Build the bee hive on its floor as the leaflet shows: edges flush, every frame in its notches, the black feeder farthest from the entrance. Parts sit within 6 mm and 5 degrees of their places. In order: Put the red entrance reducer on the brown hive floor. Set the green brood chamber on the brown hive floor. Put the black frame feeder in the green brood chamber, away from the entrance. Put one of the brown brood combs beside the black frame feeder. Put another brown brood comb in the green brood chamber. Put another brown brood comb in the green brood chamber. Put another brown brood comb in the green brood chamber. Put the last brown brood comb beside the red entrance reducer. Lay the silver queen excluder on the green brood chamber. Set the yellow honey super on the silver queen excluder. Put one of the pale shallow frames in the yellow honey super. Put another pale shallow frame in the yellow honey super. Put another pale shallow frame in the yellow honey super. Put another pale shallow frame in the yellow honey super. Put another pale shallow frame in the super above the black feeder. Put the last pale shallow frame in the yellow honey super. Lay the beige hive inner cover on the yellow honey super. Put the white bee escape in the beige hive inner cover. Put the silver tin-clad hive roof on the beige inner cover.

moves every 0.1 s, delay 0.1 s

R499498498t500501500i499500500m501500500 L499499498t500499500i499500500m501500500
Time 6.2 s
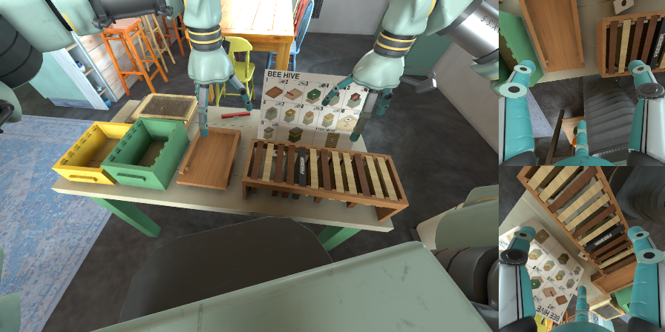C553 R567575347500600500403500476142t500418647i571541647m429541647e619541308 L480573349500600500597500523142t500582647i571459647m429459647e425516304 E487553

R500498499t500509500i492496500m508496500 L497499497t500491500i492505500m508505500
R501499500500499500500t500512500i490494500m510494500 L494499495t500488500i490506500m510506500
R504499502500498500500t500511500i491494500m509494500 L488499492t500489500i490506500m510506500
R507499503500497500500t500508499i491495499m509495499 L481498488t500492500i491505500m509505500
R511499506500496500500t500506500i491495500m509495500 L472498482t500494500i490506500m510506500
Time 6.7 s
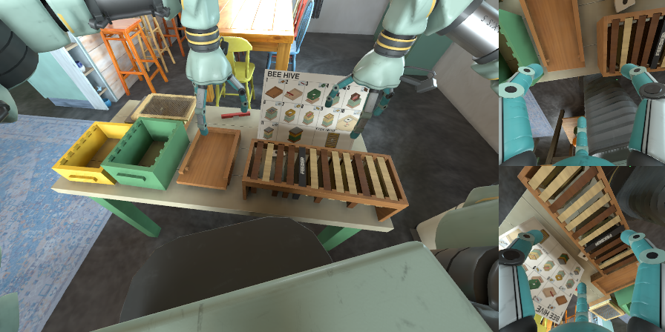C553 R568575348500600500403500475125t500430647i561535647m439535647e620541308 L478573348500600500597500523125t500570647i561465647m439465647e423516303 E487553

R515499508501494500500t500505500i491495500m509495500 L464499477t500495500i490506500m510506500
R519500511501492500500t500506500i490494500m510494500 L457499472t500495500i490505500m510505500
R522500513501491500500t500507500i490494500m510494500 L453499470t500493500i490506500m510506500
R526500515500490499500t500508500i490494500m510494500 L451499469t500492500i490506500m510506500
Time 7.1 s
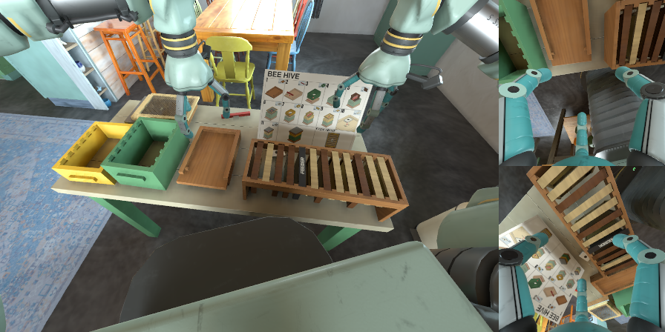C553 R573575351500600500405500469103t500437647i550529647m450529647e621541306 L467573341500600500597500523102t500563647i550471647m450471647e411516298 E487553

R528500516500489499500t500508500i490494500m510494500 L451499469t500492500i490506500m510506500
R530500518500488499500t500508500i490494500m510494500 L451499469t500491500i490506500m510506500
R531501518500487500500t500508500i490494500m510494500 L451499469t500491500i490506500m510506500
R531500519501487500500t500508500i489494500m511494500 L451499469t500492500i489506500m511506500
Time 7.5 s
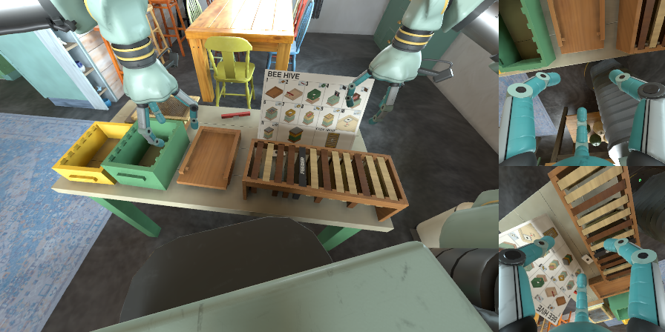C553 R582576357500600499409500458078t500447647i538522647m462522647e623540304 L451573331500600500597500523078t500553647i538478647m462478647e394516289 E487553

R531501518501488500500t500511500i491495500m509495500 L451500469t500489500i495503500m505503500
R531500518501488499500t500512500i495497500m505497500 L451500469t500488500i495503500m505503500
R531500518500488499500t500512500i497498500m503498500 L451499469t500488500
R531500518500488499500t500502499i498499499m502499499 L451499469t500496499i492505498m508505498
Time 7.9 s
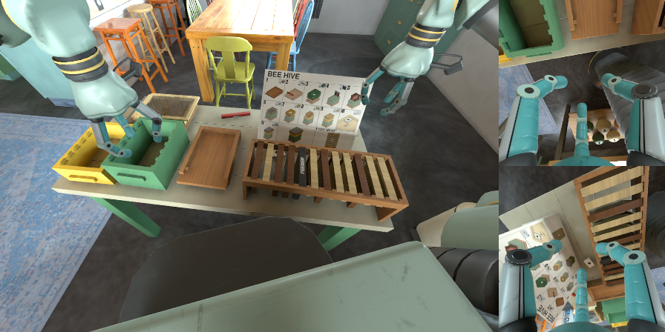C553 R593576363500600500417500445054t500459647i528516647m472516647e623539303 L435573321500600500597500523056t500540647i529483647m471483647e380517276 E487553

R531501519501488500500t500509497i486492495m514492495 L451499469t500487495i481511492m519511492
R531501519501487500500t500505500i499500500m501500500 L451499468t500497500i501499500m499499500
R531501518501487500500t500503501i502501501m498501501 L451499469
R530500517501488499500i504502501m496502501 L452500469
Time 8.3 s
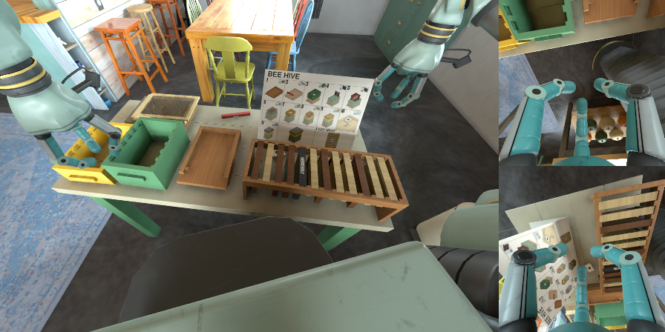C553 R604577370499600500426499433035t500469645i520512644m480512644e622537305 L418573311500600500597500523028t500528644i517490643m483490643e369520260 E487553

R529500516501489499500t500501501i503502501m497502501 L453500470
R525499515501490499500 L458500473
R523499513500491499500 L464499478
R519499511500492499500 L473499483
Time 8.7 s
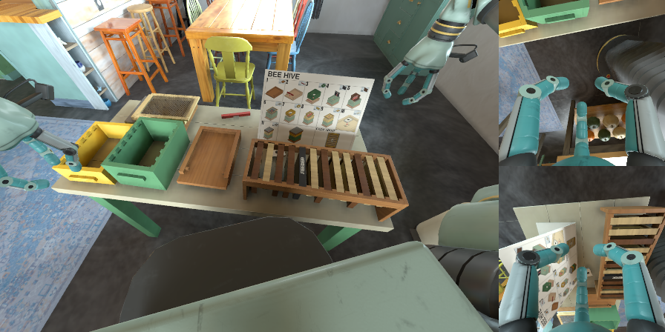C553 R614578377500600500436500424043t500470647i525515646m475515646e619536308 L402573301500600500597500523047t500532647i527484647m473484647e362524244 E487553

R515500509500494499500 L482499488
R511500506501496500500 L490499492
R508500504501497500500 L495499496
hold
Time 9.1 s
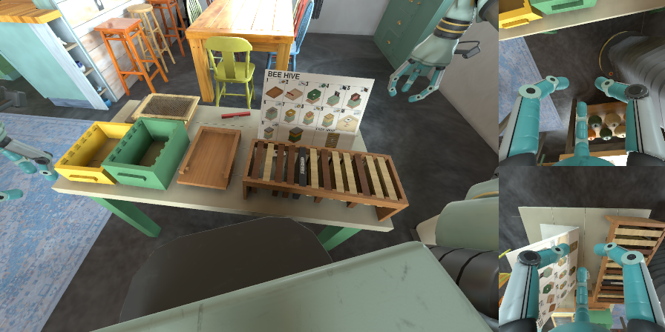C553 R620578381500600500442500419043t500470647i526515647m474515647e615535312 L395573297500600500597500523047t500532647i527484647m473484647e360526237 E487553

hold
R500498499
hold
hold
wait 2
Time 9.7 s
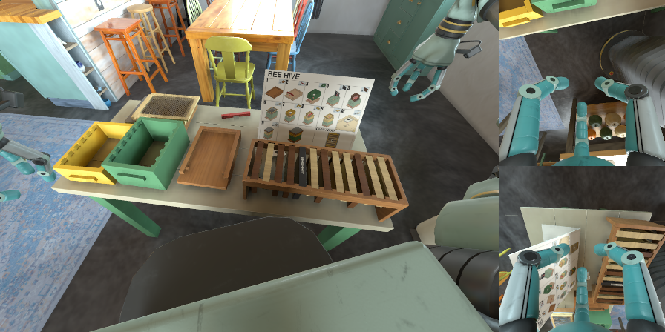C553 R621578381500600500443500418043t500470647i526515647m474515647e615534312 L395573296500600500597500523047t500532647i527484647m473484647e360526236 E487553

hold
R499498497 L500499498
R499497497 L500498497
hold
L499498498
hold
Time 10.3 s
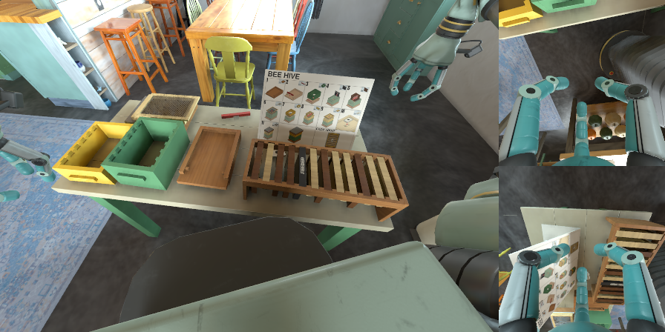C553 R621578381500600500443500418043t500470647i526515647m474515647e615534312 L395573296500600500597500523047t500532647i527484647m473484647e360526236 E487553

hold
hold
hold
B501499505
B503498515
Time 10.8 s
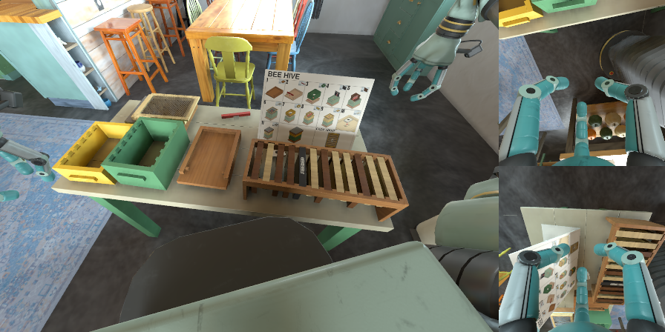C553 R621578381500600500443500418043t500470647i526515647m474515647e615534312 L395573296500600500597500523047t500532647i527484647m473484647e360526236 E487553

L500499499 B506496527
R499499499 B508495538
B510494548
B512493557
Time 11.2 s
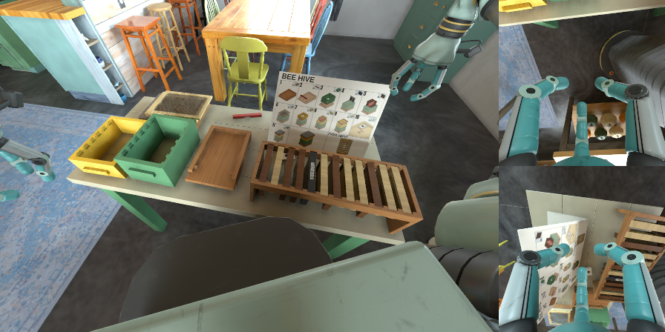C553 R621578381500600500443500418044t500470647i526515647m474515647e616534310 L394573296500600500597500523047t500532647i527484647m473484647e359526238 E487553

B514491565
B515490572
B516490577
B517490579
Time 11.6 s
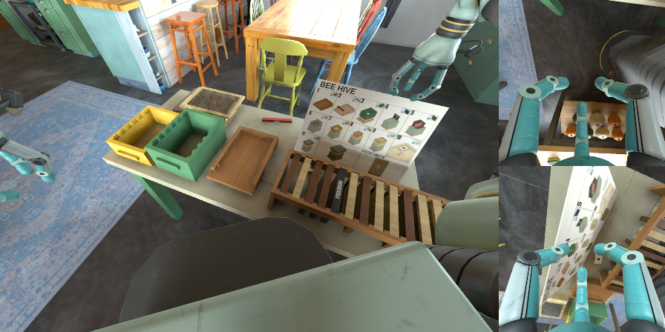C553 R621578381500600500443500418044t500470647i526515647m474515647e617534308 L395573296500600500597500523047t500532647i527484647m473484647e359526239 E487553

B517490580
B517490580
B516490578
B515491573
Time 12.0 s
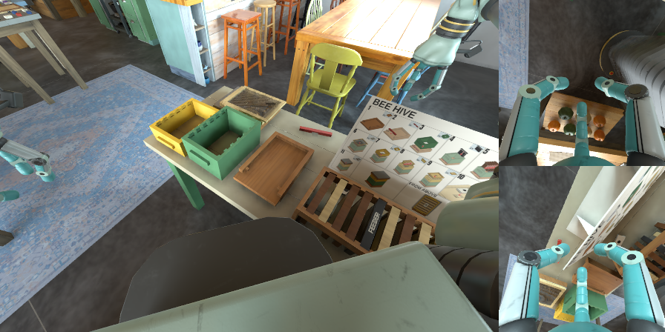C553 R621578381500600500443500418044t500470647i526515647m474515647e617534307 L395573296500600500597500523047t500532647i527484647m473484647e359526239 E487553

B514491567
B513492560
B511493551
B509495541
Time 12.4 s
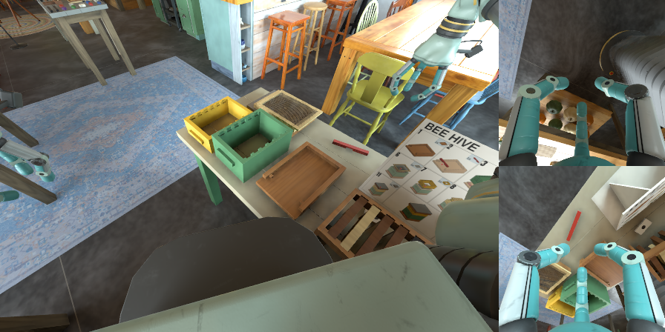C553 R621578381500600500443500418044t500470647i526515647m474515647e616534309 L395573296500600500597500523047t500532647i527484647m473484647e359526238 E487553

B506496530
B504497519
hold
hold
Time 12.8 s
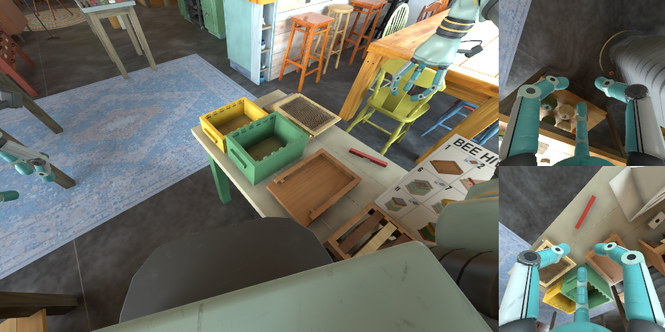C553 R621578381500600500443500418044t500470647i526515647m474515647e616534311 L395573296500600500597500523047t500532647i527484647m473484647e360526236 E487553

hold
hold
hold
R499503499
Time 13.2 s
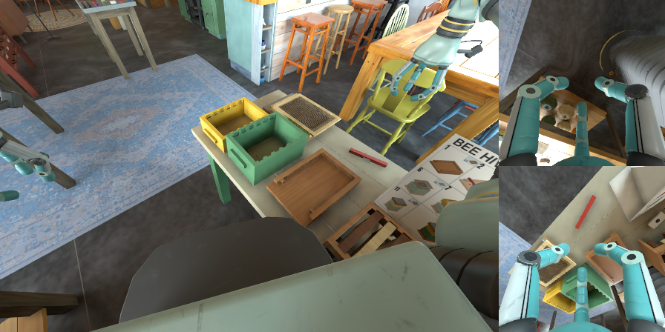C553 R621578381500600500443500418044t500470647i526515647m474515647e615534312 L395573296500600500597500523047t500532647i527484647m473484647e360526236 E487553

R500509498
R500520498
R500531498
R499542499
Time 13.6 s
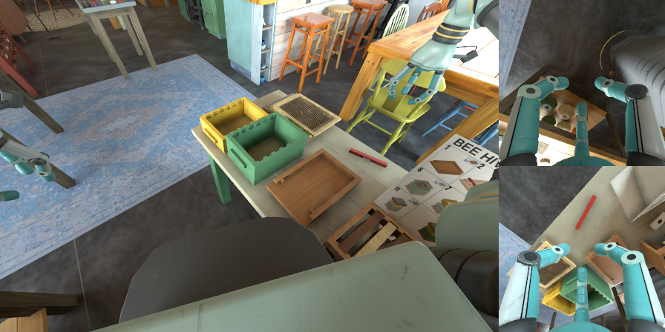C553 R621582381500600500443500418044t500470647i526515647m474515647e616536311 L395573296500600500597500523047t500532647i527484647m473484647e360526236 E487553

R500548499
R499551499
R500552498
R499553498
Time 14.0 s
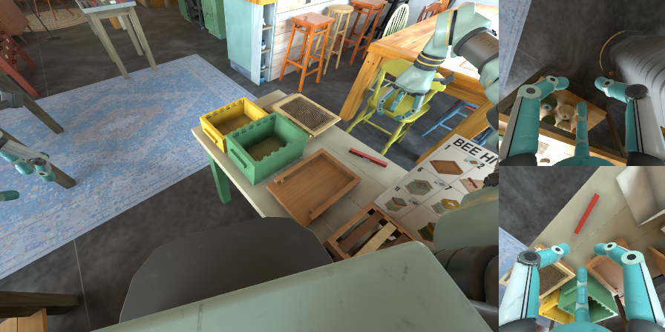C553 R621599381500600500443500418044t500470647i526515647m474515647e618544310 L395573296500600500597500523047t500532647i527484647m473484647e360526236 E487553

R499553499
R499553499
R499553499
R499552499
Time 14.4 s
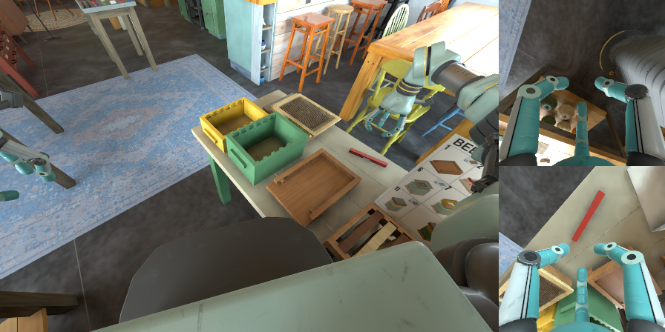C553 R621618381500600500443500418044t500470647i526515647m474515647e619553310 L395573296500600500597500523047t500532647i527484647m473484647e360526236 E487553

R500552499
R500548499
R500543498
R499532499
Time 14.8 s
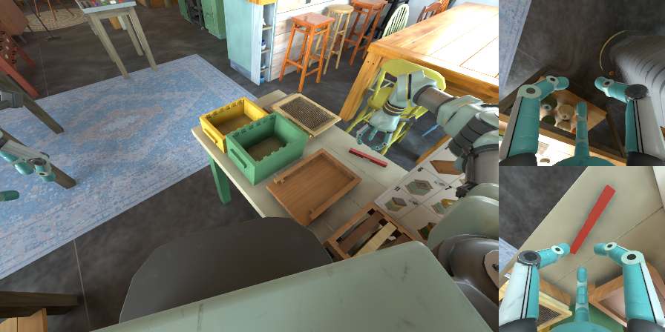C553 R621635381500600500443500418044t500470647i526515647m474515647e616562311 L395573296500600500597500523047t500532647i527484647m473484647e360526236 E487553

R499521499
R500510499
hold
hold
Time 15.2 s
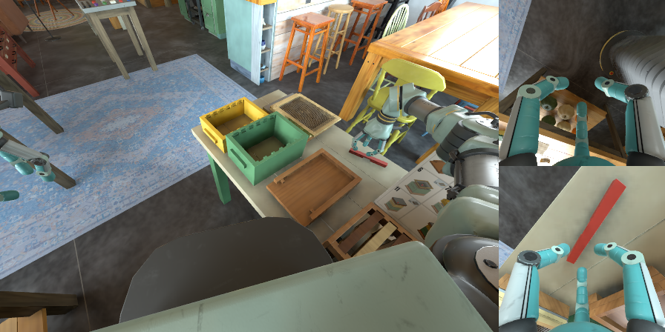C553 R621643381500600500443500418044t500470647i526515647m474515647e614567312 L395573296500600500597500523047t500532647i527484647m473484647e360526236 E487553

hold
R499503498
R499508498
R499515498
R500518499
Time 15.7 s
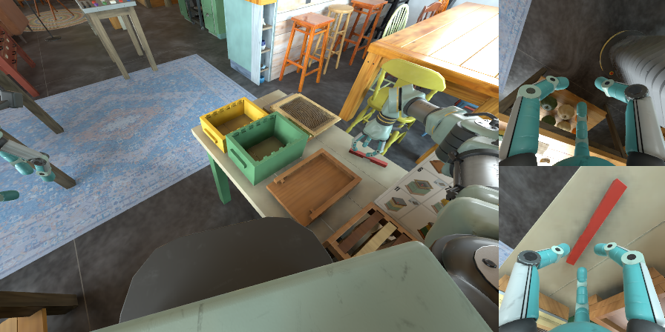C553 R621644381500600500443500418044t500470647i526515647m474515647e614567313 L395573296500600500597500523047t500532647i527484647m473484647e360526236 E487553

R500518499
R500514499
R500508499
R500503498
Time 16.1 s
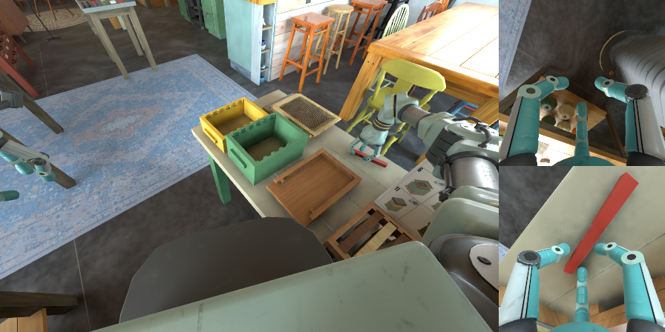C553 R621651381500600500443500418044t500470647i526515647m474515647e612571314 L395573296500600500597500523047t500532647i527484647m473484647e360526236 E487553

hold
Rt500505500i496498500m504497500
Rt500506500i496497500
Rt500506500i496497500m505497500
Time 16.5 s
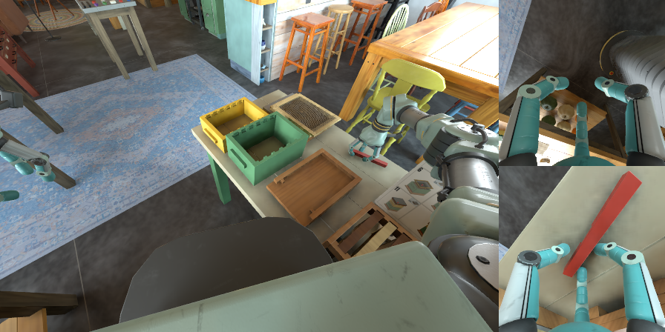C553 R621652381500600500443500418042t500471647i525515647m475515647e611572314 L395573296500600500597500523047t500532647i527484647m473484647e360526236 E487553

Rt500506500i495497500m505497500
Rt500506500i495498500m505497500
Rt500506500i495498500m505497500
Rt500502500i495497500m505497500
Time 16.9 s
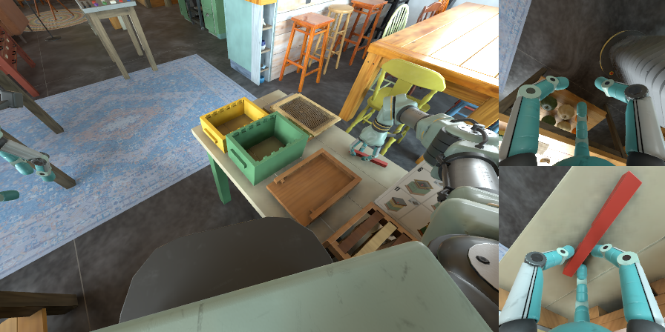C553 R621652381500600501443501418029t500479647i520511647m481511647e612571314 L395573296500600500597500523047t500532647i527484647m473484647e360526236 E487553

Rt500501499i495497500m500500499
R499500498499500500500i495496500
Ri495496499
Ri497497499
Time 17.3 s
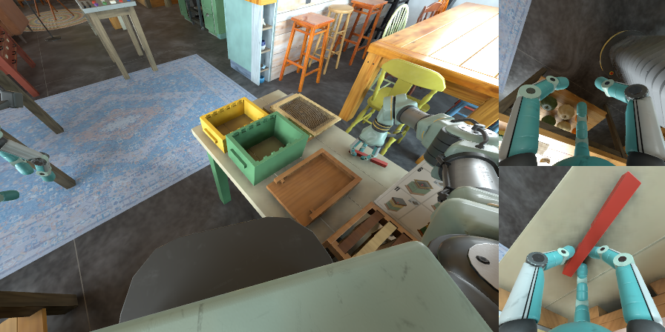C553 R621651381500600500443500418025t500479647i516510647m482511647e612571314 L395573296500600500597500523047t500532647i527484647m473484647e360526236 E487553

Rt500506498i495496497m505496498
Rt500510496i491494495m511493496
Rt500514494i487492492m514491493
Ri490491494m510492495
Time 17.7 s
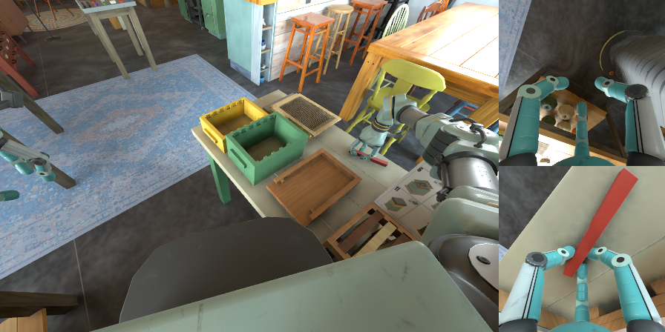C553 R621652381500600500443500418020t500479647i512509646m485510645e611571314 L395573296500600500597500523047t500532647i527484647m473484647e360526236 E487553

Ri492491495m507493496
Ri496492497m503494498
Ri496492496m503494497
hold
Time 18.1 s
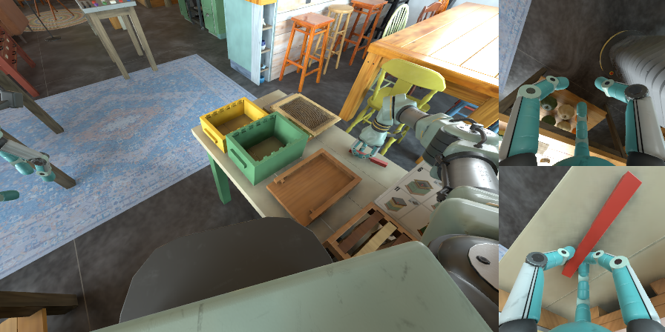C553 R621652381500600500443500418013t500480647i506509644m492509643e611572314 L395573296500600500597500523047t500532647i527484647m473484647e360526236 E487553

hold
R499494499501500499500
R499487498503500498500
R499474498506500496500i497491496m503493497
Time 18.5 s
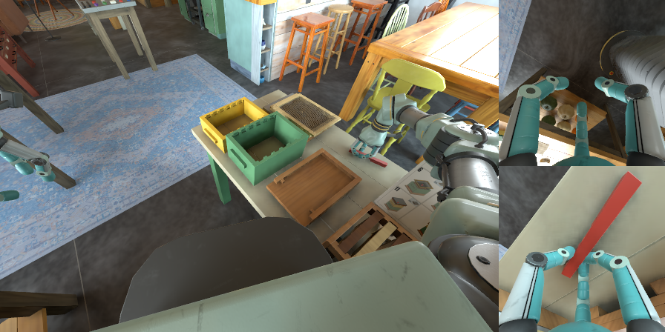C553 R621651381501600500443501418013t500480647i506509644m492509643e611571314 L395573296500600500597500523047t500532647i527484647m473484647e360526236 E487553

R498463495507500495500
R490456491506501496500
R479456486504502498500
R465465479501504500500
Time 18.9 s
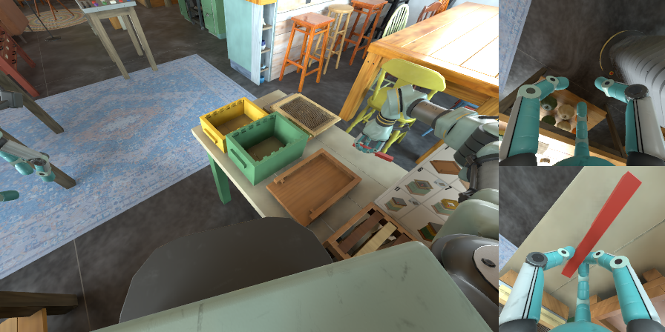C553 R618638379506599508443510419013t500480647i506508643m492508643e621563306 L395573296500600500597500523047t500532647i527484647m473484647e359526236 E487553

R454477474500505500500
R446488469500506500500i497490497m502492498
R443494467500506500500
R442497465500506501500
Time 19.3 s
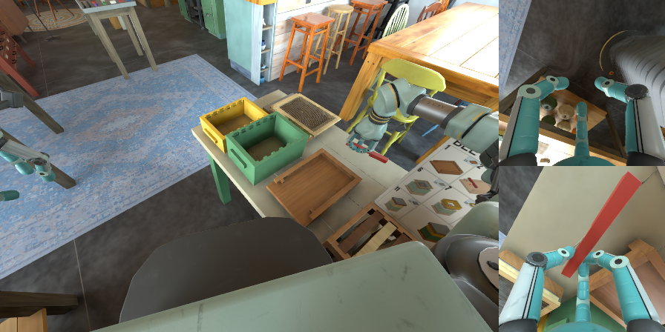C553 R604632371507599508438511422013t500479647i506508644m491508643e625561302 L395573296500600500597500523047t500532647i527484647m473484647e360526236 E487553

R442497465499506501500
R442497465499506501500
R441497466499506500500
R442498466500507500500i498490496
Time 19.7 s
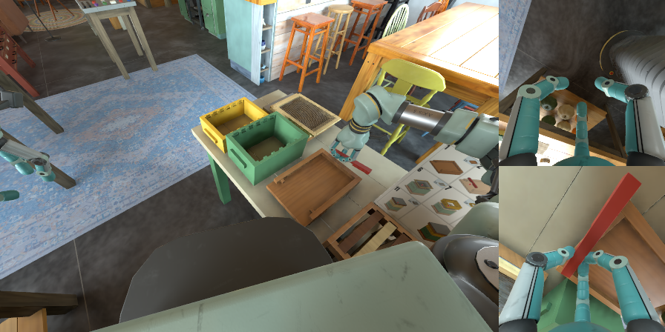C553 R584632360507599508433510427012t500479647i506508644m491508643e625561301 L395573296500600500597500523047t500532647i527484647m473484647e360526236 E487553

R442498466500506500500
R442498465500506501500
R442498465499506501500
R442498465499507501500e471509528
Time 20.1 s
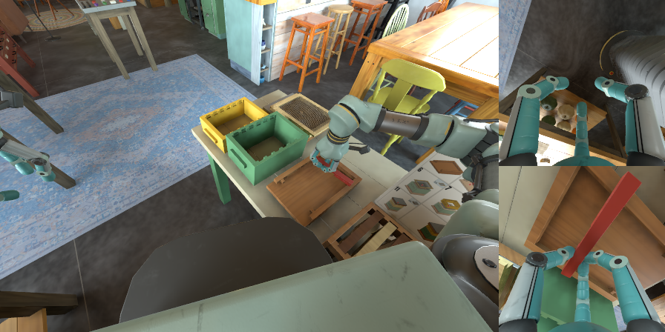C553 R565631348508599507428511432012t500479647i506508644m491508643e621564306 L395573296500600500597500523047t500532647i527484647m473484647e360526236 E487553

R442498466500507500500e466510531
R443498466500506500500t500514494i499490497m501492498
R445500467500506500500
R451504471500505500500
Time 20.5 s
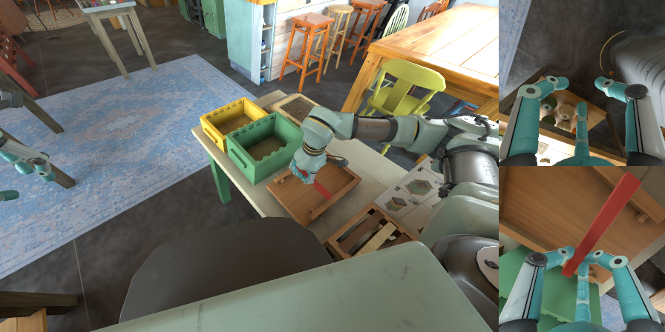C553 R545631337508599507423511438012t500479647i506508644m491508643e610568316 L395573296500600500597500523047t500532647i527484647m473484647e360526236 E487553

R459508475500504500500
R472511482499503501500
R484511489
R494508495
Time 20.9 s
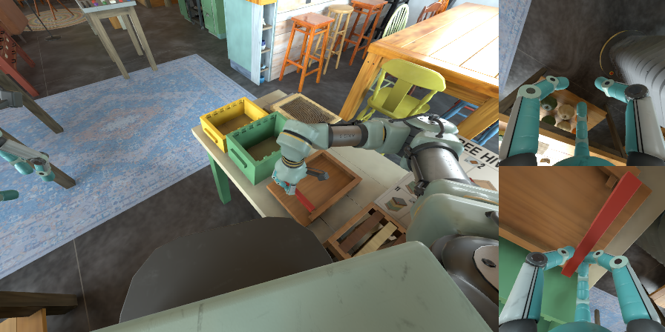C553 R532634329508599506420510441013t500479647i506508644m491508643e598573324 L395573296500600500597500523047t500532647i527484647m473484647e360526236 E487553

hold
R501500499500500500500i500489498
R501499499
hold
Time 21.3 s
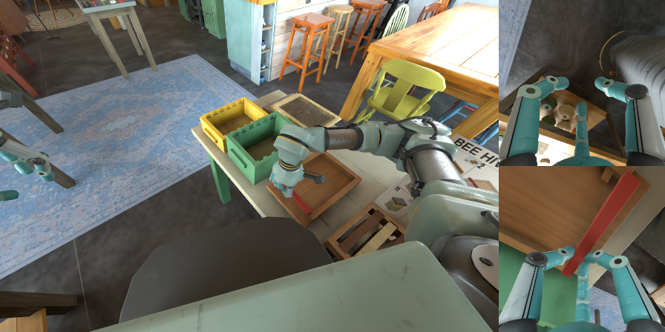C553 R531636328508600506419510442013t500479647i507508644m491508643e596575324 L395573296500600500597500523047t500532647i527484647m473484647e360526236 E487553

Rt500513494i494493495m505495496
hold
hold
R501499500
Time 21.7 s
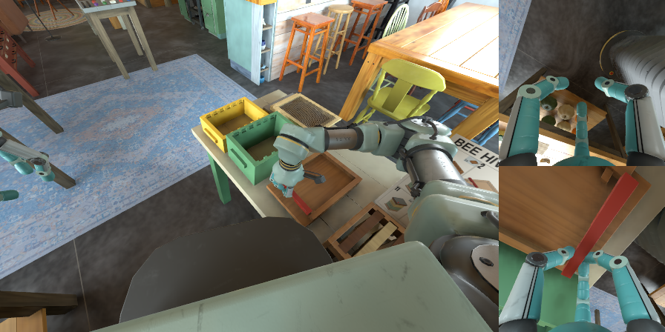C553 R531636328508600506419510442012t500479647i506508644m492508643e596575324 L395573296500600500597500523047t500532647i527484647m473484647e360526236 E487553

hold
R502499500
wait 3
R501500499499500499500
R501500499498500498500
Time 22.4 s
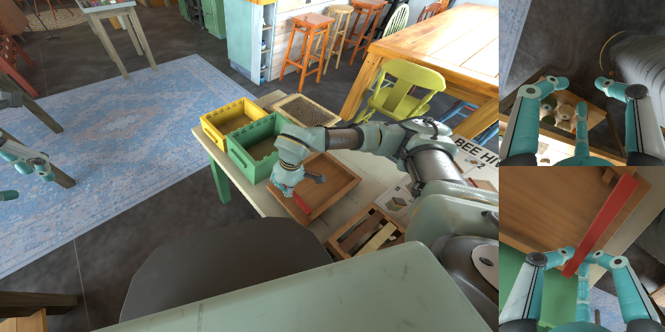C553 R531636329508600506419510442012t500479647i506508644m492508643e597575324 L395573296500600500597500523047t500532647i527484647m473484647e360526236 E487553

R501501499496500497500
R502501499495500497500
R502503499495500497500
R502504499496499497500
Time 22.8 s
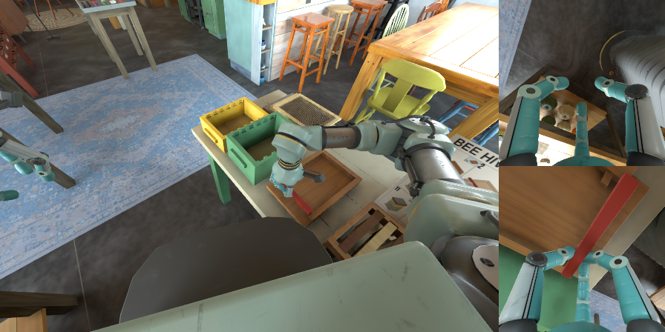C553 R532636328511599502420510441012t500479647i506508644m492508643e595575325 L395573296500600500597500523047t500532647i527484647m473484647e360526236 E487553

R500506500
R500506501
R500506501501500501500
R501506500502500502500i496491496m504493497
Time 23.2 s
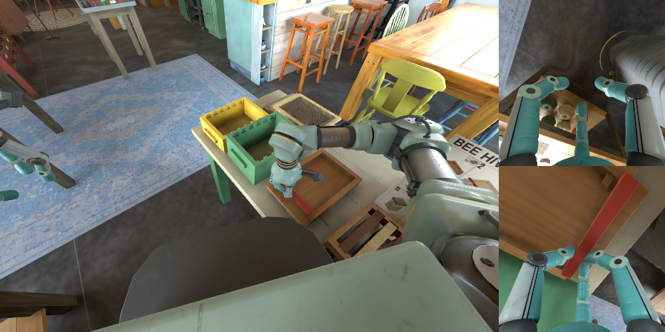C553 R532638328514599498420510440012t500479647i506508644m492508643e594576325 L395573296500600500597500523047t500532647i527484647m473484647e360526236 E487553

R502507500504501503500
R502507499504500503500
R504505500
R505502501
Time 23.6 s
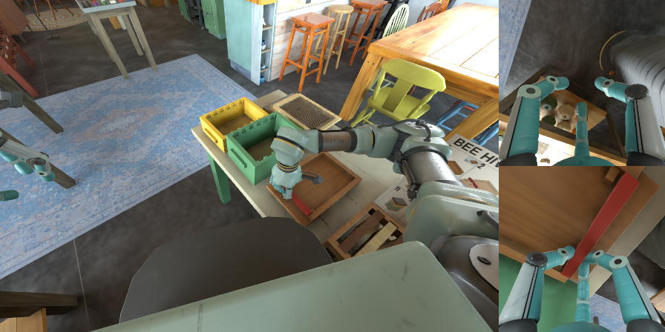C553 R532641329511599502420510441012t500479647i506508644m492508643e595578324 L395573296500600500597500523047t500532647i527484647m473484647e360526236 E487553

hold
hold
R501499500
hold
hold
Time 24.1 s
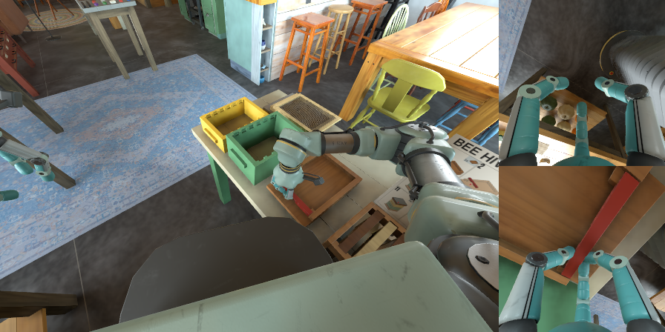C553 R533642329510599502420510441012t500479647i506508644m492508643e597578323 L395573296500600500597500523047t500532647i527484647m473484647e360526236 E487553

Rt500507498i498495498m502496499
Rt500499500i499500500m500499500
Rt500498500i501501500m499501500
Rt500497500i502501500m497501500
Rt500497500i504501500m496501500
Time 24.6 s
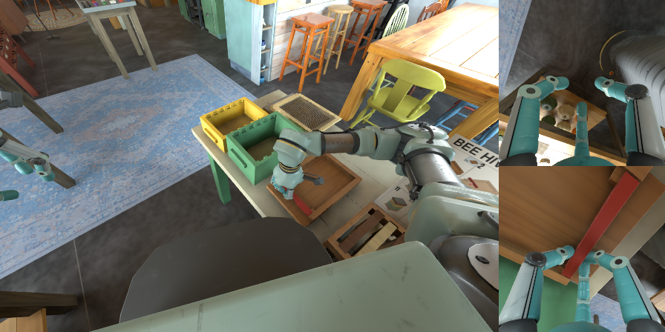C553 R533642329510599503420510441016t500477647i507510644m491510643e597578323 L395573296500600500597500523047t500532647i527484647m473484647e360526236 E487553

Rt500493499i513505501m490504501
Rt500496500i517505502m486504503
Rt500498500
Ri509502502m491502503
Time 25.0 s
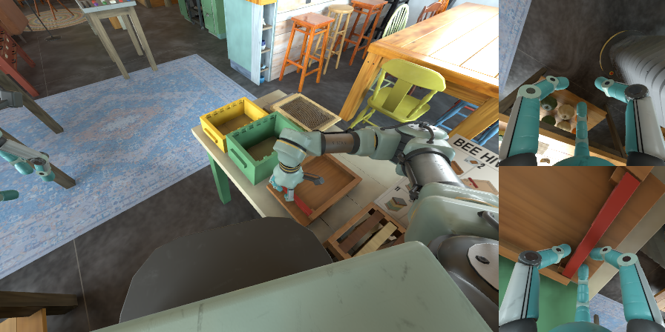C553 R533642330510599503420510441033t500472647i519514645m482512644e597578323 L395573296500600500597500523047t500532647i527484647m473484647e360526236 E487553

Ri506501501m492502502
Ri504500501m492503502
Ri504500501m492503502
Rm492503503
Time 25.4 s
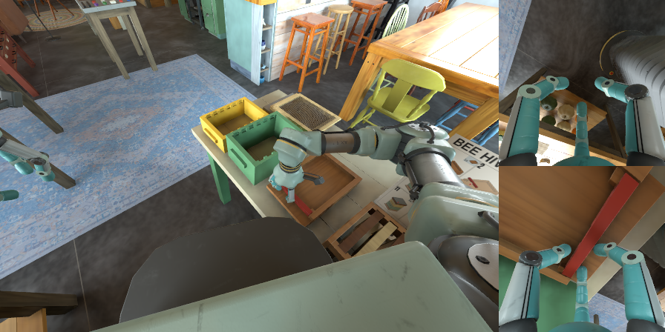C553 R533641330510599503420510441040t500472647i526514646m478513645e597578323 L395573296500600500597500523047t500532647i527484647m473484647e360526236 E487553

Ri502500501
Ri501500501m493503503
Ri500500501
Rm493503503
R501497500i499500500m492504503 L503502501
R500491500 L505507504
R496479499500501500500i498500500m493504503 L510517508
R490467499500502501500i498500499m500501500 L514526513500501500500
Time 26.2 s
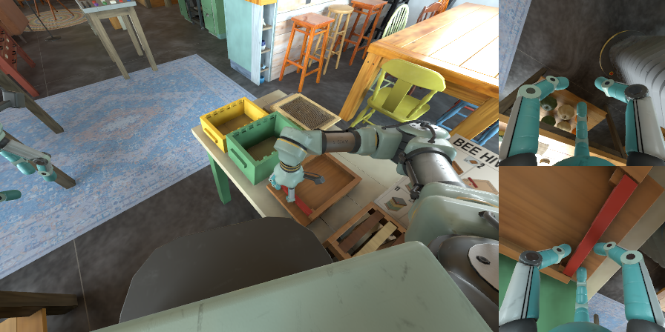C553 R533640330510599503420510441044t500472647i526514647m472515648e597577323 L395574297500600500597500523047t500532647i527484647m473484647e360526237 E487553

R479459498500504501500m505498498 L518537518
R467459498500505501500t500496500i502502500m503499498 L522545522
R453466498500507502500i503502500 L524550525501501500500
R444475498499509502500 L525552526
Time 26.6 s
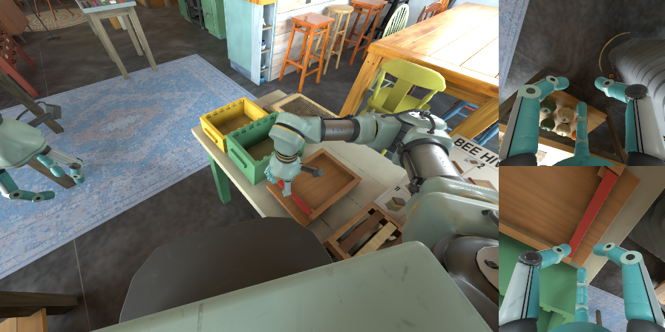C553 R527629329509600502418509444043t500471647i525514646m473515647e591572327 L400585303500600499597500523047t500532647i527484647m473484647e361529245 E487553

R438482497499510502500 L526552526501501500500
R436486497499511502500e436498517 L525550525
R435488497500511503500e438493514 L523545522500501500500
R435488497500511503500e439493510 L520538518
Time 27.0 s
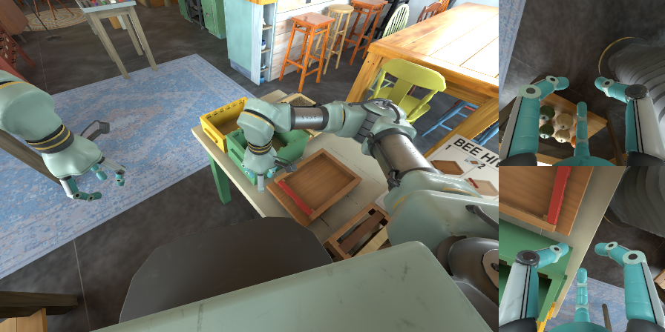C553 R507622329507600500412507453047t500468647i527516647m473516647e572571334 L409603312500600500598501522047t500532647i527484647m473484647e364536258 E487553

R435489497501511503500e437498505 L515528513501501499500
R435489497500511503500e437499501 L510518508
R435488497501511503500e440492499 L506508504
R437488497501510503500e444488497
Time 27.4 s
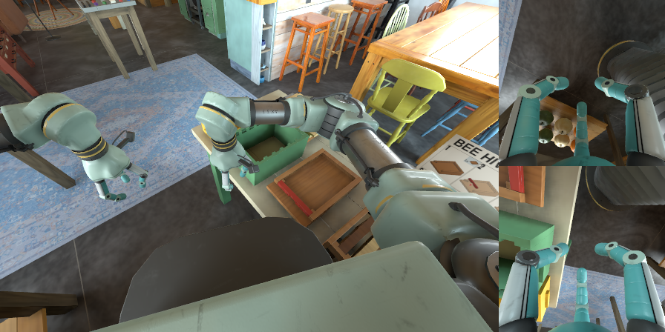C553 R484619328505600500406504465047t500468647i527516647m473516647e550569337 L414615317500600500598500521047t500532647i527484647m473484647e368542266 E487553

R444490497501509503500
R453491497500508503500
R466494498500506503500
R477495499
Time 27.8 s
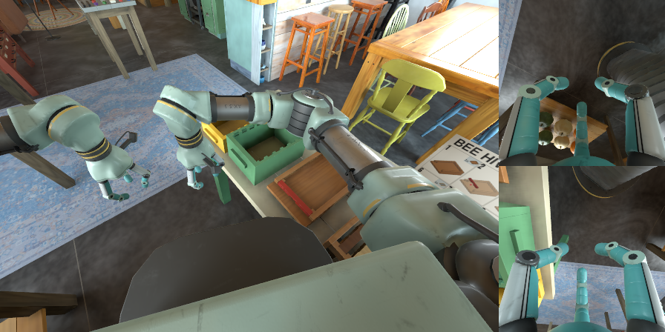C553 R463615327502600500403501477047t500468647i527516647m473516647e530565335 L415615318501600500598499521047t500532647i527484647m473484647e368543267 E487553

R489497499501502501500
R496497499
R500498499
hold
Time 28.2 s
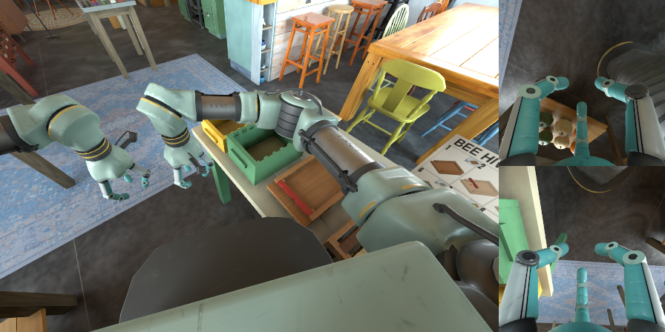C553 R458614327501600500402501480047t500468647i527516647m473516647e527565334 L415615318501600500598499520047t500532647i527484647m473484647e368543267 E487553

hold
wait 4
B501501498
B502503492
L501499500 B504507484
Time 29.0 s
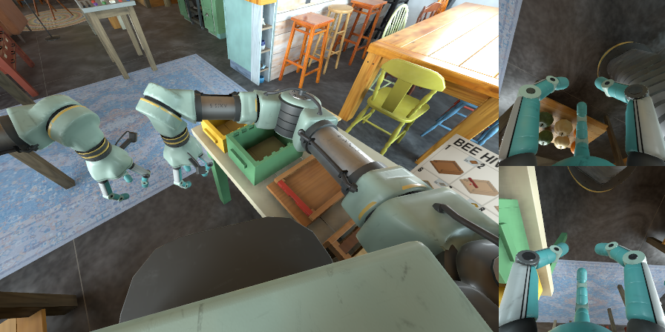C553 R458614327500600500402500480047t500468647i527516647m473516647e527565334 L415615318500600500598499520047t500532647i527484647m473484647e368543266 E487553

B506510474
B509514465
L501499500 B511517457
B514520450
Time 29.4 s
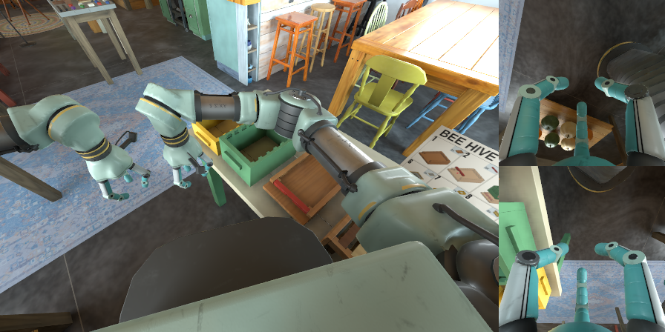C553 R458614327500600500402500480047t500468647i527516647m473516647e526565334 L415615318501600500598499521047t500532647i527484647m473484647e368543265 E487553

B516523443
B517526436
B519527430
B520529425
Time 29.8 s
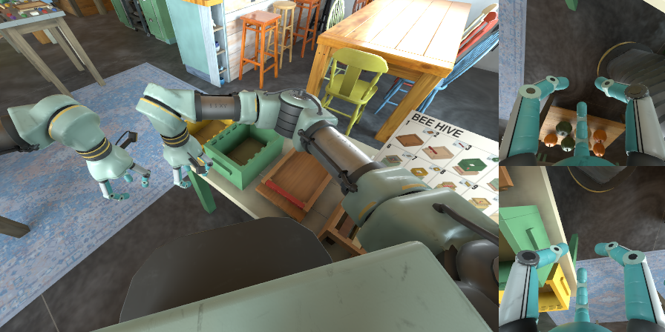C553 R458614327500600500402501480047t500468647i527516647m473516647e526565334 L415616318501600500598499520047t500532647i527484647m473484647e369543263 E487553

B521530422
B522531419
B524532417
B524533416
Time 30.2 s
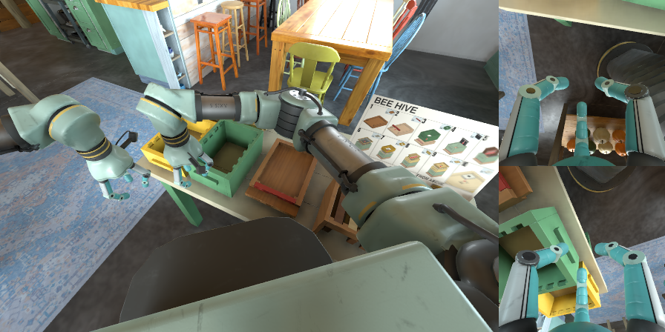C553 R458614327500600500402500480047t500468647i527516647m473516647e526565334 L415615318501600500598499520047t500532647i527484647m473484647e369543263 E487553

B523533416
B523532417
B522531419
L502498499500500501500 B521530422
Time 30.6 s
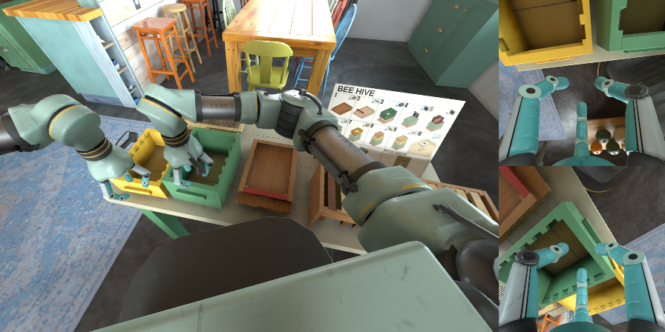C553 R458614327500600500402501480047t500468647i527516647m473516647e526565334 L415615318501600500598499521047t500532647i527484647m473484647e369543263 E487553

B520529426
B519527431
B517525436
B515523443
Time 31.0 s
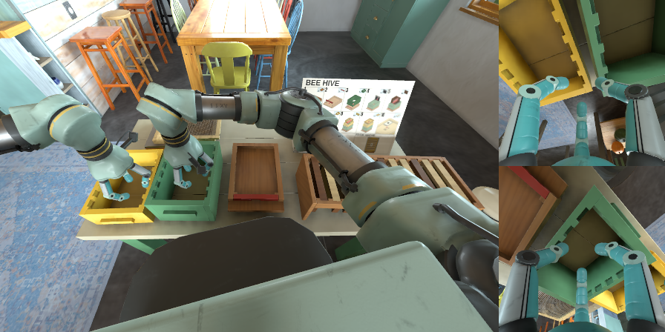C553 R458614327500600500402500480047t500468647i527516647m473516647e528565334 L415616318500600500598500521047t500532647i527484647m473484647e369542267 E487553

B513520450
B511516458
B509513466
B507510475
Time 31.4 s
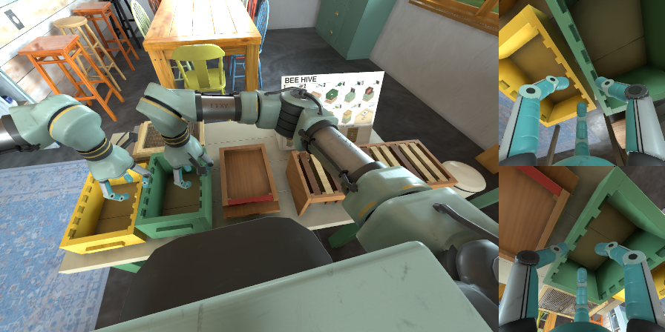C553 R458614327500600500402501480047t500468647i527516647m473516647e527565334 L415615318500600500598500521047t500532647i527484647m473484647e369542265 E487553

B504507484
hold
hold
hold
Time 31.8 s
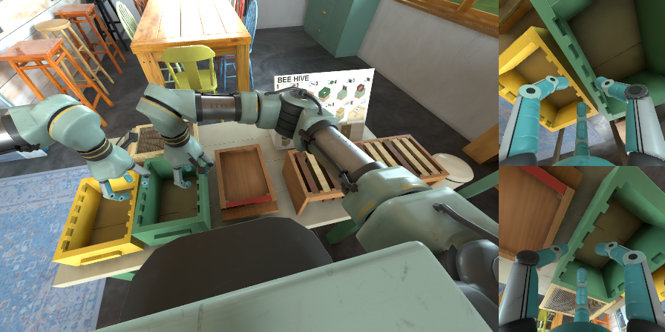C553 R458614327500600500402501480047t500468647i527516647m473516647e527565334 L415615318500600500598500520047t500532647i527484647m473484647e369542267 E487553

hold
hold
hold
hold
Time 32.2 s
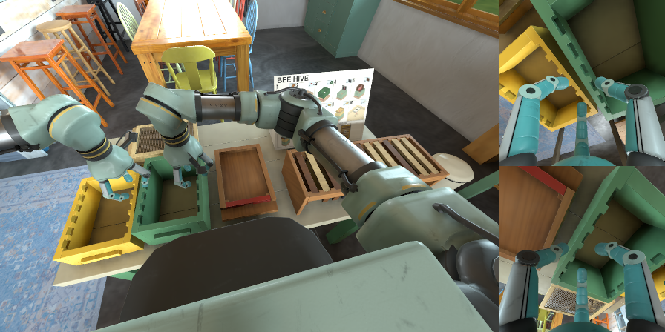C553 R458614327500600500402500480047t500468647i527516647m473516647e527565334 L415615318500600500598500521047t500532647i527484647m473484647e368542267 E487553

hold
hold
hold
hold
hold
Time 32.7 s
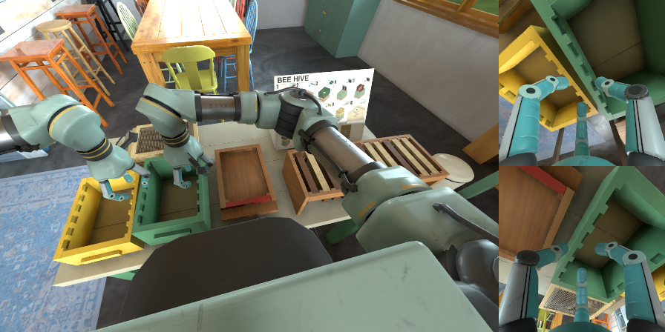C553 R458614327500600500402501480047t500468647i527516647m473516647e527565334 L415615318500600500598500521047t500532647i527484647m473484647e368542267 E487553

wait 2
R502504499 L502503500
R503509498500501500500 L504508500500501500500
R504518498 L504515500
R503523498 L503521500
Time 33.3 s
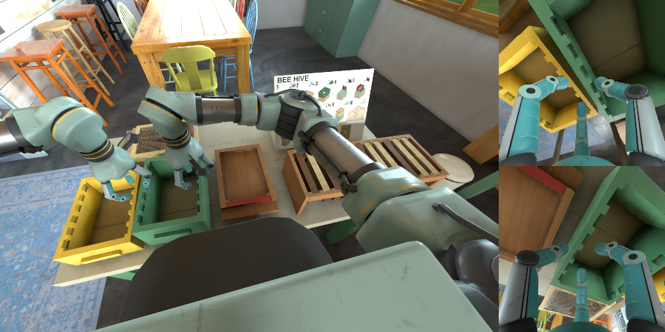C553 R458617327501600500402501481047t500468647i527516647m473516647e527567334 L416618318500600500598500520047t500532647i527484647m473484647e369544268 E487553

R503527499 L502524500
R502527499t500506500i496498500m504498500 L502525500t500495500i496502500m504502500
R502523499t500513500i490494500m511494500 L501521499t500487500i490506500m510506500
R501518499t500513500i490494500m511494500 L501516499t500487500i490506500m510506500
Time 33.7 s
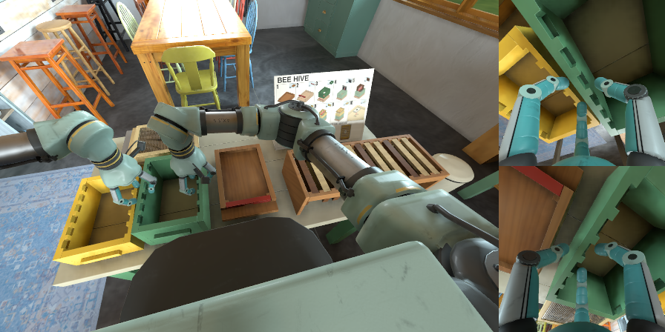C553 R459625327501600500402501481043t500471647i526515647m474515647e528572333 L416626318500600500598500520043t500529647i526485647m474485647e369548269 E487553

R501510499t500514500i489494500m511493500 L501509499t500487500i489506500m511506500
Rt500501499i489494500m511494499 Lt500500499i489506500m511506500
Rt500510495i490494495m510493494 Lt500490495i490506494m510506494
Rt500523486i478485483m523485482 Lt500478487i478515483m522515483
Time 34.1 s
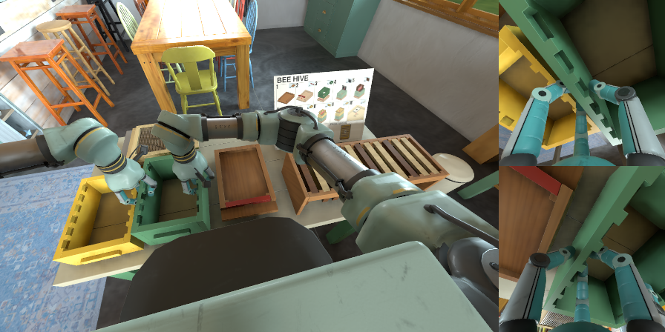C553 R458629327500600500402501481021t500479648i514510648m486510648e528575332 L416629318500600500598500520021t500521648i514490648m486490648e369550270 E487553

Rt500535477i470480470m530479470 L501499499t500466479i471520471m529520471
Rt500535477i475480475m525479475 Lt500465477i476520476m524520476
Rt500535477i479478479m522478479 Lt500465477i479521479m521521479
Rt500534478m521477479 Lt500466478i480522480m520522480
Ri480477479 Lt500467479
Rm520476479 Lm519523480
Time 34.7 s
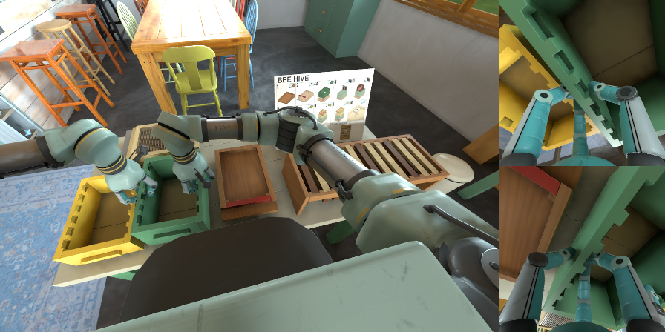C553 R459629327501600500402501481010t500481646i506509642m495509642e528575332 L416629318500600500598500520010t500519646i506492642m495492642e369550269 E487553

Li481523480
Ri481476479m519476479
Lt500466478i482523480m518523480
Rt500535477i482476480m518475480
Li483524481m517524481
Ri483476481
R502497499i484475481m517475481 L502497499
Lt500465477i484524481m515524481
Rt500535476i485475481m516474481
R502497499 Li485525482m514525482
Ri486475482m514474482
Li486525483m513525483
hold
R501495499i487474483m513473483 L501495499t500465476i488526483m512526483
R501493499 L501493499
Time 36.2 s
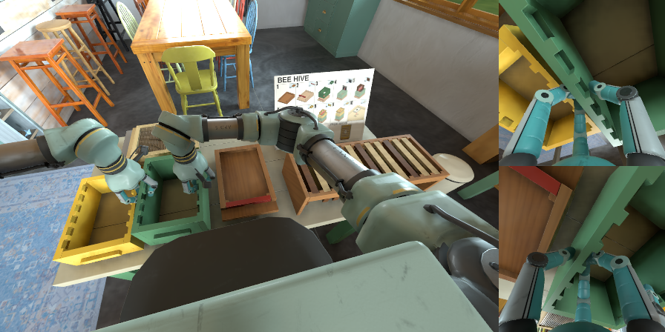C553 R459629326501600500402501481010t500481646i506508642m495508642e529575332 L416629318500600500598500520010t500520646i506492642m494492642e369550269 E487553

R501487499t500536475i488473483m512473483 L501487499i489526484m511526484
R501480499 L501480499
R502471499i489473484m511473484 L502471499
R503462499 L503462500t500464475i490526484m510526485
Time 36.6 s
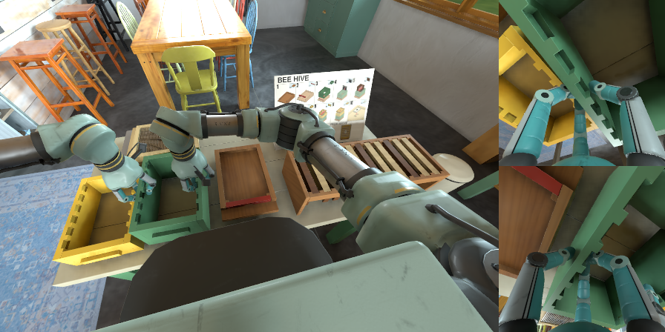C553 R459625327500600500402501481010t500481646i506508642m495508643e529573332 L416625318500600500598500520010t500520646i506492642m494492642e369549269 E487553

R508456501 L508456502
R515452505 L515452505
R525456510 L525456509
R535464515 L535464515
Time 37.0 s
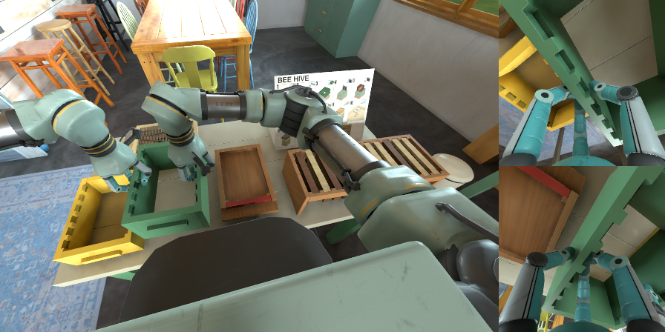C553 R462612328500600500402500481010t500481646i506508643m494508643e530564335 L419612319500600500598500520010t500520646i506493642m494493642e370542269 E487553

R543475519 L543475519
R548486521 L547485521
R549492522 L549492521
R550496521 L549496521
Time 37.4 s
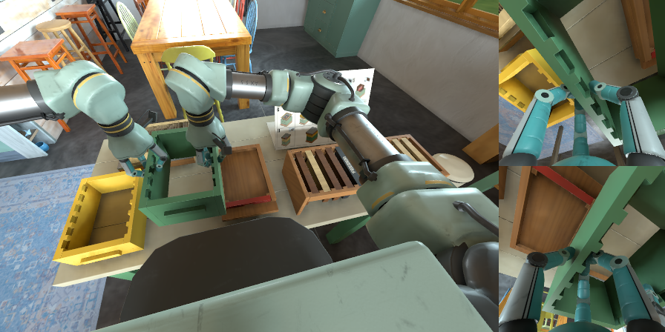C553 R475604334500600500402500481010t500480646i506508643m494508643e542557338 L432604326500600500598500520010t500520646i506493642m494493642e378536279 E487553

R550497521 L550497521
R550497521t500537474i490473484m510473484 L550498521
R550498521 L550499521
R549498521 L549499521
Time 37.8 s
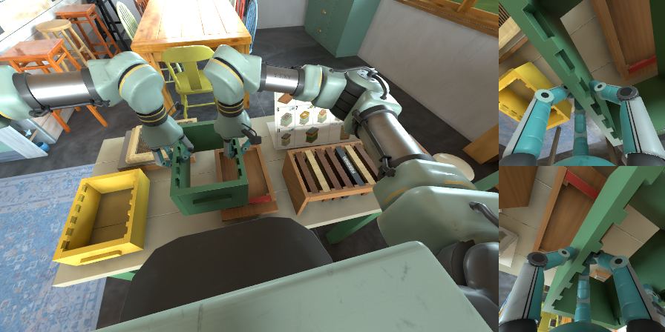C553 R492604342500600500402500481010t500480646i506508643m494508643e559556338 L449604333500600500598500520010t500520646i506493642m494493642e390536292 E487553

R547500520 L547500521t500463474i490526485m509526485
R543503519 L543503519
R536507515e530508492 L536507515
R528510512e522511493 L528511511
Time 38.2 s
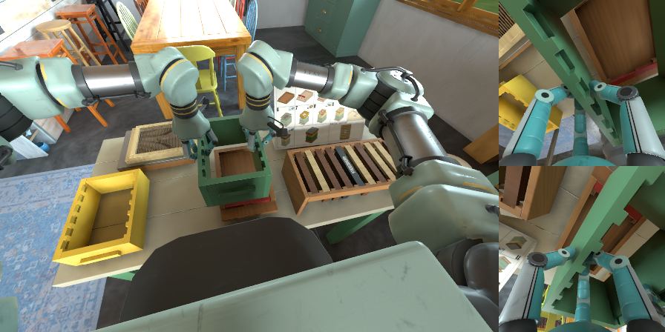C553 R507605349500600500402500481010t500480646i506508643m494508643e573556335 L464605341500600499598500520010t500520646i506493642m494493642e404537301 E487553

R518511507e514511495 L518511507
R509509504e508507497 L509510503
R503506500 L503506500
Rt500538473m510473485
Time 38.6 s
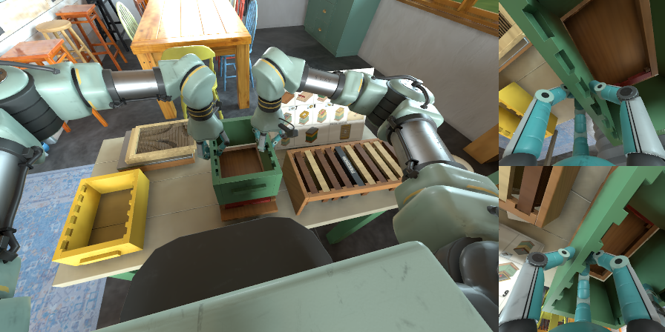C553 R513610352500600500402500481010t500480646i506508643m494508643e580559333 L470610344500600500598500520010t500520646i506493642m494493642e412541305 E487553

hold
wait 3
R499498498 L499498499t500462473i491526486m509526486
R498498498 L498498498
hold
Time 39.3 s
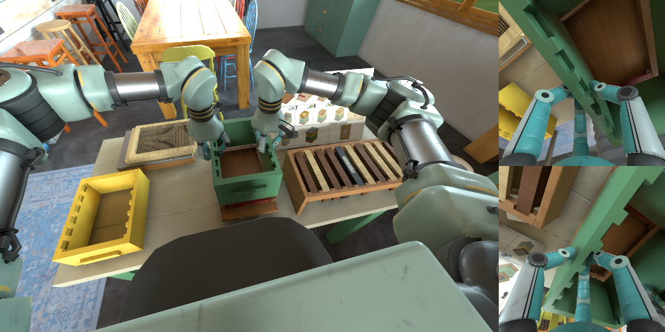C553 R513610352500600500402500481010t500480646i506508643m494508643e580559333 L470610344500600500598500520010t500520646i506493642m494493642e412541305 E487553

Rt500538472i491474485 L498498498
hold
hold
R499501498 L499500498
R499504498 L499504498
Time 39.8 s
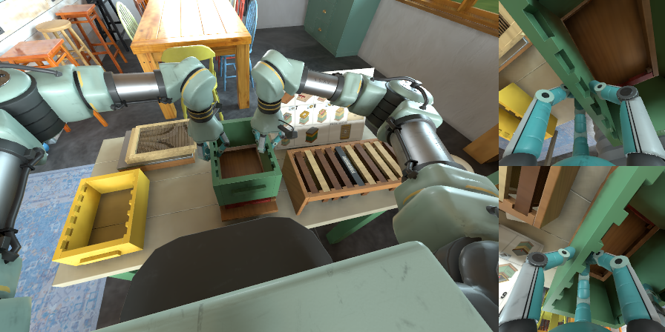C553 R513610352500600500402500481010t500481646i506508643m494508643e580560333 L470610344500600500598500520010t500520646i506493643m494493643e412541305 E487553

R499508498 L499507498
R499508499 L499508498
R500508499 L499507498
R500506498 L500506498
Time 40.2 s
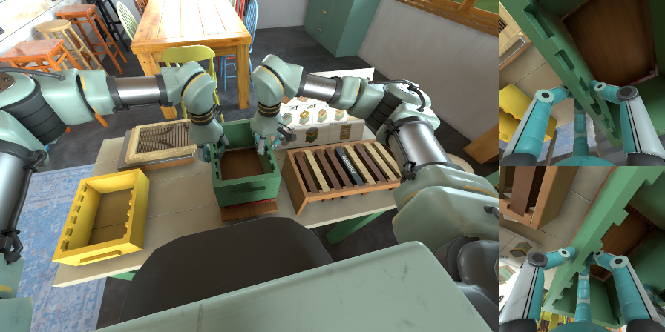C553 R513613352500600500402500481010t500481646i506508643m494508643e580562333 L470613344500600500598500520010t500520646i506493643m494493643e412543305 E487553

L500503498
hold
hold
hold
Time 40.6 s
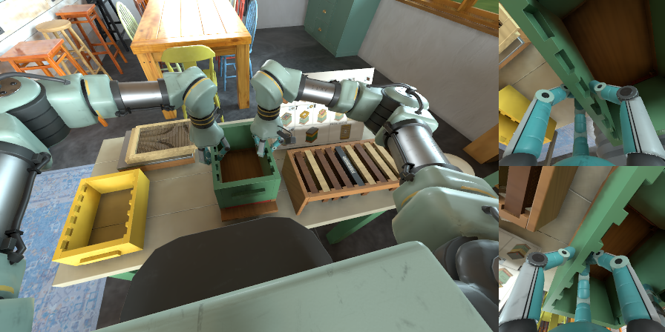C553 R513615352500600500402500481010t500480646i506508643m494508643e580563333 L470615344500600500598500520010t500520646i506493643m494493643e412544306 E487553

hold
R499499499t500522488i492489493m508489493 L499499498t500478489i492510494m508510494
Rt500499500i499500500m501500500 Lt500499500i499500500m501500500
Rt500498500i501501500m499501500 Lt500502500i501500500m499500500
Rt500497500i502501500m498501500 Lt500503500i502499500m497499500
Rt500497500i503501500m497501500 Lt500503499i503499499m496499499
Rt500493499i510504501m489504501 Lt500507499i511495501m489495501
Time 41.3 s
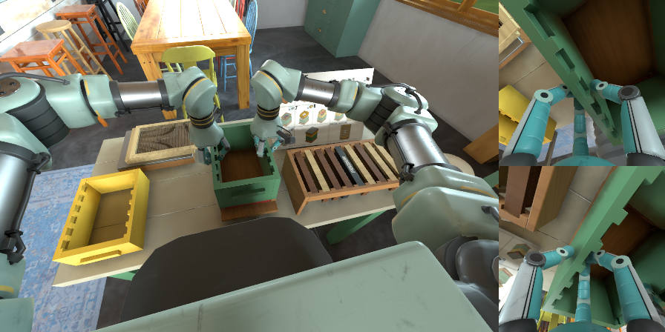C553 R513615352500600500402500481015t500477647i508510643m493510643e580563333 L470615344500600500598500520015t500523647i507491643m493491643e412544306 E487553

Rt500489500i516506503m483506503 L500499499t500512500i517493503m483493503
Rt500494500i515505503m484505503 Lt500508500i516494503
Ri511503502 Lt500502500m490497502
Rm494502501 Lt500498500i505499501m495499501
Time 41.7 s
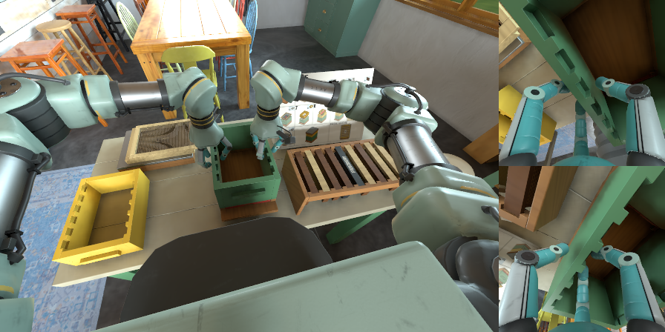C553 R513615352500600500402500481039t500468647i521514646m479514646e580563333 L470615344500600500598500520041t500534646i521485645m478485645e412544306 E487553

Li503500501m497500501
Ri502501500
Rm499500500
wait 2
R500493498 L500494498
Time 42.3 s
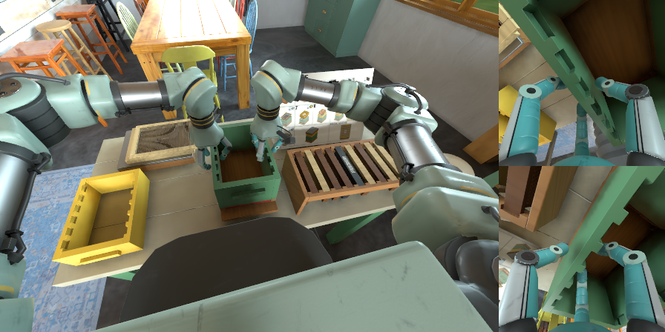C553 R513615352500600500402500481047t500468647i527516646m473516647e580563333 L470615344500600500598500520046t500532646i527485647m473484647e412544306 E487553

R500486498 L499487498
R500473499500499501500 L498476498
R501462499500498501500 L496465497
R505452498500492501500 L491456493
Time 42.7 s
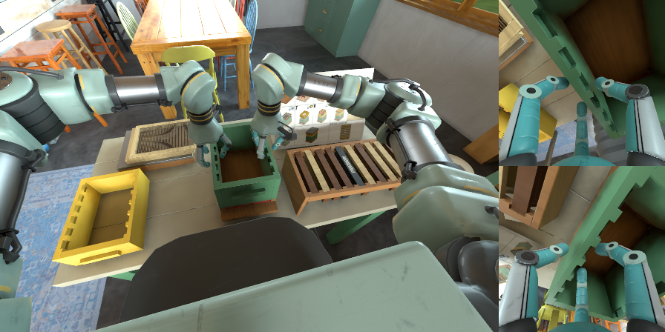C553 R513610352500600500402500480047t500468647i527516646m473516647e580561333 L470611343500600500598500520046t500532646i527485647m473484647e411542305 E487553

R511448497500486501500t500504500i497498500m503498500 L484451488
R519459495500476501500t500505500i496498500m504497500 L472453481
R525474495499469501500t500505500i496498500 L462459475
R529490494499463501500t500503500i496498500m503498500 L454469470
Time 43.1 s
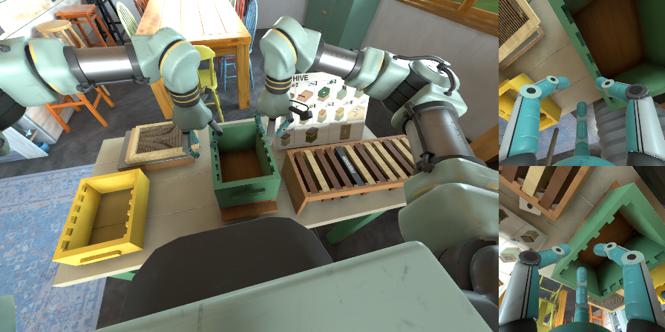C553 R518594351498600500410498457039t500473647i524514646m476514647e585548332 L462594338500600500598500520046t500532646i527485647m473484647e403529299 E487553

R531499495498461502500t500506498i493495497m508496497 L449477467
R531504495498460502500t500501500i499499500m502499500 L446482465
R532506495498460502500t500505498i495497498m506497498 L445483464500500500500
R531507495498460501500t500498501i502501502m498501502 L445483464
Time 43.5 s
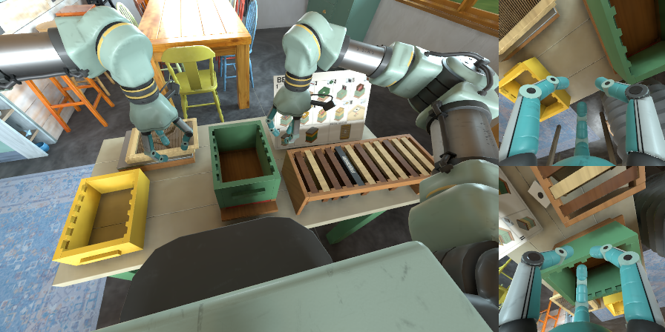C553 R528595350497600497434496425030t500476646i520512645m480511645e593546329 L446587329500600501598500520046t500532646i527485647m473484647e391526290 E487553

R532506495498460501500m498501501 L445484464
R531506495498460500500 L446484464
R532506495498460500500 L445484464
R531506495498460500500 L446483464
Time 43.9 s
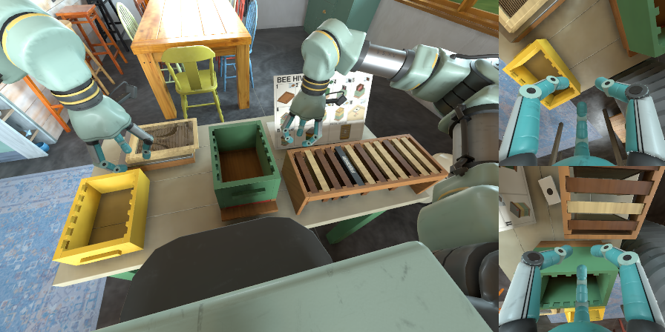C553 R540598349499600493481493402033t500475647i521512647m479512647e604544322 L426582316500600501598499520046t500532646i527485647m473484647e373523268 E487553

R531506495497460500500 L445484465
R531506495497460500500 L446484465
R532506495497460499500 L447484466
R532507495498460499500 L453486469
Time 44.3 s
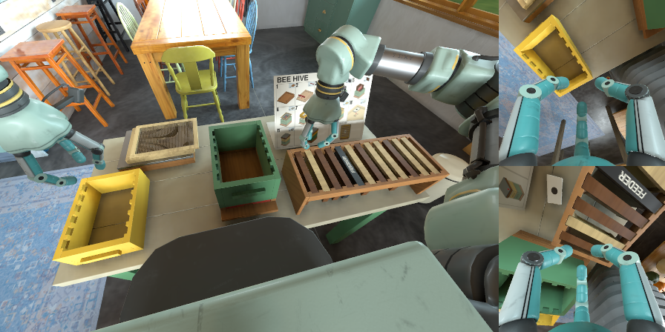C553 R549600348502599490521490403033t500475647i521512647m479512647e609543319 L409577306500600501598499520046t500532646i527485647m473485647e365524253 E487553

R532506495498460499500 L461488473
R531507495498460498500 L471491480
R531506495498460498500 L481493487
R532507495498460498500 L490496493
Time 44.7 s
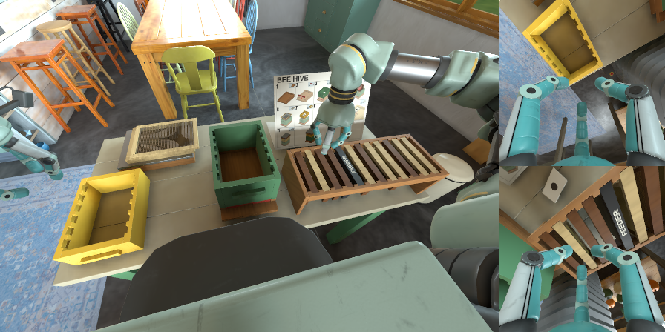C553 R561603347509599490567487427033t500475647i521512647m479512647e615541314 L396573297501600501598499520046t500532646i527485647m473485647e360526237 E487553

R532506495499460498500
R532507494499460498500
R531506494499460497500
R531507494499461497500
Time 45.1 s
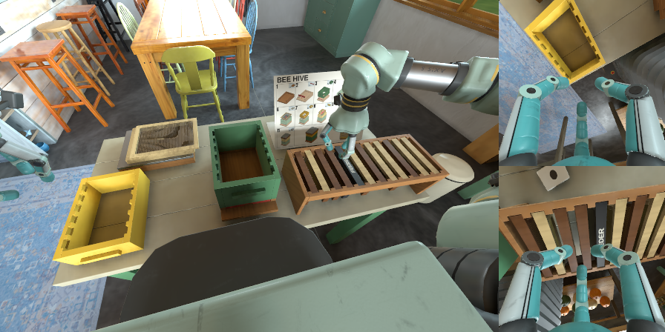C553 R572606345515599495592484466033t500475647i521512647m479512647e621540307 L394573296500600500598500520046t500532646i527485647m473485647e360527236 E487553

R530508494500462497500
R528511495500465498500
R524513495500470498500
R517514497500479498500
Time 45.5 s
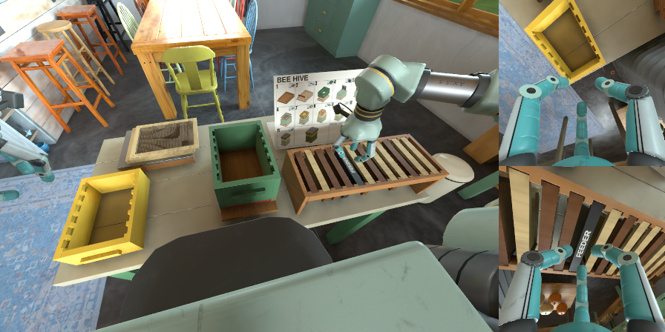C553 R581609344519598501598481502033t500475647i521512647m479512647e625541302 L394573296500600500598500520046t500532646i527485647m473485647e360527236 E487553

R510514497500487499500
hold
R501504498
hold
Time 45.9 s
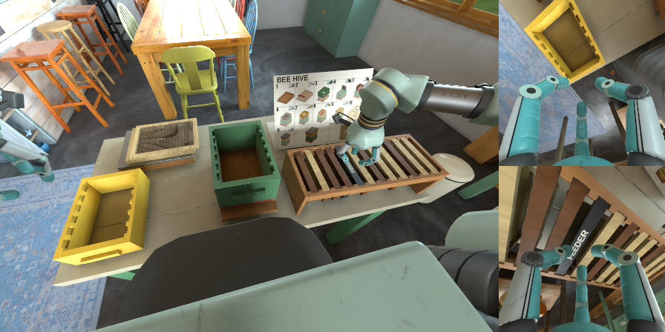C553 R584613344519598504597480517033t500475647i521512647m479512647e628543298 L394573296500600500598500520046t500532646i527485647m473485647e359526236 E487553

hold
R500499499
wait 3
R501499500
hold
hold
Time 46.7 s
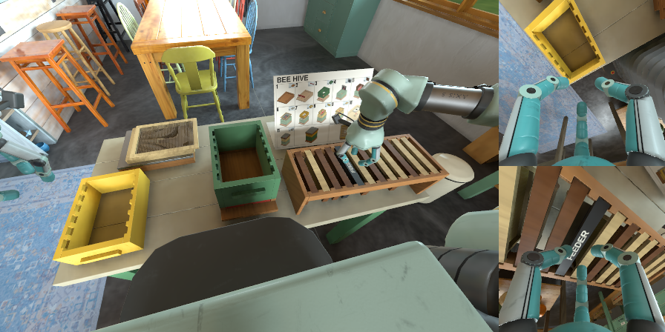C553 R584613344519598504597480517033t500475647i521512647m479512647e628544299 L394573296500600500598500520046t500532646i527485647m473485647e360527236 E487553

hold
R500502499
R500506499
R500512499
R500515499
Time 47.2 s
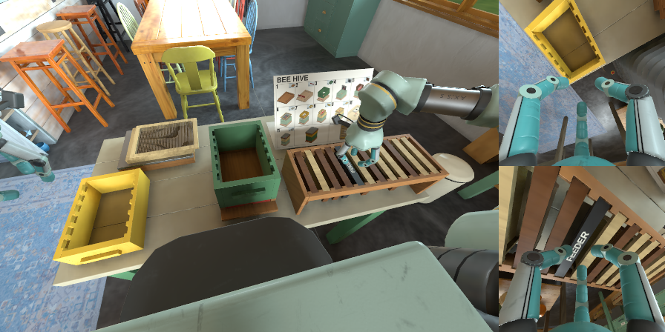C553 R585615344519598504597480517033t500475647i521512647m479512647e628544299 L394573296500600500598500520046t500532646i527485647m473485647e360527236 E487553

R500515499
R500512499
hold
hold
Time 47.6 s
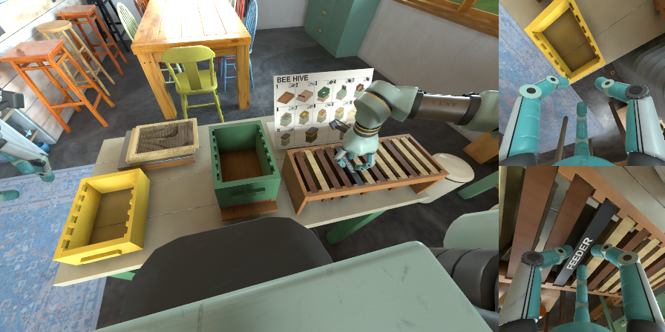C553 R585620344519598504597480517032t500477646i521512647m479512647e627546300 L394573296500600500598500520046t500532646i527485647m473485647e360527236 E487553

hold
Ri496498500m504498500
Ri495497500
Rm504497500
Ri495497500m505497500
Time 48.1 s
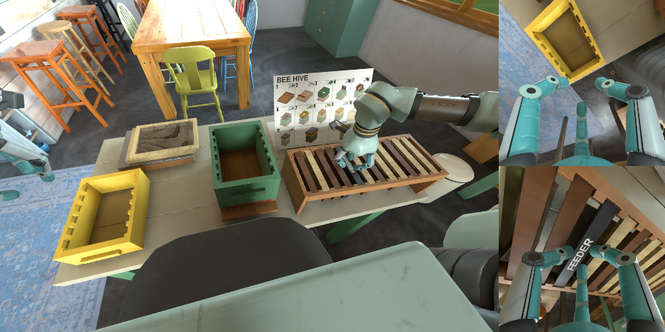C553 R585620344519598504597481517029t500477646i519511647m481512647e627546300 L394573296500600500598500520046t500532646i527485647m473485647e360527236 E487553

Rt500504499i492495496m508495497
Rt500517493i477486485m523487486
Rt500528485i466480472m533480473
Rt500531481i469479471m531480471
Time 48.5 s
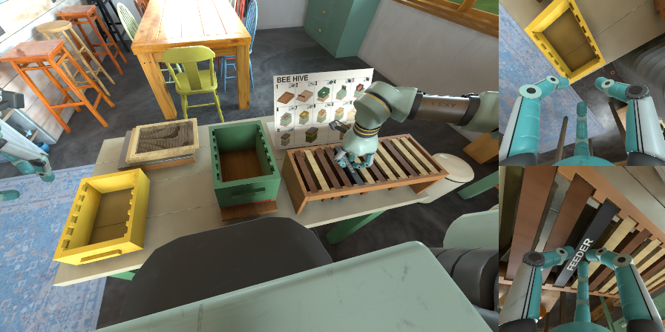C553 R585620344519598504597480517013t500478646i506510642m494510642e627546300 L394573296500600500598500520046t500532646i527485647m473485647e360527236 E487553

Rt500531481i474479474m525479474
Rm525479475
hold
Rt500529483m525478474
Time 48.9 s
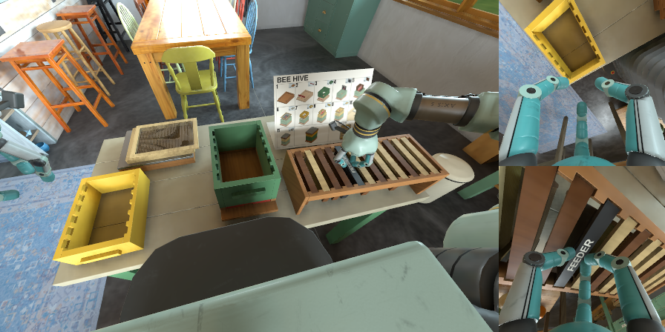C553 R585620344519598504597480517013t500480644i505510642m495510642e627546300 L395573296500600500598500520046t500532646i527485647m473485647e360526236 E487553

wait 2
R500495499500500499500
R500488499
R500476499501500498500
R500464499501500498500
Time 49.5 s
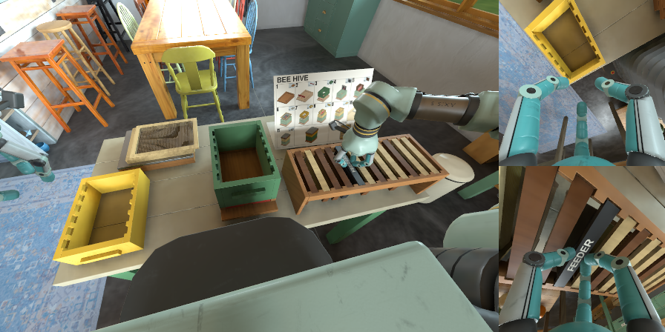C553 R584618344520598504596480517013t500480644i505510642m495510642e627545299 L394573296500600500598500520046t500532646i527485647m473485647e360527236 E487553

R500453499
R500446499500500498500
R499443499
R499442499e496474500
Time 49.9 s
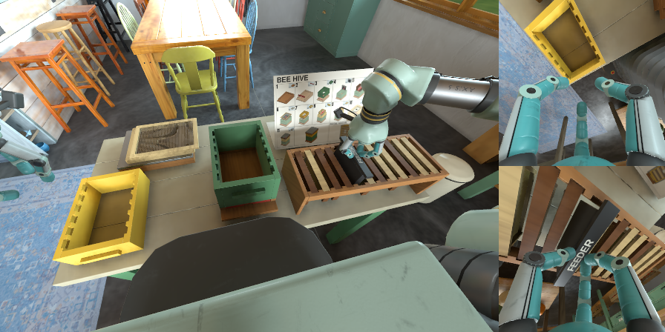C553 R585606344522597505596478517013t500480644i505511642m494511643e627541298 L394573296500600500598500520046t500532646i527485647m473485647e359526236 E487553

R497443500500499500500e494473501
R493443501500497500500e491470503
R482448504500492500500
R472454507500487499500
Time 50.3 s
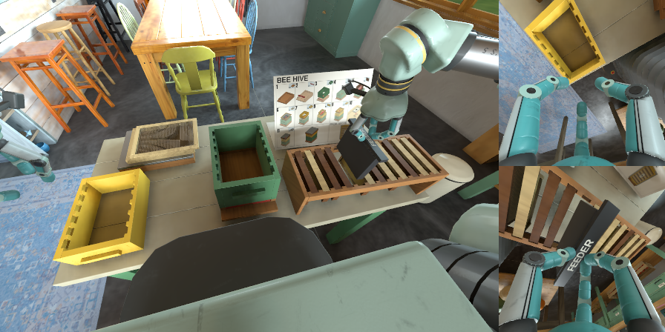C553 R584587344522597505596477519013t500480644i505511642m494511643e626532298 L394573296500600500598500520046t500532646i527485647m473485647e359527236 E487553

R462468510499482499500
R457481512500479500500
R454492512500478500500
R453497512500478500500
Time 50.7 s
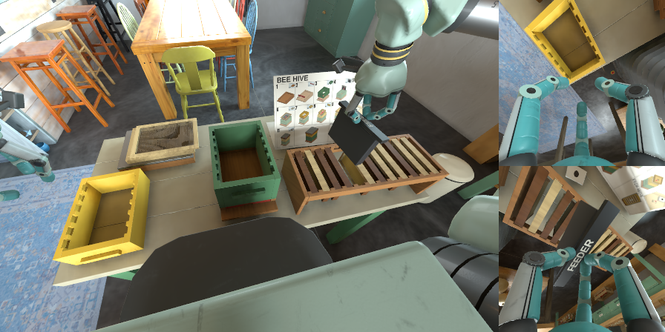C553 R571574348521597509589477539013t500480644i505511642m494511643e617522306 L395573296500600500598500520046t500532646i527485647m473485647e360527236 E487553

R453498513500477500500
R453498513500477501500
R453498513500477501500
R453498513500477501500
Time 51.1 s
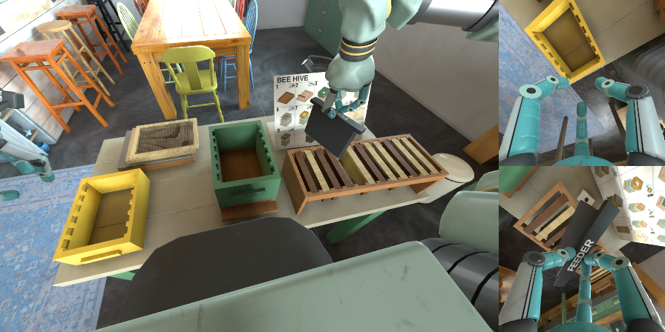C553 R554574353518597514576477561013t500480644i505511642m494511643e606519315 L395573296500600500598500520046t500532646i527485647m473485647e360527236 E487553

R453498513500477500500
R453498513500477500500
R453498513501477500500
R453499513500478501500
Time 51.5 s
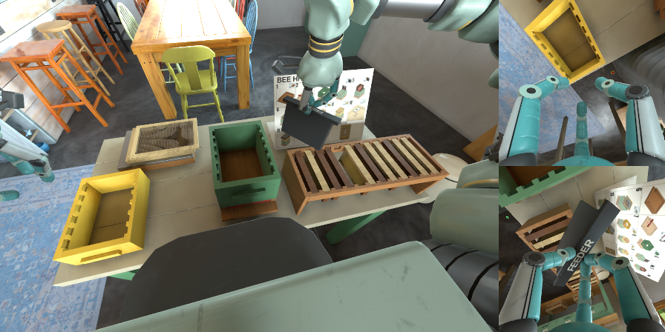C553 R540574357515597518559477577013t500480644i505511642m494511643e597517320 L395573296500600500598500520046t500532646i527485647m473485647e360527236 E487553

R454498513500478501500
R454498513500478501500
R454498512501477500500
R454498512501477500500
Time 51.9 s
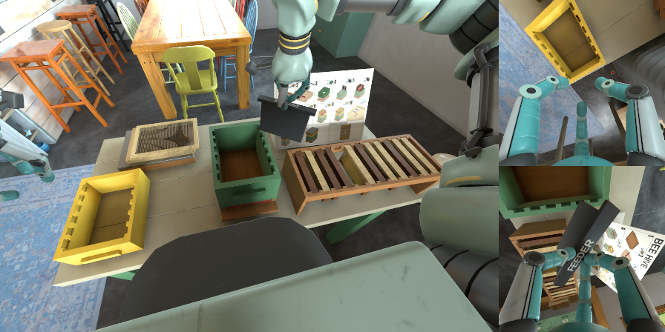C553 R524574362509597521537477590013t500480644i505511642m494511643e585516326 L395573296500600500598500520046t500532646i527485647m473485647e360527236 E487553

R454498513501477500500
R454498513500477501500
R454498513500477501500
R455499512500478501500
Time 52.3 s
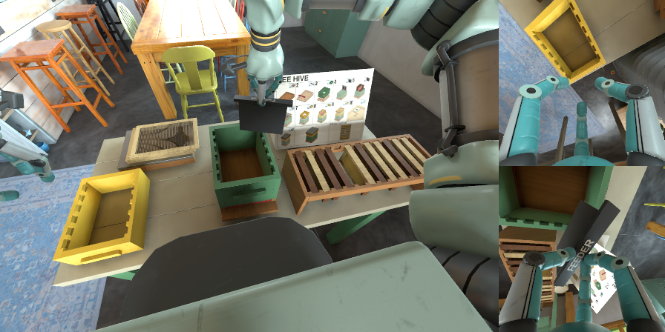C553 R508574367504597523512477597013t500480644i505511642m494511643e572516330 L395573296500600500598500520046t500532646i527485647m473485647e360527236 E487553

R460500511500480500500
R467500509500483500500
R476501507501488500500
R485502504501492501500
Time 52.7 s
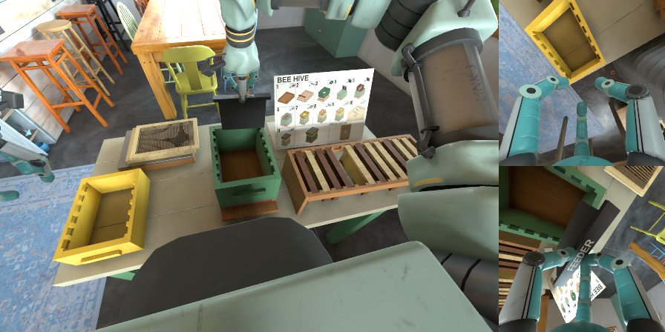C553 R492574371498597522486478596013t500480644i505511642m494511643e559517332 L395573296500600500598500520046t500532646i527485647m473485647e360527236 E487553

R493501501
hold
hold
hold
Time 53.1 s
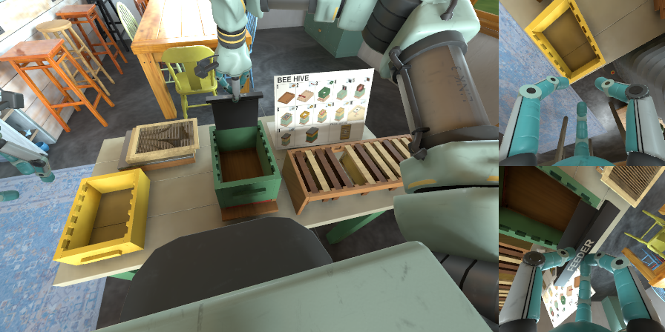C553 R489575372496597523481477596013t500480644i505511642m494511643e557518333 L395573296500600500598500520046t500532646i527485647m473485647e360526236 E487553

hold
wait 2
R503499499
hold
hold
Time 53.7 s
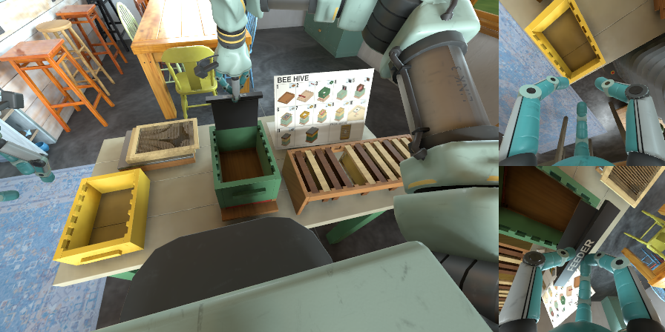C553 R489575372496597523482477595013t500480644i505511642m494511643e557518333 L395573296500600500598500520046t500532646i527485647m473485647e360527236 E487553

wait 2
R501500498501499500500
R501503498
R501509498503499501500
R501516498503499501500
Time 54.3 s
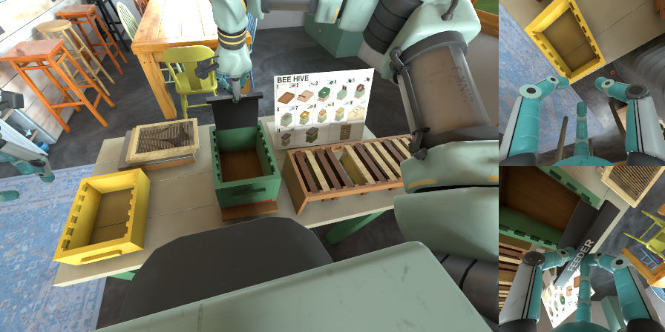C553 R489575372496597524481476595013t500480644i505511642m494511643e558518333 L395573296500600500598500520046t500532646i527485647m473485647e360527236 E487553

R501526498
R502535498
R502542499501500500500e500530509
R502546499
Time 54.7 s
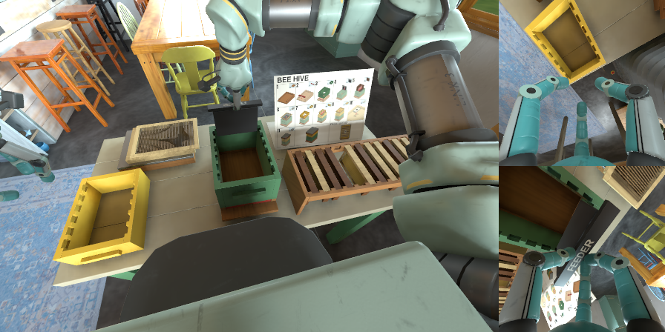C553 R489583372495596526480473594013t500480644i505511642m494511643e559522334 L395573296500600500598500520046t500532646i527485647m473485647e360527236 E487553

R501544499
R501539499
R501529499500500503500
R500519498499500504500
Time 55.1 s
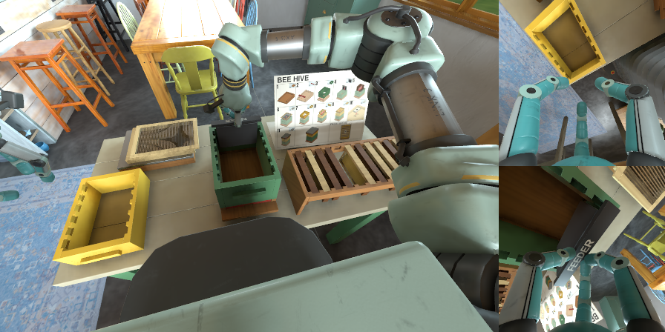C553 R489599372495596527480473594013t500480644i505511642m494511643e559532337 L395573296500600500598500520046t500532646i527485647m473485647e360527236 E487553

R501512498499500505500
R501508499
R503507499
R503505500
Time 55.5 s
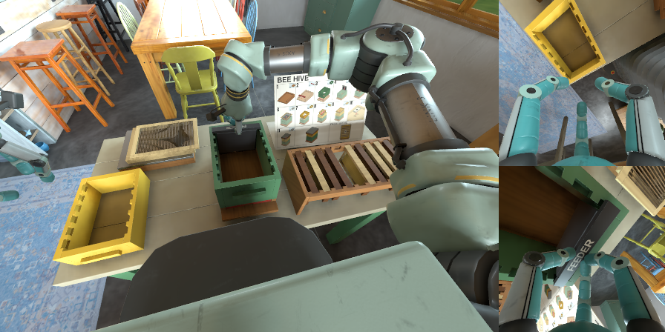C553 R489605372491596526482473595013t500480644i505511642m494511643e561537337 L395573296500600500598500520046t500532646i527485647m473485647e360527236 E487553

R503504499500500498500
R502504499501500497500
R501503499501500496500
R500502499501500497500
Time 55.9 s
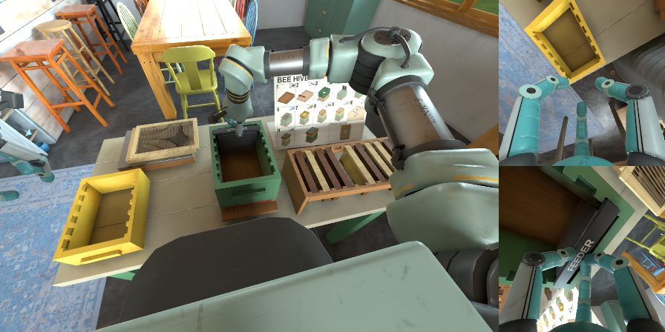C553 R489607372492596526481473594013t500480644i505511642m494511643e561538338 L395573296500600500598500520046t500532646i527485647m473485647e360527236 E487553

hold
R501500499
hold
hold
hold
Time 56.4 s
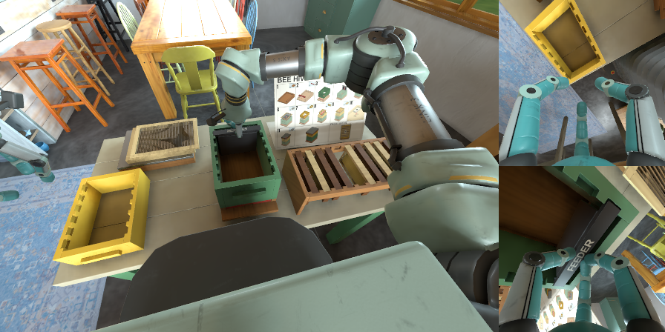C553 R489608372495596527480473594013t500480644i505511642m494511643e559538338 L395573296500600500598500520046t500532646i527485647m473485647e360527236 E487553

Rt500528484i475479475m525479475
Rt500521490i483483484m517483484
Rt500507498i500493497m500493497
Rt500496502i514501503m487501503
Rt500495502i516502504m485502504
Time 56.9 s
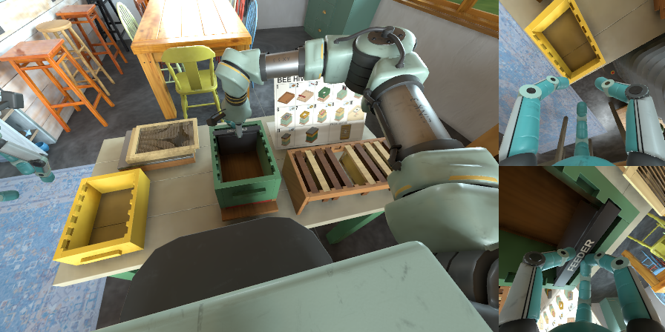C553 R489608372495596527480473594014t500480645i505511643m494511643e559538338 L395573296500600500598500520046t500532646i527485647m473485647e360527236 E487553

Ri516504504m485504504
Rt500497501i510502503m491502502
Rt500499500i505501501
Rm496501501
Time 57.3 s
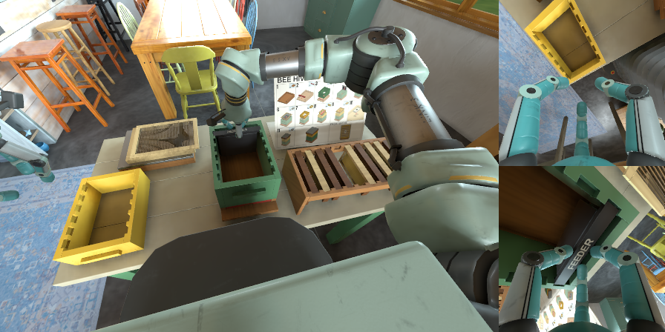C553 R489608372495596527480473594033t500475647i521512646m479512646e559538338 L395573296500600501598500520046t500532646i527485647m473485647e360527236 E487553

R501497501t500501500
R501495501t500498500i504503501m495503501
R501494501m495504501
R501495501i504504501m496505501
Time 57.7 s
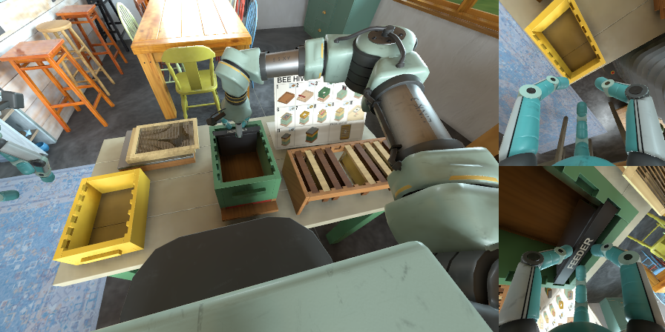C553 R489607372495596526480473594035t500475647i523511646m477511646e559538338 L395573296500600500598500520046t500532646i527485647m473485647e360527236 E487553

Rt500499500i500501500m500501500
Rm502499499
Ri498499499
Rm502499500
hold
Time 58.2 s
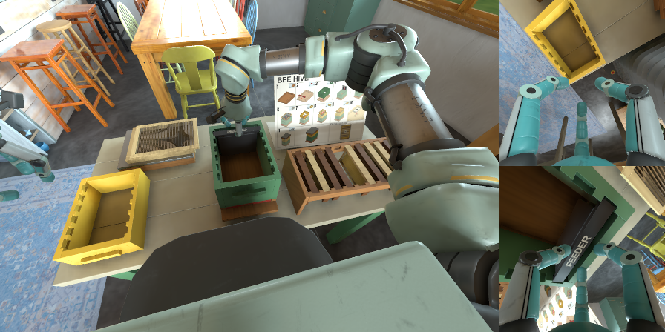C553 R489606373495596527480473594039t500473647i524514646m476514647e559537338 L395573296500600500598500520046t500532646i527485647m473485647e360527236 E487553

hold
R501494499
R503488498500501500500
R508478496499504500500
R516472493498509500500
R530474487497517500500
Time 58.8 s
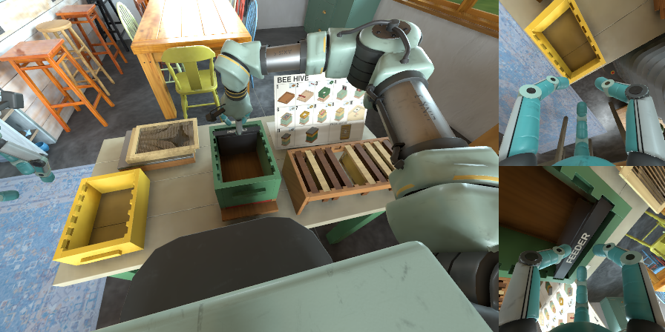C553 R490603372495596526482473595039t500473647i524514646m476514647e560535337 L395573296500600500598500520046t500532646i527485647m473485647e360527236 E487553

R543481481496525500500t500502500i498499500m502499500
R554492477495531500500t500504499i496497499m505497498
R559500476494534500500t500502500i498499500m501499500
R561506475494535501500e544510491
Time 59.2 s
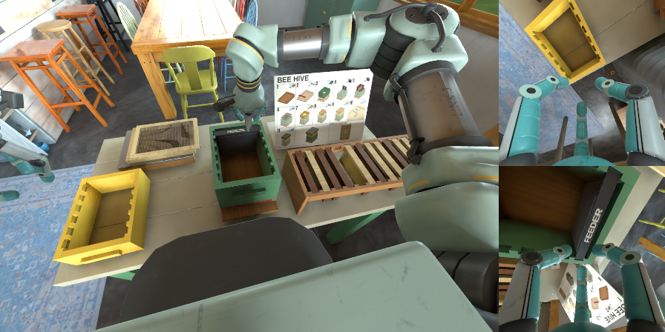C553 R502597367501597523506477597035t500474646i523513646m478513647e569530335 L395573296500600500598500520046t500532646i527485647m473485647e360527236 E487553

R561508475494536502500
R560509475494536503500
R560509475494535503500
R561510475495535503500
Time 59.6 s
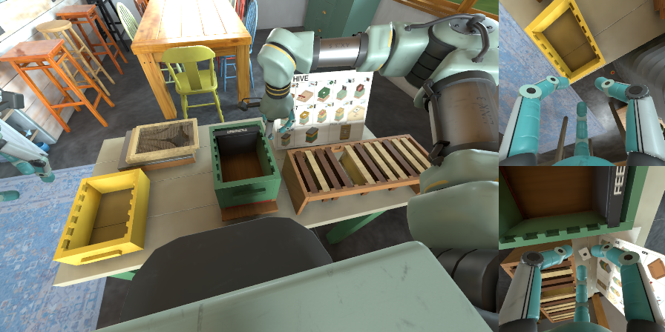C553 R522599359507599514546484588034t500475647i522513646m478512647e586533331 L395573296500600500598500520046t500532646i527485647m473485647e360527236 E487553

R561509474495535504500
R561509474496535504500
R561509474496535505500
R558511476497534505500
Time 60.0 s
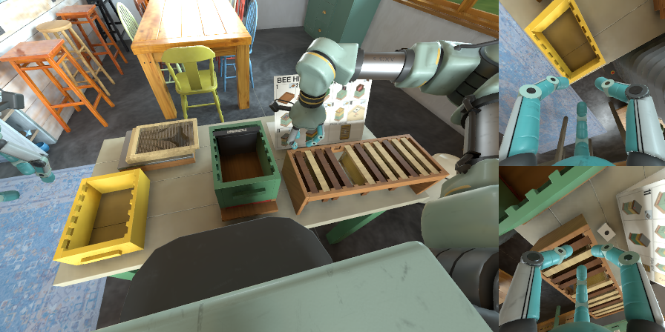C553 R545603349506600505581492558034t500475647i522513646m478512647e609540318 L395573296500600500598500520046t500532646i527485647m473485647e360527236 E487553

R554514477497532505500
R545519481498526504500
R536522484498521503500
R522520490499513501500
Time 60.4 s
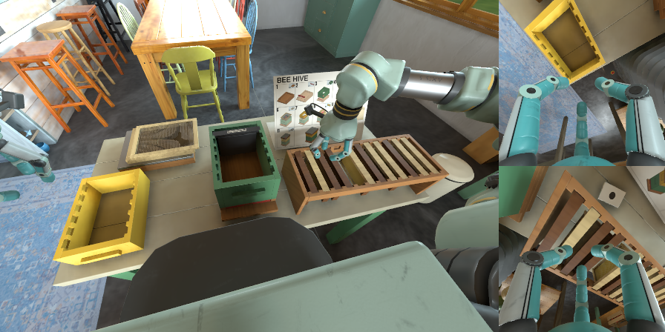C553 R561608343501600501596498529034t500475647i522513646m478512647e621545307 L394573296500600500598500520046t500532646i527485647m473485647e359527236 E487553

R511516494
R504509498500502500500
R501504499
hold
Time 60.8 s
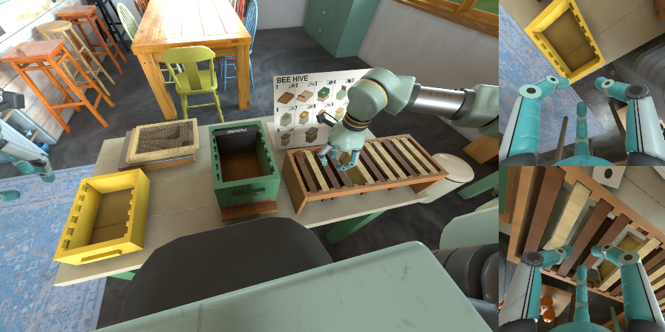C553 R566614340500600500598500518034t500475647i522513646m478512647e625548303 L394573296500600500598500520046t500532646i527485647m473485647e359527236 E487553

hold
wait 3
R499499499
hold
hold
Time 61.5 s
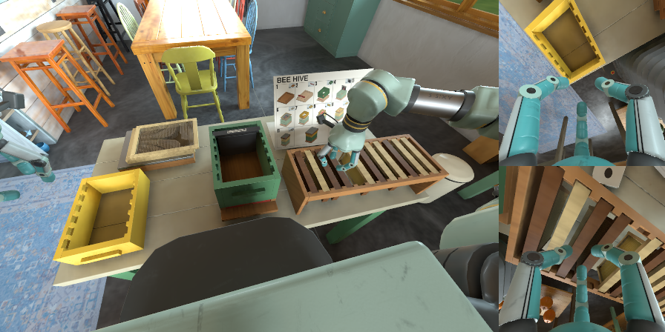C553 R567615340500600500598500518034t500475647i522513646m478512647e625548302 L395573296500600500598500520046t500532646i527485647m473485647e360527236 E487553

hold
R500502499
R500506499
R500511500
R500515500
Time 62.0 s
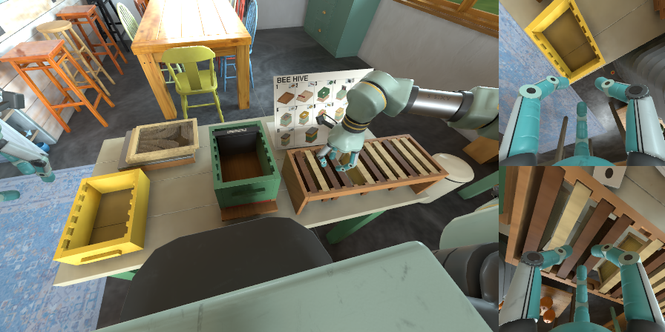C553 R566616340500600500598500518034t500475647i522513646m478512647e625549303 L395573296500600500598500520046t500532646i527485647m473485647e360527236 E487553

R500515499
R499512498
R499507499
hold
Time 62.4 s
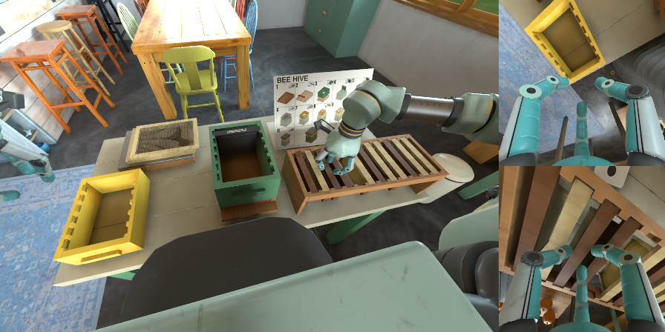C553 R566621341500600500598500518034t500475647i522513646m478512647e625551303 L394573296500600500598500520046t500532646i527485647m473485647e360527236 E487553

R500500499t500499500
Ri497498501m501500500
hold
Ri496498500
Rt500500501i498499499m502499499
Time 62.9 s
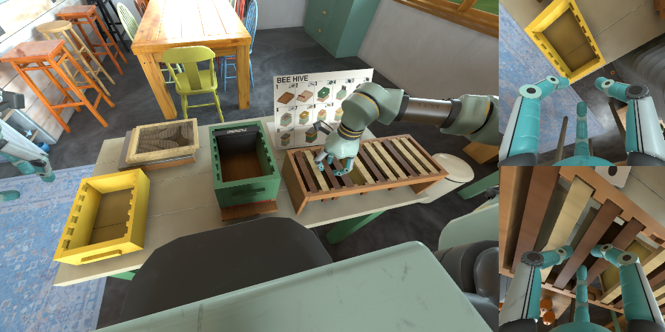C553 R566621341500600500598500518033t500476646i521512647m478512647e625551303 L394573296500600500598500520046t500532646i527485647m473485647e360527236 E487553

Rt500512495i484490491m517491492
Rt500524488i471482479m531483480
Rt500532480i465478470m535479471
R500499499t500531481i473480475m526481476
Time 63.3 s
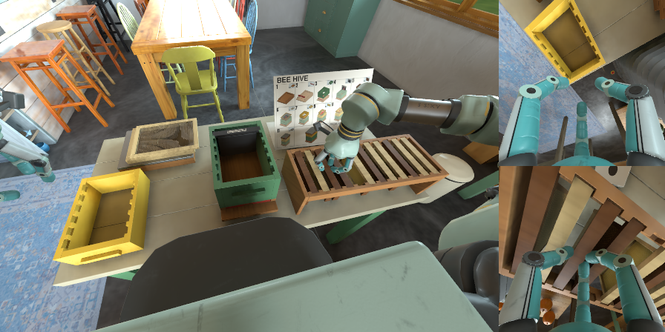C553 R566622341500600500598500518014t500478645i505509641m494510640e625551303 L394573296500600500598500520046t500532646i527485647m473485647e359527236 E487553

Rt500532482i476480478m523481479
Rt500531482
hold
hold
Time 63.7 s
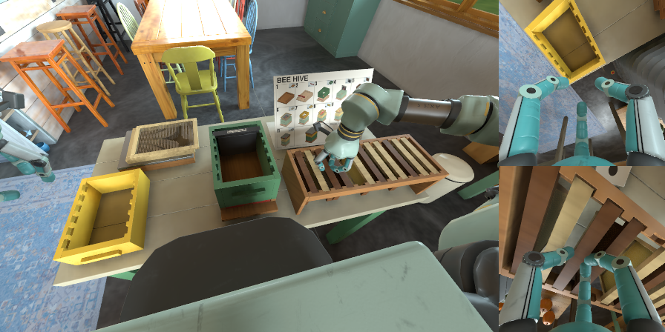C553 R566622341500600500598500518013t500479645i505510641m494510641e625551303 L395573296500600500598500520046t500532646i527485647m473485647e360527236 E487553

R500493499500500502500t500529483i478480478m521481480
R501486499500500504500t500529484i479481480m521481481
R502474499499500508500
R502463499498500511500t500528484m520482481
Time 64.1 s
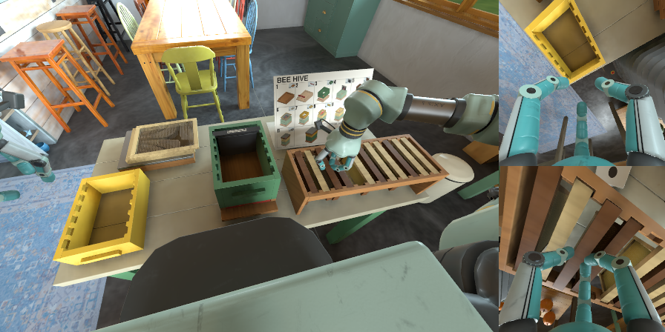C553 R566619340497600500598503518013t500478645i505510641m494510641e625551302 L395573296500600500598500520046t500532646i527485647m473485647e360527236 E487553

R502452499498500510500i479481481m520482482
R501445499t500527485i480481481m519482483
R500441499
R499440500500501501500i480482482
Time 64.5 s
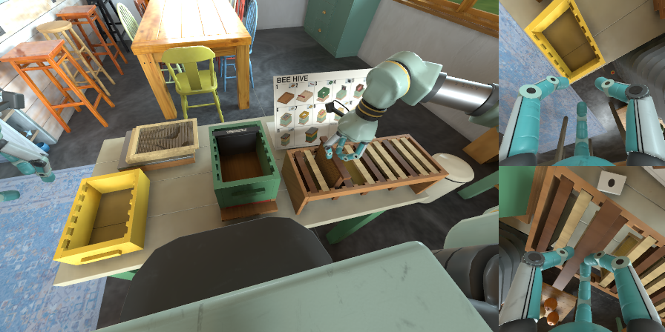C553 R566604341487599498598513518013t500478645i505510641m494510641e628547298 L394573296500600500598500520046t500532646i527485647m473485647e359527236 E487553

R495440500500503500500
R491442501500506500500
R481449503500511500500
R473459506500516500500e479478523
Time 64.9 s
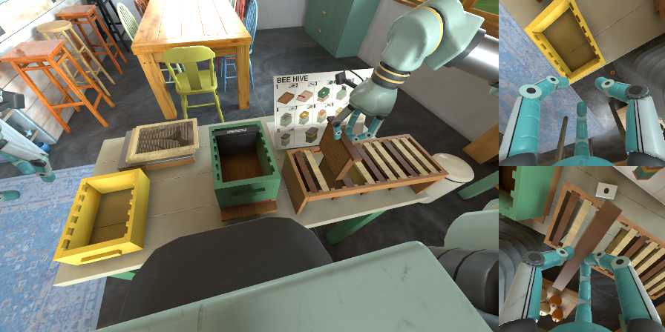C553 R564584341487599499598513514013t500478645i505510641m494510641e627541299 L394573296500600500598500520046t500532646i527485647m473485647e359527236 E487553

R465474508500520500500i481482482m518483483e476482526
R462487509500523500500
R461495509500524500500
R461498509500524500500
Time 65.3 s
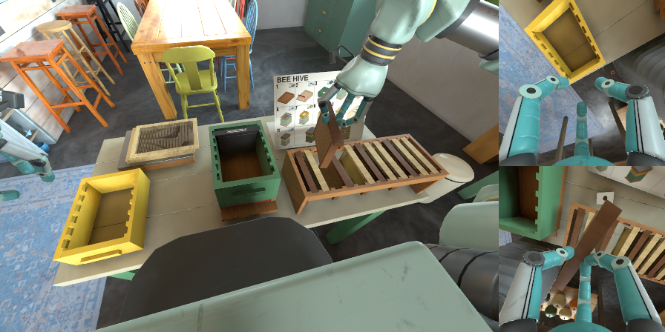C553 R552575345487599502598513487013t500478645i505510641m494510641e618534309 L395573296500600500598500520046t500532646i527485647m473485647e360526236 E487553

R460498509500523500500
R460499509500523501500
R460498509500524501500
R460498508500524501500
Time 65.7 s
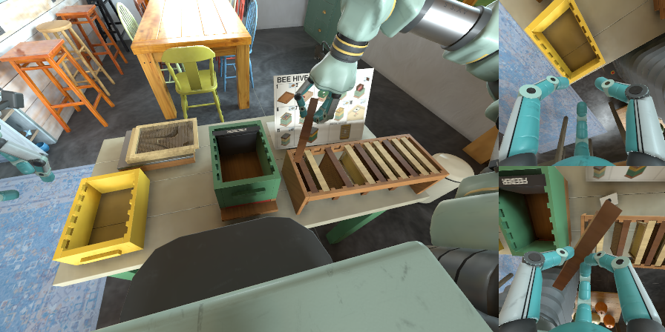C553 R540575348488599505592513464013t500478645i505510641m494510641e610533316 L395573296500600500598500520046t500532646i527485647m473485647e360526236 E487553

R460498509500524500500
R460498509500524500500
R460499509500524500500
R461498509501524500500
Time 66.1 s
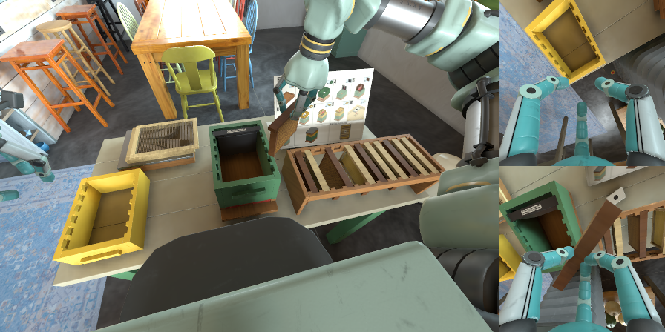C553 R526575351490599508578512439013t500478645i505510641m494510641e599532324 L395573296500600500598500520046t500532646i527485647m473485647e360526236 E487553

R461498509501523500500
R460498510501523500500
R460498510500523501500
R460499510500524501500
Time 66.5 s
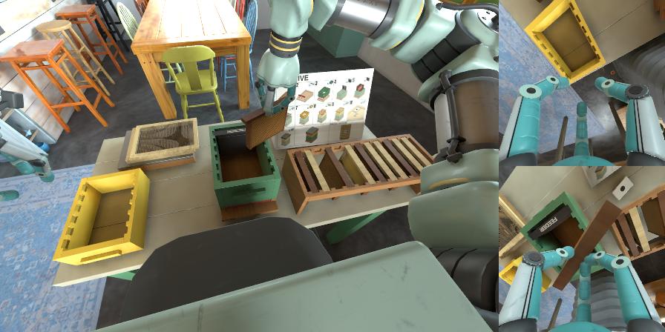C553 R510575355493599510556512418013t500478645i505510641m494510641e581531332 L395573296500600500598500520046t500532646i527485647m473485647e360526236 E487553

R461498510501524501500
R461499509501523500500
R465499508501521500500
R470500507500518500500
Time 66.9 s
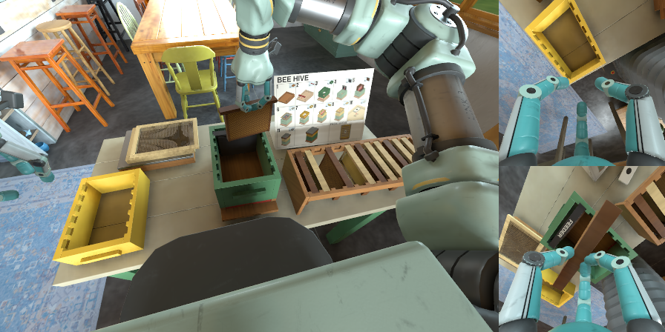C553 R497575359496599512532513406013t500478645i505510641m494510641e567530335 L395573296500600500598500520046t500532646i527485647m473485647e360526236 E487553

R479501505500513500500
R486502503500509501500
R494502501
hold
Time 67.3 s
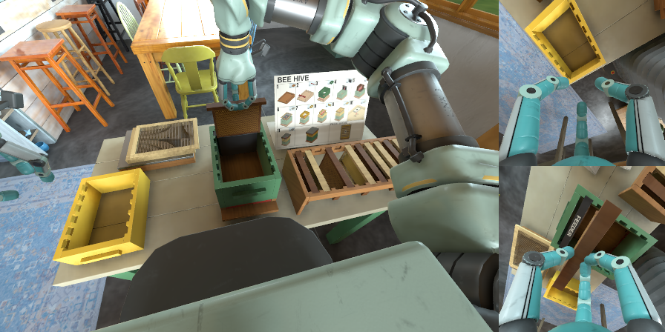C553 R491576360498599512520513403013t500478645i505510641m494510641e560530336 L395573296500600500598500520046t500532646i527485647m473485647e360526236 E487553

R501499500501500500500
hold
hold
hold
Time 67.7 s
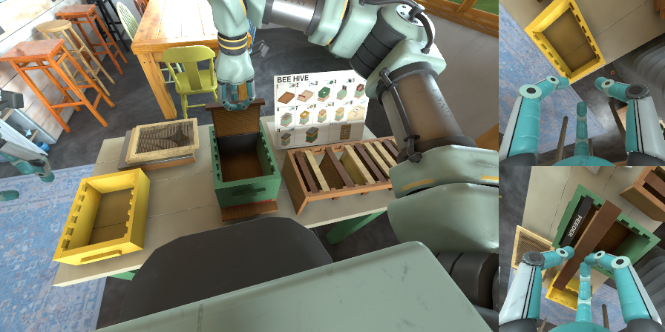C553 R491576361498599513519513403013t500478645i505510641m494510641e559531336 L395573296500600500598500520046t500532646i527485647m473485647e360526236 E487553

hold
hold
R503498499
hold
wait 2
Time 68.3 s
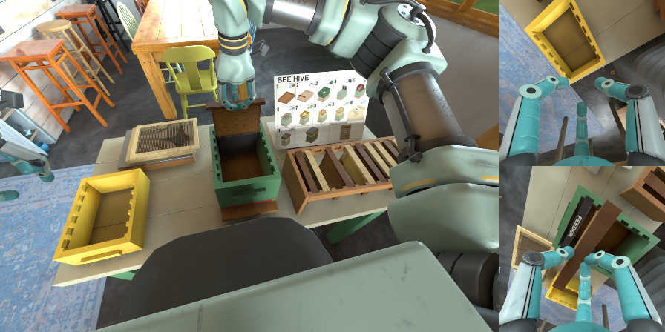C553 R491576361498599513519513403013t500478645i505510641m494510641e560531336 L395573296500600500598500520046t500532646i527485647m473485647e360526236 E487553

hold
R502502499
R502506499
R503513499
R503519499500499500500
R502528499
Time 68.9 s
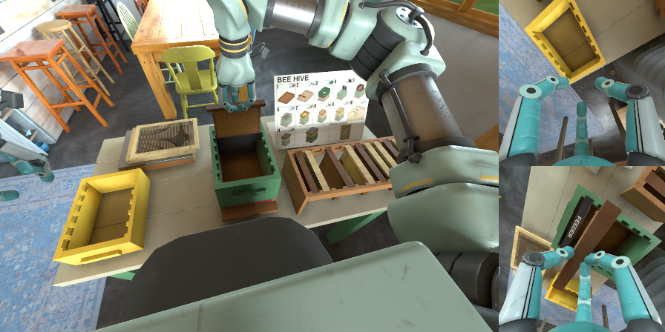C553 R491579361498599513519513403013t500478645i505510641m494510641e561533337 L395573296500600500598500520046t500532646i527485647m473485647e360526236 E487553

R502536499
R501542499
R501546499
R501544498
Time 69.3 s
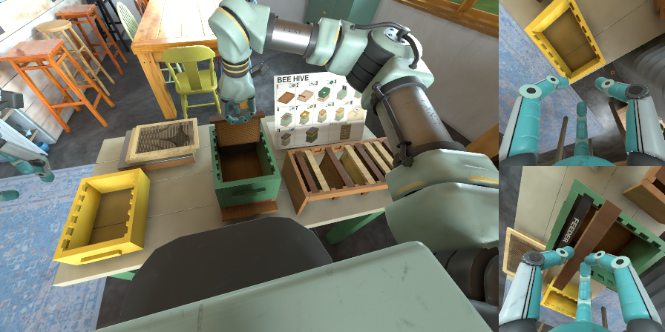C553 R491591361498599513520513403013t500478645i505510641m494510641e561542338 L395573296500600500598500520046t500532646i527485647m473485647e360526236 E487553

R502539498501500500500
R502527499501500498500
R503518499501500496500
R502511499501500496500
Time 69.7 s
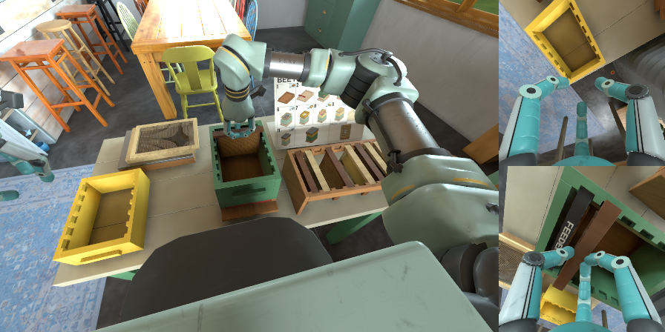C553 R492603361499599513520513403013t500478645i505510641m494510641e562549338 L395573296500600500598500520046t500532646i527485647m473485647e360526236 E487553

R501508499501500497500
R500507499
R499506499500500500500
R500505499500500502500
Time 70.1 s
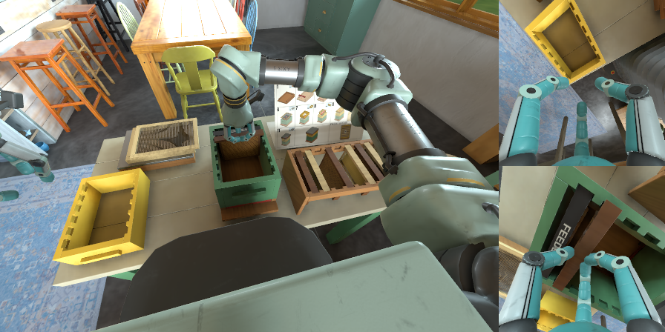C553 R492607361502599514521514403013t500478645i505510641m494510641e560550339 L395573296500600500598500520046t500532646i527485647m473485647e360526236 E487553

R501505499499500504500
R502504499
R502504499499500503500
R501502499500500502500
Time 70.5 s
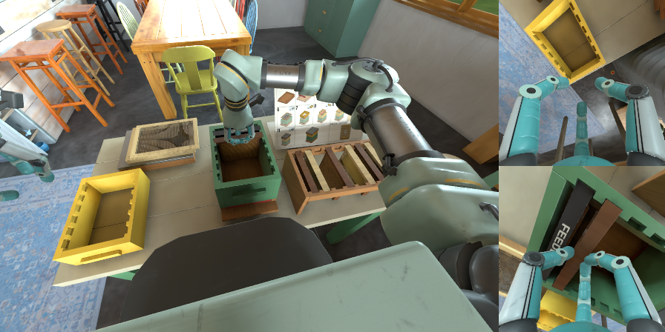C553 R492610361500599514520513403013t500478645i505510641m494510641e561552338 L395573296500600500598500520046t500532646i527485647m473485647e360526236 E487553

R501500499
hold
hold
Rt500514494i489490492m510491493
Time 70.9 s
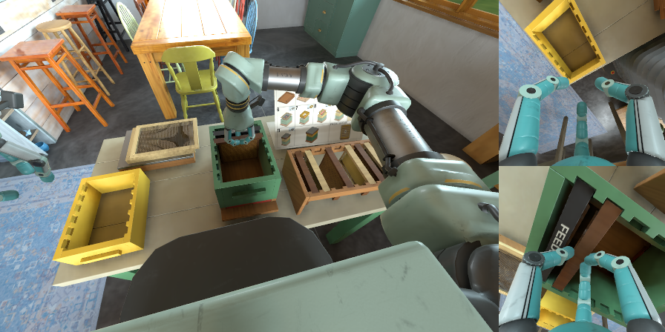C553 R491610361498599513520514403013t500478645i505510641m494510641e562553338 L395573296500600500598500520046t500532646i527485647m473485647e360526236 E487553

Rt500501500i499500500m501500500
Rt500499500i501501500m499501500
Rt500498500i502501500m498501500
Rt500499499
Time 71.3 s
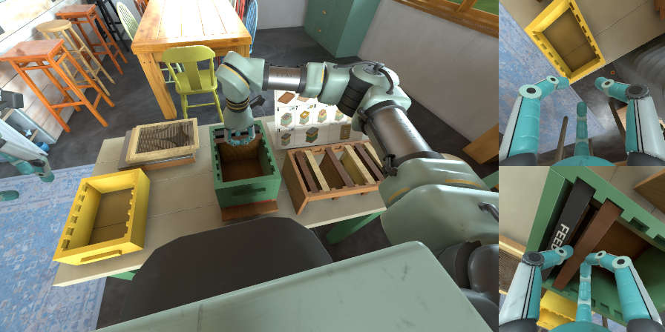C553 R491610361498599513520514403018t500476646i506511642m493511642e562553338 L395573296500600500598500520046t500532646i527485647m473485647e360526236 E487553

hold
R501498499
R501497498
R502495497t500498500i502501500m498501500
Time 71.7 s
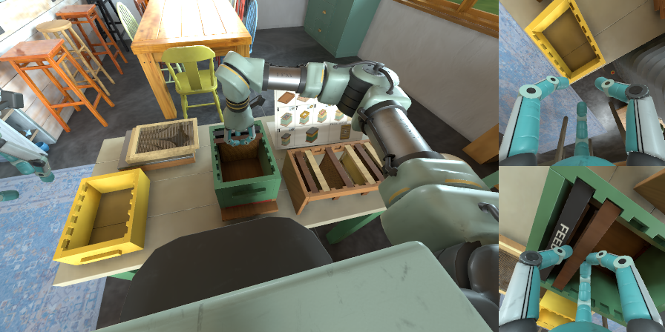C553 R491610361498599513520514403020t500475645i507512642m492512642e562553338 L395573296500600500598500520046t500532646i527485647m473485647e360526236 E487553

R502495497t500497500i503501500
Rt500498500i502501500
Ri508502502m493502502
Rt500501500i510501503m490501503
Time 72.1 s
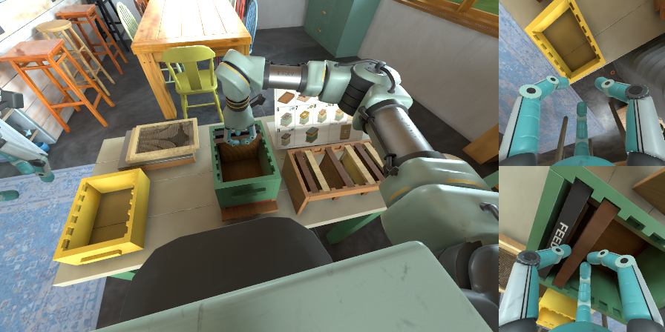C553 R492609360498599514520514403024t500472645i510513642m490513642e562553338 L395573296500600500598500520046t500532646i527485647m473485647e360526236 E487553

R501499499t500501501i511501504m489501504
Rt500500501i508501503m492501503e498504500
Ri505501502
Ri503500501m497500501
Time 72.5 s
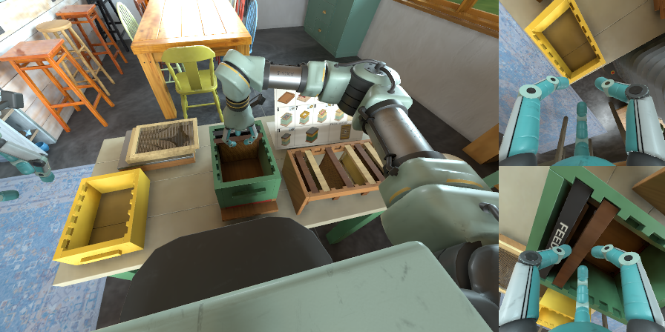C553 R492609360498599513520514403036t500473646i521514646m479514646e562553338 L395573296500600500598500520046t500532646i527485647m473485647e360526236 E487553

hold
R501498499
R501494499i501500500
R503488499500499500500
R508477498500497500500
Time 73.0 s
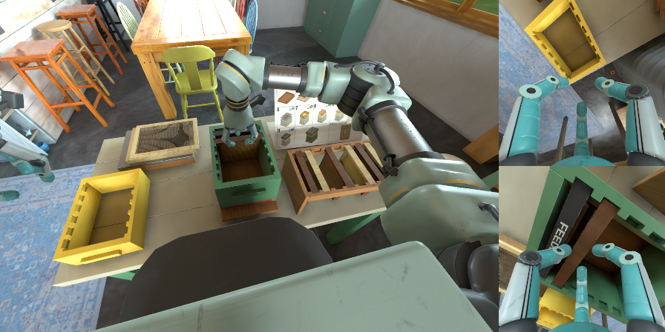C553 R492609360498599513520514403038t500473646i523514647m477513646e562553338 L395573296500600500598500520046t500532646i527485647m473485647e360527236 E487553

R516470496499493500500
R531470493499485500500
R546477490498477500500i499500500
R558489488497471499500t500504499i494497498m505497498
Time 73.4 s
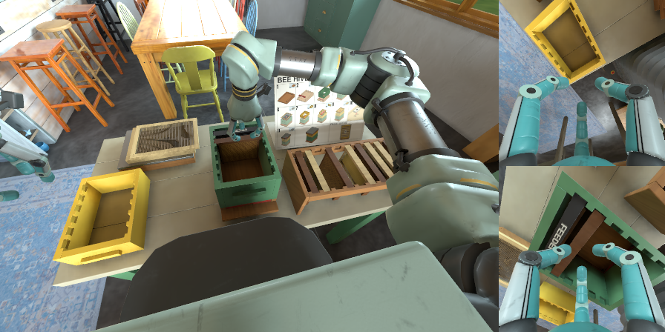C553 R500599358496599512534513407038t500473646i524514647m477513646e571546337 L395573296500600500598500520046t500532646i527485647m473485647e360527236 E487553

R563499486497467499500t500502500i498499500m501499500
R565505485497466498500t500505499i494496498m506496498
R565508485497466498500t500499501i501500501m499501501
R565508485497466498500t500499501i502501501
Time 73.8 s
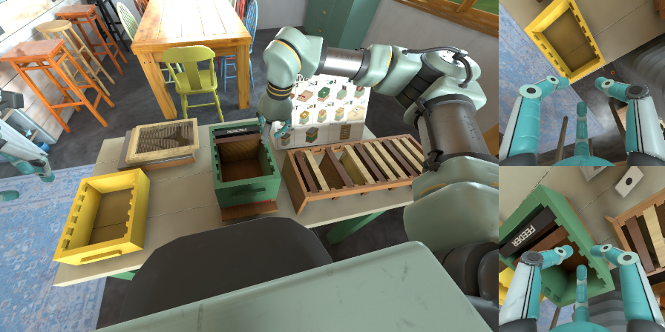C553 R521600354494600507567509427029t500476646i519511646m481511645e592545330 L395573296500600500598500520046t500532646i527485647m473485647e360527236 E487553

R565509485498466498500i503502501
R565508485498466498500
R565509485499466497500
R565509485499466497500
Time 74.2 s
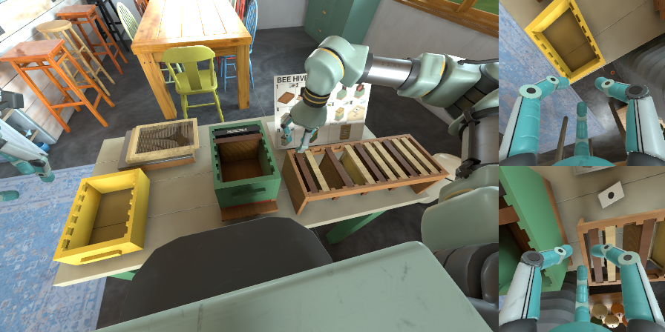C553 R540603350495600503589506454034t500475647i522513647m478513646e606545321 L395573296500600500598500520046t500532646i527485647m473485647e360527236 E487553

R564509485499466497500
R562510486499467497500
R559512486499468497500
R551515488500473497500
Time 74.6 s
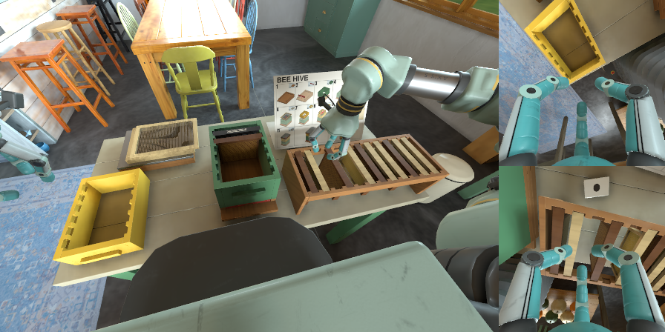C553 R562606345497600501600503491035t500475647i522513647m478513646e621545308 L395573296500600500598500520046t500532646i527485647m473485647e360527236 E487553

R541518490500478497500
R527518493500485498500
R515515496
R506509498
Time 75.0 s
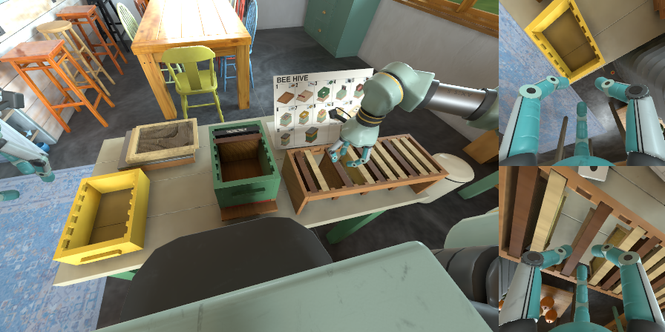C553 R575613342499600500599501516035t500475647i522513647m478513646e629547298 L394573296500600500598500520046t500532646i527485647m473485647e359527236 E487553

hold
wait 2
R500499499
hold
R499499500
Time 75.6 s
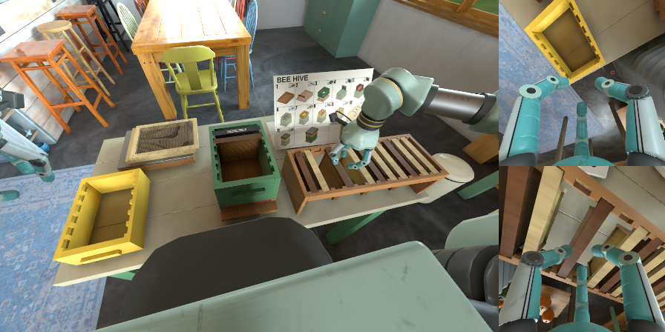C553 R576614342500600500599500517035t500475647i522513647m478513646e629548297 L394573296500600500598500520046t500532646i527485647m473485647e360527236 E487553

hold
hold
R499499499
hold
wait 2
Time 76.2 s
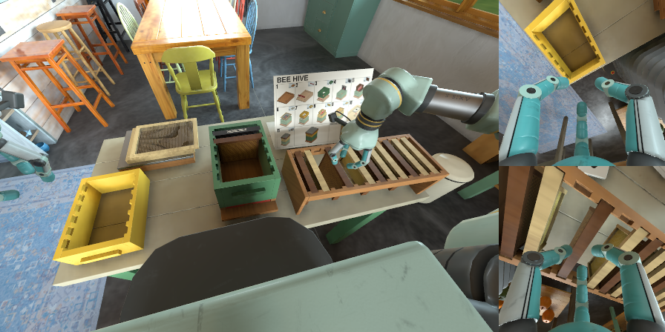C553 R575615342500600500599500517035t500475647i522513647m478513646e629548297 L394573296500600500598500520046t500532646i527485647m473485647e360527236 E487553

R500502499
R500506499
R501511499
R501515498
R501515498
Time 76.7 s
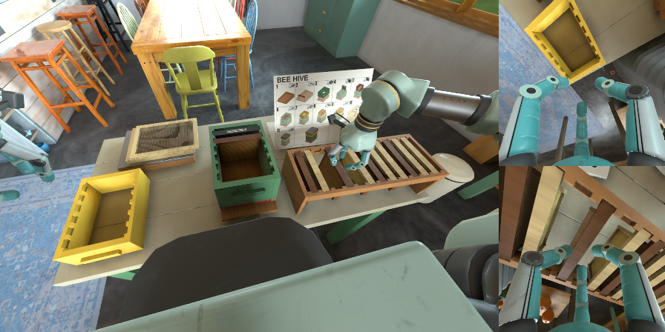C553 R575617342500600500599500517035t500475647i522513647m478513646e629549297 L394573296500600500598500520046t500532646i527485647m473485647e360527236 E487553

R501512498
R500506499
R500502499
R500500499
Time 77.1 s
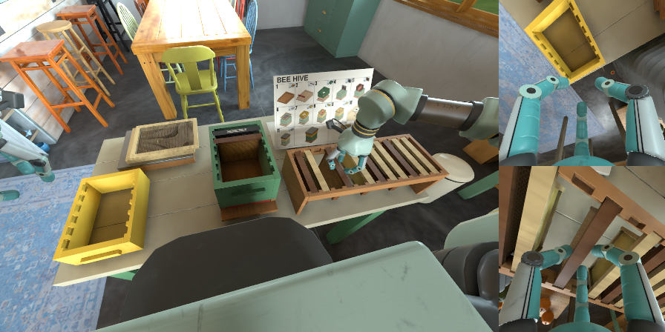C553 R576621342500600500599500517035t500475647i522513647m478513646e629550297 L394573296500600500598500520046t500532646i527485647m473485647e359527236 E487553

Rt500505500i496498500m503498500
Rt500506500i496497500m504497500
Rt500506500i496497500
Rt500500499i500499500m504497500
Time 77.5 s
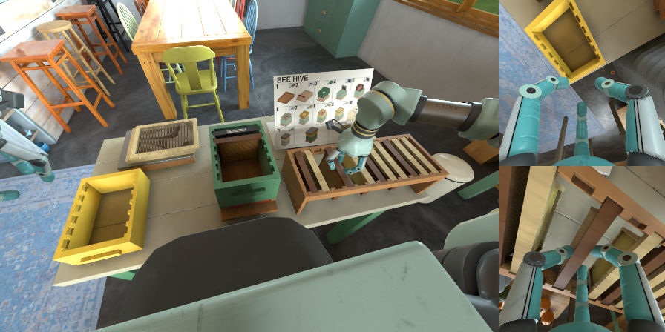C553 R576622342500600500599500517031t500477647i520512647m480512647e629550297 L394573296500600500598500520046t500532646i527485647m473485647e360527236 E487553

Rt500514494i485491493m514491493
Rt500524487i473484482m526484483
Rt500529484i471482478m528482479
Rt500527485i483484487m517484487
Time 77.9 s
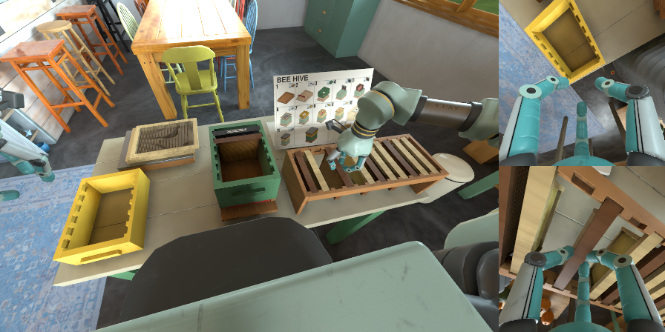C553 R576622342500600500599500517014t500478647i506509641m494509641e629550297 L394573296500600500598500520046t500532646i527485647m473485647e359527236 E487553

Rt500525487i487486489m513487489
Rt500524488i488487491m512487491
Rt500523488i489487491m511488491
Rt500522489
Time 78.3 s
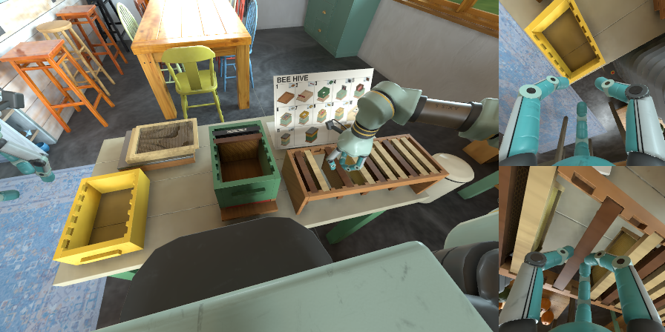C553 R576622342500600500599500517014t500478647i506510641m494510641e629550297 L394573296500600500598500520046t500532646i527485647m473485647e360527236 E487553

Ri490488492m510488492
R500496499500499501500
R500491499500499502500
R501481499499500506500t500521490i491488493m509489493
R502468499498500510500
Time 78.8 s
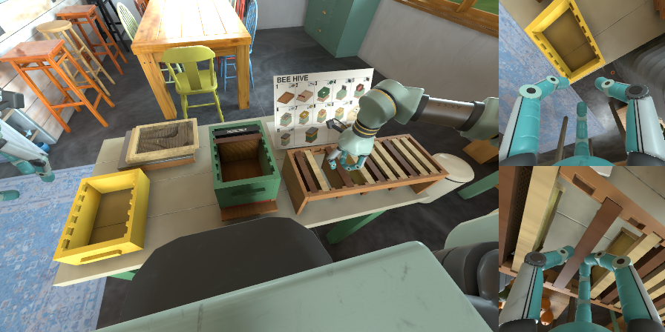C553 R576620342498600500598502518014t500478647i506510641m494510642e629550297 L394573296500600500598500520046t500532646i527485647m473485647e360527236 E487553

R502456499498500511500i491489493
R501447499
R500443499
R500441499
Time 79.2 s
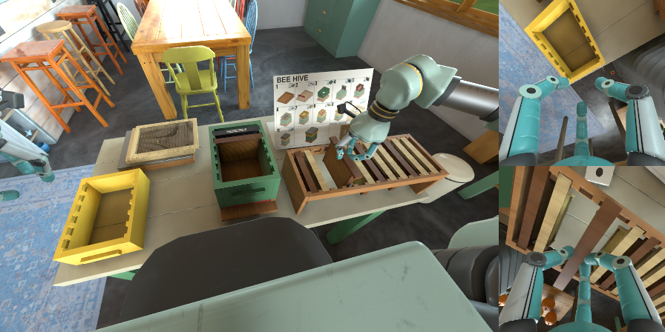C553 R576606342488599498598512518014t500478647i506510641m494510642e632548293 L394573296500600500598500520046t500532646i527485647m473485647e359527236 E487553

R497441499500501501500
R493440500500504500500
R485445500500508500500t500520490i492489493m508489493
R475453501499514500500
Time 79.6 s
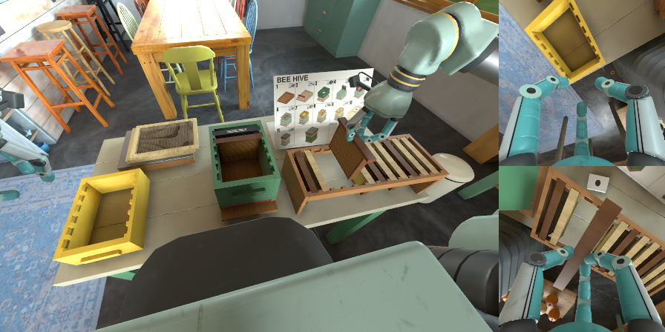C553 R575586342487599499598513515014t500478647i506510641m494510642e631543293 L394573296500600500598500520046t500532646i527485647m473485647e359527236 E487553

R465467502499519500500e481481525
R459481503499522500500e479485527
R457491504500523500500e477489528
R456497503500523500500e476493528
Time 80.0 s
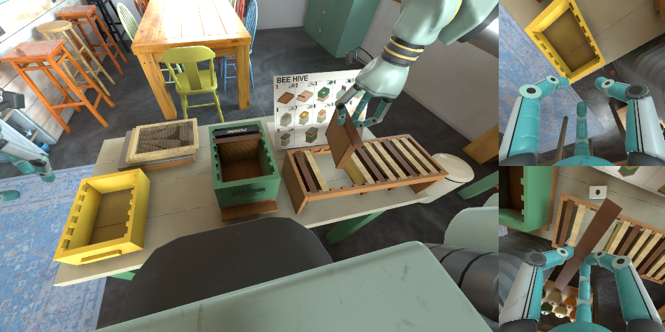C553 R563576344487599501599513494014t500478647i506510641m494510642e625537301 L394573296500600500598500520046t500532646i527485647m473485647e360527236 E487553

R456498503500523500500
R456498503501524500500
R456498503501524501500
R456499503500524501500
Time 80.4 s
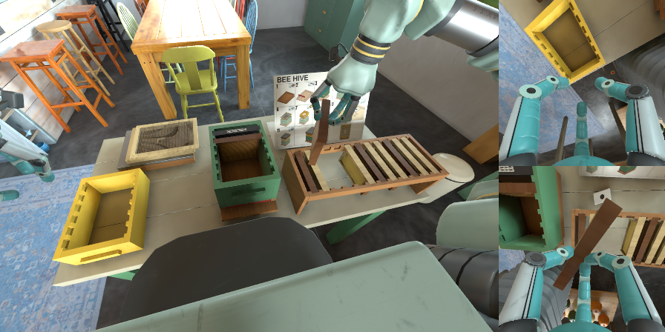C553 R548575345489599504594512467014t500478647i506510641m494510642e617534310 L395573296500600500598500520046t500532646i527485647m473485647e360526236 E487553

R456498503500524501500
R456499504500524500500
R456498504500524500500
R456499503500524500500
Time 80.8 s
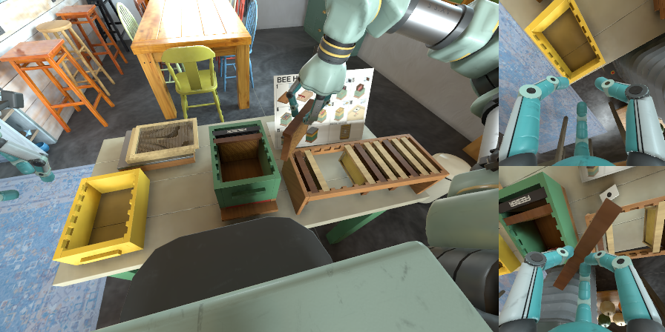C553 R533575347490599507581512442014t500478647i506510641m494510642e606533319 L395573296500600500598500520046t500532646i527485647m473485647e360526236 E487553

R456498504501524501500
R456498503501523501500
R456498504501523501500
R456498504500524500500
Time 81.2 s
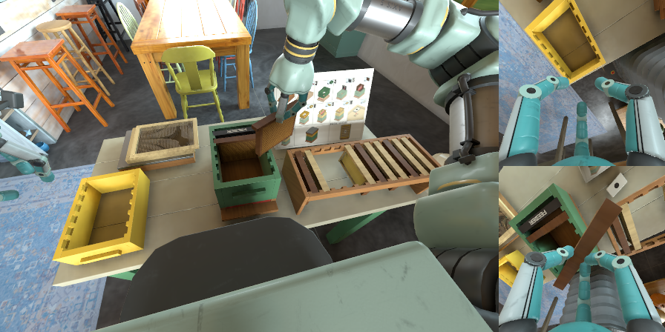C553 R516575348492599511559513420014t500478647i506510641m494510642e588532329 L395573296500600500598500520046t500532646i527485647m473485647e360526236 E487553

R456498504500524500500
R456499504500523500500
R459499504500522501500
R463500503501520501500
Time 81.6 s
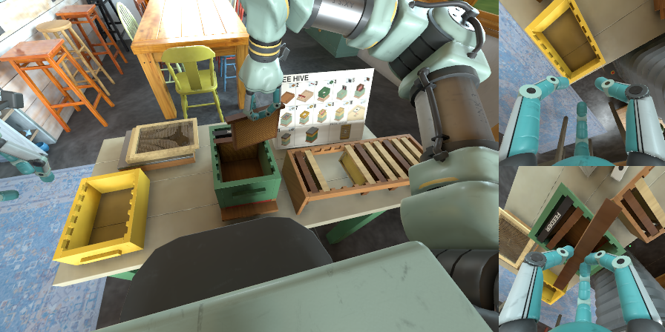C553 R503575350496599512538512408014t500478647i506510641m494510642e576531334 L395573296500600500598500520046t500532646i527485647m473485647e360526236 E487553

R471501502501516501500
R480502501501511500500
R489502501500506500500
hold
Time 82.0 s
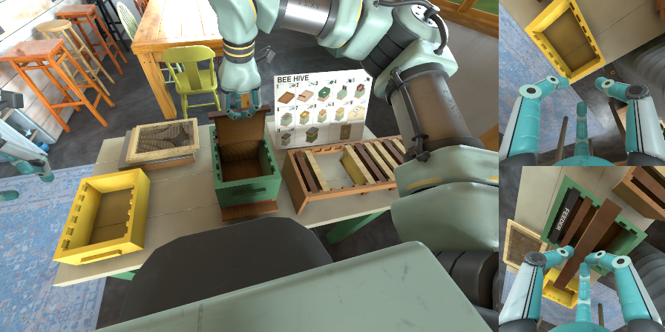C553 R493576351497599513521513403014t500478647i506510641m494510642e564531336 L395573296500600500598500520046t500532646i527485647m473485647e360526236 E487553

hold
hold
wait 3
R503498499
hold
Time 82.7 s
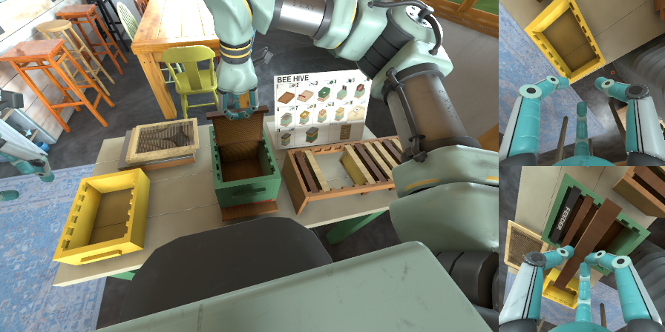C553 R492576351498599513520513403014t500478647i506510641m494510642e563531336 L395573296500600500598500520046t500532646i527485647m473485647e360526236 E487553

hold
hold
hold
R501501499501501500500
R501505499
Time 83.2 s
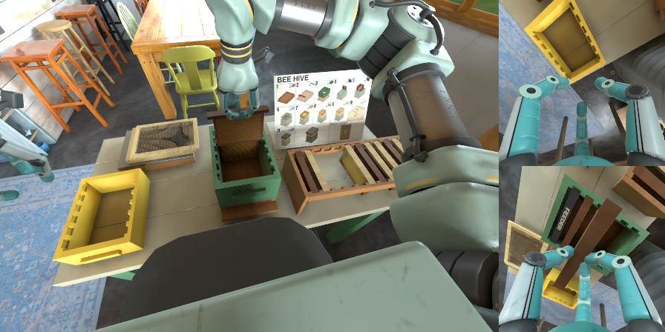C553 R493576351497599513520513403014t500478647i506510641m494510642e563531336 L395573296500600500598500520046t500532646i527485647m473485647e360526236 E487553

R502512499502501501500
R502519499
R502528499
R501536499501500500500
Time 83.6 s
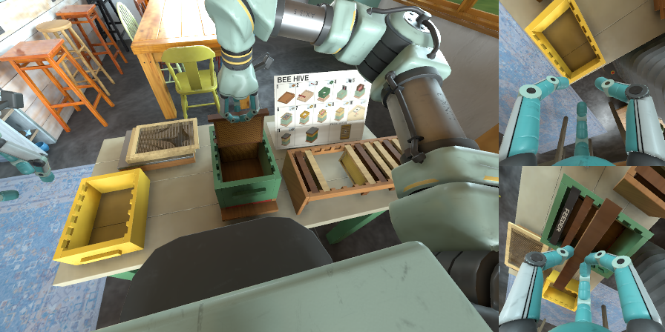C553 R493581351497599515518515403014t500478647i506510641m494510642e564535337 L395573296500600500598500520046t500532646i527485647m473485647e360526236 E487553

R501543499
R501546499
R502544499
R502538499e500531502
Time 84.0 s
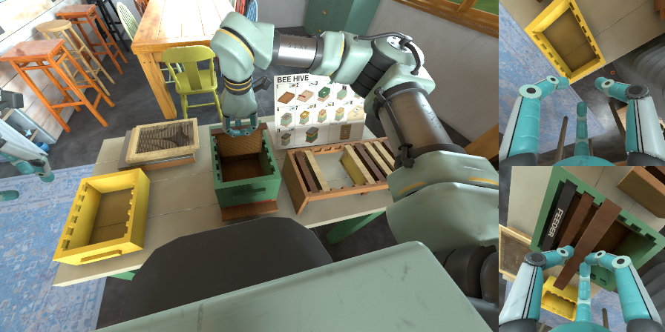C553 R493593351497599515518515403014t500478647i506510641m494510642e564543338 L395573296500600500598500520046t500532646i527485647m473485647e360526236 E487553

R502528499500500498500
R503518499501500496500
R502511499501500496500
R501508499501500497500
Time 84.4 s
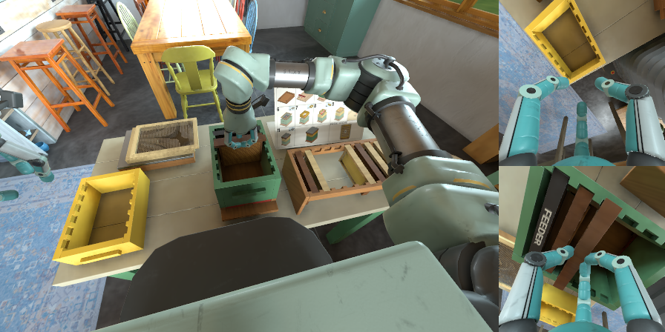C553 R493605351500599516519515403014t500478647i506510641m494510642e563550338 L395573296500600500598500520046t500532646i527485647m473485647e360526236 E487553

R500507499
R499506499500500500500
R500505499500500502500
R501505499500500504500
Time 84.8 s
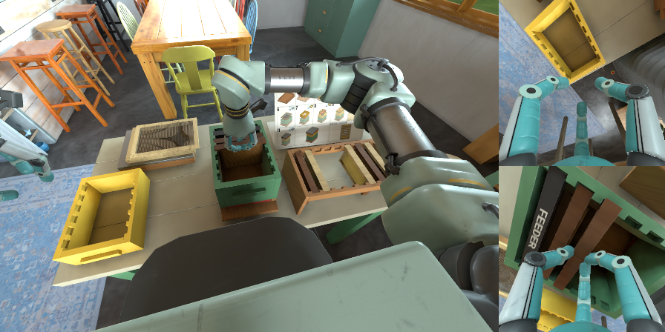C553 R493608351502599516519515403014t500478647i506510641m494510642e562551338 L395573296500600500598500520046t500532646i527485647m473485647e360526236 E487553

R502504499500500504500
R502503499499500504500
R501501499
hold
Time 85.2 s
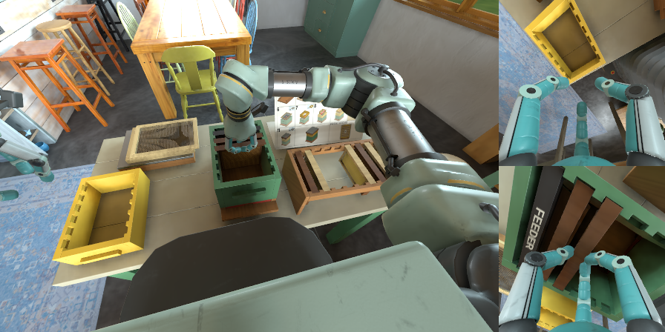C553 R493610351498599516519516403014t500478647i506510641m494510642e564554338 L395573296500600500598500520046t500532646i527485647m473485647e360526236 E487553

hold
hold
Rt500518491i492492494m508492494
Rt500510495i501497499m499497499
Rt500501499i511503504m490502504
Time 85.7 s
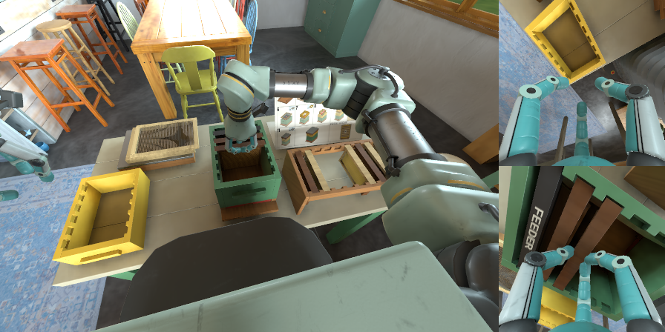C553 R493610351497599515518515403014t500478647i506510641m494510642e565555338 L395573296500600500598500520046t500532646i527485647m473485647e360526236 E487553

Rt500497500i515502505m487504505
R501499499t500497500i516502505m485504505
Ri513502503m487502503
Rt500498500i506500501m495499501
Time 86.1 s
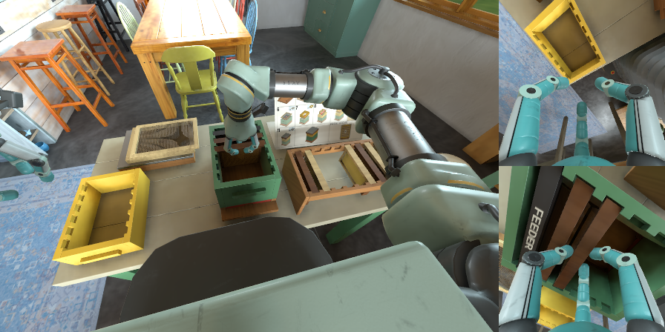C553 R493610351497599515518515403030t500475647i519513646m482514646e565555338 L395573296500600500598500520046t500532646i527485647m473485647e360526236 E487553

Rt500499500i500499500m499498500
R501498499m502498499
R502497498
R502495497t500497500i501501500m499501500
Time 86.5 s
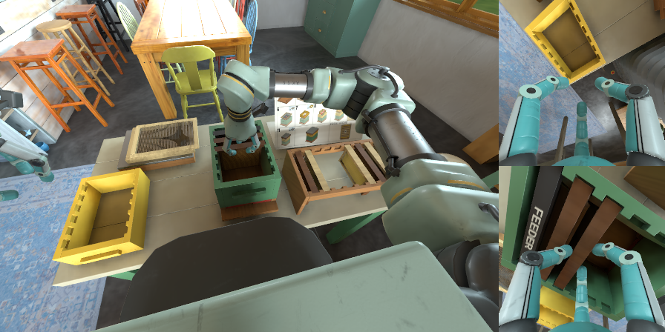C553 R493610351497599515518515403036t500474647i523512647m478513647e565555338 L395573296500600500598500520046t500532646i527485647m473485647e360526236 E487553

R502495497t500498500
R501496497
Ri500501500
hold
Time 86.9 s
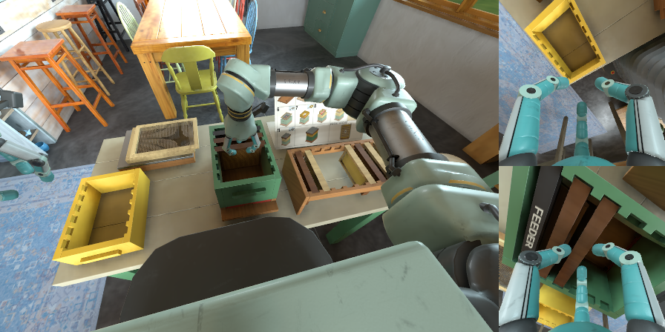C553 R493609351497599515518515403039t500472647i524513647m477514647e565554338 L395573296500600500598500520046t500532646i527485647m473485647e360526236 E487553

hold
R502494499
R504488499
R510478499500497500500
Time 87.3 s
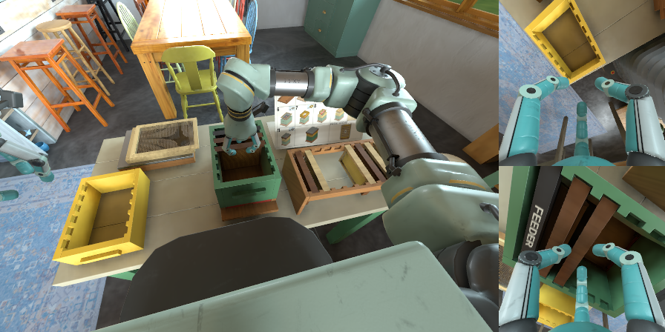C553 R493608350497599515518515403039t500472647i524514647m476514647e565554338 L395573296500600500598500520046t500532646i527485647m473485647e360526236 E487553

R518471498500493500500
R534473498499487499500
R548479498498481499500i499499500m501499500
R560490498497477499500t500504499i494497498m506497498
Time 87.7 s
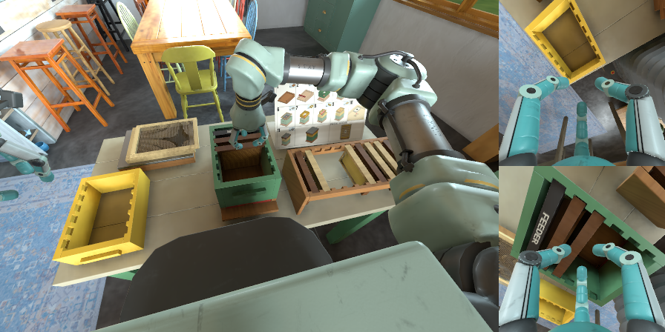C553 R500600350496599514528515405039t500472647i524514647m476514647e571548337 L395573296500600500598500520046t500532646i527485647m473485647e360526236 E487553

R565499497497474499500t500502500i498499500m501499500
R567504497498473499500t500504499i494497498m506497498
R567506497498473499500t500500501i502501501m498501501
R567506497498473498500
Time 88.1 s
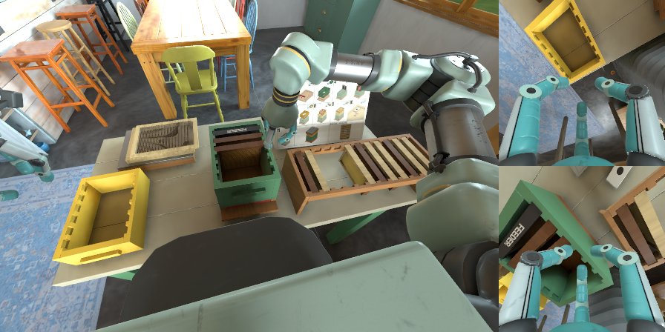C553 R524600350493599509558512419030t500476646i519511646m481511646e596546328 L395573296500600500598500520046t500532646i527485647m473485647e360526236 E487553

R567507496498473498500
R567506496498473498500
R567506497498473498500
R567506497498474497500
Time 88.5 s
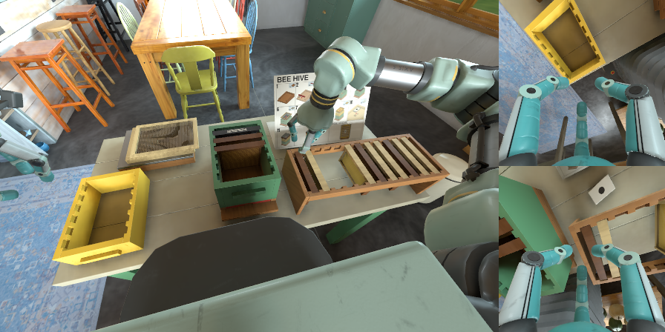C553 R544602349493600505578509438035t500475647i522513647m478513647e610546318 L395573296500600500598500520046t500532646i527485647m473485647e360526236 E487553

R567507497499473497500
R566507496499473497500
R566506497499473497500
R566506497499473497500
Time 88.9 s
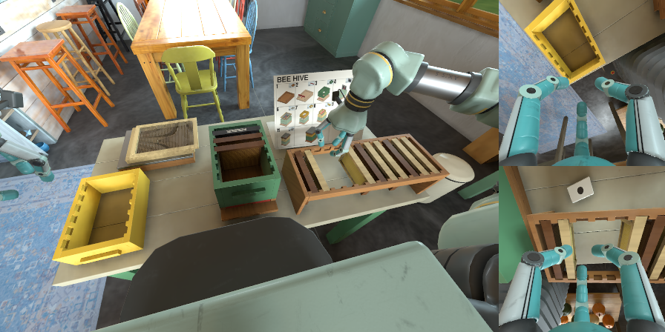C553 R566605348495600502594506465035t500475647i522513647m478513647e623546305 L395573296500600500598500520046t500532646i527485647m473485647e360526236 E487553

R566507497500473497500
R564507496500474497500
R561509496500475497500
R554511497500478497500
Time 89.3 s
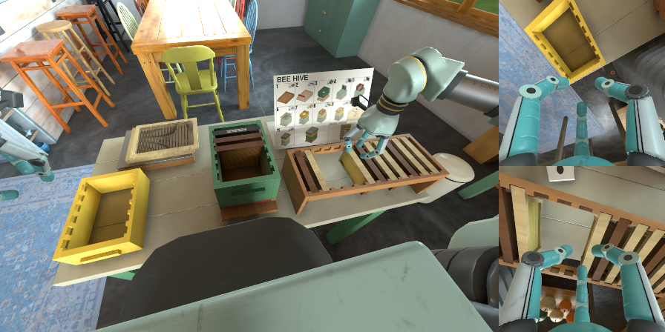C553 R588607348497600500600503495035t500475647i522513647m478513647e632547292 L394573296500600500598500520046t500532646i527485647m473485647e359526236 E487553

R545514497500481497500
R530514498500487498500
R517512498500492499500
R507508499
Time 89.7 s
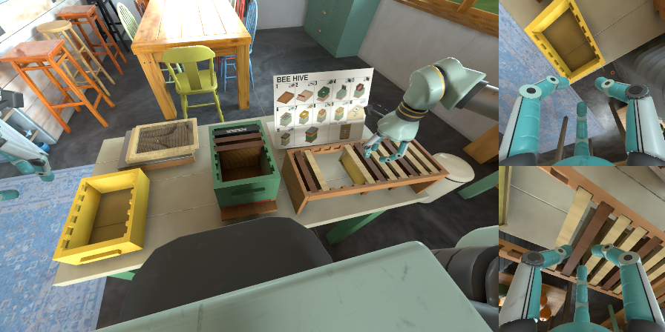C553 R603612347500600500599500516035t500475647i522513647m478513647e635549285 L394573296500600500598500520046t500532646i527485647m473485647e359526236 E487553

hold
R500500499
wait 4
R498498499
hold
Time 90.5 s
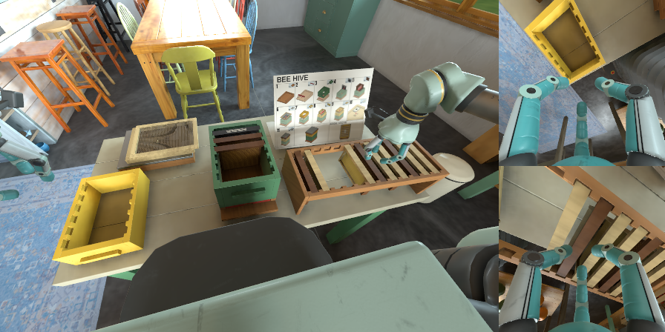C553 R604614347500600500598500518035t500475647i522513647m478513647e636550284 L394573296500600500598500520046t500532646i527485647m473485647e359526236 E487553

hold
hold
hold
R500502499
R500506499
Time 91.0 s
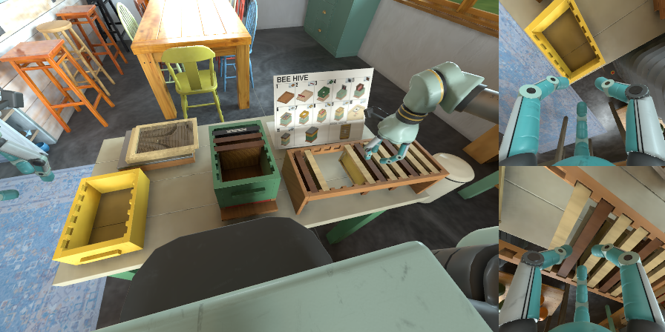C553 R603614347500600500598500518035t500475647i522513647m478513647e636550285 L394573296500600500598500520046t500532646i527485647m473485647e359526236 E487553

R499512499
R499516499
R499516499
R499512499
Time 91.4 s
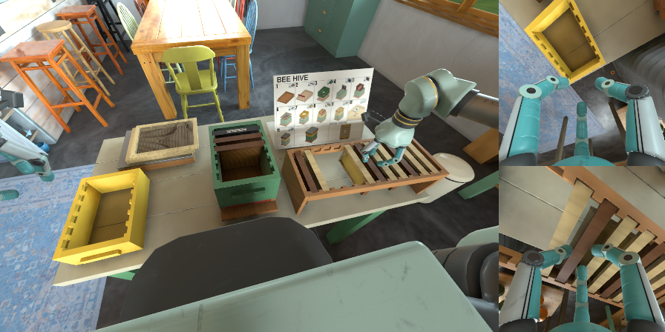C553 R603618347500600500598500518035t500475647i522513647m478513647e636550285 L394573296500600500598500520046t500532646i527485647m473485647e359526236 E487553

R500506499501500500500
Rt500499500
hold
Rt500499500i496498500m504497500
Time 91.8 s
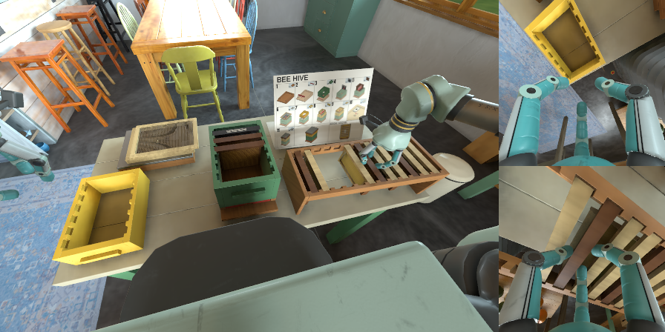C553 R603621347500600500598500518034t500476646i522513647m478513647e636551285 L394573296500600500598500520046t500532646i527485647m473485647e359526236 E487553

Ri495497500m505497500
hold
Rt500501500i498499499m502499499
Rt500513495i485490491m516490491
R499499499t500525487i471482479m529482479
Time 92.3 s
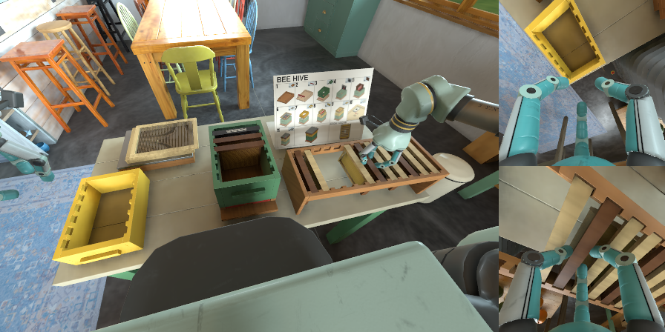C553 R603621347500600500598500518029t500476646i519511647m481511647e635551285 L394573296500600500598500520046t500532646i527485647m473485647e359526236 E487553

Rt500533480i466478471m534478470
Rt500531482i473480476m527480476
Ri477481479m523481479
Rt500530483i478481480m522481480
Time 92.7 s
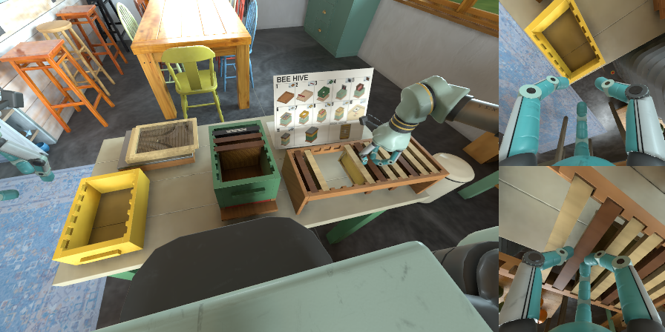C553 R603621347500600500598500518013t500478646i506509641m495509641e635551285 L394573296500600500598500520046t500532646i527485647m473485647e359526236 E487553

hold
Rt500528484i479482481m521482481
Rt500527485i480482482m520482482
R499495499500500501500t500526486i482483483m518483483
R500491499500500503500i482483484m518483484
R500480499499500506500
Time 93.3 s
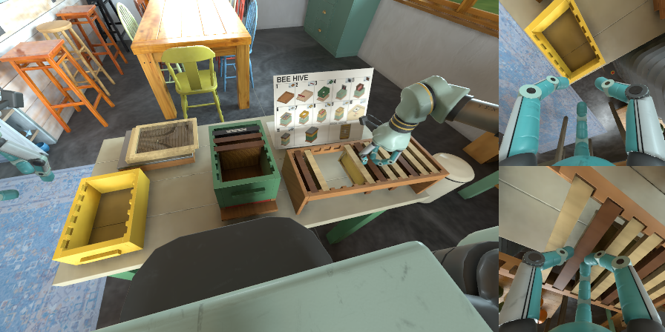C553 R603621347500600500598500518014t500478646i506510641m495510641e636551285 L394573296500600500598500520046t500532646i527485647m473485647e359526236 E487553

R501468499498500510500t500525487
R501456499498500510500i483484485
R501448499499500508500m517483485
R500443498
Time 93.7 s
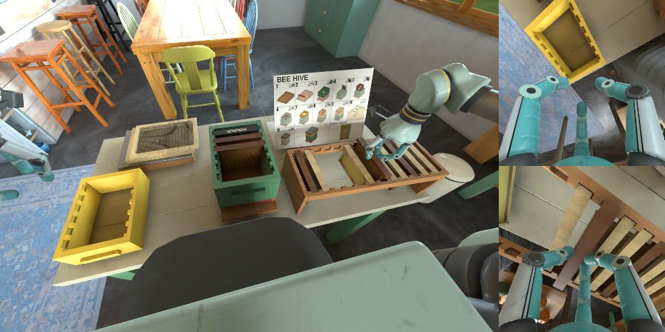C553 R603612347491600499598509517013t500478646i506510641m495510641e636550283 L394573296500600500598500520046t500532646i527485647m473485647e359526236 E487553

R500441498
R496440499500501500500
R491440499499503500500e493484513
R480445498499508500500e492481515
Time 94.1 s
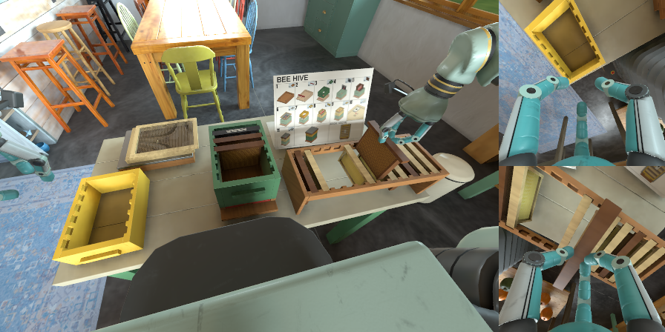C553 R603591347487599499598513517013t500478646i506510641m495510641e636546284 L394573296500600500598500520046t500532646i527485647m473485647e359526236 E487553

R467454497499514500500
R455467496500518500500
R447481496500521500500
R443491496500523500500
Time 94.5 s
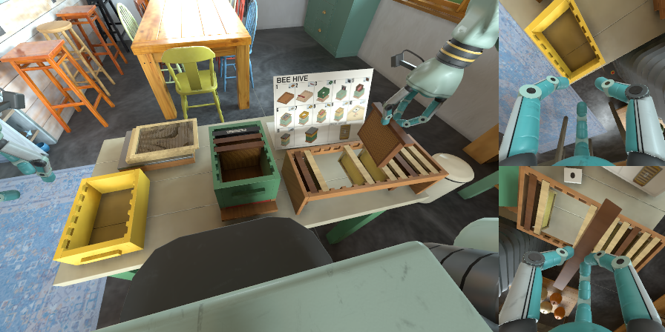C553 R594578347487599500599513504013t500478646i506510641m495510641e633542288 L394573296500600500598500520046t500532646i527485647m473485647e359527236 E487553

R442496496500524500500
R442498496500524500500
R442498495500524501500
R442499495500524501500
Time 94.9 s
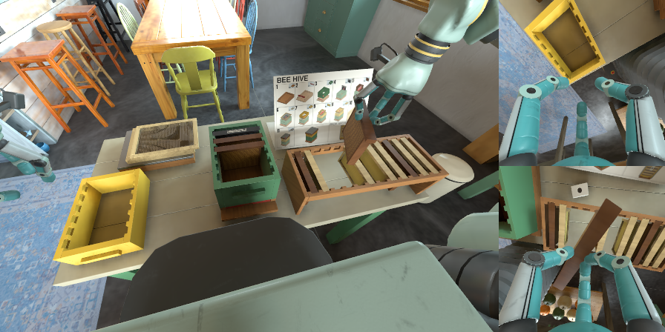C553 R572576346488599504596512474013t500478646i506510641m495510641e627539299 L394573296500600500598500520046t500532646i527485647m473485647e359527236 E487553

R441499495500524501500
R441498496500524501500
R441498496500524501500
R442498496500524500500
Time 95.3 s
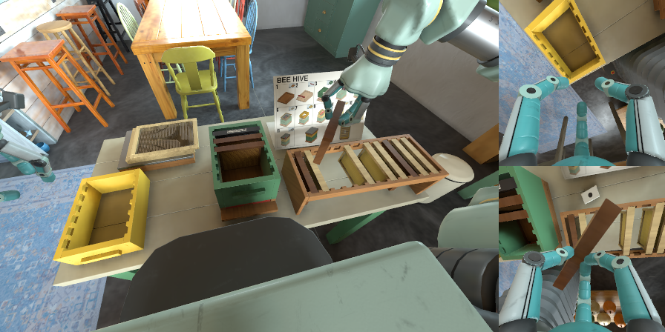C553 R552576345489599507585513449013t500478646i506510641m495510641e617538311 L395573296500600500598500520046t500532646i527485647m473485647e359527236 E487553

R442499496500524500500
R442498496500524500500
R441498496500524501500
R441498497500524501500
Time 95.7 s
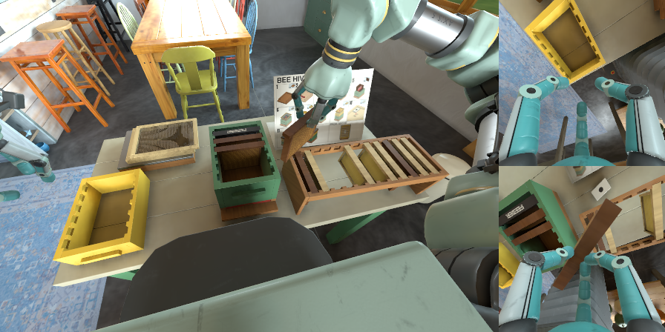C553 R533575344492599509567512427013t500478646i506510641m495510641e601537324 L395573296500600500598500520046t500532646i527485647m473485647e360527236 E487553

R441498497500524501500
R442499497500524501500
R443499497501524501500
R446499496501522500500
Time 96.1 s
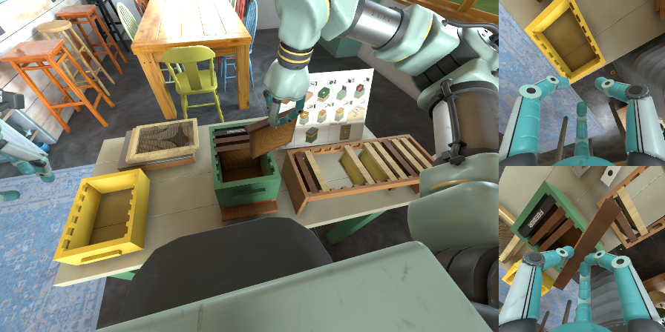C553 R513575343494599511544513411013t500478646i506510641m495510641e581536333 L395573296500600500598500520046t500532646i527485647m473485647e360527236 E487553

R452499497501520500500
R462501497500516500500
R474502498500511501500
R485502499500507501500
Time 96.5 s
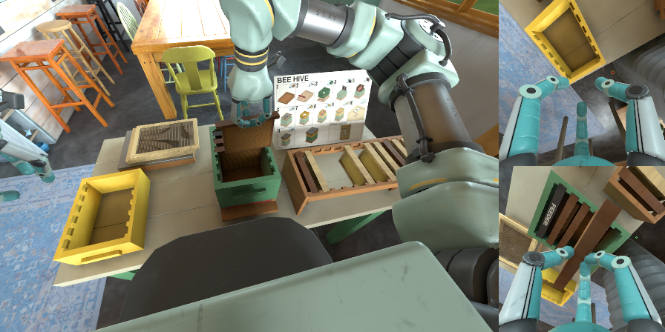C553 R498575342497599513525513404013t500478646i506510641m495510641e568535336 L395573296500600500598500520046t500532646i527485647m473485647e360527236 E487553

R494501499
hold
hold
hold
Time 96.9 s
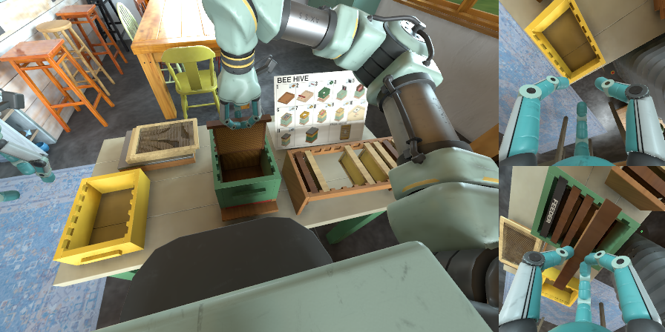C553 R494577342498599513519513403013t500478646i506510641m495510641e563536337 L395573296500600500598500520046t500532646i527485647m473485647e360527236 E487553

hold
hold
R503499499
hold
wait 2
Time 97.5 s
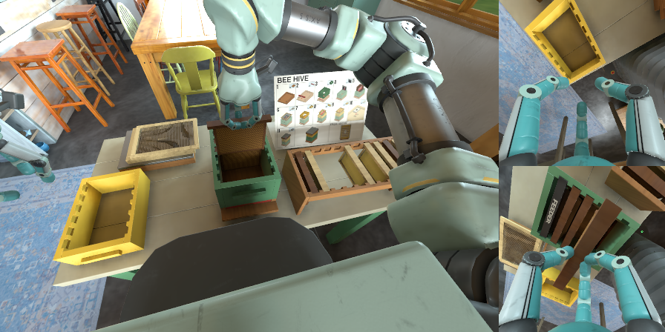C553 R494577342497599513519513403013t500478646i506510641m495510641e564536337 L395573296500600500598500520046t500532646i527485647m473485647e360527236 E487553

hold
R502501500
R503505500
R504512500
R503519500501500499500
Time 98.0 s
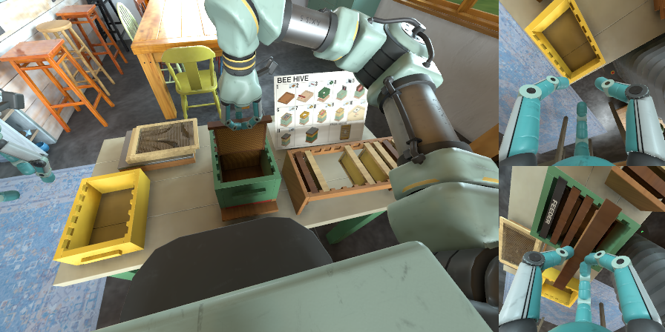C553 R495578342497599513519513403013t500478646i506510641m495510641e564537337 L395573296500600500598500520046t500532646i527485647m473485647e360527236 E487553

R503528499
R502535499
R501542499
R501545499
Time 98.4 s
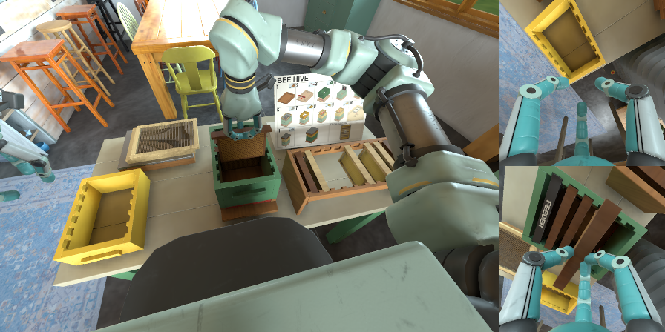C553 R495588343498599514519514403013t500478646i506510641m495510641e565542338 L395573296500600500598500520046t500532646i527485647m473485647e360527236 E487553

R502543499
R502538499
R503528499500500498500
R503518499501500496500
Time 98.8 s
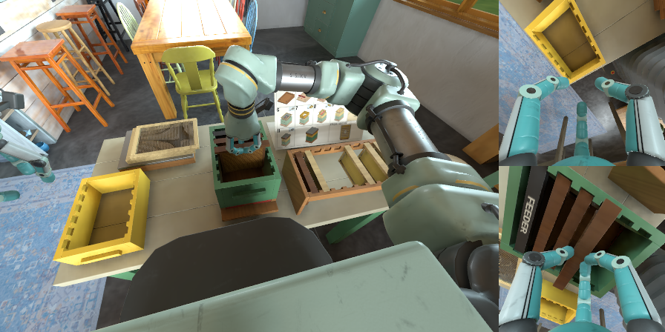C553 R495603343499599513519513403013t500478646i506510641m495510641e565553338 L395573296500600500598500520046t500532646i527485647m473485647e360527236 E487553

R502511499e493508500
R501508499501500497500
R499506499
R499506499500500500500
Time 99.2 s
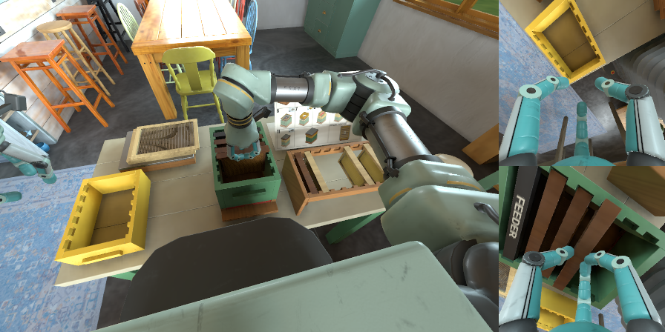C553 R495608343503599514520514403013t500478646i506510642m495510641e564557338 L395575296500600500598500520046t500532646i527485647m473485647e360527236 E487553

R500506498500500502500
R501505499499500504500
R502504499499500504500
R501503499499500504500
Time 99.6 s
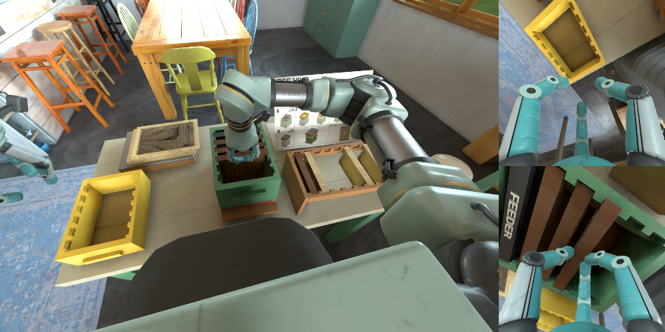C553 R495611343500599514519513403013t500478646i506510641m495510642e564560338 L395575296500600500598500520046t500532646i527485647m473485647e360527236 E487553

R501502499500500502500
hold
hold
hold
Rt500523489i485487488m516487488
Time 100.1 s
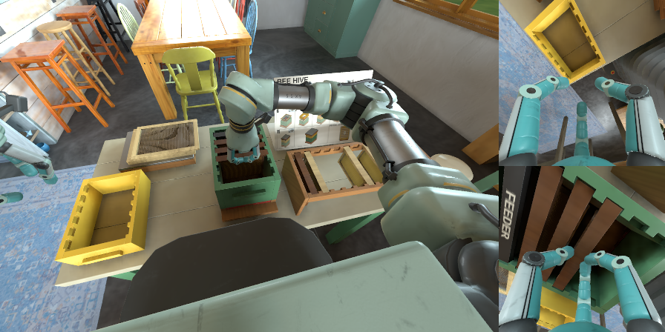C553 R495612343498599513519513403013t500478646i506510641m495510642e566562337 L395575296500600500598500520046t500532646i527485647m473485647e360527236 E487553

Rt500513495i496494497m504494497
Rt500501499i509502503m490502503
Rt500497501i514505505m485505505
Ri516505505m484505505
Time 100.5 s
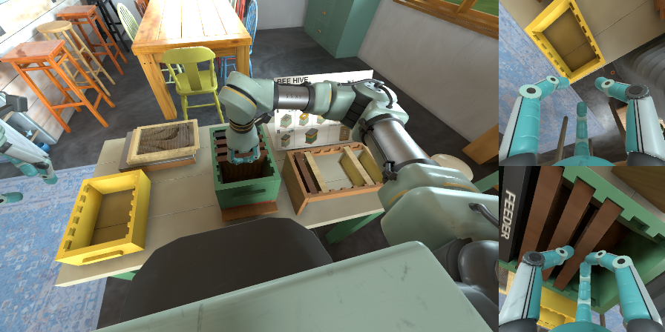C553 R495612343498599513519513403019t500477646i509511643m491511643e566562337 L395575296500600500598500520046t500532646i527485647m473485647e360527236 E487553

Rt500498501i514503504m486503504
R502498499i507499501m494499501
R502496498i501498500m499498500
R502495497t500496500i501499499m500499499
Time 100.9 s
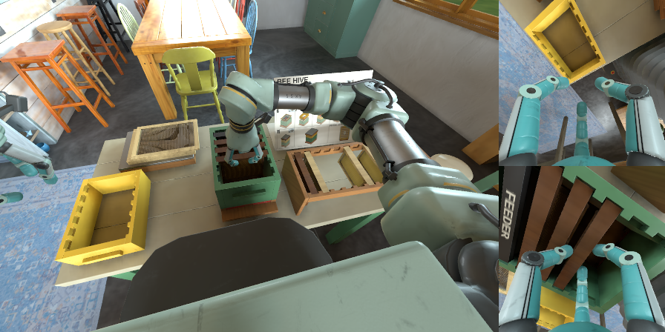C553 R495612343498599513519514403037t500475647i524514647m476514647e566562337 L395575296500600500598500520046t500532646i527485647m473485647e360527236 E487553

hold
Rt500498500i501501500
R501497498
hold
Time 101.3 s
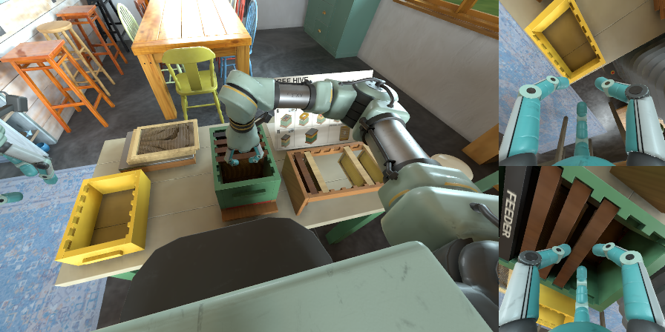C553 R495611342498599513519514403039t500472647i524514647m477513647e566561337 L395575296500600500598500520046t500532646i527485647m473485647e360527236 E487553

R501498499
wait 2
E491500
E468500
E436500
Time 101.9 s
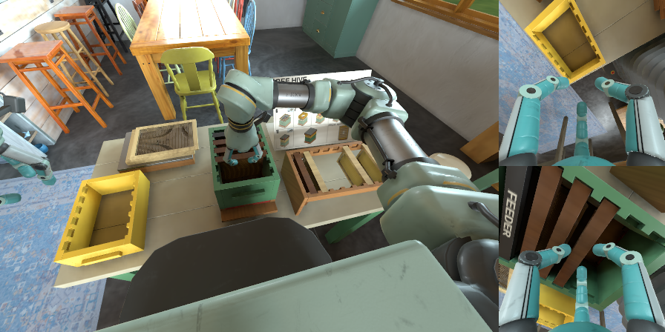C553 R491611342498599513523514404039t500472647i524514647m477513647e562561340 L392575292500600500597500523046t500532646i527485647m473485647e360527230 E485553

E410500
E401500
E413500
E443500
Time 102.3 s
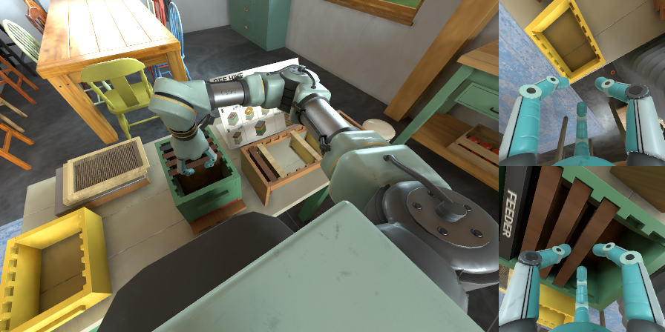C553 R455611332493599512553513416039t500472647i524514647m477513647e523561354 L378575253500600500584500554046t500532646i527485647m473485647e368527184 E465553

hold
hold
hold
hold
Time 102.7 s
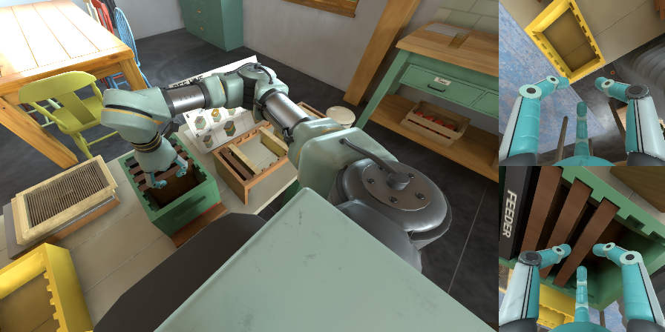C553 R441611325492599511565513425039t500472647i524514647m477513647e504561356 L376575235500600500575500566046t500532646i527485647m473485647e376527165 E457553

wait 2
R502494500
R504488501
R509479505500503500500
R517474510499506500500
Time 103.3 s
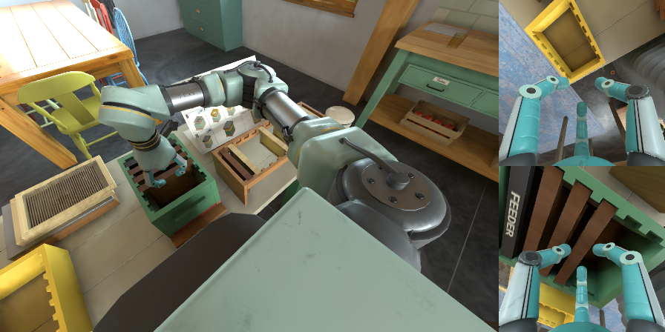C553 R441609325492599511565514425039t500472647i524514647m477513647e505560356 L376575235500600500575500566046t500532646i527485647m473485647e376527165 E457553

R530475519499512500500
R542482527499517499500t500501500i499499500m501500500
R551491533498520499500t500505498i494496498m505497498
R554499535498522499500t500501500i499499500m501500500
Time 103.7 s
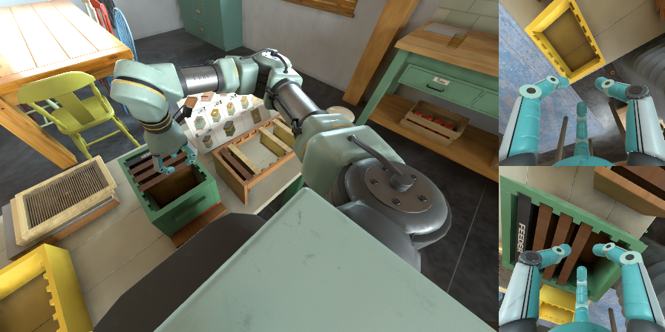C553 R451601332494599511553513416038t500473647i524514647m477513646e513555359 L376575235500600500575500566046t500532646i527485647m473485647e376527165 E457553

R556503536498522499500t500505498i494496497m506497498
R556505536498522499500t500500501i501501501m499501501
R556505536498522499500
R556505536498523499500t500498501
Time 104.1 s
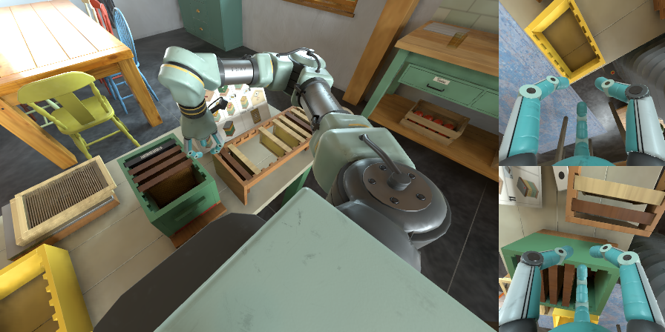C553 R472603345498600509527509404032t500475646i521512646m480512646e539556362 L376575235500600500575500566046t500532646i527485647m473485647e376527165 E457553

R556504536499523500500
R556504537499523500500
R556505536498522500500
R556505536498522500500
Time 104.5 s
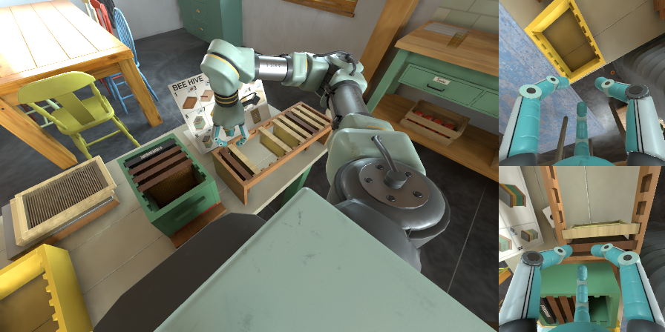C553 R488604357499600508504508400035t500474647i522513647m479513646e555557361 L376575235500600500575500566046t500532646i527485647m473485647e376527165 E457553

R556505536498522500500
R556505536499523500500
R556505536499523500500
R556504536499522500500
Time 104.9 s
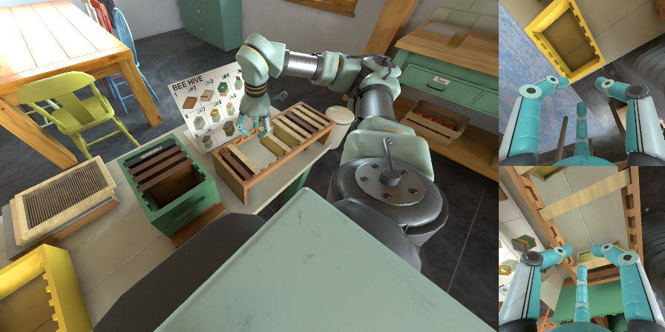C553 R507607369501600505477505403035t500474647i522513647m478513646e573557355 L376575235500600500575500566046t500532646i527485647m473485647e375527165 E457553

R556504536498522500500
R555504536498522501500
R556505536499523501500
R555505536499522501500
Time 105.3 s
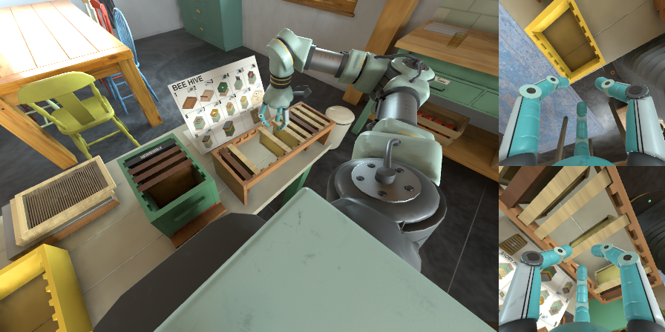C553 R528609383501600502450502414035t500474647i522513647m478513646e588554347 L376575235500600500575500566046t500532646i527485647m473485647e375527165 E457553

R554505535499522501500
R552506533499521501500
R546510529500519501500
R538513524500515500500
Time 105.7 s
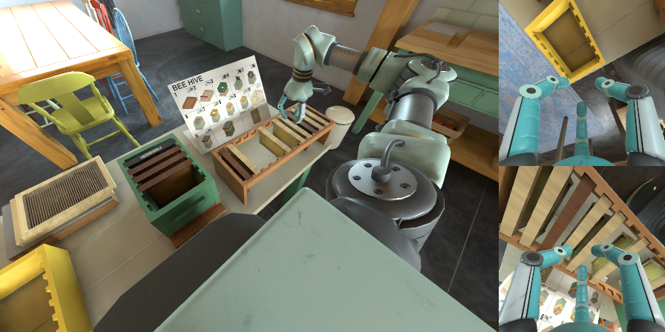C553 R545611395500600500430500429035t500474647i522513647m478513646e593553343 L376575235500600500575500566046t500532646i527485647m473485647e375527165 E457553

R526514515500510500500
R515512508500506500500
hold
R502502500
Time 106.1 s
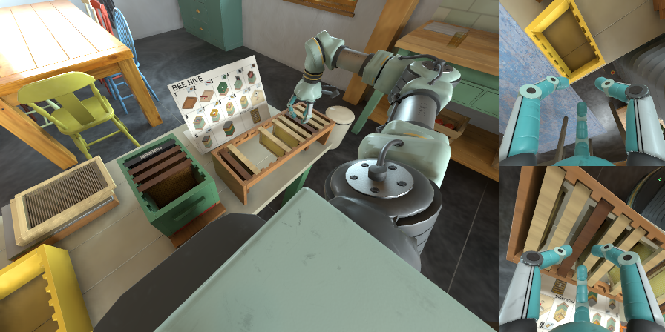C553 R552616399500600500423499436035t500474647i522513647m478513646e594553343 L376575235500600500575500566046t500532646i527485647m473485647e375527165 E457553

hold
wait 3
R499498498
hold
R499498498
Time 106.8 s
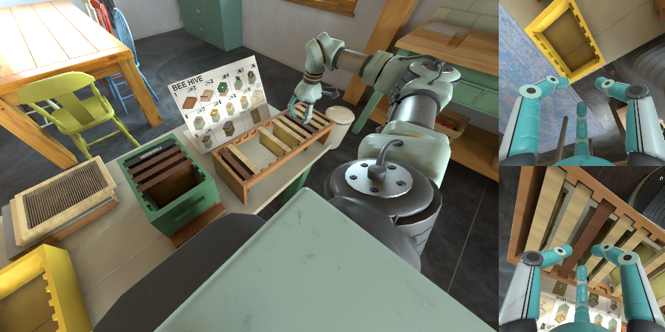C553 R552616399500600500423500436035t500474647i522513647m478513646e594553343 L376575235500600500575500566046t500532646i527485647m473485647e375527165 E457553

hold
hold
R500502498
R500506498
R500511498
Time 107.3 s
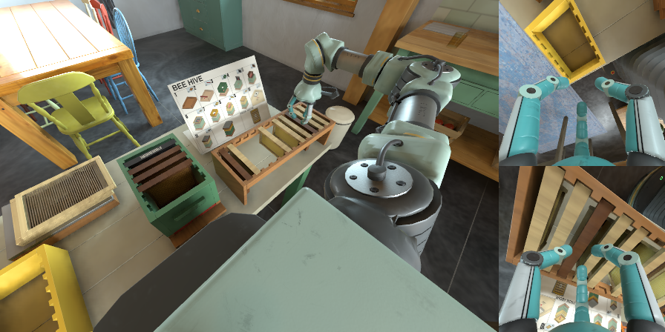C553 R552617399500600500423500436035t500474647i522513647m478513646e594554343 L376575235500600500575500566046t500532646i527485647m473485647e375527165 E457553

R499515498
R499515498
R500512498
hold
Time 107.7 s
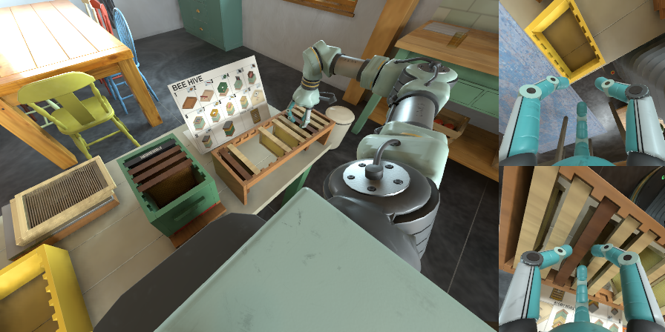C553 R551622399500600500423500436035t500474647i522512647m478513646e593554343 L376575235500600500575500566046t500532646i527485647m473485647e375527165 E457553

R500502498i500501500
hold
Rt500504500i496499500m503499500
Rt500505500m504499500
Rt500499500i500501500
Rt500499500m504498500
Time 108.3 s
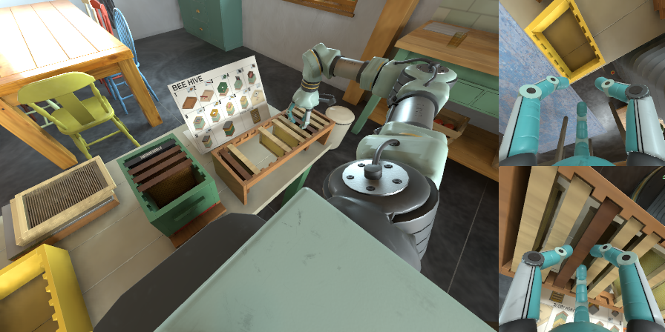C553 R551623399500600500423500436030t500476647i520511647m481511647e593555343 L376575235500600500575500566046t500532646i527485647m473485647e375527165 E457553

Rt500508497i492496497m507496497
Rt500521491i476487487m521488488
Rt500532482i465481474m532481475
Rt500534479i469479473m530479473
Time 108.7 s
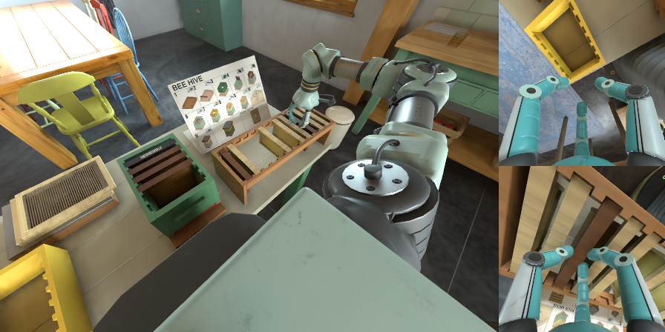C553 R551623399500600500423500436017t500477646i509509643m490509643e593555343 L376575235500600500575500566046t500532646i527485647m473485647e375527165 E457553

Rt500532481i478481479m522482479
Rt500530483i480482482m520483482
Rt500529484i481483483m519483483
Rt500529485i482483484m519484484
Rt500528485i482484485m518484485
Ri483484485m517484485
Rt500527486i484484486m517485486
R499496498501500499500t500526487i485485487m516485487
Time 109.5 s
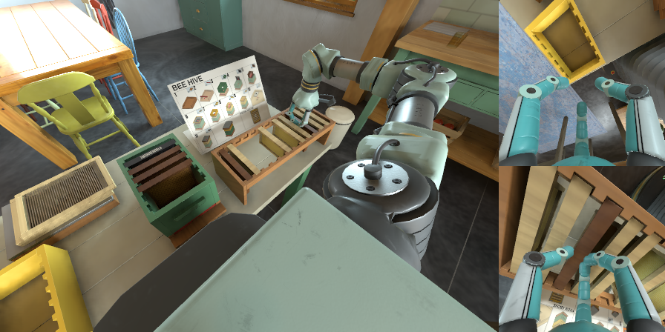C553 R551623399500600500423500436013t500478646i505509641m494509641e593555343 L376575235500600500575500566046t500532646i527485647m473485647e375527165 E457553

R499491498502500498500m515486487
R499481498504500495500t500525488m515486488
R499469498506500493500i486486488
R498458497507500492500m514486489
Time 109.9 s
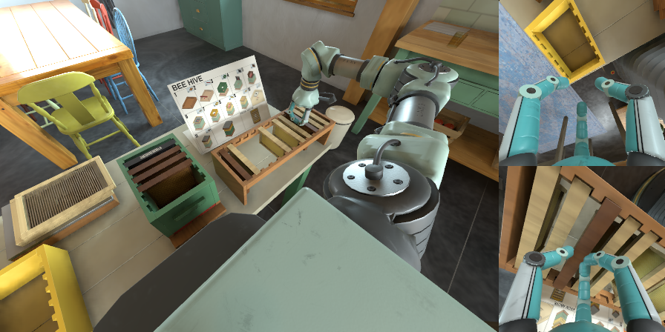C553 R551620399503600503423504436013t500478646i505509641m494509642e593554342 L376575235500600500575500566046t500532646i527485647m473485647e375527165 E457553

R499450498505500494500t500524488i487486489
R499445498503500496500t500523489i488486490m513487490
R500443499i488487490m512487490
R497443497500499499500t500522489
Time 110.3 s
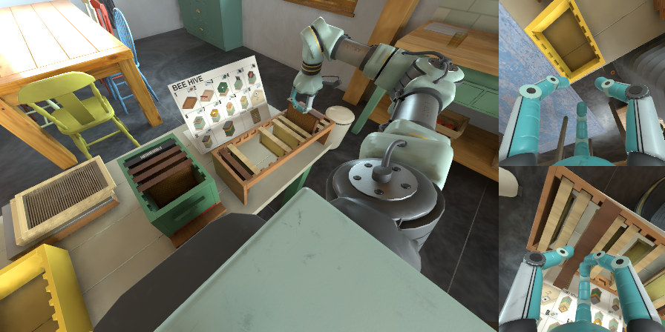C553 R551604399510599508424513436014t500478647i505509641m494509642e594552343 L376575235500600500575500566046t500532646i527485647m473485647e375527165 E457553

R494443494500498500500t500522490i489487491m511488491
R485447486500494500500
R474454478500489500500t500521490i490488491e488488509 Le499501502
R463466469500484500500i490488492m510488492e486488509
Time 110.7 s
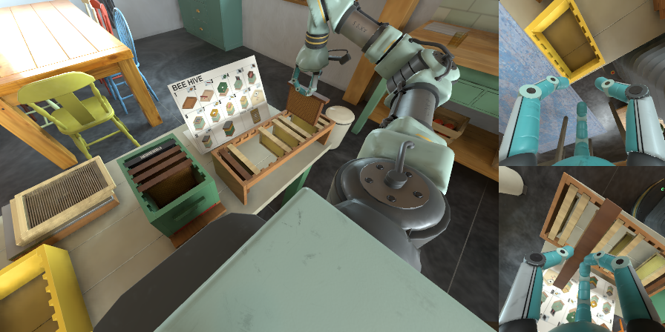C553 R548585397509599509427513433014t500478647i505509642m494509642e591550344 L376575235500600500575500566046t500532646i527485647m473485647e375527165 E457553

R455478464500481500500t500520490i491488492m510489492e486487508
R450489460500479500500t500520491m509489493e485488509
R449494458500478500500e481488511
R448497457499477500500e480490512
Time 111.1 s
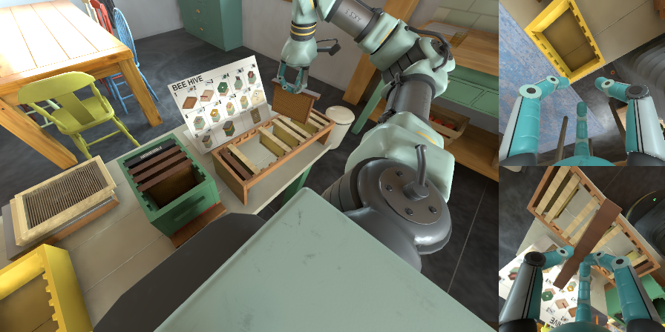C553 R533578385507599512443514419014t500478647i505509642m494509642e588546347 L376575235500600500575500566046t500532646i527485647m473485647e375528165 E457553

R448498457499477500500t500519491i492489493e473491515
R448498458499477500500m508489493e470491516
R448497458499478500500e464494518
R448497458500478500500e460494518
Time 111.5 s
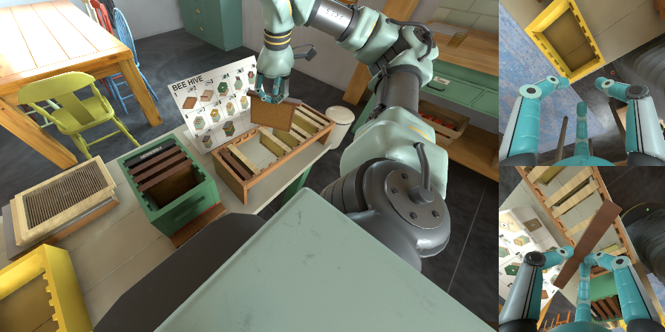C553 R513578369504599513470514405014t500477647i505509642m493509642e577541353 L376575235500600500575500566046t500532646i527485647m473485647e375528165 E457553

R448497458500478501500e455496518
R449498458500477501500
R449498459499477501500
R449498459499477500500
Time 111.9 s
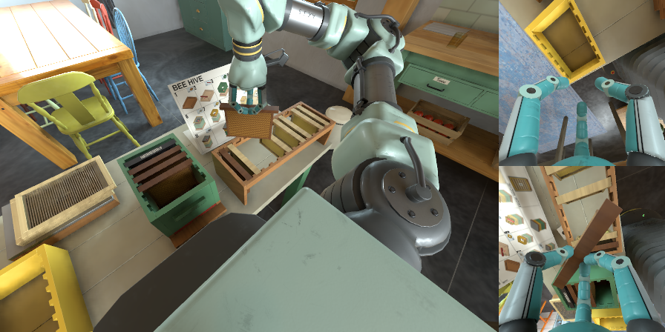C553 R497578357501599514493514401014t500477647i505509642m493509642e565540357 L376575235500600500575500566046t500532646i527485647m473485647e375528165 E457553

R448498459499477500500
R448498459500477500500
R448498459500477501500
R449498459500478501500
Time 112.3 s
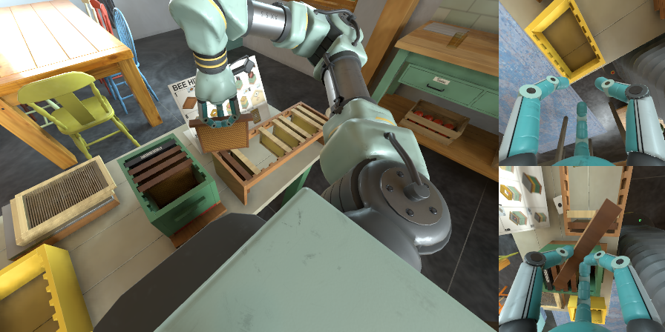C553 R480578343498599513520513403014t500477647i505509642m493509642e546539361 L376575235500600500575500566046t500532646i527485647m473485647e375528165 E457553

R449498459499478500500
R449498460499478500500
R450498461500477500500
R453498463500479501500
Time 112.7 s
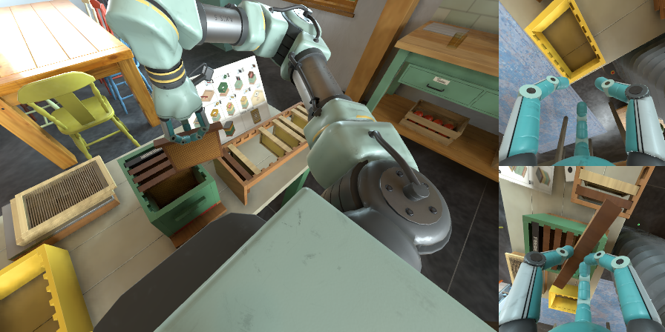C553 R462577330495599512544513411014t500477647i505509642m493509642e524537361 L376575235500600500575500566046t500532646i527485647m473485647e376528165 E457553

R459499467500481501500
R468500474500486501500
R479502483500490501500
R488502490500494501500
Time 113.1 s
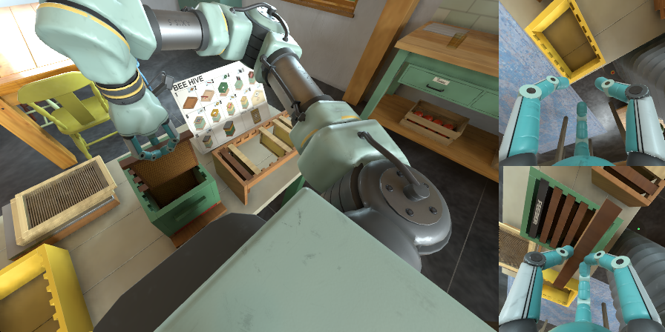C553 R448577319493599511562513423014t500477647i505509642m493509642e507535356 L376575235500600500575500566046t500532646i527485647m473485647e376528166 E457553

hold
hold
hold
hold
hold
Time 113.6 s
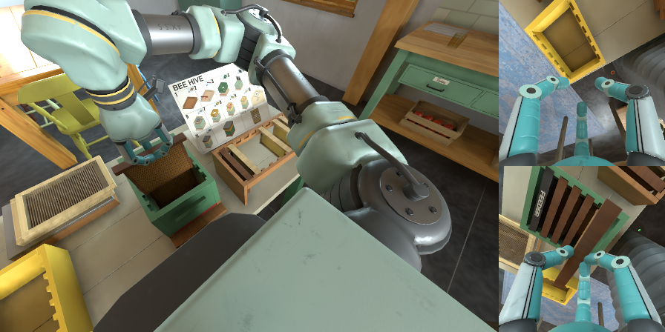C553 R445578317491599510565513425014t500477647i505509642m493509642e503536355 L376575235500600500575500566046t500532646i527485647m473485647e376528165 E457553

hold
R503499500
R503499501
hold
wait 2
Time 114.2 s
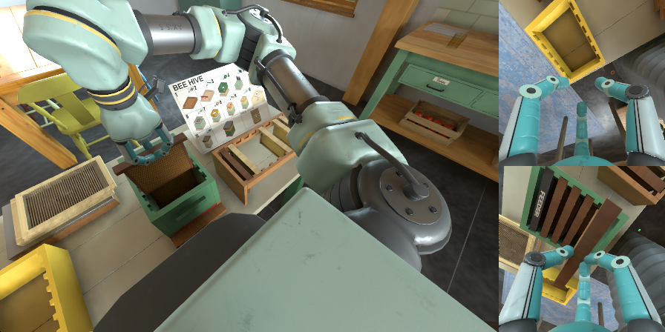C553 R446578317491599510565513425014t500477647i505509642m493509642e504536355 L376575235500600500575500566046t500532646i527485647m473485647e376528165 E457553

R503501500
R504505501499499501500e502510502
R504512501e504515504
R504519502e503521504
R503528501
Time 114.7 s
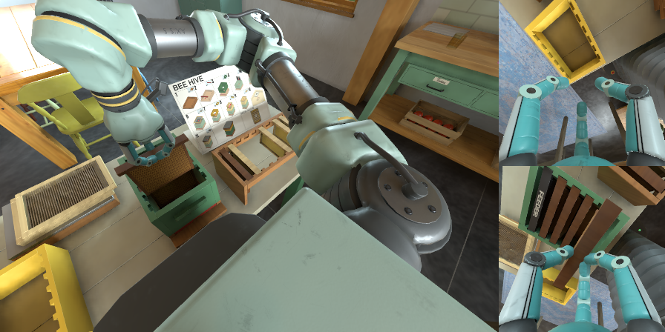C553 R446581318491599509565513425014t500477647i505509642m493509642e505540356 L376575235500600500575500566046t500532646i527485647m473485647e376528166 E457553

R502535501
R501542500
R502545500
R502543499
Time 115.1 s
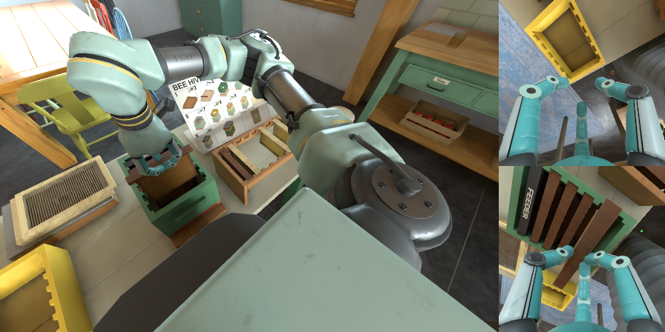C553 R446591318491599509565513425014t500477647i505509642m493509642e505547356 L376575235500600500575500566046t500532646i527485647m473485647e376528165 E457553

R502538499500500501500
R501527499499500503500
R501518499497500504500
R501511500497500504500
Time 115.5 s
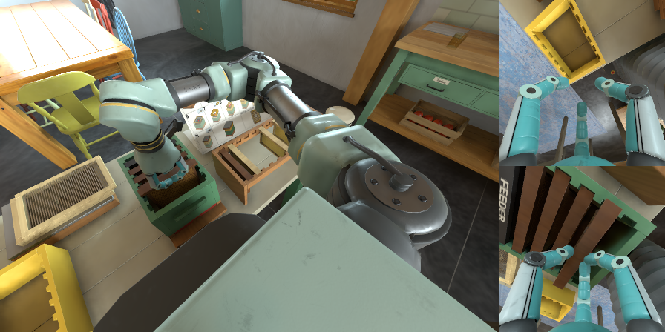C553 R447605318490599509565513425014t500477647i505509642m493509642e506556357 L376575235500600500575500566046t500532646i527485647m473485647e376528165 E457553

R502508500
R502507501
R503505501
R502505501501500499500
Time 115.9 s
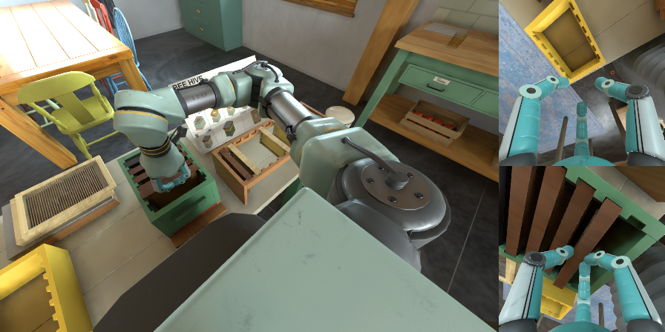C553 R446609318487599506565513425014t500477647i505509642m493509642e508561357 L376575235500600500575500566046t500532646i527485647m473485647e376528165 E457553

R502505500502500498500
R501505500503500497500
R501503499
hold
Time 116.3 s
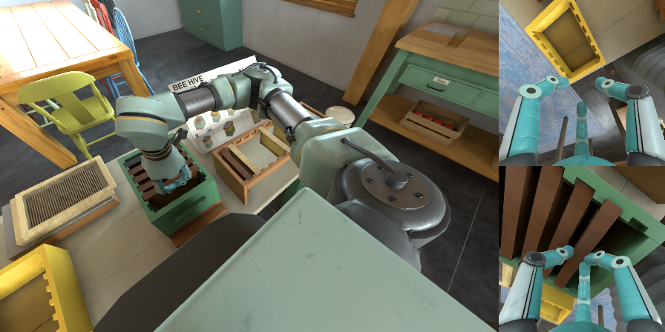C553 R447611318489599508565514425014t500477647i505509642m493509642e508561357 L376575235500600500575500566046t500532646i527485647m473485647e376528165 E457553

R502500500
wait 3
Rt500515494i494493495m507492495
Rt500505498i498497498m502497498
Rt500499500i501500500m499500500
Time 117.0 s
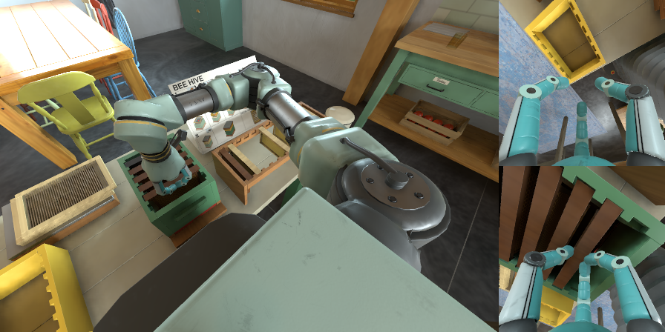C553 R447612318490599509565514425014t500477647i505510642m493510642e507561357 L376575235500600500575500566046t500532646i527485647m473485647e376528165 E457553

Rt500498500i502501500m498501500
Rt500497499i503501500m497501500
R501499500m498501500
Rt500498500i502501500m498501500
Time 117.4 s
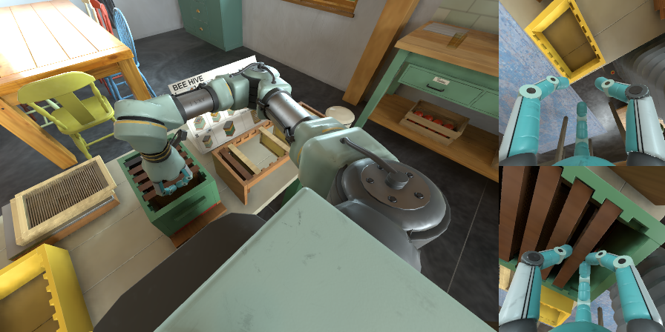C553 R447612318490599509565514425020t500474647i508511642m491511642e507561357 L376575235500600500575500566046t500532646i527485647m473485647e376528166 E457553

hold
Rt500498501
R502497499
R502496498t500495500i506502501m495502501
R502495498t500494500i510502503m491502503
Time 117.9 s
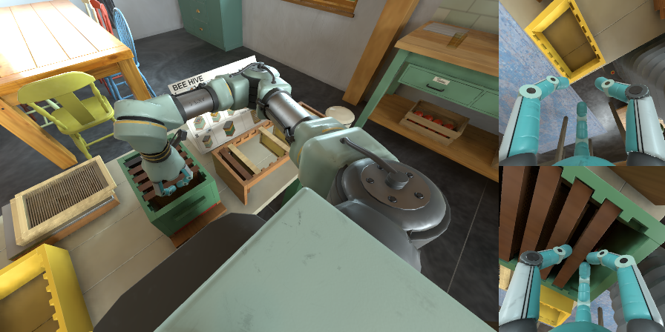C553 R447612318490599509565514425022t500474647i509512642m489512642e507561357 L376575235500600500575500566046t500532646i527485647m473485647e376528166 E457553

R502496499i511502503m490502503
Ri509501504m492501503
R502498500m495500502
R502499500500500499500i504500501m497500501
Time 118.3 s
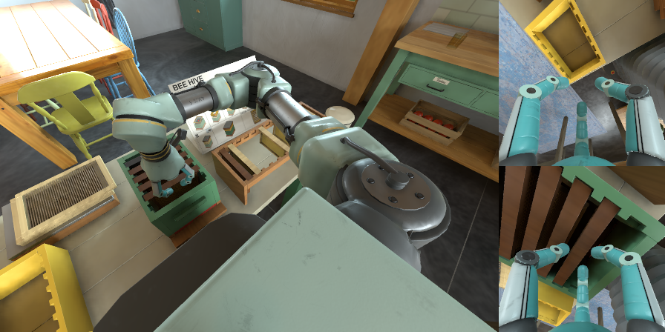C553 R447611318489599509565514425038t500469646i521514646m479514646e507560357 L376575235500600500575500566046t500532646i527485647m473485647e376528166 E457553

Rt500499501
hold
Rt500500501i501500500m499500500
R502497500
R502492500
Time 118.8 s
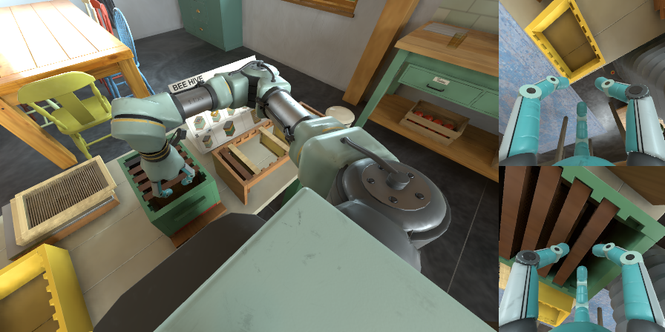C553 R447611318490599509565513426041t500469647i524514646m477514646e506560357 L376575235500600500575500566046t500532646i527485647m473485647e376528166 E457553

R503482501500502500500t500501500
R505470502500504500500t500503499
R510464506498511499500
R518465511497520498500
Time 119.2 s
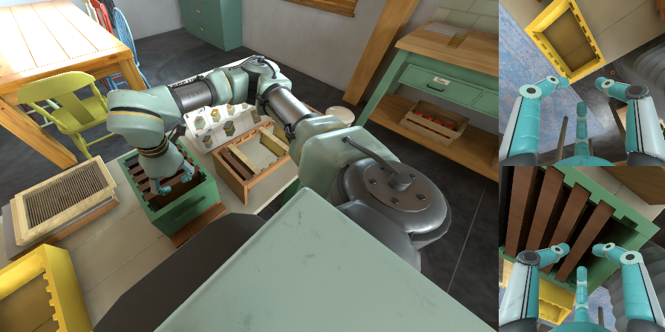C553 R448606318491599509564513424040t500470647i524514646m476514646e507557357 L376575235500600500575500566046t500532646i527485647m473485647e376528165 E457553

R525474517495528497500t500502499i498499499m502499499
R530487520494533497500t500509497i489494496m512493496
R532498522493535497500t500502499i498499499m503498499
R533505522492536497500t500509497i489493495m512493495
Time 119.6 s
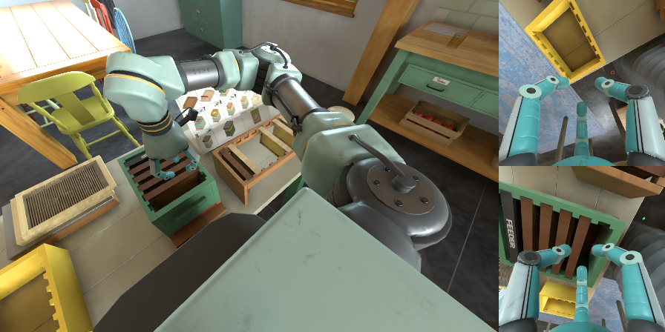C553 R455597323496600506541508409033t500474645i521512645m479512645e513552359 L376575235500600500575500566046t500532646i527485647m473485647e376528166 E457553

R533507522492536498500t500498502i504502502m495503502e540523506
R533507522492536499500t500503500i496498499m504498499
R534507522493536500500t500496503i506504504m493504504
R534507522493536501500t500497501m495503502
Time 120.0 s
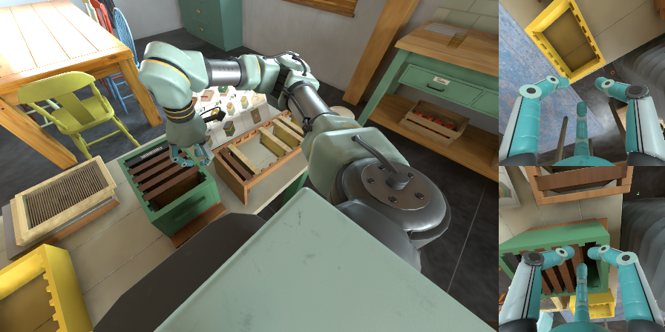C553 R465599330499600498499498400025t500478645i517510644m483510644e526559361 L376575235500600500575500566046t500532646i527485647m473485647e376528165 E457553

R534507522493536502500
R534507521493536502500
R533509521493536503500
R532514520494534503500
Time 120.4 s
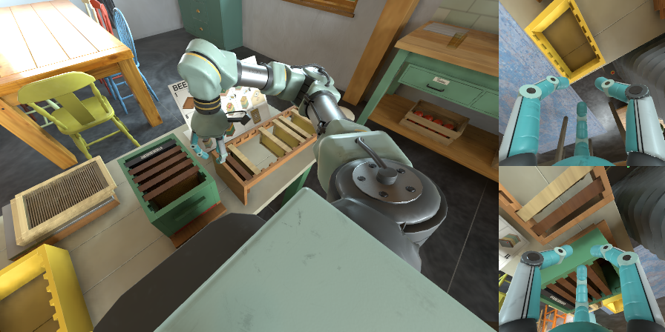C553 R476602337495599491458489410033t500475646i521512647m479512646e543566361 L376575235500600500575500566046t500532646i527485647m473485647e376528165 E457553

R528521517495530503500
R522529513497523503500
R514530508498515502500
R508525504499508502500
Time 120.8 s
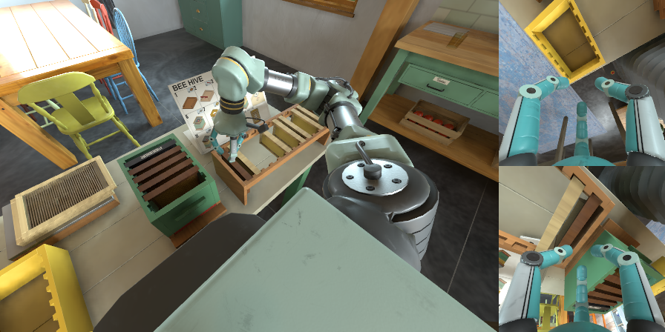C553 R486610344486598487428481433034t500475646i521512647m478513647e561574356 L376575235500600500575500566046t500532646i527485647m473485647e375528165 E457553

R503515501
R502507500
hold
hold
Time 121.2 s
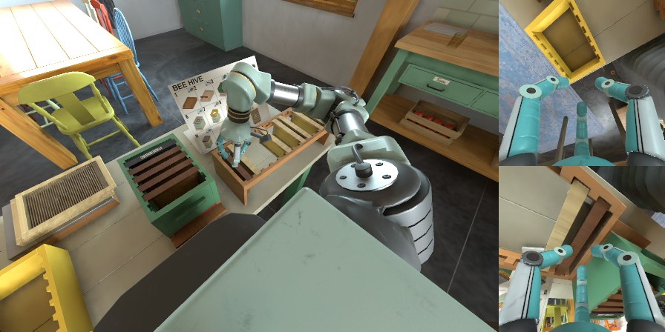C553 R487615345484598487425480437034t500475646i521512647m478513647e564577355 L376575235500600500575500566046t500532646i527485647m473485647e375528165 E457553

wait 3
R500499499
R499499499
hold
hold
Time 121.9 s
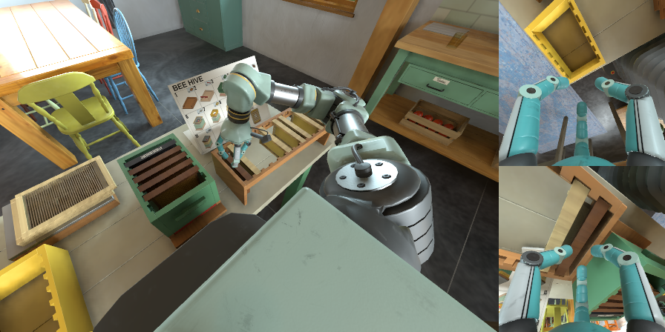C553 R487616345484598487425480437034t500475646i521512647m478513647e563577355 L376575235500600500575500566046t500532646i527485647m473485647e375528165 E457553

hold
R501502499
R501506499
R501512499
R501515500
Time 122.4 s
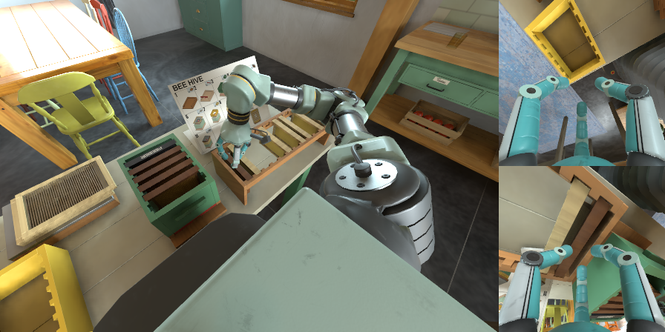C553 R487617345485598487425480437034t500475646i521512647m478513647e564577355 L376575235500600500575500566046t500532646i527485647m473485647e375528165 E457553

R501515500
R501512500
hold
R501505498500500499500t500504500i496498500m502498501
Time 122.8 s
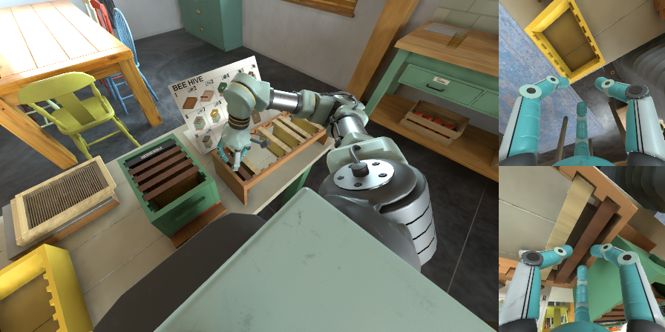C553 R486621345484598488425480437033t500475646i521511646m479513645e564579354 L376575235500600500575500566046t500532646i527485647m473485647e375528166 E457553

R502505498m506495501
Rt500504500i496498500
Rt500499500i496498500m502497501
Rm503497500
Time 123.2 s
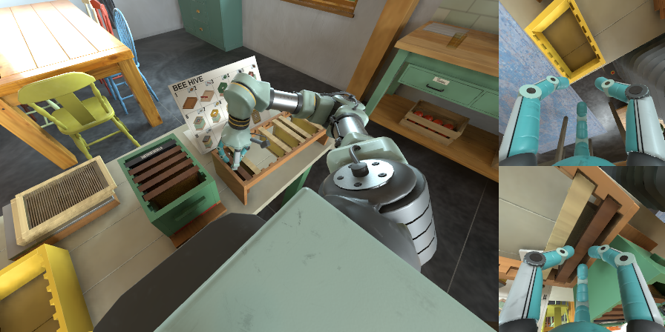C553 R487622345484598488425480437025t500478647i517510646m483510646e565579354 L376575235500600500575500566046t500532646i527485647m473485647e375528166 E457553

Rt500507498i493496497m507496497
R501502499t500520491i478487486m522487486
Rt500531483i467480473m534481473
Rt500532480i468479471m532479471
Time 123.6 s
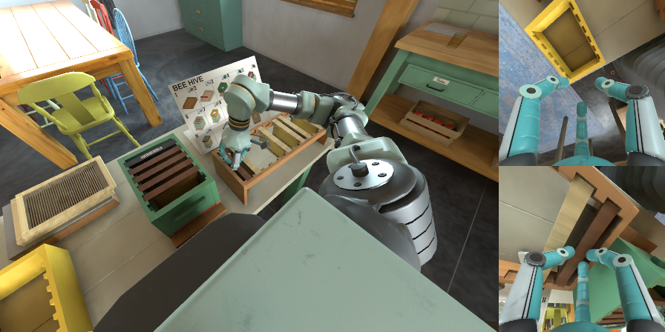C553 R487622345485598487425480437014t500480646i506510643m494510643e564580353 L376575235500600500575500566046t500532646i527485647m473485647e375528166 E457553

Rt500529482i476479476m524479476
Rt500527484i478480478m522480479
Rt500526485i479480479m521480480
hold
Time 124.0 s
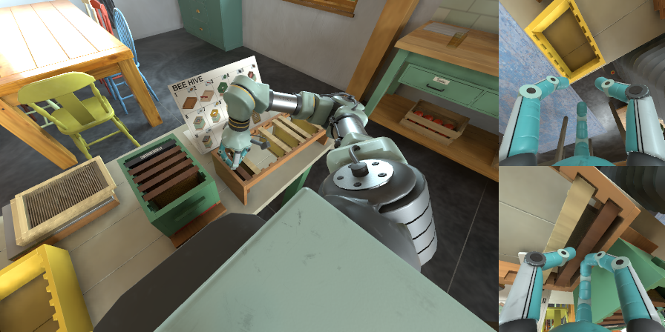C553 R487622345485598487425480437013t500481645i505511643m494511643e564580353 L376575235500600500575500566046t500532646i527485647m473485647e375528165 E457553

hold
R500494499
R500488499499500501500
R500476499
R500464499499500502500
R501453499499500502500t500525486i480480480m520480480
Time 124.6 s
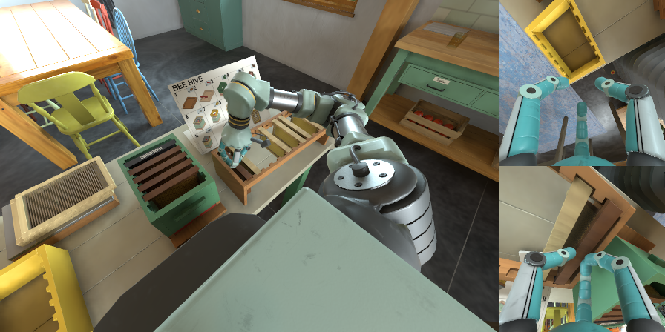C553 R487619345484598486425479437013t500481645i505511643m495511643e564579354 L376575235500600500575500566046t500532646i527485647m473485647e375528165 E457553

R501447500
R501444500
R501443499
R499443498500499500500
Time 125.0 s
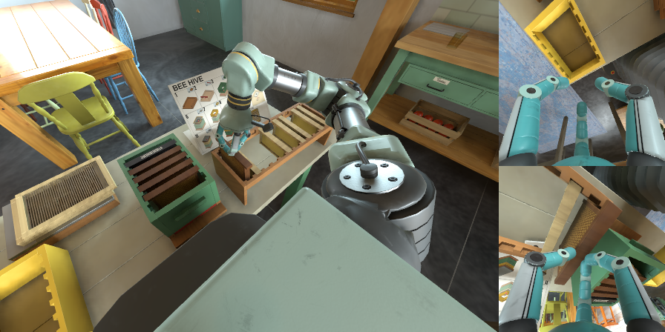C553 R487601345483597486425478437013t500481645i505511643m495511643e561568357 L376575235500600500575500566046t500532646i527485647m473485647e375528165 E457553

R498443496500497500500
R494447493500492500500
R490454489500486500500
R486468485499481500500
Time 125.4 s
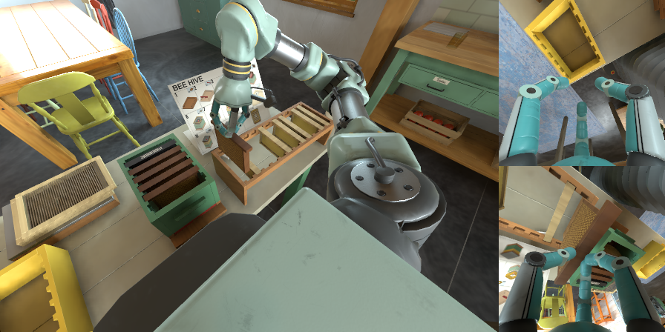C553 R486584344483597485428478435013t500481645i505511643m495511643e557560360 L376575235500600500575500566046t500532646i527485647m473485647e375528165 E457553

R484481484500479500500i480480481m520481481
R483492483500478500500
R482497483500478500500
R482498482500477500500
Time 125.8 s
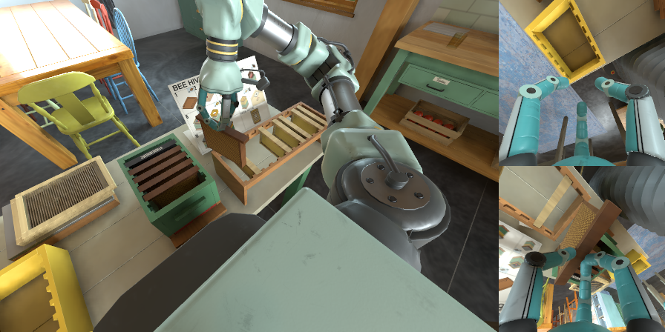C553 R481576339487597482444478420013t500481645i505511643m495511643e548554362 L376575235500600500575500566046t500532646i527485647m473485647e375528165 E457553

R483498482500477500500
R483498483500477500500
R483499483500478500500t500524487i481481481m519481482
R483499483500478501500
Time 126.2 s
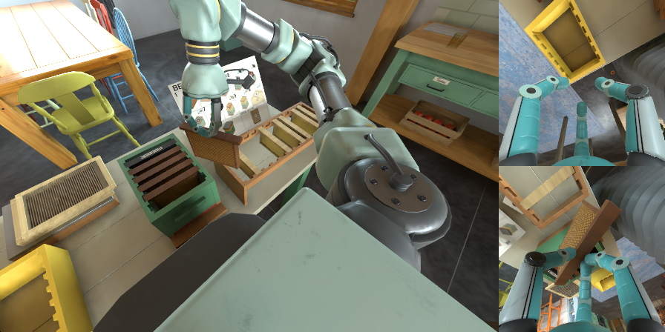C553 R475576333493597479468478408013t500481645i505511643m495511643e538551362 L376575235500600500575500566046t500532646i527485647m473485647e376528165 E457553

R483499483500478501500
R483498483500478501500
R483498483500477500500e467494496
R483498483500477500500e469495496
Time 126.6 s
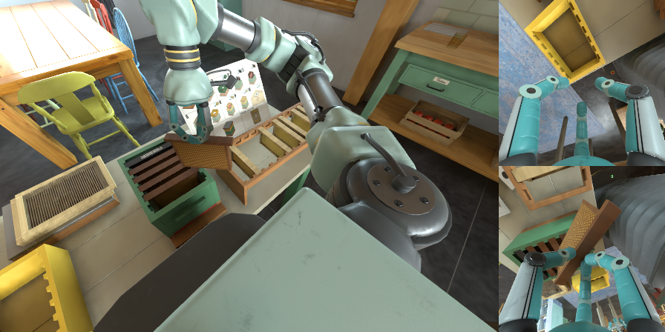C553 R469576328498597478493478403013t500481645i505511643m495511643e529549362 L376575235500600500575500566046t500532646i527485647m473485647e376528165 E457553

R483499483500477500500e470493495
R483497483500478500500
R483499482500478500500
R483498483500478500500
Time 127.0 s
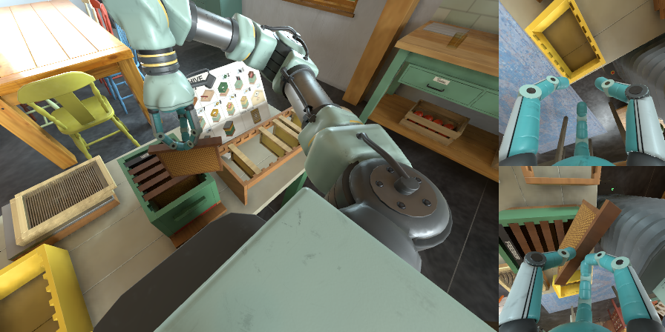C553 R463575322505597478519478404013t500481645i505511643m495511643e519546360 L376575235500600500575500566046t500532646i527485647m473485647e376528165 E457553

R483498483500478501500
R484499484500478500500
R484499484500478500500
R486500485500480500500
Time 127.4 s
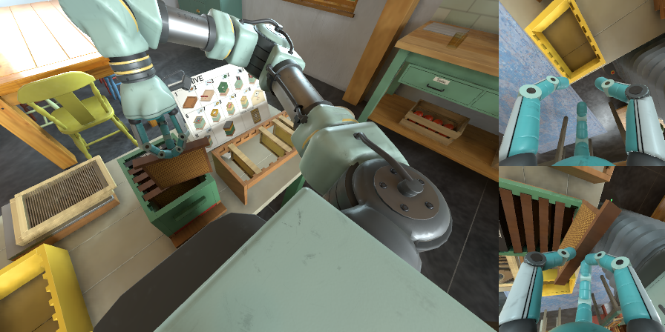C553 R457575316510597480543477413013t500481645i505511643m495511643e509542358 L376575235500600500575500566046t500532646i527485647m473485647e376528165 E457553

R488500487500483501500
R492501491500488501500
R495502495500492501500
hold
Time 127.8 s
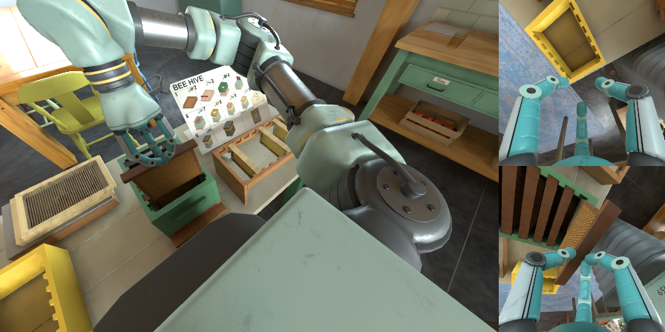C553 R452576312514597483561478424013t500481645i505511643m495511643e502539355 L376575235500600500575500566046t500532646i527485647m473485647e376528165 E457553

R501500499
hold
R502499499
hold
hold
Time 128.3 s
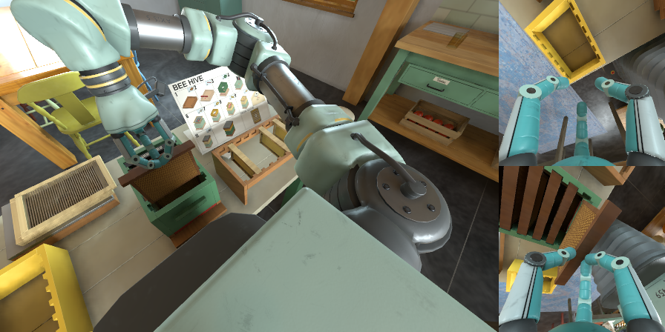C553 R451576311514598483563478426013t500481645i505511643m495511643e501539354 L376575235500600500575500566046t500532646i527485647m473485647e376528165 E457553

hold
hold
R502499500
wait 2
R503501501499499500500
R503505502498499500500
R504512502498499501500
R503519502498499501500
R503527501
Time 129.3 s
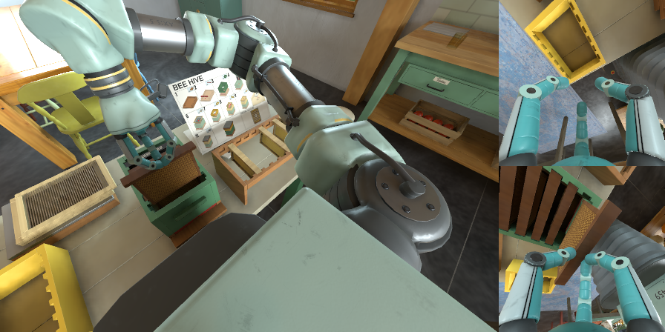C553 R452579312514597482564477427013t500481645i505511643m495511643e503542355 L376575235500600500575500566046t500532646i527485647m473485647e376528165 E457553

R502535501
R502542500e502535501
R502546500e503536501
R502544500e503534500
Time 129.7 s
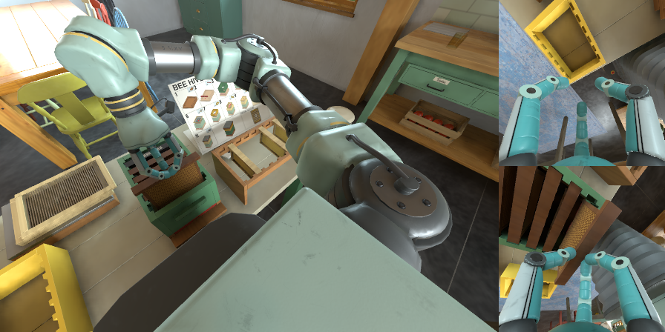C553 R452589312514597481565476428013t500481645i505511643m495511643e503549356 L376575235500600500575500566046t500532646i527485647m473485647e376528165 E457553

R502538500500500501500
R501527499498500502500
R500518499497500504500
R501511499497500504500
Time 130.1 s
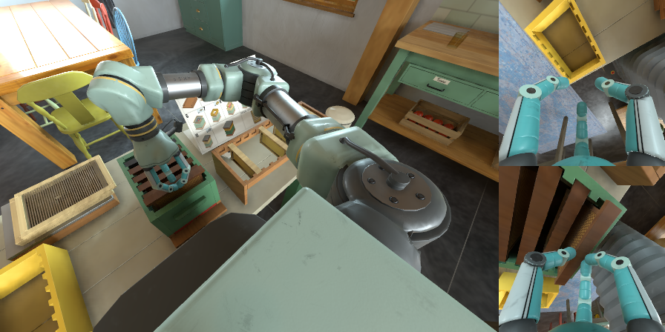C553 R452604312513597480565476428013t500481645i505511643m495511643e506561356 L376574235500600500575500566046t500532646i527485647m473485647e376527165 E457553

R501508500
R503506501
R503505501500500500500
R503505501501500499500
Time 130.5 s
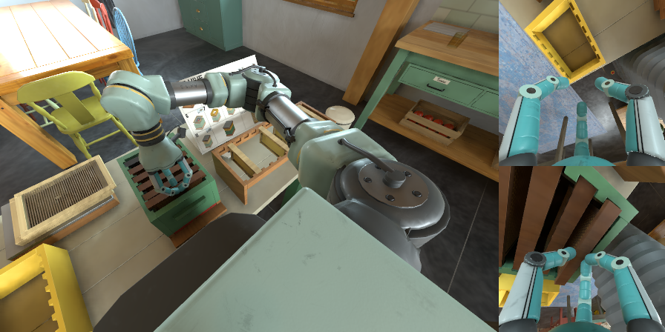C553 R452607312510597478566476428013t500481645i505511643m495511643e507564356 L376574235500600500575500566046t500532646i527485647m473485647e376527165 E457553

R502504500502500498500
R501504500502500497500
R501503500502500497500
hold
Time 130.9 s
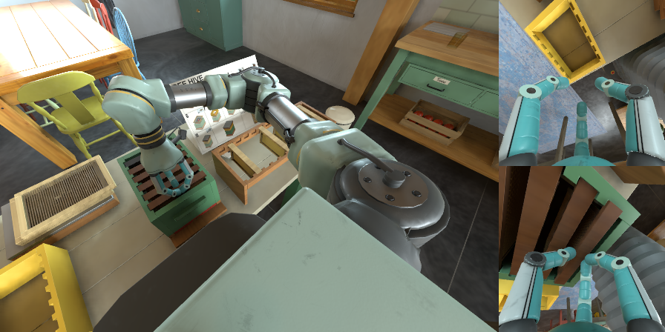C553 R452609312513597479565476428013t500481645i505511643m494511643e506564356 L376574235500600500575500566046t500532646i527485647m473485647e376527166 E457553

hold
hold
Ri481482482m519482482
Rt500517492i487486489m513486489
Rt500505498i502495498m498494498
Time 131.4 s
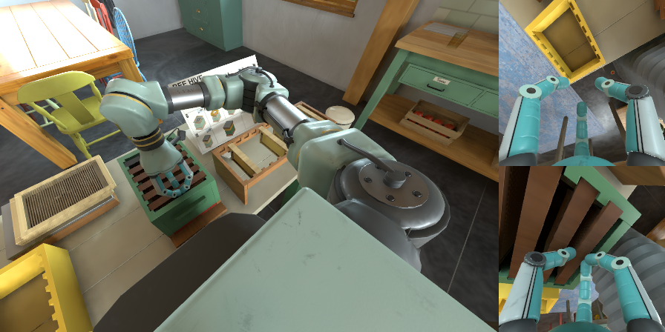C553 R452609312514597480565476428013t500481645i505511643m494511643e505563356 L376574235500600500575500566046t500532646i527485647m473485647e376527166 E457553

Rt500496501i514501503m487501503
Rt500495502i516502504m485502504
Rt500495502i516502504m485504504
Rt500495502i511501502m490501502
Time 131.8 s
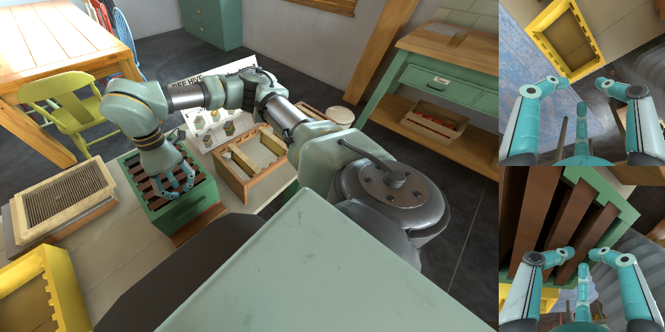C553 R452609312514597480565476428026t500479646i517512645m483512646e505563356 L376574235500600500575500566046t500532646i527485647m473485647e376527166 E457553

R502497499t500494501m494501501
R503496498t500491502i507503501m493503501
R503495498t500490502m494503501
R503495498t500491502i504504501m495504501
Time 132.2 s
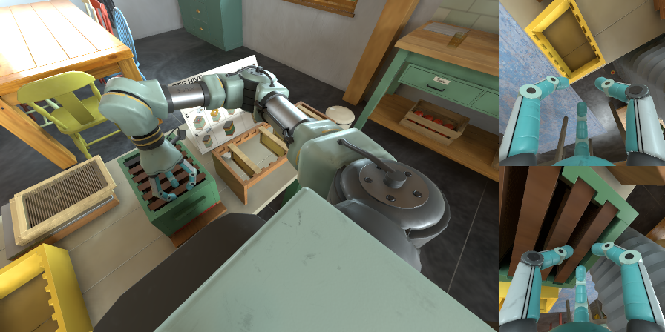C553 R452608312514597480565476428037t500475646i525511646m475513647e505563356 L376574235500600500575500566046t500532646i527485647m473485647e376527166 E457553

Ri503504501m501501500
Rt500494501i498501500
Rt500496500i496499499m503499499
hold
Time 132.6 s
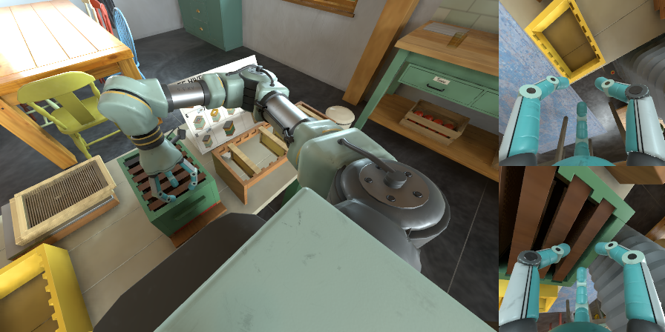C553 R453608312514597480565476428044t500471647i527515647m474515647e505563356 L376574235500600500575500566046t500532646i527485647m473485647e376528166 E457553

R500499501
Rt500497501
R501496500t500498501 L501500502t500508500i508495500m492496500
R501492500 L501502506t500517500i515491500m485491500
R501481501 L500507515501500499500t500524500i521488500m479488500
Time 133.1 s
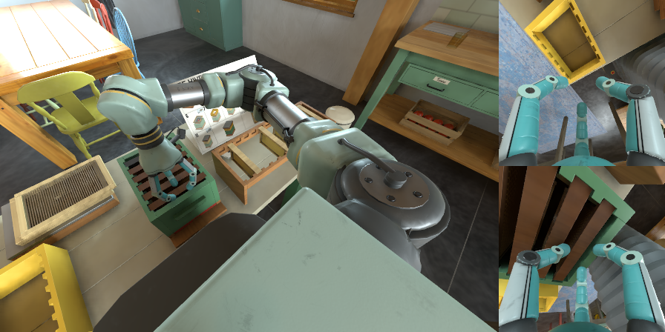C553 R452607312514597480565476428042t500469647i524514646m476514646e505562356 L376575236500600500575500566061t500539647i533481647m467481647e376527166 E457553

R500469502501498501500t500501500 L499512525502499498500t500519500i517490500m483490500
R495459507502493502500t500503499 L498519536502499497500
R488456515504486503500 L497525546503499497500
R481464524505478505500t500493499i508505500m492505500 L495529553503500497500e488505547
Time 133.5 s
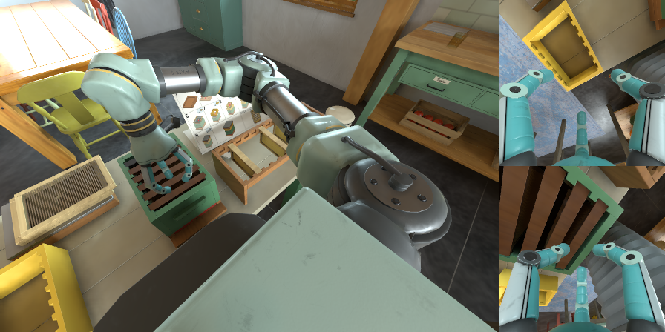C553 R451597313513597482568478430041t500471647i524514646m476514646e504556356 L375579244502600502575497566098t500557647i549472647m451472647e374528172 E457553

R475478531506471507500t500483500i515509500m485509500 L495531557504500496500
R472493535506467509500t500476500i522512500m479512500 L495532558504499496500
R471502538506466510500t500478500i520511500m480511500 L496533558505499496500
R471505539505465511500 L495532558505499497500
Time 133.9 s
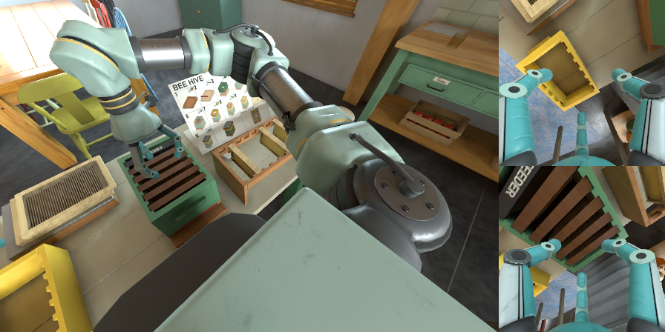C553 R441591325509599494591489460086t500448647i544525647m456525647e501541354 L373592266508600506574490567099t500558647i550471647m450471647e369532192 E457553

R471506539504465511500 L495532558505499497500
R471507538503465512500e499505500 L495532558504499496500
R471507538502465512500i501501500e498509500 L496532558504499496500
R471507539501465512500 L495532558504499497500
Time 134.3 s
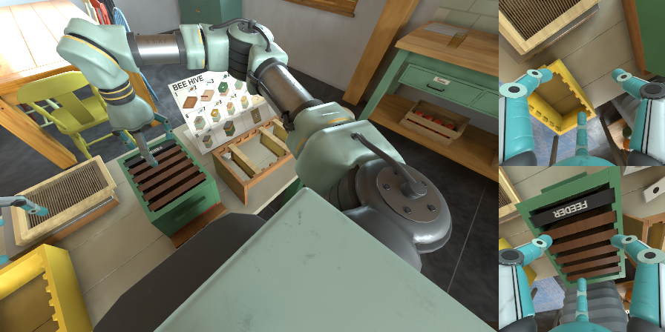C553 R430594338497600498600503500100t500442646i550529647m450529647e501541354 L371604286513599510573484567099t500558647i550471647m450471647e369540209 E457553

R471507539500465512500 L495532559505499497500
R471507539498465512500 L495532558505499497500
R471507539497465512500 L495532557505500497500
R472507537496467511500 L495529553504500497500
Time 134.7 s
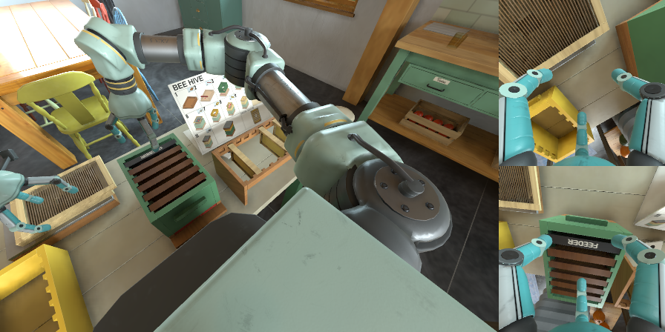C553 R420596350487599493593514535100t500442646i550529647m450529647e499543353 L369614303516598514571478567099t500558647i550471647m450471647e371546223 E457553

R475506533496471510500 L496526547504500497500
R480504526497477508500 L497520537503499498500
R487502518498483505500 L498513526503499499500
R493500509499490503500 L499507515
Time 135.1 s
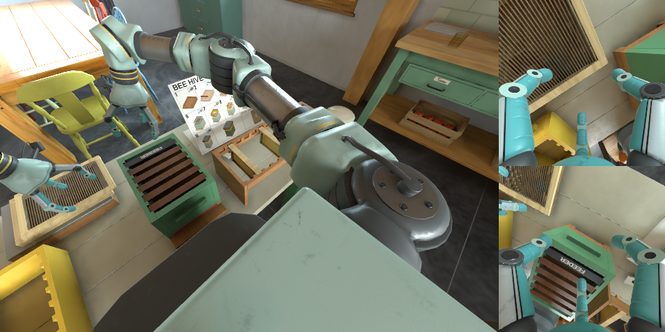C553 R411599361481596482573526563100t500442646i550529647m450529647e490546348 L368623320520596518570473566099t500558647i550471647m450471647e381555243 E457553

R498499503500495502500
hold
hold
hold
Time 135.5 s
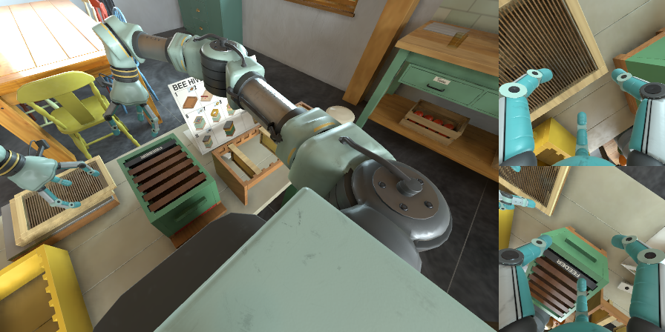C553 R410599363480596481570528566100t500442646i550529647m450529647e488546347 L367624322520596519570472566099t500558647i550471647m450471647e382556245 E457553

hold
R501499498
L503499498
hold
R502499497
hold
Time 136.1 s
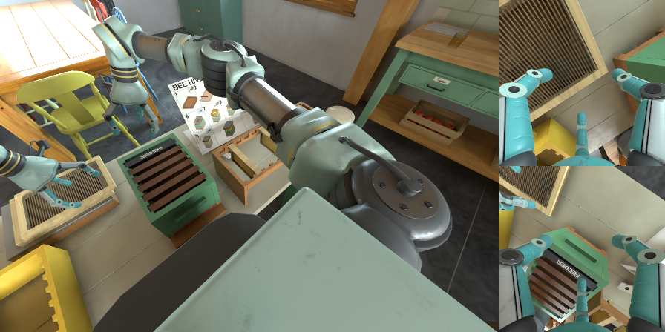C553 R410599362480596481570528566100t500442646i550529647m450529647e488546347 L367624322520596519570472566099t500558647i550471647m450471647e382557245 E457553

hold
hold
B500501500
B502508500
B505520499
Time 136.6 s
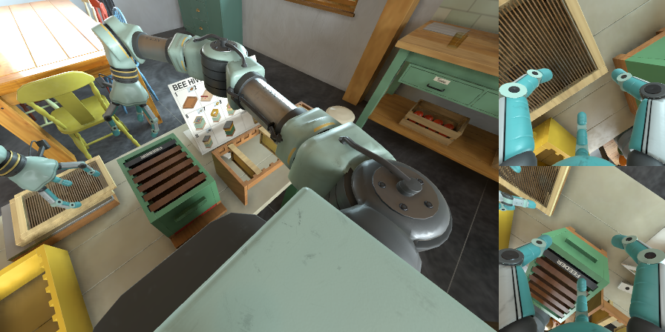C553 R410599362480596481570528566100t500442646i550529647m450529647e487546347 L367624322520596519570472566099t500558647i550471647m450471647e381557244 E457553

L499499497 B508534499
B511546499
B513554499
B514558498
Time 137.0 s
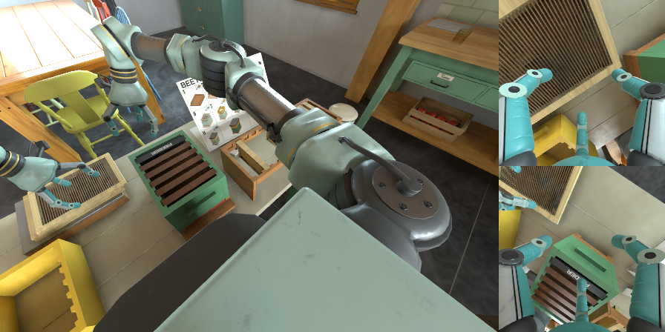C554 R409599361479596481570528566100t500442646i550529647m450529647e485546346 L366624321519596519570473566099t500558647i550471647m450471647e380557243 E457553

B513558498
R505498501 B512553498
B510544499
B508532499
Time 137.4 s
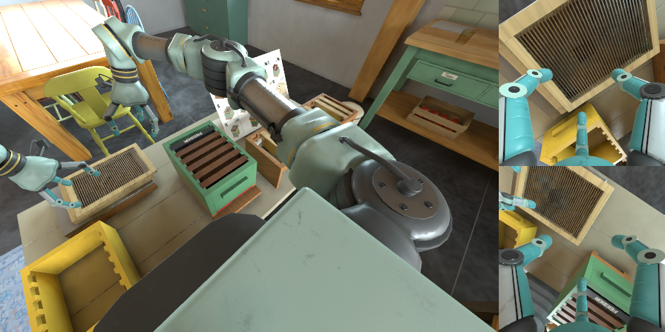C553 R410599362480596482570527566100t500442646i550529647m450529647e488546347 L368625322520596520570472566099t500558647i550471647m450471647e381556244 E457553

B504517500
hold
hold
hold
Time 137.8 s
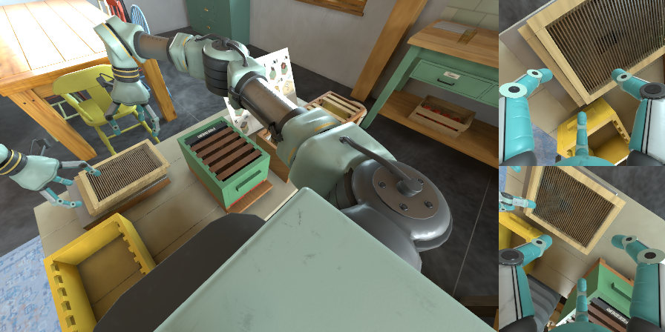C553 R411599363480596481570527566100t500442646i550529647m450529647e491546349 L369625323520596519570472566099t500558647i550471647m450471647e384556246 E457553

hold
hold
hold
hold
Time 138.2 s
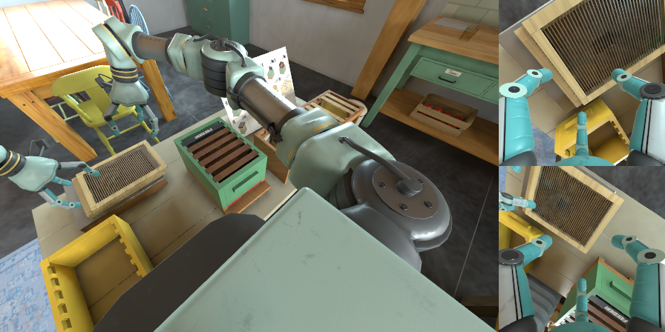C553 R410599362480596481570528566100t500442646i550529647m450529647e488546347 L367624322520596519570472566099t500558647i550471647m450471647e382557245 E457553

hold
hold
hold
hold
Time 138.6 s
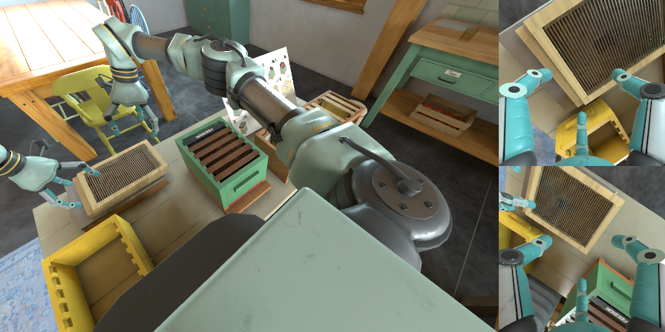C553 R410599362480596481570528566100t500442646i550529647m450529647e488546347 L367624322520596519570472566099t500558647i550471647m450471647e382557245 E457553

hold
E502500
E517498
E546493
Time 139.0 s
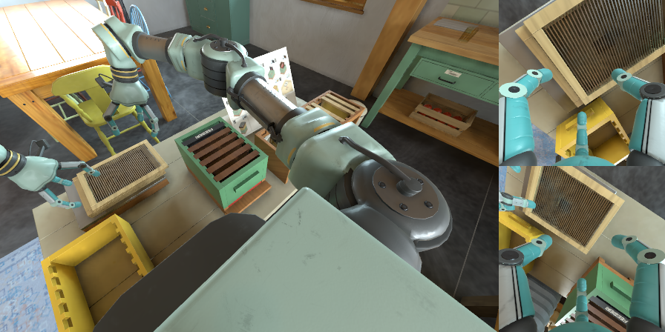C553 R410599362480596481570528566100t500442646i550529647m450529647e489546347 L367624322520596519570472566099t500558647i550471647m450471647e382557245 E457553

E581488
E610484
E627482
E629481
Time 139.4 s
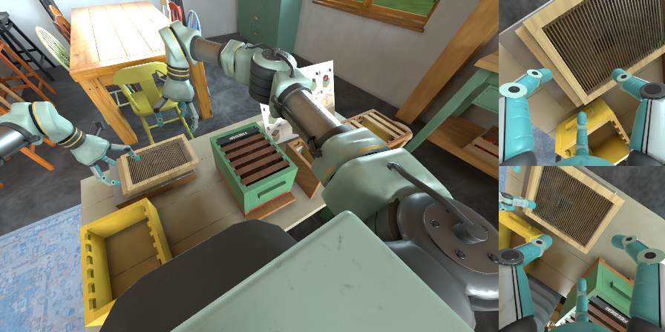C551 R449600381475596487585528544100t500442646i550529647m450529647e520547346 L397625354524596513585472545099t500558647i550471647m450471647e390557276 E473551

E614483
E584488
hold
hold
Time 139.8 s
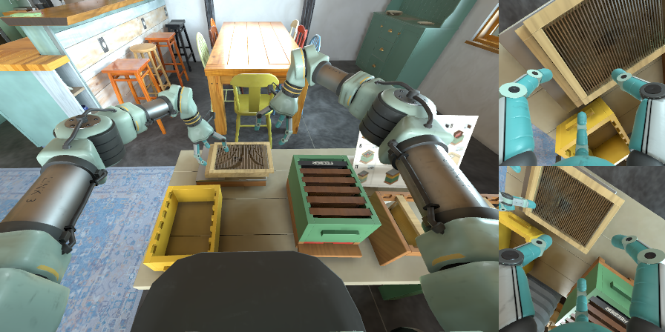C547 R528601387472596501596528498100t500442646i550529647m450529647e573548321 L469626388528596500596472498099t500558647i550471647m450471647e425559322 E501546

hold
hold
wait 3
R500503497 L500501498
R500509497 L500505497
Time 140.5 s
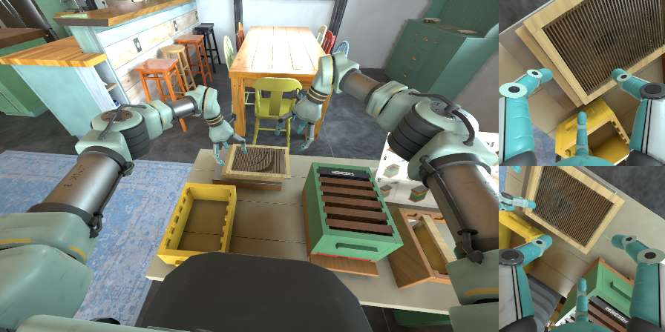C546 R539601384473596503596528491100t500442646i550529647m450529647e580548315 L481627389528596498596472491099t500558647i550471647m450471647e432559328 E506546

R500521498 L500508497
R500532498 L499508498
R500543498
R500548498
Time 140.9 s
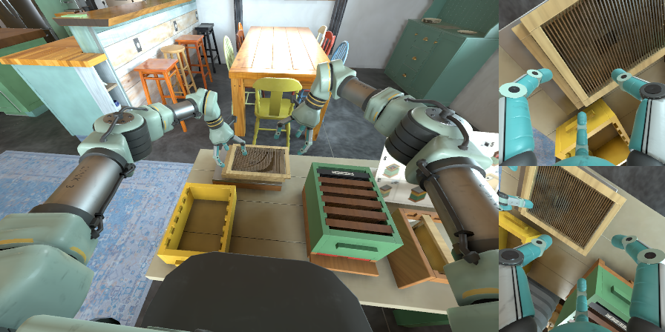C546 R539607384473596503596528491100t500442646i550529647m450529647e580552315 L481629389528596498596472491099t500558647i550471647m450471647e433560328 E506546

R500548497 L500499497
R499543497 L500499497
R499533497
R499522498
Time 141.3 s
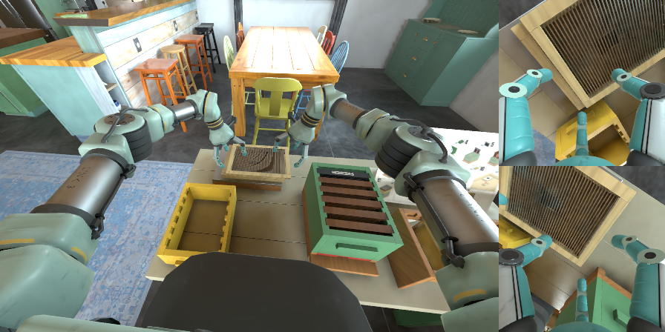C546 R539624384472596503596528491100t500442646i550529647m450529647e579561315 L481630389528596498596472491099t500558647i550471647m450471647e433561328 E506546

R500511498
hold
hold
hold
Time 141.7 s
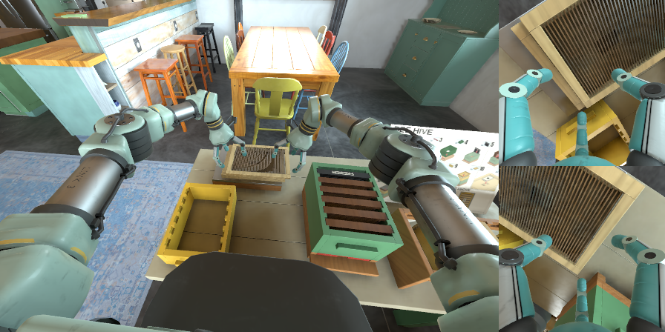C546 R539630384472596503596528491100t500442646i550529647m450529647e578565315 L480630389528596498596472491099t500558647i550471647m450471647e433561328 E506546

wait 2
R500502497 L496500498
R500506497 L491503498
R500513497 L487510498
R500516497 L486516498
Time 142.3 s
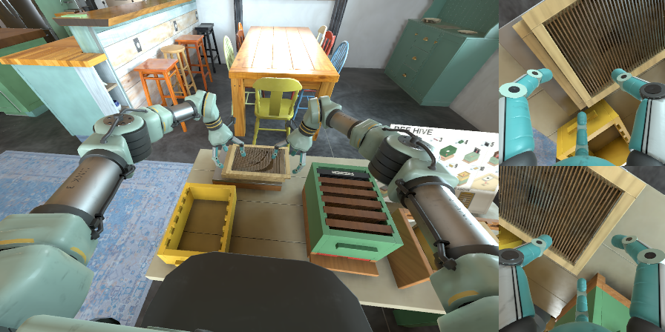C546 R539632384473596503596528491100t500442646i550529647m450529647e578566315 L478631389528596498596472491099t500558647i550471647m450471647e431562327 E506546

R500516497 L490518498
R500512497 L495515498
R498507497 L500509498
R496503498 L503503497
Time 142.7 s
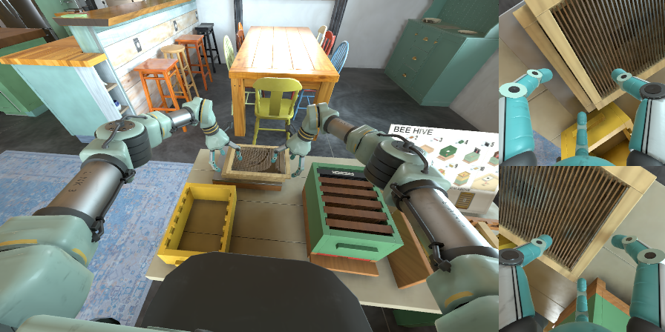C546 R539637384472596503596528491100t500442646i550529647m450529647e577569315 L476637389528596498596472491099t500558647i550471647m450471647e431565327 E506546

R493500498 L504499497
R491498498 L504498497
R490498498 L504498497
R489498498 L505498498
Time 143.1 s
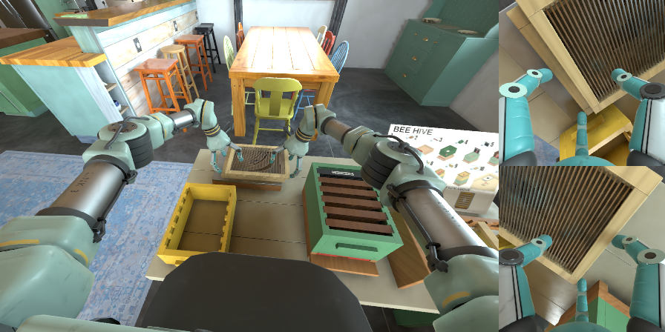C546 R536638384473596503596528491100t500442646i550529647m450529647e574569315 L477638389528596498596472491099t500558647i550471647m450471647e432565327 E506546

R490498499 L505498498
R490498499 L505498497
R490498499 L506499497
R490498498i500499500 L506499497
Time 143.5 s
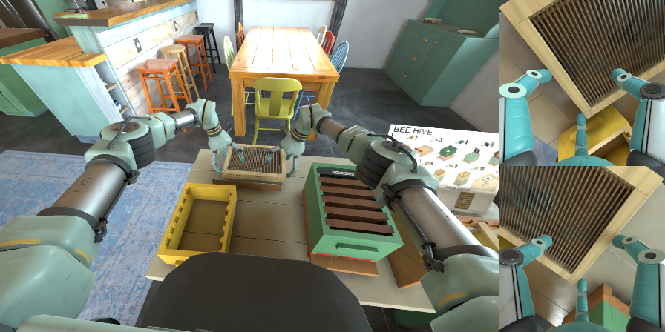C546 R534638384473596503596527491101t500442646i550530647m449530647e572569316 L478637389527596498596472491101t500558647i550469647m450469647e433565327 E506546

R490498498 L506499497i501502500m500503500
R490499497i500496500 L506499496i501504500m501505500
R491499497i500494500m501495500 L506499496m501506500
Li501506500m501507500
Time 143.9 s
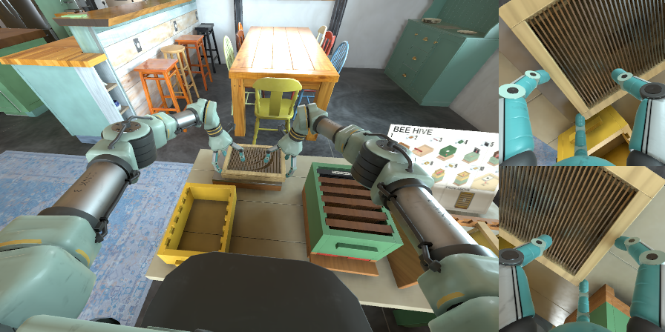C546 R532637385473596503596527490104t500442646i551534646m449534646e570569316 L479638390527596498596473491103t500558647i550467647m449466646e434565327 E506546

Ri499492501 Lm501508500
Ri499491501m502492501 Li500508500m501509501
Rm502491501 Lm501510501
Ri498490501m502490501 Li500509500
R493497497i498489501m502489501 L506497496i500509500m502511500
R493494496i498488501 L506494496i500509500m502512500
R491489494500500502500i498487500m502488501 L504488496500502499500i500510500m502513500
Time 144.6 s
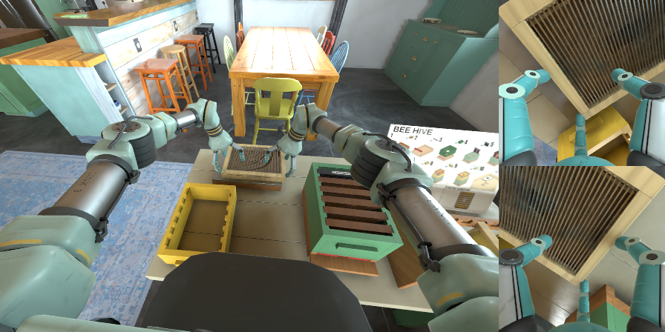C546 R532637385474596503596526490104t500442646i551534646m450534646e569569316 L478638390527596498596473492102t500558647i550468646m449467646e434565327 E506546

R488482490500502502500i498486500m502487501 L502481495500503499500
R481475483500504502500i498486500m501487501 L497475492500506499500i500511500m501514500
R473470475500508501500i498486500m501486501 L491471489500509498500m501514501
R464469467500511501500i497486500m501486500 L483469487499512498500i500512500m501515501
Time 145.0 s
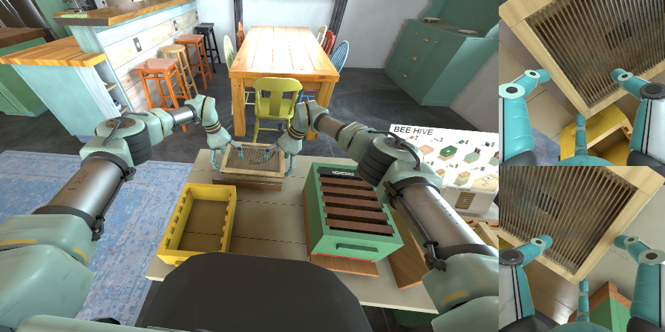C547 R530633383474596504596526488103t500442646i551532646m450532647e574567315 L477633389526597497596474489102t500558647i551469646m450468646e431562327 E506546

R456469459500514502500m501485500e515496497 L477470484499515498500
R451471455500516502500i497485500m501485500 L475471483499518498500i499512500m502516500
R448472453501517502500m501484500 L474473482499519498500i499513500
R446473454501518502500 L475474482499519498500m502517500
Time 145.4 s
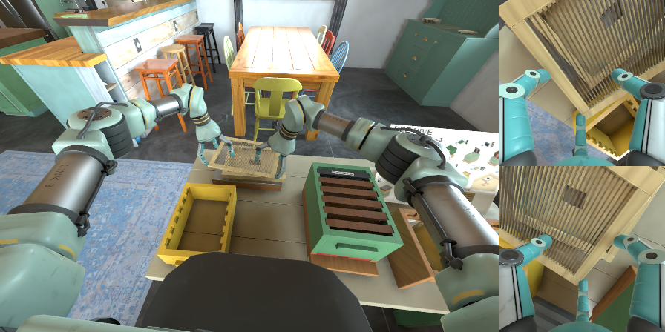C546 R520624371475597507593526473102t500442646i551531646m450532647e581564314 L467624386525597493593474474102t500558647i551469646m449468647e422556326 E506546

R445473455501518502500i497485500m501484500 L475474481499519498500
R445474456501518502500m501483499 L476475480499519499500i499514500m502518499
R445474456501518502500i496485500 L478475480499519498500
R445473458501518502500i496484500 L479476480498519498500m502519499
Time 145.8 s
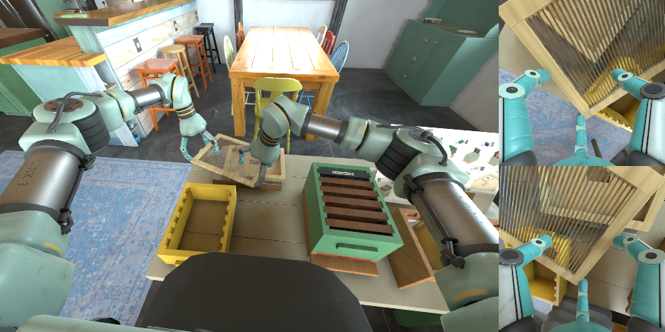C546 R504617356478597513585526454102t500442646i551530646m450531647e579562315 L456616381523597489585474455102t500558647i551469646m450468647e414550323 E506546

R444473459501518502500m501482499 L480476479498519498500i499515500
R446474462501517502500 L482476479498519499500m502520499
R449476466502516502500m501482499 L484477479498518499500i498516500
R455478472502515502500i496483499m501482499e454492504 L488480481498515498500m502521499
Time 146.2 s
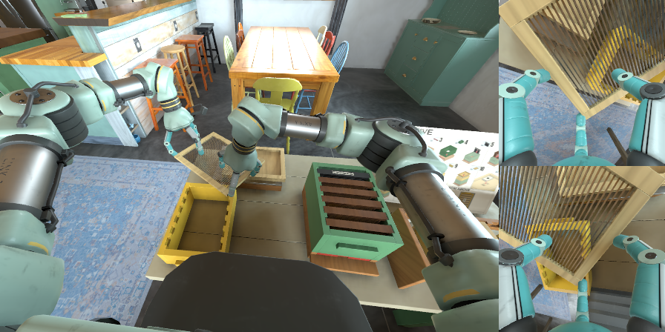C546 R487609342481597516573525437102t500442646i551530646m450531646e567557318 L446609377520597484574475437102t500558647i551469646m449468646e408544320 E506546

R462481478502512502500m501481499 L492483482498513498500
R470485485502509502500 L496488484497510498500i499516500
R478488492502506502500i496482500m501481500 L500490487497507499500m503521500
R486491498503504502500 L504493489i499517500m503522500
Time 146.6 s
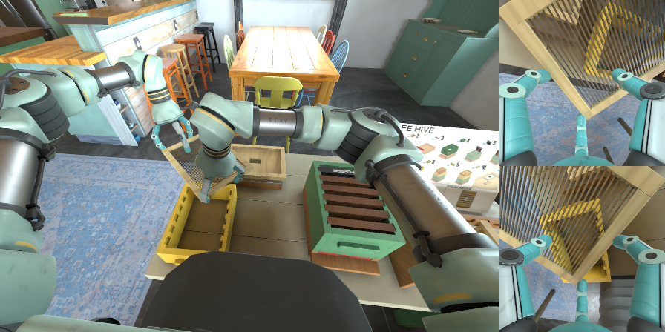C546 R475602332484597519563525427101t500442646i550530646m449530646e554552319 L439601373517597481563475426101t500558647i550469646m449469646e405539318 E506546

hold
Li499517500
Li499517500m504523499
Ri496481499m502481499
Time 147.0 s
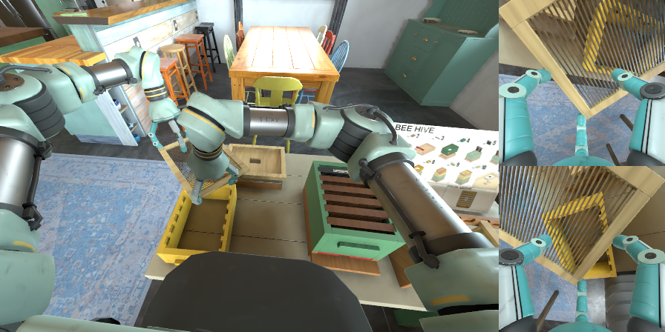C546 R472600330484597520560525424101t500442646i550530647m449529647e551551319 L438600372515597480561475424101t500558647i550470647m449469647e405537317 E506546

Li499518500
Lm504524499 B500500499
Lm505524498 B497499491
Rm503481499 Li500518499 B492497477
R497496505i496480499 B487495460
B482494446
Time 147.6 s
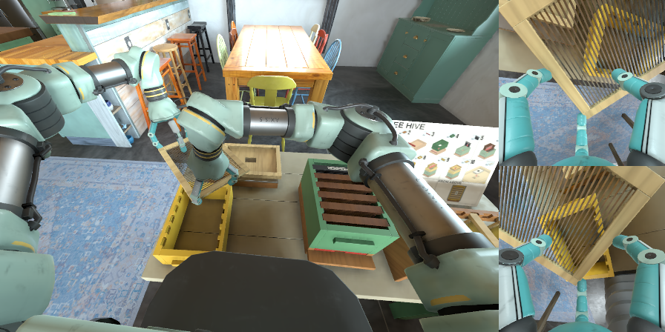C547 R473601329485597519561524424101t500442646i550530647m449529647e551551319 L438600372516597480561475425100t500558647i550471647m449470647e404537315 E506546

B479493436
L510498490 B477492430
Lm504524498 B477492430
Ri496479499m503481499 B478492434
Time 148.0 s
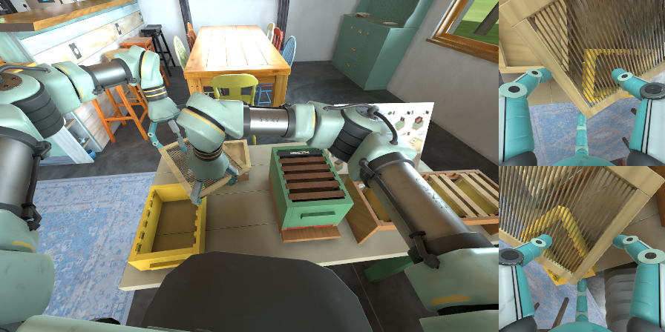C546 R472600329484597520560525424101t500442646i550530647m449529646e548551322 L438599372515597481561475424100t500558647i551471647m450471646e401537316 E506546

Li499516498 B481493442
B485495455
B490497471
Li498516499m505524498 B496498486
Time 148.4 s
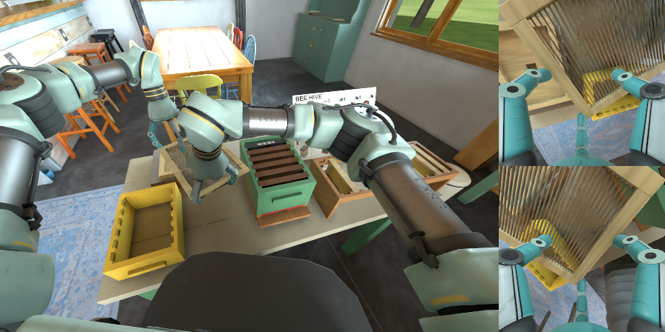C546 R472600330484597520560525424101t500442646i550530647m449529646e550551320 L437599373515597481561476424100t500558647i551471646m449471646e404537318 E506546

Ri496478499m503480499 B500499488
B503500478
B505500461
Li498516500 B506500447
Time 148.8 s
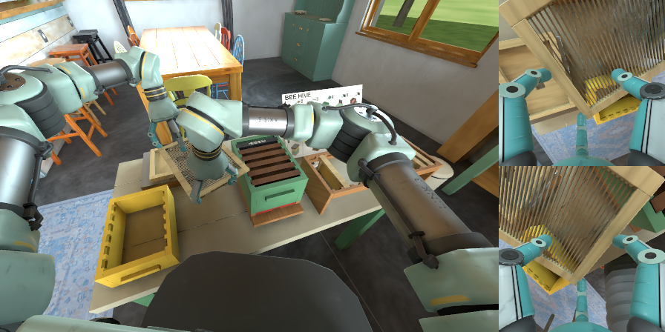C546 R472600330485597519561525424101t500442646i551530647m450529646e550551320 L438600373515597480561475424100t500558647i551471646m449471646e404538316 E506546

L513498491498500498500 B507500437
B508499431
B508499430
B507499434
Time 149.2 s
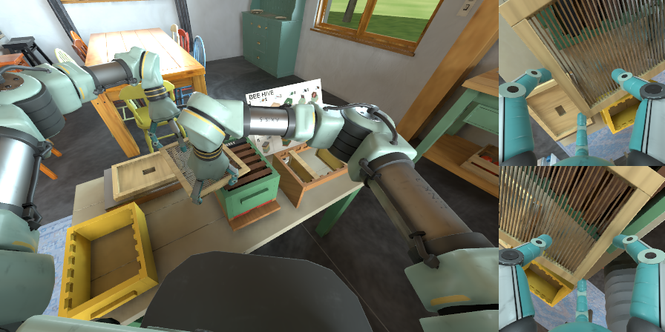C546 R473600330485597519560525424101t500442646i551530647m450529646e549551320 L438600373515597481560475424100t500558647i551471646m450471646e402537314 E506546

Ri495478498 Li498515500 B506500443
B505500455
B504500471
L508499491 B502500487
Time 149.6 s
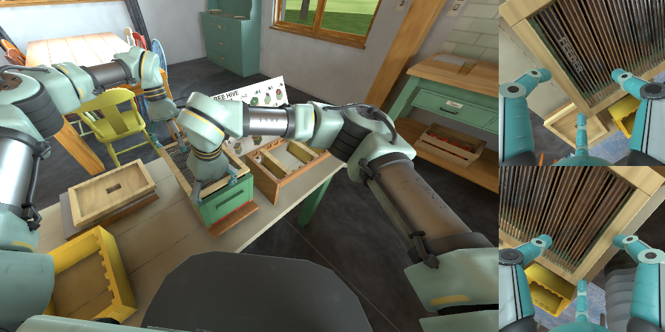C546 R472600329485597519560525424101t500442646i550530646m450529646e549551319 L438600372515597481560475424100t500558647i551471647m450471646e403537315 E506546

Ri495477498
Li497515500
hold
hold
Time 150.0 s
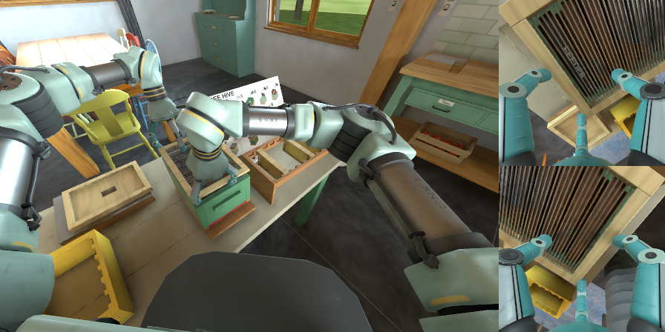C546 R472600330485597520560525424100t500442646i551529646m450529646e551551319 L438599373516597481560475424100t500558647i551471647m450471646e404537317 E506546

hold
Ri495478499
hold
hold
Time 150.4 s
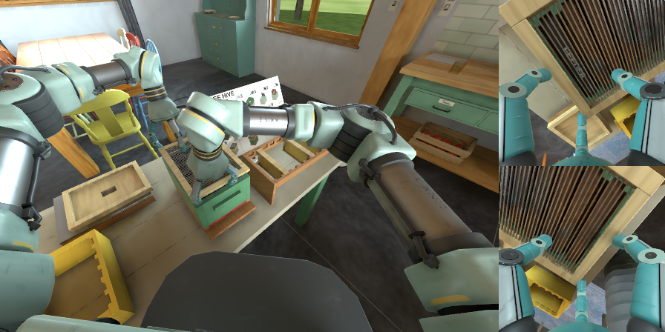C546 R472600330485597519560525424100t500442646i551529646m450529646e551551319 L438600373516597481560475424100t500558647i551471647m450471646e404537317 E506546

Rm503481499
hold
hold
Li497515499m505525498
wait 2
R497499507 L510502491
R497501507 L510505490497499497500
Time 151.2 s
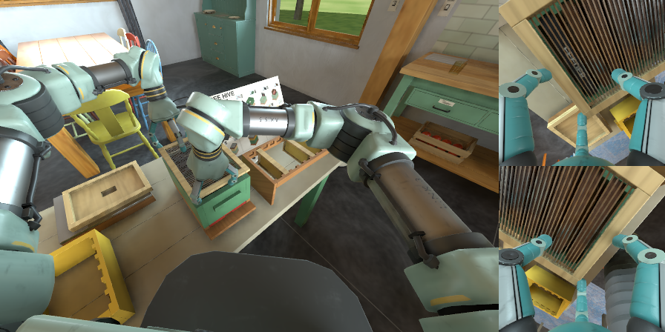C546 R472600330485597519560525424100t500442646i551529646m450529646e551551319 L438600373516597481560475424100t500558647i550471646m449471646e404537317 E506546

R497506507502499501500 L509511490m506524499
R497510507m503482499 L509515490
R496512507i494478498 L509516491
R496510507 L510513491i498514500
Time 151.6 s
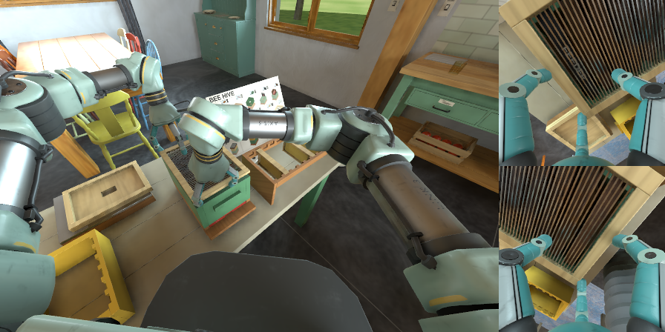C546 R473604330485597519561524424100t500442646i551529646m450529646e551554319 L438604372516597480561474425100t500558647i550471646m449471647e404540317 E506546

R496506507i494478499m503482500 L510509491
R497504507 L510506491m507524498
L510503491
Li498515500
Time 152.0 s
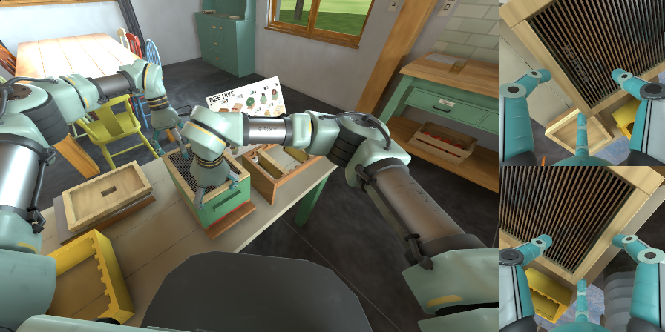C546 R473607330485597519561524424100t500442646i551529647m450529647e551555319 L438607372516597481561475425100t500558647i550470647m449471647e404542317 E506546

hold
Ri494479499m503482499
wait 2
R497498506 L509500492
R497498505 L508500493i498516499
R498498504 L508500494m508524497
R499498503i494480499 L507500495497499498500
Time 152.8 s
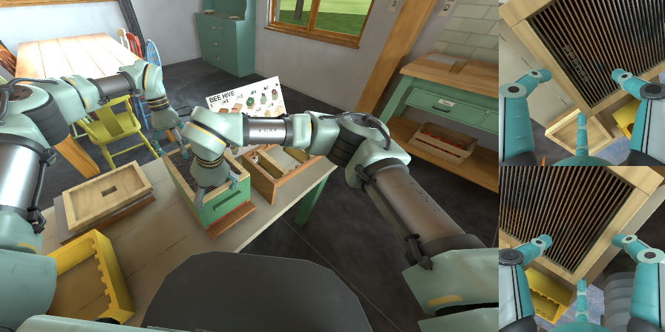C546 R473607330486597519561524425100t500442646i550528647m450528647e551555319 L438607373517597481560474425100t500558647i550471647m449471647e404542318 E506546

R500498503m503483499 L507499495
R500498502m503484499 L506499496i498513500
R500498501i494483499m503486499 L506499496m507520498
R500498501i494485499m504487499 L505499496i498510500
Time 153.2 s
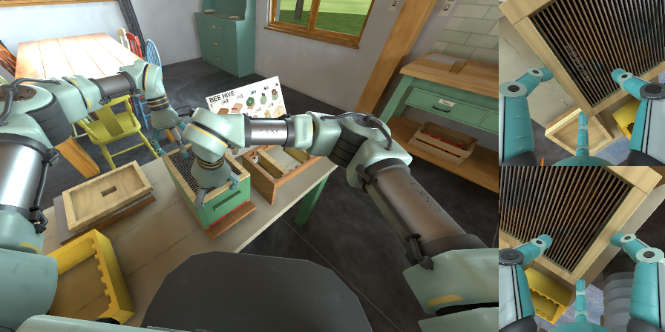C546 R474607329485597519561524425098t500442646i550525647m449526647e552555319 L437607373517596480561474425098t500558647i550475646m450474646e405542318 E506546

R501498501m503488499 L505498497
R501498500i495487498m503489499 L504498497i499508500m507517499
R502497499m502490499 L504498498
R502497498i496489499 L503499498i500506500m506515499
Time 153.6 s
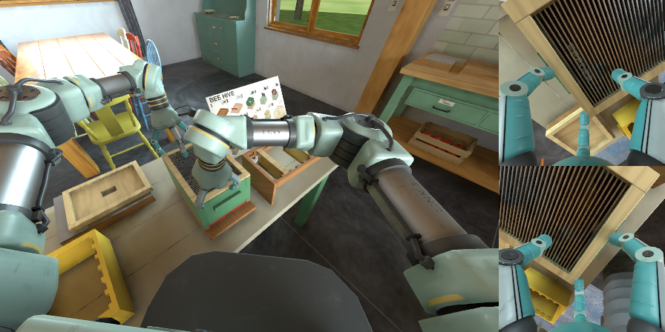C546 R474607328485597520561525425096t500442646i550522647m450522646e553556319 L437607374518596479561473425096t500558647i550477647m450477646e406542318 E506546

R502497498i495493499m502493500 L502499499m505514499
R503498497i496495500m502496500 L501499500i500503500m506510500
R504498496i496497500m501498500 L500498501i500501500m506507500
R505498495i497499500m501500500 L499498501i500499500m505505500
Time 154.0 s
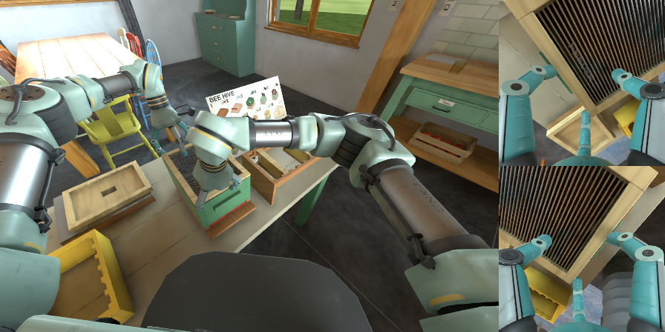C546 R475607327484597521561526425093t500442646i549519646m450518646e554556319 L436607375518596478560472425094t500558647i551481647m451482647e407543319 E506546

Ri498501500m500502500 Li499492500m503502500
Ri500503501m500509501 Li499491500m501499500
Ri503508500m499510500 L500499499i500492500m499495500
R501499498i504509500m499508500 Lm496489500
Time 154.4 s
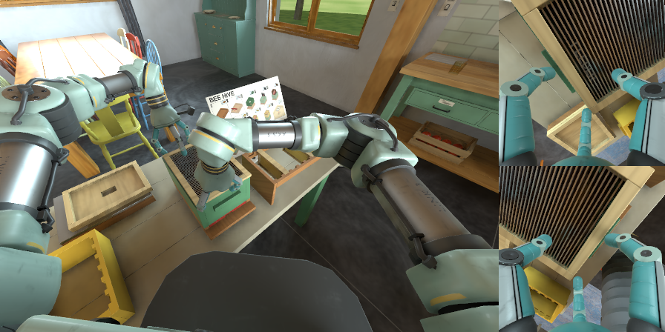C546 R476607327484596521561527425092t500442646i547520646m451521646e555556319 L436607376519596478560471426092t500558647i550475647m454484647e408543320 E506546

Ri503507500 Lm496489500
Lm496492500
hold
hold
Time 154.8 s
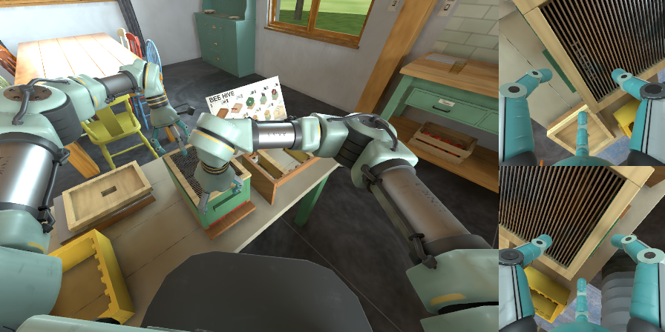C546 R476607327484596521561527425100t500442646i550528647m450529646e555556319 L436607376519596478561471426099t500558647i550471647m451473647e408543320 E506546

R502498500 L502498498
hold
hold
R501499499 L502498498
hold
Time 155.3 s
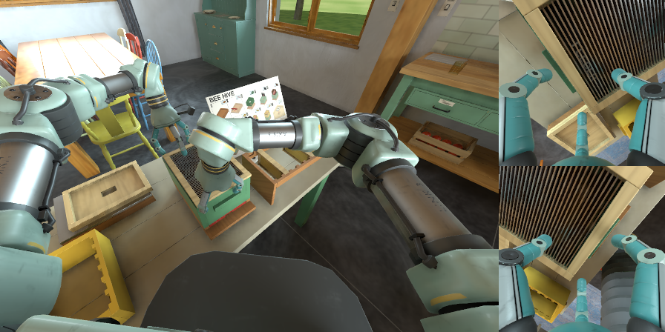C546 R476607327484596521561527425100t500442646i550528647m450529646e555556319 L436607376519596478561471426100t500558647i550471647m450472647e408543320 E506546

hold
R499499500 L503498496
R498499503 L506498494500501501500
R497499505501501501500 L508497492
R496499506 L509497492501501501500
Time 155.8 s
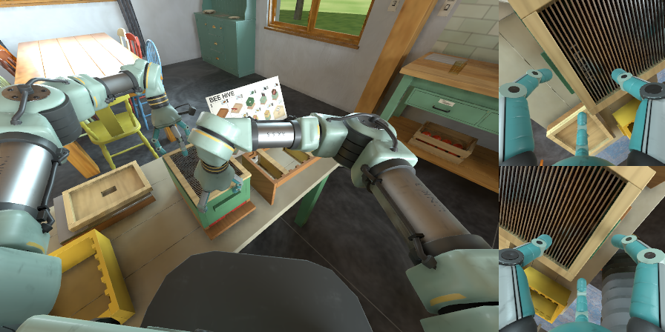C546 R475607328484596521561527425100t500442646i550528647m450529646e555556319 L437607375518596478560472426100t500558647i550471647m450472647e408543320 E506546

R496499505 L508497492
R496499505 L507498492
R496499505 L506498492
R496499505 L507499491
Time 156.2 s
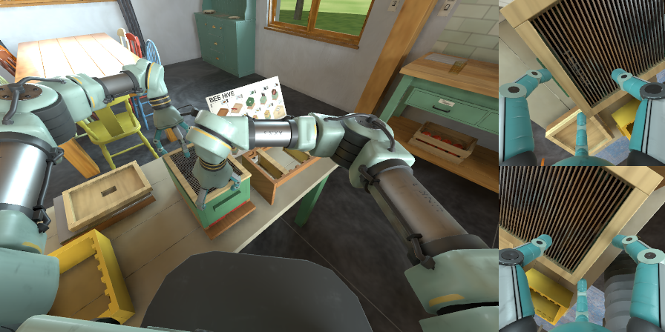C546 R474607330483596522560527425101t500442646i550530647m450530646e554556319 L439607373517596479560473425101t500558647i550470647m450470647e406542319 E506546

R496499505 L507499491499500500500
R496499505m500496501 L507499491i500505500m500505500
Ri500495500 Li499506500m501506500
Ri499493500m501494501
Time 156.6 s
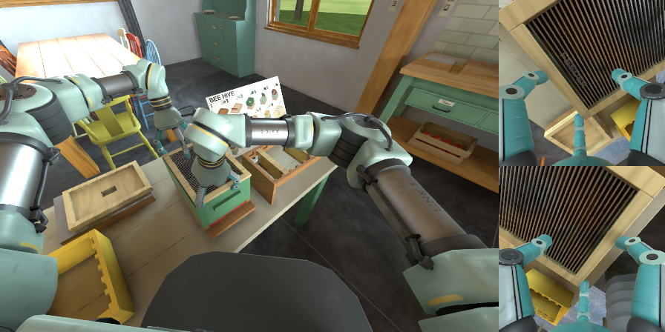C546 R473607331484596521560526425105t500442646i551535646m450535646e552556319 L440607372516596479561474425105t500558647i551464646m450464646e405542318 E506546

R498499503i498492501m501493501 Li498508501m500511501
Ri498491501m501492501 Li497510501m501512501
Ri497490501m502491501 Lm501514501
Ri497489501m502490501 Li496511501m501515501
R498499502i497488501m502489501 Li496512501m501516501
R497499502i496487501m502488501 L503499493i496513501m503514501
R495499502i496487501m502487501 L502499492i496514501m503515501
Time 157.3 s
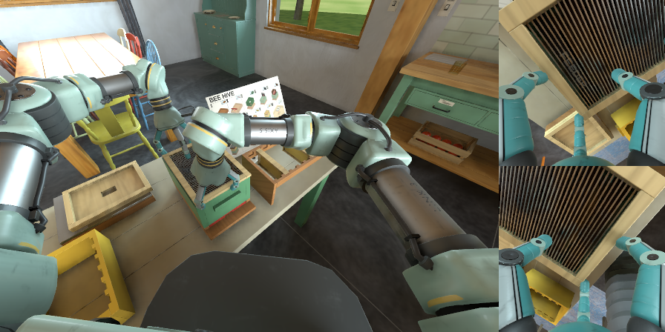C546 R472607331484597520560526424105t500442646i551535646m450535646e552556319 L440607372516597480560474425105t500558647i550464646m450465646e405542318 E506546

R494499502i496486501 L501499492i496515501m503516501
R494499502i496485501m502486501 L502499492i496516500m503517500
Ri496484501m502485501 L503499493i496516500m503517500
Ri495483501 Li496517500m502518500
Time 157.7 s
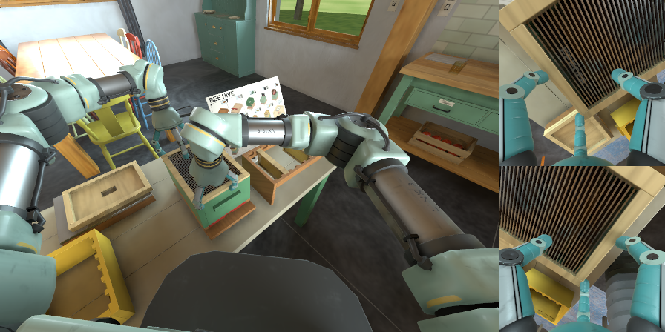C546 R472607330484597520560525424104t500442646i551534646m451535646e551556319 L438607371516597480561474425103t500558647i550466646m450466646e404542317 E506546

Ri495482500m502484501 Li496518500m502519500
Ri495481500m502483501 Li497518500m502519499
Ri495481500m502482501 Li497519500m503519499
Ri495480500m502482500 Li497519500m503520499
R497498504503499502500m501481500 L507499493i497520500
R498498503i495480500m501480500 L507499494m503520499
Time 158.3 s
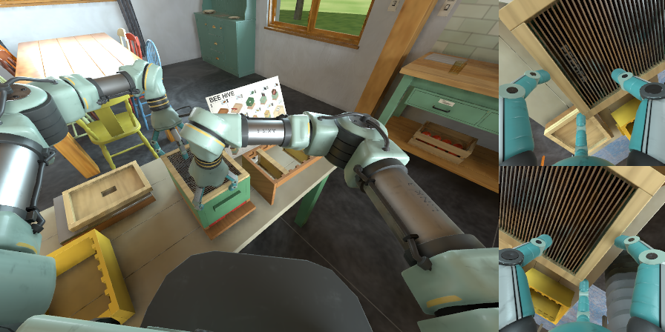C546 R472607330485597519560525424103t500442646i551532646m451533646e551556319 L438607372516597480561475425102t500558647i550468646m449469646e403542317 E506546

R499498503i494480500m501480500 L506499495i497520500
R499498502i494479500m501480500 L506499495
R499498502i495480499m501480499 L505499496m503519499
R499498501i495481499 L505499496
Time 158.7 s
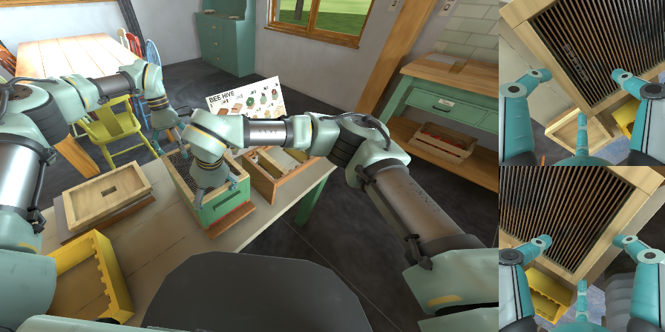C546 R472607329484597520561525425100t500442646i550529647m449529647e551556319 L437607372516597480561474425099t500558647i550472647m449472646e404542317 E506546

R500498501 L504498496
R500497501m502484499 L504498497m504515500
R500497501i496485499m502486500 L504498497i497513499
R500497500 L504499497i498512499m503513500
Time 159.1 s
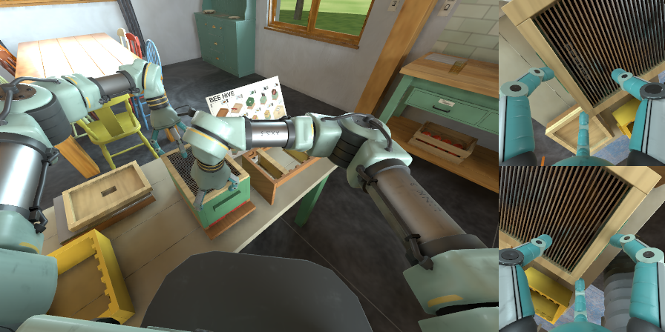C546 R473607328484597520561526425098t500442646i549525647m449524646e552556319 L437607373516596480561474425097t500558647i550476647m450476647e404542318 E506546

R501497500i497488499 L503499498m502512500
R501497499m502489499 L502499498i499510499m502511499
R502497499i498490499m501490499 L501499499m501509499
R503498498i499492499m501492499 L500499500i498504500m501507499
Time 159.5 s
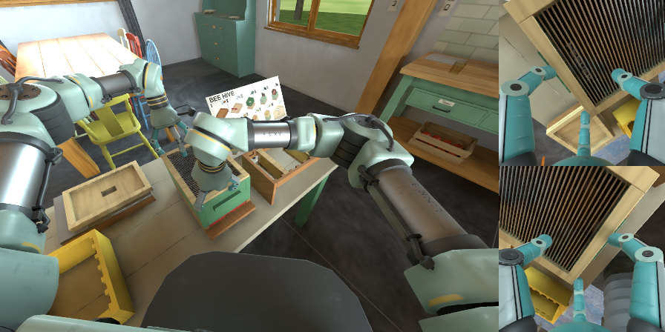C546 R474607328483596521561527425096t500442646i549522647m449521647e553556319 L436607374516596479560473425095t500558647i550480647m450479647e406542318 E506546

R503498496i499495500m501494500 L500498501i498502500m501505500
R504498495i499498500m502497500 L500498501i499500500m501503500
Ri500501500m501500500 L500498501i499498500m501501500
Ri500504500m501502500 Li500494500m500499500
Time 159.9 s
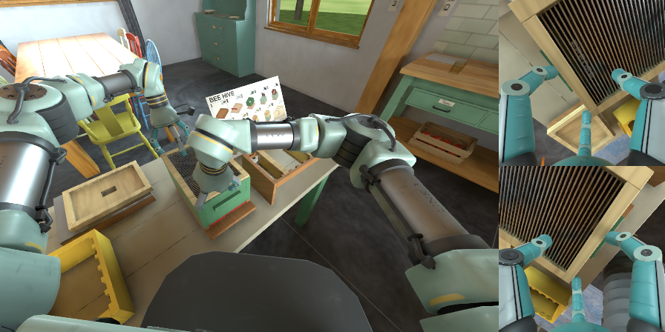C546 R475607327483596522561528425093t500442646i549518646m449517647e554556319 L436607375517596478560472425093t500558647i549481647m450482647e407542319 E506546

Ri501509500m500508500 Li501492500m501493500
Ri502509500m500510500 Li501493500m500490500
Ri502507500m500509500 Li501495500m499491500
hold
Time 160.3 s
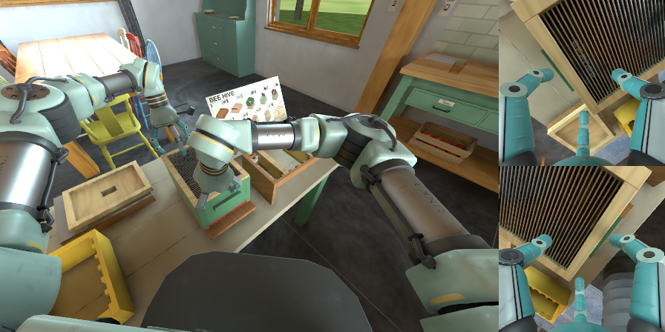C546 R475607327483596522560528425097t500442646i549526646m450525647e554556319 L435607375517596478560472425097t500558647i549473647m451475647e408542320 E506546

R501496498t500511500i491496500m509497500 L501497498i501499500
R501491498t500514500i489494500m511495500 L501495498
R501481499500503500500i489494500m511494500 L501490498
R502470500499506500500t500511500i489494500m510494500 L501483497
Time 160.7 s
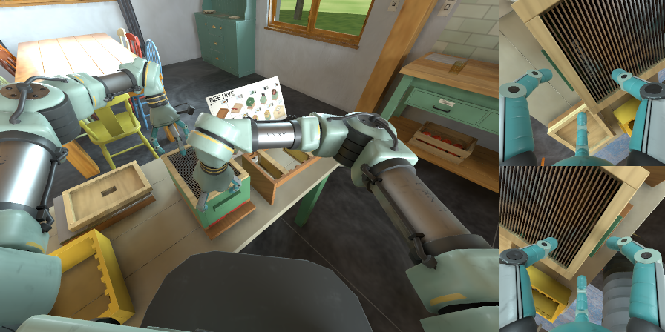C546 R475606326483596522560528425080t500452647i542524646m458524647e554555319 L435606375517596478560472425099t500558647i550471647m450472647e408542320 E506546

R504465502498514499500t500511500i489494500m510494500 L502476495501497501500
R506468505497523499500t500511500i490494500m510494500e490479499 L504470490502494501500
R508479507497531498500t500504499i494497499m506497499e489486499 L507473484503489503500
R509491508496536498500t500515495i481489493m519489493e488495499 L510481478504483504500
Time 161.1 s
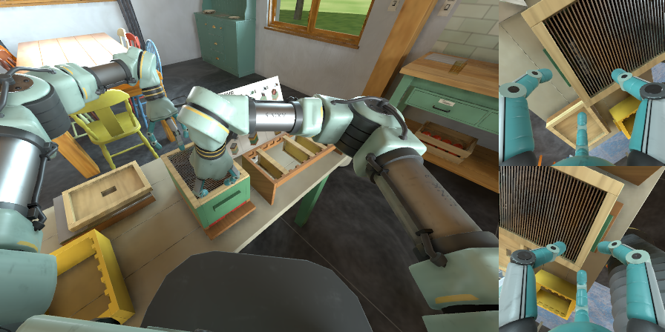C546 R476595328489597522542525413053t500466646i530517646m470517647e552547319 L436598373517597481565474428100t500558647i550471647m450471647e404537317 E506546

R509499509496538499500t500503499i496498499m505498499e490501500 L512491475505480505500t500491500i493504500m507504500
R510504510496538499500t500513497i485492495m515491495e491505500 L512499474505479505500t500487500i490506500m510505500
R509504510496538500500t500495503i507504504m493504504 L512501477504482505500i490506500m510505500
R510506510495538500500i507504503m493504503 L510505480503484504500t500494500i490506500m510506500
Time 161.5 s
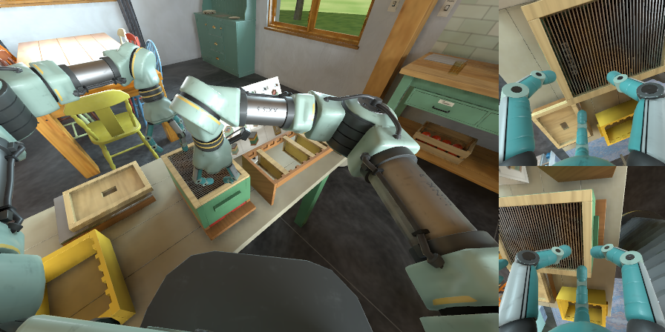C546 R479595332499598521505521402028t500475644i518511643m482510643e550547319 L439596367515598489579482442083t500548647i543475647m456475647e397536312 E506546

R510505510496536501500 L508503485502488503500t500489500i490506500m510506500
R509504508496531501500e497501500 L506501489501492502500t500489500i489506500m511506500
R507504506497525501500e498500500 L504500493501495501500t500488500i491505500m509505500
R505502504498517500500 Lt500492498i489506497m512506497
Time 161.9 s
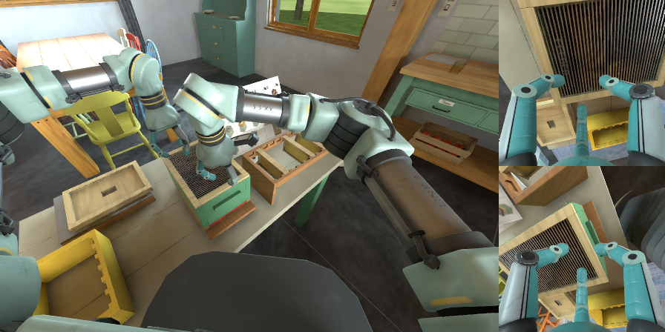C546 R483597335506599514463515408047t500468647i527516647m473515647e548548319 L442598362512599493587486453054t500535647i530483647m469482647e392536309 E506546

R503501502499511500500 L501499497t500497500i497501500m503501500
Lt500491498i489506497m511506497
Lt500483494i480511491m519511491
Lt500502501i503499501m497499501
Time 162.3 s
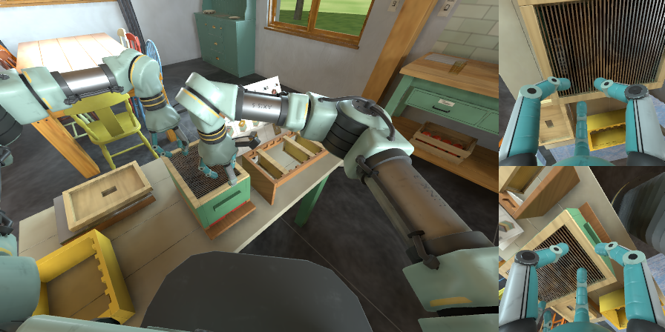C546 R483598336507599512454514412047t500468647i527516647m473516647e548548319 L442598362512599494588486454028t500524644i518489643m482489643e392537309 E506546

Lm491495503
hold
Lt500504501
B500500501
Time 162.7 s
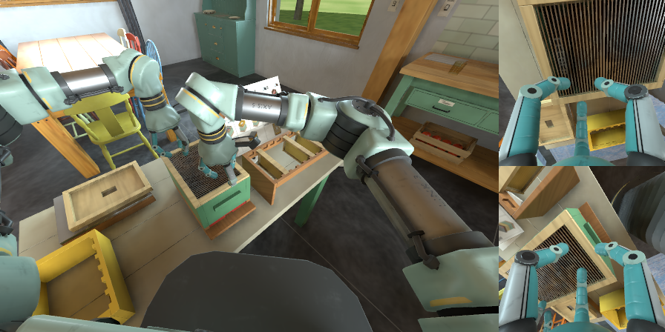C546 R483598336507599512454514412047t500468647i527516647m473516647e548548319 L442598362512599494588486454045t500531647i526485646m474485646e392537309 E506546

B499501506
B498502517
B497503529
L499498498500500500500 B495504540
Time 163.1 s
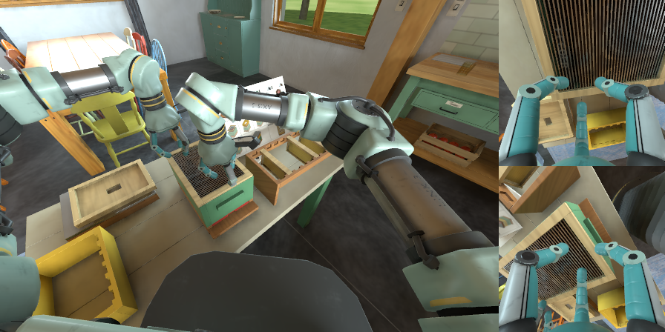C546 R483598336507599512454514412047t500468647i527516647m473516647e549548318 L442598362512599494588486454047t500532647i527485647m473484646e392537310 E506546

R500498498 B494505550
B493505559
B492506566
B491507572
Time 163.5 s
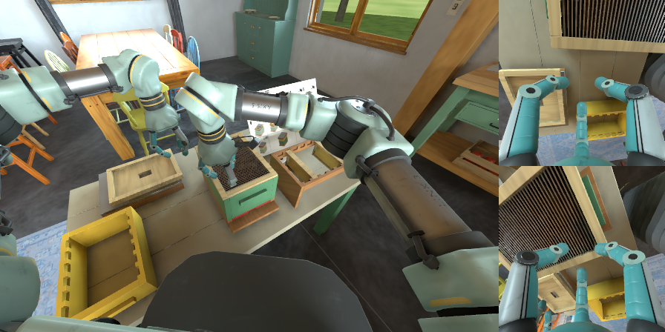C546 R483598336507599512454514412047t500468647i527516647m473516647e551548318 L442598362512599493588486454047t500532647i527485647m473484646e394536311 E506546

B491508577
B490508580
B490508581
B490507580
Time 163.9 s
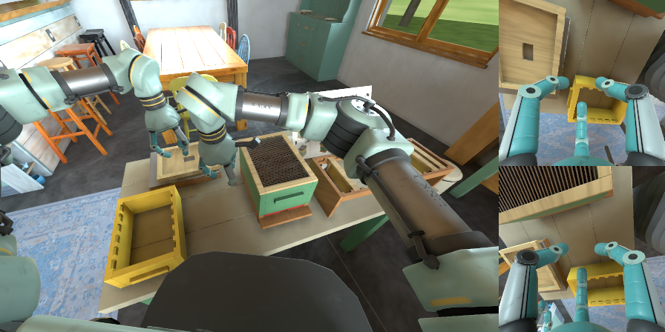C546 R483598336507599512454514412047t500468647i527516647m473516647e551548317 L442598362512599493588486454047t500532647i527485647m473484646e395536312 E506546

B490507578
B491507573
B492506567
B493506560
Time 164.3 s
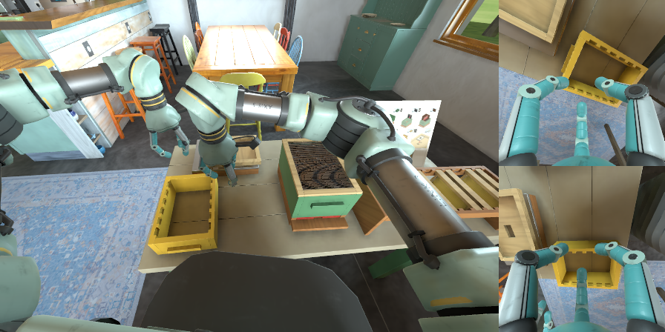C546 R483598336507599512454514412047t500468647i527516647m473516647e551548318 L442598362512599494588486454047t500532647i527485647m473484646e395536312 E506546

B494505551
B495504541
B496503530
B498502518
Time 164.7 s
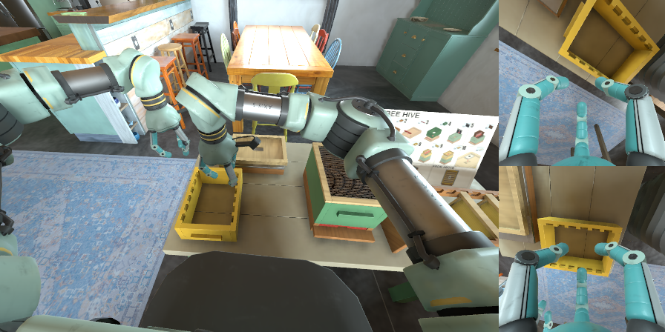C546 R484598336507599512454514412047t500468647i527516647m473516647e549548319 L442598362513599494588486454047t500532647i527485647m473484646e393537309 E506546

hold
hold
hold
hold
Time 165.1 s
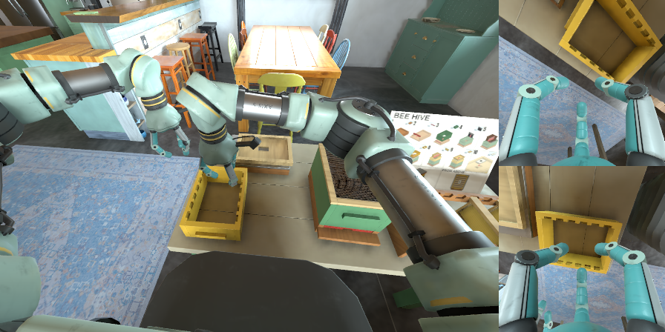C546 R483598336507599512454514412047t500468647i527516647m473516647e548548319 L442598362512599493588486454047t500532647i527485647m473484646e392536309 E506546

hold
hold
hold
hold
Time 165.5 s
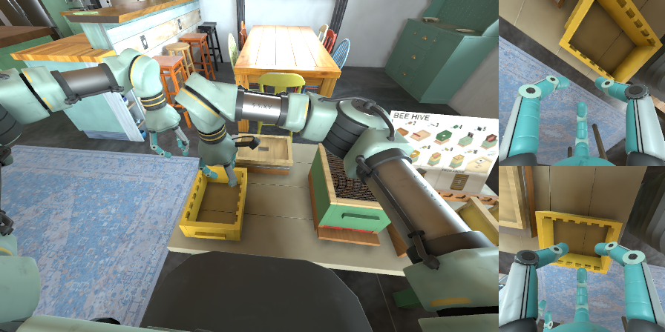C546 R483598336507599512454514412047t500468647i527516647m473516647e548548319 L442598362512599494588486454047t500532647i527485647m473484646e392537309 E506546

L502499498
R502501499500503500500 L502503496500498501500
R502503500500506500500 L503509492501495502500
R503508502499512501500 L506520486502490503500
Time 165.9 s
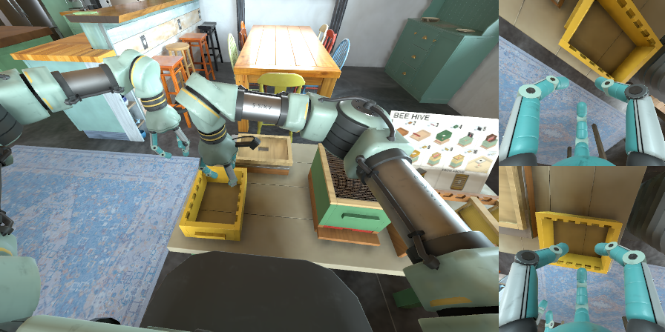C546 R483598336507599512453514413047t500468647i527516647m473516647e548549319 L442599361512599494588487455047t500532647i527485647m473484646e392537309 E506546

R505512504498518502500 L509531480502485505500
R507517506498525502500e502513501 L512543474502479507500
R509521507497530503500 L515549470503476508500
R510524508497534503500 L514550472503478507500
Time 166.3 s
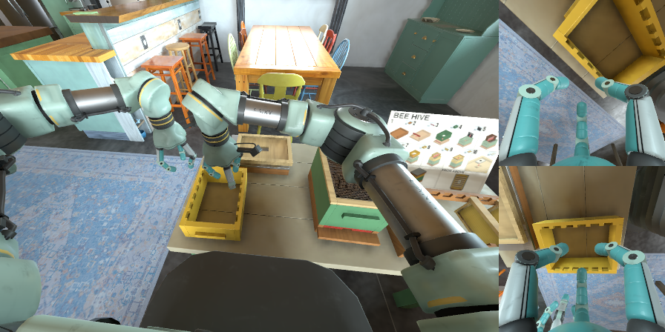C546 R485603338508599508434511425047t500468647i527516647m473516647e549552319 L445610355506600498596493472047t500532647i527485647m473484646e390541308 E506546

R511525509498536504500e506523500 L512546477502482505500
R511525509498536504500e508523499 L507535485501489503500
R510525508499536504500e507523499 L504524491500494502500
R510526508499535504500e509523498 L502512496
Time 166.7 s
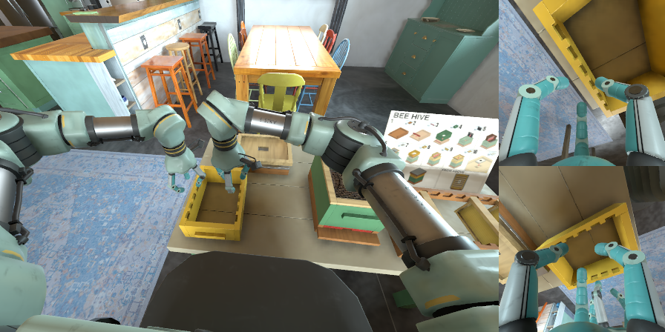C546 R488612341505600502409506458047t500468647i527516647m473516647e551559319 L448625348500600500600500491047t500532647i527485647m473484646e391550310 E506546

R510527507499534504500e508523498
R509528507500530504500
R507527505500525503500
R505523503500517502500e504516497
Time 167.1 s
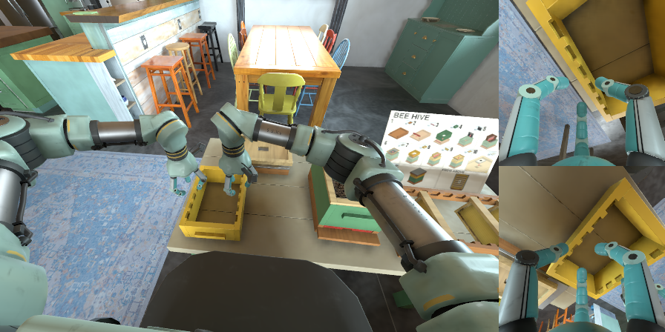C546 R491623344501600500400501499047t500468647i527516647m473516647e555569318 L448628348500600500600500492047t500532647i527485647m473484646e391551310 E506546

R503517501500510501500e502509498
R502510500
R501504499
hold
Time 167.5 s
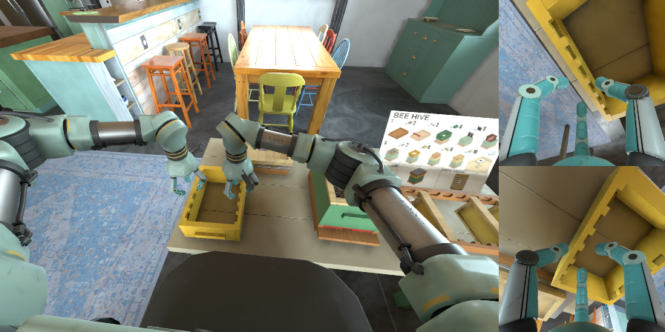C546 R491627345500600499400500508047t500468647i527516647m473516647e556571317 L448628348500600500600500492047t500532647i527485647m473484646e391552310 E506546

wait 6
R501503498 L501503499
R501508498 L501508499
R501515498 L500515499
R501520499 L500520499
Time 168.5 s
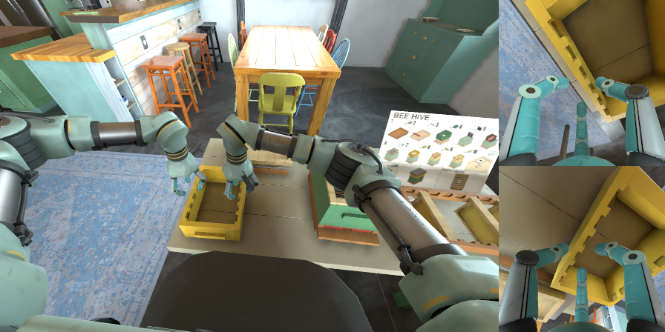C546 R491629344500600499400500508047t500468647i527516647m473516647e556572317 L448629348500600500600500492047t500532647i527485647m473484646e391552310 E506546

R500523499 L500524499
R500524499t500504500i497498500m504498500 L500524499t500496500i496502500m503502500
R500520499t500512500i490494500m511494500 L501521499t500488500i490506500m510506500
R501515498501500500500t500512500i490494500e498507498 L501515499t500488500i489506500
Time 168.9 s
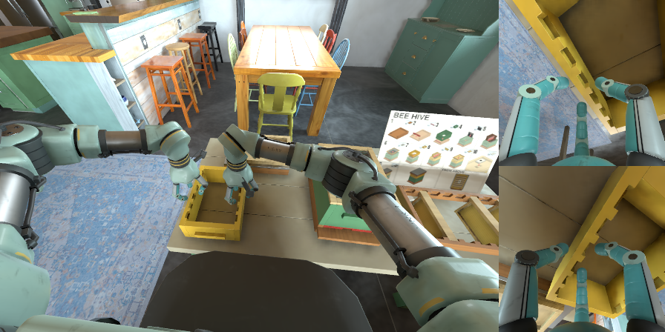C546 R491636344500600499400500508046t500469647i527515647m473515647e555577316 L448637348500600500600500492046t500531647i527485647m473485646e392557310 E506546

R501509498t500513500i489494500m511494500 L501508499t500488500i489506500m510506500
Rt500502500i489494500m510494500 Lt500498500i489506500m510506500
Rt500507497i493496496m507495496 Lt500493497i493504496m506504497
Rt500520488i480487485m520486484 Lt500481489i480513485m519513486
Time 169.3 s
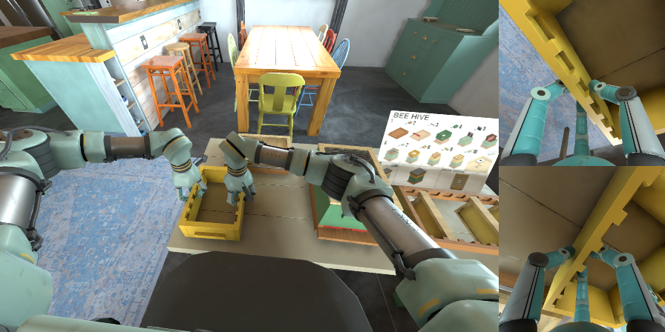C546 R491641344500600500400500508022t500479648i515510647m485510648e555579315 L448641348500600500600500492022t500521648i515490648m484490647e392559311 E506546

R501499499t500531480i471481473m530480472 Lt500469480i471519472m529519473
Rt500533478i473480474m528479473 Lt500466477i473521473m528520473
Rt500534478i478478479m523478478 Lt500466478i479522480m522521479
Ri479477479m522477478 Li480523480m521522479
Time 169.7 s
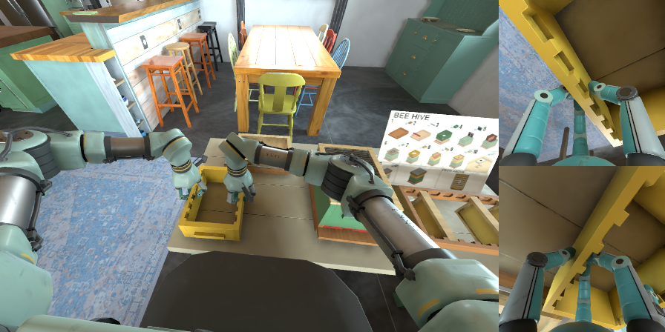C546 R491641344500600500400500507010t500482646i506509642m495509642e555579315 L448641348500600500600500492010t500519646i505491641m494491642e392559310 E506546

Rt500532479i480477479m521477478 Lt500468479i481523480
Rm521476478 Lm521523479
hold
Ri481476479m520476478 Lt500467479i482524480m520523479
hold
Li483524481m519523480
Rt500533478i482476480m519475479
Lt500466477i484525481m518524480
R501497499i483475481m518475480
R501496499 Li485525482m517524481
Ri484475481m517475480
Li486526483m516524482
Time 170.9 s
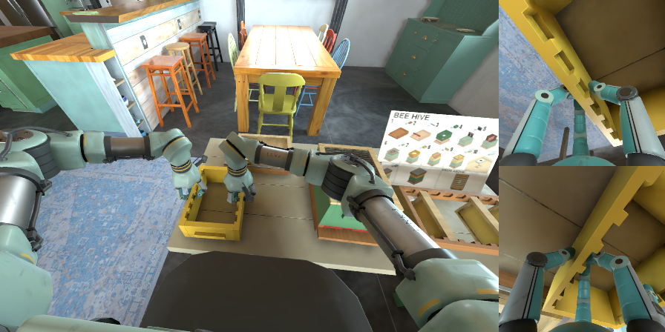C546 R491641344500600500400500508010t500481646i506508642m495508642e555579315 L448641348500600500600500492010t500519646i505492642m494492642e392559310 E506546

Ri485475482m516474481
Li487526483m515525482
Rt500534477i486474482m515474481
R501496499 L501496498t500465476i488526483m514525482
R501493499i487474483m514474482 L501493498i489526484m514525483
R503487498 L502487498
R505480498t500535476i488474483m513474482 L505480499i490527485m513525483
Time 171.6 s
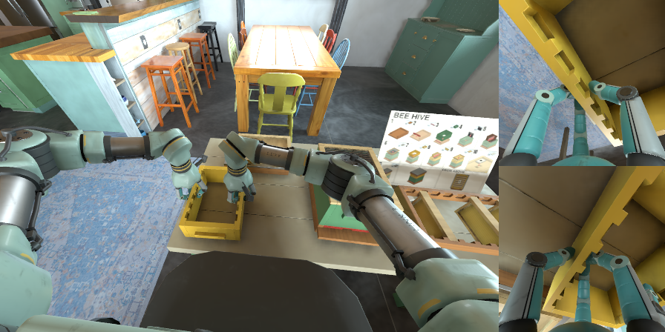C546 R491640344500600500400500508010t500480646i506508642m495508643e555579315 L448641348500600500600500492010t500520646i505492642m494492642e392559310 E506546

R510472498i489474484 L509473499
R515465498500501501500m512473483 L515466499i491526485m512526483
R522459497 L522460499
R528456497 L528455499500501500500
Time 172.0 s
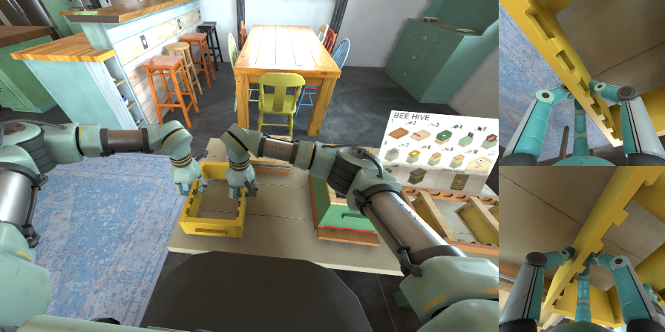C546 R494633344500600500400500508010t500480646i506508642m494508643e559574316 L450633348500600500600500492010t500520646i505493642m494493642e393555311 E506546

R533455497500501500500 L533454499
R535455496 L535455498500502500500
R536456496500502500500 L536456498
R536456496t500536475i490474485m512473483 L536456499
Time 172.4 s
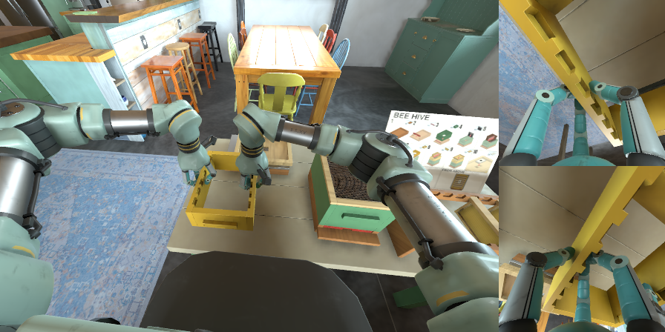C546 R503619344500600500400500509010t500480646i506507642m494507643e569565317 L460619348500600500600500491010t500520646i505493642m494493642e399547315 E506546

R536456496500502500500 L536455499500501500500t500464475i491526486m511526484
R536455496 L536455499
R535457496499501500500 L535457498500502500500
R533459497500501500500 L534460498
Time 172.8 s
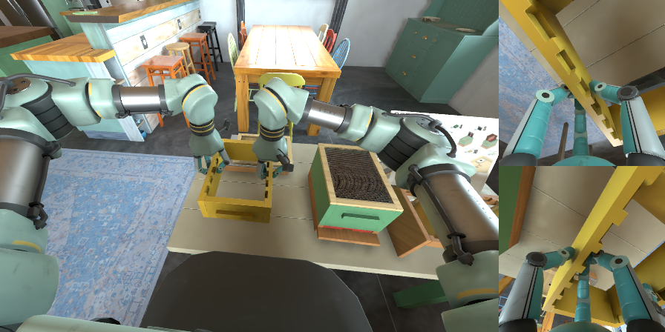C546 R517602343500600501401500511010t500480646i506508642m494507643e582552315 L473603348500600500599500489010t500520646i505493642m494493642e410536320 E506546

R529464497500501500500 L530464499
R524470497 L525470499500501500500
R518477497500501500500 L518477499
R512483498 L512483499
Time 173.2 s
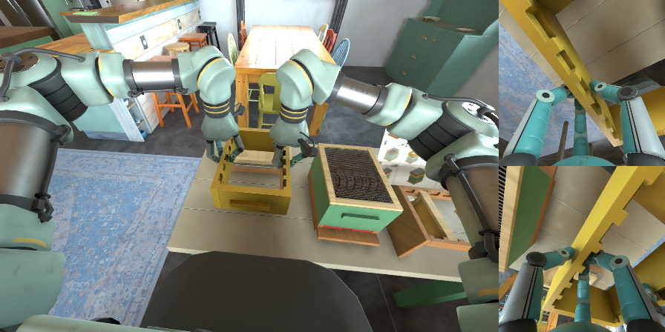C546 R526591342499600501401499512010t500480646i506507642m494507643e589545312 L483591348500600500599500488010t500520646i505493642m494493642e418530322 E506546

R507489498 L507489498t500463474i492525486
hold
hold
L500498499
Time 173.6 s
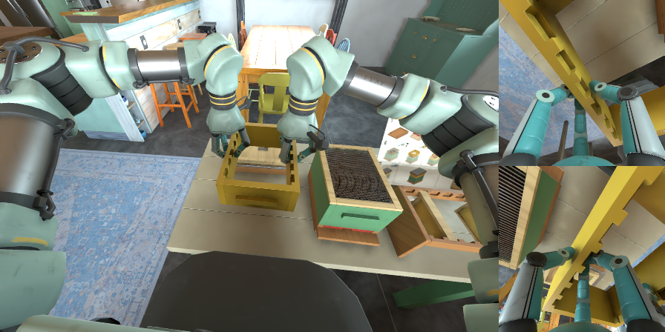C546 R529588342499600500401499513010t500480646i506507642m494507643e590543311 L485588348500600500599500488010t500520646i505493642m494493642e420528322 E506546

hold
Rt500536474m511474484
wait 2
R500499498
L499499498
hold
Lt500462473i492525487m510525485
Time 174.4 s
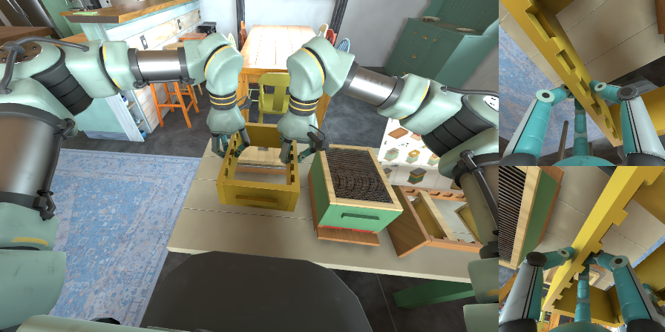C546 R529589342499600500401499513010t500480646i506507642m494507643e591544311 L485589348500600500599500488010t500520646i505493642m494493642e420528322 E506546

Rt500537474i491474486
R500498498
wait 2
B501494500
B502484500
R503498499500500500500 B504473501
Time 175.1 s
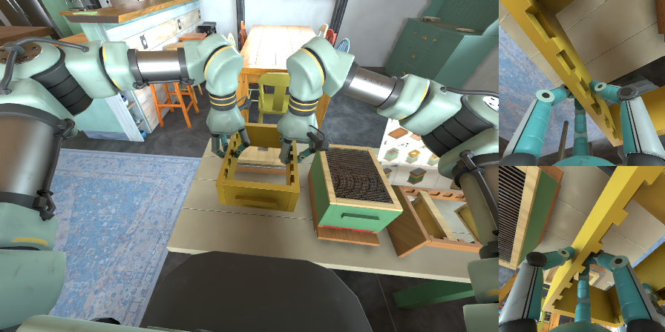C546 R529588342500600500401500513010t500480646i506507643m494507643e593544311 L486589348501600500599499488010t500520646i505493643m494493642e422529322 E506546

B506463501
B508453500
Rt500537473 B508445500
B509439501
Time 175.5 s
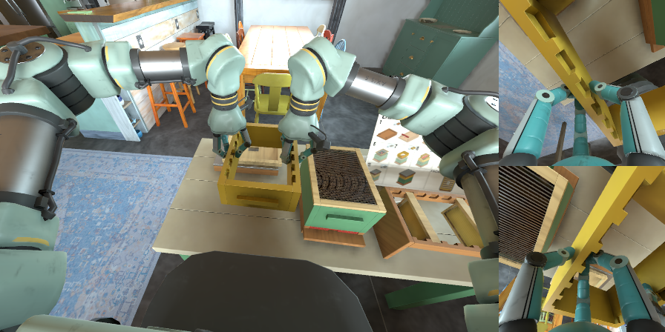C546 R530589342500600500401500513010t500480646i506507643m494507643e592544311 L486589348500600500599500488010t500520646i505493643m494493642e422528322 E506546

B510436501
B510435501
B510435500
B509438500
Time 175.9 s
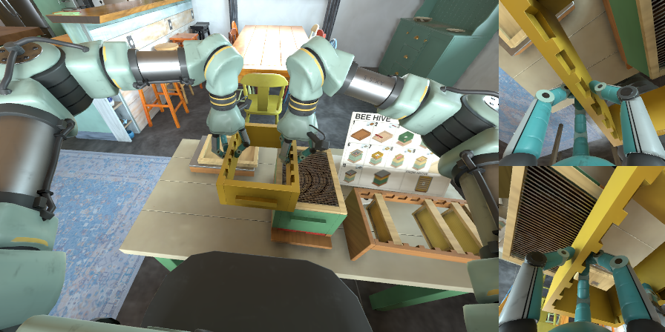C546 R528589342500600500401500513010t500480646i506507643m494507643e590544311 L485589348500600500599500488010t500520646i505493643m494493642e420529322 E506546

B509443500
B508449501
B507457501
L496498499 B505468500
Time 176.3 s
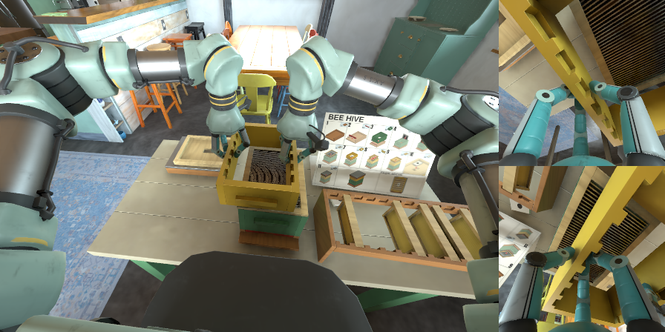C546 R528589342499600500401499513010t500480646i506507643m494507643e591543311 L485589348500600500599500488010t500520646i505493643m494493642e420528322 E506546

B503479500
B501490500
hold
hold
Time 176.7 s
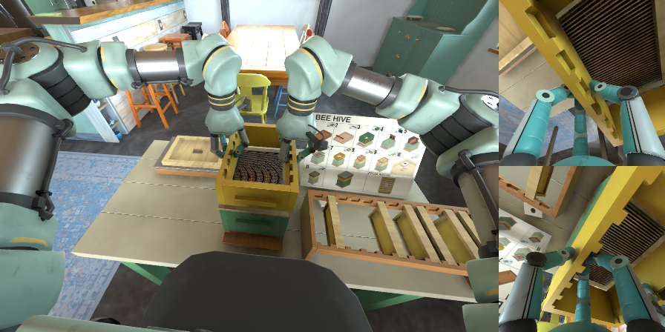C546 R527589342499600500401499513010t500480646i506507643m494507643e588543311 L484589348500600500599500488010t500520646i505493643m494493642e417529321 E506546

hold
hold
hold
hold
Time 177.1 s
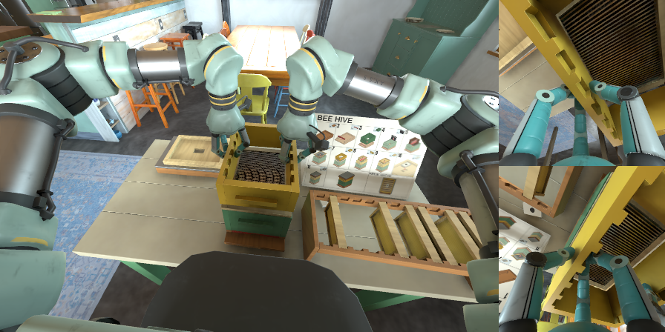C546 R529588342500600500401500513010t500480646i506507643m494507643e591544311 L485589348500600500599500488010t500520646i505493643m494493642e420528322 E506546

hold
hold
hold
hold
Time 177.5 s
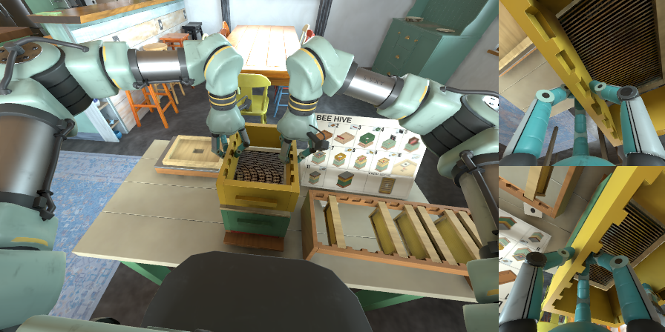C546 R528589342500600500401500513010t500480646i506507643m494507643e590544311 L485589348500600500599500488010t500520646i505493643m494493642e420528322 E506546

hold
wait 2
R500501498 L500501498
R500505498 L500505498
R500509498500500501500 L500508498
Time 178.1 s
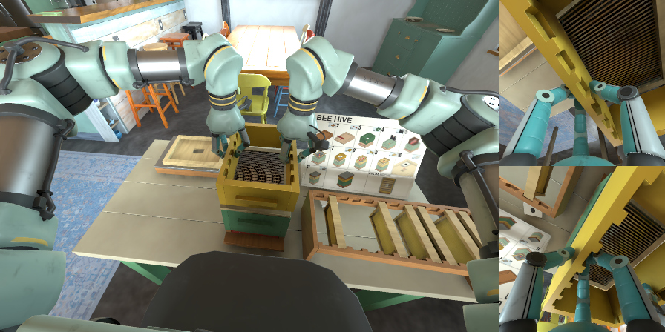C546 R528589342500600500401500513010t500480646i506507643m494507643e590544311 L485589348500600500599500488010t500520646i505493643m494493642e420529322 E506546

R500510499 L500509499500500501500
R500509499 L500508499
R500506498 L500506499
R500503498 L500503498
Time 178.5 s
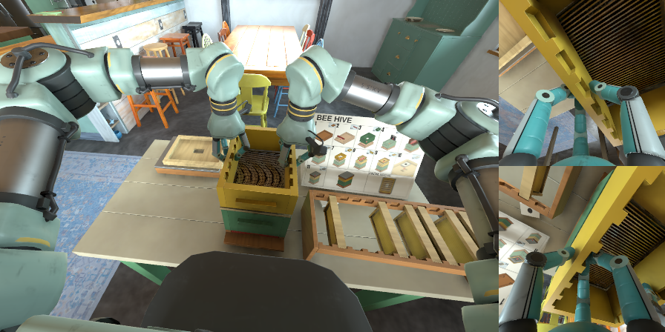C546 R528593342499600500401499513010t500480646i506507643m494507643e591547311 L485593348499600500599501488010t500520646i505493643m494493642e420531322 E506546

hold
hold
hold
hold
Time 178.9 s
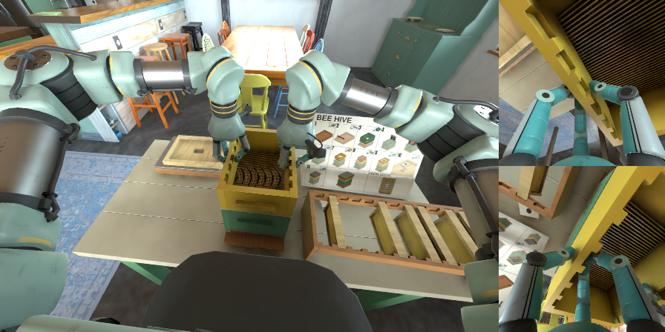C546 R528594342499600500401499513010t500480646i506508643m494508643e591548311 L485594348499600500599501488010t500520646i505493643m493493643e420531322 E506546

R500499499t500521489i492490494m509489493 L500499499t500479489i493510494m506514494
Rt500499500i499500500m501500500 Lt500499500i499500500m501500500
Rt500498500i501501500m499501500 Lt500502500i501499500m499499500
Rt500497500i502501500m498501500 Lt500503500i503499500m498499500
Rt500497500i503501500m497501500 Lt500503500i503499500m497499500
Rt500493500i511504501m488505501 Lt500507499i511495501m489496501
Rt500489500i517506502m482507502 Lt500511500i517493503m483493503
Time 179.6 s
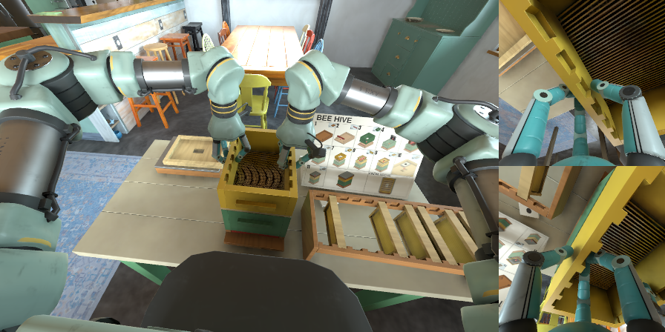C546 R528594342499600500401499513017t500476646i508510643m492510643e591548312 L485594348499600500599501488016t500524647i508491643m492491643e420531323 E506546

R500499498t500494500i515506502m484505502 Lt500507500i516494503m485494503
Rt500498500i510504502m490503502 Lt500502500i511497502m490496502
Ri505502501m495501501
Ri503500501 Lm497500500
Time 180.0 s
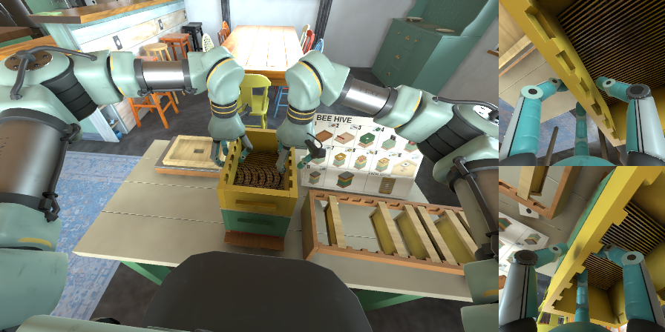C546 R528594342499600500401499513044t500468646i524515645m475515646e591548312 L485594348499600500599501488044t500533646i524485646m476485646e420531323 E506546

Li502500500
Lm499500500
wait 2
R500494499 L500495498
R500488499 L499489498
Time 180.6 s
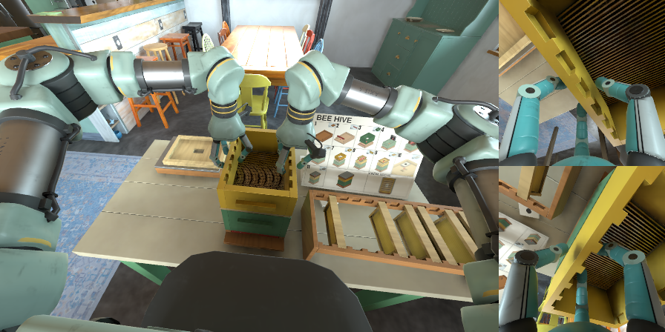C546 R528594342499600500401499513047t500468646i527515646m473516646e591548311 L485593348499600500599501488047t500532646i527485646m473484646e420531323 E506546

R500476499 L499477498
R501466498 L497467498
R505456494 L490458495
R512454488t500504500i497498500m503498500 L481455492
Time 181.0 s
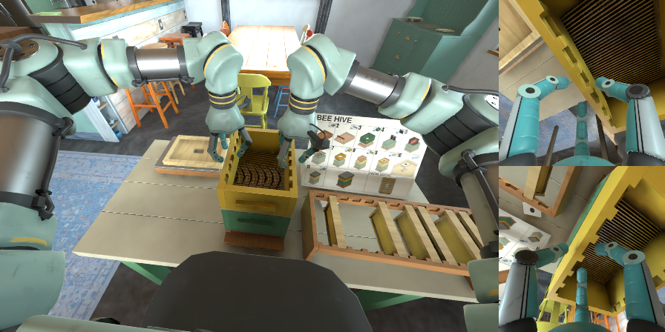C546 R529586342499600500401499513047t500468646i527515646m473516646e591543311 L485586348499600500599501488047t500532646i527485646m473484646e420528321 E506546

R524467479i496498500 L467461487
R535486470500501500500t500504500m503498500 L456471483
R543508465500501499500t500501500i499500500m501500500 L447484480500500500500
R545522463500501499500t500507498i491495497m509495497 L443493478
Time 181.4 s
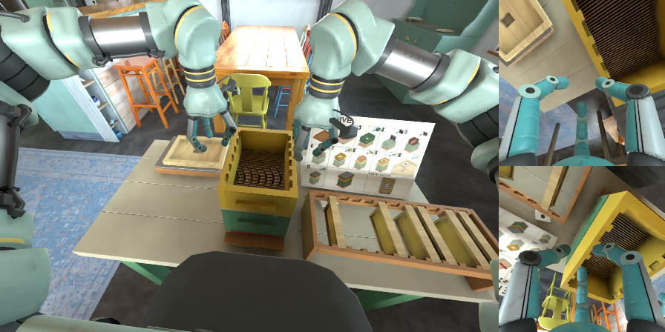C546 R537577335499600501401499514039t500472646i523514646m476514646e597536307 L473574344500600500599500488047t500532646i527485646m473484646e412520316 E506546

R544530464t500502500i499499500m502499500 L441499478
R543532465t500506498i493495497m507496497 L440501477
R539534468500501500500t500498501i502501501m497501501 L439502477
R534537471i503502501m497501501 L440501477
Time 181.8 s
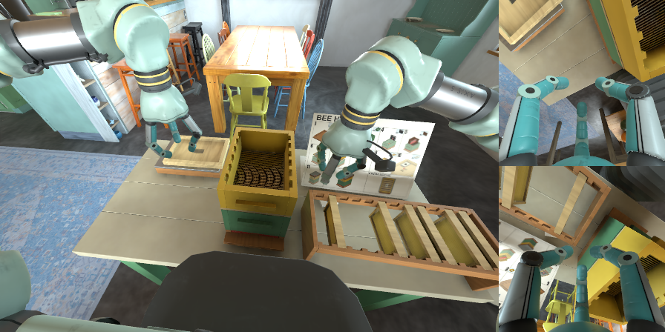C546 R552587324499600501401499514028t500477645i518510645m481511644e613543298 L453574337500600501599500488047t500532646i527485646m473484646e393521305 E506546

R527540477m496502502 L440501477
R520541482 L442501478500500500500
R514540488 L448501481
R509538493 L457501484
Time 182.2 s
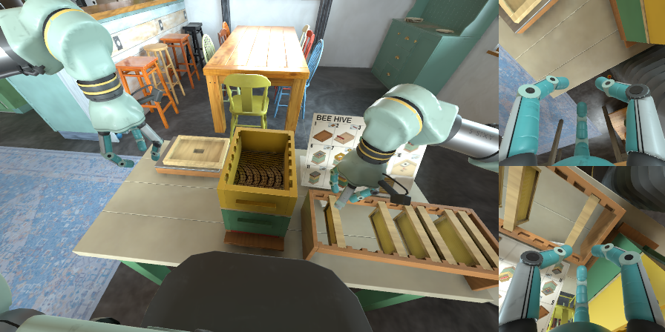C546 R561600317499600501401499515035t500474646i522513646m478513646e624553288 L433574330500600501599500488047t500532646i527485646m473484646e377525291 E506546

R505535496 L469501488
R503533497 L480500491
R501526498
R501519499500500500500 L496499497
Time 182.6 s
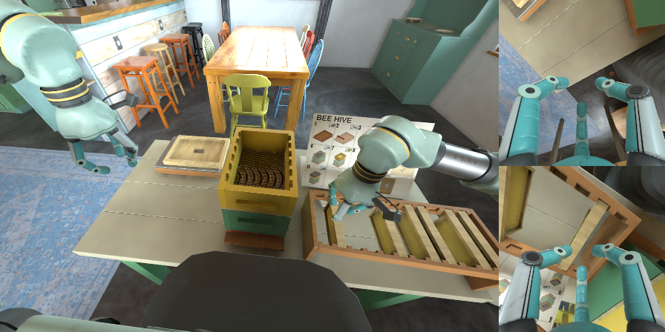C546 R563613315499600501401499515035t500474646i522513646m478513646e626560285 L422575326500600501599500487047t500532646i527485646m473484646e370529281 E506546

R500510499
R500504499
hold
hold
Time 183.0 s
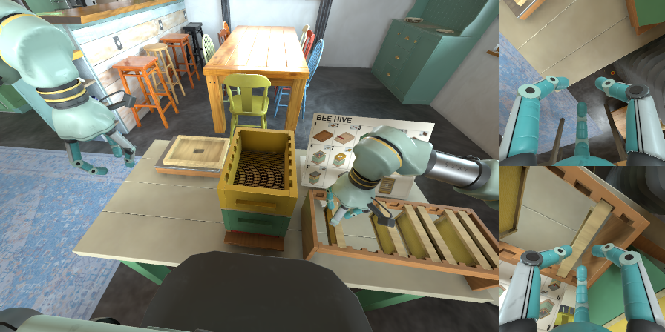C546 R563617315499600500401499515035t500474646i522513646m478513646e626564284 L422575326500600501599500487047t500532646i527485646m473484646e369529280 E506546

L501498499
hold
R501499499
L502498500
R501499500
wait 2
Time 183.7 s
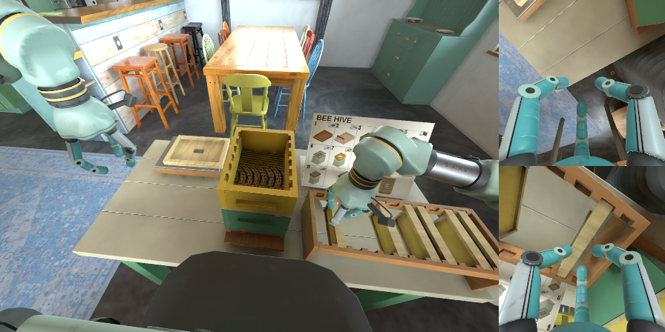C546 R563617315499600501401499515035t500474646i522513646m478513646e626564284 L422575326500600501599500488047t500532646i527485646m473484646e369529281 E506546

hold
R500502499
R501505499
R501512499
R501516499
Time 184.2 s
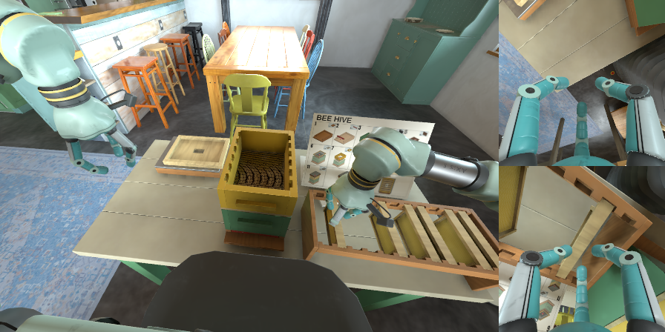C546 R563619316499600501401499515035t500474646i522513646m478513646e626565284 L422575326500600501599500488047t500532646i527485646m473484646e370529281 E506546

R501515499
R501512499
R501506499500500499500
hold
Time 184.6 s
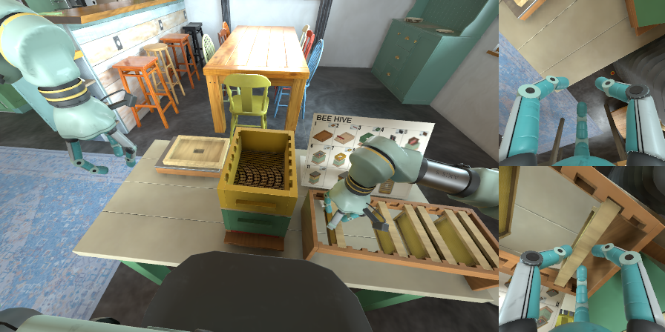C546 R563623316499600500401499515035t500474646i522513646m478513646e626567284 L422575326500600501599500487047t500532646i527485646m473484646e370529281 E506546

hold
Rt500503500i498498500m503498500
Rt500504500i497498500
Rt500504500m504498500
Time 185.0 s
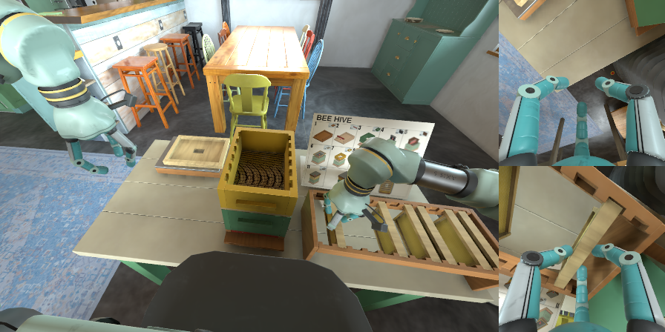C546 R563624316500600500401500515033t500476646i521512646m479512646e626567284 L422575326500600501599500487047t500532646i527485646m473484646e370529281 E506546

R500499499t500499500i501500500m504497500
Rm504497500
Rt500501500i500499500m500499500
Rt500515495i484490493m515490492
Rt500526487i470483481m529483479
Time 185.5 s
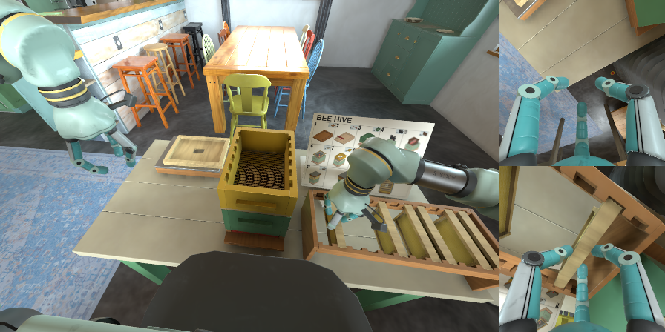C546 R563624316500600500401500515028t500477647i519511646m483511646e626567284 L422575326500600501599500487047t500532646i527485646m473484646e370529281 E506546

Rt500533480i464478471m536478469
Rt500531481i473481477m526480476
Rt500531482i479482482m520481481
Rt500529483i480482483m519482483
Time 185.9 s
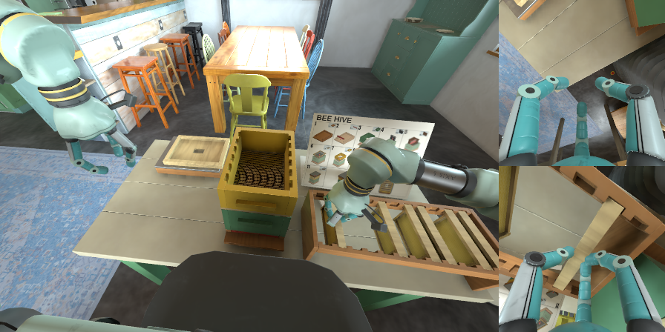C546 R563624316500600500401500515013t500479646i506510641m495510641e626567284 L422575326500600501599500487047t500532646i527485646m473484646e370529281 E506546

Rt500529484i481483484
Rt500528485i482483485m518482485
Rt500527485i483484485m517483485
R500496499t500526486i484484486m516484486
R500491499500500498500t500525487i485485488m515484487
R500482499499500494500t500524488m514485488
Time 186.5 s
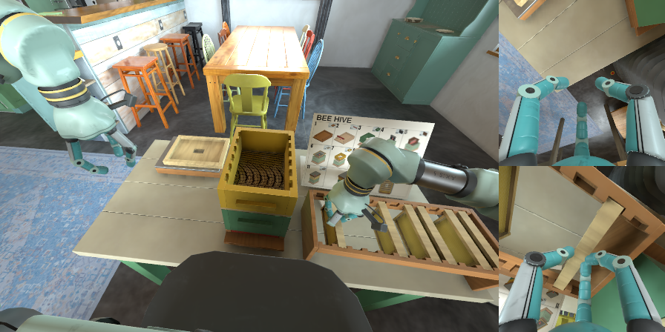C546 R563623316500600500401500515014t500479646i506510641m495510641e626567284 L422575326500600501599500488047t500532646i527485646m473484646e370529281 E506546

R499470499499500490500i486486489
R498458499498500489500m513485489
R498449499t500523488i487486489
R499444499499500496500
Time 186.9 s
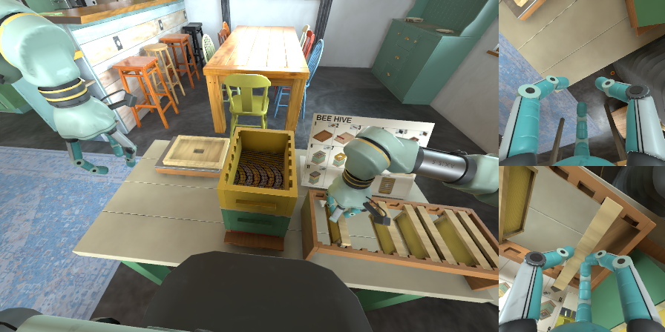C546 R563613315511599499402511515014t500478646i507510641m495510641e621557291 L422575326500600501599500488047t500532646i527485646m473484646e369529281 E506546

R500442499t500523489i488487490m512486490
R501442498 L501498498
R501442498
R500442499
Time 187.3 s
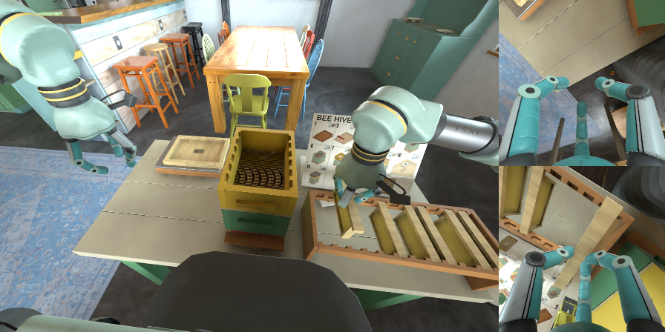C546 R563596315513599498402513515014t500478646i507510641m495510641e621547292 L422575326500600501599500487047t500532646i527485646m473484646e370529281 E506546

R499442499500499500500
R496442502500496500500t500522489i489488491m511487491
R491444506500492500500
R484453511500487500500
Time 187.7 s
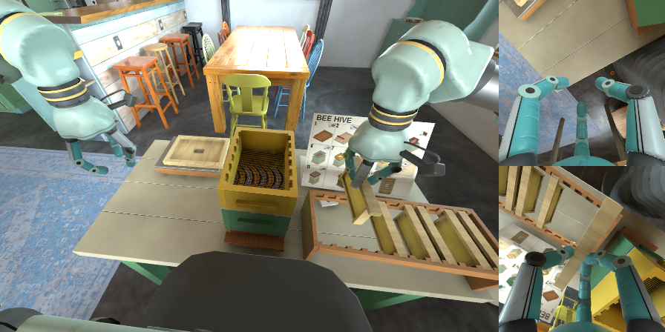C546 R563577316513599499402513513014t500478647i507510641m495510641e619534291 L422575326500600501599500487047t500532646i527485646m473484646e370529281 E506546

R478468515500482500500t500521490i490488492m510487492
R475482517500479499500
R474492519500477500500
R474497519500477500500
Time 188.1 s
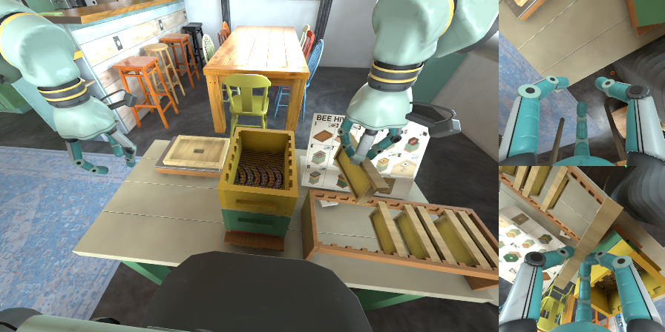C546 R556564321513599501401513495014t500478647i507510641m495510642e611523294 L422575326500600501599500488047t500532646i527485646m473484646e370529281 E506546

R474499519500477500500
R474499519501477500500
R474498519501477500500
R474498519501476500500
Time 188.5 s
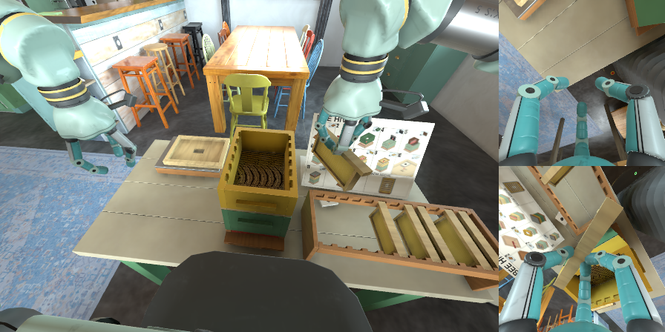C546 R546564329512599504407513465014t500478647i507510641m495510642e601520300 L422575326500600501599500487047t500532646i527485646m473484646e370529280 E506546

R474498519500476500500t500520490i491489493m509488492
R474499519500477500500
R475499520501477501500
R475499520501477501500
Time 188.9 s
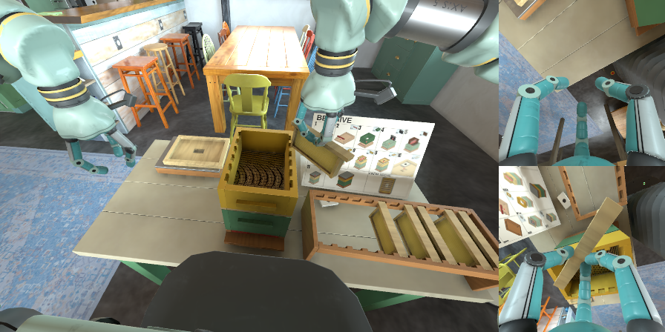C546 R537564336511599507420513441014t500478647i507510642m495510642e593518304 L422575326500600501599500488047t500532646i527485646m473484646e370529280 E506546

R475498520501477500500
R475498519500477500500
R475498519500477500500
R475498520500477500500
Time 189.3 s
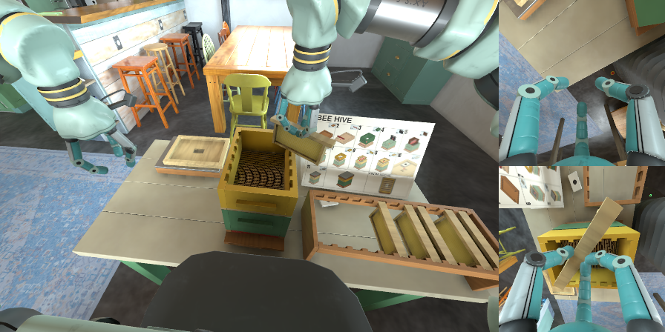C546 R529564342509599510436513424014t500478647i507510642m495510642e586517306 L422575326500600501599500488047t500532646i527485646m473484646e370529280 E506546

R475499520501477500500
R475499520501477501500
R476499519501477501500
R477499519501478501500
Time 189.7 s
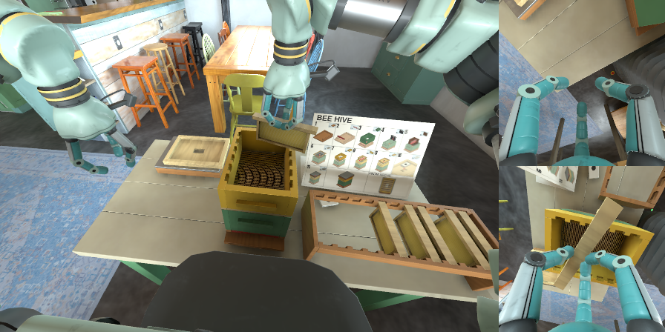C546 R520564349506599512459513410014t500478647i507510642m495510642e578516309 L422575326500600501599500488047t500532646i527485646m473484646e370529280 E506546

R480499517501481500500
R484501513500485500500
R489502508500489500500
R494502504
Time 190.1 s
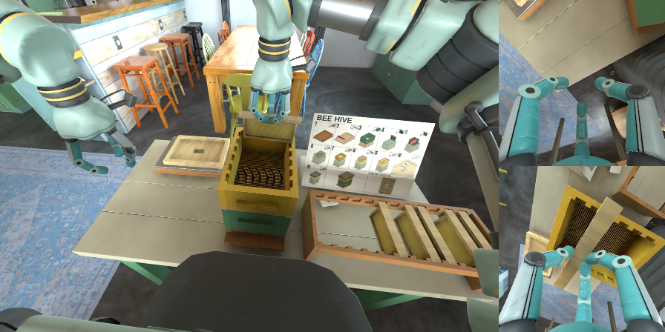C546 R512564356502599513483513402014t500478647i507510642m495510642e569517311 L422575326500600501599500488047t500532646i527485646m473484646e370529280 E506546

hold
hold
hold
hold
hold
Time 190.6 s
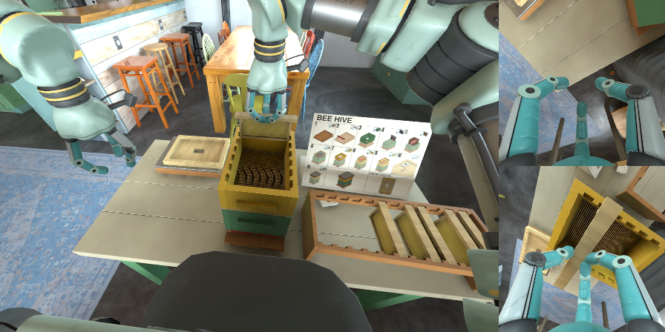C546 R510565357502599513487513402014t500478647i507510642m495510642e568517311 L422575326500600501599500487047t500532646i527485646m473484646e370529280 E506546

hold
hold
R502498498
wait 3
R501502499501499500500
R500505499
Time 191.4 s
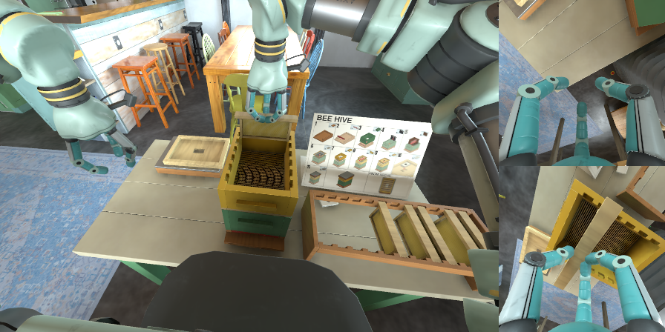C546 R511565357502599513487513402014t500478647i507510642m495510642e568517311 L422575326500600501599500488047t500532646i527485646m473484646e370529280 E506546

R500512499
R500518499501500500500
R501527498
R501534498
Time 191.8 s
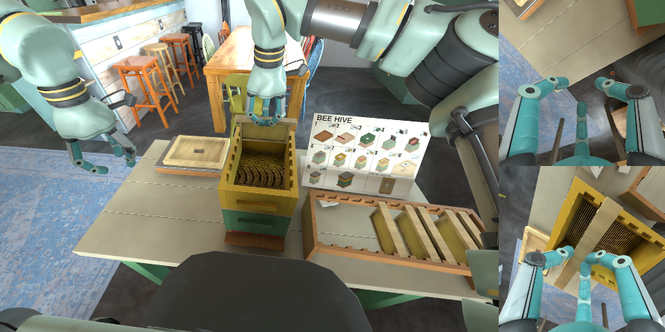C546 R510568357502599514487514402014t500478647i507510642m495510642e569519312 L422575326500600501599500488047t500532646i527485646m473484646e370529280 E506546

R501536498e504529509
R501534498500500501500
R500525499501500503500
R500516499501500505500
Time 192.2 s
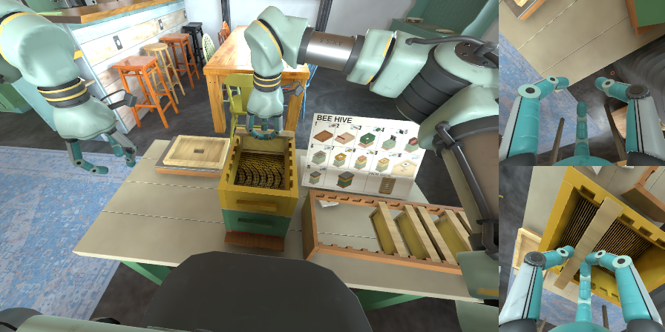C546 R510581357501599514487514402014t500478647i507510642m495510642e572530315 L422575326500600501599500487047t500532646i527485646m473484646e370529280 E506546

R500509499501500505500
R501507498
R502506498
R503506498500500499500
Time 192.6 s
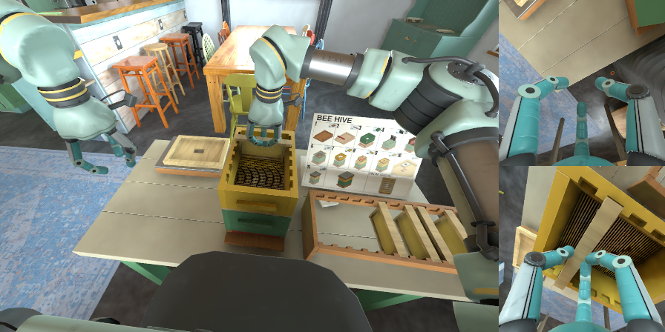C546 R510585357497599515487515402014t500478647i507510642m495510642e574533315 L422575326500600501599500487047t500532646i527485646m473484646e370529280 E506546

R503505499500500498500
R502505499500500497500
R501504499500500497500
R500503499500500497500
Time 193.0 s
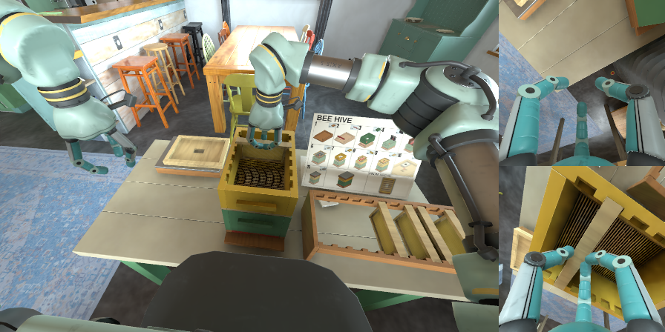C546 R511588357499599515487515402014t500478647i507510642m495510642e573534316 L422575326500600501599500488047t500532646i527485646m473484646e370529280 E506546

hold
hold
R501499498
hold
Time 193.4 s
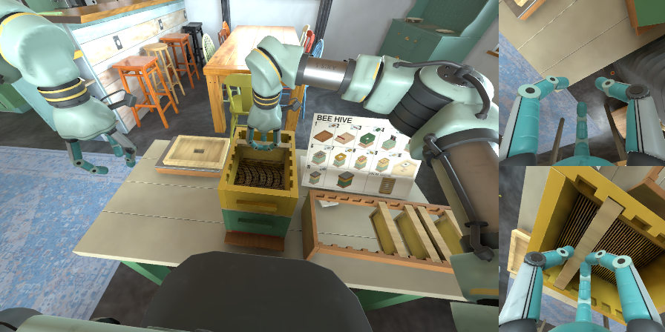C546 R510589357501599515487515402014t500478647i507510642m495510642e572534316 L422575326500600501599500488047t500532646i527485646m473484646e370529280 E506546

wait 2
R501499499t500518492i491491494m509491494
Rt500510495i500496499m500497499
Rt500500499i510502504m489503504
Rt500497500i513504505m485505505
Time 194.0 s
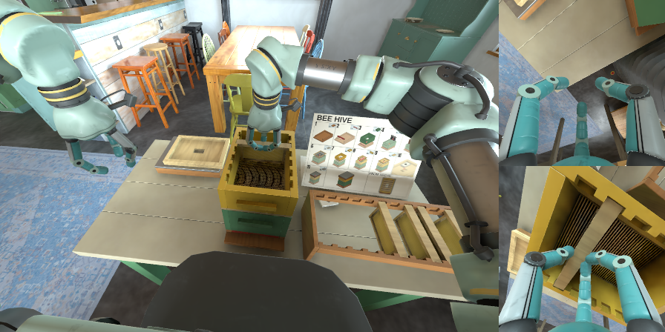C546 R510589357501599515487515402016t500478647i508511642m494511642e572534316 L422575326500600501599500487047t500532646i527485646m473484646e370529280 E506546

Rt500497500i514504505m484504505
Ri512502503m486500503
Ri505499501m495498501
Ri501498499
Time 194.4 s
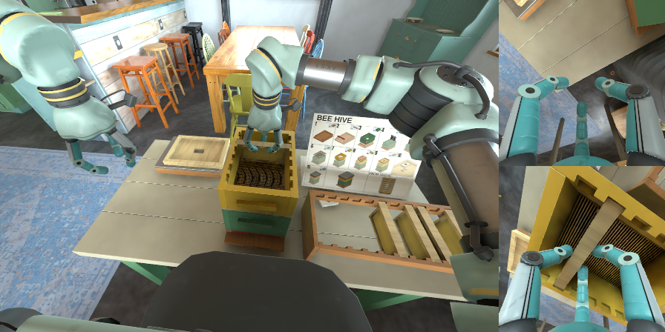C546 R510589357501599515487515402037t500475646i523514647m476513647e572534316 L422575326500600501599500487047t500532646i527485646m473484646e370529280 E506546

R501498498i499499499m502499499
R501496497
R501495496t500498500i501501500m499501499
R501495496
hold
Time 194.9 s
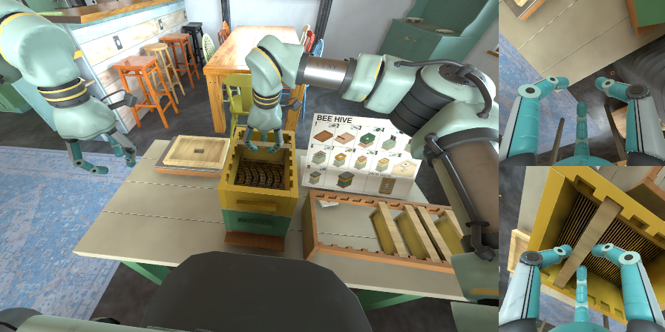C546 R510588357501599515487515402036t500474646i523513646m477513646e572533316 L422575326500600501599500488047t500532646i527485646m473484646e370529280 E506546

hold
hold
E498500
E481500
E452500
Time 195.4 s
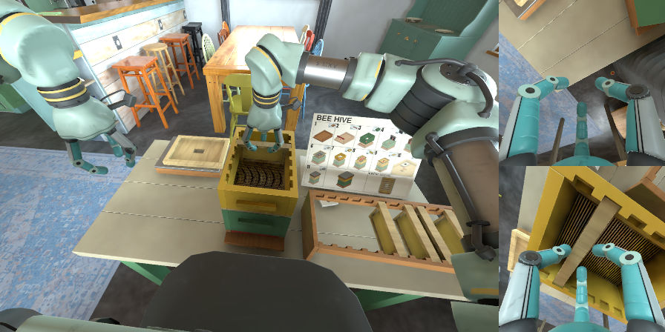C546 R508588357501599515489515402039t500473646i523514647m476514646e571533317 L421575324500600501599500489047t500532646i527485646m473484646e369529278 E505546

E421500
E404500
E408500
E433500
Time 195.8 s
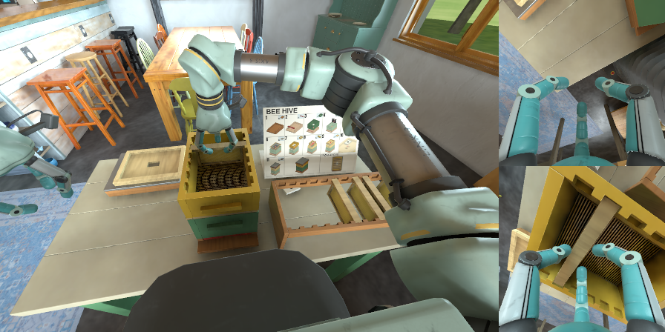C546 R464588351496599514523515404039t500473646i523514647m476514646e537533336 L393575291500600500597500524047t500532646i527485646m473484646e360529230 E485546

R501498499
hold
hold
hold
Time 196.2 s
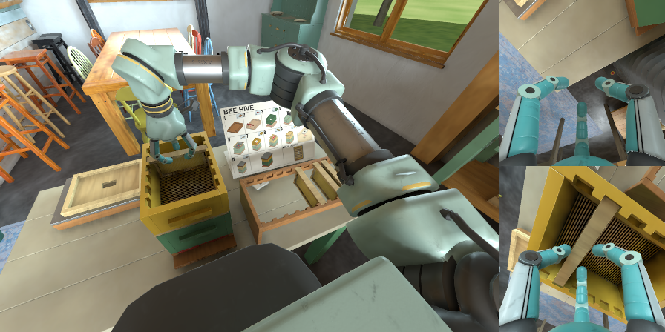C546 R449588346494599514535515408039t500473646i523514647m476514646e523533339 L386575277500600500593500536047t500532646i527485646m473484646e361529212 E477546

hold
R502499499
hold
R502495499
R502490499
R503479499
R504467499500499500500
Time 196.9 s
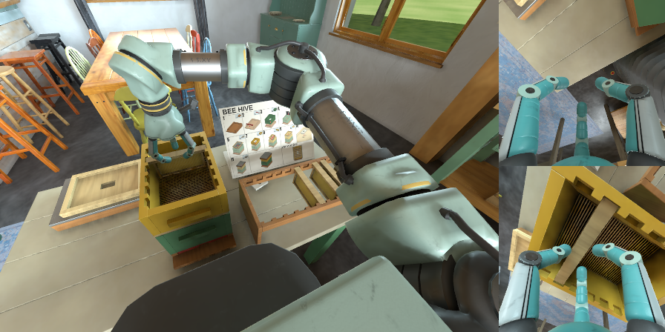C546 R449586346494599514536515408039t500473646i523514647m476514646e523532339 L386575277500600500593500536047t500532646i527485646m473484646e361529212 E477546

R514460500499494499500
R528459500499489499500t500501500i499499500m501500500
R544472501498482499500t500503499i497498499m503499499
R557489501498477499500t500501500i499500500m500500501
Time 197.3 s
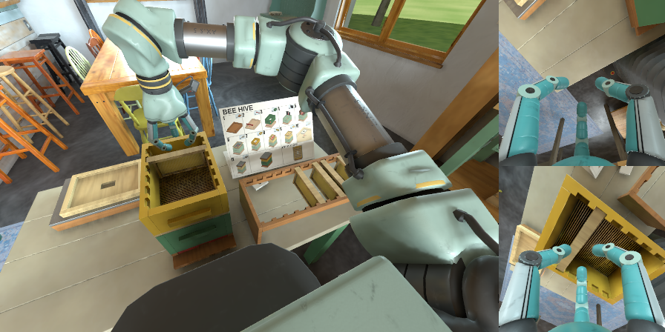C546 R456573346494599512546514412037t500474646i522513646m477513646e530523339 L386575277500600501593500536047t500532646i527485646m473484646e362529212 E477546

R564506502498474499500t500503499i496498499m503498499
R566516501498473498500t500499501i500500501m499500501
R565521501498473498500t500502500i497498499m504498499
R565522501498473497500t500499501i502501501m500500501
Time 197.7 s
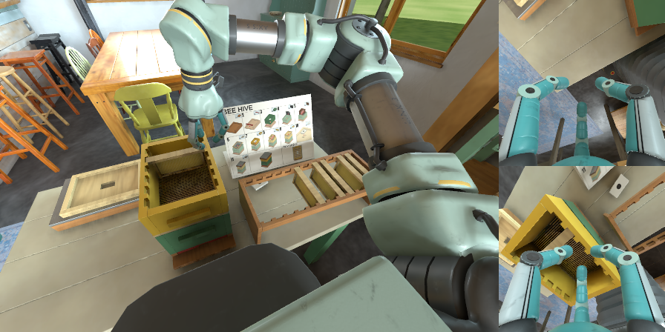C546 R474576346492599508568512427034t500475646i521512646m478513646e546524341 L386575277500600500593500536047t500532646i527485646m473484646e361529212 E477546

R565522501498473498500
R566522501498473498500t500499500
R566522501498473497500i501500500
R566522501499473497500
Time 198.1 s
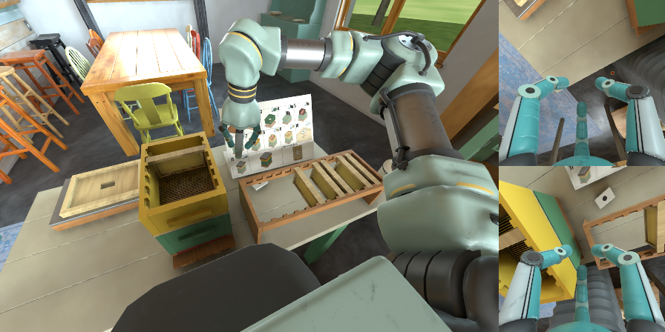C546 R496583347492600504587508452035t500474647i522513647m478513647e568529341 L386575277500600500593500536047t500532646i527485646m473484646e361529212 E477546

R565522501499473497500
R565522501499472497500
R565521501500472497500
R565521501500472497500
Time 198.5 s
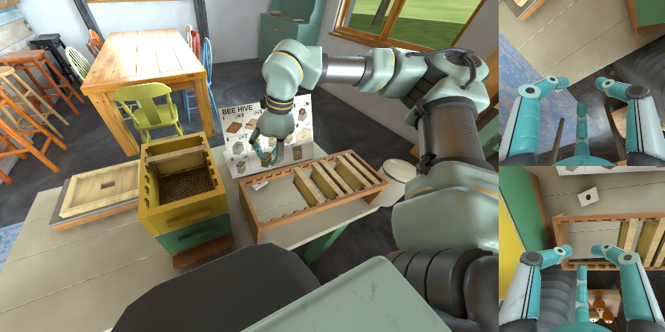C546 R518591348495600501598505482035t500474646i522512647m478513647e588534335 L386575277500600500593500536047t500532646i527485646m473484646e361529212 E477546

R564522500500473497500
R562524500500474497500
R557527500500476497500
R549530500500479498500
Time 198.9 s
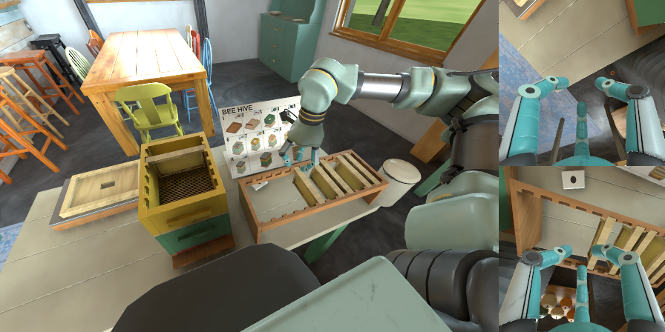C546 R539600348498600500599502514035t500474646i522512647m478513647e605539325 L386575277500600500593500536047t500532646i527485646m473484646e361529212 E477546

R538534500500484498500
R527536500501488499500
R516532500501493499500
R508524499
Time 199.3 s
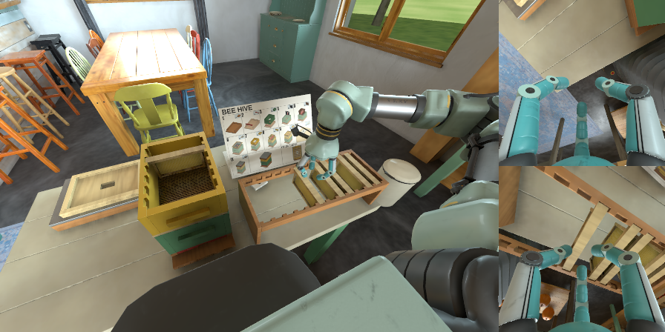C546 R552611349500600500595500532035t500474646i522512647m478513647e614545318 L385575277500600500593500536047t500532646i527485646m473484646e361529212 E477546

R503513499
R501506499
R500501499500500500500
hold
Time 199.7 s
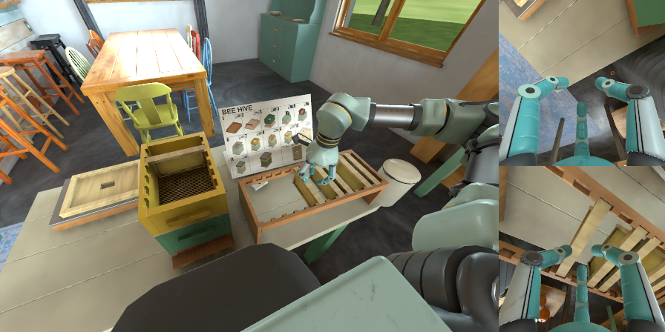C546 R553617349500600500594500534035t500474646i522512647m478513647e615547317 L386575277500600500593500536047t500532646i527485646m473484646e361529212 E477546

hold
hold
hold
R499498499
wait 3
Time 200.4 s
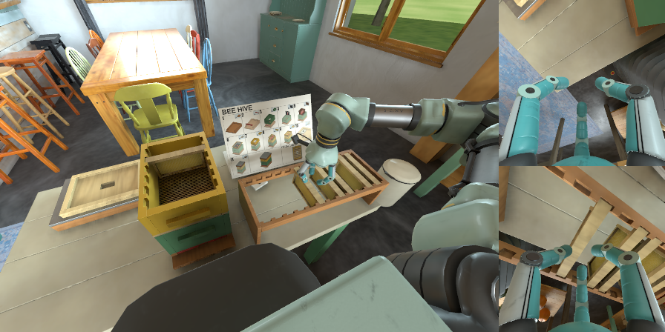C546 R553616349500600500594500534035t500474646i522512647m478513647e615547317 L386575277500600500593500536047t500532646i527485646m473484646e361529212 E477546

R500502499
R499506499
R499512499
R499516499
R499515498
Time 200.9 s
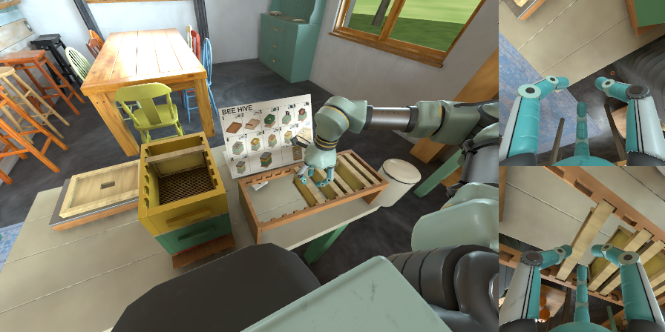C546 R552619349500600500594500534035t500474646i522512647m478513647e615548318 L386575277500600500593500536047t500532646i527485646m473484646e361529212 E477546

R499512498
hold
R500502499
hold
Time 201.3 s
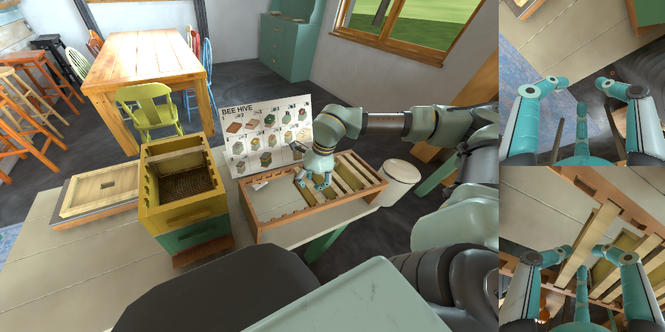C546 R552623349500600500594500534035t500474646i522513647m478513647e614550318 L386575277500600500593500536047t500532646i527485646m473484646e361529212 E477546

Rt500504500m504497500
R500499499t500505500m505497500
Rm505496499
Rt500505498i492495497m508494496
Rt500517491i476486487m522486486
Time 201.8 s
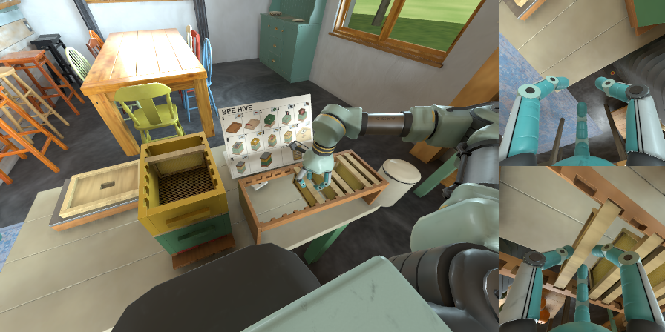C546 R552623349500600500594500534032t500477647i522513647m481512648e614550318 L386575277500600500593500536047t500532646i527485646m473484646e361529212 E477546

Rt500528483i465480475m534479473
Rt500531481i469479475m531478473
Ri477481480m523479478
Rt500530483i479481481m522480480
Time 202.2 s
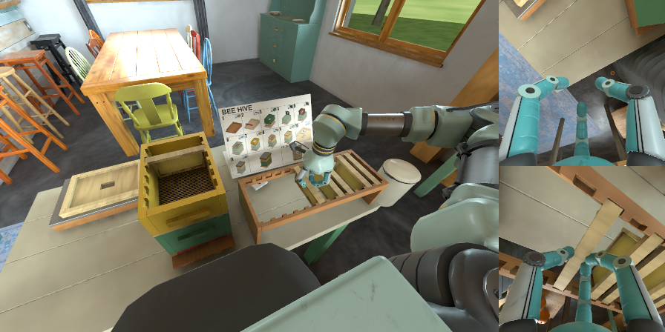C546 R552624349500600500594500534014t500479646i506510641m495510641e614550318 L385575277500600500593500536047t500532646i527485646m473484646e361529212 E477546

Rt500529483i480482482m521480481
Rt500528484i481482483m520481482
Rt500527485i482483484m519481483
Rt500526486i483483485m518482484
R500496499500499501500t500525487i484484486m517482485
R500491499499499502500m517483485
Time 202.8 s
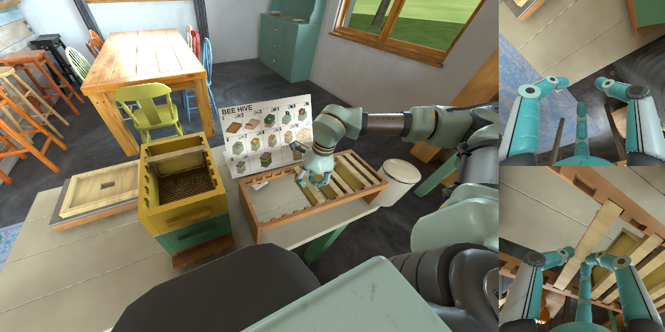C546 R552623349500600500594500534014t500479646i506511641m495510641e614550318 L386575277500600500593500536047t500532646i527485646m473484646e361529212 E477546

R501481499498500506500i484484487
R501469499497500509500t500524487i485484487m516483486
R502458499497500510500
R502449500498500507500
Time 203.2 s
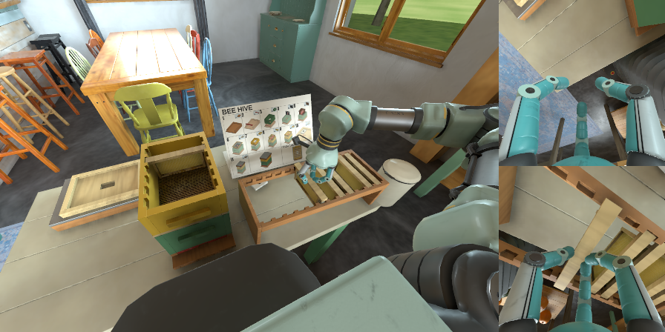C546 R552617349493600498594507534014t500479646i506510641m495510641e616549316 L386575277500600500593500536047t500532646i527485646m473484646e361529212 E477546

R501444499498500504500
R500442499t500524488i485485488m515484487
R499442499
R497441499500501500500e493477504
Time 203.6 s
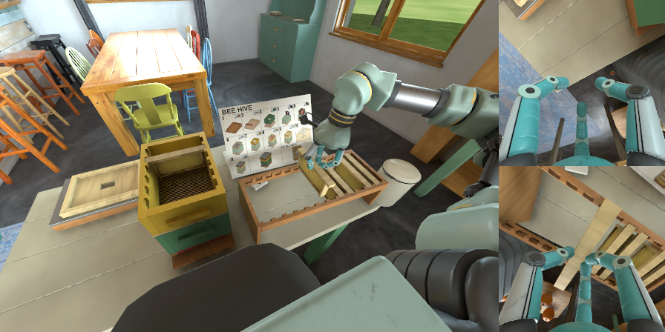C546 R552599349488599496593513534014t500479646i506510641m495510641e619545313 L385575277500600500593500536047t500532646i527485646m473484646e361529212 E477546

R491442498500504500500
R483443496500508500500
R472450495500513500500t500523488i486486489m514484488
R461461494500517500500
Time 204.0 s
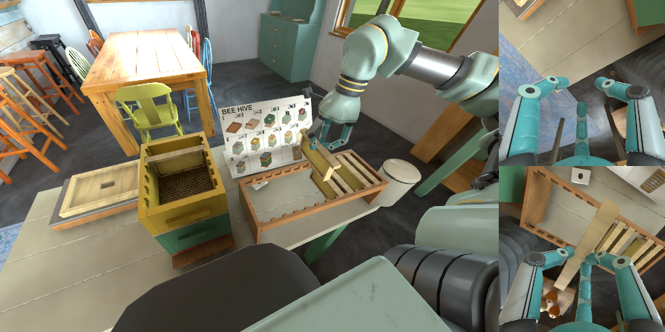C546 R549579348487599497595513528014t500478646i506510641m495510641e616538314 L385575277500600500593500536047t500532646i527485646m473484646e361529212 E477546

R453474493500520500500i487486489
R449483493500522500500
R447487492500523500500
R447489492500524500500
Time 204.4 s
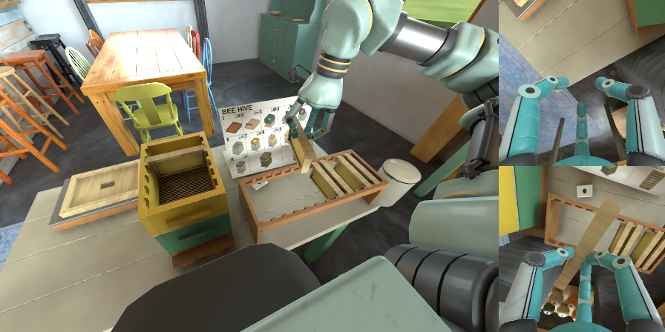C546 R531570346487599500599513502014t500478646i506510641m495510642e603529324 L386575277500600500593500536047t500532646i527485646m473484646e361529212 E477546

R447489492500524501500
R448489492500524501500
R448490493500523501500
R448490493500523500500
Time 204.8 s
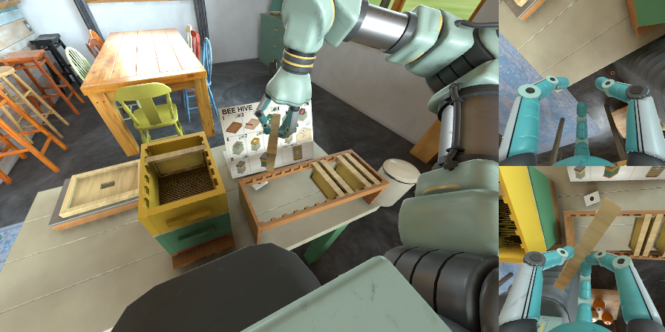C546 R515567344488599503597513478014t500478646i506510641m495510642e592525330 L386575277500600500593500536047t500532646i527485646m473484646e361529212 E477546

R447490493500523500500
R447489493500524501500
R447489493500524501500
R448489493500524501500
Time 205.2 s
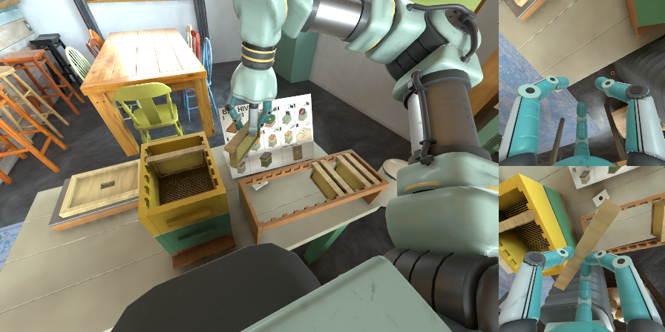C546 R497564342489599506587513452014t500478646i506510641m495510642e575521336 L386575277500600500593500536047t500532646i527485646m473484646e361529212 E477546

R448490492500523500500
R448489493501523500500
R447489493501523501500
R447489493501523501500
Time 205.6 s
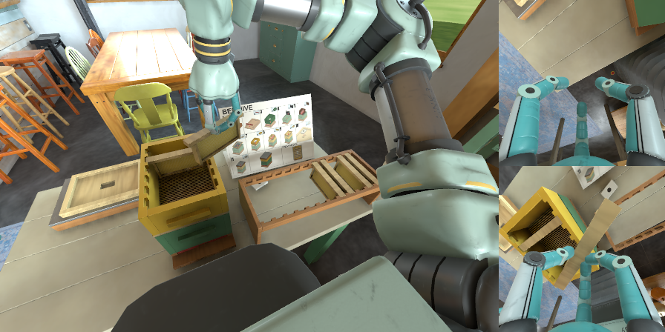C546 R479561340492599509571512431014t500478646i506510641m495510642e555517338 L386575277500600500593500536047t500532646i527485646m473484646e361529212 E477546

R448491493500523501500
R449493494500523501500
R454500495500521500500
R460509495500518500500
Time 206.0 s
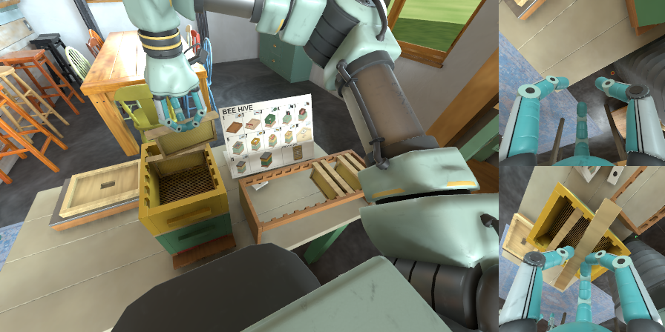C546 R459558338494599511547512412014t500478646i506510641m495510642e532513335 L386575277500600500593500536047t500532646i527485646m473484646e361529212 E477546

R471516496501513500500
R484517498501508501500
R494513499
R500506500500501501500
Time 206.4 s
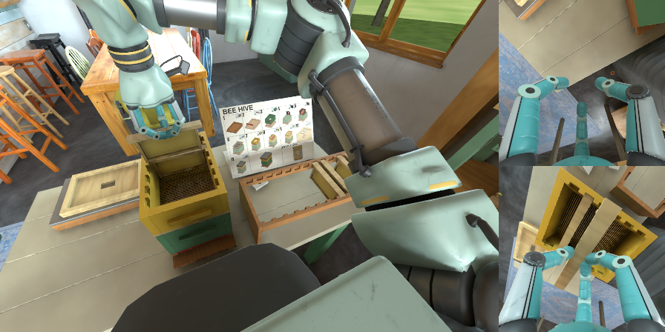C546 R451563338496599512536513408014t500478646i506510641m495510642e524515334 L386575277500600500593500536047t500532646i527485646m473484646e362529212 E477546

R502502499
hold
hold
hold
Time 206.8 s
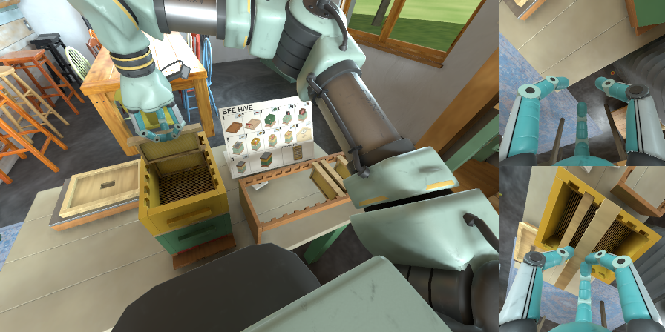C546 R451565338496599512536513407014t500478646i506510641m495510642e523517334 L386575277500600500593500536047t500532646i527485646m473484646e361529212 E477546

hold
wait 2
R503499500
hold
R503499499
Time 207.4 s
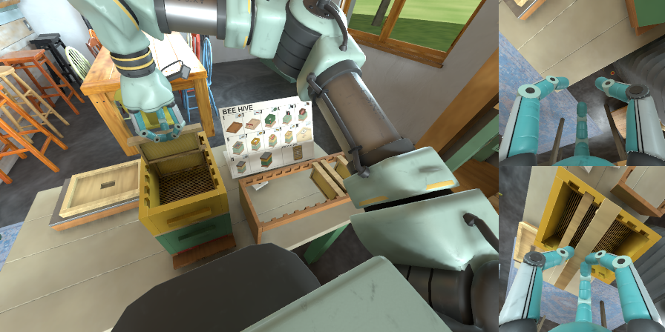C546 R451565338495599512536513408014t500478646i506510641m495510642e524517334 L386575277500600500593500536047t500532646i527485646m473484646e361529212 E477546

hold
R502498499
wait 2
R502502499500501501500
R503507499501501501500
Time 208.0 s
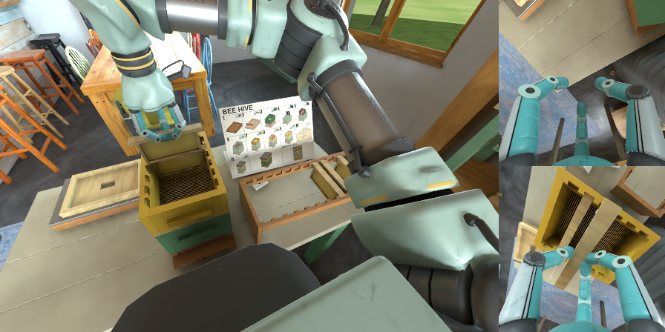C546 R451565338495599512536513407014t500478646i506510641m495510642e524517335 L386575277500600500593500536047t500532646i527485646m473484646e361529212 E477546

R503515500501502501500
R503523500
R502533500
R501538499
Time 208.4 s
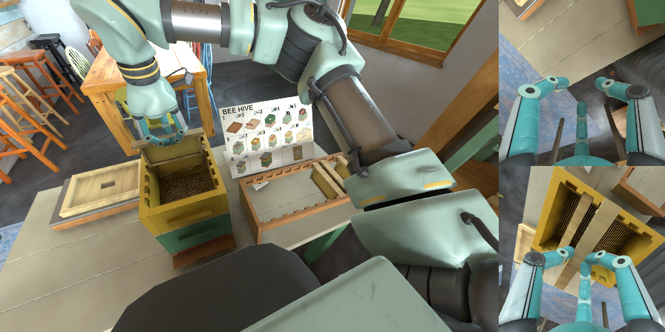C546 R452569338495599513534514407014t500478646i506510641m495510642e525520336 L386575277500600500593500536047t500532646i527485646m473484646e361529212 E477546

R502536499501500499500
R502529499501500498500
R503520499501500497500t500523489i486487489m513484489
R502514499501500497500
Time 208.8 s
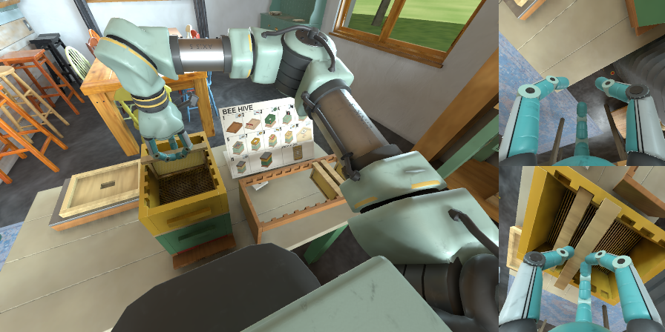C546 R452582338496599514534514407014t500478646i506510641m495510642e524528339 L386575277500600500593500536047t500532646i527485646m473484646e361529212 E477546

R501509499
R499507499
R500506499500500501500t500522489i487488490m512485489
R501506499499500503500
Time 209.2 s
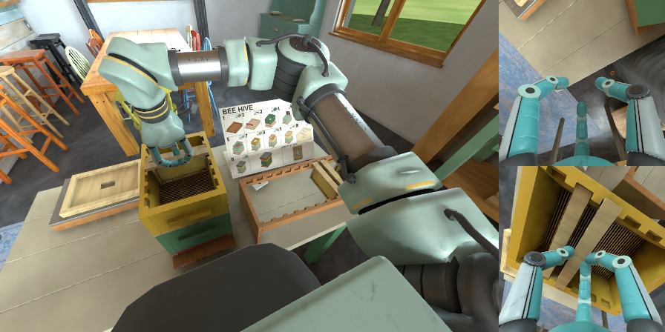C546 R452586338499599515534514407014t500478646i506510641m495510642e523529339 L386575277500600500593500536047t500532646i527485646m473484646e361529212 E477546

R502505499499500504500i488488491m512486490
R502504499t500521490m511486490
R502502499499500502500
hold
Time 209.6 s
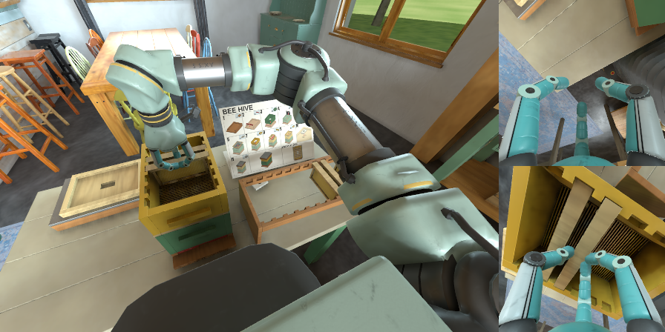C546 R452588338495599514534514407014t500478646i506510642m495510642e524532340 L386575277500600500593500536047t500532646i527485646m473484646e361529212 E477546

hold
hold
Rt500516493i491491494m509491493
Rt500506498i497497498m503496498
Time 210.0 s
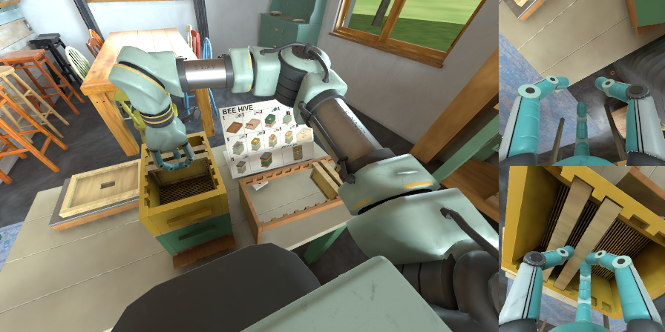C546 R452589338495599513534514407014t500478646i507510642m495510642e525533340 L386575277500600500593500536047t500532646i527485646m473484646e361529212 E477546

Rt500499500i501500500m499500500
Rt500498500i502501500m498501500
Rt500497499i503501500m497501500
Ri502501500m498501500
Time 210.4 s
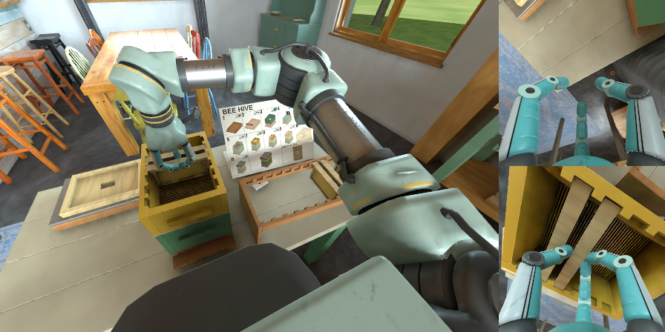C546 R452589338495599513534514407019t500475647i508511642m493511642e525533340 L386575277500600500593500536047t500532646i527485646m473484646e361529212 E477546

hold
hold
hold
R502497499
R502495498t500496501i505502501m494502501
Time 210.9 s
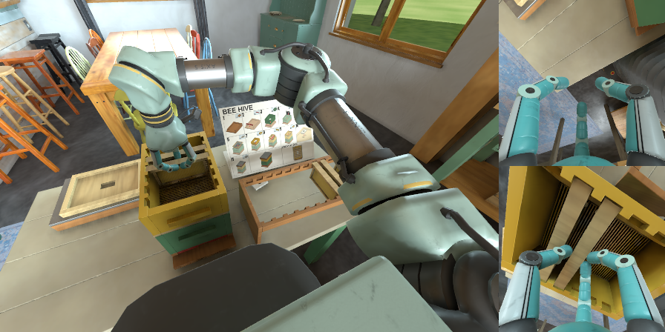C546 R452589338495599513534514407021t500475646i510512642m492512642e525533340 L386575277500600500593500536047t500532646i527485646m473484646e361529212 E477546

Rt500495501i509502503m489502503
R502496497t500497500i510501503m488502503
R502497498t500498501i509501503m490501503
hold
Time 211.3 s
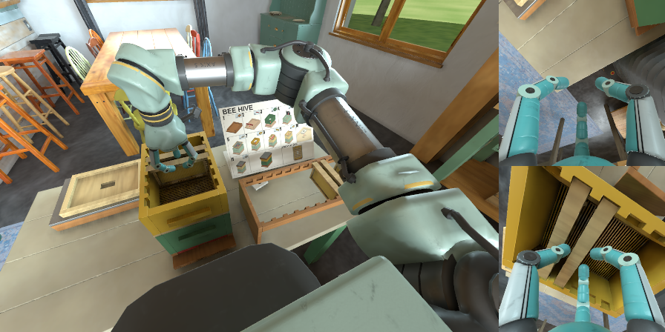C546 R452587337495599513534514407036t500471646i520513645m480514645e525532340 L386575277500600500593500536047t500532646i527485646m473484646e361529212 E477546

Rt500502500i504500501
Ri502500501m498500501
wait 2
R501494499
R502487499
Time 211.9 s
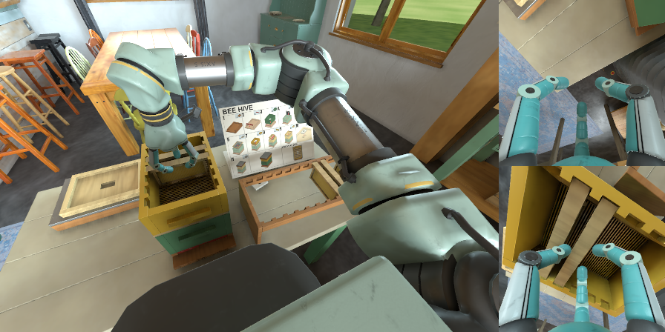C546 R452587337495599513534514407039t500472646i523514647m477514647e525532340 L386575277500600500593500536047t500532646i527485646m473484646e361529212 E477546

R503475499
R506465500500498500500
R517460502500494500500
R530461504499489500500i499499500m501499500
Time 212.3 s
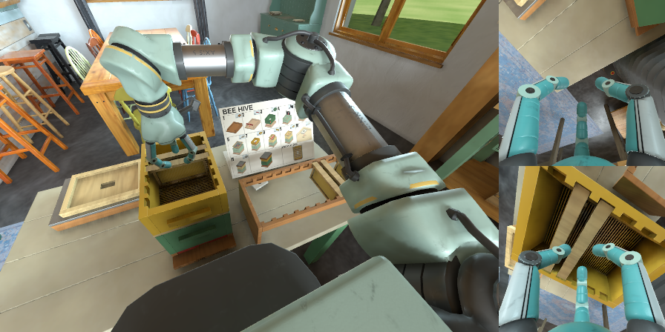C546 R453581337495599513534514407039t500472646i523514647m476514647e525527339 L386575277500600500593500536047t500532646i527485646m473484646e361529212 E477546

R546477506499483500500t500504499i495497498m506496498
R557494508498479499500t500502500i499499500m501499500
R563511509498477499500t500505499i494496498m506496498
R564518509498477498500t500500501i501501501m498501501
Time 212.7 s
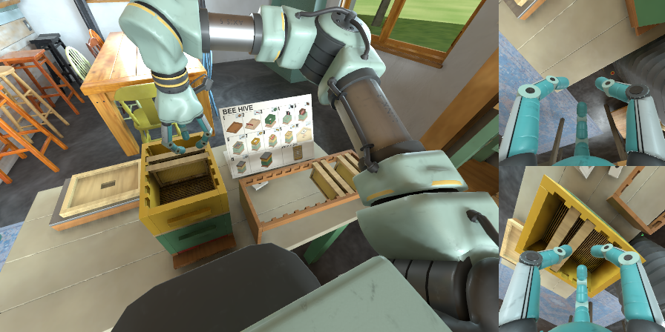C546 R468573340493599510552513416033t500475646i521512646m479512646e545523341 L386575277500600501593500536047t500532646i527485646m473484646e361529212 E477546

R564522509498477498500
R563522508499477498500m497502501
R563523508499476498500t500499500
R563522508499476498500i501500500
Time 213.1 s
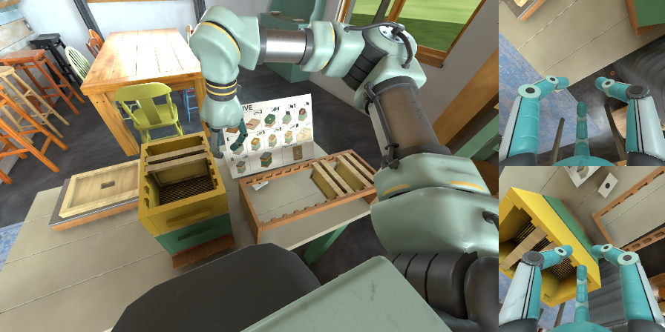C546 R486579342492599507571510431034t500475647i521513647m478512647e561527341 L386575277500600500593500536047t500532646i527485646m473484646e361529212 E477546

R564523509499476498500
R564523509499477498500
R564523509499477498500
R563522509499477498500
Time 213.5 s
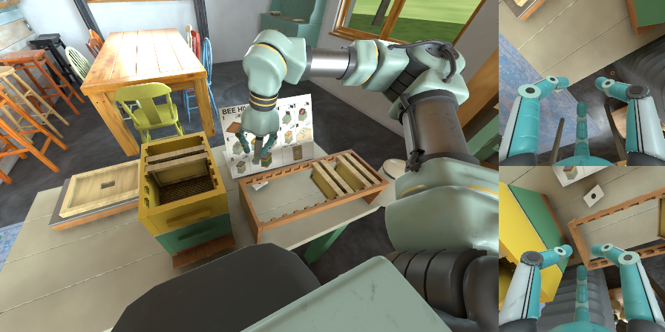C546 R507587346493600504588508453035t500474647i522513647m478513647e582532337 L386575277500600501593500536047t500532646i527485646m473484646e361529212 E477546

R563522508499476497500
R562522508500476497500
R562522508500476497500
R562522509500476498500
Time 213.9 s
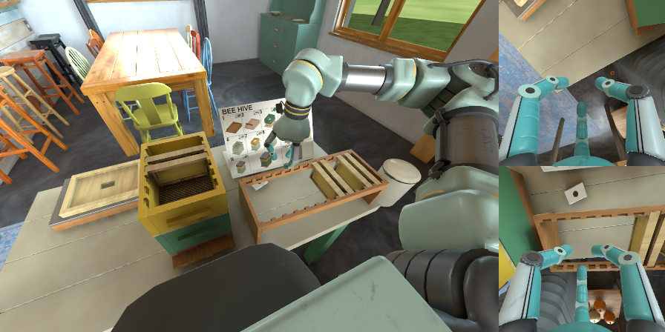C546 R528595349495600501598505479035t500474647i522513647m478513647e599537329 L386575277500600500593500536047t500532646i527485646m473484646e361529212 E477546

R563523509500477498500
R562523509500477497500
R560523508501477497500
R557523507501478497500
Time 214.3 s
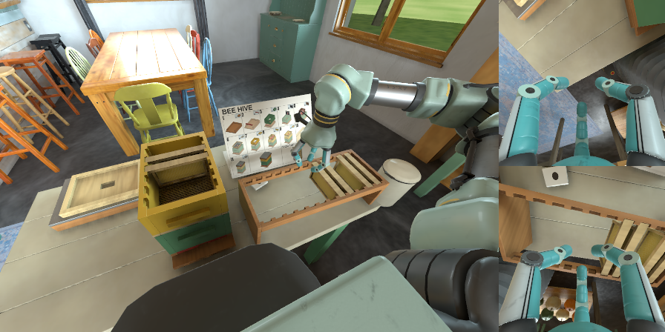C546 R549603352497600500600503506035t500474647i522513647m478513647e613543318 L386575277500600500593500536047t500532646i527485646m473484646e361529212 E477546

R550524506501481498500
R541524504500484498500
R527521503500489499500
R515516501
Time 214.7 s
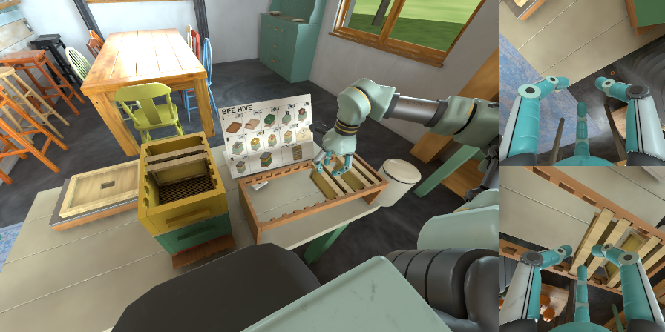C546 R567612355499600500596501529035t500474647i522513647m478513647e621548310 L385575277500600500593500536047t500532646i527485646m473484646e361529212 E477546

R506509500
hold
R500500499
hold
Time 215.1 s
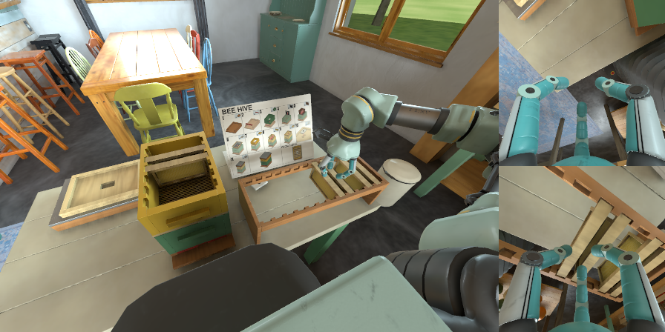C546 R571617355500600500594501534035t500474647i522513647m478513647e623550308 L385575277500600500593500536047t500532646i527485646m473484646e361529212 E477546

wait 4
R498498498
hold
hold
hold
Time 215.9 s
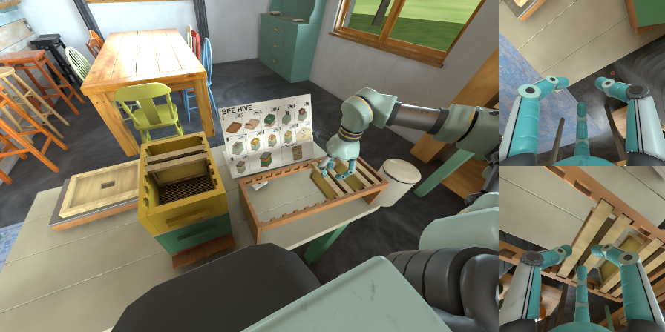C546 R570616355500600500594500534035t500474647i522513647m478513647e623550308 L385575277500600500593500536047t500532646i527485646m473484646e361529212 E477546

hold
R500502499
R500505499
R500511499
R500515499
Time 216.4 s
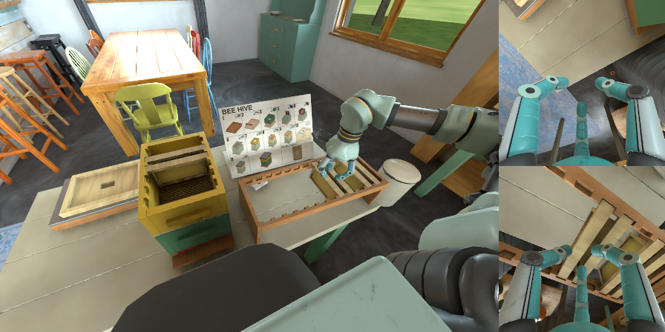C546 R570618355500600500594500534035t500474647i522513647m478513647e622550308 L385575277500600500593500536047t500532646i527485646m473484646e361529212 E477546

R500515499501499500500
R500512499
hold
hold
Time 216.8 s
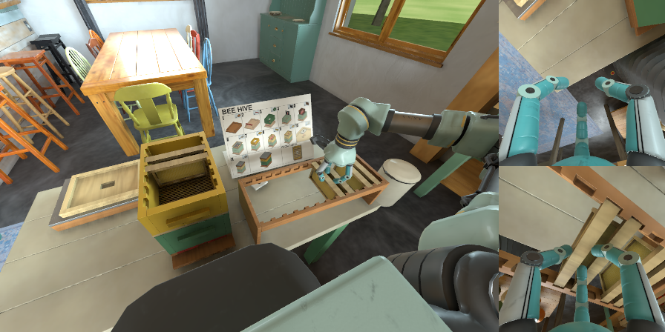C546 R570623355500600500594500534035t500474647i522513647m478513647e622551309 L385575277500600500593500536047t500532646i527485646m473484646e361529212 E477546

hold
Rt500504500i496498500m504498500
Rt500505500
Rt500505500i496497500m505498500
Rt500502499i499499499m501499499
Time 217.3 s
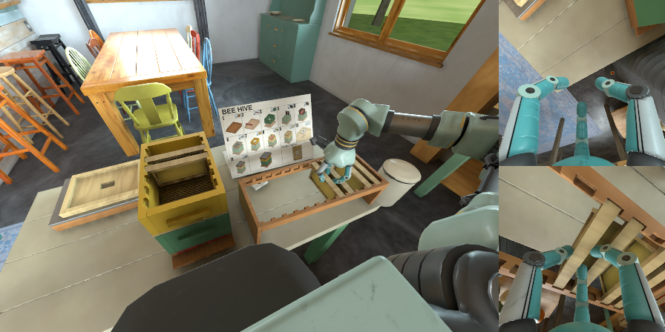C546 R570623355500600500594500535030t500476647i520512647m480512647e622551309 L385575277500600500593500536047t500532646i527485646m473484646e361529212 E477546

Rt500513494i485490492m515490492
Rt500524487i472483481m527483481
Rt500530483i468480475m532480475
R500499499t500529483i476482479m524482479
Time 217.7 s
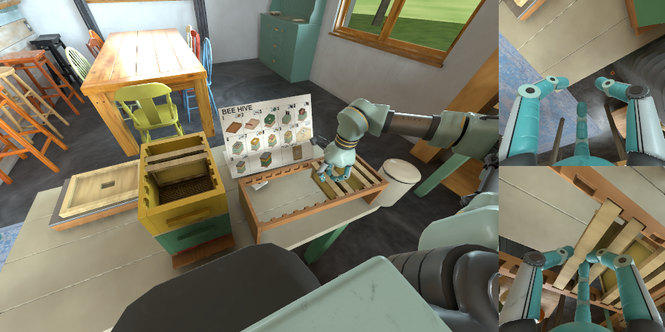C546 R570623355500600500594500534014t500478646i506510641m493510641e622551309 L385575277500600500593500536047t500532646i527485646m473484646e361529212 E477546

Rt500529484i481483483m519483483
Rt500528485i482483485m518483485
Rt500527485i483483485
Rt500526486i483483486m517484486
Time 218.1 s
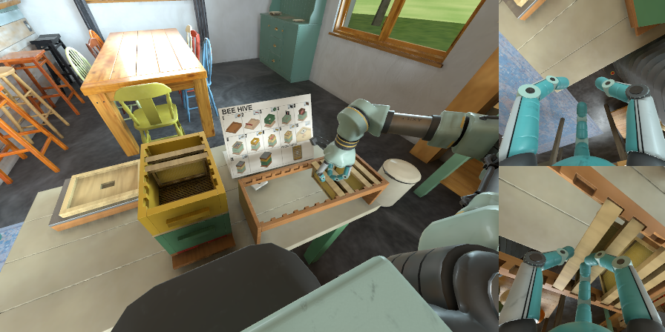C546 R570623355500600500594500534014t500478646i505510641m494510641e622551309 L385575277500600500593500536047t500532646i527485646m473484646e361529212 E477546

Ri484484486m516484486
R500496499t500525487i485485487m515485487
R501491499499500502500t500524488i486485488m514485488
R501480499498500505500
R502468500496500510500t500523489i487486489m513486489
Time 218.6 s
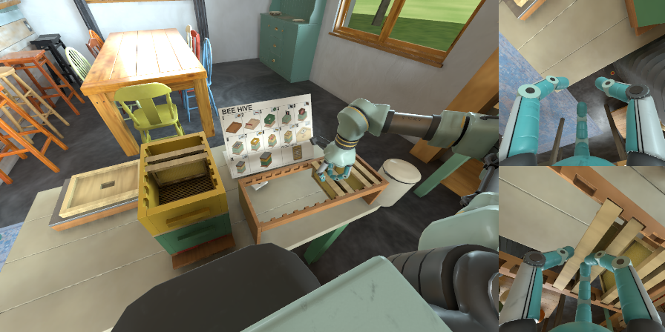C546 R570623355499600500594501535014t500478646i506510642m494510641e622551309 L385575277500600500593500536047t500532646i527485646m473484646e361529212 E477546

R502457500496500510500
R501448499497500508500
R498443498499501504500
R493441497500503501500t500522489i488486490m512486490
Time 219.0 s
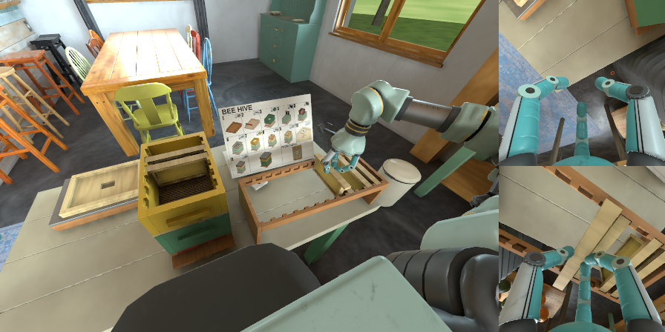C546 R571610355489599496593512534014t500478646i506510642m494510641e624550305 L385575277500600500593500536047t500532646i527485646m473484646e360529212 E477546

R483443495500507500500i488487490m512487490e491480510
R472446492500511500500m511487491e487477515
R460453489500515500500i489487491
R450462487500519500500
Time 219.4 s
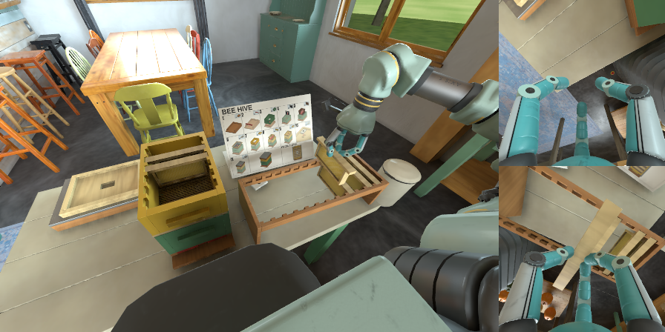C546 R564589354487599497596513526014t500478646i506510642m494510642e621543309 L385575277500600500593500536047t500532646i527485646m473484646e361529212 E477546

R443471485500522500500
R440476484499523500500
R439478484499523500500
R439478484500524501500
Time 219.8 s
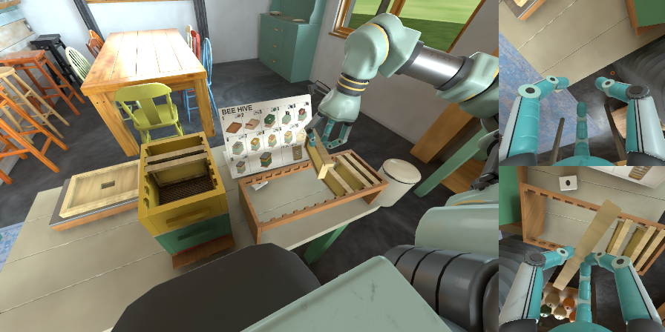C546 R548580350487599500599512505014t500478646i506510642m494510642e615537316 L385575277500600500593500536047t500532646i527485646m473484646e361529212 E477546

R439479484500524501500
R438479484500524501500t500521490
R438479484500524501500
R438479484500524501500
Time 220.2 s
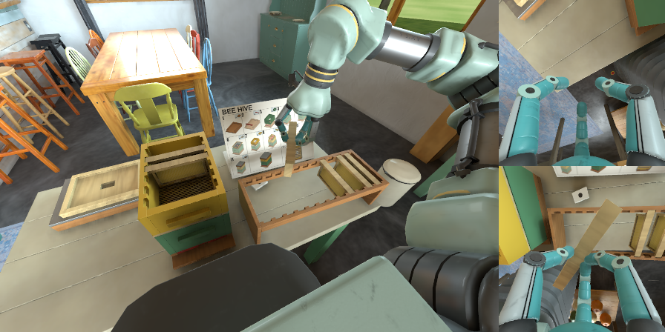C546 R527573345488599503597513477014t500478646i506510642m494510642e601530326 L386575277500600500593500536047t500532646i527485646m473484646e361529212 E477546

R439479485500524501500e441476522
R439479485500524500500
R439478485500524500500
R438478484500524501500
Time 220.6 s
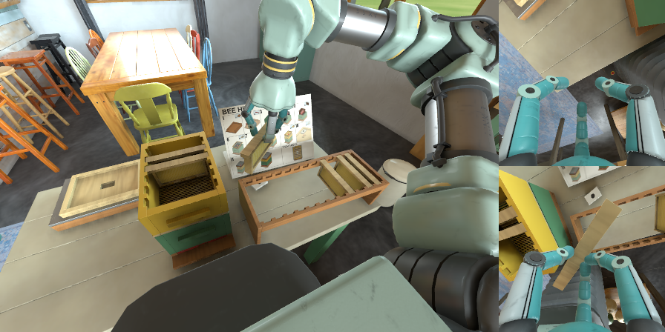C546 R504566340490599507585513448014t500478646i506510642m494510642e576520335 L386575277500600500593500536047t500532646i527485646m473484646e361529212 E477546

R438479484500524501500
R439479485500523501500
R439479485500523501500
R439479485500523501500
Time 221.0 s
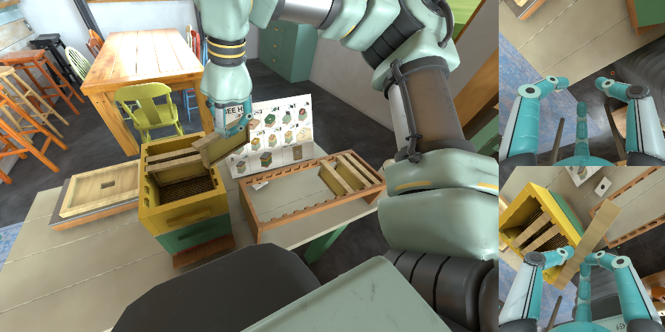C546 R485560335491599509570513429014t500478646i506510642m494510642e559515337 L386575277500600500593500536047t500532646i527485646m473484646e361529212 E477546

R441484485500523501500
R443493486501522500500
R452507489501519500500
R465522492501514500500
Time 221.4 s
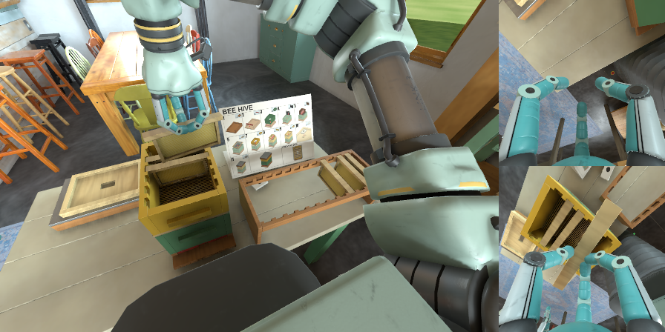C546 R462554330495599512546513412014t500478646i506510642m494510642e532509333 L386575277500600500593500536047t500532646i527485646m473484646e361529212 E477546

R480528495500509501500
R491525497
R498516498
R501508498
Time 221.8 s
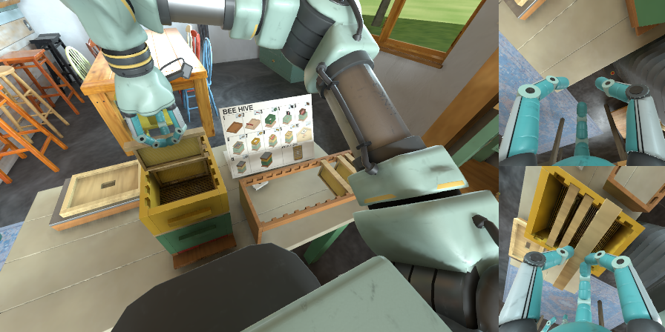C546 R455562329496599512536513408014t500478646i506510642m494510642e526514334 L386575277500600500593500536047t500532646i527485646m473484646e362528212 E477546

hold
hold
hold
hold
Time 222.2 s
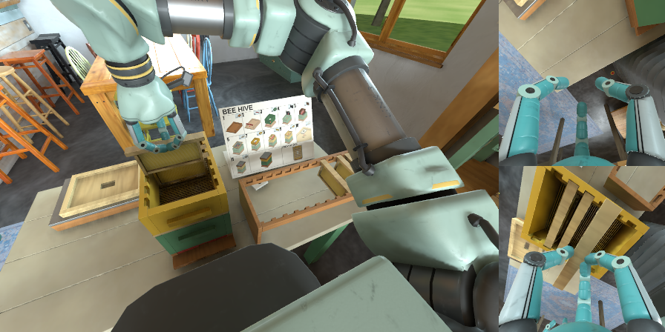C546 R454565329495599512536513408014t500478646i506510642m494510642e526515334 L386575277500600500593500536047t500532646i527485646m473484646e361529212 E477546

hold
hold
R502499500
R503499500
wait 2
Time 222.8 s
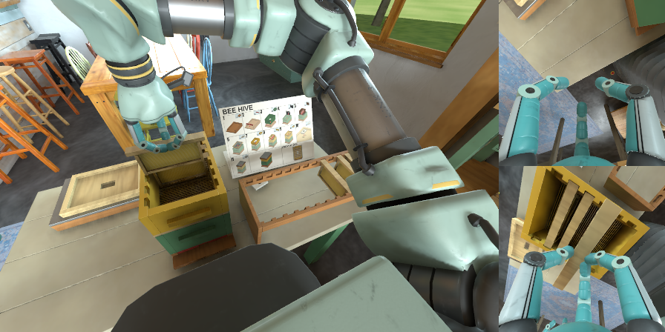C546 R455565329495599512536513408014t500478646i506510642m494510642e526515334 L386575277500600500593500536047t500532646i527485646m473484646e361529212 E477546

hold
R503502500
R503506500
R503515501499500499500
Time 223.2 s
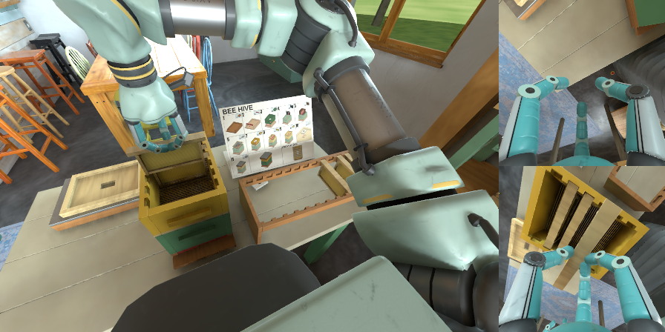C546 R455565329495599512536513408014t500478646i506510642m494510642e526515335 L386575277500600500593500536047t500532646i527485646m473484646e361529212 E477546

R503523501
R502532500
R502537500
R502536499501500499500
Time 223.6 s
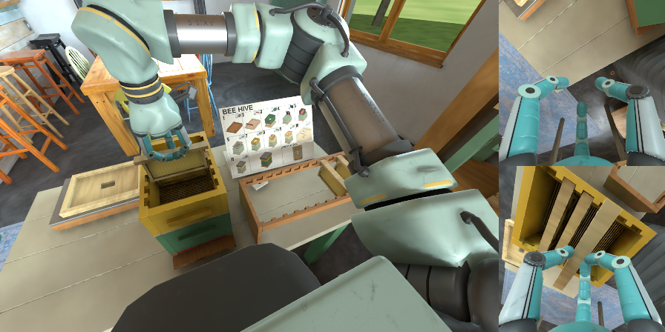C546 R455574329497599511536512407014t500478646i506510642m494510642e526520336 L386575277500600500593500536047t500532646i527485646m473484646e361529212 E477546

R503530500501500498500
R503520499502500497500
R502513500502500497500
R501509499
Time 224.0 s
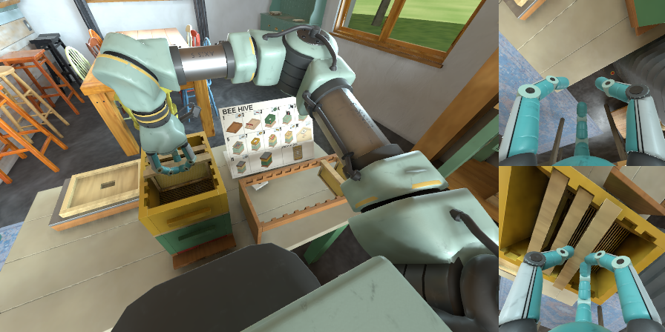C546 R456584330500599513536512408014t500478646i506510642m494510642e524527338 L386575277500600500593500536047t500532646i527485646m473484646e361529212 E477546

R499507498
R500506498499500501500
R501506499499500503500
R502505500499500504500
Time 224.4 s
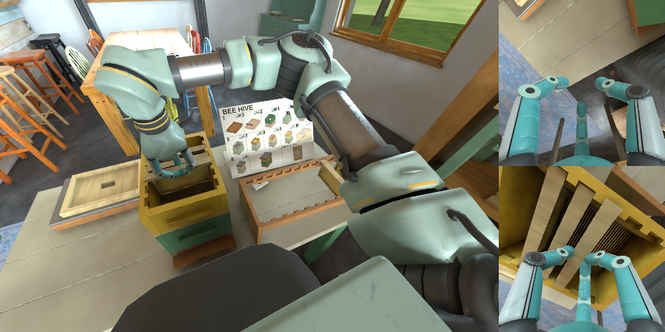C546 R455587329500599513537512408014t500478646i506510642m494510642e524528338 L386575277500600501593500536047t500532646i527485646m473484646e361529212 E477546

R502504500499500503500e505513505
R502502499499500502500
hold
hold
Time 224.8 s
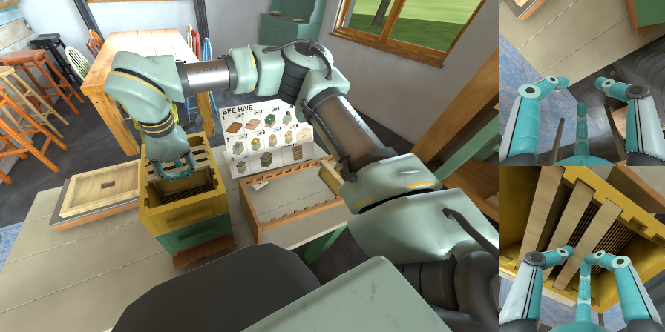C546 R455589329497599512536512408014t500478646i506510642m494510642e525532340 L386575277500600500593500536047t500532646i527485646m473484646e361529212 E477546

hold
Ri489490491m511490491
Rt500515493i494493496m506493496
Rt500505498i505500502m495500502
Rt500498500i515502505m487504505
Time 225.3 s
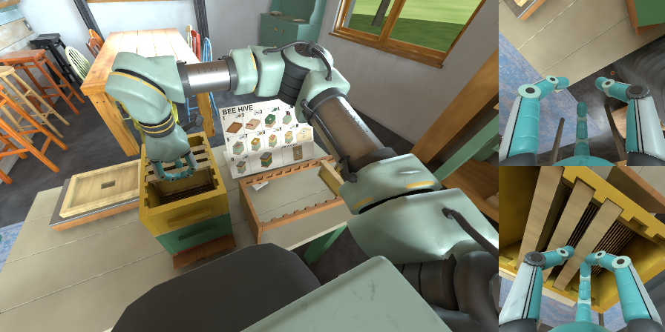C546 R455589329496599512536512408016t500478646i506511642m493511642e525532340 L386575277500600500593500536047t500532646i527485646m473484646e361529212 E477546

Rt500497500i516502504m485504504
Rt500497500i515503504m485503504
Rt500498500i511501502m491500502
Ri504500500m497499500
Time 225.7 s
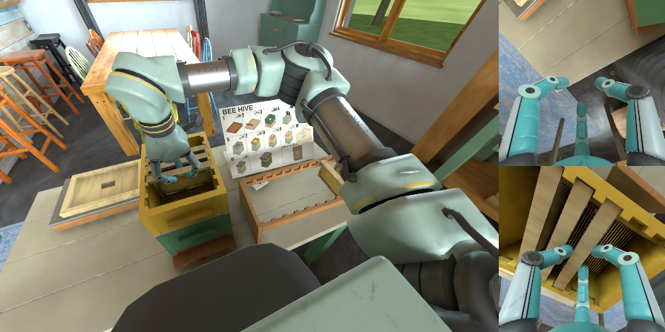C546 R455589329497599512536512408035t500475646i522514647m479514647e526532340 L386575277500600500593500536047t500532646i527485646m473484646e361529212 E477546

Ri499499500m501498500
R501497499i497499499
R502496498i498500499m502499499
R502495497m501500499
R503496497t500499500i501501500m499501499
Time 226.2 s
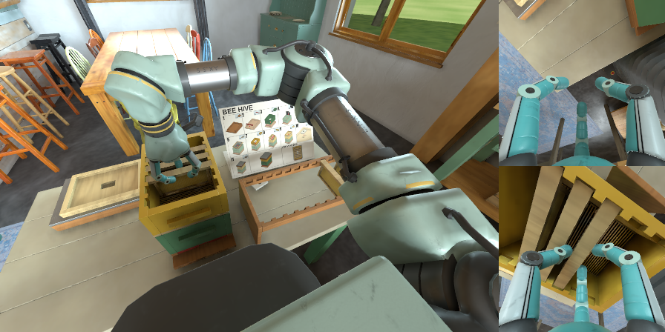C546 R455588329496599512536512408035t500474646i523513646m478513647e525532340 L386575277500600500593500536047t500532646i527485646m473484646e361529212 E477546

Rt500498500m497501500
hold
R501498499
hold
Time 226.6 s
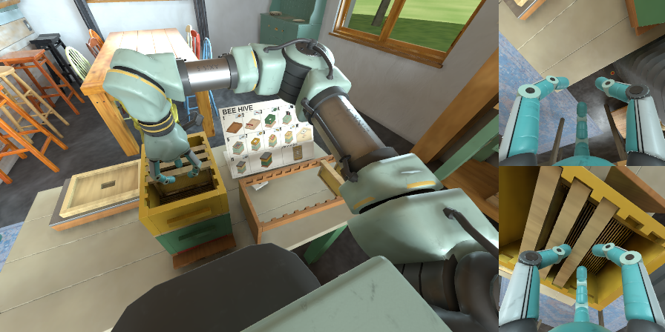C546 R456588329496599512536512408039t500472647i523513646m476513646e526531340 L386575277500600500593500536047t500532646i527485646m473484646e361529212 E477546

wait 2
R502494499
R503487499
R505474500500499500500
R510465501500497500500
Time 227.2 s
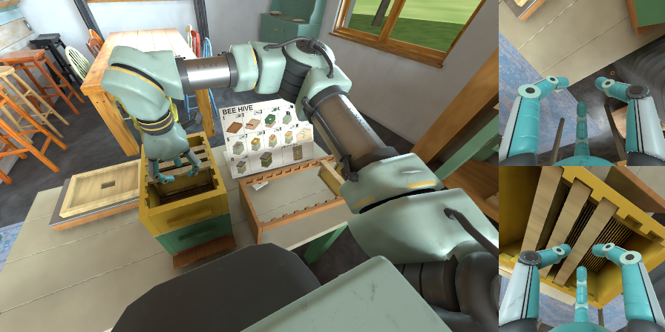C546 R456586328497599512536512408039t500472647i523513646m476513646e526530340 L386575277500600500593500536047t500532646i527485646m473484646e361529212 E477546

R524464505499492500500
R540470509499486500500t500502500i499499500m502499500
R555486512498481500500t500505498i495497498m505497498
R562501514498479499500t500502500i499499500m502500500
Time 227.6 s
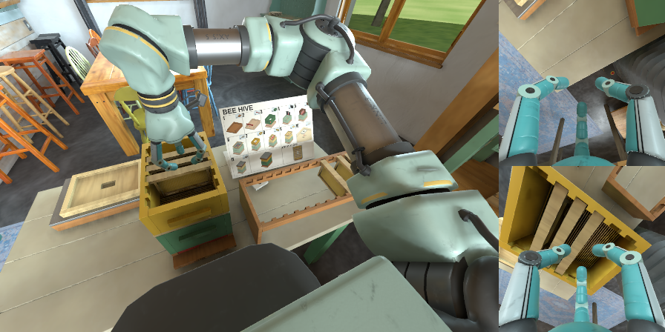C546 R464574331495599511546512412037t500473646i523513646m477513646e539522340 L386575277500600501593500536047t500532646i527485646m473484646e362529212 E477546

R565513515498478499500t500505499i493496498m507497498
R565519515499477499500t500498501i501501501m498501501
R565520514499477499500t500499501m498501501
R565520514499477498500
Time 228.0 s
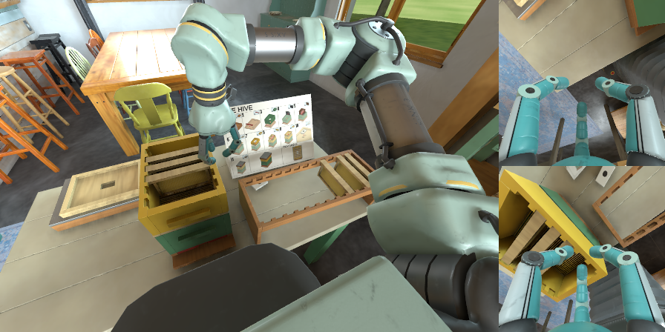C546 R482578335494599508565510424028t500477646i519511645m481511645e555525341 L386575277500600500593500536047t500532646i527485646m473484646e361529212 E477546

R565520514499478498500
R565520514499478498500
R565521514499477498500
R565520515499477498500
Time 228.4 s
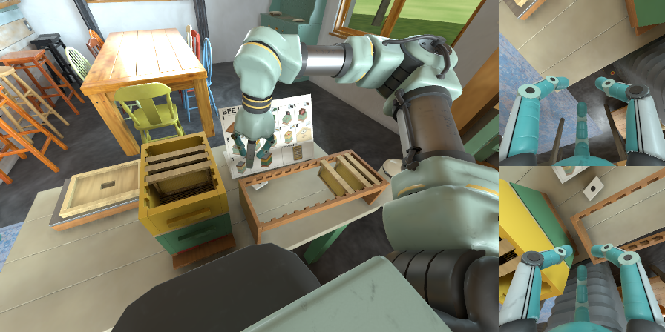C546 R507586341494600505584508447034t500475647i521512646m478513646e583532336 L386575277500600500593500536047t500532646i527485646m473484646e361529212 E477546

R565520515499477498500
R565520514499477498500
R564520514499477498500
R564520514500477498500
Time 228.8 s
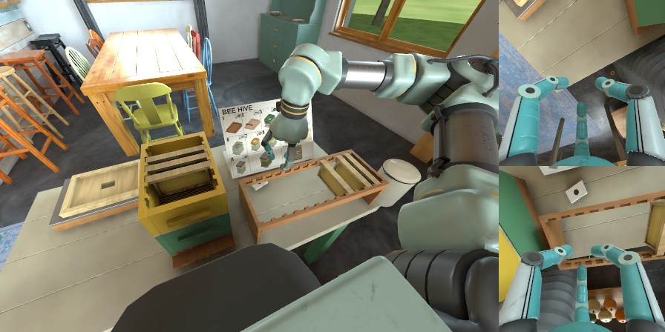C546 R526592346495600502595506468034t500475647i522512646m478513646e598536330 L386575277500600500593500536047t500532646i527485646m473484646e361529212 E477546

R564520515500477498500
R564520514500477498500
R564520515500477497500
R564520514501477497500
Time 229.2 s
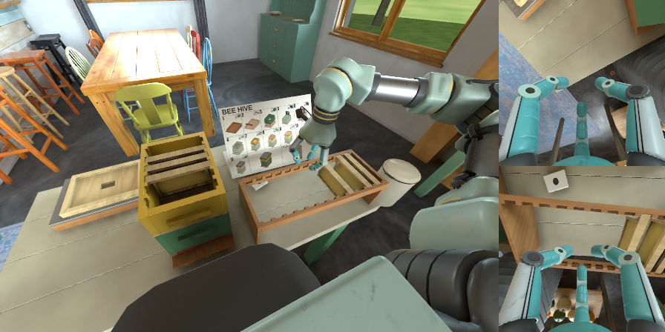C546 R550600352496600500600504498034t500475647i522512646m478513646e615543316 L386575277500600500593500536047t500532646i527485646m473484646e361529212 E477546

R562521513501478498500
R558523512501479498500
R550525510500482498500
R540526508500485498500
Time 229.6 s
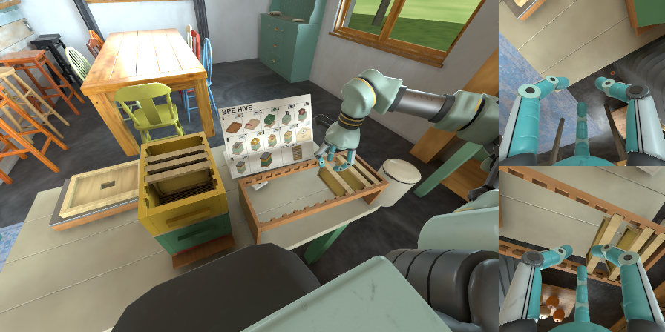C546 R568607356498600500598502520034t500475647i522512646m478513646e622547309 L385575277500600500593500536047t500532646i527485646m473484646e361529212 E477546

R526522506501490499500
R514517503
R506509500501498499500
R502504499
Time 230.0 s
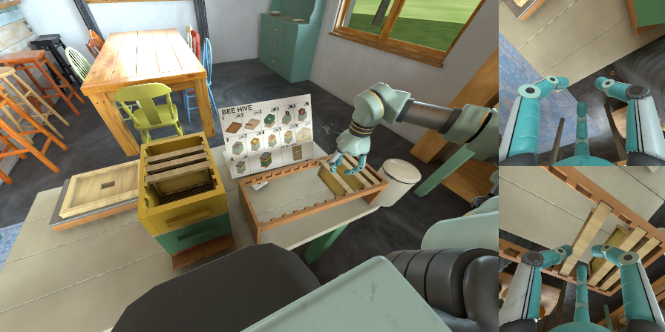C546 R579615359499600500594501534034t500475647i522512646m478513646e625550305 L385575277500600500593500536047t500532646i527485646m473484646e360529212 E477546

hold
R500499499500500500500
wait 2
R499501499
R499505499
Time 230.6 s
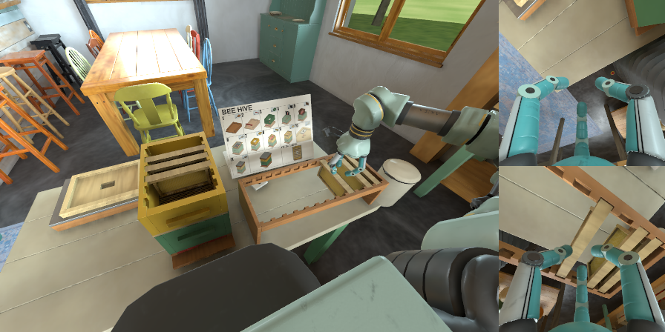C546 R580617359500600500594500534034t500475647i522512646m478513646e625551305 L385575277500600500593500536047t500532646i527485646m473484646e361529212 E477546

R499511499
R500515499
R500515498
R500512498
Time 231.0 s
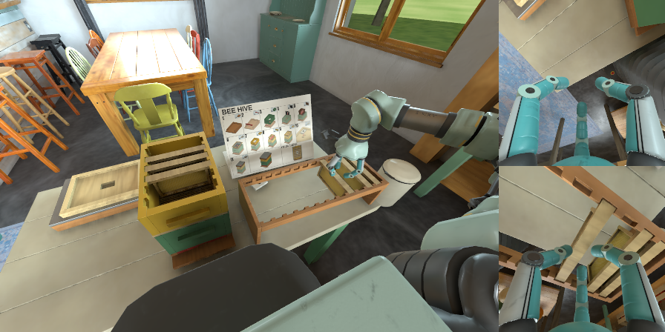C546 R580620359500600500594500534034t500475647i522512646m478513646e625551305 L385575277500600500593500536047t500532646i527485646m473484646e361529212 E477546

hold
R500502499
hold
Rt500505500i497498500m503498500
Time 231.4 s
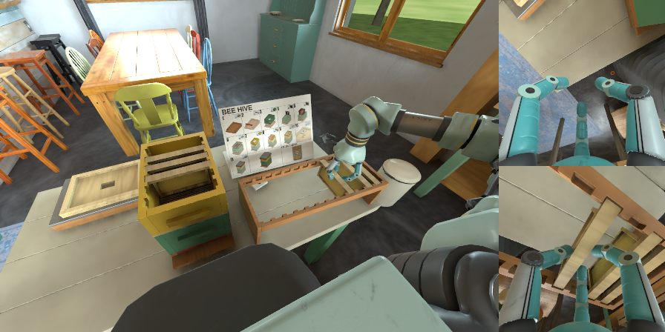C546 R580624359500600500594500534034t500475647i521513646m478513646e624552305 L385575277500600500593500536047t500532646i527485646m473484646e361529212 E477546

Ri496498500m504498500
Rt500501499
Rt500500499i501500500m504497500
Rt500508497i494495497m506496497
Rt500521491i479487488m520487488
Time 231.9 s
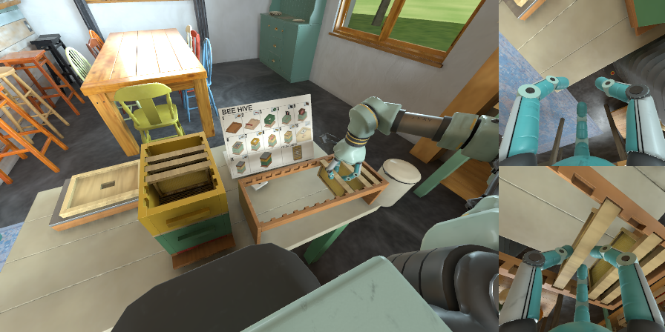C546 R580624359500600500594500534030t500476647i519512647m481512647e624552306 L385575277500600500593500536047t500532646i527485646m473484646e361529212 E477546

Rt500531483i466480475m532481475
Rt500534479i468479473m531479473
Rt500532481i479482480m521482480
Rt500530483i482483483m518483484
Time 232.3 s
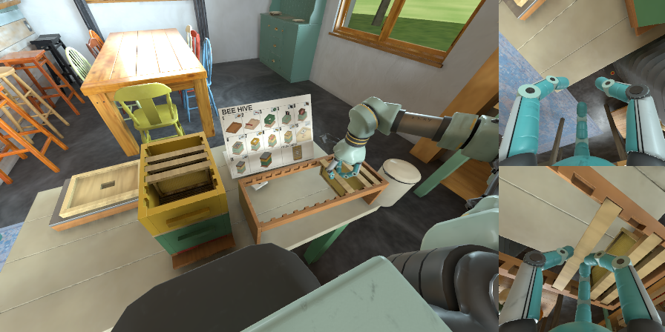C546 R580624359500600500594500534013t500478646i505509641m494509641e624552306 L385575277500600500593500536047t500532646i527485646m473484646e361529212 E477546

Rt500528484i483484485m517484485
Rt500527485i484485486m516485486
Rt500527486i485485487m515485487
Rm515485488
Rt500526487i486485488m514486488
hold
Rt500525487i486486489m514486489
R499498498i487486489m513486489
hold
Rt500524488m513487490
hold
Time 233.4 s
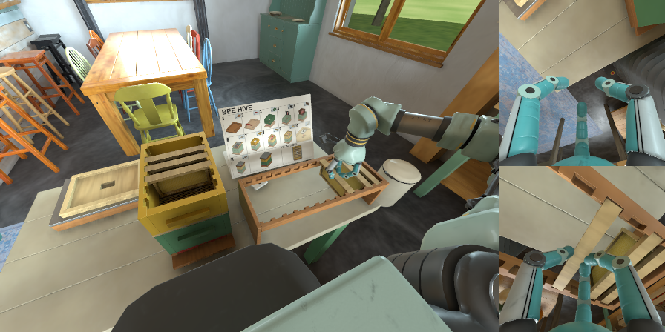C546 R579624358500600500594500534014t500478646i505509641m494509641e624552306 L385575277500600500593500536047t500532646i527485646m473484646e361529212 E477546

hold
R500494499499500502500i488487490m512487490
R500487499499500504500
R501475500497500508500
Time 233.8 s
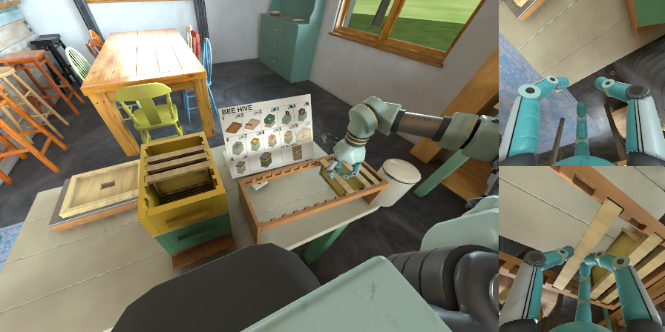C546 R579623358500600500594500534014t500478646i505510641m494510641e624552305 L385575277500600500593500536047t500532646i527485646m473484646e361529212 E477546

R501463500497500510500
R501452499497500509500
R499445498
R494442497499502502500
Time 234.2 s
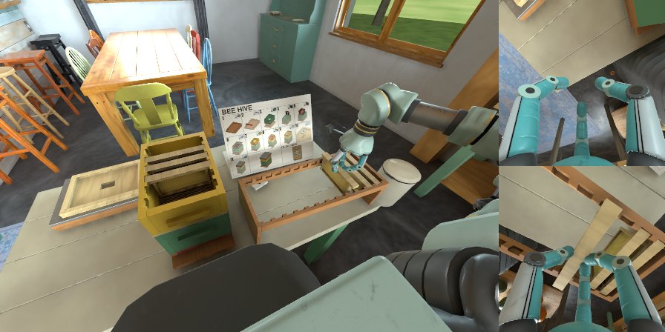C546 R579613359490599497594511534014t500478646i505510641m494510641e626551303 L385575277500600500593500536047t500532646i527485646m473484646e361529212 E477546

R487442495499505501500
R475446491499509500500e491482511
R464452487499513500500
R452460483500517500500
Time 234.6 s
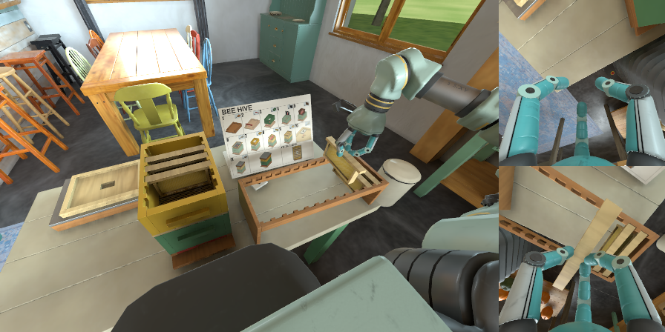C546 R575594357487599496595513529014t500478646i505510641m494510641e625547304 L385575277500600500593500536047t500532646i527485646m473484646e360529212 E477546

R445468481500520500500
R440474479500522500500
R438478478500523500500
R436479478500524500500
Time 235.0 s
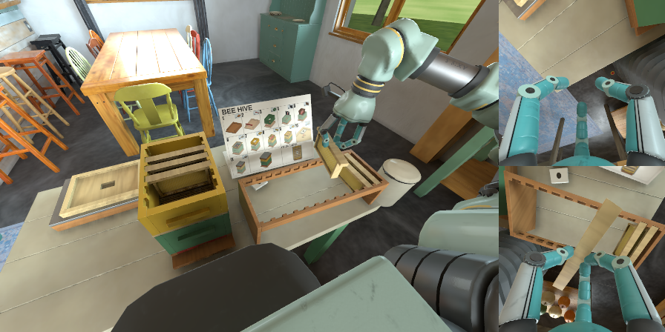C546 R558582352487599499599513508014t500478646i505510641m494510641e620541311 L385575277500600500593500536047t500532646i527485646m473484646e361529212 E477546

R436479478500524501500e464476531
R436479478499524501500e459473531
R436479478500524501500e455474531
R436479478500524501500
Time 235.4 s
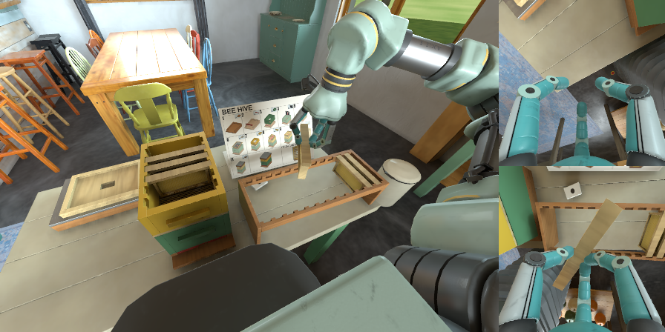C546 R537576345488599503597513481014t500478646i505510641m494510641e608533321 L386575277500600500593500536047t500532646i527485646m473484646e361529212 E477546

R436479478500524501500
R436479478499523501500
R436479478499523501500
R436479478500523501500
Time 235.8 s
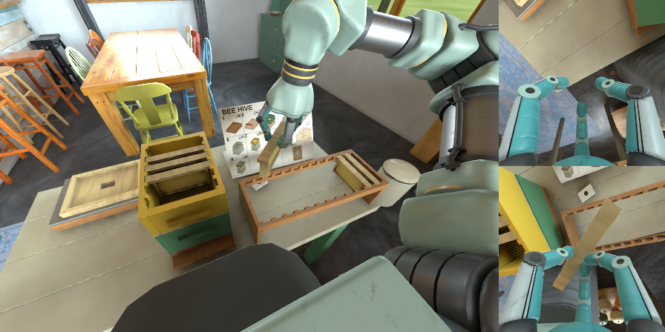C546 R515569338489599506588513455014t500478646i505510641m494510641e590524331 L386575277500600500593500536047t500532646i527485646m473484646e361529212 E477546

R436479479500524501500
R437479479500524500500
R437479479500524500500
R436479479500524501500
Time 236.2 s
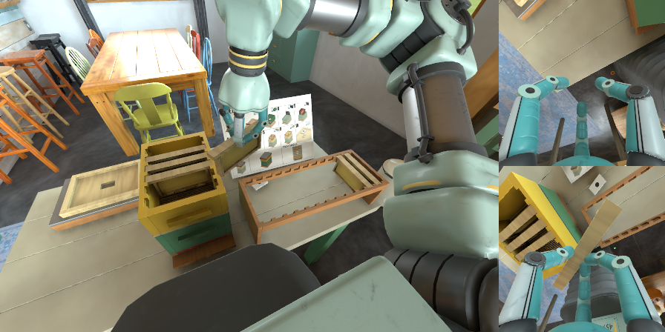C546 R493562331491599509573513432014t500478646i505510641m494510641e567516336 L386575277500600500593500536047t500532646i527485646m473484646e361529212 E477546

R437480479500523501500
R439486480500522501500
R444495481500521501500
R455511485500517501500
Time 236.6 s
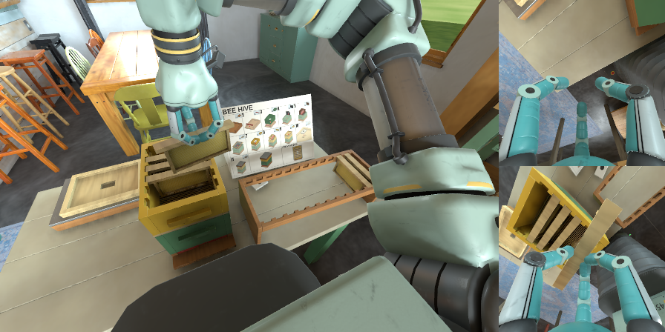C546 R469555324494599511549513414014t500478646i505510641m494510641e537509334 L386575277500600500593500536047t500532646i527485646m473484646e361529212 E477546

R468523489500512501500
R483526494500507500500
R494521497
hold
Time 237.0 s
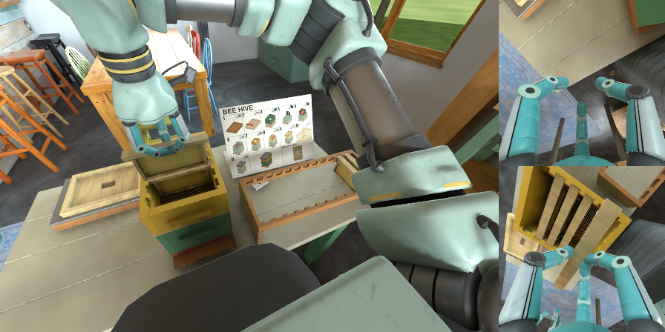C546 R458561320496599512537513408014t500478646i505510641m494510641e528512334 L386575277500600500593500536047t500532646i527485646m473484646e362529212 E477546

R501504499
hold
R501499499
hold
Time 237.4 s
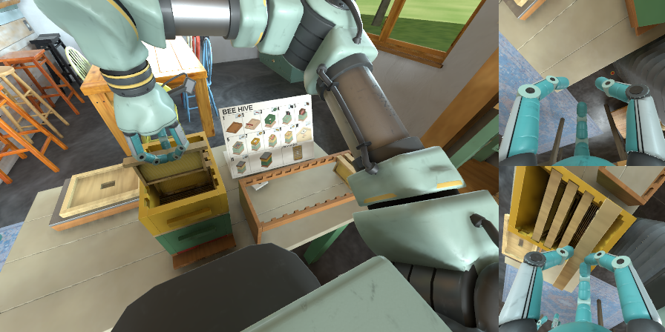C546 R457564320496599512536513407014t500478646i505510641m494510641e527514334 L386575277500600500593500536047t500532646i527485646m473484646e361529212 E477546

hold
hold
hold
R503499500
hold
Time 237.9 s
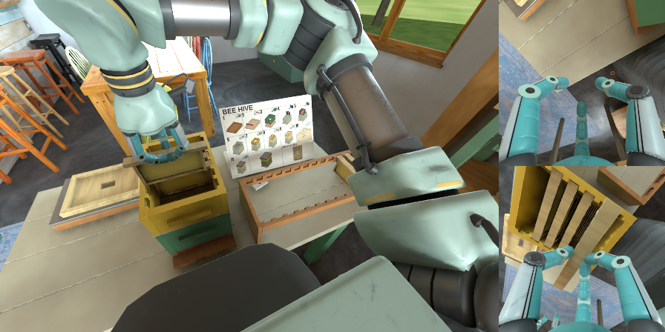C546 R457565320496599512536513407014t500478646i505510641m494510641e527514334 L386575277500600500593500536047t500532646i527485646m473484646e361529212 E477546

R503499500
hold
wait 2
R502501500501500501500
R503505500
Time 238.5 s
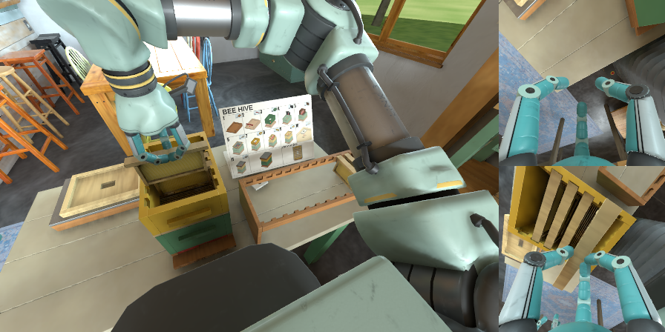C546 R458565320496599512536513407014t500478646i505510641m494510641e527514334 L386575277500600500593500536047t500532646i527485646m473484646e361529212 E477546

R504512500502500501500
R504518499
R503527499
R502533499
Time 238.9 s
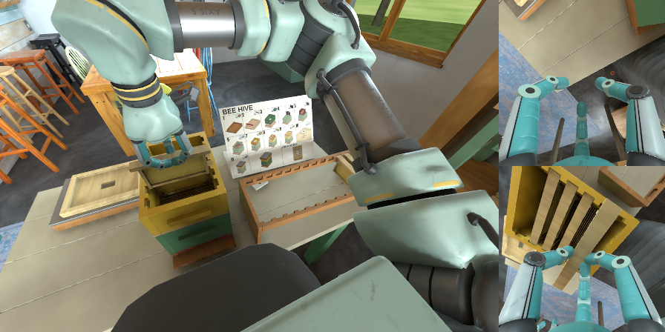C546 R458569321495599514536515408014t500478646i505510641m494510641e528516335 L386575277500600500593500536047t500532646i527485646m473484646e361529212 E477546

R501536499
R501534499
R503525499501500498500
R503516500502500496500
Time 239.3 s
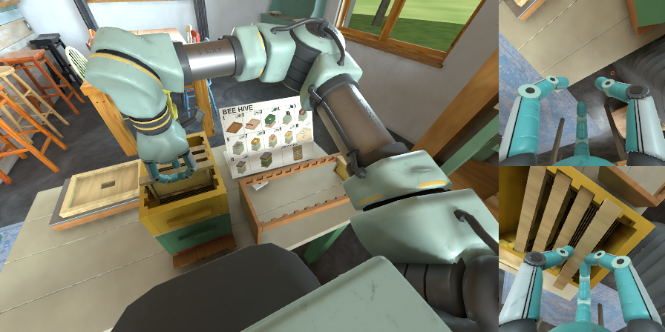C546 R459582320495599514536515408014t500478646i505510641m494510641e527525338 L386575277500600500593500536047t500532646i527485646m473484646e361529212 E477546

R503510500
R501508499
R500506499
R500506499
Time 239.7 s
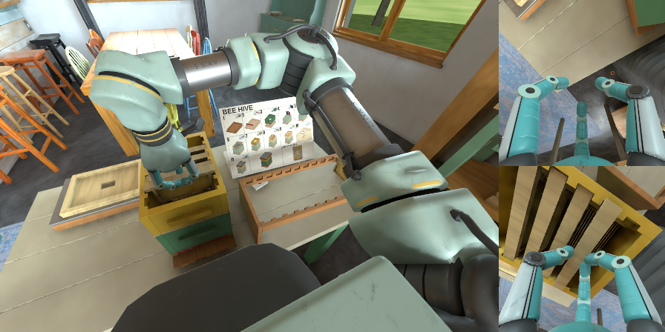C546 R459586321499599515536515408014t500478646i505510641m494510641e525526338 L386575277500600501593500536047t500532646i527485646m473484646e361529212 E477546

R500505499500500502500
R501505499499500503500
R502505499499500504500
R502504499
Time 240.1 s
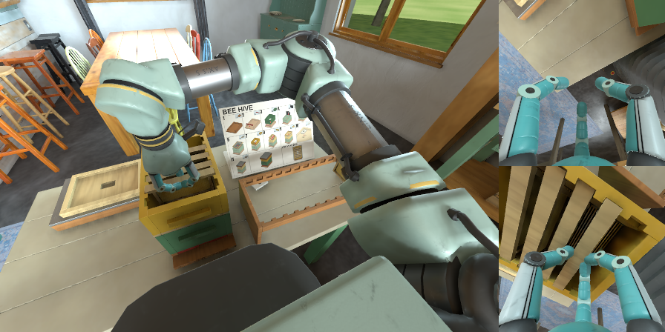C546 R458588320497599515536515408014t500478646i505510641m494510641e525528339 L386575277500600500593500536047t500532646i527485646m473484646e361529212 E477546

hold
hold
hold
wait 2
Rt500521490i490490492m511490492
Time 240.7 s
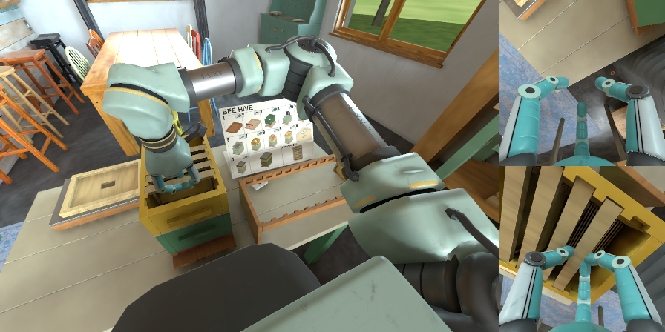C546 R458589320495599514536515408014t500478646i505510641m494510641e526530340 L386575277500600500593500536047t500532646i527485646m473484646e361529212 E477546

Rt500512495i499496499m501496499
Rt500501499i511503504m490502504
Rt500497500i514505505m486505505
Rt500497500i517502505m483502505
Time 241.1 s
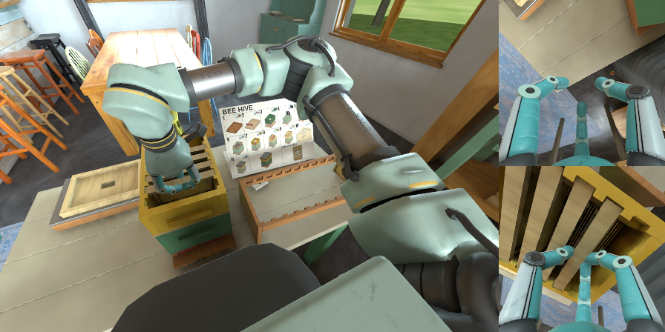C546 R458589320495599514536515408020t500477647i509512643m490512643e526530340 L386575277500600500593500536047t500532646i527485646m473484646e361529212 E477546

Ri513502503m487502503
Rt500498500i505499501m494500501
Rt500499500i500499500m500499500
R502498499
R502496499t500500501
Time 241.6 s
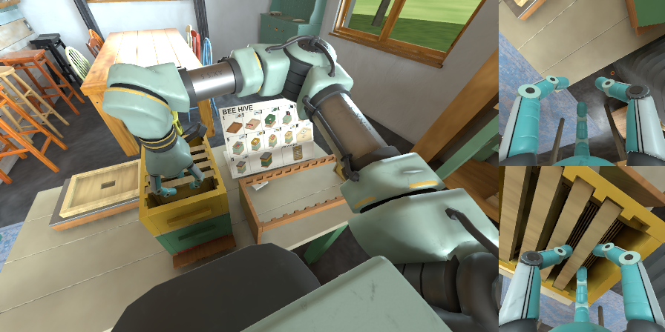C546 R458589320495599514536515408036t500475646i523513647m477513647e526530340 L386575277500600500593500536047t500532646i527485646m473484646e361529212 E477546

R502495498t500497501i501501500m499501500
R502495498t500498500
hold
R502498498
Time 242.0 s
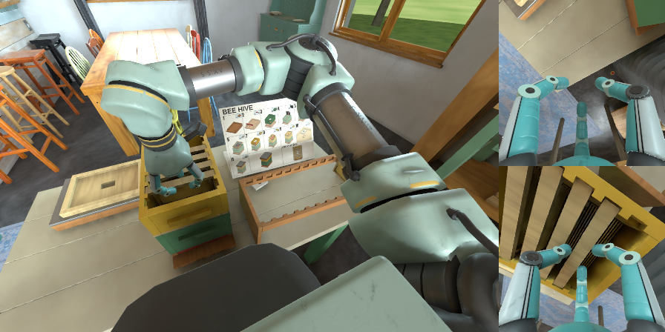C546 R459588320495599514536515408039t500472647i523513647m476514647e526529340 L386575277500600500593500536047t500532646i527485646m473484646e361529212 E477546

hold
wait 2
R502493499
R503487500500499501500
R506474501499498501500
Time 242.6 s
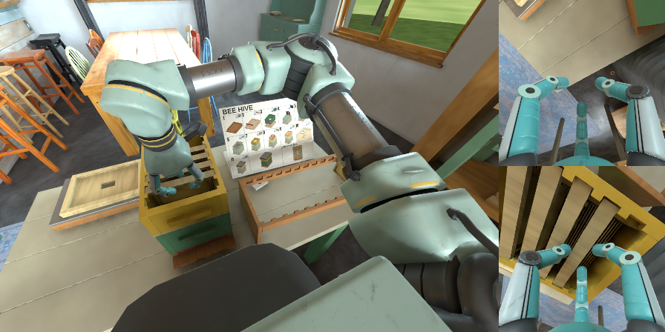C546 R459588320495599514536515408039t500472647i524514647m476514647e526529339 L386575277500600500593500536047t500532646i527485646m473484646e361529212 E477546

R513466503499496500500
R528465508498492499500
R543473513498487499500i499499500m501499500
R556488517497483498500t500505499i494496498m506496498
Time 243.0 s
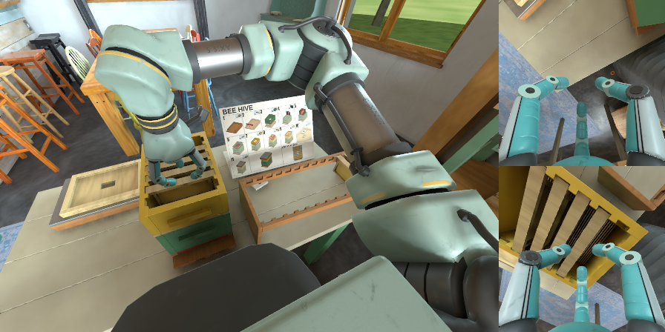C546 R464577322494599513541514410039t500472647i524514647m476514647e536522339 L386575277500600501593500536047t500532646i527485646m473484646e362529212 E477546

R563503520496480498500t500503500i498499500m502499500
R565512521496480497500t500506498i493496497m507496497
R565517521496480497500t500500501i501501501m499501501
R565517520496480496500
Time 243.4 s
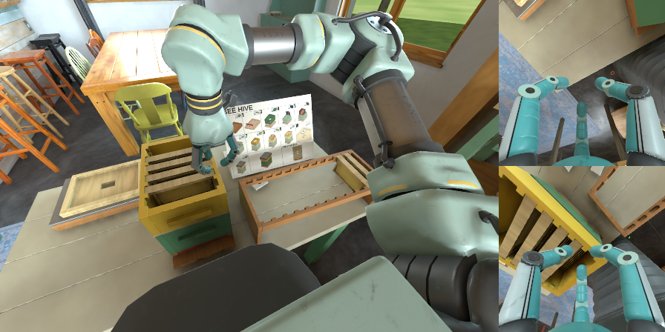C546 R484578328494600507561509421028t500477646i519511645m481511645e559524341 L386575277500600500593500536047t500532646i527485646m473484646e361529212 E477546

R565518519497479496500t500498501
R565518519497479496500t500499500
R565518520497479496500
R565517520497479496500
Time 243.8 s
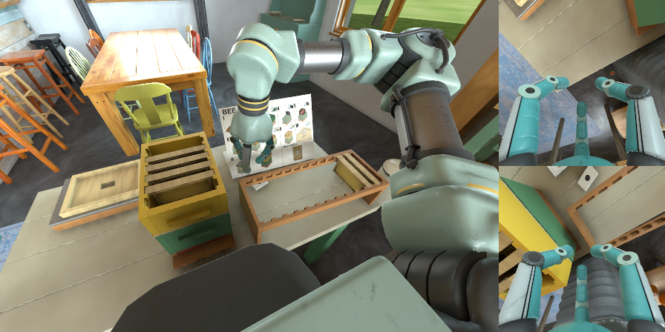C546 R503583334497600503576504436033t500475647i521512647m479512647e575528338 L386575277500600500593500536047t500532646i527485646m473484646e361529212 E477546

R565517520498479496500
R564517520498479496500
R564518519498480495500
R564518520499480495500
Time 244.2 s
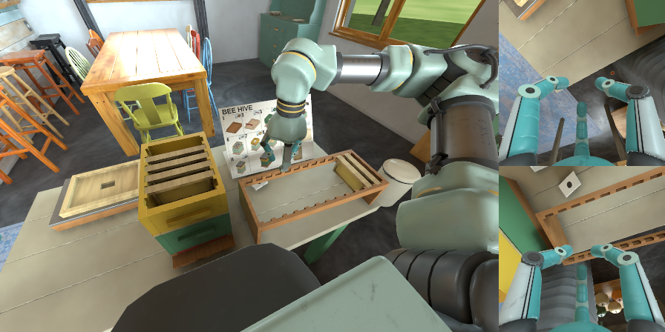C546 R525590341501600499590499456033t500475647i521512647m479512647e594532331 L386575277500600500593500536047t500532646i527485646m473484646e361529212 E477546

R564518519499479495500
R564518519499479495500
R564517519500479495500
R564517520500479495500
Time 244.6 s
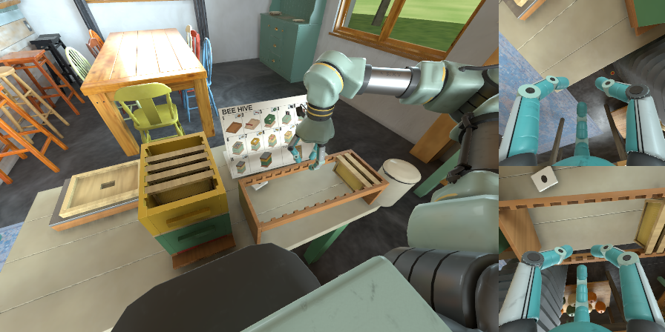C546 R547596349506600498597493479033t500475647i521512647m479512647e608537322 L386575277500600500593500536047t500532646i527485646m473484646e361529212 E477546

R564517520500479495500
R564518519500479495500
R564518519501479494500
R562518518501480494500
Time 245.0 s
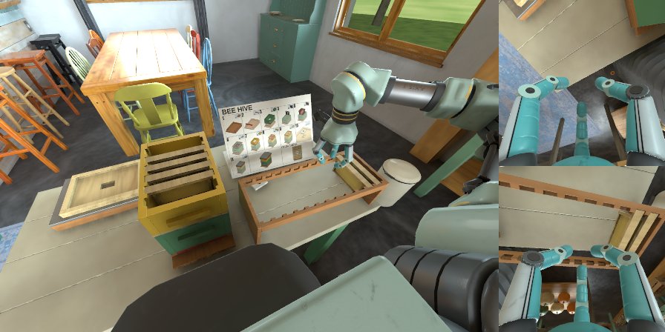C546 R568602356512599500599488503033t500475647i521512647m479512647e618542313 L386575277500600500593500536047t500532646i527485646m473484646e361529212 E477546

R559518517501480495500
R552520515501483496500
R544521512501486496500
R530520508501490497500
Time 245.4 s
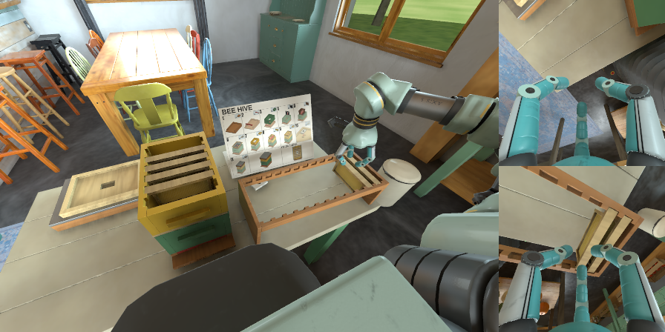C546 R589609362516599504595483525033t500475647i521512647m479512647e624547306 L385575277500600500593500536047t500532646i527485646m473484646e361529212 E477546

R517515504501494498500
R507509501
hold
R500500499
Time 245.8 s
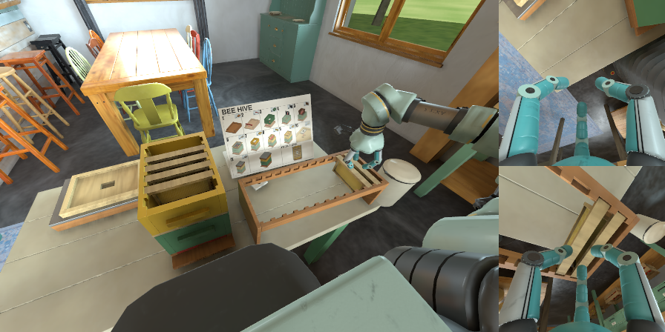C546 R597615365518598506592481533033t500475647i521512647m479512647e626550303 L385575277500600500593500536047t500532646i527485646m473484646e360529212 E477546

hold
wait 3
R498498498
hold
R498498498
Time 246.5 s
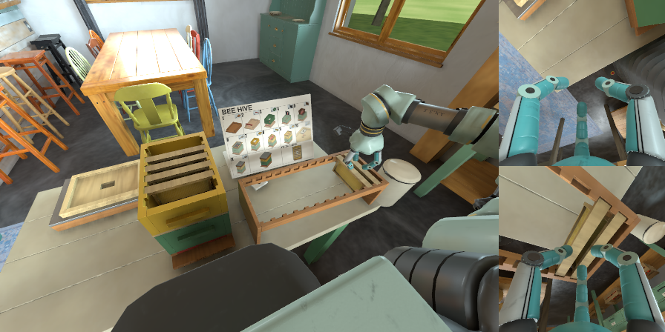C546 R596616365519598506592480534033t500475647i521512647m479512647e626550303 L385575277500600500593500536047t500532646i527485646m473484646e361529212 E477546

R499498499
hold
hold
R500502499
R500505499
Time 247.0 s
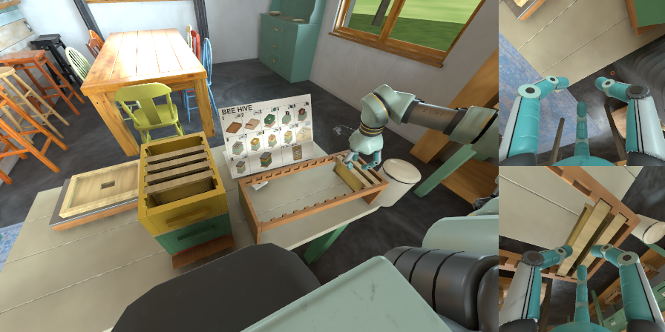C546 R596616365519598506592480534033t500475647i521512647m479512647e626550304 L385575277500600500593500536047t500532646i527485646m473484646e361529212 E477546

R501511499
R501515499
R501515499
R501511499
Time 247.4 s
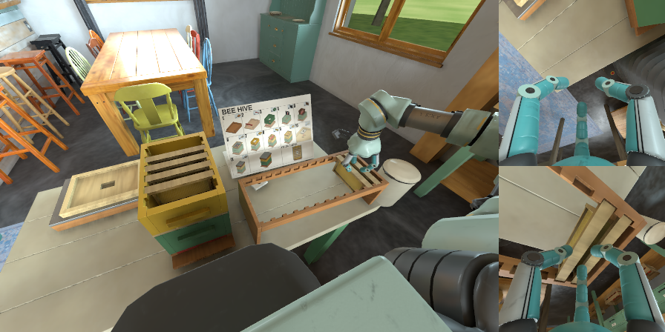C546 R596620365519598506592480533033t500475647i521512647m479512647e625550304 L385575277500600500593500536047t500532646i527485646m473484646e361529212 E477546

hold
R500502498
R500500498i501500500
Rt500504500i496497500m504497500
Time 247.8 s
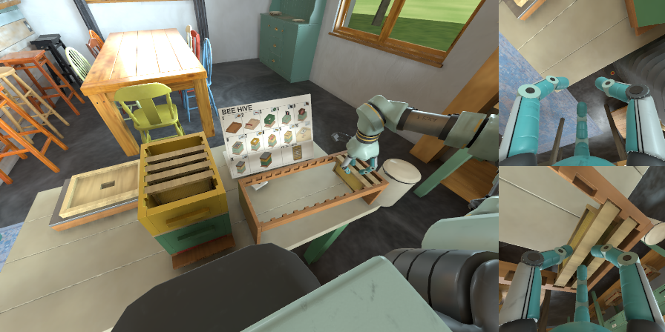C546 R597622365519598506592480533033t500475647i521513647m479513647e625551304 L385575277500600500593500536047t500532646i527485646m473484646e361529212 E477546

Rt500505500i495497500m505497500
R500498499t500503500
Ri498498499m502498499
Rt500514494i484490491m516490491
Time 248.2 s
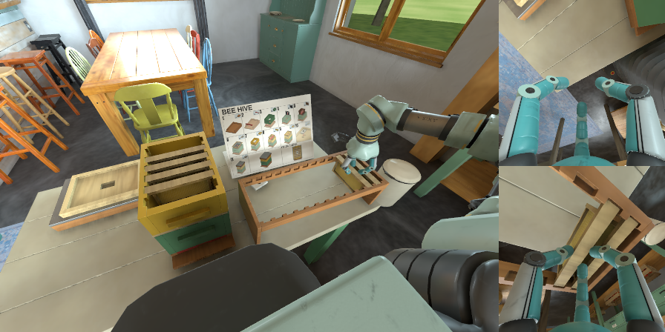C546 R597622365519598506592480533028t500477647i518512648m482512648e625551304 L385575277500600500593500536047t500532646i527485646m473484646e361529212 E477546

Rt500525486i471482479m529482479
Rt500531481i467479472m533479472
Rt500529483i476481478m524481478
Ri478480480m522480480
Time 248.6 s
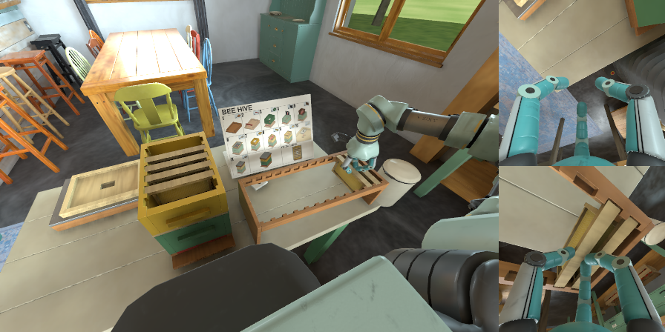C546 R597623365519598506592480533014t500480645i505511642m495511642e625551304 L385575277500600500593500536047t500532646i527485646m473484646e361529212 E477546

Ri479480480m521480480
hold
Rt500527485i480480480m520480480
Rt500526485i480481481m520481481
R500496499t500526486i481481482m519481482
R500491499501500500500t500525486
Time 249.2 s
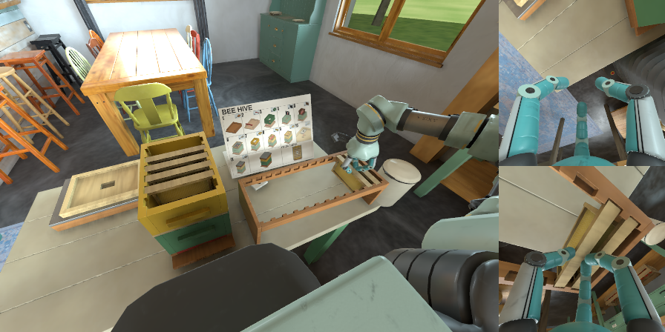C546 R597623365519598506592480533013t500480645i505511643m495511642e625551304 L385575277500600500593500536047t500532646i527485646m473484646e361529212 E477546

R500481499501500499500i481481483m518481483
R500468499501500498500
R499457499501500497500
R499448499
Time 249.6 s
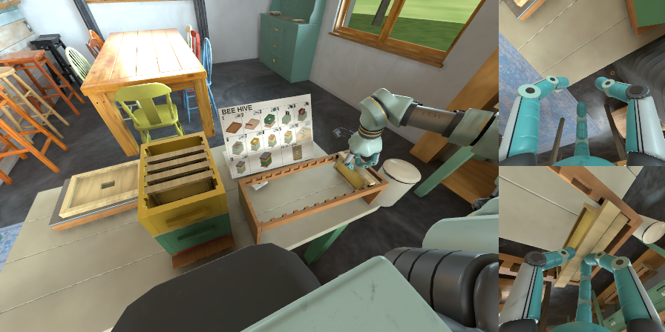C546 R597616365520598507592479533013t500480645i505511643m495511643e626550303 L385575277500600500593500536047t500532646i527485646m473484646e360529212 E477546

R496443498500499499500t500524487i482482483m518482483
R491441498500497500500
R480444497500494500500t500524488i483482484m517482484
R468449497500491499500
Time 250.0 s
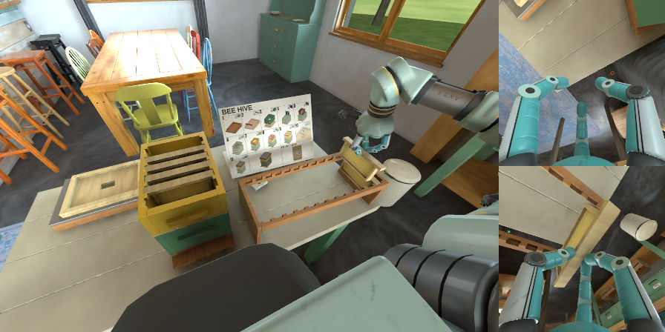C546 R594595365520598509591478536013t500480645i505511643m495511643e625546304 L385575277500600500593500536047t500532646i527485646m473484646e360529212 E477546

R455458497500487499500
R445467496500484499500t500523488m517482485
R438475496500481500500i484483485m516483485e473471526
R434480495499480500500
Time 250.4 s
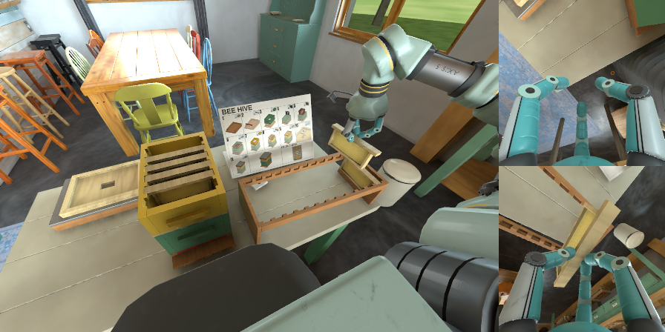C546 R580584364520597512584477549013t500480646i505511643m495511643e620540309 L385575277500600500593500536047t500532646i527485646m473484646e361529212 E477546

R433482495499480500500
R433483495500480501500t500522489i485483486m515483486
R433483495500480501500
R433483495500480501500
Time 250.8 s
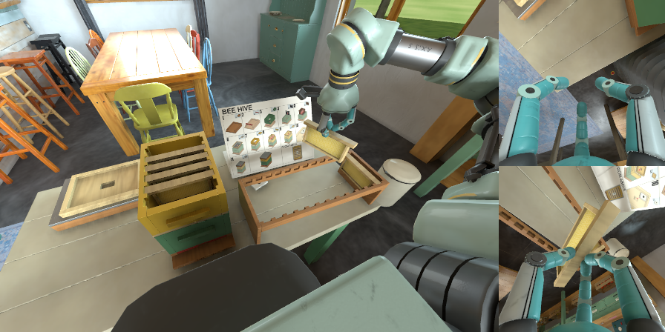C546 R557578363517597516570477567014t500480646i505511643m495511643e610530319 L386575277500600500593500536047t500532646i527485646m473484646e361529212 E477546

R433483495500480500500
R433483496500480501500m515484487
R434484495500480501500
R434483496500480501500i486484487
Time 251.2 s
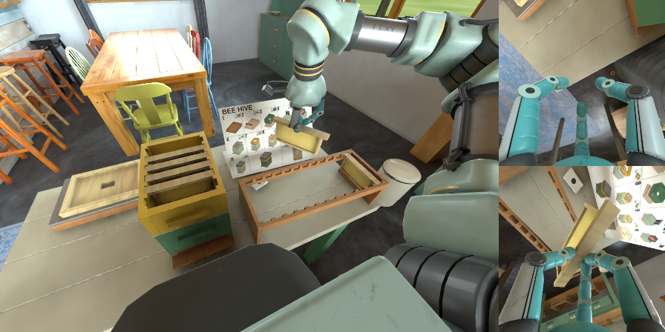C546 R534573362513597519553477582014t500480646i505511643m495511643e595523327 L386575277500600500593500536047t500532646i527485646m473484646e361529212 E477546

R434483495500480500500t500521489
R433483496500480500500
R433483495500480501500
R434483495500480501500
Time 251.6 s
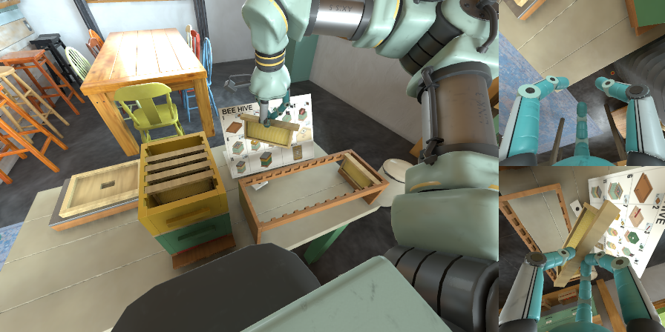C546 R511567361508597521532477592014t500480646i505511643m495511643e577517333 L386575277500600500593500536047t500532646i527485646m473484646e361529212 E477546

R434483495500480501500
R435483496500479501500
R434483496501479501500e441493502
R434483496501480501500e440494499
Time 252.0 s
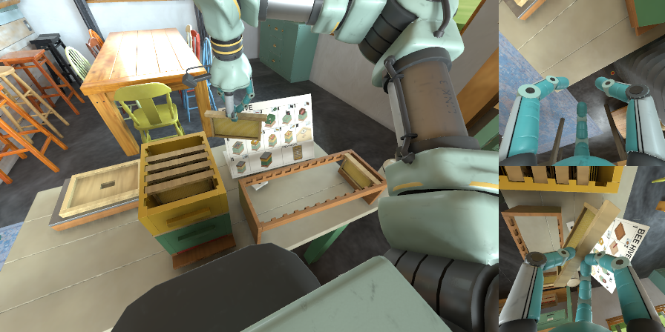C546 R485561359502597522506478597014t500480646i505511643m495511643e554511336 L386575277500600500593500536047t500532646i527485646m473484646e361529212 E477546

R434484495501480500500e439495496
R435483496500480500500
R436486495500480500500
R438490496500481501500
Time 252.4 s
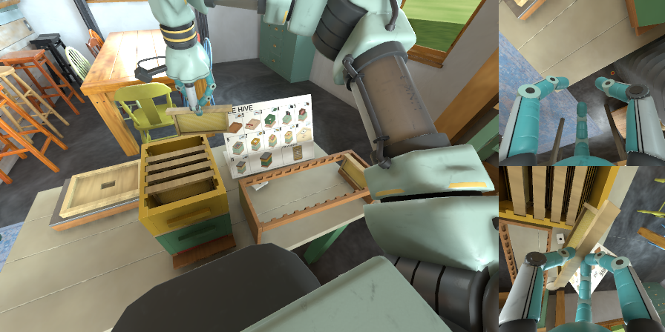C546 R462556358497597522483478596014t500480646i505511643m495511643e533509333 L386575277500600500593500536047t500532646i527485646m473484646e361529212 E477546

R444500496501483501500
R455512497501486501500
R470520498500490501500
R485520499500494501500
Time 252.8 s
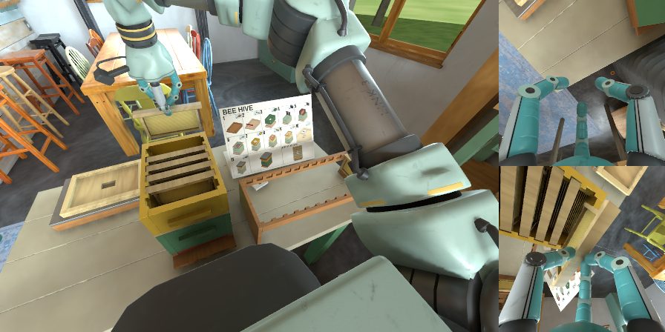C546 R446558357493597521468477592014t500480646i505511643m495511643e521511330 L386575277500600500593500536047t500532646i527485646m473484646e362529212 E477546

R495514499
hold
hold
hold
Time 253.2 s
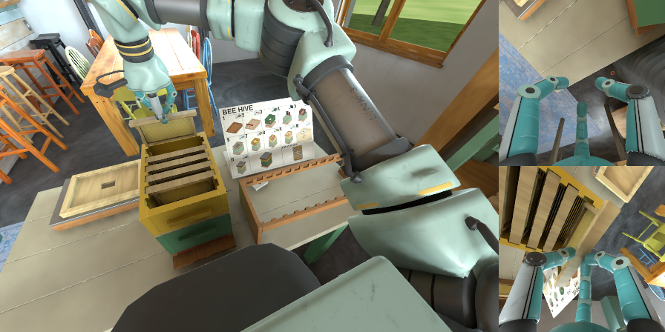C546 R443563357492597521465477591014t500480646i505511643m495511643e517514331 L386575277500600500593500536047t500532646i527485646m473484646e361529212 E477546

hold
R502499499
R502500499
R503501499501500500500
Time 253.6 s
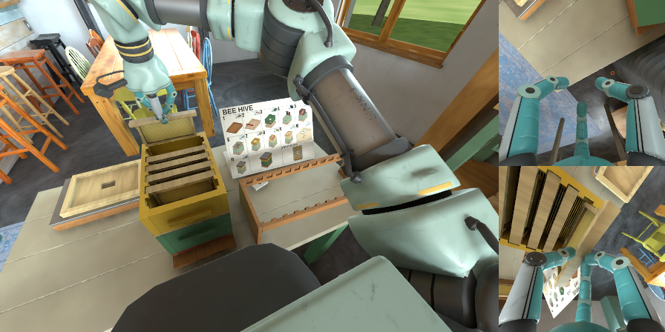C546 R443563357492597521465477591014t500480646i505511643m495511643e517514331 L386575277500600500593500536047t500532646i527485646m473484646e361529212 E477546

R503503499502500501500
R504508499504500502500
R505514498505499502500
R504522499
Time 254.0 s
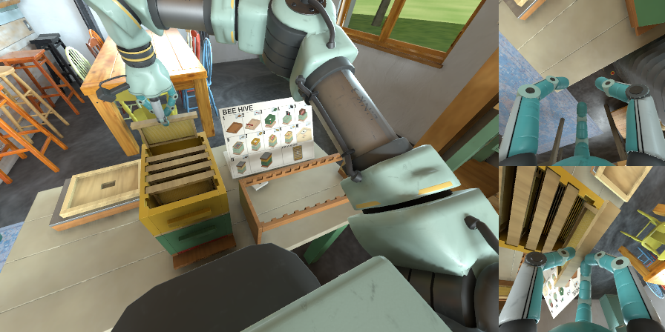C546 R444566357490596525465473590014t500480646i505511643m495511643e520516333 L386575277500600500593500536047t500532646i527485646m473484646e361529212 E477546

R503529499502500501500
R502536499
R502537499e500527510
R501531499499500502500e502527510
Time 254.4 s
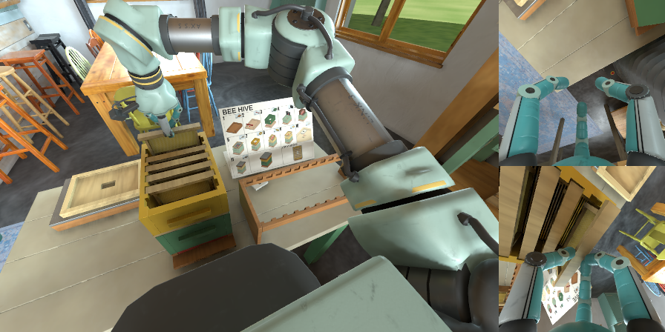C546 R444575357489596526465472589014t500480646i505511643m495511643e521520335 L386575277500600500593500536047t500532646i527485646m473484646e361529212 E477546

R501522499499500504500
R501514499499500504500
R502510499499500503500
R502507499
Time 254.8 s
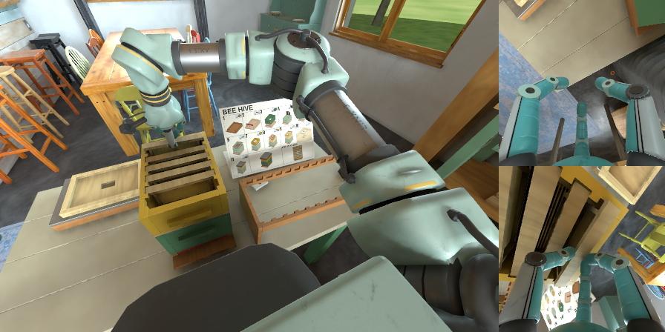C546 R444584357486596525466471590014t500480646i505511643m495511643e523528338 L386575277500600500593500536047t500532646i527485646m473484646e361529212 E477546

R503506500
R503504500501500499500
R502504500501500497500
R501503499501500497500
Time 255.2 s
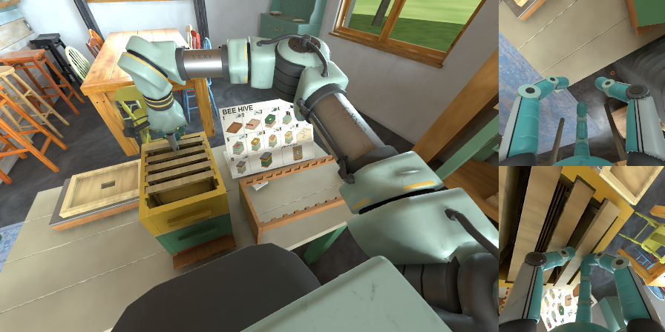C546 R444586357486596525466471590014t500480646i505511643m495511643e523529339 L386575277500600500593500536047t500532646i527485646m473484646e361529212 E477546

R501502499501500497500
hold
R502501499
hold
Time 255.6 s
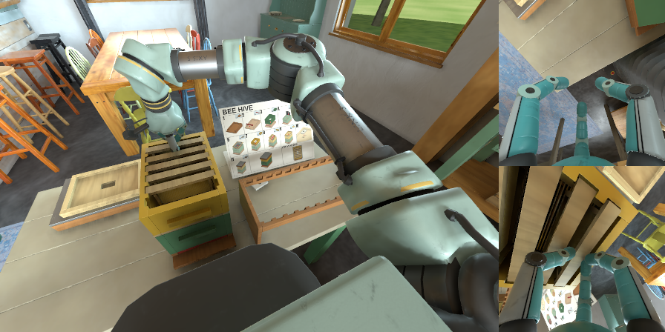C546 R444587357489596526465472589014t500481645i505511643m495511643e522529338 L386575277500600501593500536047t500532646i527485646m473484646e361529212 E477546

hold
Rt500522489i485483486m515483486
hold
Rt500520490i485487487m515487487
Rt500512494i494492494m507492494
Rt500501499i507500501m493500501
Rt500495501i514504503m486504503
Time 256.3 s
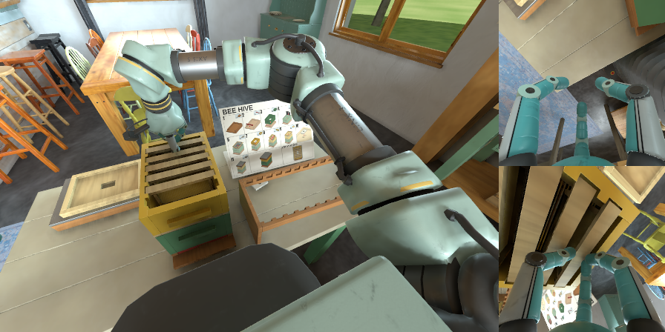C546 R444587357489596526465472589015t500481645i506512643m494512643e521529338 L386575277500600500593500536047t500532646i527485646m473484646e361529212 E477546

Rt500494502i513504504m486504504
Rt500493502i513503503m486501503
R501499500t500493502i509500502
R501498501t500492502i508500502m492500502
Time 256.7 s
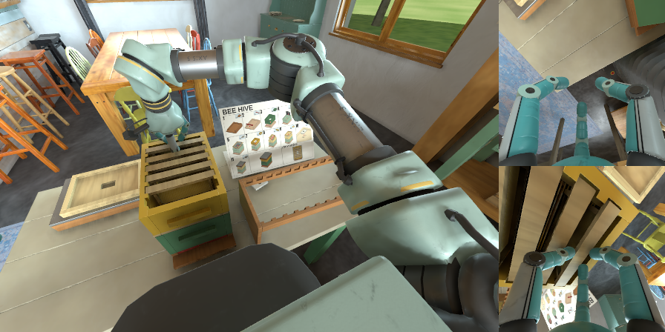C546 R444587357489596526465472589028t500479645i518513645m481512646e521529338 L386575277500600501593500536047t500532646i527485646m473484646e361529212 E477546

R500496501t500489502i509502502m492503502
R501496501t500489502i508503502m493504502
R501496500t500489502i507504502m494505502
Ri500502500
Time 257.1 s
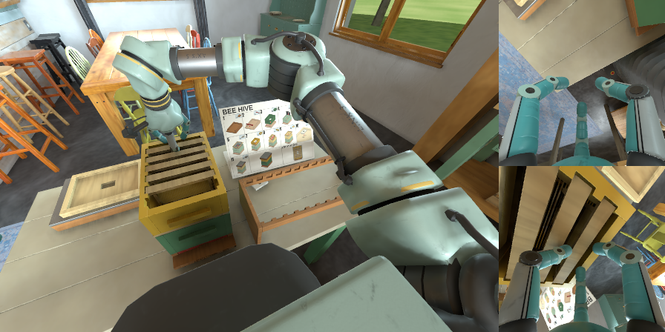C546 R444586358489596526465472589042t500473646i527513647m473513647e521528338 L386575277500600500593500536047t500532646i527485646m473484646e361529212 E477546

Ri497500499m499502500
Ri496500499m501501500
Rm504499499
hold
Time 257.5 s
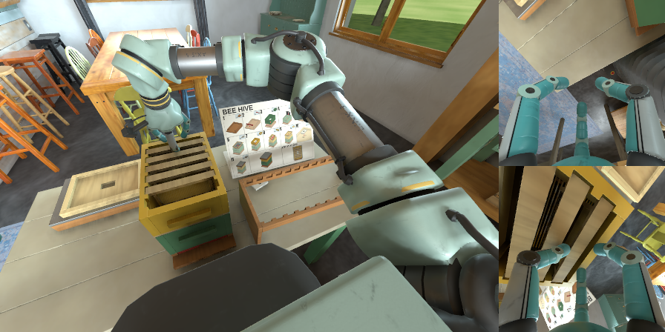C546 R444585358489596526465471589044t500471647i525514647m472515648e521528338 L386575277500600500593500536047t500532646i527485646m473484646e361529212 E477546

Rt500495502
R501496498t500496502
R502490498m501500500
R504479498t500497501
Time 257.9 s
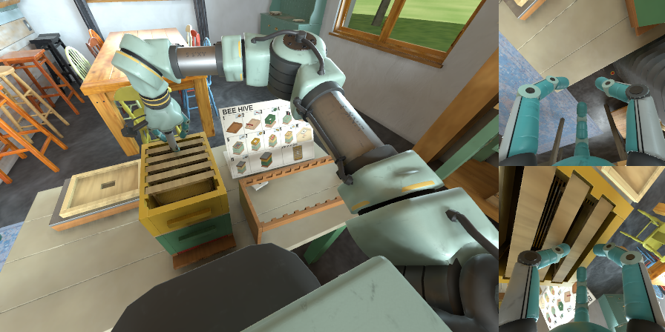C546 R444585358489596526465472589042t500470648i525514647m475514647e521528337 L386575277500600500593500536047t500532646i527485646m473484646e361529212 E477546

R508467499500502500500
R521462501500505500500t500503499
R535464502500510500500t500507499i498498500m503498500
R551478503499514500500t500508497i495497498m505497498
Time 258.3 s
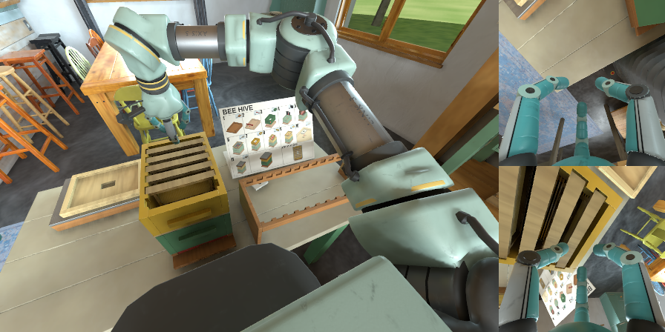C546 R448575358490596527468472590042t500469648i524514647m476514647e523522336 L386575277500600501593500536047t500532646i527485646m473484646e362529212 E477546

R560494503499517500500t500504499i498499500m502499500
R566507503499518499500e550505510
R566514503499519499500i500500501
R566516503499519500500
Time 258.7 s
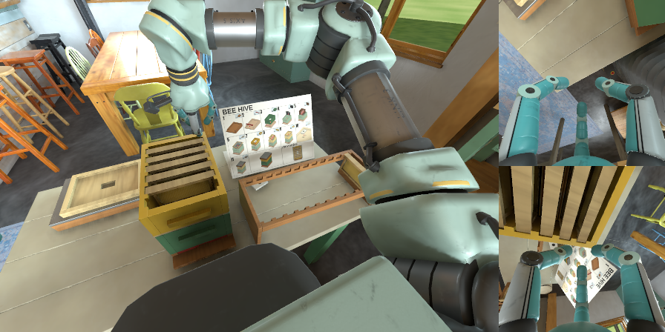C546 R467573359496596527486472595035t500475646i522513647m478513647e538518338 L386575277500600500593500536047t500532646i527485646m473484646e361529212 E477546

R566517503498519500500
R566516503499518500500
R567516503498518500500
R567516503499519500500
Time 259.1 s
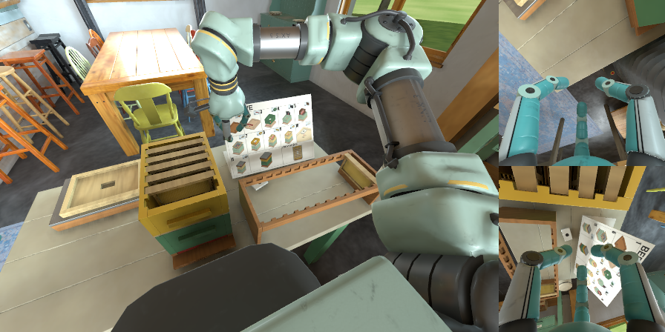C546 R489579361501596526507474596035t500474647i521512647m478513647e557522340 L386575277500600500593500536047t500532646i527485646m473484646e361529212 E477546

R567517503499519500500
R566517503499519500500
R566517503498518500500
R566516503498519500500
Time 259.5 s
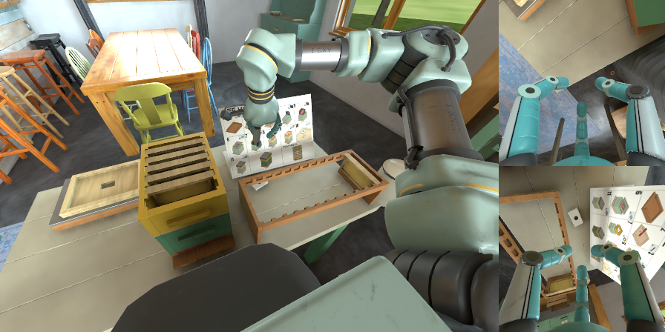C546 R512585362506597524528475593035t500474647i521512647m478513647e575526338 L386575277500600500593500536047t500532646i527485646m473484646e361529212 E477546

R566517503499519500500
R566517503499519500500
R566517504499518500500
R566516503499518500500
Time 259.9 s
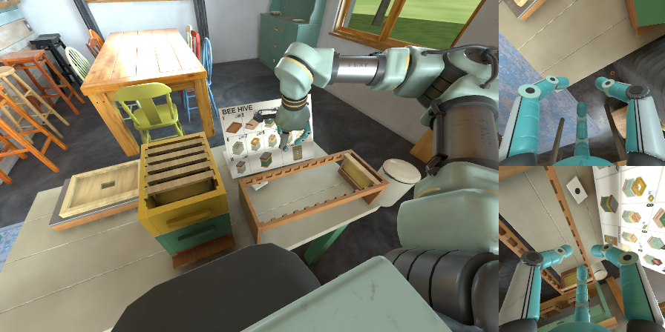C546 R537592364511597520550477583035t500474647i521512647m478513647e597533329 L386575277500600500593500536047t500532646i527485646m473484646e361529212 E477546

R566516503499518500500
R566516503499519500500
R566517503499519500500
R565517503500519500500
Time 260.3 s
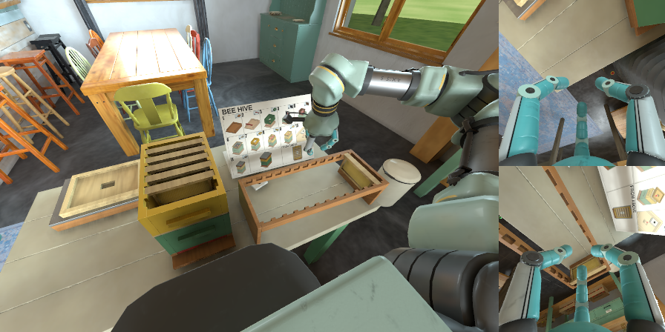C546 R556597365514598516565478572035t500474647i521512647m478513647e608538322 L386575277500600500593500536047t500532646i527485646m473484646e361529212 E477546

R565517503500519500500
R565516503500519500500
R566516503499518500500
R565517503499518500500
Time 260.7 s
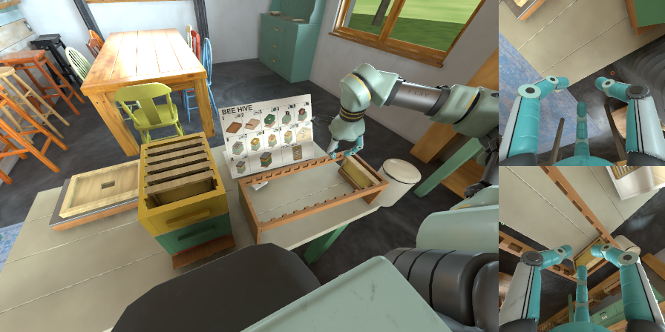C546 R578603366517598512580479556035t500474647i521512647m478513647e619545312 L385575277500600500593500536047t500532646i527485646m473484646e361529212 E477546

R562518503500517501500
R555519503500516501500
R546520502500513500500
R532519501500509500500
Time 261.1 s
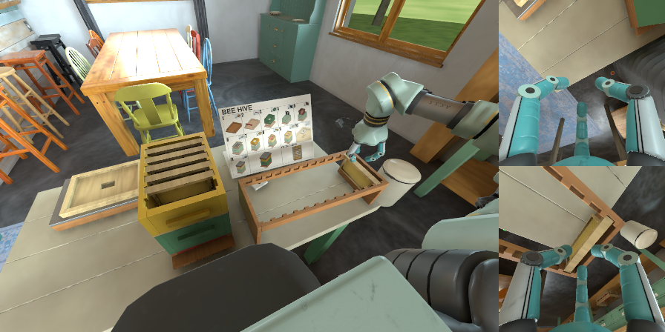C546 R599610368518598508590481539035t500474647i521512647m478513647e625550304 L385575277500600500593500536047t500532646i527485646m473484646e360529212 E477546

R519516500
R508510499
R502504499501501499500
hold
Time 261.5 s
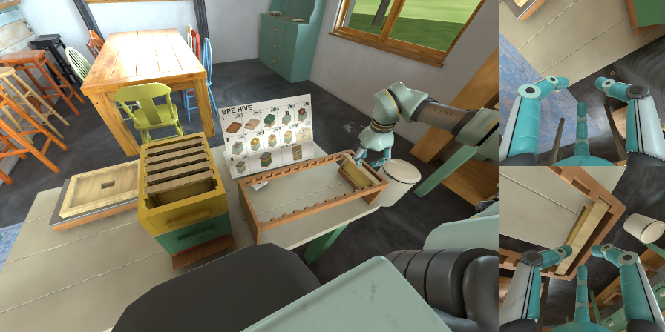C546 R606616368518598507592481534035t500474647i521512647m478513647e627552302 L385575277500600500593500536047t500532646i527485646m473484646e360529212 E477546

hold
R500498498500500500500
hold
R500498499
R499499499
R499502499
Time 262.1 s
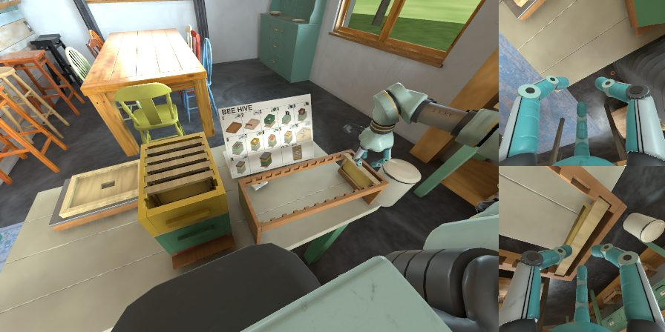C546 R606616368519598507592480533035t500474647i521512647m478513647e627552301 L385575277500600500593500536047t500532646i527485646m473484646e360529212 E477546

R499507499
R500512499
R500515499
R500513498
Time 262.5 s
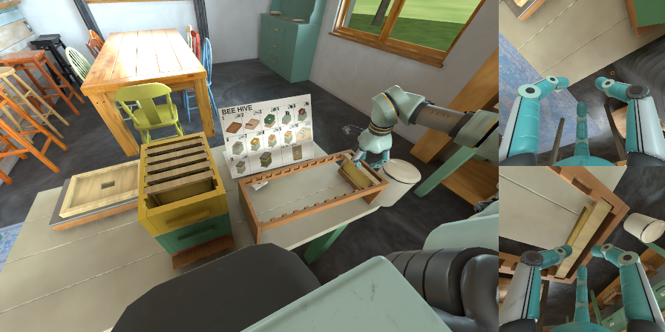C546 R606619368519598507592480533035t500474647i521512647m478513647e627552302 L385575277500600500593500536047t500532646i527485646m473484646e361529212 E477546

R499510498
Rt500502500i498499500m503498500
Rt500505500i495497500m503497500
Rt500505500
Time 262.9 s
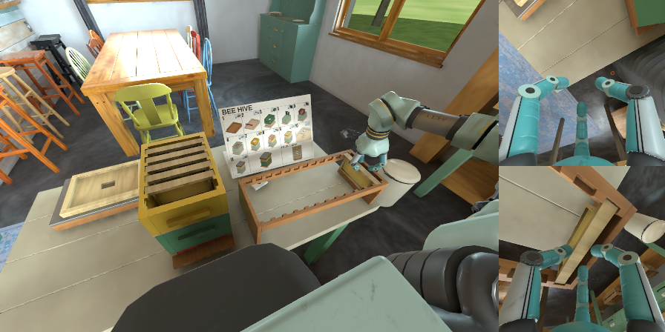C546 R605621368519598507592479533034t500475647i521512647m479515646e627552303 L385575277500600501593500536047t500532646i527485646m473484646e361529213 E477546

R501502500500500501500t500505500i495497500m503497500
Rt500500499m504497500
hold
Rt500504498i496497498m503498498
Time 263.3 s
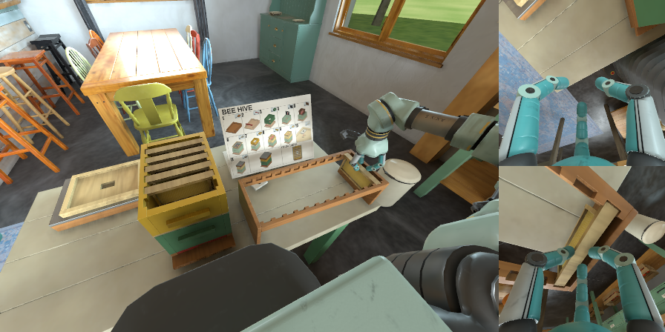C546 R605622368519598507592480533026t500478647i517511647m482511647e627552302 L385575277500600500593500536047t500532646i527485646m473484646e361529212 E477546

R501501498t500517494i481488489m517489490
Rt500528486i469481476m529482478
Rt500532481i467478470m533479472
Rt500529482i476479476m524480477
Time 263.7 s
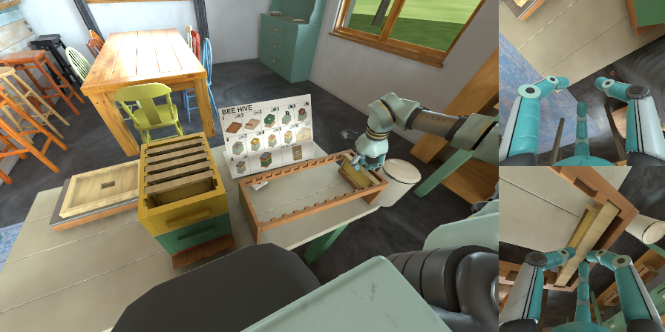C546 R605622368518598507592480533015t500480646i506511644m491511643e627553302 L385575277500600500593500536047t500532646i527485646m473484646e361529212 E477546

Rt500526485i480480480m520481481
Rt500524487i482481483m518482484
Rt500523488i483481484m517482485
Rt500522488i484482484m516483485
Rt500522489i484482485m515483486
Rt500521489i485482485
R501497499i485482486m515483487
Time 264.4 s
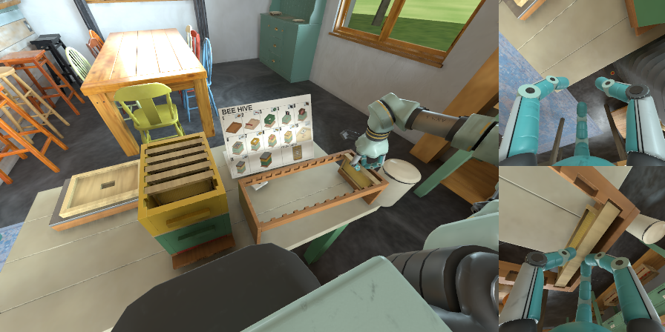C546 R605622368518598507592480533014t500481645i504512643m494512643e627553302 L385575277500600500593500536047t500532646i527485646m473484646e361529212 E477546

R500492499m514484487
R500483499500500499500i486483486
R500470499501500498500
R500458499501500497500
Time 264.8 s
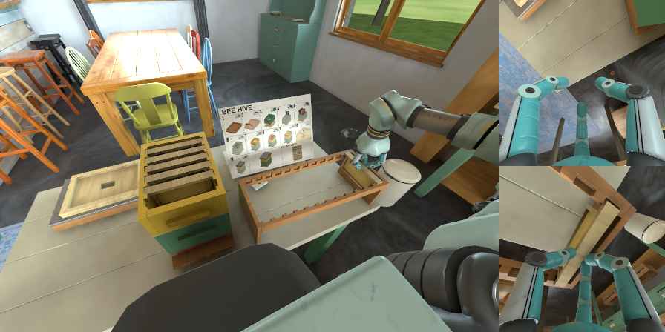C546 R605620368519598507592480534014t500481645i505512643m494512643e627552302 L385575277500600500593500536047t500532646i527485646m473484646e361529212 E477546

R499449499
R497444498500501499500
R491441496500502500500
R483443493500505500500
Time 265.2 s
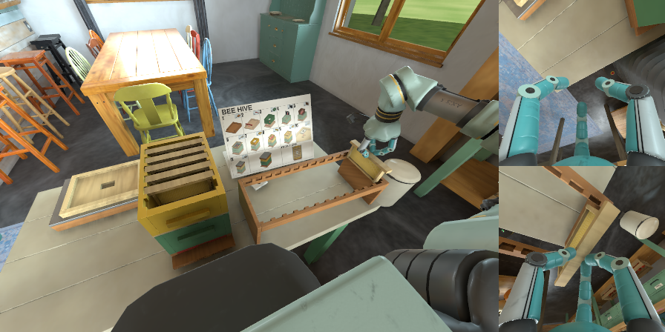C546 R605603368521597508592478533014t500481645i504512643m494512643e627550302 L385575277500600500593500536047t500532646i527485646m473484646e360529212 E477546

R471448488500509500500
R459456483500513499500
R448466480500516499500e482476522
R441474477500518500500e479471523
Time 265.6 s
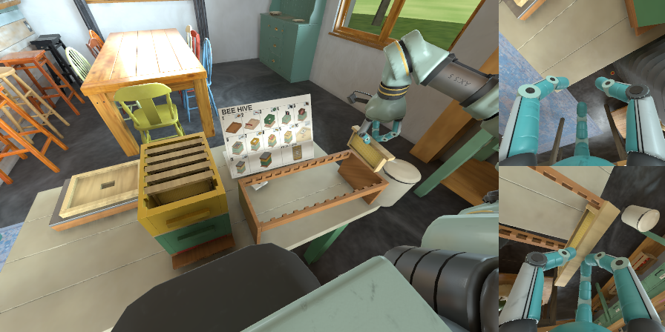C546 R595586364522597506595478523014t500481645i504512643m494512643e624546305 L385575277500600500593500536047t500532646i527485646m473484646e360529212 E477546

R438479475499519500500e476469524
R438481474499519500500e472468525
R438483474499520500500e469473527
R437483475500520500500e467478528
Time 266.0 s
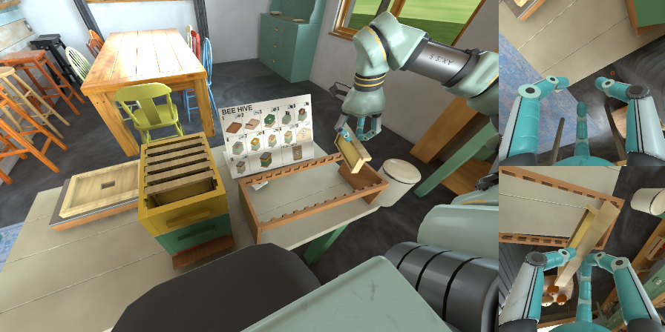C546 R572579355523597500597477499014t500481645i504512643m494512643e615534315 L386575277500600500593500536047t500532646i527485646m473484646e361529212 E477546

R437483475500520501500
R437483475500520501500
R437484475499520501500
R437484475499520501500e452486529
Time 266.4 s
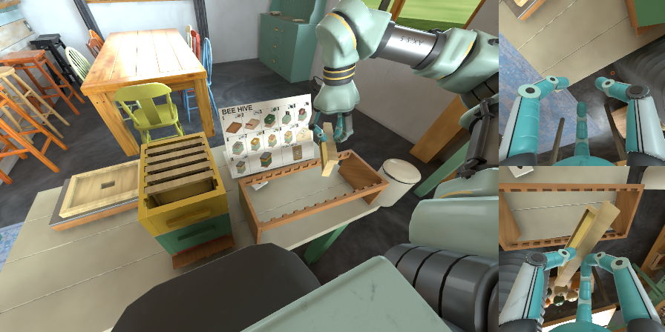C546 R553574348522597496595477479014t500481645i504512643m494512643e605529322 L386575277500600500593500536047t500532646i527485646m473484646e361529212 E477546

R437484475500520500500
R437483475500520500500
R437483474500520501500e447491523
R437483474500520501500
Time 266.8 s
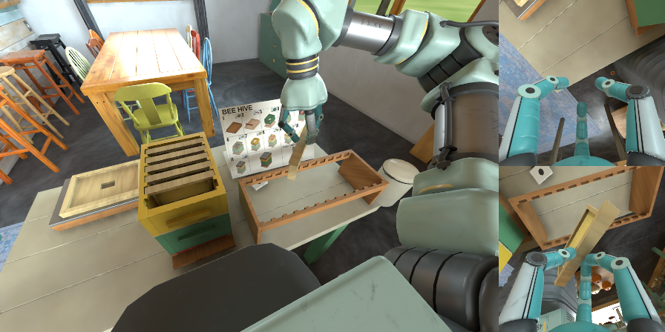C546 R531569339521597490588477458014t500481645i504512643m494512643e589525331 L386575277500600500593500536047t500532646i527485646m473484646e361529212 E477546

R438483475500519501500
R438483475500519501500
R438483475499520501500
R438484475499520500500e439494508
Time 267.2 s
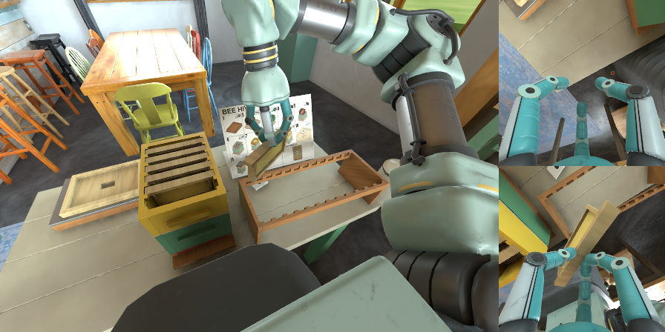C546 R510563331518597486576477439014t500481645i504512643m494512643e570522338 L386575277500600500593500536047t500532646i527485646m473484646e361529212 E477546

R438484475500520500500
R438484475500520500500
R438483475500520501500
R439485475500520501500
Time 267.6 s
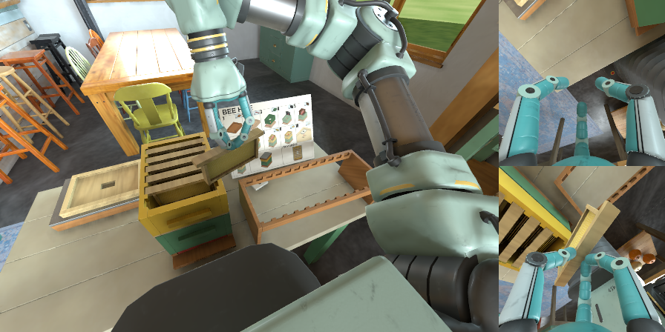C546 R488558323515597482560477423014t500481645i504512643m494512643e549521340 L386575277500600500593500536047t500532646i527485646m473484646e361529212 E477546

R440489476500519501500
R445497478500517501500
R455510482500514501500
R468519487500511501500
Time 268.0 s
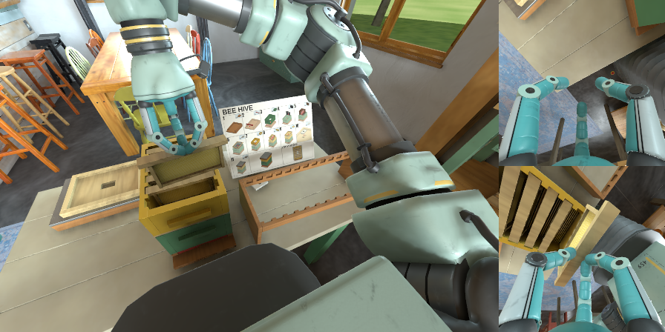C546 R468555315510597479542477412014t500481645i504512643m494512643e530520338 L386575277500600500593500536047t500532646i527485646m473484646e361529212 E477546

R483521492
R494516496
R500509498
hold
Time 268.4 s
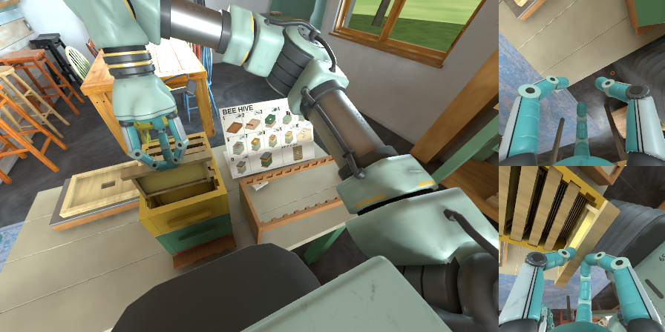C546 R461562312508597479535477409014t500481645i504512643m494512643e522527337 L386575277500600500593500536047t500532646i527485646m473484646e362529212 E477546

hold
R501499499500500500500
hold
hold
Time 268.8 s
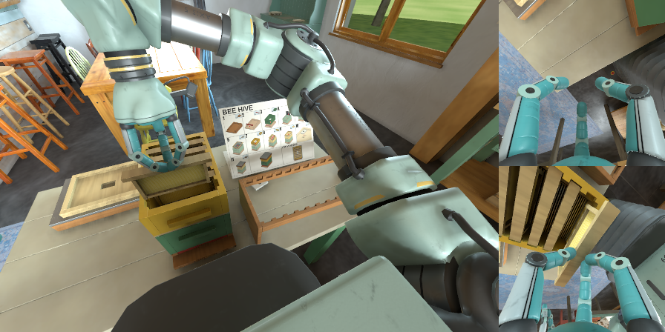C546 R461563312508597479535477409014t500481645i504512643m494512643e522528338 L386575277500600500593500536047t500532646i527485646m473484646e361529212 E477546

R503501500
R503504500501500500500
R504510501e499511503
R504517501
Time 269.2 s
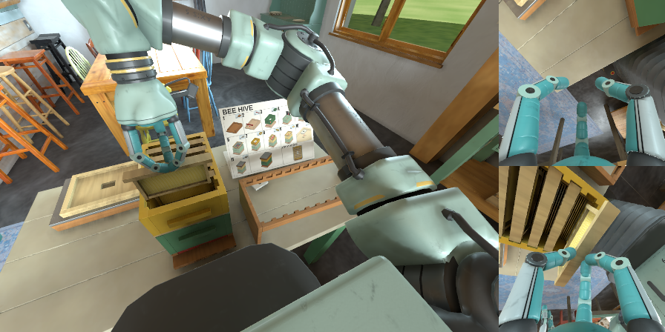C546 R461564312508598479535478409014t500481645i504512643m494512643e522529338 L386575277500600500593500536047t500532646i527485646m473484646e361529212 E477546

R504525501
R503532500
R502535499
R501535499501499500500
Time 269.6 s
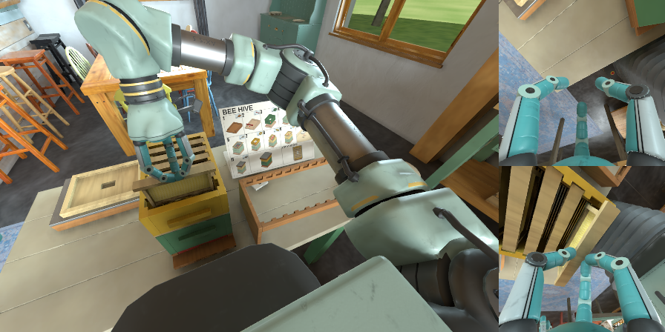C546 R462574313508598479535478409014t500481645i504512643m494512643e523537340 L386575277500600500593500536047t500532646i527485646m473484646e361529212 E477546

R502527499501499498500
R503518500502500496500
R502511500502500496500
R501508499
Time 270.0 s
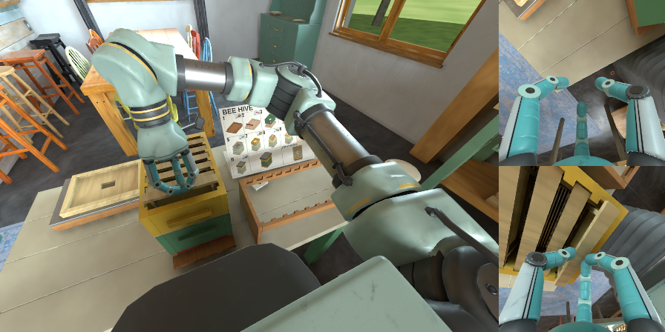C546 R462582313511598481535478409014t500481645i504512643m494512643e522541341 L386575277500600500593500536047t500532646i527485646m473484646e361529212 E477546

R500507499
R500506498
R501505499499500501500
R501504499499500503500
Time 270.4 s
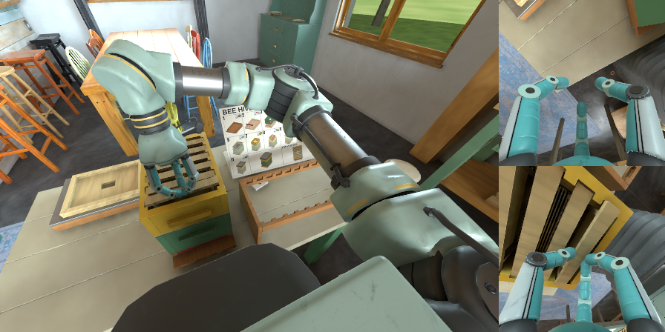C546 R462585313512597482535478409014t500481645i504512643m494512643e521542341 L386575277500600500593500536047t500532646i527485646m473484646e361529212 E477546

R502503500499500504500
R502502499
R502501499499500502500
hold
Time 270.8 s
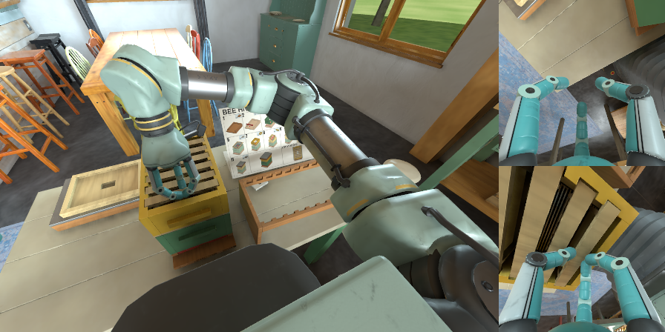C546 R462586313509598480536478409014t500481645i504512643m494512643e522545341 L386575277500600500593500536047t500532646i527485646m473484646e361529212 E477546

hold
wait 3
R503499500
hold
hold
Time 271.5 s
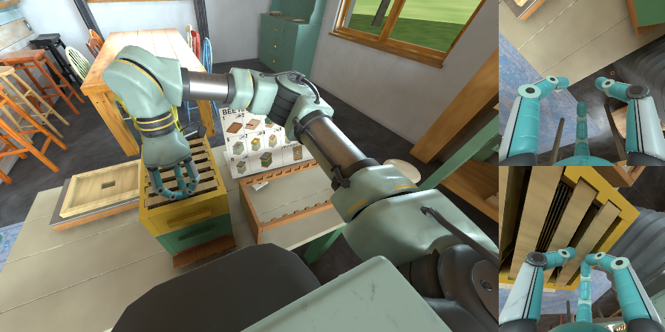C546 R462587313509598480536478409014t500481645i504512643m494512643e523546342 L386575277500600500593500536047t500532646i527485646m473484646e361529212 E477546

R502499499
R502499499
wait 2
Rt500519491i485487488m514488489
Rt500511495i494493495m506493495
Rt500500499i507500501m494500501
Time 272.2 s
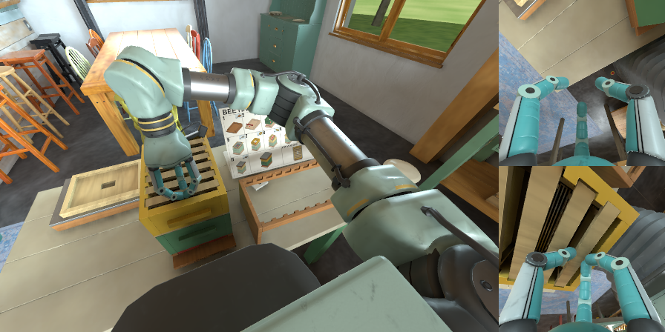C546 R462587313509598480536478409014t500482645i504512643m493512643e523546342 L386575277500600500593500536047t500532646i527485646m473484646e361529212 E477546

Rt500494501i514504503m488503503
Rt500493502i515504504m487503504
Rt500494502i514500503m487500503
R502499499t500494502i509500502m492500502
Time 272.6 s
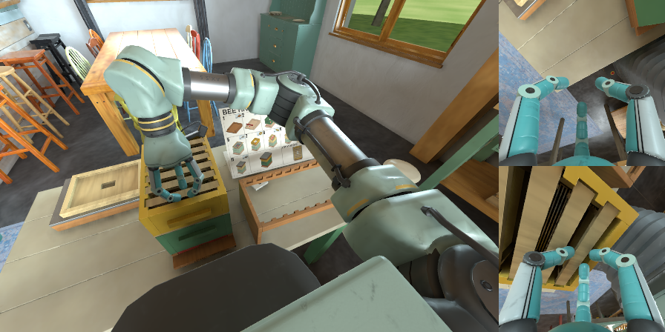C546 R462587313509598480536478409026t500478646i516513645m484513645e523546342 L386575277500600500593500536047t500532646i527485646m473484646e361529212 E477546

R502497498i508499502m493500502
R502496497t500491501i508502501m493502501
R502495497t500491501i507503501m493503501
R502496497t500492501i505504500
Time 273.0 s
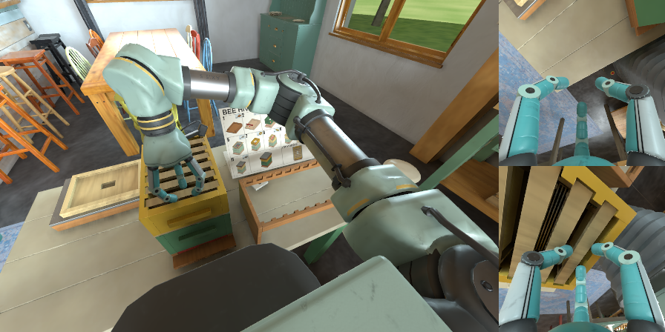C546 R462586312509598480536478409040t500473646i526512647m475512647e523545342 L386575277500600500593500536047t500532646i527485646m473484646e361529212 E477546

Rt500493501i500502500m499502500
Ri497500499m503501499
Rt500496501i496499500
Rt500497501
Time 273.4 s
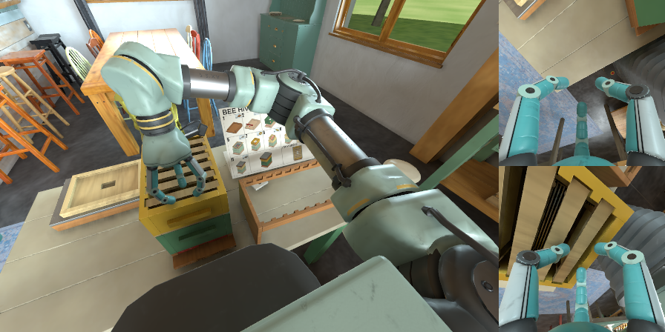C546 R462585312509598480536478409044t500470646i526514647m474514647e523545342 L386575277500600501593500536047t500532646i527485646m473484646e361529212 E477546

Rm501499500
Rt500498501 Lt500498500i499500500m501501500
R502495500 L504499502i497501500m503502500
R502491501t500498501 L506500506500501499500t500489497i486508495m514508495
R504482505501496501500t500499501 L512502515500502499500t500499500i499500500m501500500
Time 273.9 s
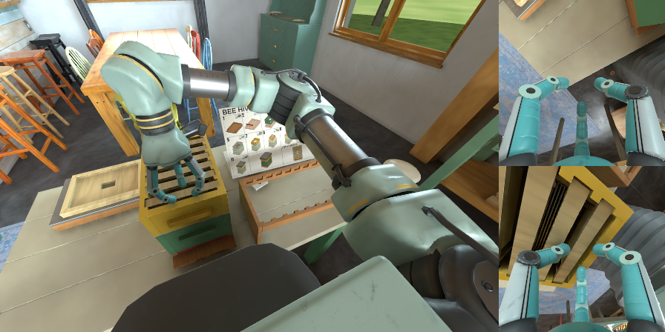C546 R462585312509598480536478409041t500470647i524514647m476514646e523545342 L386575277500600500593500536043t500530646i526485646m475486646e361529212 E477546

R507475511502492501500t500502500 L517504524500503499500t500490497i488507495m512507495
R513475522505484503500t500503499 L524507534501504498500t500503502i505497503m495497503
R519482532506477504500 L529508543501505498500
R523493539507471505500e529482503 L533510549501506497500m493496503
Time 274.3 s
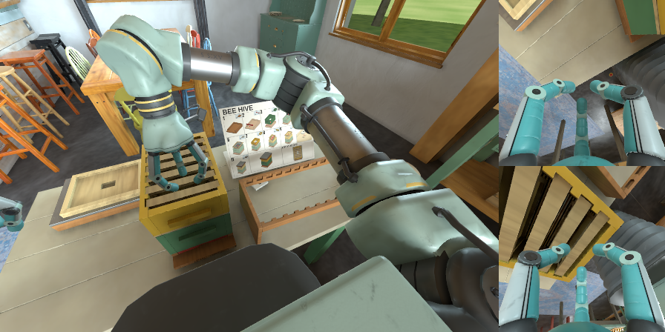C546 R465578317509598484546482413040t500471647i524514647m476514646e525538341 L392577286502600501594498533029t500524645i519489645m481489645e362527220 E477546

R525501542507469506500 L535510551501506498500
R523505539507471506500 L536511552501506497500
R520505533506475505500 L535511551502506497500
R515504524505481504500 L532509545502506497500
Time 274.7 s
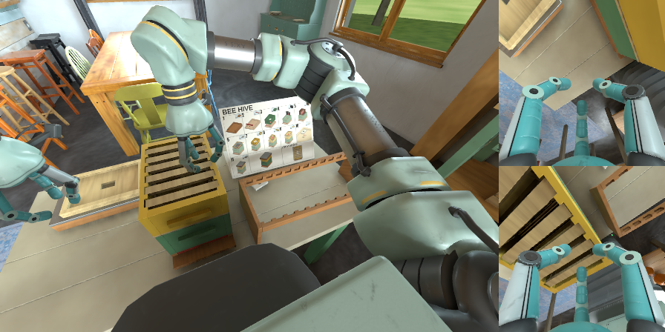C546 R472578331506600494574492433040t500472647i524514647m476514646e536532342 L403581303505600500596495526039t500528647i524486647m476486647e366526239 E477546

R510503516503487503500 L527508538502505498500
R506501508 L520505528
R503500503501497501500 L514504519501502499500
L508501510
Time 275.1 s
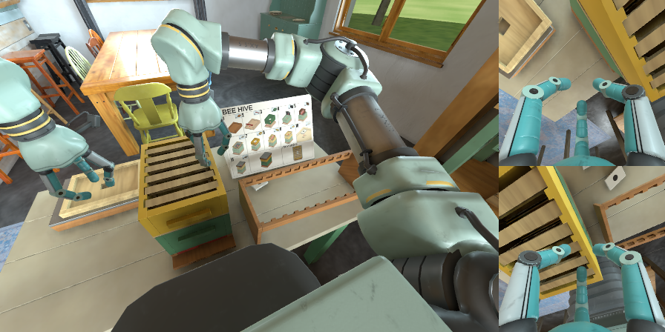C546 R475579337503600498583496445040t500472647i524514647m476514646e542532343 L411584316507600501598493521039t500528647i524486647m476486647e372528253 E477546

L504500504
R501499498500500500500
hold
hold
hold
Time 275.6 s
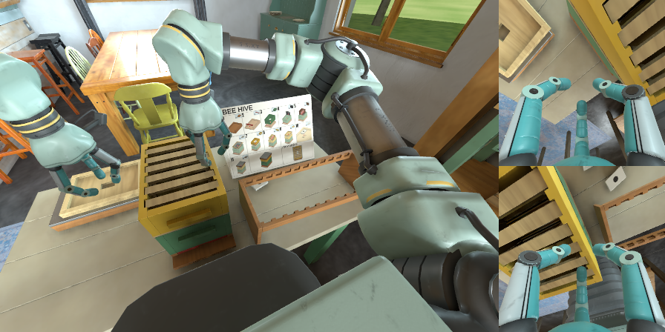C546 R475579337503600498584497445040t500472647i524514647m476514646e542532343 L413585318508600502598492520039t500528647i524486647m476486647e373528256 E477546

hold
hold
L500499498
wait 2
L501499499
hold
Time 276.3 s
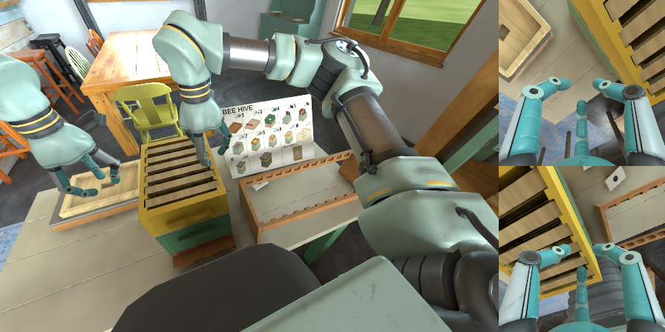C546 R475579337503600498584497445040t500472647i524514647m476514646e542532343 L412585318508600502598492520039t500528647i524486647m476486647e373528256 E477546

hold
B500501499
B499505498
B497512496
R499498498 B495520494
B493528491
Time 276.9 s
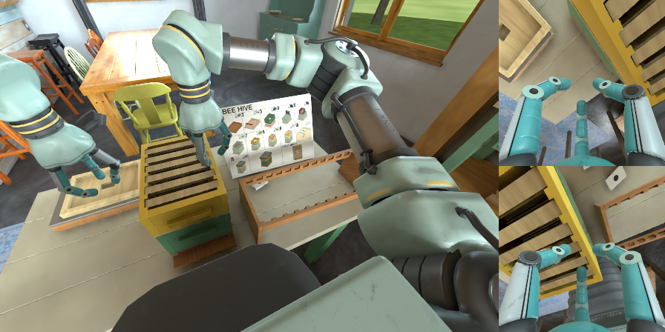C547 R475580336503600498584497445040t500472647i524514647m476514646e541532342 L412585318507600502598493520039t500528647i524486647m476486647e372528255 E477546

B492535489
B490541487
B489546485
B488552482
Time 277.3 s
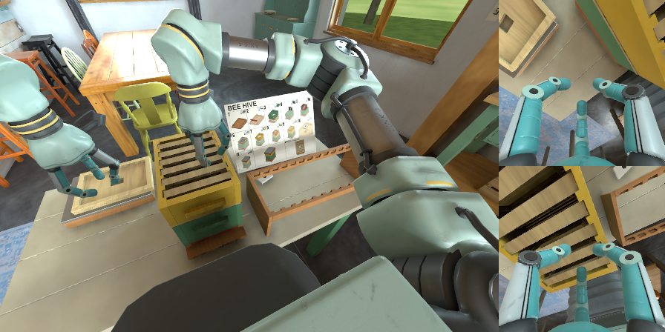C546 R475579337503600498584497445040t500472647i524514647m476514646e540532341 L412585318508600502598492520039t500528647i524486647m476486647e371528254 E477546

B487557481
B486561480
B486564479
B485566478
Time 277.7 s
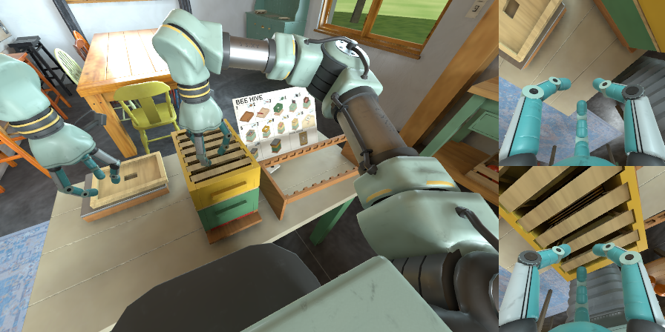C546 R475579337503600498584497445040t500472647i524514647m476514646e542532342 L412585318507600502598492520039t500528647i524486647m476486647e373528255 E477546

B484568478
B484569478
B485569477
B485567478
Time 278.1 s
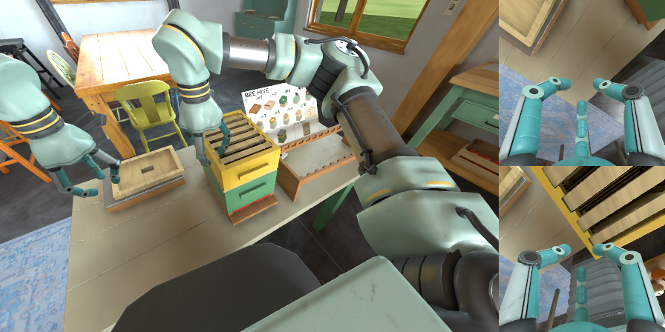C546 R475579337503600498584497445040t500472647i524514647m476514646e542532343 L412585318508600502598492520039t500528647i524486647m476486647e373528256 E477546

B485566478
B486563479
B486560480
B487556482
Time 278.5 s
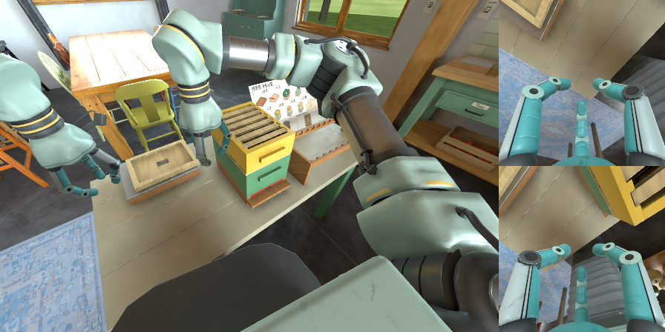C546 R475579337503600499584497445040t500472647i524514647m476514646e542532343 L412585318508600502598492520039t500528647i524486647m476486647e373528256 E477546

B488551483
B490545485
B491539487
B492533490
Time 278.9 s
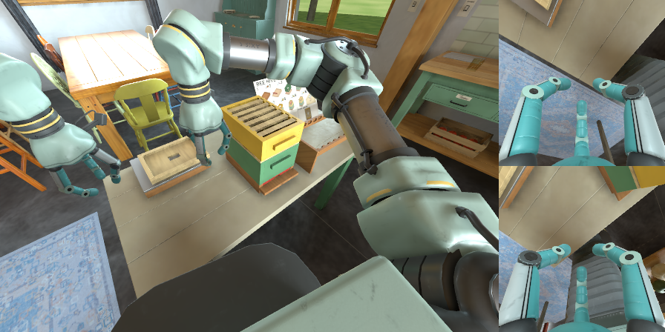C546 R475579337503600499584497445040t500472647i524514647m476514646e543532344 L413585319508600502598492520039t500528647i524486647m476486647e374528257 E477546

B494526492
B496518494
B497510496
B498505497
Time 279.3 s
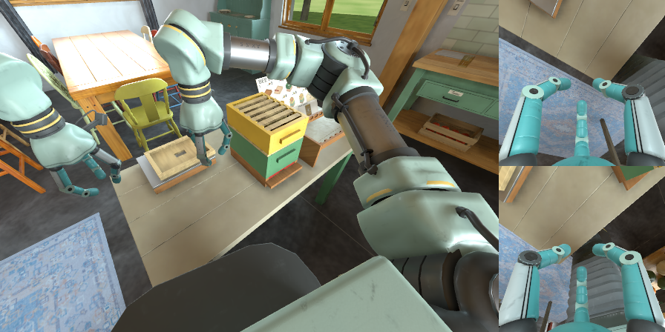C546 R475579337503600499584497445040t500472647i524514647m476514646e544532343 L413585319508600502598492520039t500528647i524486647m476486647e374528257 E477546

B497509493
B493520485
B489533475
B485544467
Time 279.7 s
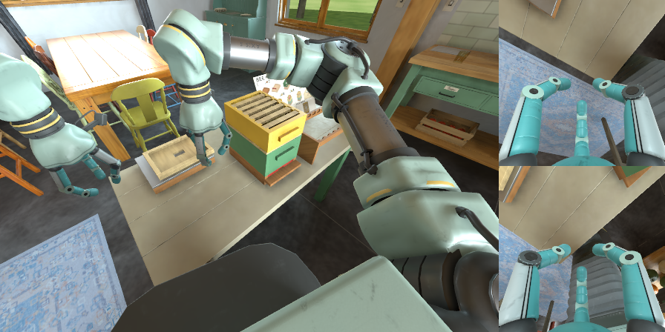C547 R474580336502600498584497445040t500472647i524514647m476514646e540532341 L412585318507600501598493520039t500528647i524486647m476486647e371528254 E477546

B482552460
B481558456
B481560454
B481558455
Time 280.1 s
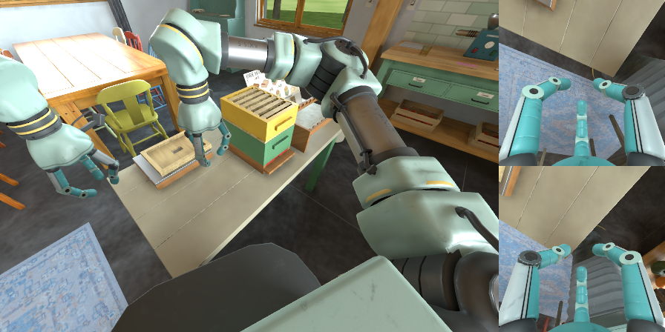C546 R475579336503600499584497445040t500472647i524514647m476514646e542532343 L412585318508600502598492520039t500528647i524486647m476486647e373528256 E477546

B482554458
B484548463
B487539470
B490529478
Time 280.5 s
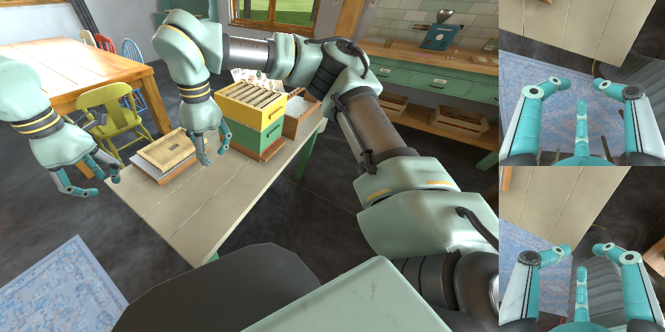C546 R475579337503600498584497445040t500472647i524514647m476514646e542532342 L412585318508600502598492520039t500528647i524486647m476486647e373529255 E477546

B495515489
B498508495
B501512491
B503523482
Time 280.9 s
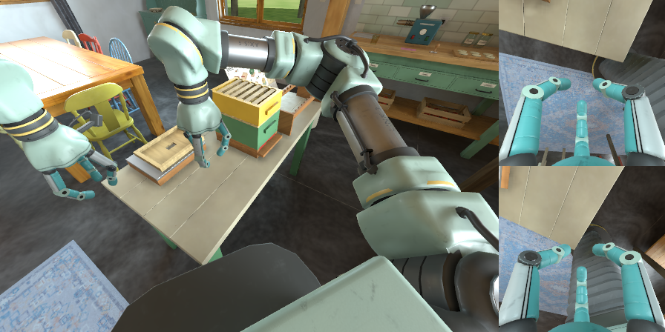C547 R474579334503600499584497445040t500472647i524514647m476514646e541531340 L412584316508600502598492520039t500528647i524486647m476486647e372528251 E477546

B504536473
B505547466
B506555460
B506559457
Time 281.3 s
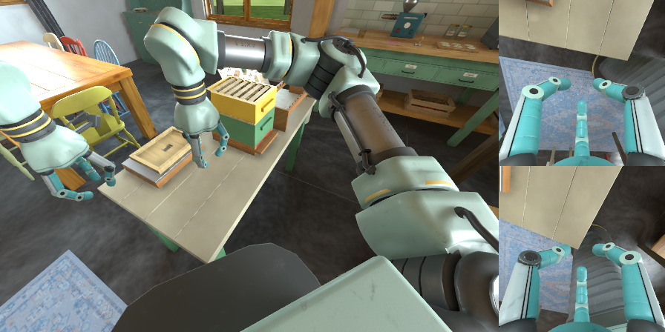C547 R473579333503600498584497445040t500472647i524514647m476514646e537531338 L410584315507600502598493520039t500528647i524486647m476486647e368528248 E477546

B507561455
B507559456
B506555459
B505548464
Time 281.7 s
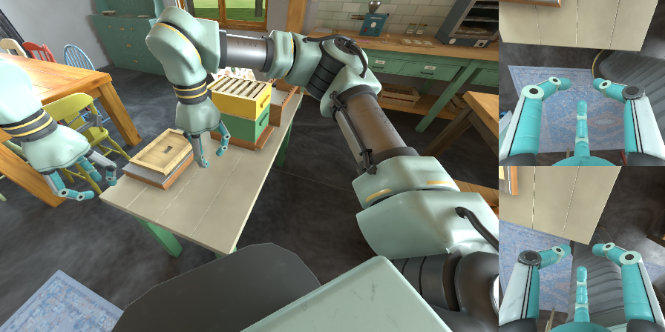C547 R474579334503600499584497445040t500472647i524514647m476514646e540531340 L412585316508600502598492520039t500528647i524486647m476486647e371528251 E477546

B504539471
B503528479
B501516487
B501507495
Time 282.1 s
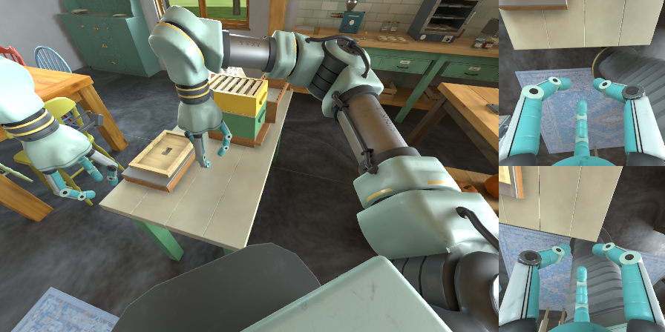C547 R476579333504600498584496445040t500472647i524514647m476514646e546532338 L414586315508600502597491521039t500528647i524486647m476486647e376528250 E477546

B504506498
B509513494
B515521490
B520529488
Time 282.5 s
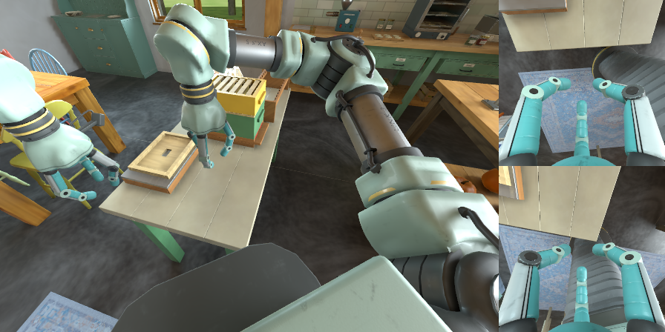C547 R477579333502600499584498445040t500472647i524514647m476514646e543531339 L414583314506600502598493520039t500528647i524486647m476486647e371527249 E477546

B526536485
B530542481
B533546478
B536550477
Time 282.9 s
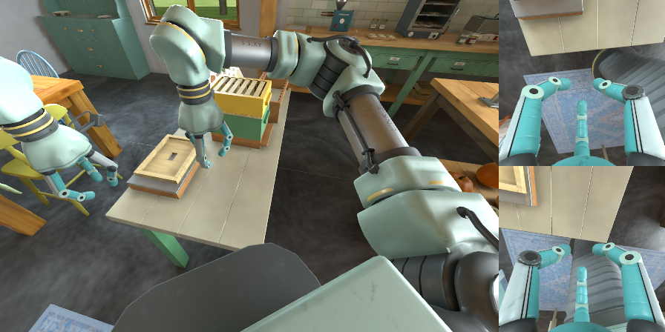C547 R476579333503600499584497445040t500472647i524514647m476514646e545531338 L414585314508600502598492521039t500528647i524486647m476486647e374528249 E477546

B538553476
B540556474
B541558473
B542559473
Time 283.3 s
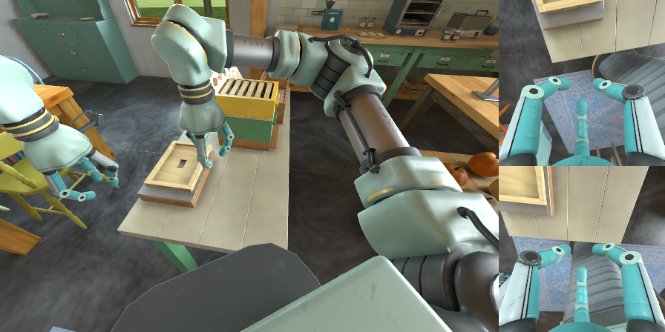C547 R477579333503600499584497445040t500472647i524514647m476514646e542531339 L414584314507600502598492520039t500528647i524486647m476486647e370528251 E477546

B541558474
B540555475
B538553476
B536549477
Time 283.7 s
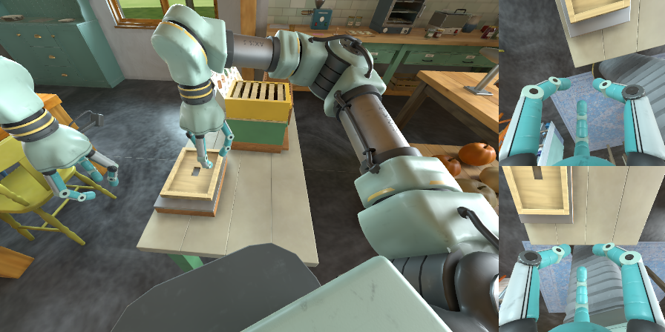C547 R477579333503600499584496445040t500472647i524514647m476514646e546531338 L414585314508600502598492520039t500528647i524486647m476486647e375528249 E477546

B532545479
B528540482
B524534484
B519527487
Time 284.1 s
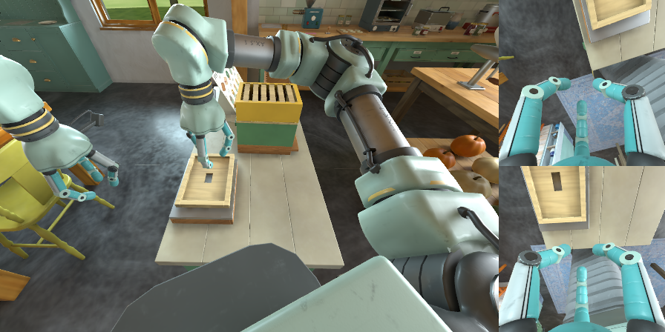C547 R477579332503600499584497445040t500472647i524514647m476514646e545531338 L415585314508600502598492520039t500528647i524486647m476486647e373527250 E477546

B514520491
B509513495
hold
hold
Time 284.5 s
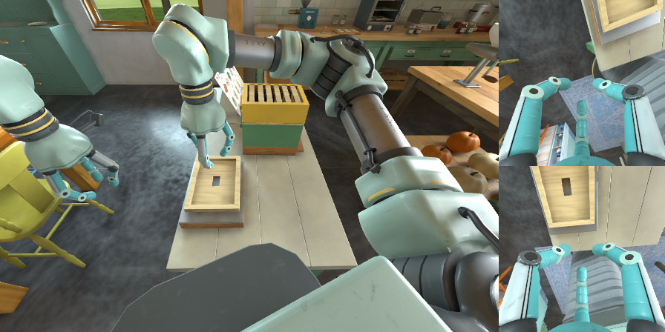C547 R478579332503600499584497445040t500472647i524514647m476514646e547531338 L415585313508600502598492520039t500528647i524486647m476486647e375527249 E477546

hold
hold
hold
hold
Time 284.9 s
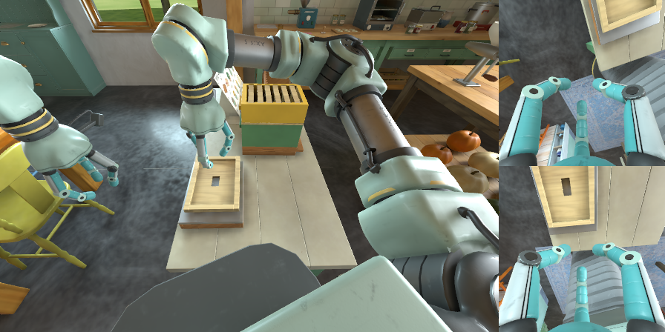C547 R477579333503600499584497445040t500472647i524514647m476514646e545531338 L414584314507600502598492520039t500528647i524486647m476486647e373528249 E477546

hold
hold
hold
R504505501500499501500 L504503501
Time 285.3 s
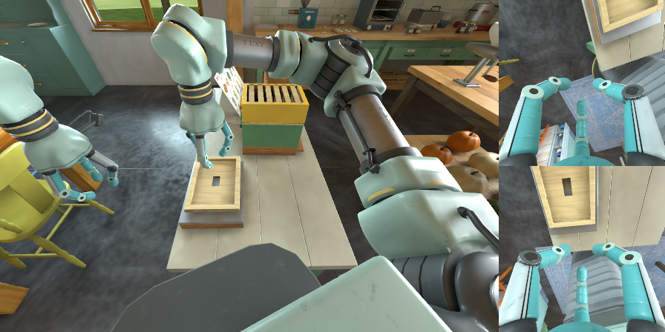C547 R477579332503600499584497445040t500472647i524514647m476514646e546531338 L414585314508600502598492520039t500528647i524486647m476486647e374528249 E477546

R505510504501497501500 L506508505500501500500
R508520509501493502500 L510515513500502499500
R510529514502490503500 L515522520500503499500
R514540520502486504500 L521529528500503499500
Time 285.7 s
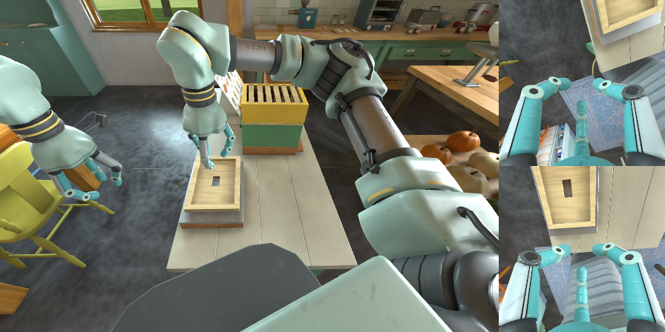C547 R478583335502600500586498449040t500472647i524514647m476514646e549535339 L416587317508600502598492519039t500528647i524486647m476486647e376530253 E477546

R516547525502483505500 L526535534501504499500
R519553527502481505500 L529538538501504498500
R519555529502481506500 L530540540501505498500
R519556528502481506500 L529541540501505498500
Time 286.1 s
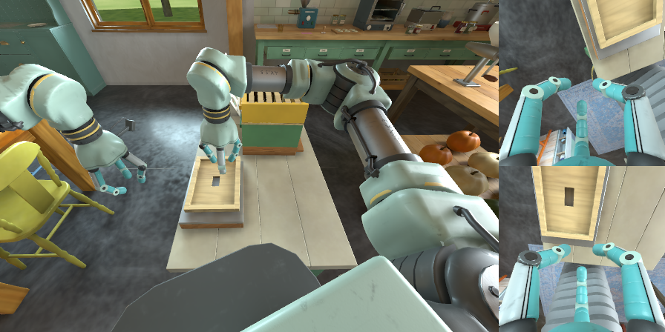C547 R482596342497600501593503464040t500472647i524514647m476514646e556543340 L423597327510600502598490515039t500528647i524486647m476486647e381535262 E477546

R518555528502481506500 L529541540501505498500
R517554527502481506500 L528542539501505498500
R516552525501483505500 L528541539501505498500
R514547520501486504500 L527541536500505498500
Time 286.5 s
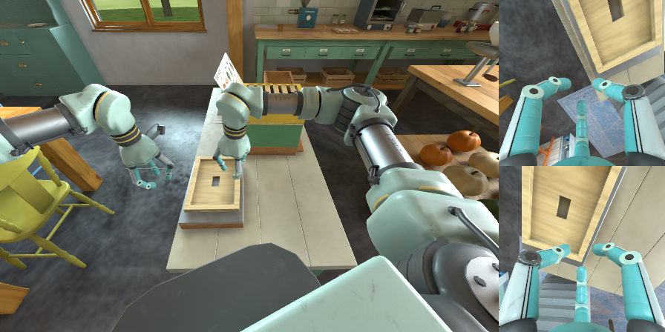C547 R488615353490599502599510486040t500472647i524514647m476514646e565554339 L432611341512599501599488509039t500528647i524486647m476486647e391544275 E477546

R511541515500489504500 L525540533500504499500
R507531509501493503500 L521537526501503499500
R503522504 L517534520501503499500
R501512500 L511526511
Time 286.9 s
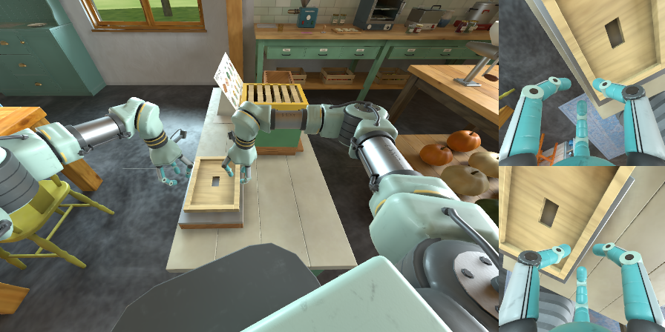C547 R492630359485599500599515501040t500472647i524514647m476514646e570563338 L440625354514599500599486504039t500528647i524486647m476486647e406553286 E477546

R500505498500499500500 L506520504
hold
hold
hold
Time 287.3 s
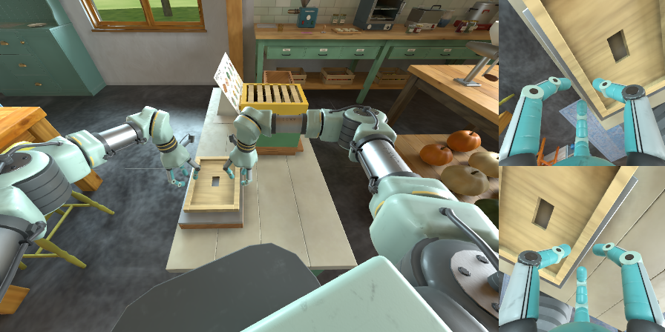C547 R492633360484599500599516503040t500472647i524514647m476514646e570565337 L443632358515599500599485502039t500528647i524486647m476486647e412559289 E477546

hold
R499504498 L500506496
R499509498 L500511496
R498517497 L501519496
R498521497 L501523495
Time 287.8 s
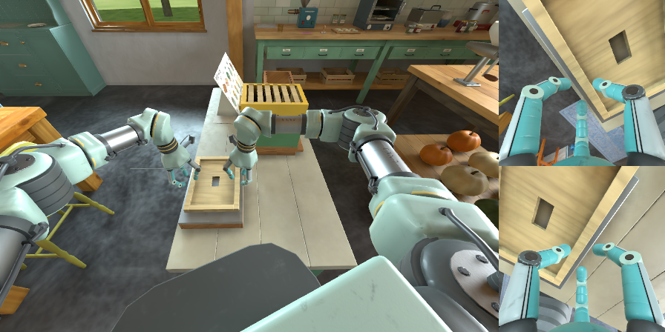C547 R492634360484599500599516503040t500472647i524514647m476514646e570565338 L443634358515599500599485503039t500528647i524486647m476486647e412560289 E477546

R498521497 L501522495
R499517497 L501518495501500500500
R499510497 L502511495
L502505494
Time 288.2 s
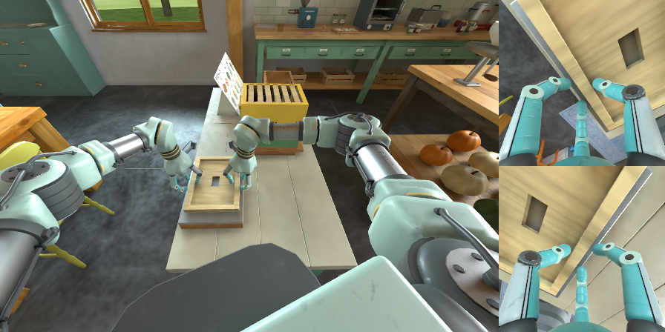C547 R491640359485599500599515502040t500472647i524514647m476514646e569569337 L443641358515599500599485503039t500528647i524486647m476486647e414564289 E477546

L502504493500501500500
R500501499500500499500t500504500i495498499m503499500 Lt500496500i496502500m504502500
Rt500512500i490495499m510495500 Lt500489500i490506500m510506500
Rt500508497i489494495m510495496 Lt500492498i489506496m510506496
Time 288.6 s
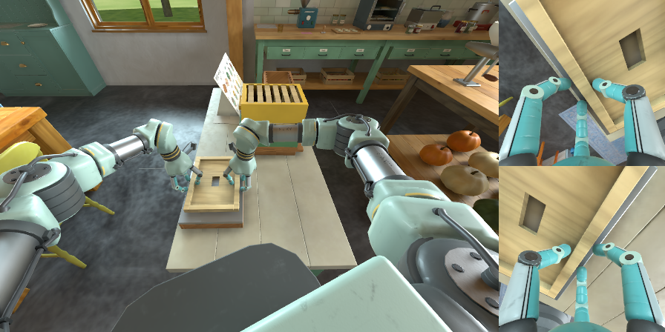C547 R491641359485599500599515503039t500472647i523513647m476513646e569570337 L443641359516599501599484503038t500527646i524486647m477486647e413565289 E477546

Rt500519491i476486486m524486487 Lt500479491i476514486m524514486
Rt500528483i469481475m531482475 Lt500468481i466520472m534520472
Rt500531481i471482475m528483476 L500504494t500467480i469520473m532520473
Rt500532481i477482479m523483479 Li476519478m524518478
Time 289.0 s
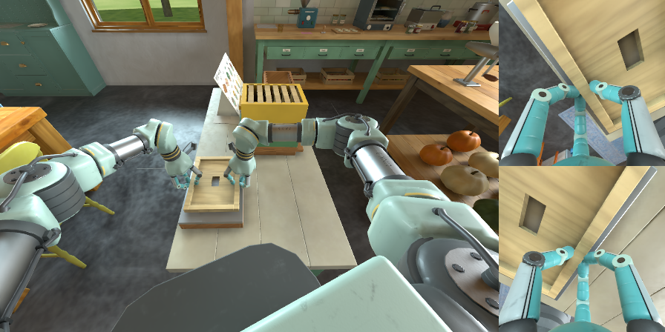C547 R491641360485599500599515503011t500478646i505507640m494507640e568570337 L444641359516599501599484503011t500521646i505492640m494492640e413565289 E477546

Li476518478
hold
hold
Lm524518478
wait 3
R500497498 L500500494
R500492498 L500496494
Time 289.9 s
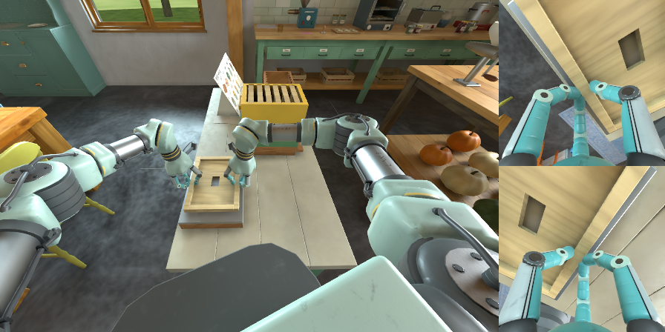C547 R491641360485599500599515503010t500478646i504507640m494507640e568570338 L443641359515599501599485503010t500521646i505493641m495493641e414565290 E477546

R500485498 L500488495
R501477497 L499479495
R501468497 L499468494t500469482i477518478m523518478
R501460497 L499461493m522518479
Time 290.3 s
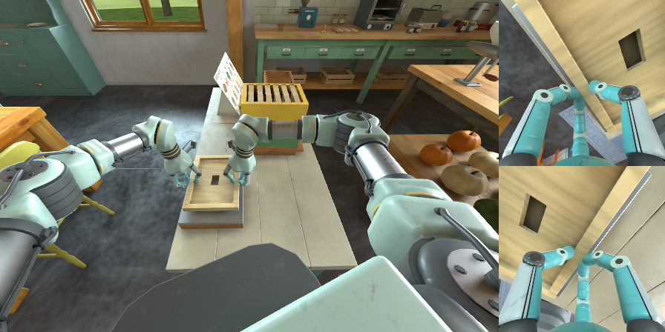C547 R491636359486599500599514503010t500478646i504507640m494507640e569566337 L443637359515599500599485503010t500521645i506492641m495492641e413561289 E477546

R501453498 L500454494t500470482i477517479
R501449498 L500450494500500500500i478517480m521517480
R501446498 L500447495t500470483
R501445497 L500446494
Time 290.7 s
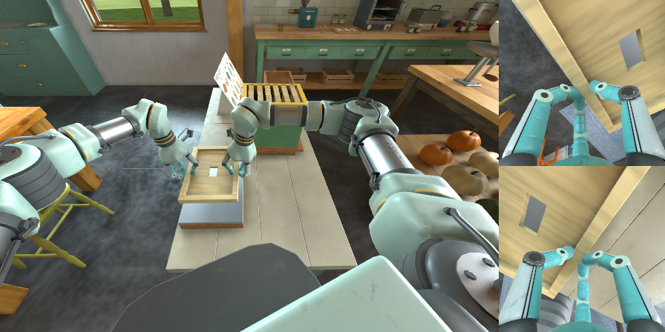C547 R491621359486599500599514503010t500478646i504507640m494507640e570556338 L443622359515599501599485503010t500521646i505492641m495492641e410551288 E477546

R501444497e490476502 L500445494
R501444497 L499445494t500471483m521517481
R500444498 L499445494
R500444498 L499446495i479516481m520516481
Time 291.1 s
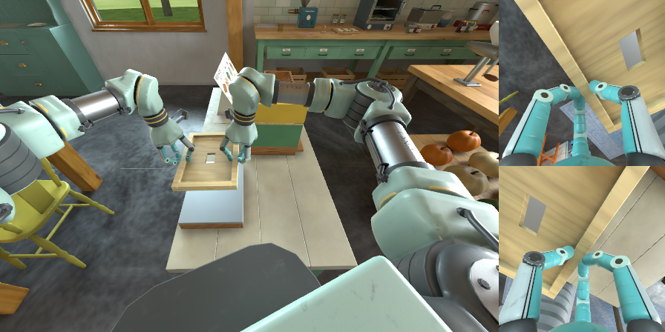C547 R491603359486599500599514503010t500478646i504507640m494507640e570546338 L444604358515599501599485503010t500521646i505493641m495493641e411539287 E477546

R500447498 L499449495
R500452497 L499454494
R500459497 L499461494
R500467497 L500469493
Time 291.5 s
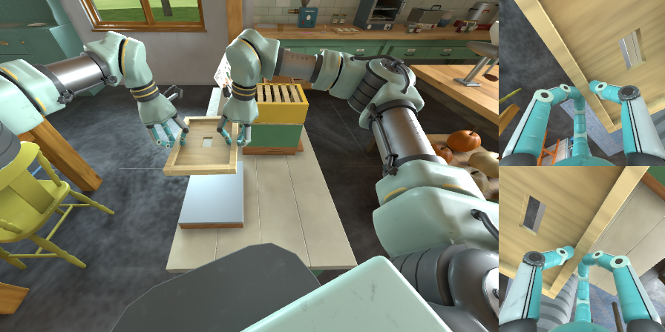C547 R491588359486599500599514503010t500478646i504507640m494507640e569538337 L443589358515599501599485503010t500521646i505493641m495492641e413531287 E477546

R501476497 L500478493
R501484498 L500486493t500471484
R500490498
hold
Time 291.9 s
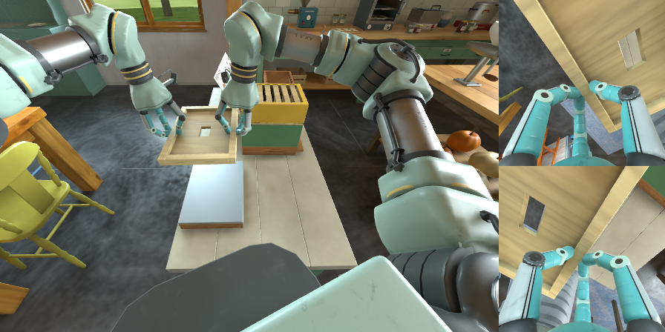C547 R491579359486599500599514503010t500478646i504507640m494507640e568533337 L444580358515599501599485503010t500521646i505492641m495492641e415526286 E477546

hold
R500499497 L499501494m520516482
Lt500472484i480516482
hold
B499498501
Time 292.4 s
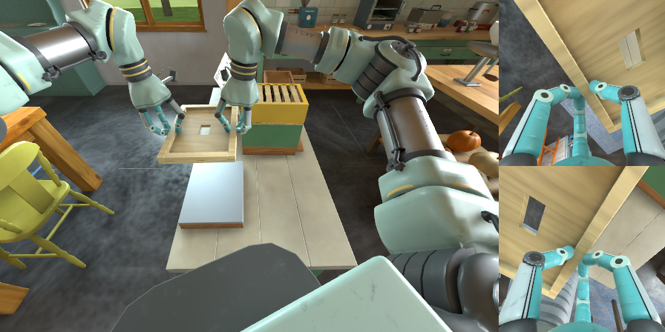C547 R491578359486599500599514503010t500478646i504507640m494507640e568532336 L444579358515599501599485503010t500521646i505492641m495492641e415525286 E477546

B495493503
B490486507
B485478510
L506500491500501501500 B480471513
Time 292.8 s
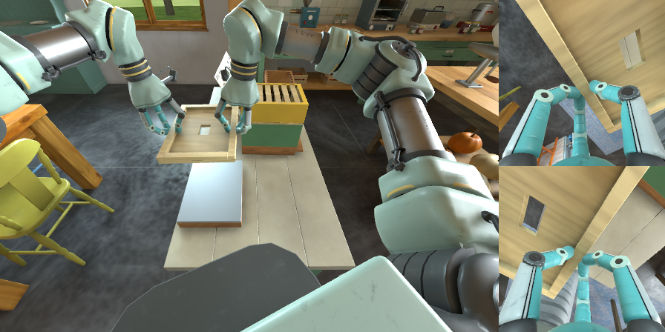C547 R492578359486599500599514503010t500478646i504507640m494507640e569532336 L444579358516599501599484504010t500521646i505493641m495493641e415525286 E477546

L507502491 B475464516
L506503491499502501500m519516483 B472458519
L505503491 B469452522
L504504493499502501500 B465448524
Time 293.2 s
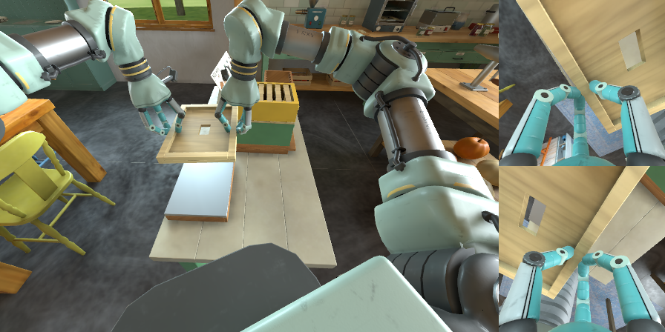C547 R491578359486599500599514503010t500478646i504507640m494507640e567532337 L444578358515599501599485503010t500521646i505493641m495492641e413525287 E477546

B463445525
L503502493 B462442526
L502502493500501500500 B461440527
B460440527
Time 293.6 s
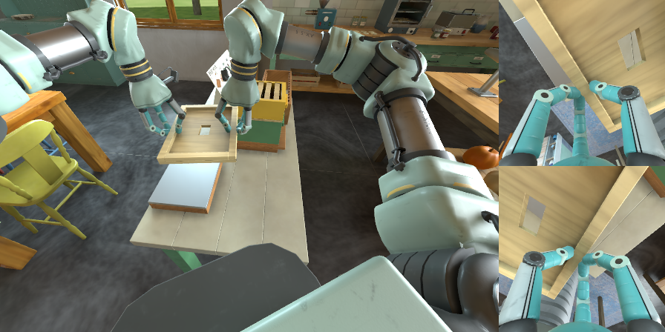C547 R491578359486599500599514503010t500478646i504507640m494507640e568532337 L444579358515599500599485502010t500521646i505492641m495492641e415525286 E477546

L501502495t500472485m519516483 B461442526
L499502495i481516483 B462444525
R498499498 B464446524
L497502495500499500500t500473485 B467449523
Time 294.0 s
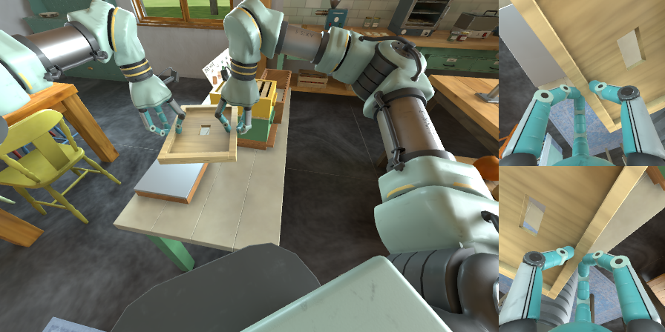C547 R491578359486599500599514503010t500478646i504507640m494507640e565532337 L444579358515599500599485502010t500521646i505492641m495492641e412525288 E477546

Li482516483m518515483 B470454521
L498502496t500474486i482515484m518515484 B473461518
L497502496 B478467515
B482474512
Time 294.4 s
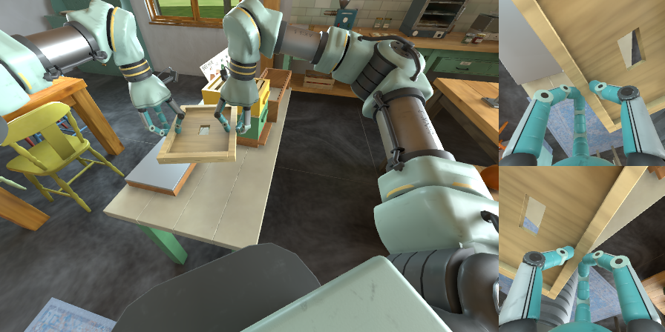C547 R490578359486599500599514503010t500478646i504507640m494507640e565532337 L443579358514599500599486503010t500521646i505492642m495492641e412525287 E477546

Li483515485m517515485 B487481509
B492489505
B497494503
B499492506
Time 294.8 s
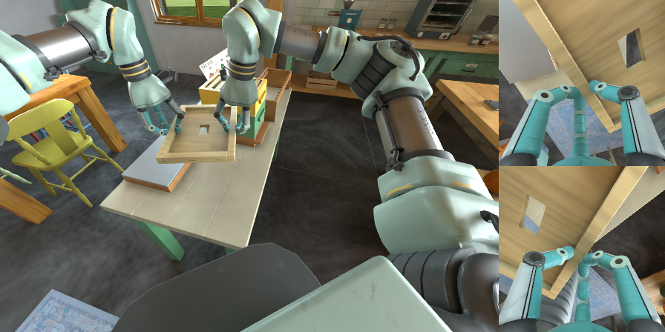C547 R490578359486599500599514503010t500478646i504507640m494507640e566532337 L443579358514599500599486502010t500521646i505492642m495492641e414525286 E477546

B500482514
B499470522
B498459529
B497450535
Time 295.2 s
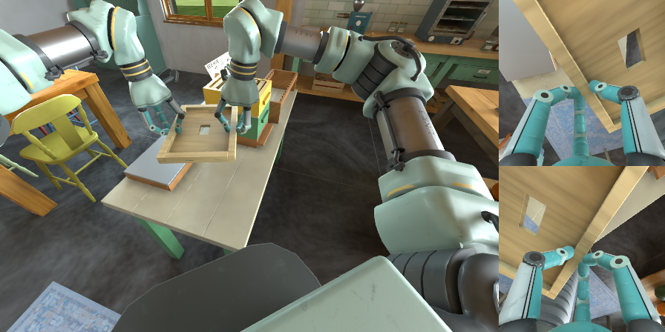C547 R491578360486599500599514503010t500478646i504507640m494507640e568532336 L444579359515599500599485502010t500521646i505492642m495492641e415525287 E477546

Lt500475486 B498443542
L490505499500499499500 B499441543
B499441543
Lt500474486 B499444541
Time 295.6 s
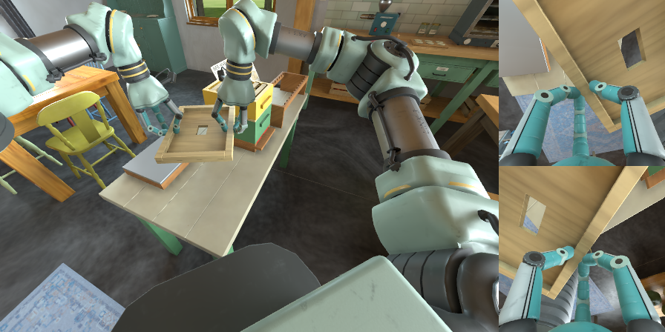C547 R488578361486599500599514503010t500478646i504507640m494507640e560532337 L440579360514599500599486503010t500521646i505492642m495492641e410526289 E477546

B498449538
B497456532
B497465525
L497500494 B498476517
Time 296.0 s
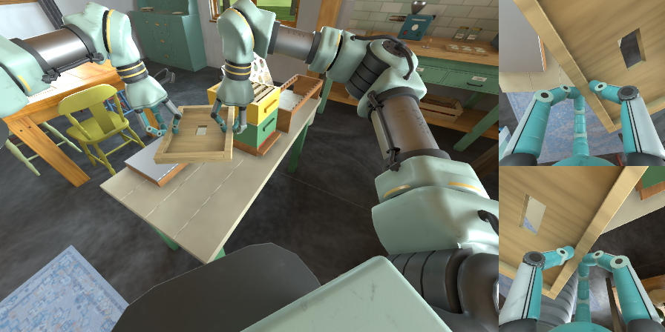C547 R487578360486599500599514503010t500478646i504507640m494507640e559532337 L440579359515599500599485503010t500521646i505492642m495492641e409526287 E477546

B500488509
B502493505
B505488510
B510476520
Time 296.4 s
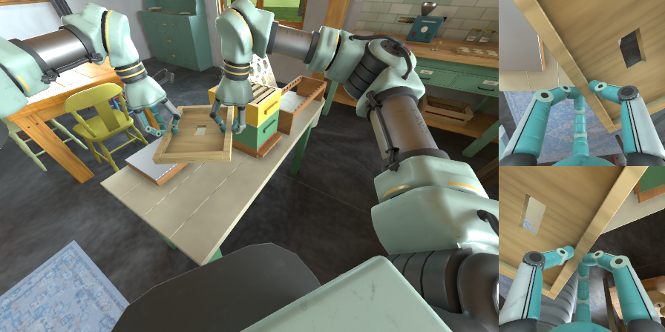C547 R487578360486599500599514503010t500478646i504507640m494507640e561532338 L440579359515599500599485503010t500521646i505492642m495492641e411526287 E477546

B515464529
B519454535
B521448541
Lt500475486 B523445544
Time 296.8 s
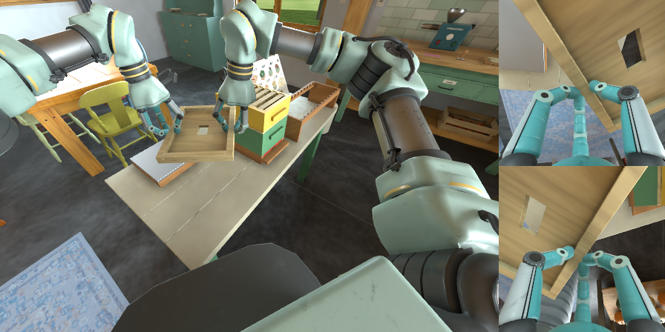C546 R489578362486599500599514503010t500478646i504507640m494507640e563532338 L441579361515599501599485503010t500521646i505492642m495492642e413526291 E477546

L498501502 B524444546
L498501503 B523445544
L498499503501500500500t500474486 B521449541
B518456535
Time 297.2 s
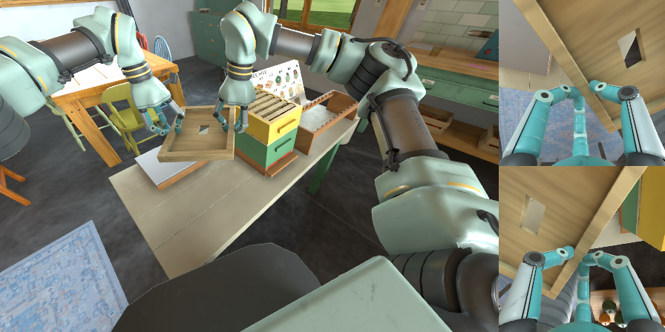C547 R489579363486599499599514503010t500478646i504507640m494507640e562533341 L441580362515599500599485503010t500521646i505492642m495492641e416527292 E477546

B514466527
B509477518
B504489509
B503494505
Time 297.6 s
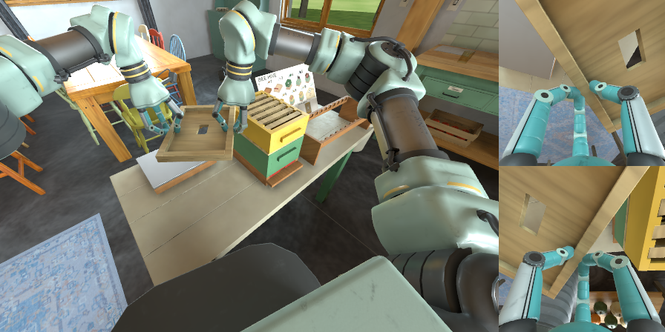C547 R488578363486599499599514503010t500478646i504507640m494507640e561532340 L440579362515599501599485503010t500521646i505492642m495492641e415527291 E477546

B506489507
B511477514
B517466521
B522457527
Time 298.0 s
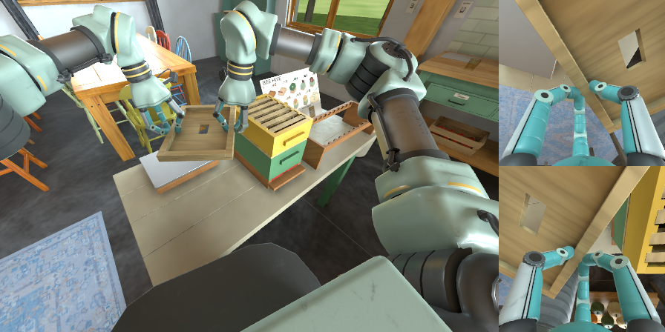C546 R489578364487599500599513503010t500478646i504507640m494507640e565533342 L442579363516599502599484503010t500521646i505492642m495492641e418527294 E477546

L505500504 B526450531
B529445535
B531442537
B531441538
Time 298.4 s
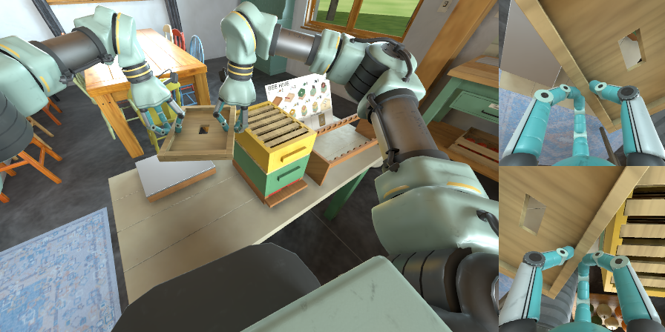C546 R489579364486599500599514503010t500478646i504507640m494507640e562533338 L441579363515599501599485503010t500521646i505492642m495492641e416528292 E477546

B531442538
B529444536
B527448533
B523455528
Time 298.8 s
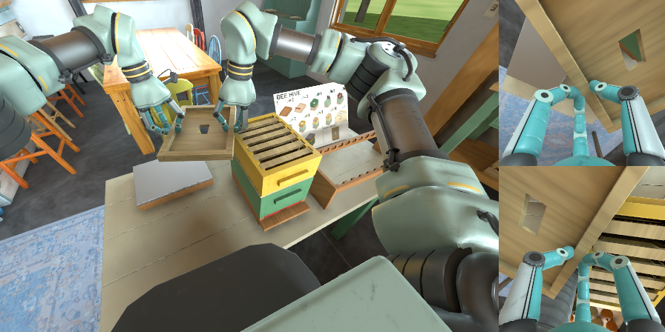C547 R489579363486599499599514503010t500478646i504507640m494507640e562533338 L441579363515599501599485503010t500521646i505492642m495492641e415527291 E477546

B519463523
B514472517
B509483511
hold
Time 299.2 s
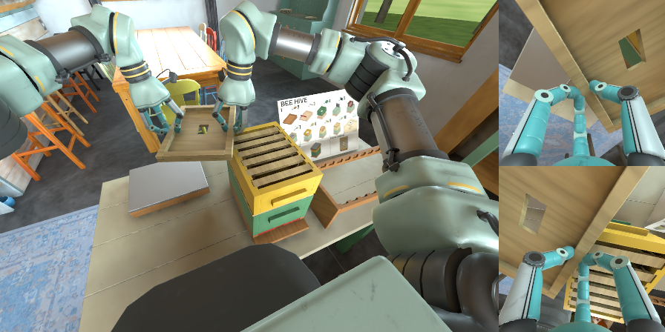C547 R488579363486599499599514503010t500478646i504507640m494507640e561532339 L441579362515599501599485503010t500521646i505492642m495492641e415527291 E477546

hold
hold
hold
hold
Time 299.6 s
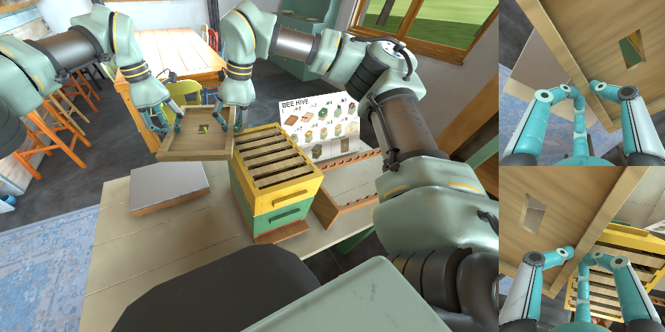C546 R489578363486599500599514503010t500478646i504507640m494507640e563533342 L441579363515599501599485503010t500521646i505492642m495492641e417527293 E477546

hold
hold
hold
hold
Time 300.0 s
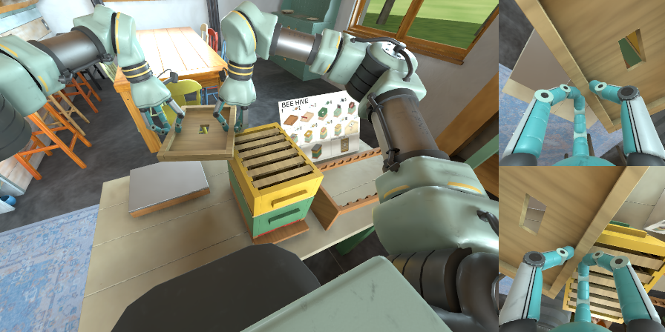C547 R489578363486599500599514503010t500478646i504507640m494507640e563533341 L441579363515599501599485503010t500521646i505492642m495492641e417527292 E477546

hold
hold
hold
R502498499500500500500 L502498496
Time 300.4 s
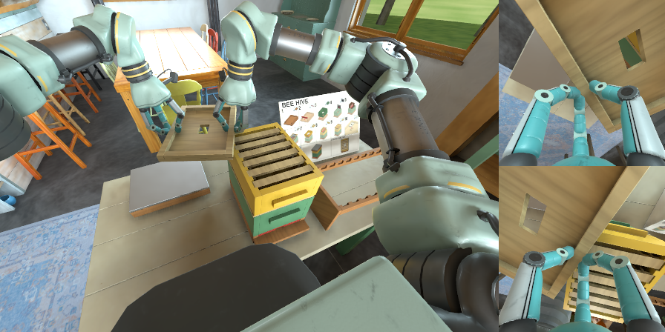C546 R489578364486599500599514503010t500478646i504507640m494507640e563533342 L441579363515599501599485503010t500521646i505492642m495492641e417527293 E477546

R505497498500499500500 L505497494500499500500
R512496496500498501500 L512495490500498500500t500475486
R520496494501496501500 L519495487500496500500
R529496493501495501500 L529495482501495500500
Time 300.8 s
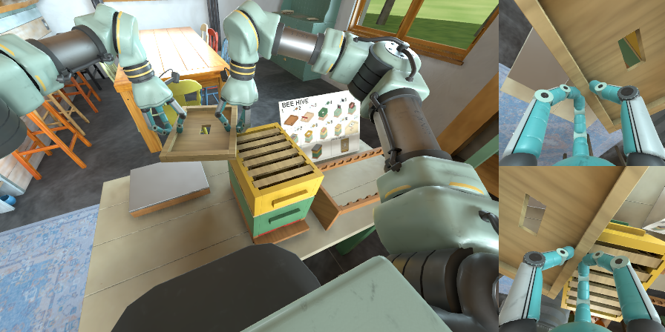C546 R491578363486599499599514504010t500478646i504507640m494507640e564532341 L444579361515599501599485504010t500521646i505492642m495492641e417527292 E477546

R535496492500493501500 L536496479501493500500
R542497490500492501500 L543497475501492500500t500474486
R546497489500491501500 L547497473500491500500
R548498488500490501500 L551498471500490500500
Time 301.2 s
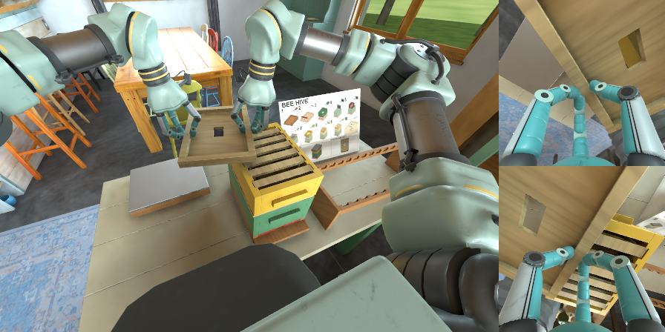C546 R505578360486599499598514514010t500478646i504507640m494507640e579533338 L458578354514599503598486514010t500521646i505492642m495492641e414524291 E477546

R549498488500490501500 L552498471500490500500
R549498489500490501500 L553498471500490500500
R548497489500491501500 L552498471500490500500
R545498489500491501500 L549499472500491500500
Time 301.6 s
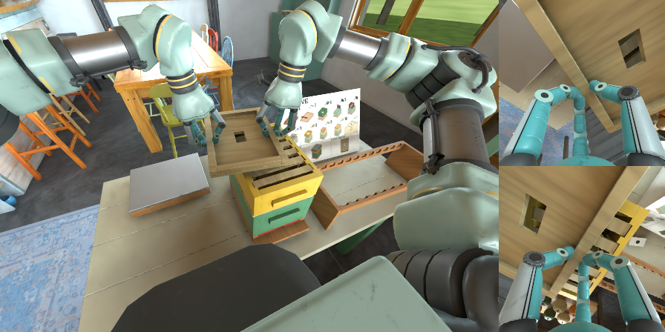C546 R520578358485599497596515524010t500478646i504507640m494507640e590534333 L473578346513599504596487524010t500521646i505492642m495492641e417523292 E477546

R541499490500492500500 L545499475500492500500
R534499491500493500500 L537500479500493499500
R527500493500495500500 L530500482500494499500
R518500495499496501500 L520501487
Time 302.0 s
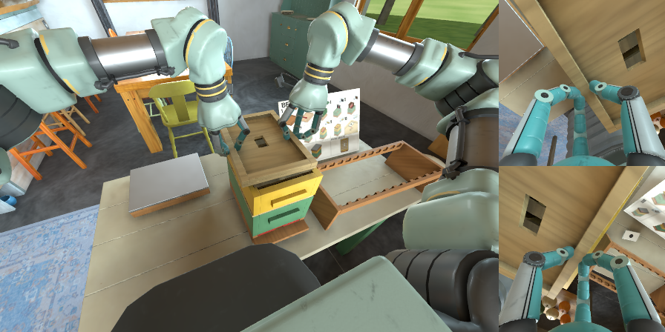C546 R534578354485599496593515534010t500478646i504507640m494507640e603536325 L489578339512599506593486534010t500521646i505492642m495492641e424523294 E477546

R511501496 L513501491500497500500m517514485
R505500498 L506501494
R502499498500500500500 Lt500475486
hold
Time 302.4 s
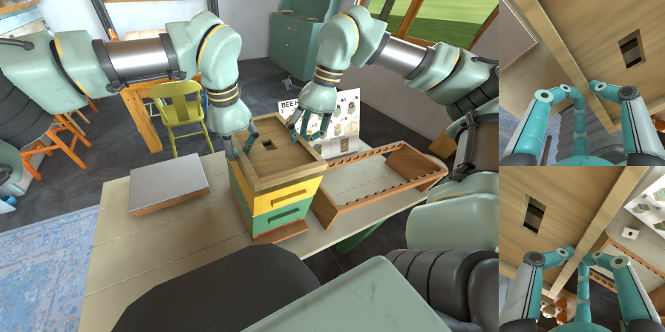C546 R537579354485599495592516536010t500478646i504507640m494507640e605537323 L493579337512599506592487536010t500521646i505492642m495492641e426523295 E477546

hold
hold
R499501499 L499501498t500474486
R499504499501500501500 L499505498501501500500
R499507499 L499508498
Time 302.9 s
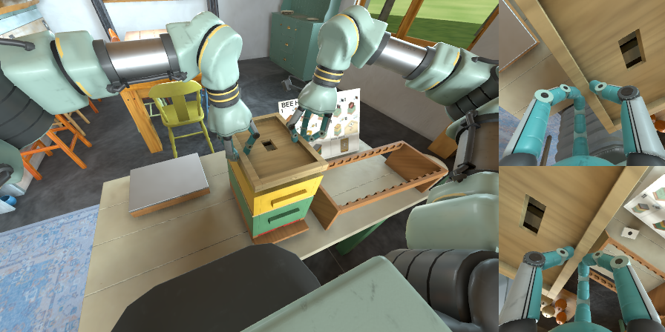C546 R537579354485599495592515536010t500478646i504507640m494507640e605537323 L493579337512599506592487536010t500521646i505492642m495492641e426523295 E477546

R499508498 L499509498
R499507498 L499508498501500500500
R499506498 L499506498t500475486
L499503498
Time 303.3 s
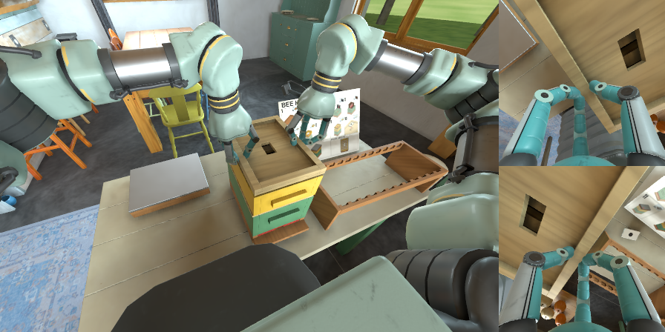C546 R537582354485599496592515536010t500478646i504507640m494507640e606539323 L493582337512599507593487535010t500521646i505492642m495492641e426525295 E477546

hold
R500497499
R500497499
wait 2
R500498499t500529483i480485482m520485482 Lt500477488i485512488m515512488
Rt500516492i494493495m506493495 Lt500488495i497505497m502505497
Rt500500499i512504504m489503504 Lt500502499i513496503m487496503
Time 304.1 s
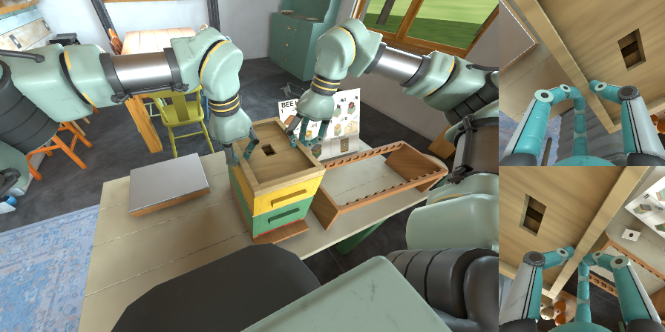C546 R537584354485599496592515536010t500478646i504507640m494507640e606539323 L493583337512599507593487535011t500521646i505492642m495492642e426526295 E477546

Rt500494501i520508507m482507506 Lt500507501i518493505m482493505
Rt500493501 Lt500507501i518493505m482494505
Rt500494501i513505504m488505504 Lt500506501i511496503
R499499498t500498500i505501501m495502501 Lm496499501
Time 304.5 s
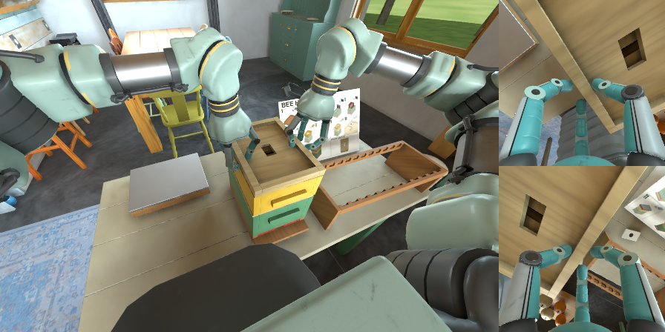C546 R537583354485599496592516536036t500472647i521514646m478513646e606539323 L493583337512599507593487535036t500527647i522486646m478487646e425526295 E477546

R499499498 Lt500501500i501500500
Rt500501500 Lt500499500
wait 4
R498498498 L499499498
R497498498 L498499498
hold
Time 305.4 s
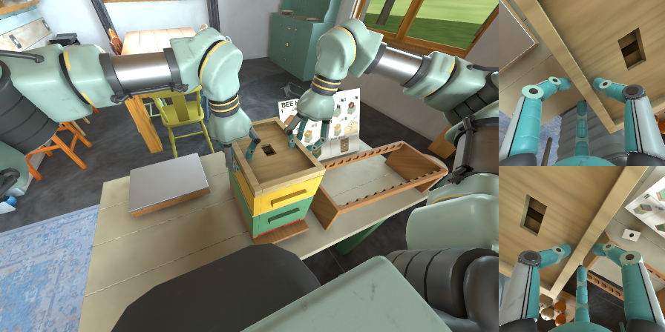C546 R537583354485599496592516536040t500472647i524514647m475514647e606539323 L493583337512599507593486535040t500528647i524486647m476486647e425526295 E477546

hold
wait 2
R500494498 L499494498
R500487498 L498488497
R500475499500501500500 L495477495
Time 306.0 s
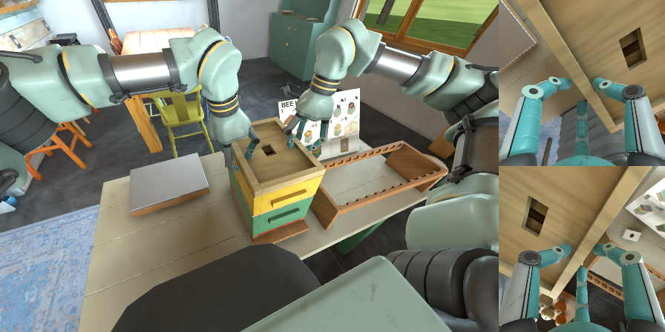C546 R536583354485599496592516536040t500472647i524514647m475514647e606539323 L492583337512599507593486535040t500528647i524486647m476486647e425526295 E477546

R500465500501503500500 L489468492
R504459505501510499500 L477465485499500501500
R509461511501519498500t500496500i503502500m497502500 L465469478e472482483
R515477517501528496500t500489500i509506500m491505500 L453480472499500502500e459490480
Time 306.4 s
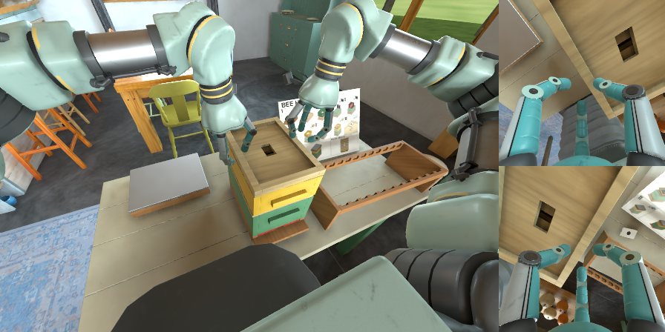C546 R537574354484599497593516532040t500472647i524514647m475514647e605535323 L489575335512599507593487535040t500528647i524486647m476486647e422520292 E477546

R518496521501533495500 L447490469
R520511524501536494500m494504500 L443498467499500502500
R521519525501537494500 L443501467498500502500
R521522525500538494500 L443503466498500502500
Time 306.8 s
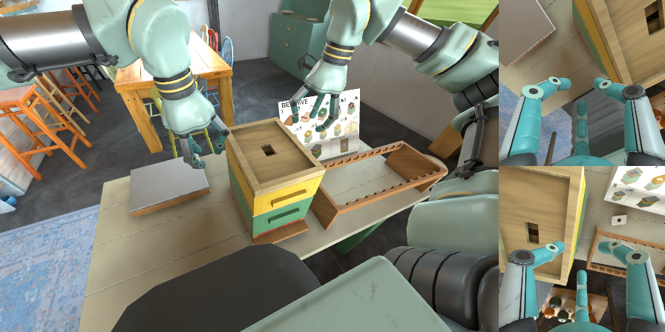C546 R543570362489599502599511498060t500461647i532519647m467519647e605533323 L472570325510599507593488535040t500528647i524486647m476486647e407517285 E477546

R521523525500538495500 L443503466498500502500
R521523525499537495500 L442503465498500502500
R520522525499537495500 L442503466
R520522525498537495500 L442503466499500502500
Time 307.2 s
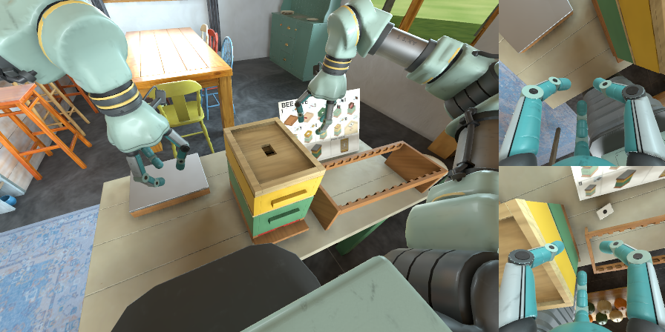C546 R550578371497600505589505455062t500461647i533520647m467520647e604536324 L453571314508600505593491536040t500528647i524486647m476486647e390518272 E477546

R521523525498538495500 L442503466499500502500
R522523526497538495500 L443503466498500502500
R521524526497537496500 L443502466498500502500
R520529525497535496500 L443503466498500502500
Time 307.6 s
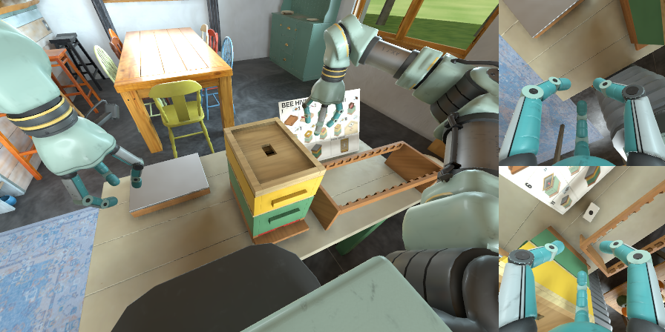C546 R558586380504600501561498421062t500461647i533520647m467520647e602539327 L433573303506600504593493536040t500528647i524486647m476486647e376520256 E477546

R519534522497533497500 L443503466499500502500
R515539517497526498500 L443503466499500502500
R511541513498519499500 L443503466499500503500
R507541507499512499500 L443503466
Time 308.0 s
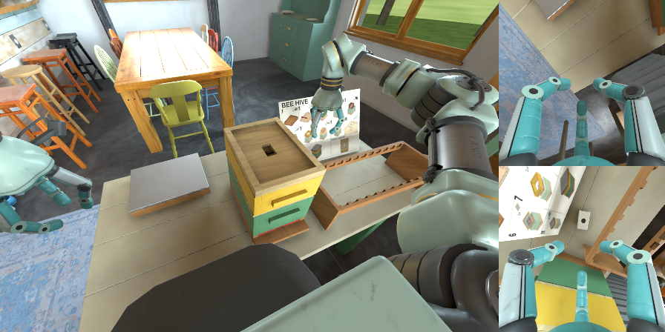C546 R565598388507600494526492404062t500461647i533520647m467520647e597544331 L414574292504600502593495536040t500528647i524486647m476486647e366523237 E477546

R504538504500507500500 L445503467498500502500
R502535501 L450502471498500502500
R501534500 L458502475
R500533499 L469501482
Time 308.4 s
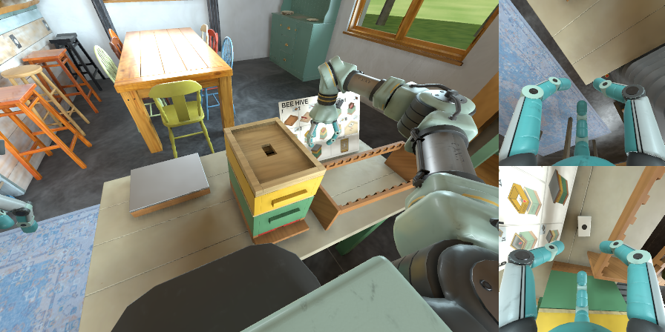C546 R567611391507599492515491402062t500461647i533520647m467520647e596551333 L395575281502600501593498536040t500528647i524486647m476486647e362527219 E477546

R500533499 L480501487
R501532499 L490499493
R501532499
R501532499 L499499499500500501500
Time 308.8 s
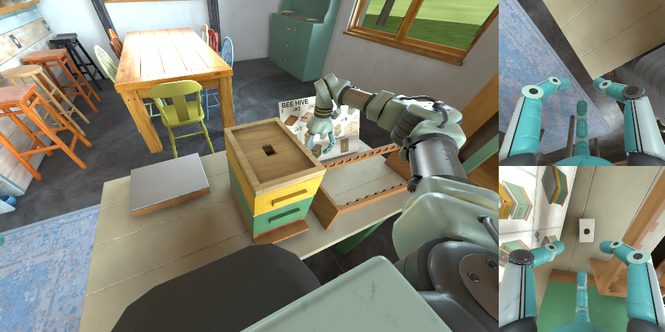C546 R567623391507599492515491402062t500461647i533520647m467520647e595557333 L387576276501600500593499536040t500528647i524486647m476486647e361530212 E477546

R500531499
R500525499
R500518498
R500510498
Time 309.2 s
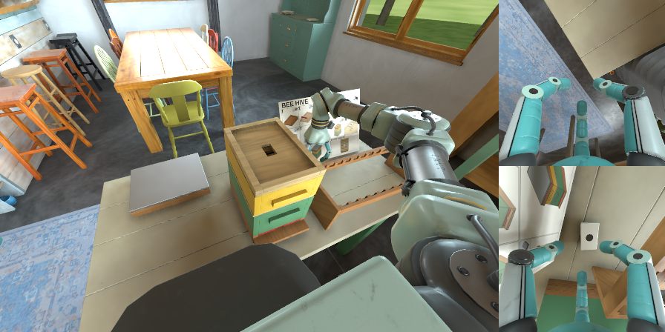C546 R567634391507599492515491402062t500461647i533520647m467520647e594563333 L386576276500600500593500536040t500528647i524486647m476486647e360530212 E477546

hold
R500500499
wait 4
R501498499 L501499499
hold
hold
hold
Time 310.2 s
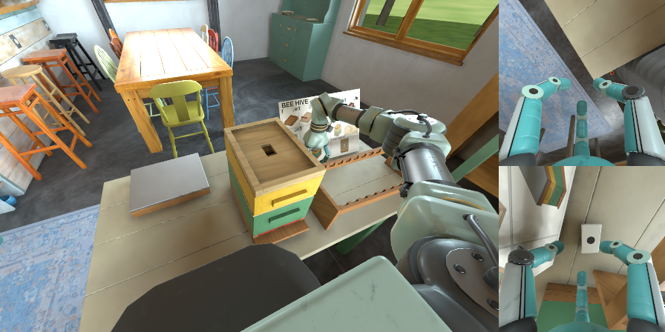C546 R567637391506599492515491401062t500461647i533520647m467520647e594564333 L387576277500600500593500536040t500528647i524486647m476486647e361530212 E477546

R501502498
R502506496
R503513493500501500500
R503517491
R503520490
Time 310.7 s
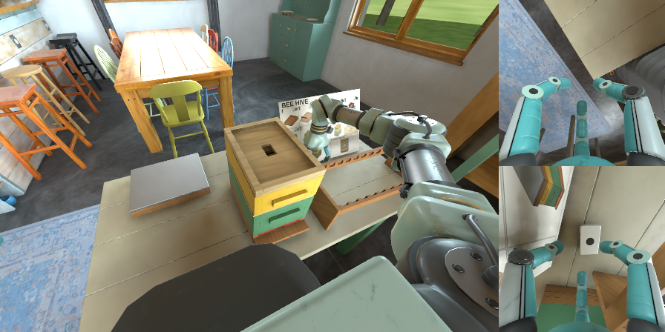C546 R568639390506599492515491401062t500461647i533520647m467520647e594565333 L387576277500600500593500536040t500528647i524486647m476486647e361529212 E477546

R503521490
R504521490
R504520490
R503517491
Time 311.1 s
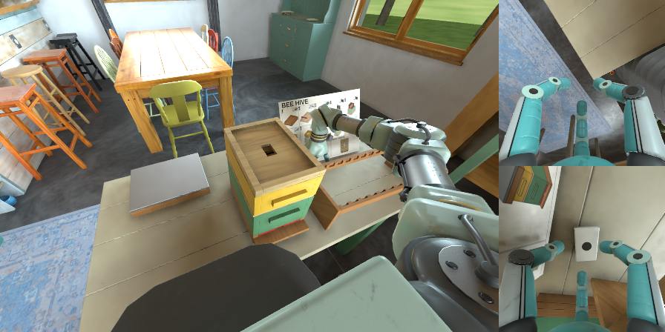C546 R569646387507599492514491401062t500461647i533520647m467520647e596569331 L387576277500600500593500536040t500528647i524486647m476486647e361529212 E477546

R502513493
R501507495
hold
hold
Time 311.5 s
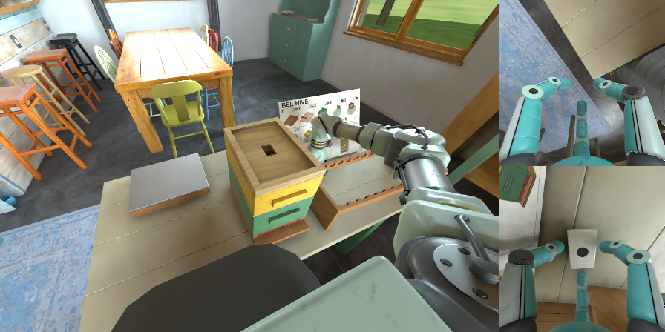C546 R569652385506599492514491401062t500461647i533520647m467520647e597571330 L387576277500600500593500536040t500528647i524486647m476486647e360530212 E477546

Rt500504500i496497500m504498500
Rt500512500i491494500m510494500
Rt500504499i495497498m505497499
Rt500502500i497498500m502499500
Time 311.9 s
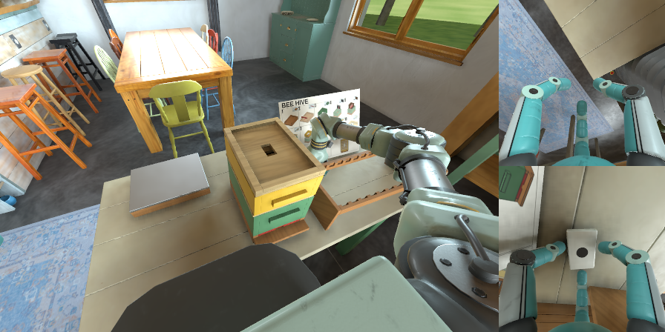C546 R569652385506599492514491401054t500465647i530517647m470518647e597571330 L387576277500600500593500536040t500528647i524486647m476486647e361529212 E477546

Rt500502499i498498499m501499499
Rt500508498i492495498m507496498
Rt500512497i487492495m512493496
Rt500512496i485491494m514492495
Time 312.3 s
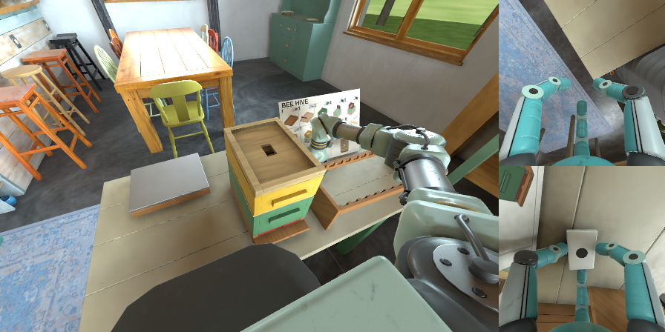C546 R569652385506599492514491401047t500468646i527516646m474515646e597571330 L387576277500600500593500536040t500528647i524486647m476486647e360529212 E477546

hold
Rm512493496
Rt500511497
hold
hold
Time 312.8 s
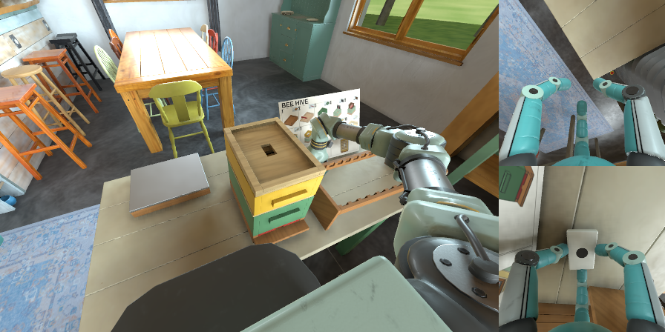C546 R569652385506599492514491401044t500470646i526516646m475515646e597571330 L387576277500600500593500536040t500528647i524486647m476486647e360529212 E477546

R500494500
R499488502
R497477507
R495467511
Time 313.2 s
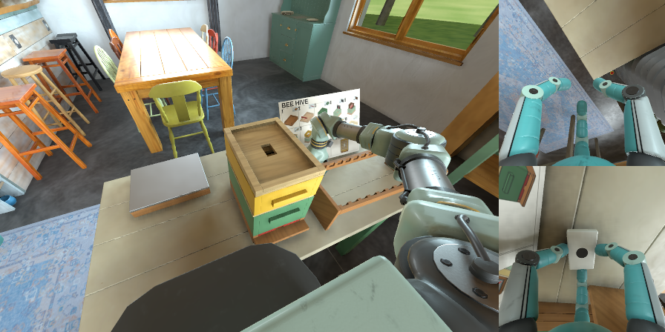C546 R569651385506599492514491401044t500470646i526516646m475515646e597571330 L387576277500600500593500536040t500528647i524486647m476486647e360529212 E477546

R494459514
R494454513i487489495m510495496
R496449509
R498445504
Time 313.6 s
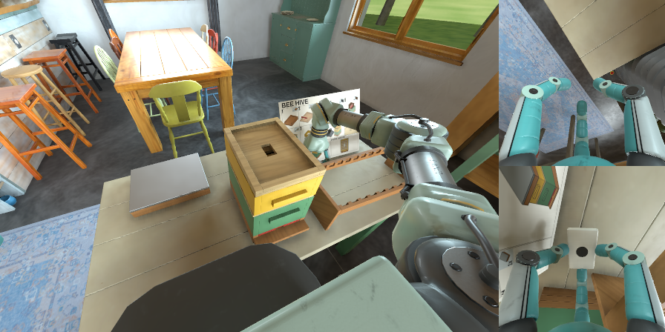C546 R568639390506600492514491401042t500470646i525516646m477514646e595565332 L387576277500600500593500536040t500528647i524486647m476486647e361529212 E477546

R499442501
R499440499
R500440499
R500440499i488488494
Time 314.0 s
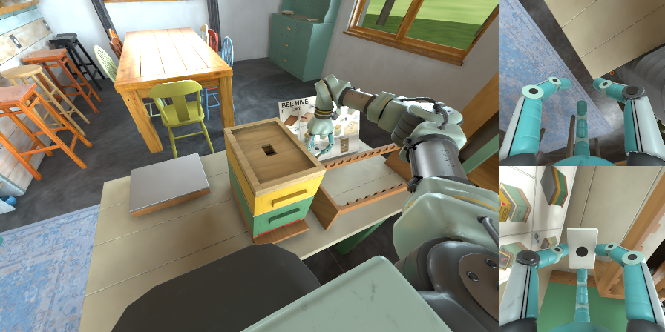C546 R567618391506600492514492401042t500470646i526516646m477514645e596553333 L387576277500600500593500536040t500528647i524486647m476486647e360529212 E477546

R500441499
R499441499
R499440498
R498440497
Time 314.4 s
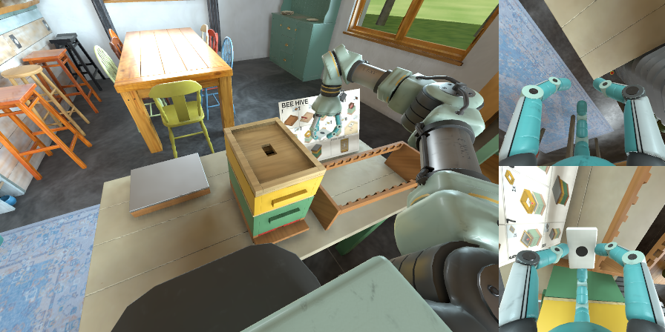C546 R567600391506600492514492401042t500470646i526515646m477514645e595545332 L387576277500600500593500536040t500528647i524486647m476486647e361529212 E477546

R494440493500497499500
R489443489500492499500
R481453481500486499500
R474467475500482500500
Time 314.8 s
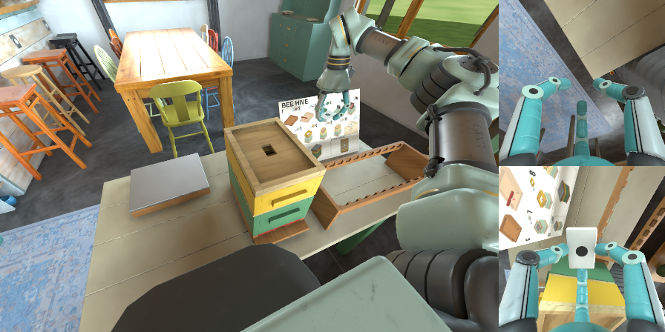C546 R565581390507600493517492402042t500470647i526515646m477514645e593534332 L387576277500600500593500536040t500528647i524486647m476486647e360529212 E477546

R469481471499479500500
R467491470499477500500
R466497469499476500500t500512496i488489495m508496497
R466499469500476500500
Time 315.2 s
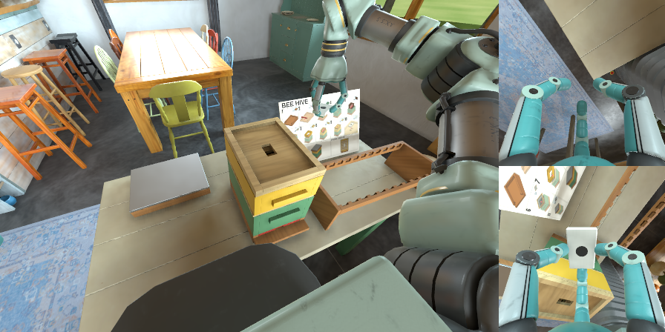C546 R556572381509599494539491408042t500470647i526515646m477514645e593529330 L387576277500600500593500536040t500528647i524486647m476486647e361529212 E477546

R467499469500477500500
R467499469499477501500
R467499470499476501500
R467499470499476500500
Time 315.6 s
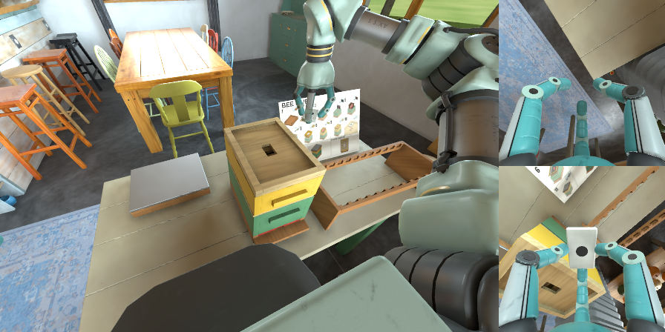C546 R544572371510599497563491423042t500470646i526515646m478514645e593528330 L387576277500600500593500536040t500528647i524486647m476486647e361529212 E477546

R467499470500476500500
R467499470500477500500
R468499470500477501500
R468499471499477501500i487488494m507496498e481501509
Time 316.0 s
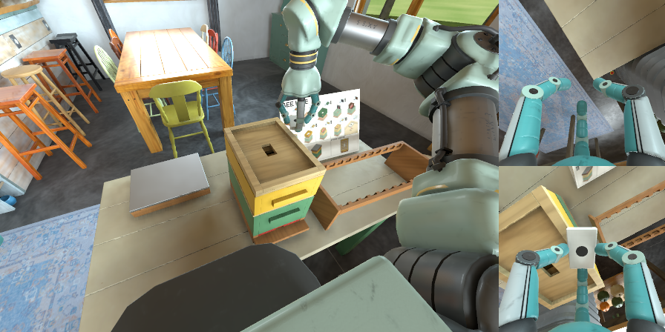C546 R533572361511599500582491444042t500470646i526515646m478514645e589527332 L387576277500600500593500536040t500528647i524486647m476486647e361529212 E477546

R468500471499477500500
R469502472499477500500
R472506475500479500500
R476512479500482501500
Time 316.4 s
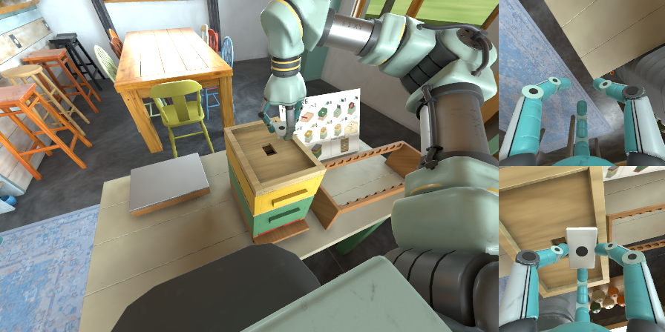C546 R522572352511599502594490468042t500470646i526515646m477514646e583526335 L387576277500600500593500536040t500528647i524486647m476486647e361529212 E477546

R484515485500488501500
R492514491
R498509496
R500504498500499500500t501512496m506496498
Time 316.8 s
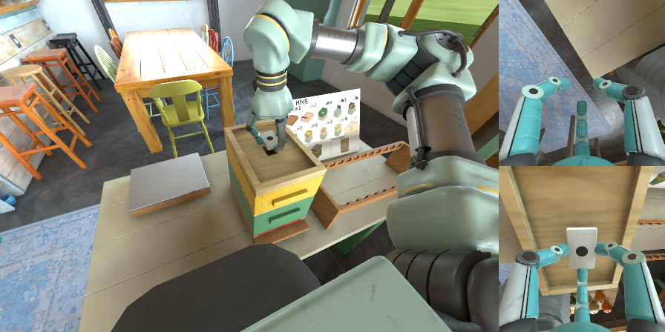C546 R515577346510599504598491484042t500470646i526515646m477514646e579529337 L387576277500600500593500536040t500528647i524486647m476486647e361529212 E477546

hold
hold
hold
R501499499499500501500
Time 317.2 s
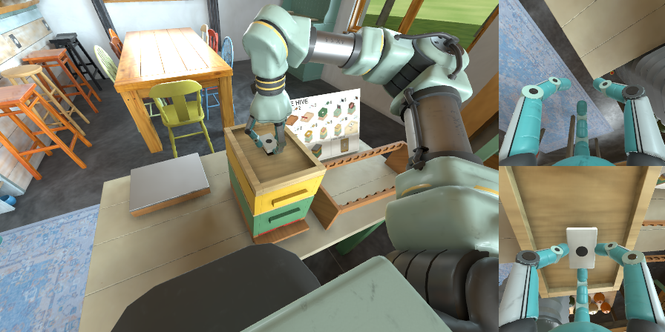C546 R515578346510599504598491485042t500470646i526515646m477514646e578529338 L387576277500600500593500536040t500528647i524486647m476486647e361529212 E477546

R502499500498500502500
R502500500497501504500
R502500500496501505500
R502501499495501506500
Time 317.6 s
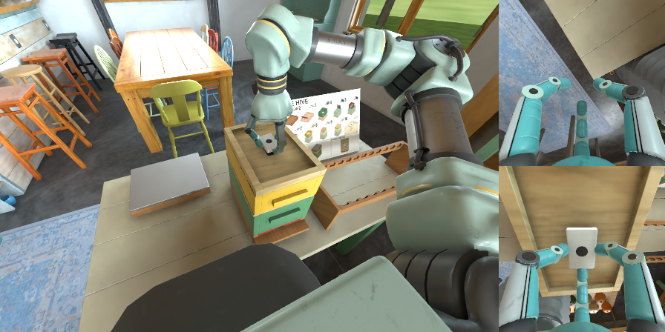C546 R515578346507600502599493485042t500470646i526515646m477514646e579530337 L387576277500600500593500536040t500528647i524486647m476486647e361529212 E477546

R502500499494500506500
R502501500494500506500
R502501500494500506500
R502501500495500506500
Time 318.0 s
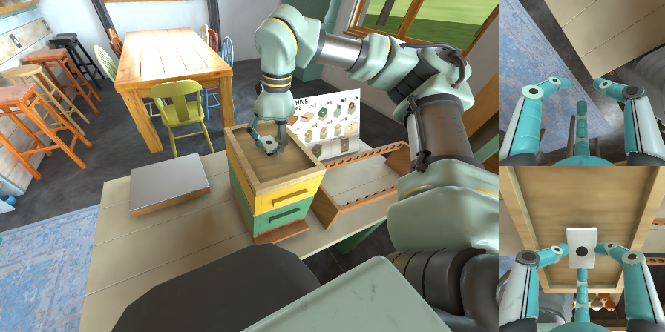C546 R515579346501600495599499485042t500470646i526515646m477514646e582533337 L387576277500600500593500536040t500528647i524486647m476486647e361529212 E477546

R502502499496500505500
R502503500
R502504500
R502503501
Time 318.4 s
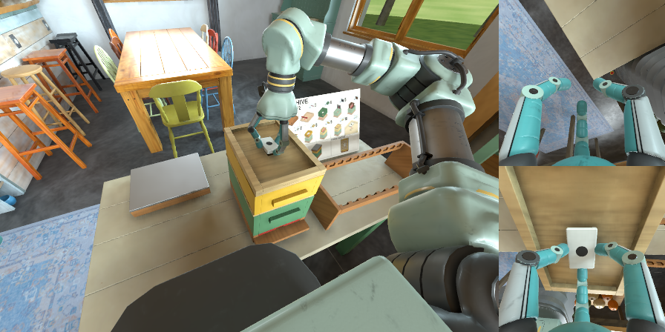C546 R515580346495599490599503485042t500470646i526515646m477514646e585536337 L387576277500600500593500536040t500528647i524486647m476486647e361529212 E477546

R502502501502500500500
R501502500504500499500
R500503498505500498500
R500503497507500497500
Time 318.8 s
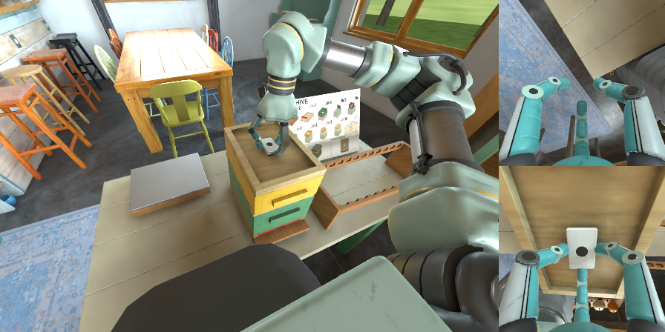C546 R516581347496600493599503485042t500470646i526515646m477514646e586537337 L387576277500600500593500536040t500528647i524486647m476486647e361529212 E477546

R500502497507500497500
R500502497506500497500t501512496i488488495m506496498
R500501498504500498500
hold
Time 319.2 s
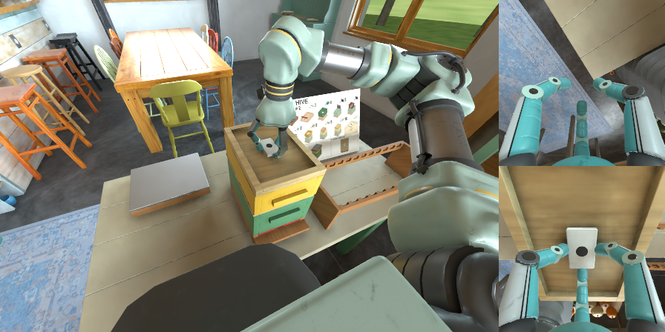C546 R515582346499600500599501485042t500470646i526515646m477514646e585536337 L387576277500600500593500536040t500528647i524486647m476486647e361529212 E477546

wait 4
R501500499
hold
hold
Rt500506498i494493498m503498499
Rt500501500i499500500m500500501
Rt500498500i501501500m499501500
Rt500498500i502501500m497502500
Rt500496500i503501500m496502500
Rt500494500i506503500m492505500
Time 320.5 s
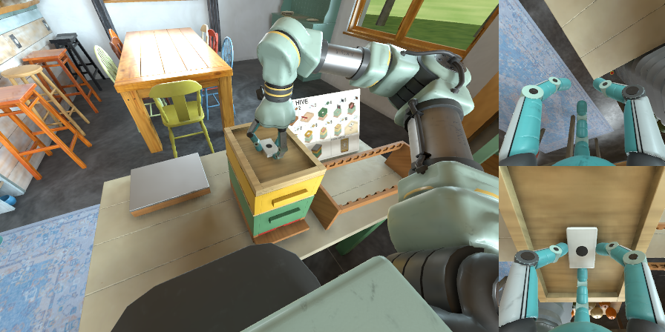C546 R515582346500600501599500485046t500468647i528516647m476515646e584536337 L387576277500600500593500536040t500528647i524486647m476486647e361529212 E477546

Rt500493500i507503500m490505501
Rt500494500i507503500m490505501
Rt500497500i505503500m492504501
Rt500501500i501501500m493503501
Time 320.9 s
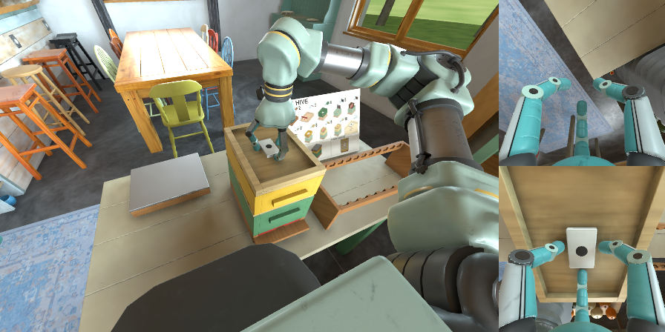C546 R515583346500600501599500485060t500461647i534519646m469518646e584536337 L387576277500600500593500536040t500528647i524486647m476486647e361529212 E477546

Ri498499500m493503501
Rt500502500
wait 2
R501496499m497501502 L503502503t500508500i507496500m493496500
R501490499 L506505508500501499500t500516500i515492500m486492500
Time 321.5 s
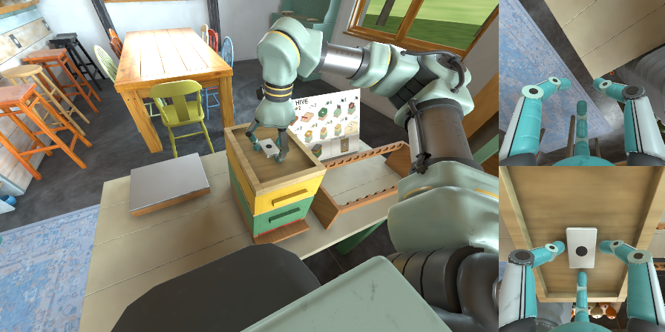C546 R515582346500600501599500485062t500462647i533519646m465520646e584536337 L387576277500600500593500536040t500528647i524486647m476486647e361529212 E477546

R500480500501500501500 L512512517501502497500t500523500i521488500m479488500
R496471502501499503500m503499500 L518518526502503496500
R487470507501497507500m504498499 L524526535502504494500
R477474511501495512500t500495500i504503500m500501499 L529531542502505493500
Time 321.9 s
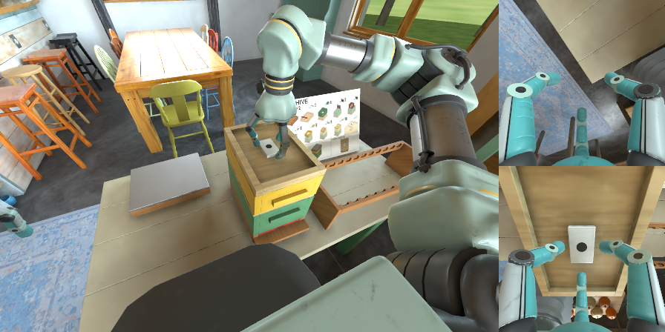C546 R515577347499600502599501485064t500462647i533519646m463521648e584533336 L390579282503600501594497534082t500550647i542476647m458476647e361530217 E477546

R473484514501494514500t500487500i512507500m491506499 L531534546503506493500
R474493514501494514500t500486500i512507500m489507500 L533535548503506493500
R481498510501496511500 L533535549503506492500e510517551
R487499506501497508500 L533535547503506492500
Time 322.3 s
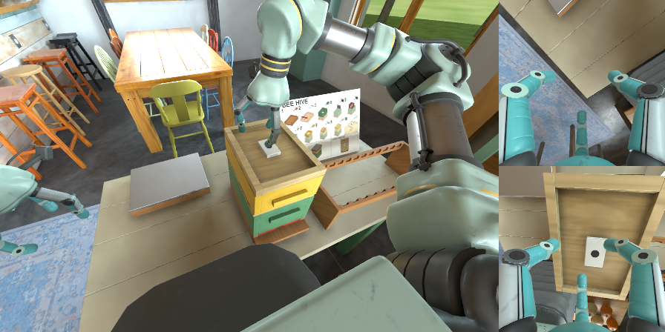C546 R506571351485599502598515491081t500451647i542524647m458524647e582533337 L400591297511599502595489528089t500553647i546474647m454474647e362534232 E477546

R494499502 L529532543503505493500
L525527536503504494500
L518519527502503495500
L513512518
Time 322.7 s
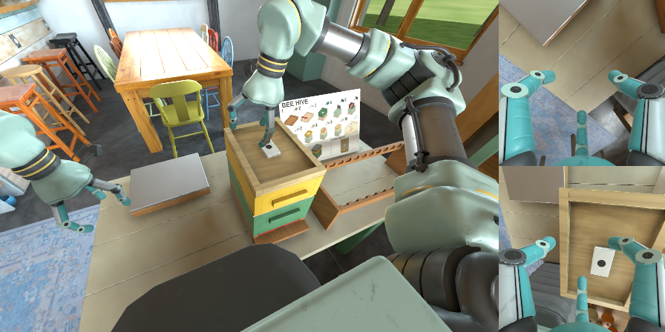C546 R503571353478598502597522494089t500447647i545526646m454527647e581535338 L411603313520598504596480521090t500553647i546474647m454474647e367542249 E477546

L507506509
hold
hold
hold
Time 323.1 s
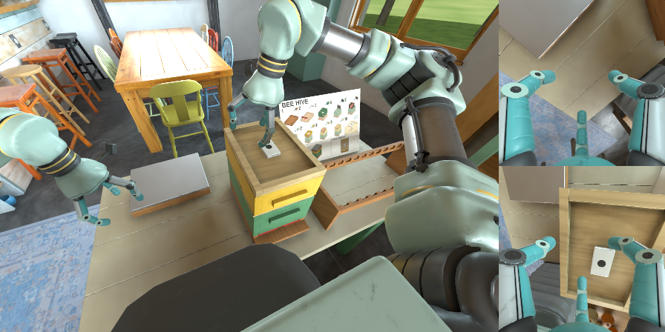C546 R503571352478598502597522494089t500447647i545526646m454527647e581535338 L413606317522597504595478520090t500553647i546474647m454474647e368543252 E477546

R500499499
hold
hold
R499499499
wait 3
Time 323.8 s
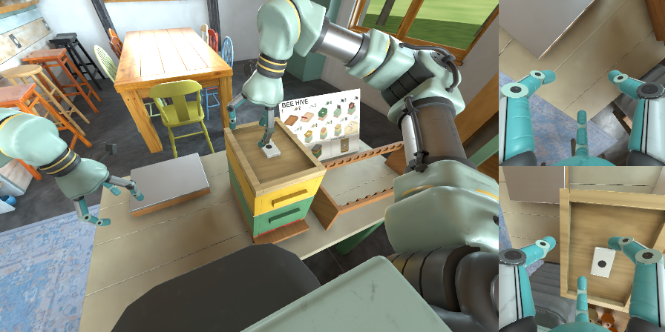C546 R502572353478598502597522494089t500447647i545526646m454527647e581535338 L413606317522597504595478520090t500553647i546474647m454474647e368543252 E477546

hold
B497505497
B493515490
B488526483
B483536477
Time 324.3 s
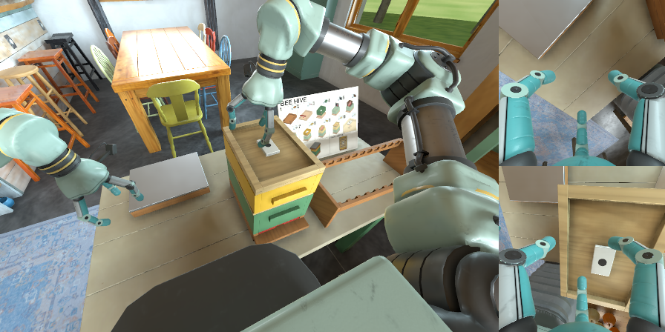C547 R502572352478597502597522494089t500447647i545526646m454527647e579535336 L412606316521598504596478520090t500553647i546474647m454474647e366543249 E477546

B478545472
R498497496 B475552468
B474557465
B473560462
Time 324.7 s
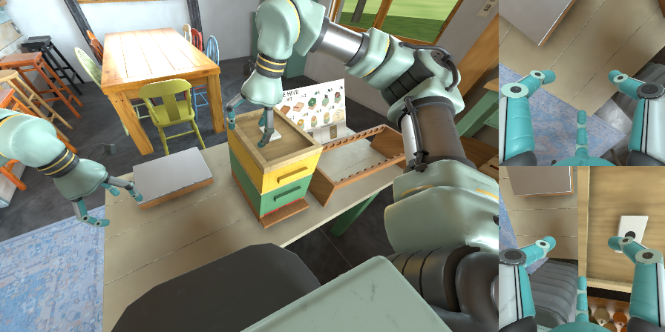C546 R502571352478598502597522494089t500447647i545526646m454527647e581535341 L413606316522597505595478520090t500553647i546474647m454474647e369543252 E477546

B472561461
B473559462
B474556465
B476551468
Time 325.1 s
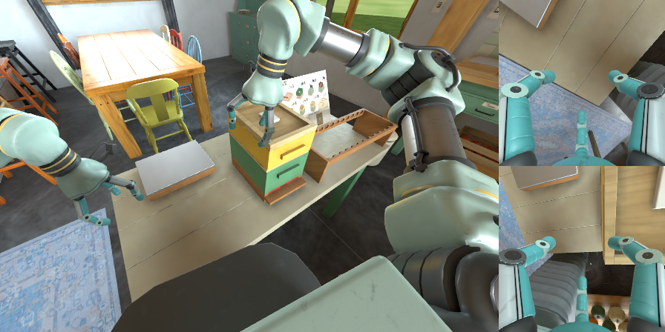C546 R502571353478598502597522494089t500447647i545526646m454527647e582535342 L413606317522597504595478520090t500553647i546474647m454474647e370543253 E477546

B479544472
B484535478
B489525485
B494514491
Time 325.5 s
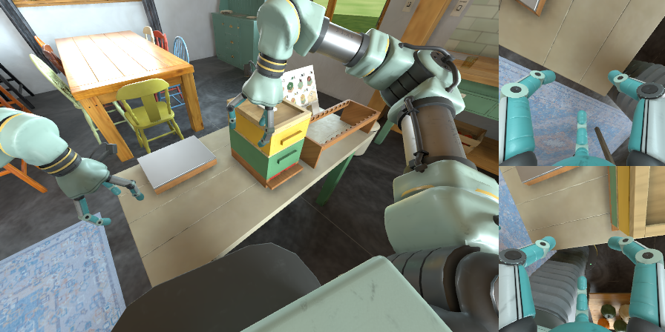C546 R503571353478598503597522494089t500447647i545526646m454527647e582535339 L413606318522597505595477520090t500553647i546474647m454474647e369543254 E477546

B497507495
B496510491
B492522482
L498498495 B487536472
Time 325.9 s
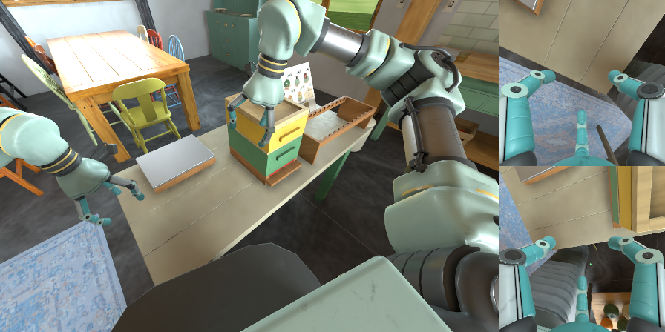C547 R502572352478597502597522494089t500447647i545526646m454527647e580535338 L413606317522598504596478520090t500553647i546474647m454474647e367543250 E477546

B483547464
B481554458
B480559455
L502500502500501500500 B480560453
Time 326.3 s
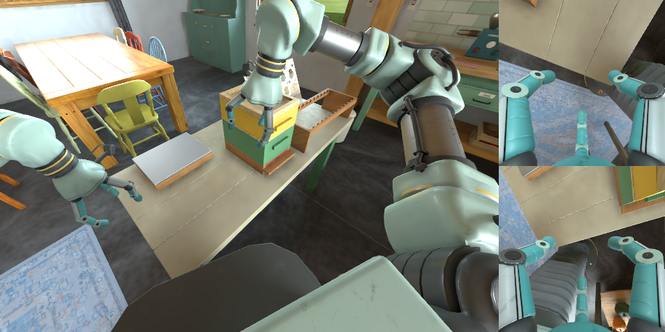C546 R502571352478598503597522494089t500447647i545526646m454527647e581535339 L413606317522597505595477520090t500553647i546474647m454474647e367543252 E477546

B481558454
B483553458
B485545465
B487536472
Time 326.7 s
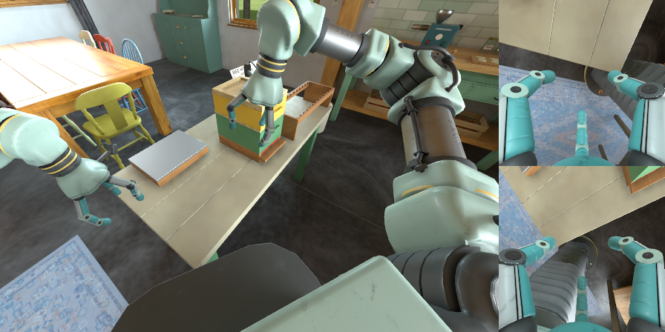C546 R502571353478598502597522494089t500447647i545526646m454527647e581535340 L413606317522597504596477519090t500553647i546474647m454474647e369544252 E477546

B491524481
B496511492
B500509495
B502517488
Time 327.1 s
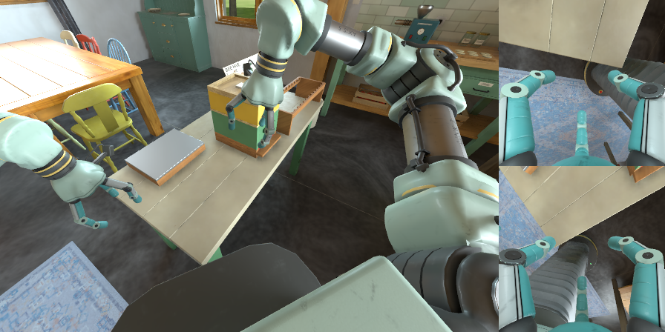C547 R502571350478598503597522494089t500447647i545526646m454527647e581535336 L413606314522597505596477519090t500553647i546474647m454474647e366543248 E477546

B503530477
B505543468
B506553462
B506560457
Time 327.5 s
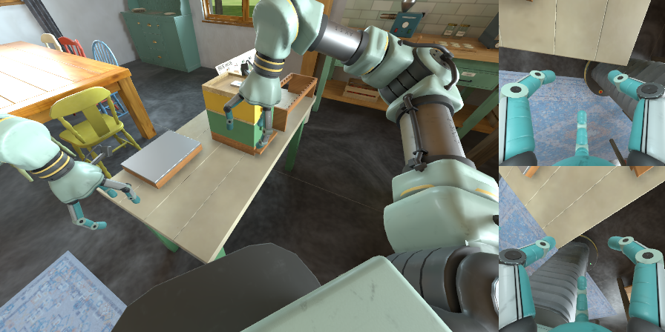C547 R500571349478597502597522494089t500447647i545526646m454527647e577534336 L410606313522598504596478519090t500553647i546474647m454474647e365543243 E477546

B506563455
B507562455
B507558457
L502500501 B506552461
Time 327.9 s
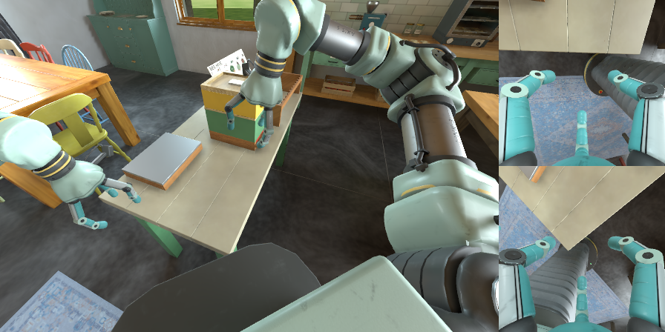C547 R501571350478598503597522494089t500447647i545526646m454527647e581534338 L412606314522597505596477519090t500553647i546474647m454474647e368543246 E477546

B504543468
B503532477
B501520485
B501509494
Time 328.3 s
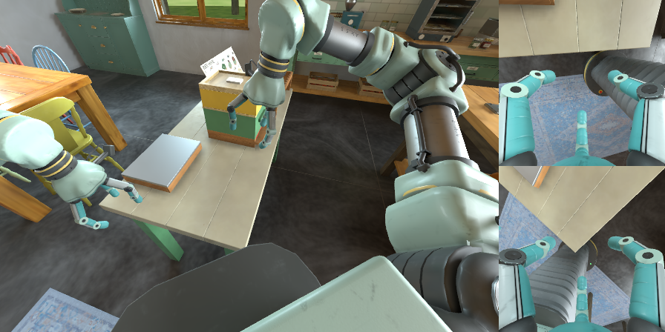C547 R504572349479598502598521494089t500447647i545526646m454527647e587535334 L415607313523597504595477519090t500553647i546474647m454474647e372543245 E477546

B503506497
B508511495
B514519491
B520527488
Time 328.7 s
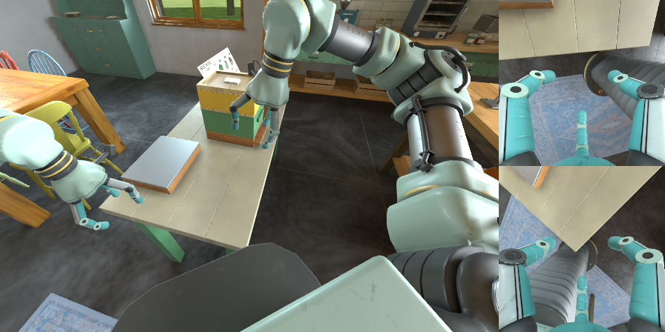C547 R504571349477597503597523494089t500447647i545526646m454527647e583535333 L414605313521598505596478519090t500553647i546474647m454474647e366543245 E477546

B525535485
B529541482
B533546479
B536549476
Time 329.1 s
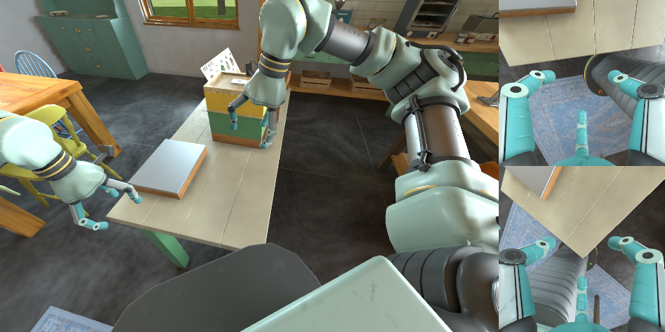C547 R504571349478598502597522494089t500447647i545526646m454527647e586535333 L414606313522597504595477519090t500553647i546474647m454474647e371543243 E477546

B539552475
B540555474
B542558473
B542558473
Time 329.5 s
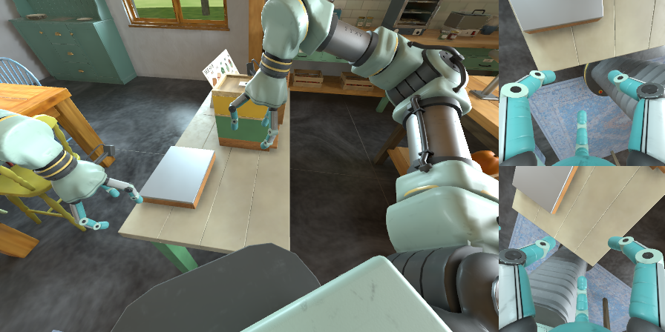C547 R504571349478598502597522494089t500447647i545526646m454527647e584535332 L415606313522597504596478519090t500553647i546474647m454474647e368543245 E477546

B542558473
B540556474
B539554475
B536550477
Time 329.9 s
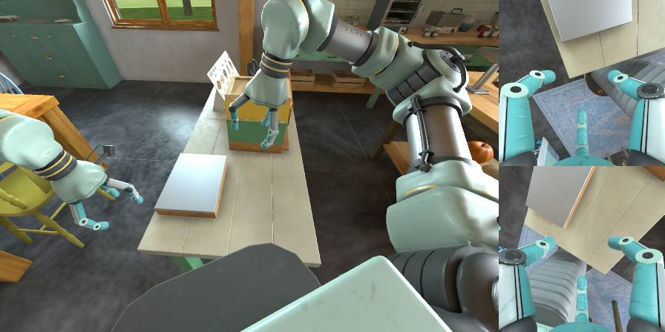C547 R504571348478598502597522494089t500447647i545526646m454527647e586535332 L415606312522597504596477519090t500553647i546474647m454474647e369543245 E477546

B533545479
B529540481
B525535484
B520528487
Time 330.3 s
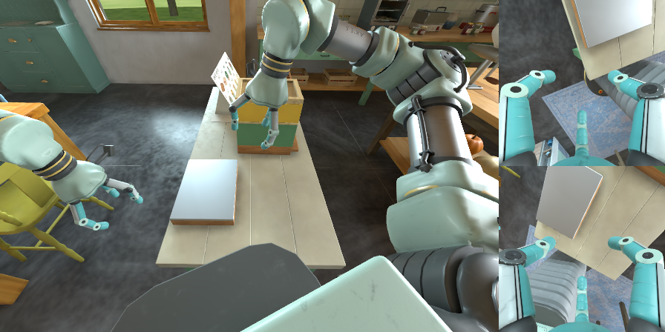C547 R505571348478598502597522494089t500447647i545526646m454527647e586535332 L415606312522597504596477519090t500553647i546474647m454474647e369543244 E477546

B515521490
B509514494
B504506497
hold
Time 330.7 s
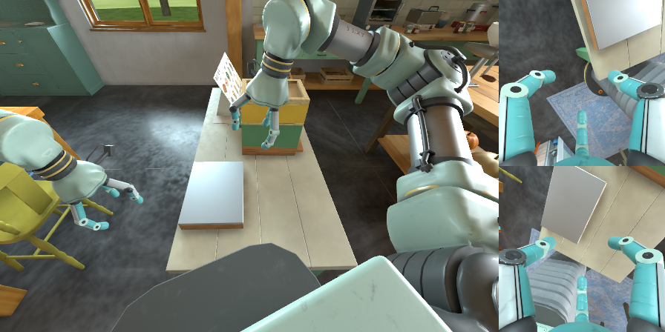C547 R505571348479598502597522494089t500447647i545526646m454527647e587535332 L416606312522597504595477519090t500553647i546474647m454474647e370542244 E477546

hold
hold
hold
hold
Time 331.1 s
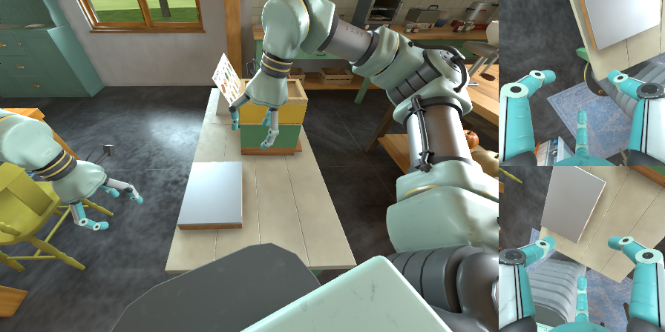C547 R504571348478598502597522494089t500447647i545526646m454527647e584535332 L415605312522597504596478519090t500553647i546474647m454474647e368543245 E477546

hold
hold
hold
hold
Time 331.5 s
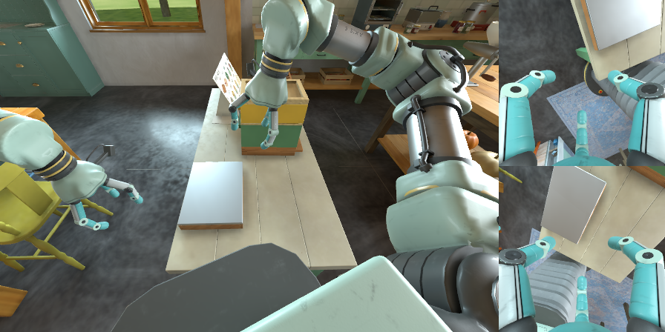C547 R504571348478598502597522494089t500447647i545526646m454527647e585535332 L415606312522597504596477519090t500553647i546474647m454474647e369543245 E477546

hold
hold
R500506499 L503503501
R499512500500500501500 L506505505500501499500
R496524501500499502500 L511510513501502498500
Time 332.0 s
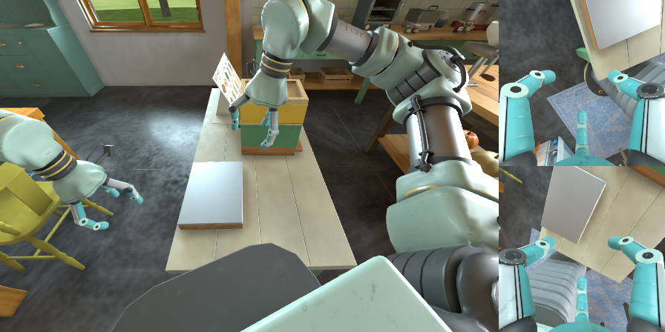C547 R504572348478598502597522494089t500447647i545526646m454527647e585536332 L415606313522597504596477519090t500553647i546474647m454474647e369543246 E477546

R494535503500498504500 L515514522501503496500
R491548505500498506500 L521520532501503495500
R489557507500497507500 L525524539501504494500
R488563507500497507500 L529527543501505493500
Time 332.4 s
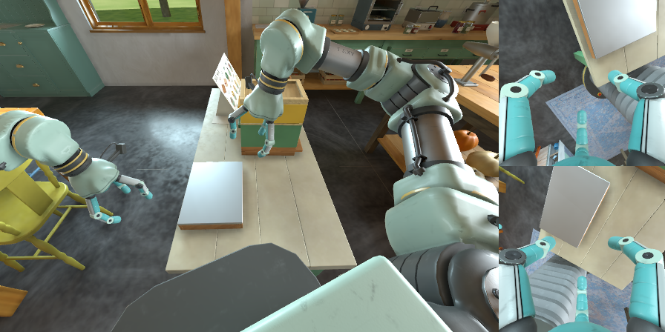C547 R502582350475597502597525496089t500447647i545526646m454527647e586542333 L419610320526597504595474516090t500553647i546474647m454474647e372546252 E477546

R487566507500497507500 L530528545501505493500
R487566507500497507500 L531529545501505493500
R487566507501497508500 L530529544502505493500
R487565507501497508500 L529529541502505493500
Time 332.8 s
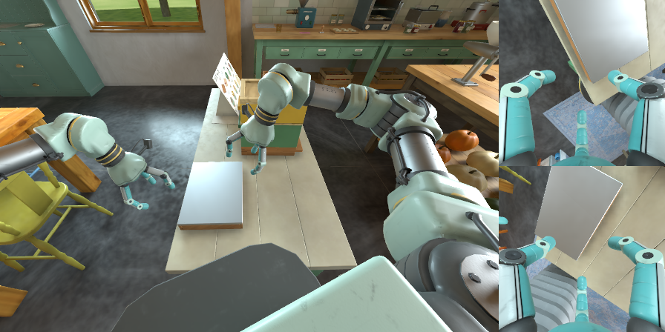C547 R498603353467594500594533499089t500447647i545526646m454527647e587557333 L429619335534594503593466511090t500553647i546474647m454474647e381554266 E477546

R488564506500498507500 L527529538501505494500
R490558505500498506500 L523528531501504495500
R492550504500499505500 L519527524501503496500
R495537501501499503500 L512523514
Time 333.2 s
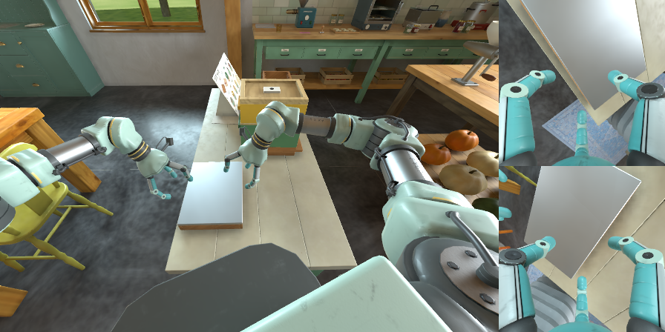C547 R493625356459591499591541502089t500447647i545526646m454527647e586570332 L438628349541591501591459505090t500553647i546474647m454474647e395562278 E477546

R497524499 L507517505
R499513498 L503510499
L500504496500500500500
R499502498500500500500 L500502496
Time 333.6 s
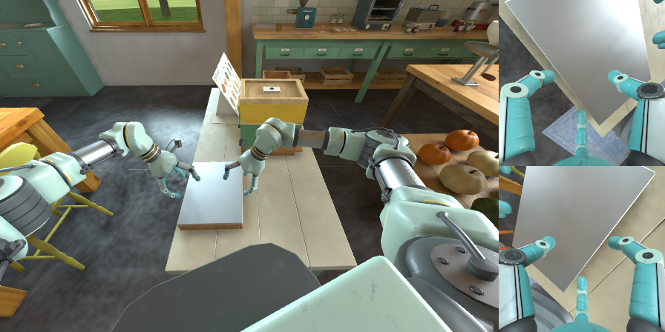C547 R492635356457590499590543503089t500447647i545526646m454527647e585576330 L441635354543590501590457503090t500553647i546474647m454474647e401566282 E477546

hold
hold
hold
hold
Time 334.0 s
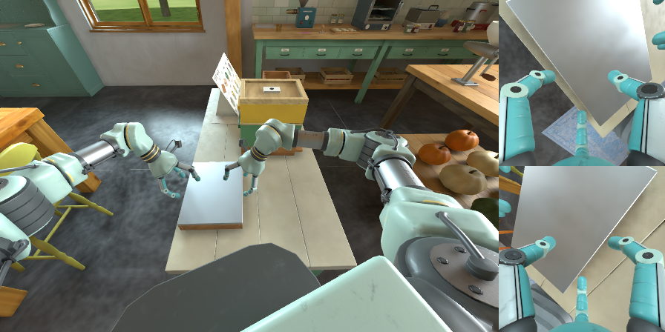C547 R492635356457590499590543503089t500447647i545526646m454527647e585577330 L441635355543590501590457504090t500553647i546474647m454474647e402567282 E477546

hold
R500500497 L502501493
hold
hold
R499501497
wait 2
R500500498
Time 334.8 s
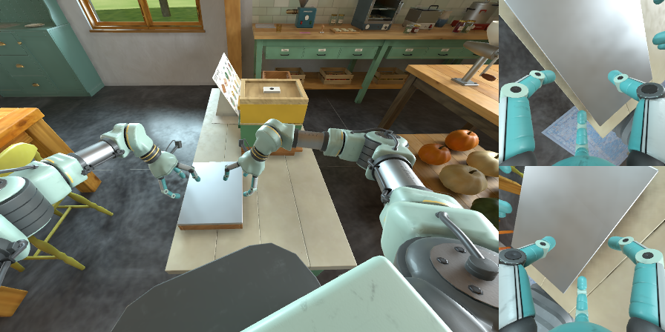C547 R491636356457590499590543503089t500447647i545526646m454527647e585577330 L441636354543590501590457503090t500553647i546474647m454474647e401567282 E477546

R500503498 L501503495
R500508498 L502508495
R500515498 L503516495
R499522497 L503523495501501500500
R499525497 L503525495
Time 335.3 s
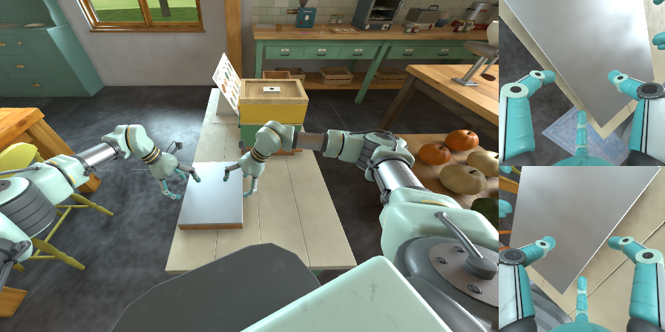C547 R491638356457590499590543503089t500447647i545526646m454527647e585579330 L441639354543590501590457503090t500553647i546474647m454474647e403569283 E477546

R499523498 L502522494
R499516498 L504515494500501500500
R497508498 L505508494
R494503497 L508503494
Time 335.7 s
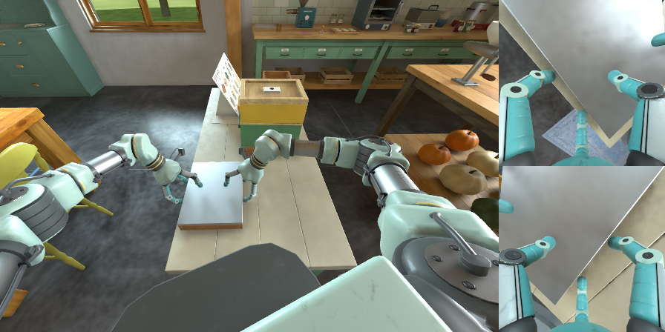C547 R491645356457590499590543503089t500447647i545526646m454527647e584582329 L441645354544590501590456503090t500553647i546474647m454474647e404573283 E477546

R492501497 L510501494
R491500497 L511500494
R490500498 L511500494
R489501498m500497500 L512500494
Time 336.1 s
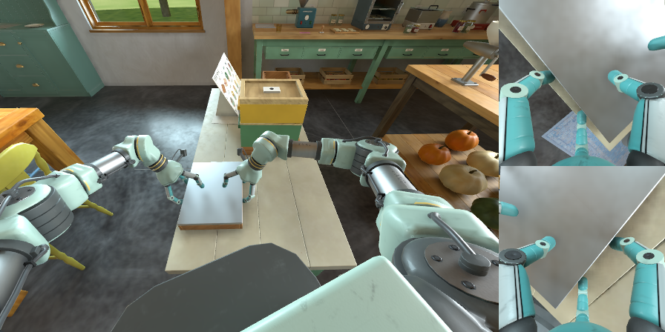C547 R490646356457590499590543503091t500447647i546529646m454529647e582582330 L443646355543590501590457503091t500553647i546472646m454472647e405573283 E477546

R489501497i501495501m500495500 L513500494i500503500
R489501497i500494501m501493500 L513500493i501505500m501505500
Ri499493501m502492500 Li500506501
Rm501488501 L510501493m502507501
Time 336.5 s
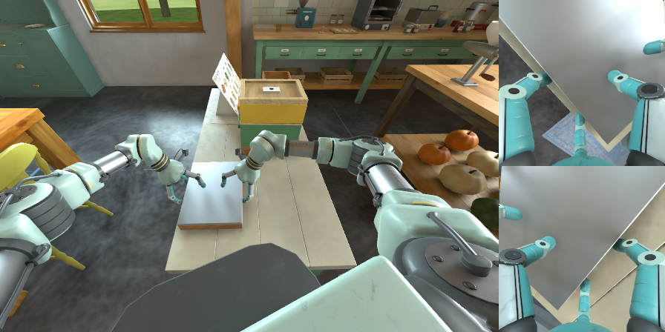C547 R488646356458591499591542502096t500447647i546534646m454534646e580582331 L444646355542591501591458503094t500553647i546468646m454468646e406573284 E477546

Ri500488501m501486501 Li499508501m502508501
Ri500486501m502484501 Li498509501m502509501
Ri500485501m502483501 Li498510501m503510501
Ri500484501m502482501 Li498511501m503511501
Ri498486501m503482501 Li498512501m503512501
Ri498485501m504483501 Li498513500m503513500
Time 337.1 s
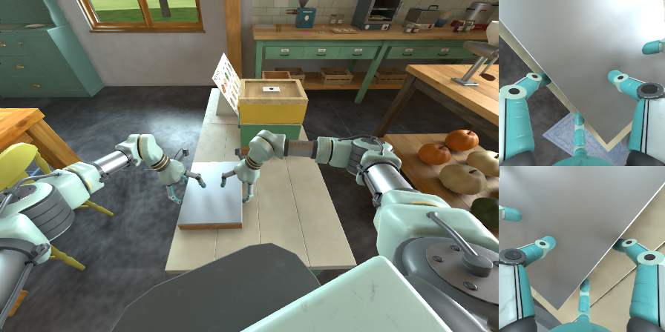C547 R488646356459591499591541502094t500447647i546532646m454533646e579582331 L444646355542591501591458503094t500553647i546467646m454467646e406573284 E477546

Ri499485500m504482500 Li498513500m503514500
Ri498484500m504481500 Li498514500m503514500
Ri498483500 L511501494i498515500m503515500
Ri499482500m505480500 Li498516500m503516500
Ri499482500m505479500 Li498516500m503517500
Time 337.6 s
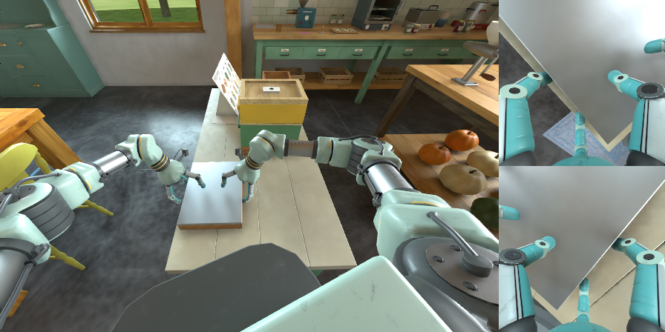C547 R488646356460591499591540502094t500447647i546531647m454532646e580582331 L443646355541591501591459503093t500553647i546469646m454469646e406573284 E477546

Ri499481499m505478499 L512500493500501497500i499517500m504517500
R489497497i499480499m504478499 L513497493m504517500
R489492497m504477499 L513493494i499517499m504518499
R489483497i498481499m504477498 L513484494500501497500i498518499
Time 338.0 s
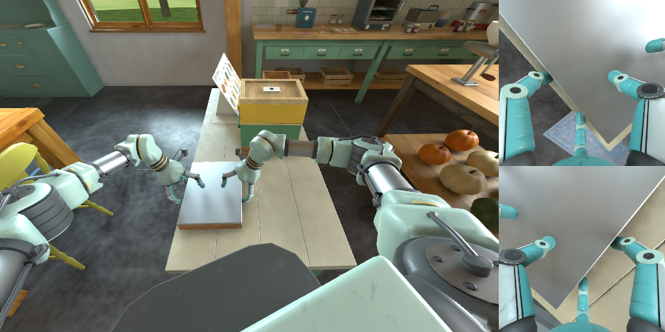C547 R489646356460592499592540502092t500447647i547528647m455529647e580582331 L443646355541591502591459503092t500553647i546470647m454470647e405573283 E477546

R489472496i498481499m503477498 L514473494m503519499
R490461496i497481499m503477498 L515461493i498519499m503520499
R490452496m502477498 L517453493
R490445497 L517446493i498519498m503521498
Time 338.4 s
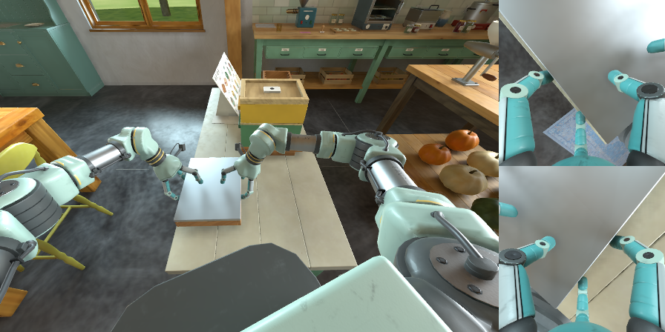C547 R489638356460591499591540502091t500447647i547527647m455528647e581579331 L442638355541591502591459504092t500553647i546471647m454470647e403569283 E477546

R490440497m502477498 L517443493
R489438497i496482499 L516440494i497520498m503522498
R489437496 L516439494i497521498
R489437496i496482498m502476497 L515439494m502523498
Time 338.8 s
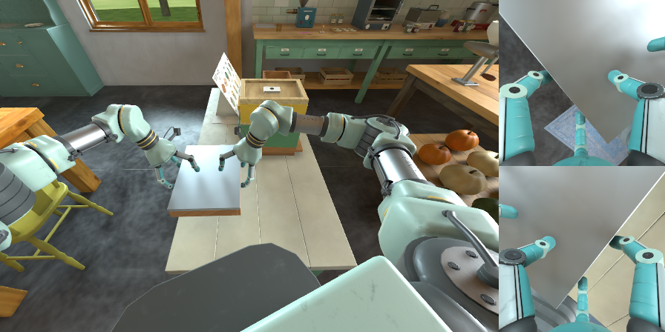C547 R489620356460592499592540502091t500447647i547527647m455528647e582569333 L443620355540591502591460503092t500553647i547471646m455471646e400558282 E477546

R489437496 L516439494i497522498m502524498
R489437496i496481498m502475497 L516439494
R489438496m502475497 L516439494i497522498m502525498
R489438496 L516439493i496523498
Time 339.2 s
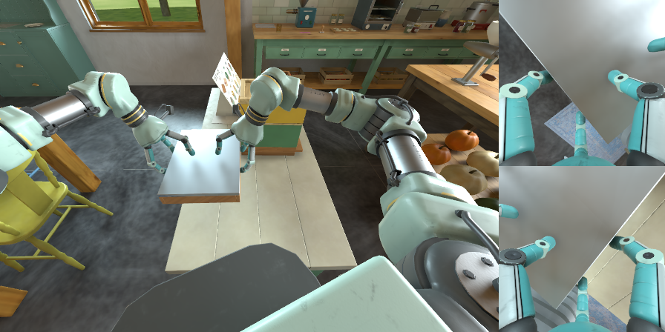C547 R489598356460592499592540502091t500447647i546527646m454528647e581556335 L443598355540592502591460503092t500553647i546471646m454471646e400543281 E477546

R489438496m502474497 L516440493500501496500m502526498
R489440496 L516442493i496524498
R489444496m502473497 L516446493m502527498
R489452496500499504500i496480499 L516453493
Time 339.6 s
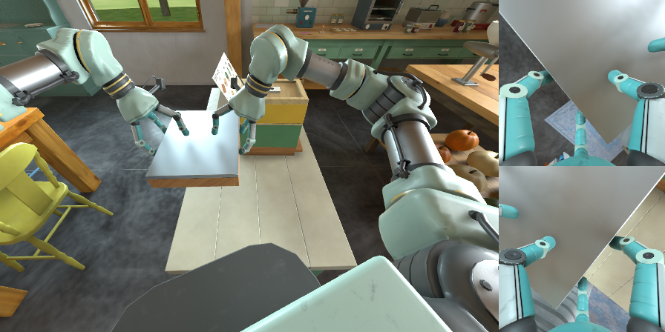C547 R489581356460592499592540502091t500447647i546527646m454528647e580547335 L443581355540592502592460504092t500553647i546471646m454471646e401534281 E477546

R490460496 L517462492i496525497m503528497
R490471495m502472497 L517473492
R489480496m502472496 L517482492m503529497
R489488495i496480498m502471496 L517490493i497526497
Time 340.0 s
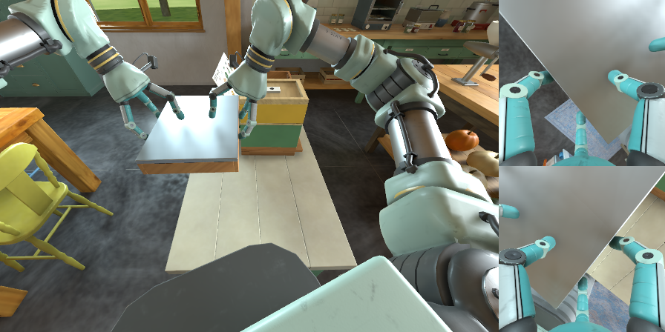C547 R489568356459591499591541502091t500447647i546527647m454529647e578538335 L443569355540592502592460504091t500553647i546472646m454471647e405525280 E477546

hold
L517498493m503530496
Rm503470496 Li497526497
Ri496479498 Li497527497
Lm504531496
Rm503469495
Ri496478498 B499499500
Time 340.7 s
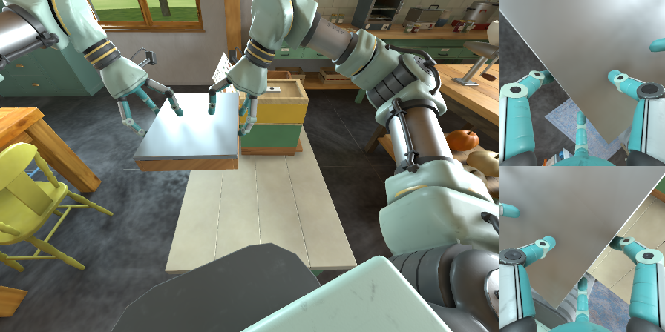C547 R489567356460591499591541502091t500447647i546528647m454528647e578538335 L442568355540592502592460504091t500553647i546473647m454472646e406525280 E477546

Rm503468495 Lm504531496 B498497501
B498496502
B497495502
Ri496478498m503468495 L519499492 B496494502
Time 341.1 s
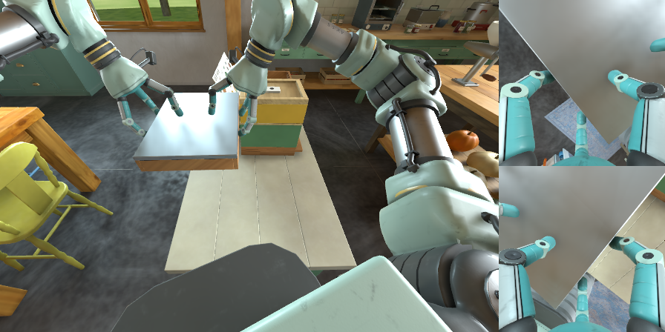C547 R489567356460591499591540502091t500447647i546527647m454528646e578538335 L442568355540592502592460504091t500553647i546473647m453472646e406524280 E477546

Rm504467495 Li497527497m505532496 B495493502
Ri496477498 B495492503
B495491503
Li497527496 B495491503
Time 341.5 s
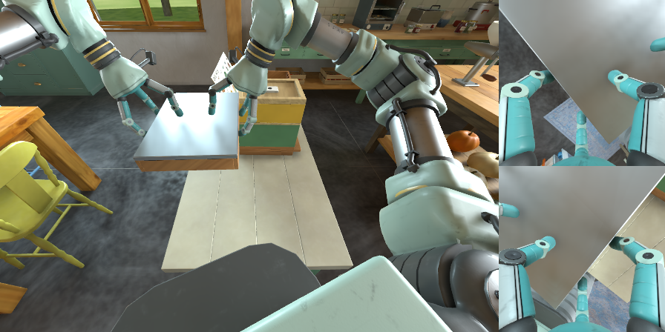C547 R489567356460591499591540502091t500447647i546527647m454528646e578538335 L442568354540592502592460504090t500553647i546473647m454473647e406524280 E477546

Rm504466495 Lm505532495 B494491503
B494491503
Rm504466494 B495491503
Ri496476497m504465494 Li497526496 B495492503
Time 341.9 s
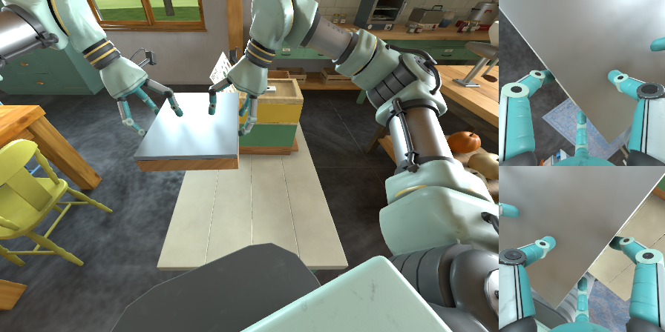C547 R489567356460591499591540502091t500447647i546527647m454528646e578538335 L442568354540592502592460504090t500553647i546474647m454473647e406524280 E477546

B495493503
B496494502
B497495502
Rm505464494 L518499493 B498496501
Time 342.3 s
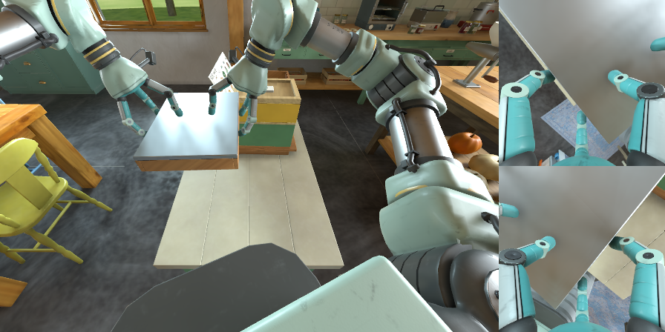C547 R489567356460591499591540502091t500447647i546527646m454528646e577538335 L442568354540592502592460504090t500553647i546474647m454473647e405524280 E477546

Lm505532495 B498497501
Ri496476498
B499499500
Ri496475498m505463494 B499498500
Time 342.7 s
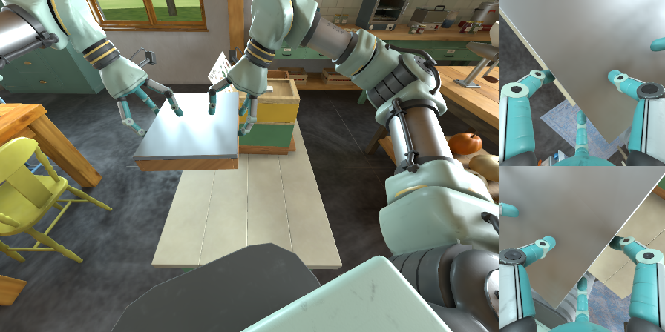C547 R489567356460591499591540502091t500447647i546527646m454528646e577537335 L442568355540592502592460504090t500553647i546474647m454473647e405524280 E477546

B499497501
Rm505463493 Li497525496 B498496502
B497495502
B496494502
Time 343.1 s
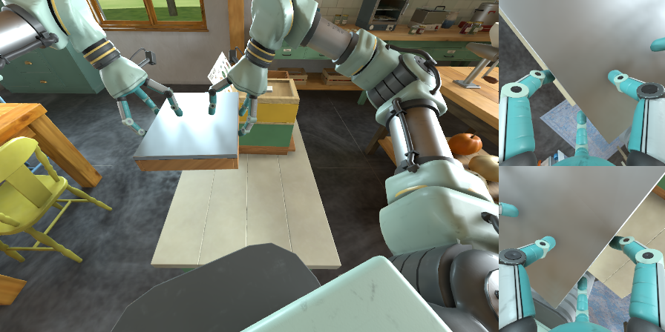C547 R489567356460592499592540502091t500447647i546527647m454528647e578537335 L442568355540592502592460504090t500553647i546474647m454473647e406524280 E477546

Ri495475497 B495493502
Lm505533495 B495492503
B495492503
Li496525496m505533494 B495491503
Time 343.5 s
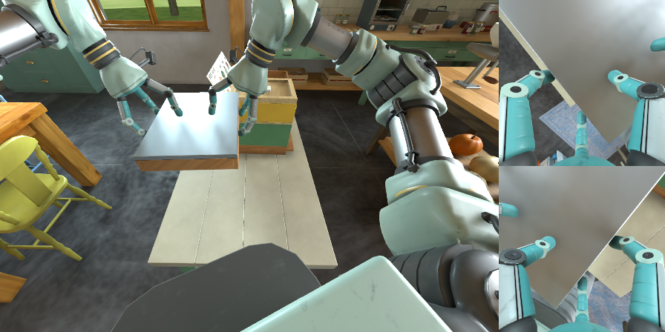C547 R489567356460592499592540502091t500447647i547527647m454528647e578537335 L442567355540592502592460504090t500553647i546474647m454473647e406524280 E477546

B494491503
B494491503
Rm505463493 B495492503
B495492503
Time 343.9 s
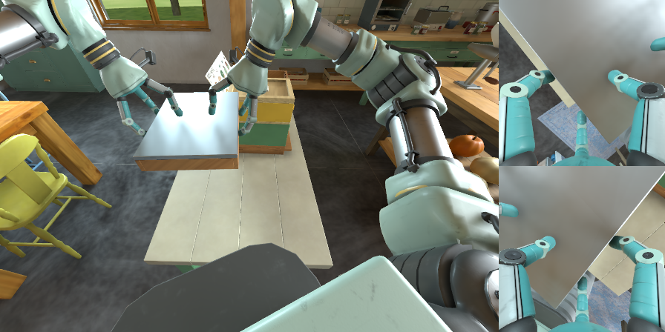C547 R489567356460592499592540502091t500447647i547526647m454528647e578537335 L442568355540592502592460503090t500553647i546474646m454473646e406524280 E477546

Ri494476497 B495492503
B496493502
B497495502
B497496501
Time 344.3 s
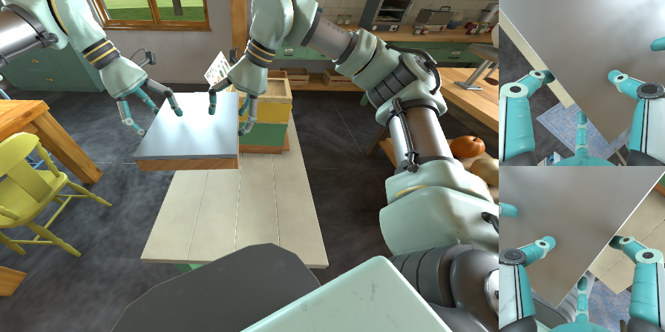C547 R489567356460591499591540502091t500447647i547527647m454528647e578537335 L442567355540592502592460503090t500553647i546474646m454473646e406524280 E477546

B498497501
hold
B500499501
Ri493476497 B499499501
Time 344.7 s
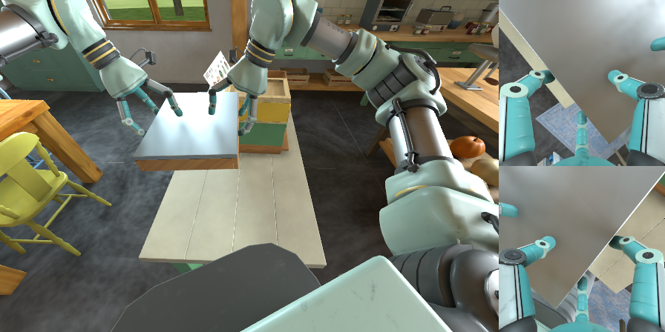C547 R489567356460592499591540502091t500447647i547526647m454528647e577537335 L442567355540592502592460503090t500553647i546474646m454473646e405524280 E477546

B498498501
Li496524497 B498496501
Lm506533495 B497495501
B496494502
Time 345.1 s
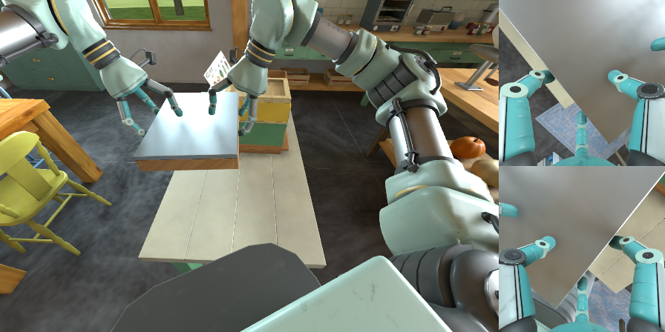C547 R489567356460592499592540502091t500447647i546527647m454528647e578537335 L442568355540592502592460503090t500553647i546474646m454473646e406524280 E477546

B495493502
B495492503
B495492503
B495491503
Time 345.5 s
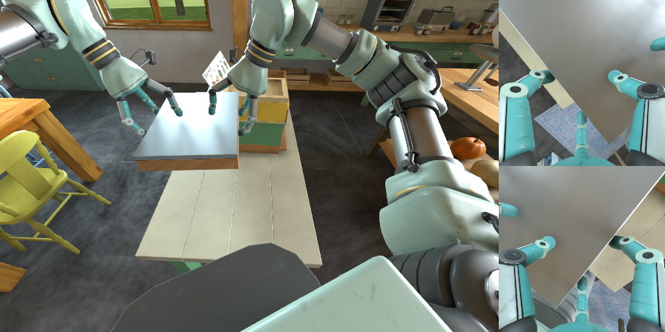C547 R489567356460592499592540502091t500447647i546526647m454528647e578537335 L442567355540592502592460503090t500553647i546474646m454473647e406524280 E477546

B495491503
Ri492476497 B495491503
B494491503
B495492503
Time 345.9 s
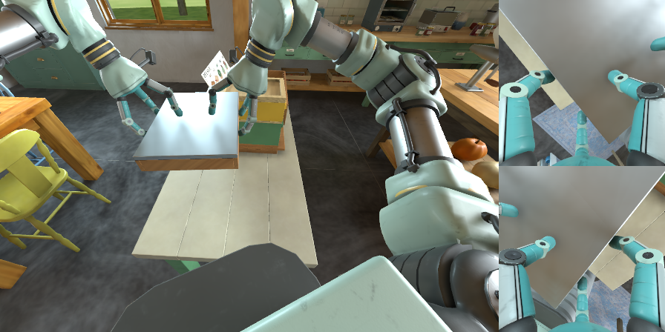C547 R489567356460592499591540502091t500447647i546526647m454528647e578537335 L442567355540592502592460503090t500553647i546474646m454473647e406524280 E477546

Lm507533494 B495493503
B496493502
Li496524498 B496494502
B497496502
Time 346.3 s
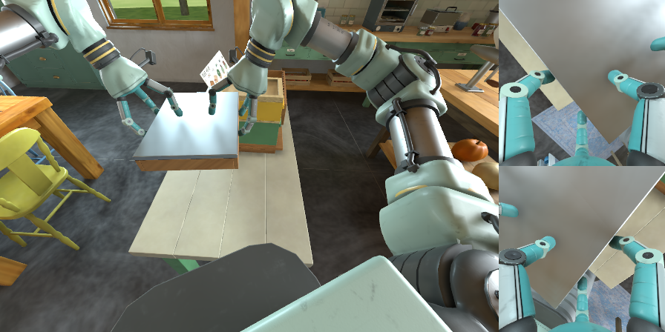C547 R489567356460592499592540502091t500447647i546527647m454528647e578537335 L442567355540592502592460503090t500553647i546474646m454473646e406524280 E477546

Rm506462492 B498497501
hold
hold
B499499501
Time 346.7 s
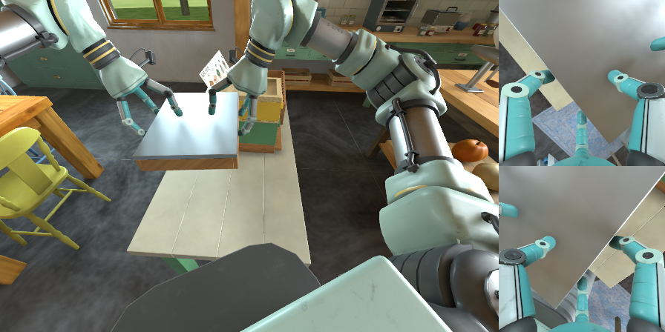C547 R489567356460592498591540502091t500447647i546527647m454527647e577537335 L442567355540592502592460503090t500553647i546474647m454473646e405524280 E477546

Ri491476496 B499497501
B498496501
Li496524497 B497495501
B496494502
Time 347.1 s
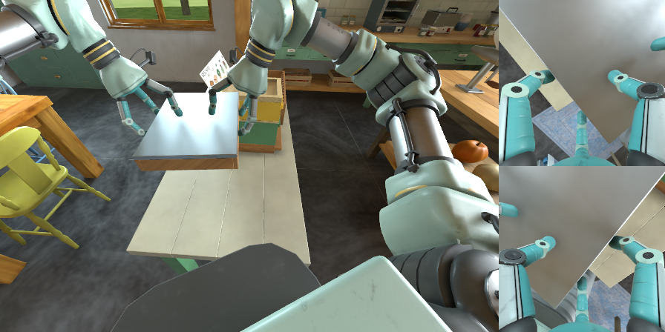C547 R489567356460592498592540502090t500447647i546526646m454527647e578537335 L442568355540592502592460503090t500553647i546474647m454473646e406524280 E477546

B496493503
Ri491476497 B495492503
B495492503
Lm507534495 B494492503
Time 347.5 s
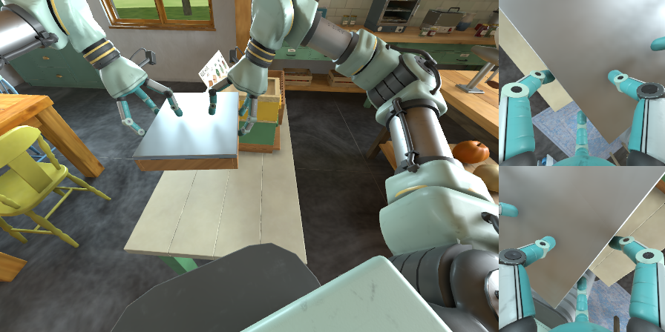C547 R489567356460592498592540502090t500447647i546526646m454527647e578537335 L442567355540592502592460503090t500553647i546474647m454473646e406524280 E477546

B494491503
Li495524496 B494491503
L520499492 B495491503
Li495523496 B495492503
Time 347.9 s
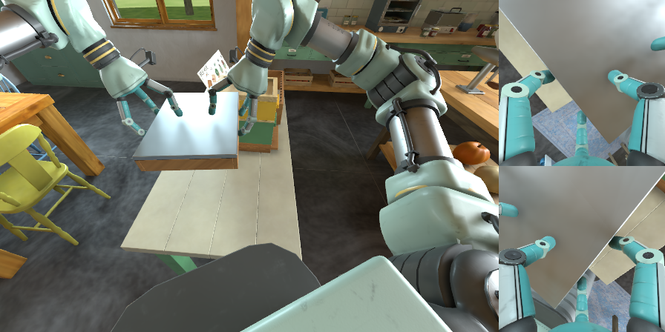C547 R489567356460592498592540502090t500447647i546526646m454527647e578537335 L442567355540592502592460503090t500553647i546474647m454473647e406524280 E477546

B496492503
B496493502
B496494502
Ri491477498 B497496501
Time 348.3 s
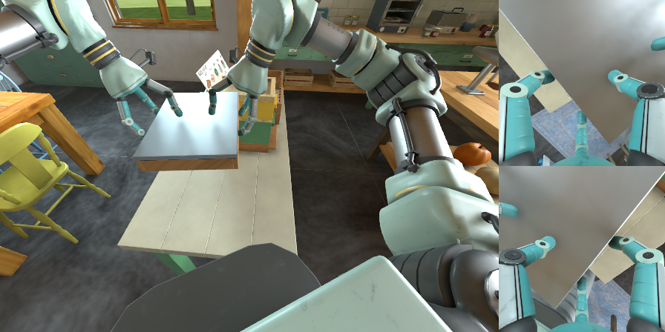C547 R489567356460592499591540503090t500447647i546526646m454527646e578537335 L442568355540592502592460503090t500553647i546474646m454473647e405524280 E477546

Rm507462493 Lm508534494 B498497501
Rm507462492
hold
Rm508462492 B499499501
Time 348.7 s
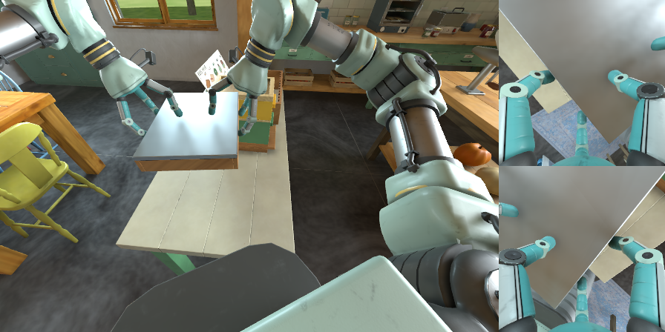C547 R489567356460592499591540503090t500447647i546526647m454527647e577537335 L442567354540592502592460503090t500553647i546474646m454473647e405524280 E477546

B499498501
B498496501
B497495501
B496494502
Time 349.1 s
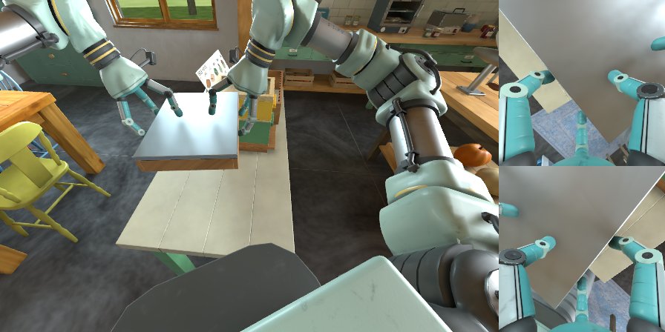C547 R489567356460592499592540503090t500447647i546526647m454527647e579537335 L442568354540592502592460503090t500553647i546474646m454473647e406524280 E477546

Li495524498 B496493503
Ri492477497 B495492503
B495492503
B495491503
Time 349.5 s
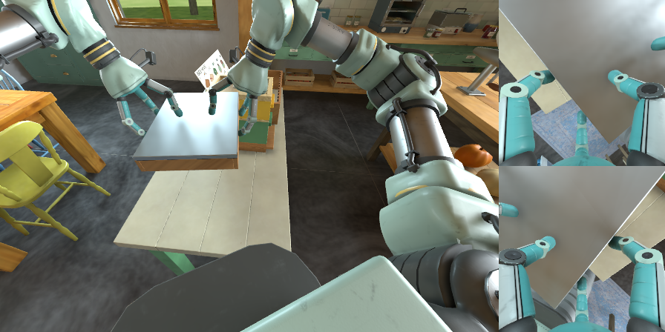C547 R489567356460592499592540503090t500447647i546526647m454527647e578537335 L442568354540592502592460503090t500553647i546474647m454473647e406524280 E477546

B494491503
Rm509462492 B494491503
Li495523497 B495491503
Ri492478497 Lm508534493 B495492503
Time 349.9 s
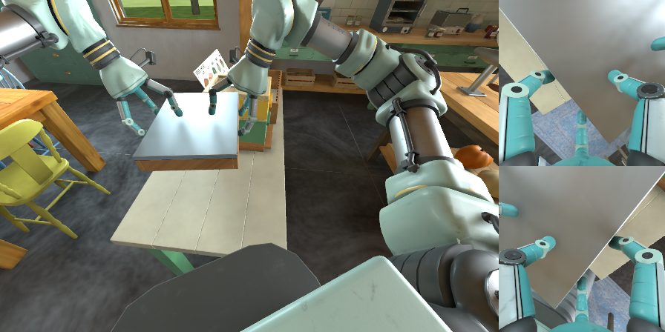C547 R489567356460592498592540502090t500447647i546526647m454527647e578537335 L442568354540592502592460503090t500553647i546474647m454473647e405524280 E477546

B495493503
Li495523496 B495493502
B496494502
B497495502
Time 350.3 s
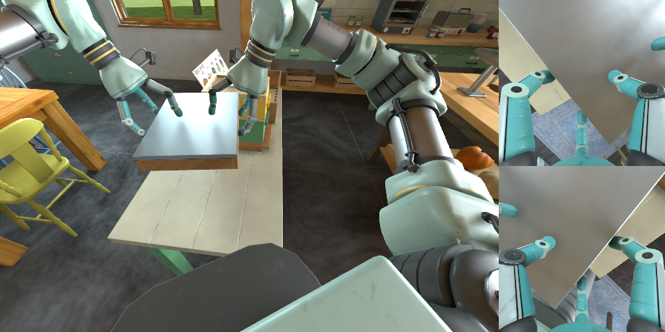C547 R489567356460592498592540502090t500447647i546526647m454527647e578537335 L442568354540592502592460503090t500553647i546474647m454473646e405524280 E477546

B498496501
Lm509534494
B499499501
L518499493i495523497 B496494503
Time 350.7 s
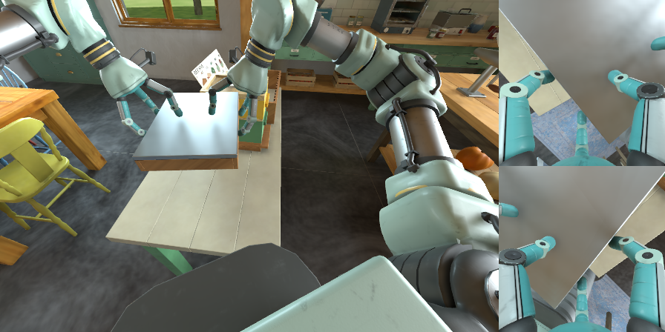C547 R489567356460592499591540503090t500447647i546526647m454527647e577537335 L442567354540592502592460503090t500553647i546474646m454473646e405524280 E477546

B489482506
B482470510
B475459514
L530497491 B471452516
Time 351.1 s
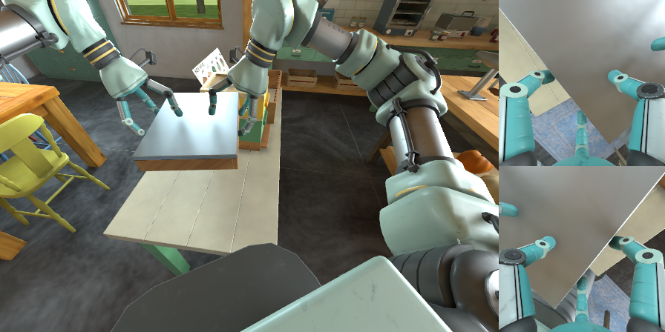C547 R490567355461592499592539503090t500447647i546526647m454527647e581537334 L443568354540591502591459503090t500553647i546474646m454473646e409524280 E477546

Rm509462491 L527499491499502496500 B469450517
B471452516
B475459514
Li494524498 B481469511
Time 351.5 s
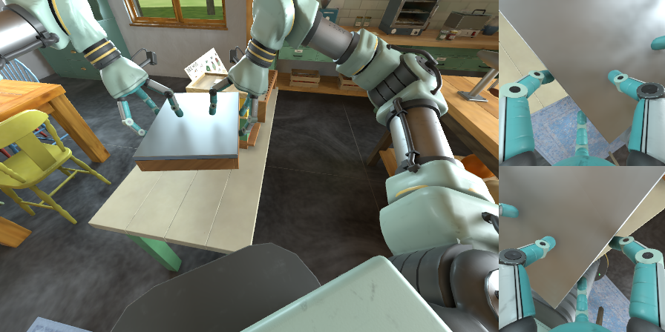C547 R489566356459591498591541503090t500447647i546526647m454527646e576538335 L442567354539592501592461502090t500553647i546473646m454473646e404524281 E477546

Rm510461492 L512501494500500495500 B489481507
L512500494m508535494 B496491504
L514499494500500494500 B500491505
L516499494i494524497 B501482511
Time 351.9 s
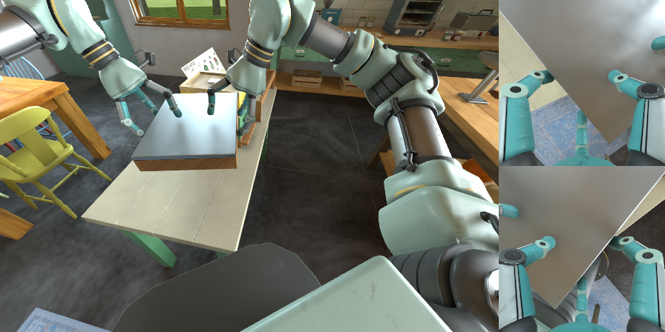C547 R488567356460592498592540503090t500447647i546526647m454527646e576537336 L441568355539592502592461503090t500553647i546473647m454473646e405525281 E477546

B502469519
Li494524497 B502458524
Lm509535494 B502449528
B503444532
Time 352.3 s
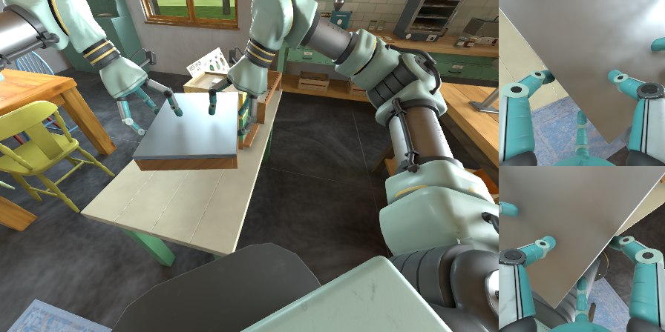C547 R489567356460592499592540503090t500447647i546526647m454526647e579537336 L442567355540592502591460503090t500553647i546473647m454473646e407524282 E477546

B504441535
B504442535
B504445534
R485497495 B503450530
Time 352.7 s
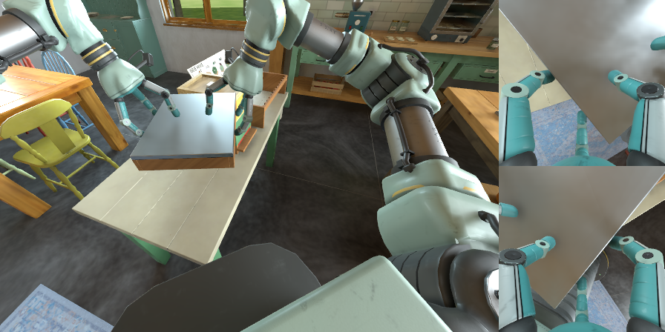C547 R485567357460592498591540503090t500447647i546526647m454527647e572537339 L438568356540592502592460503090t500553647i546473647m454473647e404525282 E477546

Rm510461491 L520495491 B502456525
Ri492479498 B501465519
Li494524496 B500476514
B500488507
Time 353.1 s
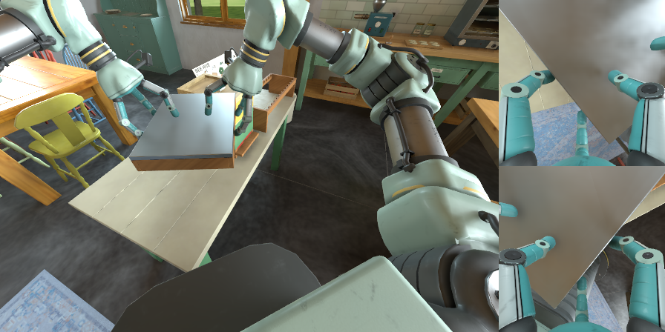C547 R486567357459591498591541503090t500447647i546526647m454527647e570537337 L438567355540592502592460503090t500553647i546473647m454473647e401525281 E477546

B502493505
B508488509
B515476517
B521464524
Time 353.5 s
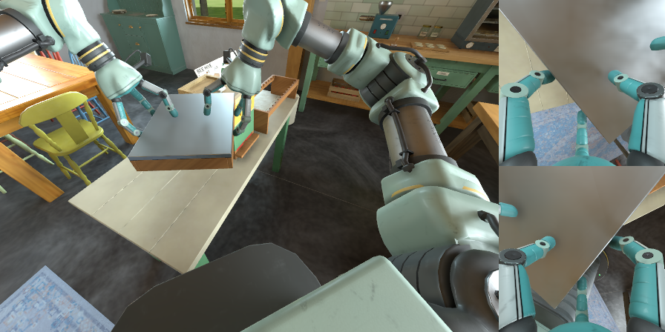C547 R486566358460592499592540503090t500447647i546526647m454527647e573537341 L439567356540591502591459503090t500553647i546474646m454473647e405525285 E477546

B526455530
Rm511461491 B530449534
L520498499 B533446537
L517499501 B533446537
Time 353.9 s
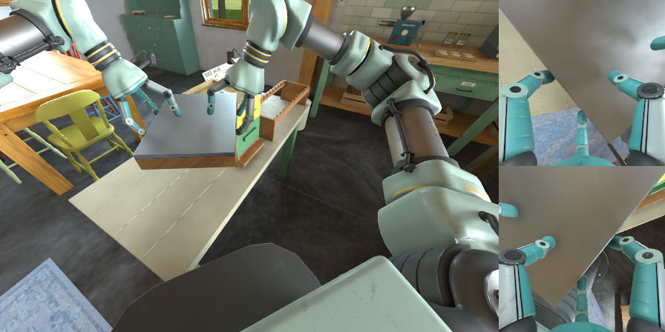C546 R487567360460591499591540503090t500447647i546526647m454527647e573538341 L440567358540592502592460503090t500553647i546473646m454474647e406526288 E477546

L516499502m509535494 B531448536
L517497499 B528453532
L517494495501501495500 B524461527
B517472519
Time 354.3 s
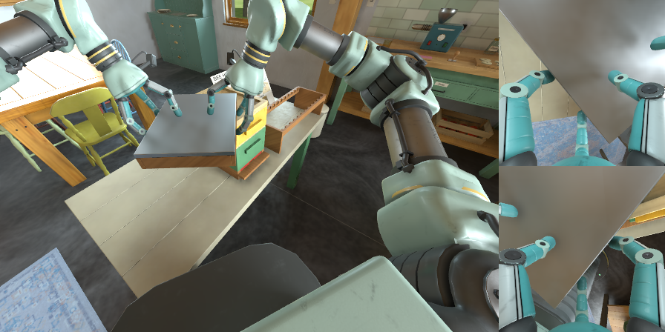C547 R487568360460591498591540503090t500447647i546526647m454527647e572538339 L440568359540592501592460504090t500553647i546473646m454473647e407526287 E477546

B509483511
Lm510535494
B501499501
hold
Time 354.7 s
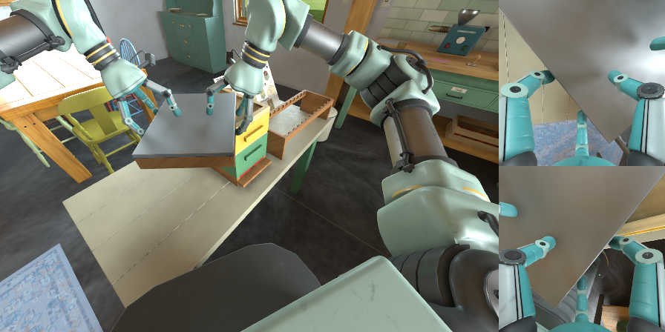C547 R486567359460591498591540503090t500447647i546526647m454527647e572538339 L439568358540592502592460503090t500553647i546473646m454473647e406525286 E477546

B501499502
Li494524497 B502497502
B503496502
Lm510535493 B503496503
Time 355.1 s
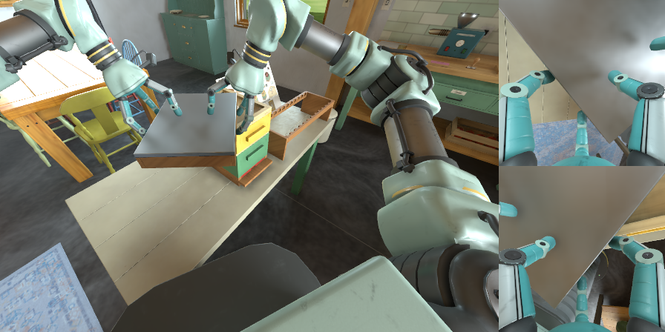C546 R487567361460592499591540503090t500447647i546526647m454527647e574538341 L440568359540592502592460503090t500553647i546474646m454473647e409526289 E477546

B503495504
Ri492480498 B504494504
B504494504
B504494504
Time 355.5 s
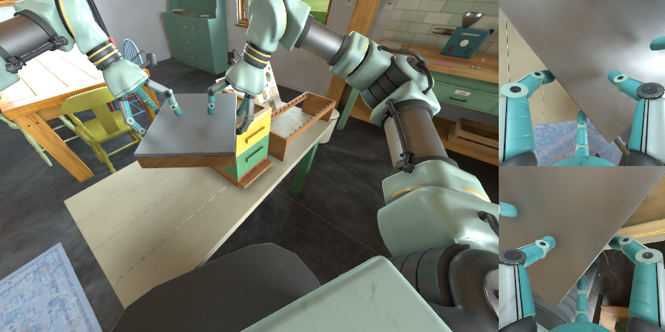C546 R487567360460591498591540503090t500447647i546526647m454527647e573538340 L440568359540592502592460503090t500553647i546474646m454474647e408526288 E477546

B505493505
B506492506
B506492506
B505492505
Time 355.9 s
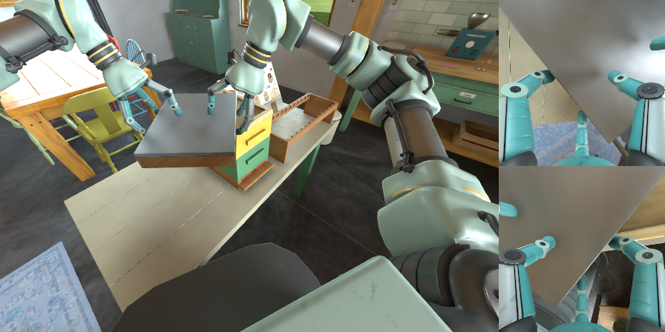C546 R487567361460591499591540503090t500447647i546526647m454527647e573538340 L440568359540592502592460503090t500553647i546474646m454474647e408526288 E477546

Li493524498 B506492506
B506491506
B506491506
Li493524497m510534493 B506491506
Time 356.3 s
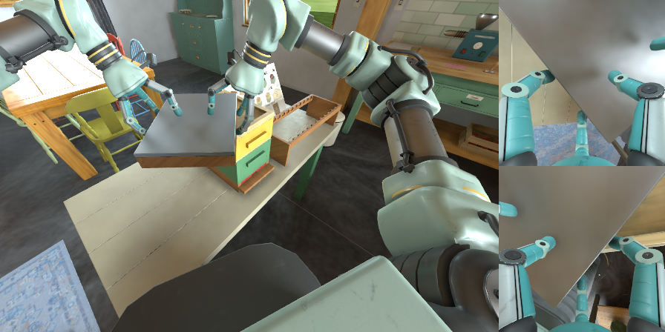C546 R487567360460591498591540503090t500447647i546526647m454526647e573538340 L440568359540592502592460503090t500553647i546474647m454474647e408526288 E477546

B507491507
B507491507
B506491507
B506491506
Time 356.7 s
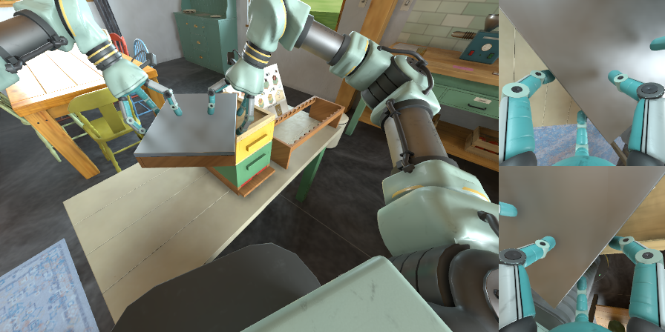C546 R487567360460591498591540503090t500447647i546526647m454526647e573538341 L440568359540592502592460503090t500553647i546474647m454474647e408526288 E477546

B506491506
L519496496i493523496 B506492506
B506492506
B506492505
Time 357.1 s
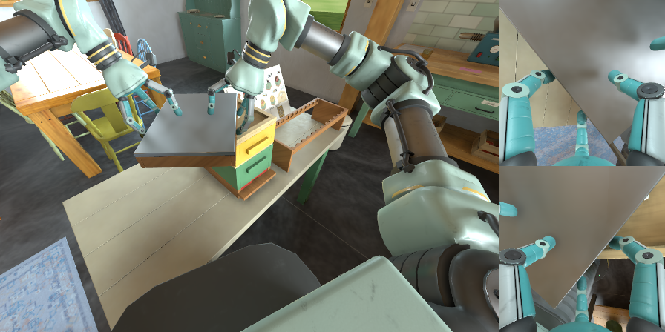C546 R487567360460591498591540503090t500447647i546526647m454526647e573538340 L440568359540592502592460503090t500553647i546474647m454474647e408526288 E477546

B505493505
B505493505
B505493505
B504494504
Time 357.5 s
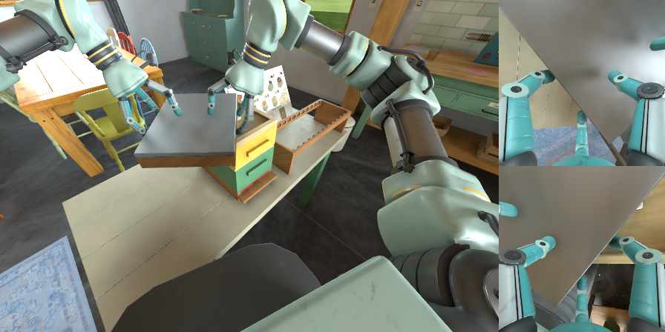C546 R487567360460591498591540503090t500447647i546526647m454526647e573538341 L440568359540592502592460503090t500553647i546474647m454474646e408526288 E477546

B503495504
Li492523496 B503496503
B503496503
B503497502
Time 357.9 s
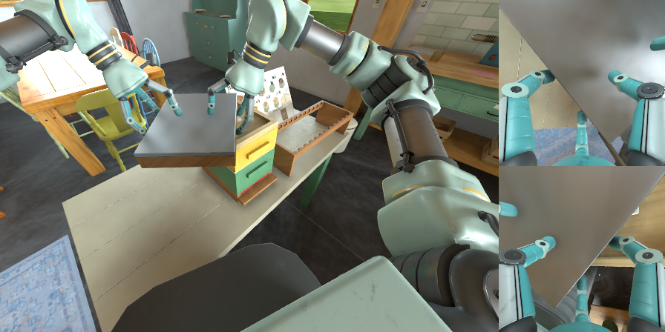C546 R487567360460591498591540503090t500447647i546526647m454527647e573538340 L440568359540592502592460503090t500553647i546474647m454474646e408526288 E477546

B502497502
Lm510534494
B501499501
B501498501
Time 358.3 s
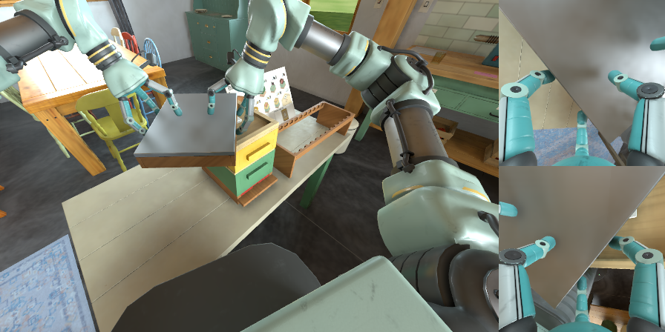C547 R487567360460591498591540503090t500447647i546526647m454527647e573538340 L440568359540592502592460503090t500553647i546474647m454473647e408526288 E477546

Li492522497 B506491506
B514480515
B524468524
B530460528
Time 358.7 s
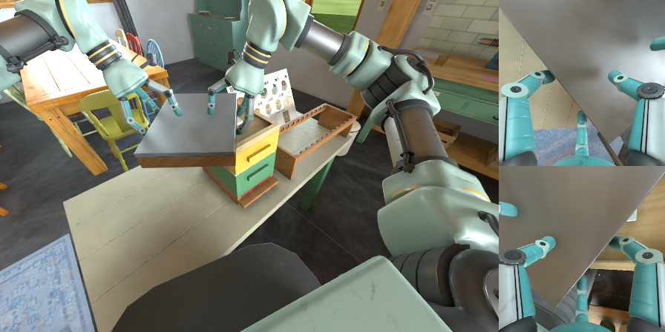C546 R487566361460592499592540503090t500447647i546526647m454526647e574538343 L440567360540592503591460503090t500553647i546474647m454473647e410526291 E477546

B531457529
B528461527
B521471521
B511485512
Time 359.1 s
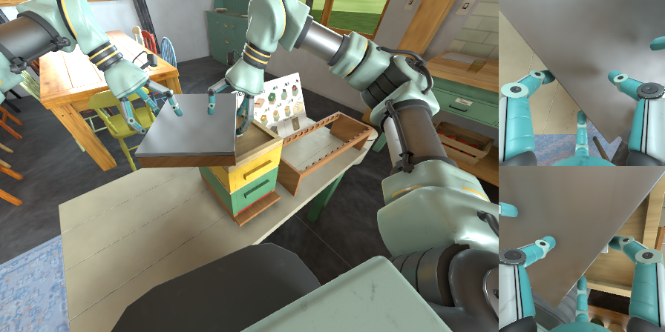C547 R487568360459591498591541502090t500447647i546526647m454527647e572538338 L440569359539592501592461503090t500553647i546474647m454473647e407526286 E477546

hold
L514493488501500495500
hold
hold
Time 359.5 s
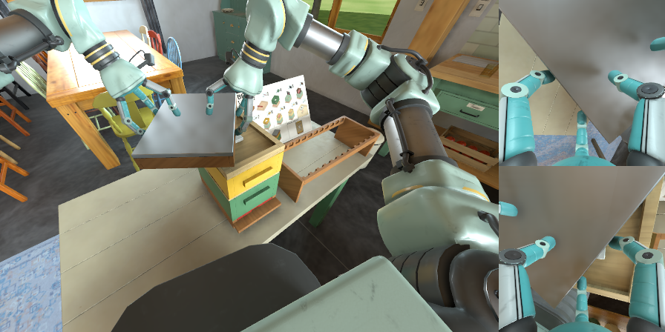C546 R486567359460592499592540503090t500447647i546527647m454526647e573538340 L439567358540592502592460503090t500553647i546474647m454473647e407525287 E477546

Ri492480497
hold
hold
hold
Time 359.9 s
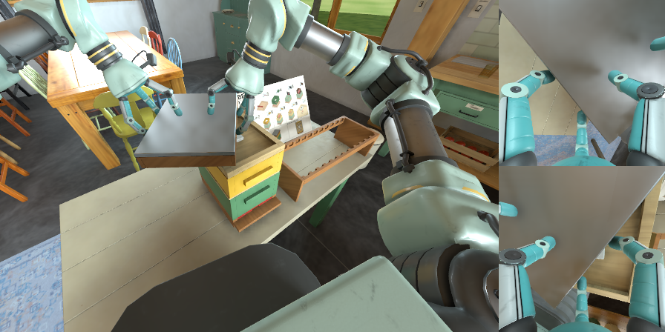C547 R487568361460591498591540503090t500447647i546526646m454527647e573538340 L440568359539592502592461503090t500553647i546474647m454473647e408526288 E477546

Ri492480498
hold
R489495497 L519495497
R489493499501500504500 L521493497500499495500
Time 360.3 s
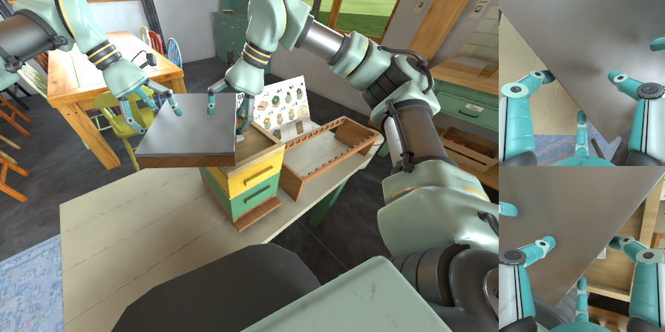C546 R487567360460591498591540503090t500447647i546526646m454526647e574538341 L440568359540592502592460503090t500553647i546474647m454473647e408526288 E477546

R491491500501498505500 L524492495500497495500
R495490501501495505500 L528491492500494495500
R500491504500491504500 L533491490500491495500m510535493
R504493508500487504500 L539492488500487495500m510536493
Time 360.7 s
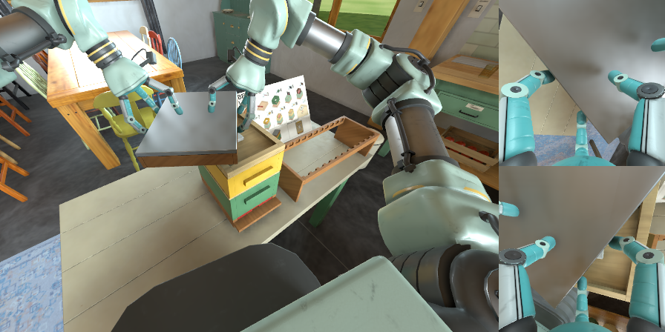C547 R488566361459591498591541505090t500447647i546527646m454527647e574537340 L441567359539592503592461506090t500553647i546474647m454473647e407525287 E477546

R508495511500484504500 L543494488501484495500
R510497512500482504500 L547496487501482495500i492522497
R510497512500481504500i491480499 L549496487501481495500
R510498511499480504500 L550496487501481495500m510537493
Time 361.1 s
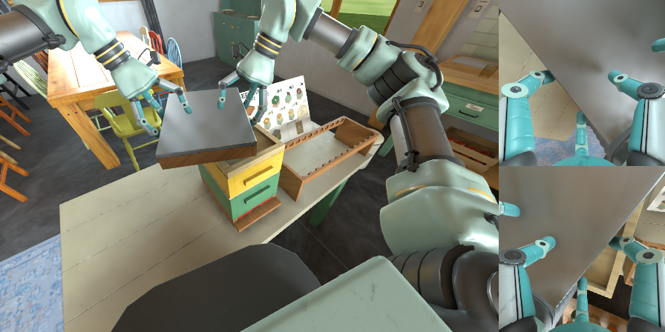C546 R495565367460591490588541523090t500447647i546527646m454527647e576535339 L450566356538592511589461524090t500553647i546473647m454472647e402524284 E477546

R508498509499481504500 L549496488501481495500
R506498507499482503500i491479498 L548497490502482495500
R503499504499483503500 L544498492502484495500
R500499501498486503500 L539498494502486495500m510538493
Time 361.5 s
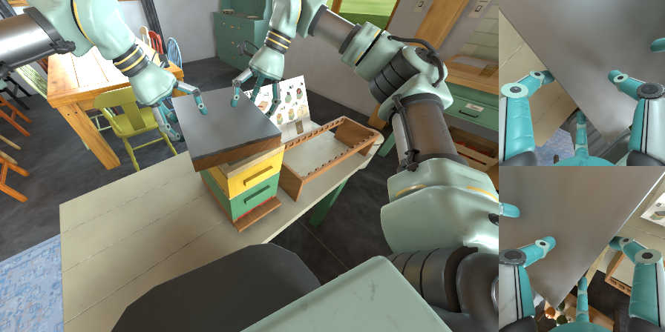C546 R502565373463591482582541540091t500447647i546527647m454528646e575534339 L460566352535592518582461541091t500553647i546473646m454472647e401524283 E477546

R497499498498489504500 L533499496502489496500m510538492
R493499495498492504500 L527499498503492496500
R491499492 L521499500i492523497
Rm511459491
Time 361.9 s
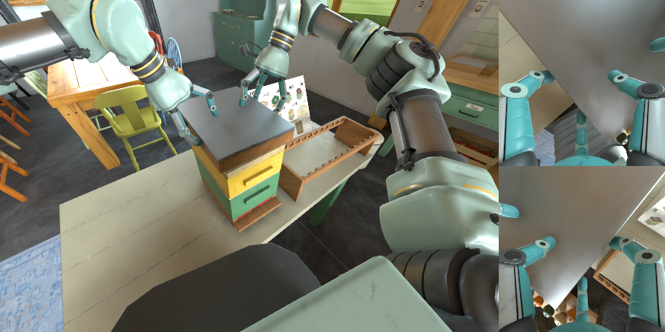C546 R506567377466591477575541552091t500447647i546527647m454528646e572532339 L468567350532592523575460553091t500553647i546473646m454472647e402523284 E477546

Ri492478497 Lm510539492
Rm512459491
Li492524497
hold
R486496488 Li491524497
R486499488i492478496 L511498504
R485501488 L511501504
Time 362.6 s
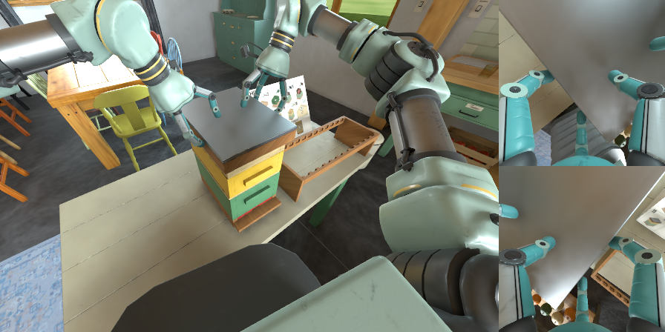C546 R507567377467591477575540552091t500447647i546527647m454528646e572532339 L469568350532592523575460553090t500553647i546473646m455473647e402523284 E477546

R485505487 L510505503502500496500
R485507487 L510507503m509539491
R485508488m513459491 L511507503
R486507488 L512507503
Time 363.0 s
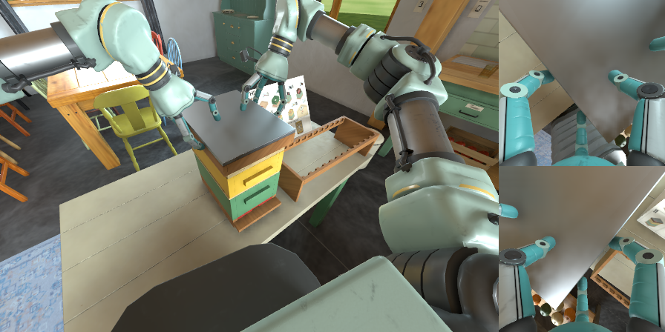C546 R506570377467592477575540552090t500447647i545527646m454528646e572533340 L468570350532592523575461553090t500553647i546473646m455473647e402525284 E477546

R486508488 L512507503i491525496
R486509488 L512509503
R486512488i493478497 L512512504i490525497
R486513488 L512514504
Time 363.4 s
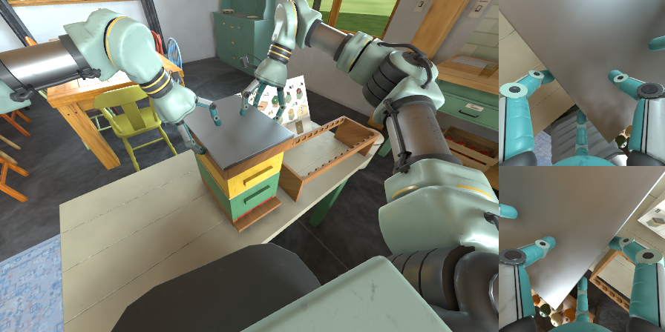C546 R506575377467592477575540552090t500447647i545527646m454528646e573537340 L468575350532592523575461554090t500553647i547473646m455473646e401528285 E477546

R486512488497500504500 L512512504
R486509488 L512509503
R486505487 L512505503
R486503487m513458491 L512502503
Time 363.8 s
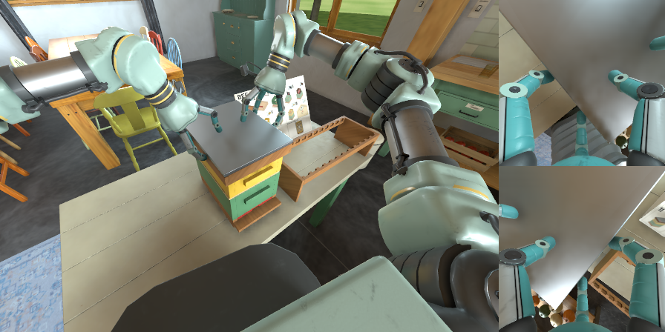C546 R506579377467591477575540552090t500447647i545527646m454528646e574539340 L468580350532592522575461554090t500553647i547473646m455473646e401530285 E477546

R486500487m514458491 L512499503i489526497
hold
hold
R487497488 L511496503
R488496489i494477498
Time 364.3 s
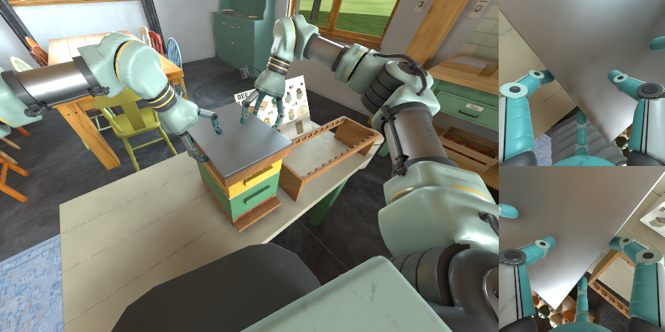C546 R506581377467591477575540552090t500447647i545527646m454528647e574540340 L468581350532592523575461554090t500553647i547473646m455473646e400531285 E477546

R489496490 L510496502m509539492
R490496491 L509496501i488525497
R490496491m513459490 L508496500m508538492
R491496491i492480497 L507495500
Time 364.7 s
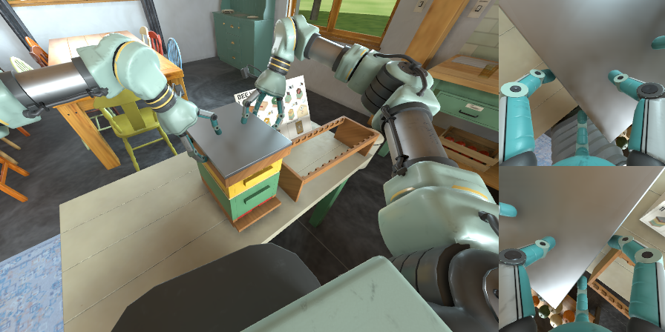C546 R507581377467591476575541552088t500447647i547524647m455525647e574540340 L467581349532592523575460554088t500553647i547476647m455476647e399532285 E477546

R491496491m512461490 L507495500i488522497m508535492
R492496492i492483497 L507495500m509533492
R492496493i493484498 L506495500i489519497m509532492
R493495493i494485498m513465491 L506495500m509532492
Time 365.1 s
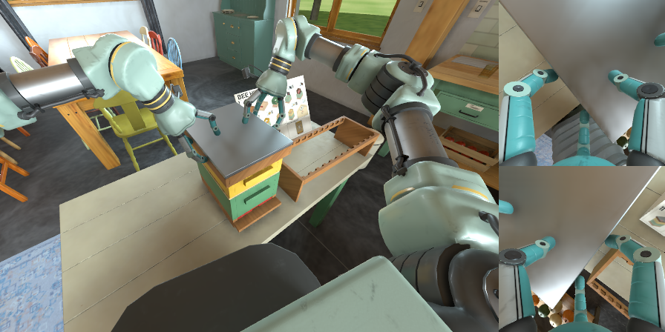C546 R507581378466591476574541553086t500447647i545520646m454521646e574540340 L467581349533592523575460553086t500553647i545479647m453480646e398532284 E477546

R493495493i495487498m512466491 L505496500i490517497m508531492
R494495493i497488498 L505496499i491516497m509529493
R494496494i496492499m512469492 L505496499i493514498m509526494
R495496495i497495499m512471493 L504496499502499498500m510524495
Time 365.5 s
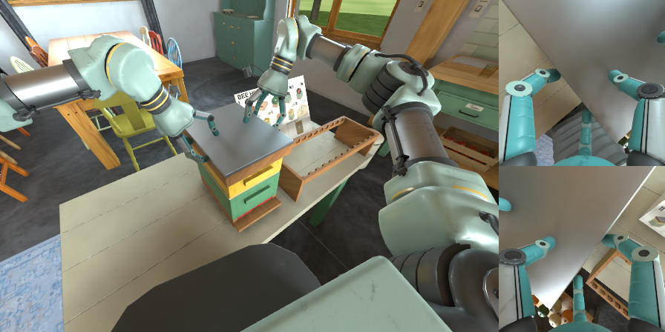C546 R508581378466591475574542553084t500447647i544516646m454517646e575540340 L466581348534591523575459553085t500553647i544482647m452484646e397532283 E477546

R496496495i497497499m512474493 L503496499i494512498m510522495
R497496496i498499500m511475494 L501496498i494508498m509520495
R498496497i499501500m510477494 L500496497i495505499m507518496
R499496498i501503501m509480495 L499496496i496502499m505515497
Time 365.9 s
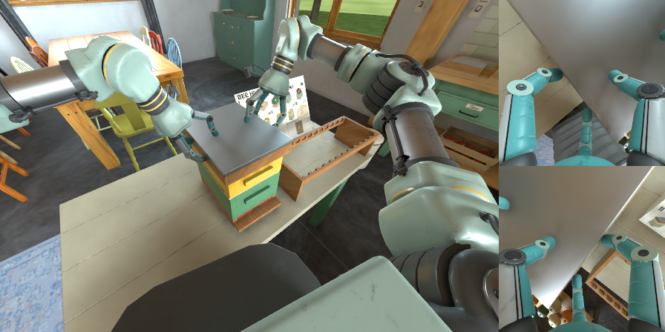C546 R509581379465590475573543553081t500447647i543515646m456514646e575540340 L465581347534591524575459552079t500553647i542485646m456487646e396532283 E477546

R499497498i503509501m508483496 Li499499500m503513498
Ri503510501m505486497 L500497498i501497500m501510498
Rm503490497 Li504492501m500507499
Rm502493498 Li505490501m498505499
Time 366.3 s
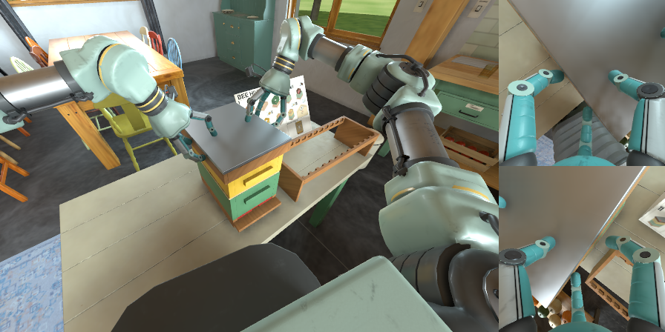C546 R509581379464590475573544553082t500447647i545524647m459510646e575540340 L465581347534591524574458552077t500553647i541484646m458488646e395532282 E477546

Rm500495499 Li505491500m497503499
Rm499497499 Lm497501500
Rm498500500 Li502497500m497500500
R499497497m496502500 Lm497498500
R501497498m495504501 L499498496m496497500
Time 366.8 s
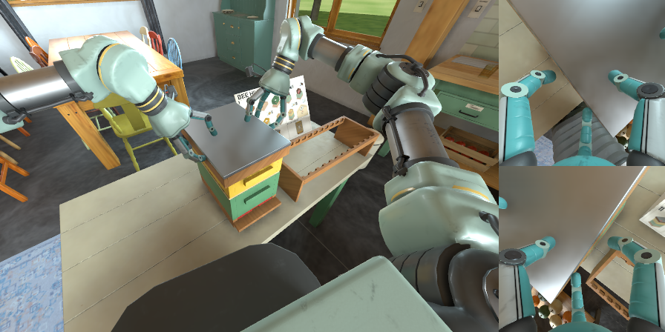C546 R509581379464590475573544552083t500447647i545526647m458512645e575540340 L465581347535590525574457552086t500553647i546474646m455486646e395532282 E477546

R504497500m495505501 L496499495m497495500
R506498502m497509501 L493499494m500491501
R507498504m499510501 L491498493m501491501
R510496506m500509500 L489496491m501493500
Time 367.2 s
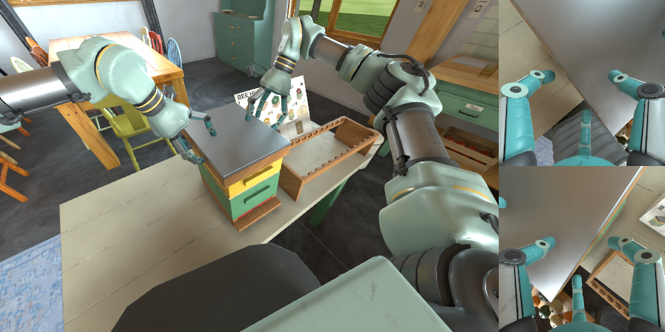C546 R510580380464590475573544551087t500447647i545526647m454517646e575540340 L464580346535590525574457552089t500553647i546473647m453481646e394532282 E477546

R513491507 L486491488m501496500
R513479507 L486479488
R512467505m500501500 L487467489
R511457501 L488457489
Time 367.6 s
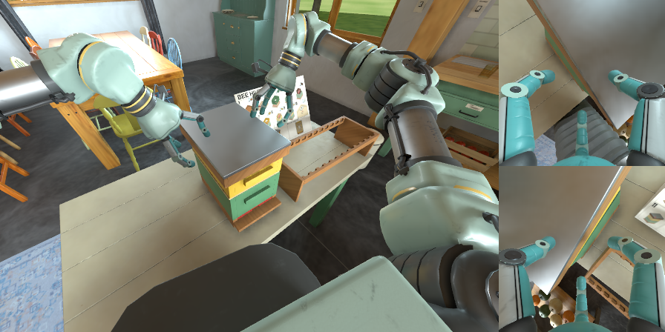C546 R514578382464590474573545551089t500447647i545526647m454526647e575538340 L460578343535590525573457553090t500553647i546473647m454474647e391531278 E477546

R513454496501500499500 L486455487499500501500
R520460485503500497500 L479460480498500503500
R528469474504500495500 L471469472497500505500
R536480464505500493500 L463480465496500506500
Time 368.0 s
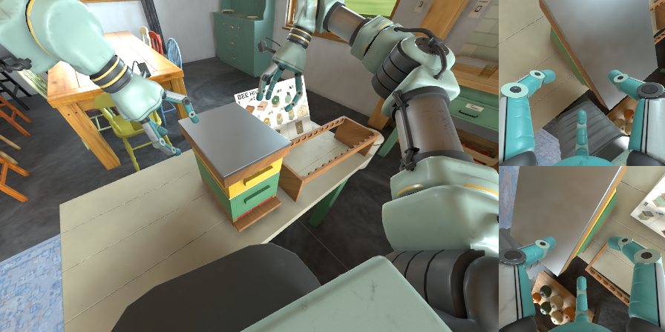C546 R519564382464590476574543552090t500447647i545526647m454526647e575529338 L455564340534591524574458553090t500553647i546473647m454473647e389523273 E477546

R539488458505500492500 L458489461495500507500
R540492456505500492500 L456494459494500507500
R539494457505500492500 L456496460494500507500
R536495461504500492500 L460496463494500507500
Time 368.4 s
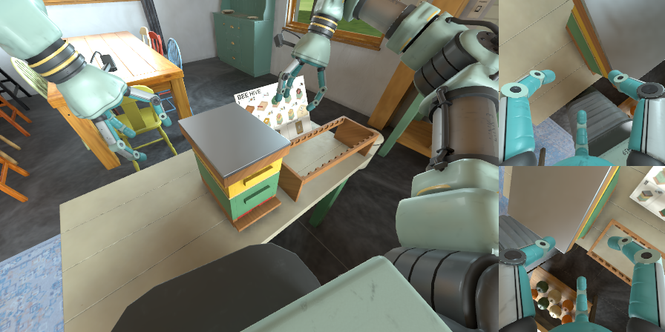C546 R532559370472594482577534554090t500447647i545526647m454526647e591527330 L442559328527594520577467555090t500553647i546473647m454473647e382518263 E477546

R532496466504500493500 L466496468495500506500
R524497474503500495500 L475497476496500505500
R516498482502500497500 L483498484
L491499491
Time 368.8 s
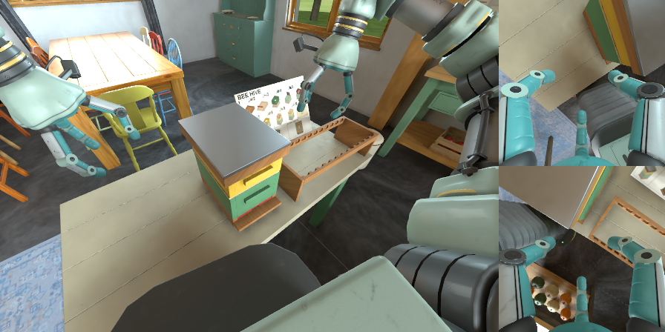C546 R543558359479597487580524555090t500447647i545526647m454526647e604527323 L430558317520597514579475557090t500553647i546473647m454473647e376515253 E477546

L495499495499500501500
R500498498
R500498498
hold
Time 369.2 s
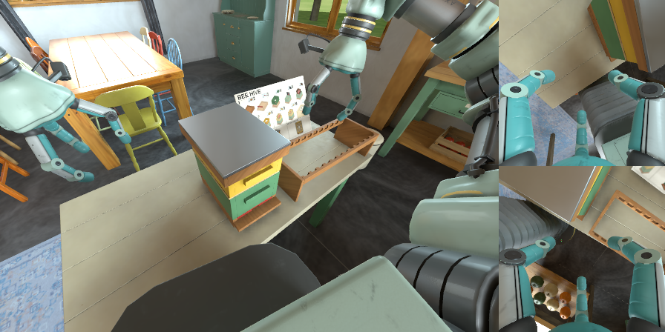C546 R545558357481597487580523556090t500447647i545526647m454526647e605528321 L427559315519597513579477557090t500553647i546473647m454473647e375515251 E477546

hold
hold
L500499499
R500498499 L499498500
R500497499
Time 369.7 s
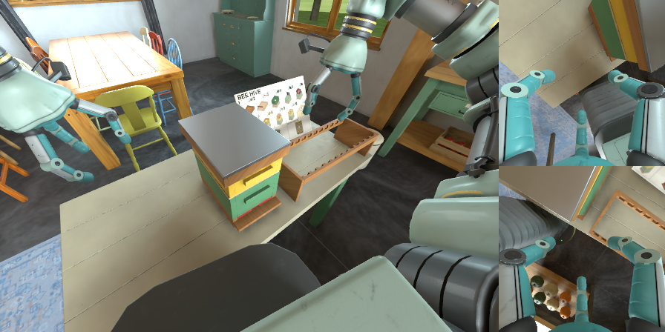C546 R545558357481597487580523556090t500447647i545526647m454526647e605528321 L427558315518597513579478557090t500553647i546473647m454473647e376515251 E477546

hold
hold
hold
hold
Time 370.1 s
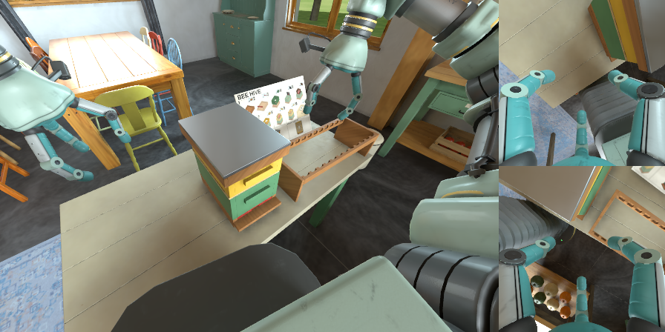C546 R546557357481597487580523556090t500447647i545526647m454526647e605527321 L427558315518597513579478557090t500553647i546473647m454473647e376515251 E477546

hold
hold
hold
hold
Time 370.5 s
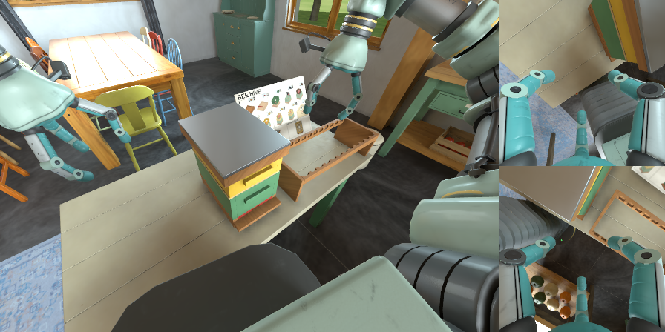C546 R546557357481597487580523556090t500447647i545526647m454526647e605527321 L427558315518597513579478557090t500553647i546473647m454473647e376515251 E477546

hold
hold
hold
hold
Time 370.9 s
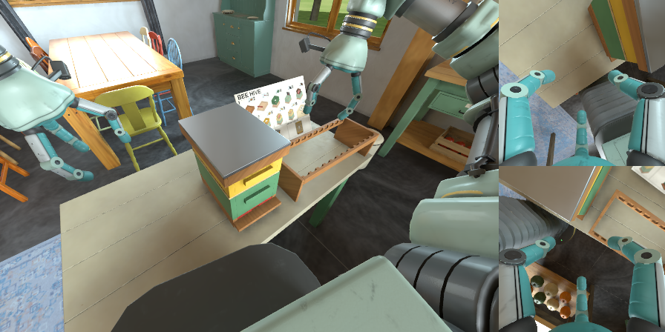C546 R546557357481597487580523556090t500447647i545526647m454526647e605527321 L427558315518597513579478557090t500553647i546473647m454473647e376515251 E477546

done
